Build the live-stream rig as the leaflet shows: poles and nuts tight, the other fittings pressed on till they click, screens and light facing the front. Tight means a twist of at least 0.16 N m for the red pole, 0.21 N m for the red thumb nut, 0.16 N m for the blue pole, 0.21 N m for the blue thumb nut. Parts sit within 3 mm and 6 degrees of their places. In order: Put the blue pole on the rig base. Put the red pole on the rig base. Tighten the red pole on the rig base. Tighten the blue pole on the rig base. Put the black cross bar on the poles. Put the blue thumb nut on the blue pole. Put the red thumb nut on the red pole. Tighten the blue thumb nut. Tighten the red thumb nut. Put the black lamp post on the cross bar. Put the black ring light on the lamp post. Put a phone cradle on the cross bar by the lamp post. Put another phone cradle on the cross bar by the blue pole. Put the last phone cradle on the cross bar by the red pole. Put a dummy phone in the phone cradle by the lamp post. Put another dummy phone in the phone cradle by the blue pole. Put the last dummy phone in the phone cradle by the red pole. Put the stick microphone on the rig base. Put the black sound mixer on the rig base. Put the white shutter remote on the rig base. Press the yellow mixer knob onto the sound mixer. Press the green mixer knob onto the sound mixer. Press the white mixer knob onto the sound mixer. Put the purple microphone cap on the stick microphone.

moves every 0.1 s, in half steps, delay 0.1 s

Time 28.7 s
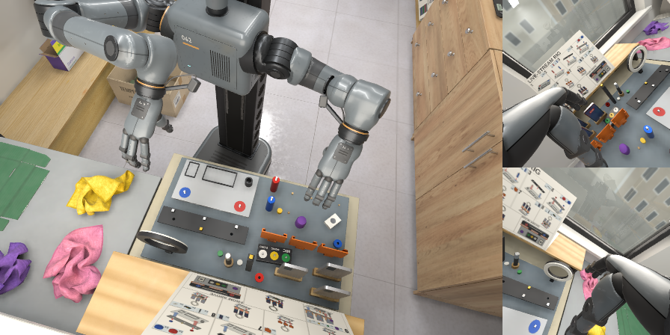C562 R449660344500600500456500410096t517487622i529606624m506607625r482607621e386628417 L550669327500600501545499589096t517513622i529394623m506393625r482393621e598680404

hold
R500494500 L500494500
R500482500e500482500 L500482500e500482500
R500464500e500464500 L500466500e500466500
R499452502e500454500 L499452502e501454498
R499448502e502454501 L499448502e500452496
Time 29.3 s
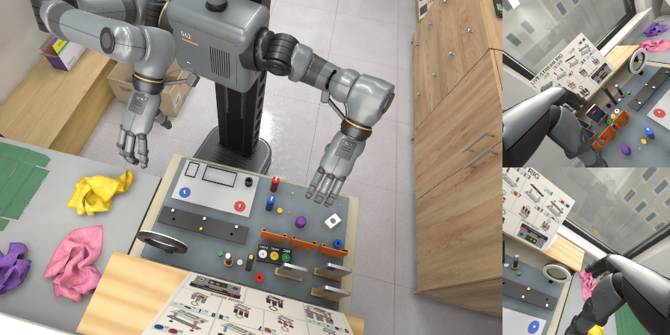C562 R449653344500600500456500410096t517487622i529606624m506607625r482607621e387621417 L550662327500600501545499589096t517513622i529394623m506393625r482393621e598673404

R500454500e500458500 L500454500e501456498
R500460500e500460500 L500460500e500460500
R500462500e500460500 L500460500e500460500
R500466500e498462499 L500466500e500464504
R499482502e498474499 L500482500e499476506
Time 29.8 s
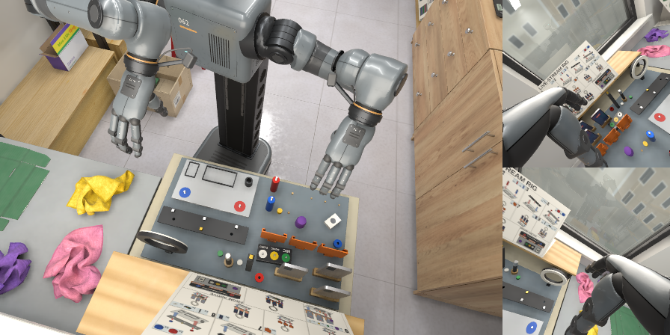C562 R449642344500600500456500410096t517487622i529606624m506607625r482607621e387610417 L550650327500600501545499589096t517513622i529394623m506393625r482393621e598662404

hold
hold
hold
hold
hold
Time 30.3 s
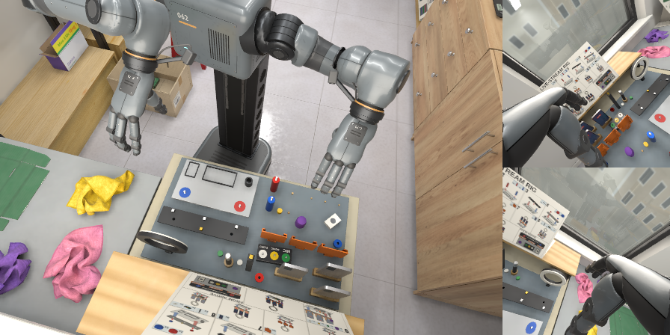C562 R449641344500600500456500410096t517487622i529606623m506607625r482607621e386609417 L550650327500600501545499589096t517513622i529394623m506393625r482393621e598661404

B500500505
L499498502 B500500516
B500500532
R505500498 L504500502 B500500547
L508500502 B500500558
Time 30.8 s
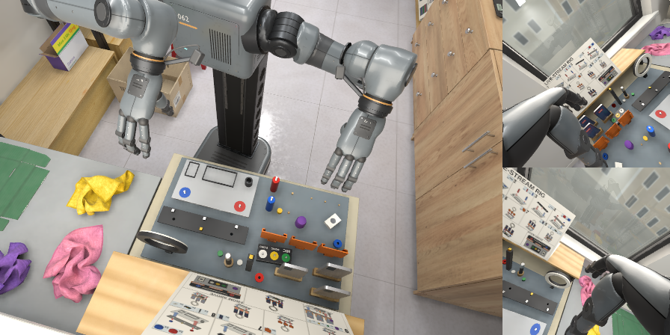C562 R458641341500600500463500407096t517487622i529606623m506607625r482607621e391609408 L561650333500600501537499593096t517513622i529394623m506393625r482393621e602661414

R506498501 B500500566
B500500570
B500500573
B500500572
L499500502 B500500568
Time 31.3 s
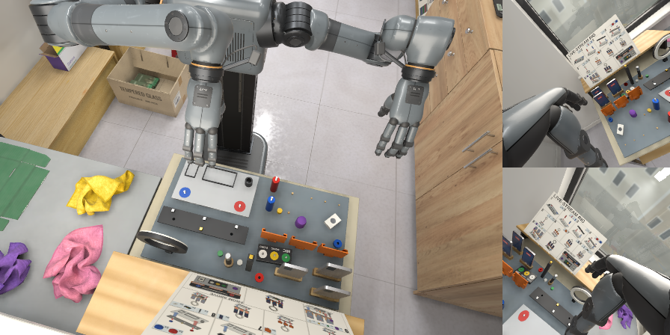C562 R492641338500600500489500401096t517487622i529606623m506607625r482607621e409609385 L594650357500600501512499599096t517513622i529394623m506393625r482393621e611661445

B500500561
B500500551
B500500538
L496498498 B500500523
R495500498 L495498496 B500500509
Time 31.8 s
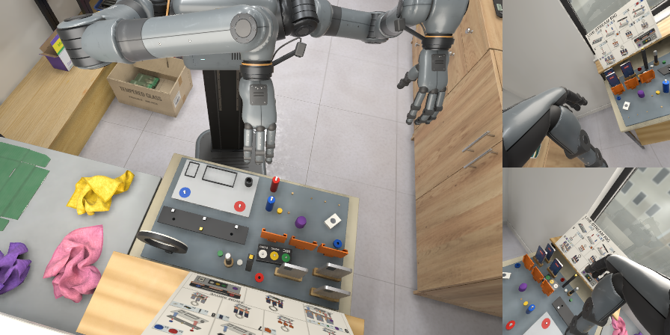C562 R514641341500600500506500400096t517487622i529606623m506607625r482607621e424609373 L611650377499600501494499600096t517513622i529394623m506393625r482393621e613661467

R495500498
hold
L498500499
hold
hold
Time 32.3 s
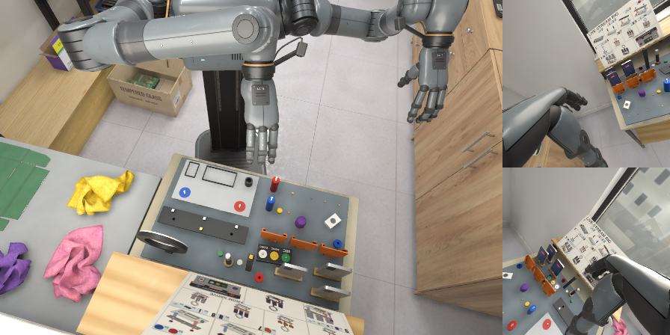C562 R514641341500600500506500400096t517487622i529606623m506607625r482607621e424609373 L610650376499600501494499600096t517513622i529394623m506393625r482393621e613661467

hold
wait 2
Lr501508501
Lr503537497
Lr505563472
Lr504556453
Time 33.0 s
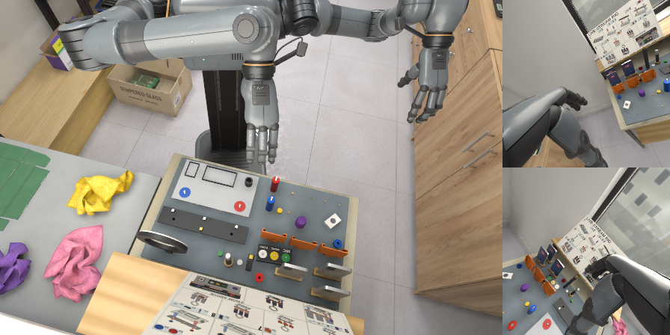C562 R514641341500600500506500400096t517487622i529606623m506607625r482607621e424609373 L611650376499600501494499600096t517513622i529394623m506393625r485430617e613661467

Lr502530451
hold
Lr500500489
Lr500499496
hold
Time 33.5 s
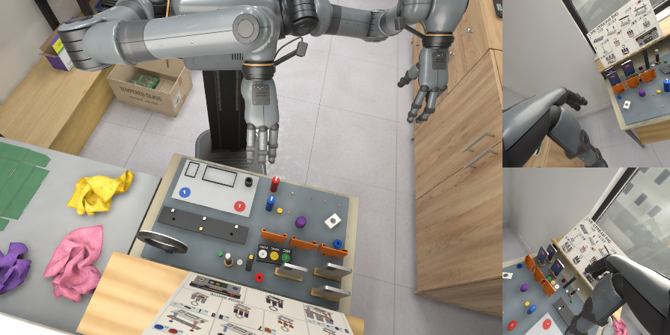C562 R514641341500600500506500400096t517487622i529606623m506607625r482607621e424609373 L611650376499600501494499600096t517513622i529394623m506393625r487459567e613661467

Rr501492501 Lr500500499
Rr503463497
Rr505437472
Rr504445451
Rr502470454
Rr500493474
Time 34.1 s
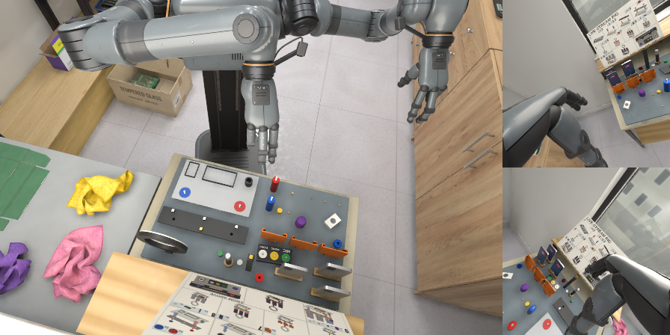C562 R514641341500600500506500400096t517487622i529606623m506607625r487540579e424609373 L611650376499600501494499600096t517513622i529394623m506393625r487460567e613661467

hold
Rr500500495
Rr500501496
R503504503502500496500r500501496
R510508507504502491500
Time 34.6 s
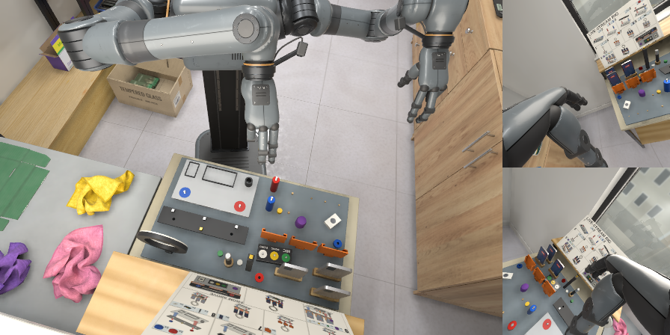C562 R514641341501600500506500400096t517487622i529606623m506607625r487540567e423609373 L611650376499600501494499600096t517513622i529394623m506393625r487460567e613661467

R515514511508504486500e496504498
R520520518513506482500e494504499
R529522524516508474500e492510498
R534524531523510469500e491516496
R538526537527514464500e489518495
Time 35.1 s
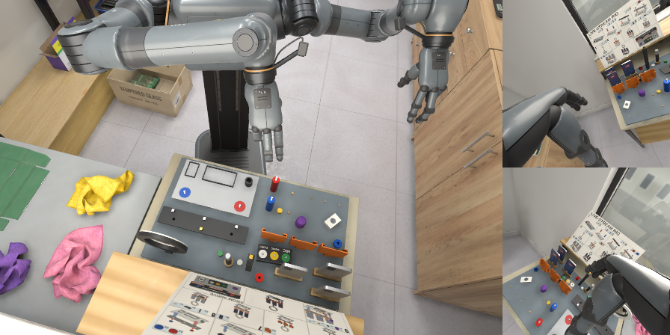C562 R521646347522597513501513401096t517487622i529606623m506607625r487540566e422612372 L611650376499600501494499600096t517513622i529394623m506393625r487460567e613661467

R542526543534518460500e486518496
R544524549541522457500e486522496
R546516554549528454500e486524496
R547510557557534453500e485526495
R546504558563538454500e482526496
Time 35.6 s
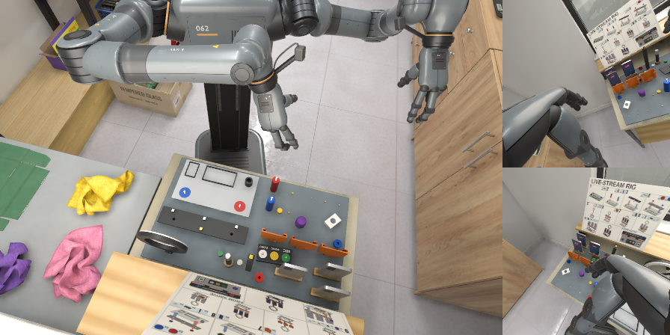C562 R535651362562568538492554416096t517487622i529606623m506607625r487540566e419617371 L611650376499600501494499600096t517513622i529394623m506393625r487460567e613661467

R543498555573544456500e484526497
R538490551581548458500e486528498
R535484543588552461500e484532497
R532480532597554465500e484534497
R528478521605556469500e483530499
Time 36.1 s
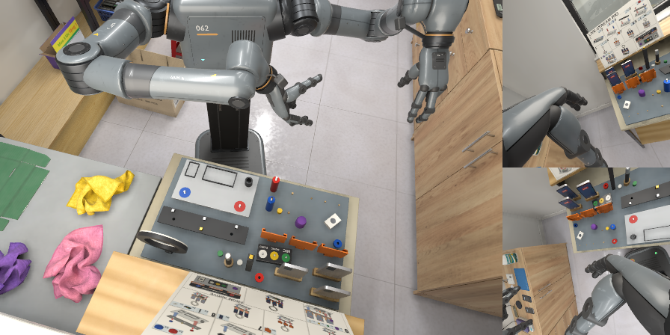C562 R547646374595509529496599484096t517487622i529606623m506607625r487540566e415625370 L611650376499600501494499600096t517513622i529394623m506393625r487460567e613661467

R520480509612560472500e482530501
R513476495623562472500e479536502
R506466477630562470500e477542503
R497454453633562464500e478544505
R484444429629562458500
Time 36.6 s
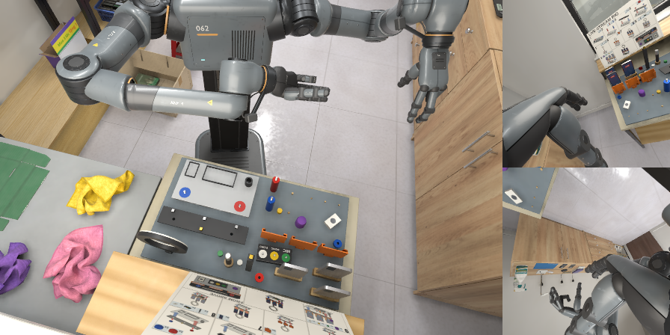C562 R550636368591486462540552575096t517487622i529606623m506607625r487540566e410633370 L611650376499600501494499600096t517513622i529394623m506393625r487460567e613661467

R465446407619562456500
R448462393610562458500e467552514
R434488389603562461500e474552514
R424518393601562467500e470552517
R418542405597562472500e472546518
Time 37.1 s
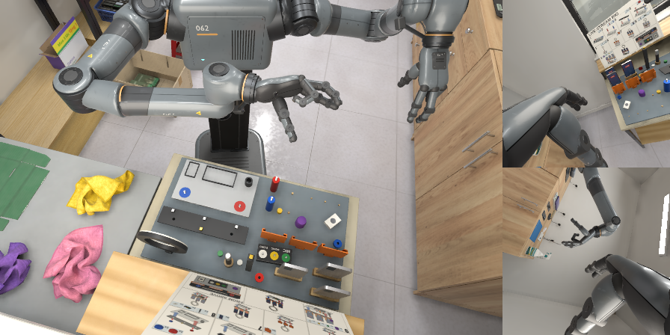C562 R535632339554527421581457541096t517487622i529606623m506607625r487540566e402645374 L610650376499600501494499600096t517513622i529394623m506393625r487460567e613661467

R412564423591560478500e476546520
R410578441585556482500e475540521
R412586462580554488500e477536520
R412586480572550496500e480530519
R417584495565544501500e477524520
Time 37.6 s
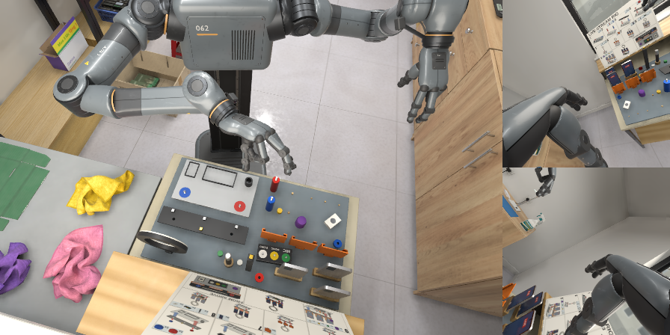C562 R510654326525579444572446457096t517487622i529606623m506607625r487540566e395655380 L610650376499600501494499600096t517513622i529394623m506393625r487460567e613661467

R422580508557538504500e482524520
R427570520551534508500e483520518
R434562525546530510500e486516516
R443552529541524512500e487512514
R451542530534518511500e491508511
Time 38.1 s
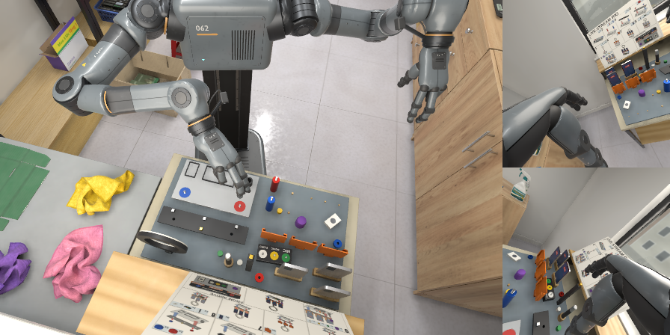C562 R491674332507598482555481419096t517487622i529606623m506607625r487540566e390661385 L610650376499600501494499600096t517513622i529394623m506393625r487460567e613661467

R459534527527516508500e491510511
R468526523521512507500e494508508
R476516518516508507500e496504505
R486512511511504505500
R495506506
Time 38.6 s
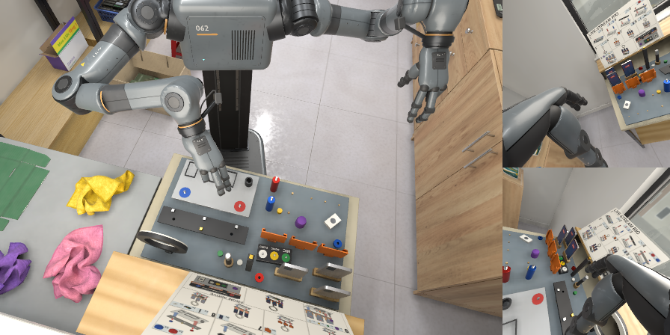C562 R483681339501600500548499412096t517487622i529606623m506607625r487540566e388663387 L610650376499600501494499600096t517513622i529394623m506393625r487460567e613661467

R497500501
hold
hold
R498496499 L496502498m500501500
R484486501503502499500 L484516491500502500500t500494502i499506501m500506500
R463472503505504498500 L470534480499506502500t500489502i499511501m500512500
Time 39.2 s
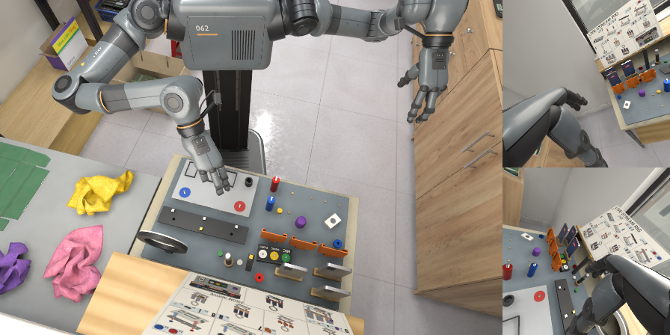C562 R482680339500600500547500412096t517487622i529606623m506607625r487540566e387662388 L610650376499600501495499600096t517513622i529394624m506393625r487460567e613661467

R437458504511508496500 L451554469498512505500t500488502i499511501m500512500
R417448504516512494500 L437570460498518510500t500489500i499512500m500512500
R401450505517510492500 L426578455496524514500t500490499i499512500m500512500
R392460506515506491500 L422580453494528517500t500491500i499511500m500512500
R386478505507500494500 L420582453493530516500t500489500i499511500m500512500
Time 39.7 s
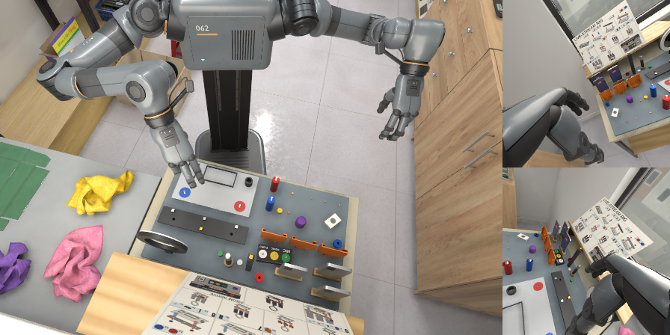C562 R461669340506599511541508409096t517487622i529606623m506607625r487540566e374655401 L594668366491600500511501599066t517496624i527413625m506412625r487460567e611667466

R382494503496494498500e447492597 L418580454493530516500t500494500i500505500m500505500
R383510501490492502500e457504599 L413578454492528512500i500505500m500505500
R385524496489490506500e473522587 L411576455492524507500t500497500
R389538487488492508500 L408572456493522501500t500496500
R394548482488496508500 L405568457495518498500t500499500
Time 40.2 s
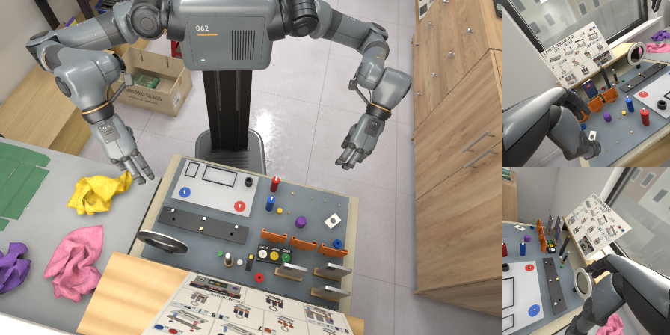C562 R430670340506600506546502411096t517487622i529606623m506607625r487540566e364659425 L570689354480598498535509593049t517487624i526422625m506422625r487460567e611670458

R404550480492498507500 L400566459496516494500t500493499i500504499m500504499r500500499
R417546480495500506500 L397562460498514490500t500498500i500500499m500500499r500500499
R439536483 L395560461498514486500i500499500m500499500r500500499e479536411
R461526489 L394558463499514484500r500500501e464550406
R481512494 L400556468500512485500r500500501
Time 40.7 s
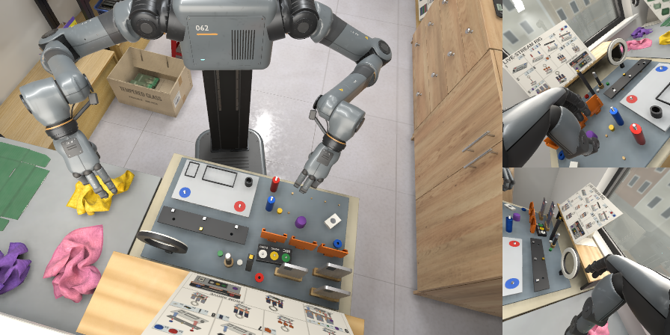C562 R408682335502600500547499412096t517487622i529606623m506607625r487540566e364665434 L543707343489599500550505587044t517483624i526423624m506423624r487460566e607676436

L414556472500510485500
L442550482501508489500
L469538490499506493500
L491522496
L498508499
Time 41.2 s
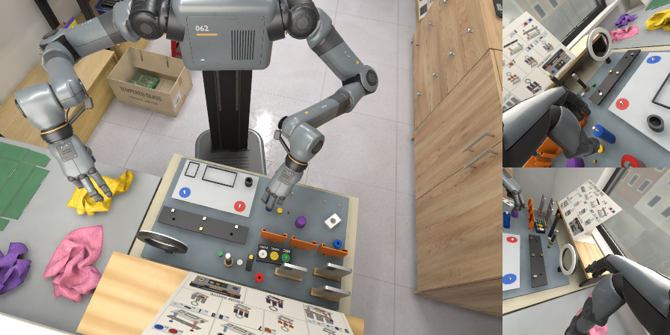C562 R407683334502600500547499412096t517487622i529606623m506607625r487540566e364665434 L526720338500600501557499582045t517484624i526422625m506422624r487460567e599683424

hold
hold
hold
L500516500
L502532501
R500500500 L502542501502500501500
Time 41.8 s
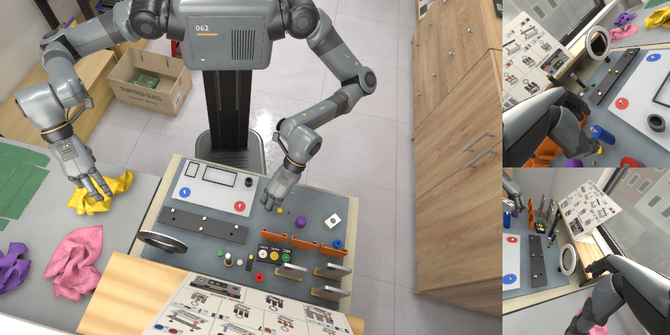C562 R407683334502600500547499412096t517487622i529606623m506607625r487540566e364665434 L526723338500600501557499582045t517484624i526422625m506422624r487460567e599685425

L500544500
L500540500
L500532500
L500518500
hold
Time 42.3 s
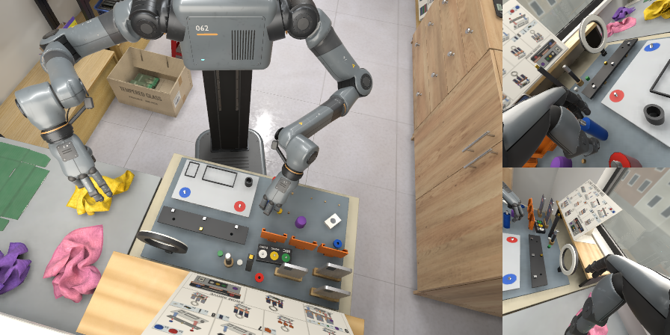C562 R407683334502600500547499412096t517487622i529606623m506607625r487540566e364665434 L526733338499600502557499582045t517484624i526422625m506422624r487460567e597688427

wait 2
Lt500495500i500505500m500505500
hold
Lt500495500i500505500m500505500
Lt500496500i500505500m500505500
Lt500496500i500505500m500505500
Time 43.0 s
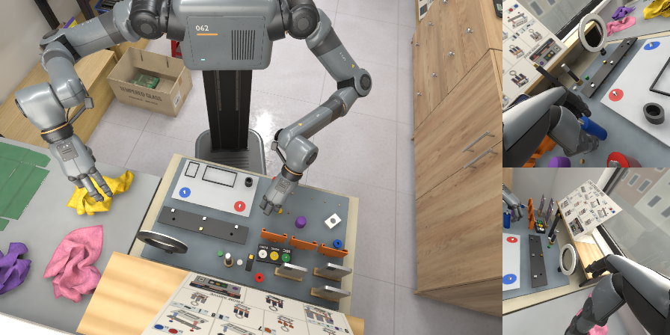C562 R407683334502600500547499412096t517487622i529606623m506607625r487540566e364665434 L526733338499600502557499582035t517479624i526427625m506427624r487460567e597688427

Lt500496500i500505500m500505500
Lt500496500i500505500m500505500
Lt500496500i500505500m500505500
Lt500496500i500505500m500505500
Lt500496500i500503500m500505500
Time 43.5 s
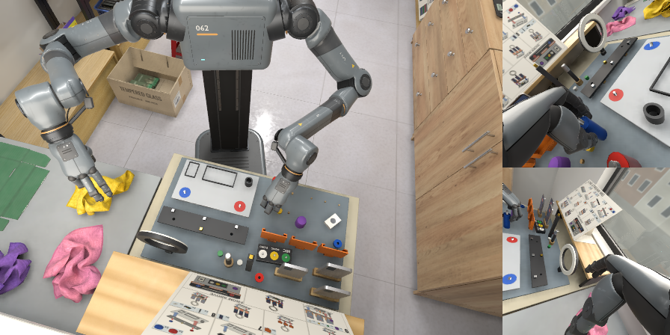C562 R407683334502600500547499412096t517487622i529606623m506607625r487540566e364665434 L526733338500600502557499582022t517474624i525434625m506435624r487460567e597688427

Lt499500500i500500499m500505500
Lm500502500
Lt501489497i499506498m500503498r500500499
Lt502480494i499510498m500506497r500500497
L499494502t502482495
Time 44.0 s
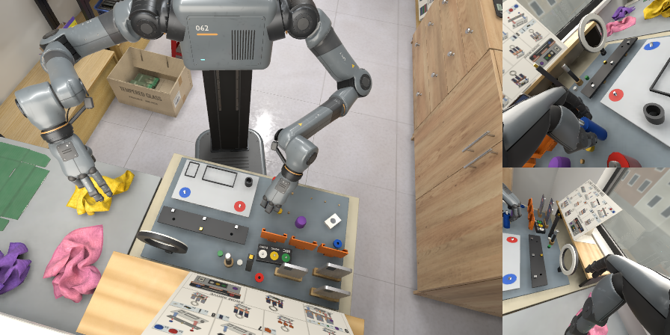C562 R407683334502600500547499412096t517487622i529606623m506607625r487540566e364665434 L526733338500600502557499582019t517472624i525436624m506438624r487460567e597688427

L500480500t502481495i499510498m500508497r500500497
L500472500i499511497r500500497
L500472500t502482494m500508496r500500497
L500478500t502480494i499512496m500509496r500500497
Lt503478492i499514495m500510495r500500497
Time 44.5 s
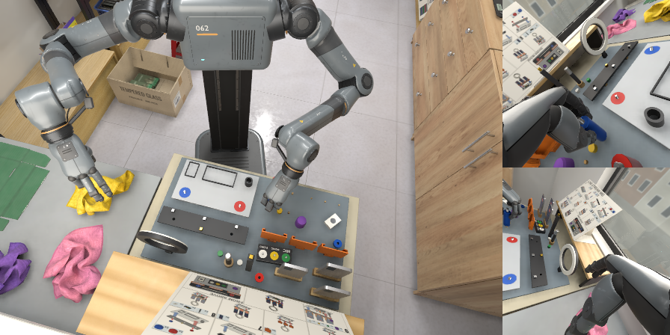C562 R407683334502600500547499412096t517487622i529606623m506607625r487540566e364665434 L526727338500600502557499582017t517471623i525436625m506439624r487460562e598686426

Lt503476491i499515495m500511495
Lt503475491r500499497
hold
hold
L476490504500498500500r500499499
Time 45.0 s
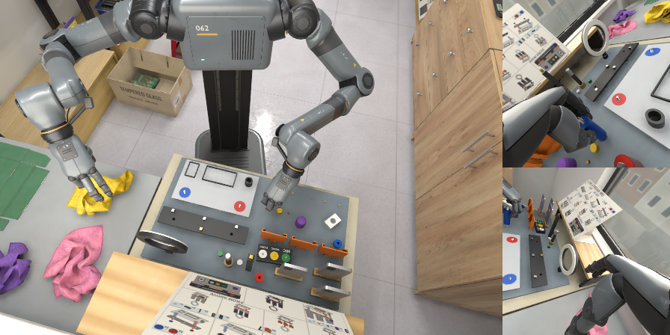C562 R407683334502600500547499412096t517487622i529606623m506607625r487540566e364665434 L526727338500600502557499582017t517470623i525436625m506439624r487459558e598686426

L449480510502494501500
L420472512504488502500
L398468517504484502500
L383466519504482502500
L378468521506480501500
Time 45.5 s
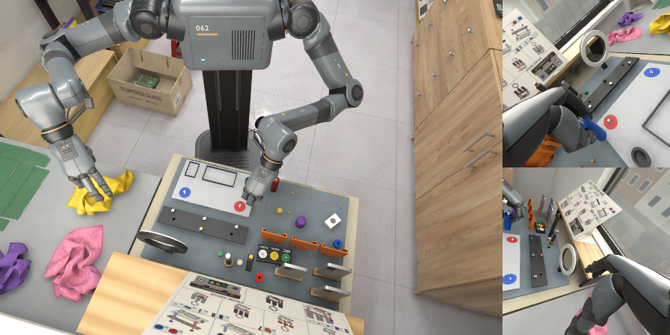C562 R407683334501600500547499412096t517487622i529606623m506607625r487540566e364665434 L504720342498600504547497588017t517470623i525436625m506439624r487458557e585693415

L376476525504480500500
L376484527500480500500
L376498527497478501500
L377510528495476502500
L385520525495478502500
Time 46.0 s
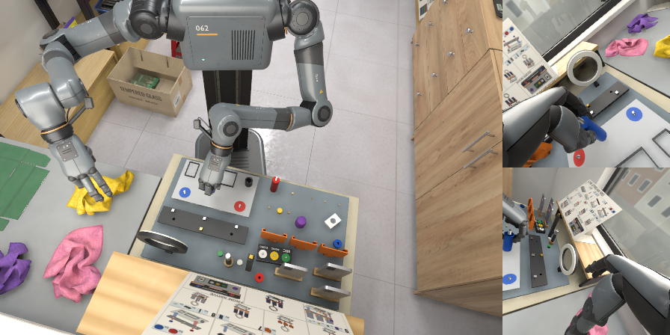C562 R407683334501600500547499412096t517487622i529606623m506607625r487540566e364665434 L470717349497600504527497596017t517470623i525436625m506439624r487458557e558699403

L400526522495480502500e415504488
L424524516495486502500
L451520511497494501500
L479516503
L497514497
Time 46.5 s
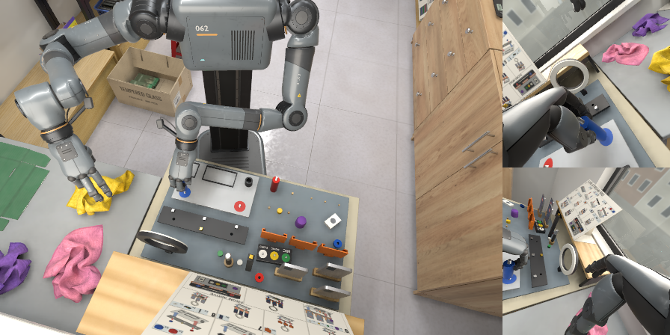C562 R407683334502600500547499412096t517487622i529606623m506607625r487540566e364665434 L452723352496600501517500599017t517470623i525436625m506439624r487458557e542699402

hold
hold
L500500500
hold
hold
hold
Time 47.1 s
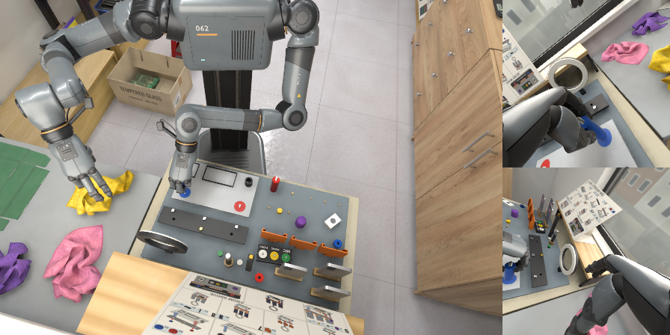C562 R407683334502600500547499412096t517487622i529606623m506607625r487540566e364665434 L452725352496600501517500599017t517470623i525436625m506439624r487458557e543699402

L502502501499500502500
L503506499t504476491i499515494r500499499
L503510497497500501500
L502512496
L501510498
L500508500
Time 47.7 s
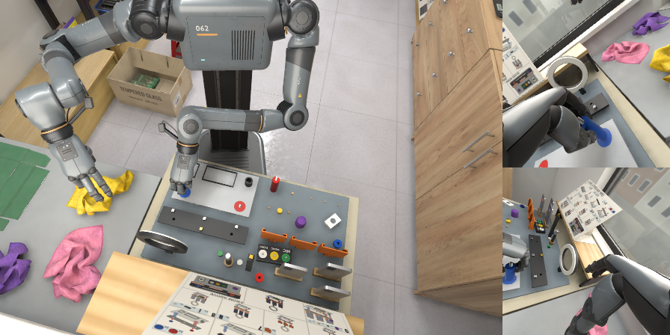C562 R407683334502600500547499412096t517487622i529606623m506607625r487540566e364665434 L452727351495600499517502599016t517470623i525436624m506439624r486457556e544700403

L502508501
hold
hold
L502500501
L502494501
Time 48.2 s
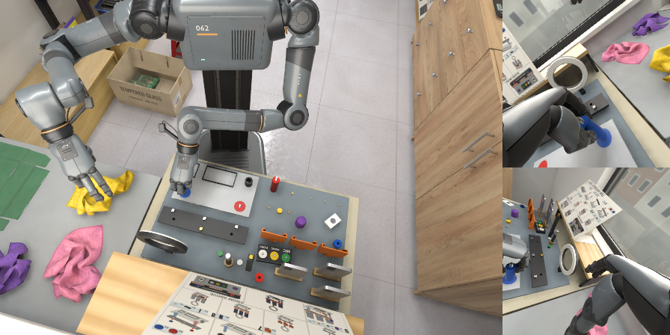C562 R407683335502600500547499412096t517487622i529606623m506607625r487540566e364665434 L452727351495600499517502599016t517470623i525436624m506439624r486457556e544700403

L502492501
L501492503499500502500
L501500503
L502508501
L500510500
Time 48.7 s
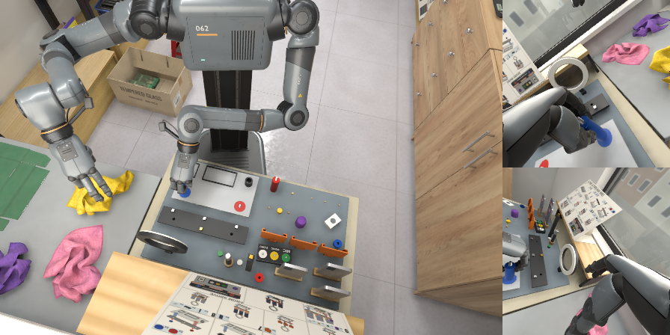C562 R407683334502600500547499412096t517487622i529606623m506607625r487540566e364665434 L453726351494600499517502599017t517470623i525436624m506439624r486457556e544700403

L500506500
L500502500
hold
hold
L500504500500510500500
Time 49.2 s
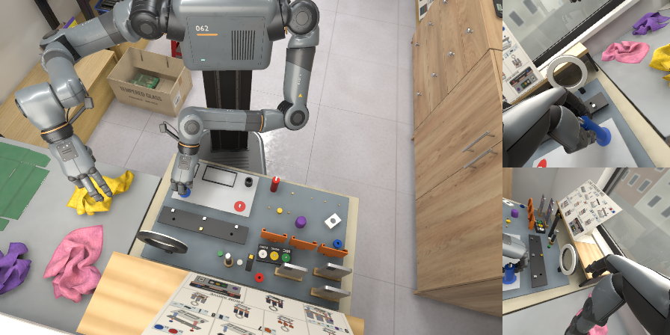C562 R407683334502600500547499412096t517487622i529606623m506607625r487540566e364665434 L453727351494600499517502599017t517470623i525436624m506439624r486457556e544700404

L500506500500524500500
L501504498500546500500e542484484
L501502498500564500500
L501500498499570502500
L501498498499562502500
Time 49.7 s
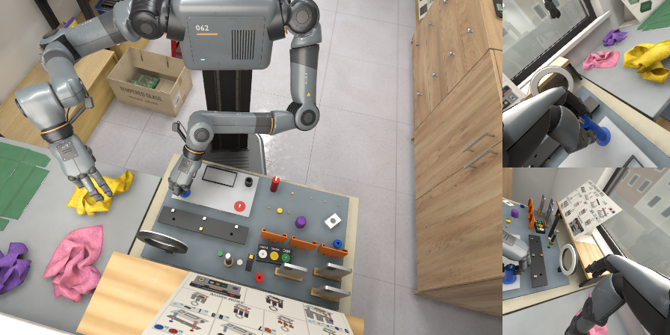C562 R407683334502600500547499412096t517487622i529606623m506607625r487540566e364665434 L453728351494600501558502581016t518470623i525436624m506439624r486457556e555696399

L501492498500538500500
L501488498502514501500
L500486500
hold
hold
L500496500t501488497i499508498m500505498
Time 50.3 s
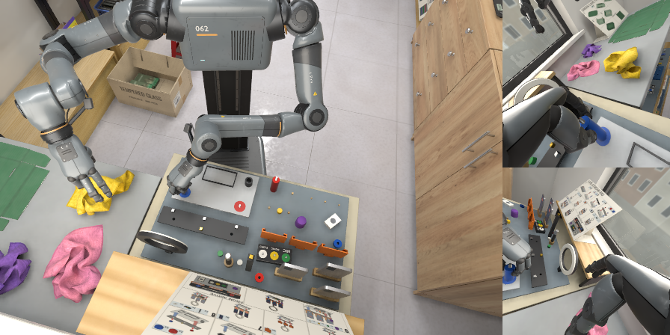C562 R407683334502600500547499412096t517487622i529606623m506607625r487540566e364665434 L453728351495600503571501570017t518470623i525436624m506439624r486457556e557693397

L500500500500500500500t500499500i500500501m500500501
L502502501t500501500i500499500m500499500
Lt500501500i500498500m500498500
Lt500501499i500498499m500497499
L502498501t500502500i500497500m500497500
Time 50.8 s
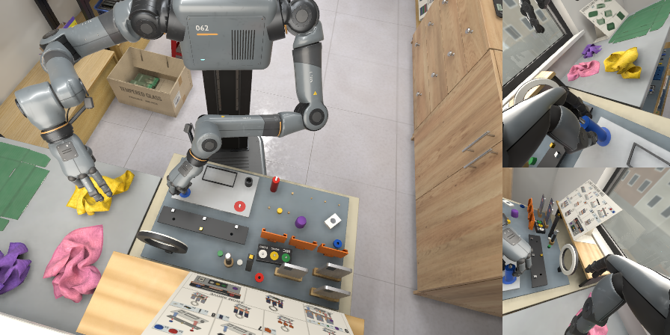C562 R407683334502600500547499412096t517487622i529606623m506607625r487540566e364665434 L453728351495600503571502570022t518473624i525433625m506437624r486457556e557693397

L502482501t500508500i501492500m500489500r500501504
L502462501t499511500i501489500m500487500r500503506e503484484
L503450499t499509500i501492500r500502507
L505446498501498498500m500494500r500501506
L515452500500490500500r500500505
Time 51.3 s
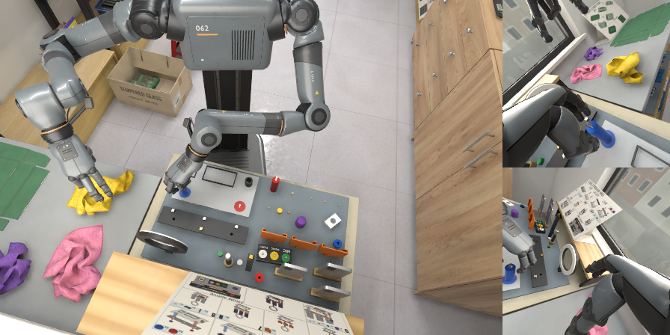C562 R407683334502600500547499412096t517487622i529606623m506607625r487540566e364665434 L454718351495600503571501571044t517483623i526423625m506423624r487460563e558690394

L531460499499480502500
L564476500500466500500
L590490500498456499500
L607502501498450499500
L614508501501450498500
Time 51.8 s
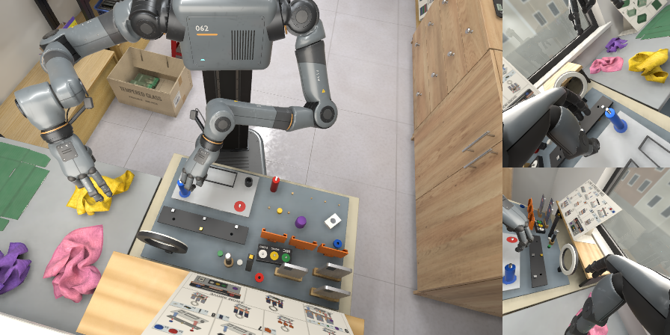C562 R407683334502600500547499412096t517487622i529606623m506607625r487540566e364665434 L472713350493600500544503590045t517484623i526423625m506422624r487460566e568693401

L616512502504450495500e555510547
L616514502505450494500e551504543
L615514504504450491500
L615512509504452491500
L614510515502452495500
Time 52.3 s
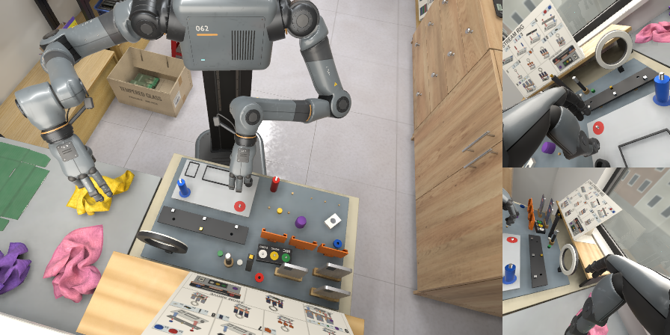C562 R407683334502600500547499412096t517487622i529606623m506607625r487540566e364665434 L503715351498600501499499600045t517484623i526423625m506422624r487460566e582695415

L613508517502452496500
L604508517502456496500e541494554
L591510517499460497500e535492549
L564514514499470497500
L538516509501478498500
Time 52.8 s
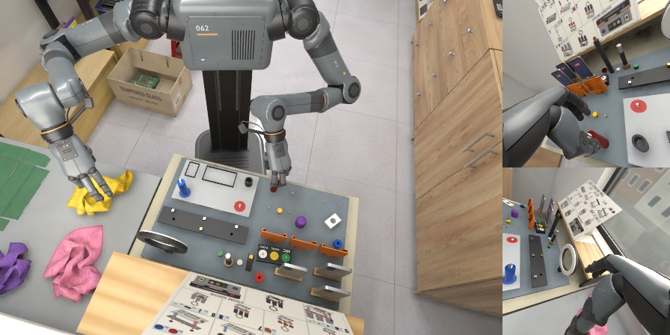C562 R407683334502600500547499412096t517487622i529606623m506607625r487540566e364665434 L529718356499600501462499592045t517484623i526423625m506422624r487460566e591695429

L518510504
hold
L501502498500500500500
hold
L500500500
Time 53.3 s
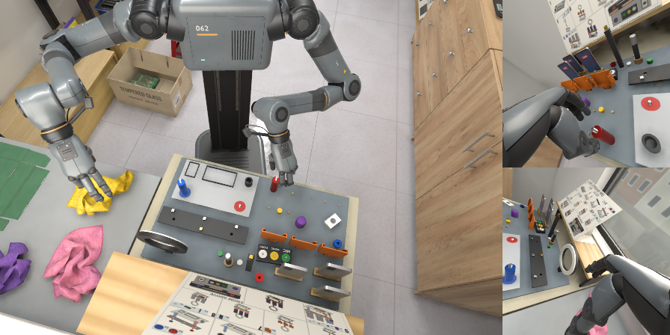C562 R407683334502600500547499412096t517487622i529606623m506607625r487540566e364665434 L531719356499600501457499590045t517484623i526423625m506422624r487460566e591695431

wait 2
L500516500
L500534500
L500542500
L497544501
L497540501498500499500
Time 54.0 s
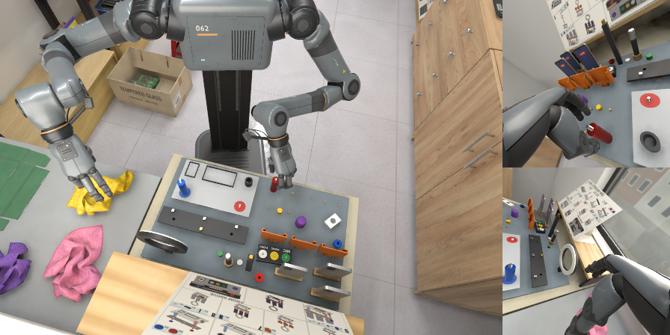C562 R407683334502600500547499412096t517487622i529606623m506607625r487540566e364665434 L531727356499600501457498590045t517484623i526423625m506422624r487460566e591696433

L500532500
L500518500
hold
hold
hold
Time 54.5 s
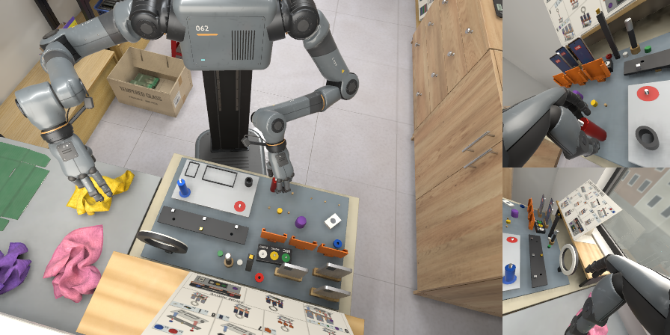C562 R407683334502600500547499412096t517487622i529606623m506607625r487540566e364665434 L531732356499600500457499590045t517484623i526423625m506422624r487460566e591697434

Lt500494500i500505500m500505500
hold
Li500505500m500505500
Lt500496500i500505500m500505500
Lt500497500i500505500m500505500
Lt500497500i500505500m500505500
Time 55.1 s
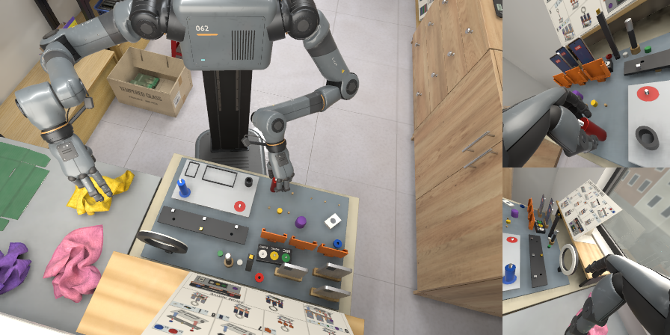C562 R407683334502600500547499412096t517487622i529606623m506607625r487540566e364665434 L531732356499600500457499590031t517477624i526430625m506430624r487460566e591697434

Lt500496500i500505500m500505500
Lt500496500i500505500m500505500
Lt500496500i500505500m500505500
Lt500496500i500505500m500505500
Lt499500500i500501500m500501500
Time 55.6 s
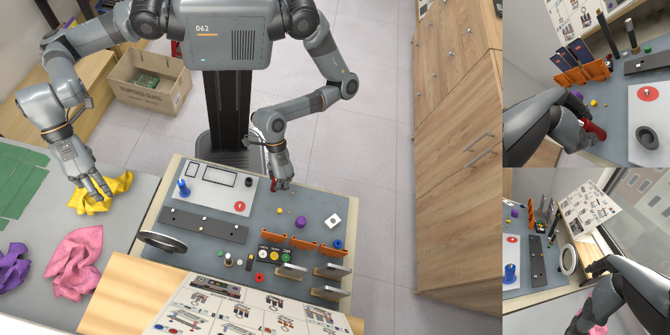C562 R407683334502600500547499412096t517487622i529606623m506607625r487540566e364665434 L531732356499600500457499590021t517474624i525437625m506437625r487460566e591697434

Lt500491497i500504498m500504498r500500499
Lt502480494i499508497m500507496r500500497
Lt503474491i499512496m500511495
L500492500r500500497e504494495
L500480500i499513496m500512495r500500497e504494491
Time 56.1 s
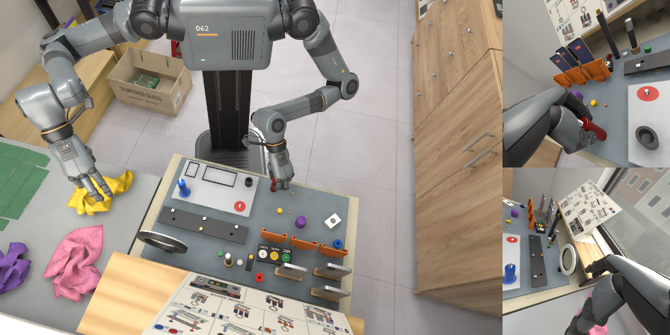C562 R407683334502600500547499412096t517487622i529606623m506607625r487540566e364665434 L531732356499600500457499590017t517471623i525437624m506437624r487460563e591696434

L500472500e502496492
L500472500r500500497e500498491
L500478500r500500497
hold
Lr500499497
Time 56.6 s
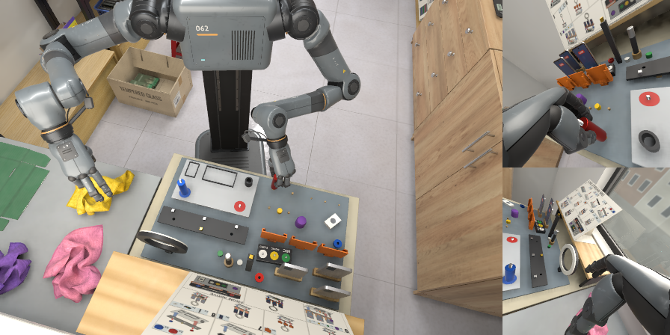C562 R407683334502600500547499412096t517487622i529606623m506607625r487540566e364665434 L531726356499600500457499590017t517471623i525438624m506437624r487459559e592696432

hold
hold
Lr500499499
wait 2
L484490493
L466482482
L447478471
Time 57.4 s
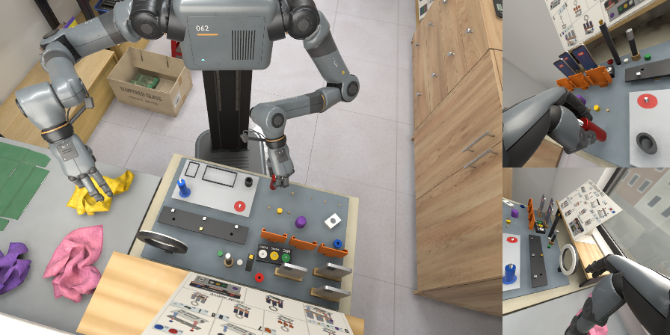C562 R407682335501600500547499412096t517487622i529606623m506607625r487540566e364665434 L527724354499600500457499590017t517471623i525438624m506437624r486458556e589697429

L433474463498500499500
L421474455
L413480454497502501500e428500426
L418496458i499507497m500514494r500499500e436496438
L432508467498500499500
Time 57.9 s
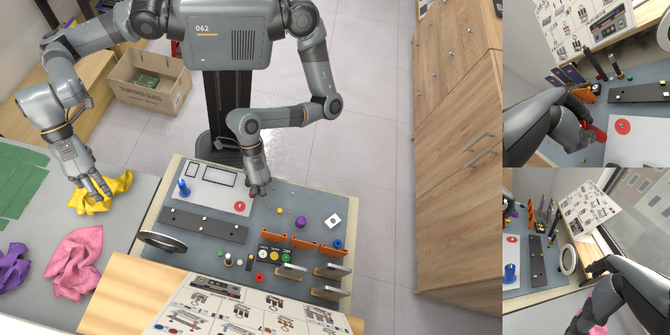C562 R407683334501600500547499412096t517487622i529606623m506607625r487540566e364665434 L506720343500600499458501591013t518469622i524444622m506435625r486458556e571699410

L449514477t502477492i500504499m500518492
L467514485
L488514492
L502512495
L505508498
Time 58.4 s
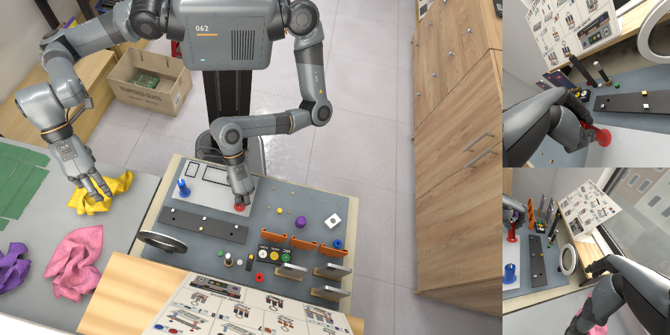C562 R407683334502600500547499412096t517487622i529606623m506607625r487540566e364665434 L499724339500600499458501591012t518469623i524444623m506435625r486457556e564699406

hold
hold
hold
Lt500478492
hold
hold
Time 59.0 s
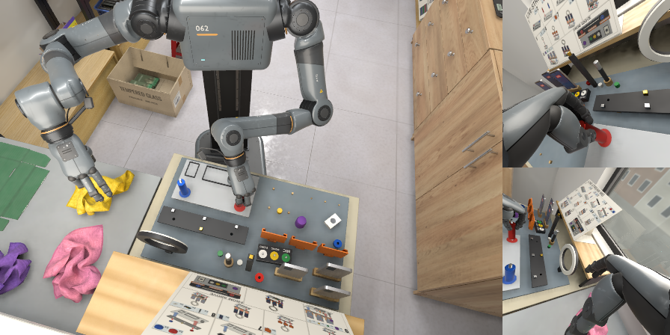C562 R407683334502600500547499412096t517487622i529606623m506607625r487540566e364665434 L499724339500600498458501591012t518469623i524444623m506435625r486457556e564699407

L496502494505498494500
L493504490508498486500
L494506493505500489500
L500510496
L502510501
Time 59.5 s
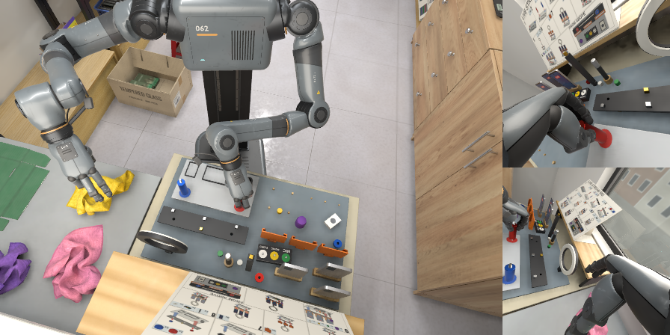C562 R407683334502600500547499412096t517487622i529606623m506607625r487540566e364665434 L499726337507600502457501590012t517469623i524444623m506435625r486457556e561698404

L501506503i500503499m500519491
hold
L500500500
hold
hold
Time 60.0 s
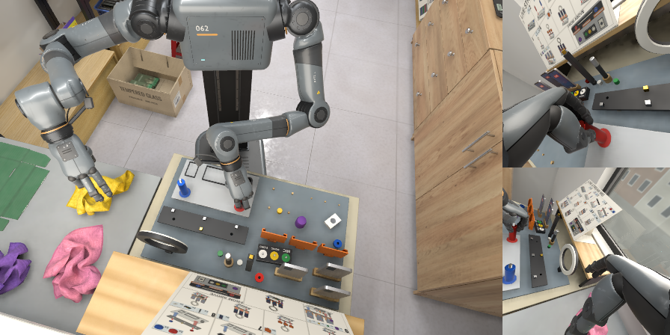C562 R407683334502600500547499412096t517487622i529606623m506607625r487540566e364665434 L499727337507600502457501590013t517469623i524444623m506435625r486457556e561698404

L499504502500510500500
L499506502500524500500
L501506503500546500500e550484505
L500504504502564501500
L502504505502570501500
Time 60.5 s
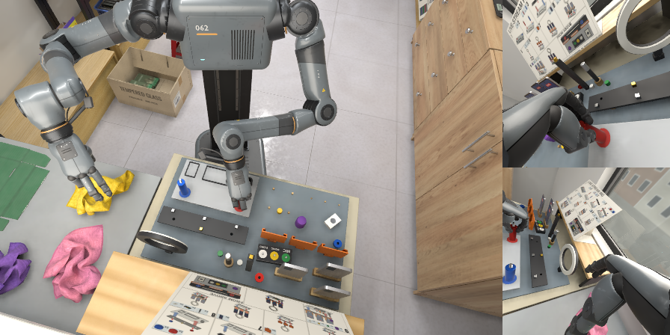C562 R407682335502600500547499412096t517487622i529606623m506607625r487540566e364665434 L498727338507600500487501599012t517469623i524445623m506436625r486457556e571695405

L502500505500564500500
L501496503500540500500
L502492501
L503490499
hold
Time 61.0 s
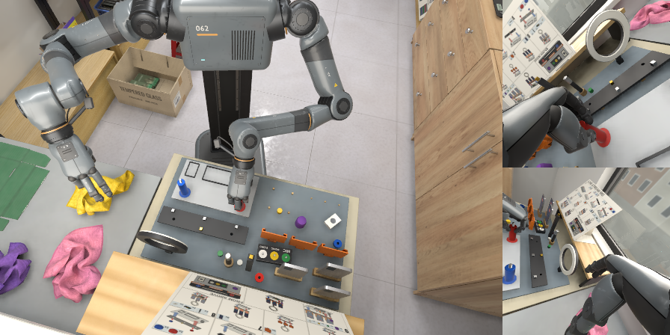C562 R407683334502600500547499412096t517487622i529606623m506607625r487540566e364665434 L498727339507600499518500598013t518469623i524444623m506436625r486457556e579692407

hold
R516510507500490500500t500503501i500498501m500497500 L500496500500500500500t499483494i500501499m500515493
R535524514501480498500t500508502i499492501m500492500 L500500500t500494499i500501500m500505498
R546534519502468496500t500512502i499489501m500488500 L502500501t500501500i500499500m500499500
R550536521502456495500t500510501i499489500m500488500 Lt500501500i500499500m500499500
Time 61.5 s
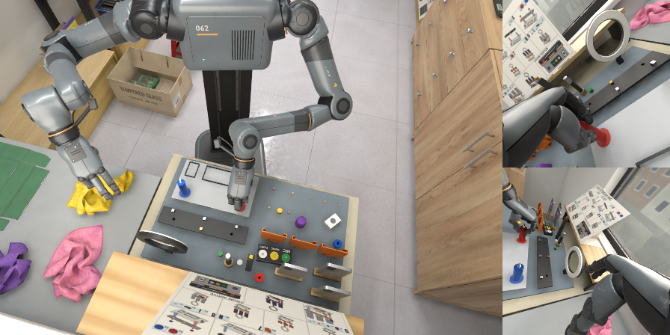C562 R413687337503600501559499420088t517494624i528598625m506600625r487540566e365667434 L498727339506600498518501598015t518470623i524444623m506435625r486457556e579692407

R553538520502448495500t500511500i499489500m500488500 Lt500502500i500498500m500498500
R557538519501444494500t500510500i499488500m500488500 L500498500t500502500i500497500m500498500
R562542524501444494500t500510500i499488500m500488500 L499482502t500505500i501491501m500495500r500501502e501492489
R565544525500444496500t500511500i499488500m500488500 L499464502t499509500i502484501m500492499r500501505e500486485
R565546525499444497500t500510500i499488500m500488500 L497450501t499507500i501487501m500495499r500501505
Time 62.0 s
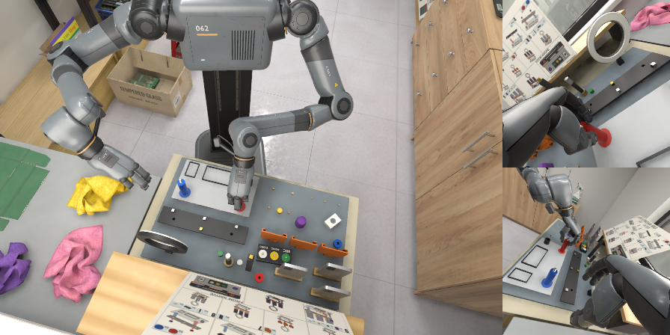C562 R429698343506600504592496460055t517510624i527580625m506581625r487540566e369672427 L498723339507600498518500598028t518476623i525435624m506429625r487458558e579691406

R564546523496444498500t500509500i499488500m500488500 L497448503502498501500r500501505
R560546523494444499500t500509500i499488500m500488500 L497458501502492501500r500501505
R556544521494446499500t500510500m500489500 L498472499500486500500r500501504
R554544520496450500500t500510500i499494500m500495500 L501488498499474502500r500501503
R551544519495456502500t500505500i500499500m500499500 L505504498498462504500r500501502
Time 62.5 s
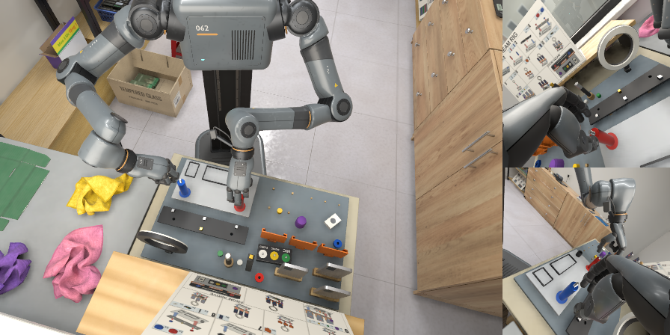C562 R445711349505600503599495511024t517524624i525565625m506564625r487540566e375678417 L498714339506600499506500600037t517480623i526427624m506426624r487459566e576690403

R542538515497468501500t500509497i499493498m500495498r500500499 L508514497498456505500
R533528511500482500500t500502500i500498500m500498500r500500501 L510516498496454505500
R517514506500492500500t500504499m500499499r500500501 L507512499496456505500e471516500
Rt501515496i500494498m500495498r500500499 L504510502497460503500e472512498
Rt500501500i500501500m500500501r500500499 L504508502497470501500
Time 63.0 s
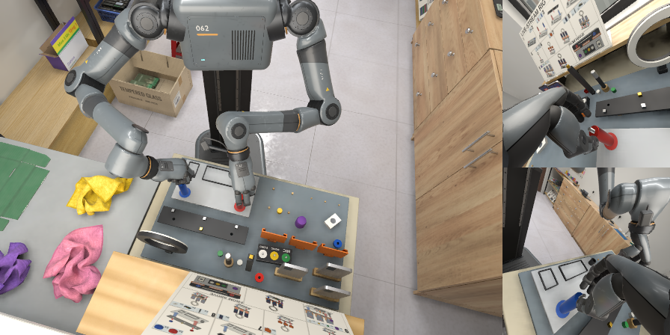C562 R452717352503600502596496528012t517533623i525561624m506562623r487540567e379681413 L500717338502600498466503594037t517480623i526427624m506426624r487460567e568695403

Rt500504499i500498499m500498500 L504506502499480502500
Rt499493502i500504501m500503501r500500501 L502504501500490500500
R502500501 L502500501500496500500
Rm500502501 L500500500
Rt500498501
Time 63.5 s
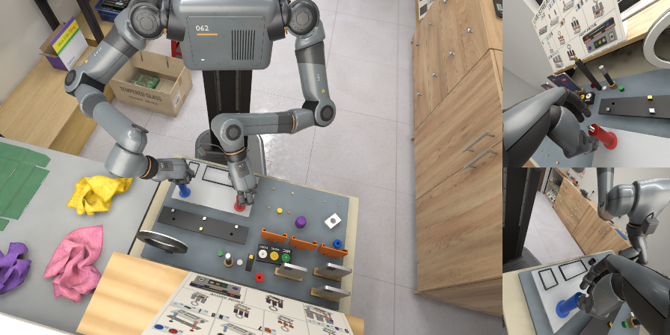C562 R452717352504600502596496527014t517532623i525562624m506563624r487540567e379681413 L500718339501600497456503590037t517480623i526427624m506426624r487460567e565696404

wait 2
Lt500495500i500504500m500505500
Lt500490500i499510500m500511500
Lt500497500i500501500m500501500
Lt501489498i500505499m500504498r500500498
Lt500499500i500502500m500503500r500499500
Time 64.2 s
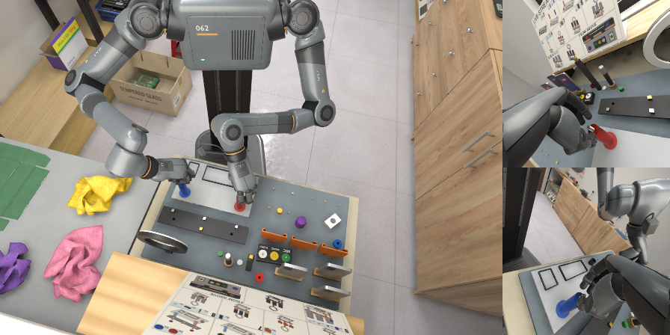C562 R452717352504600502596496527015t517531624i525562624m506563625r487540567e379681413 L500718339501600497457503590025t517474623i525432624m506432624r487460567e565696404

Lt500498501m500504501r500500501
Lt499500501i500502501m500503501r500500501
Lt500501500i500499500m500501500
Lt501489497i500506499m500506498r500500498
Lt500499500i500502500m500501500r500500499
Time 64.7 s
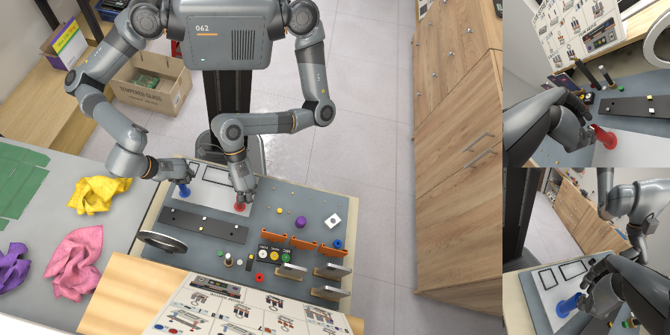C562 R452717352504600502596496527015t517531624i525562624m506563625r487540567e379681413 L500718339501600497457503590017t517470623i525436624m506437624r487460566e565696404

Lt500495499i500503499m500502499
Lt501488497i500506498m500506498r500500498
R500506500498500499500 L500506500t500501500i500501500m500501500r500500501
R499516497 L500518500498502499500t500496499i500503500m500502500r500500499
R499522497 L500524500t499510503i500496502m500495502r500500502
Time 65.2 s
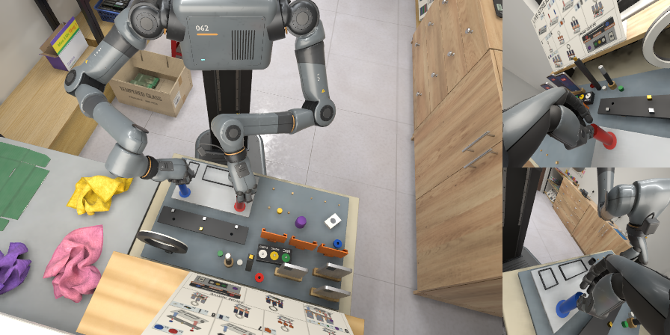C562 R452719351504600501596496527015t517531624i525562624m506563625r487540567e379682413 L500720339501600497457503590006t518463622i525441624m506441623r487460566e566697404

R501520498 L501522498t499507502
R502514501 L500514500t499506502
Lt500505501m500495502
Ri500501501 Lt499506502
Lt499508502m500495503
Lm500494503
R500506500500526500500t501501500 L500512500502528501500t499509502m500493503
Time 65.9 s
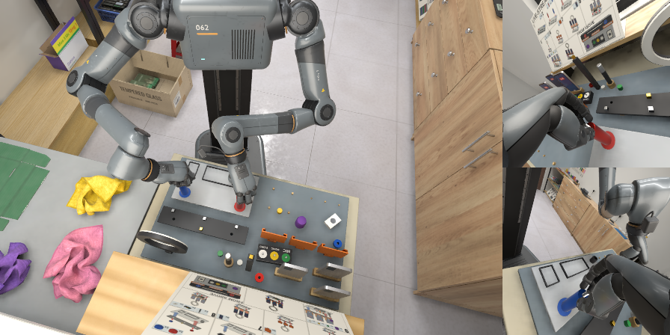C562 R452721351504600501596496527016t516530624i525563625m506563625r487540567e380683414 L500721338501600496457504590009t517465623i525438625m506441623r487460567e566697405

R500510500499574502500 L502514501502574501500t500509502e583472516
R501510503501606503500 L504512502502606501500m500492504e609452521
R501510503502616501500e493528598 L503512503502616501500t500498500m500491505e606438522
R502510501500616500500e518550590 L502512501502618501500t500495499m500490505
R503510499500614500500i500499499m500498499e545566575 L502512501502616501500
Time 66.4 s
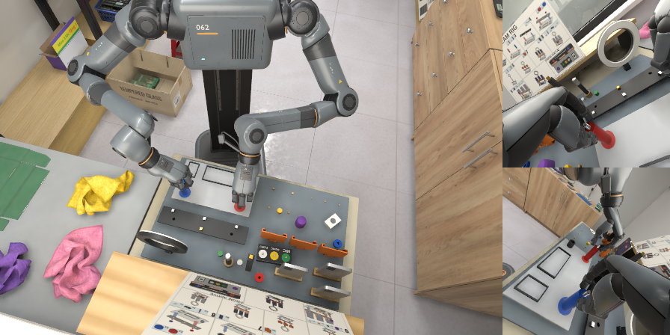C562 R453721351502600499587497451017t516530624i525563625m506564625r487540567e377689434 L500722339499600497534504594018t517473625i525438625m506440622r487460567e590683408

R503510499500610500500t501502499 L503512499502610501500m500489506
R503508499500602500500t501503499 L503512497502600501500
R501508498500596500500m500498500 L503514497504594502500m500488506e494444455
R502508496500596500500t501505499i500498500m500498500 L503514497504594500500e474472455
R502508496501596503500t501507498i500497499m500497499r500500498 L501514498503594499500m500487507
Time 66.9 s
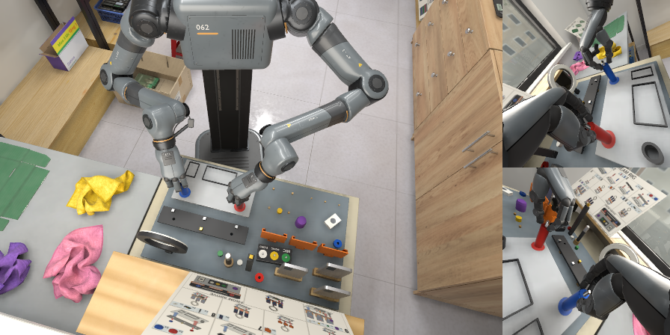C562 R453721351501600496508496400017t517530623i525564624m506564624r487540567e398706441 L501722339496600499597504525014t517469624i525438625m506440623r487460567e594665399

R502508496501598503500r500500497 L499514497503600499500m500486507
R500508496502608501500 L499514497504608500500
R500500496502594501500t501506499r500500498 L498508499504594500500m500485506
R501488498502550501500 L497496501503550499500
R500482500502492501500e509502500 L497490503501494498500m500485505
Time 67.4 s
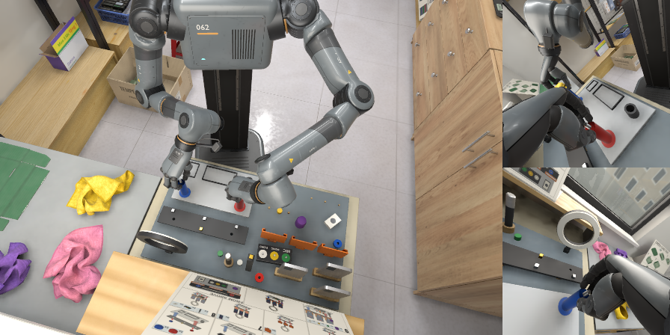C562 R454721350497600498430497429015t517531623i525562624m506564624r487540564e422714432 L502721338496600503582505443015t517469624i525438625m506438625r487460567e578664386

R498486504500434500500t501504499e454496534 L495492506501436498500m500490503
R498492505500402500500t500503499i500499500m500499500r500501499 L499492506500402500500m500507497
R498496505498398499500t499495501i500502501m500501501r500500503 L501496507500398500500m500511496
R499498502498404499500t499493502 L499500502500402500500m500510496
R498500499499408497500t499494502 L496502500499408502500
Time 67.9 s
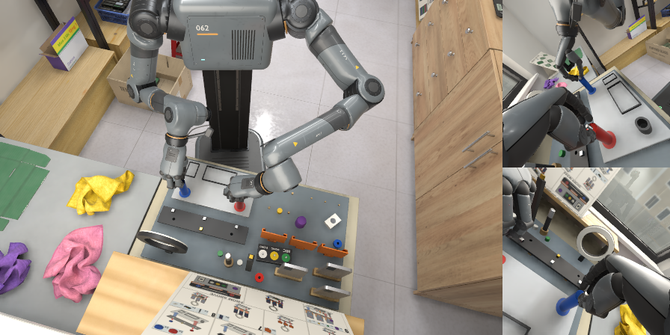C562 R453719351499600497491497400010t517535622i525561624m506561624r487541564e403709441 L502720339497600501600503508017t517469624i525438625m506434626r487460567e594664398

R497500501501408498500t500498501 L495500502499410502500
R497500501501406498500r500500501 L497498503499408502500
R497500501499402497500 L497498503497402501500
R496498500499396497500 L496500500498394499500
R495498498501390498500e454446433 L495500496498388499500
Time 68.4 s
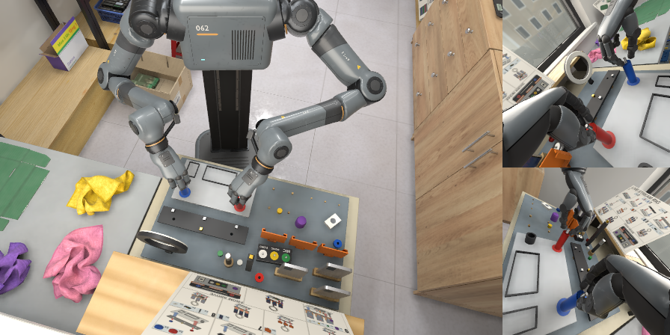C562 R453719352501600497572497431015t517531624i525563624m506562624r487540567e383695437 L501720339497600499557502582016t517469624i525438625m506437625r487460567e593677406

R495500496502386496500 L497500497498384499500
R498502495502382496500e501468402 L499504497499382497500
R499506497501394498500 L499508497499394497500
R501512498501436498500 L498514499497436497500
R500516500503488499500 L499520502499488497500
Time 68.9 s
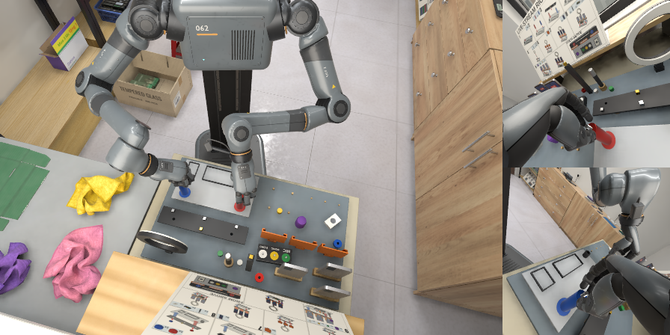C562 R453720351504600500597496523015t517531624i525563624m506561624r487540567e383688415 L500721338500600497462503592016t517469624i525438625m506437625r487460567e570692402

R498516504502550501500m500502501 L501514503501550498500e553478509
R498516504501596503500m500502502 L504510502501596498500e597452518
R499516502504616502500m500503503e495532603 L504510502501614498500e606438524
R499516502504618502500t501501499e517542598 L504510500500616500500m500501499e592428520
R499516502502614501500m500503504e541552585 L504508500502614501500
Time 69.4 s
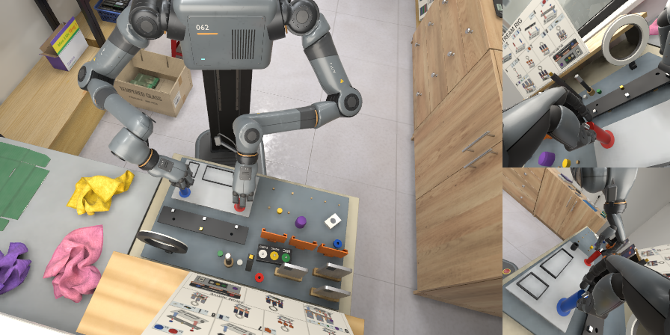C562 R453721351503600498591496459015t516530624i525563624m506561622r487540567e382694434 L500723339499600497526503597016t517469624i525437625m506437625r487460567e590679405

R502516501502608501500m500504504e560558565 L504508500502610501500i500501499
R500516500503600499500t501502500m500504504 L503508497502598501500t499499499m500502500
R500516500503590499500m500505504 L503508497502588501500
R500516500504586502500 L503508497502584501500m500502500e486454463
R500516500504586502500m500506504 L504506495502586501500t500497500m500501500e473482463
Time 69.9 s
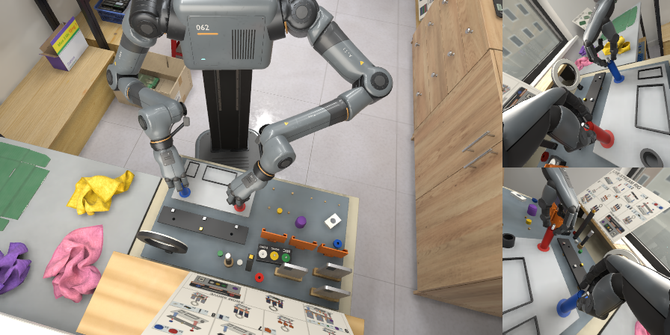C562 R453720351501600495521495402014t517531623i525563624m506561624r487540567e400708444 L501723339497600499593503537017t517470623i525437624m506437624r487460567e596660398

R501516498504588500500 L502506496502588501500t501493498i500503499m500503499r500500499
R501518498504594500500t500499500 L502506496502594501500r500500497
R501518498504606500500m500506504e597522456 L500506496503606499500
R501516498503592499500e580510455 L499504497503594499500t500494499r500500497
R501516498503550499500m500507504e544504476 L498504499502550501500
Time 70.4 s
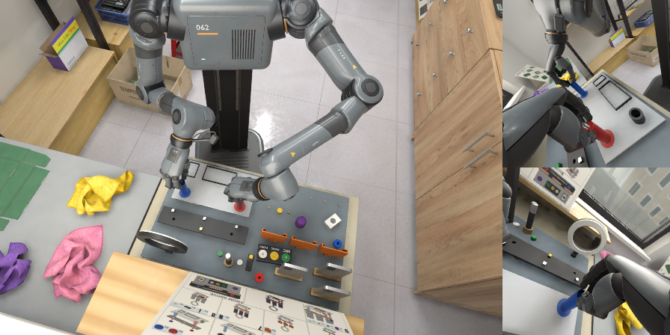C562 R453720351497600496438495422015t517531623i525563624m506562624r487540567e424714435 L502723339496600503588504453016t517469623i525437624m506437624r487460564e579661385

hold
R501516503
L498504499501502498500m500502499
Rm500499499
Rt500501500m500495497
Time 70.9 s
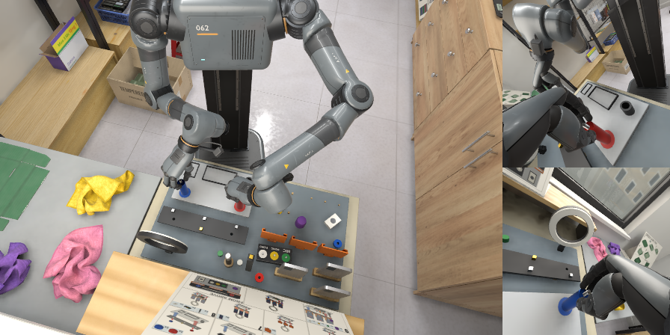C562 R454722351497600498429496430019t517530624i525563624m506568628r487540567e426715434 L502723339497600503581505442016t517470624i525437624m506437624r487460563e578661384

R498500499i500499500 L500498500
R498486499m500496498 L500486500
R500480500500480500500t500502500m500496498 L498480499500478500500i500502500r500499499
R499486502500434500500m500498499 L499486502500432500500t500496499i500501500m500503499
R498494504500402500500e400482540 L500494504500404500500t500504501i500498501m500499501r500500504e580486552
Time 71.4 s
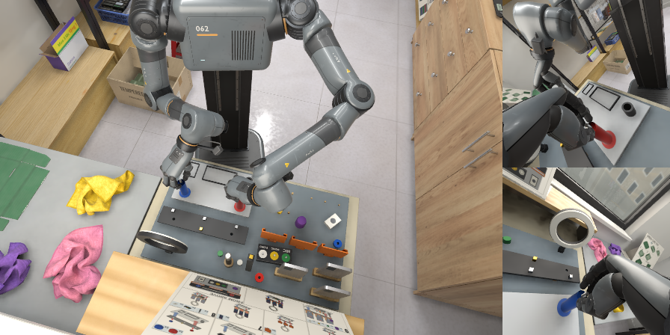C562 R454719350498600498438497421015t517531624i525562624m506562624r487540567e420714436 L501720338497600503588504453009t517464622i525439624m506439623r487459562e584660388

R499496506498402499500m500501500 L499496506500404500500
R498498504498410499500 L498500504499410502500t500505501
R497500501501414498500 L497502501499414502500e539512544
R498500499501416498500 L497500501499416502500e528540546
R498500499499416497500 L497500503499416502500
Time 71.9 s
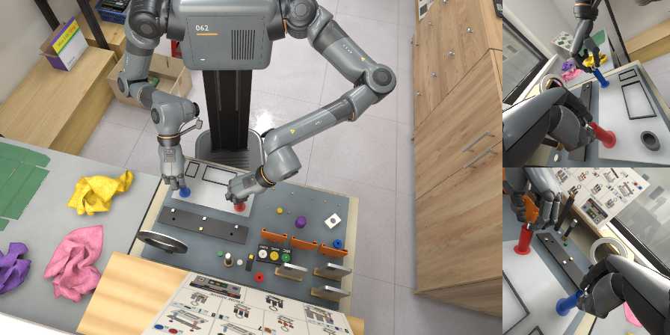C562 R453719351500600497521497402015t517531624i525562624m506563624r487540567e397706442 L501720339497600501593503537015t517469623i525437625m506438624r487460566e597660400

R497500501499408497500 L495500502497408501500
R496500500501400498500 L496500500498398499500
R495500498501392498500e447446438 L496500498498390499500
R495498496501386498500 L495500496498386499500
R497500497502384496500e490464405 L498504495498382499500
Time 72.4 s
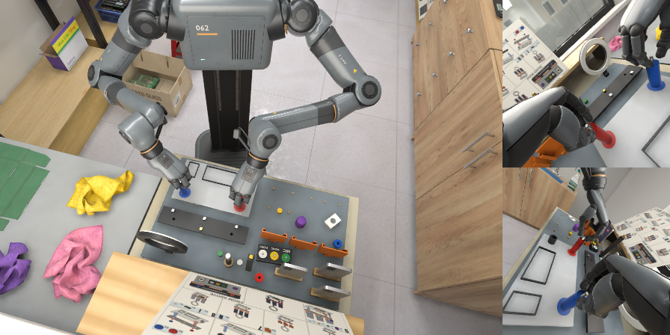C562 R453719352502600498591498459015t517531624i525562624m506563624r487540567e381692430 L500720339498600498526502596015t517469623i525437625m506438624r487459566e588680403

R497504497502386496500 L499508497499384497500
R499510497502418496500 L497514501499418497500
R499516497501466498500 L497518501499466497500
R502516501502526501500 L501516503499526497500e526486505
R503510503501582503500e487520576 L503510503501580498500e582458518
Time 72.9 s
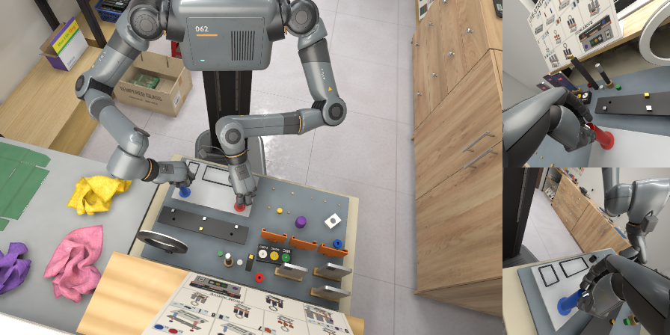C562 R452721351504600500597496524015t517531624i525562624m506563624r487540567e383689418 L500722338500600496461503592015t517469623i525437625m506437624r487459566e574688400

R503512503502610501500m500499501e491532601 L505510502501610498500e602442527
R504512502500618500500t501500500i500501501e508538603 L504510502501618498500e596430526
R502510501500614500500e530546588 L504508502500614500500t498500501m500500501e577422515
R502510501500608500500e551554572 L504508500502608501500t498501501
R503510499500600500500t502501500i500501500e564554551 L505508498502600501500
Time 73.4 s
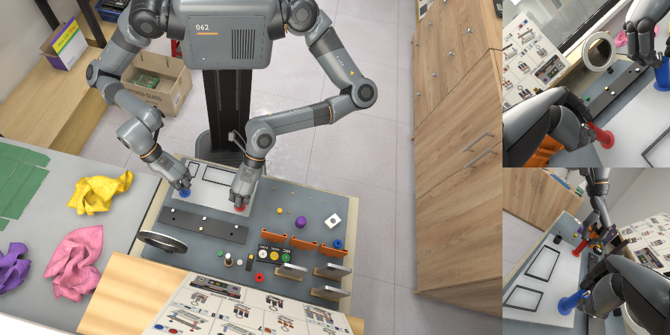C562 R453721351502600497573497432016t516530624i525562625m506563625r487540567e387699441 L500723339498600497556503583015t518468623i525437625m506437624r487459566e596669403

R501510498500590500500m500499500e571548532 L506510496502588501500
R501510498500582500500 L506510496502580501500m500501500e493444468
R501508498502580501500t501503499 L504510495502580501500
R502508496502582501500 L504508495502582501500t498500500
R502508496502586501500 L502508495502584501500e454528466
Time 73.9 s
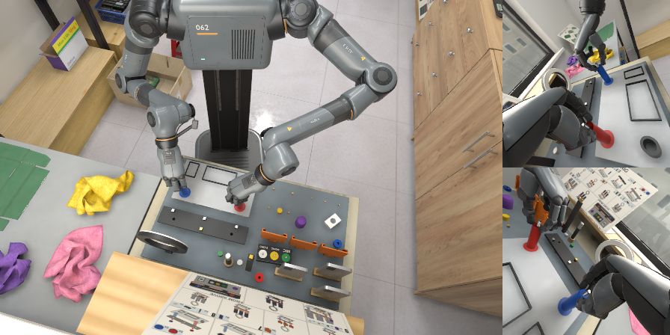C562 R453721351500600496501496400017t517530624i525564625m506563625r487540567e407711444 L501723339496600500598504517016t517470624i525437625m506437625r487459566e593655394

R502508496502594501500i500499500m500498500 L502508496502594501500t498499499e437542460
R500508496502606501500 L501508498503606499500i500501500e417524447
R501498498502586501500t500503500 L499498497503586499500
R501484498502542501500 L498484499502542501500i500502500m500501501
R500482500500480500500t500504499m500498499 L499480502500480500500t500498500
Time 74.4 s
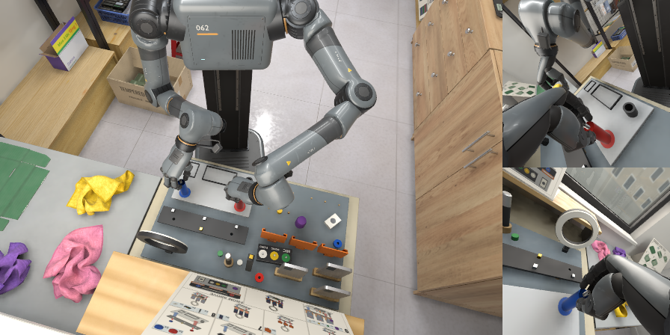C562 R453721350497600498429497429016t517530624i525563625m506563625r487540567e429715435 L501722338497600504582505443017t515470624i525436625m506437625r487459566e578660385

R500486504500424500500t500502499m500499499e421492528 L500486504499424497500t501499500
R498494508500402500500t500499500m500501500e395484538 L501494507501400498500i500499500m500500499
R498498505498404499500 L498498504500404500500t501500500i500499500
R497500501498412499500 L497502501499412502500
R499500497499442497500 L498500499499444502500
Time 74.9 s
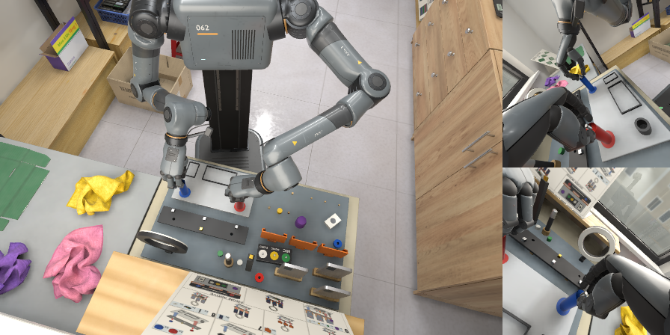C562 R453719351499600497492497400014t517532623i525563625m506562625r487540567e407711443 L502720339497600501600502509015t516469623i525437625m506438624r487459566e594657396

L499500502499480502500
R500498500 L500500500499496502500
hold
hold
L497500501
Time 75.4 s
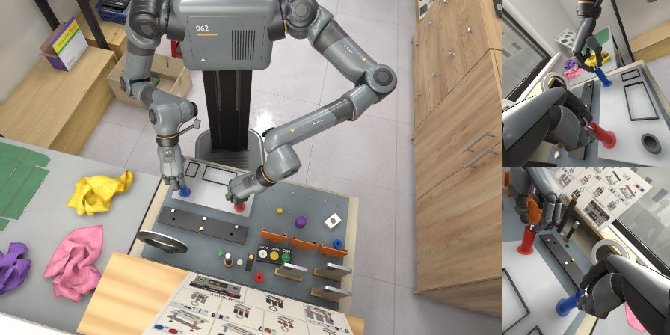C562 R453719351500600497509497400014t517532623i525563625m506562625r487540567e404710444 L501720339496600501596504526015t516469623i525437625m506438624r487459566e596657397

R500500500500496500500 L497500503500496500500
R500500500500466500500 L497500501500466500500
R499500502500434500500 L499500502500436500500
R497500503501418498500 L497500503498418499500
R497500501501408498500 L495500502498408499500
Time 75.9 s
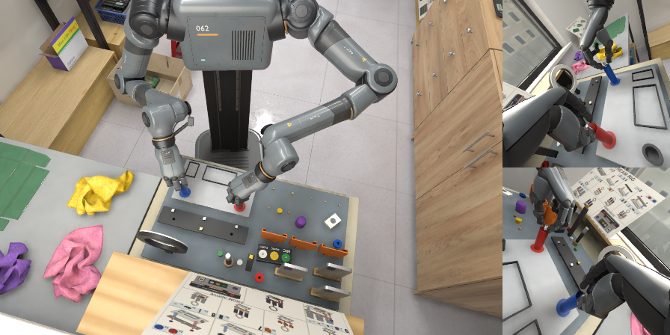C562 R453719351501600497541497409014t517532623i525563625m506563625r487540567e394704443 L501720339497600500583503555015t516469623i525437625m506438624r487459566e597662401

R496500498499400497500 L496500500497400501500
R496500498499392497500e452454436 L497500497498392499500
R496500498501386498500 L497500497498384499500
R497502497501384498500e493464400 L497504497498382499500
R498504495502388496500 L499508497498388499500
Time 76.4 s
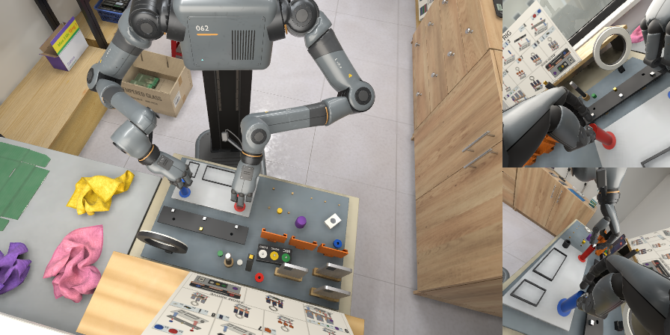C562 R453720352503600499599497484014t517532623i525563625m506563625r487540567e384693424 L500720339499600497499503600015t517469623i525437625m506438624r487459566e582683400

R499512497502426496500 L497514501499426497500
R500518500501478498500 L499520502501476498500
R503514503502540501500 L503514503501538498500
R502512505501590503500t499499500e490526584 L504510506501590498500e589454521
R503512503501612503500e498536605 L503510503501614498500e605434526
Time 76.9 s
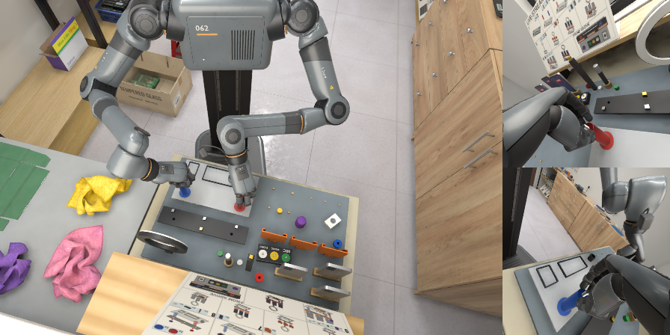C562 R453722351504600500600496505015t516531623i525563625m506563625r487540567e384693424 L500723339500600497478503597015t517469623i525437625m506437624r487459566e581683400

R503512503502616501500e517540602 L504510502500618500500e592426525
R502510501500612500500e536544589 L504508502502612501500m500500501
R502508501500606500500t502502501m500499500e555548571 L504508500502606501500
R500508500500598500500 L504508500502598501500m500501501
R501508498500586500500t503503500 L505508498502586501500
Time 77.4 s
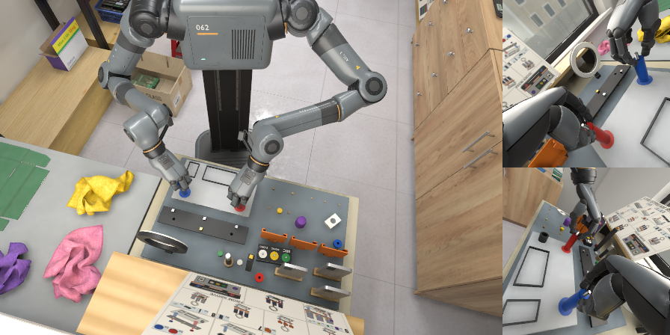C562 R453722351502600497556496417018t516529624i525563625m506564625r487540567e395704444 L500723339498600498573503569016t517469623i525437625m506437624r487459566e597661401

R503508499500578500500t502504499i500499499 L504508495502576501500
R503508499502578501500 L504510495502576501500
R501508498502580501500m500498500 L504508495502578501500e468500468
R502506496501582503500t501504499 L502508496502580501500t498499500e458538472
R503508497502592501500m500497500e581520467 L502508496502592501500e440544462
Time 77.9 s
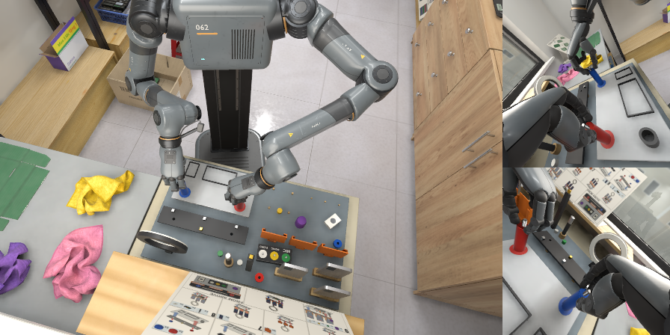C562 R453722351500600496484496401018t517530624i525564624m506564625r487540567e414713445 L501723339497600500600503502016t518470624i525437625m506438625r487459566e591656392

R502508496502606501500i500497500e580514444 L502508496502606501500t497499500e417528447
R502506496502584501500m500497499e564508450 L499508497502586501500
R501506498502540501500m500496499 L497508497503542499500
Rt500505498
Ri500497499
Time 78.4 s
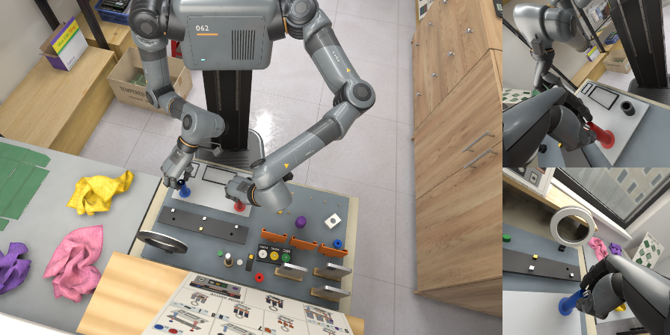C562 R453722351498600497428496430017t517529624i525563625m506563625r487540567e427715436 L501723339497600503581504442016t517470624i525437625m506437625r487459566e578659384

Rt500506499 Lt498498500i500501500
hold
R500498500500500500500 L498498499
R500484500i500496499m500496499 L498484499m500501499
R500482500500470500500 L498482499500470500500t498497499
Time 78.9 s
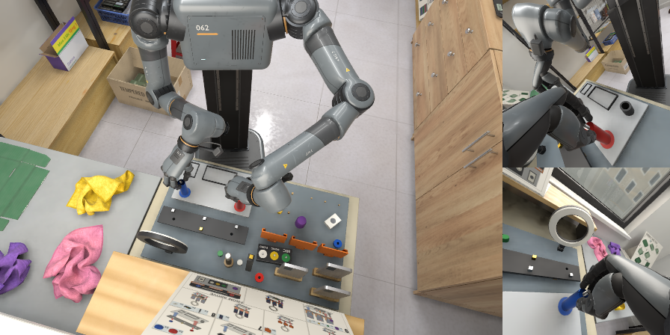C562 R453721351497600497429496430015t517531624i525563624m506563625r487540567e427715435 L502722339497600503581504442016t516470624i525438625m506437625r487459566e578659384

R500488500500424500500t500502499i500499500 L499488502500422500500t500499499
R500494504500402500500t500497500i500502500m500501500e400482540 L500494504499402502500t501500500e580482552
R499496506499406497500i500503501m500503501 L499496506499406502500t502502500m500499500
R497498503499412497500 L498500504499412502500
R496500498501416498500t500498501 L497502501499416502500t501501500e536512541
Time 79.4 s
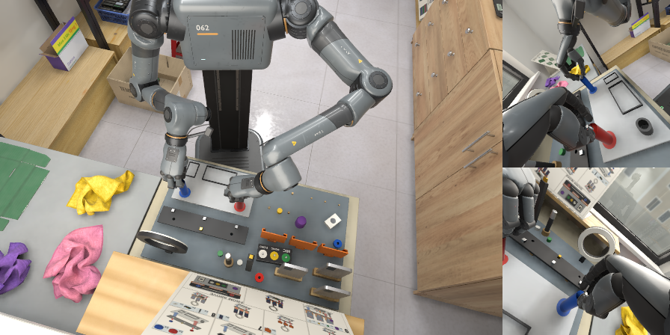C562 R453719351500600497491497400013t517532623i525562624m506562624r487540567e406710443 L501720339497600501600503509014t516469624i525438625m506438624r487459566e594654395

R498500499500418500500 L497500501499418502500e525544542
R499500502498416499500 L497500503499416502500
R497500501499406497500 L497500503497406501500
R496498500501398498500 L496500500498398499500
R495500498501392498500e449450435 L495500498498390499500
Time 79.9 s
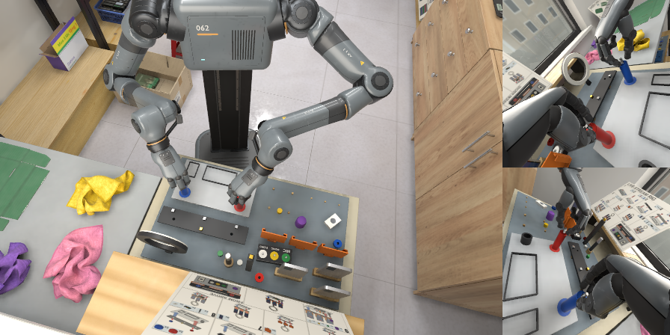C562 R453719352501600498568497427015t517531624i525563625m506563625r487540567e386698438 L501720340498600499561502579015t517469624i525438625m506437624r487459566e595670403

R495500496502386496500 L496500494498384499500
R498502495502384496500e491464404 L500504496498382499500
R498504495501386498500 L499508497498386499500
R499510497501422498500 L497514501499422497500
R498516499 L498520504e468514492
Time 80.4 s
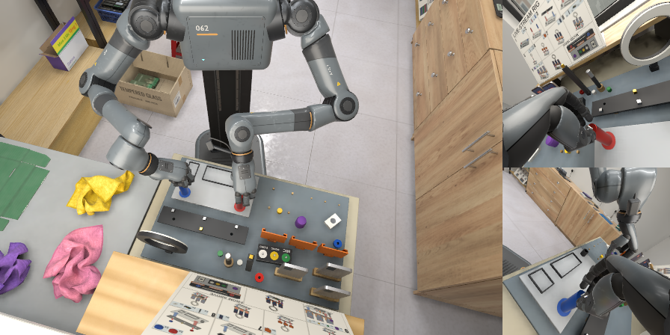C562 R453721351503600501598497521015t517531624i525563625m506563625r487540567e384689416 L500721338500600497464502593015t517469624i525438625m506437624r487459566e573688398

R501514503503534499500 L503516503499532497500e535482505
R502512505502586501500e489526581 L503508503501586498500e586456519
R503512503502612501500e496534604 L503508503501612498500m500501501e601440529
R502510501500618500500m500499500e513538602 L505508502500618500500e592430529
R500508500500612500500t501503499e532544589 L506508501502614501500t499500500e573422518
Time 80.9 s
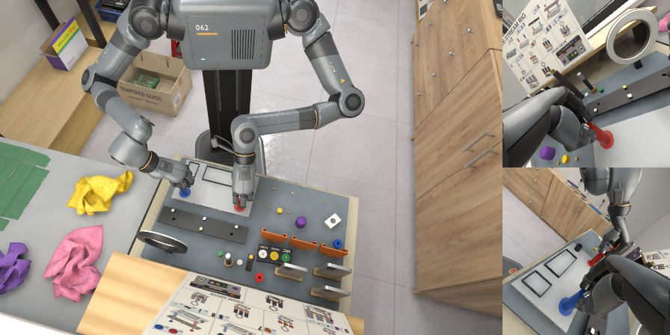C562 R453722352503600499594497465018t516529624i525563625m506563625r487540567e384696434 L500723339500600497519503598016t518469623i525438625m506437625r487459566e591675402

R502508501500606500500e553550571 L504508500502606501500e550416501
R501508498500598500500t501504499i500499500 L504508500502598501500t498500500i500500499
R501506498500588500500 L505508498502586501500m500501500
R501506498501580503500m500497500 L506508496502578501500
R501506498501578503500t501505499m500497499 L506508496502576501500t498499500
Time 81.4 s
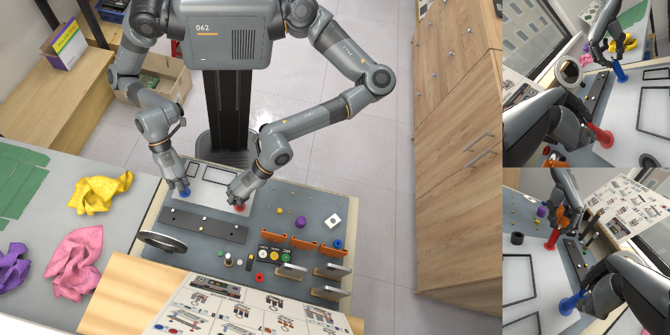C562 R453722351502600496530496405018t517529624i525563625m506564625r487540567e400708446 L501723339497600499589503545016t517469623i525438624m506437625r487459566e596654397

R501506498502578501500i500498499 L504508495502576501500
R501506498502580501500m500496499 L502506496502578501500i500500501e461532471
R501506498502588501500t500505499 L502506496502586501500m500502500
R501506498502602501500 L501506498502602501500
R501500498501592503500i500497499m500496499 L498500499502592501500t499497500
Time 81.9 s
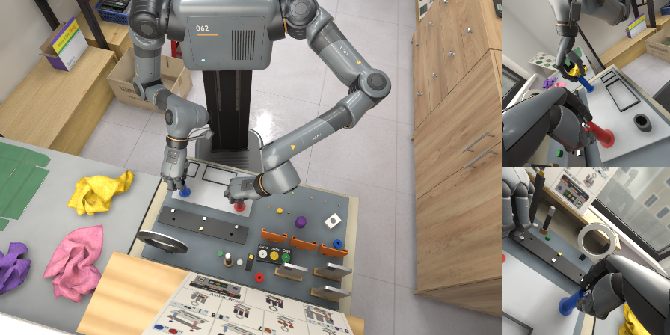C562 R453722351499600497454497411017t517530624i525564625m506564625r487540567e424715441 L502723339496600501596504471017t516470624i525436625m506437625r487459566e584658387

R501486498501550503500t500506499 L498486499503550499500t500497500i500502500
R499480502500492500500m500495499e493496492 L500480500501494498500
R498484504500434500500i500500501e431492521 L498484504498436499500
R498492505500404500500t500498500m500501500e403486539 L499492506500404500500t501501500m500499500
R500496504498404499500t500496501i500501501e406482536 L500498504500404500500i500499500
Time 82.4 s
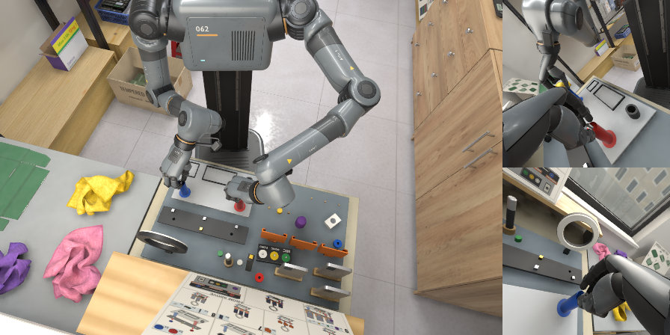C562 R453719351498600497455497411009t517535623i525562624m506559624r487540567e418714441 L501720338497600502596503471013t516468624i525438625m506439625r487459566e588656390

R499500502499412497500i500501500m500503501 L499500502500412500500
R498502499501418498500 L497502501499416502500e538512542
R498500499501420498500 L497502503499418502500e528540544
R497498501499418497500 L497500503499420502500
R497498501499412497500 L497500503497412501500
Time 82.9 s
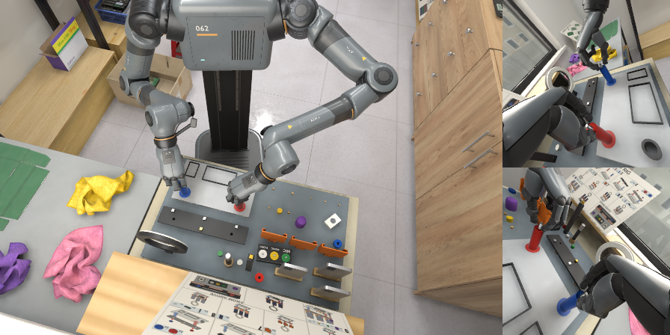C562 R453719351501600497534497406015t517531624i525563625m506562625r487540567e398706444 L501720339497600501587502550015t517469624i525437625m506438625r487459566e597660400

R496500500501402498500 L496500500497402501500
R495500498501394498500e442454438 L495500498497392501500
R495500496501388498500 L495500496498386499500
R497500497502384496500e482464406 L497502497499382497500
R497502497502382496500 L499506497499382497500
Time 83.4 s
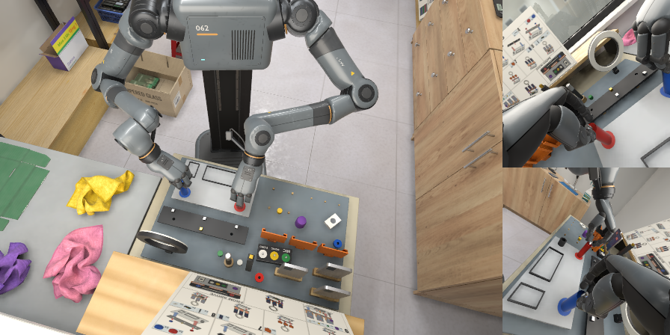C562 R453720352502600499597498475015t517531624i525563625m506562625r487540567e385695426 L500720339498600498508502600015t517469624i525437625m506438625r487459566e584681400

R500508496502408496500 L498512499499408497500
R499516497501456498500 L499518502499456497500
R501518503500516500500 L501518503499514497500
R502512505502572501500e494524570 L503512503499572497500e570462515
R503512503502606501500e498534600 L503510503501606498500e601438524
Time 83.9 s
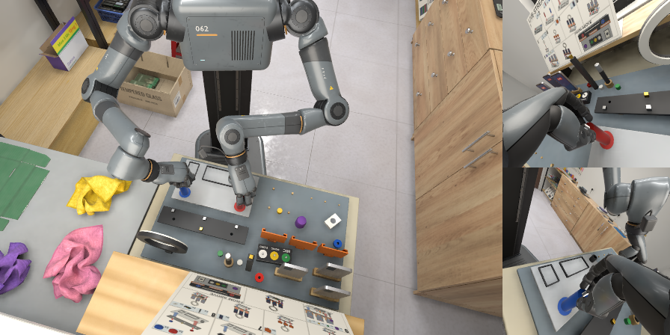C562 R452722351504600500599496513016t516530624i525563625m506563625r487540567e385694422 L500723338500600496471504596015t517469624i525437625m506437625r487459566e579684399

R504512502502618501500t501501499e511538606 L504510502503618499500e597430529
R502510501502616501500t501502499e528542597 L504510500502616501500e579424521
R502510501500608500500t502503499e549546580 L504508500502608501500t499501500
R502508501500602500500e565546560 L504510500502600501500
R502508501500592500500t502504500i500499500e569542541 L505510498502590501500m500501500
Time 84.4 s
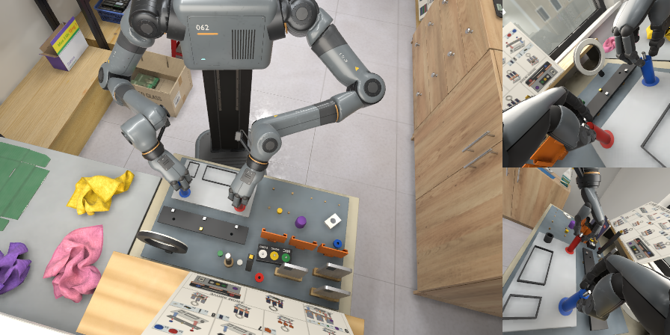C562 R453722351502600497562496422018t516529624i525563625m506563624r487540567e395705444 L500723339498600498567502574015t517469624i525437625m506437625r487459566e597663401

R501508498500582500500m500499500e571536523 L506508496502580501500
R501508498502578501500 L507508494502576501500i500501499e484456468
R501508498502578501500t501504499 L504508495500576500500
R501508498502578501500m500498500 L502506496502578501500t498499499e463520470
R501508498502582501500i500498499 L500506500502584501500e452540469
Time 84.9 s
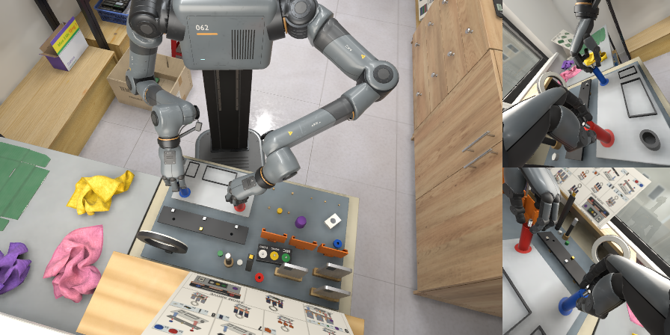C562 R453722351500600496491496401017t517530624i525564625m506564625r487540567e414713446 L501723339497600500600503509017t517470624i525436625m506437624r487459566e592654393

R502508496502598501500t500504499e570514453 L500506500502598501500
R502506496502600501500m500498500e570508442 L500504500502600501500i500503500
R501506498501564503500m500497500 L498504499503564499500t500498500
Rt500505499i500498500 L498504499503524499500t501497500
R501506503500504500500i500498500 Li500503499
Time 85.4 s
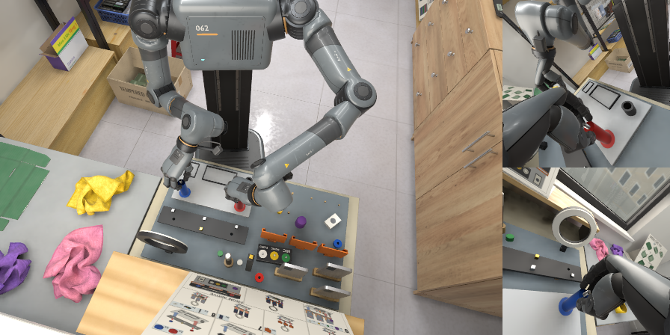C562 R453722351497600497429496430017t517530624i525563624m506563625r487540567e429715437 L501723338497600503582505443017t516471623i525437625m506438624r487459566e578659384

Lt501496500m500500501
R500504500 L500502500
R500492500t501505499i500497499m500496499 L500490500t501495499
R500482500501490498500 L499480502500490500500t501495499
R498484499501448498500 L499482502498448499500i500501500
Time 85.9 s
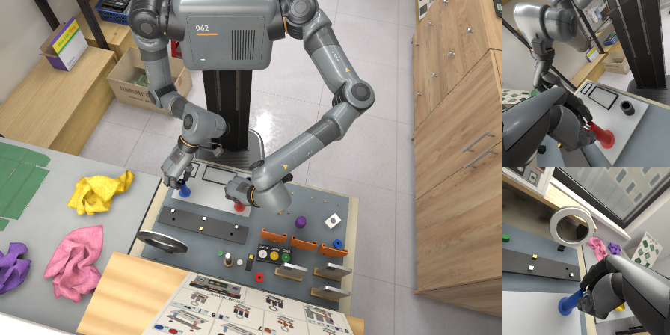C562 R454721351497600498430496429013t517533623i525561624m506563625r487540567e428715437 L501722338497600504582505443013t517468624i525439624m506438625r487459566e579658384

R498490504500410500500t500498500i500501500m500499499 L499492502498408499500t500501500i500499500
R498496505498402499500t499497501i500502501m500502500e399482538 L499498506500402500500
R498498504498410499500t499496501 L498500505499410502500t500503500i500498500
R497500501499416497500 L497502501499416502500
R498500499499418497500 L497500501499418502500e532522541
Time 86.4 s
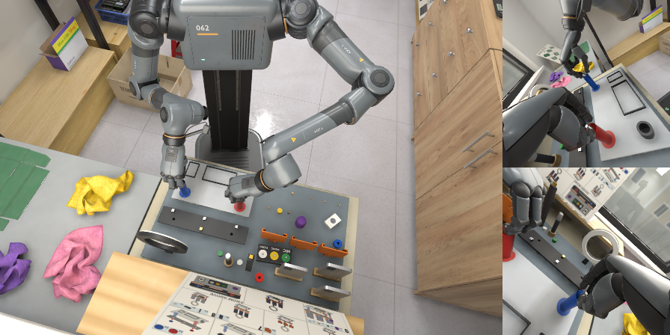C562 R453719351499600497499497400014t517532624i525563625m506562624r487540567e406710444 L501720339497600501599502517014t517468623i525438624m506438625r487459566e595654396

R498498499499420497500 L497500503499420502500
R497498501501416498500 L497500503499416502500
R496500500501404498500 L496500500497404501500
R495500498501396498500e438450448 L496502498498394499500
R495500496499390497500 L495500498498388499500
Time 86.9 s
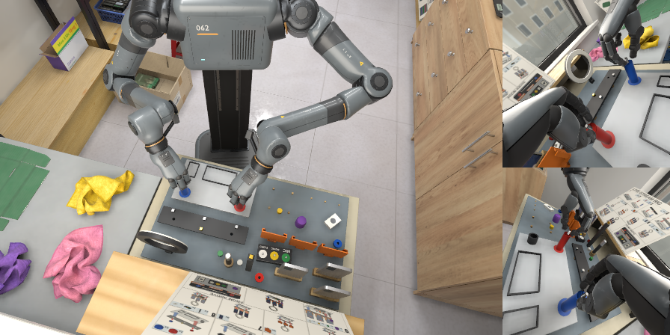C562 R453720352502600498574498433015t517531624i525563625m506562624r487540567e387699437 L501720339498600499554502584015t517469623i525437624m506438625r487459566e594671403

R497500497501384498500e475460410 L497502497498384499500
R497502497501384498500 L499506497498382499500
R498506495502398496500 L499510497499396497500
R497514497502440496500 L498516499499440497500
R500518500501496498500 L499520502499496497500
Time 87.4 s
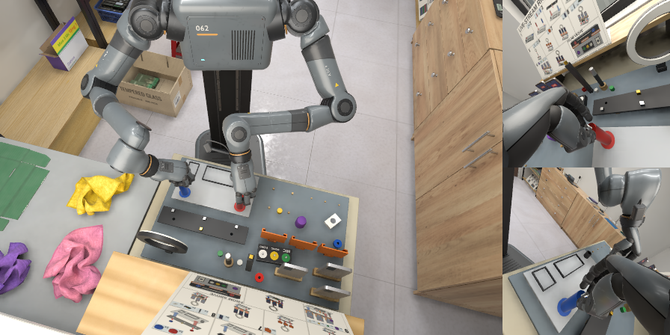C562 R452721351504600501597496525015t517531624i525563625m506562624r487540567e385691416 L500722338500600497460502592015t517469623i525437624m506438625r487459566e573687398

R503512503501556503500 L500512504499556497500m500500499e554472512
R502510505501598503500e493530593 L502510505501598498500e594446521
R501510503502616501500t501502500e506540608 L504508502501616498500t499500501e599434528
R502508501500618500500e522542600 L504508502502616501500e584426523
R501508498500612500500e541544583 L504508502502610501500t499499501
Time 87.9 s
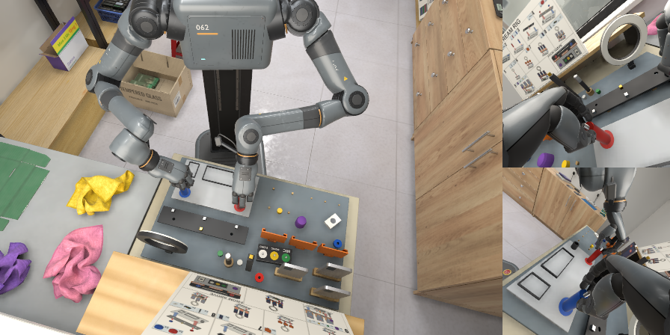C562 R453722352503600499590497457018t516529624i525563625m506563624r487540567e386698436 L500723339499600497528503596016t517470623i525437624m506437624r487459566e592673402

R501508498500604500500t502504499e560548565 L504508502502604501500
R501506498500594500500m500499501 L503508499502594501500i500501501
R501506498500584500500t502504499i500499499 L503508497502582501500m500501501
R501506498500578500500t501505499m500498501 L503508497502576501500m500501501e486448467
R501506498500578500500t501505499 L503508497502576501500t499497499m500501501e474478466
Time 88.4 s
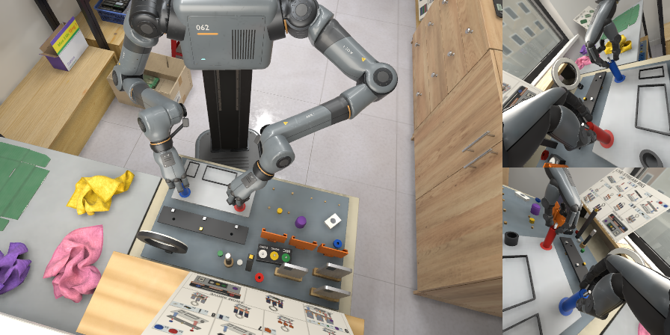C562 R453722351502600496524496403018t517529624i525564625m506564625r487540567e404709447 L501723339497600499591503540017t517470624i525437625m506437624r487459566e596653396

R501506498501580503500m500498500 L502508496502578501500e466510469
R501506498501580503500i500498500 L502506496502580501500e455536468
R502506496502592501500t501505499i500497500m500497499e577518462 L502508496503594499500i500501499
R502504496500606500500e579512442 L499506497503606499500t499496498m500501500
R501494498500578500500i500496499m500496499 L497496497502578501500
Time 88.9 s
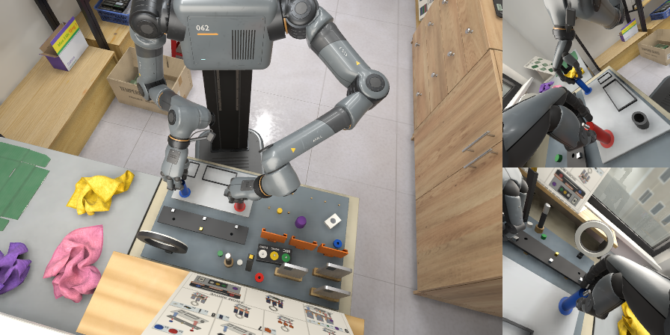C562 R453722351498600497448496415017t517530624i525564625m506564625r487540567e424715439 L502723339497600502593504463017t517470624i525437625m506437625r487459566e582658386

R501482498m500496499 L498484499502530501500
R499480502500468500500 L499480502500468500500t499496499m500501500
R498488504500416500500t500502499i500501500 L500488504499416497500t500500501
R499496506500400500500t499498501m500501500 L499494506501400498500t500502501m500499500
R498496504498408499500t499497501m500502500 L498498504499408502500i500499500m500499500
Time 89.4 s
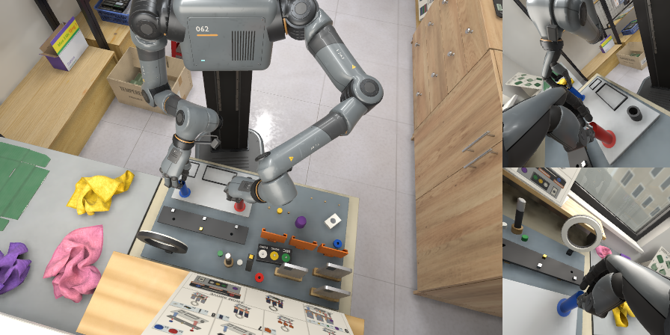C562 R453720351498600497462497408010t518535623i525561624m506560624r487540567e415713441 L502721339497600502598503479012t516467623i525438624m506438625r487459566e590656391

R497498501499416497500 L498502499499414502500
R498500499499418497500 L497502501499418502500e535514540
R498500499499418497500 L497500503499420502500
R497498501499416497500t500499500 L496500505499418502500e507570538
R497500501501406498500e431456473 L495500502498406499500e487602538
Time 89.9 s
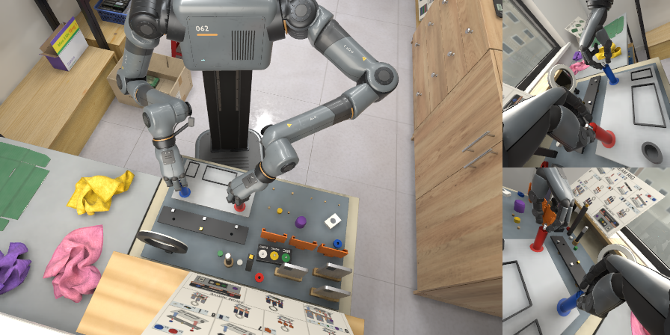C562 R453720351501600497540497408014t517532624i525562624m506562624r487540567e396705443 L501721339497600500584502554015t516469623i525437624m506437625r487459566e597662401

R496500498501394498500 L496502498498392499500
R495498496499388497500e449454428 L497500497498384499500
R495498496499384497500 L497500497498382499500
R497502497502384496500e493464400 L497504497496382498500
R497506497503392497500 L498510499497390497500
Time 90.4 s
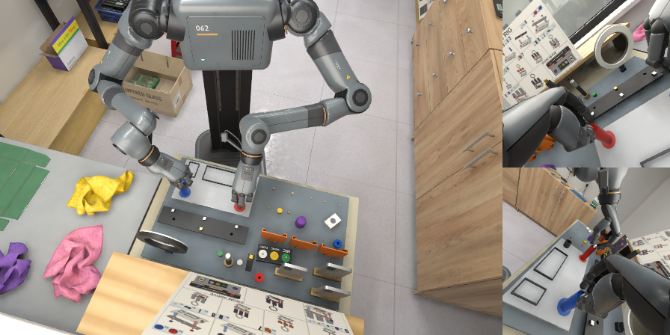C562 R453720351503600499599497486015t517531624i525562624m506562624r487540567e385693424 L500720339499600498497502600015t516469623i525437624m506437625r487459566e580685401

R501512498501432498500 L497516501499432497500
R500516500501482498500 L499520502501484498500
R503514503500544500500 L503514503501544498500e545480507
R502512505502594501500e492530589 L503510503501592498500t501501500e593454518
R503512503502614501500t500501500i500501501e502536606 L504510502501614498500t500501501e604438528
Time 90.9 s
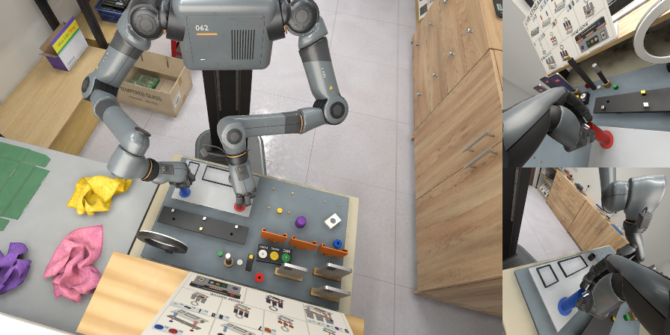C562 R453722351504600500600496503016t516530624i525562624m506563624r487540567e385694425 L500723339500600497480503598015t517468623i525437624m506437625r487459566e581685401

R502510501502616501500e520540601 L504510502500618500500t500501501m500501500e592428525
R500508500500614500500e541544589 L504508500502614501500e572418511
R501508498500610500500t501503499m500499501e560548571 L504508500502608501500i500501500e547412493
R501506498500600500500t501504499e570546549 L505508498502598501500t499500500
R501506498499588502500 L506508496502586501500
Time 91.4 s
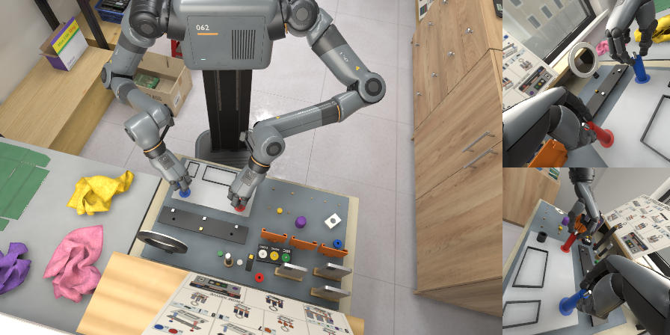C562 R453722351502600497553496415018t516529624i525564625m506564625r487540567e397706445 L501723339498600498575503567017t517470624i525437625m506437625r487459566e597663401

R501506498499582502500t501504499m500498500 L506506496502578501500m500502500
R501506498500580500500i500499499m500497500 L506506496502578501500t499498499
R501506498502580501500t501505499i500498499 L503508497502580501500i500502500
R501506498502584501500 L500508500502584501500
R501506498502596501500t501505499m500496499e582518460 L500506500502598501500i500504500
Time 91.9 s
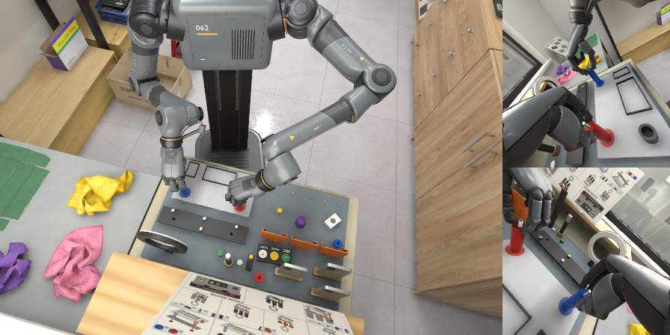C562 R453722351500600496480496402018t517530624i525564625m506564626r487540567e418714445 L502724339496600501600504498018t517471624i525436625m506437625r487459566e590656391

R501504498502604501500 L500506500503606499500t500497500
R501504498501572503500i500497499 L497506501503574499500
R503504499499530502500i500496499m500496498 L499506502t500496499
Rt501506499m500495498 L501504503500506500500t500495499i500503499
hold
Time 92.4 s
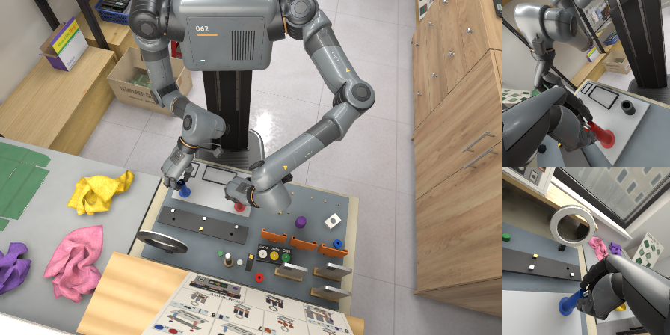C562 R453722351497600497429496430018t517530624i525564625m506564625r487540567e431715438 L501723338496600504582505442017t516471624i525437625m506438625r487459566e578658384

R500504500i500496500 Lt501494499
R500502500t500506499 Li500503499
R500492500m500494498 L499494502t502494499m500500499
R500480500501496498500t500507499 L499482502500496500500t502493499
R499482502501456498500i500496499e456496509 L499482502500458500500i500502499
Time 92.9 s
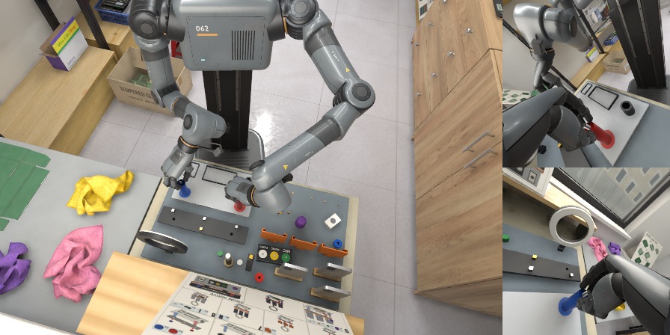C562 R453721350498600498429497429011t517534623i525561625m506561624r487540567e431715438 L501722339496600504582505443012t517467623i525440624m506438624r487459566e579658384

R499490502500412500500t500501500i500501500m500497499e411490532 L499490502499412497500t500499499i500498500m500499500
R498496505500402500500t500496501i500502500m500503501e401484538 L500496504500402500500t500503501m500499501
R498498505498412499500t500495500i500503500m500504501 L498498505499412502500t499504501
R497500501498418499500t500496500 L497500501499418502500
R498500499499420497500 L497500501499420502500e533518539
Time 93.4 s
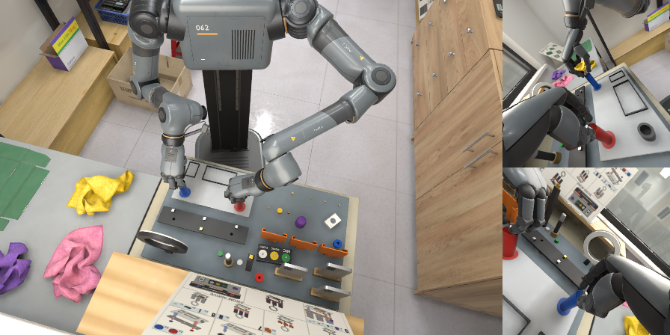C562 R453720351499600497502497400014t517532623i525562625m506562624r487540567e408711445 L501721339497600501598503520014t517468624i525438624m506437625r487459566e595652395

R498500499499420497500 L497500503499420502500
R497500501501416498500 L497500503499416502500e508580541
R497498501501408498500 L497500503497408501500e488600536
R496498498501398498500 L498502499498398499500
R495500498501390498500e448452432 L497500497498388499500
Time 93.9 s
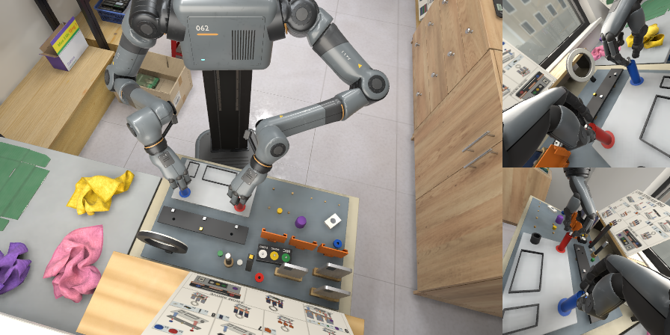C562 R453720352502600498577498436015t517531623i525563625m506562624r487540567e389701439 L501721339498600499551502586014t517468624i525438624m506437625r487459566e595672404

R495500496499386497500 L495502496498384499500
R497502497502384496500e488464402 L497504497498382499500
R497504497502388496500 L499508497499388497500
R499510497501426498500 L498514499499426497500
R499518497501478498500 L497520501499476497500
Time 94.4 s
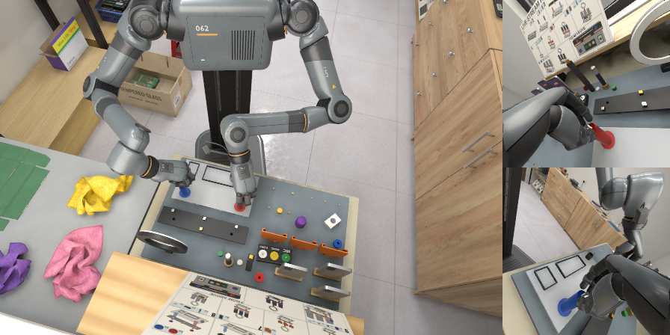C562 R452721351504600501597496526015t517531623i525563625m506563624r487540567e386692416 L500722338500600497459503591014t517468624i525438624m506437625r487459566e572689399

R501516503502540501500 L501516503499538497500e538482509
R502510505501590503500e494528585 L505510504501590498500t501501500e590454519
R503510503502612501500e502538606 L505510502501612498500e604438528
R502510501500618500500e518540605 L505510502500618500500e592430525
R502508501500614500500e540544591 L504510500502614501500t499502500m500501500e573420514
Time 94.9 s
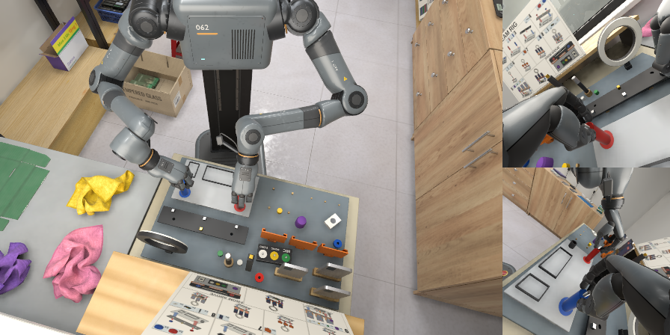C562 R453723351503600499588497453017t516529623i525563624m506563624r487540567e387699435 L500723339499600497532503595014t518468623i525438624m506437625r487459566e591677403

R502508501500610500500t501502500m500499501e561548574 L504510500502610501500
R503508499500600500500t501503500 L505510498502600501500t498502500
R501508498500588500500 L506508496502586501500
R501508498500582500500t502504500i500499500 L506508496502580501500m500501500
R501508498502580501500 L504508495502578501500
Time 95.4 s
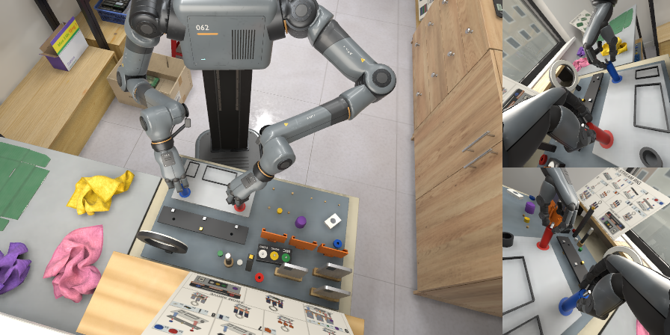C562 R453722351501600496519496402017t517530624i525563625m506564625r487540567e405710448 L501723339497600500594503535016t517470623i525438624m506437625r487459566e596656397

R501508498502580501500m500498500 L502508495502580501500e465504466
R502508496502584501500i500498500 L501506498502582501500m500501500e454538470
R502508496502594501500e572516458 L501506498502594501500
R502508496502604501500t500504499m500498500e575510442 L501506498502606501500
R501498498501578503500e564504452 L499494497502578501500
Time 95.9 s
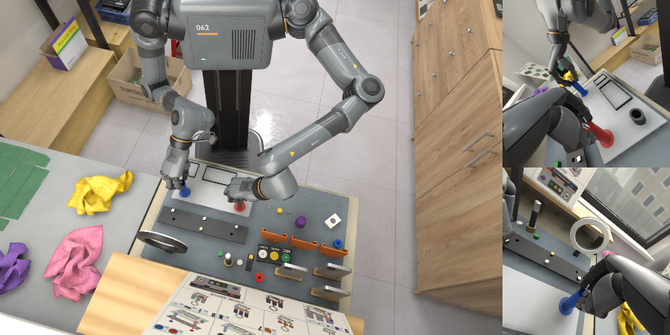C562 R453722351499600497439497421017t517530624i525563625m506563625r487540567e426715440 L501724339496600502589504454017t516471624i525437624m506437624r487459566e582660386

R501484498501530503500i500498500 L498482499t499498500
R500482500500468500500t501505499 L499480502501468498500i500501501m500501500
R500488504501416498500t500502500 L500488504501416498500t500498500
R498494508500402500500t499499500i500501500m500501500e417488548 L500494504498400499500t501499500m500499500
R498498505498408499500t499497500 L498498504497408501500t501500500i500500499m500499500
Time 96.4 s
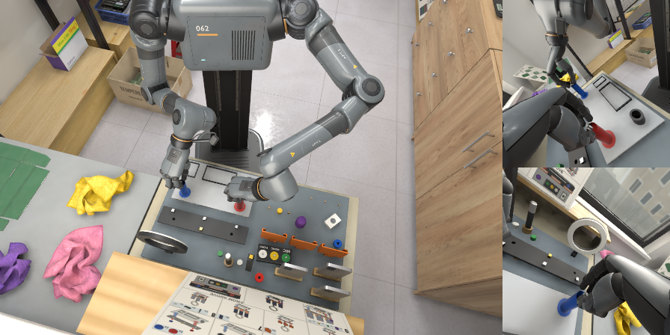C562 R454720351499600497470497405011t517534623i525561625m506562625r487540567e418714442 L502721339497600502599503488014t516469624i525438625m506438625r487459566e590657392

R497500501499414497500 L499502502499414502500
R496500498501416498500 L499504502501416503500e535524544
R498500499498416499500 L497500503499418502500
R497500501499414497500 L497498503497414501500
R497498501501406498500 L495498502497406501500
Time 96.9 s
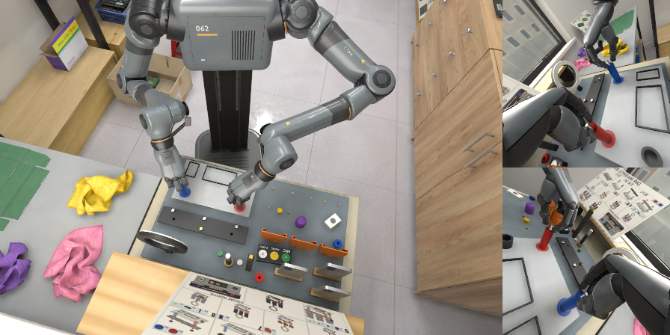C562 R453720351501600497548497412015t517531623i525563625m506562625r487540567e398706444 L501721339498600500578502562015t517469624i525438624m506437625r487459566e597663402

R496498498501396498500e434454448 L494500499497396501500
R495500498501390498500 L495502498498388499500
R495500496502386496500e467460413 L497502497498384499500
R497502497502384496500 L497504497498382499500
R499504497502390496500 L498508499499390497500
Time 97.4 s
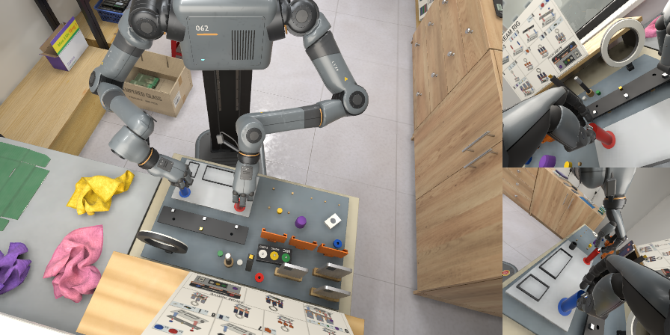C562 R453721352503600500600497497015t517531623i525563625m506563625r487540567e386695424 L500721339499600497486502599015t517469624i525438624m506437625r487459566e581685401

R499512497501430498500 L498514499499432497500
R499518497501484498500 L499520502499482497500
R501512503500546500500e498520548 L501514503499544497500
R502510505501592503500e496532591 L503510503501592498500
R503512503502614501500e504536607 L505508502502614501500
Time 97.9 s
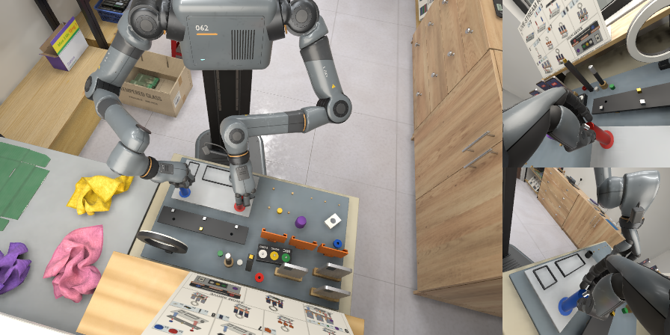C562 R453722352504600500600496493017t516530623i525562625m506563625r487540567e386696425 L500723339501600497490503599015t517469623i525437624m506437625r487459566e581685401

R503510499500618500500t501502500e521538604 L504508502502618501500m500501500
R501508498500614500500i500500499e543542590 L504508500500614500500
R500508500500610500500t502503500m500499499e564546571 L504508500502610501500
R501508498500598500500e572544550 L505508498502598501500
R501508498500586500500t502503500m500498499 L506506496501584503500
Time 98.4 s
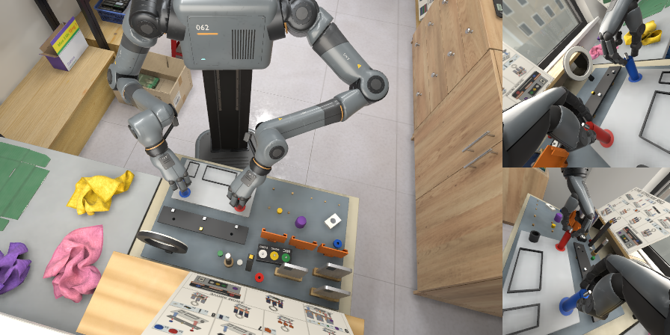C562 R453723351502600497546496411018t517529624i525563624m506564624r487540567e399707446 L501724339498600498580503560017t517470624i525437624m506437624r487459566e597663401

R501506498499582502500i500499500 L506506496502578501500t499499500
R501506498501582503500t501504499m500497500 L506506496502578501500i500501501m500501500
R501506498502580501500 L503506497502580501500t499498500m500502500e465506466
R501506498502582501500t500504499i500498500e575520481 L501506498502584501500e453538468
R502506496502596501500e561512453 L500508500503596499500i500503499
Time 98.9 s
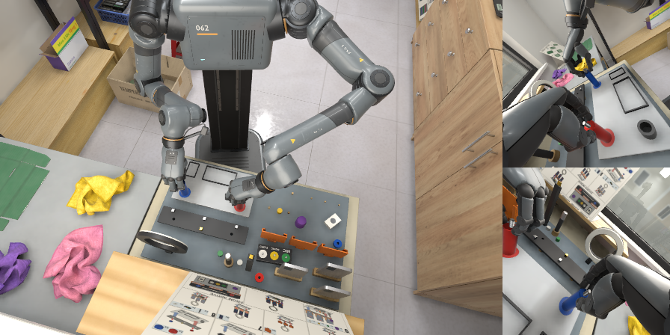C562 R453723351500600497472497404018t518530624i525564625m506564625r487540567e419714446 L502723338496600501599504490017t516470624i525435626m506437625r487459566e590658392

R502506496501606503500i500497500m500496500e564506437 L500508500503606499500i500504499
R501506498499572502500 L500506500503574499500
R500504500500528500500t500505499 Lt501497499
R501504503502506501500i500498500m500496499 L503504503500506500500
Rt501506499 Li500504499
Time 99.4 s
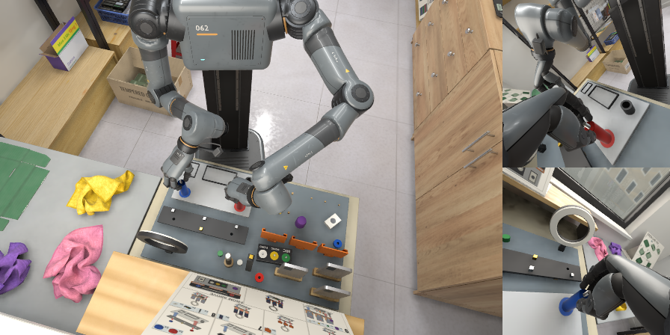C562 R453723351497600497429496430018t516529624i525563625m506564626r487540567e429715437 L501723338496600503582505442017t516470624i525437625m506438625r487459566e578660384

Rt501506499i500497499m500495498 L502506501
Rt501507499
Rm500495498 L502504501t501496500
R499494502t502507499 L501494503
R500482500500496500500t502507498m500494498 L499482502501496498500t502495499i500504498
R500482500500458500500 L499482502500458500500
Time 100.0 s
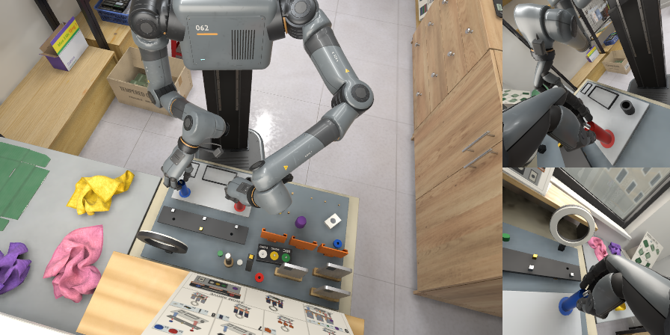C562 R453722351497600498429496430014t517532624i525562625m506563625r487540567e429715437 L502723338497600504582505443014t516469624i525439625m506437625r487459566e578659384

R499490502501414498500t501501499i500501500m500497499e413490533 L498490504498414499500t501500499i500498500m500500499
R498496505499402497500t499496501m500503501e397482539 L499496506498400499500t500503500m500499500
R498496505498408499500t499495501m500504501 L498498505499408502500i500497501
R497500501498414499500i500501500 L497500501499414502500t499502501e546496543
R498500499499416497500 L497502501499416502500e533526544
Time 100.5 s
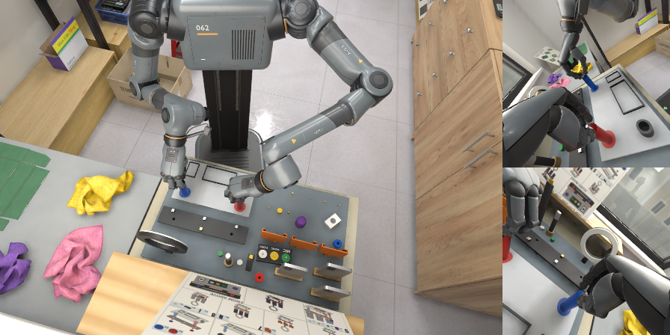C562 R453720351499600497496497400013t517532623i525562624m506562624r487540567e406710444 L501721339497600501599503514014t517468623i525438624m506438624r487459566e595656396

R498500499501416498500 L497502503499418502500
R497498501501414498500 L497500503499414502500
R497498501499408497500 L496500500499406502500
R496500498499400497500e439452455 L494500499497400501500
R495500498501392498500 L496500498498392499500
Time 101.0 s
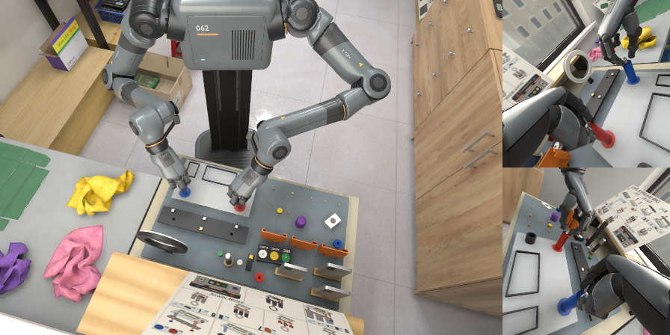C562 R453720352502600498571497430015t517531623i525562624m506562624r487540567e387699438 L501721339497600499557502582015t517469624i525438624m506438625r487459566e594672404

R497498497501386498500e472456412 L497502497498386499500
R497500497501384498500 L497504497499382497500
R497506497502392496500 L496508498499390497500
R499512497502432496500 L497514501499430497500
R501516498501482498500 L499520502499482497500
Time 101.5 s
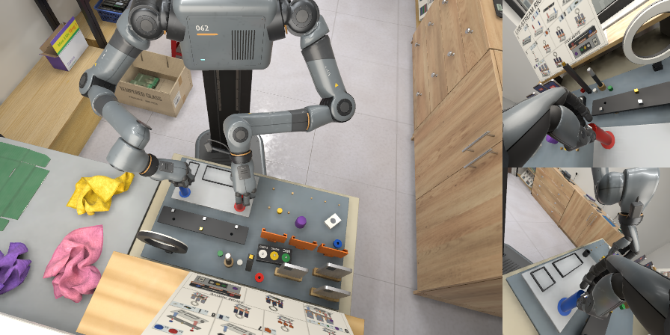C562 R452721351504600501597496523015t517531623i525562624m506563625r487540567e384690416 L500722338500600497462503592015t517469624i525438624m506438625r487459566e572689399

R501514503502544501500e498518543 L503516503499544497500
R503510503501594503500e491530588 L504514506501594498500
R503510503502614501500e498534605 L505514504503614499500m500498502
R503508499500618500500i500501501e518540601 L503514503503618499500
R501506498500614500500t501503500e540546586 L503514503503614499500m500497503
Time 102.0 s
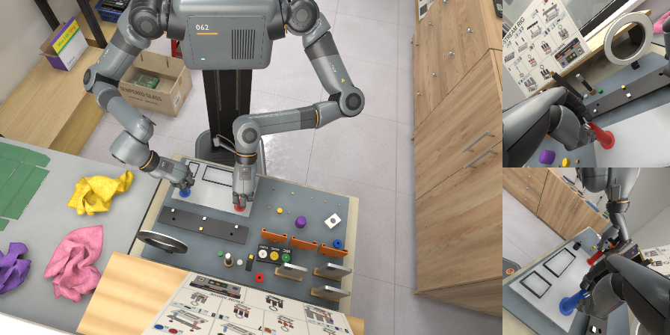C562 R453723352503600499592497461019t516528624i525563624m506565625r487540567e385697435 L500723339499600496523504597014t517469624i525438624m506439623r487459566e591677403

R501504498498610499500t501504500m500496500 L503514503504610502500
R499500497497600501500i500499500m500495499 L502512501504598502500t499500499m500495504
R499500497499588502500t501505499 L502512501504586502500m500493504
R502500496500580500500t502505499i500498499m500494497 L503512499504580502500m500491505
R499500497500580500500t502505499m500493497 L502512501503578499500m500489506
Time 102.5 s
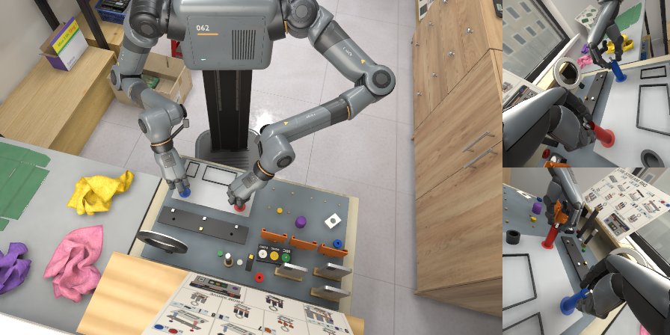C562 R454724351501600497524497403019t516529624i525564625m506566626r487540567e403709447 L501723339497600499591503541013t517469623i525437624m506443622r487459566e596655397

R499500497499582502500t502505499i500498499m500493497 L500512500503580499500m500488506e463508465
R501500498499584502500i500497499m500493497 L497510501502584501500i500501500m500486506e450540466
R502500496499594502500t502506498m500492497e580518460 L497512501504596502500t500500501m500484507e431540458
R501498498501604503500i500496499e582512441 L497510503503606499500m500483507
R501488498499572502500t502507498m500491497 L496500505503574499500i500502500m500483507
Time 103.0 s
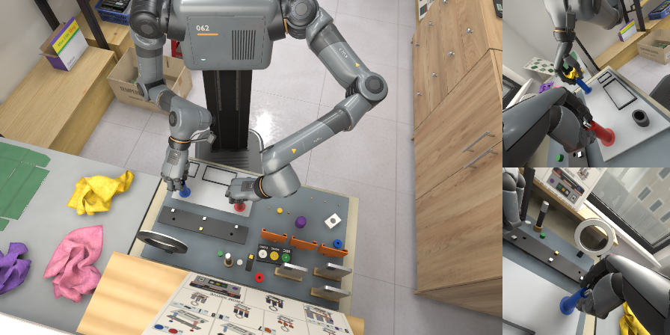C562 R454723351499600497446497416019t517529624i525564625m506565625r487540567e424715439 L502723338496600502593504462013t516469623i525436625m506443622r487459566e581660386

R500476500500524500500 L496488505503526499500m500482507
R498476504500462500500 L497488507501464498500m500483506
R500488504500412500500i500499500 L499492506501414498500m500500499
R500496504500400500500t499498501i500501501m500503501 L502496505500400500500i500499500m500510496e577482553
R498498504500408500500t499496501i500502501m500506502e420478536 L499498502499408502500m500511496
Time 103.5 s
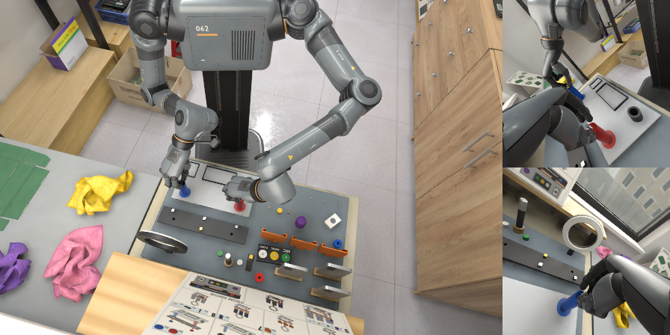C562 R453720351499600497464497407007t518535622i525561624m506556622r487540567e414713442 L501721339497600502598503480020t516469624i525438625m506427628r487459566e590657392

R497500501500414500500 L497500501499414502500m500507497e545490540
R498500499499416497500 L497502501499416502500e533526544
R497500501499416497500 L497500503499418502500
R497500501501414498500 L497498503497414501500m500501500
R497500501501408498500 L497500501497406501500
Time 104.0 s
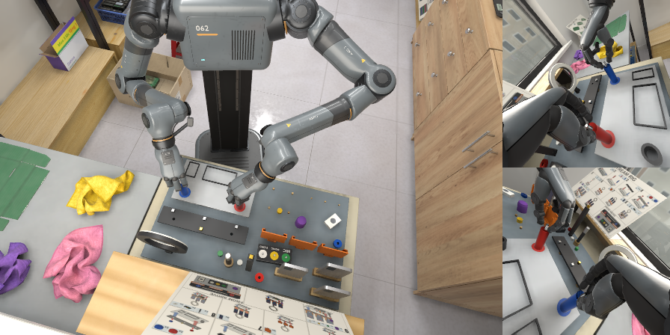C562 R453720351501600497542497409014t517532623i525563625m506562624r487540567e394704443 L501721339497600500582502557016t516469624i525437625m506437625r487459566e597663402

R496500498501400498500e438452452 L496502500497400501500
R495500498501392498500 L495500498498392499500
R497500497502386496500e469458413 L495500496498386499500
R497502497502384496500 L497504497498382499500
R497504497502390496500 L499508497499390497500
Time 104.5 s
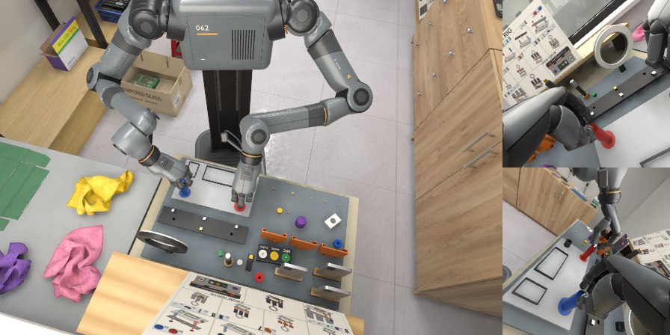C562 R453721352503600500599497486014t517532623i525563625m506562624r487540567e384693423 L500721339499600497498503600016t516469624i525437625m506437625r487459566e581685401

R497512497501430498500 L498514499499430497500
R501518498501482498500 L499520502499482497500
R503514503500546500500e498520548 L503514503499544497500
R502512505502594501500e493530592 L503510503501594498500
R501512503502614501500e499534607 L504510502501614498500
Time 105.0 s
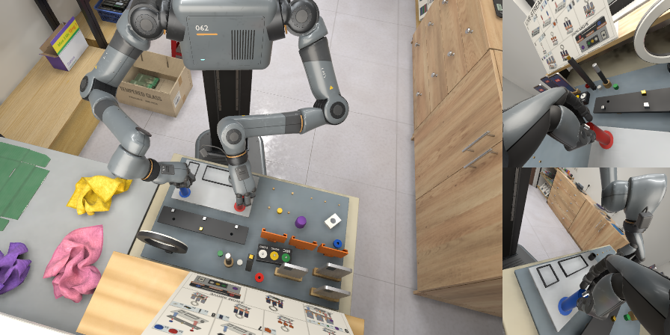C562 R453723351503600500600497503017t516530623i525562625m506563624r487540567e384693425 L500723339501600496480504598016t518469624i525437625m506437625r487459566e581685401

R501510498500618500500t501502500e517538602 L504508502502618501500t499499499i500501500
R501506498498614499500t501503500m500497500e539546588 L502508501502616501500
R501502498498608499500t501504500i500499499 L501506503502610501500t499497498
R501500498497598501500m500496499 L502502501501598503500t499496499i500504499
R501498498497588501500t501505499m500495499 L503500499501586503500
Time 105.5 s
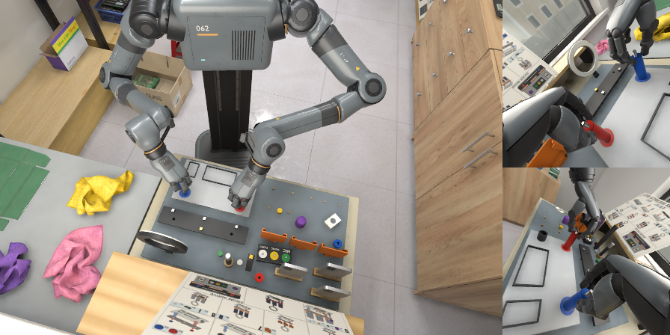C562 R453724351502600498553497415020t516528624i525564625m506565626r487540567e395705445 L501725339498600499575502567019t517471623i525435625m506436625r487459566e597663401

R502498501497582501500t502506499 L505498498502580501500t499496499
R502498501499580502500i500498499m500495498 L503498499502578501500t500495499i500505498m500503499
R501500498499580502500t502506499 L500498500501580503500i499506498e465502466
R503500499500582500500t502507498i500497499m500494497 L499498502501584503500i499508498e453534468
R503498499500596500500i500496500e586520460 L499498502502596501500t499495500m500503499
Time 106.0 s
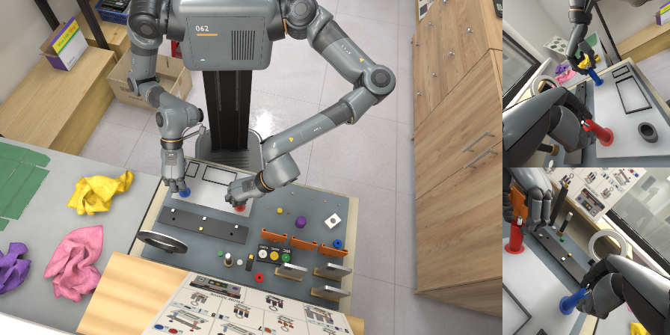C562 R453724351500600497480497402019t516528624i525564624m506564625r487540567e416714445 L501725338496600501600504497019t517471623i525434625m506436625r487459566e590658392

R503498499501604503500t503508498 L500498500500604500500i499508498
R503498499499572502500m500494498 L498498499500572500500t498494499
R502500501499528502500i500496499 L500498500500528500500t498492498
Rt503509498i500496499m500493497
Rm500492497 Lt498491498i499507498
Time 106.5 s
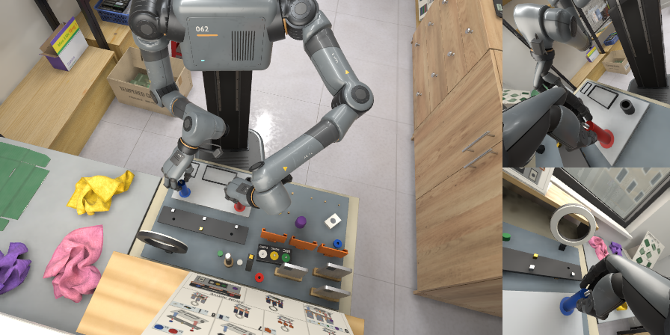C562 R454723350497600497429496430019t516529624i525564625m506565625r487540567e430715439 L501724339496600504581505442019t517472624i525437625m506437625r487459566e578660384

Rt503506498i500498499m500494497 Lt499493498i500505498m500501498
R497496501503494497500t503500498i500504499m500501497 L498496499497496497500t499499498i500499498m500495498
R496494498507484494500t503497498i501507499m500504497 L497494501494488493500t498502498i501495499m500491499
R498494499504468495500t502496499i501508499m500505498e468496503 L497494503496474494500t498503498i501494499m500491499
R500496500501450498500t501496500m500506501e436492510 L497498503499460497500t499504499i501494500m500494501
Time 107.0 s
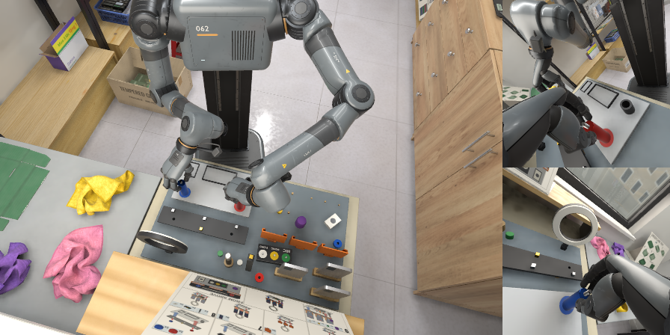C562 R453723350500600500435500424023t519527622i525568624m506567622r487540567e427715439 L501724339500600501585501448024t516473623i525434623m506431623r487459566e580659385

R499500502501426498500t499495501i500502501m500504502 L497500501500442500500t501505500i500496501m500498501
R499502502501406498500t498496501e406480527 L500500500500426500500t501504501m500500501
R499500502500398500500m500501501 L502500501500418500500i500499501
R499498502498394499500 L502500501500416500500t501501501
R499498502499394497500 L499502502500416500500
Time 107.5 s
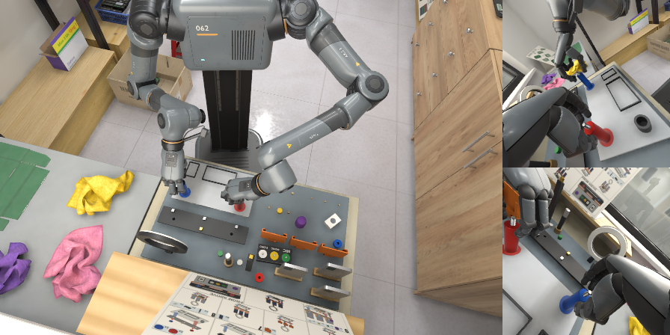C562 R453723351499600501509501400034t518522623i526572625m506572624r487540567e403709443 L501724339501600502600499508034t516478623i526428624m506427624r487459566e592657394

R497500501501396498500 L497502501499420502500
R498498499501414498500 L497498501497434503500
R499498497500438496500 L498500499497450501500
R501508498499466497500 L500510500500472500500
R500520500 L500520500500490500500
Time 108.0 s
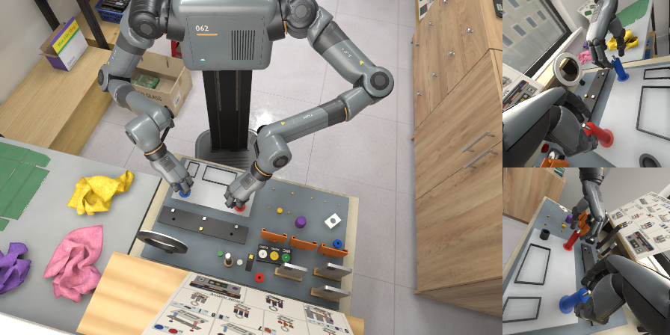C562 R453723351500600500576500435034t517521623i526572625m506572624r487540567e388700437 L500724339500600501577499564034t517478624i526428625m506427624r487459566e596663400

R500522500 L502522501
R500518500 L500518500
R499510502 L500512500
hold
R500500500
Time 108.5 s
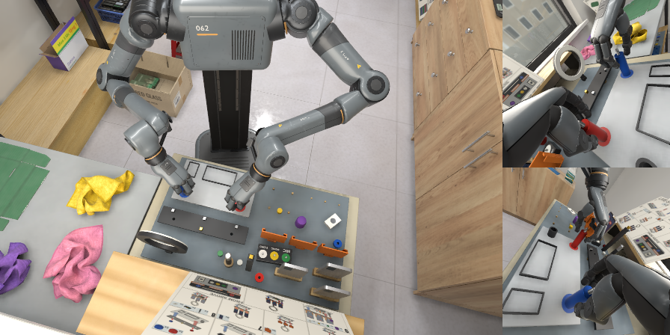C562 R453727351500600500577500436034t517521623i526572625m506572624r487540567e389700439 L500728339500600501576499565034t517478624i526428625m506427624r487459566e595665400

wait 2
Rt500502500i500497500m500498500 Lt500498500i500502500m500502500
Rt500505500i499494500m500495500 Lt500495500i500505500m500505500
hold
Rt499504500i499494500m500495500 Lt500496500i500505500m500505500
Rt499503500i499494500m500495500 Lt500496500i500505500m500505500
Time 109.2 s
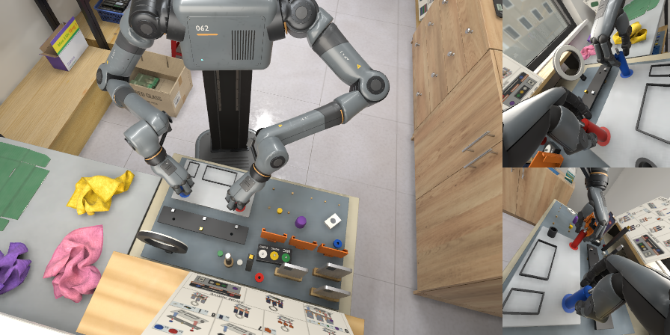C562 R453727351500600500577500436024t517526623i525566625m506567624r487540567e389700439 L501728339500600501576499565025t517474624i525433625m506432624r487459566e595665400

Rt500503500i499494500m500495500 Lt500501500i500505500
Rt500499500i500498499m500495500 Li500505500m500505500
Rt500504499i500495498m500498499 Li500501500m500505500
Rt502519494i499489496m500492496r500500498 Lt500499500i500501500m500501500
Rt503531488i499483494m500487493r500500497 Lt501486497i499507498m500505498r500500499
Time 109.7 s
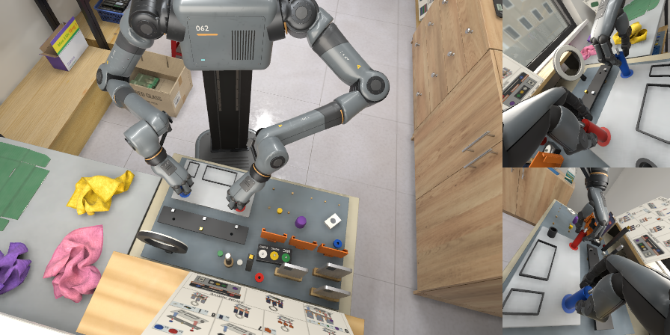C562 R453728351500600500577500436019t517527623i525562625m506563624r487540567e389700439 L500728339500600501576499565021t517475624i525437625m506438625r487459566e595665400

Rt504531488i499483494m500487494 Lt502475492i499512496m500509495r500500497
Rt503524492i499485495m500489496r500500497 Lt503473491i499514495m500511494
Rr500500497 Li499514495m500512494r500500497
Lt503474491i499515495m500513495r500500497
Rr500500497
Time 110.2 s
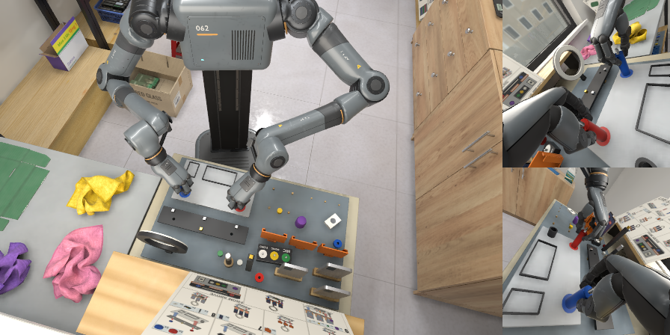C562 R453728351500600500577500436017t516528623i525562625m506562624r487540562e389700439 L500729339500600501576499565017t517471623i525438625m506438624r487459563e595665400

Lt503473490r500500497
Lt503472490m500513494r500500497
Rr500501497 L500500500500502500500t503471489i499516494
R500498500502514501500 L500500500500516500500t503470489m500514494r500499497
R500498500503532499500 L503500499500532500500t504470488m500514493
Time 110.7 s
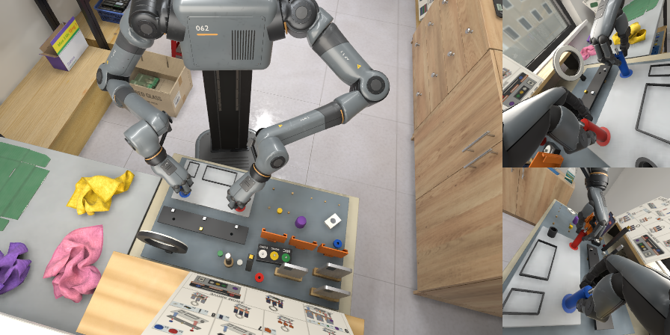C562 R453728351500600501575501433017t516528623i525562625m506562624r487541558e389701439 L501728339500600501579499561017t517471623i525438625m506438624r487459558e595664400

R500498500500550500500 L503500499500550500500t504467486i499518493m500516492
R501498498499562502500t506528490i499485495m500487494r500501499e549532531 L502500501500564500500t502465485i498520492r500499499
R499498497500558500500t507532488i499483494m500485493 L502500501500558500500t501466485m500516492
R498498499500544500500t509535485i499482493m500484492r500501499 L500500500500544500500
R496498498499524502500 L499500502500526500500
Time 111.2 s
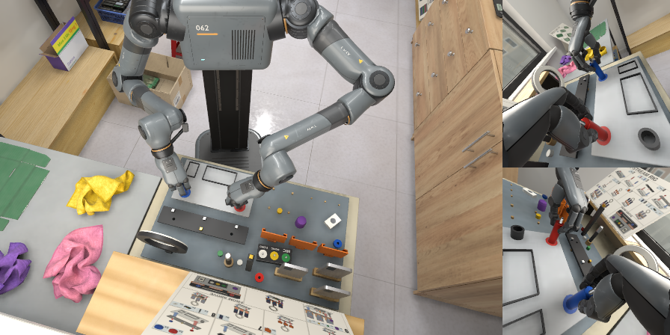C562 R454727351501600501536501407016t512529623i525560625m506563624r486542557e400707446 L501728338500600501598500519016t522470623i525437625m506439624r486458557e592656394

R496498498t512535485 Lt498467485
hold
hold
R496498498500512500500 L499498502501514498500t496467485
R496498498499524502500 L499498502501524498500
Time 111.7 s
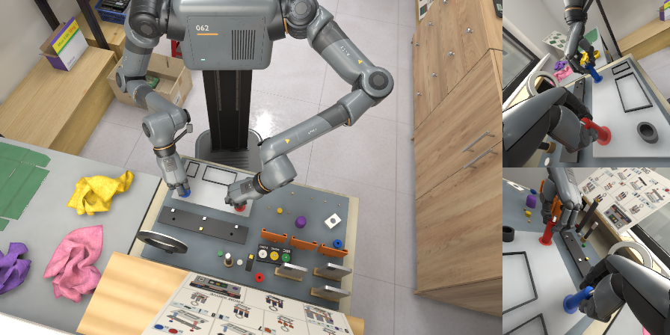C562 R454727351501600501530500404016t512529623i525560624m506563624r486543556e402708446 L501728338500600501599500512016t522470623i525437625m506439624r486458557e591656393

R496498498499526502500t513535485m500483492 L499500502500526500500
R496498500500522500500 L499500502500524500500
R496498500500514500500 L499498502500516500500
Rt514535485 Lt494467485
L499498502501504498500
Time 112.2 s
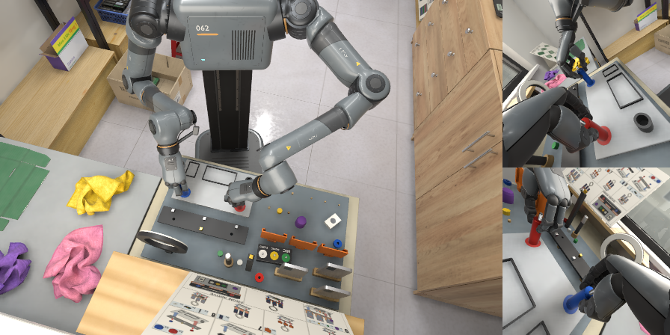C562 R454727351501600500515500401016t512529623i525560624m506563624r486543556e405710447 L501728338499600501600501498015t523470623i525437625m506439624r486458557e590657391

Lt492467485
Rt515535484
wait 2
R498498499501514503500
R498498499501526503500 Lt491467485
R498498499500528500500
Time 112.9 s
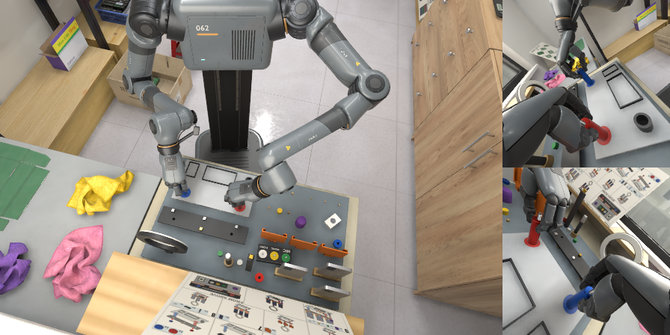C562 R454727351501600501509501400016t513529623i525560624m506563624r486543556e408711447 L501728338500600501600500498015t522470623i525437625m506439624r486458557e589657391

R500498500500524500500t515535484m500483491
R500498500500516500500 Lt490467485
hold
Rt506531486m500481490
Rt493520491i499484493m500482492
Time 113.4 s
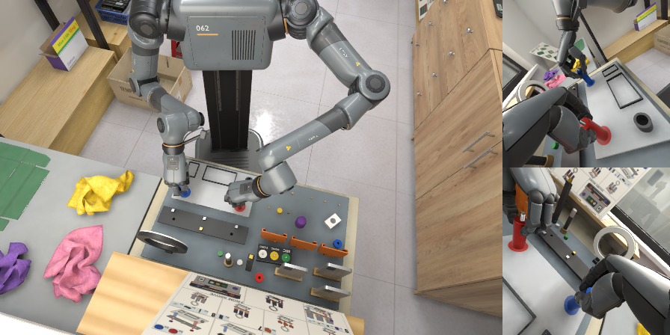C562 R455728350501600500495500400000t530547617i524556623m506561623r486543556e411712446 L501728338500600501600500498016t518470623i525437625m506439624r486458557e589657391

R495496506t494515494
R493496506500496500500t493506498i499492497m500490496r500499502
R490498507502492501500t492488504i501506500m500502499r500499505
Rt491475506i501514501m500511501r500498509
Rt490471506i501514501m500512501r500499508
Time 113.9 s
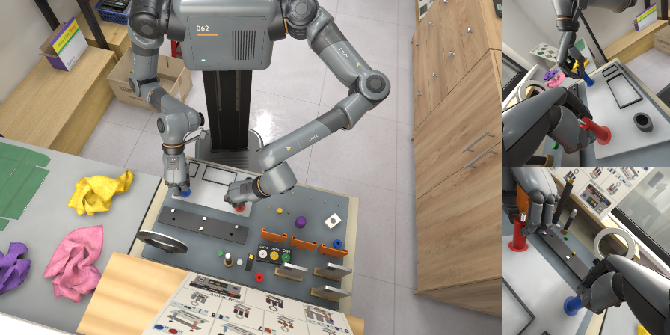C562 R455727350501600500498500400000t529546618i525559624m506563624r487541559e411712446 L501728338499600501600501498016t517470623i525437625m506439624r486458557e589657391

Rt488469505i501512501m500510501
Rt488480500m500504500
R500500500t495496500r500500501
Rt499504500m500499500
Rt502507500
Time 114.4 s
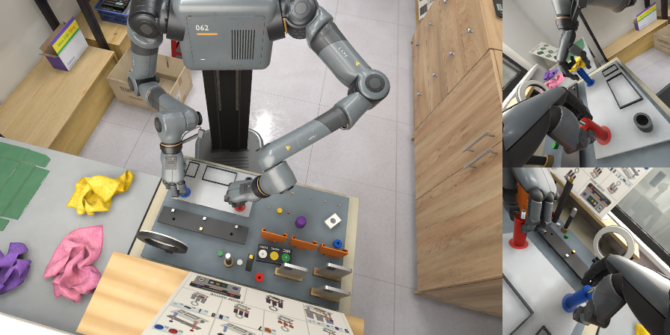C562 R453727351501600501498501400043t515514624i526573625m506574625r487541566e410711447 L501728338500600501600500498016t517470623i525437625m506439624r486458557e589657391

Rt502505500 L498500504
R500500500500496500500t501503500i500499500m500499500
R500500500500488500500t501507499i500496499m500497499r500500499
R499498502498478499500t501502500i500499500m500498500r500499500
R499498502498468499500m500499500
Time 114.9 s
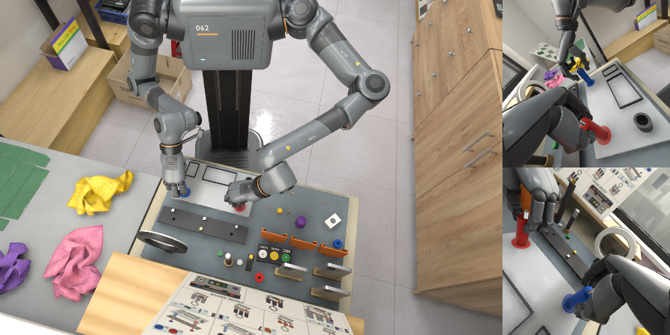C562 R453727350501600501504501400032t517523623i526571624m506571624r487541566e408711447 L501728338500600501600500498016t516470623i525437625m506439624r486458557e589657391

R499500502500454500500t500498500m500501500r500500501
R499500502500440500500m500501500
R499498502500438500500
R500498500500450500500 Lt495468486i498522491m500515493
R500498500501468498500
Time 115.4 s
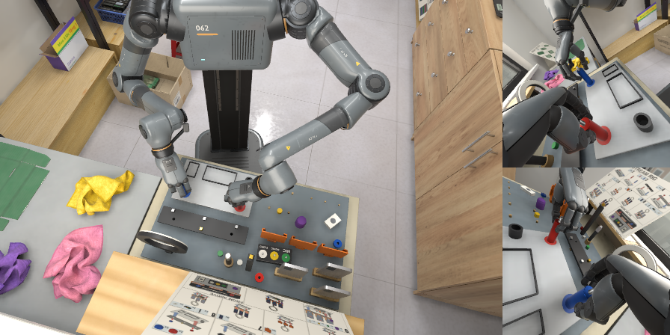C562 R453727351500600500550501414034t517522623i526572625m506572624r487540567e395705443 L501728338500600501600500498016t516470623i525437625m506439624r486458557e589657391

R499498502501486498500
hold
hold
R500500500
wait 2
R497500501t500502500i500498500m500498500
Rt500504500r500500499
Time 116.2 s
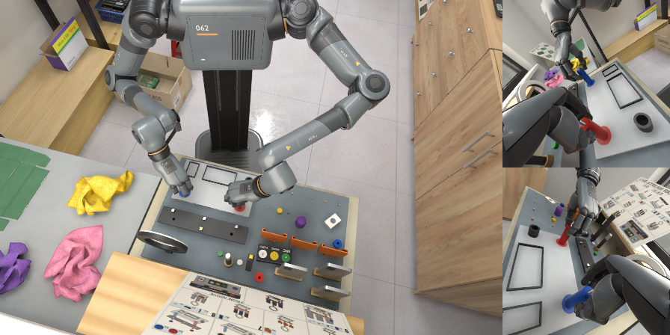C562 R453727351500600501559501419034t517521623i526572625m506572624r487540567e394704443 L501728338500600501600500498016t516470623i525437625m506439624r486458557e589657391

Rt501514497i499493498m500494498r500500497
Rt500502500i500498500m500499500r500500499
Rt500498500i500501500r500500501
R500500500t499495501
Ri500499501m500498501
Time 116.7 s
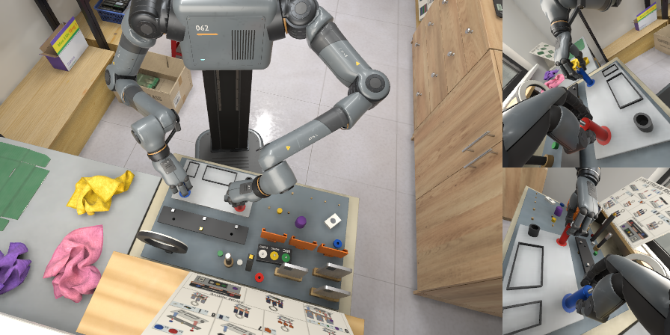C562 R453727351500600501559501419027t517525623i525569624m506569624r487540566e393704443 L501728338500600501600500498016t516470623i525437625m506439624r486458557e589657391

Ri500496500m500495500
hold
Ri499494500m500494500
Rm500495500 Lt497468486i498523490
Ri500498500m500495500
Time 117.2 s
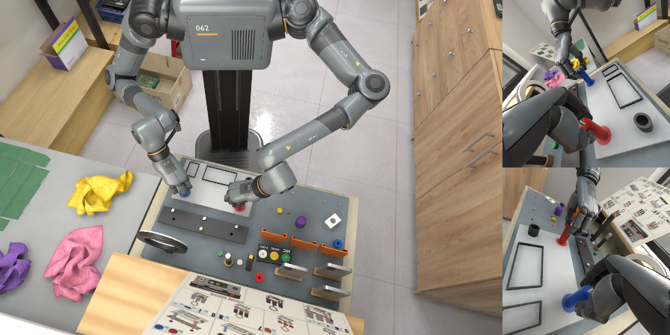C562 R453728351500600501559501419024t516523623i525564625m506564625r487540567e394704443 L501728338500600501600500498016t516470623i525437625m506439624r486458557e589657391

Rt501505500i500498499m500498499r500500499
Rt502517496i499493497m500494496r500500498
Rt503529491i499486495m500488493r500500497
Rt504534486i499482493m500484491r500500497
Rm500484492r500500497
Rt504533486i498481493m500483492r500500497
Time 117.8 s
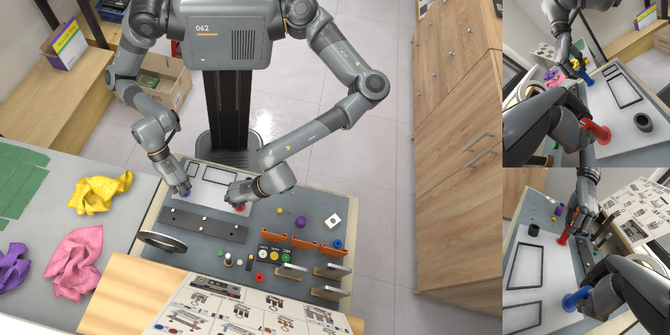C562 R453728351500600501559501419016t517529623i525563624m506561624r487540564e394704443 L501728338500600501600500498016t516471623i525437625m506439624r486458557e589657391

Rr500500497
Rr500500497
Rr500500497
hold
Rr500501498
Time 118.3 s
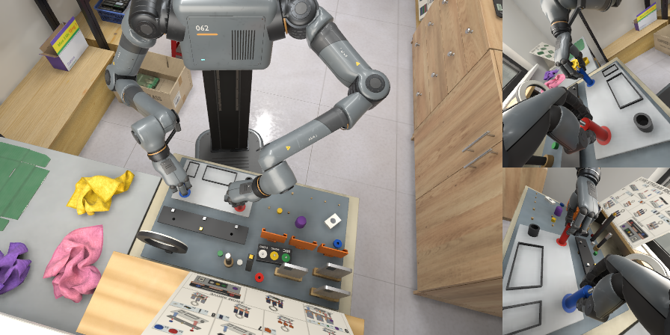C562 R453728351500600501559500419016t517529623i525562624m506561624r487541559e394704443 L501728338500600501600500498016t516471623i525437625m506439624r486458557e589657391

R499498502
hold
Rr500501499
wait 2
R499496502499518502500
R499496502499536502500
R499498502500554500500
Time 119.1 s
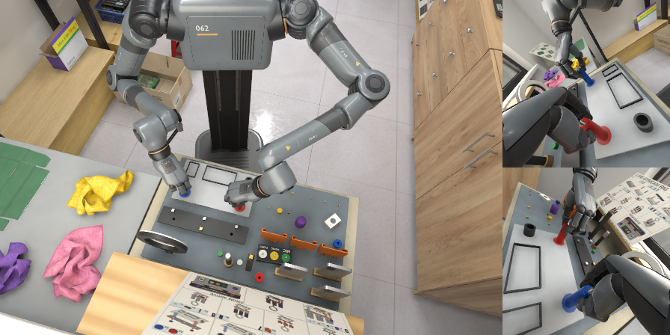C562 R453728351500600501548501412016t515529623i525562624m506562624r487542557e396705444 L501728338500600501600500498016t516471623i525437625m506439624r486458557e589657391

R499498502500564500500
R498498499499556502500
R496496500499542502500t513532486m500481491r500501499
R494496499499526502500
R493496501t517533487i499485494m500480491
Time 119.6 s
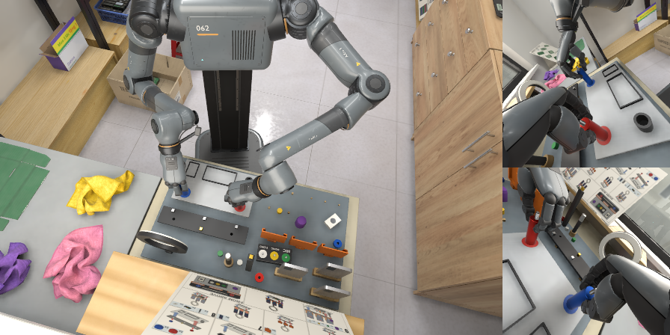C562 R454728351501600500508500400015t507529622i525559624m506563624r486543556e407710447 L501728338500600501600501498016t516471623i525437625m506439624r486458557e589657391

Rt518534486
hold
Rt513526492i499488496m500485494 Lt498475491i499518493m500511495
R497498501500502500500t503509498i500496499m500494498 Lt499491498i500506499m500504499
R500500500500500500500t497500500i500501500m500500499 L499502502t500501500i500499500m500499500
Rt498499500m500501500 L499504502t499501500i500499500
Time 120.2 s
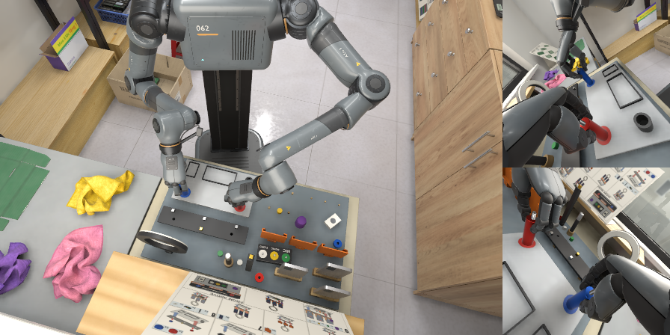C562 R454727351501600500507500400017t509528623i525560624m506563625r486543556e407710447 L501728338500600501600500497017t517471623i525436625m506439625r486458557e589657391

Rt498499499i500502499m500502499 Lt499501500i500498500m500498500
Rt499498499i500502500m500502500 L502500501500500500500t499501500i500498500m500498500
R500498500t501495500i501506500m500505500r500499502 L501494498499498502500t500504500i501495500m500493500r500501502
R500478500t505491501i501513500m500510500r500498506 L501476498t500510499i501491499m500487499r500501505
R502458501t507487501i502518500m500514500r500497506 L501458498t501508500m500489500r500502506
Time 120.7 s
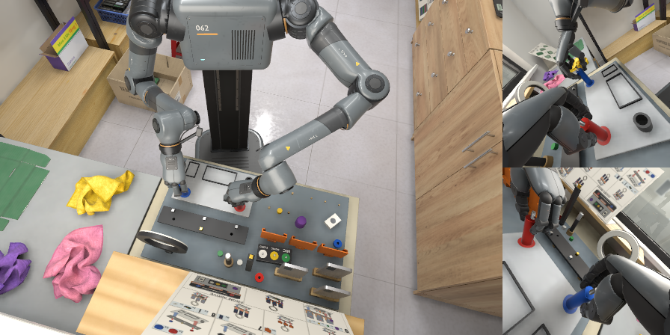C562 R454727351500600500507500400026t508524622i525565624m506568625r486543557e408711446 L501728338499600501600501497026t516476623i525432625m506433625r487458557e590656391

R505448498501502498500t506485501i502519500m500516500r500498507 L504446500500496500500t500504500m500494500r500502506
R511450490500506496500t504484501i502517501m500517500r500499505 L509444500499488502500i500498500r500501505
R529470465500516491500t503489500i501511500r500500504 L524452500495476506500t500499500r500500504e538466528
R547496440501524487500m500506500 L541460501491464511500
R554526419504526491500 L561470501487454514500
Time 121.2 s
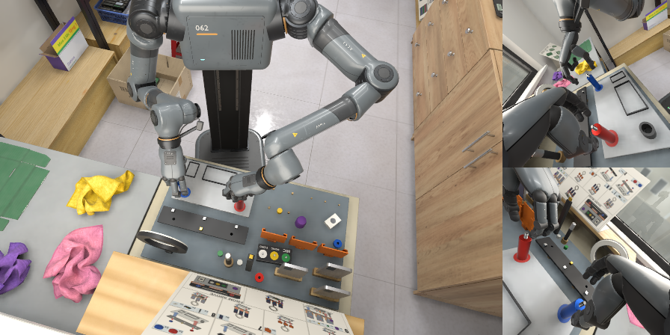C562 R458716345506600500498500400070t516504624i528590625m506590625r487540566e416713434 L504714338496600497599504511040t517481623i526425624m506425624r487460566e598648398

R551546409503524499500 L574478501489450515500
R545556411500522509500e527484422 L583482501493448515500
R536558422499520513500e510478425 L590482501498446510500
R520552447498514510500e508484453 L591480502503444503500
R509542476498508505500 L590480506509446500500
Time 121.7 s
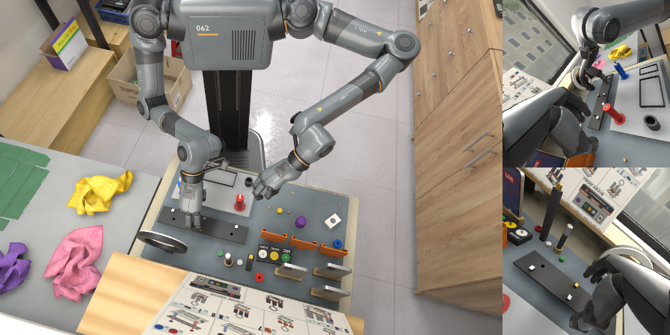C562 R470729323502600501478502403072t517503623i528591624m506591625r487540566e424709415 L526708338490599487582515556039t517481623i526425625m506425624r487460566e612640421

R503524493497504503500 L584480510514446498500
L576478513518448495500
L573474514516452494500
R498500499 L569474516514458493500
L557478515511472496500
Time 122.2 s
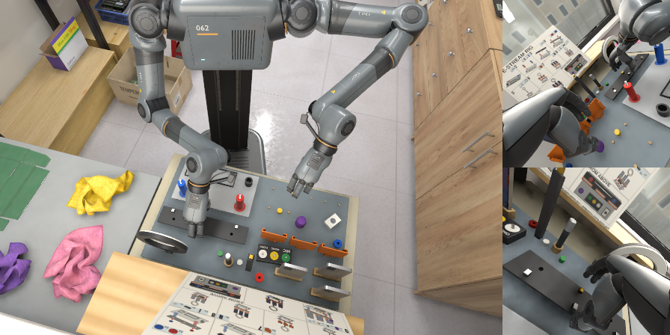C562 R471733321500600500475500403072t517503623i528591624m506591625r487540566e425709415 L548702341498600497547504588039t517481623i526425625m506425624r487460566e615630434

L541484512505484498500
L520490505
hold
L500500500
hold
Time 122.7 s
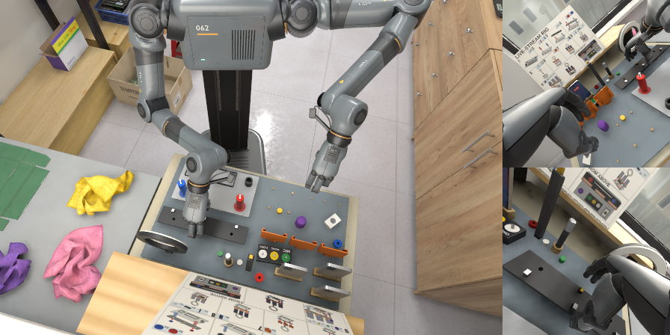C562 R471733321500600500475500403072t517503623i528591624m506591625r487540566e425709415 L556699343499600501537500593039t517481623i526425625m506425624r487460566e615626438

hold
R500520500
R500540500
R500544500502500501500
R502536501
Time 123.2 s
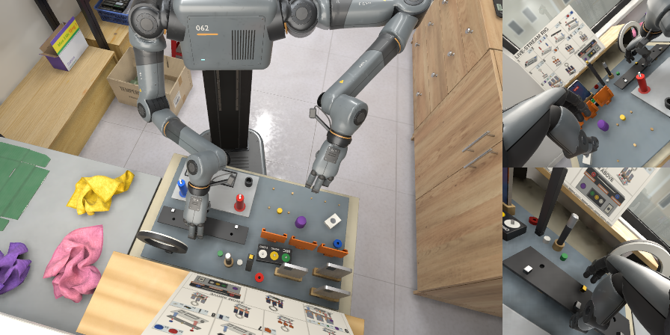C562 R471739321500600500475500403072t517503623i528591624m506591625r487540566e425710416 L556699344499600501537500593039t517481623i526425625m506425624r487460566e615626438

R502522501
hold
hold
hold
Rt500507500i499494500m500495499
hold
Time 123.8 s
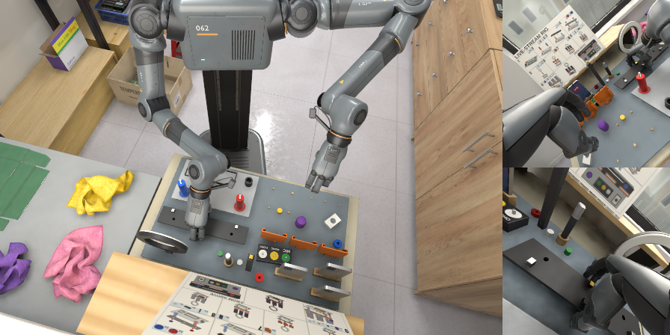C562 R471743321500600501475500403071t517503623i528591624m506591625r487540566e425710417 L556699344499600501537500593039t517481623i526425625m506425624r487460566e615626438

Rt500507500i499494500m500495500
Rt500506500i499494500m500495500
Ri499494500m500495500
Rt500505500i499495500m500495500
Rt500501500i500499500m500500501
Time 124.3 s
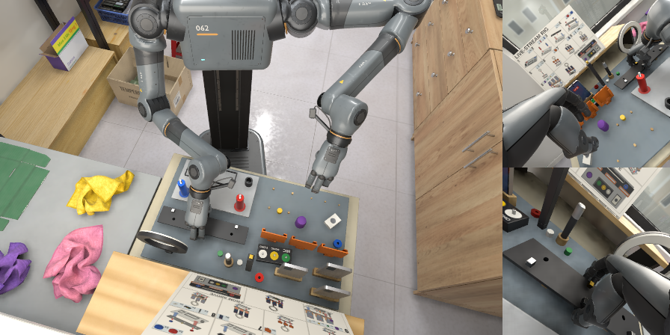C562 R471743321500600501475500403056t517511623i527583625m506583625r487540566e425710417 L556699343499600501537500593039t517481623i526425625m506425624r487460566e615626438

Rt501515499i500493500m500494499r500500499
Rt502529495i499486499m500488497r500500497
Rt503539490i498481497m500482495
R500494500r500500497
R500486500t504538489i498479496m500481495r500500497
R500478500
R500476500r500500497
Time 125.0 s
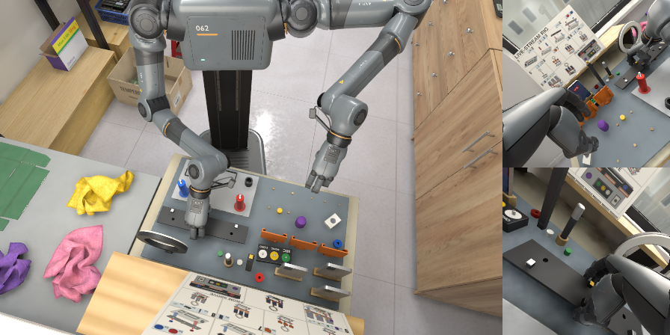C562 R471741321500600501475501403052t516514623i527582625m506582624r487540562e425710417 L556699343499600501537500593039t517481623i526425625m506425624r487460566e615626438

R500480500
Rr500501497
hold
hold
Rr500501498
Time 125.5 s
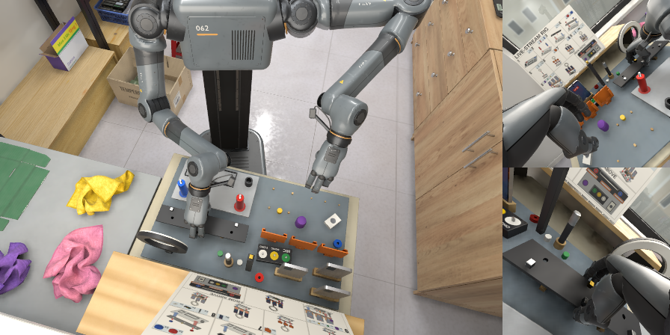C562 R471738321500600501475501403052t516514623i527582625m506582624r487542557e425710416 L556699343499600501537500593039t517481623i526425625m506425624r487460566e615626438

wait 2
R502476505
R505450513
R507422523501502498500e500496487
R509406533e491490476
R516402551502502501500e493490477
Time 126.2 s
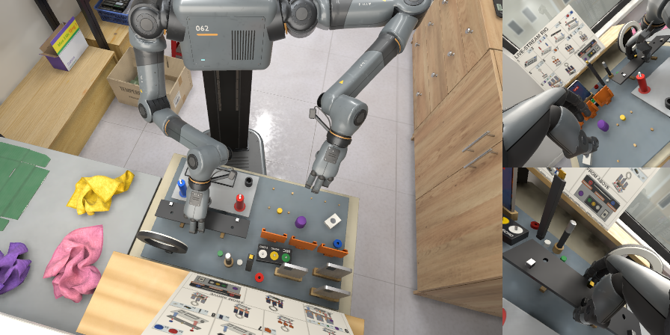C562 R472726325501600501474501403052t516514623i527582625m506582624r487542556e424709414 L556699343499600501537500593039t517481623i526425625m506425624r487460566e615626438

R522414567502502501500t506538489r500501500e504496491
R522450576e507506514
R521484575e504512530
R516508560e498514534
R510518542e496510529
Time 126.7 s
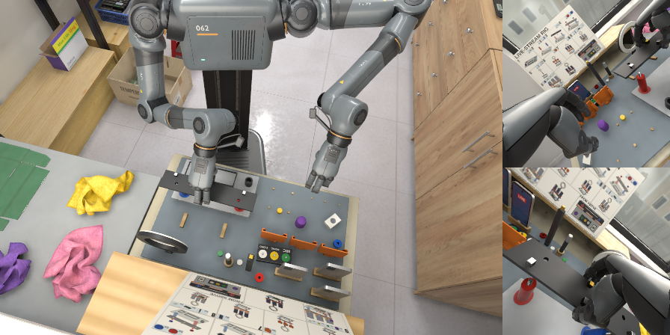C562 R477712343501600501473501404052t517514623i527582625m506582624r486543556e425710418 L556699344499600501537500593039t517481623i526425625m506425624r487460566e615626438

R503520521e494506519
R500516504
R498508499
R498502499501500498500
hold
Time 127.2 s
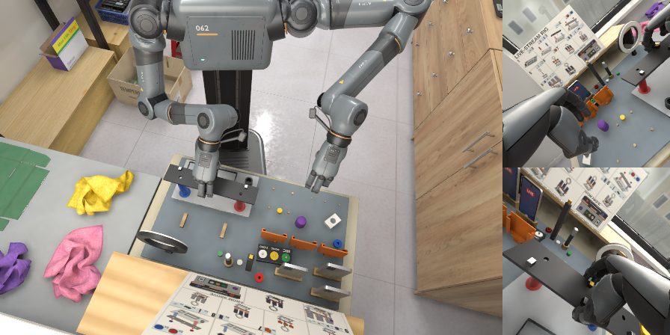C562 R478716346501600501473501404052t517514623i527582625m506582624r486543556e424711421 L556699343499600501537500593039t517481623i526425625m506425624r487460566e615626438

hold
hold
R500502500500498500500
R498506499500496500500
R496510500
R496512498498498499500
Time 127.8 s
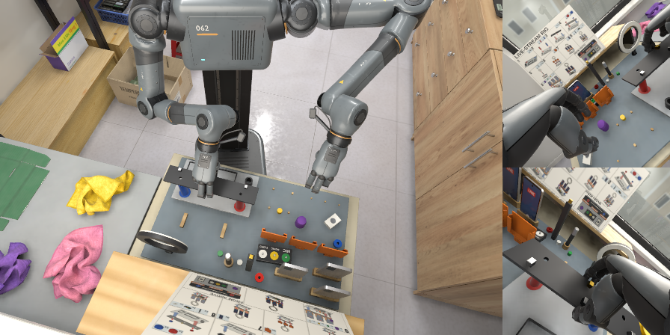C562 R478717346501600502475502403052t517514623i527582625m506582624r486543556e422711422 L556699343499600501537500593039t517481623i526425625m506425624r487460566e615626438

R500510500
R502504501
hold
hold
hold
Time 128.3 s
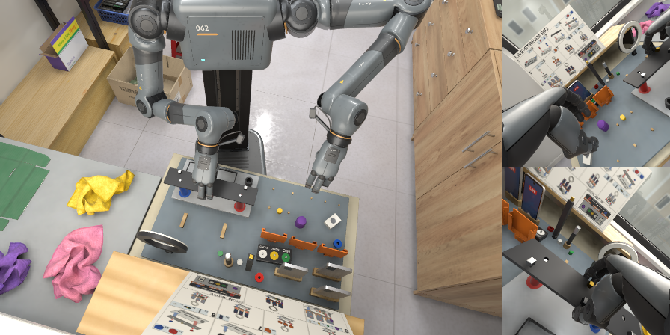C562 R478719346501600501476501403052t517514623i527582625m506582624r486543556e422712422 L556699343499600501537500593039t517481623i526425625m506425624r487460566e615626438

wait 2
R500512500
R499522502t503538489
R499520502
R500510500
R500504500502500501500
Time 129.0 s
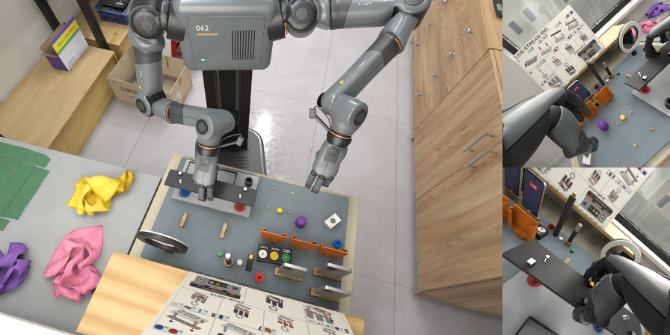C562 R478723346502600501475501403051t517514623i527581624m506582624r486543556e421712424 L556699344499600501537500593039t517481623i526425625m506425624r487460566e615626438

hold
hold
hold
R500502500t503530494i499484498m500486497 L507516485499498502500t500501500i500499500m500499500
R500498500500500500500t501510499i500495500m500495499 L516536465496496505500
Rt500499500i500501500m500501500 L527556446490496513500
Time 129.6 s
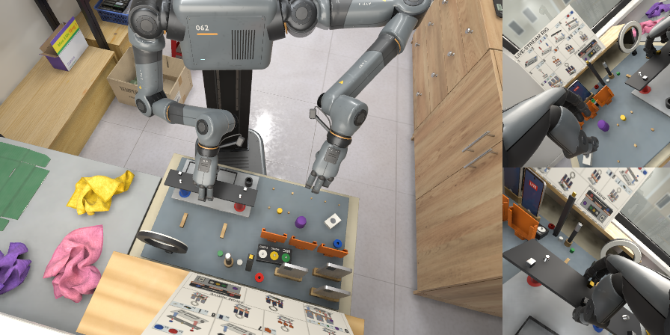C562 R478723346501600501475501403052t517513623i527582624m506582624r486543556e421712424 L557701341498600500536501593040t517481623i526425625m506425624r487460566e615629436

Rt500499500i500501500 L535570437482498520500
Rt500499500i500502500m500502500 L543576436473494525500
Rt500499500i500502500m500502500 L544576441465490528500
Rt500495500i501505500m500506500r500499502 L538564460468486523500
Rt500489499i501509500m500509500r500499505 L531548479475480515500
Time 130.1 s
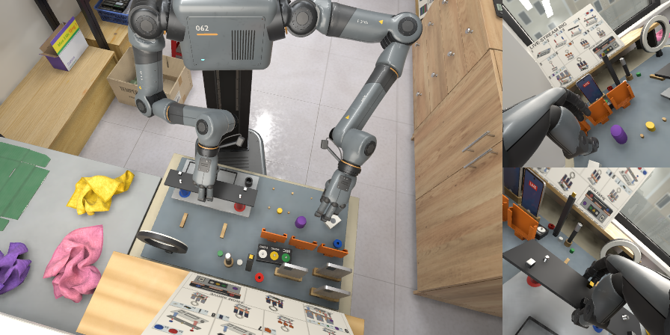C562 R478723346501600501475501403058t516510623i527584625m506584624r486543556e421712424 L566720325479595478528527592041t516482623i526424625m506424624r487460566e615651435

Rt500492500i501506500m500507500r500497507 L531534486477472512500
R497488501t500496500i500502500m500502500r500498507 L530532487477464507500
R497466501t501501500m500499500r500499505 L534532489477454507500
R495450498500496500500r500500503 L535530490481446507500
R486444496500492500500 L533528491488440508500
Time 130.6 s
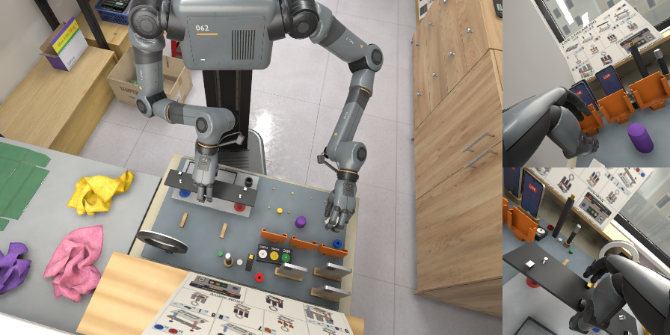C562 R477718346501600501476501403072t517502623i528591625m506591624r487540565e422711422 L573729320482586453495547588041t517482623i526424625m506424624r487460566e598692451

R459452492503482499500r500500501 L527522488495440506500e371606507
R422464484505468498500 L520518485503442508500e392572481
R393472480503462497500 L514510478513444510500
R380474478503462499500 L512508475520446514500
R378476479502464501500e428480522 L508506473527450512500
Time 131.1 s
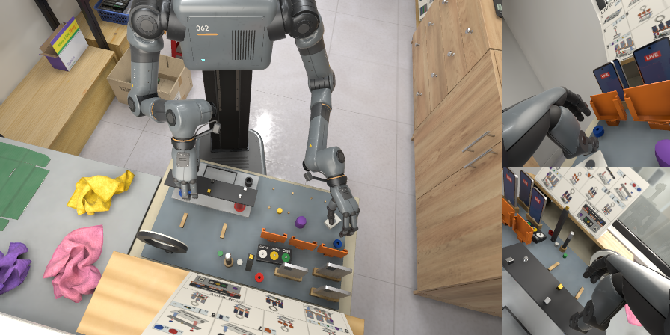C562 R459707343502600504501504400071t517503623i528590625m506591624r487540566e409709423 L580734315501587452448542574041t517482623i526424625m506424624r487460566e572710444

R378476479499466502500 L507506470534454513500
R377476481497466501500 L505504469535458514500
R376478483496464500500 L502502472536462512500
R380480485496466500500 L500502476534468511500
R388482486496470500500 L500504476531472510500
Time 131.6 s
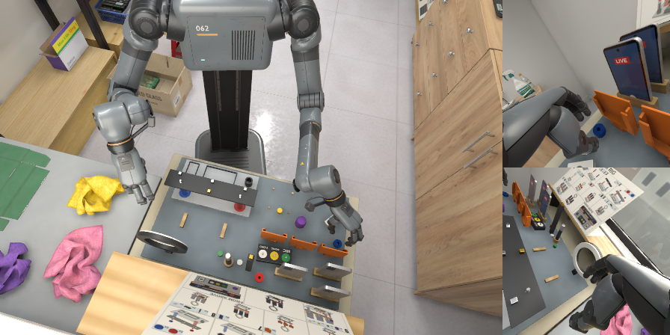C562 R425701337500600503534502406071t517503623i528590625m506591624r487540566e394702428 L582737309503598482418513556041t517482623i526424625m506424624r487460566e562706418

R408484489496478500500 L502506481525476507500
R435490492498488499500 L500508487518480504500
R461494498500494500500 L501508494510488502500
R485496500
L500500500502498501500
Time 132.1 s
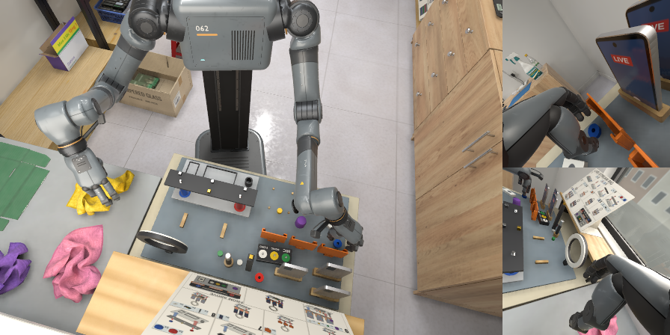C562 R406698335500600501548500412071t517503623i528590625m506591624r487540566e389699428 L582739306500600500409500542041t517482623i526424625m506424624r487460566e558701406

L500500500
hold
hold
hold
hold
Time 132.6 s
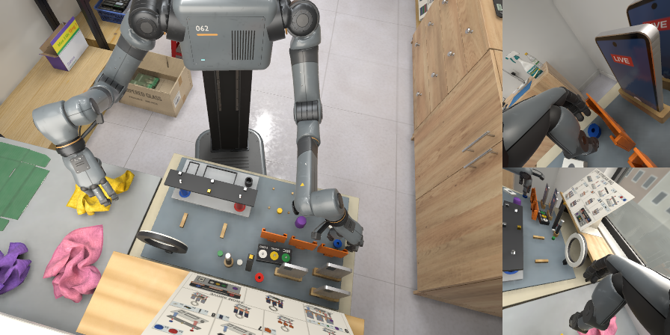C562 R406698335500600501548500412071t517503623i528590625m506591624r487540566e389699428 L582739306500600500409500541041t517482623i526424625m506424624r487460566e558700406

L502514501
L500526500498502499500
L500530500
L500526500
L500514500
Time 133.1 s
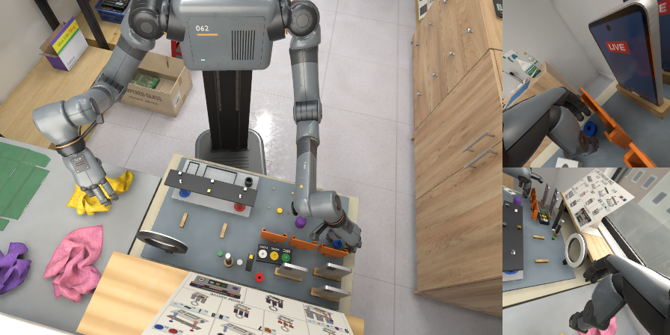C562 R407698335500600501548500412071t517503623i528590625m506591624r487540566e389699428 L582744306500600500409500542041t517482623i526424625m506424624r487460566e558701407

hold
hold
Lt500495500i500505500m500505500
hold
Lm500505500
Lt500496500i500505500m500505500
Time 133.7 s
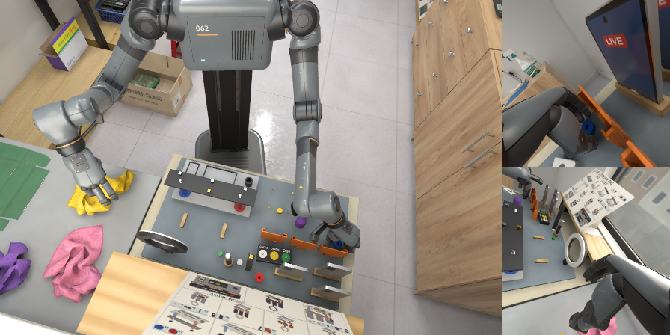C562 R407698335500600501548500412071t517503623i528590625m506591624r487540566e389699428 L582745306500600499409500542033t517478623i526429625m506429624r487460566e558701407

Lm500505500
Lt500497500i500504500m500505500
Lt500497500i500505500m500505500
Lt500496500m500505500
Lt500496500i500505500m500505500
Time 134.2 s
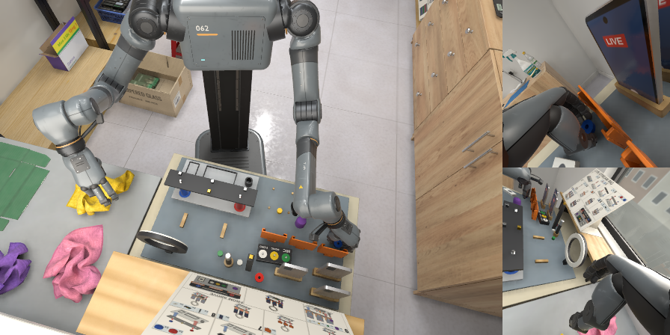C562 R407698335500600501548500412071t517503623i528590625m506591624r487540566e389699428 L582745306500600499409500542023t517474623i525435625m506436625r487460566e558701407

Lt501500500i500501500m500501500
Lt501493499i500503499m500502499r500500499
Lt501486496i500506498m500505497r500500497
Lt501481494i499508497m500508496
Lt501483495r500500497
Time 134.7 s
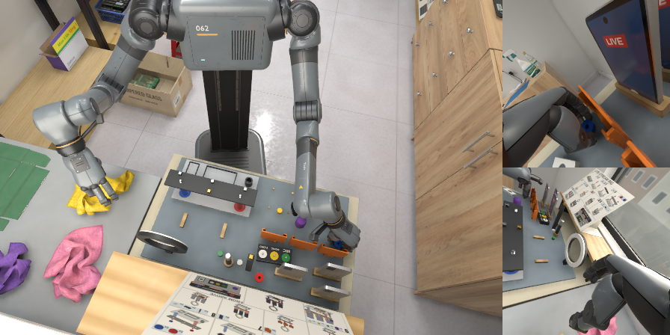C562 R407698335500600501548500412071t517503623i528590625m506591624r487540566e389699428 L582745306500600499409500542019t517472623i525436625m506437624r487460564e558701407

L500496500t502483495i499510497m500509497r500500497
L500488500
L500482500r500500497
L500480500r500500497
L500486500
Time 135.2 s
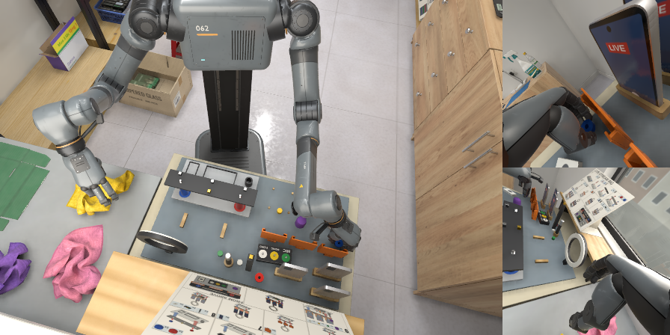C562 R407698335500600501548500412071t517503623i528590625m506591624r487540566e389699428 L582742306500600499409500542019t517472623i525436624m506437624r487460560e558701407

L500494500r500499498
hold
hold
Lt501483495r500499499
hold
hold
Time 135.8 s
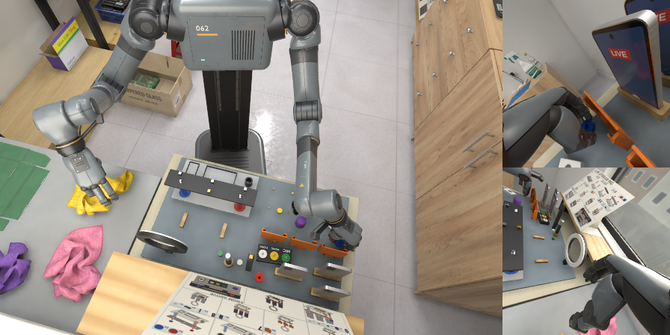C562 R407698335500600501548500412071t517503623i528590625m506591624r487540566e389699428 L582741306500600499409500542019t517472623i525436624m506437624r487458557e558701407

L486490516500504500500
L467478533503512499500
L449466549505522498500
L435458560508532497500e503528552
L424454566512542499500
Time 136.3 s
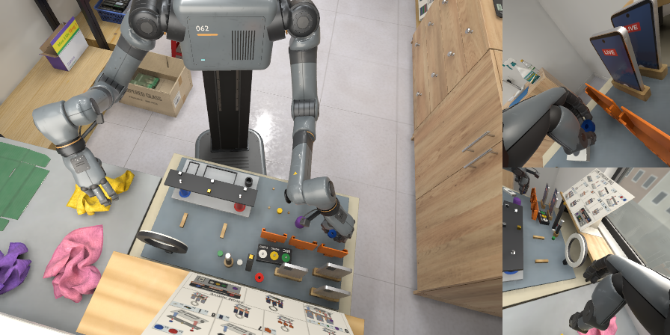C562 R406698335500600501548501412071t517503623i528590625m506591624r487540566e389699428 L572734315502600502417500556019t516472623i525436624m506437624r487458557e558706416

L420452565516550499500
L419454557518556499500
L419458551520556500500
L418460544519556502500
L415460536515556505500
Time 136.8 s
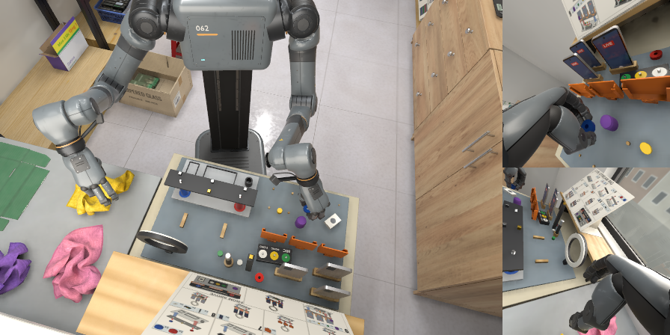C562 R407698335500600501548501412071t517503623i528590625m506591624r487540566e389699428 L550722331506599515454490588019t516472623i525436624m506437624r487458557e557710424

L412464530513558506500e498496490
L408464524512558508500e511490481
L405466520509556509500e514486474
L404470518507558510500e499488473
L403474515504558511500e485492475
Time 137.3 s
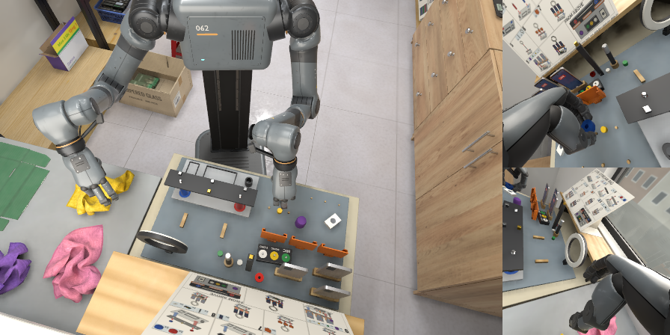C562 R407698335500600501548501412071t517503623i528590625m506591624r487540566e389699428 L525713338510598519506480598019t516472623i525436624m506437624r487458557e558708419

L399476513503558512500e494488471
L399482513501556512500e505484469
L404488513499556513500e496488474
L407492517498556514500
L404496518497556516500e496490480
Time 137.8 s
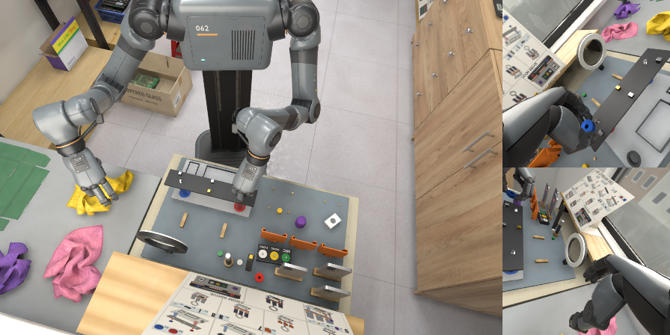C562 R407698335500600501548501412071t517503623i528590625m506591624r487540566e389699428 L499709342509599514557483581019t516472623i525436624m506437624r487458557e556705412

L401500519494556517500e506484477
L401506523493556515500
L395510527492556514500
L388512528490552513500e486482469
L393514528493542510500e486476463
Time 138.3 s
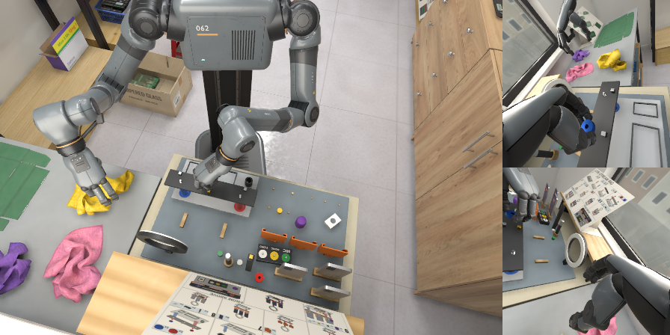C562 R407698335500600501548501412071t517503623i528590625m506591624r487540566e389699428 L470711348502600505591496542019t516472623i525436624m506437624r487458557e554701405

L405514525495532506500e487472461
L427510520498520505500e486476469
L453508511498510504500e493480477
L474510504e501484483
L489514495e506488487
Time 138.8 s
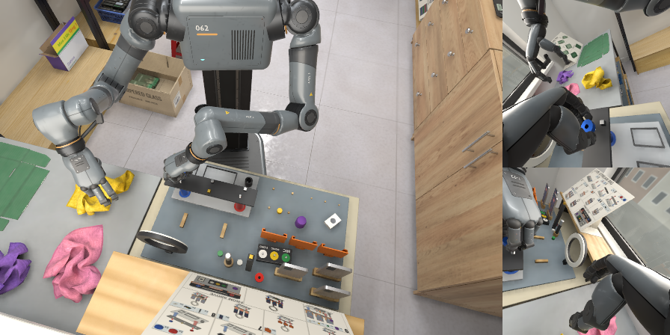C562 R406698335500600501548500412071t517503623i528590625m506591624r487540566e389699428 L453714353499600502597500526019t516472623i525436624m506437624r487458557e551695397

L496510494
hold
hold
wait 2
L498504499502500501500
L497510497503500503500
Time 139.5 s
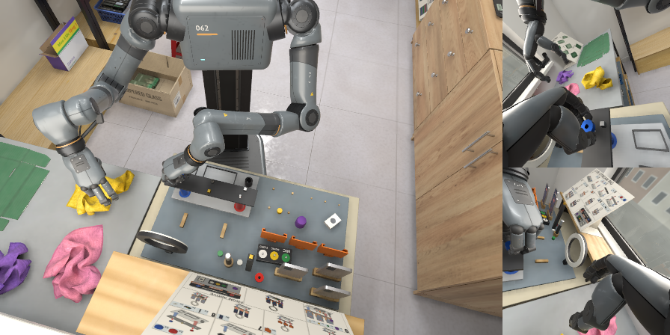C562 R407698335500600501548500412071t517503623i528590625m506591624r487540566e389699428 L453715352499600502597501526019t516472623i525436624m506437624r487458557e551694397

L497514497t503483495m500509496r500499499
L497514497
L498512499
L500510500
hold
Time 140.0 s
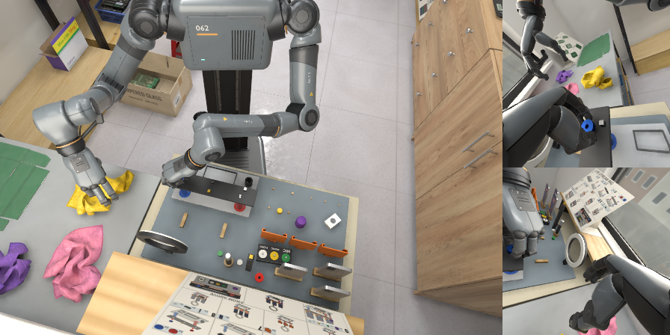C562 R407698335500600501548500412071t517503623i528590625m506591624r487540566e389699428 L452719351497600504596502526019t517472623i525436624m506438624r486457556e551695398

hold
L500504500501510498500
L500506500501524498500
L500506500500546500500
L500506500500564500500
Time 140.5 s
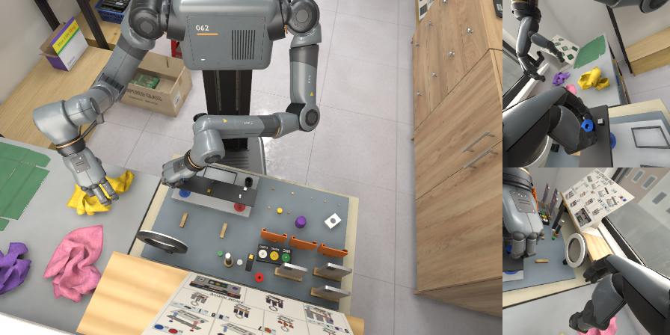C562 R407698335500600501548500412071t517503623i528590625m506591624r487540566e389699428 L452719351498600504599501514018t518472623i525436624m506438624r486457556e550692394

L500504500500570500500t500483495m500507497e484450453
L500500500500566500500e481446454
L500496500502540501500
L500492500503514499500
L500492500
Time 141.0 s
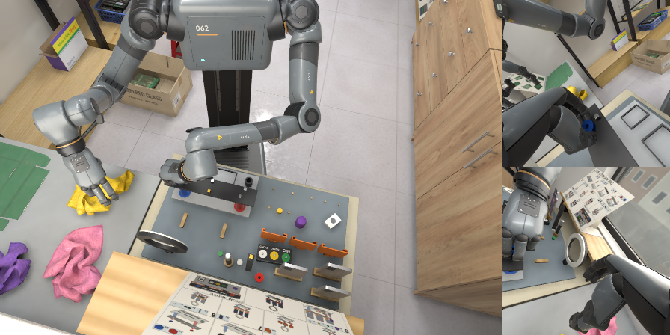C562 R406698335500600501548501412071t517503623i528590625m506591624r487540566e389699428 L452719351500600505594502465018t518472623i525436624m506438624r486457556e547682386

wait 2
L500496500t500491498i500505499m500504499
L500500500t501500500i500501500m500501500
Lt500501500i500499500m500499500
Lt500501500i500499500m500498500
Lt499501500i500498500m500497500
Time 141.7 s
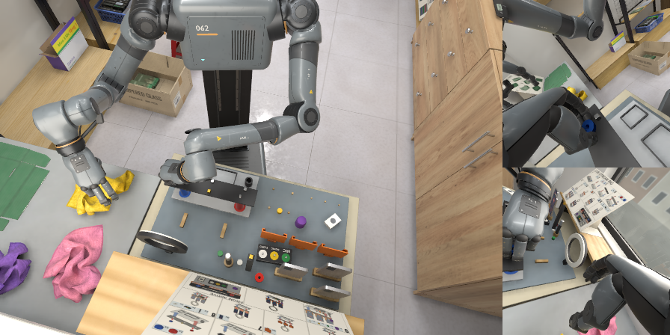C562 R406698335500600501548500412071t517503623i528590625m506591624r487540566e389699428 L452719351500600505594501465022t518474623i525434625m506437624r486457556e547682386

L502496501t499502500i500497500m500497500
L500478500t499509500i501491500m500490500r500501504
L502458496i501491500m500490500r500503506
L515442487499490502500t500505500r500503507
L532436473497476503500t500501500r500501506
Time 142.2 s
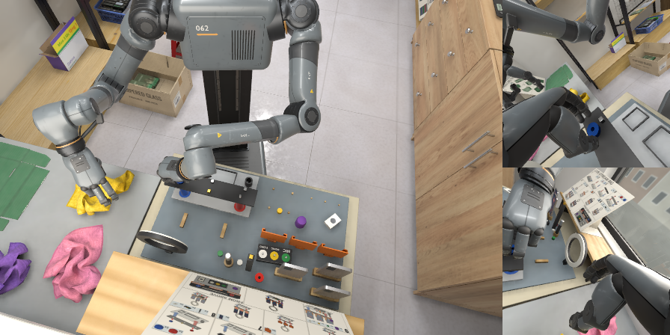C562 R406698335500600501548500412071t517503623i528590625m506591624r487540566e389699428 L453710350500600504595502467040t517482624i526425625m506426624r487460562e548680385

L557442453494462504500r500500504
L579450437490454507500r500500503
L593456431487452505500
L597460432488452503500
L597462437486454502500
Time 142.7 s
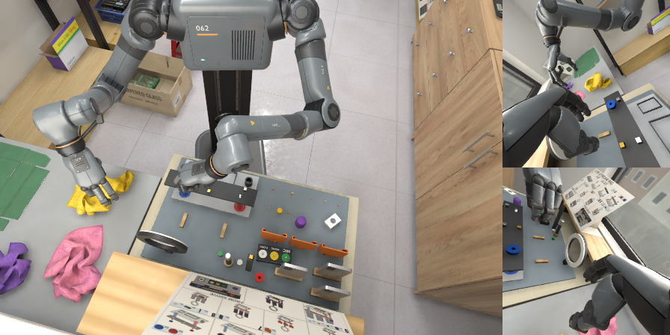C562 R407698335500600501548500412071t517503623i528590625m506591624r487540566e389699428 L474697333496600494600505508041t517482624i526424625m506425625r487460566e565680388

L598460439485454500500
L598456444483454499500
L599454446482454496500
L601456447482454496500
L600458445482452496500
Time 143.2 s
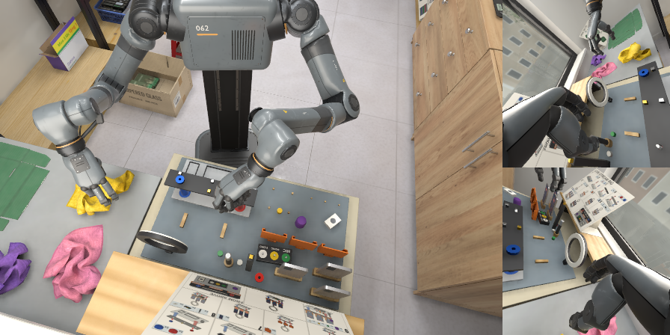C562 R407698335500600501548500412071t517503623i528590625m506591624r487540566e389699428 L502685317503597477587509549041t517482624i526424625m506425625r487460566e579678394

L596474443484450497500
L589492440486450498500
L569524439491454500500
L545554439498460505500
L521584439507466510500
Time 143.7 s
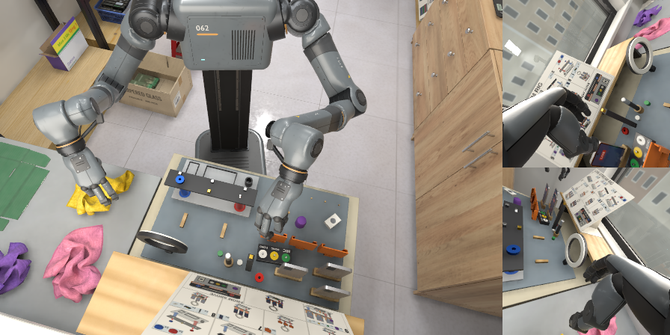C562 R407698335500600501548500412071t517503623i528590625m506591624r487540566e389699428 L523687300514595472558515580041t517482624i526424625m506425625r487460566e582679397

L503604440512472512500
L488614444514478513500
L480614451514480513500
L480600462513484510500
L480584471511488509500
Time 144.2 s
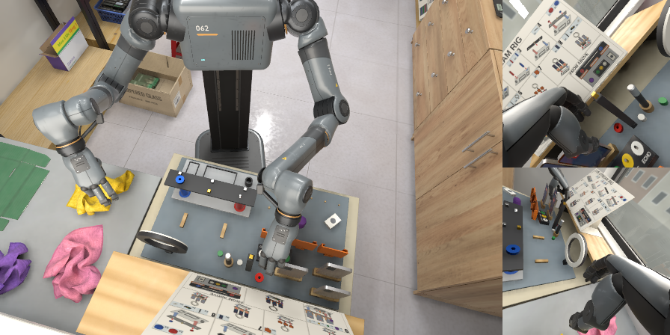C562 R406698335500600501548501412071t517503623i528590625m506591624r487540566e389699428 L522715287508599487537509592041t517482624i526424625m506425625r487460566e569684393

L482568476509492509500
L484560482508494506500
L485552484508494506500
L486546487506494505500
L488542488505494504500
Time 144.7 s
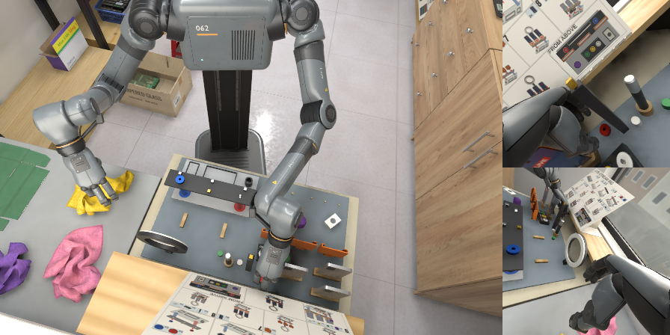C562 R407698335500600501548501412071t517503623i528590625m506591624r487540566e389699428 L518730282502600496530503595041t517482624i526424625m506425624r487460566e559684389

L492540490505494502500
L493536492505494502500
L494532495503496503500
L497518497
L499504497500498500500
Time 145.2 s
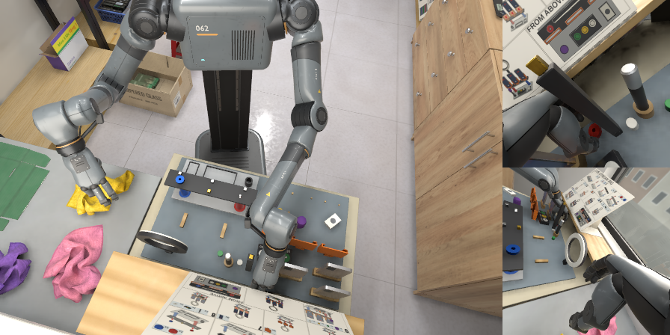C562 R406698335500600501548501412071t517503623i528590625m506591624r487540566e389699428 L516739280499600500526500597041t517482624i526424625m506425625r487460566e553683387

hold
hold
hold
L500514500
L500528500
L499530502
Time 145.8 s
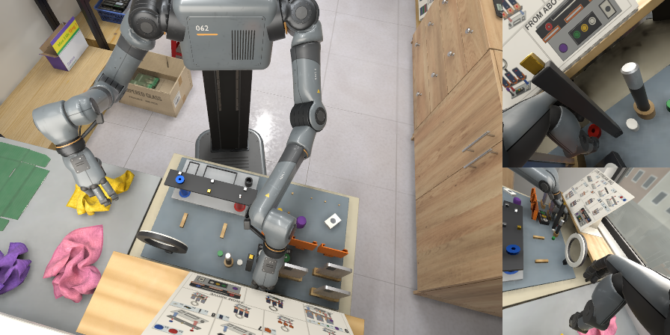C562 R407698335500600501548500412071t517503623i528590625m506591624r487540566e389699428 L516741280500600500525500597041t517482624i526424625m506425625r487460566e551683387

L499524502
hold
L502504501
hold
L500500500501498498500
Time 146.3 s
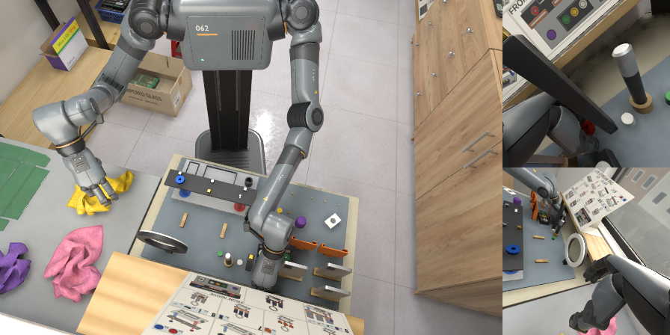C562 R407698335500600501548500412071t517503623i528590625m506591624r487540566e389699428 L516745280500600500525500597041t517482624i526424625m506425625r487460566e550684387

hold
L500500500500500500500
hold
Lt499495500i499506500m500505500
hold
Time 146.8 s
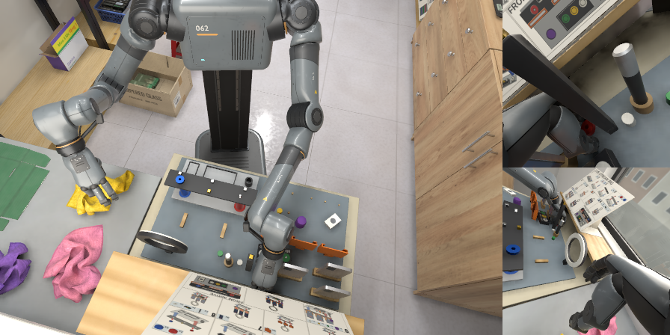C562 R407698335500600501548500412071t517503623i528590625m506591624r487540566e389699428 L516745280500600500525500597041t517482624i526424625m506425625r487460566e550683387

Li500501500m500505500
Lt500496500m500505500
L500500500t500496500m500505500
Lm500505500
Lt500495500m500505500
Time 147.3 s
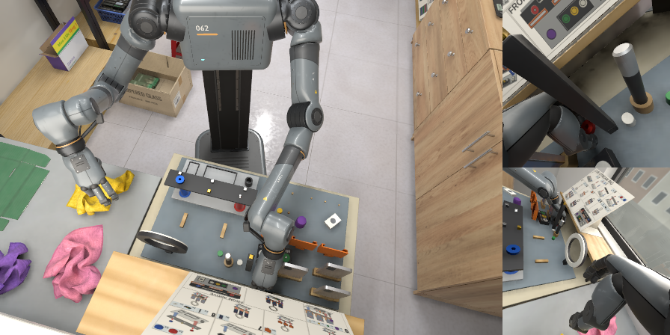C562 R407698335500600501548500412071t517503623i528590625m506591624r487540566e389699428 L516745280500600500525500597029t517475624i526426625m506433625r487460566e550683387

Lt500496500m500505500
Lt500495500m500505500
Lt501496499i500504499m500502499
Lt501489497i499507499m500504498r500499498
Lt502483494i499510498m500507496r500500497
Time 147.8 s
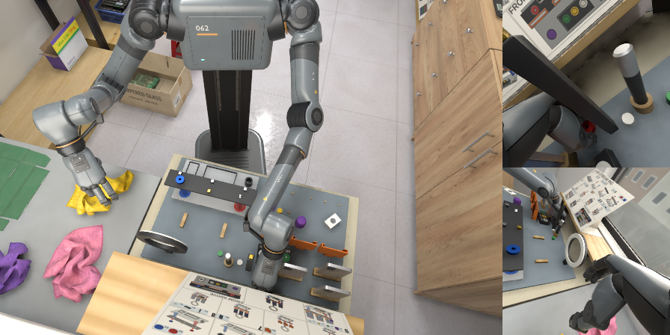C562 R407698335500600501548500412071t517503623i528590625m506591624r487540566e389699428 L516745280500600500525500597024t517473624i526428625m506437625r487460566e550683387

L500496500t501486496i500506499
L500486500t500493498i500502499m500508497r500500497
L500480500t500492498i500503499m500509497r500500497
L500482500t500491498
L502488501t500490498i500503500r500500497
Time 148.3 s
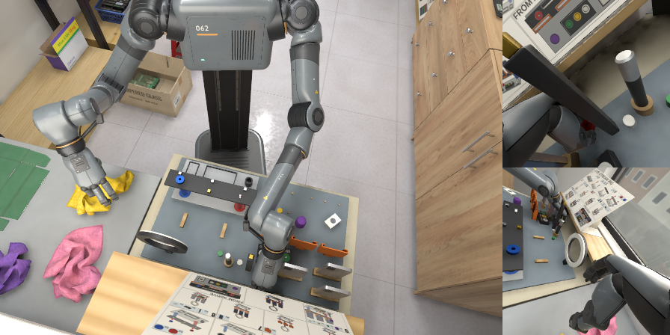C562 R407698335500600501548500412071t517503623i528590625m506591624r487540566e389699428 L516742280500600500525500597019t517470623i525432624m506436625r487460562e551683387

Lt500489497
L500498500t500488497i500504500m500509497r500499497
Lt500488497i500506499m500508497
Lr500499498
Lt500487497r500499498
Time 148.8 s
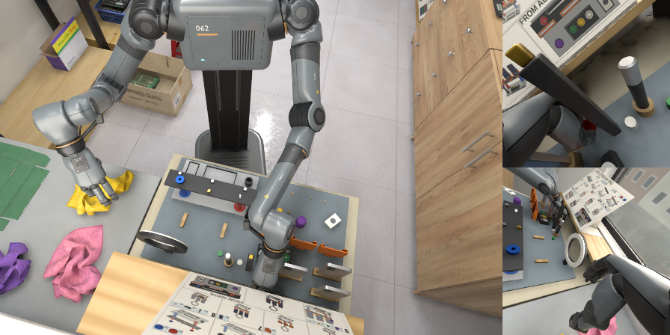C562 R407698335500600501548500412071t517503623i528590625m506591624r487540566e389699428 L516741280500600500525500597018t517470623i525432624m506438624r487459558e551683387

Lt500486496m500508497
Lr500499499
Li500506498m500509496
L501492503t501486495
L504478506t502485495
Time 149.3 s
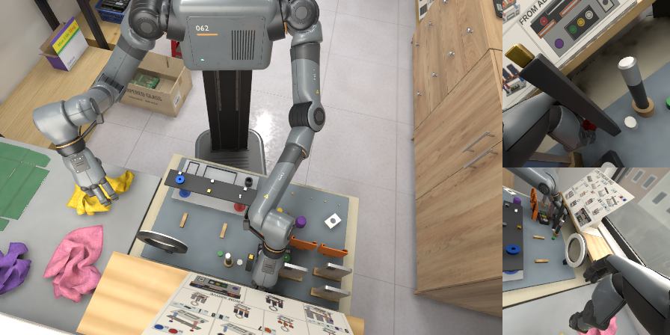C562 R407698335500600501548501412071t517503623i528590625m506591624r487540566e389699428 L516741280500600500525499597017t516469623i525433624m506438625r486458556e552683387

L507466508
L507460510500498500500e529498504
L508456510t501484495i500507498m500510496
L508452512499498497500
L507448514
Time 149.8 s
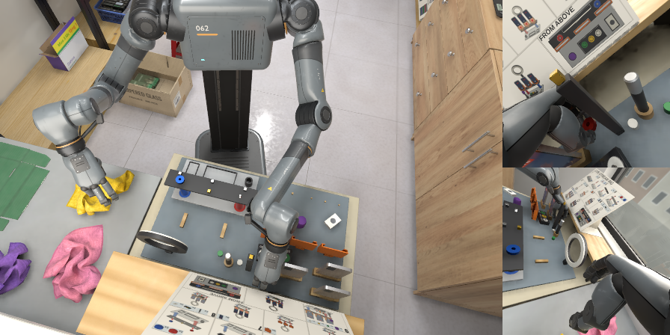C562 R407698335500600501548501412071t517503623i528590625m506591624r487540566e389699428 L518731282500600500524500597017t516469623i525433624m506438624r486457556e559684389

L509444515498498499500
L509440515498498499500
L510434516499498497500
L512420521497496497500
L514402528495494496500
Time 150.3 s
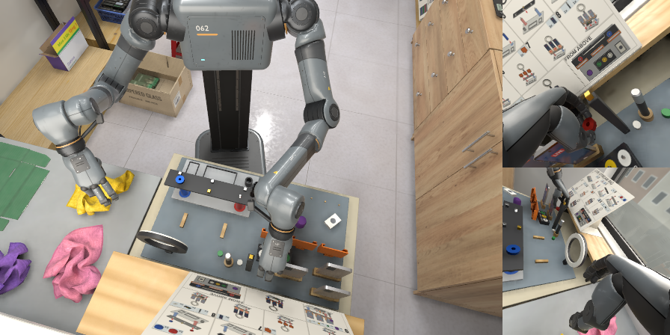C562 R407698335500600501548501412071t517503623i528590625m506591624r487540566e389699428 L520714286502600498522502598017t516469623i525433624m506438624r486457556e565683390

L513390534494494493500
L513384539492494494500
L510390542493490497500
L505402546494486499500
L495428550495482502500
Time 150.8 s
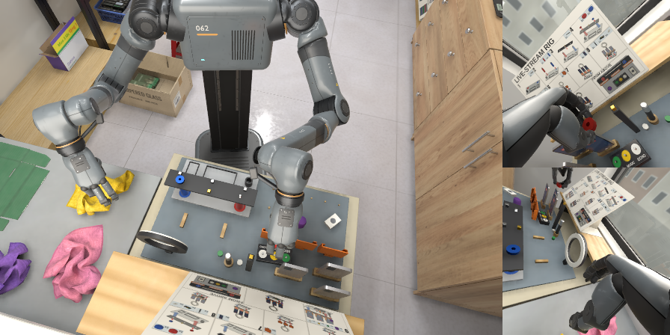C562 R407698335500600501548501412071t517503623i528590625m506591624r487540566e389699428 L523685296507599491514508599017t516469623i525433624m506438624r486457556e571679390

L484464554498478510500e501508507
L472504557503472517500
L461542561509466519500
L450570565511462518500
L448586566511458514500
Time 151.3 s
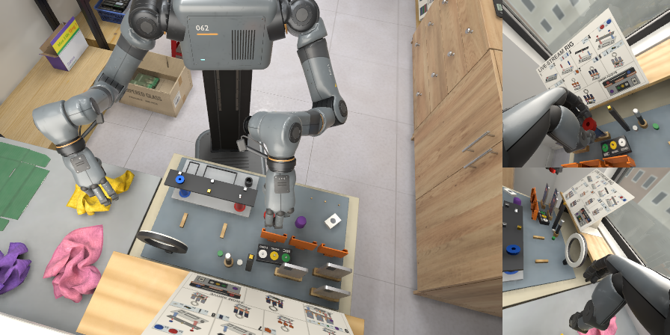C562 R407698335500600501548501412071t517503623i528590625m506591624r487540566e389699428 L516684312497600492487507599017t516469623i525433624m506438624r486457556e567688396

L447590568513456506500
L448586571512456499500
L452580572510460493500
L455574570507466490500
L464558559504476491500e435542545
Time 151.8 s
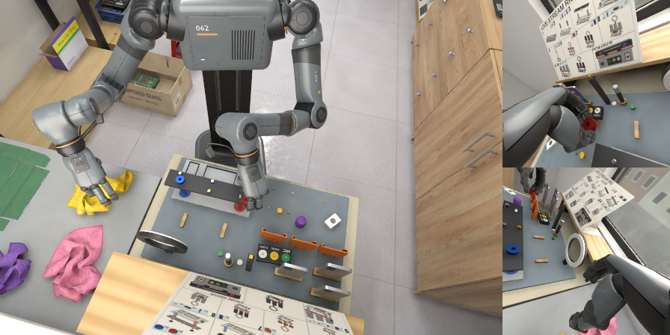C562 R406698335500600501548501412071t517503623i528590625m506591624r487540566e389699428 L503706331497600499450499587017t516469623i525433624m506438624r486457556e555699404

L476540544504486495500e438540549
L488528527503494497500e465524534
L500520509501498498500
L504514500
hold
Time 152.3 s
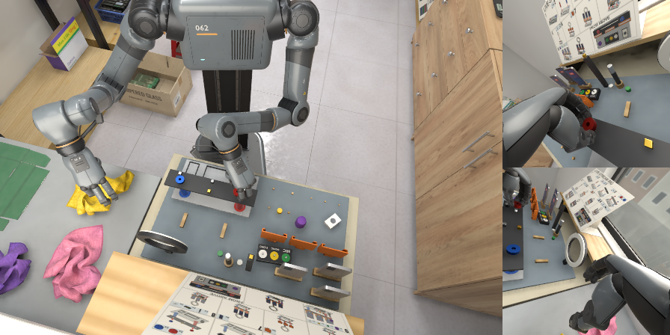C562 R406698335500600501548500412071t517503623i528590625m506591624r487540566e389699428 L499715339500600501442500581017t516469623i525433624m506438624r486457556e547706412

hold
hold
hold
hold
L504504500497500501500
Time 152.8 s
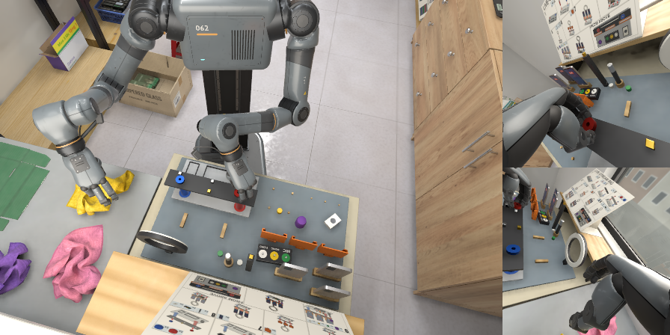C562 R406698335500600501548500412071t517503623i528590625m506591624r487540566e389699428 L499715339500600501442499581017t516469623i525433624m506438624r486457556e547706412

L508508502495502502500
L509512500496502500500
L507514499
L503514499t502485496
L500510500
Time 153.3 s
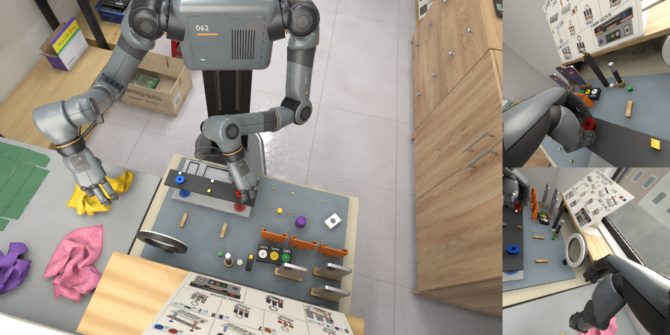C562 R407698335500600501548500412071t517503623i528590625m506591624r487540566e389699428 L501718339500600498443501582017t516469623i525433624m506439624r486457556e550707414

L500506500
L500504500
hold
hold
L500504500500510500500
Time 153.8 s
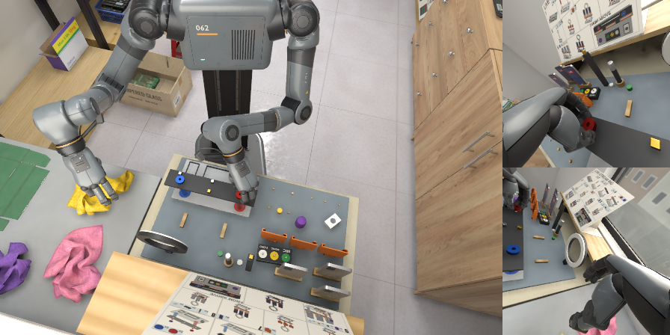C562 R407698335500600501548500412071t517503623i528590625m506591624r487540566e389699428 L501719339500600498443502582017t516470623i525433623m506439624r486457556e550707414

L500506500500524500500
L503506499500546500500
L503506499502564501500
L503504499502570501500e573490514
L501502498499564502500
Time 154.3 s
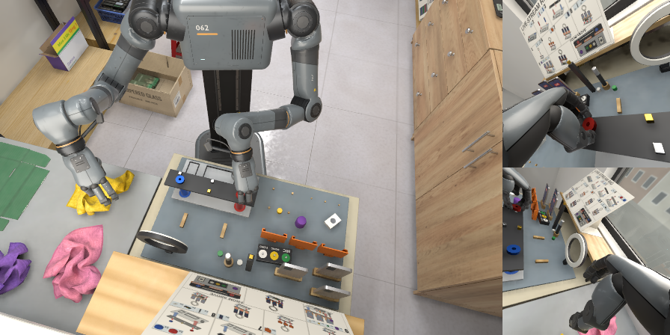C562 R407698335500600501548500412071t517503623i528590625m506591624r487540566e389699428 L501719339499600498484501599017t517470623i525433624m506439624r486457556e562706417

L501496498499540502500
L500492500
L500492500
hold
hold
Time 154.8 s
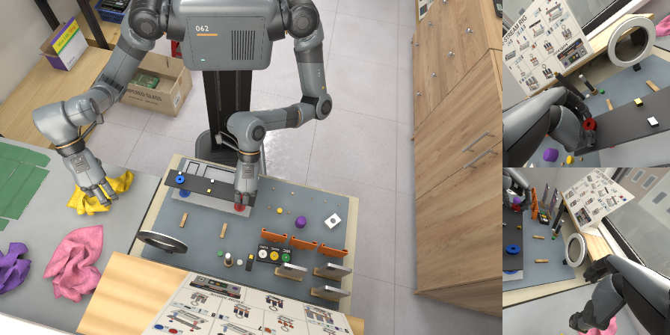C562 R407698335500600501548501412071t517503623i528590625m506591624r487540566e389699428 L501718339498600499501501600017t518470624i525433624m506439624r486457556e567705418

L500498500t500487496i500505499m500506497
L500500500500500500500t500496499i500502500m500502499
L502500501t500501500i500499500m500499500
Lt500502500i500499500m500499500
Lt500502500i500498500m500498500
L500498500t500502500i500498500m500498500
L500488500t500507500i501494500m500493500r500501502
L500476500t499509500i501492500m500489500r500501505
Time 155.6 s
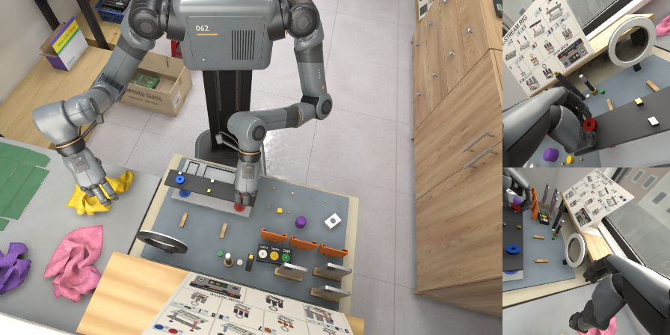C562 R407698335500600501548500412071t517503623i528590625m506591624r487540566e389699428 L501718339498600499501501600023t518473624i526430624m506436624r486457556e567704417

L502472501t499507500m500490500r500501505
L502474501i500498501r500501505
Li500501501r500501505
Li500503500r500501505
L499500502i500502500
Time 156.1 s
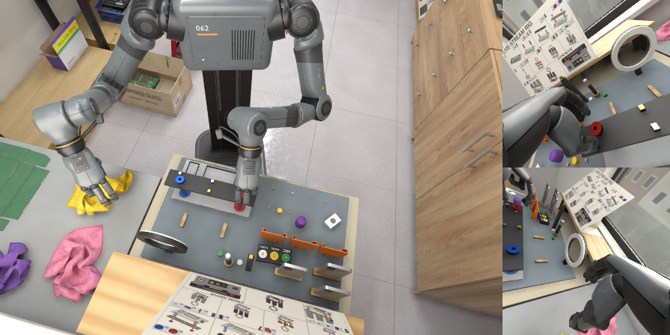C562 R407698335500600501548500412071t517503623i528590625m506591624r487540566e389699428 L502712339498600499501501600040t517481624i526424625m506426625r487460564e566704416

hold
L500500500
R500496500
R500488500e504492500 Le505488502
R500478500e506480501 Le507478508
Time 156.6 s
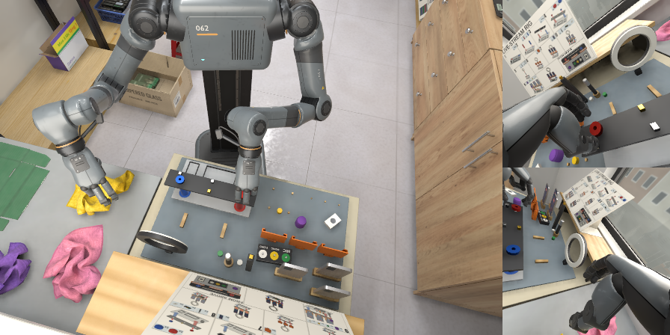C562 R406697335500600501548501412071t517503623i528590625m506591624r487540566e390698428 L502712339498600499501501600039t517481624i526425625m506426625r487460566e567703416

R500472500e504472502 L500502500e506472511
R501468503e501468503 Le505472513
R502464501e499464502 Le504470515
R500462500e499462502 Le504468515
R500464500e501464503 L500500500e505466513
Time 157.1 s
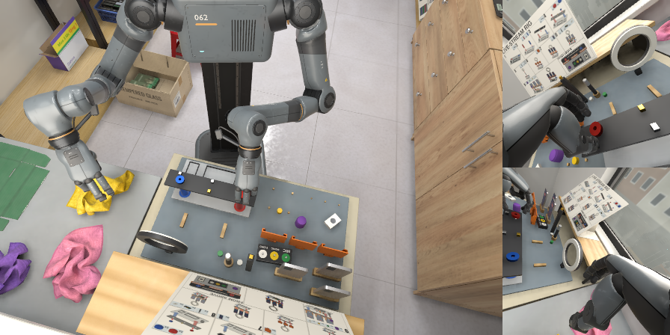C562 R407688335500600501548500412071t517503623i528590625m506591624r487540566e390689428 L501713339498600499501501600039t517481624i526425625m506426625r487460566e568695419

R500466500e501466503 Le503470512
R500472500e500472500 Le502474510
R500478500e500478500 L500500500e501480507
R500486500e500486500 L500498500e500486504
R500492500
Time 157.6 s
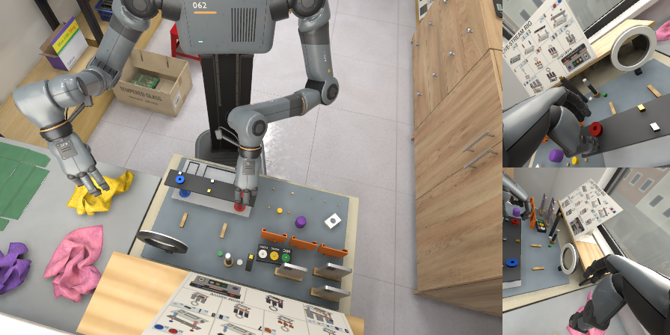C562 R406681335500600501548500412071t517503623i528590625m506591624r487540566e390682428 L501712339498600499501501600039t517481624i526425625m506426625r487460566e569688422

R500498500
hold
hold
R515510505500490500500t500508500i499494500m500494500 L498500499499494497500t500494500i499506500m500506500
R533520511500480500500t500513500i499489500m500489500 L494502499497488497500t500488500i499511500m500511500
R543528513500468500500t500514500i499488500m500488500 L489502499496486498500t500497500i500502500m500501500
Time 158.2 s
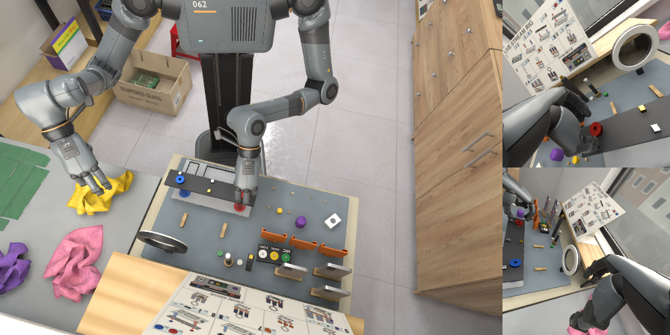C562 R410683336500600500554500416060t517509623i527585625m506586624r487540566e390682429 L501713339499600498497502600030t517476624i526430625m506430625r487460566e567689421

R548532515501458498500t500512500i499488500m500488500 L491500500498488499500t501491498i500504499m500504499r500500498
R548534515501450498500t500510500i499488500m500488500 Lt500498500i500504500m500504500r500500501
R548534515501446498500t500509500i499488500m500488500 L498500499498498499500t500497500m500505500r500500501
R550534516501446498500t500508500i499489500m500488500 Lt500499500m500504500
R555536519501446498500t500508500i499494500m500495500 L500500500500500500500t500497499i500502499r500500499
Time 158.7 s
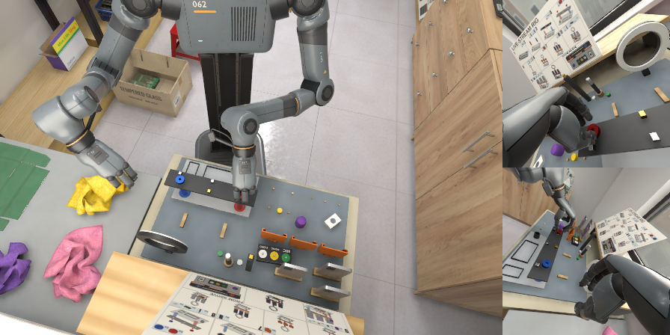C562 R423692340500600501586500449026t517525623i525567625m506567624r487540566e391682428 L500713339500600496491504600018t517471623i525437625m506436624r487460567e565689421

R557536519501446498500t500502500i500496500m500496500 Lt501489497i500505498m500505498r500500497
R556538521499446497500t500502500m500498500 Lt500501500i500501500m500501500r500500499
R554538520499446497500t500502500e514504480 Lt500497499i500503499m500502499
R553536518499446497500t500507499i500495499m500497499r500500499e516504474 Lt500493498i500505499m500504499r500499498
R550534516500446496500t500501500i500499500m500499500r500500501e507494470 Lt499503502i500498501m500499501r500500501
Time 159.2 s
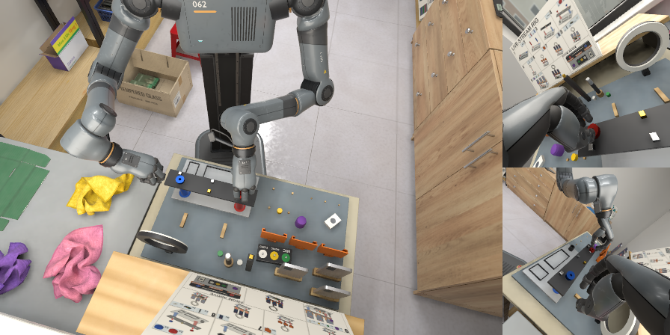C562 R438702346502600501600498499015t517530623i525562625m506562624r487540566e393683423 L500713339500600497491503600008t517465622i525441623m506440623r487460565e565689421

R547532517500446496500t500504499i500498499m500497499r500501500e491480467 Lt500501501i500499501m500500501
R544530518499450497500t500499501i500502501m500501501r500500501e494482469 Lt500507502i500495501m500496501
R543530517499458497500i500502500e498486471 Lr500500501
R538526513499470497500e493484477
R530520511501482498500m500501500e496490485
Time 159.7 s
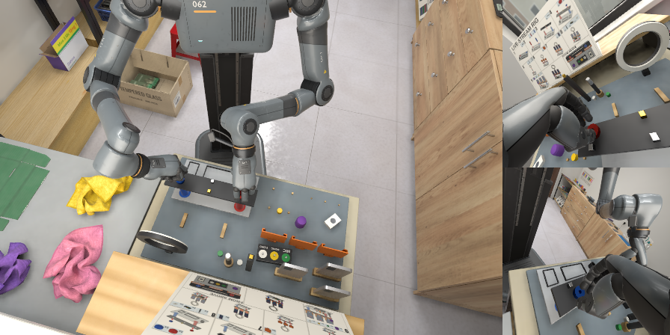C562 R450711350504600502591496540014t517531624i525562625m506562625r487540567e392678415 L500713339500600497491503600015t517469623i525437624m506437624r487460566e565689421

R516512507500492500500
hold
L500498500
hold
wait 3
R500508500 L502510501
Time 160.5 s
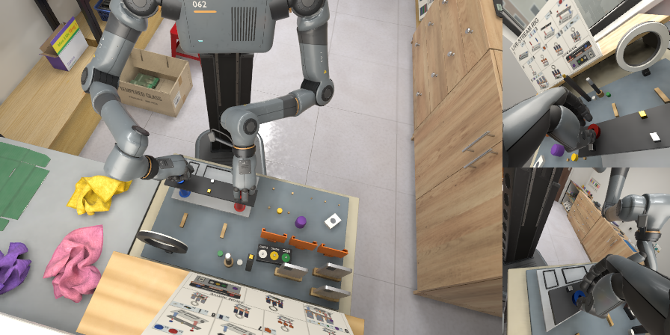C562 R452712351504600502590496544015t517531624i525563624m506563625r487540567e392678414 L500713339500600497491503600015t517469623i525437624m506437624r487460566e565689421

R500516500 L502520501
R500518500 L500522500
R500516500 L500518500
R498512499
L500510500
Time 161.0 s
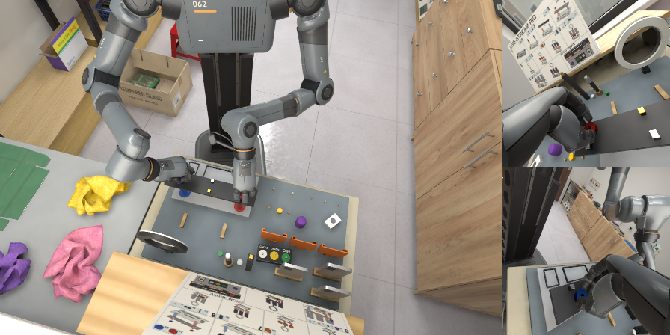C562 R453715351504600501590496544015t517531624i525563624m506562623r487540567e392679414 L500716339500600496491504600015t517469623i525437624m506437624r487460566e565690422

R496510498502500501500 Lt500495499i500503499m500502499r500500499
Lr500500497
R498510499502508501500t500500499m500502502 L500508500502508501500t500495499
R498510499502548501500 L500508500502548501500t501494499m500503499r500500497
R498510499502592501500 L503508499503592499500t501494499i500503500m500504499r500499498e589458492
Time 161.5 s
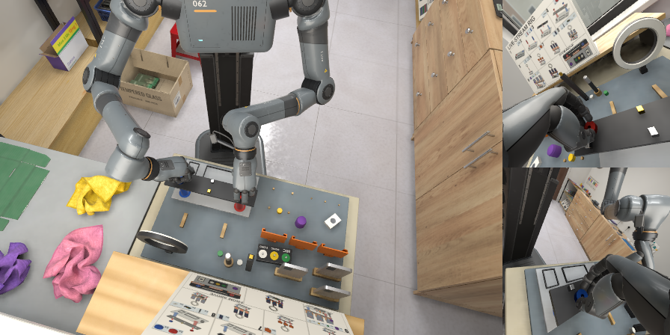C562 R453715351505600501595495530015t517530623i525563624m506561623r487540567e392680418 L500716339499600497506503600013t517467623i525438624m506437624r487460563e569688422

R499510502502612501500m500503503e502536615 L504508502500612500500t501493499r500499498e604434475
R499510502502616501500t500504499i500498500m500501501r500500499e523540618 L503510499500616500500t501492498i500504499m500505498r500499498e592420458
R498510499502614501500t501510498i500495499m500498500r500500497e542538610 L503510499502612501500t501492498r500500497e567414445
R498510499502608501500t502516496i499493498m500494498e562538594 L503510497504608502500t500494498i500503499r500500497e538416436
R498510499502606501500r500500497e586538581 L503510497502606501500t500497499i500501500m500504499e507432431
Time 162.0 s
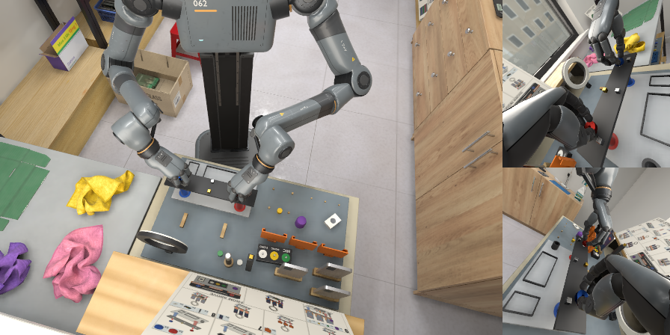C562 R453715351504600497574495433008t517536622i525559624m506561623r487540565e400690446 L501716339497600499589503546011t517465623i525439624m506436624r487459560e589668410

R501510498499606502500t501508498i500497499m500496499r500500497 L503510497502606501500t500498500m500503499r500499498e479454431
R502510496499608502500t501502499i500498499m500501500r500500497e610530548 L503510497502606501500
R502508495502610501500t500499500i500498499m500503501r500500497e581518515 L502510496504610502500t500501500r500499500
R501508494502612501500t500497501i500499500m500504502r500500497e534508474 L502510496503614499500t500502500i500499500m500502499r500500501
R500508496502616501500t500496501i500500501m500504502r500501498e515508439 L499510497503616499500t500504501m500502499r500501502
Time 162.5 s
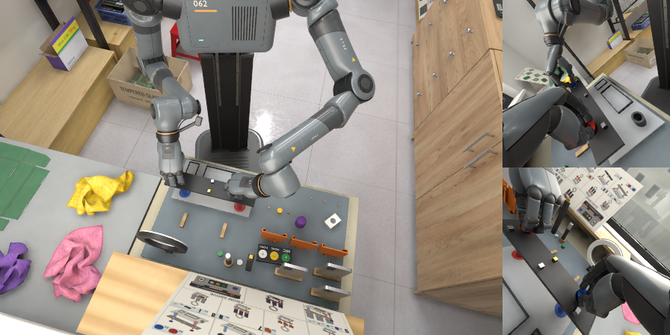C562 R453715351500600496481496402006t516537622i525560624m506558622r487540560e421696454 L501716339497600502586504449009t517463622i525438624m506436625r487458558e575657390

R497502497499592502500r500501500e512508435 L499502497503590499500r500501503
R499490497499546502500t501496501i500501500r500500502 L501492498503544499500t500499500i500501500m500503499r500501502
R500484500502486501500r500500503 L502486501500486500500t500497499i500503499m500504498r500500499
R499486502500428500500t500497501i500502500m500502501r500500506 L503488503500430500500t500498500i500502500m500503499
R498494504499396502500r500499505 L501494507500396500500t499506502i500498501m500499501r500500506
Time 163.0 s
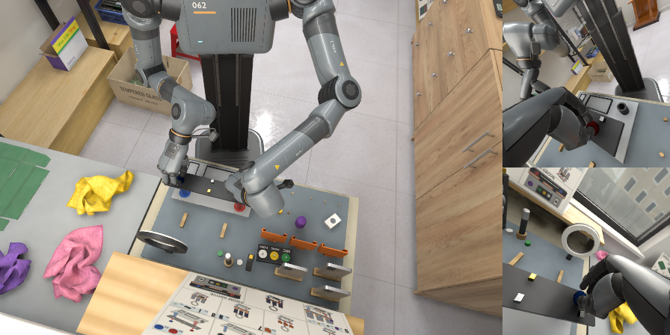C562 R453713350499600496465496406012t517533623i525561624m506562624r487541563e416696447 L502715338498600504576504435006t518462622i525440624m506440623r487459559e572656387

R498496505498386499500 L499496506500384500500t499507502r500502507
R497498503499386497500 L498498504500386500500m500498501r500500506
R496498498499392497500r500500501 L497502501499394502500r500500502
R497498497501396498500 L497502501499398502500
R496498498501398498500e418426438 L497500503499400502500
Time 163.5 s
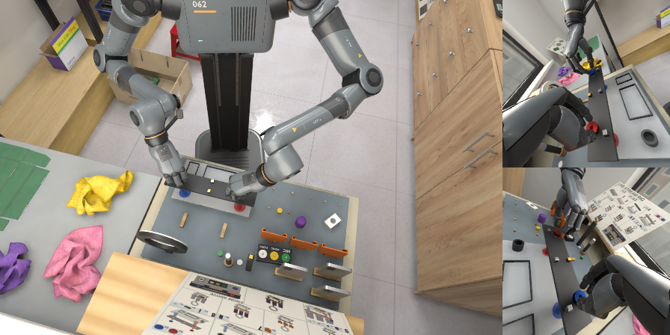C562 R453713351502600497563496422015t517531623i525562625m506563625r487540567e385680443 L502714339498600501595502532015t517469624i525437625m506438624r487460566e591662405

R496498498499400497500 L494500504497400501500e489568563
R496498498499394497500e467446413 L494500504497394501500
R497498497501388498500 L496500500497386501500
R498500495501384498500 L497502497498382499500
R500506496503390499500 L497508497498388499500
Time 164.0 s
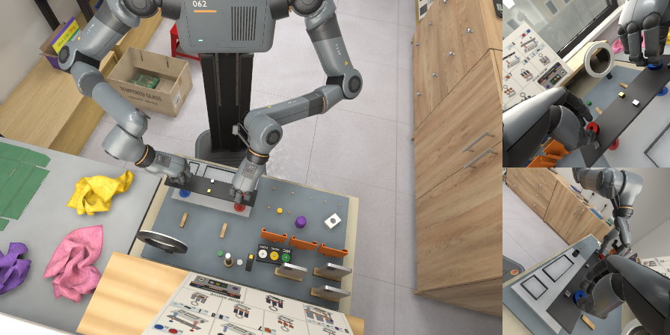C562 R452713351504600500599496513015t517531623i525562625m506563625r487540567e379667419 L501714339498600498523502597015t517469624i525437625m506438624r487460566e578682418

R501512498503428499500 L496514500496426498500
R500516500501476498500 L497518503499476497500
R501512503500538500500 L501512503499538497500e540482499
R501506503501588503500e472516582 L503510503501590498500e587452493
R501506503502612501500 L505510502501612498500e599430481
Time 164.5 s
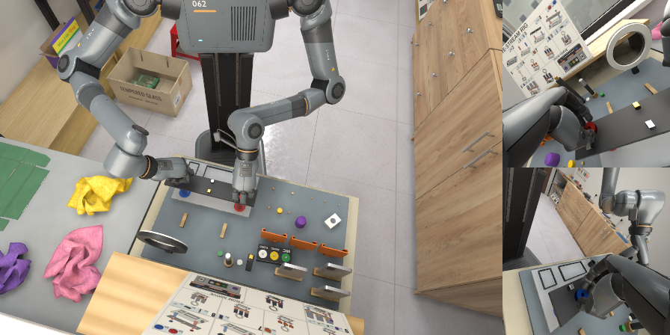C562 R453715351504600500599496513015t516531623i525562624m506563625r487540567e380668419 L500716339499600497523503597015t517468623i525437625m506436625r487460566e578682418

R502508501500616500500e486526608 L504510500502616501500
R502506501500610500500t501500500e510540599 L504510500502610501500
R502506501501602498500 L505510498502602501500t499502501
R503506499498598499500t502500500i500502501m500499499e565568580 L506510496502598501500m500502500e507432442
R503506499500598500500t502501500 L506510496502596501500i500501500e482456443
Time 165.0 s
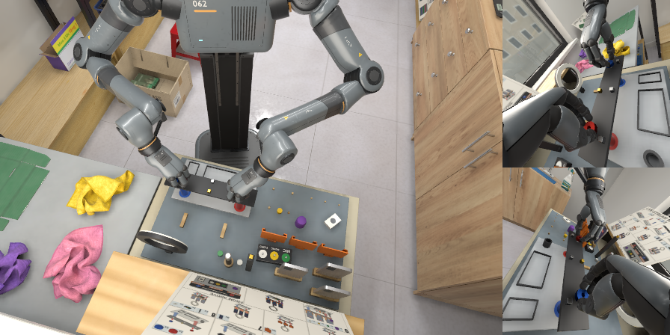C562 R453715351503600497564496424015t516530624i525562624m506563625r487540567e385680443 L501717339498600499594503533015t518468623i525437625m506437625r487460566e591660404

R503506499500600500500 L506510496502598501500i500502499e459476441
R503508497499608502500i500502500 L504510495504606502500t498503500m500502499
R502508495501614503500 L502510495504614502500
R502508495502618501500e627542486 L502508496502618501500m500503499
R502506496502608501500i500502501e591526460 L500508496502608501500t499503501
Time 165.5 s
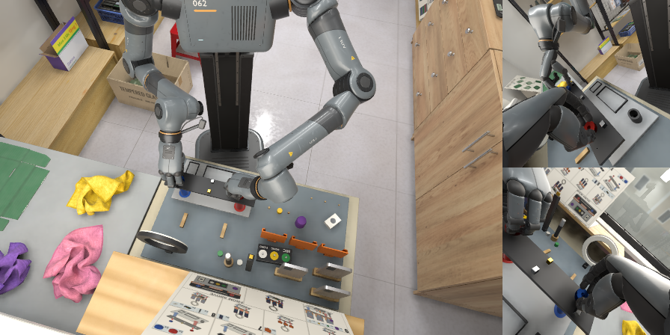C562 R453715351500600496469496405016t517530624i525563624m506563624r487540567e417696450 L502717339497600503579504438016t517469623i525437624m506436625r487460566e573654387

R502504496499564502500m500499500 L499506497503564499500
R501504498499522502500t501502500 L501506498501522498500m500503499
Rt501503500
Rt501504500i500499500 Lt500499500
Ri500498499m500499500 Lt500498500
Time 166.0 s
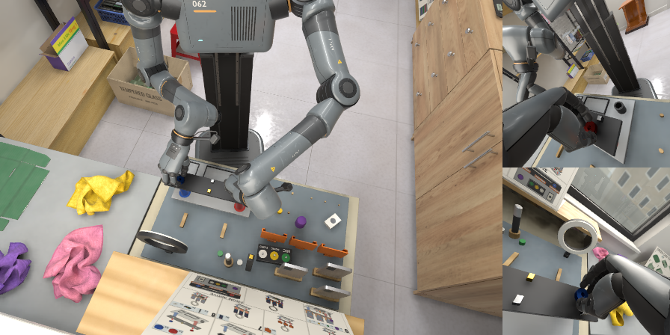C562 R453715351498600496443496418017t517530624i525565625m506563624r487540567e423697446 L501717338498600504558504419018t516472624i525437624m506437625r487460566e565652382

R502502496 L503502499t500497499
R501492498t501503499i500498499 L503492499t501497499m500503499
R501484498502490501500i500498500m500499500 L501484498500490500500t501497499
R501486498500448500500t501503499i500499500e439488509 L500484500500448500500t501497500
R499492502500406500500t500499500e389470522 L501492503500406500500t500499500i500499501m500501500
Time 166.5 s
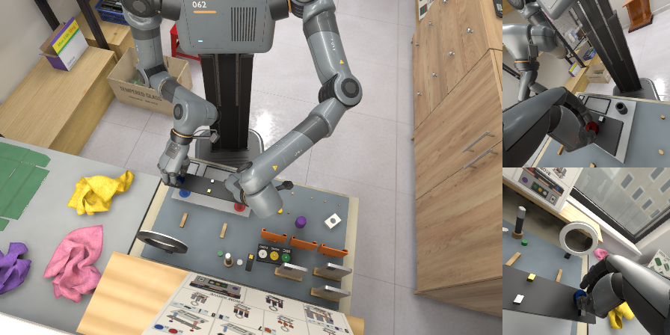C562 R453713350498600497458496409012t518533623i525562625m506562624r487540567e418696446 L502715338498600504571504430013t517469623i525438624m506440624r487460566e570652385

R498496505500386500500t499498500i500501500m500501500e372454521 L499496506500388500500m500498501
R496496505498386499500i500501500 L499498506499386502500t500501500
R497498501499394497500 L498500504499394502500
R498498499499402497500 L497502501499402502500
R498498499499422497500 L497502501499422502500
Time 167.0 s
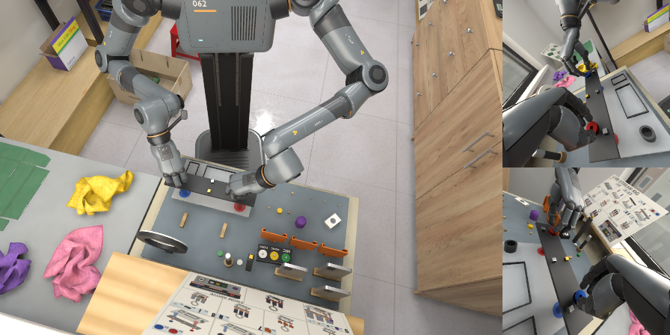C562 R453713351501600496554496416015t517531623i525563625m506563625r487540567e387681444 L502715339498600501597502522015t517469624i525437625m506438625r487460566e591655401

R498498499499460497500 L497498503498460504500
R498498499501488498500
hold
L500502500500500500500
hold
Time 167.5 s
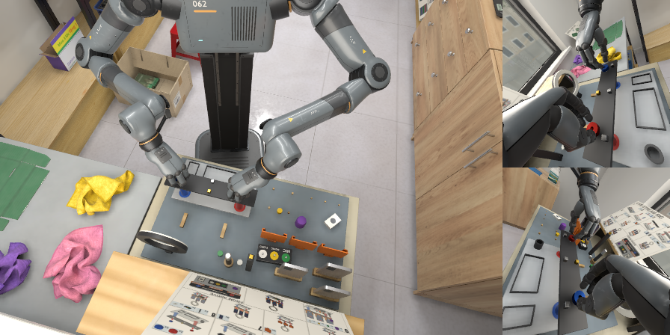C562 R453713351503600497569496428015t517531623i525563625m506563625r487540567e382677441 L501714339496600500592503539015t517469624i525437625m506438625r487460566e593657404

hold
hold
R502500501500506500500 L499498502500506500500
R502500501500504500500 L497498501499504502500
R500500500500468500500 L498498499500468500500
R498500499500428500500e458448443 L499500502500428500500
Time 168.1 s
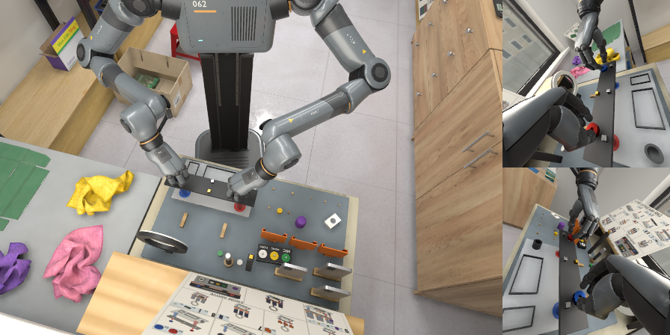C562 R453713351503600497570496428015t517531623i525563625m506563625r487540567e380675439 L501714339496600500591504540015t517469624i525437625m506438625r487460566e593658405

R496502498502406501500 L495500502500406500500
R496500498500394500500e490458407 L496500500498394499500
R497500497501386498500 L496502498498386499500
R499502497501382498500 L496506498498382499500
R500506496501408498500 L498510499498408499500
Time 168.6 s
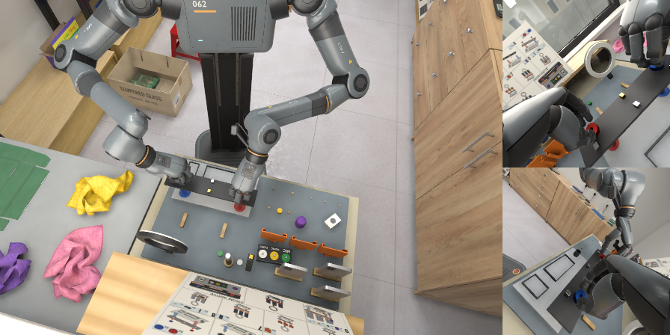C562 R453714351503600500599497514015t517531623i525563625m506563625r487540567e379665415 L500715339498600498522502598015t517469624i525437625m506438625r487460566e578680415

R501514498503456499500 L498516499498454499500
R501516503502514501500 L501516503499514497500
R500508504499570502500 L502512505499572497500
R500506504500606500500e467514597 L504512506501604498500m500498501
R501508503501616498500 L505512504503614499500
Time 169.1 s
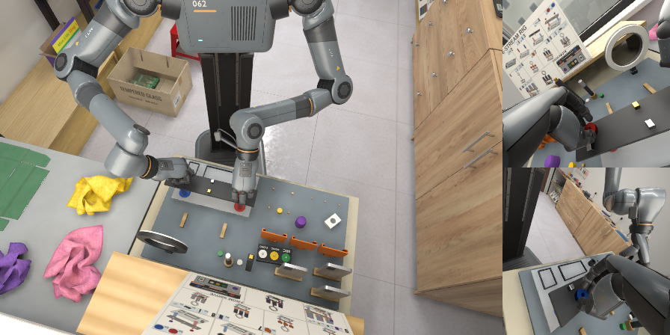C562 R453716351503600500599497511015t516531623i525562624m506563625r487540567e377666421 L500716339499600496526504597015t517469623i525437625m506438624r487460566e584676414

R502506501501610498500t502500501e496530599 L504512502504612502500
R502506501500600500500m500499500 L504512500504600502500m500499502
R502506501500594500500t502501501 L507512499502592501500
R502506501500592500500t502501500i500501501 L507512499503590499500
R503506499500590500500e588578562 L508512497503588499500m500497503
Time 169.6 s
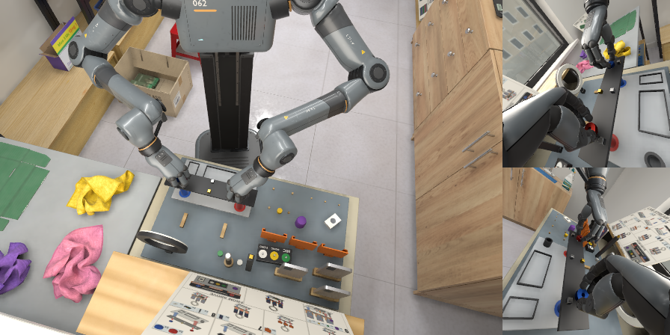C562 R453716351503600498565496424016t516531624i525563624m506563625r487540567e384679443 L501716339497600499594504535015t517469624i525437625m506439623r487460566e592653400

R503508497500594500500 L506512496504592500500e451492449
R503508497499606502500 L503512497504604500500
R503508497501614503500m500498500e628558508 L503512499504614500500m500496503
R502508496502616501500e628544484 L503512499503618499500
R502502496500600500500m500498499e598526468 L502508501503600499500m500495503
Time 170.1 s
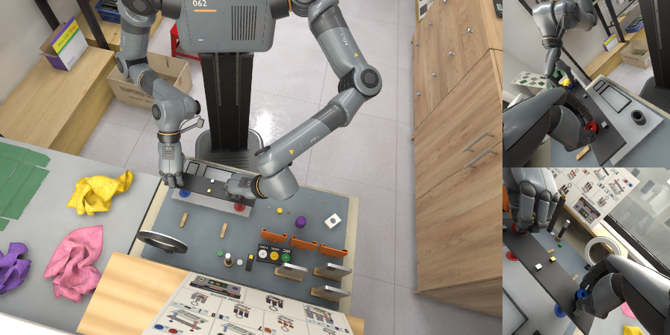C562 R453716351500600496475496403016t517530624i525563625m506563625r487540567e416696448 L501716338496600502583504444015t517469624i525437625m506439624r487460566e572650385

R503490499499554502500t501502499 L502496501503554499500
R503484499501500503500 L502488501501500498500m500494503
R502486501502440501500e433486511 L500488504501440498500
R498492504500400500500t499500500i500500499m500501500e386468523 L502494505501400498500m500501499
R498496505498386499500m500501501e373452519 L500496504500386500500m500503498
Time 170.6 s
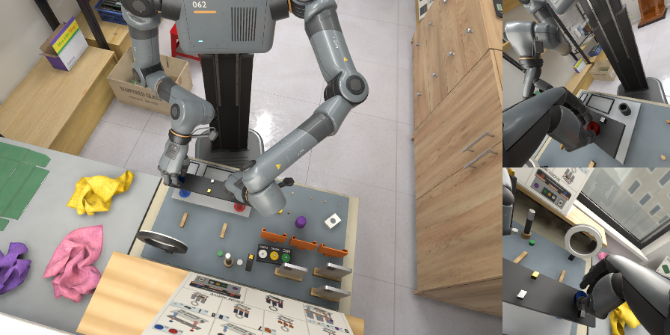C562 R454713350499600497471497404014t518532623i525563625m506561624r487540567e409694447 L502715338498600504580504441017t517469624i525437625m506434627r487460566e578650387

R497496503498388499500 L499498502500388500500
R497498501499400497500t500499500 L499500502499400502500m500502499
R498498499499410497500 L499500502499410502500
R498498499501414498500 L499500502499414502500
R496498498501414498500 L497498503497414501500
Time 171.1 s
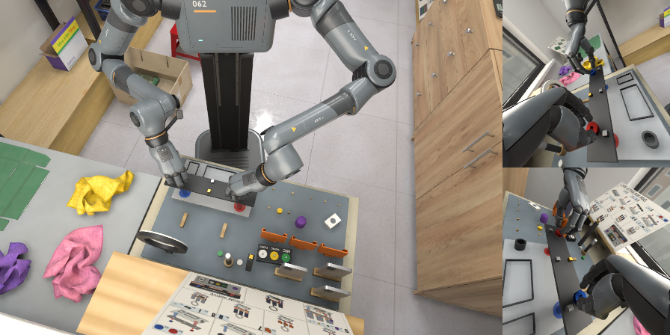C562 R453713351502600497562497421015t517531623i525563624m506562625r487540567e382677440 L502715339497600501595502531016t517469624i525437625m506437625r487460566e594651401

R496498498501414498500e455440435 L495498502497414501500e496574551
R496498498501404498500e478454422 L495500502497404501500
R496500498501392498500 L496502498498390499500
R497502497501384498500 L497504497496384498500
R498504495501388498500 L497508497496388498500e410576505
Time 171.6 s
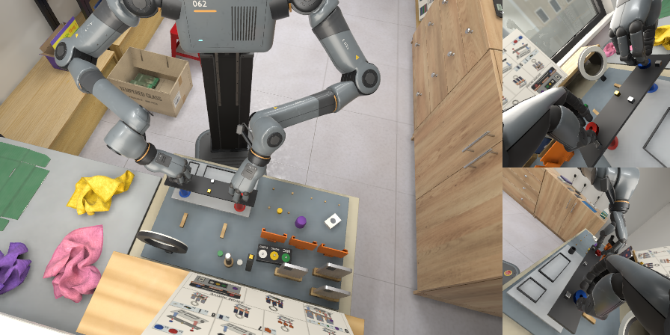C562 R453714352503600499600497501015t517531623i525563624m506562625r487540567e377665418 L500714339498600499534502594016t517469624i525437625m506437625r487460566e584673411

R502510496503426497500 L498512499498426499500
R503516499503478499500 L500518500499476497500
R501512503502540501500 L503514503499538497500
R498510504501588503500m500502501e469514583 L503508503500588500500e577446500
R499512502501612503500m500503501e470518603 L504510502500612500500i500501499e586418489
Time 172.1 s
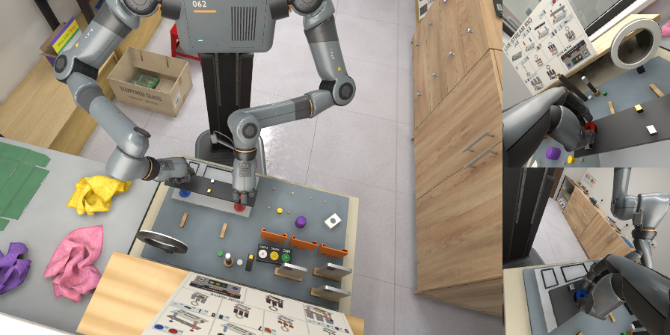C562 R453715351504600501597496523015t517530623i525563624m506561624r487540567e378666418 L500717339499600497513503599016t517469623i525437625m506436625r487460566e584674411

R498512499502616501500m500503502e483522604 L504508500500616500500
R498510499501606498500t500501500e501534593 L503508499502606501500m500502499
R500510500500592500500t500501501m500503503e525550580 L503508497502592501500
R500510500500586500500e547562570 L505508498502584501500e501424450
R500510500500584500500e566566563 L506508496502580501500m500503500e482450452
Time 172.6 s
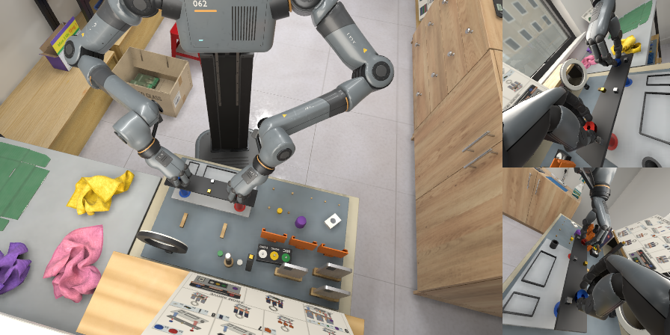C562 R453715351503600497574496433015t517531624i525563624m506561624r487540567e381676440 L501717339497600499589503546016t517469623i525437624m506436625r487460566e594649400

R500510500502582501500m500504502e577566553 L504508495502580501500e467478456
R500512500502586501500m500504502 L502506496503586499500i500502500
R501512498502598501500m500503502 L502506496503600499500m500503499
R501512498502612501500t500499500 L502506496502612501500
R499512497503618499500e631548487 L502508496502616501500t499499500
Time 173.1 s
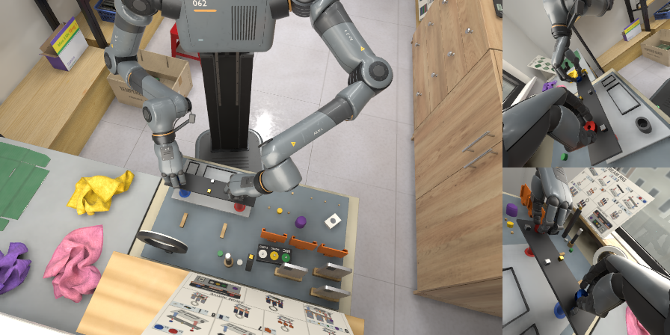C562 R453715351501600495499495400014t517532624i525563624m506562624r487540567e408693450 L501717339497600502594504465017t517470624i525437625m506437625r487460566e579648387

R501512498503602499500m500503503e601528467 L499506497502602501500m500503499
R500510500502560501500e550512472 L499506497501560498500m500504499
L500506500501522498500t500498500
Rt500499499 Lt500497500i500502500
Rm500504502 Lm500503499
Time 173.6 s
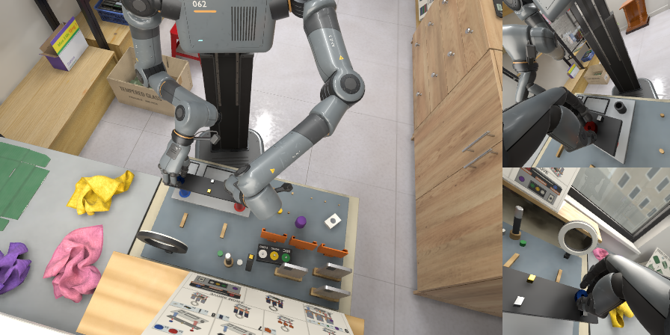C562 R453715351498600495444495418015t517531624i525563624m506562625r487540567e421697444 L501717339498600504558505419017t516471624i525438625m506438625r487460566e566647380

R500512500 L501506498
R500508500 L501502498t500496499
R498494499 L501492498t500495499
R498484499503486499500t500501501 L501484498500486500500i500501499
R498486499501444498500m500501500 L500484500500442500500i500500499e564494525
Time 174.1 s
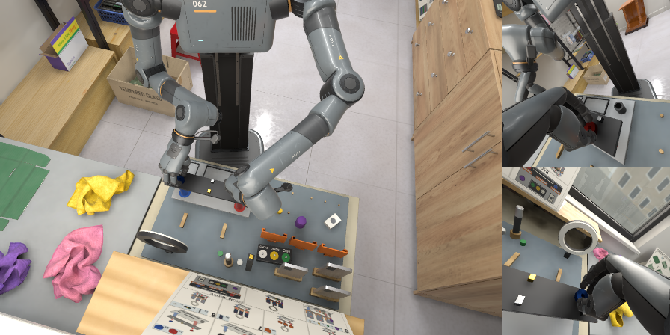C562 R453714351498600497445496417017t517530623i525563624m506565626r487540567e421697444 L501716338498600505559505419014t516469624i525439625m506438625r487460566e567646381

R498494504500404500500m500498498 L500492504500402500500t501500500i500499500m500499500e597496547
R498496505500386500500m500497498 L501498507500386500500t500502500e605494559
R498498505499388497500 L500498504500388500500m500498501
R497498501499404497500 L499500502499404502500t500502500
R496498498499418497500 L497500501498418504500m500499500
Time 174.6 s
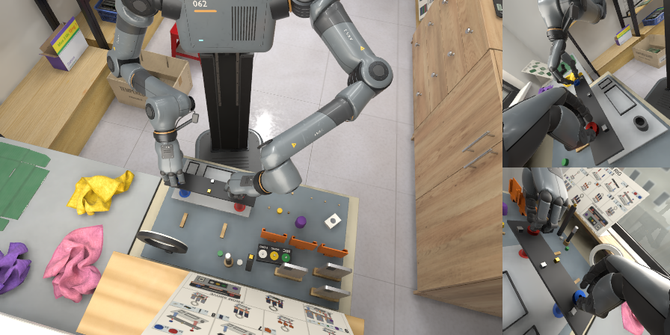C562 R453713351501600497530497405015t517531624i525563624m506563625r487540567e392685446 L502714339498600502600502496014t517468624i525438625m506438625r487460566e590644394

R499500497499422497500 L497500501499422502500
R498500499501422498500 L497500503499424502500
R498498499501424498500 L494500504497424501500
R496498498501418498500e467448437 L494502504497418501500
R497500497501404498500 L496500500497404501500
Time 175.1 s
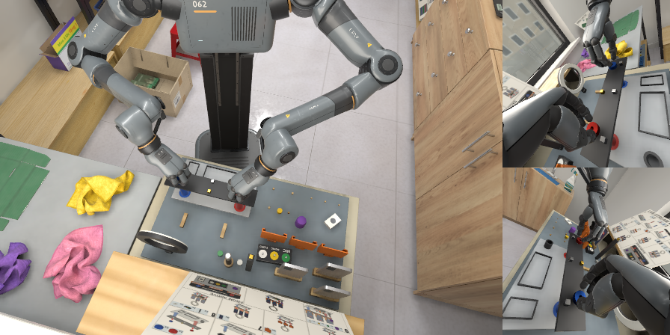C562 R453713352503600498587497451015t517531624i525563624m506563625r487540567e376669432 L501715339497600500577502564015t517469624i525438625m506437624r487460566e595653404

R497502497501390498500e508474405 L496502498498390499500
R498504495501384498500 L497506497498382499500
R500508496501398498500 L497508497496396498500
R501512498503442499500 L498514499496440498500
R502516501502496501500 L499516502499496497500
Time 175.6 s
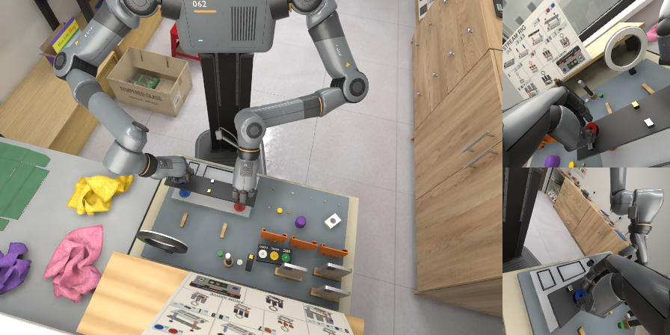C562 R453715351504600501591496541015t517531624i525563624m506563625r487540567e382665410 L500716339499600497494503600015t517469624i525438625m506437624r487460566e579674407

R501510503501556503500 L501512503501556498500
R498510504501598503500 L503510503501598498500e576434502
R499510502502614501500t501500499e470514605 L505508502500614500500m500501500e577410489
R499510502500612500500e488526602 L504508500502612501500
R499508502501596498500m500501502e507538587 L505508498502596501500m500502500
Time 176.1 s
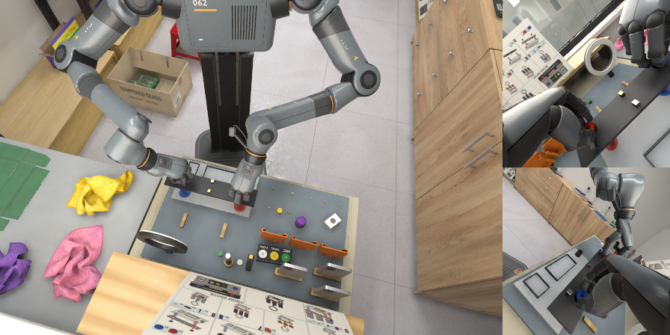C562 R453715351503600499597497474016t516531624i525563624m506562623r487540567e376668430 L500717339498600498558503581015t517468623i525438625m506436625r487460566e594656405

R499508502501582498500e525546571 L505508498502580501500t499502501
R498508499500576500500t501501500e542554561 L504508495502572501500i500499500m500502500
R498508499502574501500e558560555 L504508495500572500500e480446458
R499508497502574501500 L504508495500572500500m500502500e470480464
R501510498502576501500t499500500m500500501 L502508495502574501500t498502500m500503499e462516472
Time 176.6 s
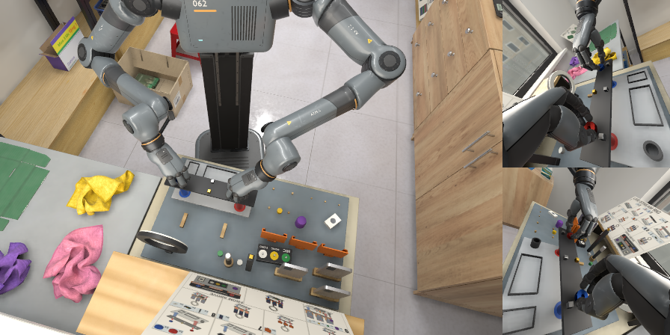C562 R453715351503600496553495416015t517531623i525563624m506563625r487540567e388682445 L501717339497600500598503521015t518468624i525437625m506437625r487460566e592639393

R501510498502588501500 L502508495503588499500e442540467
R499510497504606502500 L502510495502606501500i500501500
R499510497504616502500m500499501 L500510496502616501500t498502501
R501508498502614501500e618536473 L501506498503616499500m500503499
R503498499500578500500e570518466 L500496500503580499500t499500500
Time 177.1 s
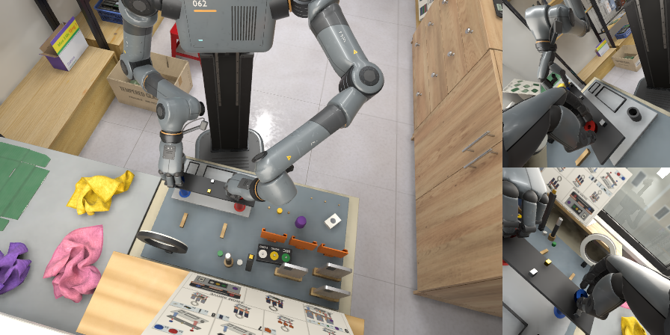C562 R453715351499600496465496406015t517531623i525563624m506562624r487540567e418696447 L501717338497600503576504435018t516471624i525436625m506437625r487460566e570646381

R502486501m500501501 L500484500501530498500
R499484502502470501500 L502482501498468499500t500498500i500502500
R500488504500416500500m500500499e407476521 L503488503498416499500t501498500i500501500e585492536
R499496506500392500500e377458523 L502496505500392500500m500499501e600490550
R497498503498388499500 L498498504500388500500i500499500m500498501
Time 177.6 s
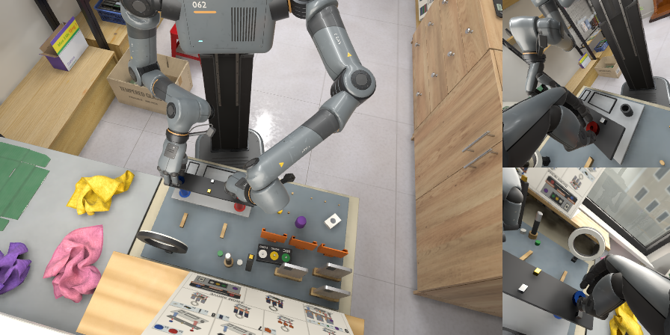C562 R454713351499600497481497402015t517531623i525563624m506563625r487540567e406692447 L502715338498600503586503449014t516470624i525438625m506440624r487460566e581644386

R496498500499400497500 L497500503499400502500
R498498499499416497500 L497500501498416504500
R498498499499426497500 L499502502499424502500
R498500499501428498500 L498500504499428502500
R498500499501428498500 L496500505498428504500
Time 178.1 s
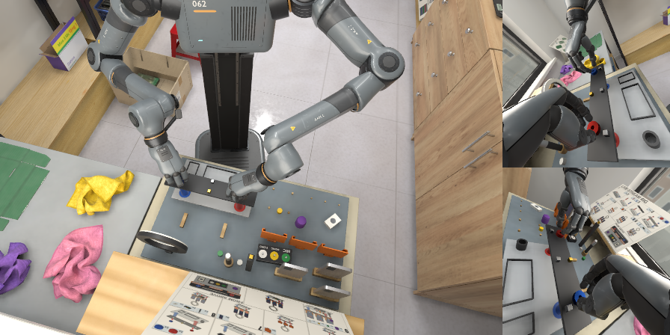C562 R453713351502600497561497421015t517531623i525563624m506562625r487540567e382677441 L502715339498600500595502531015t516469624i525437625m506438625r487460566e595641397

R498498499501428498500e457446445 L494500504499428502500
R496500498501422498500 L495500502499422502500
R497500497501404498500e489462418 L496502500497404501500
R497500497501390498500 L496502498498388499500
R500502496501384498500 L495504496498384499500
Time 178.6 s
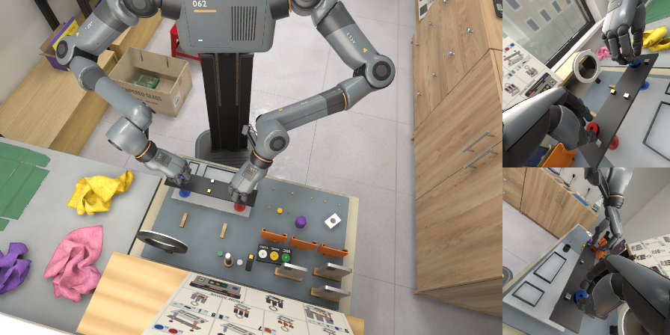C562 R453714352503600500599497489015t517531623i525563624m506562625r487540567e377665421 L501715339498600499546502589015t516469624i525437625m506438625r487460566e590662406

R500508496501402498500 L497510497498400499500e422570493
R499514497501446498500 L498516499496446498500
R500516500502502501500 L499516502499502497500
R501510503501562503500 L500512504501560498500
R498510504501600503500e467512592 L503510503501600498500e573432505
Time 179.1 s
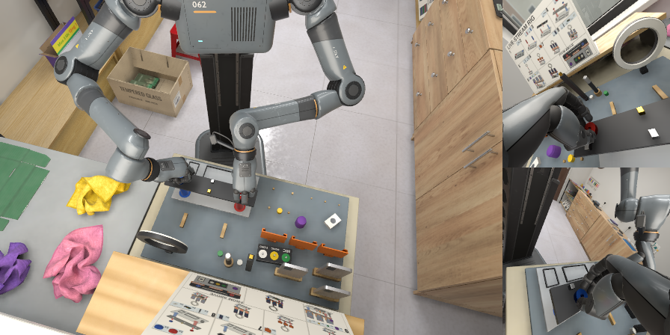C562 R453716351504600501594496533015t516531623i525563624m506561623r487540567e379665414 L500717339500600497502503600015t517468624i525437625m506437625r487460566e585669406

R497510501502614501500m500502502e472516604 L504510502500614500500t500501500e572408491
R498510499501610498500t501500501e488524598 L504510500502610501500m500501499
R498508499501592498500e507534580 L503508499502592501500m500502499
R498508499500578500500m500502502e525544566 L503508497502576501500t500502500i500501500
R498508499502572501500t501500500e541552559 L503508497502568501500
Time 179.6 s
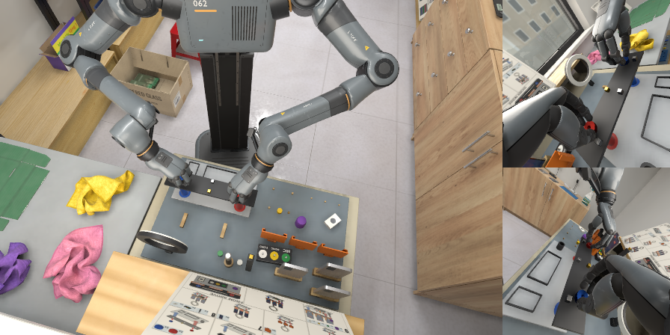C562 R453715351504600498583496444015t517531624i525563624m506562624r487540567e378673437 L501717339497600499582503557015t517468623i525437625m506436625r487460566e595643398

R500508500502570501500m500502502 L504508495502566501500e477446459
R500508500502568501500 L504508495502566501500t499502500i500501499m500502499e471480467
R500508500502568501500 L501508498502566501500m500502499e470524480
R501510498502576501500 L501508498501576498500e457558483
R501510498502596501500 L503506499501598498500t499500500m500502500e433554469
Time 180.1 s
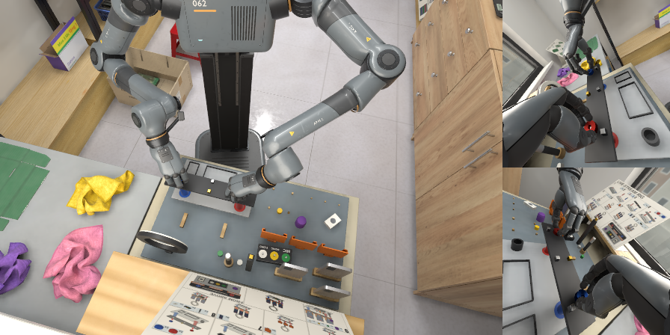C562 R453715351502600496532496405015t517531624i525563624m506563625r487540567e396687448 L501717339496600501600504499017t517471623i525437624m506437624r487460566e588642391

R501510498502612501500 L503506499503612499500t499499500i500502500
R501510498502618501500e631546483 L501506498503618499500i500503500
R500508500502596501500e592528467 L501506498503596499500t500498500
R502506501502550501500e541510477 L500506500503550499500
hold
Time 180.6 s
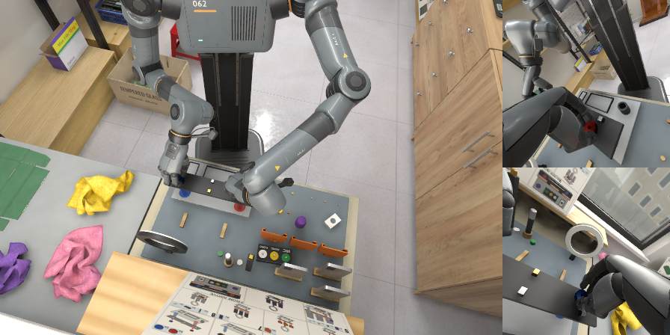C562 R453715351498600496445496416015t517531624i525563624m506563625r487540567e421697445 L501717338498600504560505420017t516471624i525437625m506437625r487460566e566645380

Lt500497500
hold
Lt501496500
R498508499 Li500502499
R498502499 L503500499t501496499
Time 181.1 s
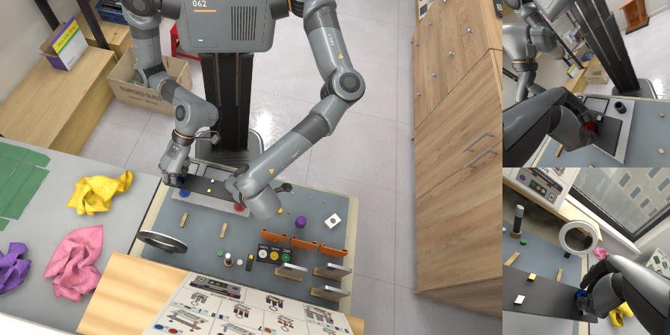C562 R453715351498600496444496417015t517531624i525563624m506563625r487540567e421697444 L501717338498600504559505419017t516471624i525437625m506437625r487460566e565645380

R498490499 L502488501t501495499
R498484499500480500500 L502484501500480500500i500502500m500503499
R499486502500434500500m500499499 L500488500500434500500t501498499i500500501e569494527
R498494504500400500500 L500494504500400500500t500501500i500498501m500499500e596492544
R498498504499390497500 L499496506499388502500t500503500
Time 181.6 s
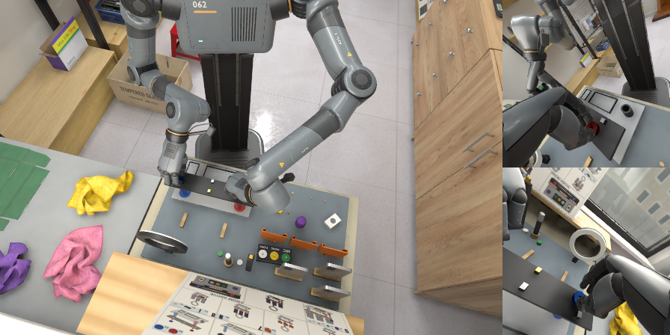C562 R453713351499600497484497401015t517531624i525563624m506563625r487540567e408694447 L502715338498600503587503451011t517466623i525439625m506439624r487460566e578644385

R498498504499394497500 L498500504499394502500
R497498501499410497500 L497500501499410502500
R496500498499422497500 L497500501499422502500
R498500499499428497500 L497500503499426502500
R498498499501428498500 L496500505499428502500
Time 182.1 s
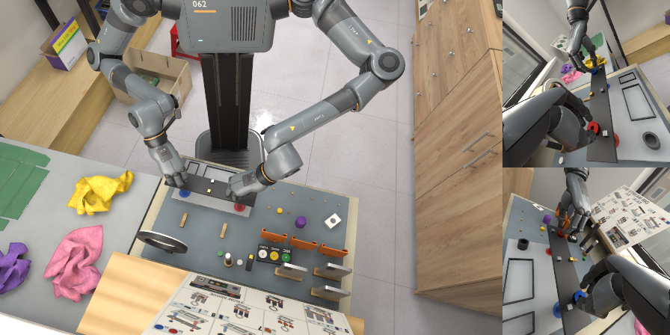C562 R453713351502600497562496422015t517531624i525563624m506563625r487540567e384679442 L502715339498600501595502532015t517469623i525437625m506438624r487460566e594641396

R498498499501428498500 L496500505499430502500
R497498497501426498500 L497502503497426501500
R497502497501412498500e481458425 L496502500497412501500
R497502497500394500500 L496500498497394501500
R499502497501386498500 L497504497498384499500
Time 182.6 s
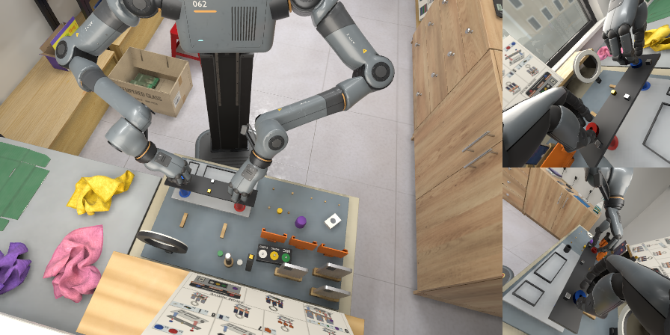C562 R453714352503600499600497491015t517531624i525563624m506563625r487540567e376666423 L501715339498600499544502590015t517469623i525437625m506438624r487460566e592660406

R498504495503390499500 L497508497498388499500e416582497
R500512496503428499500 L496514498498426499500
R501516498501476498500 L497518501499478497500
R501512503500538500500e490514537 L500514504499538497500
R500510504501590503500 L503510503499588497500
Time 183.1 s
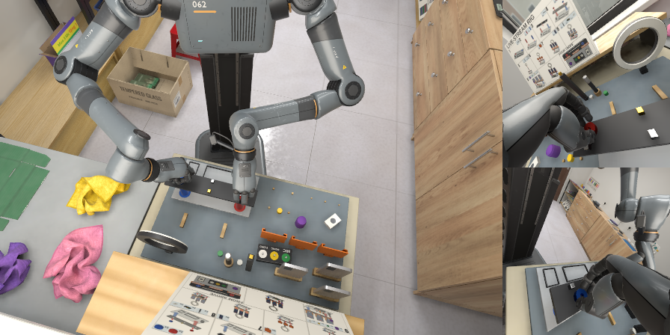C562 R453716351505600501595495532015t517531624i525563624m506561624r487540567e380665413 L500717339499600497504503600015t517468623i525437625m506437625r487460566e583670406

R498510504501612503500 L504508502501612498500t500501501e574416497
R499508502502614501500m500502502e480518601 L504508502502616501500e558398478
R498508499501600498500e503534589 L504508500502600501500
R498508499501582498500m500502502 L503508497502580501500t499502501
R498508499500572500500t500501500 L503508497502570501500t499503501i500501499m500503499
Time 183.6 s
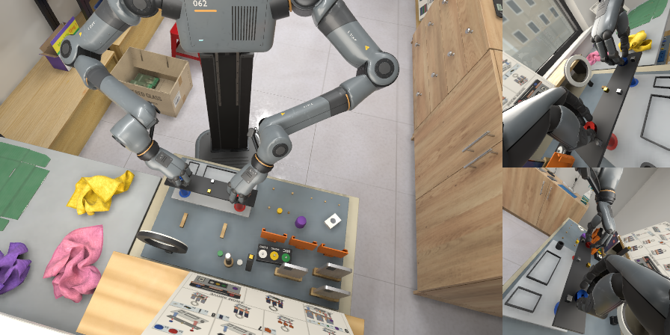C562 R453715351504600498582495443015t517531624i525563624m506562624r487540567e377671436 L501717339497600499583503556015t517468623i525437625m506436625r487460566e595645399

R500508500502570501500 L503508497502568501500
R501508498502568501500 L504510495500566500500t499503501
R501508498502568501500 L504508495500566500500e471508476
R499508497502572501500 L503508497502570501500i500500501e466554487
R499508497502588501500t500499500 L502510496502588501500t498504501e445562477
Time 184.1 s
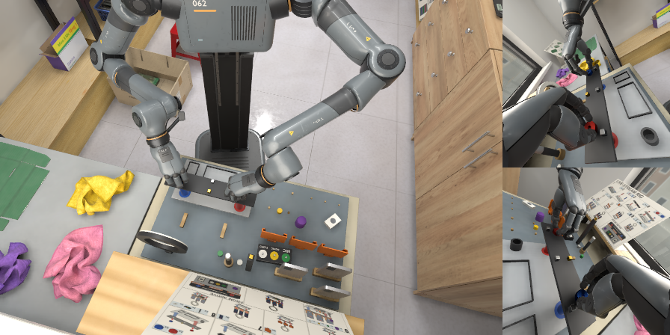C562 R453715351502600496531495405015t517532624i525563624m506563625r487540567e393686447 L501717339497600501600503497014t518468624i525438624m506437625r487460566e589640391

R499508497502606501500 L502510496502608501500
R502508496502616501500 L499510497503616499500t498503500m500503499
R502504496502610501500e618536468 L499506497503610499500
R501494498502570501500 L501494498503570499500t499499500m500503500
R500484500502518501500e513502482 L500484500501518498500t500498500
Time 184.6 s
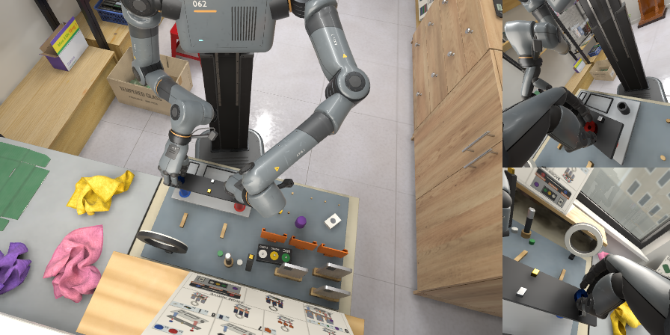C562 R453715351498600497445496416016t517531624i525563624m506563625r487540567e421697445 L501717338498600505560505420018t516472624i525437625m506437625r487460566e566645380

R499484502500458500500e449488505 L501484503498456499500t501497499
R500490504500410500500m500499500e400472522 L503490503498410499500t501498499m500502499e594492541
R500496504500390500500m500499499e380458522 L502496505500390500500m500499500e601490553
R498498504498390499500 L498498504500390500500m500498500
R497498501499404497500 L497500501499404502500
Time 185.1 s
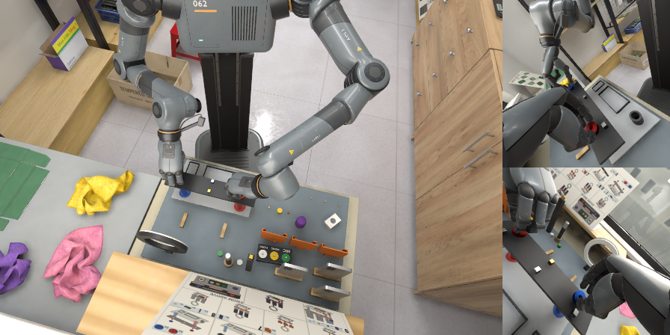C562 R453713351500600497517497401016t517531624i525563624m506563625r487540567e398689447 L502715339498600502598502482015t516469623i525438625m506439624r487460566e586642390

R496500498499418497500 L497500501498418504500
R499500497499426497500 L499500502498426504500
R498498499499428497500 L498500504499428502500
R498498499501428498500 L496500505499428502500
R498498499501428498500 L494500504499428502500
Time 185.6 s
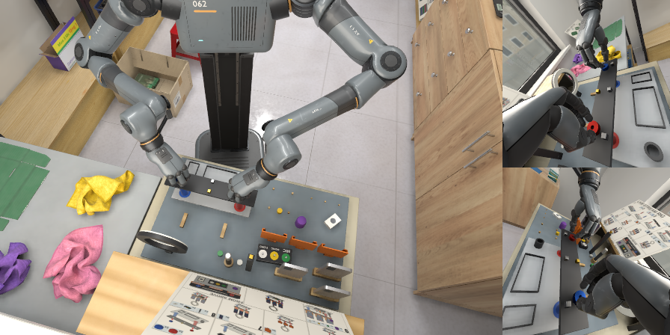C562 R453713352502600498578497437016t517531624i525563624m506563625r487540567e378673437 L502715339497600500586502551015t516469623i525438625m506438624r487460566e596644399

R497500497501418498500e476454432 L495500502497418501500
R497502497501400498500 L496502500498400499500
R497502497501388498500e516480402 L496502498498388499500
R498504495501384498500 L495506496498384499500
R502508496501410498500 L496510498496408498500e426566495
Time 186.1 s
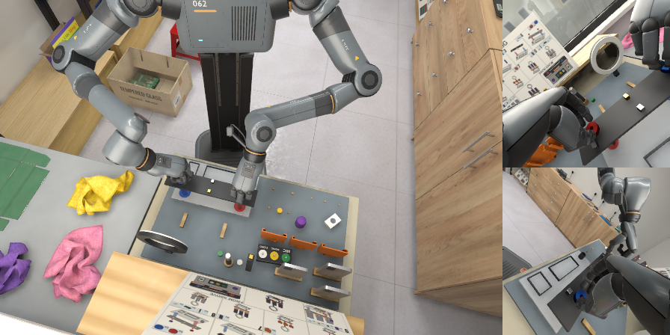C562 R452715352504600501597496526016t517531624i525563624m506563625r487540567e379665415 L501715339499600498510502599015t516469623i525438625m506438624r487460566e585668406

R501514498503456499500 L497516501496454498500e460530495
R502514501502514501500 L499516502498514499500
R501510503501572503500 L501510503501572498500
R498510504502606501500t500501500 L503508503501606498500e574426501
R499510502500616500500m500502502e474516605 L504508502502616501500i500500499e568404487
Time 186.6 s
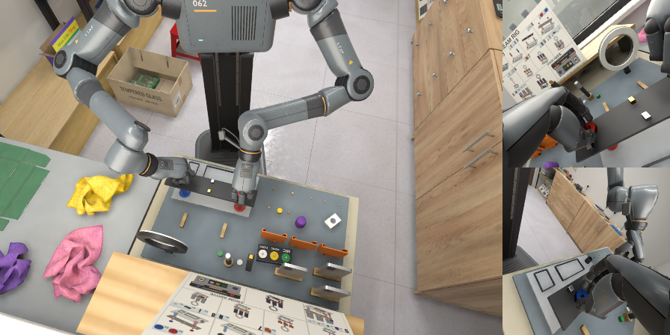C562 R453716352504600500600496500016t516530624i525563624m506562623r487540567e377665421 L500717339499600497536503593015t517468623i525437625m506436625r487460566e590663405

R500508500500606500500e493528596 L504508500502606501500
R500508500501586498500e512536576 L504508500502586501500t500501501
R500508500501572498500m500502502e526544563 L503508497502572501500
R498508499502568501500 L503508497502566501500i500501500m500502500
R500508500502568501500t501501499m500502502 L506508496500566500500e477444459
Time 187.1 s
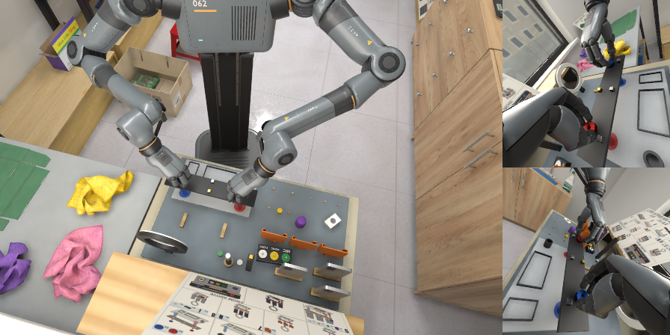C562 R453716351503600497570496428015t517531624i525563624m506562624r487540567e381675440 L501717339497600499592503540016t517469624i525437624m506436625r487460566e594638395

R500508500502568501500 L504508495500566500500e472484470
R500508500502568501500 L502506496502566501500i500502500m500503499e471530482
R501508498502580501500t500499500 L501506498503578499500e456560482
R501508498502600501500 L500506500503600499500i500503499
R501508498502612501500 L500508500503614499500
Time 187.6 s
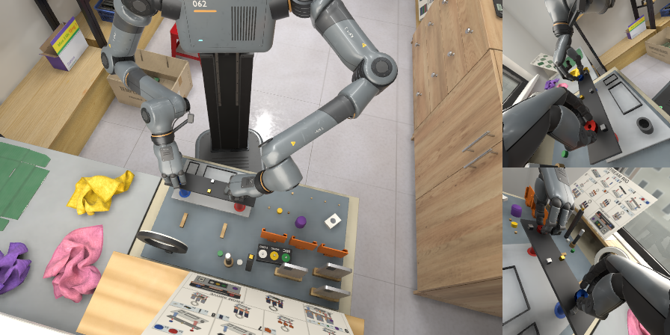C562 R453715351501600496503496400015t517531623i525563624m506563625r487540567e402691449 L502718338497600502595504469018t517470624i525436625m506437625r487460566e583644388

R501508498502616501500e630544480 L500508500503618499500t499498499i500504499m500503499
R501506498502592501500e590524466 L500506500502592501500t500498499
R500506500502546501500 L500504500503546499500t500497499
L502504501501512498500i500503500
R501506503
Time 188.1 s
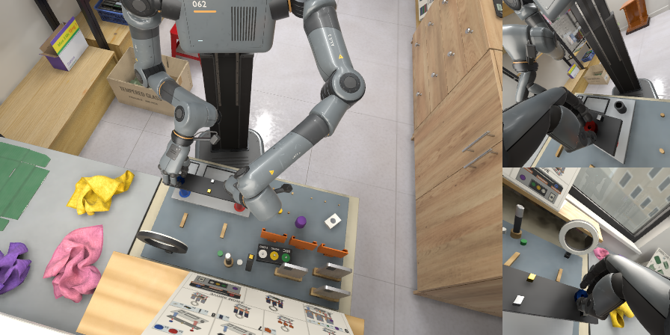C562 R453715351498600497444496417015t517531623i525563624m506562625r487540567e421697444 L501718338498600505558505419017t516471624i525437625m506437625r487460566e565645380

Lt501496499
hold
Lt502495499
R500500500 L502500501
R498488499 L502488501t502495499
R498484499500476500500 L500482500500476500500t502495499i500502499
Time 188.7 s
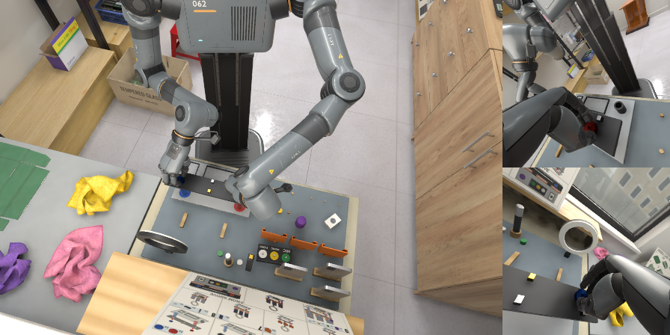C562 R453715351498600497444497417016t517531623i525563624m506564626r487540567e421697444 L501717338498600505559505419016t516470624i525438625m506437625r487460566e566645380

R500488500500430500500m500499499e421480519 L500486500498428499500i500499500m500503499
R498496504500398500500e384464524 L500494504500398500500t500501500m500499500
R498496505499388497500 L499498506499390502500t499503501e599486554
R497498503499396497500 L498500504499396502500i500499500
R498498499499412497500 L497500501499412502500i500499500
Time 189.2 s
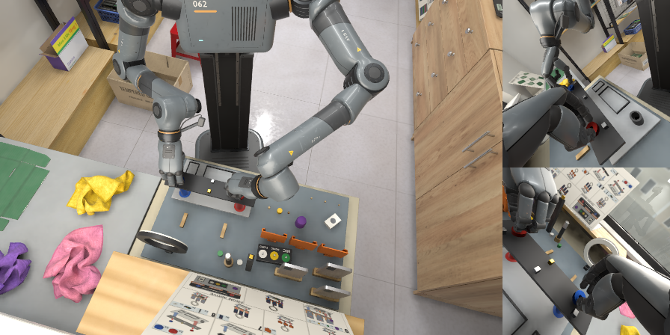C562 R453713351500600497516497401016t517531623i525563624m506563625r487540567e395687446 L502715339498600502598503482013t517468623i525438625m506438624r487460566e588642391

R499500497499426497500 L497500501499424502500
R499500497499430497500 L497500503499430502500
R498498499501428498500 L496500505499430502500
R497498501501428498500 L496500505499430502500
R496500498501426498500e467450443 L497500503497426501500
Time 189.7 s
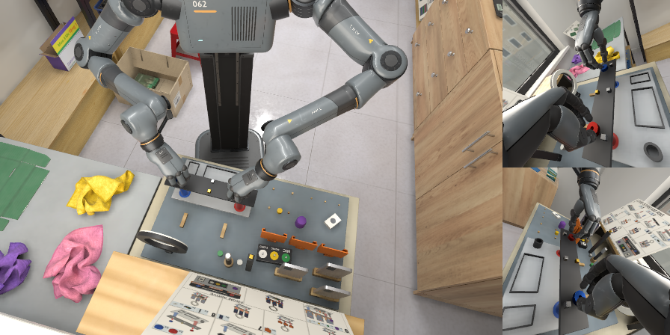C562 R453713351502600498577497437016t517531623i525563624m506563625r487540567e377671436 L501715339497600501587502550015t517469624i525437625m506438624r487460566e596645399

R497500497501412498500 L496502500497412501500
R497500497501396498500e504470409 L496502498497394501500
R498502495501386498500 L497504497498384499500
R500506496501388498500 L495506496496388498500
R500512496501428498500 L496512498496426498500
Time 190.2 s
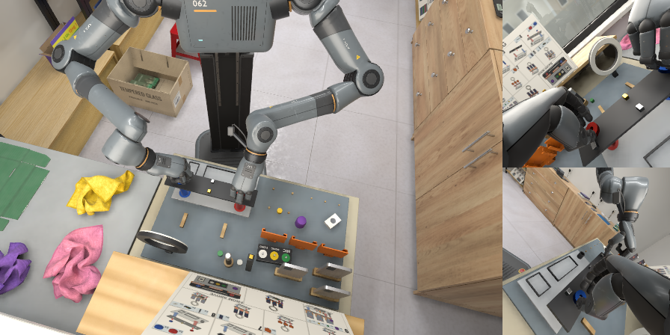C562 R453714351504600500597496523016t517531623i525563624m506563625r487540567e380664413 L500715339498600498513502599015t517469624i525437625m506438624r487460566e584669405

R501516498502478501500 L497518501499476497500
R503512503502538501500 L501514503501538498500e530478501
R500506504502588501500 L503510503501590498500e572440502
R500506504500612500500e464510602 L505510504500612500500e576416497
R501504503500614500500 L505510502500614500500
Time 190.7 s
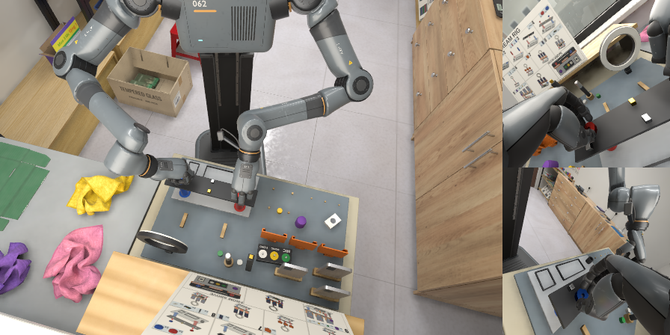C562 R453717351504600501600496502017t517530623i525563624m506564625r487540567e376666423 L500717339499600497534503594014t517468623i525437625m506437624r487460566e591660405

R502502501500598500500t500502501i500499501m500498500e500530586 L504508500502598501500m500501500
R501502498498580499500 L505508498502580501500t499502500m500502500
R501502498498570499500m500497499 L505508498502570501500
R501502498500568500500t501503500 L506510496500566500500
R501504498500566500500t501503499 L506510496500564500500t499502501
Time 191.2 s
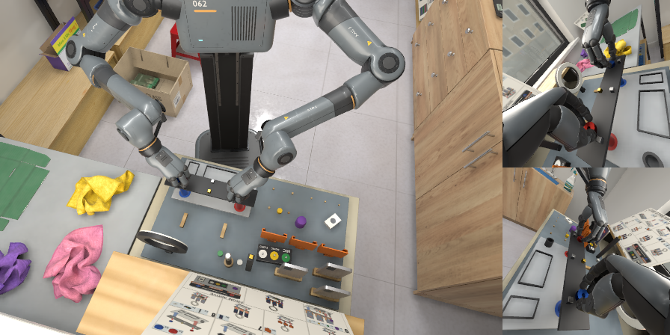C562 R453716352503600497570496429017t516530624i525562625m506564625r487540567e381676441 L501717339497600500591503541015t518468623i525437625m506437625r487460566e593637394

R501504498500566500500m500497499 L504508495500564500500e470500473
R501504498500568500500 L502508496503566499500t498502501m500502500e467546485
R502504496501584503500i500500499 L503508497503582499500e450562479
R502502496501604503500m500496498 L503508499502604501500t498500500
R502502496500614500500t501502499 L501508498502616501500
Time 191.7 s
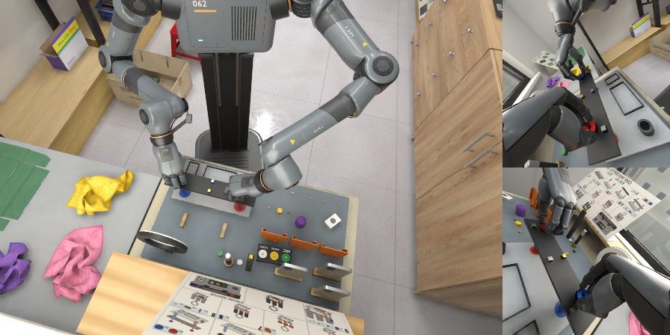C562 R453716351501600497507497400015t516531624i525563625m506563625r487540567e404692449 L501718338497600501596504474018t517471624i525436625m506437625r487460566e581644387

R503502497500614500500 L501508498503616499500t499499500
R505492498499578502500 L500498500503578499500t500498499i500502500
R505480498t502503499 L502486501
R502480501499468502500t501501500m500499500 L502484501499468497500t500497499e535486510
R499488502500416500500t500499500m500502501 L501488503498416499500i500499500e585488535
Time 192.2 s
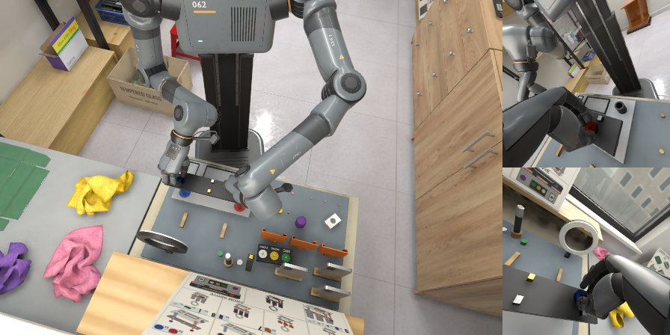C562 R454714350499600497447496415012t518533623i525563624m506560623r487540567e420697446 L501716338498600504562505422015t516469623i525438625m506438625r487460566e570644381

R498496505500392500500t499498501 L499494506500392500500t501500500i500499500m500499500e602492551
R498498505500390500500 L498498504500388500500m500499500
R497500501499402497500 L497500501499400502500
R496500498499416497500 L497500501498418504500e552476535
R498500499499426497500 L499500502499428502500
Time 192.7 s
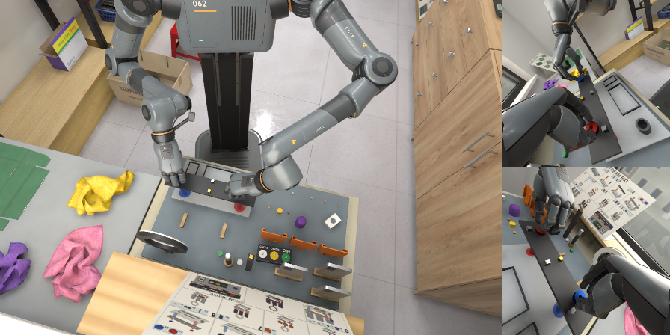C562 R453713351501600497536497407015t517531624i525563624m506562624r487540567e391684446 L502715339498600501600502503015t517469623i525437625m506438625r487460566e591640393

R498498499501430498500 L498498504499430502500
R498498499501428498500 L496500505499430502500
R498498499501428498500 L494500504499430502500e513568543
R498500499501422498500 L495500502497422501500
R497502497501406498500e486462421 L496500500497404501500
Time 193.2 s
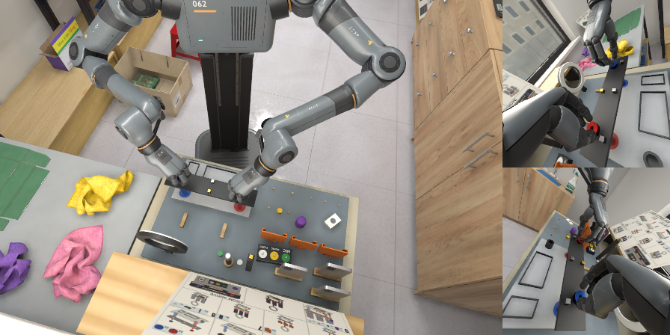C562 R453714352503600498587497451015t517531624i525563624m506562624r487540567e376669432 L501715339498600500577502564015t517469623i525437625m506438625r487460566e595651402

R497502497501392498500 L496502500497390501500
R500502496501384498500 L496504498498384499500e429592507
R500506496501398498500 L497508497496398498500
R499514497501442498500 L497514497496440498500
R500516500503496499500 L499518502499494497500
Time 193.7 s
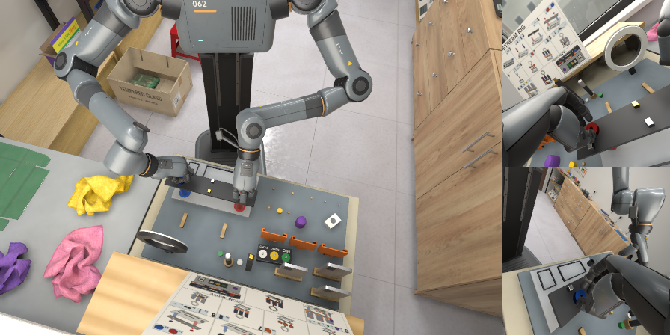C562 R453715351504600501591496541015t517531624i525563624m506562624r487540567e382665410 L500716339499600497494503600015t517469623i525437625m506438625r487460566e581671405

R501510503502556501500m500501501 L502512505501556498500e545464503
R500510504501598503500e468514589 L503508503501598498500e574430501
R499510502502614501500e473520607 L504508502500614500500e571412493
R499508502500610500500m500502502e489526601 L504508502502612501500t499502501
R499508502500592500500e506532582 L504508500502592501500
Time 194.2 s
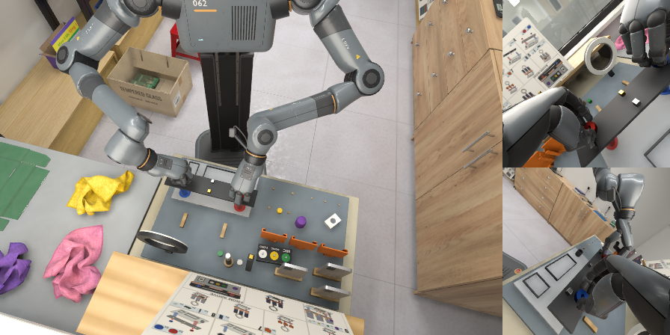C562 R453716351504600499597496475015t516530624i525563624m506562623r487540567e377669430 L501718339498600497558503581014t518467623i525437625m506436625r487460566e594653403

R500508500501576498500t501501499m500502502e525540566 L503508497502574501500t498503501m500502500
R500508500501570498500t501502499m500502502e538548557 L503508497502568501500i500501500
R500508500502568501500e549552551 L506508496502566501500e478436457
R500508500502566501500m500502502e561554545 L507508494502564501500e474470466
R501508498502566501500t500499500 L504508495502564501500t499502501e472512479
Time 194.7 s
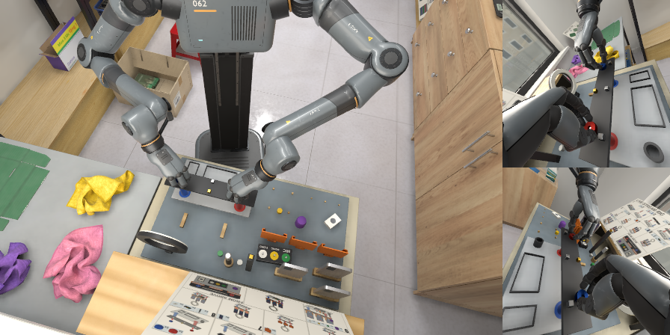C562 R453716351503600497558496419014t517532623i525563624m506563624r487540567e387682445 L502718339497600500596503526016t517469624i525437625m506436625r487460566e592635392

R501508498502572501500t500499501 L503508499501570498500m500502499e466552487
R501508498502590501500 L503508499501590498500e443560476
R501508498502608501500m500502502 L502508501503608499500i500502499e414540456
R501508498502616501500 L500508500503616499500t500499500e393518445
R501506498502606501500e606532469 L501508498503608499500t500498499i500502499e391504450
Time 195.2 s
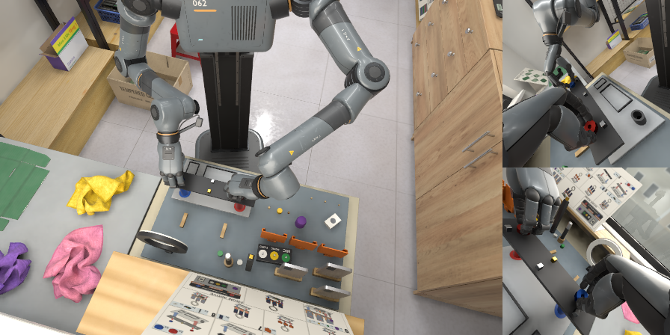C562 R453715351500600496479496402015t517531624i525563624m506562625r487540567e416695449 L501718338497600502585504448018t516471625i525437625m506437624r487460566e574645383

R500506500502564501500 L501506498503564499500i500502499m500503500
R500506500 L502506501501522498500t501497499
hold
Lt501496499i500502500
Rm500502501 L503506499i500502500
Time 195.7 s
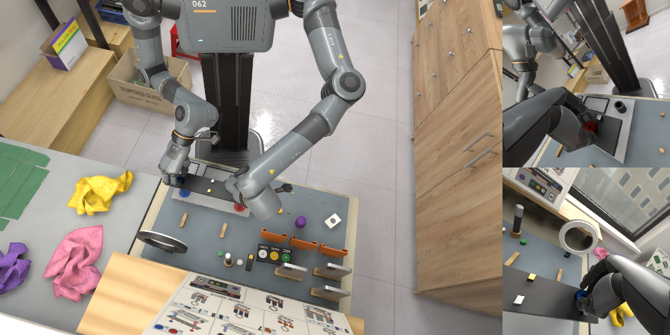C562 R453715351498600496444496417015t517531624i525563624m506563625r487540567e423697445 L501718338497600504559505419018t516472624i525437624m506438624r487460566e566645380

R500504500 L503504499t501495499
R498494499m500502500 L502492501i500502500
R498484499500490500500 L502484501501490498500t501495499
R498484499500448500500m500500499e440488512 L500486500500448500500
R498492504500408500500m500498499e393472522 L499492502500408500500t500501500i500499500m500500499
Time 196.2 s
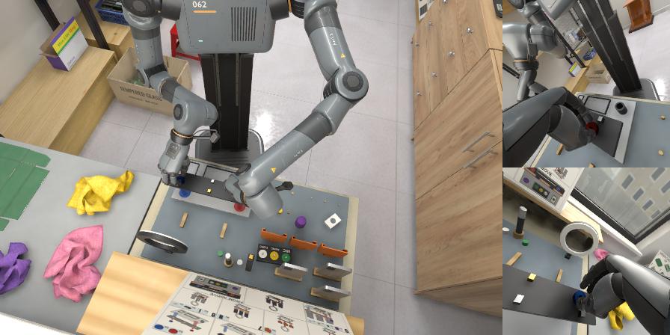C562 R453713350498600497458497409016t517531624i525563624m506564625r487540567e418696446 L502716338498600504571504430011t517467623i525439624m506439624r487460566e571644381

R498498505499390497500 L499496506500390500500m500498500
R498498504499392497500 L499498506499390502500e592478553
R497498501499406497500 L498500504499406502500i500499500
R498498499499420497500 L498500499499422502500
R499500497499428497500 L498500499499428502500t500501500
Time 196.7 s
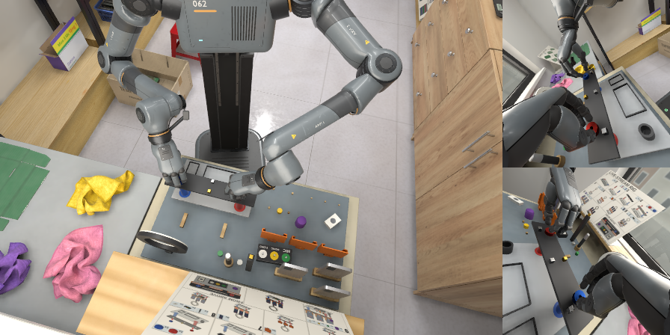C562 R453713351501600497547496412015t517531624i525563624m506563625r487540567e389683445 L502715339498600501599502514014t517468623i525438624m506438624r487460566e592639393

R498500499501430498500 L497500503499430502500
R498498499501430498500 L495500506499432502500e519548540
R498498499501430498500e462450448 L496500505497430501500e510572544
R496502498500422500500 L497500501497420501500
R497502497501404498500e490466416 L496500498497404501500
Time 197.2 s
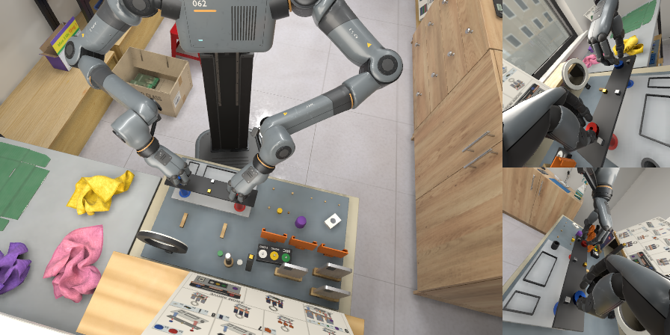C562 R453714352503600498592497462015t517531624i525563624m506563625r487540567e377669431 L501715340497600500568502573015t517469623i525437624m506438624r487460566e595651403

R498502495501390498500 L495502496498390499500
R500504496501384498500 L495506496498382499500e422592502
R500508496501406498500 L496510498496404498500
R501514498503452499500 L497516501497450497500
R501516503502508501500 L501516503499508497500
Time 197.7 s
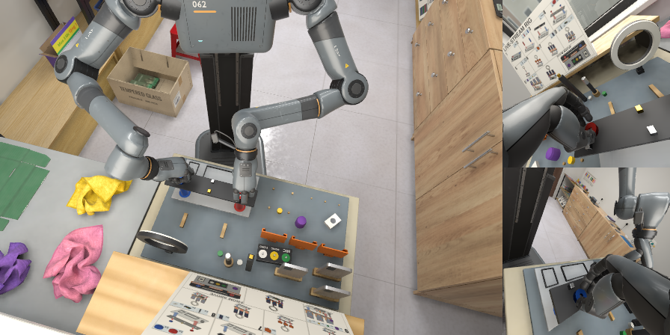C562 R452716351504600502590496543015t517531624i525563624m506563625r487540567e382665410 L500717338500600497491503600015t517469623i525437624m506438624r487460566e580671405

R500508504500566500500 L503512503501566498500m500499501
R500504504500602500500e466514594 L505510504501604498500e573428503
R501506503502616501500 L505512504502616501500m500498502e568404487
R502504501501608498500i500501501e493526596 L504512502502608501500
R502502501499588497500t502501499 L504510502502586501500
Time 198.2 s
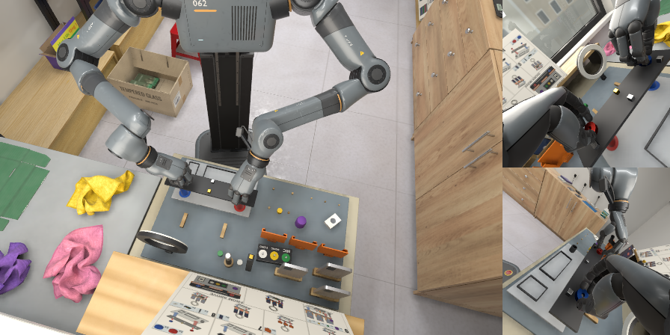C562 R453717351503600499592497462016t516530624i525562624m506563625r487540567e377669431 L500717339497600497569504573015t517469623i525437624m506439623r487460566e595652402

R502502501498572499500t502502499 L504510502502570501500t500499501m500497503
R504502502500566500500 L504510500503566499500
R503502499500566500500 L505512498503564499500e476438456
R501502498500564500500 L505512498503562499500m500496503e473474468
R501502498500564500500m500498500 L503512499503562499500e469518477
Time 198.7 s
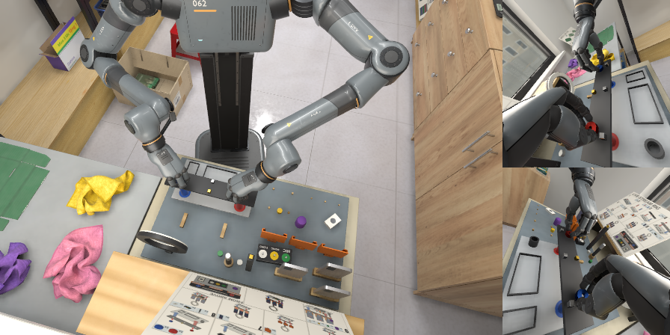C562 R453716351503600497552496415016t517531623i525563625m506564625r487540567e387681445 L501717339496600499598504520014t518469624i525437624m506439624r487460566e591635392

R501504498500570500500 L502512501503568499500e465556486
R503504499499588502500t500500501 L502512501503588497500t499500499m500495503e443562476
R503502497501606503500 L502514501503608499500m500494503e412542453
R502502496502616501500t500500501m500498499 L498514504503618499500e392520444
R502498496500608500500i500499499e613532470 L498510504503608499500m500492504e393506451
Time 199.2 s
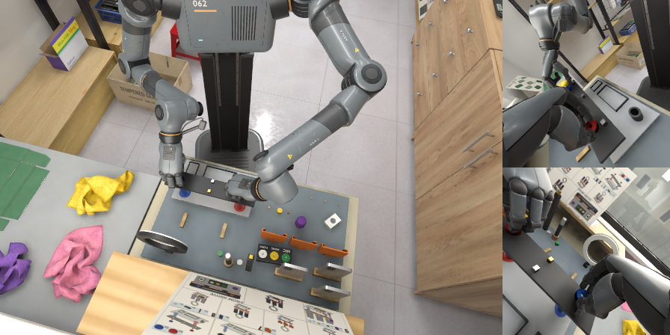C562 R453716351500600497469497405016t517530624i525563625m506563625r487540567e415695449 L501717338497600502579504439013t517468623i525437624m506441623r487460566e574644383

R503488499499564502500 L500498504503566497500
R503478499499512502500t500501499m500498499 L500488504503512497500m500490505
R501482503499452502500 L499488506501452498500m500491504
R498492504499406502500m500501500e393472522 L500494504498408499500m500499500e593494542
R498498504500390500500e373456519 L502496505500390500500m500504497
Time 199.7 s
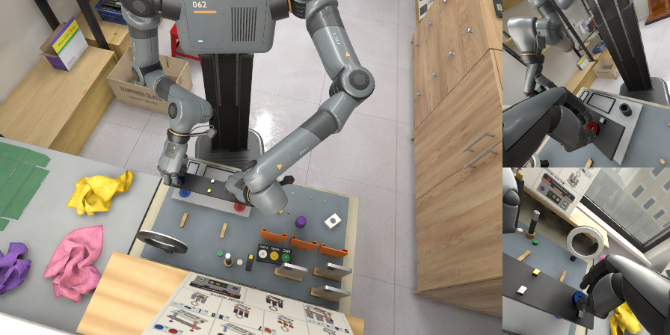C562 R453713351498600497477497403014t517531623i525562624m506561624r487540567e411695447 L502716338498600503584503446018t517469623i525437624m506432628r487460566e577643384

R497498503499392497500 L499498502500390500500m500505497
R497500501499406497500 L497500501499406502500m500504498
R498500499499420497500 L499500502498422504500
R498498499499428497500 L500500500499428502500
R498498499501430498500 L498500504499430502500
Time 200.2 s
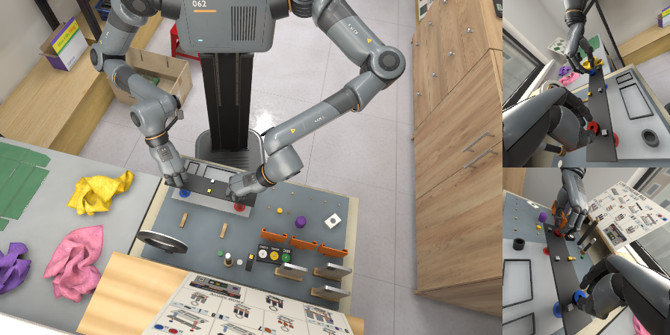C562 R453714351502600497558496419014t517531623i525562624m506562624r487540567e385680443 L502715338497600501596502527015t517469623i525437624m506437625r487460566e593638395

R498500499501430498500 L496500505499432502500
R498500499501430498500e461452447 L494500504497432501500
R496500498501422498500 L495500502498422499500
R497500497501404498500e490464416 L496500498498402499500
R497502497501390498500 L497502497498388499500
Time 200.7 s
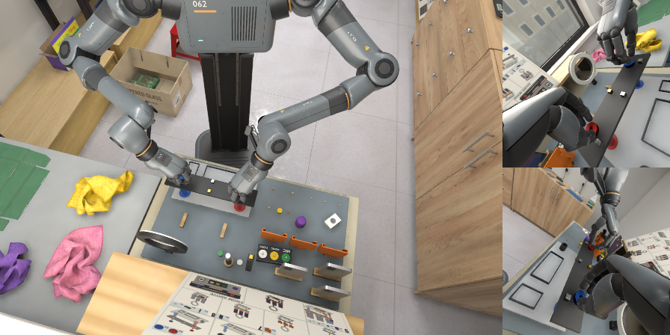C562 R453714352503600499598497480014t517531623i525562624m506562624r487540567e376667427 L501715340498600499553502585015t517469623i525437624m506437625r487460566e594656404

R500504496501384498500 L497506497496384498500
R500508496501406498500 L497510497496406498500
R501514498503450499500 L498516499498450499500
R502516501502508501500 L500516500499506497500e503496499
R500510504502566501500i500501501 L503510503499566497500e552454502
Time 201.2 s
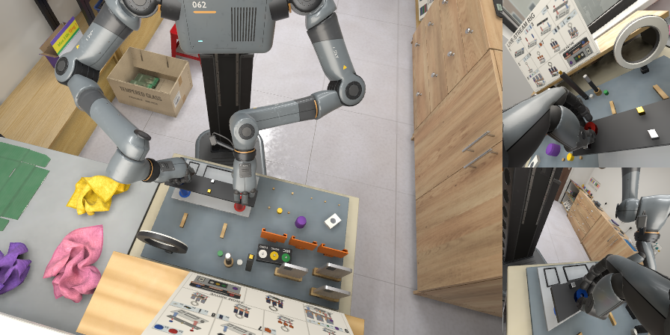C562 R453716351504600502592496539014t516531623i525562624m506561623r487540567e381665411 L500718339499600497496503600015t517469623i525437624m506437625r487460566e582670405

R498508504502604501500e468514595 L503510503501604498500e573428503
R499508502502616501500m500502502e475520607 L504510502502616501500t499501501e566410491
R498508499500608500500e491526597 L504508500502608501500e543402473
R499508497500588500500t501500501e509534577 L505508498502588501500e520410465
R497506497500574500500m500502503e526542563 L504508495502572501500t497502500m500503499e501416459
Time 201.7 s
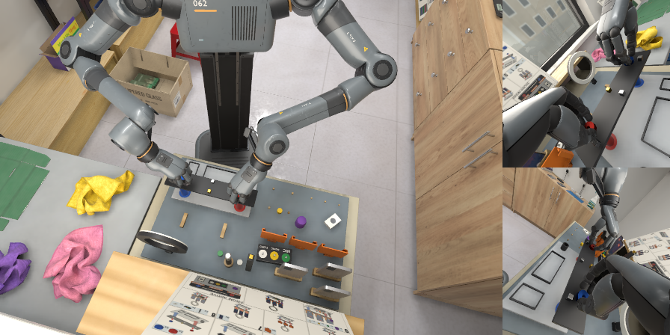C562 R453716352504600498586496449015t516531623i525563625m506562624r487540567e377671434 L501718340497600498578503562014t519467624i525437624m506436625r487460566e595647400

R497506497500568500500t501500500 L504510495502566501500t496503500
R499508497500566500500 L507510494500562500500t495504500
R497508497501564503500 L507508494500562500500m500502500
R497508497501564503500 L504508495501564498500e473516481
R502504496500570500500 L503506497501570498500e467560489
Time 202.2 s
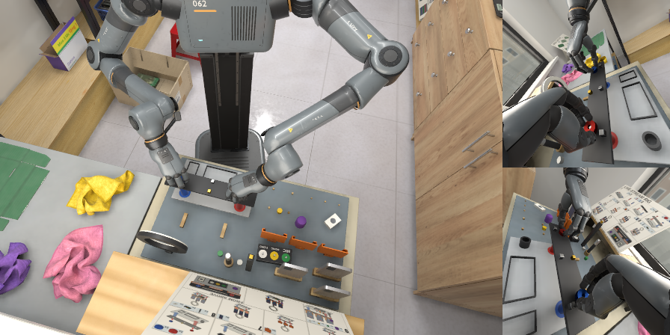C562 R453716351502600496542496409017t517531623i525563625m506564626r487540567e390684447 L501718338496600500600504508018t515471624i525436625m506438624r487460566e590636391

R503502499500588500500t499500500m500499499 L504506500503588499500t499499500i500502500
R504502500502608501500t500501500 L504506502503608499500t500499500
R503502497502616501500i500499499m500498498 L502506501503616499500t501498500i500504499
R503500497499606502500e605530467 L503506503503608499500t502498500i500505499
R504500500498564504500 L507504508503566499500i499506499m500498501
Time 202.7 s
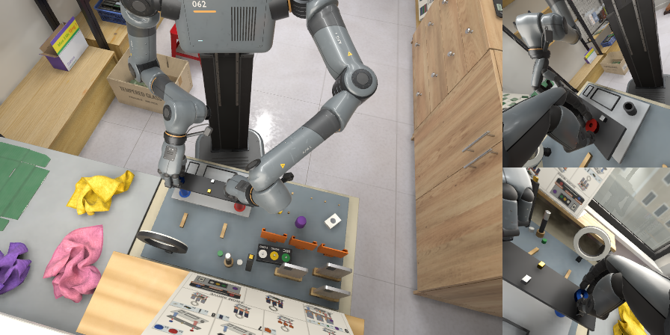C562 R453716351499600498452498412016t515530624i525562624m506563625r487540567e420697447 L501718337497600503566505425016t515470624i525434625m506441623r487460566e568645380

R506498501499524502500t503502500 L510504507502524496500i499507499
Lt501498500i499508499m500494502
Rt504503500 Li499508498m500493502
Li499509498
R502500501500498500500t502498500i500504501m500504500 L512504508t501500499i499507497m500489502
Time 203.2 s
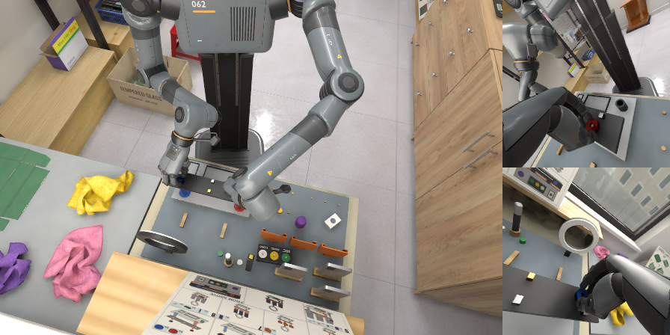C562 R453716351498600498443497418015t517530624i525562624m506562624r487540567e423697445 L500718337498600504559504420016t516470624i525434626m506442623r487460566e565644379

R500496500503492499500t501491500i501510501m500511500 L509500509497500497500t501507499i500501498m500482502
R499494497506482496500t501489499m500511500 L504496506494496495500t501510499i500496498m500488500
R497496497503464497500t499492500m500507500 L497496501495490496500i501493499m500495499
R496498498501446498500m500502500e440486512 L496498500498482499500t500505500i501493500m500501499
R495500502501424498500t498500500 L493498501500472500500t500501500i500495501
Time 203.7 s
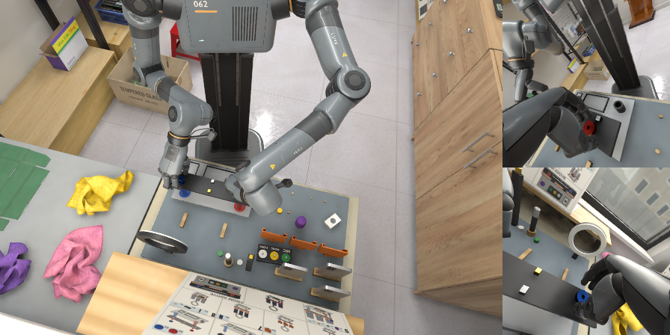C562 R454715350500600500467500405036t518520624i526572625m506573624r487540567e415696446 L502717338501600501566500425035t517480623i526431623m506426624r487460566e569644381

R497500503500406500500 L495498502500466500500
R498498504498398499500 L499500502499464502500
R499498502499396497500 L502500501499464502500e534494513
R500500500501394498500 L503500499500464500500
R501498498501396498500 L501500498500464500500
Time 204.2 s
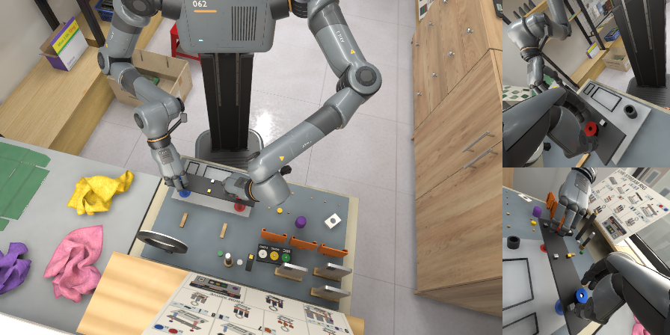C562 R453716351499600500558501418035t517521623i526572625m506573624r487540567e388682442 L501717339501600501587500451036t517480623i526428624m506427624r487460566e577643384

R501498498501396498500 L502502501500464500500
R500498500501396498500e460444420 L502500501499464502500
R500498500501396498500 L502500501499462502500
R500498500501400498500 L502500501500464500500
R499498497501420498500 L500500500500472500500e517490510
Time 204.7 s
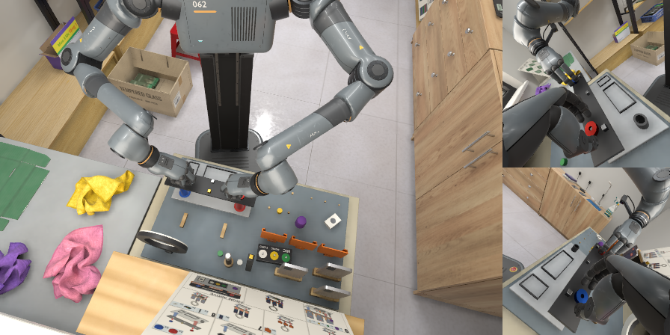C562 R453716351499600499600501501035t517521623i526572625m506573624r487540567e379669421 L501717339501600501599500483036t517480623i526428624m506427624r487460566e585642389

R498500499501444498500 L500502500500482500500
R500508500503470499500 L499508502500490500500
R499514502 L499512502
R500514500 L500512500
R500514500500500500500 L500510500
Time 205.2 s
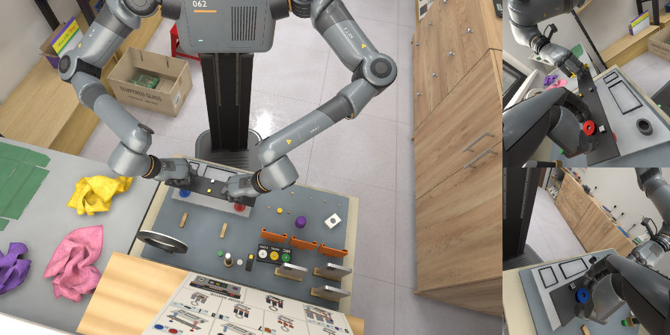C562 R453718351500600500596500527035t517521623i526572625m506573624r487540567e382668414 L501719339501600501600500493036t517480623i526428624m506427624r487460566e586642390

hold
L500502500
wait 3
Rt500503500i500495499m500497500 Lt500497500i500502500m500503500
Rt500505500i499493499m500495500 Lt500495500i500504500m500505500
hold
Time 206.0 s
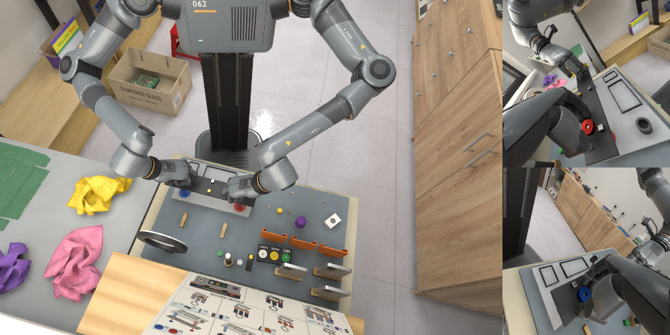C562 R453719351500600500596500528030t517523623i525568624m506571624r487540567e382668414 L501720339501600501600500493032t517478623i526429624m506430624r487460566e586642390

Rt500504500i500496500m500495500 Li500504500m500504500
Rt500504500i500497500m500495500 Lt500497500i500504500m500505500
Rt500499500i500497500m500495500
Ri500501500m500495500 Lt500497500i500504500m500505500
Rm500495500 Lt500502500i500504500m500505500
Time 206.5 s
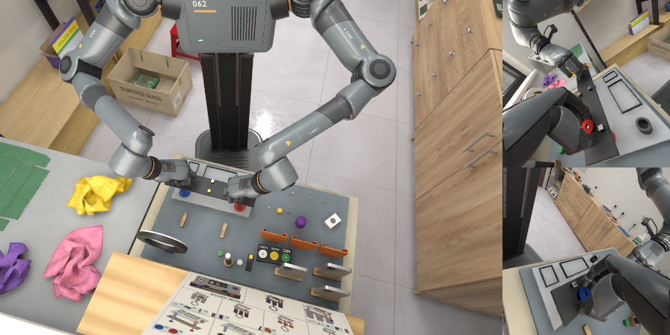C562 R453719351500600500596500528023t516524624i525565625m506564625r487540567e382668414 L501720339500600501600500493022t517474623i525435625m506436625r487460566e586642390

Rt501510498i500496499m500497498r500500499 Lt500501500i500499500m500501500
R500500500t502523494i499489497m500491496r500500497 Lt501486496i500506498m500506497r500500499
Rt502523493m500491495 Lt503472491i499512496m500512494r500500497
Rt503524492i499489496m500489495r500500497 Li499513496
Rt503525492i499488497r500500497 Lt502476492r500500497
Ri499488496m500489495r500500497 Lt503476492i499513496m500512495r500500497
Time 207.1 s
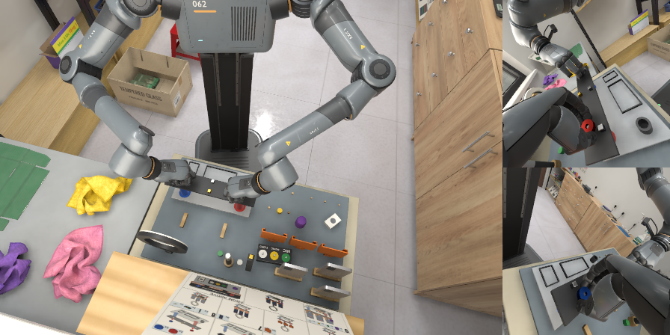C562 R453719351500600500596500528019t516528623i525564624m506563624r487540564e382668414 L501720339501600501600500493018t517472623i525436624m506438624r487460564e586642390

Rr500500497 Lt503475492
Rr500500497 Lt503474491r500500497
Li499514495r500500497
R502500501500504500500t503525491r500501497 L499500502500504500500t504472490m500513494
R502500501500518500500t503527490i499488496m500488495 L499500502499520502500t504472489i499515495r500499497
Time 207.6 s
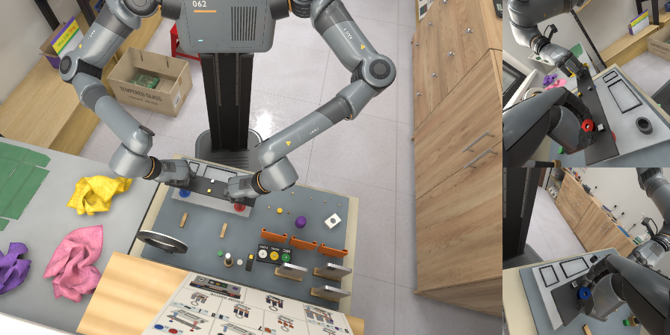C562 R453719351500600500596500527019t516528623i525563624m506563624r487540559e382668415 L501720339501600501600500492018t517471623i525436624m506438624r487459559e586642390

R502500501500536500500t504530488i499486495m500487494 L501498503499538502500t504471489
R502500501498554499500t505533486i499484494m500485493r500501499 L501498503500554500500t504468487i499517494m500515493
R500498500498564499500t506535485m500484492e489516559 L499500502501562498500t503467486i499518494r500499499
R501498498498556499500m500483492r500502499 L501500503503556499500t501467486
R501498498498542499500 L500498504502542501500t499467486i499518493e464500482
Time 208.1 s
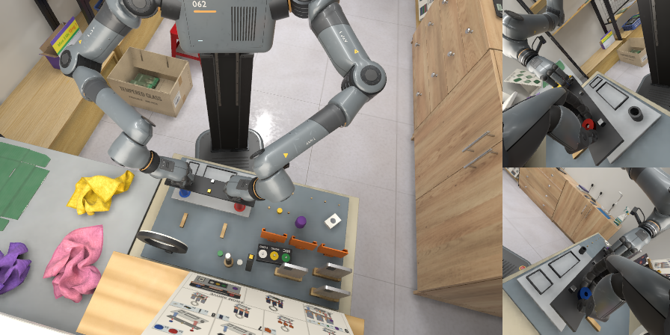C562 R453719352500600501599500486018t514529623i525562624m506564624r487542557e379671426 L501720338500600501588500452016t522471623i525436624m506440624r487458557e576645384

R501498498498522499500 L502498505500522500500
hold
R501498498499502502500t510534486 Lt497468486r500499500
hold
hold
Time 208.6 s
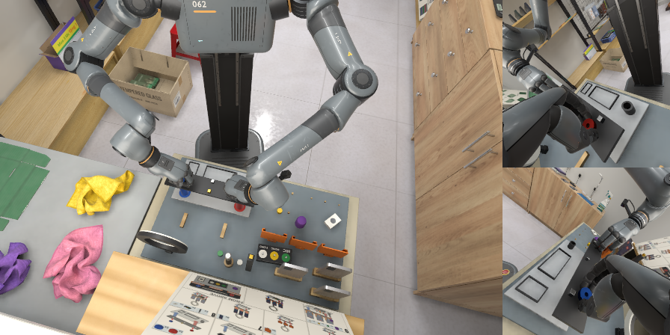C562 R453719352500600500596500472017t514529623i525562624m506564624r486543556e379671429 L501720338500600501581500441016t522470623i525436624m506440624r486457556e574645383

R499498497500518500500 L502500505501524498500t495468486
R499498497500534500500 L502500505501544498500
R501498498498538499500 L503500503500548500500
R499498497497534501500 L503500503500544500500
R499498497499522502500 L505498504501528498500
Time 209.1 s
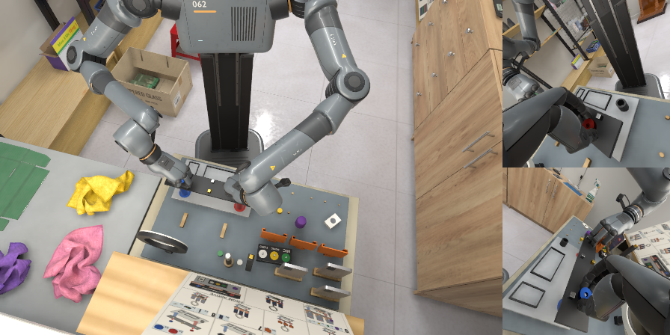C562 R453719351500600500588500452017t515529623i525561624m506564624r486543556e380674434 L501720338500600500562501421016t522470623i525435624m506440624r486457556e566645380

Lt494468485
hold
hold
R499498497498494499500t505518495i499493498m500490497 L505500504500488500500t496483495i499510497m500507497e514494502
R499498497498484499500t501500500i500500501m500499500 L505498504500474500500t501500500i500501500m500501500
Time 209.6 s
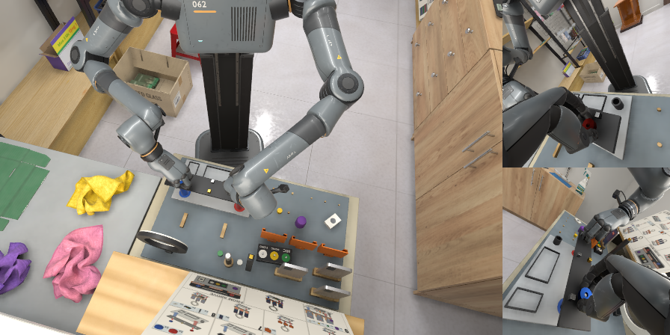C562 R453719351500600500585500447017t515529623i525561624m506564624r486543556e380674435 L501720338500600501557500418016t521470623i525435624m506440624r486457556e566645380

R499498497499468502500t500499500i500501500m500501500 L503498503501480498500t501501500i500499500m500499500
R499500497499450502500t500499500i500501500m500502500 L503500503t501501500i500498500m500499500
R496502498500428500500t499499499i500502499m500502499e498476437 Lt501500500i500497500m500498500
R496500498500412500500t499499500i500503500m500503500 Lt500501500i500497500m500497500
R498500499500422500500t499493500i501508500m500507500r500498504 Lt499506500i501493500m500488500r500502504
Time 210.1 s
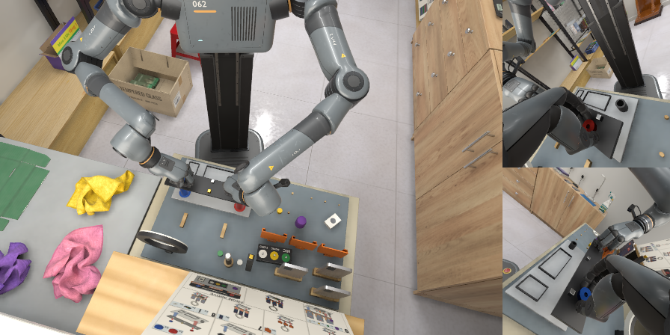C562 R453719351500600500600500491024t515526623i525565624m506566624r486543556e379669421 L501720339501600501566500425023t521475624i525433624m506438624r486457556e568644380

R500498500502442501500t501493500i501509500m500506500r500497506 Lt497506499i500495500m500487499r500503506
R500498500502468501500t501495500i501508500m500504500r500498507 Lt496504500m500490500r500503507
Rt501499500i500502500r500499506 Lm500498500r500501506
R499500502501498498500t501501500r500500504 Lr500500504
Rr500500503 Lt499499500r500500503
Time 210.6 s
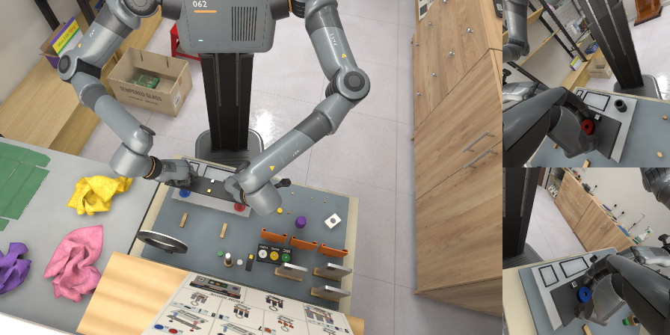C562 R453719351500600500596500527037t516520623i526574624m506572624r487540564e381667414 L501720339501600501566500425037t518480623i526427624m506426624r487460564e568644381

hold
Lr500500501
hold
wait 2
Rt500503500i500498500m500497500
Rt500504500i500496500m500495500
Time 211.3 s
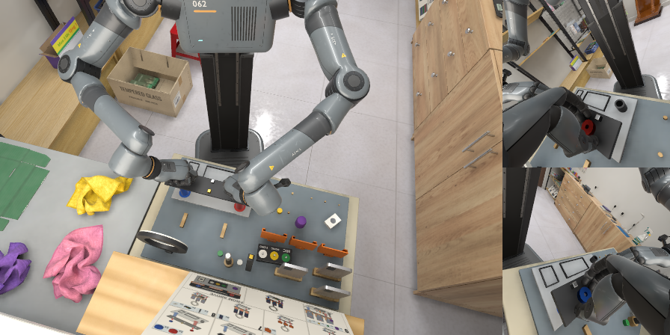C562 R453719351500600500596500527035t517521623i526573624m506572624r487540566e381667414 L501720339501600501566500425035t517479623i526427624m506427624r487460567e568644380

Rt500504500
Rt500504500i500497500m500495500
Rt500503500i500496500m500495500
Rt500503500m500495500
Rt500503500i500497500m500498500
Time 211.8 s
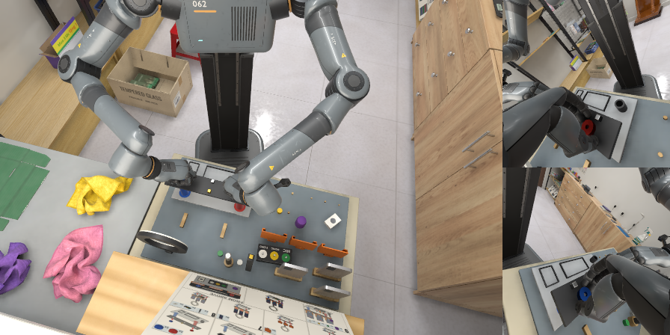C562 R453719351500600500596500527023t517526623i525566624m506565625r487540566e381667414 L501720339501600501566500425035t517479623i526427624m506427624r487460567e568644380

Rt500499500i500497500m500501500
Ri500497500
R500500500i500496500
Rt501508499i500498500m500496499
Rt502519496i499493498m500490497r500500497
Rm500491497
Rt501517494i499492497m500492496r500500497
Rt502520493i499490496m500490495r500500497
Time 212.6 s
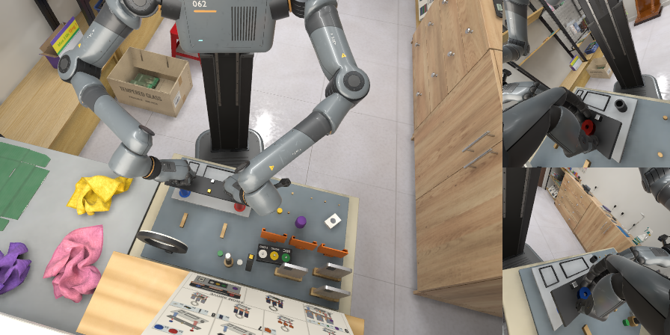C562 R453719351500600500596500527019t517529623i525564624m506564624r487540564e381667414 L501720339501600501566500425035t517479623i526427624m506427624r487460567e568644380

Rt502524492i499489496m500488495r500500497
hold
R500498500500504500500r500500497
R503498499499518502500
R503498499499536502500
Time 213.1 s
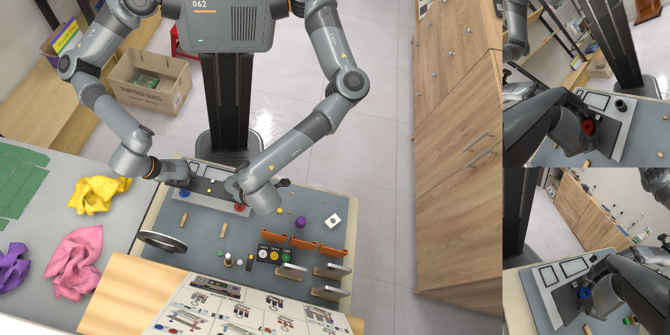C562 R453719351500600500598500522018t516529623i525563624m506564624r487541559e381668416 L501720339501600501566500425035t517479623i526427624m506427624r487460567e568644380

R503498499500554500500t503525491i499488496m500488495r500501498
R501498498498562499500t506529489i499487496m500486494
R502498496498556499500t508532487i499486495m500484493
R502498495498542499500t511533485i499485494m500483492r500501499
R501498494498522499500
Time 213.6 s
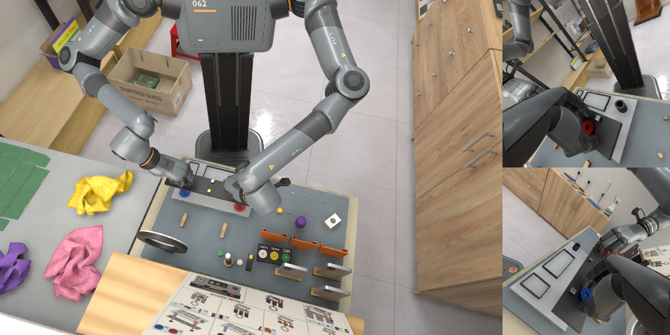C562 R453719351500600500597500475017t510529623i525562624m506563624r487542557e378669427 L501720339501600501566500425035t517479623i526427624m506427624r487460567e568644380

Rt513534485r500501499
R501498498
hold
R501498498500506500500
R501498498502526501500t513534485m500485493
R501498498499542502500
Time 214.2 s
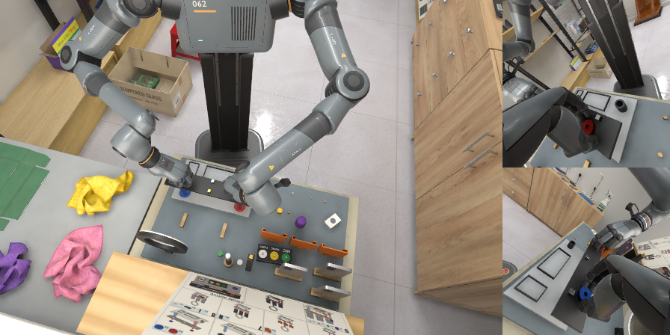C562 R453719351500600500595500469016t511529622i525563624m506562624r486543556e378670429 L501720339501600501566500425035t517479623i526427624m506427624r487460567e568644380

R502498501499546502500e513526539
R502498501500542500500t515534485i499484494
R503498503500526500500
Ri498482494m500489495
hold
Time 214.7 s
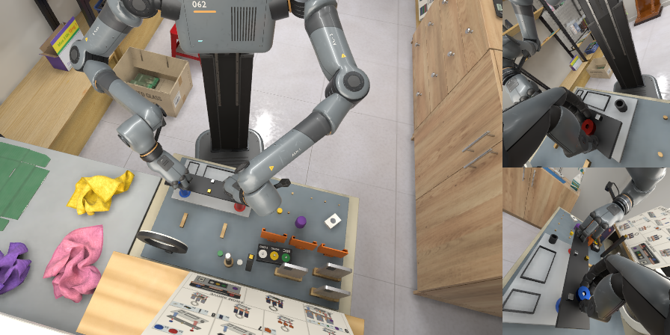C562 R453719350500600500581500441015t512530622i525564624m506559623r486543556e380675435 L501720339501600501566500425035t517479623i526427624m506427624r487460567e568644380

hold
R505498504500492500500t512524492i499487496m500493497 L502500501499494502500
R505498504500482500500t504507499i500496499m500498499 L502500501499484502500
R505498504502466501500t499499500i500501500m500501500 L501500503500470500500
R504500506502446501500t499499500i500501500 L501500503500454500500
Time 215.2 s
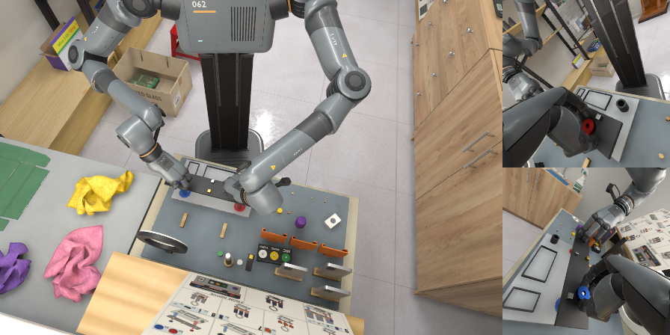C562 R453719350500600500586500449017t513528623i525564624m506560623r486543556e379672432 L501720338500600501572500431035t517479623i526427624m506427624r487460567e572645382

R502500505502422501500t499499500i500502500m500502500e494472436 L502500501500434500500e558492527
R500500504500406500500t500499499i500502499m500502499 L502500501500420500500
R501500503500416500500t501494500i501507500m500507500r500499502 L501500503499430502500
R500498500500438500500t503493500i501509500m500511500r500499505 L499500502499448502500
R500498500503466499500t504493501i500505501m500511501r500500506 L499498502501472503500
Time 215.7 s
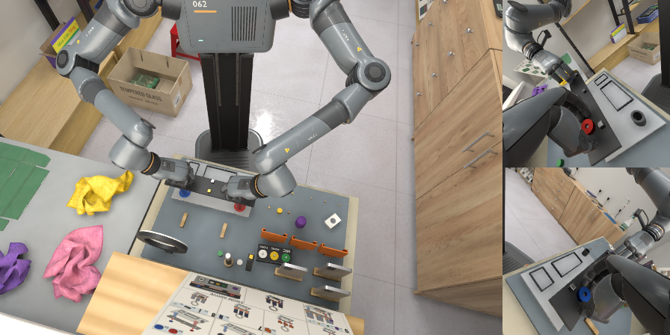C562 R453719351499600499598501518028t513523623i526570624m506566623r487542557e380666415 L501720339501600501599500484035t517479623i526428624m506427624r487460567e586643389

Rt503498500m500505501r500499505
Rm500500501r500499505
Rt501502500i500499500r500499504 L497500501498500499500
Rm500499500r500499503
L500500500500500500500
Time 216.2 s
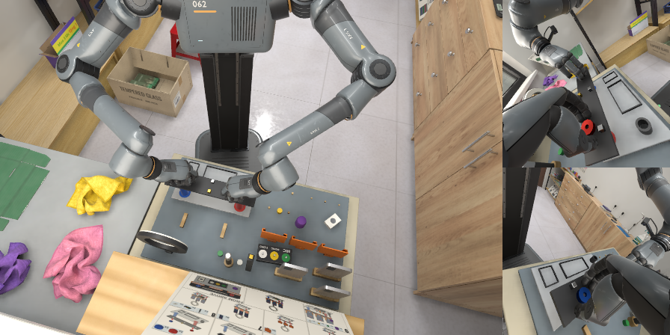C562 R453719351500600500596500527036t516520623i526573625m506573625r487541565e381666413 L501720339500600501600500492035t517479623i526427624m506427624r487460567e586642390

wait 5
R500502500
hold
hold
hold
R497500501t500502500i500498500m500499500 Lt500499500
Rt501511498i500494499m500495499r500500499 Lt501491499i500504500m500503500r500500499
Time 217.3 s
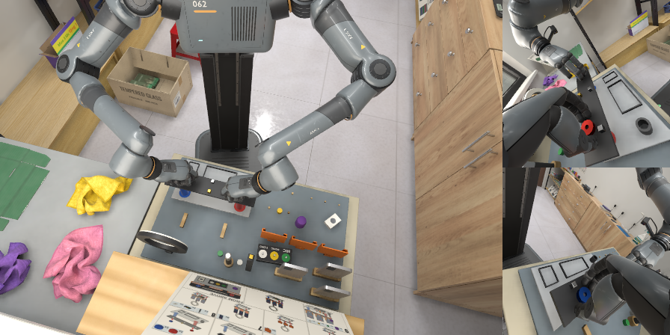C562 R453719351500600500596500527035t517521623i526572625m506572624r487540566e381666414 L501720339500600501600500492035t517479623i526427624m506427624r487460567e586643390

R497500501498498499500t502521495i499489497m500490497r500500497 Lt500498500i500502500m500501500r500499500
Rt502525493i499487497m500488496 Lt501493499i500504500m500503500r500500499
R502500501500500500500t499494501i500504501m500503501r500500501 Lt500503500i500499500m500501500r500500501
Rt499491502m500505502r500500503 Li500499500
Rt499490502i501506501m500506502 Lt499504501
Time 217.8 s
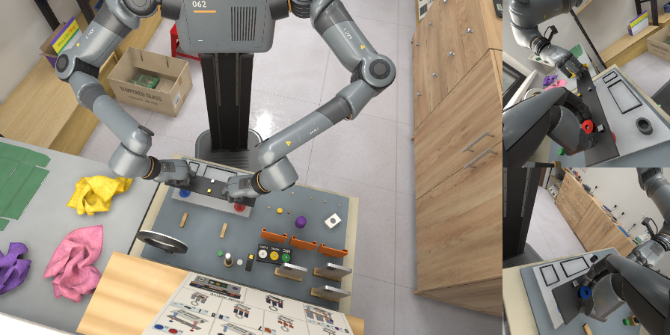C562 R453719351500600500596500528026t517526623i525568624m506569624r487540566e381666414 L501720339500600501600500492030t517476623i526430624m506430624r487460567e586642390

Rm500503501 Lt500502500
Ri500501500m500501500 Lt500500501
Rt500507500i500495500m500495500 Lt500495500i500504500m500504500
hold
Ri500495500m500495500 Lt500494500i500504500m500504500
Rt501506500i500495500m500494500 Lt500495500i500504500m500504500
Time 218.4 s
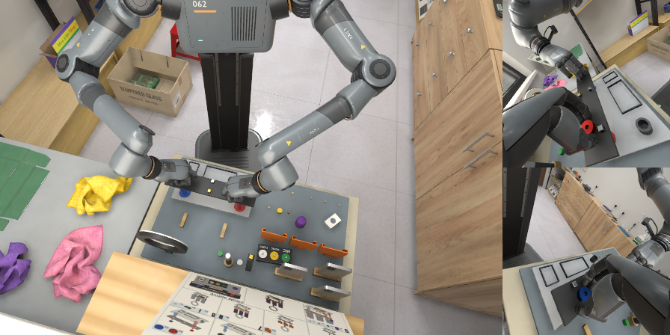C562 R453719351500600500596500528025t516526624i525567625m506567625r487540567e381666414 L501720339500600501600500492025t517475624i525432624m506433624r487460567e586642390

Rt501501500i500495500m500495500 Lt500501500i500504500m500504500
Ri499495500m500497500 Li500504500m500504500
Rt501516495i500494498m500494497r500500499 Lt500501499i500505500m500499500
Rt503530489i499489495m500488494r500500497 Li500505500
Rt505540482i499483493m500483491 Lt501491498i500503499m500503499r500500499
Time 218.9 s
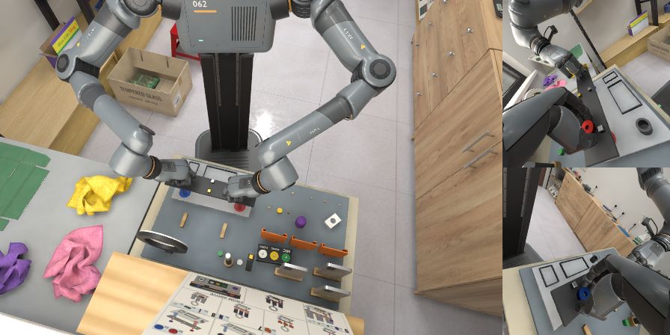C562 R453719351500600500596500528020t517528624i525564625m506564625r487540566e381666414 L501720339500600501600500492023t517475624i525437625m506435625r487460567e586642390

Rt504534486i499484494m500485493r500500497 Lt502480495i499507497m500510497r500500497
Rt503526490i499488496m500488494r500500497
Rt503527490i499487496m500487494r500500497 Lt501481495i499508497r500500497
Rt503531487i499485495m500485493r500500497 Lt502478493i499510496m500510495r500500497
Rt504534485i499484494m500484492r500500497 Lt502475492i499512496m500512495r500500497
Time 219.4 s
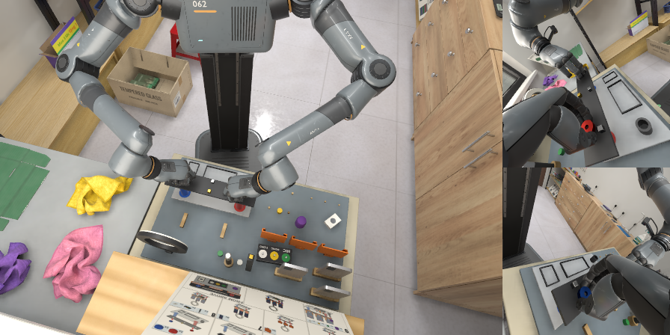C562 R453719351500600500596500528018t517530623i525564624m506564624r487540561e380666414 L501720339500600501600500492019t517472623i525438624m506437624r487460564e586643390

Rt504536484i499483494m500483492 Lr500500497
Rr500501497 Lt502475491r500500497
hold
R500500500500508500500 L501500498500508500500r500499497
R500500500500524500500r500501499 L501500498500524500500t503473490i499513495m500513494
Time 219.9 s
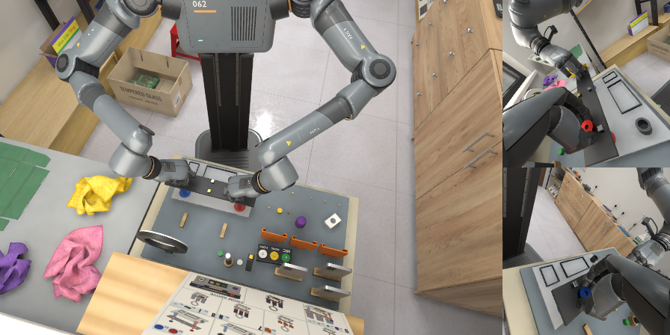C562 R453719351500600500596500527018t517530623i525564624m506564624r487541557e380666414 L501720339500600501600500491018t517472623i525438624m506437624r487460559e586643390

R500500500500544500500t504533486i499485495m500484493 L501500498500544500500e470502480
R498500499498560499500t504527490i499488496m500486494r500501499 L501500498500560500500t502471488i499515494m500515493r500499499
R499500497498562499500t506527490r500501499 L502500501500562500500t501468487i499518494m500516493
R499500497500550500500t509530488i499487496m500483493 L502500501501550498500t499467486i498519493r500499499
R500500496500532500500t512533486i499485495m500481492 L502500501501532498500t496467486r500499499
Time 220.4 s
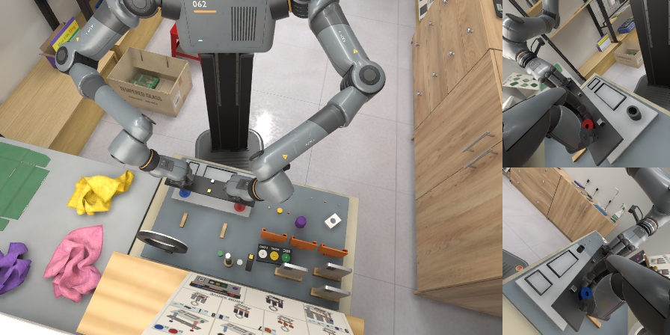C562 R453719352500600500598500482017t510531623i525562624m506566625r486543556e377668426 L501720339500600501586501449016t523470623i525437625m506439624r487458557e576644384

R498500495t513535485m500480491 L500500500500516500500i498520492
Rt514535485 L501500498
R497500492497502501500t515535485 Lt493468485
hold
hold
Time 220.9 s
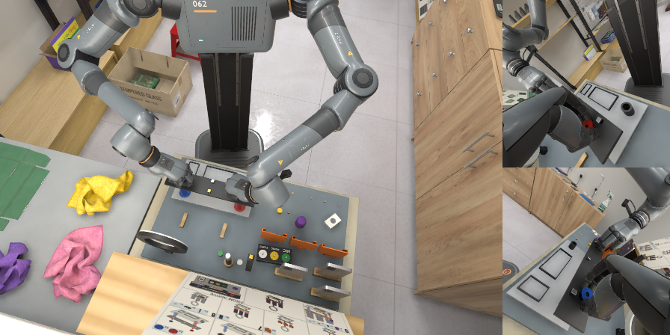C562 R453719352500600500596500473016t510531623i525561624m506566625r486543556e377668427 L501720339500600501581501441015t524470623i525437624m506438624r486457556e574645383

Lt492468486m500516492
R498500495t512527490i499489496m500485494 Lt497477491i499514495m500512494
R499500497t504510498i500496499m500495498 L499502497t497492498i500505499m500505499
R499502502500500500500t499500500i500501500m500501500 L499504497t500501500i500499500m500499500
Rt499499500m500501500 L501504498i500499500
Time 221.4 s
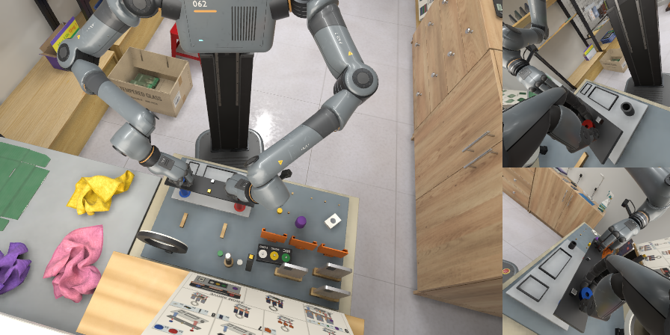C562 R453719352500600499596500473019t510529623i525562624m506567625r486543556e376668428 L501720339500600501581501441018t524471623i525436625m506437624r486457556e574645383

R500502500t500498500i500502500m500501500 Lt499501500i500499500m500498500
Rt501498500i500503500m500501500 L502502501t499502500i500499500m500498500
R500498500t502493500i501506500m500505500r500499502 L501498503500498500500t498506500i500495500m500494500r500501502
R500482500t505488500i501513500m500511499r500499505 L502482501t495511500i501489500m500488500r500501505
R503464497497498501500t505490500i501512500m500511499r500497507 L504466502500498500500t494510500m500488500r500501505
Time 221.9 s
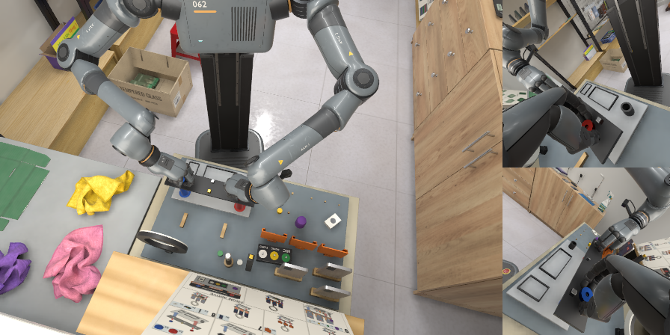C562 R453718352500600500596500473032t512523623i526569624m506573625r487542558e376668428 L501719339500600501581501441030t523477623i526430625m506430624r487458558e575644383

R519458482493498501500t504495500i501506500m500504499r500498507 L507464503498488499500t495505500i501494500m500494500r500501505e527476508
R537462466490498502500t502500500m500498500r500499505 L514474504496474500500i500499500r500501505e543476517
R558468445486498502500r500500504 L526482501493460501500m500502500r500501505e560478532
R574474428481496502500 L538488504490452502500t499500500e571480546
R581476423481496502500t501500500 L546490506489448504500t499500500e575476556
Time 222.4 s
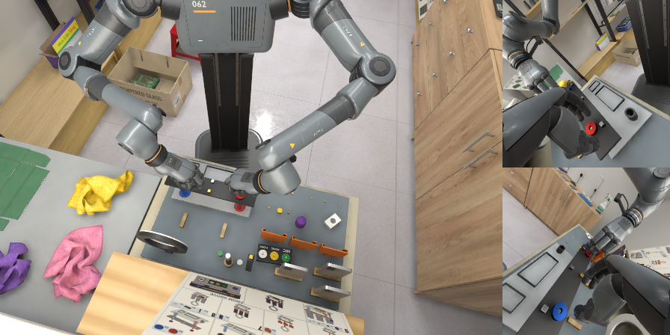C562 R464708340498599489597499476041t516518623i526576624m506576624r487540566e383670415 L507712339501600495594498466041t518482623i526425625m506425624r487459566e588638390

R581476423482498501500 L549492507489446504500e568474558
R581476423482498501500 L552490506489444504500e564472562
R581476423482498501500 L555488505490444507500e560470567
R581474423484498501500 L559488505494444508500
R583474424483500503500 L564488505497444507500
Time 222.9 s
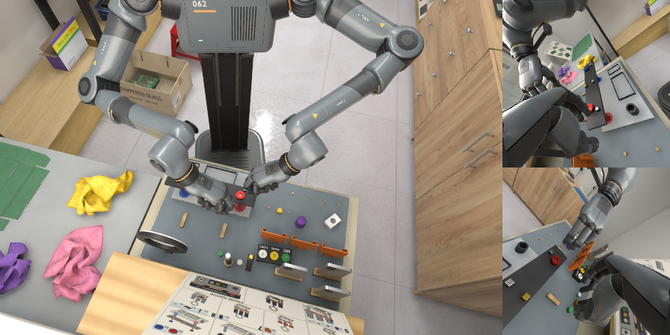C562 R487702319497597474598497478041t517518623i526575624m506575624r487540567e401671395 L521709340501599487598502518041t517482623i526425625m506425624r487459566e605630407

R584476422484502506500 L566486504501444507500
R581478423484504506500 L565484503505446509500
R573484428484504506500 L560484503507446508500
R561492433486502507500 L556484503508444506500
R541502448489502504500 L553482504511444505500
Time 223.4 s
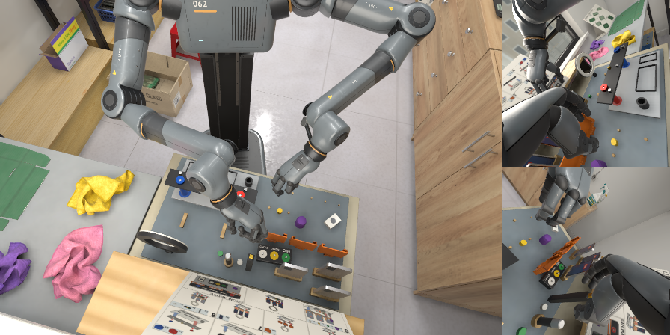C562 R507697298490592462597500476041t517518623i526575624m506575624r487540567e424664380 L539705342500600492576505565041t517482623i526425625m506425624r487459566e613626423

R522510466492500503500 L553482504511444505500
R507510484 L555482505510448502500
L555480505508456502500
L548482506506468501500
L538486504504480500500
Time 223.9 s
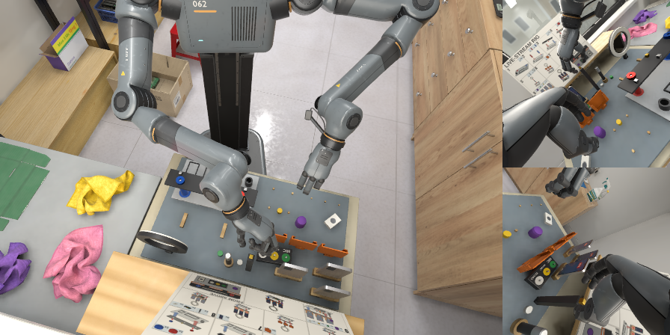C562 R510698294489591459597501476041t517518623i526575624m506575624r487540567e429662379 L553700343500600500541500591041t517482623i526425625m506425624r487459566e615621433

L521492503502490501500
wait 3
L500500500
hold
hold
R499516493t500502500i500498500m500498500
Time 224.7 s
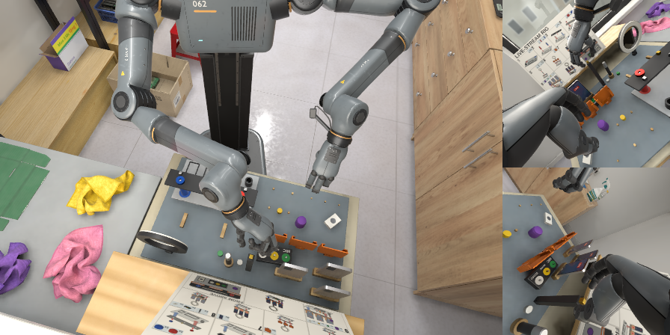C562 R510698294489591459597501476041t517518623i526575624m506575624r487540567e428662379 L556699344499600501537499593041t517482623i526425625m506425624r487459566e616619434

R498532486498502499500t500504500i500499500
R497538483t501516497i499493499m500493498r500501498
R495540482t500501500i500499500m500499500r500501500
R497536483t501511498i499494499m500494499r500500499
R497528488501500498500t500493502i500502501m500503502r500500501
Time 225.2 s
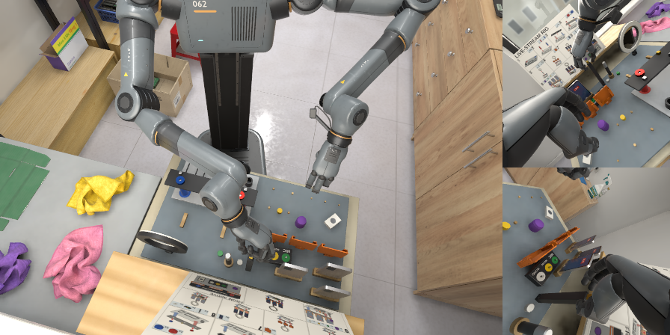C562 R509707290489590459597501475028t517526622i526571624m506571623r487541566e432663379 L556699344499600501537499593041t517482623i526425625m506425624r487459566e616619434

R499516493m500502501
Rr500500501
hold
hold
hold
Rt500505500i500497500m500497500
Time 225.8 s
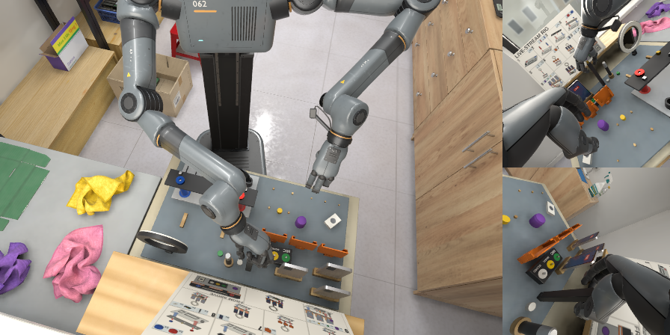C562 R509710288490591459597500475035t517521624i526573625m506573625r487541567e433663379 L556699344499600501537499593041t517482623i526425625m506425624r487459566e616619434

Rt500507500i500495500m500495500
Ri499495500m500495500
Rt500505500i499495500m500495500
Rt500504500i499495500m500495500
Rt499504500i499494500m500495500
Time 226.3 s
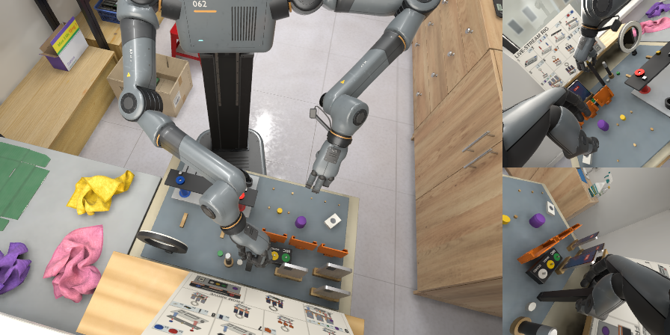C562 R509710288490591459597500475020t517529624i525566625m506566625r487541567e433663379 L556699344499600501537499593041t517482623i526425625m506425624r487459566e616619434

Rt499505500i499494500m500495500
Rt500505500i499494500m500495500
Rt500502499i500498499m500499499
Rt502513495i500494497m500495497r500500499
Rt503525490i499488495m500490495r500500497
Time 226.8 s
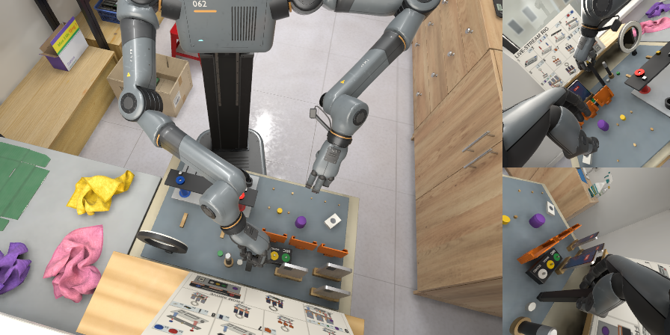C562 R509710288490591459597500475014t517531624i525562625m506562624r487541567e433663379 L556699344499600501537499593041t517482623i526425625m506425624r487459566e616619434

Rt504533486i499484494m500486493
R499496502t504531487r500500497
R499486502m500486494r500500497
R500474500i499483494
R500470500r500500497
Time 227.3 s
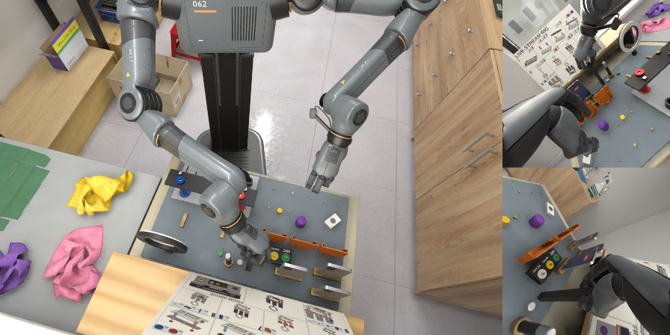C562 R509707288490591459597500475012t516533623i525562625m506562624r487541562e432663379 L556699344499600501537499593041t517482623i526425625m506425624r487459566e616619434

R500474500
R500486500r500500497
hold
hold
Rr500501498
hold
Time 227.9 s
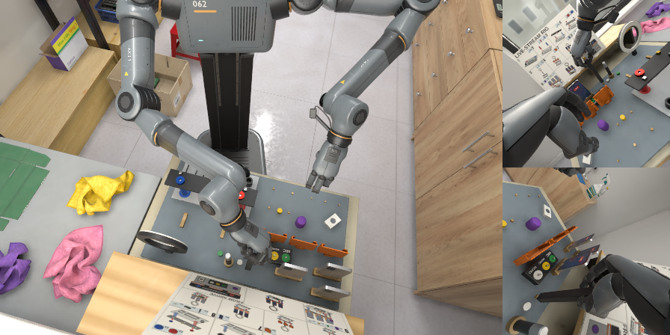C562 R509704288490591459597500475012t516533623i525561625m506562624r487542557e432662378 L556699344499600501537499593041t517482623i526425625m506425624r487459566e616619434

R499498502
Rr500501499
hold
R499498502
R492486518
R481470537
R471454559500502500500
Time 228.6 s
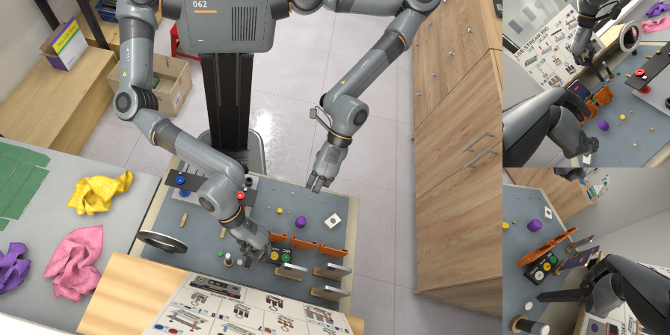C562 R507701292490590459597500475012t516533623i525561625m506562624r486542556e427664380 L556699343499600501537499593041t517482623i526425625m506425624r487459566e616619434

R461440575502504501500
R455432585
R451430588504502500500
R448430589
R446434590
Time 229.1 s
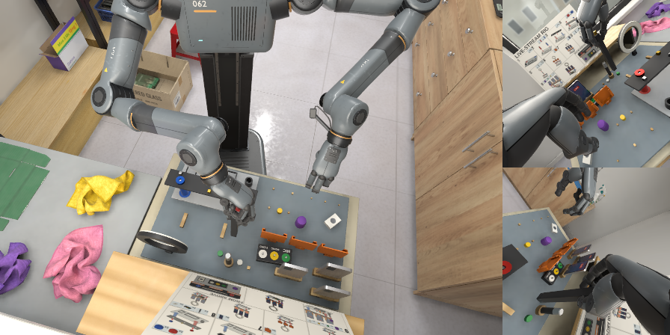C562 R495683314489591460596499473012t516533623i525561625m506562624r486542556e408667388 L556699344499600501537499593041t517482623i526425625m506425624r487459566e616619434

R440446593501500498500
R438462597
R442488594500498500500
R448508586498498499500
R461518566
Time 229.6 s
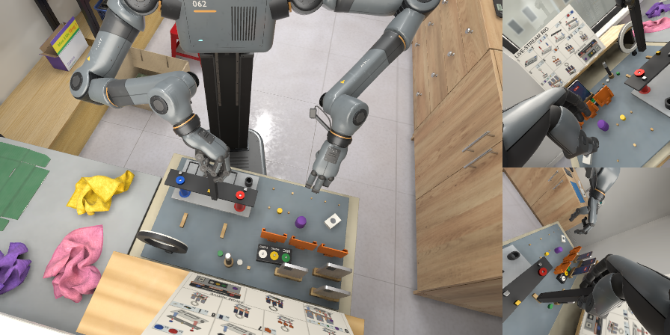C562 R479676339491590458597497474012t516533623i525561625m506562624r486542556e390669404 L556699344499600501537499593041t517482623i526425625m506425624r487459566e616619434

R474516543
R488516517
R498516499
R502510496
hold
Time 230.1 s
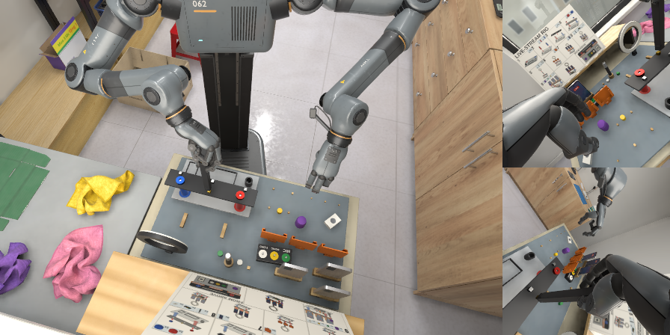C562 R476680344491591458597497474012t516533623i525561625m506562624r486542556e386670410 L556699343499600501537499593041t517482623i526425625m506425624r487459566e616619434

hold
hold
R500500500
hold
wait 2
R501504498
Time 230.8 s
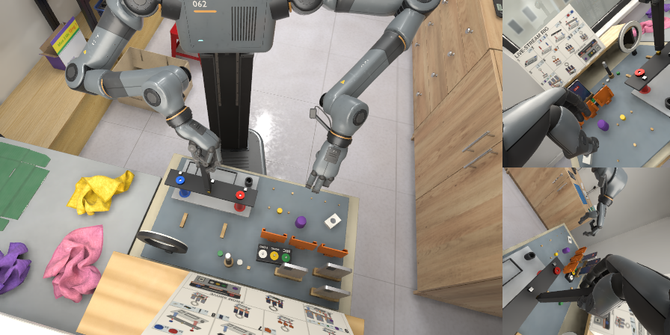C562 R476680344491591458597498474012t516533623i525561625m506562624r486542556e386670410 L556699344499600501537499593041t517482623i526425625m506425624r487459566e616619434

R502508495
R502510495e508510502
R502510496
R501510498
R500506500
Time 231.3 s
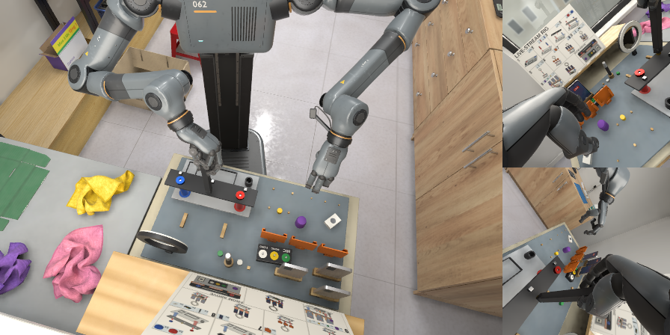C562 R477683343491591458597498474012t516533623i525561625m506562624r486542556e387672411 L556699344499600501537499593041t517482623i526425625m506425624r487459566e616619434

hold
hold
R500508500t505532486i499482493m500484493
R499514502t506533484i498481492m500484492
R499518502t506534484
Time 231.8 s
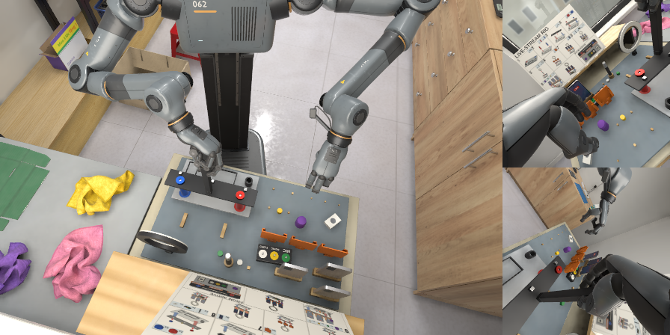C562 R477685343491591459597498474012t516533623i525561625m506562624r486542556e387672412 L556699344499600501537499593041t517482623i526425625m506425624r487459566e616619434

R500518500m500484492
R499524502
R500530500
R499530497
Rt506534483
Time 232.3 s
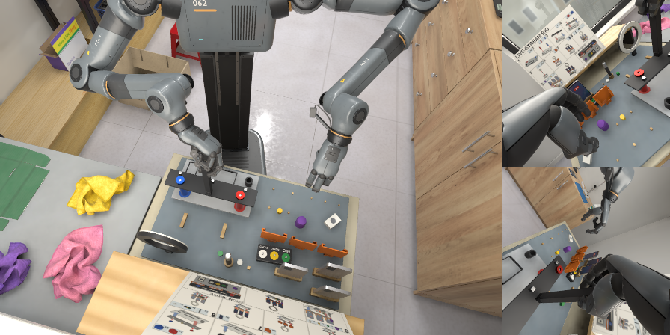C562 R477686343492590457596496474011t515533623i525561624m506562624r486542556e387673413 L556698344499600501537500593041t517482623i526425625m506425624r487459566e616619434

R499518497506500501500
R499508497
R497498497
R498490499
R500488500
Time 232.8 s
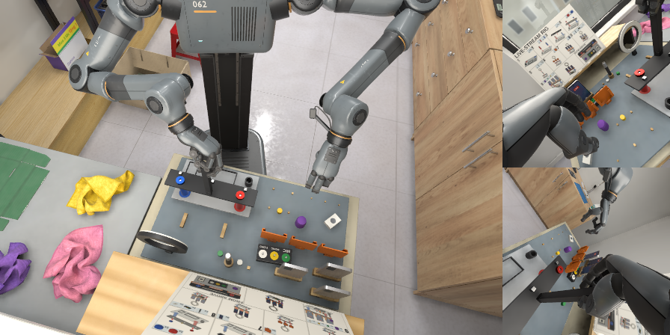C562 R477685343491591459596498474012t516533623i525561624m506562624r486542556e387672412 L556699343499600501537499593041t517482623i526425625m506425624r487459566e616619434

hold
hold
hold
R502496501t503527489i499486495m500488494
R502502501500500500500t501509497i500495498m500496498
Rt500499500i500501500m500501500
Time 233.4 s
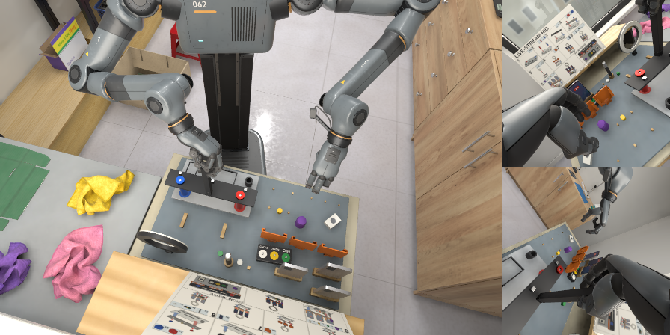C562 R477685343491591459597497474012t516533623i525561625m506562624r486542556e387672412 L556699344499600501537499593041t517482623i526425625m506425624r487459566e616619434

Rt500499500i500501500m500501500
R501502498t500499500i500502500m500502500
R500498500t500499500i500502500m500502500
R502482510t500495500i501506500m500506500r500499502
R504464520t500489500i501509500m500509500r500499505
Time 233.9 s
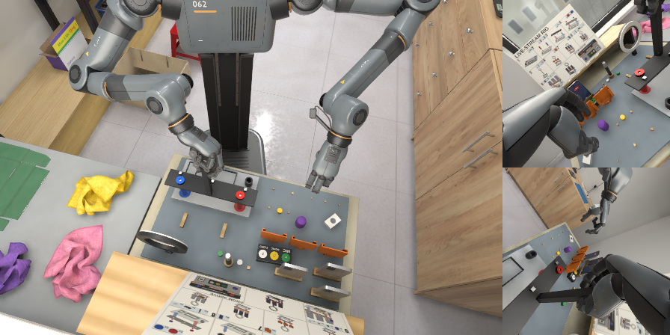C562 R477683343492591459597497474020t516529623i525565625m506565624r487542557e387672411 L556699344499600501537499593041t517482623i526425625m506425624r487459566e616619434

R505452522t500491500r500500506
R505450522r500499506
R502458510504508500500t500499500r500499505
R499468493511520501500r500499504
R496476470515532500500
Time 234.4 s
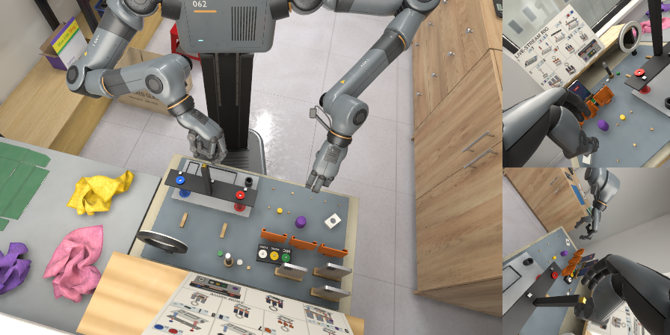C562 R478672347489592463594499467036t516520623i526572625m506573624r487540565e389669405 L556699344499600501537499593041t517482623i526425625m506425624r487459566e616619434

R494482451520542500500
R488486435522550499500r500500501
R482492428520554500500
R472504428514556498500
R461518427507556494500
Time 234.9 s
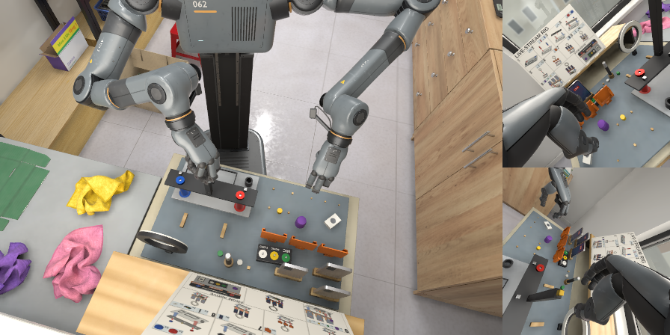C562 R473670330478597489570507428036t516521623i526572625m506573624r487540567e399666392 L556699344499600501537499593041t517482623i526425625m506425624r487459566e616619434

R450534431501556489500
R441546438493556486500
R434552441490556484500
R434554443491554485500
R437552445496554485500
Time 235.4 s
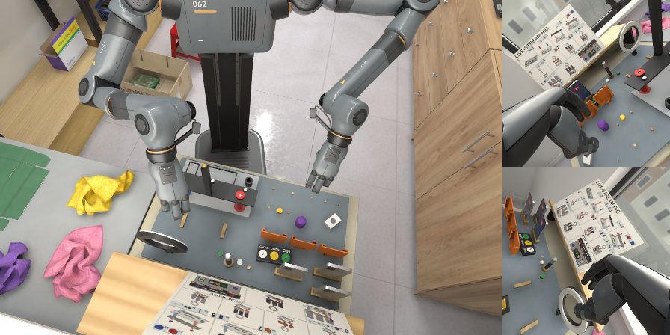C562 R458681313487599496524499403036t516521623i526572625m506573624r487540567e399671397 L556699344499600501537499593041t517482623i526425625m506425624r487459566e616619434

R443548447499554484500
R450546451500552487500
R459544459501546489500
R473540472502534492500
R484536486500522496500
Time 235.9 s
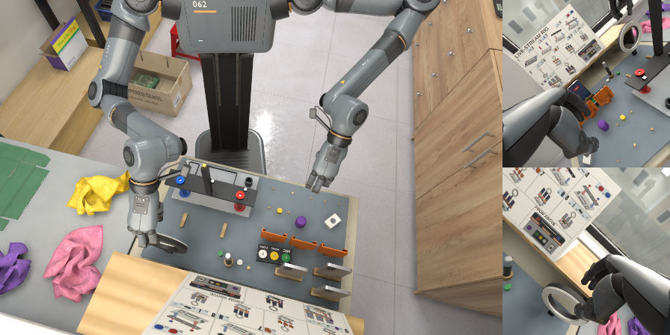C562 R447693302499600501480500402036t516521623i526572625m506573624r487540567e404675397 L556699344499600501537499593041t517482623i526425625m506425624r487459566e616619434

R492520494498512499500
hold
R500500500
hold
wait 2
R499518502
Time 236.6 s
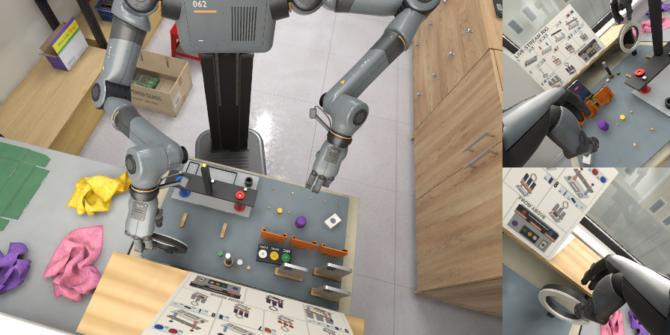C562 R446696301499600500475500403036t516521623i526572625m506573624r487540567e405675398 L556699344499600501537499593041t517482623i526425625m506425624r487459566e616619434

R499536502501500498500
R499542502
R500534500
R500520500
hold
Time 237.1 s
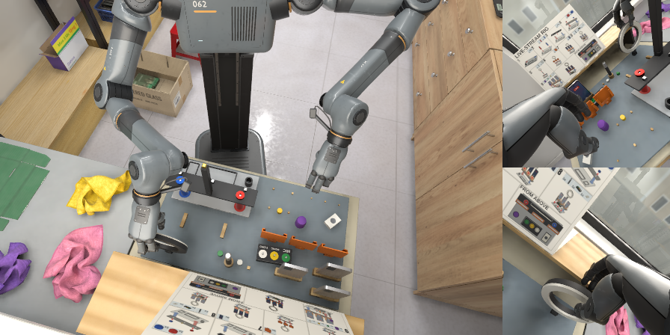C562 R446704301500600500475500403036t516521623i526572625m506573624r487540567e405678400 L556699344499600501537499593041t517482623i526425625m506425624r487459566e616619434

hold
R499500502
Rt500503500i500498500m500498500
R500500500t500505500i500495500m500495500
hold
Rt500504500i500495500m500495500
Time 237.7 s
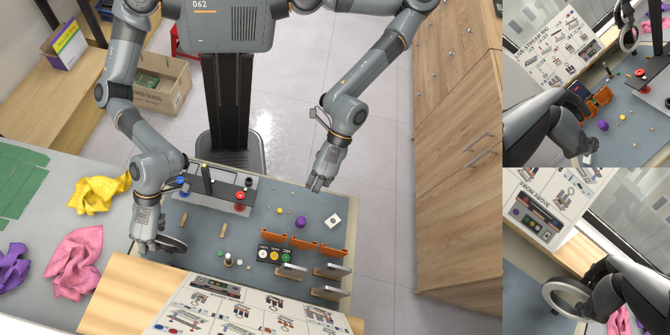C562 R445705301500600500475500403028t517524623i525569625m506569624r487540567e405678400 L556699344499600501537499593041t517482623i526425625m506425624r487459566e616619434

Rt500504500i500495500m500495500
Ri500495500
Rt500504500i500495500m500495500
Rt500504500i500495500m500495500
Rt500504500i500495500
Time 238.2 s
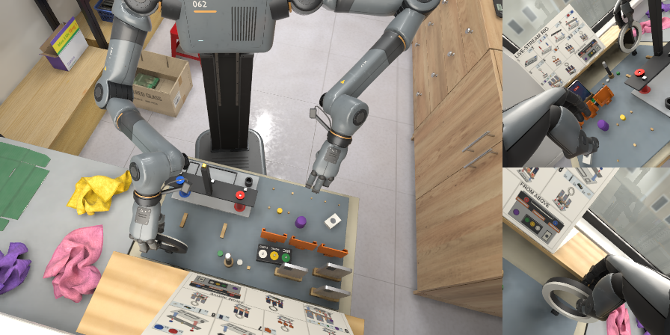C562 R446705301500600500475500403016t517530623i525562625m506562624r487540567e405678400 L556699344499600501537499593041t517482623i526425625m506425624r487459566e616619434

Rt500504500i500495500m500495500
Rt500499500i500499500m500495500
Rt501507498i500496499m500497499
Rt503522492i499490496m500492495r500500497
Rt504535485i499484493m500487492
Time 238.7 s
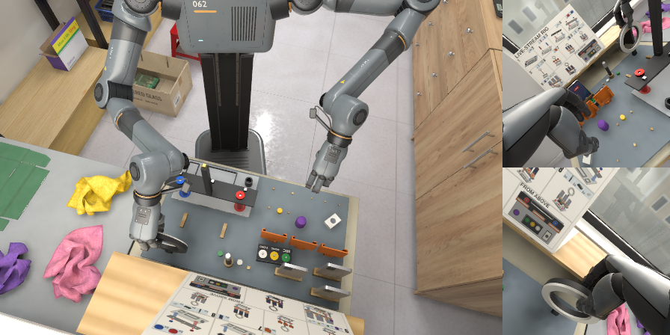C562 R446705301500600500475500403012t517531623i525559625m506559624r487540566e405678400 L556699344499600501537499593041t517482623i526425625m506425624r487459566e616619434

R500498500t505536483i499482492m500485491r500500497
R500486500i498481492r500500497
R500474500m500484492r500500497
R499470502r500500497
R499472502r500500497
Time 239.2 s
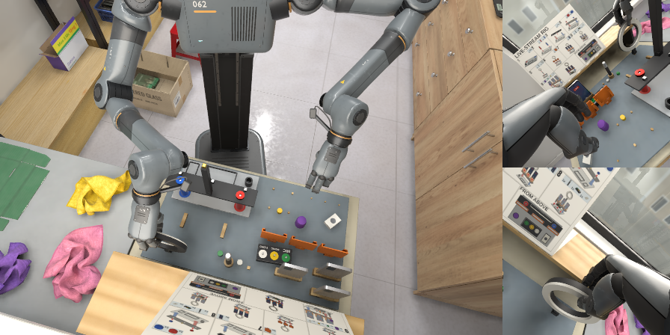C562 R446701301500600500475500403010t516533623i525559625m506559624r487541561e405677399 L556699344499600501537499593041t517482623i526425625m506425624r487459566e616619434

hold
R500494500t505534484r500501497
hold
hold
Rr500501499
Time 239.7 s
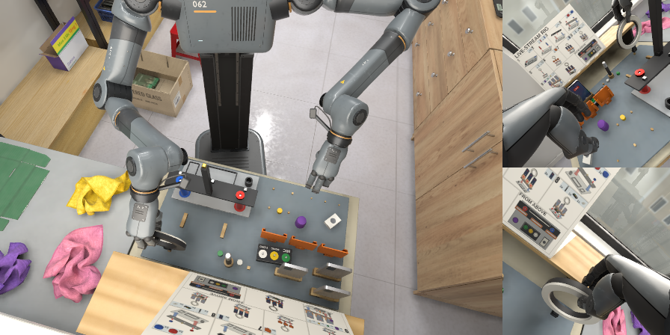C562 R446699301500600500475500403010t516533623i525559625m506559624r487542557e405676399 L556699344499600501537499593041t517482623i526425625m506425624r487459566e616619434

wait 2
R505478502
R513454506
R522428510498498499500
R526410510494498499500e503480475
R529396509489498499500e504476471
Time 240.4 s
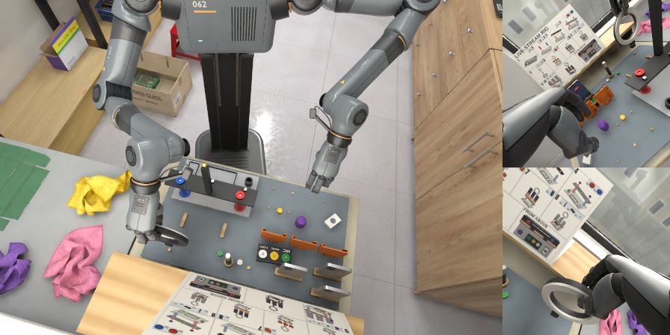C562 R450684303501600498476498403010t516533623i525559625m506559624r487542557e406674395 L556699344499600501537499593041t517482623i526425625m506425624r487459566e616619434

R527390508486496498500e507474470
R527388504481496498500
R525388503478496501500
R527386504475496502500
R529388509478496501500
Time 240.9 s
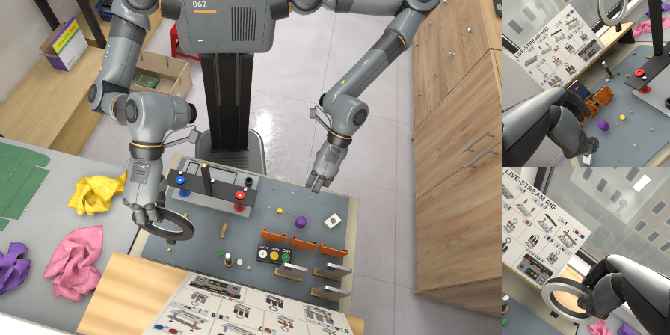C562 R457654303501598479479480404010t516533623i525559625m506559624r487542557e409667387 L556699344499600501537499593041t517482623i526425625m506425624r487459566e616619434

R531398523485498500500
R533412535
R528440539504500502500e521470472
R523468541510500502500e518476480
R521480540511502501500e512478483
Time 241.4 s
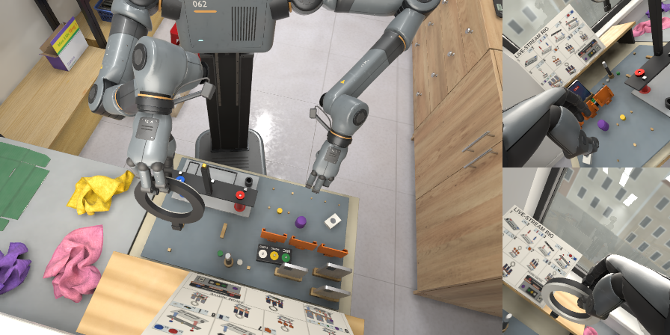C562 R465635312501597476480476405010t516533623i525559625m506559624r486542557e414659379 L556699344499600501537499593041t517482623i526425625m506425624r487459566e616619434

R524478539512500499500e462432478
R530478555516502499500e411368479
R532484583524504500500e408332489
R531490596525506498500e444350498
R530494593521504498500e470390504
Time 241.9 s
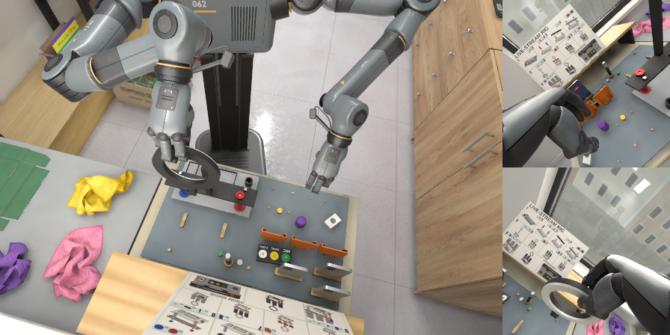C562 R473631330500600491477491403010t516533623i525559625m506559624r486542557e399628376 L556699344499600501537499593041t517482623i526425625m506425624r487459566e616619434

R528498574513502500500e489424506
R521500551e493448506
R510504527e495466506
R500510509503500499500e488482508
R497510501e493490506
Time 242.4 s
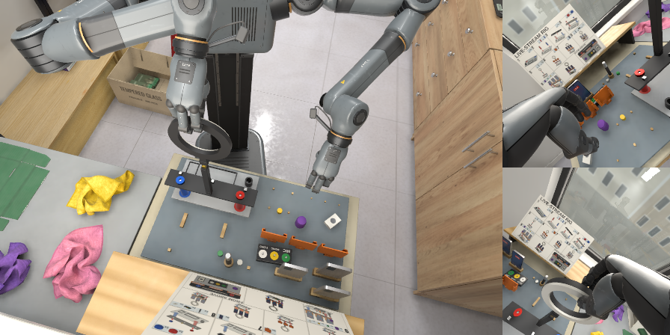C562 R477632342500600497476497403010t516533623i525559625m506559624r486542557e396614377 L556699343499600501537499593041t517482623i526425625m506425624r487459566e616619434

hold
hold
Rt506533485i498480491m500483491
hold
hold
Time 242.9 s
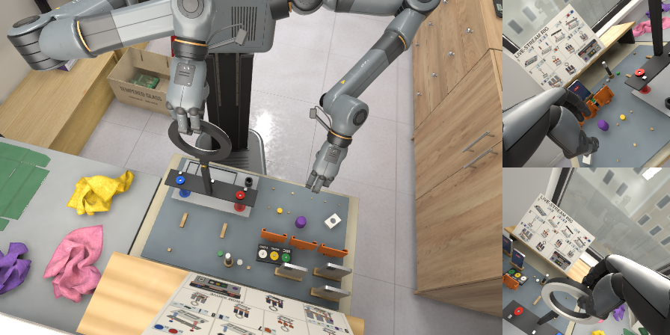C562 R477632342500600497476497403010t516533623i525559625m506559624r486542557e396614378 L556699344499600501537499593041t517482623i526425625m506425624r487459566e616619434

hold
R498504499
R499508497e489494506
R497512497e490486508
R496510498e490486508
R498508499e492486507
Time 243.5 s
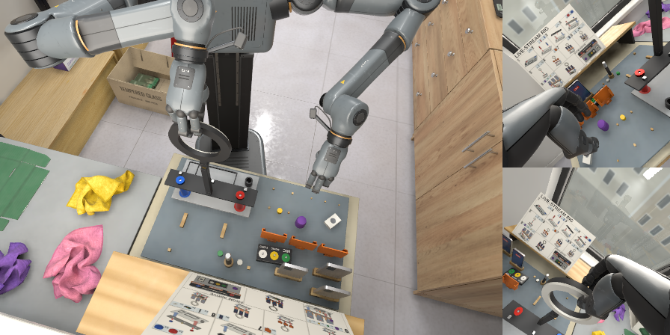C562 R476635342500600497476497403010t517533623i525559625m506559624r486542557e394612379 L556699344499600501537499593041t517482623i526425625m506425624r487459566e616619434

R499506502501502498500e493490506
Re494494504
R500500500500500500500
hold
hold
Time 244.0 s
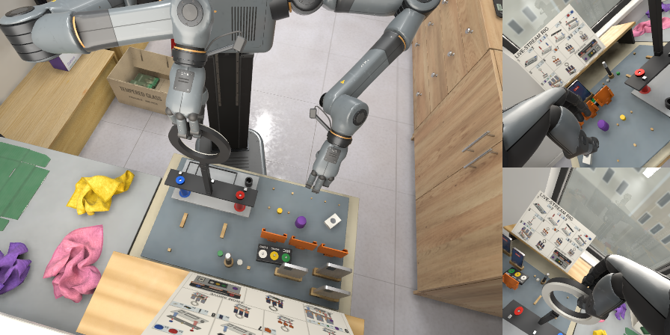C562 R476636342501600497476498403010t517533623i525559625m506559624r486542557e393610380 L556699344499600501537499593041t517482623i526425625m506425624r487459566e616619434

R500504500e497494503
R499512502e493492506
R501518503e493492506
R500520500e496494505
R499528502e494500504
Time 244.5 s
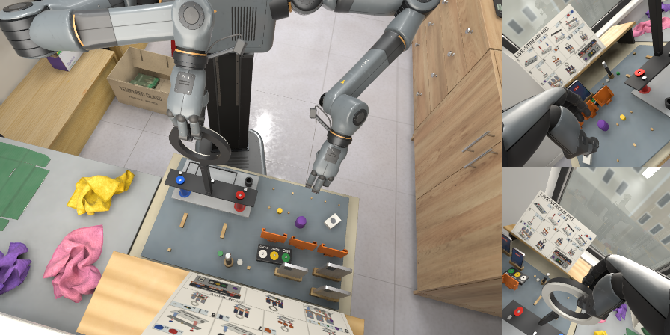C562 R476638342501600496476497403009t517533623i525559625m506559624r486542557e393608381 L556699344499600501537499593041t517482623i526425625m506425624r487459566e616619434

R499534502
R498536499t505534484i498481492m500484492
R499532497
R498522499
R498512499
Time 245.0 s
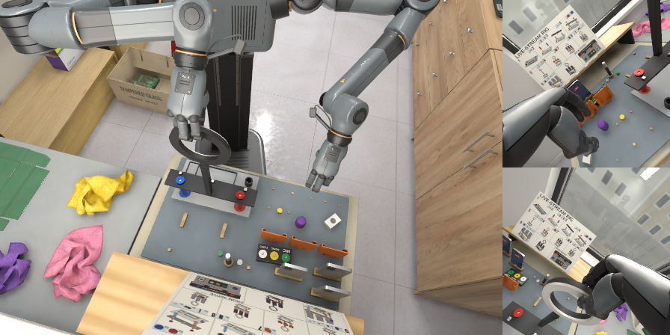C562 R476638342501600496476496403009t516533623i525559625m506559624r486542557e392608381 L556699344499600501537499593041t517482623i526425625m506425624r487459566e616619434

R498500499
R500490500
R499490502
hold
hold
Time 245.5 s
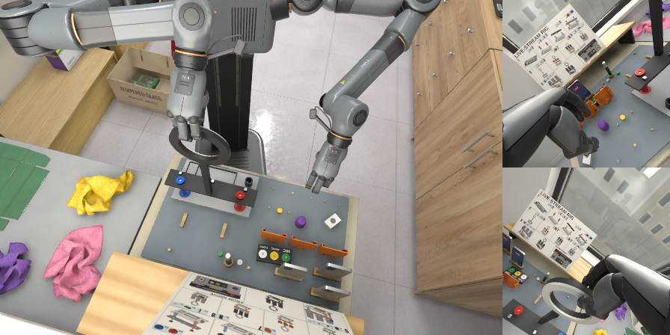C562 R476637342500600498476498403010t516533623i525559625m506559624r486542557e393607381 L556699343499600501537499593041t517482623i526425625m506425624r487459566e616619434

hold
R500496500t504527490i499486495m500487494 L483510490498500495500t500498500i500504500m500503500
R498502499501500498500t501509497i500495498m500496498 L463522474494502489500t500492500i499506500m500508500
Rt500499500i500501500m500501500 L441534460487506481500t500490500m500505500
Rt500499500i500501500m500501500 L427542449480508471500t500496500i499506500m500505500
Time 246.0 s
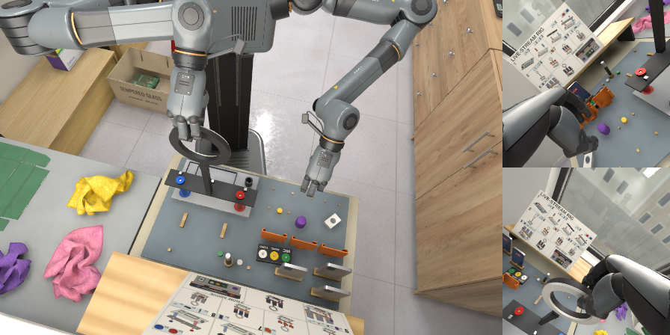C562 R476637342501600498476498403012t516532623i525560625m506560624r486542557e392608381 L549703338507600496539500592029t517476623i526430625m506431624r487459566e614630426

Rt500499500i500502500m500502500 L414548443474506466500t500497500i500505500m500504500e447606414
R500500500t500498500i500502500m500502500 L406550442471504463500t500501500i500502500m500501500
R499480502t500495500i501507500m500506500r500499501e502476505 L399548441473498459500t501491498i500505498m500504498r500500499
R497460501502498501500t500492500i501508500m500508500r500499505e499456513 L399546443476492456500t500499500i500501500m500501500r500500501
R488450501502494501500t500495500m500506500r500498506e490464517 L410542448481490456500t500496499i500503499m500502499r500501500
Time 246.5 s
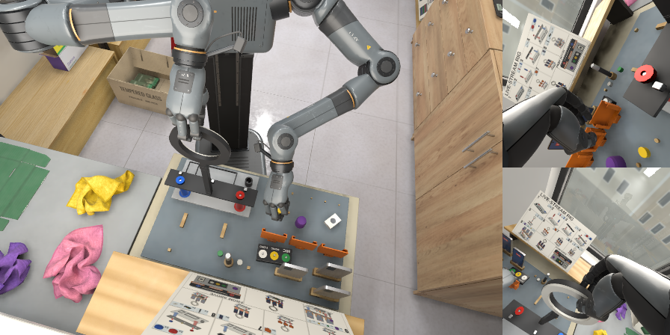C562 R476633342501600498476498403024t516526623i525567625m506566625r487541558e392603382 L525716321542587475541506591018t517470622i525436624m506435623r487459566e591657402

R474456499502486501500r500498506e478482525 L423536456486488458500t501488496i499507498m500506498r500500498
R444482492505474502500r500499505e448502547 L451528469491490467500t500501501i500499500m500500501r500500501
R414510485511464505500 L476522480495494478500t500497500i500501500m500501500r500500499
R397532484511460505500r500501502 L492512490499496488500t499508503i500495502m500497502r500500501
R393546484510462502500 Lm500498501
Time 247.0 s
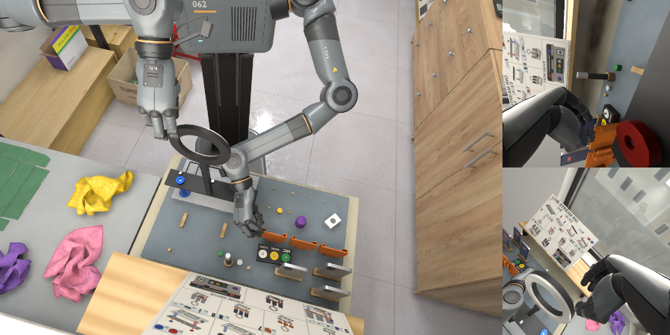C562 R459631339497600505502505400029t516524623i526570625m506569625r487540566e377603397 L515722314565571474535503594014t517467623i525437624m506437624r487460566e569663390

R396558483508466502500r500500501 Lr500500501
R399564485504468500500 Li500499500
R401570486501470498500
R401572490497472497500
R401574494494474495500
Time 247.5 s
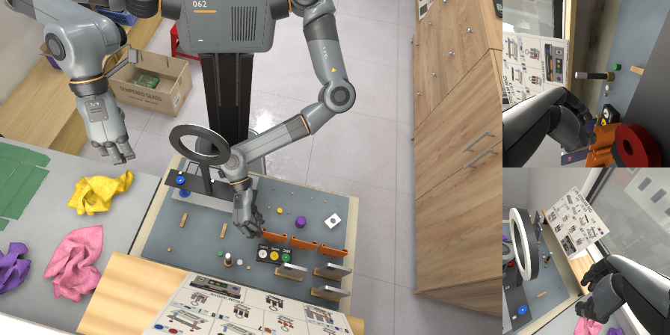C562 R431649335497600508532509406029t516524623i526570625m506569625r487540567e366602424 L515722314565571474535503594020t517472624i525435625m506435625r487460567e569663390

R403572500492476494500
R410568500491480496500
R420560501493484497500
R440546501496490498500
R460530501
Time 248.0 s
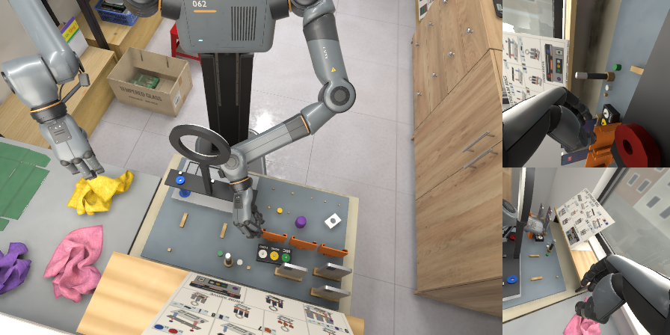C562 R409666335500600502547501412029t516524623i526570625m506569625r487540567e366596437 L515722314565571474535503594020t517472624i525435625m506435625r487460567e569663390

R479516502
hold
hold
hold
hold
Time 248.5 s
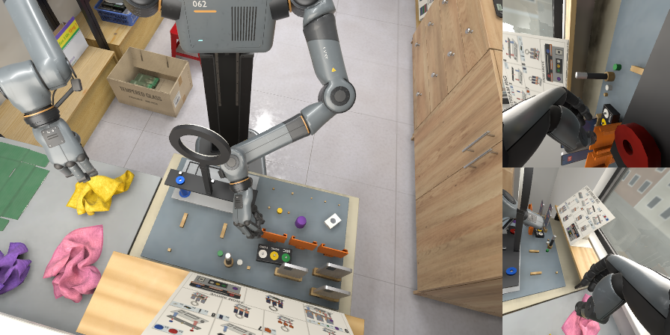C562 R406669335500600502548502412029t516524623i526570625m506569625r487540567e366596437 L515722314565571474535503594020t517472624i525435625m506435625r487460567e569663390

L513514495
L527528490497502501500
L532532488
L527528490
L514516493
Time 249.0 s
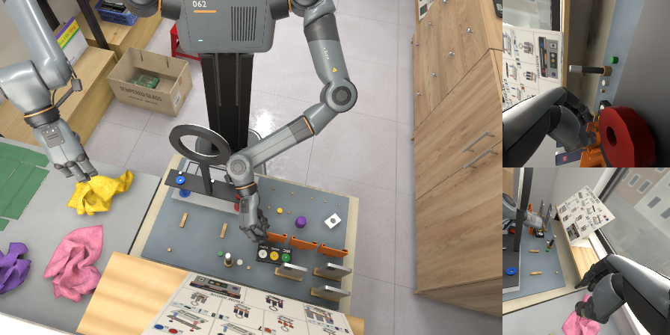C562 R406668335500600502548502412029t516524623i526570625m506569625r487540567e366596437 L520728311565571473535504594020t517472624i525435625m506435625r487460567e571664392

hold
hold
hold
Lt500496500i500503500m500503500
Lt500494500i500505500m500505500
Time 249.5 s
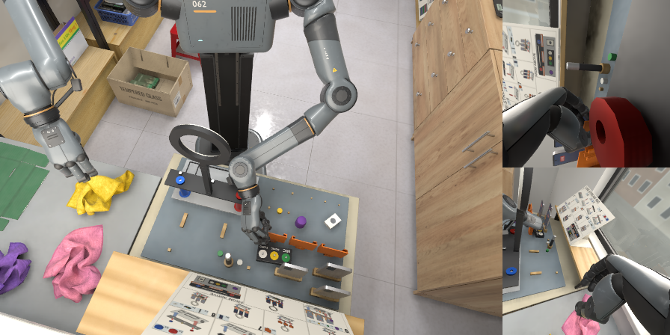C562 R406668335500600502548502412029t516524623i526570625m506569625r487540567e366596437 L521729311565571473535504593020t517471624i525435625m506435625r487460567e571665392

Lt500494500i499505500m500505500
Lt500494500i499506500m500506500
Lt500495500i499506500m500506500
Lt500495500i499506500m500506500
Lt500494500i499506500m500506500
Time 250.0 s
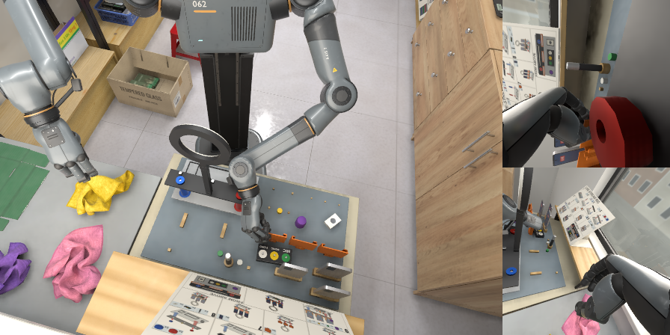C562 R406669335500600502548502412029t516524623i526570625m506569625r487540567e366596437 L521729311565571473535504593002t516463624i524444625m506444625r487460567e571665392

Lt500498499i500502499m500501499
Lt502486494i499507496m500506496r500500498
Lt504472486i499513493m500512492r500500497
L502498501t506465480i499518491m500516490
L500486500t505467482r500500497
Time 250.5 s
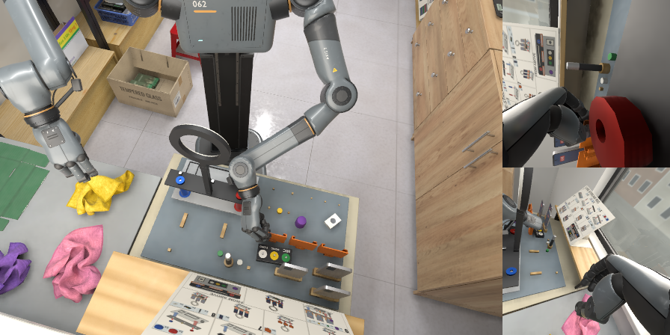C562 R406669335500600502548502412029t516524623i526570625m506569625r487540567e366596437 L521729311565571473535504593000t516459623i524446624m506446624r487460564e571665392

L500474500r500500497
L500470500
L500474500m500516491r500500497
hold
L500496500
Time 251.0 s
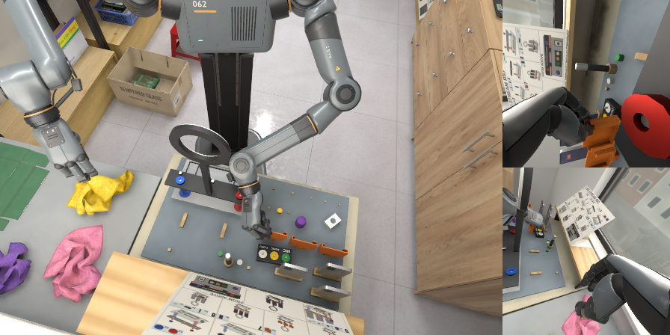C562 R406668335500600502548502412029t516524623i526570625m506569625r487540567e366596437 L521723311564571473535504593000t515457622i524445624m506447624r487460560e573663392

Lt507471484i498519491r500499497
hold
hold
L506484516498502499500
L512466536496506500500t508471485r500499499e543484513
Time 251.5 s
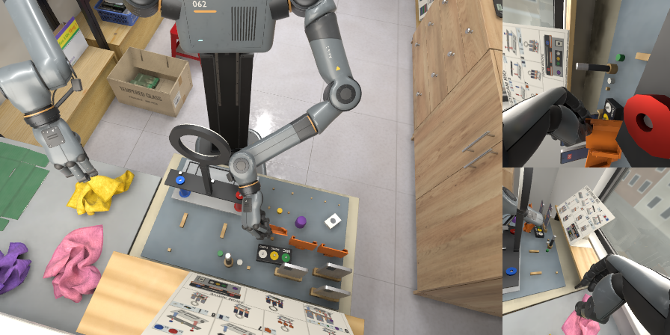C562 R406669335500600502548502412029t516524623i526570625m506569625r487540567e366596437 L521722312564571472536504593000t515457621i524445624m506447624r487459557e574662393

L516448560490516502500e571474528
L516438580484528501500e587468544
L506434593477536503500e589466556
L492434600472538505500e576468559
L473442602470532504500e550484549
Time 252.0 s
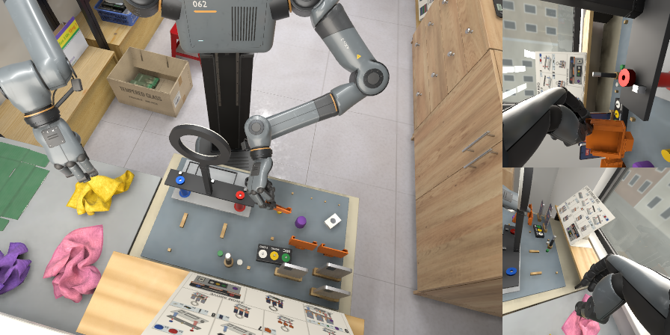C562 R407668335500600502548502412029t516524623i526570625m506569625r487540567e366596437 L522705333551566444558521578000t515457622i524445624m506447624r486458556e595654405

L454450600469524501500e519508531
L437460594468516498500e487536509
L425466587470508499500e457558493
L409474573476496500500e417582480
L397482556485484500500e380594474
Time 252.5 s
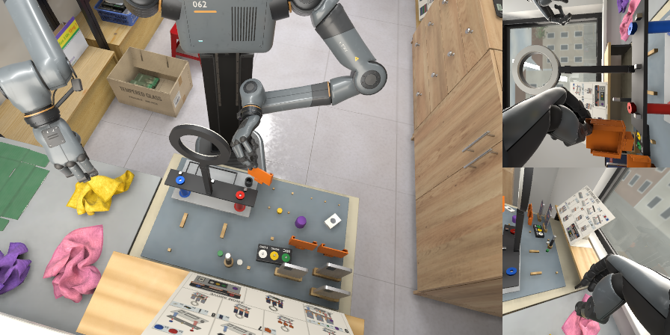C562 R406668335500600502548502412029t516524623i526570625m506569625r487540567e366596437 L505694356543547423567541562000t515457622i524445624m506447624r486458556e589665407

L386494529496472500500e345610497
L381504501504464502500e324612534
L392514481508466502500e334586551
L408516471509474500500t509472485r500499500e360542533
L434516472506486501500
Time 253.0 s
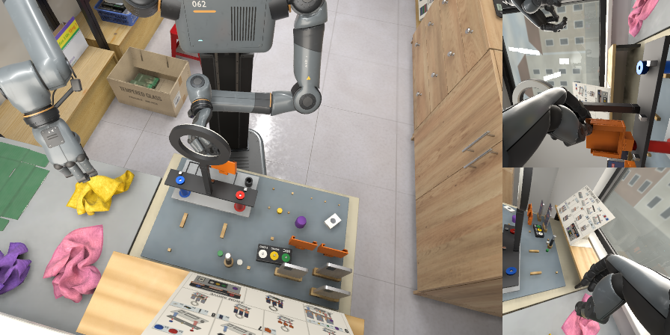C562 R406669335500600502548502412029t516524623i526570625m506569625r487540567e366596437 L476695357563548439547539579000t515457622i524445624m506447624r486458556e546688412

L458514476
L484514482
L499514488
L504510495i498520490
hold
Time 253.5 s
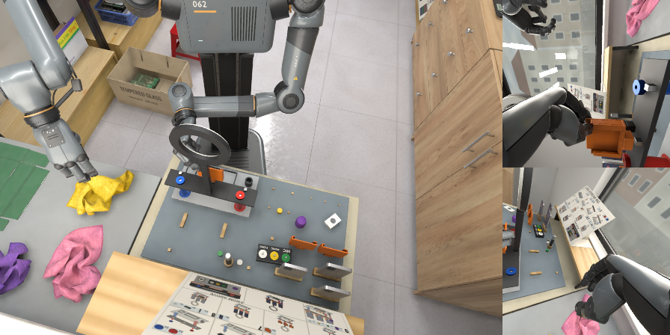C562 R406668335500600502548502412029t516524623i526570625m506569625r487540567e366596437 L471698353563549441545539580000t516457622i524445624m506447624r486457556e540688412

hold
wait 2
L501502498502500501500
L500504496
L502508496
L502512495
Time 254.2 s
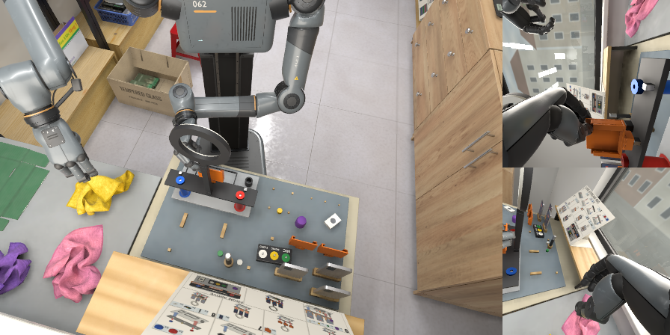C562 R406668335500600502548502412029t516524623i526570625m506569625r487540567e366596437 L471699352563550441545538581000t516457622i524445624m506447624r486457556e540688412

L503510497
L502506501
hold
hold
hold
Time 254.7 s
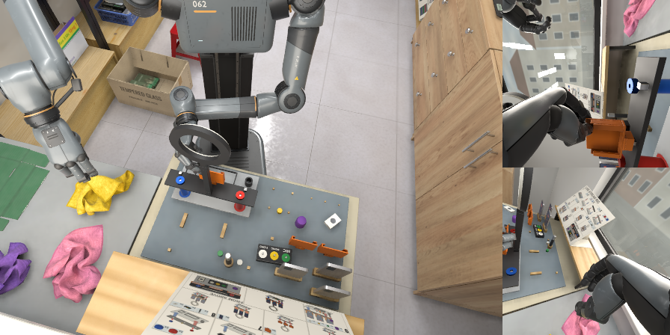C562 R406668335500600502548502412029t516524623i526570625m506569625r487540567e366596437 L471701352563550441545538581000t516457622i524445624m506447624r486457556e541688412

L500508500
L499514502
L499518502
L500520500
L500526500503500499500
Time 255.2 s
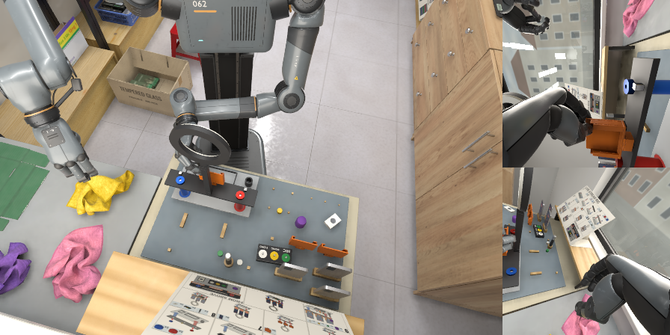C562 R406668335500600502548501412029t516524623i526570625m506569625r487540567e366596437 L471703352563549440545540580000t516457622i524445624m506447624r486457556e540688413

L503532499t509473486i498521489m500516490
Lt506471484i499518492m500516491
hold
L502520496
L502510496
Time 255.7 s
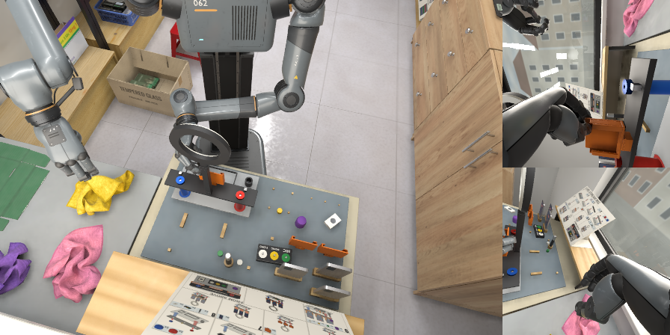C562 R407668336500600502548501412029t516524623i526570625m506569625r487540567e366596437 L471703353563549440545540580000t514456621i524444625m506446624r486457556e540688413

L502500496
L503490497
L503490499
hold
hold
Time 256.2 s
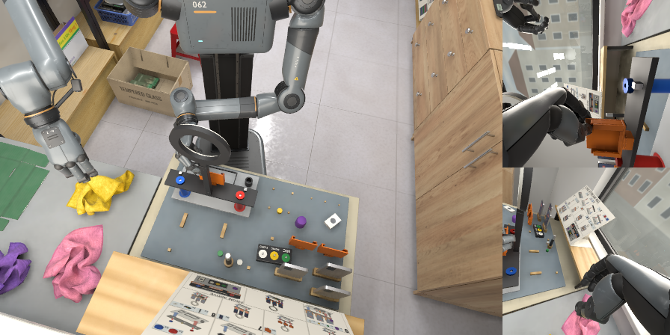C562 R406668335500600502548502412029t516524623i526570625m506569625r487540567e366597437 L471703352563550441545538581000t515457622i524445625m506447624r486457556e541689413

hold
L500496500t504477488i499514494m500511493
L500500500500500500500t501492497i500505498m500504498
Lt500501500i500499500m500499500
Lt500501500i500498500m500498500
L500502500t500501500i500498500m500497500
L499500502t500501500i500498500m500497500
L498486508t500505500i500495500m500493501r500501502
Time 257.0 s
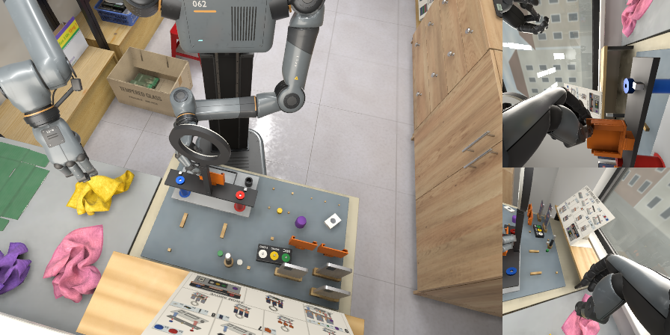C562 R406668335500600502548502412029t516524623i526570625m506569625r487540567e366596437 L471702352563550441545538581000t515460622i524442625m506445624r486457556e540689413

L501472516t501509501i500495500m500493501r500501505e502496495
L522472519503500503500t501508501i500496500r500501505e523500497
L547478517506502507500t501505501r500501505
L577480513511502514500r500501505
L598480507515504520500r500501504
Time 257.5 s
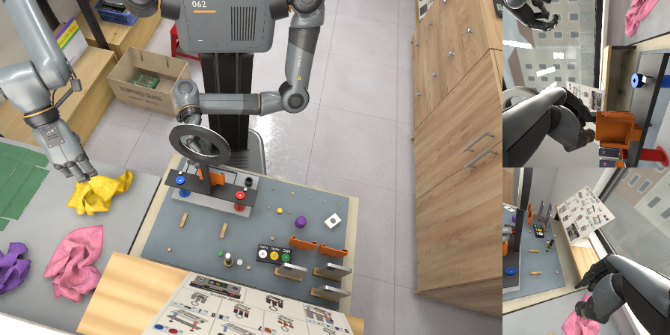C562 R406669335500600502548502412029t516524623i526570625m506569625r487540567e366596437 L478697356560555442545537581014t516468623i525437625m506438625r487459562e551689415

L610490486519504522500i500501500r500501503e614490530
L612502461523502522500r500501502e610478528
L604516436522500519500e590474524
L594526420520496514500e568474514
L586530412519496511500e549474503
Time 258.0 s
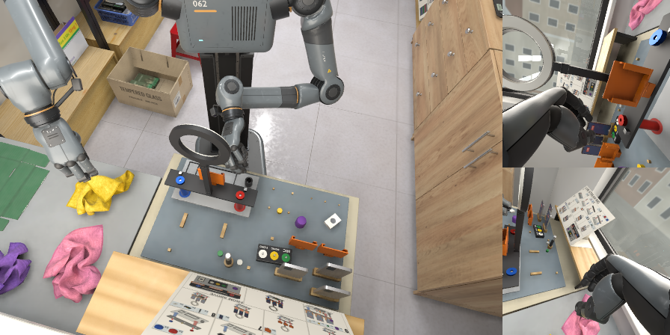C562 R407668335500600502548501412029t516524623i526570625m506569625r487540567e366596437 L506698347547576454540528587014t516469623i525438625m506438625r487460566e577684422

L584532408518496513500e539472496
L584534407518496515500e534472489
L586534408519496515500
L588534408520498518500
L587536410519500522500
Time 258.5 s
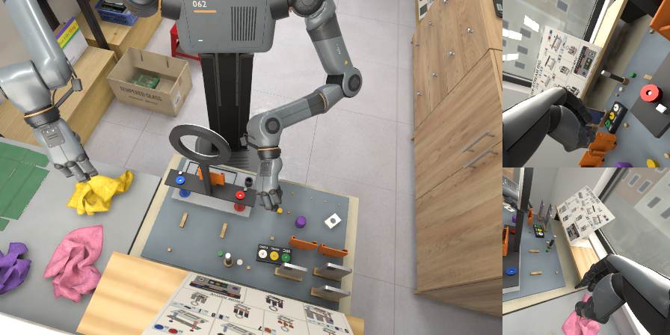C562 R406668335500600502548502412029t516524623i526570625m506569625r487540567e366596437 L529708323537588472533516593014t516469623i525438625m506438625r487460567e586677419

L581540418517500521500
L573544432515500520500
L552542453511502514500
L530538474506502507500
L511524490501500503500
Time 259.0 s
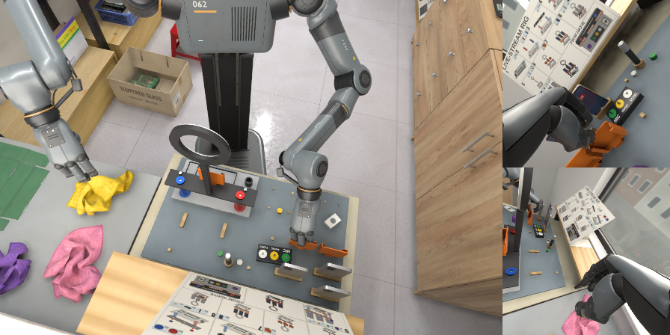C562 R406668335500600502548502412029t516524623i526570625m506569625r487540567e366596437 L547719305522596485532508594014t516469623i525438625m506438625r487460567e588672414

hold
L499502502500500500500
hold
L500500500
hold
hold
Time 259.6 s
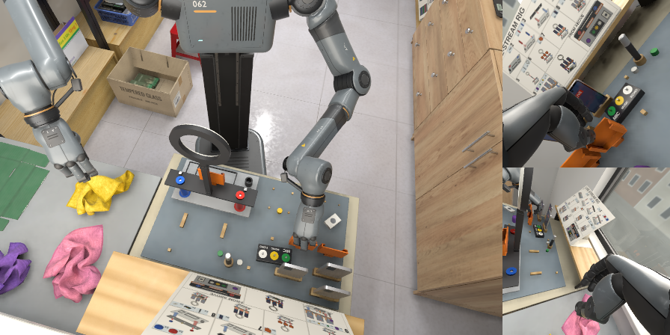C562 R406668335500600502548502412029t516524623i526570625m506569625r487540567e366596437 L548721305521597485532508594014t516469623i525438625m506438625r487460567e588672414

L503518497t501503500i500497500m500497500
L507534494
L507540494
L507534494t500501500
L505520498
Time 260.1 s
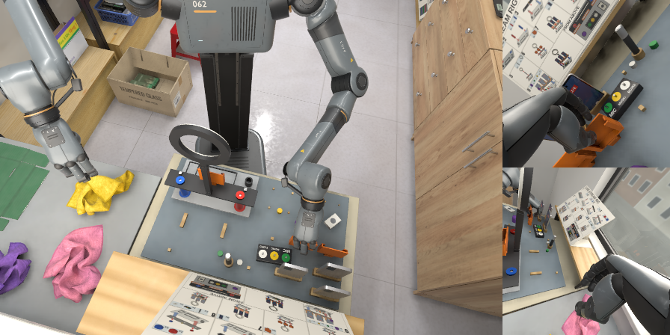C562 R406669335500600502548502412029t516524623i526570625m506569625r487540567e366596437 L549728304521597485532507595020t517471623i525435625m506435625r487460567e585674414

hold
hold
hold
Lt500498500i500504500m500503500
Lt500496500i499506500m500506500
Lt500496500
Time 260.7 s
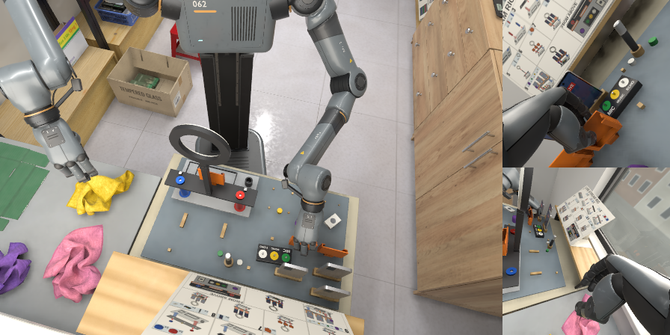C562 R406668335500600502548502412029t516524623i526570625m506569625r487540567e366596437 L549729304521597485532508594018t517471623i525436625m506436625r487460567e585674414

Lt500496500i499506499m500506499
Lt500496500i499506499m500506499
Li499506500m500505500
Lt500496500m500504500
Lt500496500i500504500m500504500
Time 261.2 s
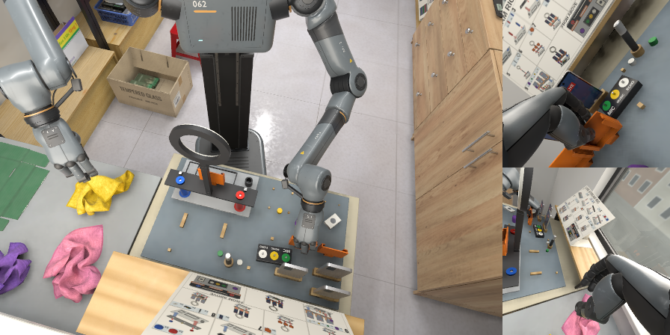C562 R406668335500600502548502412029t516524623i526570625m506569625r487540567e366596437 L549729304521597485532508594003t517465623i524445625m506445624r487460567e585674414

L500498500t500496500i500502500
L500486500t500494498i500505498m500503498
L500476500t502480492i499511495m500508495r500500498e511486496
L498472499t504468484i499518491m500514491r500500497
L500476500t505466482i499518491m500515491
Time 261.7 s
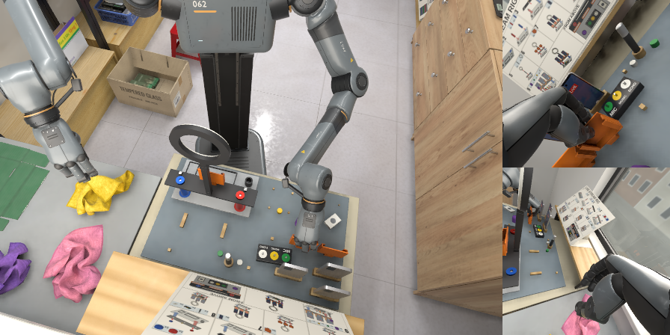C562 R406668335500600502548502412029t516524623i526570625m506569625r487540567e366596437 L549726303521597485532508594000t517462623i524448624m506448624r487460566e587672413

L500484500i498519491m500516491r500500497
Lr500500497
hold
Lr500500497
hold
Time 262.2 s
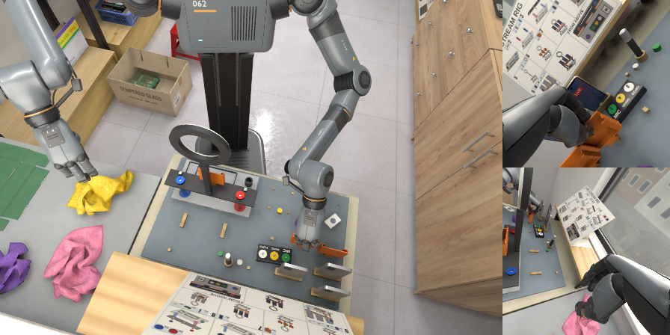C562 R406669335500600502548502412029t516524623i526570625m506569625r487540567e366596437 L549723303521597485532508594000t516461623i524448625m506448624r487460560e587672413

hold
L490488517r500499498
L475474535
L462462553500502500500
L452450566t506468483r500499498
L441446576500504500500
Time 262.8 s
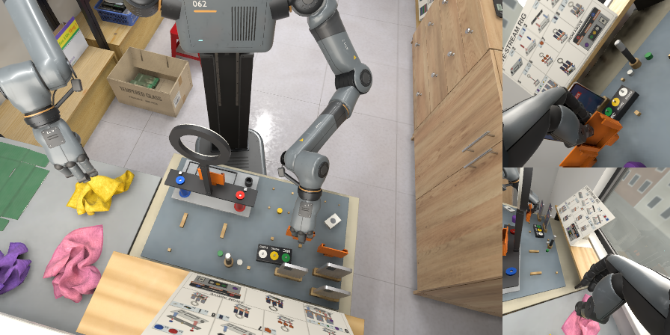C562 R406669335500600502548502412029t516524623i526570625m506569625r487540567e366596437 L543717312521597485533508594000t516461623i524448625m506448624r487459558e590673419

L436444578501504498500
L432448581503504499500
L428452581504506502500e499506506
L424458580504506502500
L422462579505502502500
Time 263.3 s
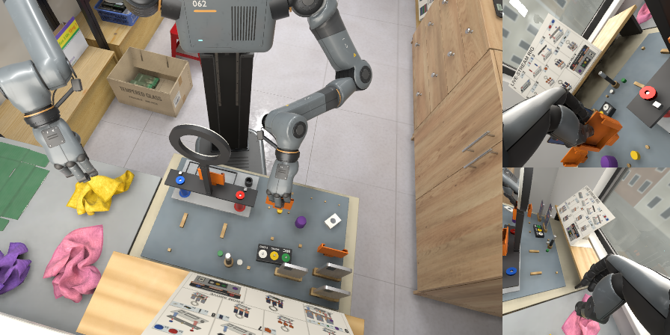C562 R406669335500600502548502412029t516524623i526570625m506569625r487540567e366596437 L525702333520597484537508593000t517461623i524448625m506448624r487458556e590675422

L416468578505502502500
L411472574507502503500
L408476572506500505500
L407480569506500505500
L402486565505498504500
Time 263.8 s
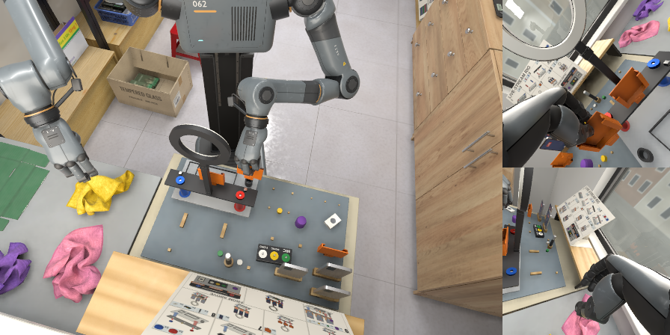C562 R406668335500600502548502412029t516524623i526570625m506569625r487540567e366596437 L501695354516598488537505593000t517461623i524448625m506448624r487458556e577682417

L398488559503498503500e417518464
L394492548502496501500e410512461
L390498538500496500500e398508462
L385506516497496497500e393500464
L387512492494496493500e393488464
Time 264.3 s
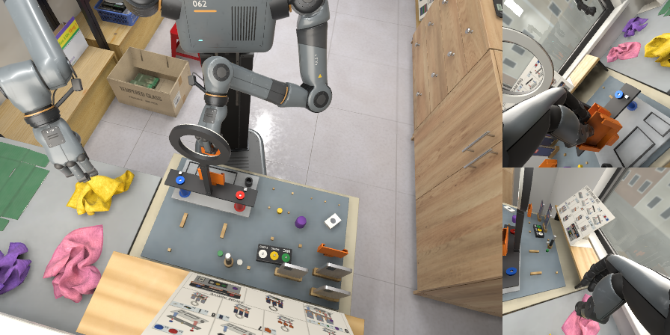C562 R406669335500600502548502412029t516524623i526570625m506569625r487540567e366596437 L473693367516598489534505594000t517461623i524448625m506448624r487458556e551685407

L400516474492496494500e407478468
L416518462492496494500
L441516464
L464512473e474480479
L487512481e499482478
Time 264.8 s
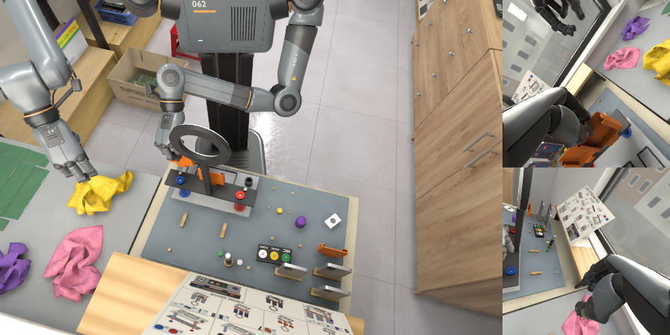C562 R406669335500600502548502412029t516524623i526570625m506569625r487540567e366596437 L450697360522596485531508595000t517461623i524447625m506448624r487458556e533679401

L500512487e512488483
L505510494i498520490r500499500e510494492
hold
hold
hold
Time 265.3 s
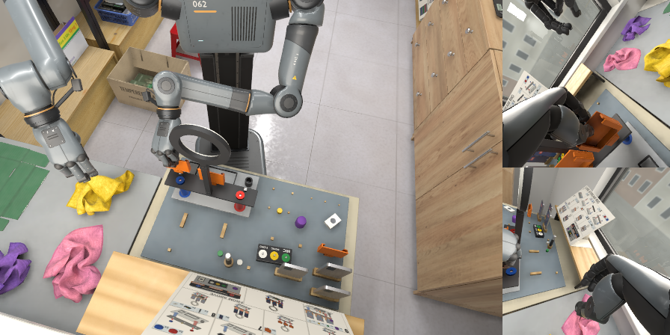C562 R406668335500600502548502412029t516524623i526570625m506569625r487540567e366596437 L450699358522596485532508595000t517461623i524448625m506448624r486457556e534677398

L500498500498500499500
hold
hold
hold
L503504499499502502500
L504508495499504502500
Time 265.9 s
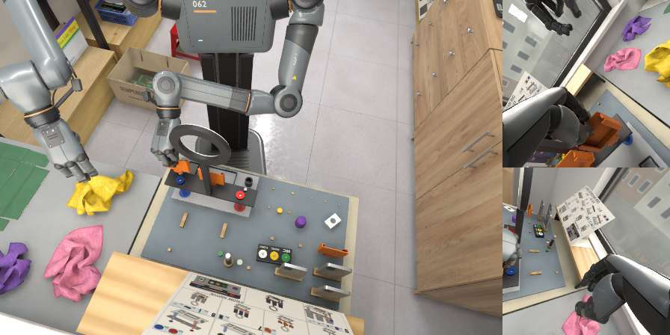C562 R406669335500600502548502412029t516524623i526570625m506569625r487540567e366596437 L450699358522596484532509594000t517461623i524448625m506448624r486457556e535677398

L505510494
L505512494
L502510496
L500506500
hold
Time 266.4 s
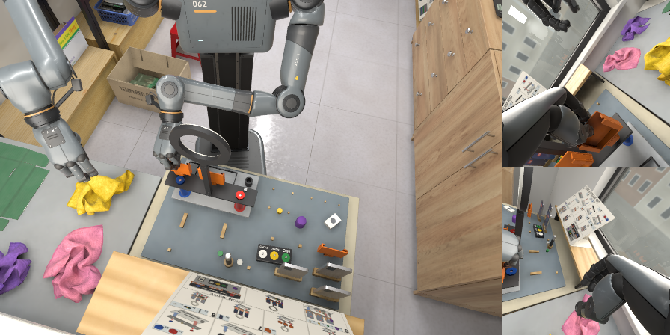C562 R406669335500600502548502412029t516524623i526570625m506569625r487540567e366596437 L450702356521596483533509594000t517461623i524448625m506448624r486457556e536678399

hold
L500500500
hold
L499500502
L499506502
L499514502
L500518500
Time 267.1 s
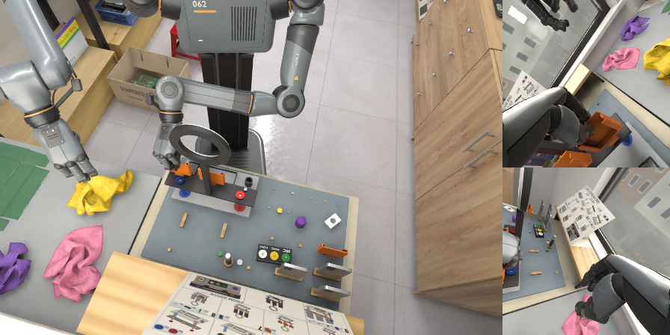C562 R406669335500600502548502412029t516524623i526570625m506569625r487540567e366596437 L450703357521596483533509594000t517461623i524448625m506448624r486457556e536678399

L502518501
L502524501
L500530500
L500530500
hold
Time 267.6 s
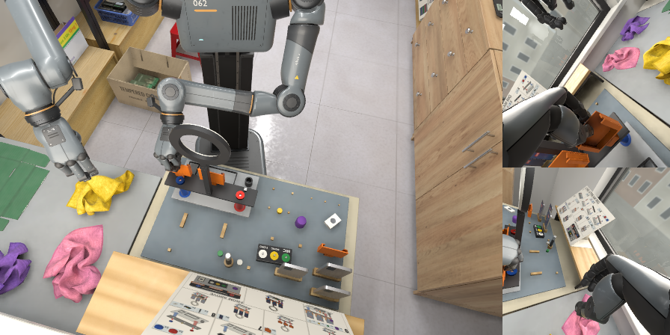C562 R407668336500600501548501412029t516524623i526570625m506569625r487540567e366596437 L450704357520596482533511594000t516461622i524448625m506448624r486457556e537679399

L501518498
L501508498
L500498500
L500490500
L500488500
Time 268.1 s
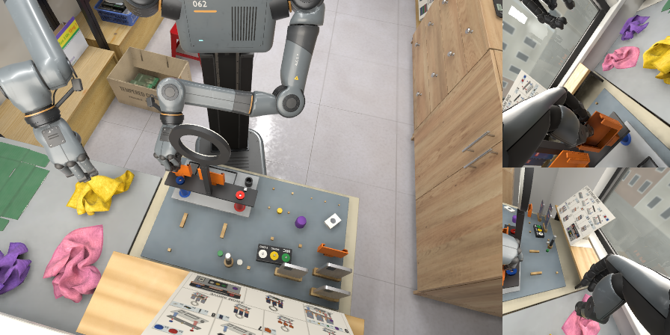C562 R406669335500600502548502412029t516524623i526570625m506569625r487540567e366596437 L450704356521596483533509594000t517461623i524448625m506448624r486457556e536679399

L499490502
hold
hold
L500496500t503475488i499515493m500512493
L500502500t501491497i500505498m500504498
L500502500t500501500i500499500m500499500
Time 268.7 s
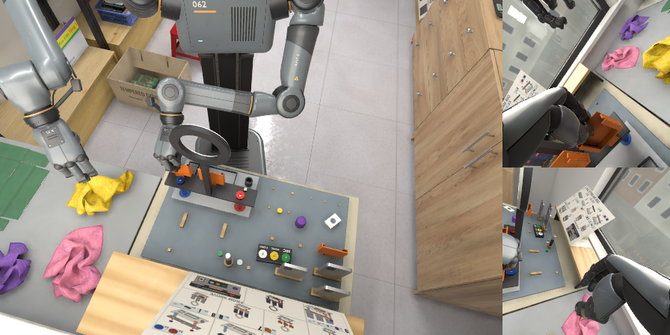C562 R406668335500600502548502412029t516524623i526570625m506569625r487540567e366596437 L450704356521596483533509594000t517462623i524448625m506448624r486457556e537679399

Li500498500m500498500
Lt500501500i500498500m500498500
L500498500t500501500i500498500m500498500
L497482503t500505500i501493500m500493500r500501502
L494462508t500510500i501490500m500490500r500501505
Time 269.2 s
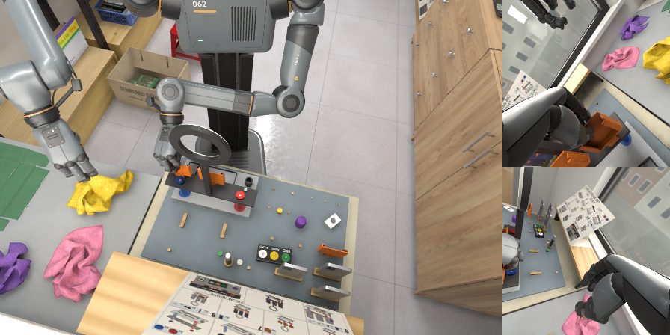C562 R406669335500600502548502412029t516524623i526570625m506569625r487540567e366596437 L450702356521596483533509594005t517465623i524444625m506444624r486458557e536678399

L499454513t500508500m500491500r500503506e490488489
L513456515499500497500t500504500r500502506
L546468519497500497500r500501505
L580484521495502496500t500499500r500500504
L605494520494502495500
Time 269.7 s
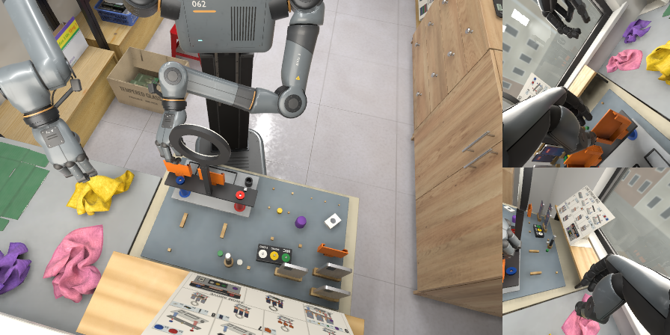C562 R406669335500600502548501412029t516524623i526570625m506569625r487540567e366596437 L459693361522596481534511593021t517472623i525435625m506435624r487460565e542679399

L617500514494500495500e608508519
L621506500496500494500e613498523
L619512486499500493500e610490528
L612516467500498491500e602482531
L607518454501496489500e590474530
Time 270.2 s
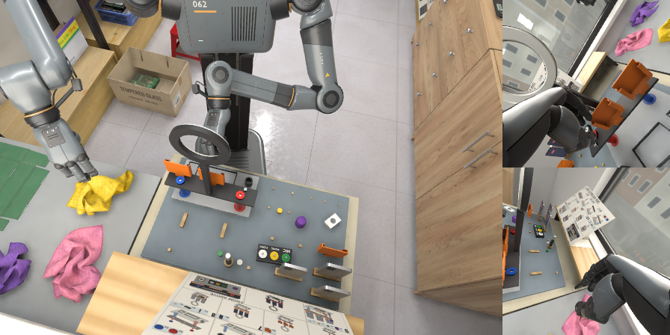C562 R406668335500600502548501412029t516524623i526570625m506569625r487540567e366596437 L490694359527594477535512593020t517472623i525435625m506435624r487460566e572678406

L600520440502496490500e577470524
L595520431504496491500e564468518
L592522423504494491500e553468513
L587522421502496492500
L585520420502496492500
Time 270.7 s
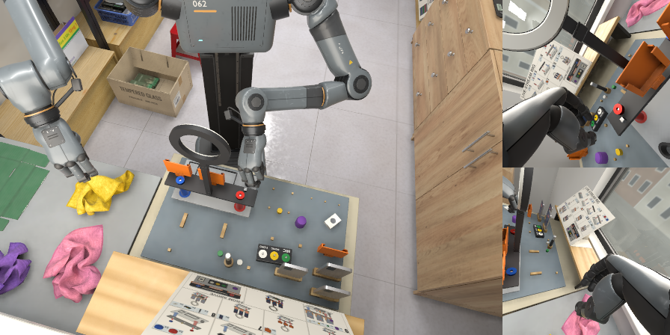C562 R406668335500600502548502412029t516524623i526570625m506569625r487540567e366596437 L517700340536592482532506594020t517472623i525435625m506435624r487460566e588669411

L585520420501498494500
L587520421501498494500
L590520423498498495500
L591520425498500495500e522474501
L591522427496500494500e518476499
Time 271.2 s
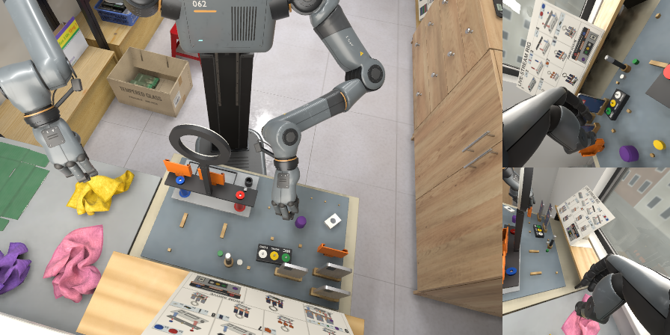C562 R406669335500600502548502412029t516524623i526570625m506569625r487540567e366596437 L541706319542589483531504595020t517472623i525435625m506435624r487460566e595662411

L592528430495500496500e513482500
L592536434495502496500
L582542445495502498500
L569546455495500498500
L548544471
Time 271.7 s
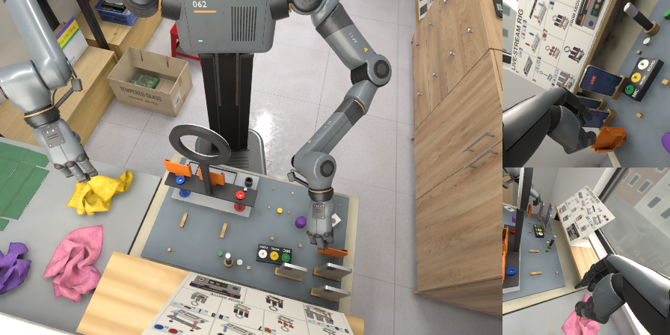C562 R406668335500600502548502412029t516524623i526570625m506569625r487540567e366596437 L564716302545587480531506595020t517472623i525435625m506435624r487460566e596660411

L527536484
L511522494
hold
hold
hold
hold
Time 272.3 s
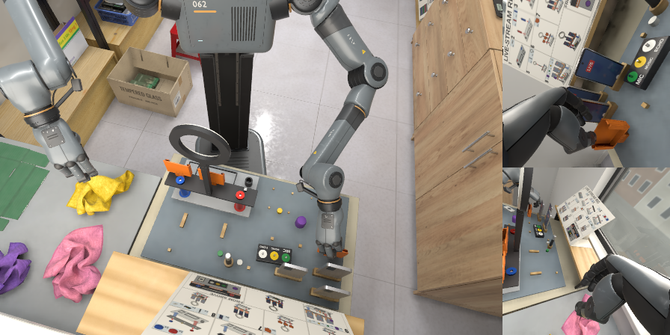C562 R406668335500600502548502412029t516524623i526570625m506569625r487540567e366596437 L568721300545587479531507595020t517472623i525435625m506435624r487460566e595661410

L508518497501502498500
L517536492
L519542491
L516536494
L511520496
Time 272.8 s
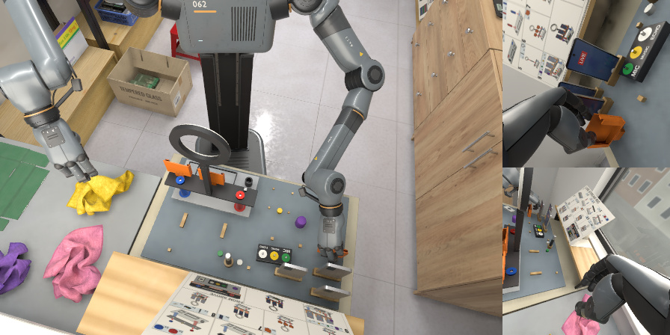C562 R406669335500600502548502412029t516524623i526570625m506569625r487540567e366596437 L572729298545587479532506595020t517472623i525435625m506435624r487460566e593664410

hold
hold
hold
L500500500t500498500i500503500m500502500
Lt500496500i499505500m500504500
Li499505500m500504500
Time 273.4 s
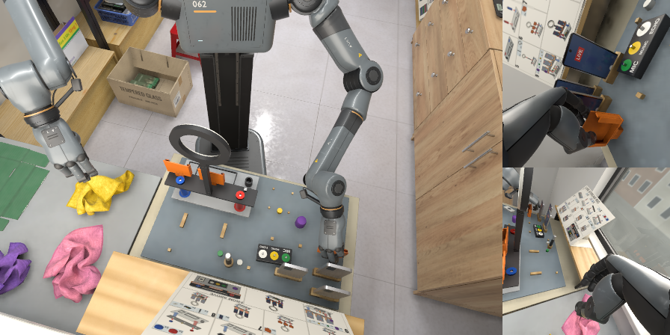C562 R406668335500600502548502412029t516524623i526570625m506569625r487540567e366596437 L572730298545587479532506595018t517471623i525436625m506436624r487460566e592664410

Lt500496500i499506499m500504500
Lt500497500i499506499m500504500
Lt500497500i500505500m500504500
Lt500497500i500504500m500504500
Lt500497500i500504500m500505500
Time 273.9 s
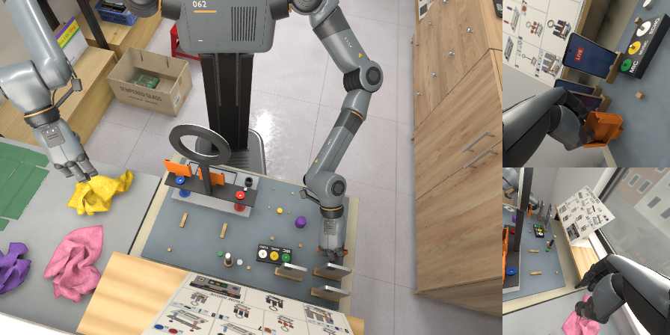C562 R406668335500600502548502412029t516524623i526570625m506569625r487540567e366596437 L572730298545587479532506595006t517466623i524445625m506443624r487460566e592664410

Lt500496500i500504500m500505500
Lt500496500i500499500m500505500
Lt501494498i500503498m500502498
Lt503481492i499510495m500507495r500499498
Lt504469484i499517492m500513491r500500497
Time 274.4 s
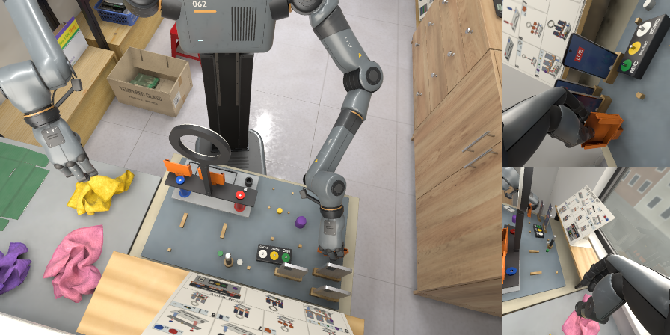C562 R406668335500600502548502412029t516524623i526570625m506569625r487540567e366596437 L572730298545587479532506595000t517463623i524446624m506447624r487460566e592664410

Lt505468483i499518492m500515491
L500496500i498519492r500500497
L500486500i498519491r500500497
L500474500
L500472500r500500497
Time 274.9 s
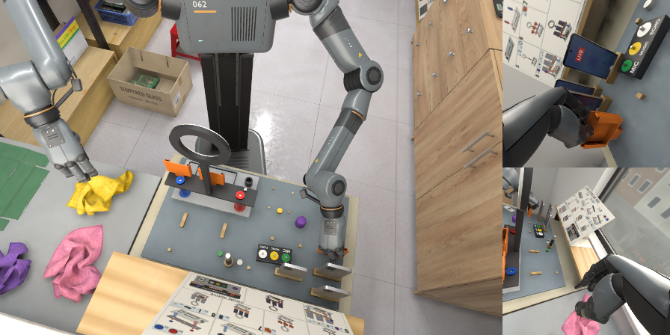C562 R406669335500600502548502412029t516524623i526570625m506569625r487540567e366596437 L572728298545587479532506595000t517460622i524447624m506448623r487460562e593663410

L499476502e510484498
L499486502
L500496500r500499498
hold
hold
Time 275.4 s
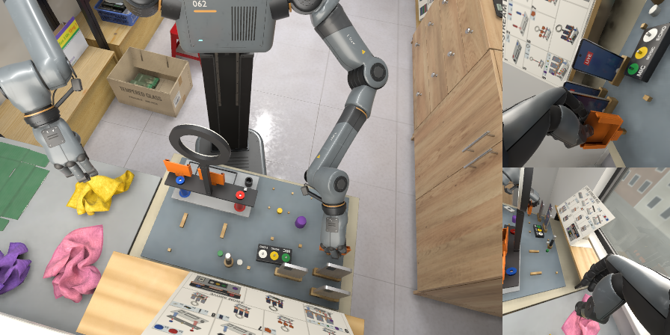C562 R406669335500600502548502412029t516524623i526570625m506569625r487540567e366596437 L572724298545587479532506595000t517461622i524447624m506448623r487459558e595661410

Lm500514492r500499499
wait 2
L482488511
L460476526
L435462541
L419454553
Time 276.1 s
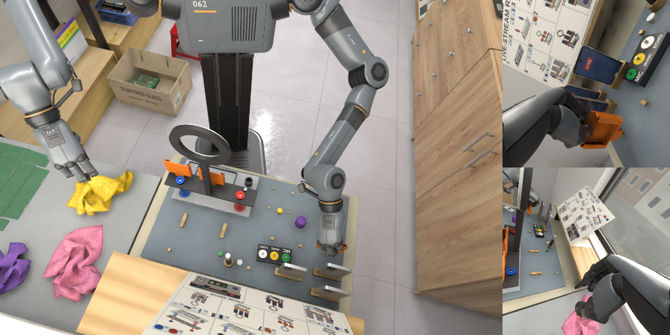C562 R406669335500600502548502412029t516524623i526570625m506569625r487540567e366596437 L566720301545587479532506595000t517460622i524447624m506448623r487458557e596661412

L409446560
L406444562e499500497
L403442563500502500500
L405442564
L404444566500502500500
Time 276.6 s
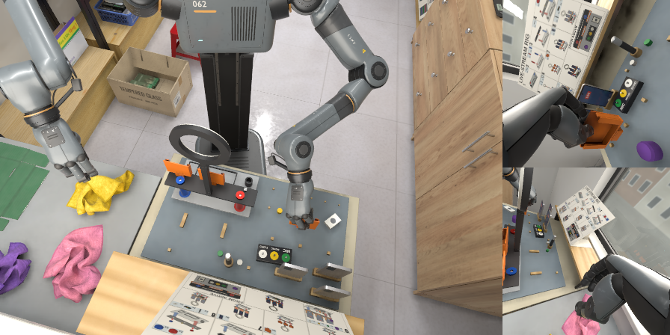C562 R406669335500600502548502412029t516524623i526570625m506569625r487540567e366596437 L541705318545586478533507594000t517460622i524447624m506448623r487458557e595663411

L403448568499502502500
L400458569501502503500e460520473
L398472570e449522468
L402492565502502501500e443528472
L410510558501502503500e443530481
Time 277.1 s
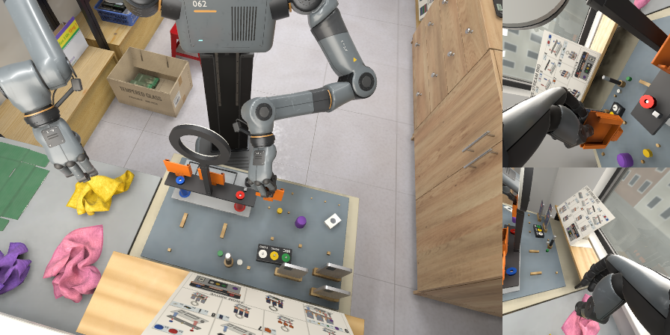C562 R406668335500600502548502412029t516524623i526570625m506569625r487540567e366596437 L515694336543587477535508593000t517460622i524447624m506448623r487458557e583669405

L434518544e455526488
L458516529502500501500e468516492
L482516511t505470484i498520490r500499499
L496514498
L504510495
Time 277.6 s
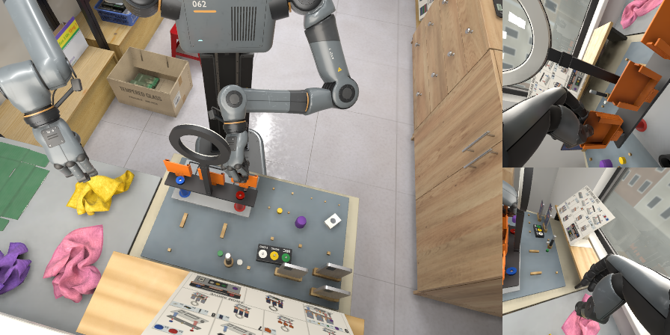C562 R406668335500600502548502412029t516524623i526570625m506569625r487540567e366596437 L502698344542588477535508593000t517461622i524447624m506448623r486457557e576673403

hold
hold
hold
hold
L502504496
L503508493502500501500
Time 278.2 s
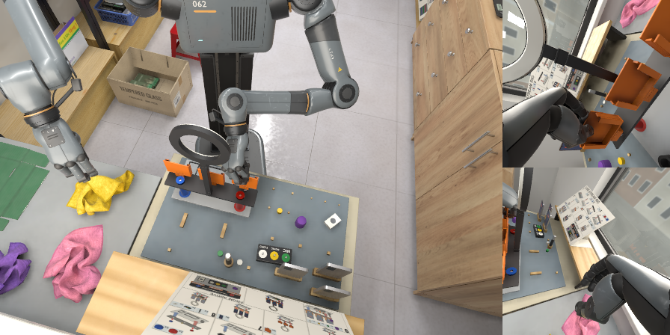C562 R406668335500600502548502412029t516524623i526570625m506569625r487540567e366596437 L502700344542588477535508593000t517461622i524447624m506448623r486457556e576673403

L506512492
L505512494
L501510498
L499506502
hold
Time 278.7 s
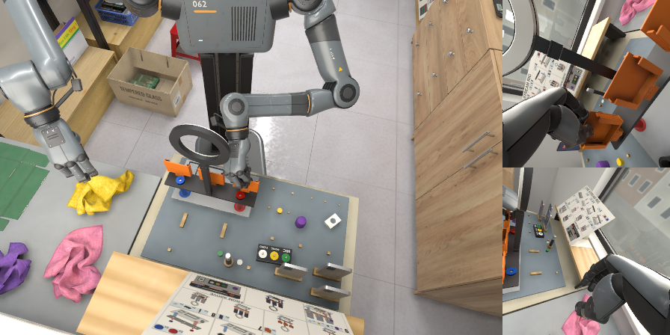C562 R406668335500600502548502412029t516524623i526570625m506569625r487540567e366596437 L503702342542588478535507593000t517461622i524447624m506448623r486457556e577673404

hold
L500500500
hold
Lm500513493
L500506500
L499514502
L499518502
L500518500
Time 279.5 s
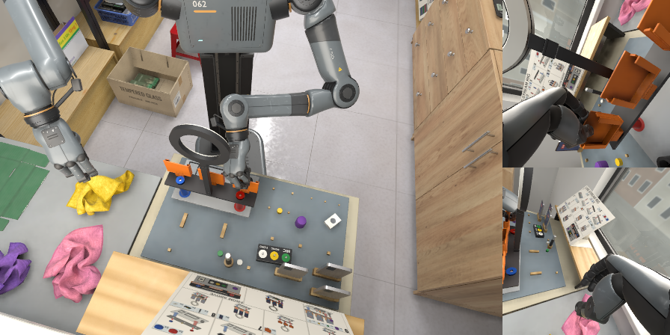C562 R406668335500600502548502412029t516524623i526570625m506569625r487540567e366596437 L503704343542588478535507593000t516461622i524447624m506448623r486457556e577674405

L500524500
L500530500
L502530501t506469483i499518491m500515491
hold
L502518501
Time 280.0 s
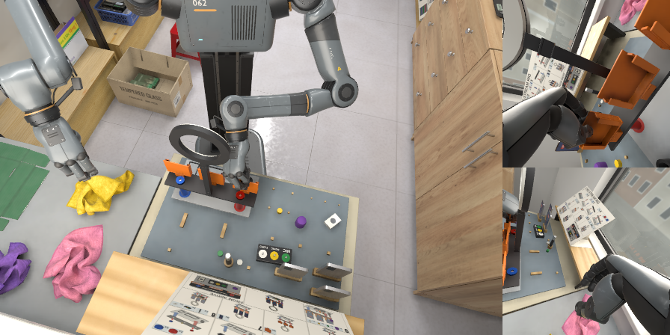C562 R406668336500600501548501412029t516524623i526570625m506569625r487540567e366596437 L503705343542588476535509593000t515460622i524447624m506448623r486457556e576674405

L502508501
L502498501
L502490501
L500488500
hold
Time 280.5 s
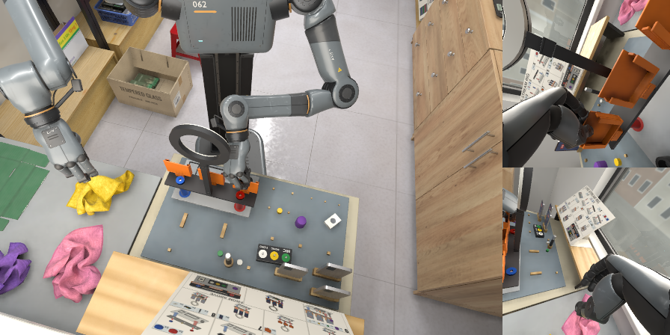C562 R406669335500600502548502412029t516524623i526570625m506569625r487540567e366596437 L503704342542588478535506593000t517461622i524447624m506448623r486457556e577674405

hold
L500496500t502483493i499509496m500507496
L498502499500500500500t499500500i500501500m500501500
Lt500501500i500499500m500499500
L500502500t500501500i500498500m500498500
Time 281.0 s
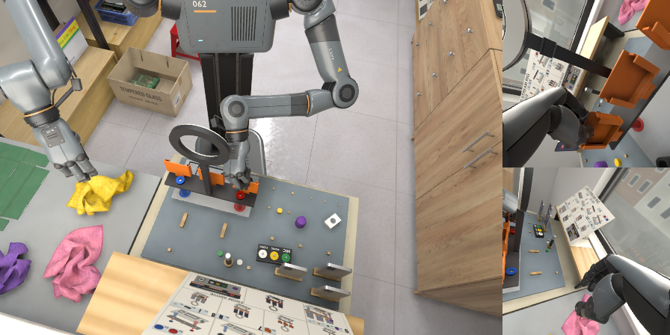C562 R406668335500600502548501412029t516524623i526570625m506569625r487540567e366596437 L503704342542588478535507593000t516463623i524446625m506447624r486457556e576674405

Lt500501499i500498499m500498499
L500498500t500501500i500497500m500497500
L491482505t500508500i501490500m500490500r500502504
L482464510t501517501i501485501m500485501r500503506e488492483
L479458512501504498500t501520501i502482500m500481501r500502507e488490479
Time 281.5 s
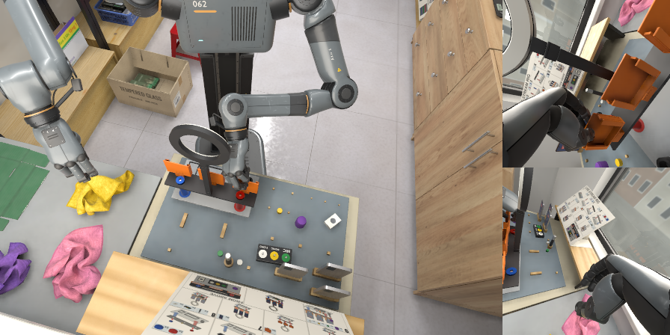C562 R406668335500600502548502412029t516524623i526570625m506569625r487540567e366596437 L501700343542588478535507593017t517471623i525437624m506437623r487459559e575673403

L484460510499508497500t500519501i502481500m500481501r500501506
L504470500495520496500t500518500i502481500m500481500r500500504
L527484490493534492500t500518500i502481500m500481500r500500503
L549498479486544492500t500518500i502482500m500481500
L564506470481550494500t500513500i501486500m500485500
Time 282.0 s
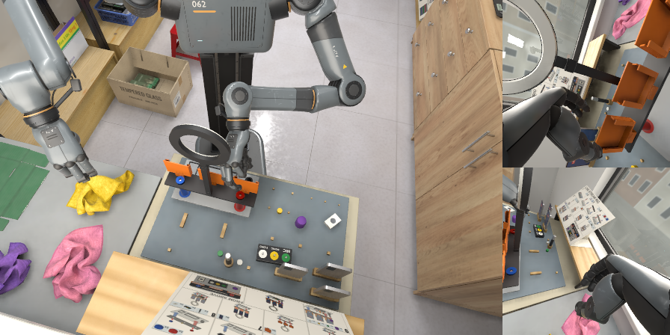C562 R406669335500600502548502412029t516524623i526570625m506569625r487540567e366596437 L504694341539584463557510582076t517500624i528407625m506407625r487460566e585667405

L571512460477552494500
L571520451470552493500
L570530438465548490500t500501500
L566542427463544490500
L557548423460538486500
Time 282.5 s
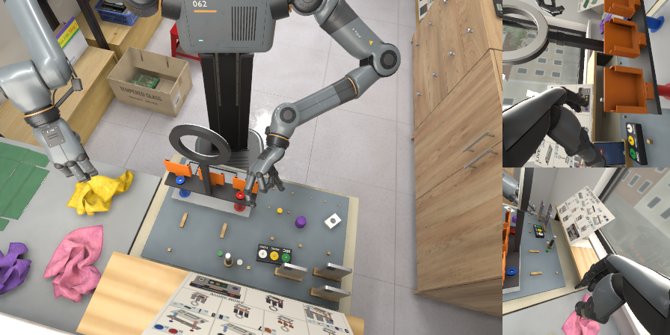C562 R406668335500600502548501412029t516524623i526570625m506569625r487540567e366596437 L522699325520565427587522544092t517508624i529399625m506399624r487460566e604656422

L548552425460534482500
L540552432463530481500
L543554440467526481500e379644563
L548554447467526481500e370612535
L544546447462530483500
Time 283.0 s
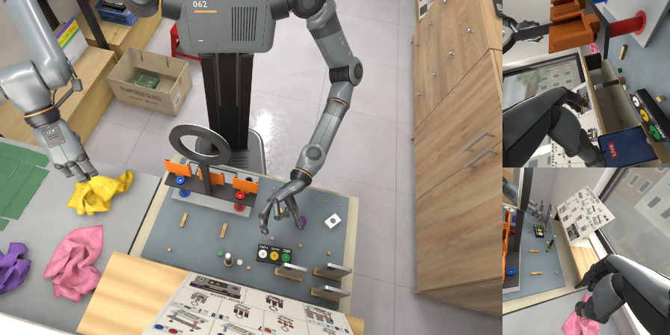C562 R406668335500600502548502412029t516524623i526570625m506569625r487540567e366596437 L533711306504534406599514509092t517508623i529399625m506399624r487460566e581686434

L541544444459534484500
L534538441463536485500
L528530444467532489500
L517518453477524494500
L507510466486514496500
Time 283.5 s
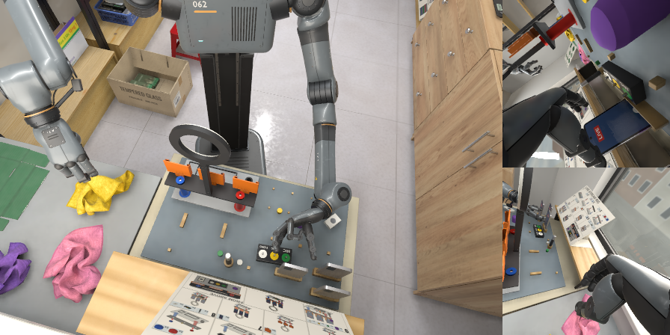C562 R407669335500600502548502412029t516524623i526570625m506569625r487540567e366596437 L540719291477503403597502477092t517508623i529399625m506399624r487460566e567684412

L501502483495506498500
hold
hold
hold
hold
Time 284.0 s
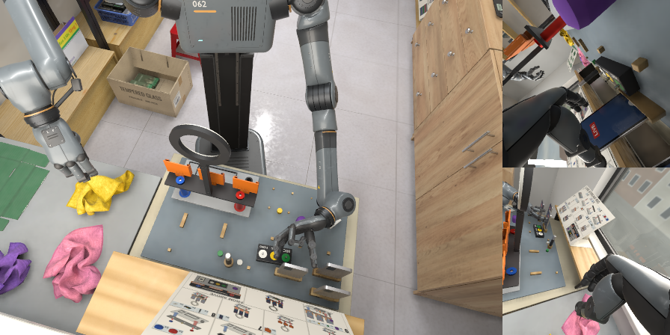C562 R406668335500600502548502412029t516524623i526570625m506569625r487540567e366596437 L540719289474501403597500474092t517508623i529399625m506399624r487460566e565682407

hold
hold
hold
L499500488
L496502476
L492502470
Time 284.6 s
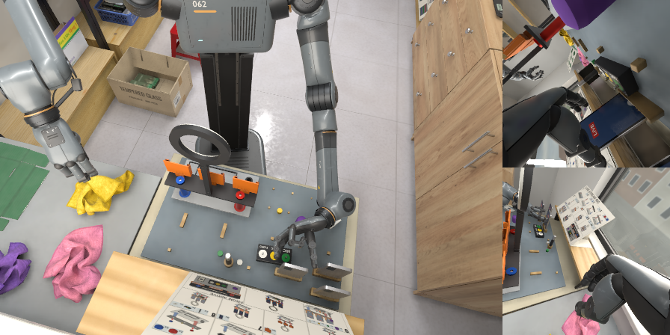C562 R406668335500600502548502412029t516524623i526570625m506569625r487540567e366596437 L540719288474501403597500474092t517508623i529399625m506399624r487460566e563679403

L492502474502500501500
L496500485
hold
hold
hold
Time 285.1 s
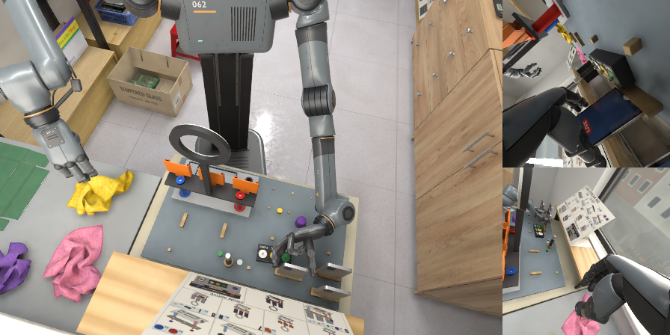C562 R406669335500600502548502412029t516524623i526570625m506569625r487540567e366596437 L539720283474501403597501474092t517508623i529399625m506399624r487460566e560675397

L500500500t500497500i500503500m500503500
Lt500495500i500505500m500505500
Lt500495500m500505500
Lt500496500i500504500m500505500
Lt500496500i500504500m500505500
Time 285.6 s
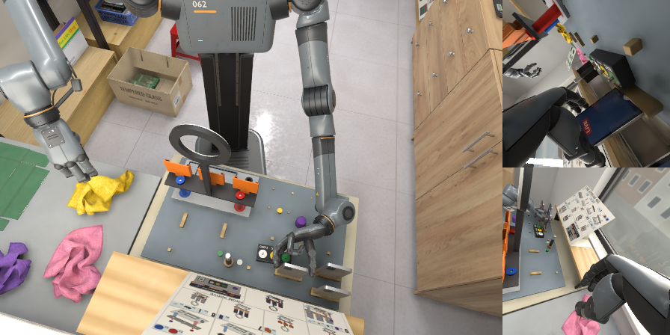C562 R406669335500600502548502412029t516524623i526570625m506569625r487540567e366596437 L539720283474501403597501474082t517503624i528404625m506403624r487460566e560675398

Lt500495500i500504500m500505500
Li500504500m500505500
Lt500496500i500504500m500505500
Lt500496500i500504500m500505500
Lt500496500i500504500m500501500
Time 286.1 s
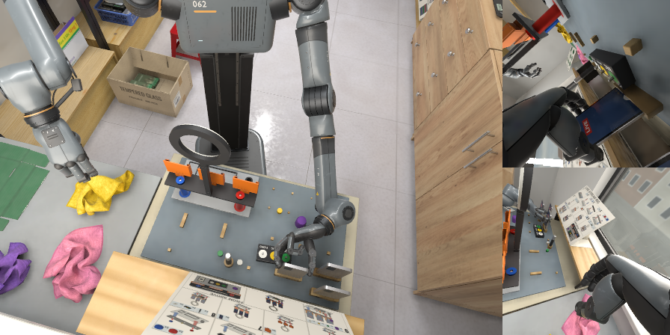C562 R406669335500600502548502412029t516524623i526570625m506569625r487540567e366596437 L539720283474501403597501474070t517497624i527411625m506411624r487460566e560675398

Lt500497500i500501500m500501500
Lt500489500i500504500m500505499r500500498
Lt500481499i499509500m500510499r500500497
Lt501478499i499511500m500511499
L500496500t501477499i499512500m500513499r500500497
L500480500r500500497
L500462500i499512500
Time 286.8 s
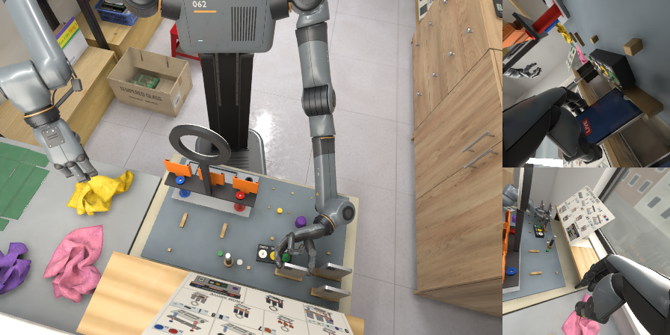C562 R406669335500600502548502412029t516524623i526570625m506569625r487540567e366596437 L539719283474502403597501474067t517495624i527412625m506411624r487460563e561676399

L501456503r500500497
L501462503
L500476500
Lr500499498
hold
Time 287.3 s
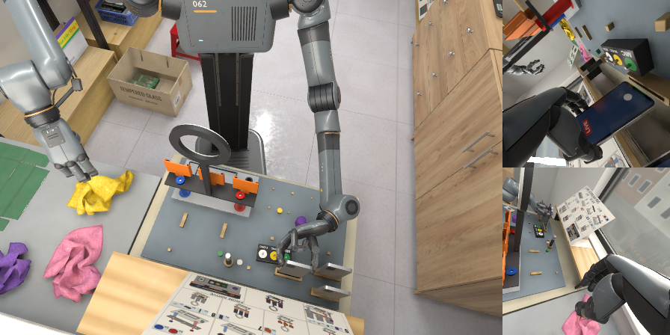C562 R406668335500600502548502412029t516524623i526570625m506569625r487540567e366596437 L539711283474502403597501474067t517495624i527412625m506412624r487460559e566679404

hold
Lr500499498
hold
hold
hold
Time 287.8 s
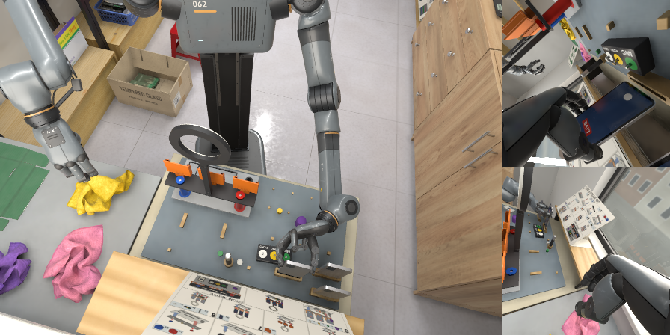C562 R406668335500600502548502412029t516524623i526570625m506569625r487540567e366596437 L539711283474501403597501474067t517495624i527412625m506412624r486458556e566679404

L495484520
L488468541499502497500
L484450563501508494500
L477436580503516488500
L472428590503520484500
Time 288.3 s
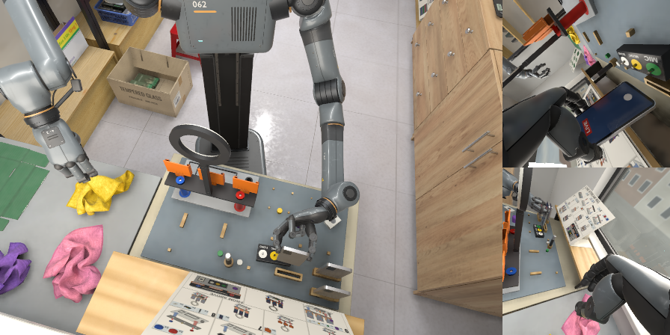C562 R406668335500600502548502412029t516524623i526570625m506569625r487540567e366596437 L535701296469504405595496469067t517495624i527412625m506412624r486458556e577683418

L468426593501522478500t502477499r500499500
L464426593500518476500
L462426593498514475500
L458428593496508476500e561456545
L454428591492502479500e554452545
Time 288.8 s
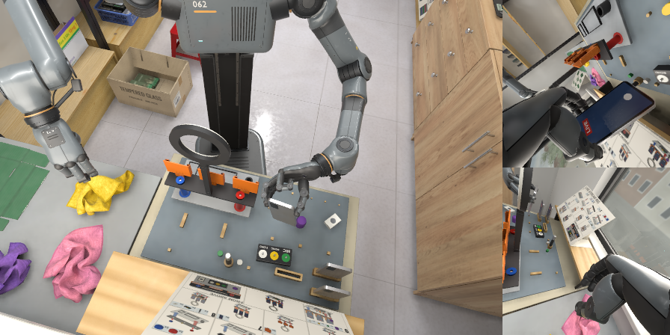C562 R406669335500600502548502412029t516524623i526570625m506569625r487540567e366596437 L525681321459512409587476457066t517495624i527412625m506412624r486457556e597673433

L448430590490494484500
L442438588490490489500
L435450580489490499500
L430460571490488508500
L418478564494490522500e505492489
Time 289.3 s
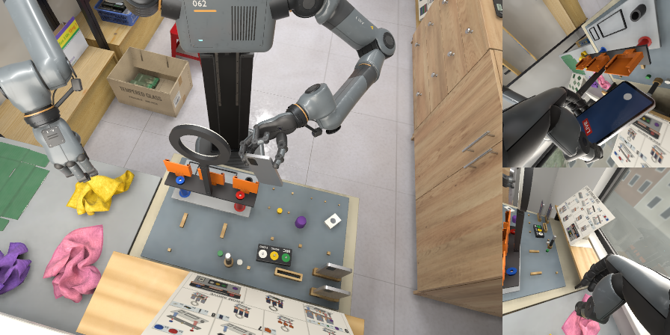C562 R406668335500600502548502412029t516524623i526570625m506569625r487540567e366596437 L509666343470506405589467469066t517495624i527412625m506412624r486457556e609657439

L400498555498494539500
L393514541501496547500
L396524530503500541500
L414528520503502528500
L440524510
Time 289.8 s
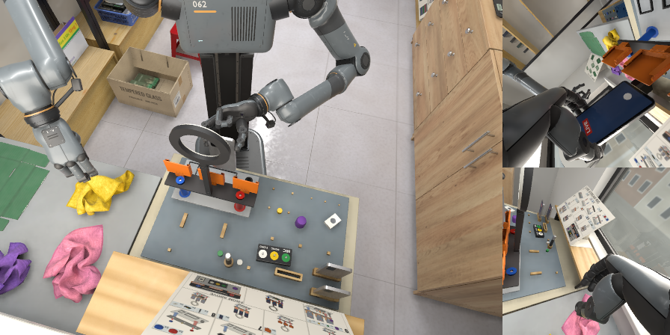C562 R406668335500600502548502412029t516524623i526570625m506569625r487540567e366596437 L483669354473496404596500473066t517495624i527412625m506412624r486457556e591680441

L467518505501502503500
hold
L500502500500500500500
hold
hold
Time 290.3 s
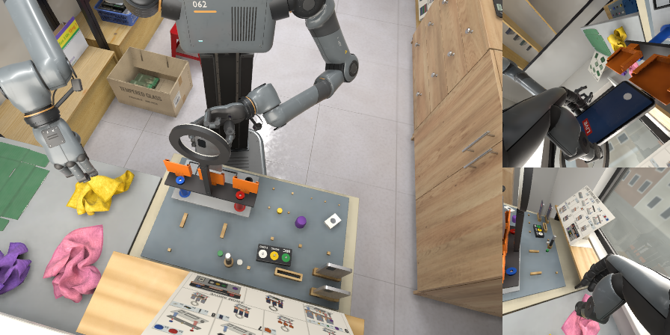C562 R406668335500600502548502412029t516524623i526570625m506569625r487540567e366596437 L479671354473496404596501473066t517495624i527412625m506412624r486457556e587684442

hold
L500502500
L500508500498498499500
L500512500
L500516500
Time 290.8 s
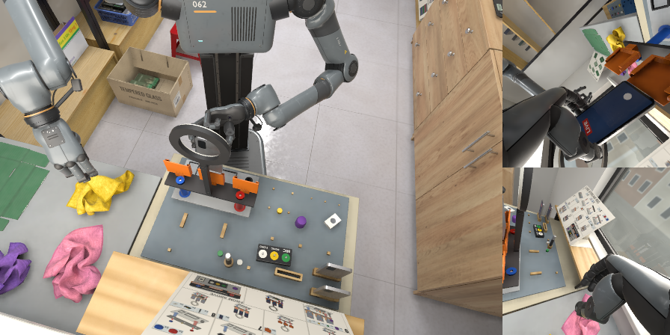C562 R406669335500600502548502412029t516524623i526570625m506569625r487540567e366596437 L479673354474495404596501474066t517495624i527412625m506412624r486457556e587683442

L499516497
L499516493503500499500
L499514493
L498512495503500499500
L499512497503500499500
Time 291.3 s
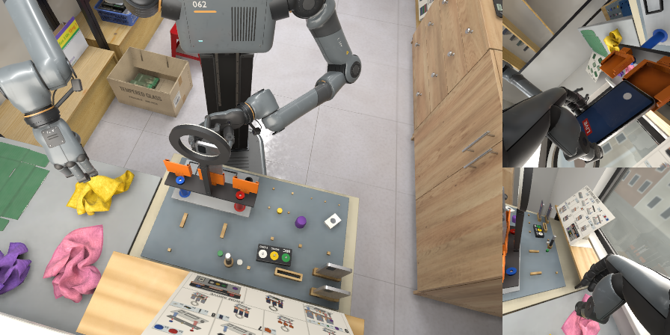C562 R406669335500600502548502412029t516524623i526570625m506569625r487540567e366596437 L479677353474497404596500474066t517495624i527412625m506412624r486457556e588682439

L501508498503500499500
L500504500503500499500
Lt500477498
hold
hold
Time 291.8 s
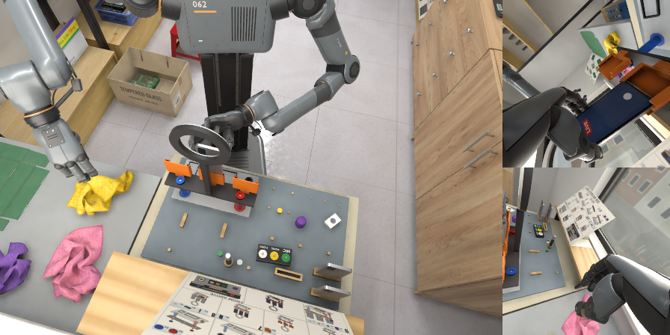C562 R406669335500600502548502412029t516524623i526570625m506569625r487540567e366596437 L479679353474499404596500474066t517495624i527412625m506412624r486457556e588683440

L499512497503500499500
L498526495505500498500
L500532496505500498500
L501534498
L502534501
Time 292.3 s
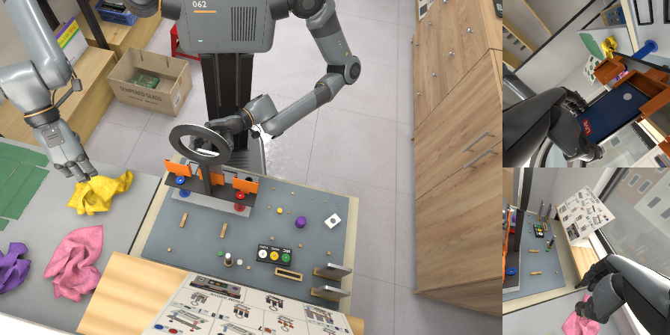C562 R406669335500600502548502412029t516524623i526570625m506569625r487540567e366596437 L478685352474502404596500474066t517495624i527412625m506412624r486457556e589681437

L502530501
L500520500
L500512500
hold
hold
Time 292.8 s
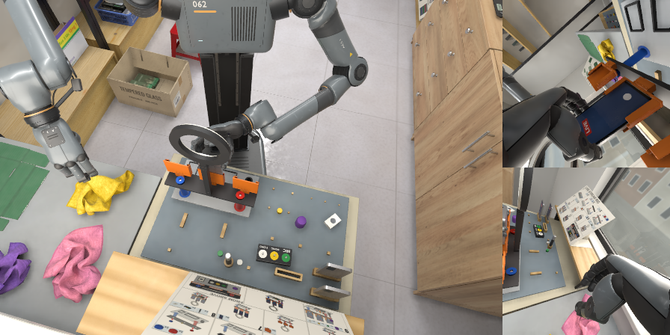C562 R406668335500600502548502412029t516524623i526570625m506569625r487540567e366596437 L478690352474502404596501474066t516495624i527412625m506412624r486457556e591678433

hold
L500502500t502483499i500508500m500509499
L500500500500500500500t501494500i500503500m500503500
L500498500t500501500i500499500m500499500
Lt500501500i500498500
Lt500501500i500498500m500498500
Lt500502500i500498500m500498500
Lt500505500i500495500m500494500r500501502
L500500504t500507500i501494500m500493500r500501505
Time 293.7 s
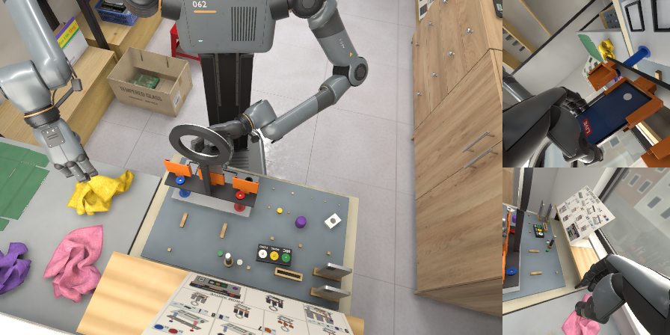C562 R406668335500600502548502412029t516524623i526570625m506569625r487540567e366596437 L478690352474502404596501474073t516498623i528409625m506409625r486457556e591678433

L505500522t500505500r500501505
L514500542502500501500t500502500r500501505
L529500553506492505500i500499500r500501505
L543500550510482511500r500501505e498512609
L564500527514474522500e503498598
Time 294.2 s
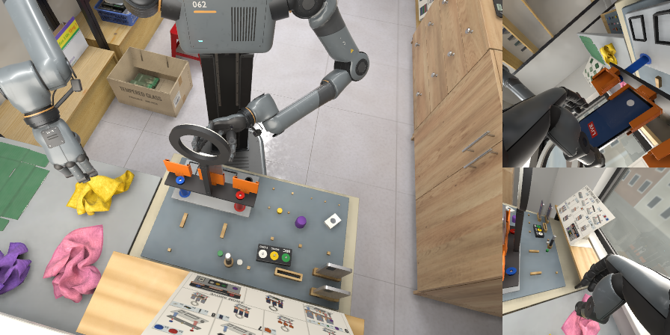C562 R406669335500600502548502412029t516524623i526570625m506569625r487540567e366596437 L483690361478505403597504478084t516504623i528403625m506403625r487459564e593679449

L581500500518466532500r500501502e511484571
L591502474521462536500e506488553
L596502454523460537500e487502551
L593500437524456535500e446532565
L587498430524454529500e391562575
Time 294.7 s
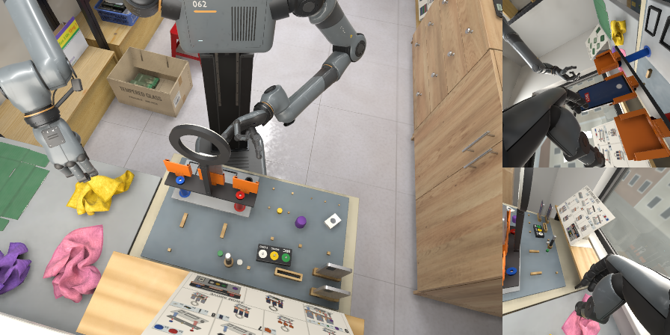C562 R406669335500600502548502412029t516524623i526570625m506569625r487540567e366596437 L507690356506521403593534514085t516504623i528403625m506403625r487460567e590679465

L570498438519462520500e393560546
L550498448517470512500e450534490
L539500449516472507500
L539500443518470508500
L548496423524462511500
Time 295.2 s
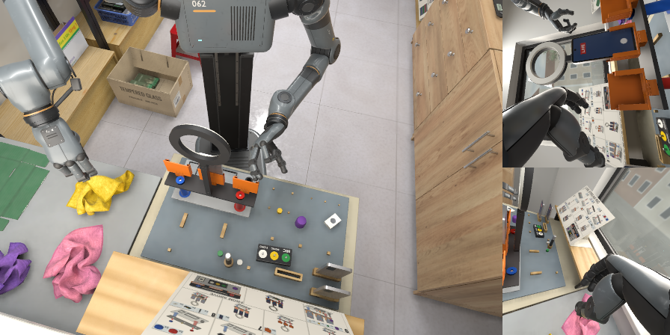C562 R406668335500600502548501412029t516524623i526570625m506569625r487540567e366596437 L524691341531541414577542548085t516504623i528403625m506403625r487460567e579688463

L557492403532458512500
L560488393538460517500
L561486390542466524500
L564484393544474529500
L569482397546482534500
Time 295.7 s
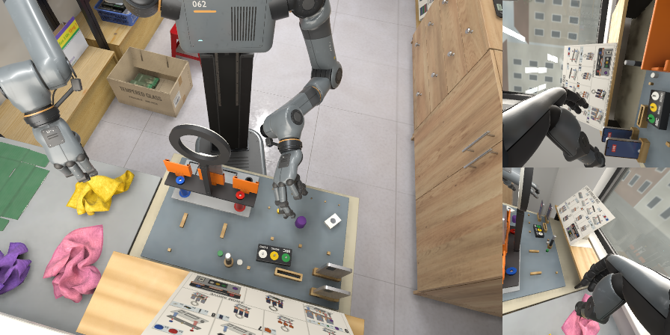C562 R406669335500600502548501412029t516524623i526570625m506569625r487540567e366596437 L541690315547571447549530582085t516504623i528403625m506403625r487460567e575688429

L573480397545486536500
L575478398541488534500
L570480404533490528500
L563482415523492522500
L549484437513494515500
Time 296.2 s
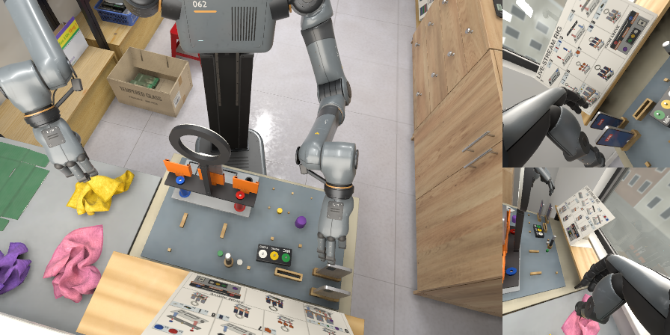C562 R406669335500600502548502412029t516524623i526570625m506569625r487540567e366596437 L561687290527595484532507595085t516504623i528403625m506403625r487460567e573671400

L532488460
L514492480499498502500
hold
hold
hold
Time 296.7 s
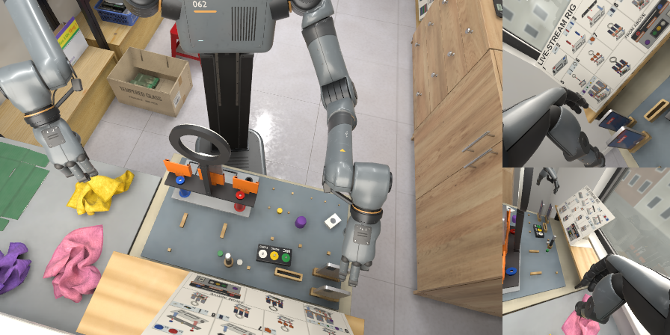C562 R406668335500600502548502412029t516524623i526570625m506569625r487540567e366596437 L567685283523597488529505596085t516504623i528403625m506403625r487460567e572667395

L500500500
hold
R500504500 L502504501
R500518500e500518500 L500516500e504514500
R500534500e499536502 L500534500e504532500
R500546500e500544500 L500546500e500544500
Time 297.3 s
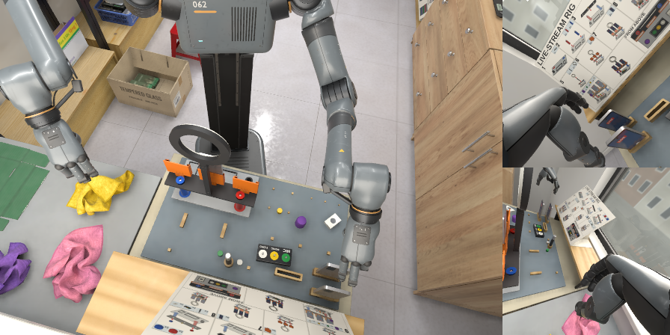C562 R406671335500600502548501412029t516524623i526570625m506569625r487540567e366600437 L567688283523597488529505596085t516504623i528403625m506403625r487460567e573670395

R500550500e500544500 L500550500e499544502
R500548500e500542500 L500546500e500542500
R502542501e500542500 L502542501e500542500
R501540503e500542500 L500540500e498540499
R500534500e499538502 L500538500e500538500
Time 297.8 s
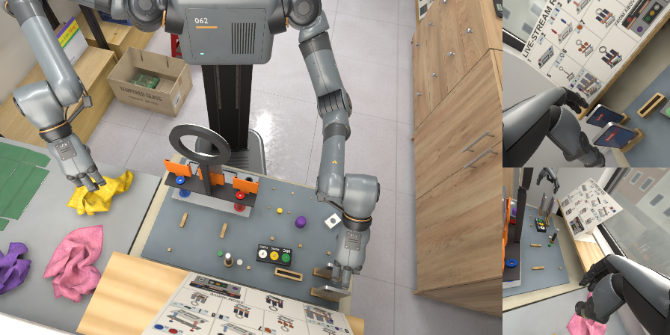C562 R406684335500600502548502412029t516524623i526570625m506569625r487540567e366612437 L567701283523597488529505596085t516504623i528403625m506403625r487460567e573682395

R500526500e501534503 L500524500e502534496
hold
hold
L499498502
hold
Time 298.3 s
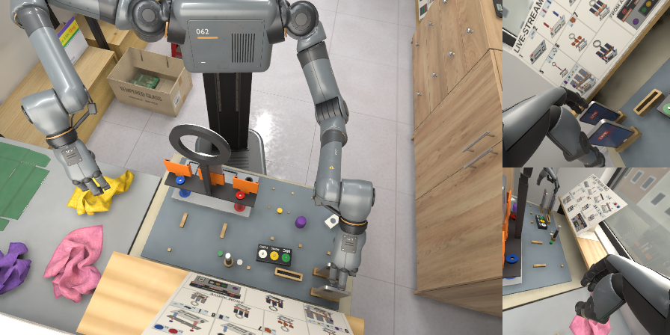C562 R406688335500600502548502412029t516524623i526570625m506569625r487540567e366616437 L567705282523597488529505596085t516504623i528403625m506403625r487460567e573686395

L500502500
Lt501496500i500504500m500504500
Lt501490500i499509500m500510500
Lt500488500i499512500m500512500
Lt500488500i499511500m500512500
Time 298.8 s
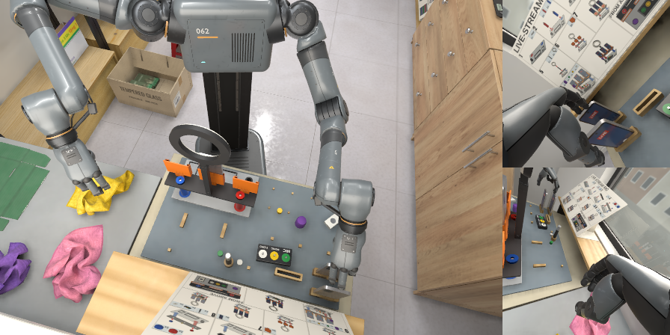C562 R406688335500600502548502412029t516524623i526570625m506569625r487540567e366616437 L567705283523597488529505596072t517498624i528409625m506409625r487460567e573686395

Lt500488500i499511500m500512500
Lt500489500i499512500m500512500
Lt500490500i499512500m500512500
Lt500491500i499510500m500507500
Lt500492500m500505500
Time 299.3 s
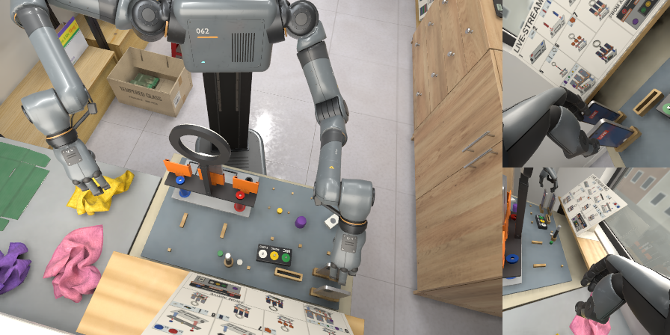C562 R406688335500600502548502412029t516524623i526570625m506569625r487540567e366616437 L567705283523597488529505596038t517481624i526427625m506427625r487460567e573686395

Lt500499500i500502500
Li500501500m500501500
Lt500501500i500501500
Lt501491499i500505499m500504499r500500499
Lt500497500i500501500m500502500r500499500
L500506500t500494499i500502499m500503499r500500499
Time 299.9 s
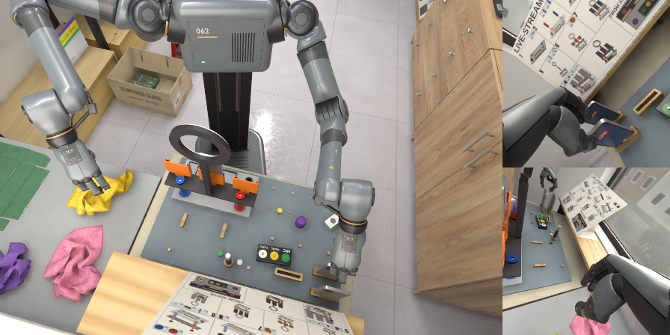C562 R406688335500600502548502412029t516524623i526570625m506569625r487540567e366616437 L567705283523597488529505596025t517474623i525434624m506432624r487460566e573686395

L505520498502502501500t499501500i500498500m500499500r500500501
L509534495
L509538495
L506532496
L505518498
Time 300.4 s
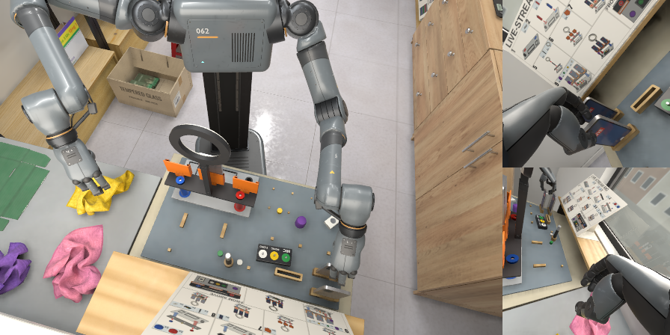C562 R406688335500600502548502412029t516524623i526570625m506569625r487540567e366616437 L568712282523597489530504595025t517474623i525432624m506432624r487460567e572687396

hold
hold
hold
Lt500496500i500504500m500504500
hold
Lt500496500m500504500
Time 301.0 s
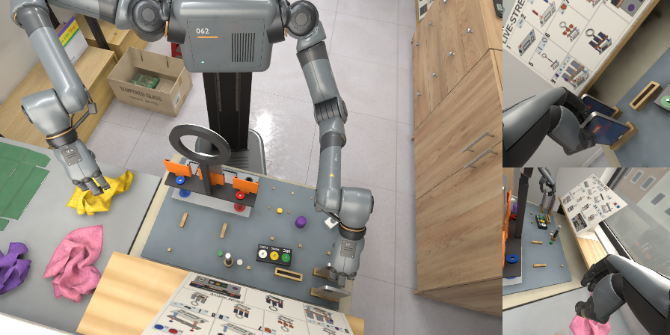C562 R406688335500600502548502412029t516524623i526570625m506569625r487540567e366616437 L569714281523597488530505595022t517472623i525434624m506433624r487460567e572688396

Lt500497500i500504500m500504500
Lt500497500i500504500m500504500
Lt500497500i500504500m500504500
Lt500497500i500504500m500504500
Lt500497500i500504500m500504500
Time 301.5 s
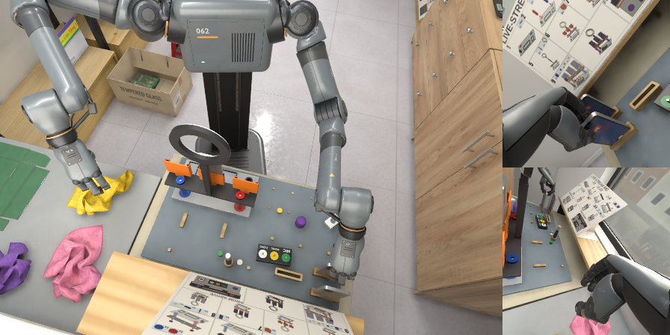C562 R406688335500600502548502412029t516524623i526570625m506569625r487540567e366616437 L569714281523597488530505595011t517467623i525440624m506440624r487460567e572688396

Lt500497500i500504500m500504500
Lt500497500i500505500m500504500
Lt500501500i500499500m500504500
Lt500498499i500501499m500501499
Lt502483494i499508497m500506497r500500498
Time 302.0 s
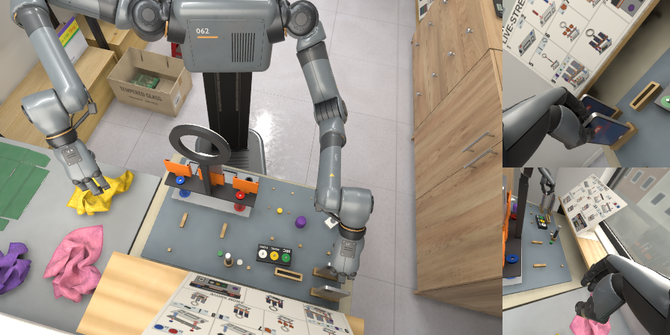C562 R406688335500600502548502412029t516524623i526570625m506569625r487540567e366616437 L569714282523597488530505595006t517467624i524443625m506444625r487460567e572688396

Lt504470487i499515494m500511493r500500497
Lt505465483i499518492m500515491
Lm500516491r500500497
L500484500i499518492r500500497
L500466500r500500497
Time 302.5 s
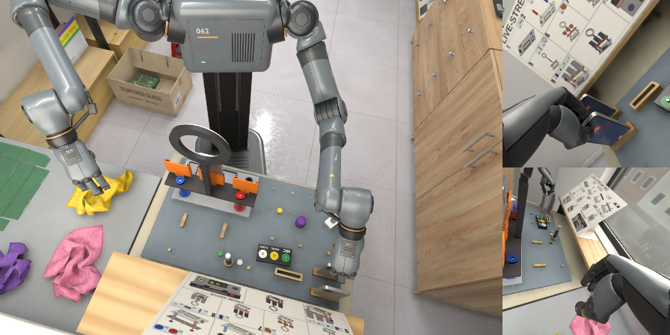C562 R406688335500600502548502412029t516524623i526570625m506569625r487540567e366616437 L569714282523597489530504595002t516463623i524444624m506445624r487460563e572687395

L500456500r500500497
L499458502
L499470502r500500497
hold
hold
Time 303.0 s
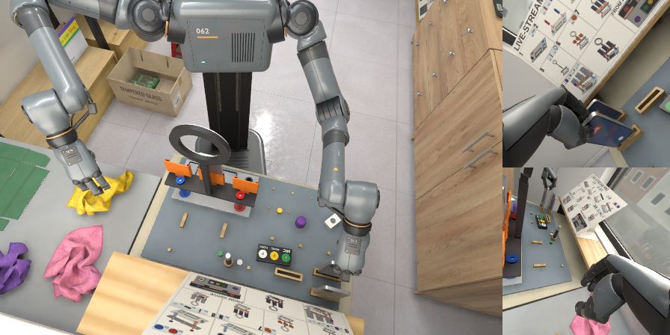C562 R406688335500600502548502412029t516524623i526570625m506569625r487540567e366616437 L569705282523597488530505595002t516463623i524444624m506444624r487460559e573685394

Li498519491r500499498
hold
hold
R500498500 L500496500r500498499
R500490500e500492500 L500490500e500490500
R500478500e500478500 L500478500e500478500
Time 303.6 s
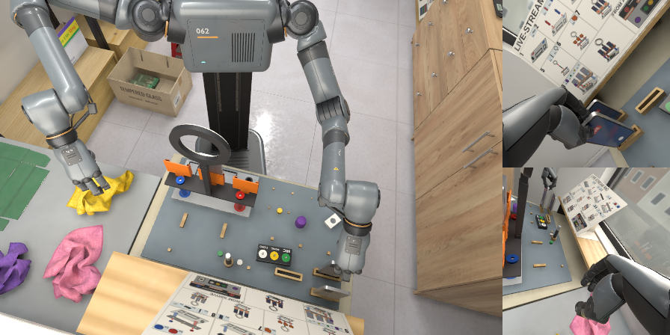C562 R406688335500600502548502412029t516524623i526570625m506569625r487540567e366616437 L569704281523597488530505595002t516463623i524444624m506444624r487458556e573684394

R499466502e500466500 L499464502e500466500
R499456502e499460502 L499454502e500458500
R499446502e501454503 L499444502e501454498
R500448500e501456503 L500446500e501454498
R500456500e499458502 L500454500e501458498
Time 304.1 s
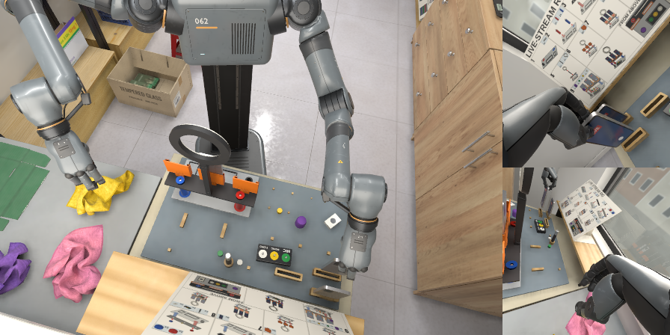C562 R406677335500600502548501412029t516524623i526570625m506569625r487540567e366605437 L568693281523597488530505595002t516463623i524444624m506444624r486457556e573673393

R500462500e500460500 L500462500e500460500
R499462502e500460500 L500462500e500462500
R500460500e499462502 L499460502e500462500
R499462502e500462500 L499462502e500462500
R502462501e500462500 L499462502e500462500
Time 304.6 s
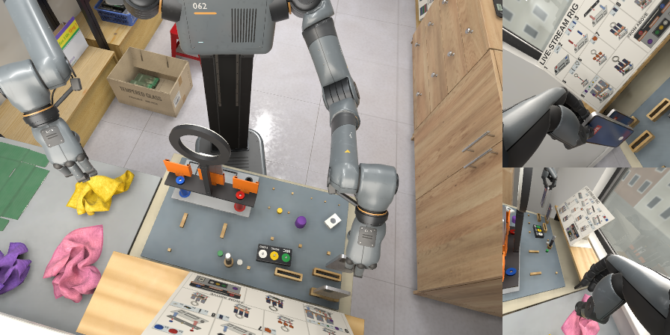C562 R406666335500600502548502412029t516524623i526570625m506569625r487540567e366594437 L568682281523597488530505595002t516463623i524444624m506444624r486457556e573662393

R502464501e500462500 L500462500e500462500
R500462500e500462500 L500460500e500462500
R499462502e499462502 L500462500e500462500
R499460502e499462502 L501460503e500462500
R500464500e500462500 L501464503e499462502
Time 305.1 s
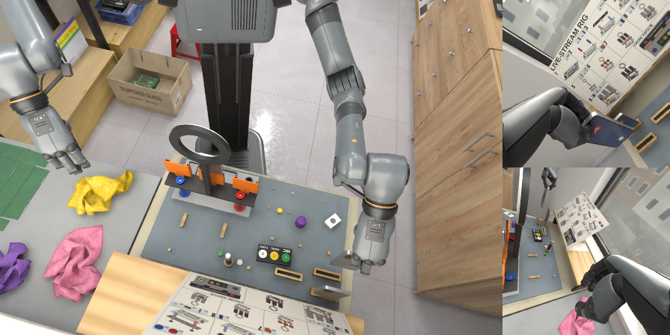C562 R406655335500600502548502412029t516524623i526570625m506569625r487540567e366584438 L568672281523597488530504595002t516463623i524444624m506444624r486457556e573652393

R500476500e499464497 L499472502e498466504
R500488500 Le499480502
hold
hold
hold
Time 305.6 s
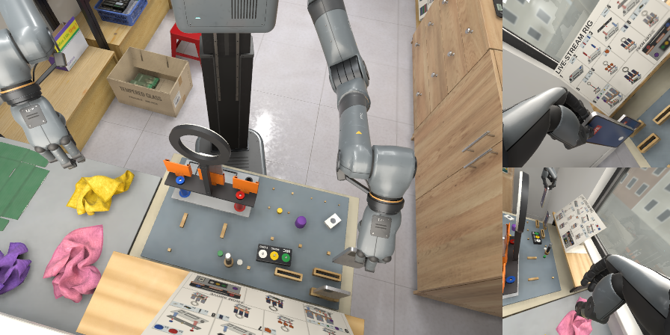C562 R406651335500600502548502412029t516524623i526570625m506569625r487540567e366579437 L568668282523597489530504595002t516463623i524444624m506444624r486457556e573647394

R499498502 L500494500
hold
L491492516
L479488532498498499500
L460482554
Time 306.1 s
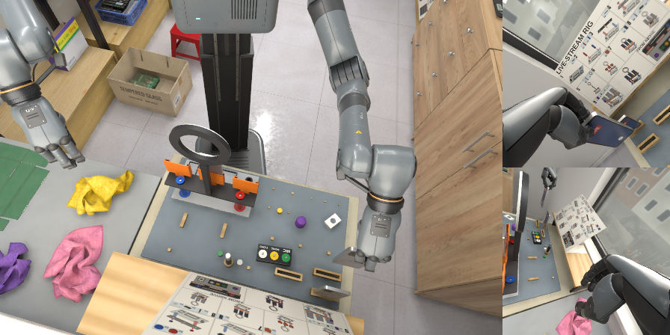C562 R406651335500600502548502412029t516524623i526570625m506569625r487540567e366579437 L567667283523597488529505595002t516463623i524444624m506444624r486457556e574650396

L442480575
L431480587
L424480595500498500500t506468484
L421482596
L421486596500498500500
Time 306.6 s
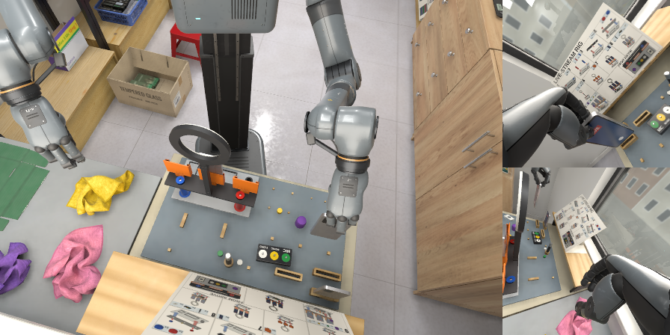C562 R406651335500600502548502412029t516524623i526570625m506569625r487540567e366579437 L550661305523596486528507596002t517463623i524444624m506445624r486457556e573661408

L419490595
L417494594501500503500
L416498593502502505500
L416500593502502505500
L415502591501502507500
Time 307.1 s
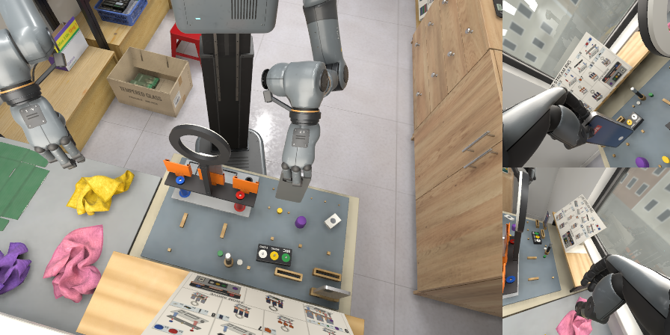C562 R406651335500600502548502412029t516524623i526570625m506569625r487540567e366579437 L528660331521597486528508596002t517463623i524444624m506445624r486457556e567669418

L411504589501502507500
L410508586501504507500
L406510585501504507500
L404510579499504506500
L402510576499504506500i498520490
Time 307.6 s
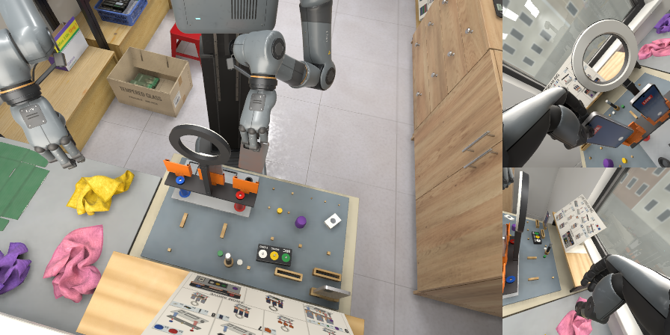C562 R406651335500600502548502412029t516524623i526570625m506569625r487540567e366579437 L503661354514598484530511595002t517463623i524444624m506445624r486457556e559674424

L395512566500502504500
L389512555499500502500
L382508532499500497500
L379506509497498492500e411482455
L386502485497496492500e421464433
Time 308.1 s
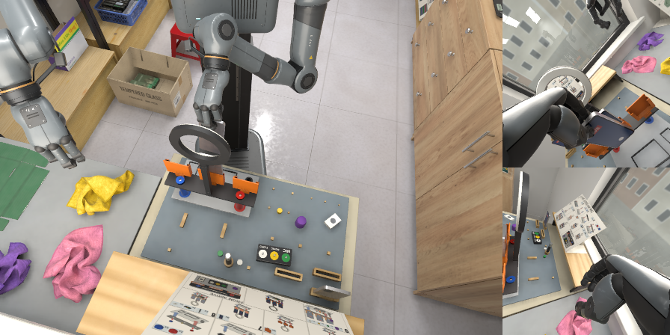C562 R406651335500600502548502412029t516524623i526570625m506569625r487540567e366579437 L473664368514597482530513594002t517463623i524444624m506445624r486457556e540674419

L398498469496496494500e439448417
L423498467e459448426
L451498473500500500500e478460448
L478496486e491476472
L495496496
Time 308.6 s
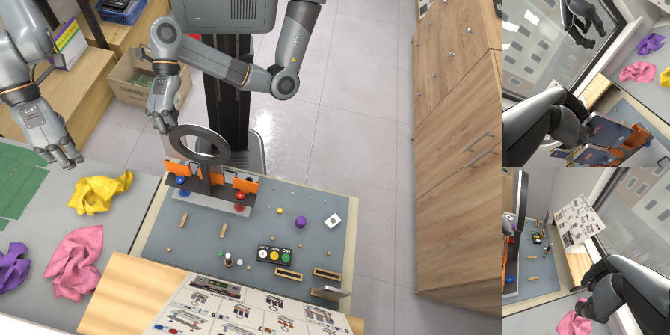C562 R406651335500600502548502412029t516524623i526570625m506569625r487540567e366579437 L452664361519596481528513595002t517463623i524444624m506445624r486457556e529663403

hold
hold
L501500498
hold
hold
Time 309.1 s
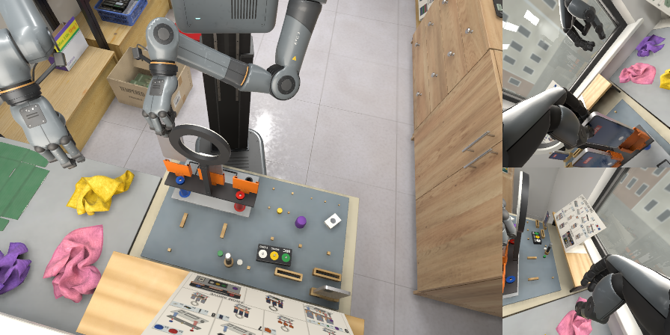C562 R406651335500600502548502412029t516524623i526570625m506569625r487540567e366579437 L452664361519596481529513595002t517463623i524444624m506445624r486457556e529663403

hold
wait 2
L500504500501502498500e503496493
L501510498e510494487
L501514498501502498500e512494488
L500516500e511494490
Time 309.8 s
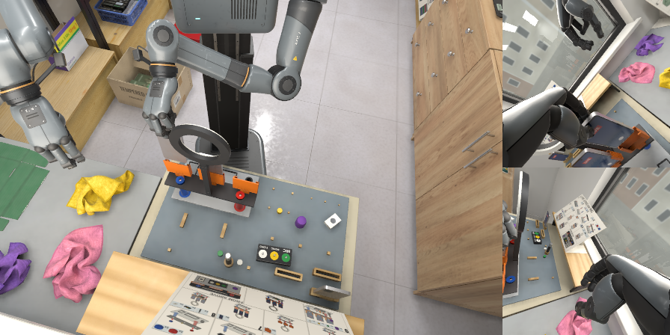C562 R406651335500600502548502412029t516524623i526570625m506569625r487540567e366579437 L452666361519596481530513595002t517463623i524444624m506445624r486457556e531662401

L499516497
L498514495502500501500
L499512493504500500500
L499512493
L498512495503500499500e502496495
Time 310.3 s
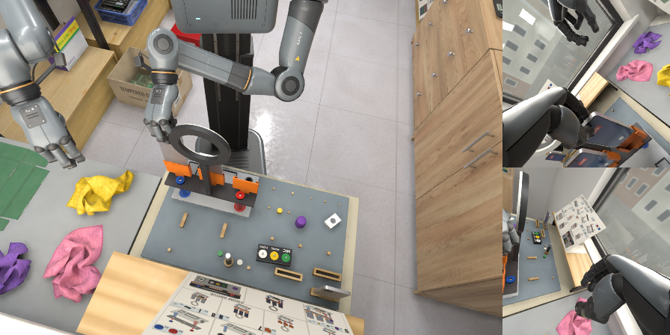C562 R406651335500600502548502412029t516524623i526570625m506569625r487540567e366579437 L452670359520597483530511595002t517463623i524444624m506445624r486457556e532662401

L499510497503500499500e505492489
L500504500e503494493
hold
hold
L500512496503500499500
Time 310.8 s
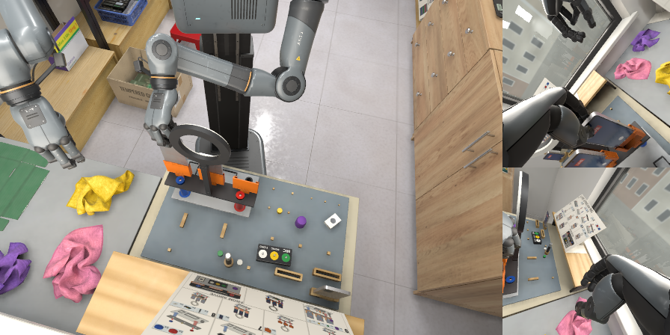C562 R406651335500600502548502412029t516524623i526570625m506569625r487540567e366579437 L451672359520597484530509595002t517463623i524444624m506445624r486457556e533660399

L499526493507500499500
L499532493
L499532497
L502532501
L501530503t505469485i498520490m500515492
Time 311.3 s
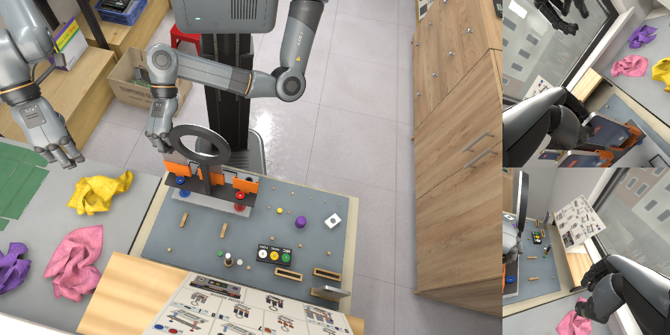C562 R406651335500600502548502412029t516524623i526570625m506569625r487540567e366579437 L451680358521597488530506595002t517463623i524444624m506445624r486457556e534662401

L499520502
L500510500
L500504500
hold
hold
L500500500t503483494i499511496m500508496
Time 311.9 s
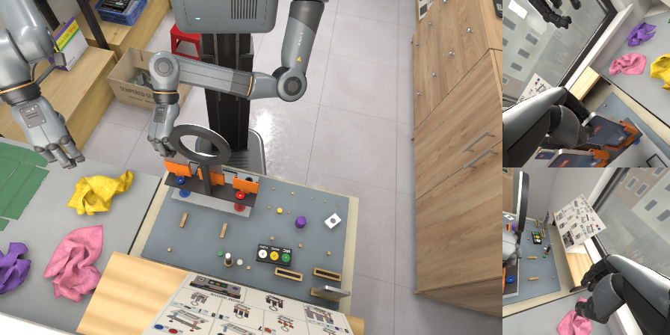C562 R406651335500600502548502412029t516524623i526570625m506569625r487540567e366579437 L451683358521597487530506595002t517463623i524444624m506445624r486457556e535663402

L500498500t501500500i500501500m500501500
Lt500501500i500499500m500499500
Lt500501500i500498500m500498500
Lt500501499i500498499m500498499
Lt500502500i500497500m500497500
Lt500508500i501492500m500491500r500501504
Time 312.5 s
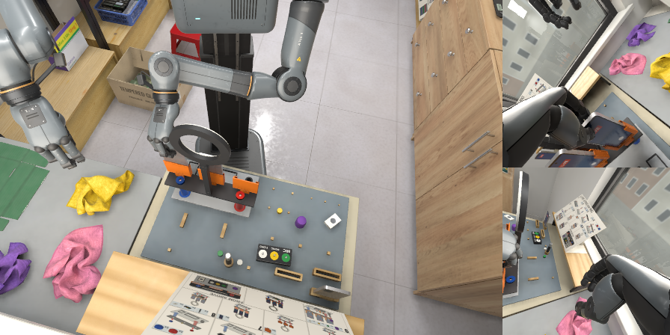C562 R406651335500600502548502412029t516524623i526570625m506569625r487540567e366579437 L451683358521597487530506595008t517466623i525442624m506442624r486457556e534663402

L500496500t500509501i501491501m500490501r500503506
L497478503t500507500i501493500r500502507
L491458505t500503500r500501506e484486486
L487444505r500500505e484468468
L483436503e485452451
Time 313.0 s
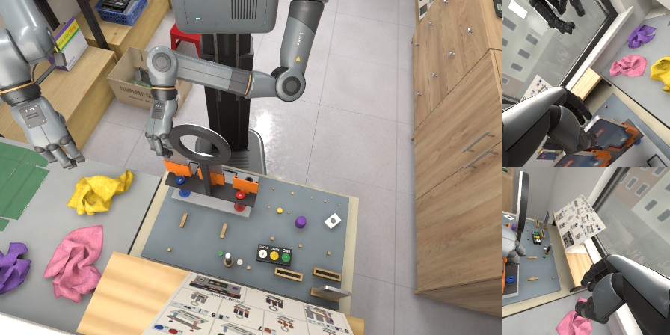C562 R406651335500600502548502412029t516524623i526570625m506569625r487540567e366579437 L450677359521597487530506595026t517474623i525433624m506432625r487460564e532659398

L476428485501502498500e482432439
L469426462503506499500e480414434
L474436431505508498500e491402434
L487454408505508498500e506398439
L515470395507506499500e532398444
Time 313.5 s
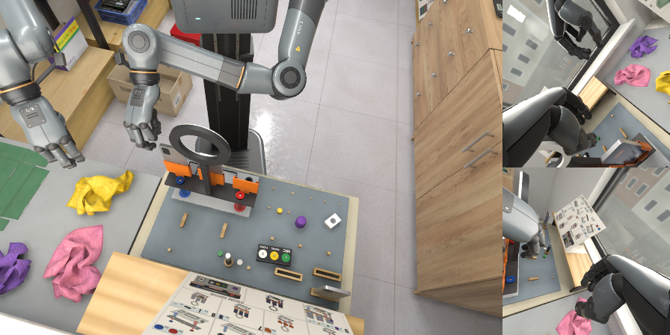C562 R406651335500600502548501412029t516524623i526570625m506569625r487540567e366579437 L443660348523597489534503594026t517475623i525432624m506432625r487460566e529636381

L543482392508504502500e551410455
L568490399506502505500e564450474
L585496409506500505500e567494493
L598502420506498505500
L603504428506498507500
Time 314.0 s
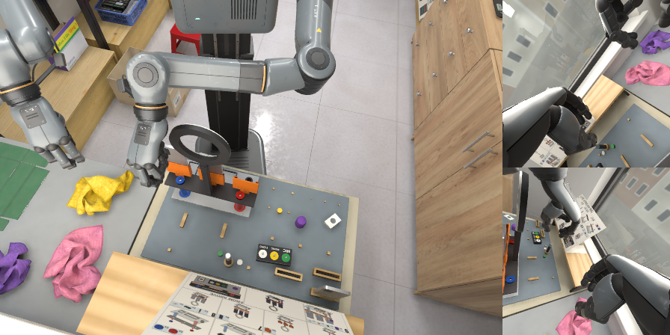C562 R406651335500600502548502412029t516524623i526570625m506569625r487540567e366579437 L459656322521598495536497593026t517475623i525432624m506432625r487460566e545625375

L605504434506498507500
L605504438506496507500
L608506442504496506500
L609508444502496505500e565500517
L608508446501496507500e561496517
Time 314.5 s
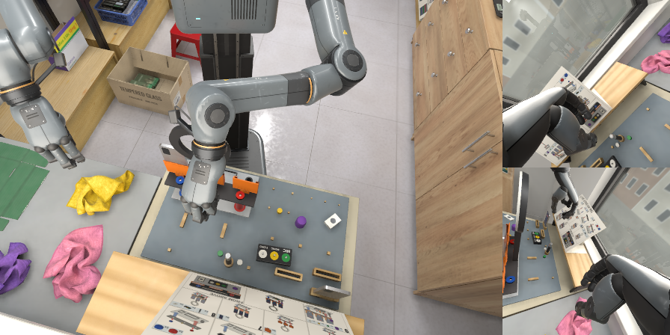C562 R406651335500600502548502412029t516524623i526570625m506569625r487540567e366579437 L487658304515599500534495594026t517475623i525432624m506432625r487460566e563627379

L610510447501496507500
L610510447498496508500
L609512449498496508500
L610512451497498507500
L611512450494498508500
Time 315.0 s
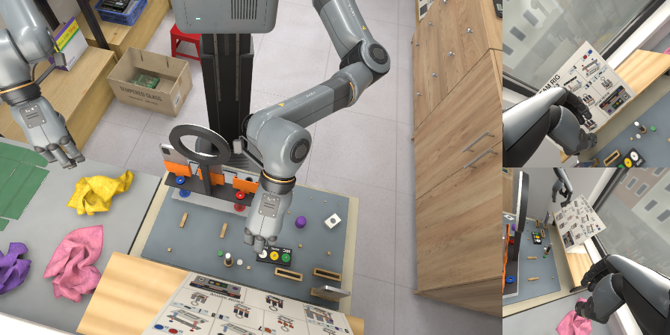C562 R406651335500600502548502412029t516524623i526570625m506569625r487540567e366579437 L517661290507600501531497595026t517475623i525432624m506432625r487460566e576627384

L608514451494496508500
L608516451495496506500
L610516451495498506500e514488504
L608516452495498506500
L600514454
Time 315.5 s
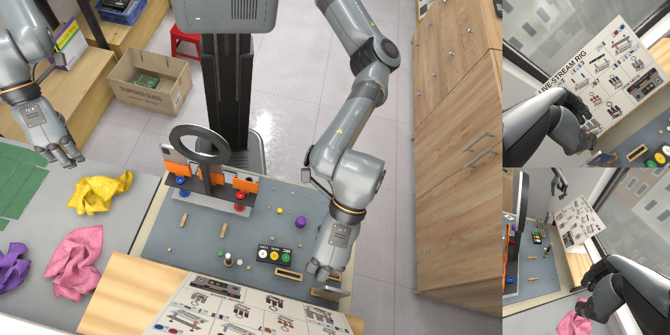C562 R406651335500600502548501412029t516524623i526570625m506569625r487540567e366579437 L547665276500600496529503596026t517475623i525432624m506432625r487460567e581625386

L588514461497500501500
R500500500 L564508470497500501500
L542508480
L522504490
hold
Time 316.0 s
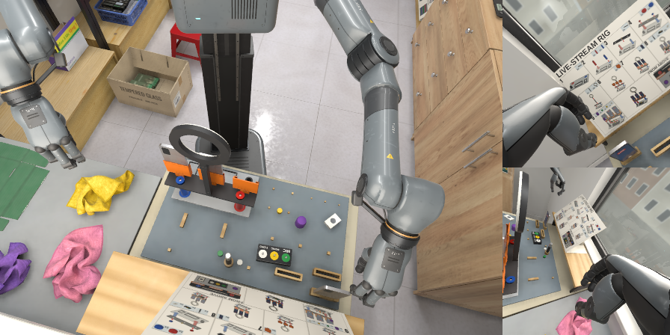C562 R406651335500600502548502412029t516524623i526570625m506569625r487540567e366579437 L565668268498600495528505596026t517475623i525432624m506432625r487460567e575622382

hold
hold
R500500500
R500506500e499508502 L500506500e504506502
R500518500e499520502 L500518500e504518502
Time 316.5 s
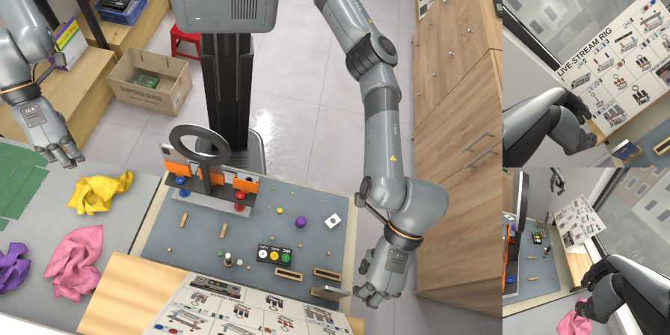C562 R406651335500600502548502412029t516524623i526570625m506569625r487540567e366579437 L565668268499600495528505596026t517475623i525432624m506432625r487460567e575622382

R500532500e500532500 L500530500e502532501
R500542500e500540500 L498542499e500542500
R500552500e498546499 L500552500e500548500
R500552500e498546499 L500554500e497548501
R500546500e498542499 L500546500e500544500
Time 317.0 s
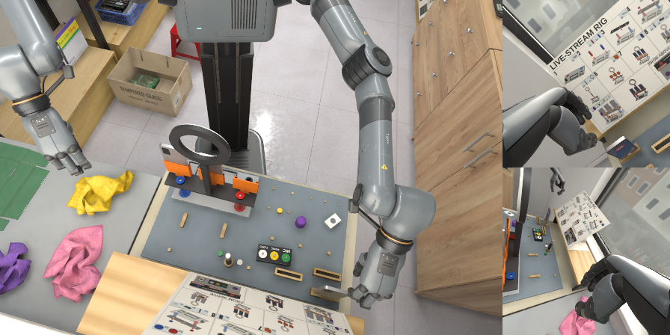C562 R406662335500600502548502412029t516524623i526570625m506569625r487540567e366590437 L565679268499600495528505596026t517475623i525432624m506432625r487460567e575633382

R500542500e500540500 L500540500e500542500
R499544502e500542500 L500542500e500544500
R502542501e499544502 L500542500e500544500
R502542501e499544502 L500544500e502544501
R500544500e500544500 L500542500e502544501
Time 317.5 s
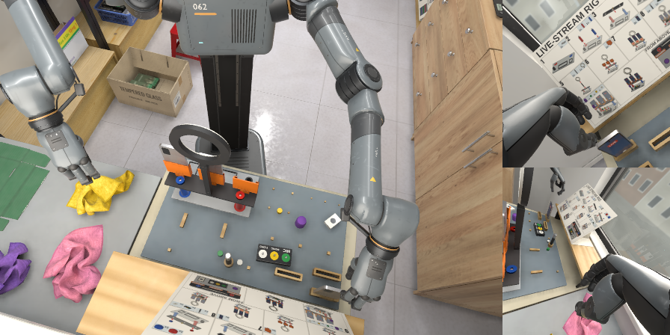C562 R406674335500600502548501412029t516524623i526570625m506569625r487540567e366602437 L565691268499600495528505596026t517475623i525432624m506432625r487460567e575645382

R500546500e500546500 L500544500e500546500
R500544500e500546500 L502544501e500546500
R500542500e499544502 L500544500e502544501
R500536500e501542503 L500536500e504542502
R500522500e500532504 L500522500e502532501
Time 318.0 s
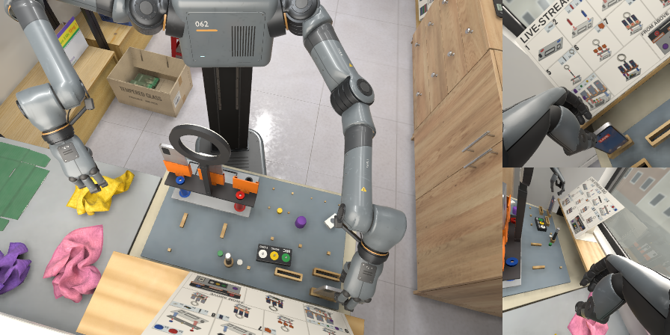C562 R406686335500600502548502412029t516524623i526570625m506569625r487540567e366614437 L565704268499600495528505596026t517475623i525432624m506432625r487460567e575657382

R499510502e499516502
hold
hold
hold
hold
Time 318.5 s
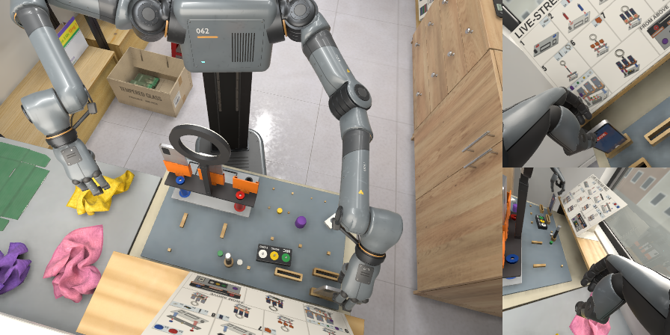C562 R406688335500600502548502412029t516524623i526570625m506569625r487540567e366616437 L565705268499600495528505596026t517475623i525432624m506432625r487460567e575659382

L501520498
L501536498499500502500
L501540498
L499534497
L498520499
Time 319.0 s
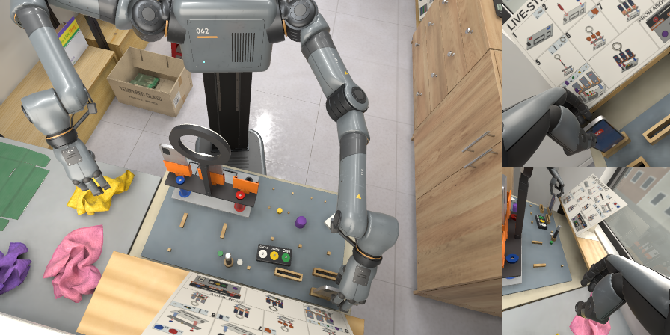C562 R406689335500600502548502412029t516524623i526570625m506569625r487540567e366616437 L565712267498600495528506596026t517475623i525432624m506432625r487460567e573661381

hold
L500500500
hold
hold
Lt500498500i500502500m500503500
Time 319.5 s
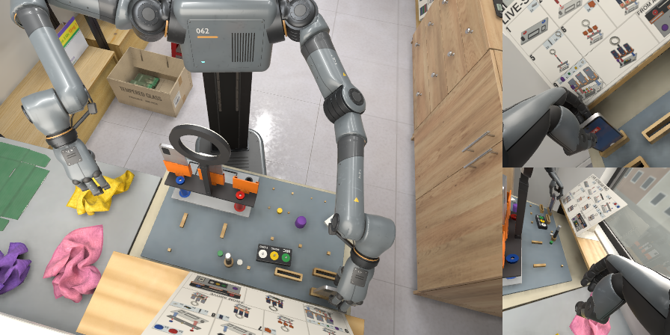C562 R406689335500600502548502412029t516524623i526570625m506569625r487540567e366616437 L565714267498600494528506596026t517475623i525432624m506432625r487460567e572661381

Lt500496500i500504500m500505500
Lt500496500m500505500
Lt500496500i500504500m500505500
Lt500497500i500504500m500505500
Lt500497500i500504500m500505500
Lt500497500i500504500m500506499
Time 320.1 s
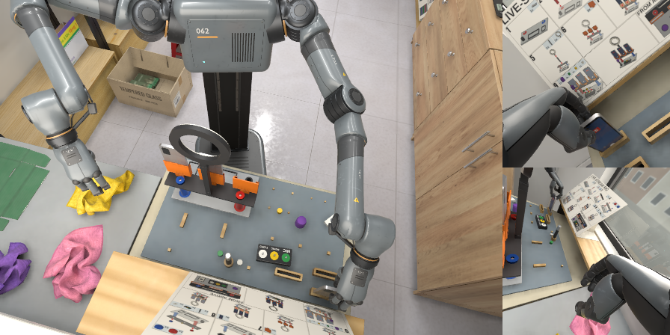C562 R406689335500600502548502412029t516524623i526570625m506569625r487540567e366616437 L565714267498600494528506596014t517469623i525438624m506440625r487460567e572661381

Lt500497500i500504500m500506499
Lt500497500i500504500m500505500
Lt500496500i500505500m500504500
Lt500501500i500505500m500499500
Li500505500
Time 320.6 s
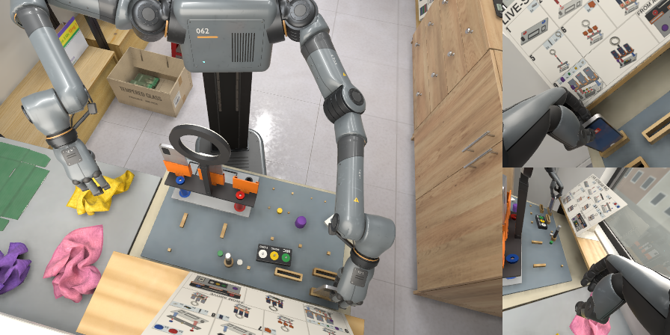C562 R406689335500600502548502412029t516524623i526570625m506569625r487540567e366616437 L565714267498600494528506596006t517467624i524444625m506445625r487460567e572661381

Lt501492498i500503499m500505498
Lt503476492i499508496m500512495r500500498
Lt505464484i499514492m500517491r500500497
Lt505464482i499517491m500517490
L499496502m500518490r500500497
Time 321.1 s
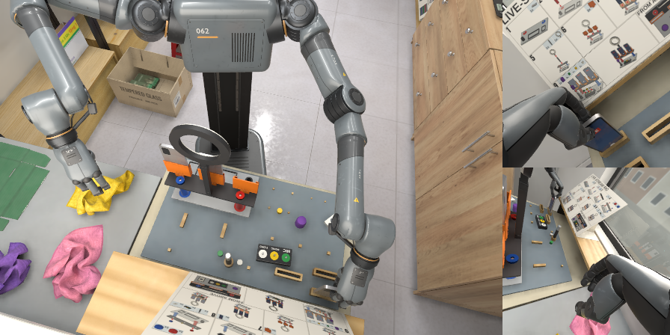C562 R406689335500600502548502412029t516524623i526570625m506569625r487540567e366616437 L565714267498600494528506596002t517464623i524445624m506446624r487460564e572661381

L500480500r500500497
L500462500t505466483
L500456500i499518492r500500497
L499460502
L501476503
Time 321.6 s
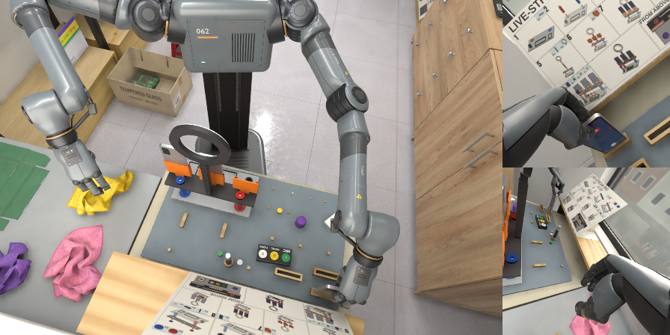C562 R406689335500600502548502412029t516524623i526570625m506569625r487540567e366616437 L565707267498600494528506596002t517464623i524445624m506446625r487459560e574659382

L500490500m500519489r500499497
L500498500
hold
hold
Lr500499499
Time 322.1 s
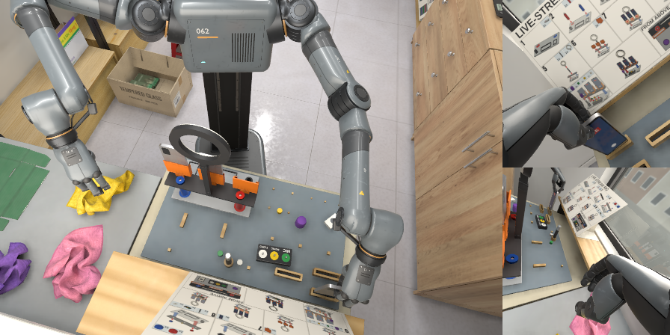C562 R406689335500600502548502412029t516524623i526570625m506569625r487540567e366616437 L565705267498600494528506596002t517464623i524445624m506447625r487458557e575659382

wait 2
L485488513
L467474529498500499500
L450458547495500496500
L435446560494500493500
L425440569493500490500e548498535
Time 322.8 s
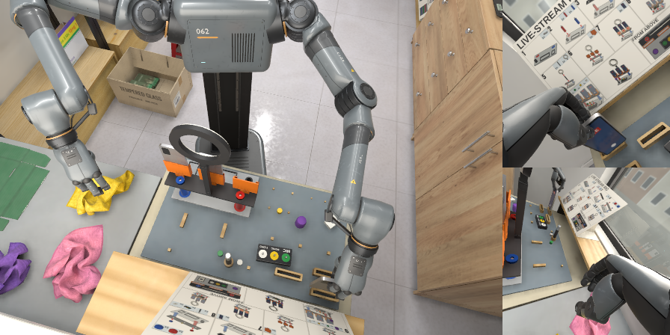C562 R406689335500600502548502412029t516524623i526570625m506569625r487540567e366616437 L557699274500600492528508596002t517464623i524445624m506447625r486458556e585662389

L423436572494498489500e537490526
L424434575494498489500e527490519
L425430573493498490500e517490512
R500498500 L429428573494496493500e509484504
L430428576494496495500e503480497
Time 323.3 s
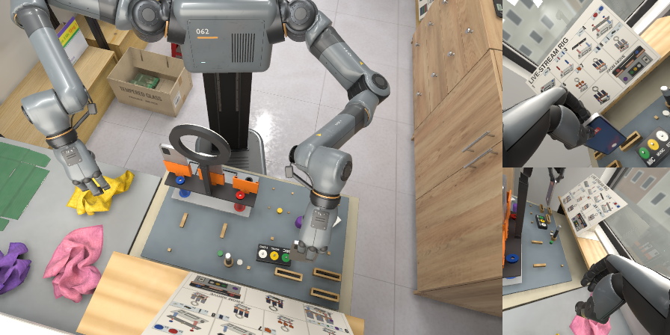C562 R406688335500600502548502412029t516524623i526570625m506569625r487540567e366617437 L537681294510598485527512595002t517464623i524445624m506447625r486458556e592659394

L432430577495496498500
L433434579497498501500
L435440585500500504500
L436448592502502505500
L442466599505508509500
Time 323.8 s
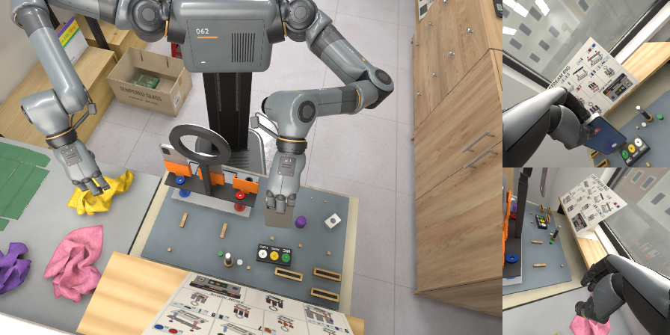C562 R406689335500600502548502412029t516524623i526570625m506569625r487540567e366617437 L519664316510598481525516595002t517464623i524445624m506447625r486458556e592656392

L448488604509512515500
L459510600509512515500e512514517
L468520589508510510500
L477522569506508507500
L485516543
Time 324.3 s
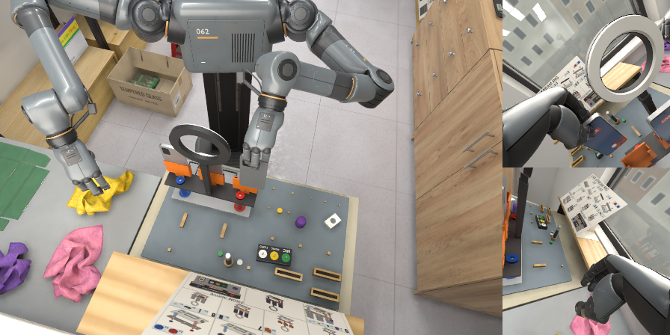C562 R406688335500600502548502412029t516524623i526570625m506569625r487540567e366617437 L507664342498599486532514594002t517464623i524445624m506447625r486458556e595660397

L493510521t504467484m500519488
hold
L500500500
L500498500502500501500
hold
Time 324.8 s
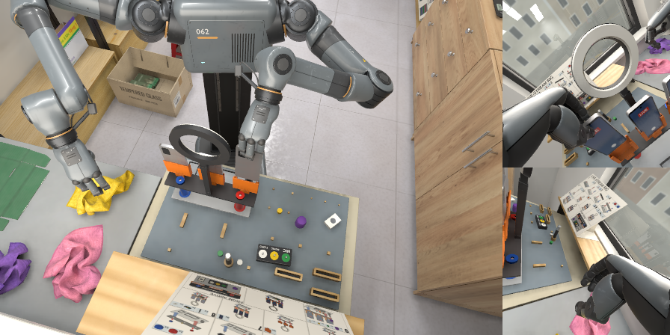C562 R406688335500600502548502412029t516524623i526570625m506569625r487540567e366617437 L505666346497599487533514593002t517464623i524445624m506447625r486458556e595661397

hold
hold
L500500500
L500502500500502500500
L500508500
L500514500
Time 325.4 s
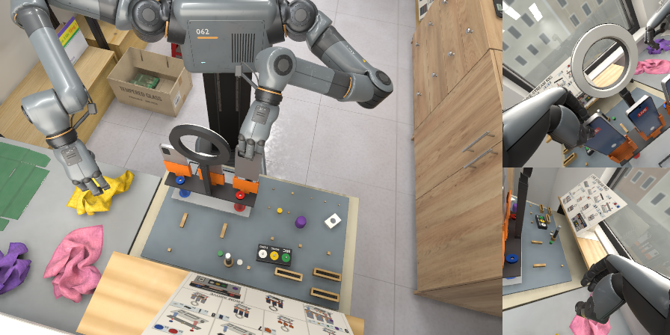C562 R406689335500600502548502412029t516524623i526570625m506569625r487540567e366617437 L505667346496599487533513593002t517464623i524445624m506447625r486458556e595661397

L499516497502500501500
L498516495
L497516492503500499500
L498514495503500499500
L498510495503500499500
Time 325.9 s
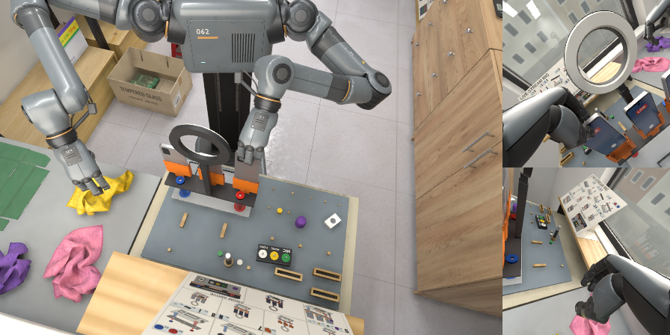C562 R406689335500600502548502412029t516524623i526570625m506569625r487540567e366617437 L505671344497599489534511594002t517464623i524445624m506447625r486458556e595663398

L499508497503500499500
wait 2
L500500500
hold
L500502500
L499512497504500500500m500520487
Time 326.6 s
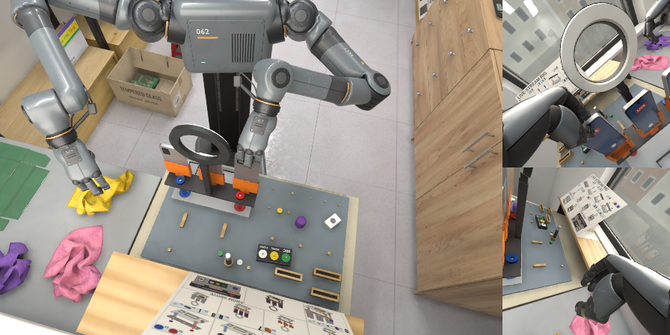C562 R406688335500600502548502412029t516524623i526570625m506569625r487540567e366617437 L505673344497599490534510594002t517464623i524445624m506447625r486458556e595664398

L497524492507500499500
L498530495
L499532497
L501532503
L501530503
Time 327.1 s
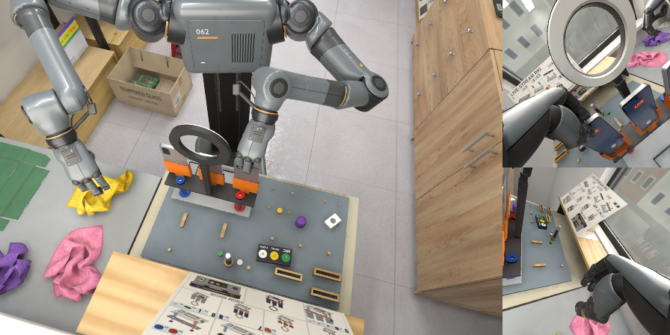C562 R406689335500600502548502412029t516524623i526570625m506569625r487540567e366617437 L504680343498600494534507594002t517464623i524445624m506447624r486458556e594667399

L500522500
L500512500
hold
hold
hold
L501500498t502482493i499509496m500511494
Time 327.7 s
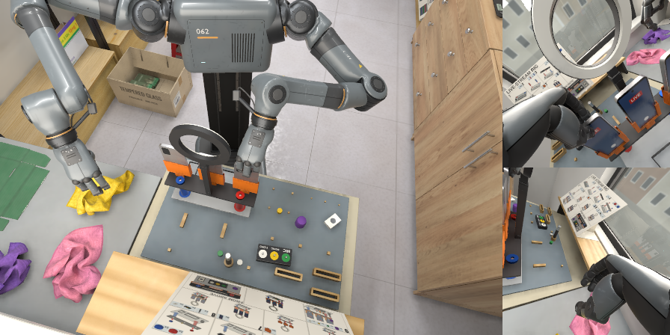C562 R406688335500600502548502412029t516524623i526570625m506569625r487540567e366617437 L504684343498600493534507594002t517464623i524445624m506447624r486458556e595668400

L499498497t499500500i500501500m500501500
L498498499t500501500i500499500m500499500
Lt500501500i500498500m500498500
Lt500501500i500498500m500498500
Lt500502500i500497500m500498500
Lt500508500i501491500m500489500r500501504
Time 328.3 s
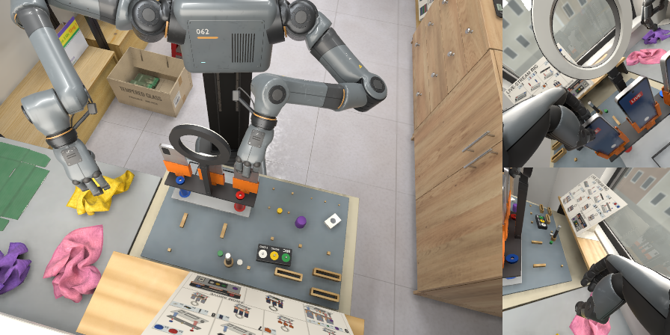C562 R406688335500600502548502412029t516524623i526570625m506569625r487540567e366617437 L504684343498600494534507594007t517467624i524443625m506444625r486458556e594668400

L500496500t500512500i501487500m500485500r500502506
L502480501t500511500i501487500m500485500r500503507
L501462503t500506500r500501506
L502454496503502499500r500500505
L504458482504506500500
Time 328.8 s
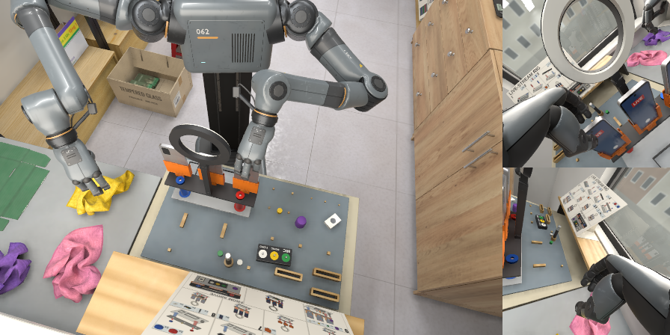C562 R406688335500600502548502412029t516524623i526570625m506569625r487540567e366617437 L504678343498600494534507594035t517479624i526428625m506428625r487460564e594665397

L508474453506510501500
L512492422511512501500
L513512400514514502500
L510526392512516503500
L502544395508516506500
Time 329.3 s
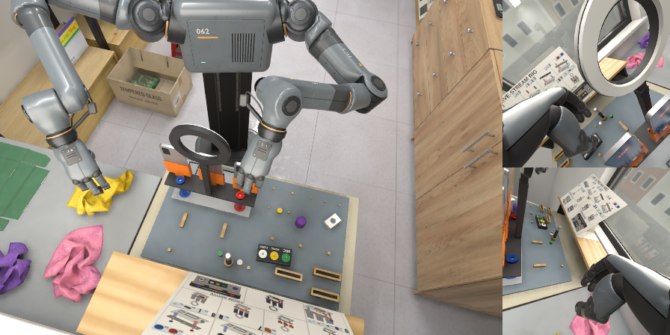C562 R406688335500600502548502412029t516524623i526570625m506569625r487540567e366617437 L507675325497600504544498590036t517479624i526427625m506427625r487460566e588662391

L494560403506514507500
L484574414503512503500
L471580423499510502500
L458584433494506499500
L450586442491504496500
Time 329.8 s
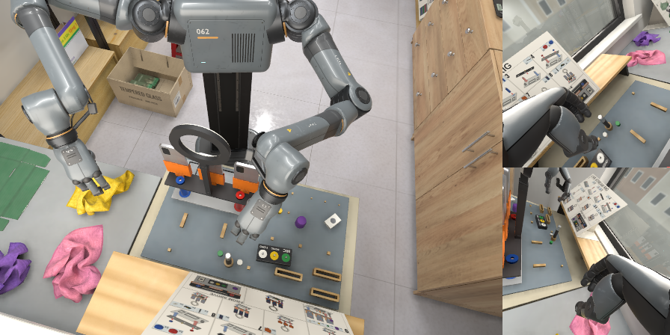C562 R406688335500600502548502412029t516524623i526570625m506569625r487540567e366617437 L502693301494599509554496584036t517479624i526427625m506427625r487460567e574666383

L450582455488504492500e443512481
L457574469489504491500
L473558483492502494500
L486544492
L496524498
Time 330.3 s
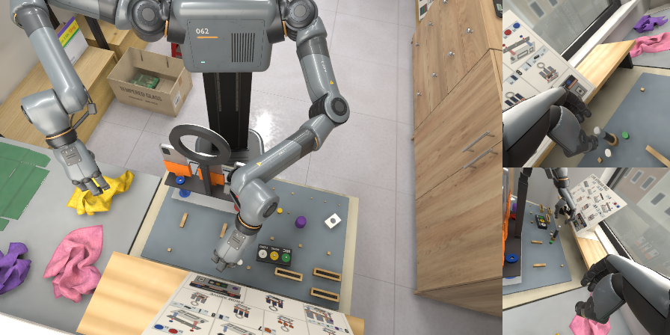C562 R406689335500600502548502412029t516524623i526570625m506569625r487540567e366617437 L492712292500600503557498582036t517479624i526427625m506427625r487460567e562669380

L497508501498500499500
hold
hold
hold
L502518501
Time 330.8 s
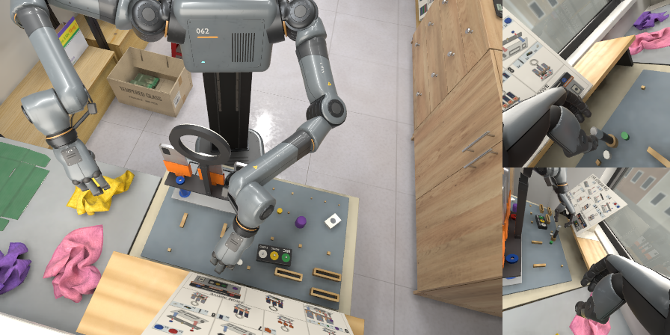C562 R406688335500600502548502412029t516524623i526570625m506569625r487540567e366617437 L492714291500600502557498582036t517479624i526427625m506427625r487460567e562670380

L504536502
L502542501498500499500
L500534500
L500520500
hold
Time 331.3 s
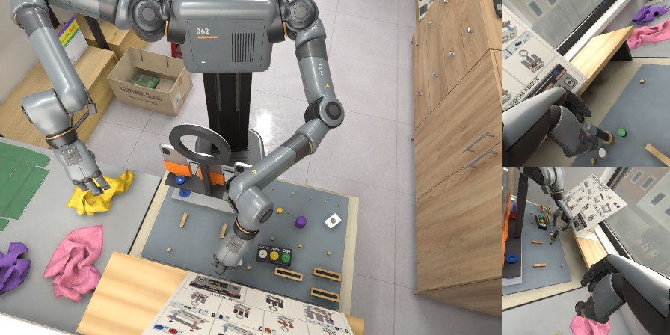C562 R406688335500600502548502412029t516524623i526570625m506569625r487540567e366616437 L492722291501600501557499582036t517479624i526427625m506427625r487460567e561673382

L499506502
hold
Lt500496500i500503500m500503500
Lt500494500i500505500m500506500
Li500505500
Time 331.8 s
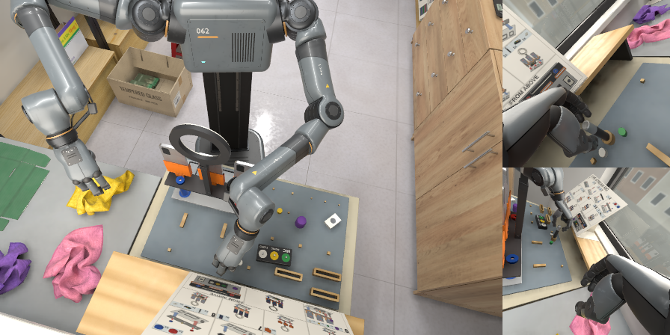C562 R406688335500600502548502412029t516524623i526570625m506569625r487540567e366617437 L492722291501600500557499582033t517478624i526429625m506428625r487460567e561673382

Lt500495500i500505500m500506500
Lt500496500i500505500m500506500
Lt500496500i499505500m500506500
Lt500496500i499505500m500506500
Lt500496500i499505500m500506500
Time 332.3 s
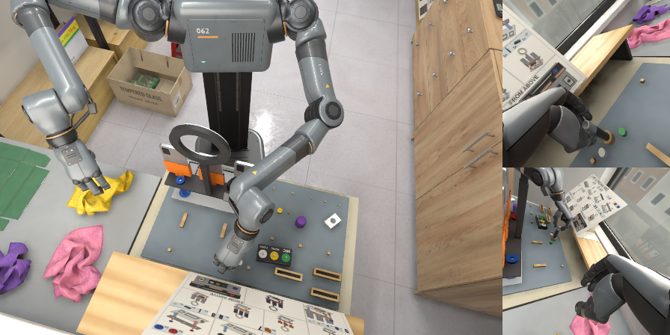C562 R406688335500600502548502412029t516524623i526570625m506569625r487540567e366617437 L492722291501600500557499582017t517471624i525436625m506438625r487460567e561673382

Lt500496500i499506500m500506500
Lt500501500i500504500m500506500
Lt500498499i500502499m500501499
Lt501489497i500505498m500504498r500500499
Lt502479494i499508497m500506496r500500497
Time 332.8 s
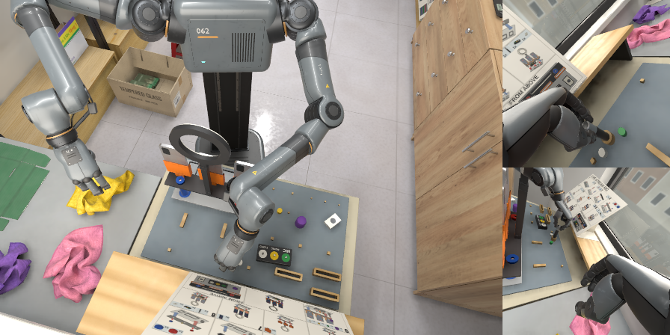C562 R406688335500600502548502412029t516524623i526570625m506569625r487540567e366617437 L492722291501600500557499582012t517470624i525441625m506443625r487460566e561673382

Lt503475491i499512496m500510495
L497500501r500500497
L497486501i499514495m500511494r500500497
L497468501
L500458500r500500497
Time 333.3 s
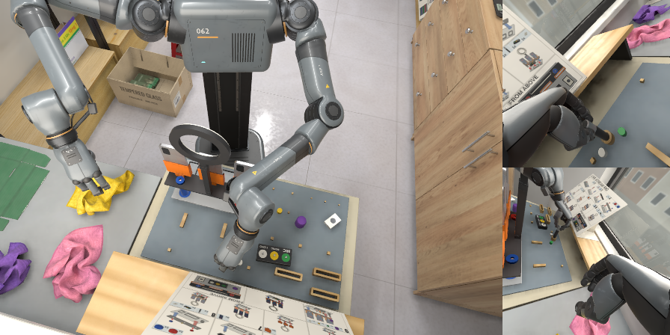C562 R406689335500600502548502412029t516524623i526570625m506569625r487540567e366617437 L492721291501600501557499582008t517466623i525440625m506444624r487460562e561672381

L501464503
L502478501r500500497
hold
hold
Lm500511495r500499498
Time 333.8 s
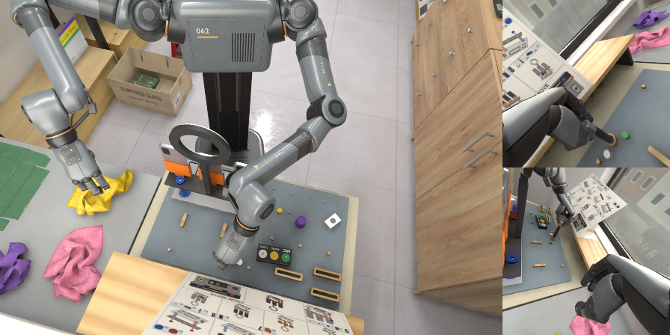C562 R406688335500600502548502412029t516524623i526570625m506569625r487540567e366617437 L492714291501600501557499582008t517466623i525440625m506444624r487460558e562671381

hold
hold
L513484510500502500500r500498499
L528466521500506500500
L543448535502510501500
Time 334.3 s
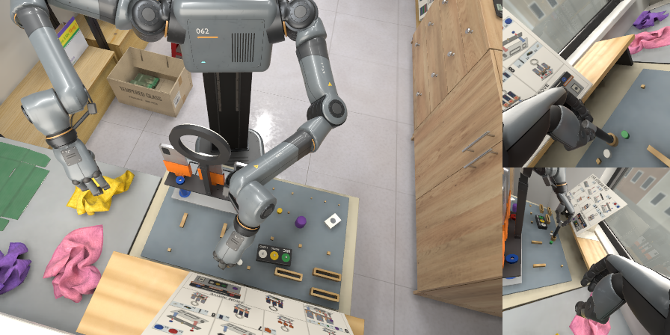C562 R406689335500600502548502412029t516524623i526570625m506569625r487540567e366617437 L494712293501600501558499582008t517466623i525440625m506444625r486458556e566670382

L554436546504512500500
L563428555505516498500
L564424562507520499500e570466525
L562428570507524499500e571466532
L562434577507526499500
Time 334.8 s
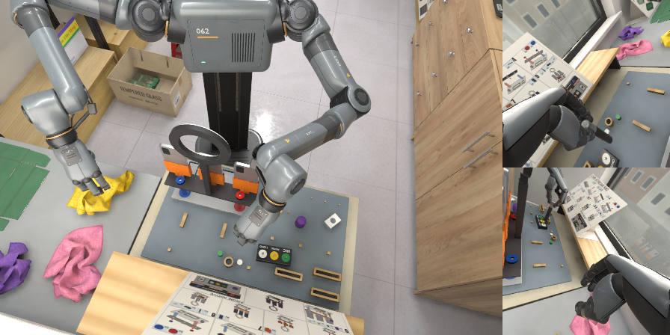C562 R406689335500600502548502412029t516524623i526570625m506569625r487540567e366617437 L509694307501600504569496572008t517466623i525440625m506444625r486457556e585664389

L558442586506526501500
L552450592504526500500
L548460601503528499500
L541470607500530500500
L533484612499534502500
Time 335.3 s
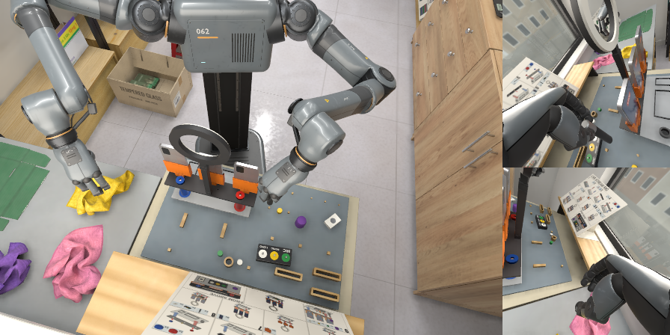C562 R406688335500600502548502412029t516524623i526570625m506569625r487540567e366617437 L524681332503600505585495553008t517466623i525440625m506444625r486457556e602659405

L522496611499538502500
L506514597501540503500
L489530576501542503500
L465552552503546503500
L447568535503546503500
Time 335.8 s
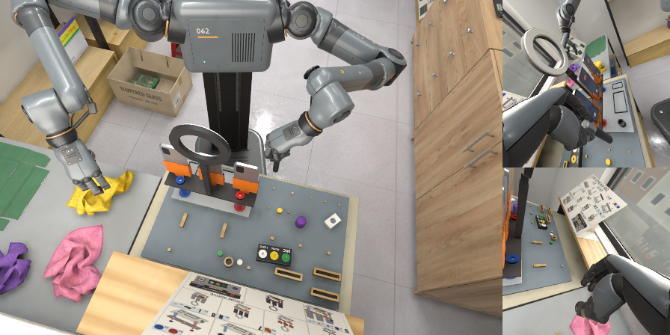C562 R406688335500600502548501412029t516524623i526570625m506569625r487540567e366617437 L526683357501600501598498519008t517466623i525440625m506444625r486457556e608662418

L439574518503536503500
L441570508503526503500
L454552503501516503500
L470536499499508502500
L483524499
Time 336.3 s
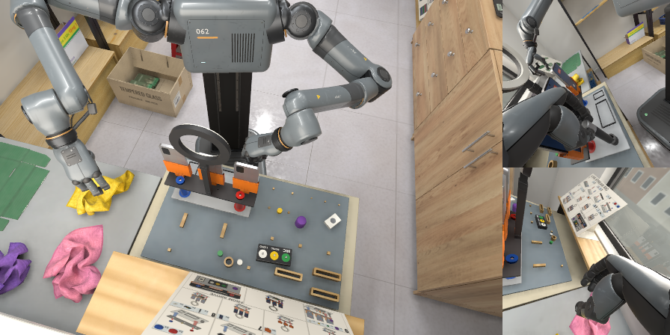C562 R406689335500600502548502412029t516524623i526570625m506569625r487540567e366617437 L511701361499600503600501493008t517466623i525440625m506444625r486457556e601672410

L492516498500500500500
L496508498
hold
hold
hold
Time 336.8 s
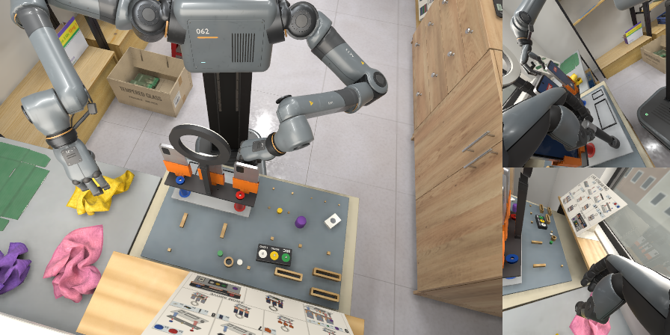C562 R406688335500600502548502412029t516524623i526570625m506569625r487540567e366617437 L509704360499600503600501492008t517466623i525440625m506444625r486457556e600673410

hold
L500518500499500502500
L500536500498500504500
L500536500
L497526501499500502500
L496518498
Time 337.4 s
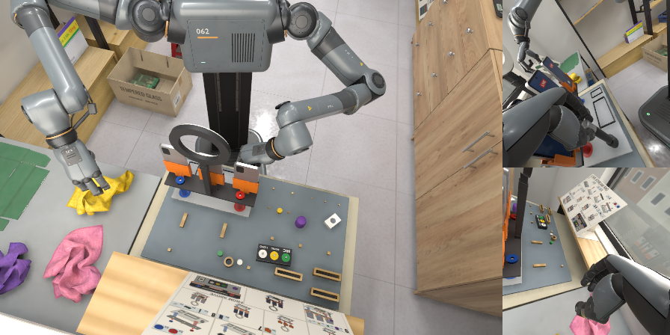C562 R406688335500600502548502412029t516524623i526570625m506569625r487540567e366617437 L509711360497600503600503492008t517466623i525440625m506444625r486457556e600676412

L496514498
L498508499
L500506500
hold
hold
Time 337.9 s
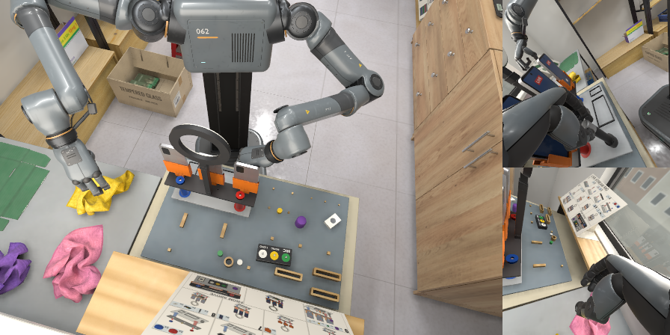C562 R406688335500600502548502412029t516524623i526570625m506569625r487540567e366617437 L508713360497600502600503492008t517466623i525440625m506444625r486457556e599677412

hold
L500510500
L500520500
L501526503
L501524503
L500516500
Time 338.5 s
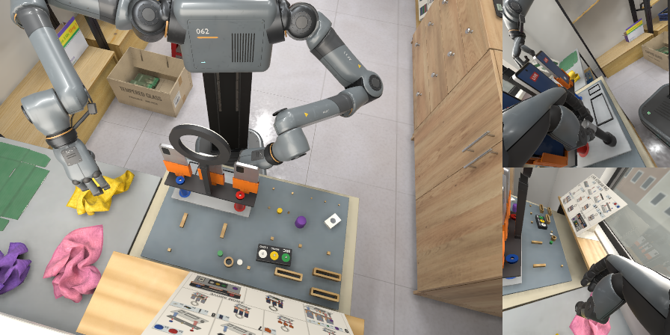C562 R406689335500600502548502412029t516524623i526570625m506569625r487540567e366617437 L509718360497600503600503492008t517466623i525440625m506444625r486457556e599678413

L500508500
L500504500
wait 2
L500502500t501489497i499508498m500505498
L500500500t500500501i500501500m500501500
Lt500501500i500499500m500499500
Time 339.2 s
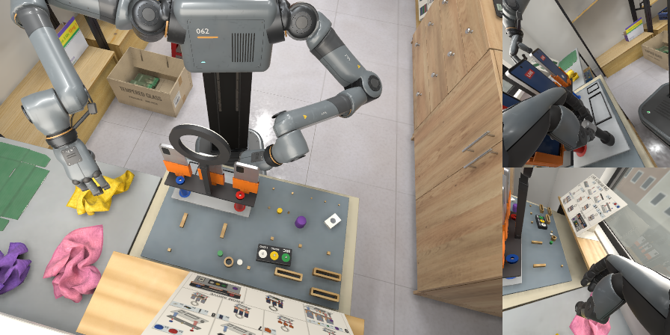C562 R406688335500600502548502412029t516524623i526570625m506569625r487540567e366617437 L508719360497600502600503492009t516468624i525440625m506443625r486457556e599679413

L502500501t500501500i500498500m500498500
Lt500501499i500497500m500497500
Lt500502500i500497500m500497500
Lt500508499i501492499m500488499r500502504
L500496500t500513500i501488499m500485499r500503506
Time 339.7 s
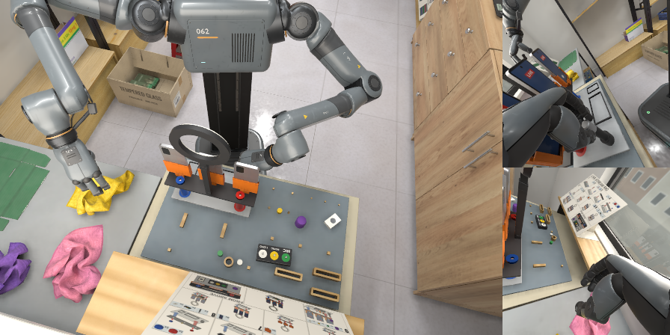C562 R406688335500600502548502412029t516524623i526570625m506569625r487540567e366617437 L509719360497600502600503492018t516471623i525435625m506438625r486457557e599679414

L500478500t500517500i501484500m500482500r500502507
L502460501t500517500i502484500m500483500r500501506e507482494
L506454501499494502500t500511500r500500505e513476500
L517460501499486502500
L543474502498474504500
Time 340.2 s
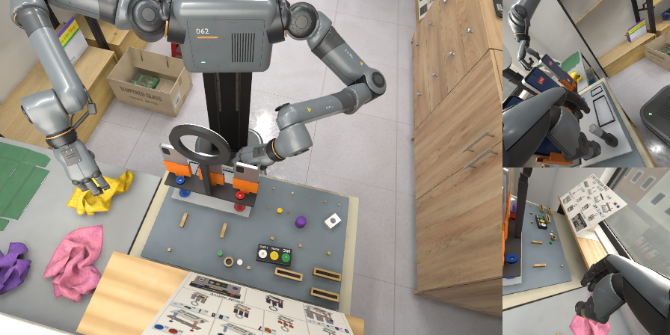C562 R406689335500600502548502412029t516524623i526570625m506569625r487540567e366617437 L510710360497600502600504497059t516491623i527416625m506416624r487460566e602674414

L569490498499462506500
L586504489502452510500
L589514475506446511500
L578524450511446509500
L560530426516450509500
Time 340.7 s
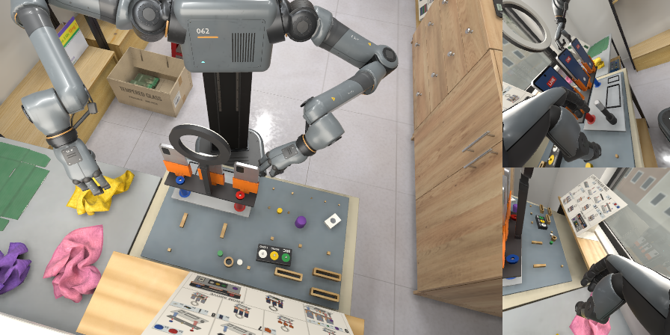C562 R407688335500600502548501412029t516524623i526570625m506569625r487540567e366617437 L531711354488599502591510541060t516492623i527415625m506415624r487460566e611668433

L537536405519454506500
L517538391523456504500
L500538384522458501500
L487538384518462499500
L474536389510460493500
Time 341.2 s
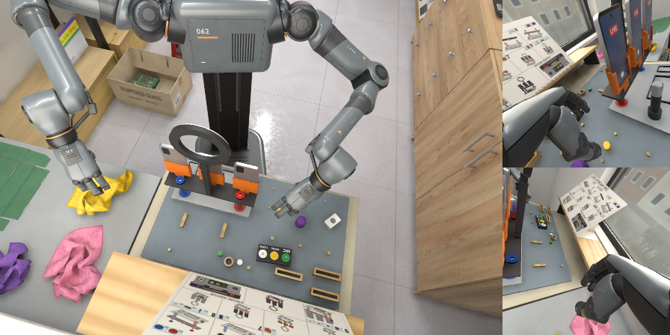C562 R406688335500600502548502412029t516524623i526570625m506569625r487540567e366617437 L535722326480597515566502575060t516492623i527415625m506415624r487460566e601677416

L467536395504458486500
L461536407493456481500
L456536423481454478500
L459530446474456479500
L464524464473464483500
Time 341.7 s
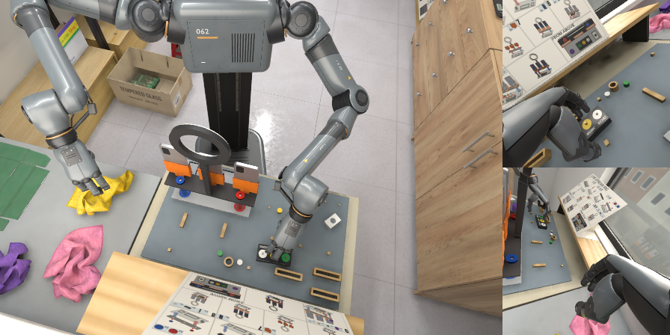C562 R406689335500600502548502412029t516524623i526570625m506569625r487540567e366617437 L526732303491600503531500595060t516492623i527415625m506415624r487460566e585684402

L472520479479474488500
L480518491485482493500
L490510498491490496500
hold
hold
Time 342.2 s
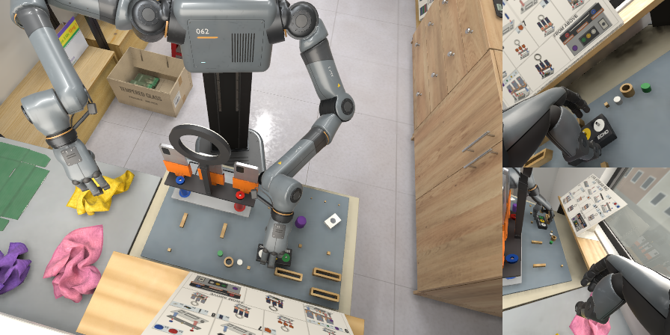C562 R406689335500600502548502412029t516524623i526570625m506569625r487540567e366617437 L523735299498599490516510598060t516492623i527415625m506415624r487460566e579690402

hold
hold
L499518497
L500536496
L500540496
L498532495
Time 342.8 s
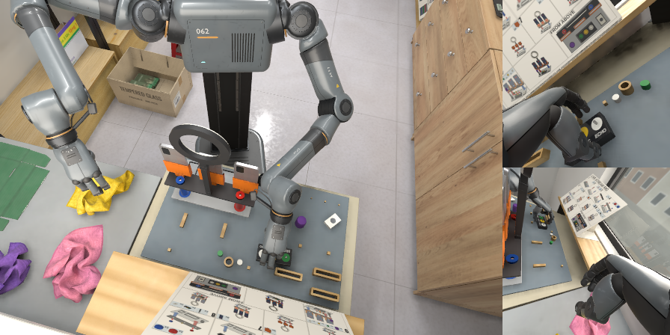C562 R406688335500600502548502412029t516524623i526570625m506569625r487540567e366617437 L523740299498599490517510598060t516492623i527415625m506415624r487460566e577692403

L499520497
hold
hold
hold
L500500500501500498500t501493500i500505500m500505500
hold
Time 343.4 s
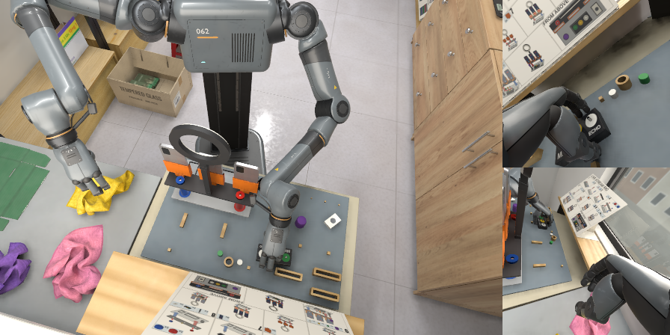C562 R406688335500600502548502412029t516524623i526570625m506569625r487540567e366617437 L522743298498599490517510598060t516492623i527415625m506415624r487460566e576692403

Li500505500m500505500
Lt500500501i500505500m500505500
Lt500501500i500505500m500505500
Lt500493500i500503500m500502500
Lt502477496i499508499m500507498r500500498
Lt503464491i499514497m500513496r500500497
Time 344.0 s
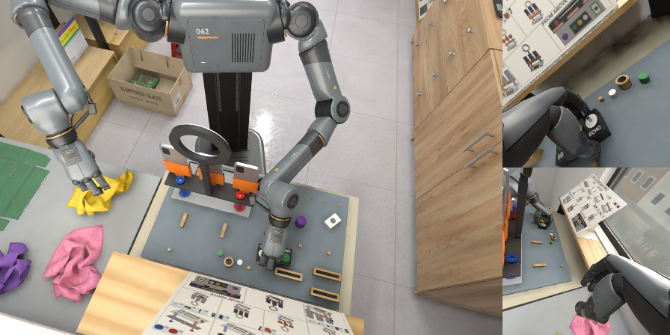C562 R406689335500600502548502412029t516524623i526570625m506569625r487540567e366617437 L522743298499600490517510598049t517487624i526422625m506422625r487460566e576692402

L500494500t503463490i499516497m500516496
L500484500t503463489i498520496m500519495r500500497
L500476500r500500497
L500476500t504463489
L500482500r500500497
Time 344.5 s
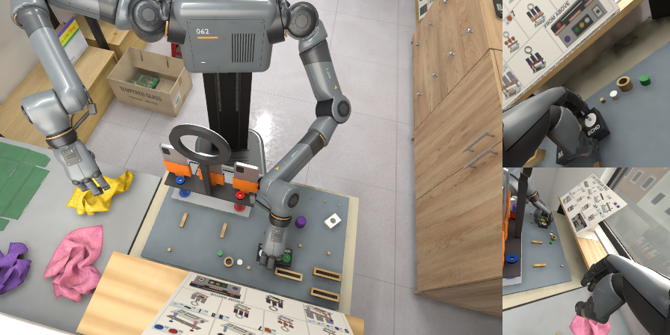C562 R406689335500600502548502412029t516524623i526570625m506569625r487540567e366617437 L522740298499600490517510598046t516484623i526422625m506422625r487460562e577691402

hold
hold
Lt505463489r500499498
hold
hold
L517482506r500499498
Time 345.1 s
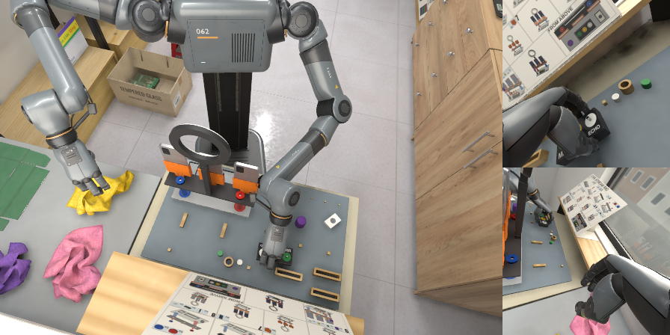C562 R406688335500600502548502412029t516524623i526570625m506569625r487540567e366617437 L522739298499600490517510598046t517484624i526422625m506422625r487459558e577691402

L534464511
L553448520498502499500
L564438527498504499500e564468529
L572426535498506499500
L572420544497508497500
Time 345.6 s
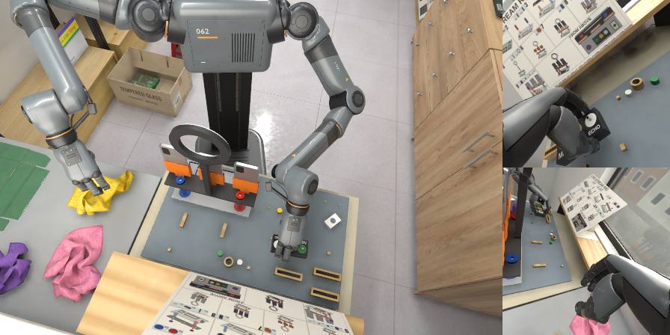C562 R406688335500600502548502412029t516524623i526570625m506569625r487540567e366617437 L537725304499599489519511597046t517484624i526422625m506422625r486458556e591685409

L563418560498506495500
L547422574501504494500
L521434589503500493500
L495448601506496492500e538464546
L471462608509490491500e524476533
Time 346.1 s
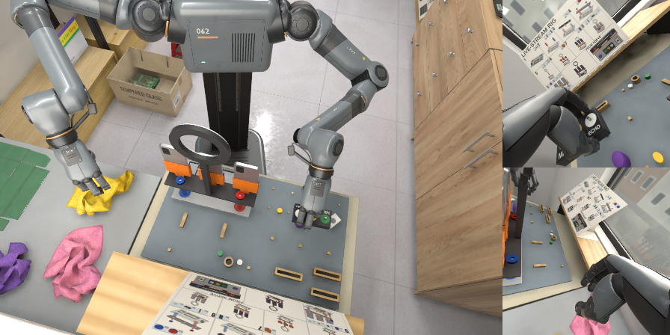C562 R406688335500600502548502412029t516524623i526570625m506569625r487540567e366617437 L547706325504599489521510597046t517484624i526422625m506422625r486458556e606674424

L453476608510486492500e508492512
L439488604512484492500
L434496597512486492500e477530478
L441498576510490493500e443586485
L455502556507492494500e400640503
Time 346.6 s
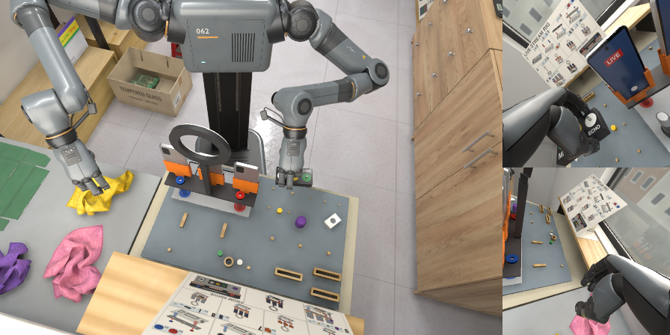C562 R406688335500600502548502412029t516524623i526570625m506569625r487540567e366616437 L532702351512599498510501599046t517484624i526422625m506422625r486458556e602682424

L460506548506492496500e378644517
L461506546506492496500e383608519
L465504539505494498500e415564514
L471504529e447536506
L477506522503498499500e463522503
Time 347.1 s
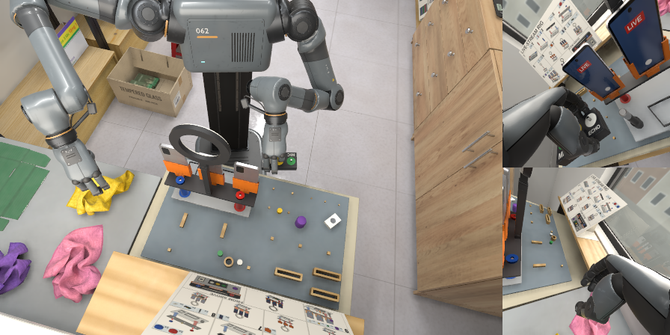C562 R406689335500600502548502412029t516524623i526570625m506569625r487540567e366617437 L523703362514599502505497600046t517484624i526422625m506422625r486458556e578706428

L477506520503496499500e469516501
L477506522e473512501
L476504524503498499500e472514503
L473504521e415540538
L465512528503498499500e369552574
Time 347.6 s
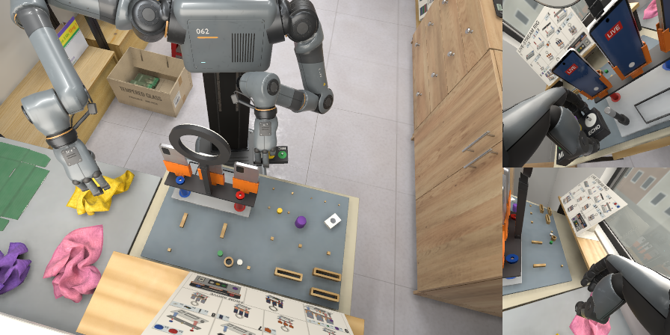C562 R406688335500600502548502412029t516524623i526570625m506569625r487540567e366617437 L516705368514599504502496600046t517484624i526422625m506422625r486458556e565713432

L439526547e402534570
L414540553499504502500
L405554540495512506500
L407564517491520511500
L413574493489524515500
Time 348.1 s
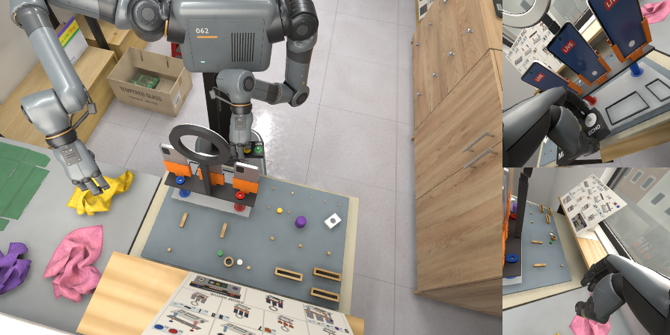C562 R406688335500600502548502412029t516524623i526570625m506569625r487540567e366617437 L495716378510599500510499600046t517484624i526422625m506422625r486458556e553717446

L420578477487524514500
L429576468491520511500
L443564465494514508500
L461546469496506505500e498500481
L477528478497502503500e499500484
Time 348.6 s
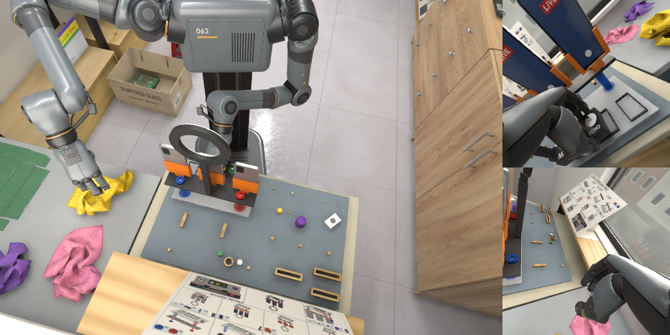C562 R406689335500600502548502412029t516524623i526570625m506569625r487540567e366616437 L477734370502600491524508597046t517484624i526422625m506422625r486458556e554717444

L491512491
L499502497
hold
hold
hold
L501500498494502499500
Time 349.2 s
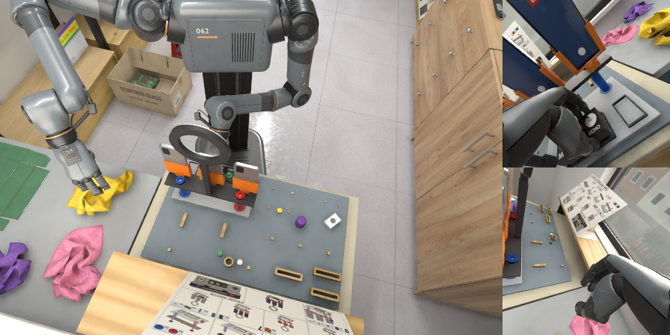C562 R406688335500600502548502412029t516524623i526570625m506569625r487540567e366617437 L476736369501600491525509597046t517484624i526422625m506422625r486458556e554717443

L503504497490502498500
L503504499490502498500
L502506501
L499506502496500498500
L499504502
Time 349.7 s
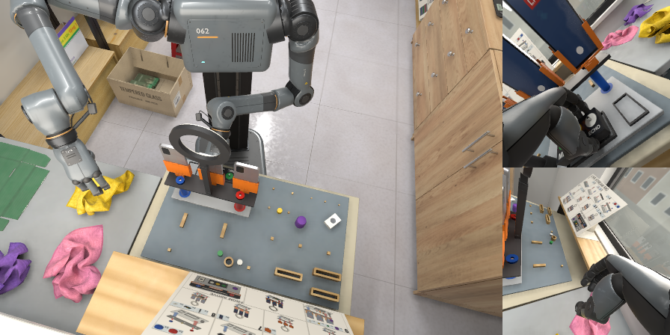C562 R406688335500600502548502412029t516524623i526570625m506569625r487540567e366617437 L476738369502599484526515595046t517484624i526422625m506422625r486458556e557716444

L498502504
L497502507502500501500
L498502505504500502500
L498502499508500502500
L499504497510500502500
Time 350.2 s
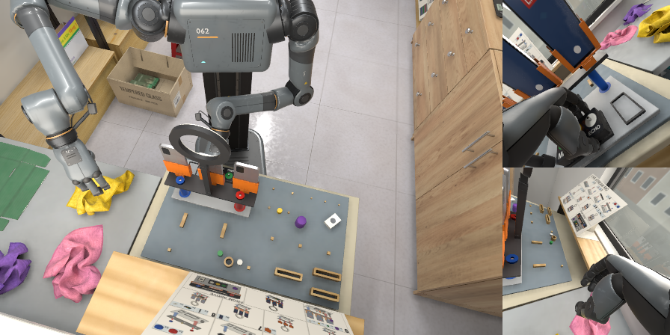C562 R406688335500600502548502412029t516524623i526570625m506569625r487540567e366617437 L476739369502599486526513596046t517484624i526422625m506422625r486458556e556717444

L499504497510500502500
hold
hold
hold
L501500498
L502500496
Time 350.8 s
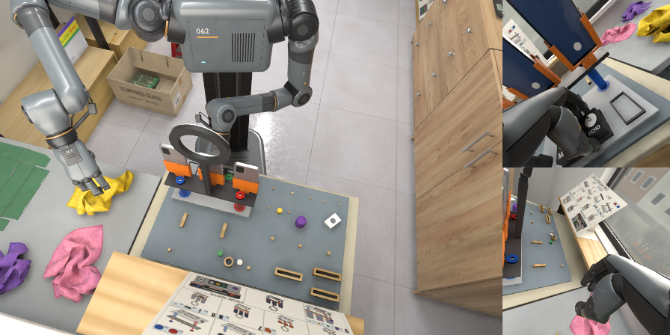C562 R406688335500600502548502412029t516524623i526570625m506569625r487540567e366617437 L476739369501600491526509596046t517484624i526422625m506422625r486458556e555717444

L501502498
L503504499
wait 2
Lt504471493i499514498m500514496
L499498497499500502500t501490499i500505500m500505499
Lt500501500i500499500m500499500
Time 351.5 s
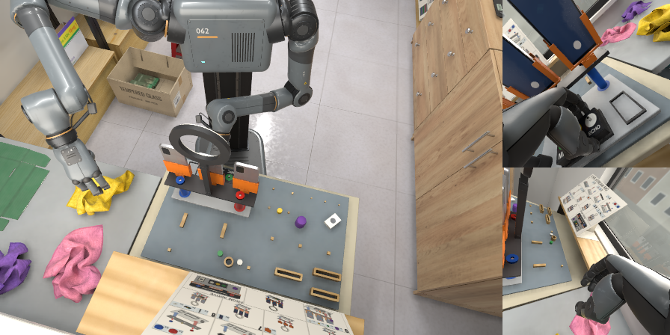C562 R406688335500600502548502412029t516524623i526570625m506569625r487540567e366617437 L476740369501600491526509596046t517485624i526422625m506422625r486458556e555717444

Lt500501500
Lt500501500i500498500m500498500
Lt500501500i500497500m500497500
Lt500505500i501494500m500494500r500501502
L501496503t500509499i501491500m500491500r500501505
L503480508t500507499i501494500m500494500r500502507
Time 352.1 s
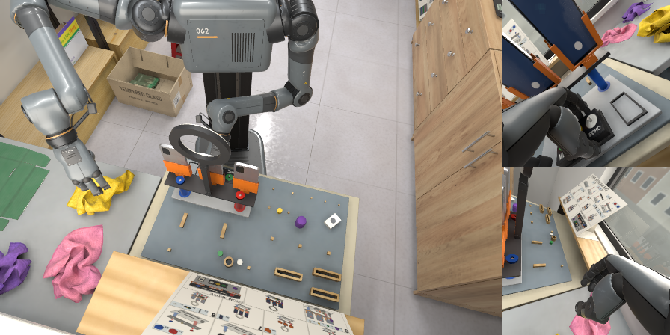C562 R406688335500600502548502412029t516524623i526570625m506569625r487540567e366617437 L476739368500600490526509596057t517491624i527417625m506417625r487458557e555717444

L502464514t500502500i500498500r500502506
L505454513r500501505
L511450509r500500504
L529450509499496497500t500499500
L548444505498488495500t500499500e508500497
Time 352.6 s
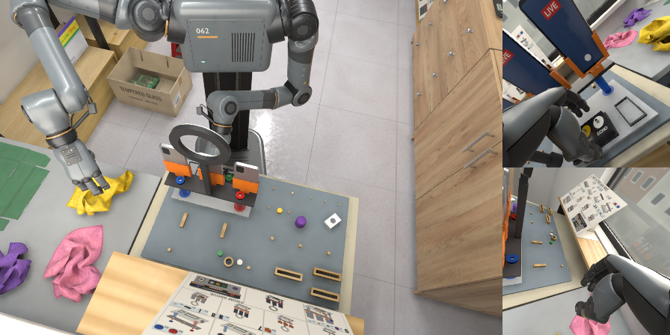C562 R406688335500600502548502412029t516524623i526570625m506569625r487540567e366617437 L478729371500600490525510596065t517494624i527413625m506413625r487460566e555717445

L565434501495478491500e507500494
L580426497490470489500
L590430491488464488500
L599442481489460486500e483504508
L605464467493460490500e483504512
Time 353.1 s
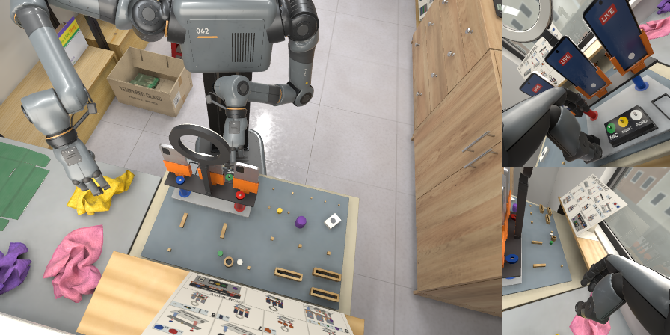C562 R406688335500600502548502412029t516524623i526570625m506569625r487540567e366617437 L499711370511598484502516599065t517494624i527413625m506412625r487460567e555717445

L609486455498464495500
L606506445503470499500
L604520440505476502500
L602530437508480506500
L601536434508482506500
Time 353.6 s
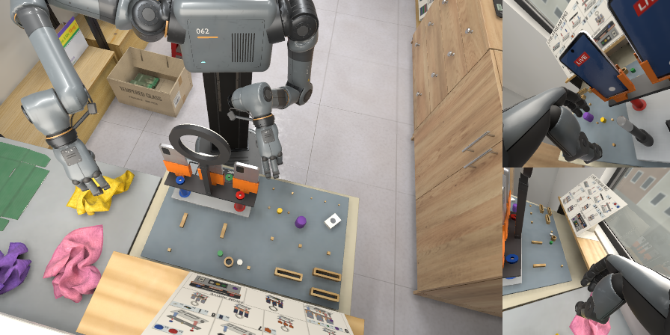C562 R406688335500600502548502412029t516524623i526570625m506569625r487540567e366617437 L528711356516598490474514596065t517494624i527413625m506412625r487460567e557717445

L599540433507482508500
L598542435507484508500e518494475
L596542434505484509500e522492471
L598542435502482510500
L598542435501482512500
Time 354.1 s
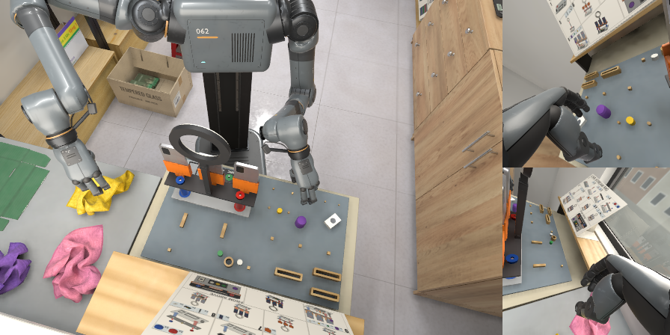C562 R406689335500600502548502412029t516524623i526570625m506569625r487540567e366617437 L554722339509600500459504591065t517494624i527413625m506412625r487460567e561715438

L596544438499482511500
L588546443498480510500
L576550453497482507500
L551546470498486505500
L526538486497490503500
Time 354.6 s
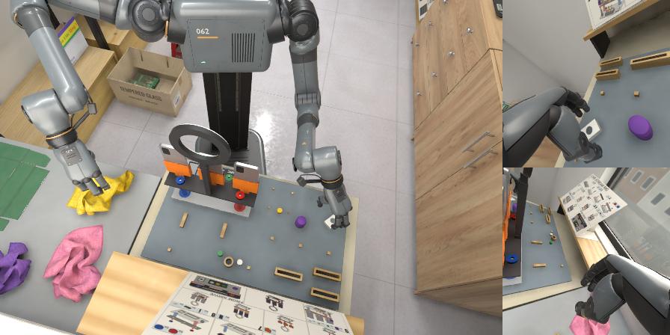C562 R406688335500600502548502412029t516524623i526570625m506569625r487540567e366617437 L576735325500600501444499583064t517494624i527413625m506412625r487460567e564713430

L510522493
hold
hold
hold
hold
L500512500t500495500i500505500m500505500
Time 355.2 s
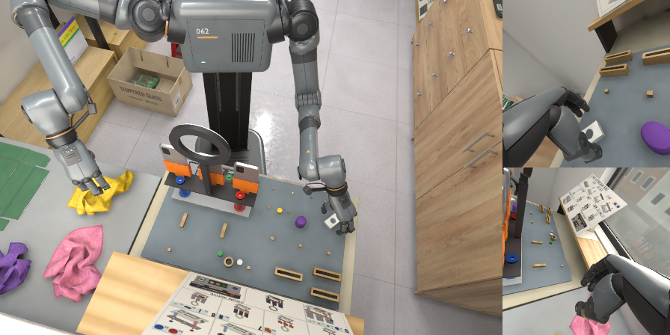C562 R406688335500600502548502412029t516524623i526570625m506569625r487540567e366617437 L578739323499600500442500581064t517494624i527413625m506412625r487460567e563713430

L499524502501500498500
L499526502m500505500
L500522500t500496500i500505500m500505500
L499514502t500496500m500505500
Lt500496500
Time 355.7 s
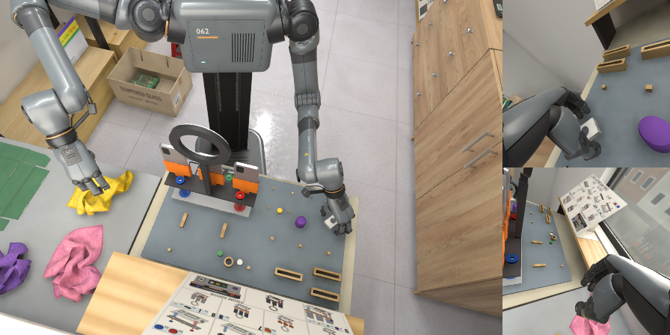C562 R406688335500600502548502412029t516524623i526570625m506569625r487540567e366617437 L578744324500600500442500581052t517488624i527420625m506419625r487460567e563713432

L498498499t500497500i500502500
Lt501487498i499507499m500507498r500500498
Lt500498500i500502500m500502500r500499500
Lt500501500i500499500m500499500r500500501
Lt499500501i500503501m500503501r500500501
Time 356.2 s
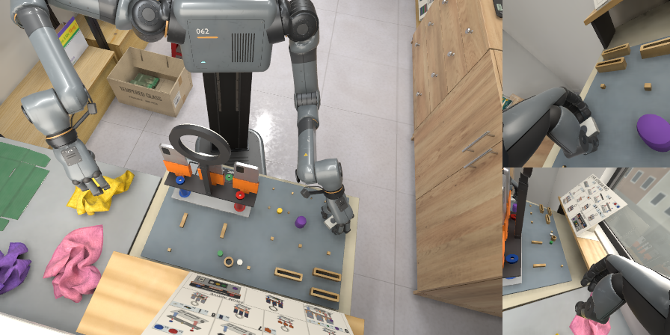C562 R406688335500600502548502412029t516524623i526570625m506569625r487540567e366617437 L578744324500600500442500581040t517481623i526424625m506424624r487459566e563713432

Lt500497500i500505500
hold
Lt500495500i499506500m500505500
Li499505500m500505500
Lt500496500i499505500m500505500
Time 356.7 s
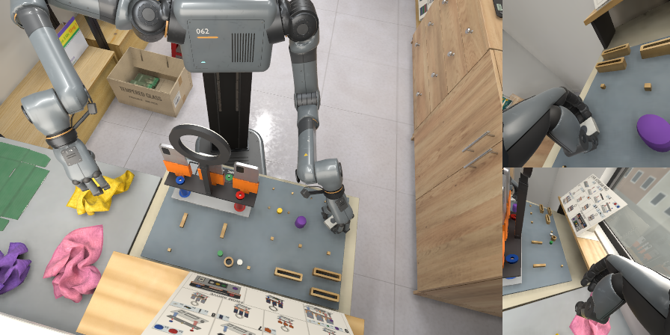C562 R406688335500600502548502412029t516524623i526570625m506569625r487540567e366617437 L578744324500600500442500581030t517477624i526431625m506431625r487460567e563713432

Lt500499500i500502500m500501500
Lt501492498i500505498m500503498r500500499
Lt501483496i499508498m500507497r500500497
Lt502478494i499511497m500510496
L500496500r500500497
L500486500i499512497m500510497r500500497
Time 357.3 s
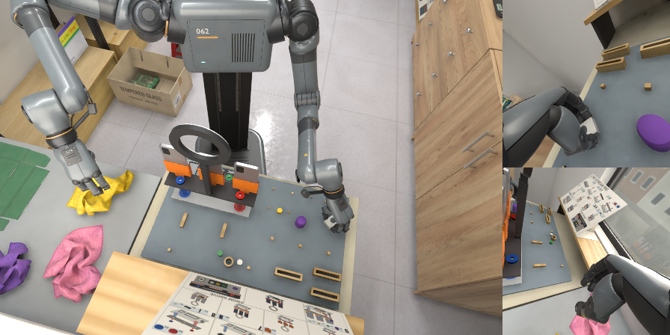C562 R406688335500600502548502412029t516524623i526570625m506569625r487540567e366617437 L578744324500600500442500581027t516476623i525433625m506432624r487460564e563713432

L500478500r500500497
L502478501r500500497
L502486501
L500494500i499511497r500500497
hold
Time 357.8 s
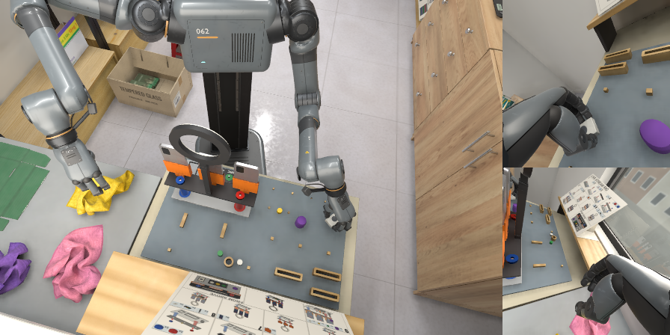C562 R406688335500600502548502412029t516524623i526570625m506569625r487540567e366617437 L578740324500600500442500581027t516476623i525433625m506432624r487460560e563713431

hold
Lr500499499
hold
hold
L485488513500506500500r500499499
L467474524501516503500e505502522
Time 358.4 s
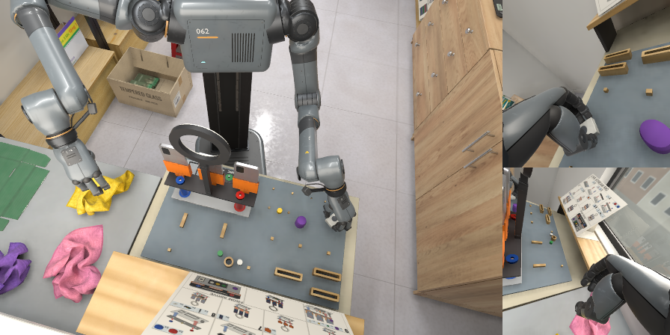C562 R406689335500600502548502412029t516524623i526570625m506569625r487540567e366617437 L577739324500600500443500582027t516476623i525433625m506432624r487459557e563713432

L450460537501528507500e510502531
L440452545502542510500
L439452547505550513500
L440454545503554517500
L444458540502554519500
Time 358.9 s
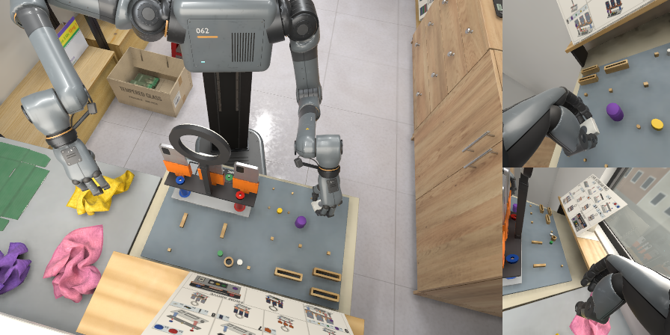C562 R406688335500600502548502412029t516524623i526570625m506569625r487540567e366616437 L561727336491599504479494598027t516476623i525433625m506433624r487458557e566714440

L445460539502554519500
L445460539500556520500
L443460538497556521500
L439458538497554521500
L435458541495554520500
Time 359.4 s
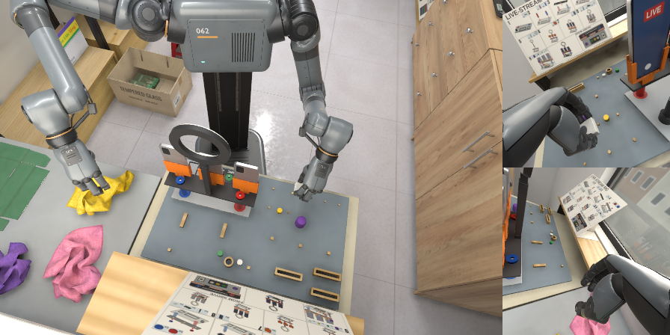C562 R406688335500600502548502412029t516524623i526570625m506569625r487540567e366616437 L545716347477597511530496595027t516476623i525433625m506433624r487458557e569713441

L430458543491554520500
L425458543491554520500
L417460546490554517500
L411464545486554516500e479506488
L404470546483554512500e475508487
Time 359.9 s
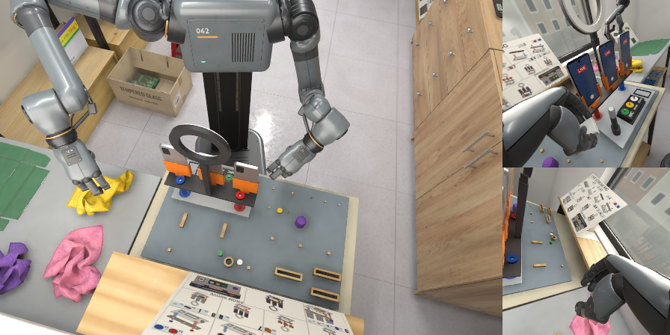C562 R406688335500600502548502412029t516524623i526570625m506569625r487540567e366617437 L523705359469594515572513568027t516476623i525433625m506433624r487458557e566714440

L398478546482554510500
L395494542480554504500
L392510539478552499500
L392528534478550490500e485498471
L392544530478548486500e484496464
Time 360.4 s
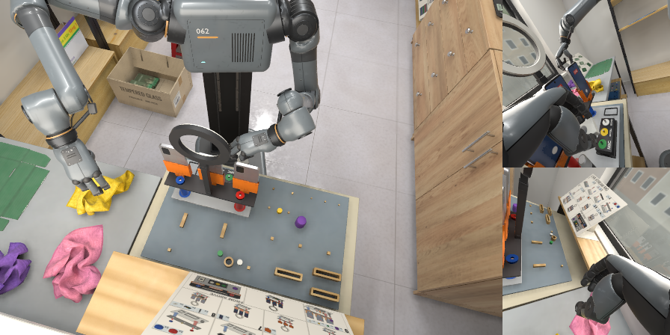C562 R406688335500600502548502412029t516524623i526570625m506569625r487540567e366617437 L495706370476596511595521522027t516476623i525433625m506433624r487458557e562714434

L394558524482544483500e482494459
L400568520484540482500e478492457
L407576517486536483500e471492458
L410578514490530484500e468490459
L418576511492522488500e482484452
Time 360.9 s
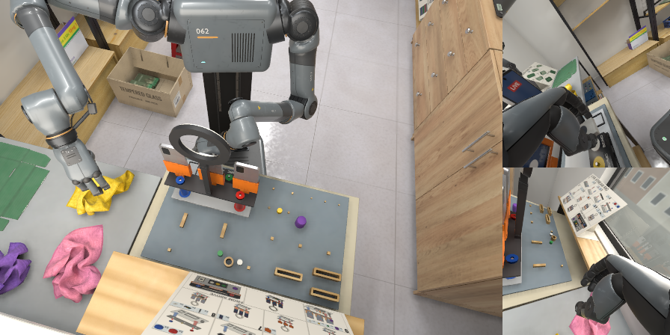C562 R406688335500600502548502412029t516524623i526570625m506569625r487540567e366617437 L469725376495600504599505484027t516476623i525433625m506433624r487458557e555712422

L430570508495516491500t503479494r500499500e484484458
L449554505497510497500e489486466
L465536504498506499500e499486473
L484518501e503490484
L496506498499500502500e504498495
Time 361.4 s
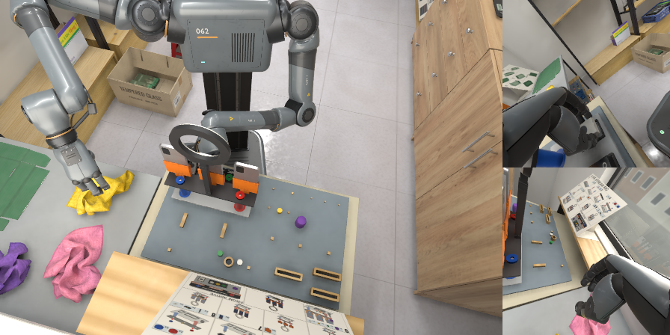C562 R406688335500600502548502412029t516524623i526570625m506569625r487540567e366616437 L457737377500600501597500475027t517476623i525433625m506432625r486457557e553708413

hold
hold
hold
hold
L501502498497500507500
L503506499493500515500
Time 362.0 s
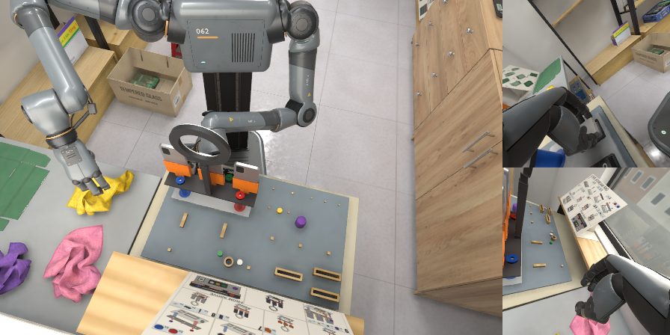C562 R406688335500600502548502412029t516524623i526570625m506569625r487540567e366617437 L457737377499600501597501475027t517476623i525433625m506432625r486457557e554708414

L504508500494500513500
L504506500494500508500
L502506501
L501506503499500502500
L503504503
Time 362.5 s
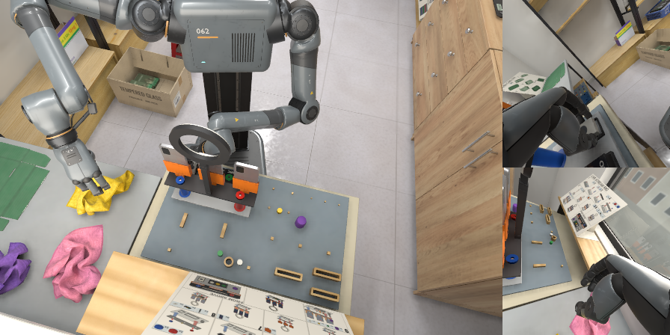C562 R406688335500600502548502412029t516524623i526570625m506569625r487540567e366617437 L457739377490599496596508474027t517476623i525433625m506432625r486457557e557710417

L507502503
L504502502502500495500
L500502500505500489500
L499504497507500485500
L499504497506500487500
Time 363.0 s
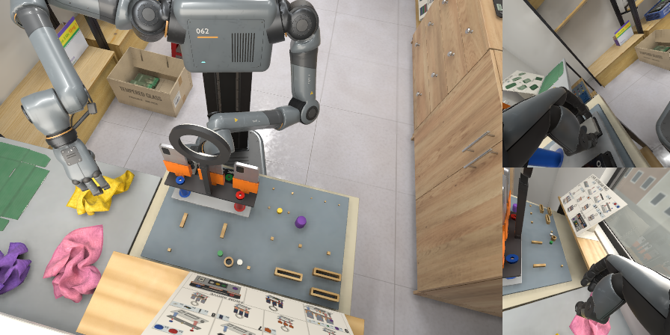C562 R406688335500600502548502412029t516524623i526570625m506569625r487540567e366617437 L458740377495600499597504475026t517475623i525432625m506432625r486457557e555709415

hold
L500502500502500496500
hold
L502500501
hold
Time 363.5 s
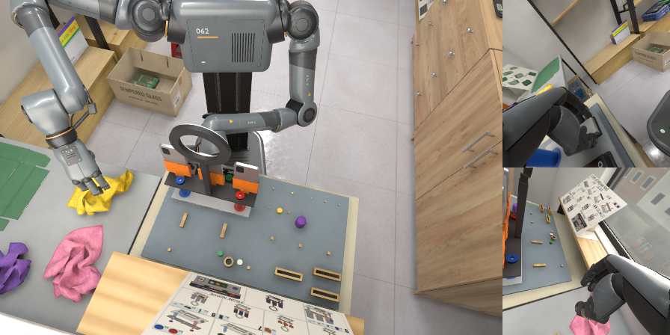C562 R406689335500600502548502412029t516524623i526570625m506569625r487540567e366617437 L458740377500600501597500475026t517475623i525432625m506432625r486457557e554708413

L501502498
L499502497
hold
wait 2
L500500500t501490498i500506499m500505499
L502498501t500499500i500500501m500500501
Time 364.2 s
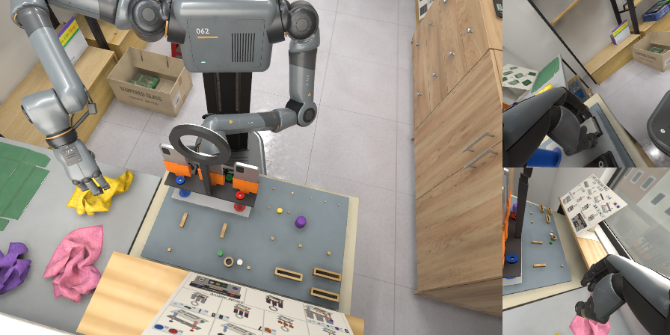C562 R406688335500600502548502412029t516524623i526570625m506569625r487540567e366617437 L457740377500600501597500475027t517476623i525432625m506432625r486457557e554708413

Lt500501500i500499500m500499500
Lt500502500i500499500m500499500
Lt500502500i500498499m500498499
Lt500502500i500498500m500498500
Lt500507500i501491499m500492499r500501504
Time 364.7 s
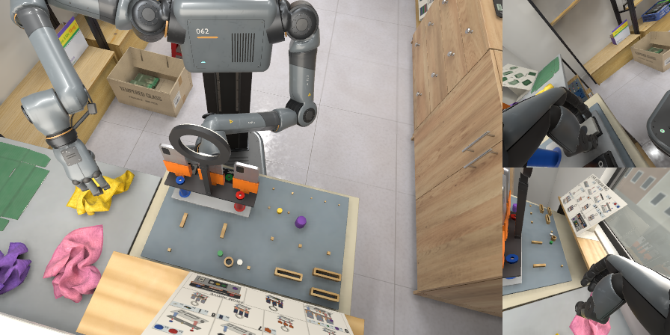C562 R406688335500600502548502412029t516524623i526570625m506569625r487540567e366617437 L458740377500600501597500475033t517478623i526429625m506429625r486457557e554708413

L500496500t500505500i501493500m500493500r500501505
L500478500m500495500r500501505
L504460502i500499500r500501505
L520454505501496503500r500501505
L542460508504490506500r500501504
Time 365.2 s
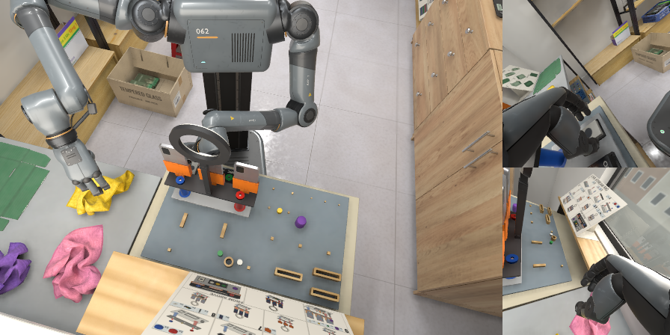C562 R406689335500600502548502412029t516524623i526570625m506569625r487540567e366617437 L459733377499600501597501476044t517483623i526423625m506423625r487459564e555708413

L577476515504486511500
L604490519506486511500e581512579
L616500520506484511500e585504594
L620508517506484511500e584494600
L619514513503484512500e579484602
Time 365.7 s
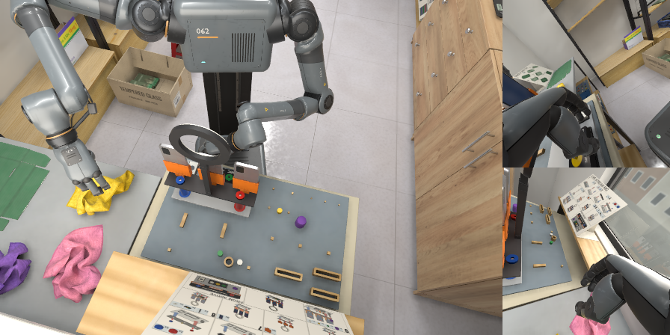C562 R406688335500600502548502412029t516524623i526570625m506569625r487540567e366617437 L486730382488599505599513491044t517483623i526423625m506423625r487459566e576709434

L620516507501482512500e568476601
L621516496498480508500e555470596
L619516484497476507500e541468583
L611514463496472505500e526476558
L599512442497468503500
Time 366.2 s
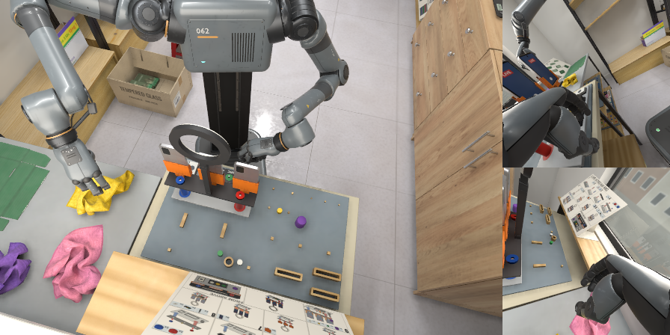C562 R406688335500600502548501412029t516524623i526570625m506569625r487540567e366617437 L517734379478598499597522511044t517483623i526423625m506423625r487460566e589702458

L580508420498466499500
L562506403500466496500
L545500391501466494500
L535500386503464493500
L523502392503466493500
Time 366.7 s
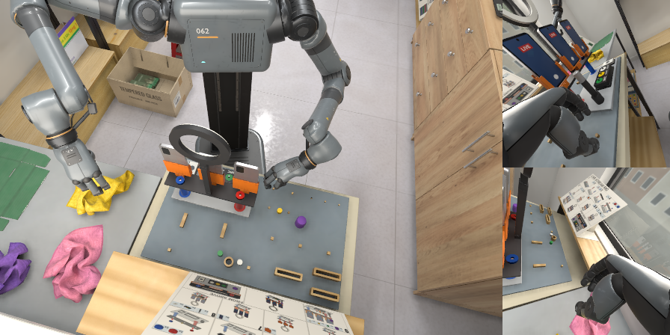C562 R406688335500600502548502412029t516524623i526570625m506569625r487540567e366617437 L534736352483598493589518542044t517483623i526423625m506423625r487460566e589702447

L515504406503472493500e477510435
L506510430501478494500
L500514456500484496500
L498510481
L498502495
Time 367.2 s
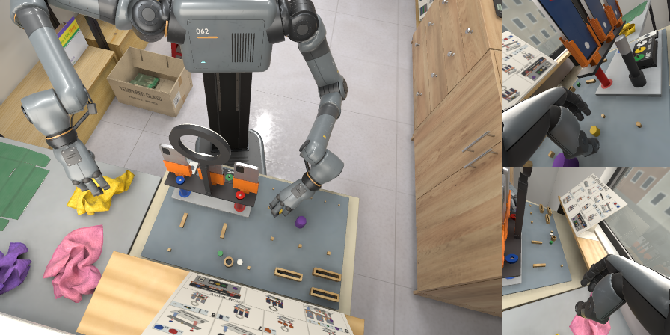C562 R406689335500600502548502412029t516524623i526570625m506569625r487540567e366617437 L536738336488599493581514557044t517483623i526423625m506423625r487460566e585704436

hold
hold
hold
L498514499t500495500i500505500m500505500
L496528498
L494530499i499505500m500505500
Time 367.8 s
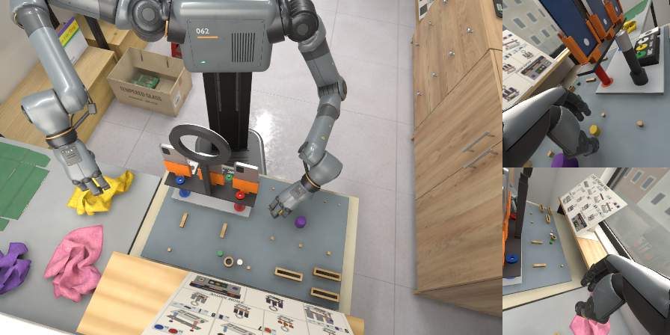C562 R406688335500600502548502412029t516524623i526570625m506569625r487540567e366617437 L536741335489599493581514557038t517480623i526426625m506426625r487460566e584705436

L494524499i500502500m500502500
L498514499t501492499i500504499m500504499r500500499
Lt500499500i500501500m500501500r500500501
L500504500t500492499i500505499m500504499r500500499
Lt500501500i500499500m500499500r500500501
Lt500499500i500502500m500502500
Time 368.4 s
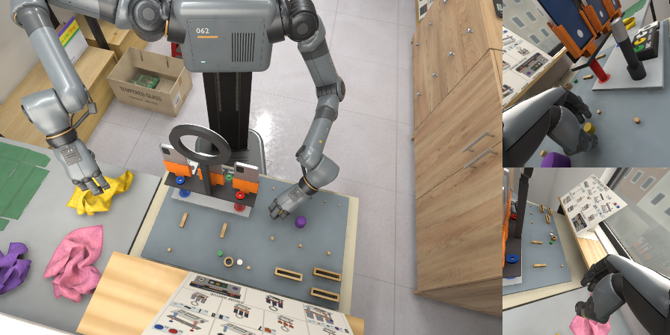C562 R406688335500600502548502412029t516524623i526570625m506569625r487540567e366617437 L535744335489599493581513557029t517476623i526431624m506431624r487460566e583705436

Lt500497501i500503501m500504501
Li500503500
Lt500496500i500505500m500505500
Lt500494500i499505500m500506500
Lt500493499m500506499
L498504499i500505500m500506500
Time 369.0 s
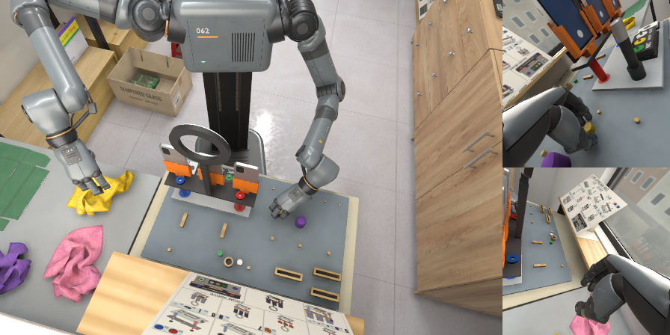C562 R406688335500600502548501412029t516524623i526570625m506569625r487540567e366617437 L535744335489599493581513557021t517475624i525437625m506438625r487459567e583705436

Lt500492499i499506500m500505500
Lm500505500
Lt500499500i499506500m500506500
Lt501494498i500503498m500503498r500500499
Lt501488496i500505497m500504497r500500497
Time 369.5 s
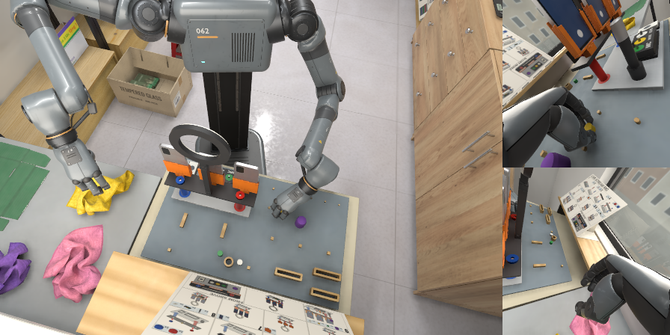C562 R406688335500600502548502412029t516524623i526570625m506569625r487540567e366617437 L535744335489599493581514557011t517471624i524442626m506444626r487459567e583705436

L500502500t502482494i500506497m500506496
L500492500r500500497
L500482500i499507498r500500497
L500478500t501485496i499509497r500500497
L500482500t501486496r500500497
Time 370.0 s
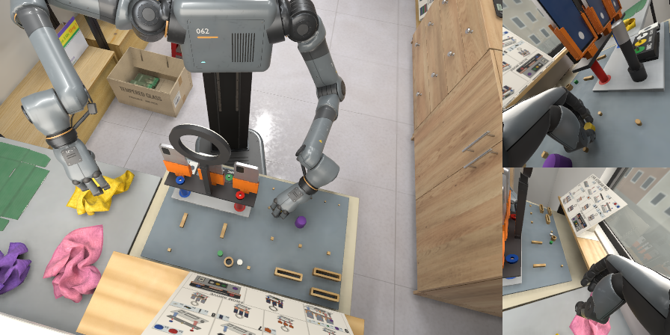C562 R406688335500600502548502412029t516524623i526570625m506569625r487540567e366617437 L535742335489599493581514557009t517468623i525441625m506444624r487459562e584705436

L500488500
Lr500500497
hold
hold
Lr500499498
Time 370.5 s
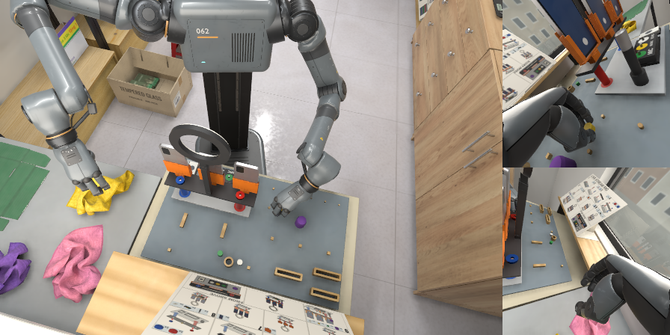C562 R406688335500600502548502412029t516524623i526570625m506569625r487540567e366617437 L535740335488599493581514557009t517468623i525442625m506444624r487459557e584705435

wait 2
L499490522499500502500r500498499
L495478544
L492468571501502507500
L487462591501506512500
L480460601502512519500e508496583
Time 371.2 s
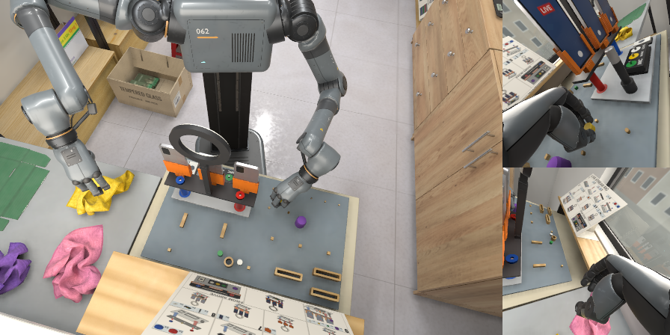C562 R406689335500600502548502412029t516524623i526570625m506569625r487540567e366617437 L533735347485599492581517557009t517468623i525442625m506444624r486457556e587704448

L470464605504520524500e501494580
L455476603505528528500e498494567
L440486598503534532500e492498551
L424496584502534529500e483506532
L410502567503528521500e478510514
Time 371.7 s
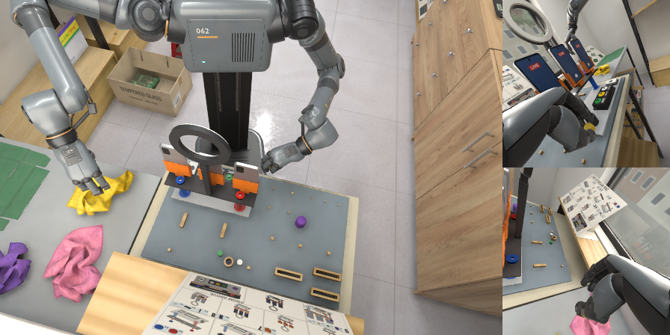C562 R406689335500600502548502412029t516524623i526570625m506569625r487540567e366617437 L521727374461592500585536538009t517468623i524442625m506444624r486457556e585704465

L405504540503510503500e478514501
L407506515500492485500e474518490
L415504490498476471500e461528475
L421500471496466465500e443538461
L423498456495464467500e426542444
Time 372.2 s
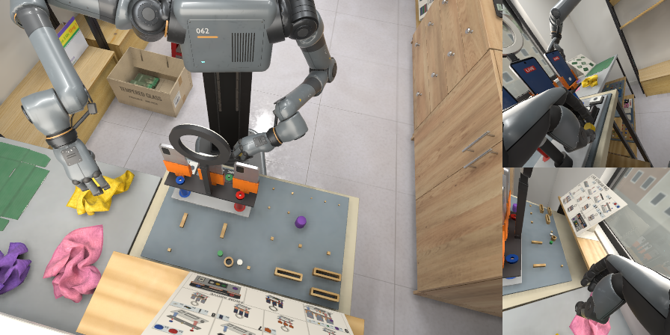C562 R406688335500600502548502412029t516524623i526570625m506569625r487540567e366617437 L497729379470595500587528541009t517468623i524442625m506444624r486457556e575710460

L427498447495468472500e418536434
L442498454496478480500
L460500466498490490500
L481506478499496497500
L494512489
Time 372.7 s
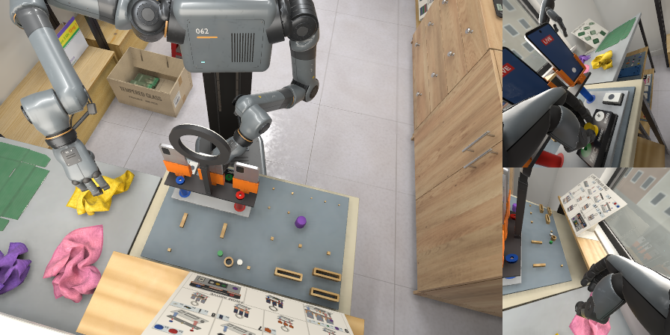C562 R406689335500600502548502412029t516524623i526570625m506569625r487540567e366617437 L482729368489599494581513557009t517468623i524442625m506444624r486457556e561716447

L500510496
hold
hold
hold
hold
L500502496501500498500
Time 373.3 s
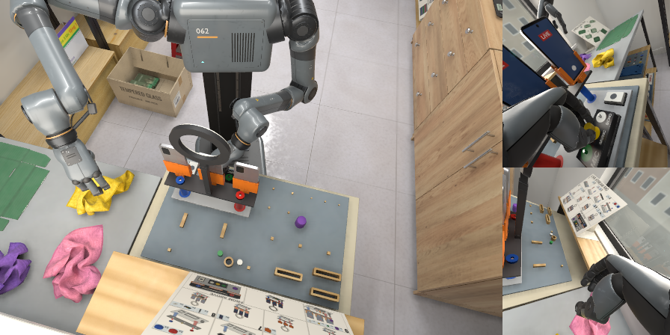C562 R406689335500600502548502412029t516524623i526570625m506569625r487540567e366617437 L482730367488599493581513558009t517468623i524442625m506444624r486457556e561716447

L499506493
L499510493
L498512495498500499500
L499510497
L500508500
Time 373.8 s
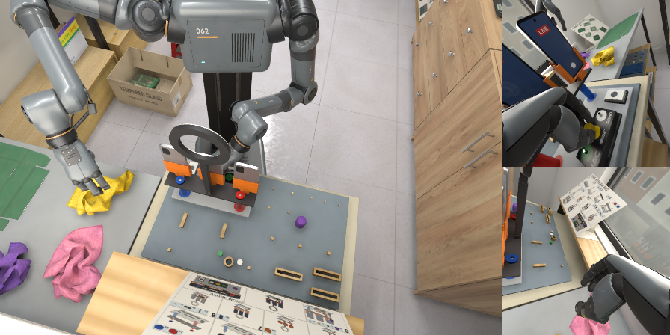C562 R406689335500600502548502412029t516524623i526570625m506569625r487540567e366617437 L481732366490599493581512558009t517468623i524442625m506444624r486457556e560716446

hold
hold
L502506501
L502508501
hold
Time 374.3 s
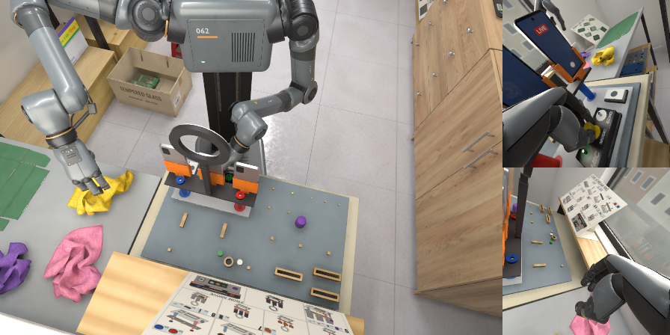C562 R406688335500600502548502412029t516524623i526570625m506569625r487540567e366617437 L481733366489599493581513558009t517468623i525442625m506444624r486457556e560716446

hold
L502500501
L502494501
L502492501
L501494503
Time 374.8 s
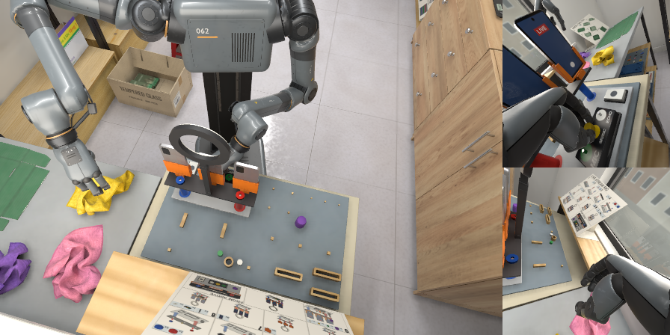C562 R406689335500600502548502412029t516524623i526570625m506569625r487540567e366617437 L482732366490599493581512558009t517468623i525442625m506444624r486457556e561716446

L501502503
L500510500
L500510500
L500506500
L500504500
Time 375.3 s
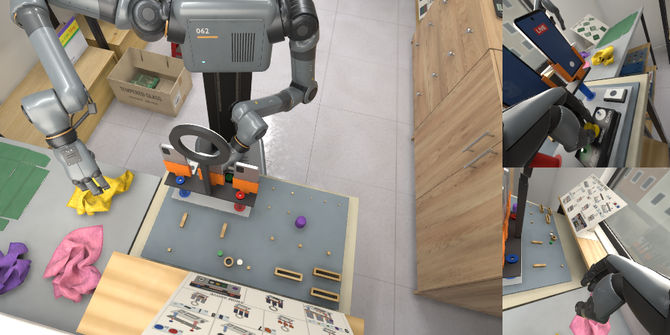C562 R406688335500600502548502412029t516524623i526570625m506569625r487540567e366617437 L482733366490599493581512558009t517468623i525442625m506444624r486457556e561716447

hold
hold
hold
L500502500
L502504501
L502506501
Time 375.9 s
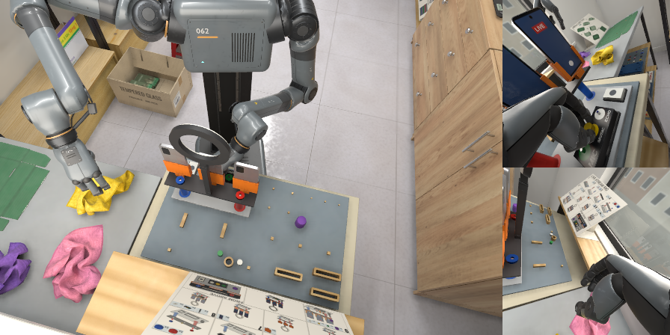C562 R406688335500600502548502412029t516524623i526570625m506569625r487540567e366617437 L482734366490599493581512558009t517468623i525442625m506444624r486457556e561716447

L500506500
hold
hold
Lt502489497i499507497m500505498
Lt501496499i500502499m500502499
Lt500501500i500499500m500499500
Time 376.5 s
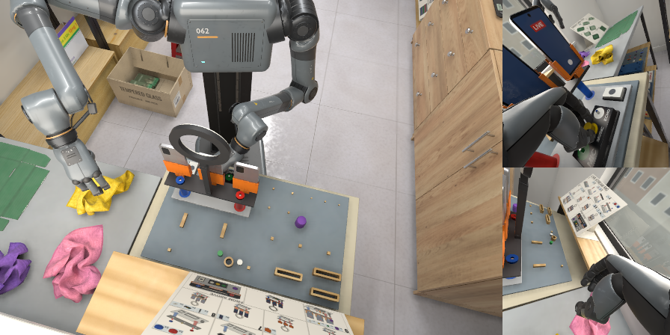C562 R406688335500600502548502412029t516524623i526570625m506569625r487540567e366617437 L482735366490599493581512558009t517468623i525442624m506444624r486457556e561716447

Lt500501500i500499500
Lt500502500i500498500m500498500
Lt500502500i500498500m500497500
Lt500506500i501492500m500492500r500501502
Lt500508500i501490500m500487500r500502505
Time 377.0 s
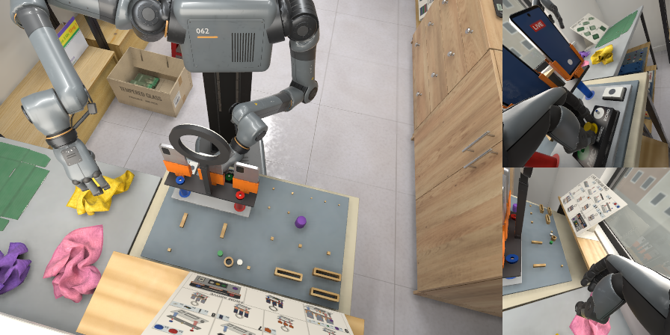C562 R406688335500600502548502412029t516524623i526570625m506569625r487540567e366617437 L482735366490599493581512558015t517471623i525439625m506441624r486457556e561716447

Lt500509500i501492500m500490500r500503506
Lt500508500m500495500r500502507
Lt500506500r500501505
L500498500t500505501r500500504
L503494499
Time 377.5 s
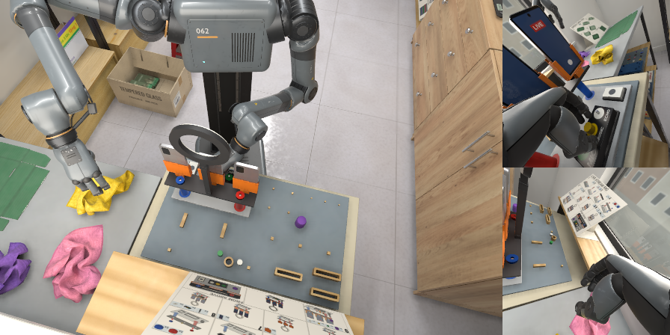C562 R406688335500600502548502412029t516524623i526570625m506569625r487540567e366617437 L482735366490599493581512558034t517480623i526430625m506430624r487460565e561716447

L506484501t500502501
L512478503t500496500
L522484506t500494500
L530494507t500494500
L520500505
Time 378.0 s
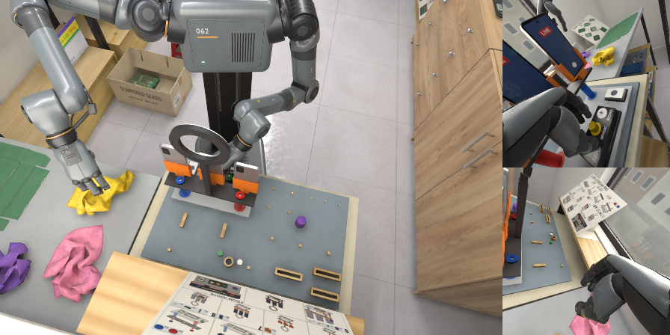C562 R406689335500600502548502412029t516524623i526570625m506569625r487540567e366617437 L485731367490599493581512558033t517479624i526430625m506430624r487460566e564715448

L508500502
hold
L498500499
hold
hold
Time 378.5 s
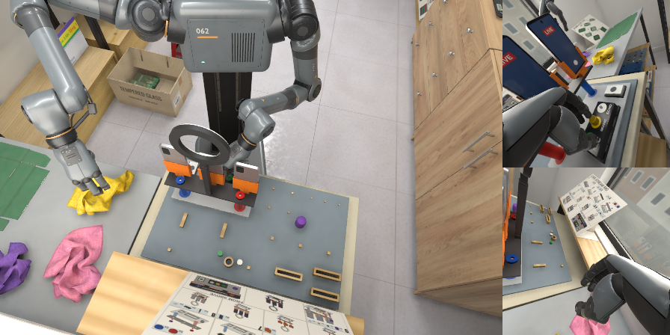C562 R406689335500600502548502412029t516524623i526570625m506569625r487540567e366617437 L487731367490599493581512558030t517477624i526430625m506430624r487460566e564715449

hold
L500504500
L500510500
L500518500
L500522500
L502528501
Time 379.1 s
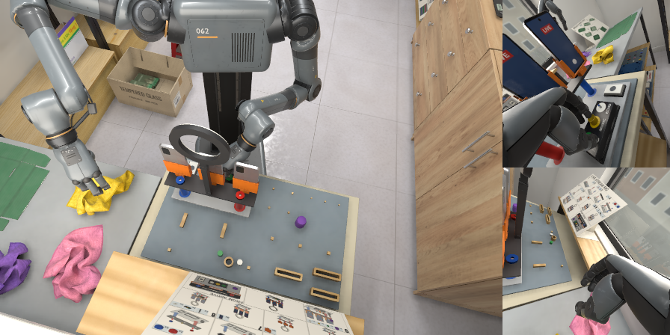C562 R406688335500600502548501412029t516524623i526570625m506569625r487540567e366616437 L487733367489599492581514558030t517477624i526430624m506430624r487460566e565715449

L504536502
L502536501
hold
L504534502i500499502
L507534503i500498502
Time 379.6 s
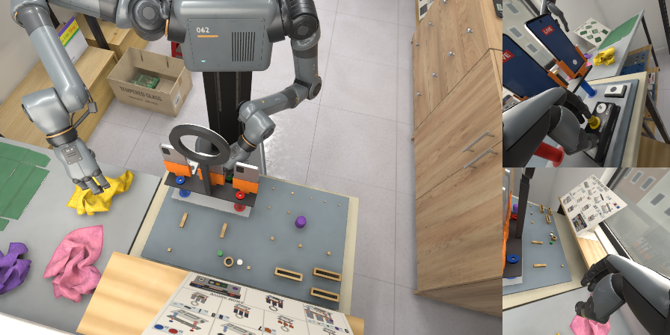C562 R406688336500600501548501412029t516524623i526570625m506569625r487540567e366616437 L486733367486599491580517557029t517477624i526431623m506430624r487460566e565715450

hold
L504532502i500498502
L502522501
L502510501i500498502
L502500501
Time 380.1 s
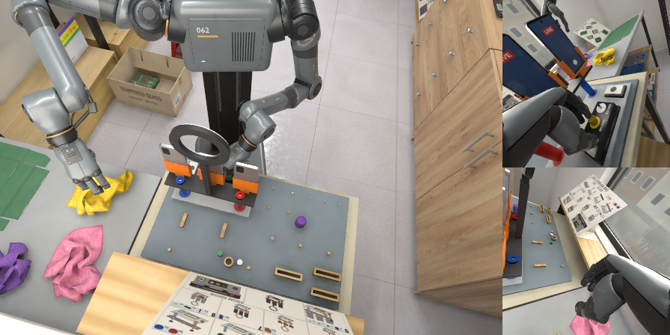C562 R406688336500600502548501412029t516524623i526570625m506569625r487540567e366617437 L487733367487599491580516557030t517477624i526430625m506430624r487460566e565715450

L502492501
L502492501e491502496
L500494500i500500499
Li500501499
hold
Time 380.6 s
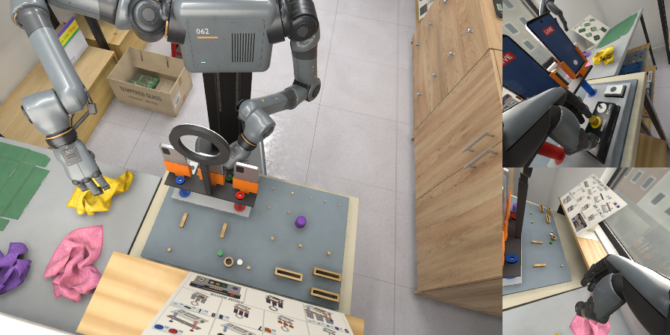C562 R406688335500600502548502412029t516524623i526570625m506569625r487540567e366617437 L487731367489599493581513558031t517477624i526429625m506430624r487460566e564715449

hold
L498504499
L496510498
L498518499
L500524500
L502532501
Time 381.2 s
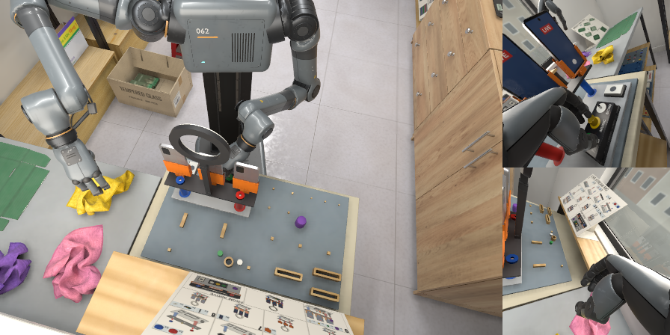C562 R406688335500600502548502412029t516524623i526570625m506569625r487540567e366617437 L486733367489599493581513558031t517477624i526429625m506430624r487460566e564715449

L504536502i500501500
L502536501
hold
L504536502
L507534503
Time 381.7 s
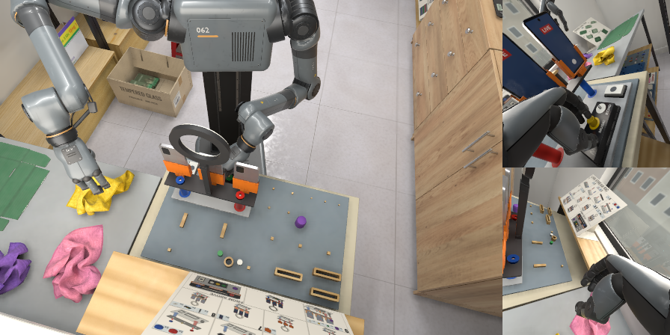C562 R406688336500600501548501412029t516524623i526570625m506569625r487540567e366617437 L485734366486599491580516557030t517477624i526431623m506430624r487460566e564715450

Li500498502
L505532502
L505520502i500499502
L505506502i500499502
L505494502
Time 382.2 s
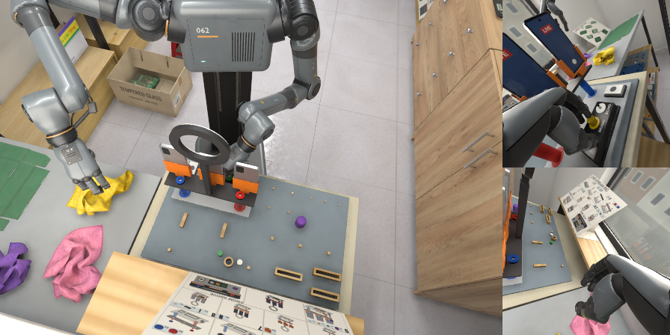C562 R406688335500600502548501412029t516524623i526570625m506569625r487540567e366617437 L486733367487599492580515557031t517477624i526429625m506430624r487460566e564715450

L505486502i500501501
L504488502
Li500501499
hold
hold
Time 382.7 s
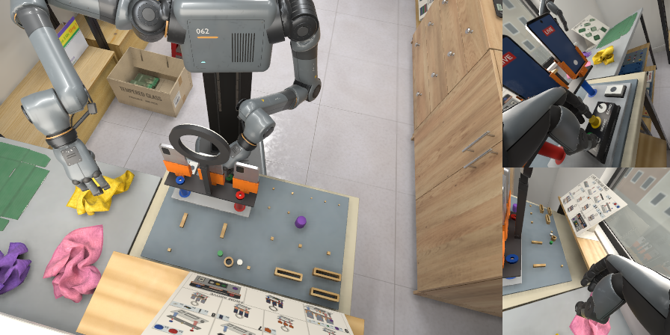C562 R406688335500600502548502412029t516524623i526570625m506569625r487540567e366617437 L487731367490599493581513558030t517477624i526430625m506430624r487460566e564715449

hold
hold
L502504501
L504510502
L504522502
L502528501
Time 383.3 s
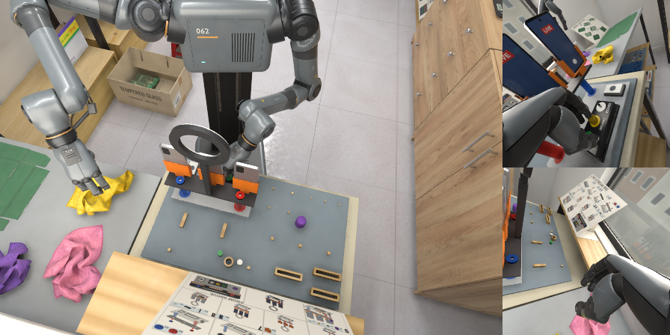C562 R406688335500600502548502412029t516524623i526570625m506569625r487540567e366617437 L487733367489599493581513557030t517477624i526429625m506430624r487460566e565715450

L504538502
L504546502
L504548502
L502546501506500492500
L505546502i500499502
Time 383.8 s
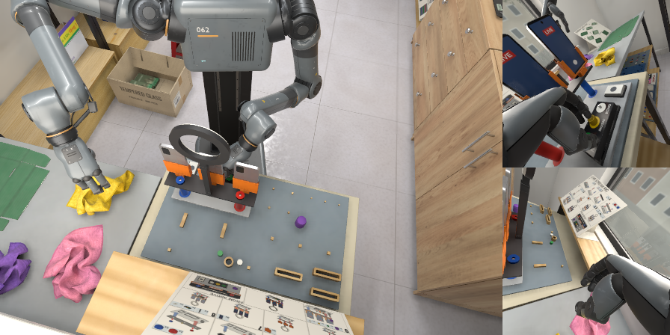C562 R406688336500600501548501412029t516524623i526570625m506569625r487540567e366617437 L486733367485598490580518557030t517477624i526431623m506430624r487460566e565715451

L507546503
Li500498503
L505542502i500498503
L505530502
L504514502i500498502
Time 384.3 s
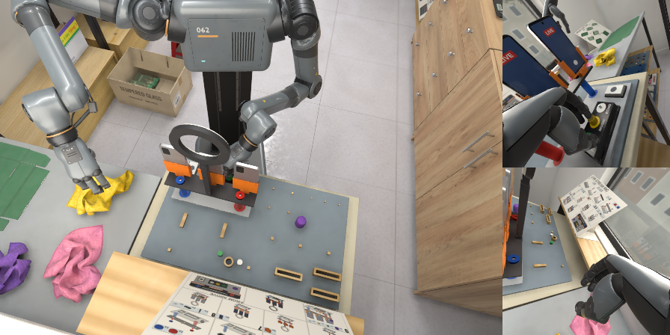C562 R407688336500600501548501412029t516524623i526570625m506569625r487540567e366617437 L487733367486598490580517557030t517477624i526430625m506430624r487460566e565715451

L500502500
L498492499
L498490499
Li500500499
hold
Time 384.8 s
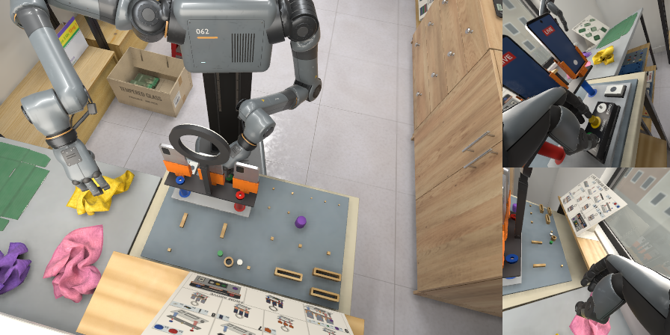C562 R406688335500600502548502412029t516524623i526570625m506569625r487540567e366617437 L487731367489599493581513558031t517477624i526429626m506430624r487460566e565715449

Li500501499
hold
hold
L494500499t500494499i499506499m500505500
L486498498t500494500i499506500
L483498499501500498500t500494500i499506500
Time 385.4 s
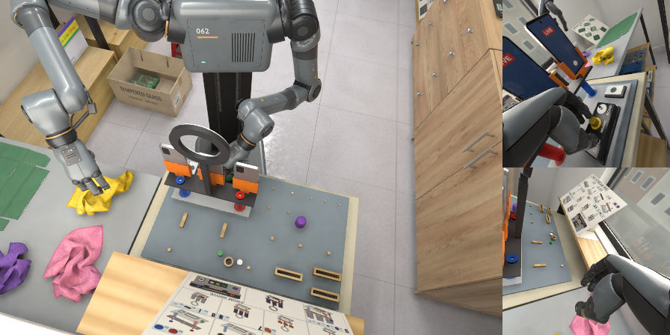C562 R406688335500600502548502412029t516524623i526570625m506569625r487540567e366617437 L485731367490599493581513558023t517473624i525434625m506433624r487460566e564715447

L485500500t500496500i500505500m500505500
L486500498t500495500i499506500m500505500
L486498498502500501500t500495500i499506500
Lt500495500i499505500m500505500e487502499
L497500501t500495500i499506500m500505500
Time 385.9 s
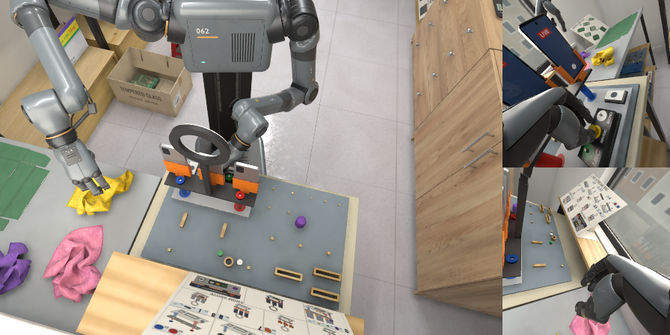C562 R406688335500600502548502412029t516524623i526570625m506569625r487540567e366617437 L482730367490599494581511558009t517466624i524442625m506440624r487460566e561716445

Lt500495500i499506500m500505500
Lt500495500i500505500m500505500
Lt500495500m500505500
Lt500498499i500503499m500501500
Lt501493497i500505498m500503498r500500499
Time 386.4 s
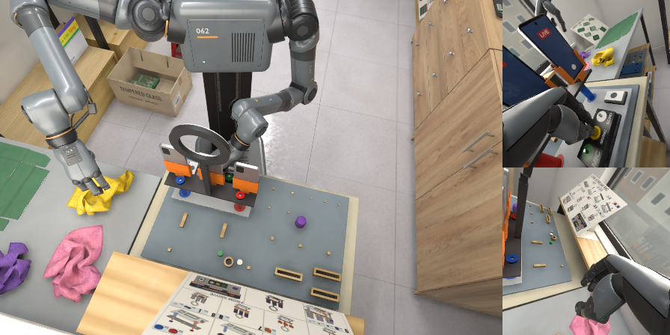C562 R406688335500600502548502412029t516524623i526570625m506569625r487540567e366617437 L482731367490599494581511558000t517460624i524448625m506447624r487460566e560716446

Lt501487495i499507497m500505497r500500497
L500502500t501489497m500504498
L502506501t501497499i500502499m500500501r500500497
L502512501t501498500m500499501r500500497
L500514500t501498499
L500516500r500499498
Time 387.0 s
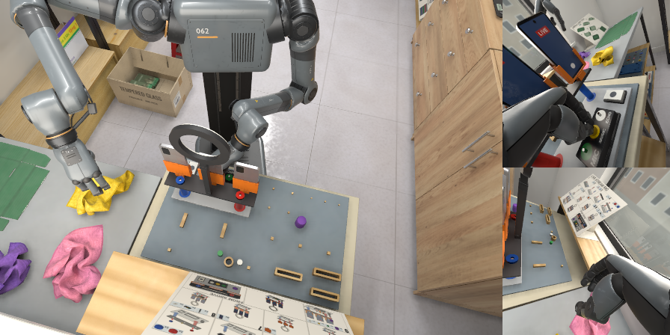C562 R406688335500600502548502412029t516524623i526570625m506569625r487540567e366616437 L482732367490599494581511558000t517459623i524448625m506448624r487460562e561716446

L500522500503500499500t501491497i500505498m500502499
L502528501t502486495i499508497m500505498r500499499
L502528501t502485495i499509497r500499498
Li499511497m500505498r500499497
hold
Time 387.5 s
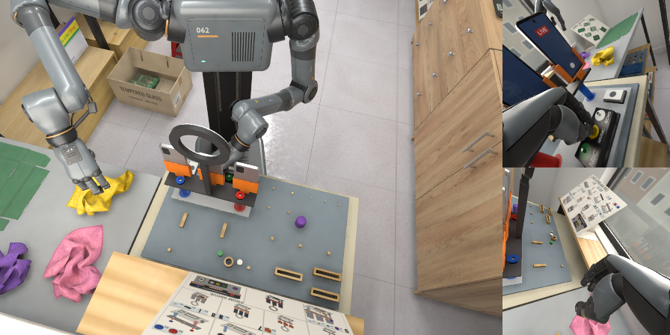C562 R406688336500600501548501412029t516524623i526570625m506569625r487540567e366616437 L482732367489599493581513558000t516458623i524448625m506450623r487458559e561716447

Lr500499498
L501526498
L501516498
L501506498
L501496498501500498500
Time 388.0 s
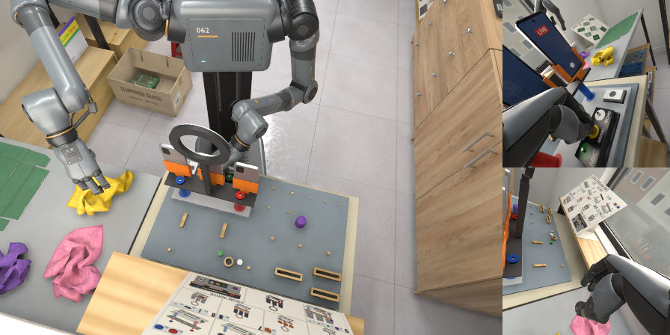C562 R406688335500600502548501412029t516524623i526570625m506569625r487540567e366617437 L482732367490599494581511558000t516458623i524450625m506450623r486457557e561716446

L500490500498500499500t502490497i500505498m500502499
L500490500r500501501
Lt502491497i500504498m500501499
Lt502492498i500502499m500501500r500501502
L500500500i500502499r500501502
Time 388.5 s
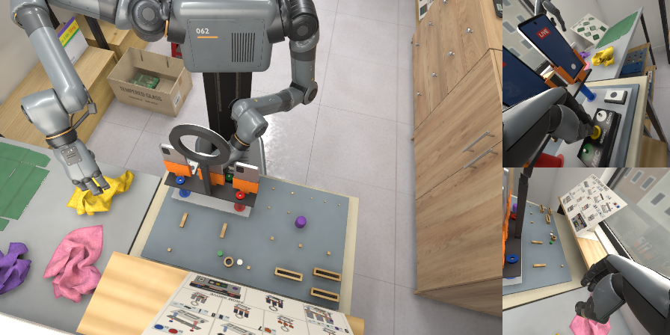C562 R406688335500600502548502412029t516524623i526570625m506569625r487540567e366617437 L482731367491599494581511558000t516459624i524450625m506450623r487458558e561716446

Lr500501502
Lt501495498i500500499m500500501r500501503
Lt501496499m500499500r500501504
Lt501498499i500498500m500499500r500500504
Li500498500r500500504
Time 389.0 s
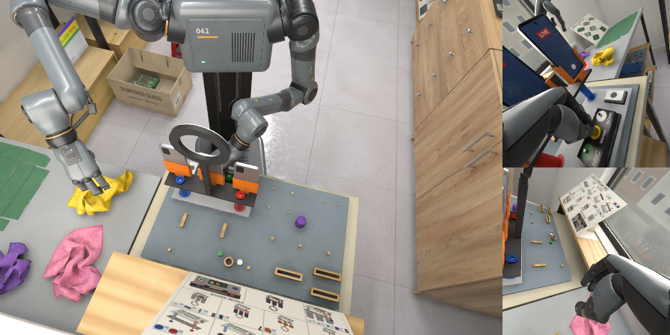C562 R406688335500600502548502412029t516524623i526570625m506569625r487540567e366616437 L482731367491599494581511558000t516460624i524450625m506449624r487460563e561716446

Li500498500
Lt501496499i500499500
Lm500501500
hold
Li500498500
Lt501497499i500498500
Li500498500
Li500498500
Li500498500
Li500498500
Li500498500
Li500498500
Li500498500
Li500498500
Li500498500
Lt500497499i500498500
hold
hold
Li500498500r500500499
Li500498500
Li500498500
Li500498500
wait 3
Lt501499499i500495501m500498500
Lt500507500i501488501m500491501r500500501
Lt500516500i502481502m500483501r500500502
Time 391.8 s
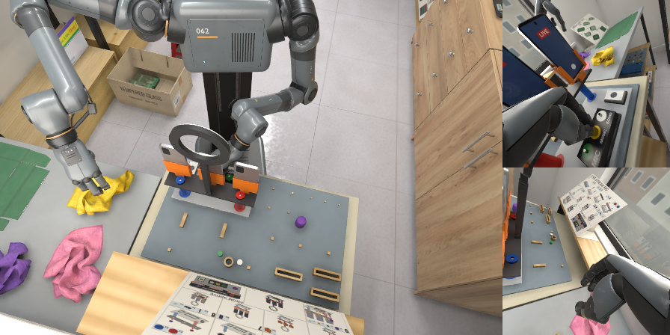C562 R406688335500600502548502412029t516524623i526570625m506569625r487540567e366617437 L482731367491599494581511558000t515461623i524449625m506449624r487459564e561716446

Lt500518500i502481500m500482500
Lt501513500i502484500
Lt501506500i501494499
hold
Li500501499
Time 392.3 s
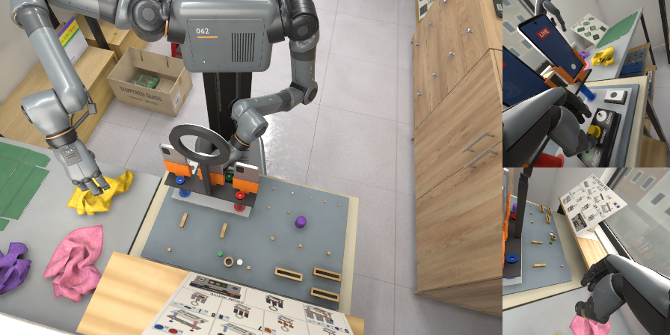C562 R406688335500600502548502412029t516524623i526570625m506569625r487540567e366617437 L482731367491599494581511558034t516479624i526428625m506429624r487459566e561716446

Lt500499500
Lt501499500i500501499
L510490502
L526472505501502503500
L549452509499508511500
L573436509498518523500e550486525
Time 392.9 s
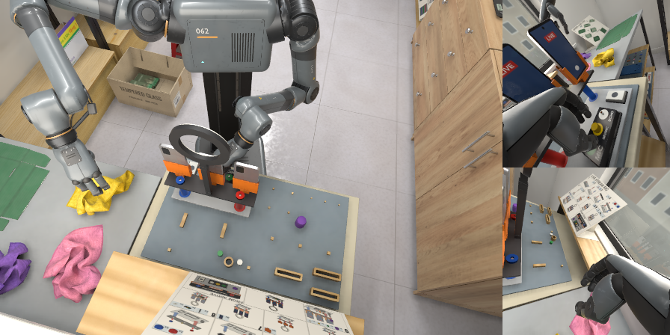C562 R406689335500600502548502412029t516524623i526570625m506569625r487540567e366617437 L487725368487599494582514556032t517478624i526429624m506429624r487459566e565715447

L588428505498526534500e542486533
L590430500498530543500e530490525
L592438487499530546500e524492505
L597442470499530546500e517492477
L598452448500522538500e515492448
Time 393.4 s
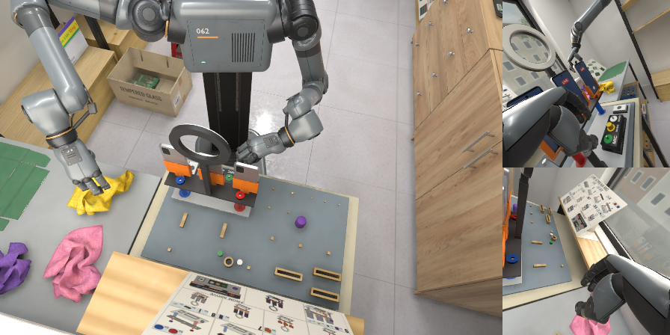C562 R406688335500600502548501412029t516524623i526570625m506569625r487540567e366616437 L511707366451587500582547533032t517478624i526429624m506429624r487459566e573712450

L594468424505508522500
L579486404510496502500
L554504391512488483500
L524520386511484470500
L490532383507486466500
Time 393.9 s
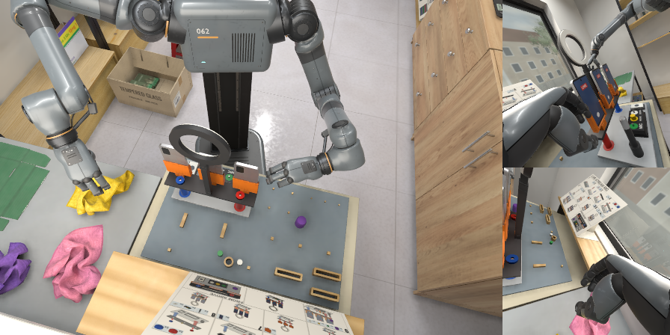C562 R407688335500600502548502412029t516524623i526570625m506569625r487540567e366617437 L528705340452588505582542540032t517478624i526429624m506429624r487459566e579705426

L459540387502490466500
L434544399498496471500
L417546412492502474500
L408548423490506478500
L401550433489510482500
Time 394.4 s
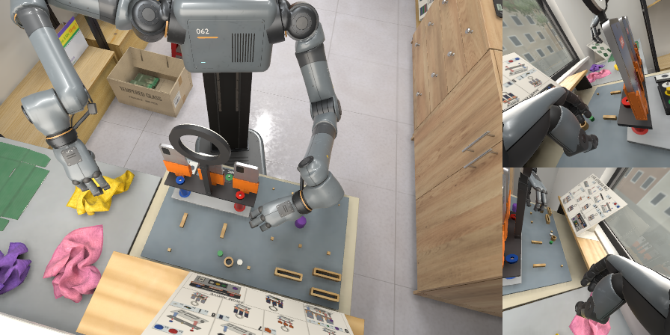C562 R406688335500600502548502412029t516524623i526570625m506569625r487540567e366617437 L512717314475597504589521540032t517478624i526429624m506429624r487459566e569696402

L399556438488512483500
L401562446489512486500
L411566455490512489500
L431564468491510491500
L457554483493506497500
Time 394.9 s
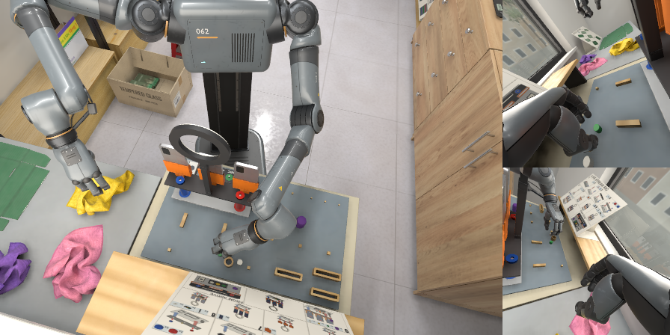C562 R406689335500600502548502412029t516524623i526570625m506569625r487540567e366617437 L489734300487599499595513528032t517478624i526429624m506429624r487459566e549687388

L479538493
L492518498
L497506501498500499500
L499502502
hold
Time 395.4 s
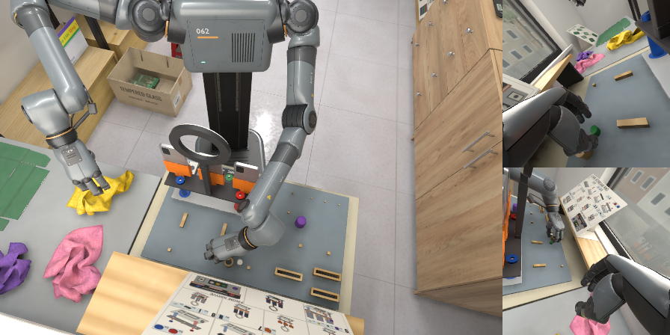C562 R406688335500600502548502412029t516524623i526570625m506569625r487540567e366617437 L486738299487599497595514527032t517478624i526429624m506429624r487459566e546686387

hold
hold
L498512499
L496526500500502500500
L494528499
L496522500
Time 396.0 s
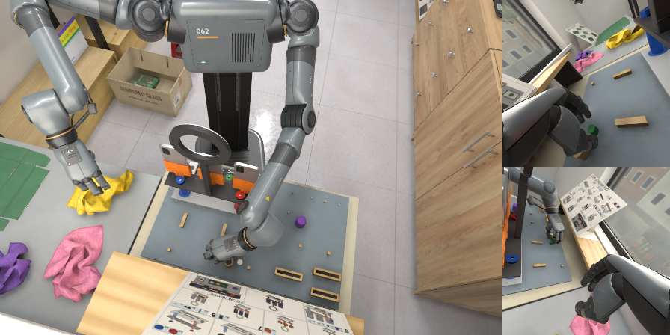C562 R406688335500600502548502412029t516524623i526570625m506569625r487540567e366617437 L486742299487599497596513526032t517478624i526429624m506429624r487459566e544685386

L497512501
hold
hold
hold
Lt500497500i500501500m500502500
Lt500495500i500503500m500505500
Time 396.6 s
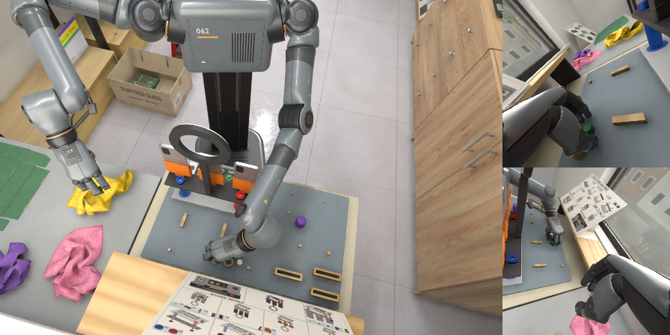C562 R406688335500600502548502412029t516524623i526570625m506569625r487540567e366617437 L485744299487599497596513526032t517478624i526429624m506429624r487459566e543685386

hold
Lt500495500i500504500m500505500
Lt500495500i500503500m500505500
Lt500495500i500504500m500505500
Lt500494499i500503500m500505500
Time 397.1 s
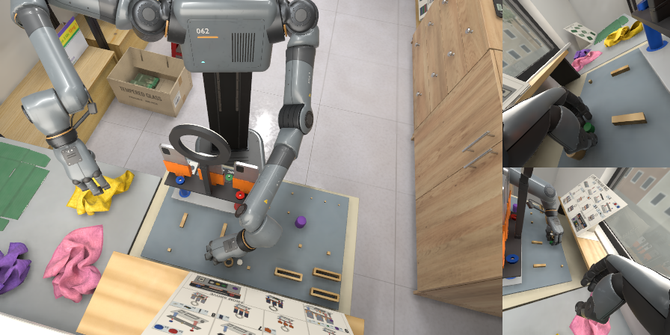C562 R406688335500600502548502412029t516524623i526570625m506569625r487540567e366617437 L485744299487599497596513526021t517473624i525434624m506437624r487459566e543685386

Lt500494499i500503500m500505500
Lt500494499i500504500m500505500
Lt500496500m500505500
Lt500501500i500504500m500499500
Li500504500m500499499
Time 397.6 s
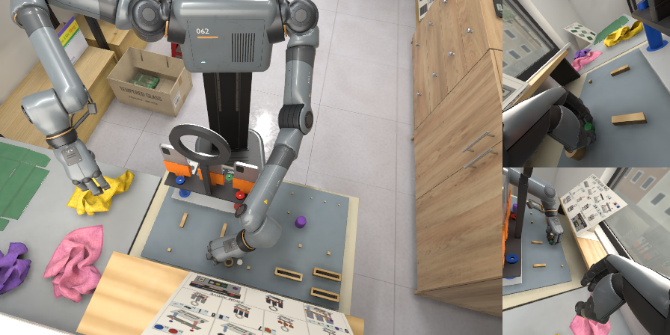C562 R406688335500600502548502412029t516524623i526570625m506569625r487540567e366617437 L485744299487599497596513526013t517470624i525439624m506441625r487459566e543685386

Li500504500
Lt500498500i500499500m500502499
Lt501492498i500501499m500505499r500500499
Lt501486496i500504498m500507497r500500497
L500500500t502483495i499507498m500508497
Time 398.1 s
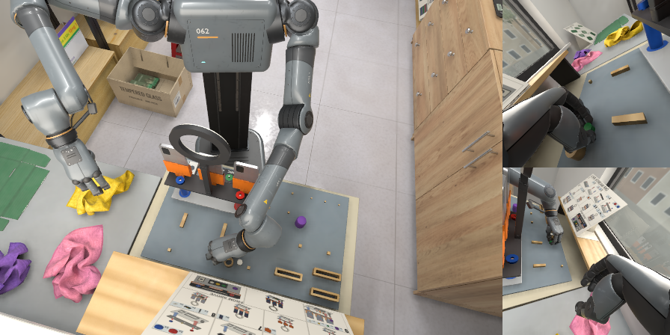C562 R406688335500600502548502412029t516524623i526570625m506569625r487540567e366617437 L485744299487599497596513526011t517468623i525441624m506442624r487459565e543685386

L498490499t501490498i500505499m500505498r500500497
L498480499t501491498r500500497
L501478498
L500482500r500500497
L500490500
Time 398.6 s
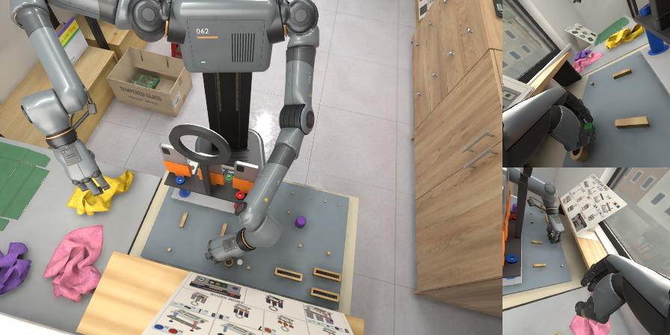C562 R406688335500600502548502412029t516524623i526570625m506569625r487540567e366617437 L485740299487599497596513526010t517468623i525441625m506442624r487459561e544685386

Lr500499497
hold
hold
Lr500499498
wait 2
L514480504
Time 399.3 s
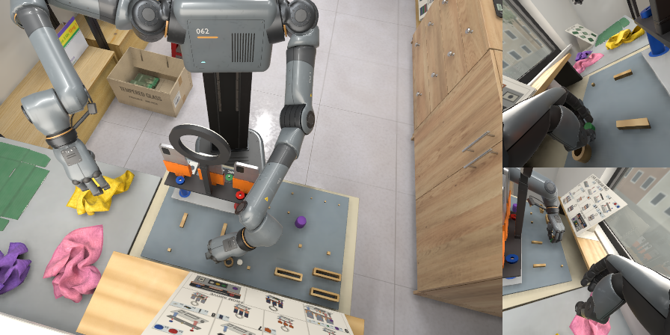C562 R406688335500600502548502412029t516524623i526570625m506569625r487540567e366617437 L485740299487599497596513526010t517468623i525441625m506442624r486458557e544685386

L532456508500498500500e549506507
L550434512501496498500t500490497i500505498m500505498e566504510
L561416515503494499500t500488497i500506498m500506498e565502512
L568406520504494500500t501487496m500507497
L569400523506492501500t501486496i500507498
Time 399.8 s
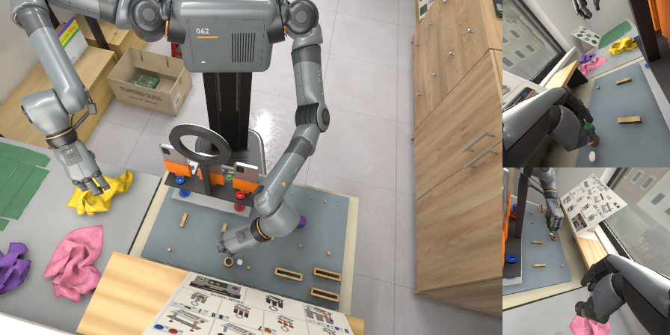C562 R406688335500600502548502412029t516524623i526570625m506569625r487540567e366617437 L498721302488599497595512530010t516468623i525441624m506442624r486458556e560686390

L568400529509492500500
L567398537510492498500
L562402546510494498500
L557404557512496499500e557478515
L549408571513498500500e556478517
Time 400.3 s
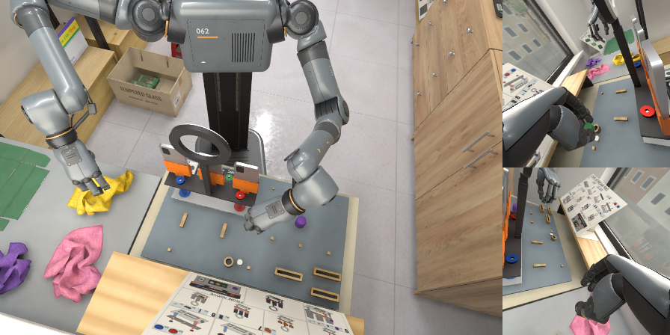C562 R406689335500600502548502412029t516524623i526570625m506569625r487540567e366617437 L516695314489599504593509537009t516468623i525441624m506442624r486458556e575683394

L540416582515500500500e548484520
L530426593514504502500
L519436603514506502500
L508454612513504501500
L497474613510502502500e539510549
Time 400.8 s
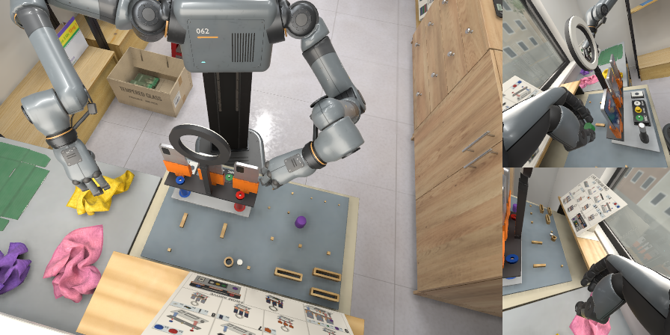C562 R406689335500600502548502412029t516524623i526570625m506569625r487540567e366617437 L522676340489598515593506536009t516468623i525441624m506442624r486458556e587682402

L481504604505498502500e542510557
L467534591500494500500e532524565
L454566571492486498500e514542570
L445586552487482499500e495558574
L447590535487482500500e486556568
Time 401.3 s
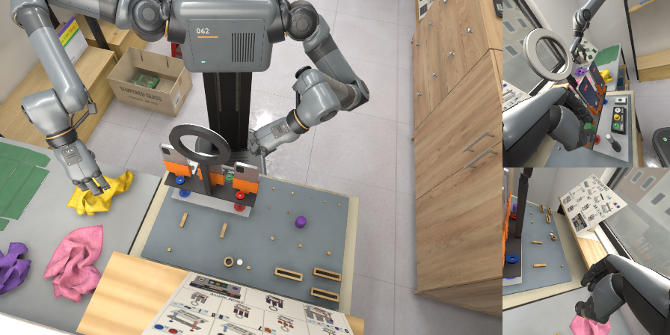C562 R406688335500600502548502412029t516524623i526570625m506569625r487540567e366617437 L513688362488599510590507544009t516468623i525441624m506442624r486458556e593691420

L449588521485484500500e466560564
L450594512487486499500e442572564
L448602509487486499500e447558564
L447606506490486498500e463538556
L448600503492490498500e469526543
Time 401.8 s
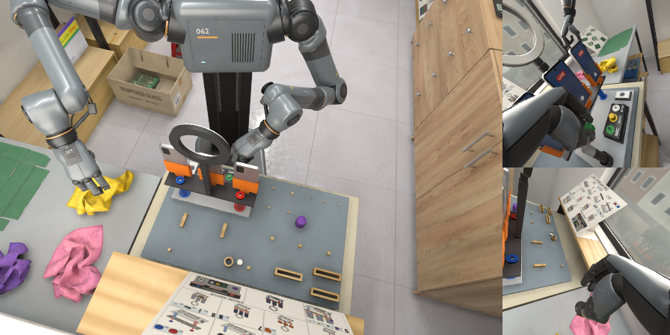C562 R406688335500600502548502412029t516524623i526570625m506569625r487540567e366617437 L498714366488599497583511555009t516468623i525441624m506442624r486458556e582706437

L458584501
L471562500498498499500
L482542496498498499500
L492526494t502489496i500506497m500506497
L496514494t502491497i500504498m500505498
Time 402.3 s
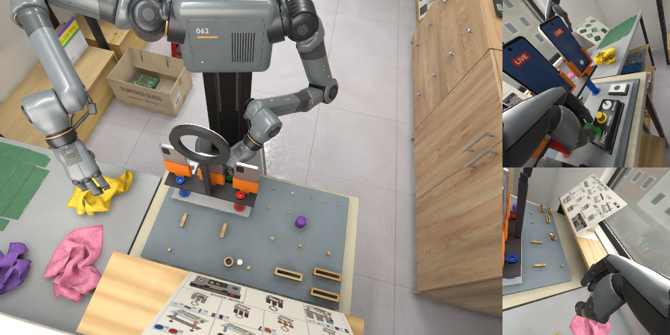C562 R406689335500600502548502412029t516524623i526570625m506569625r487540567e366617437 L491729365489599494581512557009t516468623i525441624m506442624r486458556e577709441

hold
L501502498m500504498
Lt500491498
hold
hold
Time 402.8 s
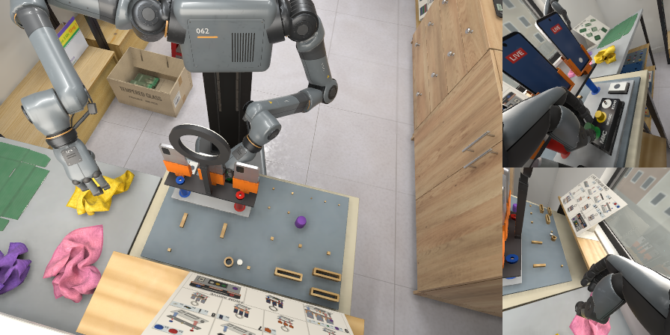C562 R406688335500600502548502412029t516524623i526570625m506569625r487540567e366617437 L491730365489599494581512557010t517468623i525441624m506443624r486458556e577709441

L501506498
L500512496499500497500
L498514495
L498512495
L499510497
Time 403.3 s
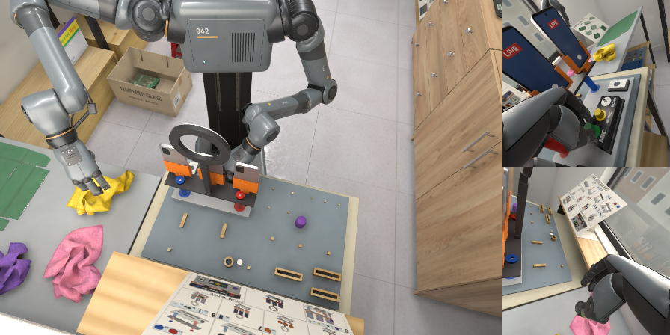C562 R406688335500600502548502412029t516524623i526570625m506569625r487540567e366617437 L491733364490599494581512557010t517468624i525441624m506443624r486458556e577709440

L500506500
Lt501489497i500505499m500505498
Lt501487496m500506498
L500502500t501490497i500504499m500504498
hold
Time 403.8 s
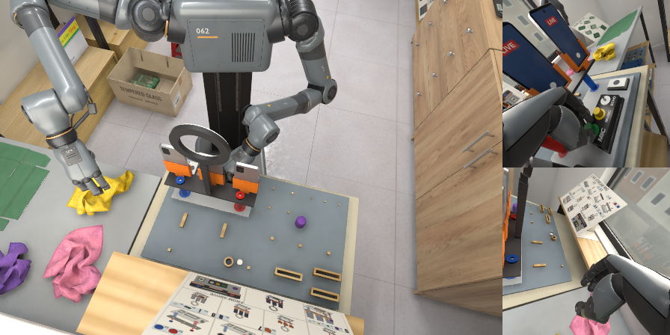C562 R406689335500600502548502412029t516524623i526570625m506569625r487540567e366617437 L491734364490599494581512557010t517468623i525441624m506443624r486458556e577710441

Li500505498
Lt500491497
L500504500
L500506500
L500506500
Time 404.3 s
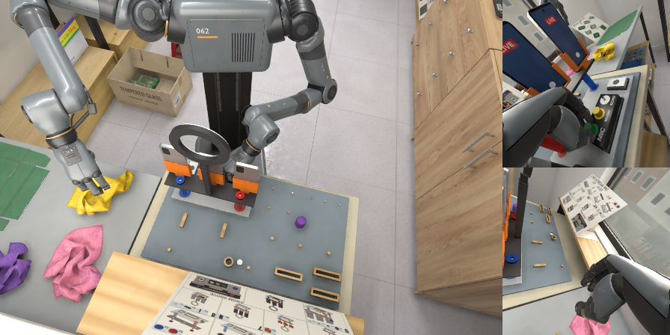C562 R406688335500600502548502412029t516524623i526570625m506569625r487540567e366617437 L491734364490599494581512557010t516468623i525441624m506443624r486458556e577710441

hold
hold
Lt501493498i500503499m500503499
Lt500498500i500501500m500501500
Lt500501500i500499500m500499500
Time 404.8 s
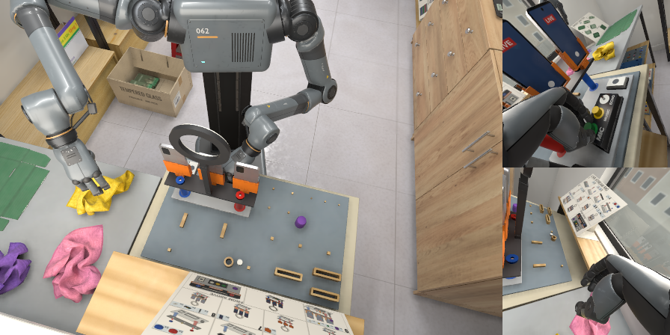C562 R406688335500600502548502412029t516524623i526570625m506569625r487540567e366617437 L491735364490599494581512557010t516469623i525441624m506442624r486458556e577710441

Lt500501500i500499500m500499500
Lt500502500i500498500m500498500
Lt500502500i500497500m500497500
Lt500506500i501494500m500492500r500501502
Li501494500m500492500r500501505
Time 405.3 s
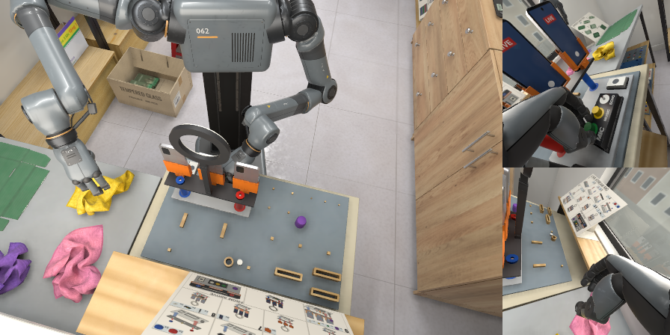C562 R406688335500600502548502412029t516524623i526570625m506569625r487540567e366617437 L491735364490599494581512557018t516472623i525437624m506438624r486458557e577710441

Lt500503500i500495500r500501505
Lm500497500r500501505
Lr500501505
L500498500r500501505
L500494500i500499500
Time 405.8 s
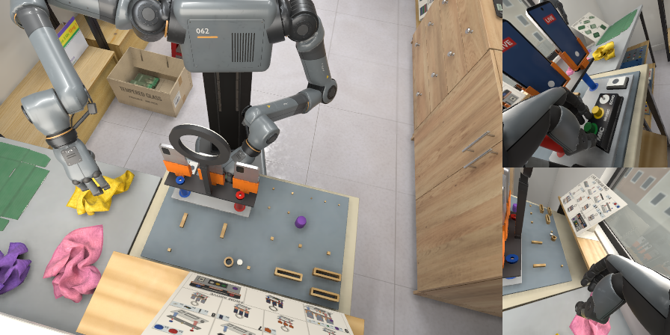C562 R406688335500600502548502412029t516524623i526570625m506569625r487540567e366617437 L491735364490599494581512557027t516475623i525432624m506432624r487460565e577710441

L502484501498500504500
L501476503498500505500
L503484503495500511500
L505494504492500514500
L505498504
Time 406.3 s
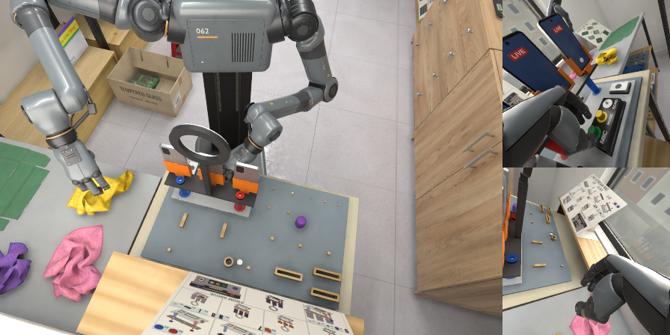C562 R406689335500600502548502412029t516524623i526570625m506569625r487540567e366617437 L491731364483598490580520557027t516475623i526431624m506432624r487460567e578709445

hold
hold
hold
hold
L500500500499500502500t501497500i500501500m500502500
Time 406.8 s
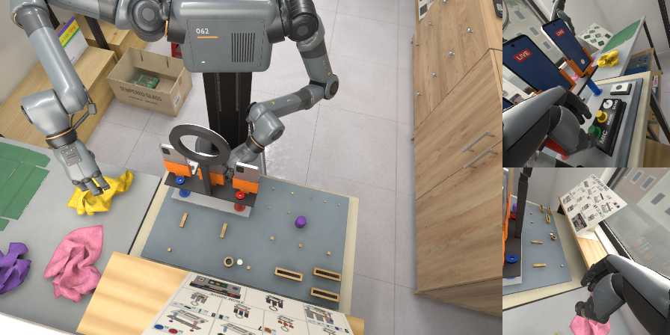C562 R406689335500600502548502412029t516524623i526570625m506569625r487540567e366617437 L491731365482598489580521556027t516475623i526431624m506432624r487460567e579709446

Lt501495500i500503500m500504500
hold
Lt500496500i500503500m500504500
Lt500496500i500503500m500504500
Li500503500m500504500
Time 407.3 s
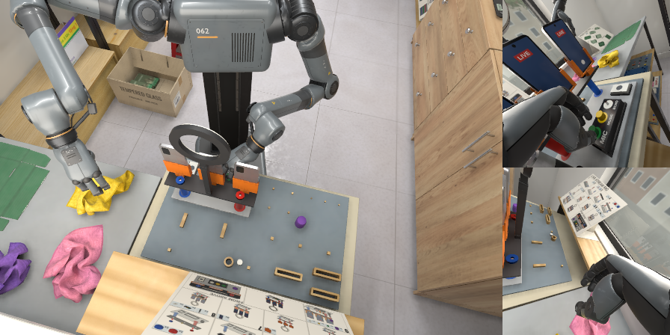C562 R406689335500600502548502412029t516524623i526570625m506569625r487540567e366617437 L491731364481598489580522556017t517469623i525435624m506437624r487460567e579709446

Lt500496500i500503500m500504500
Lt500496500i500503500m500504500
Li500503500m500504500
Lt500496500i500503500m500505500
Lt500496500i500503500m500505500
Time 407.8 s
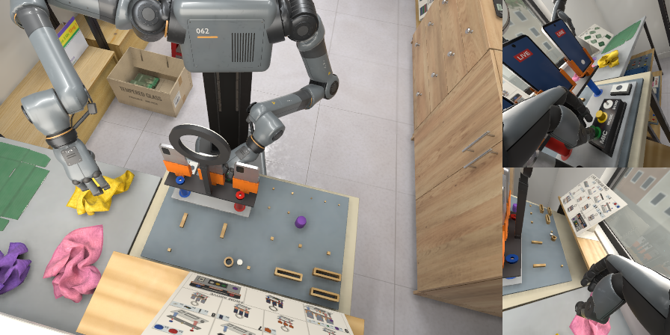C562 R406688335500600502548502412029t516524623i526570625m506569625r487540567e366617437 L491731365481598489580522556006t517464623i525440624m506443624r487460567e579709446

Lt500496500i500504500m500505500
Lt500496500m500504500
Lt500496500i500504500
Li500504500
Li500504500
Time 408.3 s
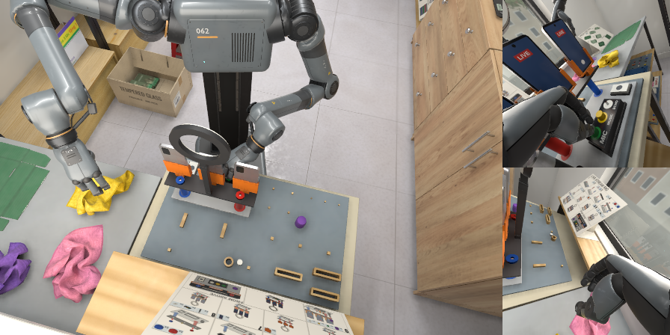C562 R406688335500600502548502412029t516524623i526570625m506569625r487540567e366617437 L491731365481598489580522556000t517459624i524445624m506448625r487460567e579709446

Lt499500500
Lt500495498i500501499m500503499
Lt501489496i500504498m500505497r500500497
L500500500501500498500
L500506500503500497500t500497499i500501500m500501499r500500497
L499510502504500495500m500501500r500500497
L499512502502500495500
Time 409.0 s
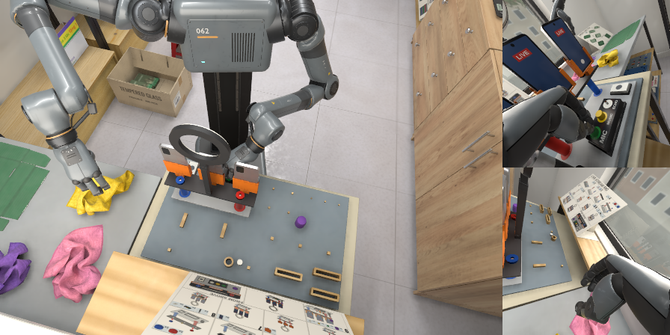C562 R406688335500600502548502412029t516524623i526570625m506569625r487540567e366616437 L491732365483598490580520557000t517457623i524445624m506449624r487460563e579709445

L500516500t501492497i500504498m500504498r500499498
L501520498t502487495i499507497m500507496r500499498
L501522498t502486495r500499497
L499522497m500507497
L499520497r500499497
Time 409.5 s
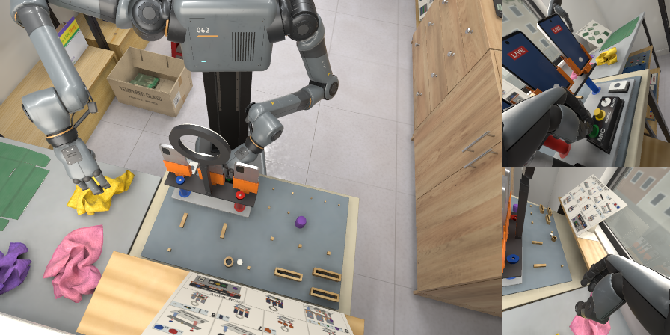C562 R407688336500600501548501412029t516524623i526570625m506569625r487540567e366616437 L491732365484598490580518557000t517455622i524446624m506450624r487459559e578709445

L497514497
L497506497
L499498497498500504500r500499499
L501492498497500507500
hold
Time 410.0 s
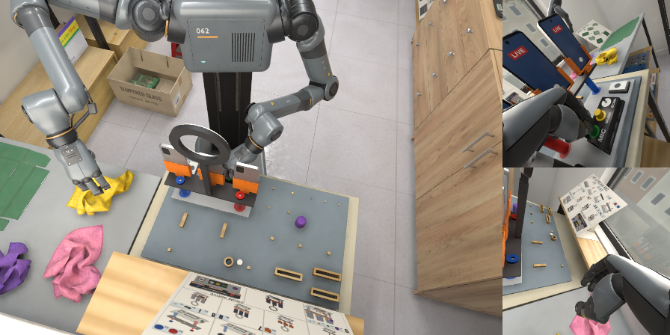C562 R406689335500600502548502412029t516524623i526570625m506569625r487540567e366617437 L491732365483598490580520557000t517455623i524445624m506450624r486457557e579709445

hold
hold
hold
hold
Lt501491495i500505498m500503497r500500501
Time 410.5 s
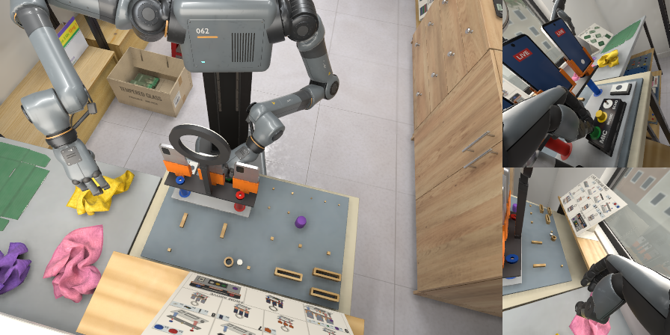C562 R406688335500600502548502412029t516524623i526570625m506569625r487540567e366617437 L491731364482598489580521556000t517455623i524445624m506450624r486457557e579709445

Lt500503499i500497500m500494500r500502504
Lt500516501i501488501m500483502r500501505
Lt499521501i501487500m500483501r500503507
Li501488501m500486501r500501507
Lt500509500
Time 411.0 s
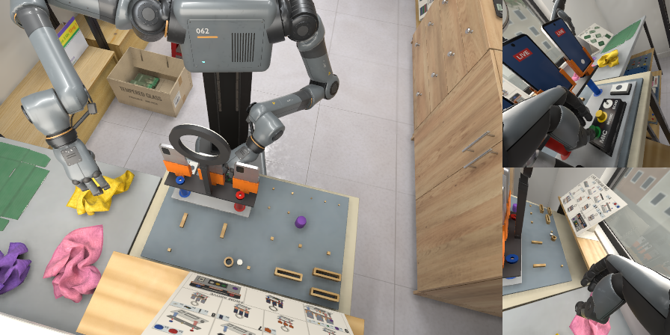C562 R406688335500600502548502412029t516524623i526570625m506569625r487540567e366617437 L491731365482598489580521557023t516473623i525433625m506433625r487460564e579709445

Li500497500
Li500500499
L505488502
L514470502
L523454502501500503500
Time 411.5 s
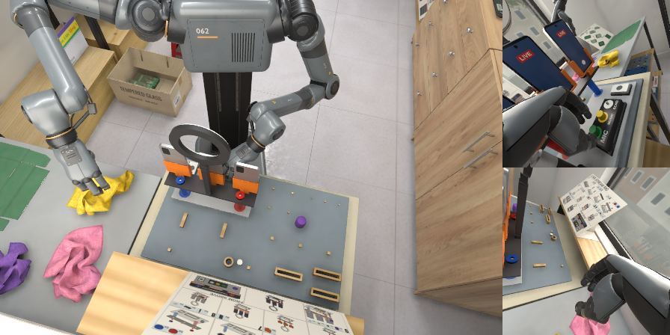C562 R406689335500600502548502412029t516524623i526570625m506569625r487540567e366617437 L493728365482598489580521557029t517476623i526431624m506431625r487459567e580708445

L529446500503502503500i500500501
L533436500506504507500e523486488
L541426497510506511500
L547414493515508516500
L555402490519512522500
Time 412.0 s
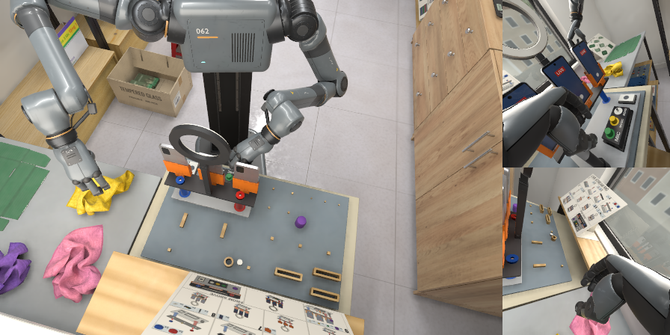C562 R406688335500600502548502412029t516524623i526570625m506569625r487540567e366617437 L502709364473596497580524555029t517476623i526431625m506431625r487459567e588703441

L559398485523516526500e521476459
L562398480529516529500e508482449
L561402468532512526500
L560414455535504520500
L553436441533492509500
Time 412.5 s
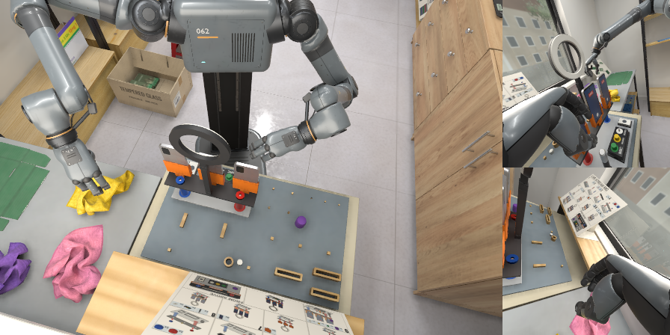C562 R406688335500600502548501412029t516524623i526570625m506569625r487540567e366617437 L518683358453585525579529554029t517476623i526431625m506431625r487459567e591696427

L543462430529478494500
L529490421520466481500
L518514418513460471500
L505532417507456466500
L496546412501454463500
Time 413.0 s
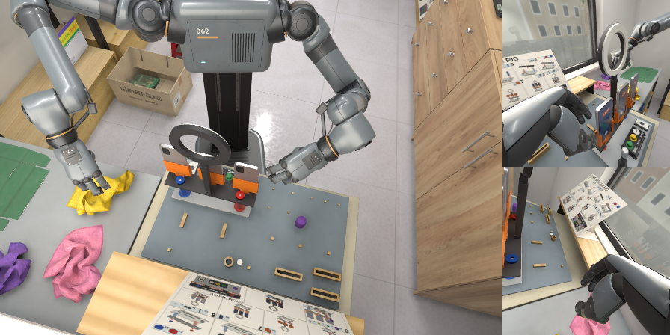C562 R406688335500600502548502412029t516524623i526570625m506569625r487540567e366617437 L526682337461588527562504579029t517476623i526431625m506431625r487459567e594685413

L486558410496456465500
L477568410493460468500
L467576413487466474500
L459580417484474482500
L453584424482484487500
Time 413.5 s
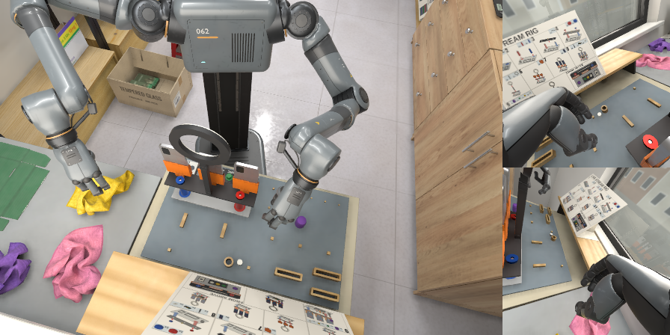C562 R406688335500600502548502412029t516524623i526570625m506569625r487540567e366617437 L520700313478597511532496595029t517476623i525431625m506431625r487459567e585683401

L450588431481492494500
L449592437481496498500
L449596444482498501500
L452598456484502501500
L458596467487502500500
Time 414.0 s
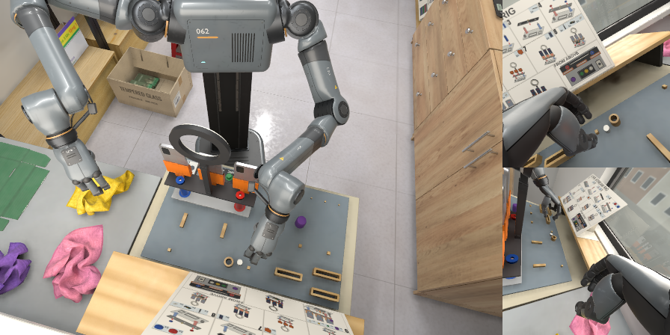C562 R406688335500600502548502412029t516524623i526570625m506569625r487540567e366617437 L507725296480598497528509596029t517476623i525431625m506430625r487459567e571690397

L468582479490502502500
L478560490
L485540500
L487520505498500499500
R495502502 L486512507
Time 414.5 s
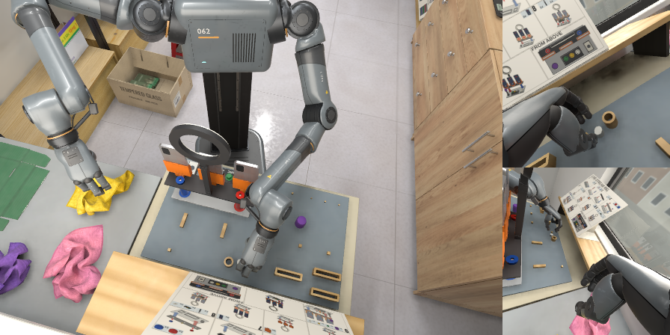C562 R407688335500600502548502412029t516524623i526570625m506569625r487540567e366617437 L504737291479597492528514595029t517476623i525431625m506430625r487459567e564693397

hold
hold
R491500500
hold
hold
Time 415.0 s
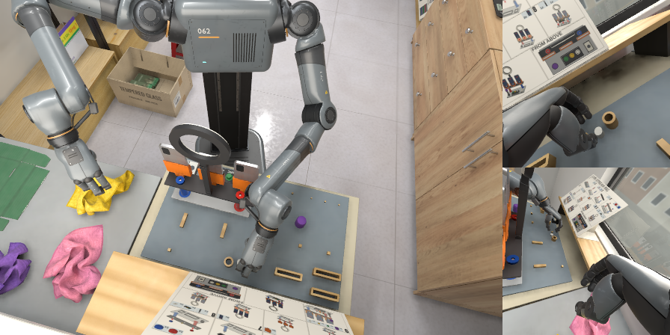C562 R407688335500600502548502412029t516524623i526570625m506569625r487540567e366616437 L504737291479597492527514595029t517476623i525431625m506430625r487459567e564693397

hold
R496502498 L494506504
L502500501500500500500
L513496495
R499500497 L527496493
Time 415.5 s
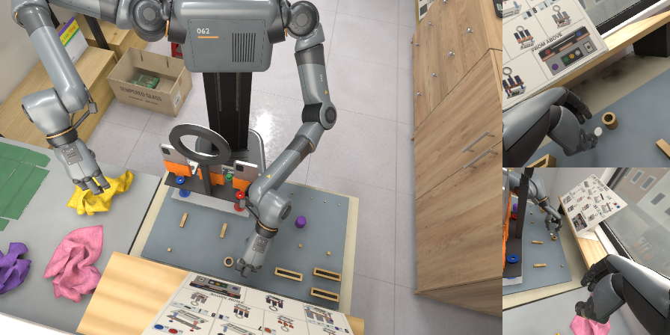C562 R406688336500600502547502412029t516524623i526570625m506569625r487540567e366617438 L504737291479597491528515595029t517476623i525431625m506430625r487459567e565693397

L536496492
R506500496500498500500 L536496492
R505500498 L524496496
hold
hold
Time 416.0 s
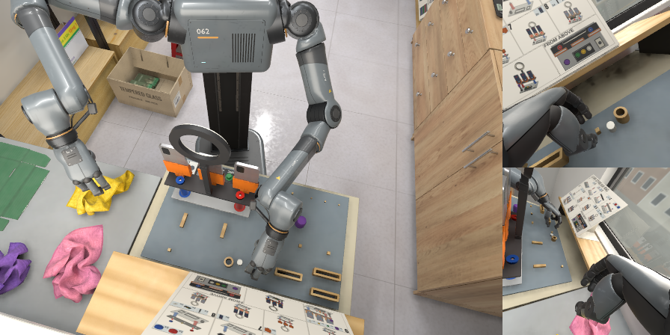C562 R407688335500600502548501412029t516524623i526570625m506569625r487540567e366617437 L511736290479597492528514595029t517476623i525431625m506430625r487459567e568692397

L497500501
R499500502 L498500499
hold
L498500499
hold
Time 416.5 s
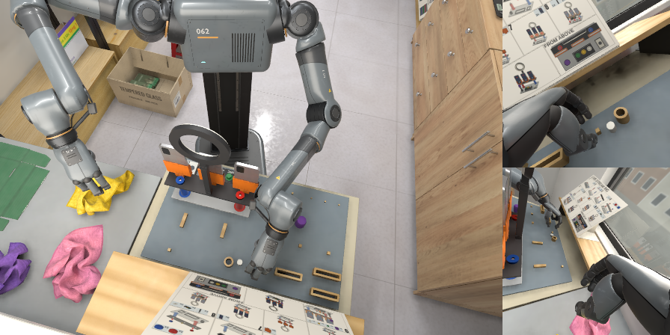C562 R407688335500600502548501413029t516524623i526570625m506569625r487540567e366617437 L511736289479597492528514595029t517476623i525431625m506430625r487459567e568692397

L497500501
hold
R500500500 Le511488494
L500500500e529468485
Le536452479
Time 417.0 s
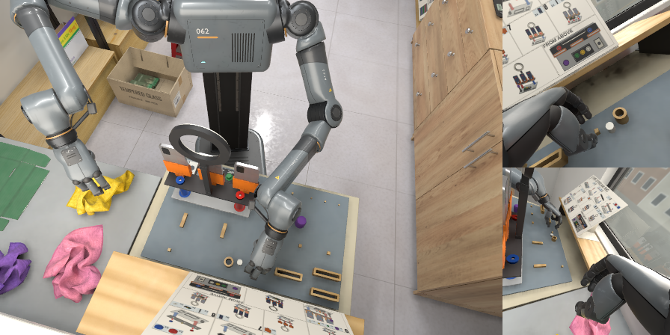C562 R406688335500600502548501413029t516524623i526570625m506569625r487540567e366617437 L510736290479597491528514595029t517476623i525431625m506430625r487459567e571688395

L500500500e535446476
Le531444477
Le524444476
Le518442475
L500498500e513442477
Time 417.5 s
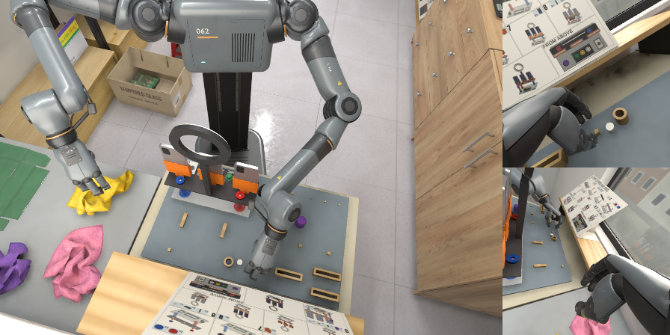C562 R406688335500600502548501412029t516524623i526570625m506569625r487540567e366617437 L510736290479597491528514595029t517476623i525431625m506430625r487459567e578673389

Le506444477
L497500501e501446478
Le497448479
Le495452482
hold
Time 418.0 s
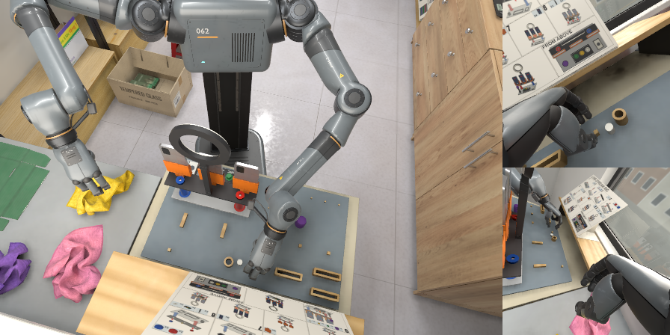C562 R406688335500600502548501412029t516524623i526570625m506569625r487540567e366617437 L510736290479597491527514595029t517476623i525431625m506430625r487459567e578659383

hold
hold
hold
L510500498509498500500e492472490
L520502494519492498500e478450477
L524500487527484493500
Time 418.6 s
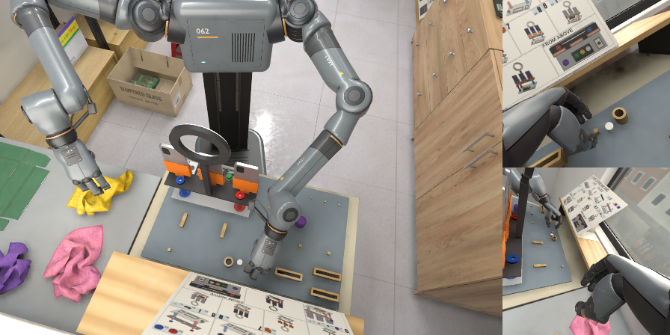C562 R406688335500600502548501412029t516524623i526570625m506569625r487540567e366617437 L512736289479598496526510596029t517476623i525431625m506430625r487459567e576653381

L523504488532478493500
L519500493523472497500e470476484
L516504499508466502500e496494498
L508504502487472505500e524516511
L497504507471484506500
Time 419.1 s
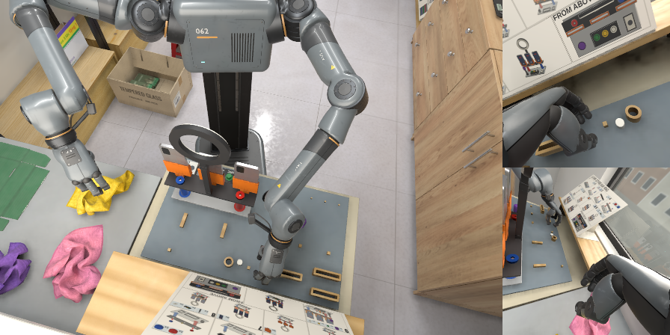C562 R406689335500600502548501412029t516524623i526570625m506569625r487540567e366617437 L517737287480598507502493600029t517476623i525431625m506430625r487459567e572649378

L483502512465496508500
L471500515465510508500
L459500518473522507500
L450502517490534502500
L452504513503536497500
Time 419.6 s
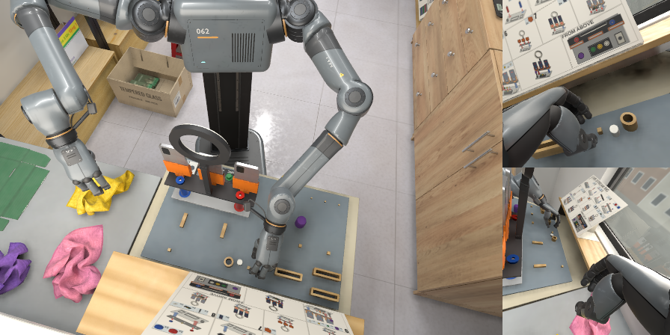C562 R407688335500600502548501413029t516524623i526570625m506569625r487540567e366617437 L510737291473595483508519598029t517476623i525431625m506430625r487459567e579661384

L464508508506526496500
L480510504505514498500
L492504503504508500500
hold
L502500501500500500500
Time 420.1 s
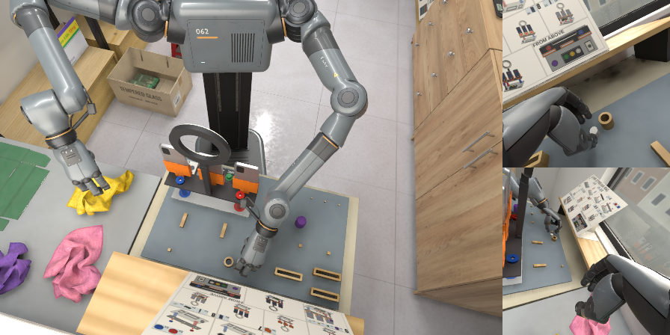C562 R406688335500600502548501412029t516524623i526570625m506569625r487540567e366617437 L503739292473596493525514596029t517476623i525431625m506430625r487459567e574656381

hold
hold
L496514498
L495526498
L494530499
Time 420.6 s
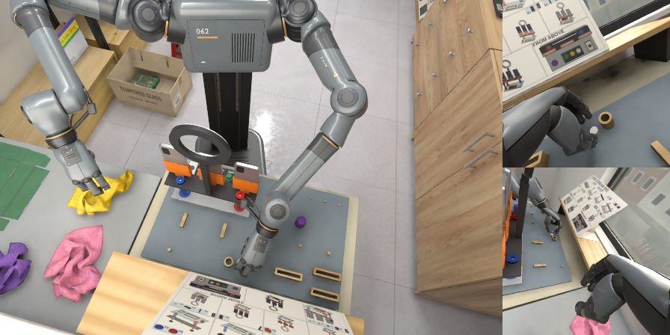C562 R406688335500600502548501412029t516524623i526570625m506569625r487540567e366617437 L503741292473596493525515596029t517476623i525431625m506430625r487459567e573659381

L494522499e490520502
L496514500500498500500e493510501
Le497504501
Lt500500501
hold
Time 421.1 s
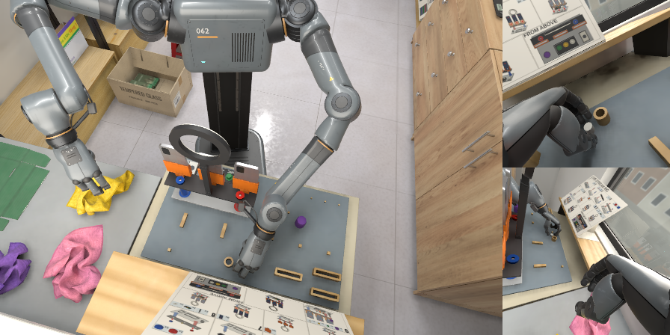C562 R406688335500600502548501412029t516524623i526570625m506569625r487540567e366617437 L502745292473596492524515596028t517476623i525431625m506430625r487459567e572661381

Lt500499501i500504500m500504500
Lt500495500i499506499m500506499
Lt500494500i499507500m500506500
Li499506500m500506500
Lt501493500i500505500m500505500
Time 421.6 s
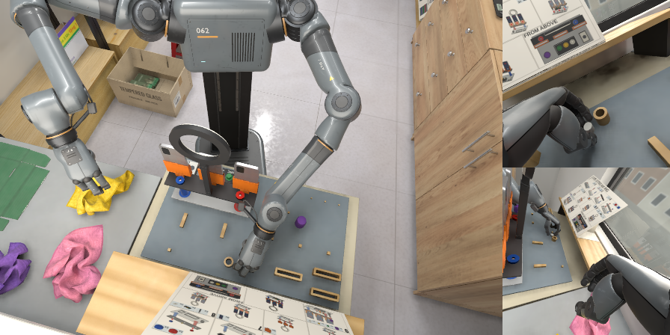C562 R406688335500600502548501413029t516524623i526570625m506569625r487540567e366617437 L502744292473596492524514596018t516472624i525438625m506437625r487459567e572661381

Lt500494500i499506500m500506500
Lt500493500i499506500m500506500
Lt500497499i499506500m500506500
Lt501492498i500503499m500502499
Lt501486496i500505497m500504497r500500498
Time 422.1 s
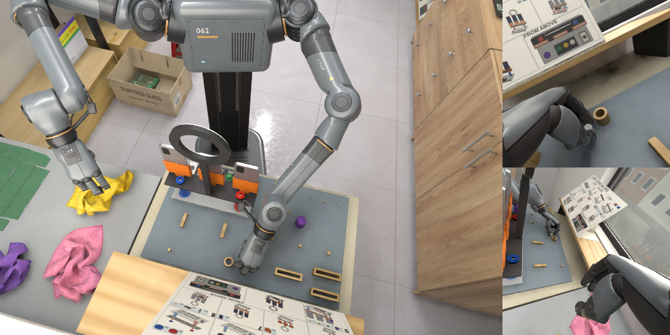C562 R406688335500600502548501412029t516524623i526570625m506569625r487540567e366617437 L502744292473596492524514596011t516471625i524444626m506443626r487459567e572661381

Lt502480494i500506497m500506496r500500497
Lt502480494i499507497
L501500498i499509497m500507496r500500497
L501492498m500508496r500500497
L501482498t502484495i499508497m500507497
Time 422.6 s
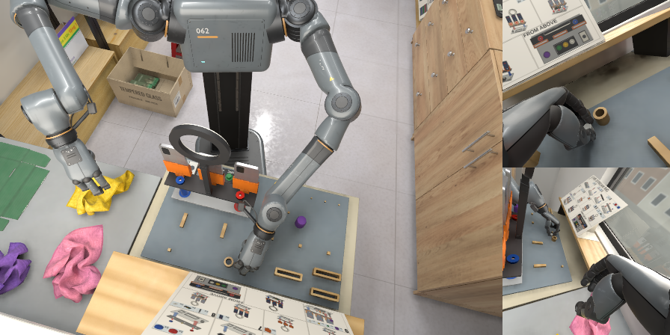C562 R406688335500600502548501412029t516524623i526570625m506569625r487540567e366617437 L502744292473596492524514596009t516468624i524443625m506442624r487459563e572661381

L500478500t501487496i499506498m500506498r500500497
L500482500
L500490500r500500497
Lr500499497
hold
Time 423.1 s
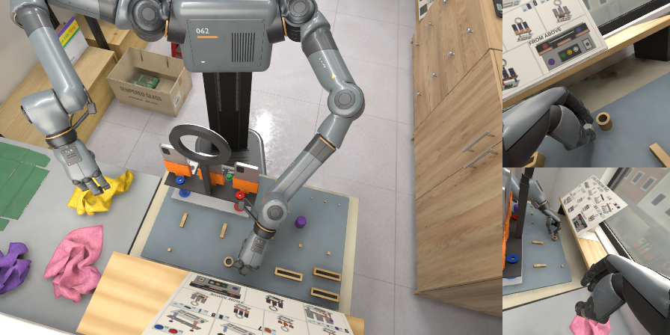C562 R406688335500600502548501412029t516524623i526570625m506569625r487540567e366617437 L502740292473596492524515596009t516468624i524443625m506442625r487459558e573658380

hold
Lr500499499
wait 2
L519490511497500501500
L538480522497502503500
L558472533497504507500t502486496i499507497
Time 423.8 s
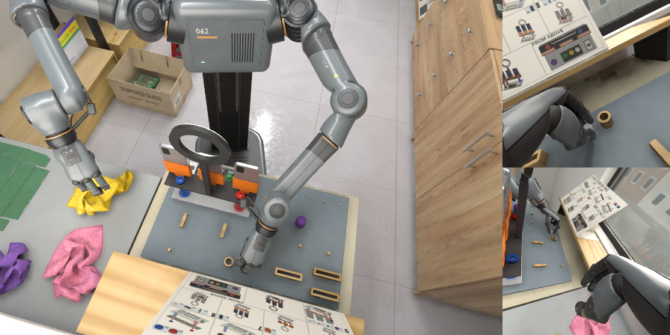C562 R406689335500600502548501412029t516524623i526570625m506569625r487540567e366617437 L506738294472596491525516596009t516468624i524443625m506442625r486458557e578658383

L569468542495506511500t502485495i499508497m500508496
L575466548493510516500t503483495i499509497
L574464549490514522500t503482495m500509496
L580460556484518530500
L584456567479522537500
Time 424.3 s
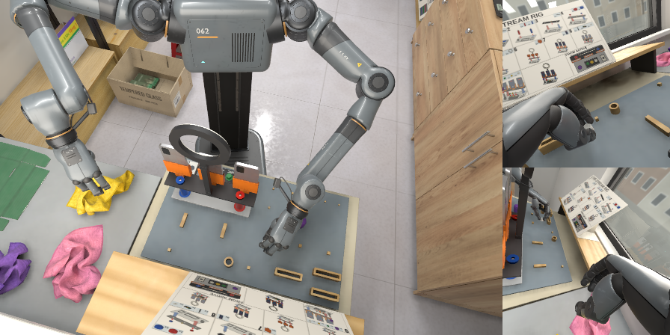C562 R406689335500600502548501413029t516524623i526570625m506569625r487540567e366617437 L524728307455588486530530591009t517468624i524443625m506442625r486458557e600661404

L581454577475526541500
L567450584472526542500
L540450591470524537500
L512450598469518530500e518528596
L480452601474510519500e511524597
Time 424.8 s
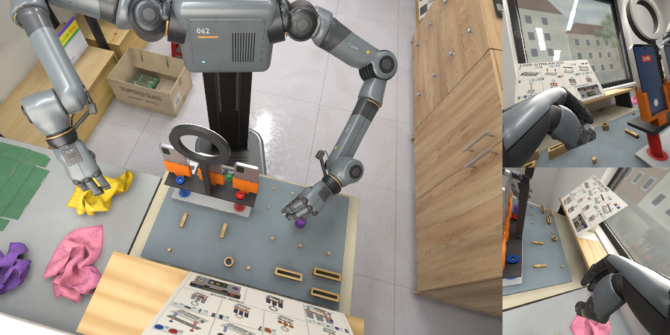C562 R407689335500600502548501413029t516524623i526570625m506569625r487540567e366617437 L537714330426564479533562571009t517468624i524443625m506442625r486458557e611671433

L454458600479502508500
L433466595486494498500
L417476590493488492500
L406486580500482485500
L401494571509474480500
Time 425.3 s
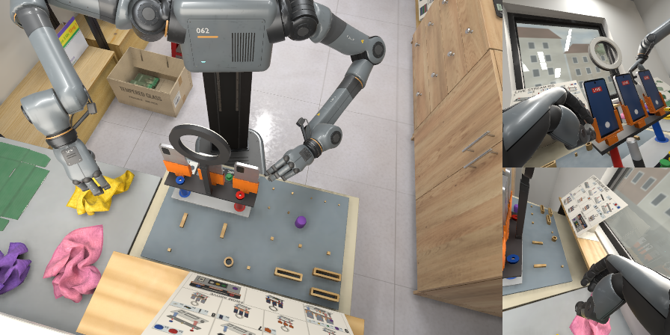C562 R406688335500600502548501412029t516524623i526570625m506569625r487540567e366617437 L519706354431564467531568567009t517468624i524443625m506442625r486458557e608680458

L402506561519468478500
L404518551529464476500
L412528539536464475500t501483494m500508496e399602489
L418536526539464476500e390592461
L417548517539466478500e372584448
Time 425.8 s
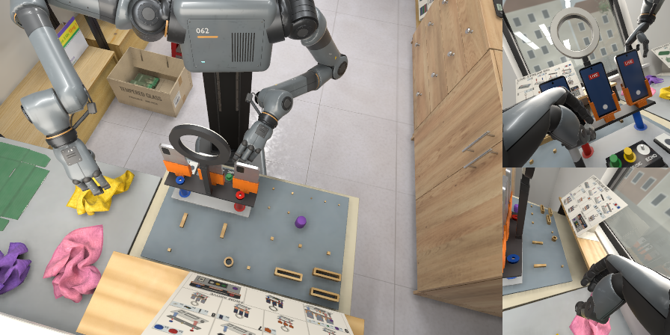C562 R406688335500600502548501412029t516524623i526570625m506569625r487540567e366617437 L494711367459586469517541590009t517468624i524443625m506442625r486458557e582706462

L414556516538468480500e363568448
L415560514532472484500e378544455
L423556511526480487500
L445546506514488493500
L466534502505496498500e479502479
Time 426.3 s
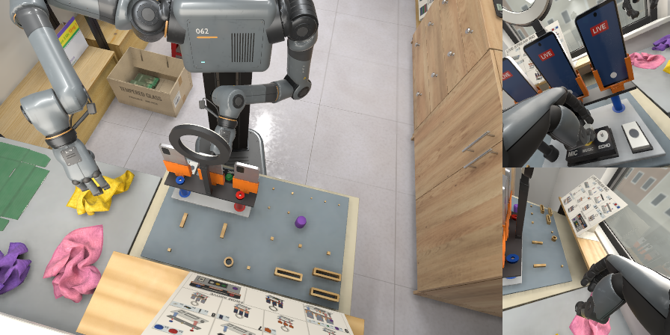C562 R406689335500600502548501412029t516524623i526570625m506569625r487540567e366617437 L474726370476596485500516599009t516468624i524443625m506442625r486458557e553717453

L486524498503500499500e508498473
L498516495t502484495m500507497e517498477
L502510495t501487496i499507497m500506497e512498488
hold
hold
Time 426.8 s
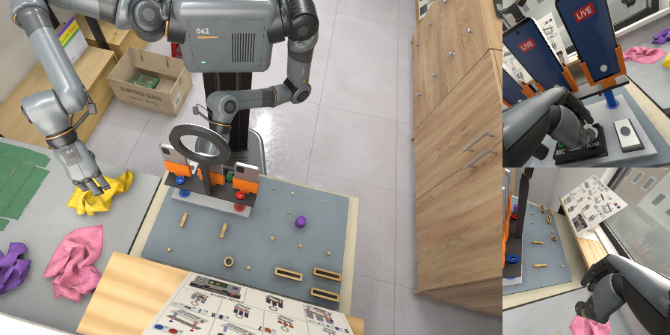C562 R406688335500600502548501412029t516524623i526570625m506569625r487540567e366617437 L472730370477596486500514599009t516468624i524443625m506442624r486458557e555717448

Lm500506498
hold
hold
L502502496
L502504492501500498500
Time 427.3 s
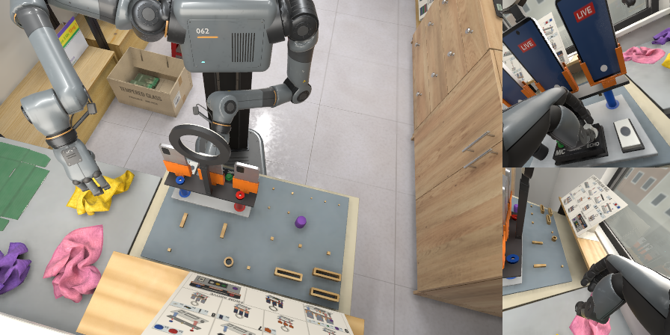C562 R406688335500600502548501412029t516524623i526570625m506569625r487540567e366617437 L472730369477596486500514599009t516468624i524443624m506442625r486458557e555717448

L502508492
L501512494
L501512498
L500508500
Lt503485496m500507497
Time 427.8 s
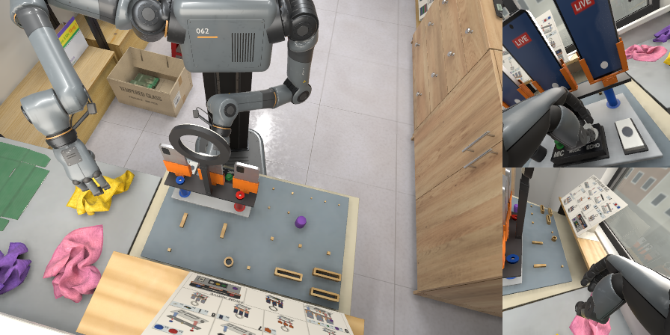C562 R406688335500600502548501412029t516524623i526570625m506569625r487540567e366617437 L472732368477596486500514599009t516468624i524443625m506442625r486458557e555717448

Lt503484495i499508497m500508496
Lt503483495i499509497m500509496
Lm500508496
hold
L499506502
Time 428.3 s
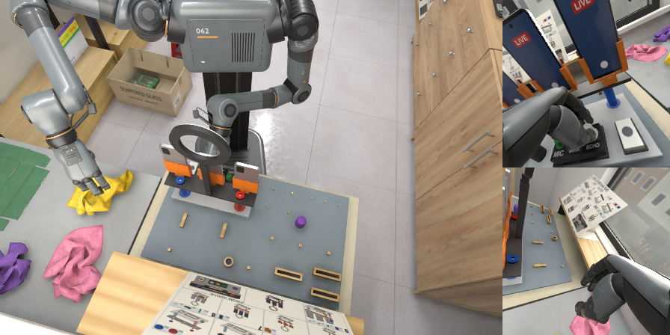C562 R406688335500600502548501412029t516524623i526570625m506569625r487540567e366617437 L472732368477596486500514599009t517468624i524443625m506442624r486458557e555717448

L499508502
hold
hold
L502500501
L502494501
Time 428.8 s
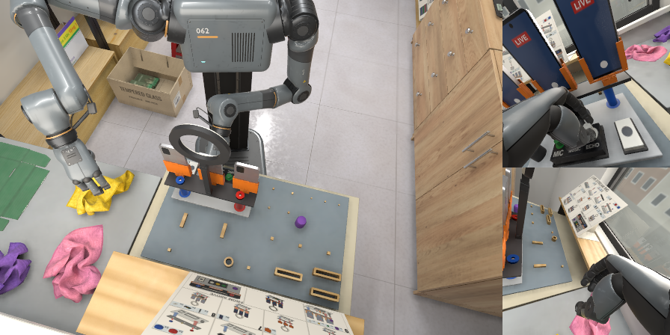C562 R406688335500600502548501412029t516524623i526570625m506569625r487540567e366617437 L473732368477596486500514599009t517468624i524443625m506443624r486458557e555717448

L499492502501500498500
L499494502502500496500t501487497i499507498m500505498
L499502502
L500508500
L500510500
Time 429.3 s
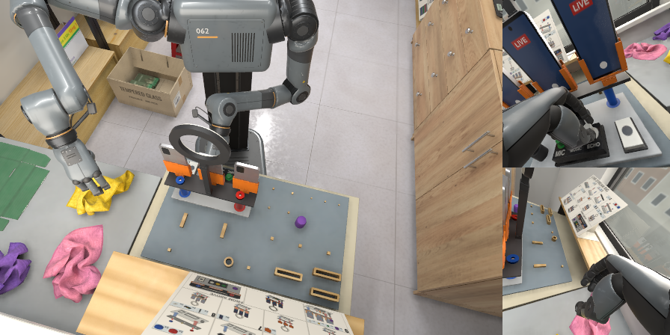C562 R406688335500600502548501412029t516524623i526570625m506569625r487540567e366617437 L472732368479597487500513599009t517469624i524443625m506442624r486458557e554717447

L500508500
hold
hold
hold
L500502500
L500504500
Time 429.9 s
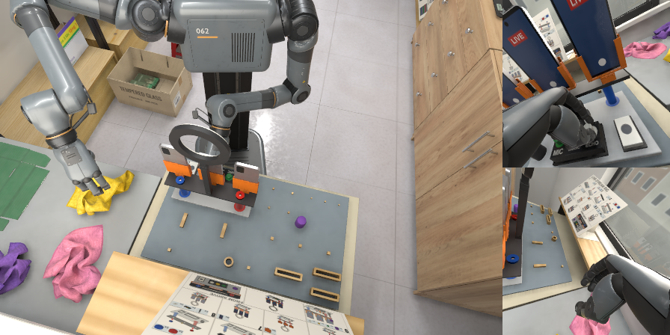C562 R406688335500600502548501412029t516524623i526570625m506569625r487540567e366617437 L472734368479597487500513599009t517469624i524443625m506442624r486458557e554717448

L502506501
L502506501
hold
L500502500
Lt501485495i499508497m500506498
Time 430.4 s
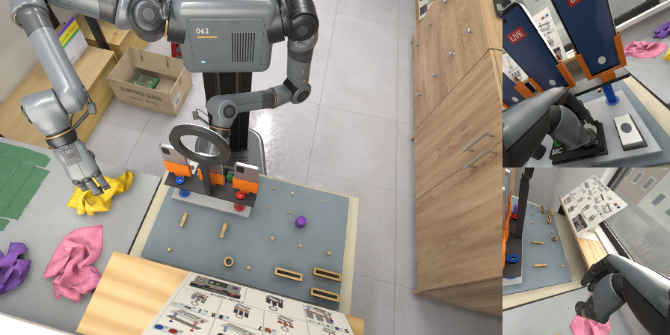C562 R406688335500600502548501412029t516524623i526570625m506569625r487540567e366617437 L473734368479597487500513599009t517468624i524443625m506442624r486458557e554717448

Lt501484495
R500500500 Lt501487496i500507498m500505498
Lt500496499i500502499m500502499
Lt500501500i500499500m500500499
Lt500502500m500499499
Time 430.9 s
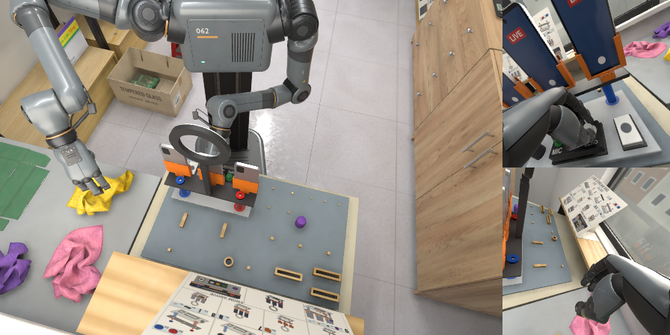C562 R406688335500600502548501413029t516524623i526570625m506569625r487540567e366617437 L473734368479597487500513599011t516469624i524442625m506441625r486458557e554717448

Lt500502500i500498500m500498500
Lt500503500i500498500m500498500
Lt500505500i501493500m500494500r500501502
Lt501508499i501490499m500491500r500501505
Lm500493500r500501505
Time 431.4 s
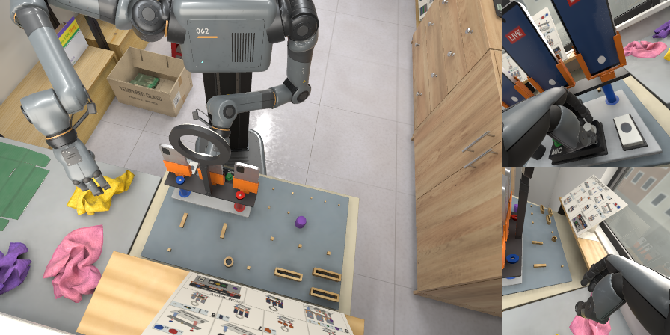C562 R406688335500600502548501412029t516524623i526570625m506569625r487540567e366617437 L473735368479597487500513599022t517474624i525435625m506435624r487458558e554717448

Li500496500r500501506
Lr500501505
L500496500r500501504
L500492500t499500500r500500503
L500482500498500499500t499497500
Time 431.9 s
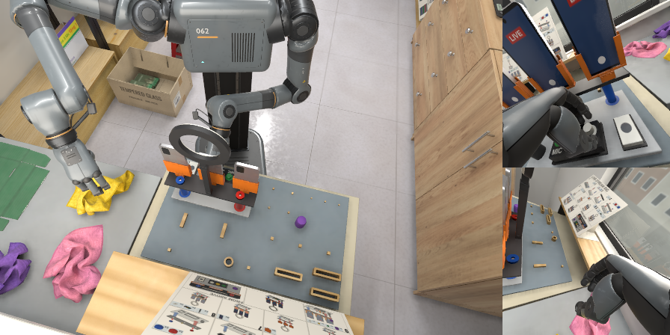C562 R406688335500600502548501412029t516524623i526570625m506569625r487540567e366617437 L473734368479597487500513599031t517478623i525431625m506431624r487460566e554717448

L500476500498500495500
L498482504495500487500
L496494505490498478500
L496500505491498476500
L496500505494500480500e490500478
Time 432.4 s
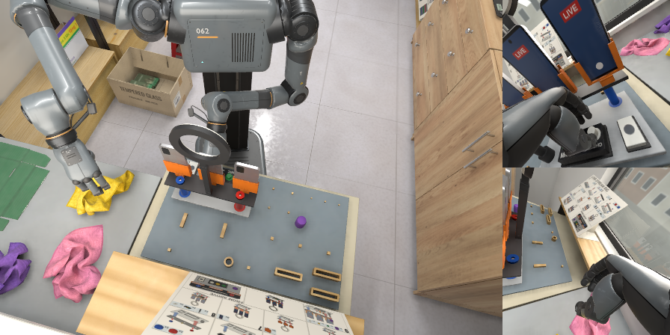C562 R406688335500600502548501412029t516524623i526570625m506569625r487540567e366617437 L472730369493598481502519598028t516475623i525431625m506431624r487460567e551717444

L497500503496500489500
L500500500497500497500
hold
hold
Lt500499500i500504499m500503500
Lt500496500i499506499m500505500
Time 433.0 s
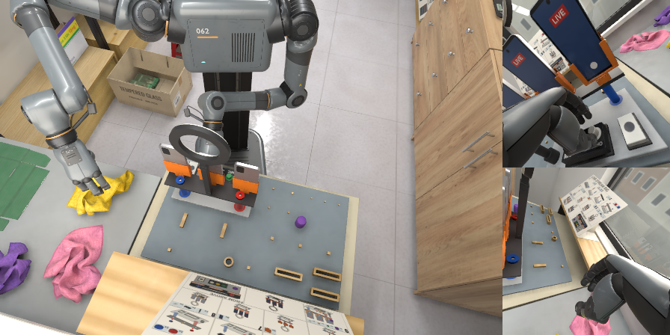C562 R406688335500600502548501412029t516524623i526570625m506569625r487540567e366617437 L472730369498598479503521598027t516475623i525431625m506431624r487460567e550717442

Li499505500
Lt500496500i500504500m500505500
Lt500497500i500504500m500505500
Lt500497500i500505500m500505500
Lt500497500m500505500
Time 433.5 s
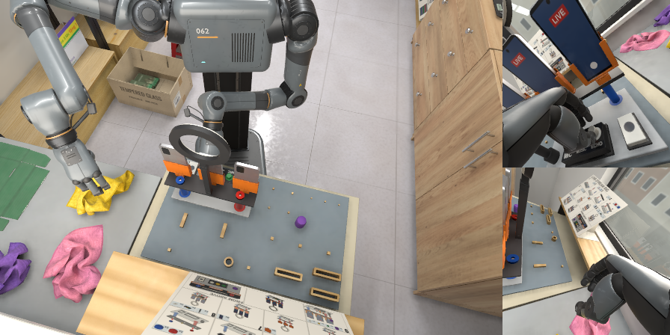C562 R406688335500600502548501412029t516524623i526570625m506569625r487540567e366617437 L472731369498598479503521598015t517471623i525439624m506439625r487460567e550717442

Lt500496500i500504500m500505500
Li500505500m500505500
Lt500496500i500505500m500505500
Lt500496500i500505500m500505500
Lt500496500i500504500
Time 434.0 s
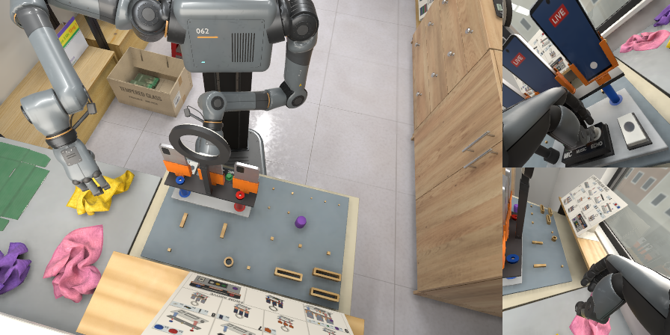C562 R406688335500600502548501412029t516524623i526570625m506569625r487540567e366617437 L472731369498598479503521598003t517466623i524446625m506446625r487460567e550717442

Lt500496500
Lt500496501
Lt500496500
hold
Lt501495498i500503499m500502499r500500499
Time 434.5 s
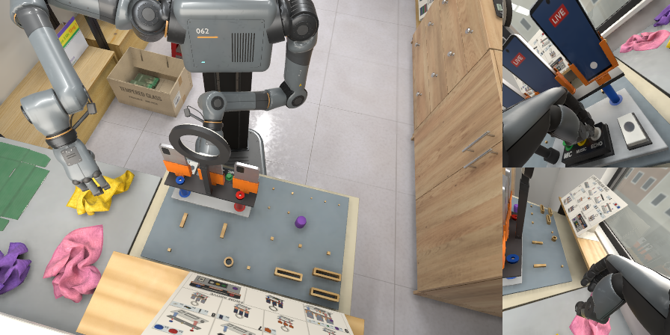C562 R406688335500600502548501412029t516524623i526570625m506569625r487540567e366617437 L472731369498598479503521598000t517460624i524448625m506449625r487459567e550717442

Lt501491497i500506498m500504498r500500497
Lt501497499i500503499m500502499
L498502499502500496500r500500497
L498508499502498490500r500500497
L498512499503498488500
L498512499r500499498
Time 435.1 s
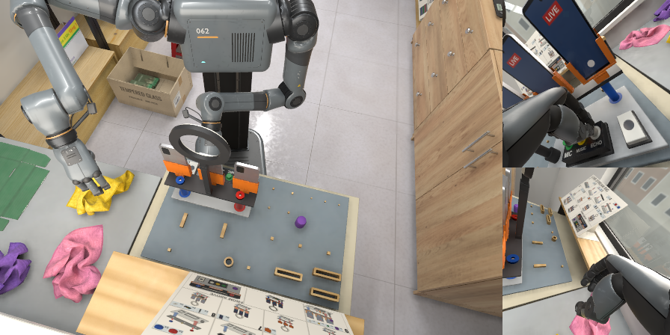C562 R406688335500600502548501412029t516524623i526570625m506569625r487540567e366617437 L472732369503598480503519598000t517460623i524448625m506450624r487459562e548717441

L500516500t501492497i500505498m500503498
L500520500t502487495i499507497m500505497r500499498
L501520498t501492498i499506498m500504499
Lt501495499
L501514498r500500501
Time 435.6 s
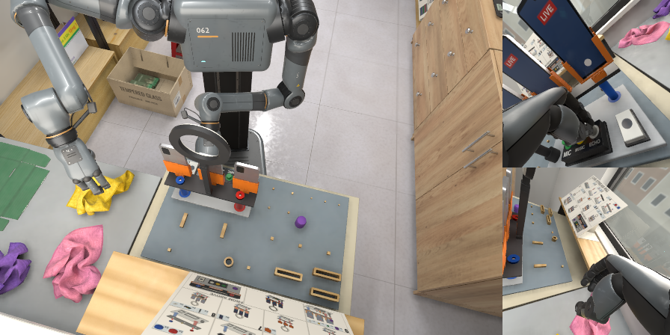C562 R406688336500600501548501412029t516524623i526570625m506569625r487540567e366617437 L472732369504598480503520598000t516458623i524448625m506451624r487458560e548717441

L501506498
L503500499501500503500i500504498m500501499
L504492500498502510500
L504490500497502512500t501493497
L502492501t502491497i500505498m500503498
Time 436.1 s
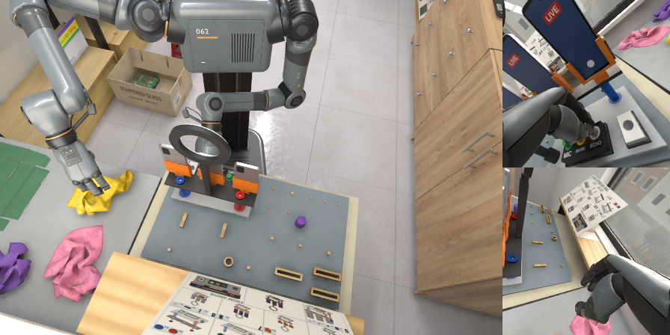C562 R406689335500600502548501413029t516524623i526570625m506569625r487540567e366617437 L472731369499598480503520598000t516459623i524448625m506451624r487458561e550717443

Lt502490496i499506498m500504498r500500499
Lt502489496i499507497r500500498
Lt502488496m500505498
Li499508497r500499498
L502500501t501495498i500504498m500502499r500499497
Lt500499499i500502499m500499500r500499498
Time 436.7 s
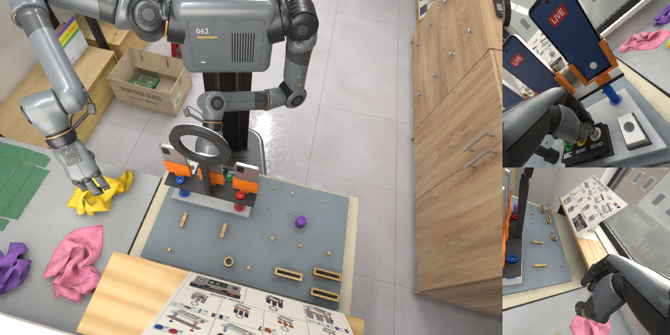C562 R406688335500600502548501412029t516524623i526570625m506569625r487540567e366617437 L472731369498598479503521598000t517458623i524448625m506451624r487458558e550717443

Lr500501501
Lt500499499
Lr500501503
L506494501m500501500
L516482503r500500502
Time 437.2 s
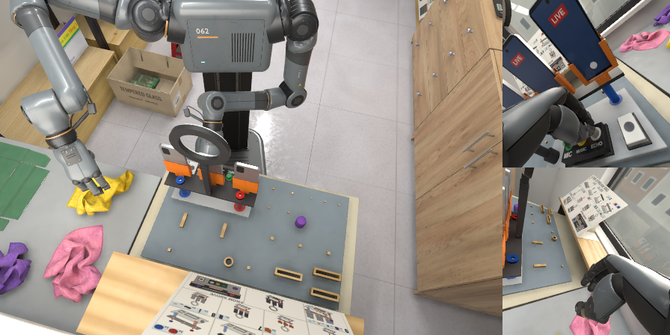C562 R406688335500600502548501412029t516524623i526570625m506569625r487540567e366617437 L472730369498598479503521598000t516460623i524448624m506450624r487458559e550717443

L534464502501500498500
L555446499504498495500
L573434494508494493500e512498488
L587428487510492487500t501497500
L598432483512490483500
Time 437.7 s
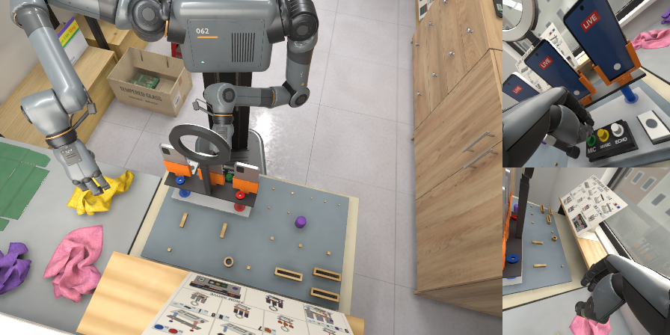C562 R406688335500600502548501413029t516524623i526570625m506569625r487540567e366617437 L486717369502599483501517599000t516460623i524448624m506451624r487458561e553717441

L607444478515488482500
L610464471516490485500
L612488461514496489500e511498501
L612510452511502494500e517500516
L607526443508506497500
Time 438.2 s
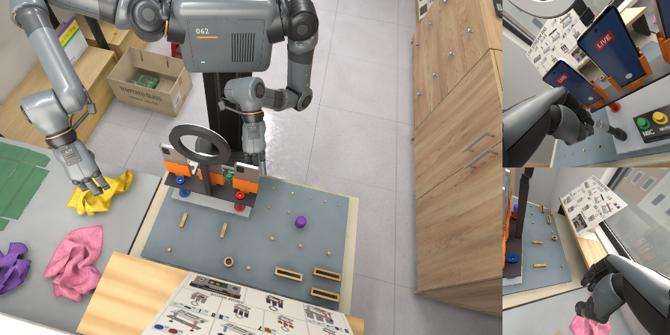C562 R406688335500600502548501412029t516524623i526570625m506569625r487540567e366617437 L516708361515599497496504600000t517459623i524448624m506450624r487458561e556716440

L601536434505510502500
L592540423504514506500
L583544415502518510500
L575546409500522513500
L566548409500522513500
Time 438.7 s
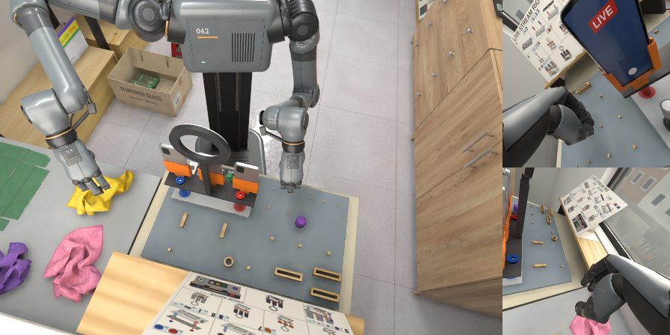C562 R406688335500600502548501412029t516524623i526570625m506569625r487540567e366617437 L541719341509600501510498600000t517459623i524448624m506450624r487458561e565714437

L556550416500522513500
L541550435499518511500
L523544460499510506500
L508532482498504504500
L502514495
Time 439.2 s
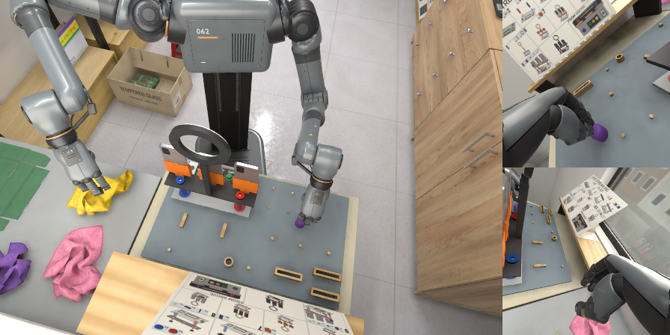C562 R406688335500600502548501412029t516524623i526570625m506569625r487540567e366617437 L552731324500600502525498597000t517459623i524448624m506450624r487458561e569711430

hold
hold
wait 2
Lt500500499i500499500m500498500r500501501
Lt500511501i501488502m500487502r500501503
Lt500523501i502478501m500475501r500501505
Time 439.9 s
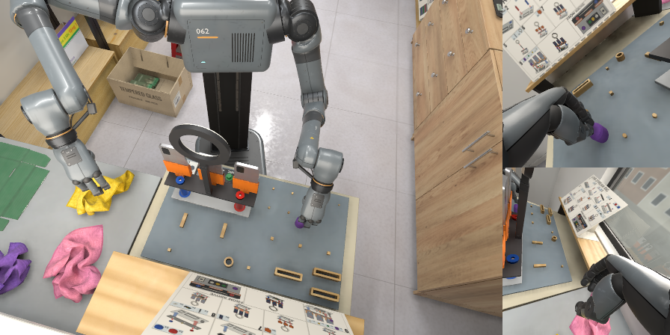C562 R406688335500600502548501412029t516524623i526570625m506569625r487540567e366617437 L552732324500600501525499597000t517460623i524447625m506449624r487459561e569711430

Lt500525501i502477500m500473500r500501505
Li502483499r500500503
Li501491499
L500500500
hold
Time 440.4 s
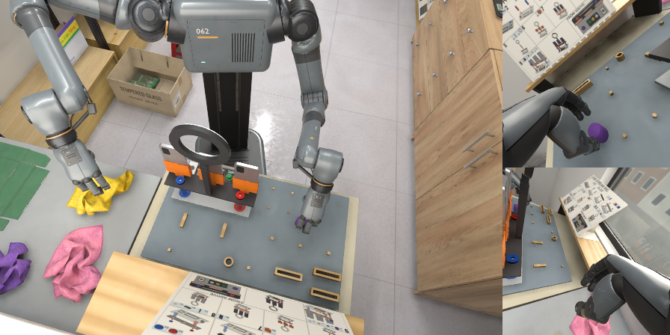C562 R406688335500600502548501412029t516524623i526570625m506569625r487540567e366617437 L552732324500600501525499597048t517485624i526421625m506421625r487460567e569711430

hold
hold
L500506500
L500520500
L500530500
L498534499498502499500
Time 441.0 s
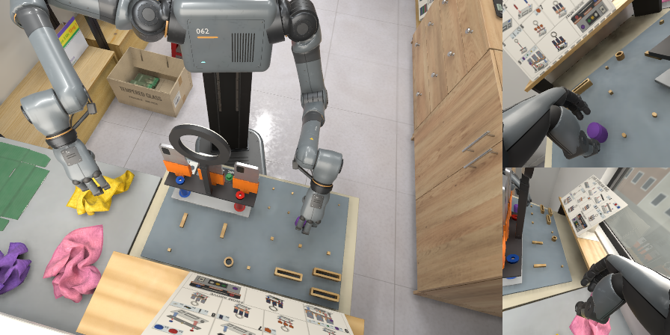C562 R406688335500600502548501412029t516524623i526570625m506569625r487540567e366617437 L552735324500600501525499597049t517486624i527421625m506420625r487460567e569711431

L498534499
L500530500
L500520500
hold
hold
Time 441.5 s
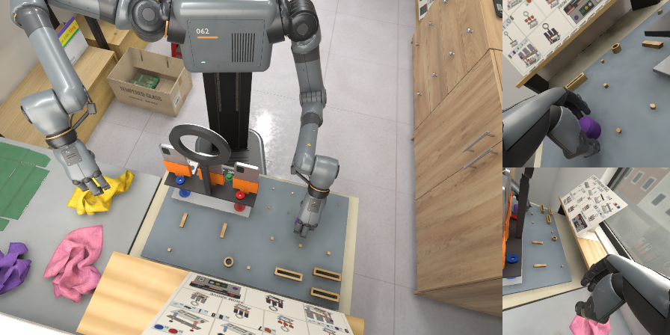C562 R406688335500600502548501412029t516524623i526570625m506569625r487540567e366617437 L552742324500600500526500597049t517486624i527421625m506420625r487460567e568712433

hold
Lt500494500i500505500m500505500
hold
Lt500494500i500505500m500505500
Lt500495500i500505500m500505500
Lt500495500i500505500m500505500
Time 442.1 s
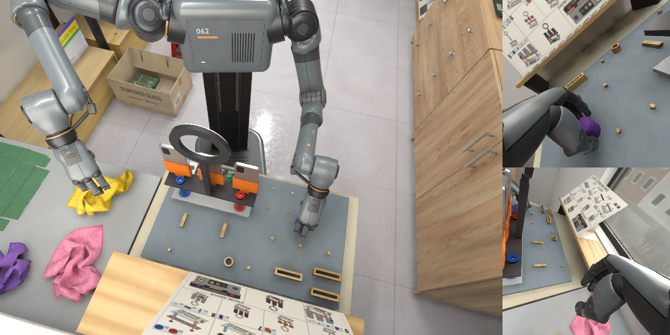C562 R406688335500600502548501412029t516524623i526570625m506569625r487540567e366617437 L552742324500600500526500597037t517480624i526426625m506426625r487460567e568712433

Lt500495500i500505500m500505500
Lt500495500i500505500m500505500
Lt500495500i500505500m500505500
Lt500500499i500503500m500501500
Lt501491498i500503499m500503499r500500499
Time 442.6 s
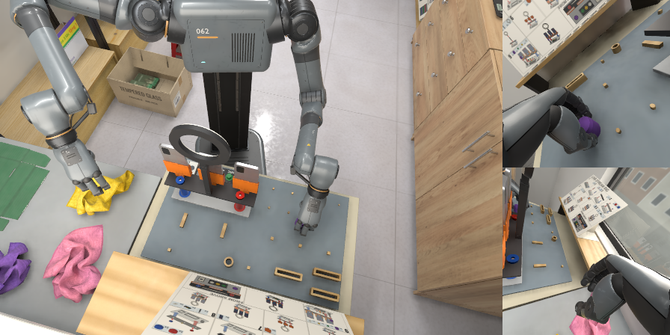C562 R406688335500600502548501412029t516524623i526570625m506569625r487540567e366617437 L551742324500600500526500597028t517476624i525432625m506432625r487460567e568712433

Lt502483495i500506498m500506497r500500497
Lt502477493i499509497m500509496
L500496500t502479494i499510497r500500497
L500486500i499511497m500510496r500500497
L500478500r500500497
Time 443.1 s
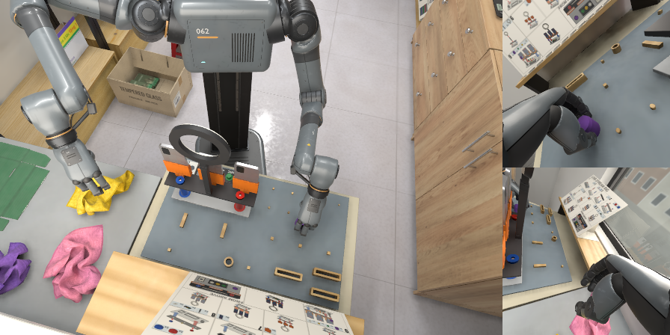C562 R406688335500600502548501412029t516524623i526570625m506569625r487540567e366617437 L552741324500600500526500597025t517473623i525432624m506432624r487460563e568712433

L500478500r500500497
L500486500
L500494500m500510497r500499497
hold
hold
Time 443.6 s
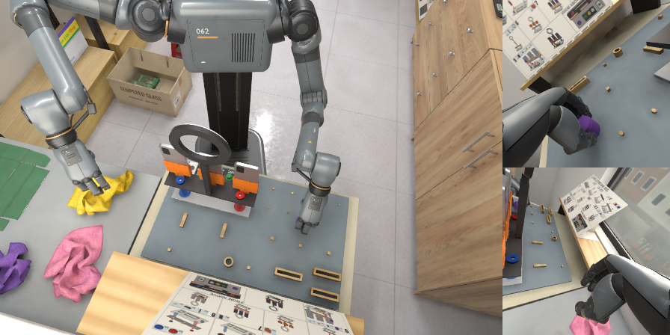C562 R406688335500600502548501412029t516524623i526570625m506569625r487540567e366617437 L552738324500600500526500597025t517473623i525432624m506432624r487459558e568712432

Lr500499498
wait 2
L488486517500506500500
L476470533500516500500
L464454550503532499500
L457444560504546500500
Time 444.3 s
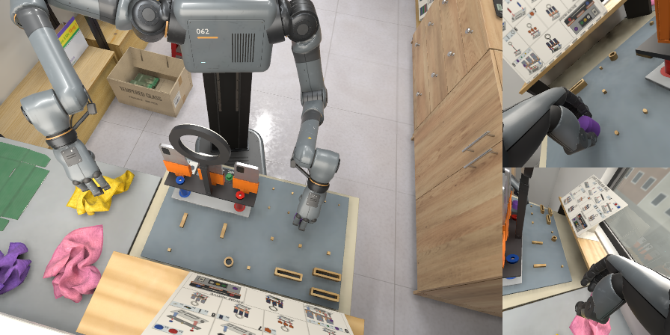C562 R406689335500600502548501413029t516524623i526570625m506569625r487540567e366617437 L548733328500600500534500594025t517473623i525432624m506432624r486458557e571711434

L455440565503554499500
L455438565503558499500
L452432571502560501500
L451428574499560502500e513492495
L448432575498560504500
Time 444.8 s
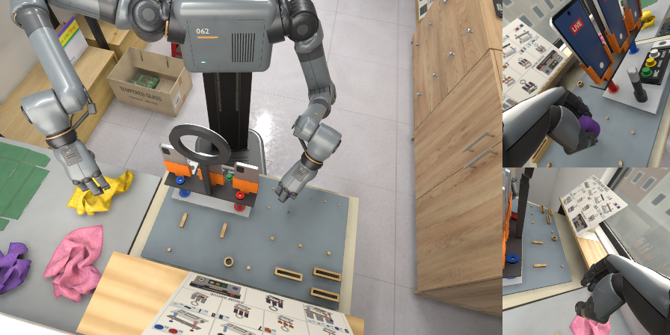C562 R406688335500600502548501413029t516524623i526570625m506569625r487540567e366617437 L535716347501600500576499565025t517473623i525432624m506432624r486458556e577708435

L445438567498560504500
L444454551500560500500e520480461
L442474535503558499500e529468447
L441490519505556498500e530460439
L442502506505550498500e514464436
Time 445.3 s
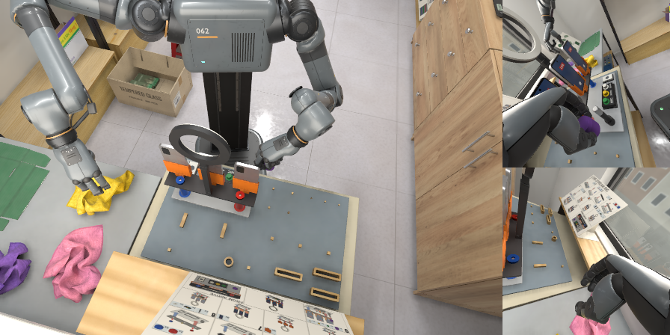C562 R406689335500600502548501412029t516524623i526570625m506569625r487540567e366617437 L520704361501600499599499515025t517473623i525432624m506432624r486458556e583702424

L449508501505536498500
L459510499503522499500
L473512496
L486514496
hold
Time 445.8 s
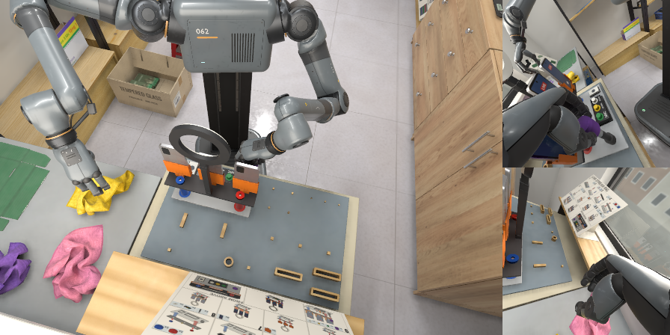C562 R406689335500600502548501412029t516524623i526570625m506569625r487540567e366617437 L510707361503600501600497491025t517473623i525432624m506432624r486458556e580699416

hold
L500500500
hold
hold
L498506499
L496512498499500497500
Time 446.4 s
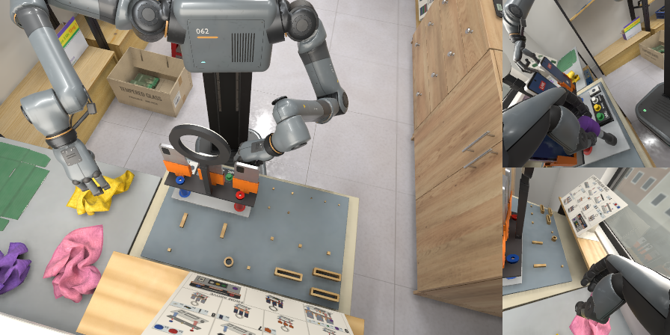C562 R406688335500600502548501412029t516524623i526570625m506569625r487540567e366617437 L509708361502600501600498492025t517473623i525432624m506432624r486458556e580700417

L495514498
L495514496
L496510498
L500506500
L502504501
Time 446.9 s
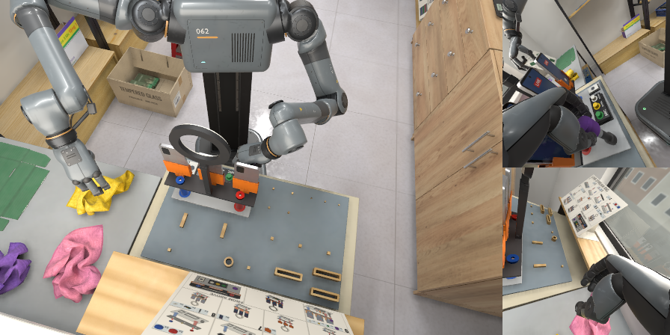C562 R406688335500600502548501412029t516524623i526570625m506569625r487540567e366617437 L508711360504600501600497491025t517473623i525432624m506432624r486458556e580700417

hold
hold
hold
L500510500t502471490i499515496m500515494
L502520501t503466486i499518494m500518492
L502524501t504465486i499519494r500499500
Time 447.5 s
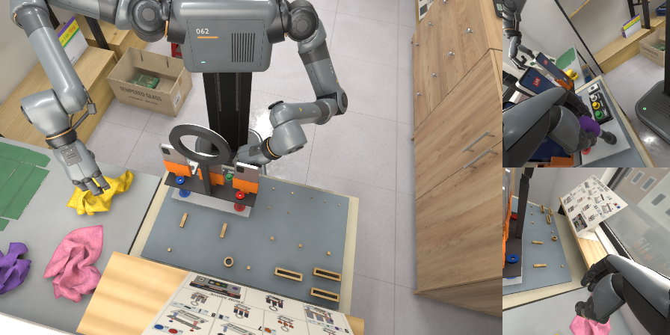C562 R406688335500600502548501412029t516524623i526570625m506569625r487540567e366617437 L508713360504600501600497492024t516473623i525433624m506432624r486458556e580701418

L500522500m500519492
L500520500
L500518500
L500516500
L502518501
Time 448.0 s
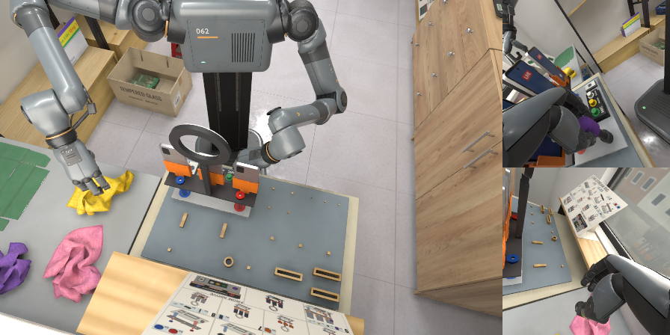C562 R406688335500600502548501412029t516524623i526570625m506569625r487540567e366617437 L508718361503600500600497491024t515473623i525434624m506432624r486457556e580701420

L503524499500500500500
L503528499
Lt506464485m500517494
hold
hold
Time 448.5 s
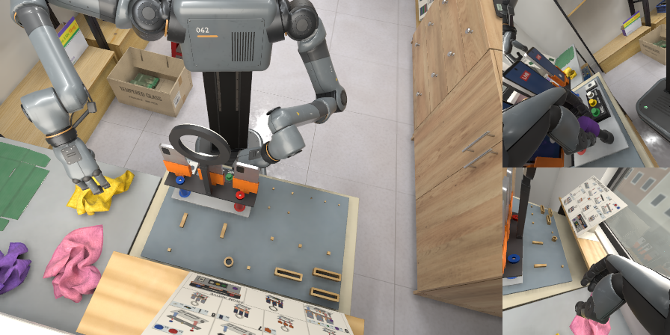C562 R406688336500600501548501412029t516524623i526570625m506569625r487540567e366617437 L508718361502600499600498492023t515473623i525434624m506433623r486457556e581701421

Rt501495501i501505500m500506500 L501512498503500499500t503481495i499509498m500509498
Rt501489501i501511500m500512500 L500498500500500500500t500501500i500501500m500501500
Rt500484500i501516500m500516500 L500498500i500499500m500500499
Rt500484500i501515500m500516500 L500498500t500501500i500499500m500499500
Lt500501500i500498500m500498500
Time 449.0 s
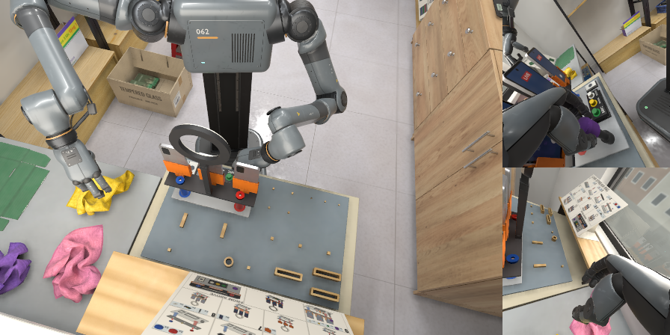C562 R406689335500600502548501413059t517509624i527585625m506585625r487540567e366617437 L508718361502600499600498491028t515476624i525433624m506431624r486457556e581702421

L500496500t500501500i500497500m500497500
L501478498t501509500i501490500m500491500r500502504
L501458498t501513499i501485500m500485500r500503506e494494484
L503452497t501517500i502482501m500482501r500503507
L509456500500496500500t501514500i501487500m500486500r500501506
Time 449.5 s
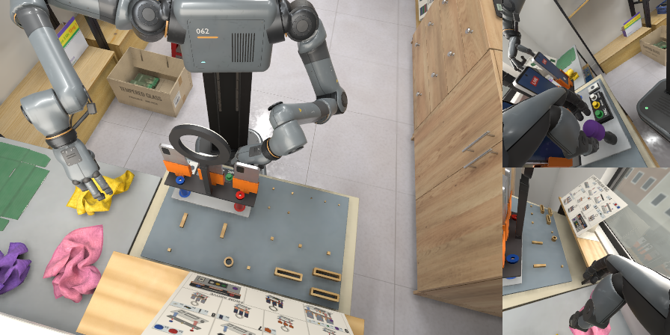C562 R406688335500600502548501412070t517504624i527589625m506590625r487540567e366617437 L508711360502600499600498491055t516488623i527418625m506417624r487460562e580700418

L531466503499484502500t500508500m500493500r500500504
L554476507500470504500m500498500
L569482503500456504500t500501500i500499500
L577484491502448505500r500500501
L581490471506444505500e512506541
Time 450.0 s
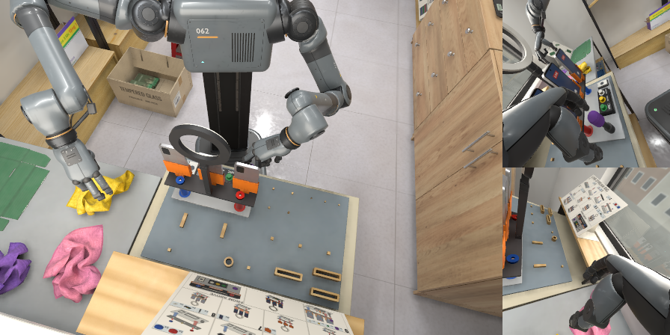C562 R407688335500600502548501413070t517504624i527589625m506590625r487540567e366617437 L523704360499600499597501523070t516497624i527410625m506410625r487460566e586701428

L583496454512442503500e506502520
L583500448513442500500e508496506
L579500453511442496500e510494502
L568496476504442495500e509500519
L556492503498442495500e506504540
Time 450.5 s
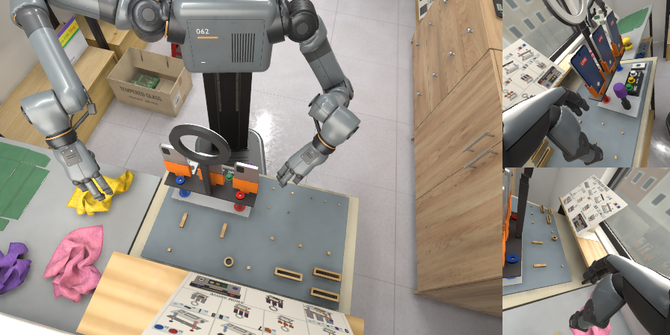C562 R406689335500600502548502412070t517504624i527589625m506590625r487540567e366617437 L544703349497600508571497571070t516497624i527410625m506410625r487460567e588701432

L544486524493446492500e506508555
L536482536490452493500
L528484535493468497500
L519488526496484498500e460530519
L515492520498490499500e398562488
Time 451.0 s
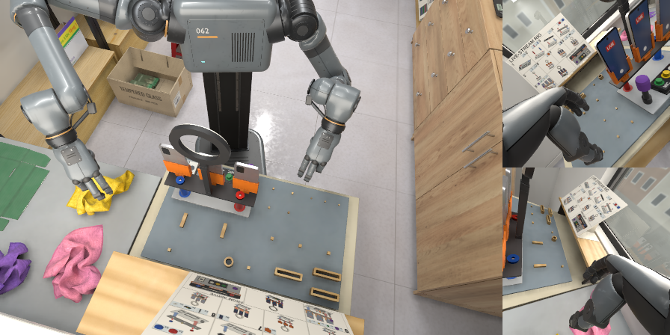C562 R406688335500600502548501413070t517504624i527589625m506590625r487540567e366617437 L554699356499600500540500592070t516497624i527410625m506410625r487460567e586705445

L505498513501494498500e409550483
Le461518489
hold
L502500501
hold
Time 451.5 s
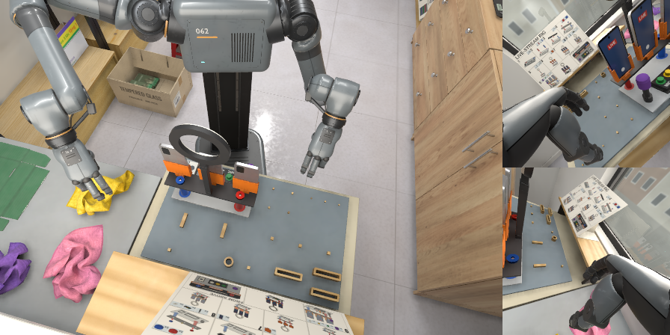C562 R406688335500600502548501412070t517504624i527589625m506590625r487540567e366617437 L554698358500600500538500593070t517497624i527410625m506410625r487460567e574711443

hold
L498500499
hold
hold
hold
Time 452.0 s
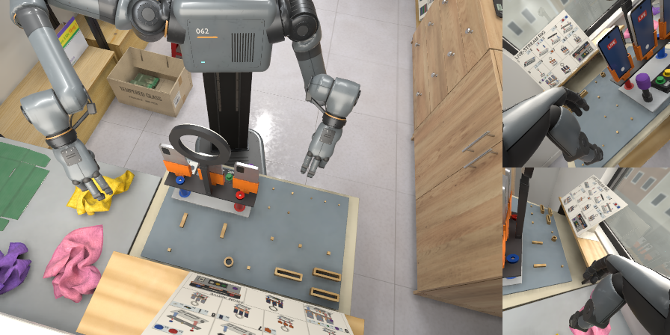C562 R406688335500600502548501412070t517504624i527589625m506590625r487540567e366617437 L554698358500600501538500593070t517497624i527410625m506410625r487460567e574711443

hold
hold
hold
hold
hold
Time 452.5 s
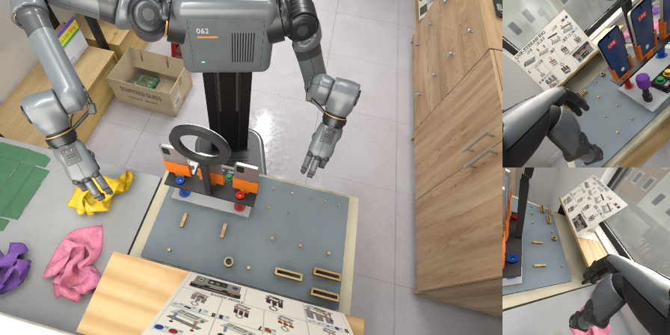C562 R406688335500600502548501412070t517504624i527589625m506590625r487540567e366617437 L554698358500600501538500593070t517497624i527410625m506410625r487460567e574711443

hold
hold
hold
hold
hold
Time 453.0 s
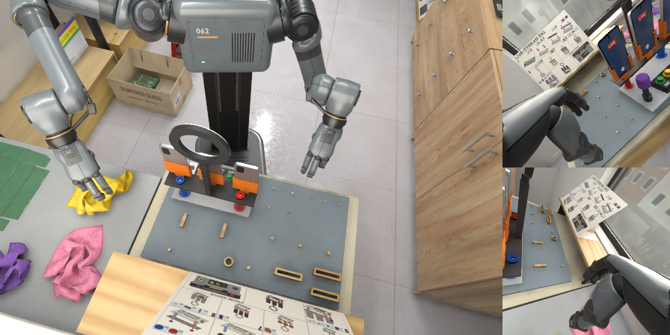C562 R406688335500600502548501412070t517504624i527589625m506590625r487540567e366617437 L554698358500600501538500593070t517497624i527410625m506410625r487460567e574711443

done
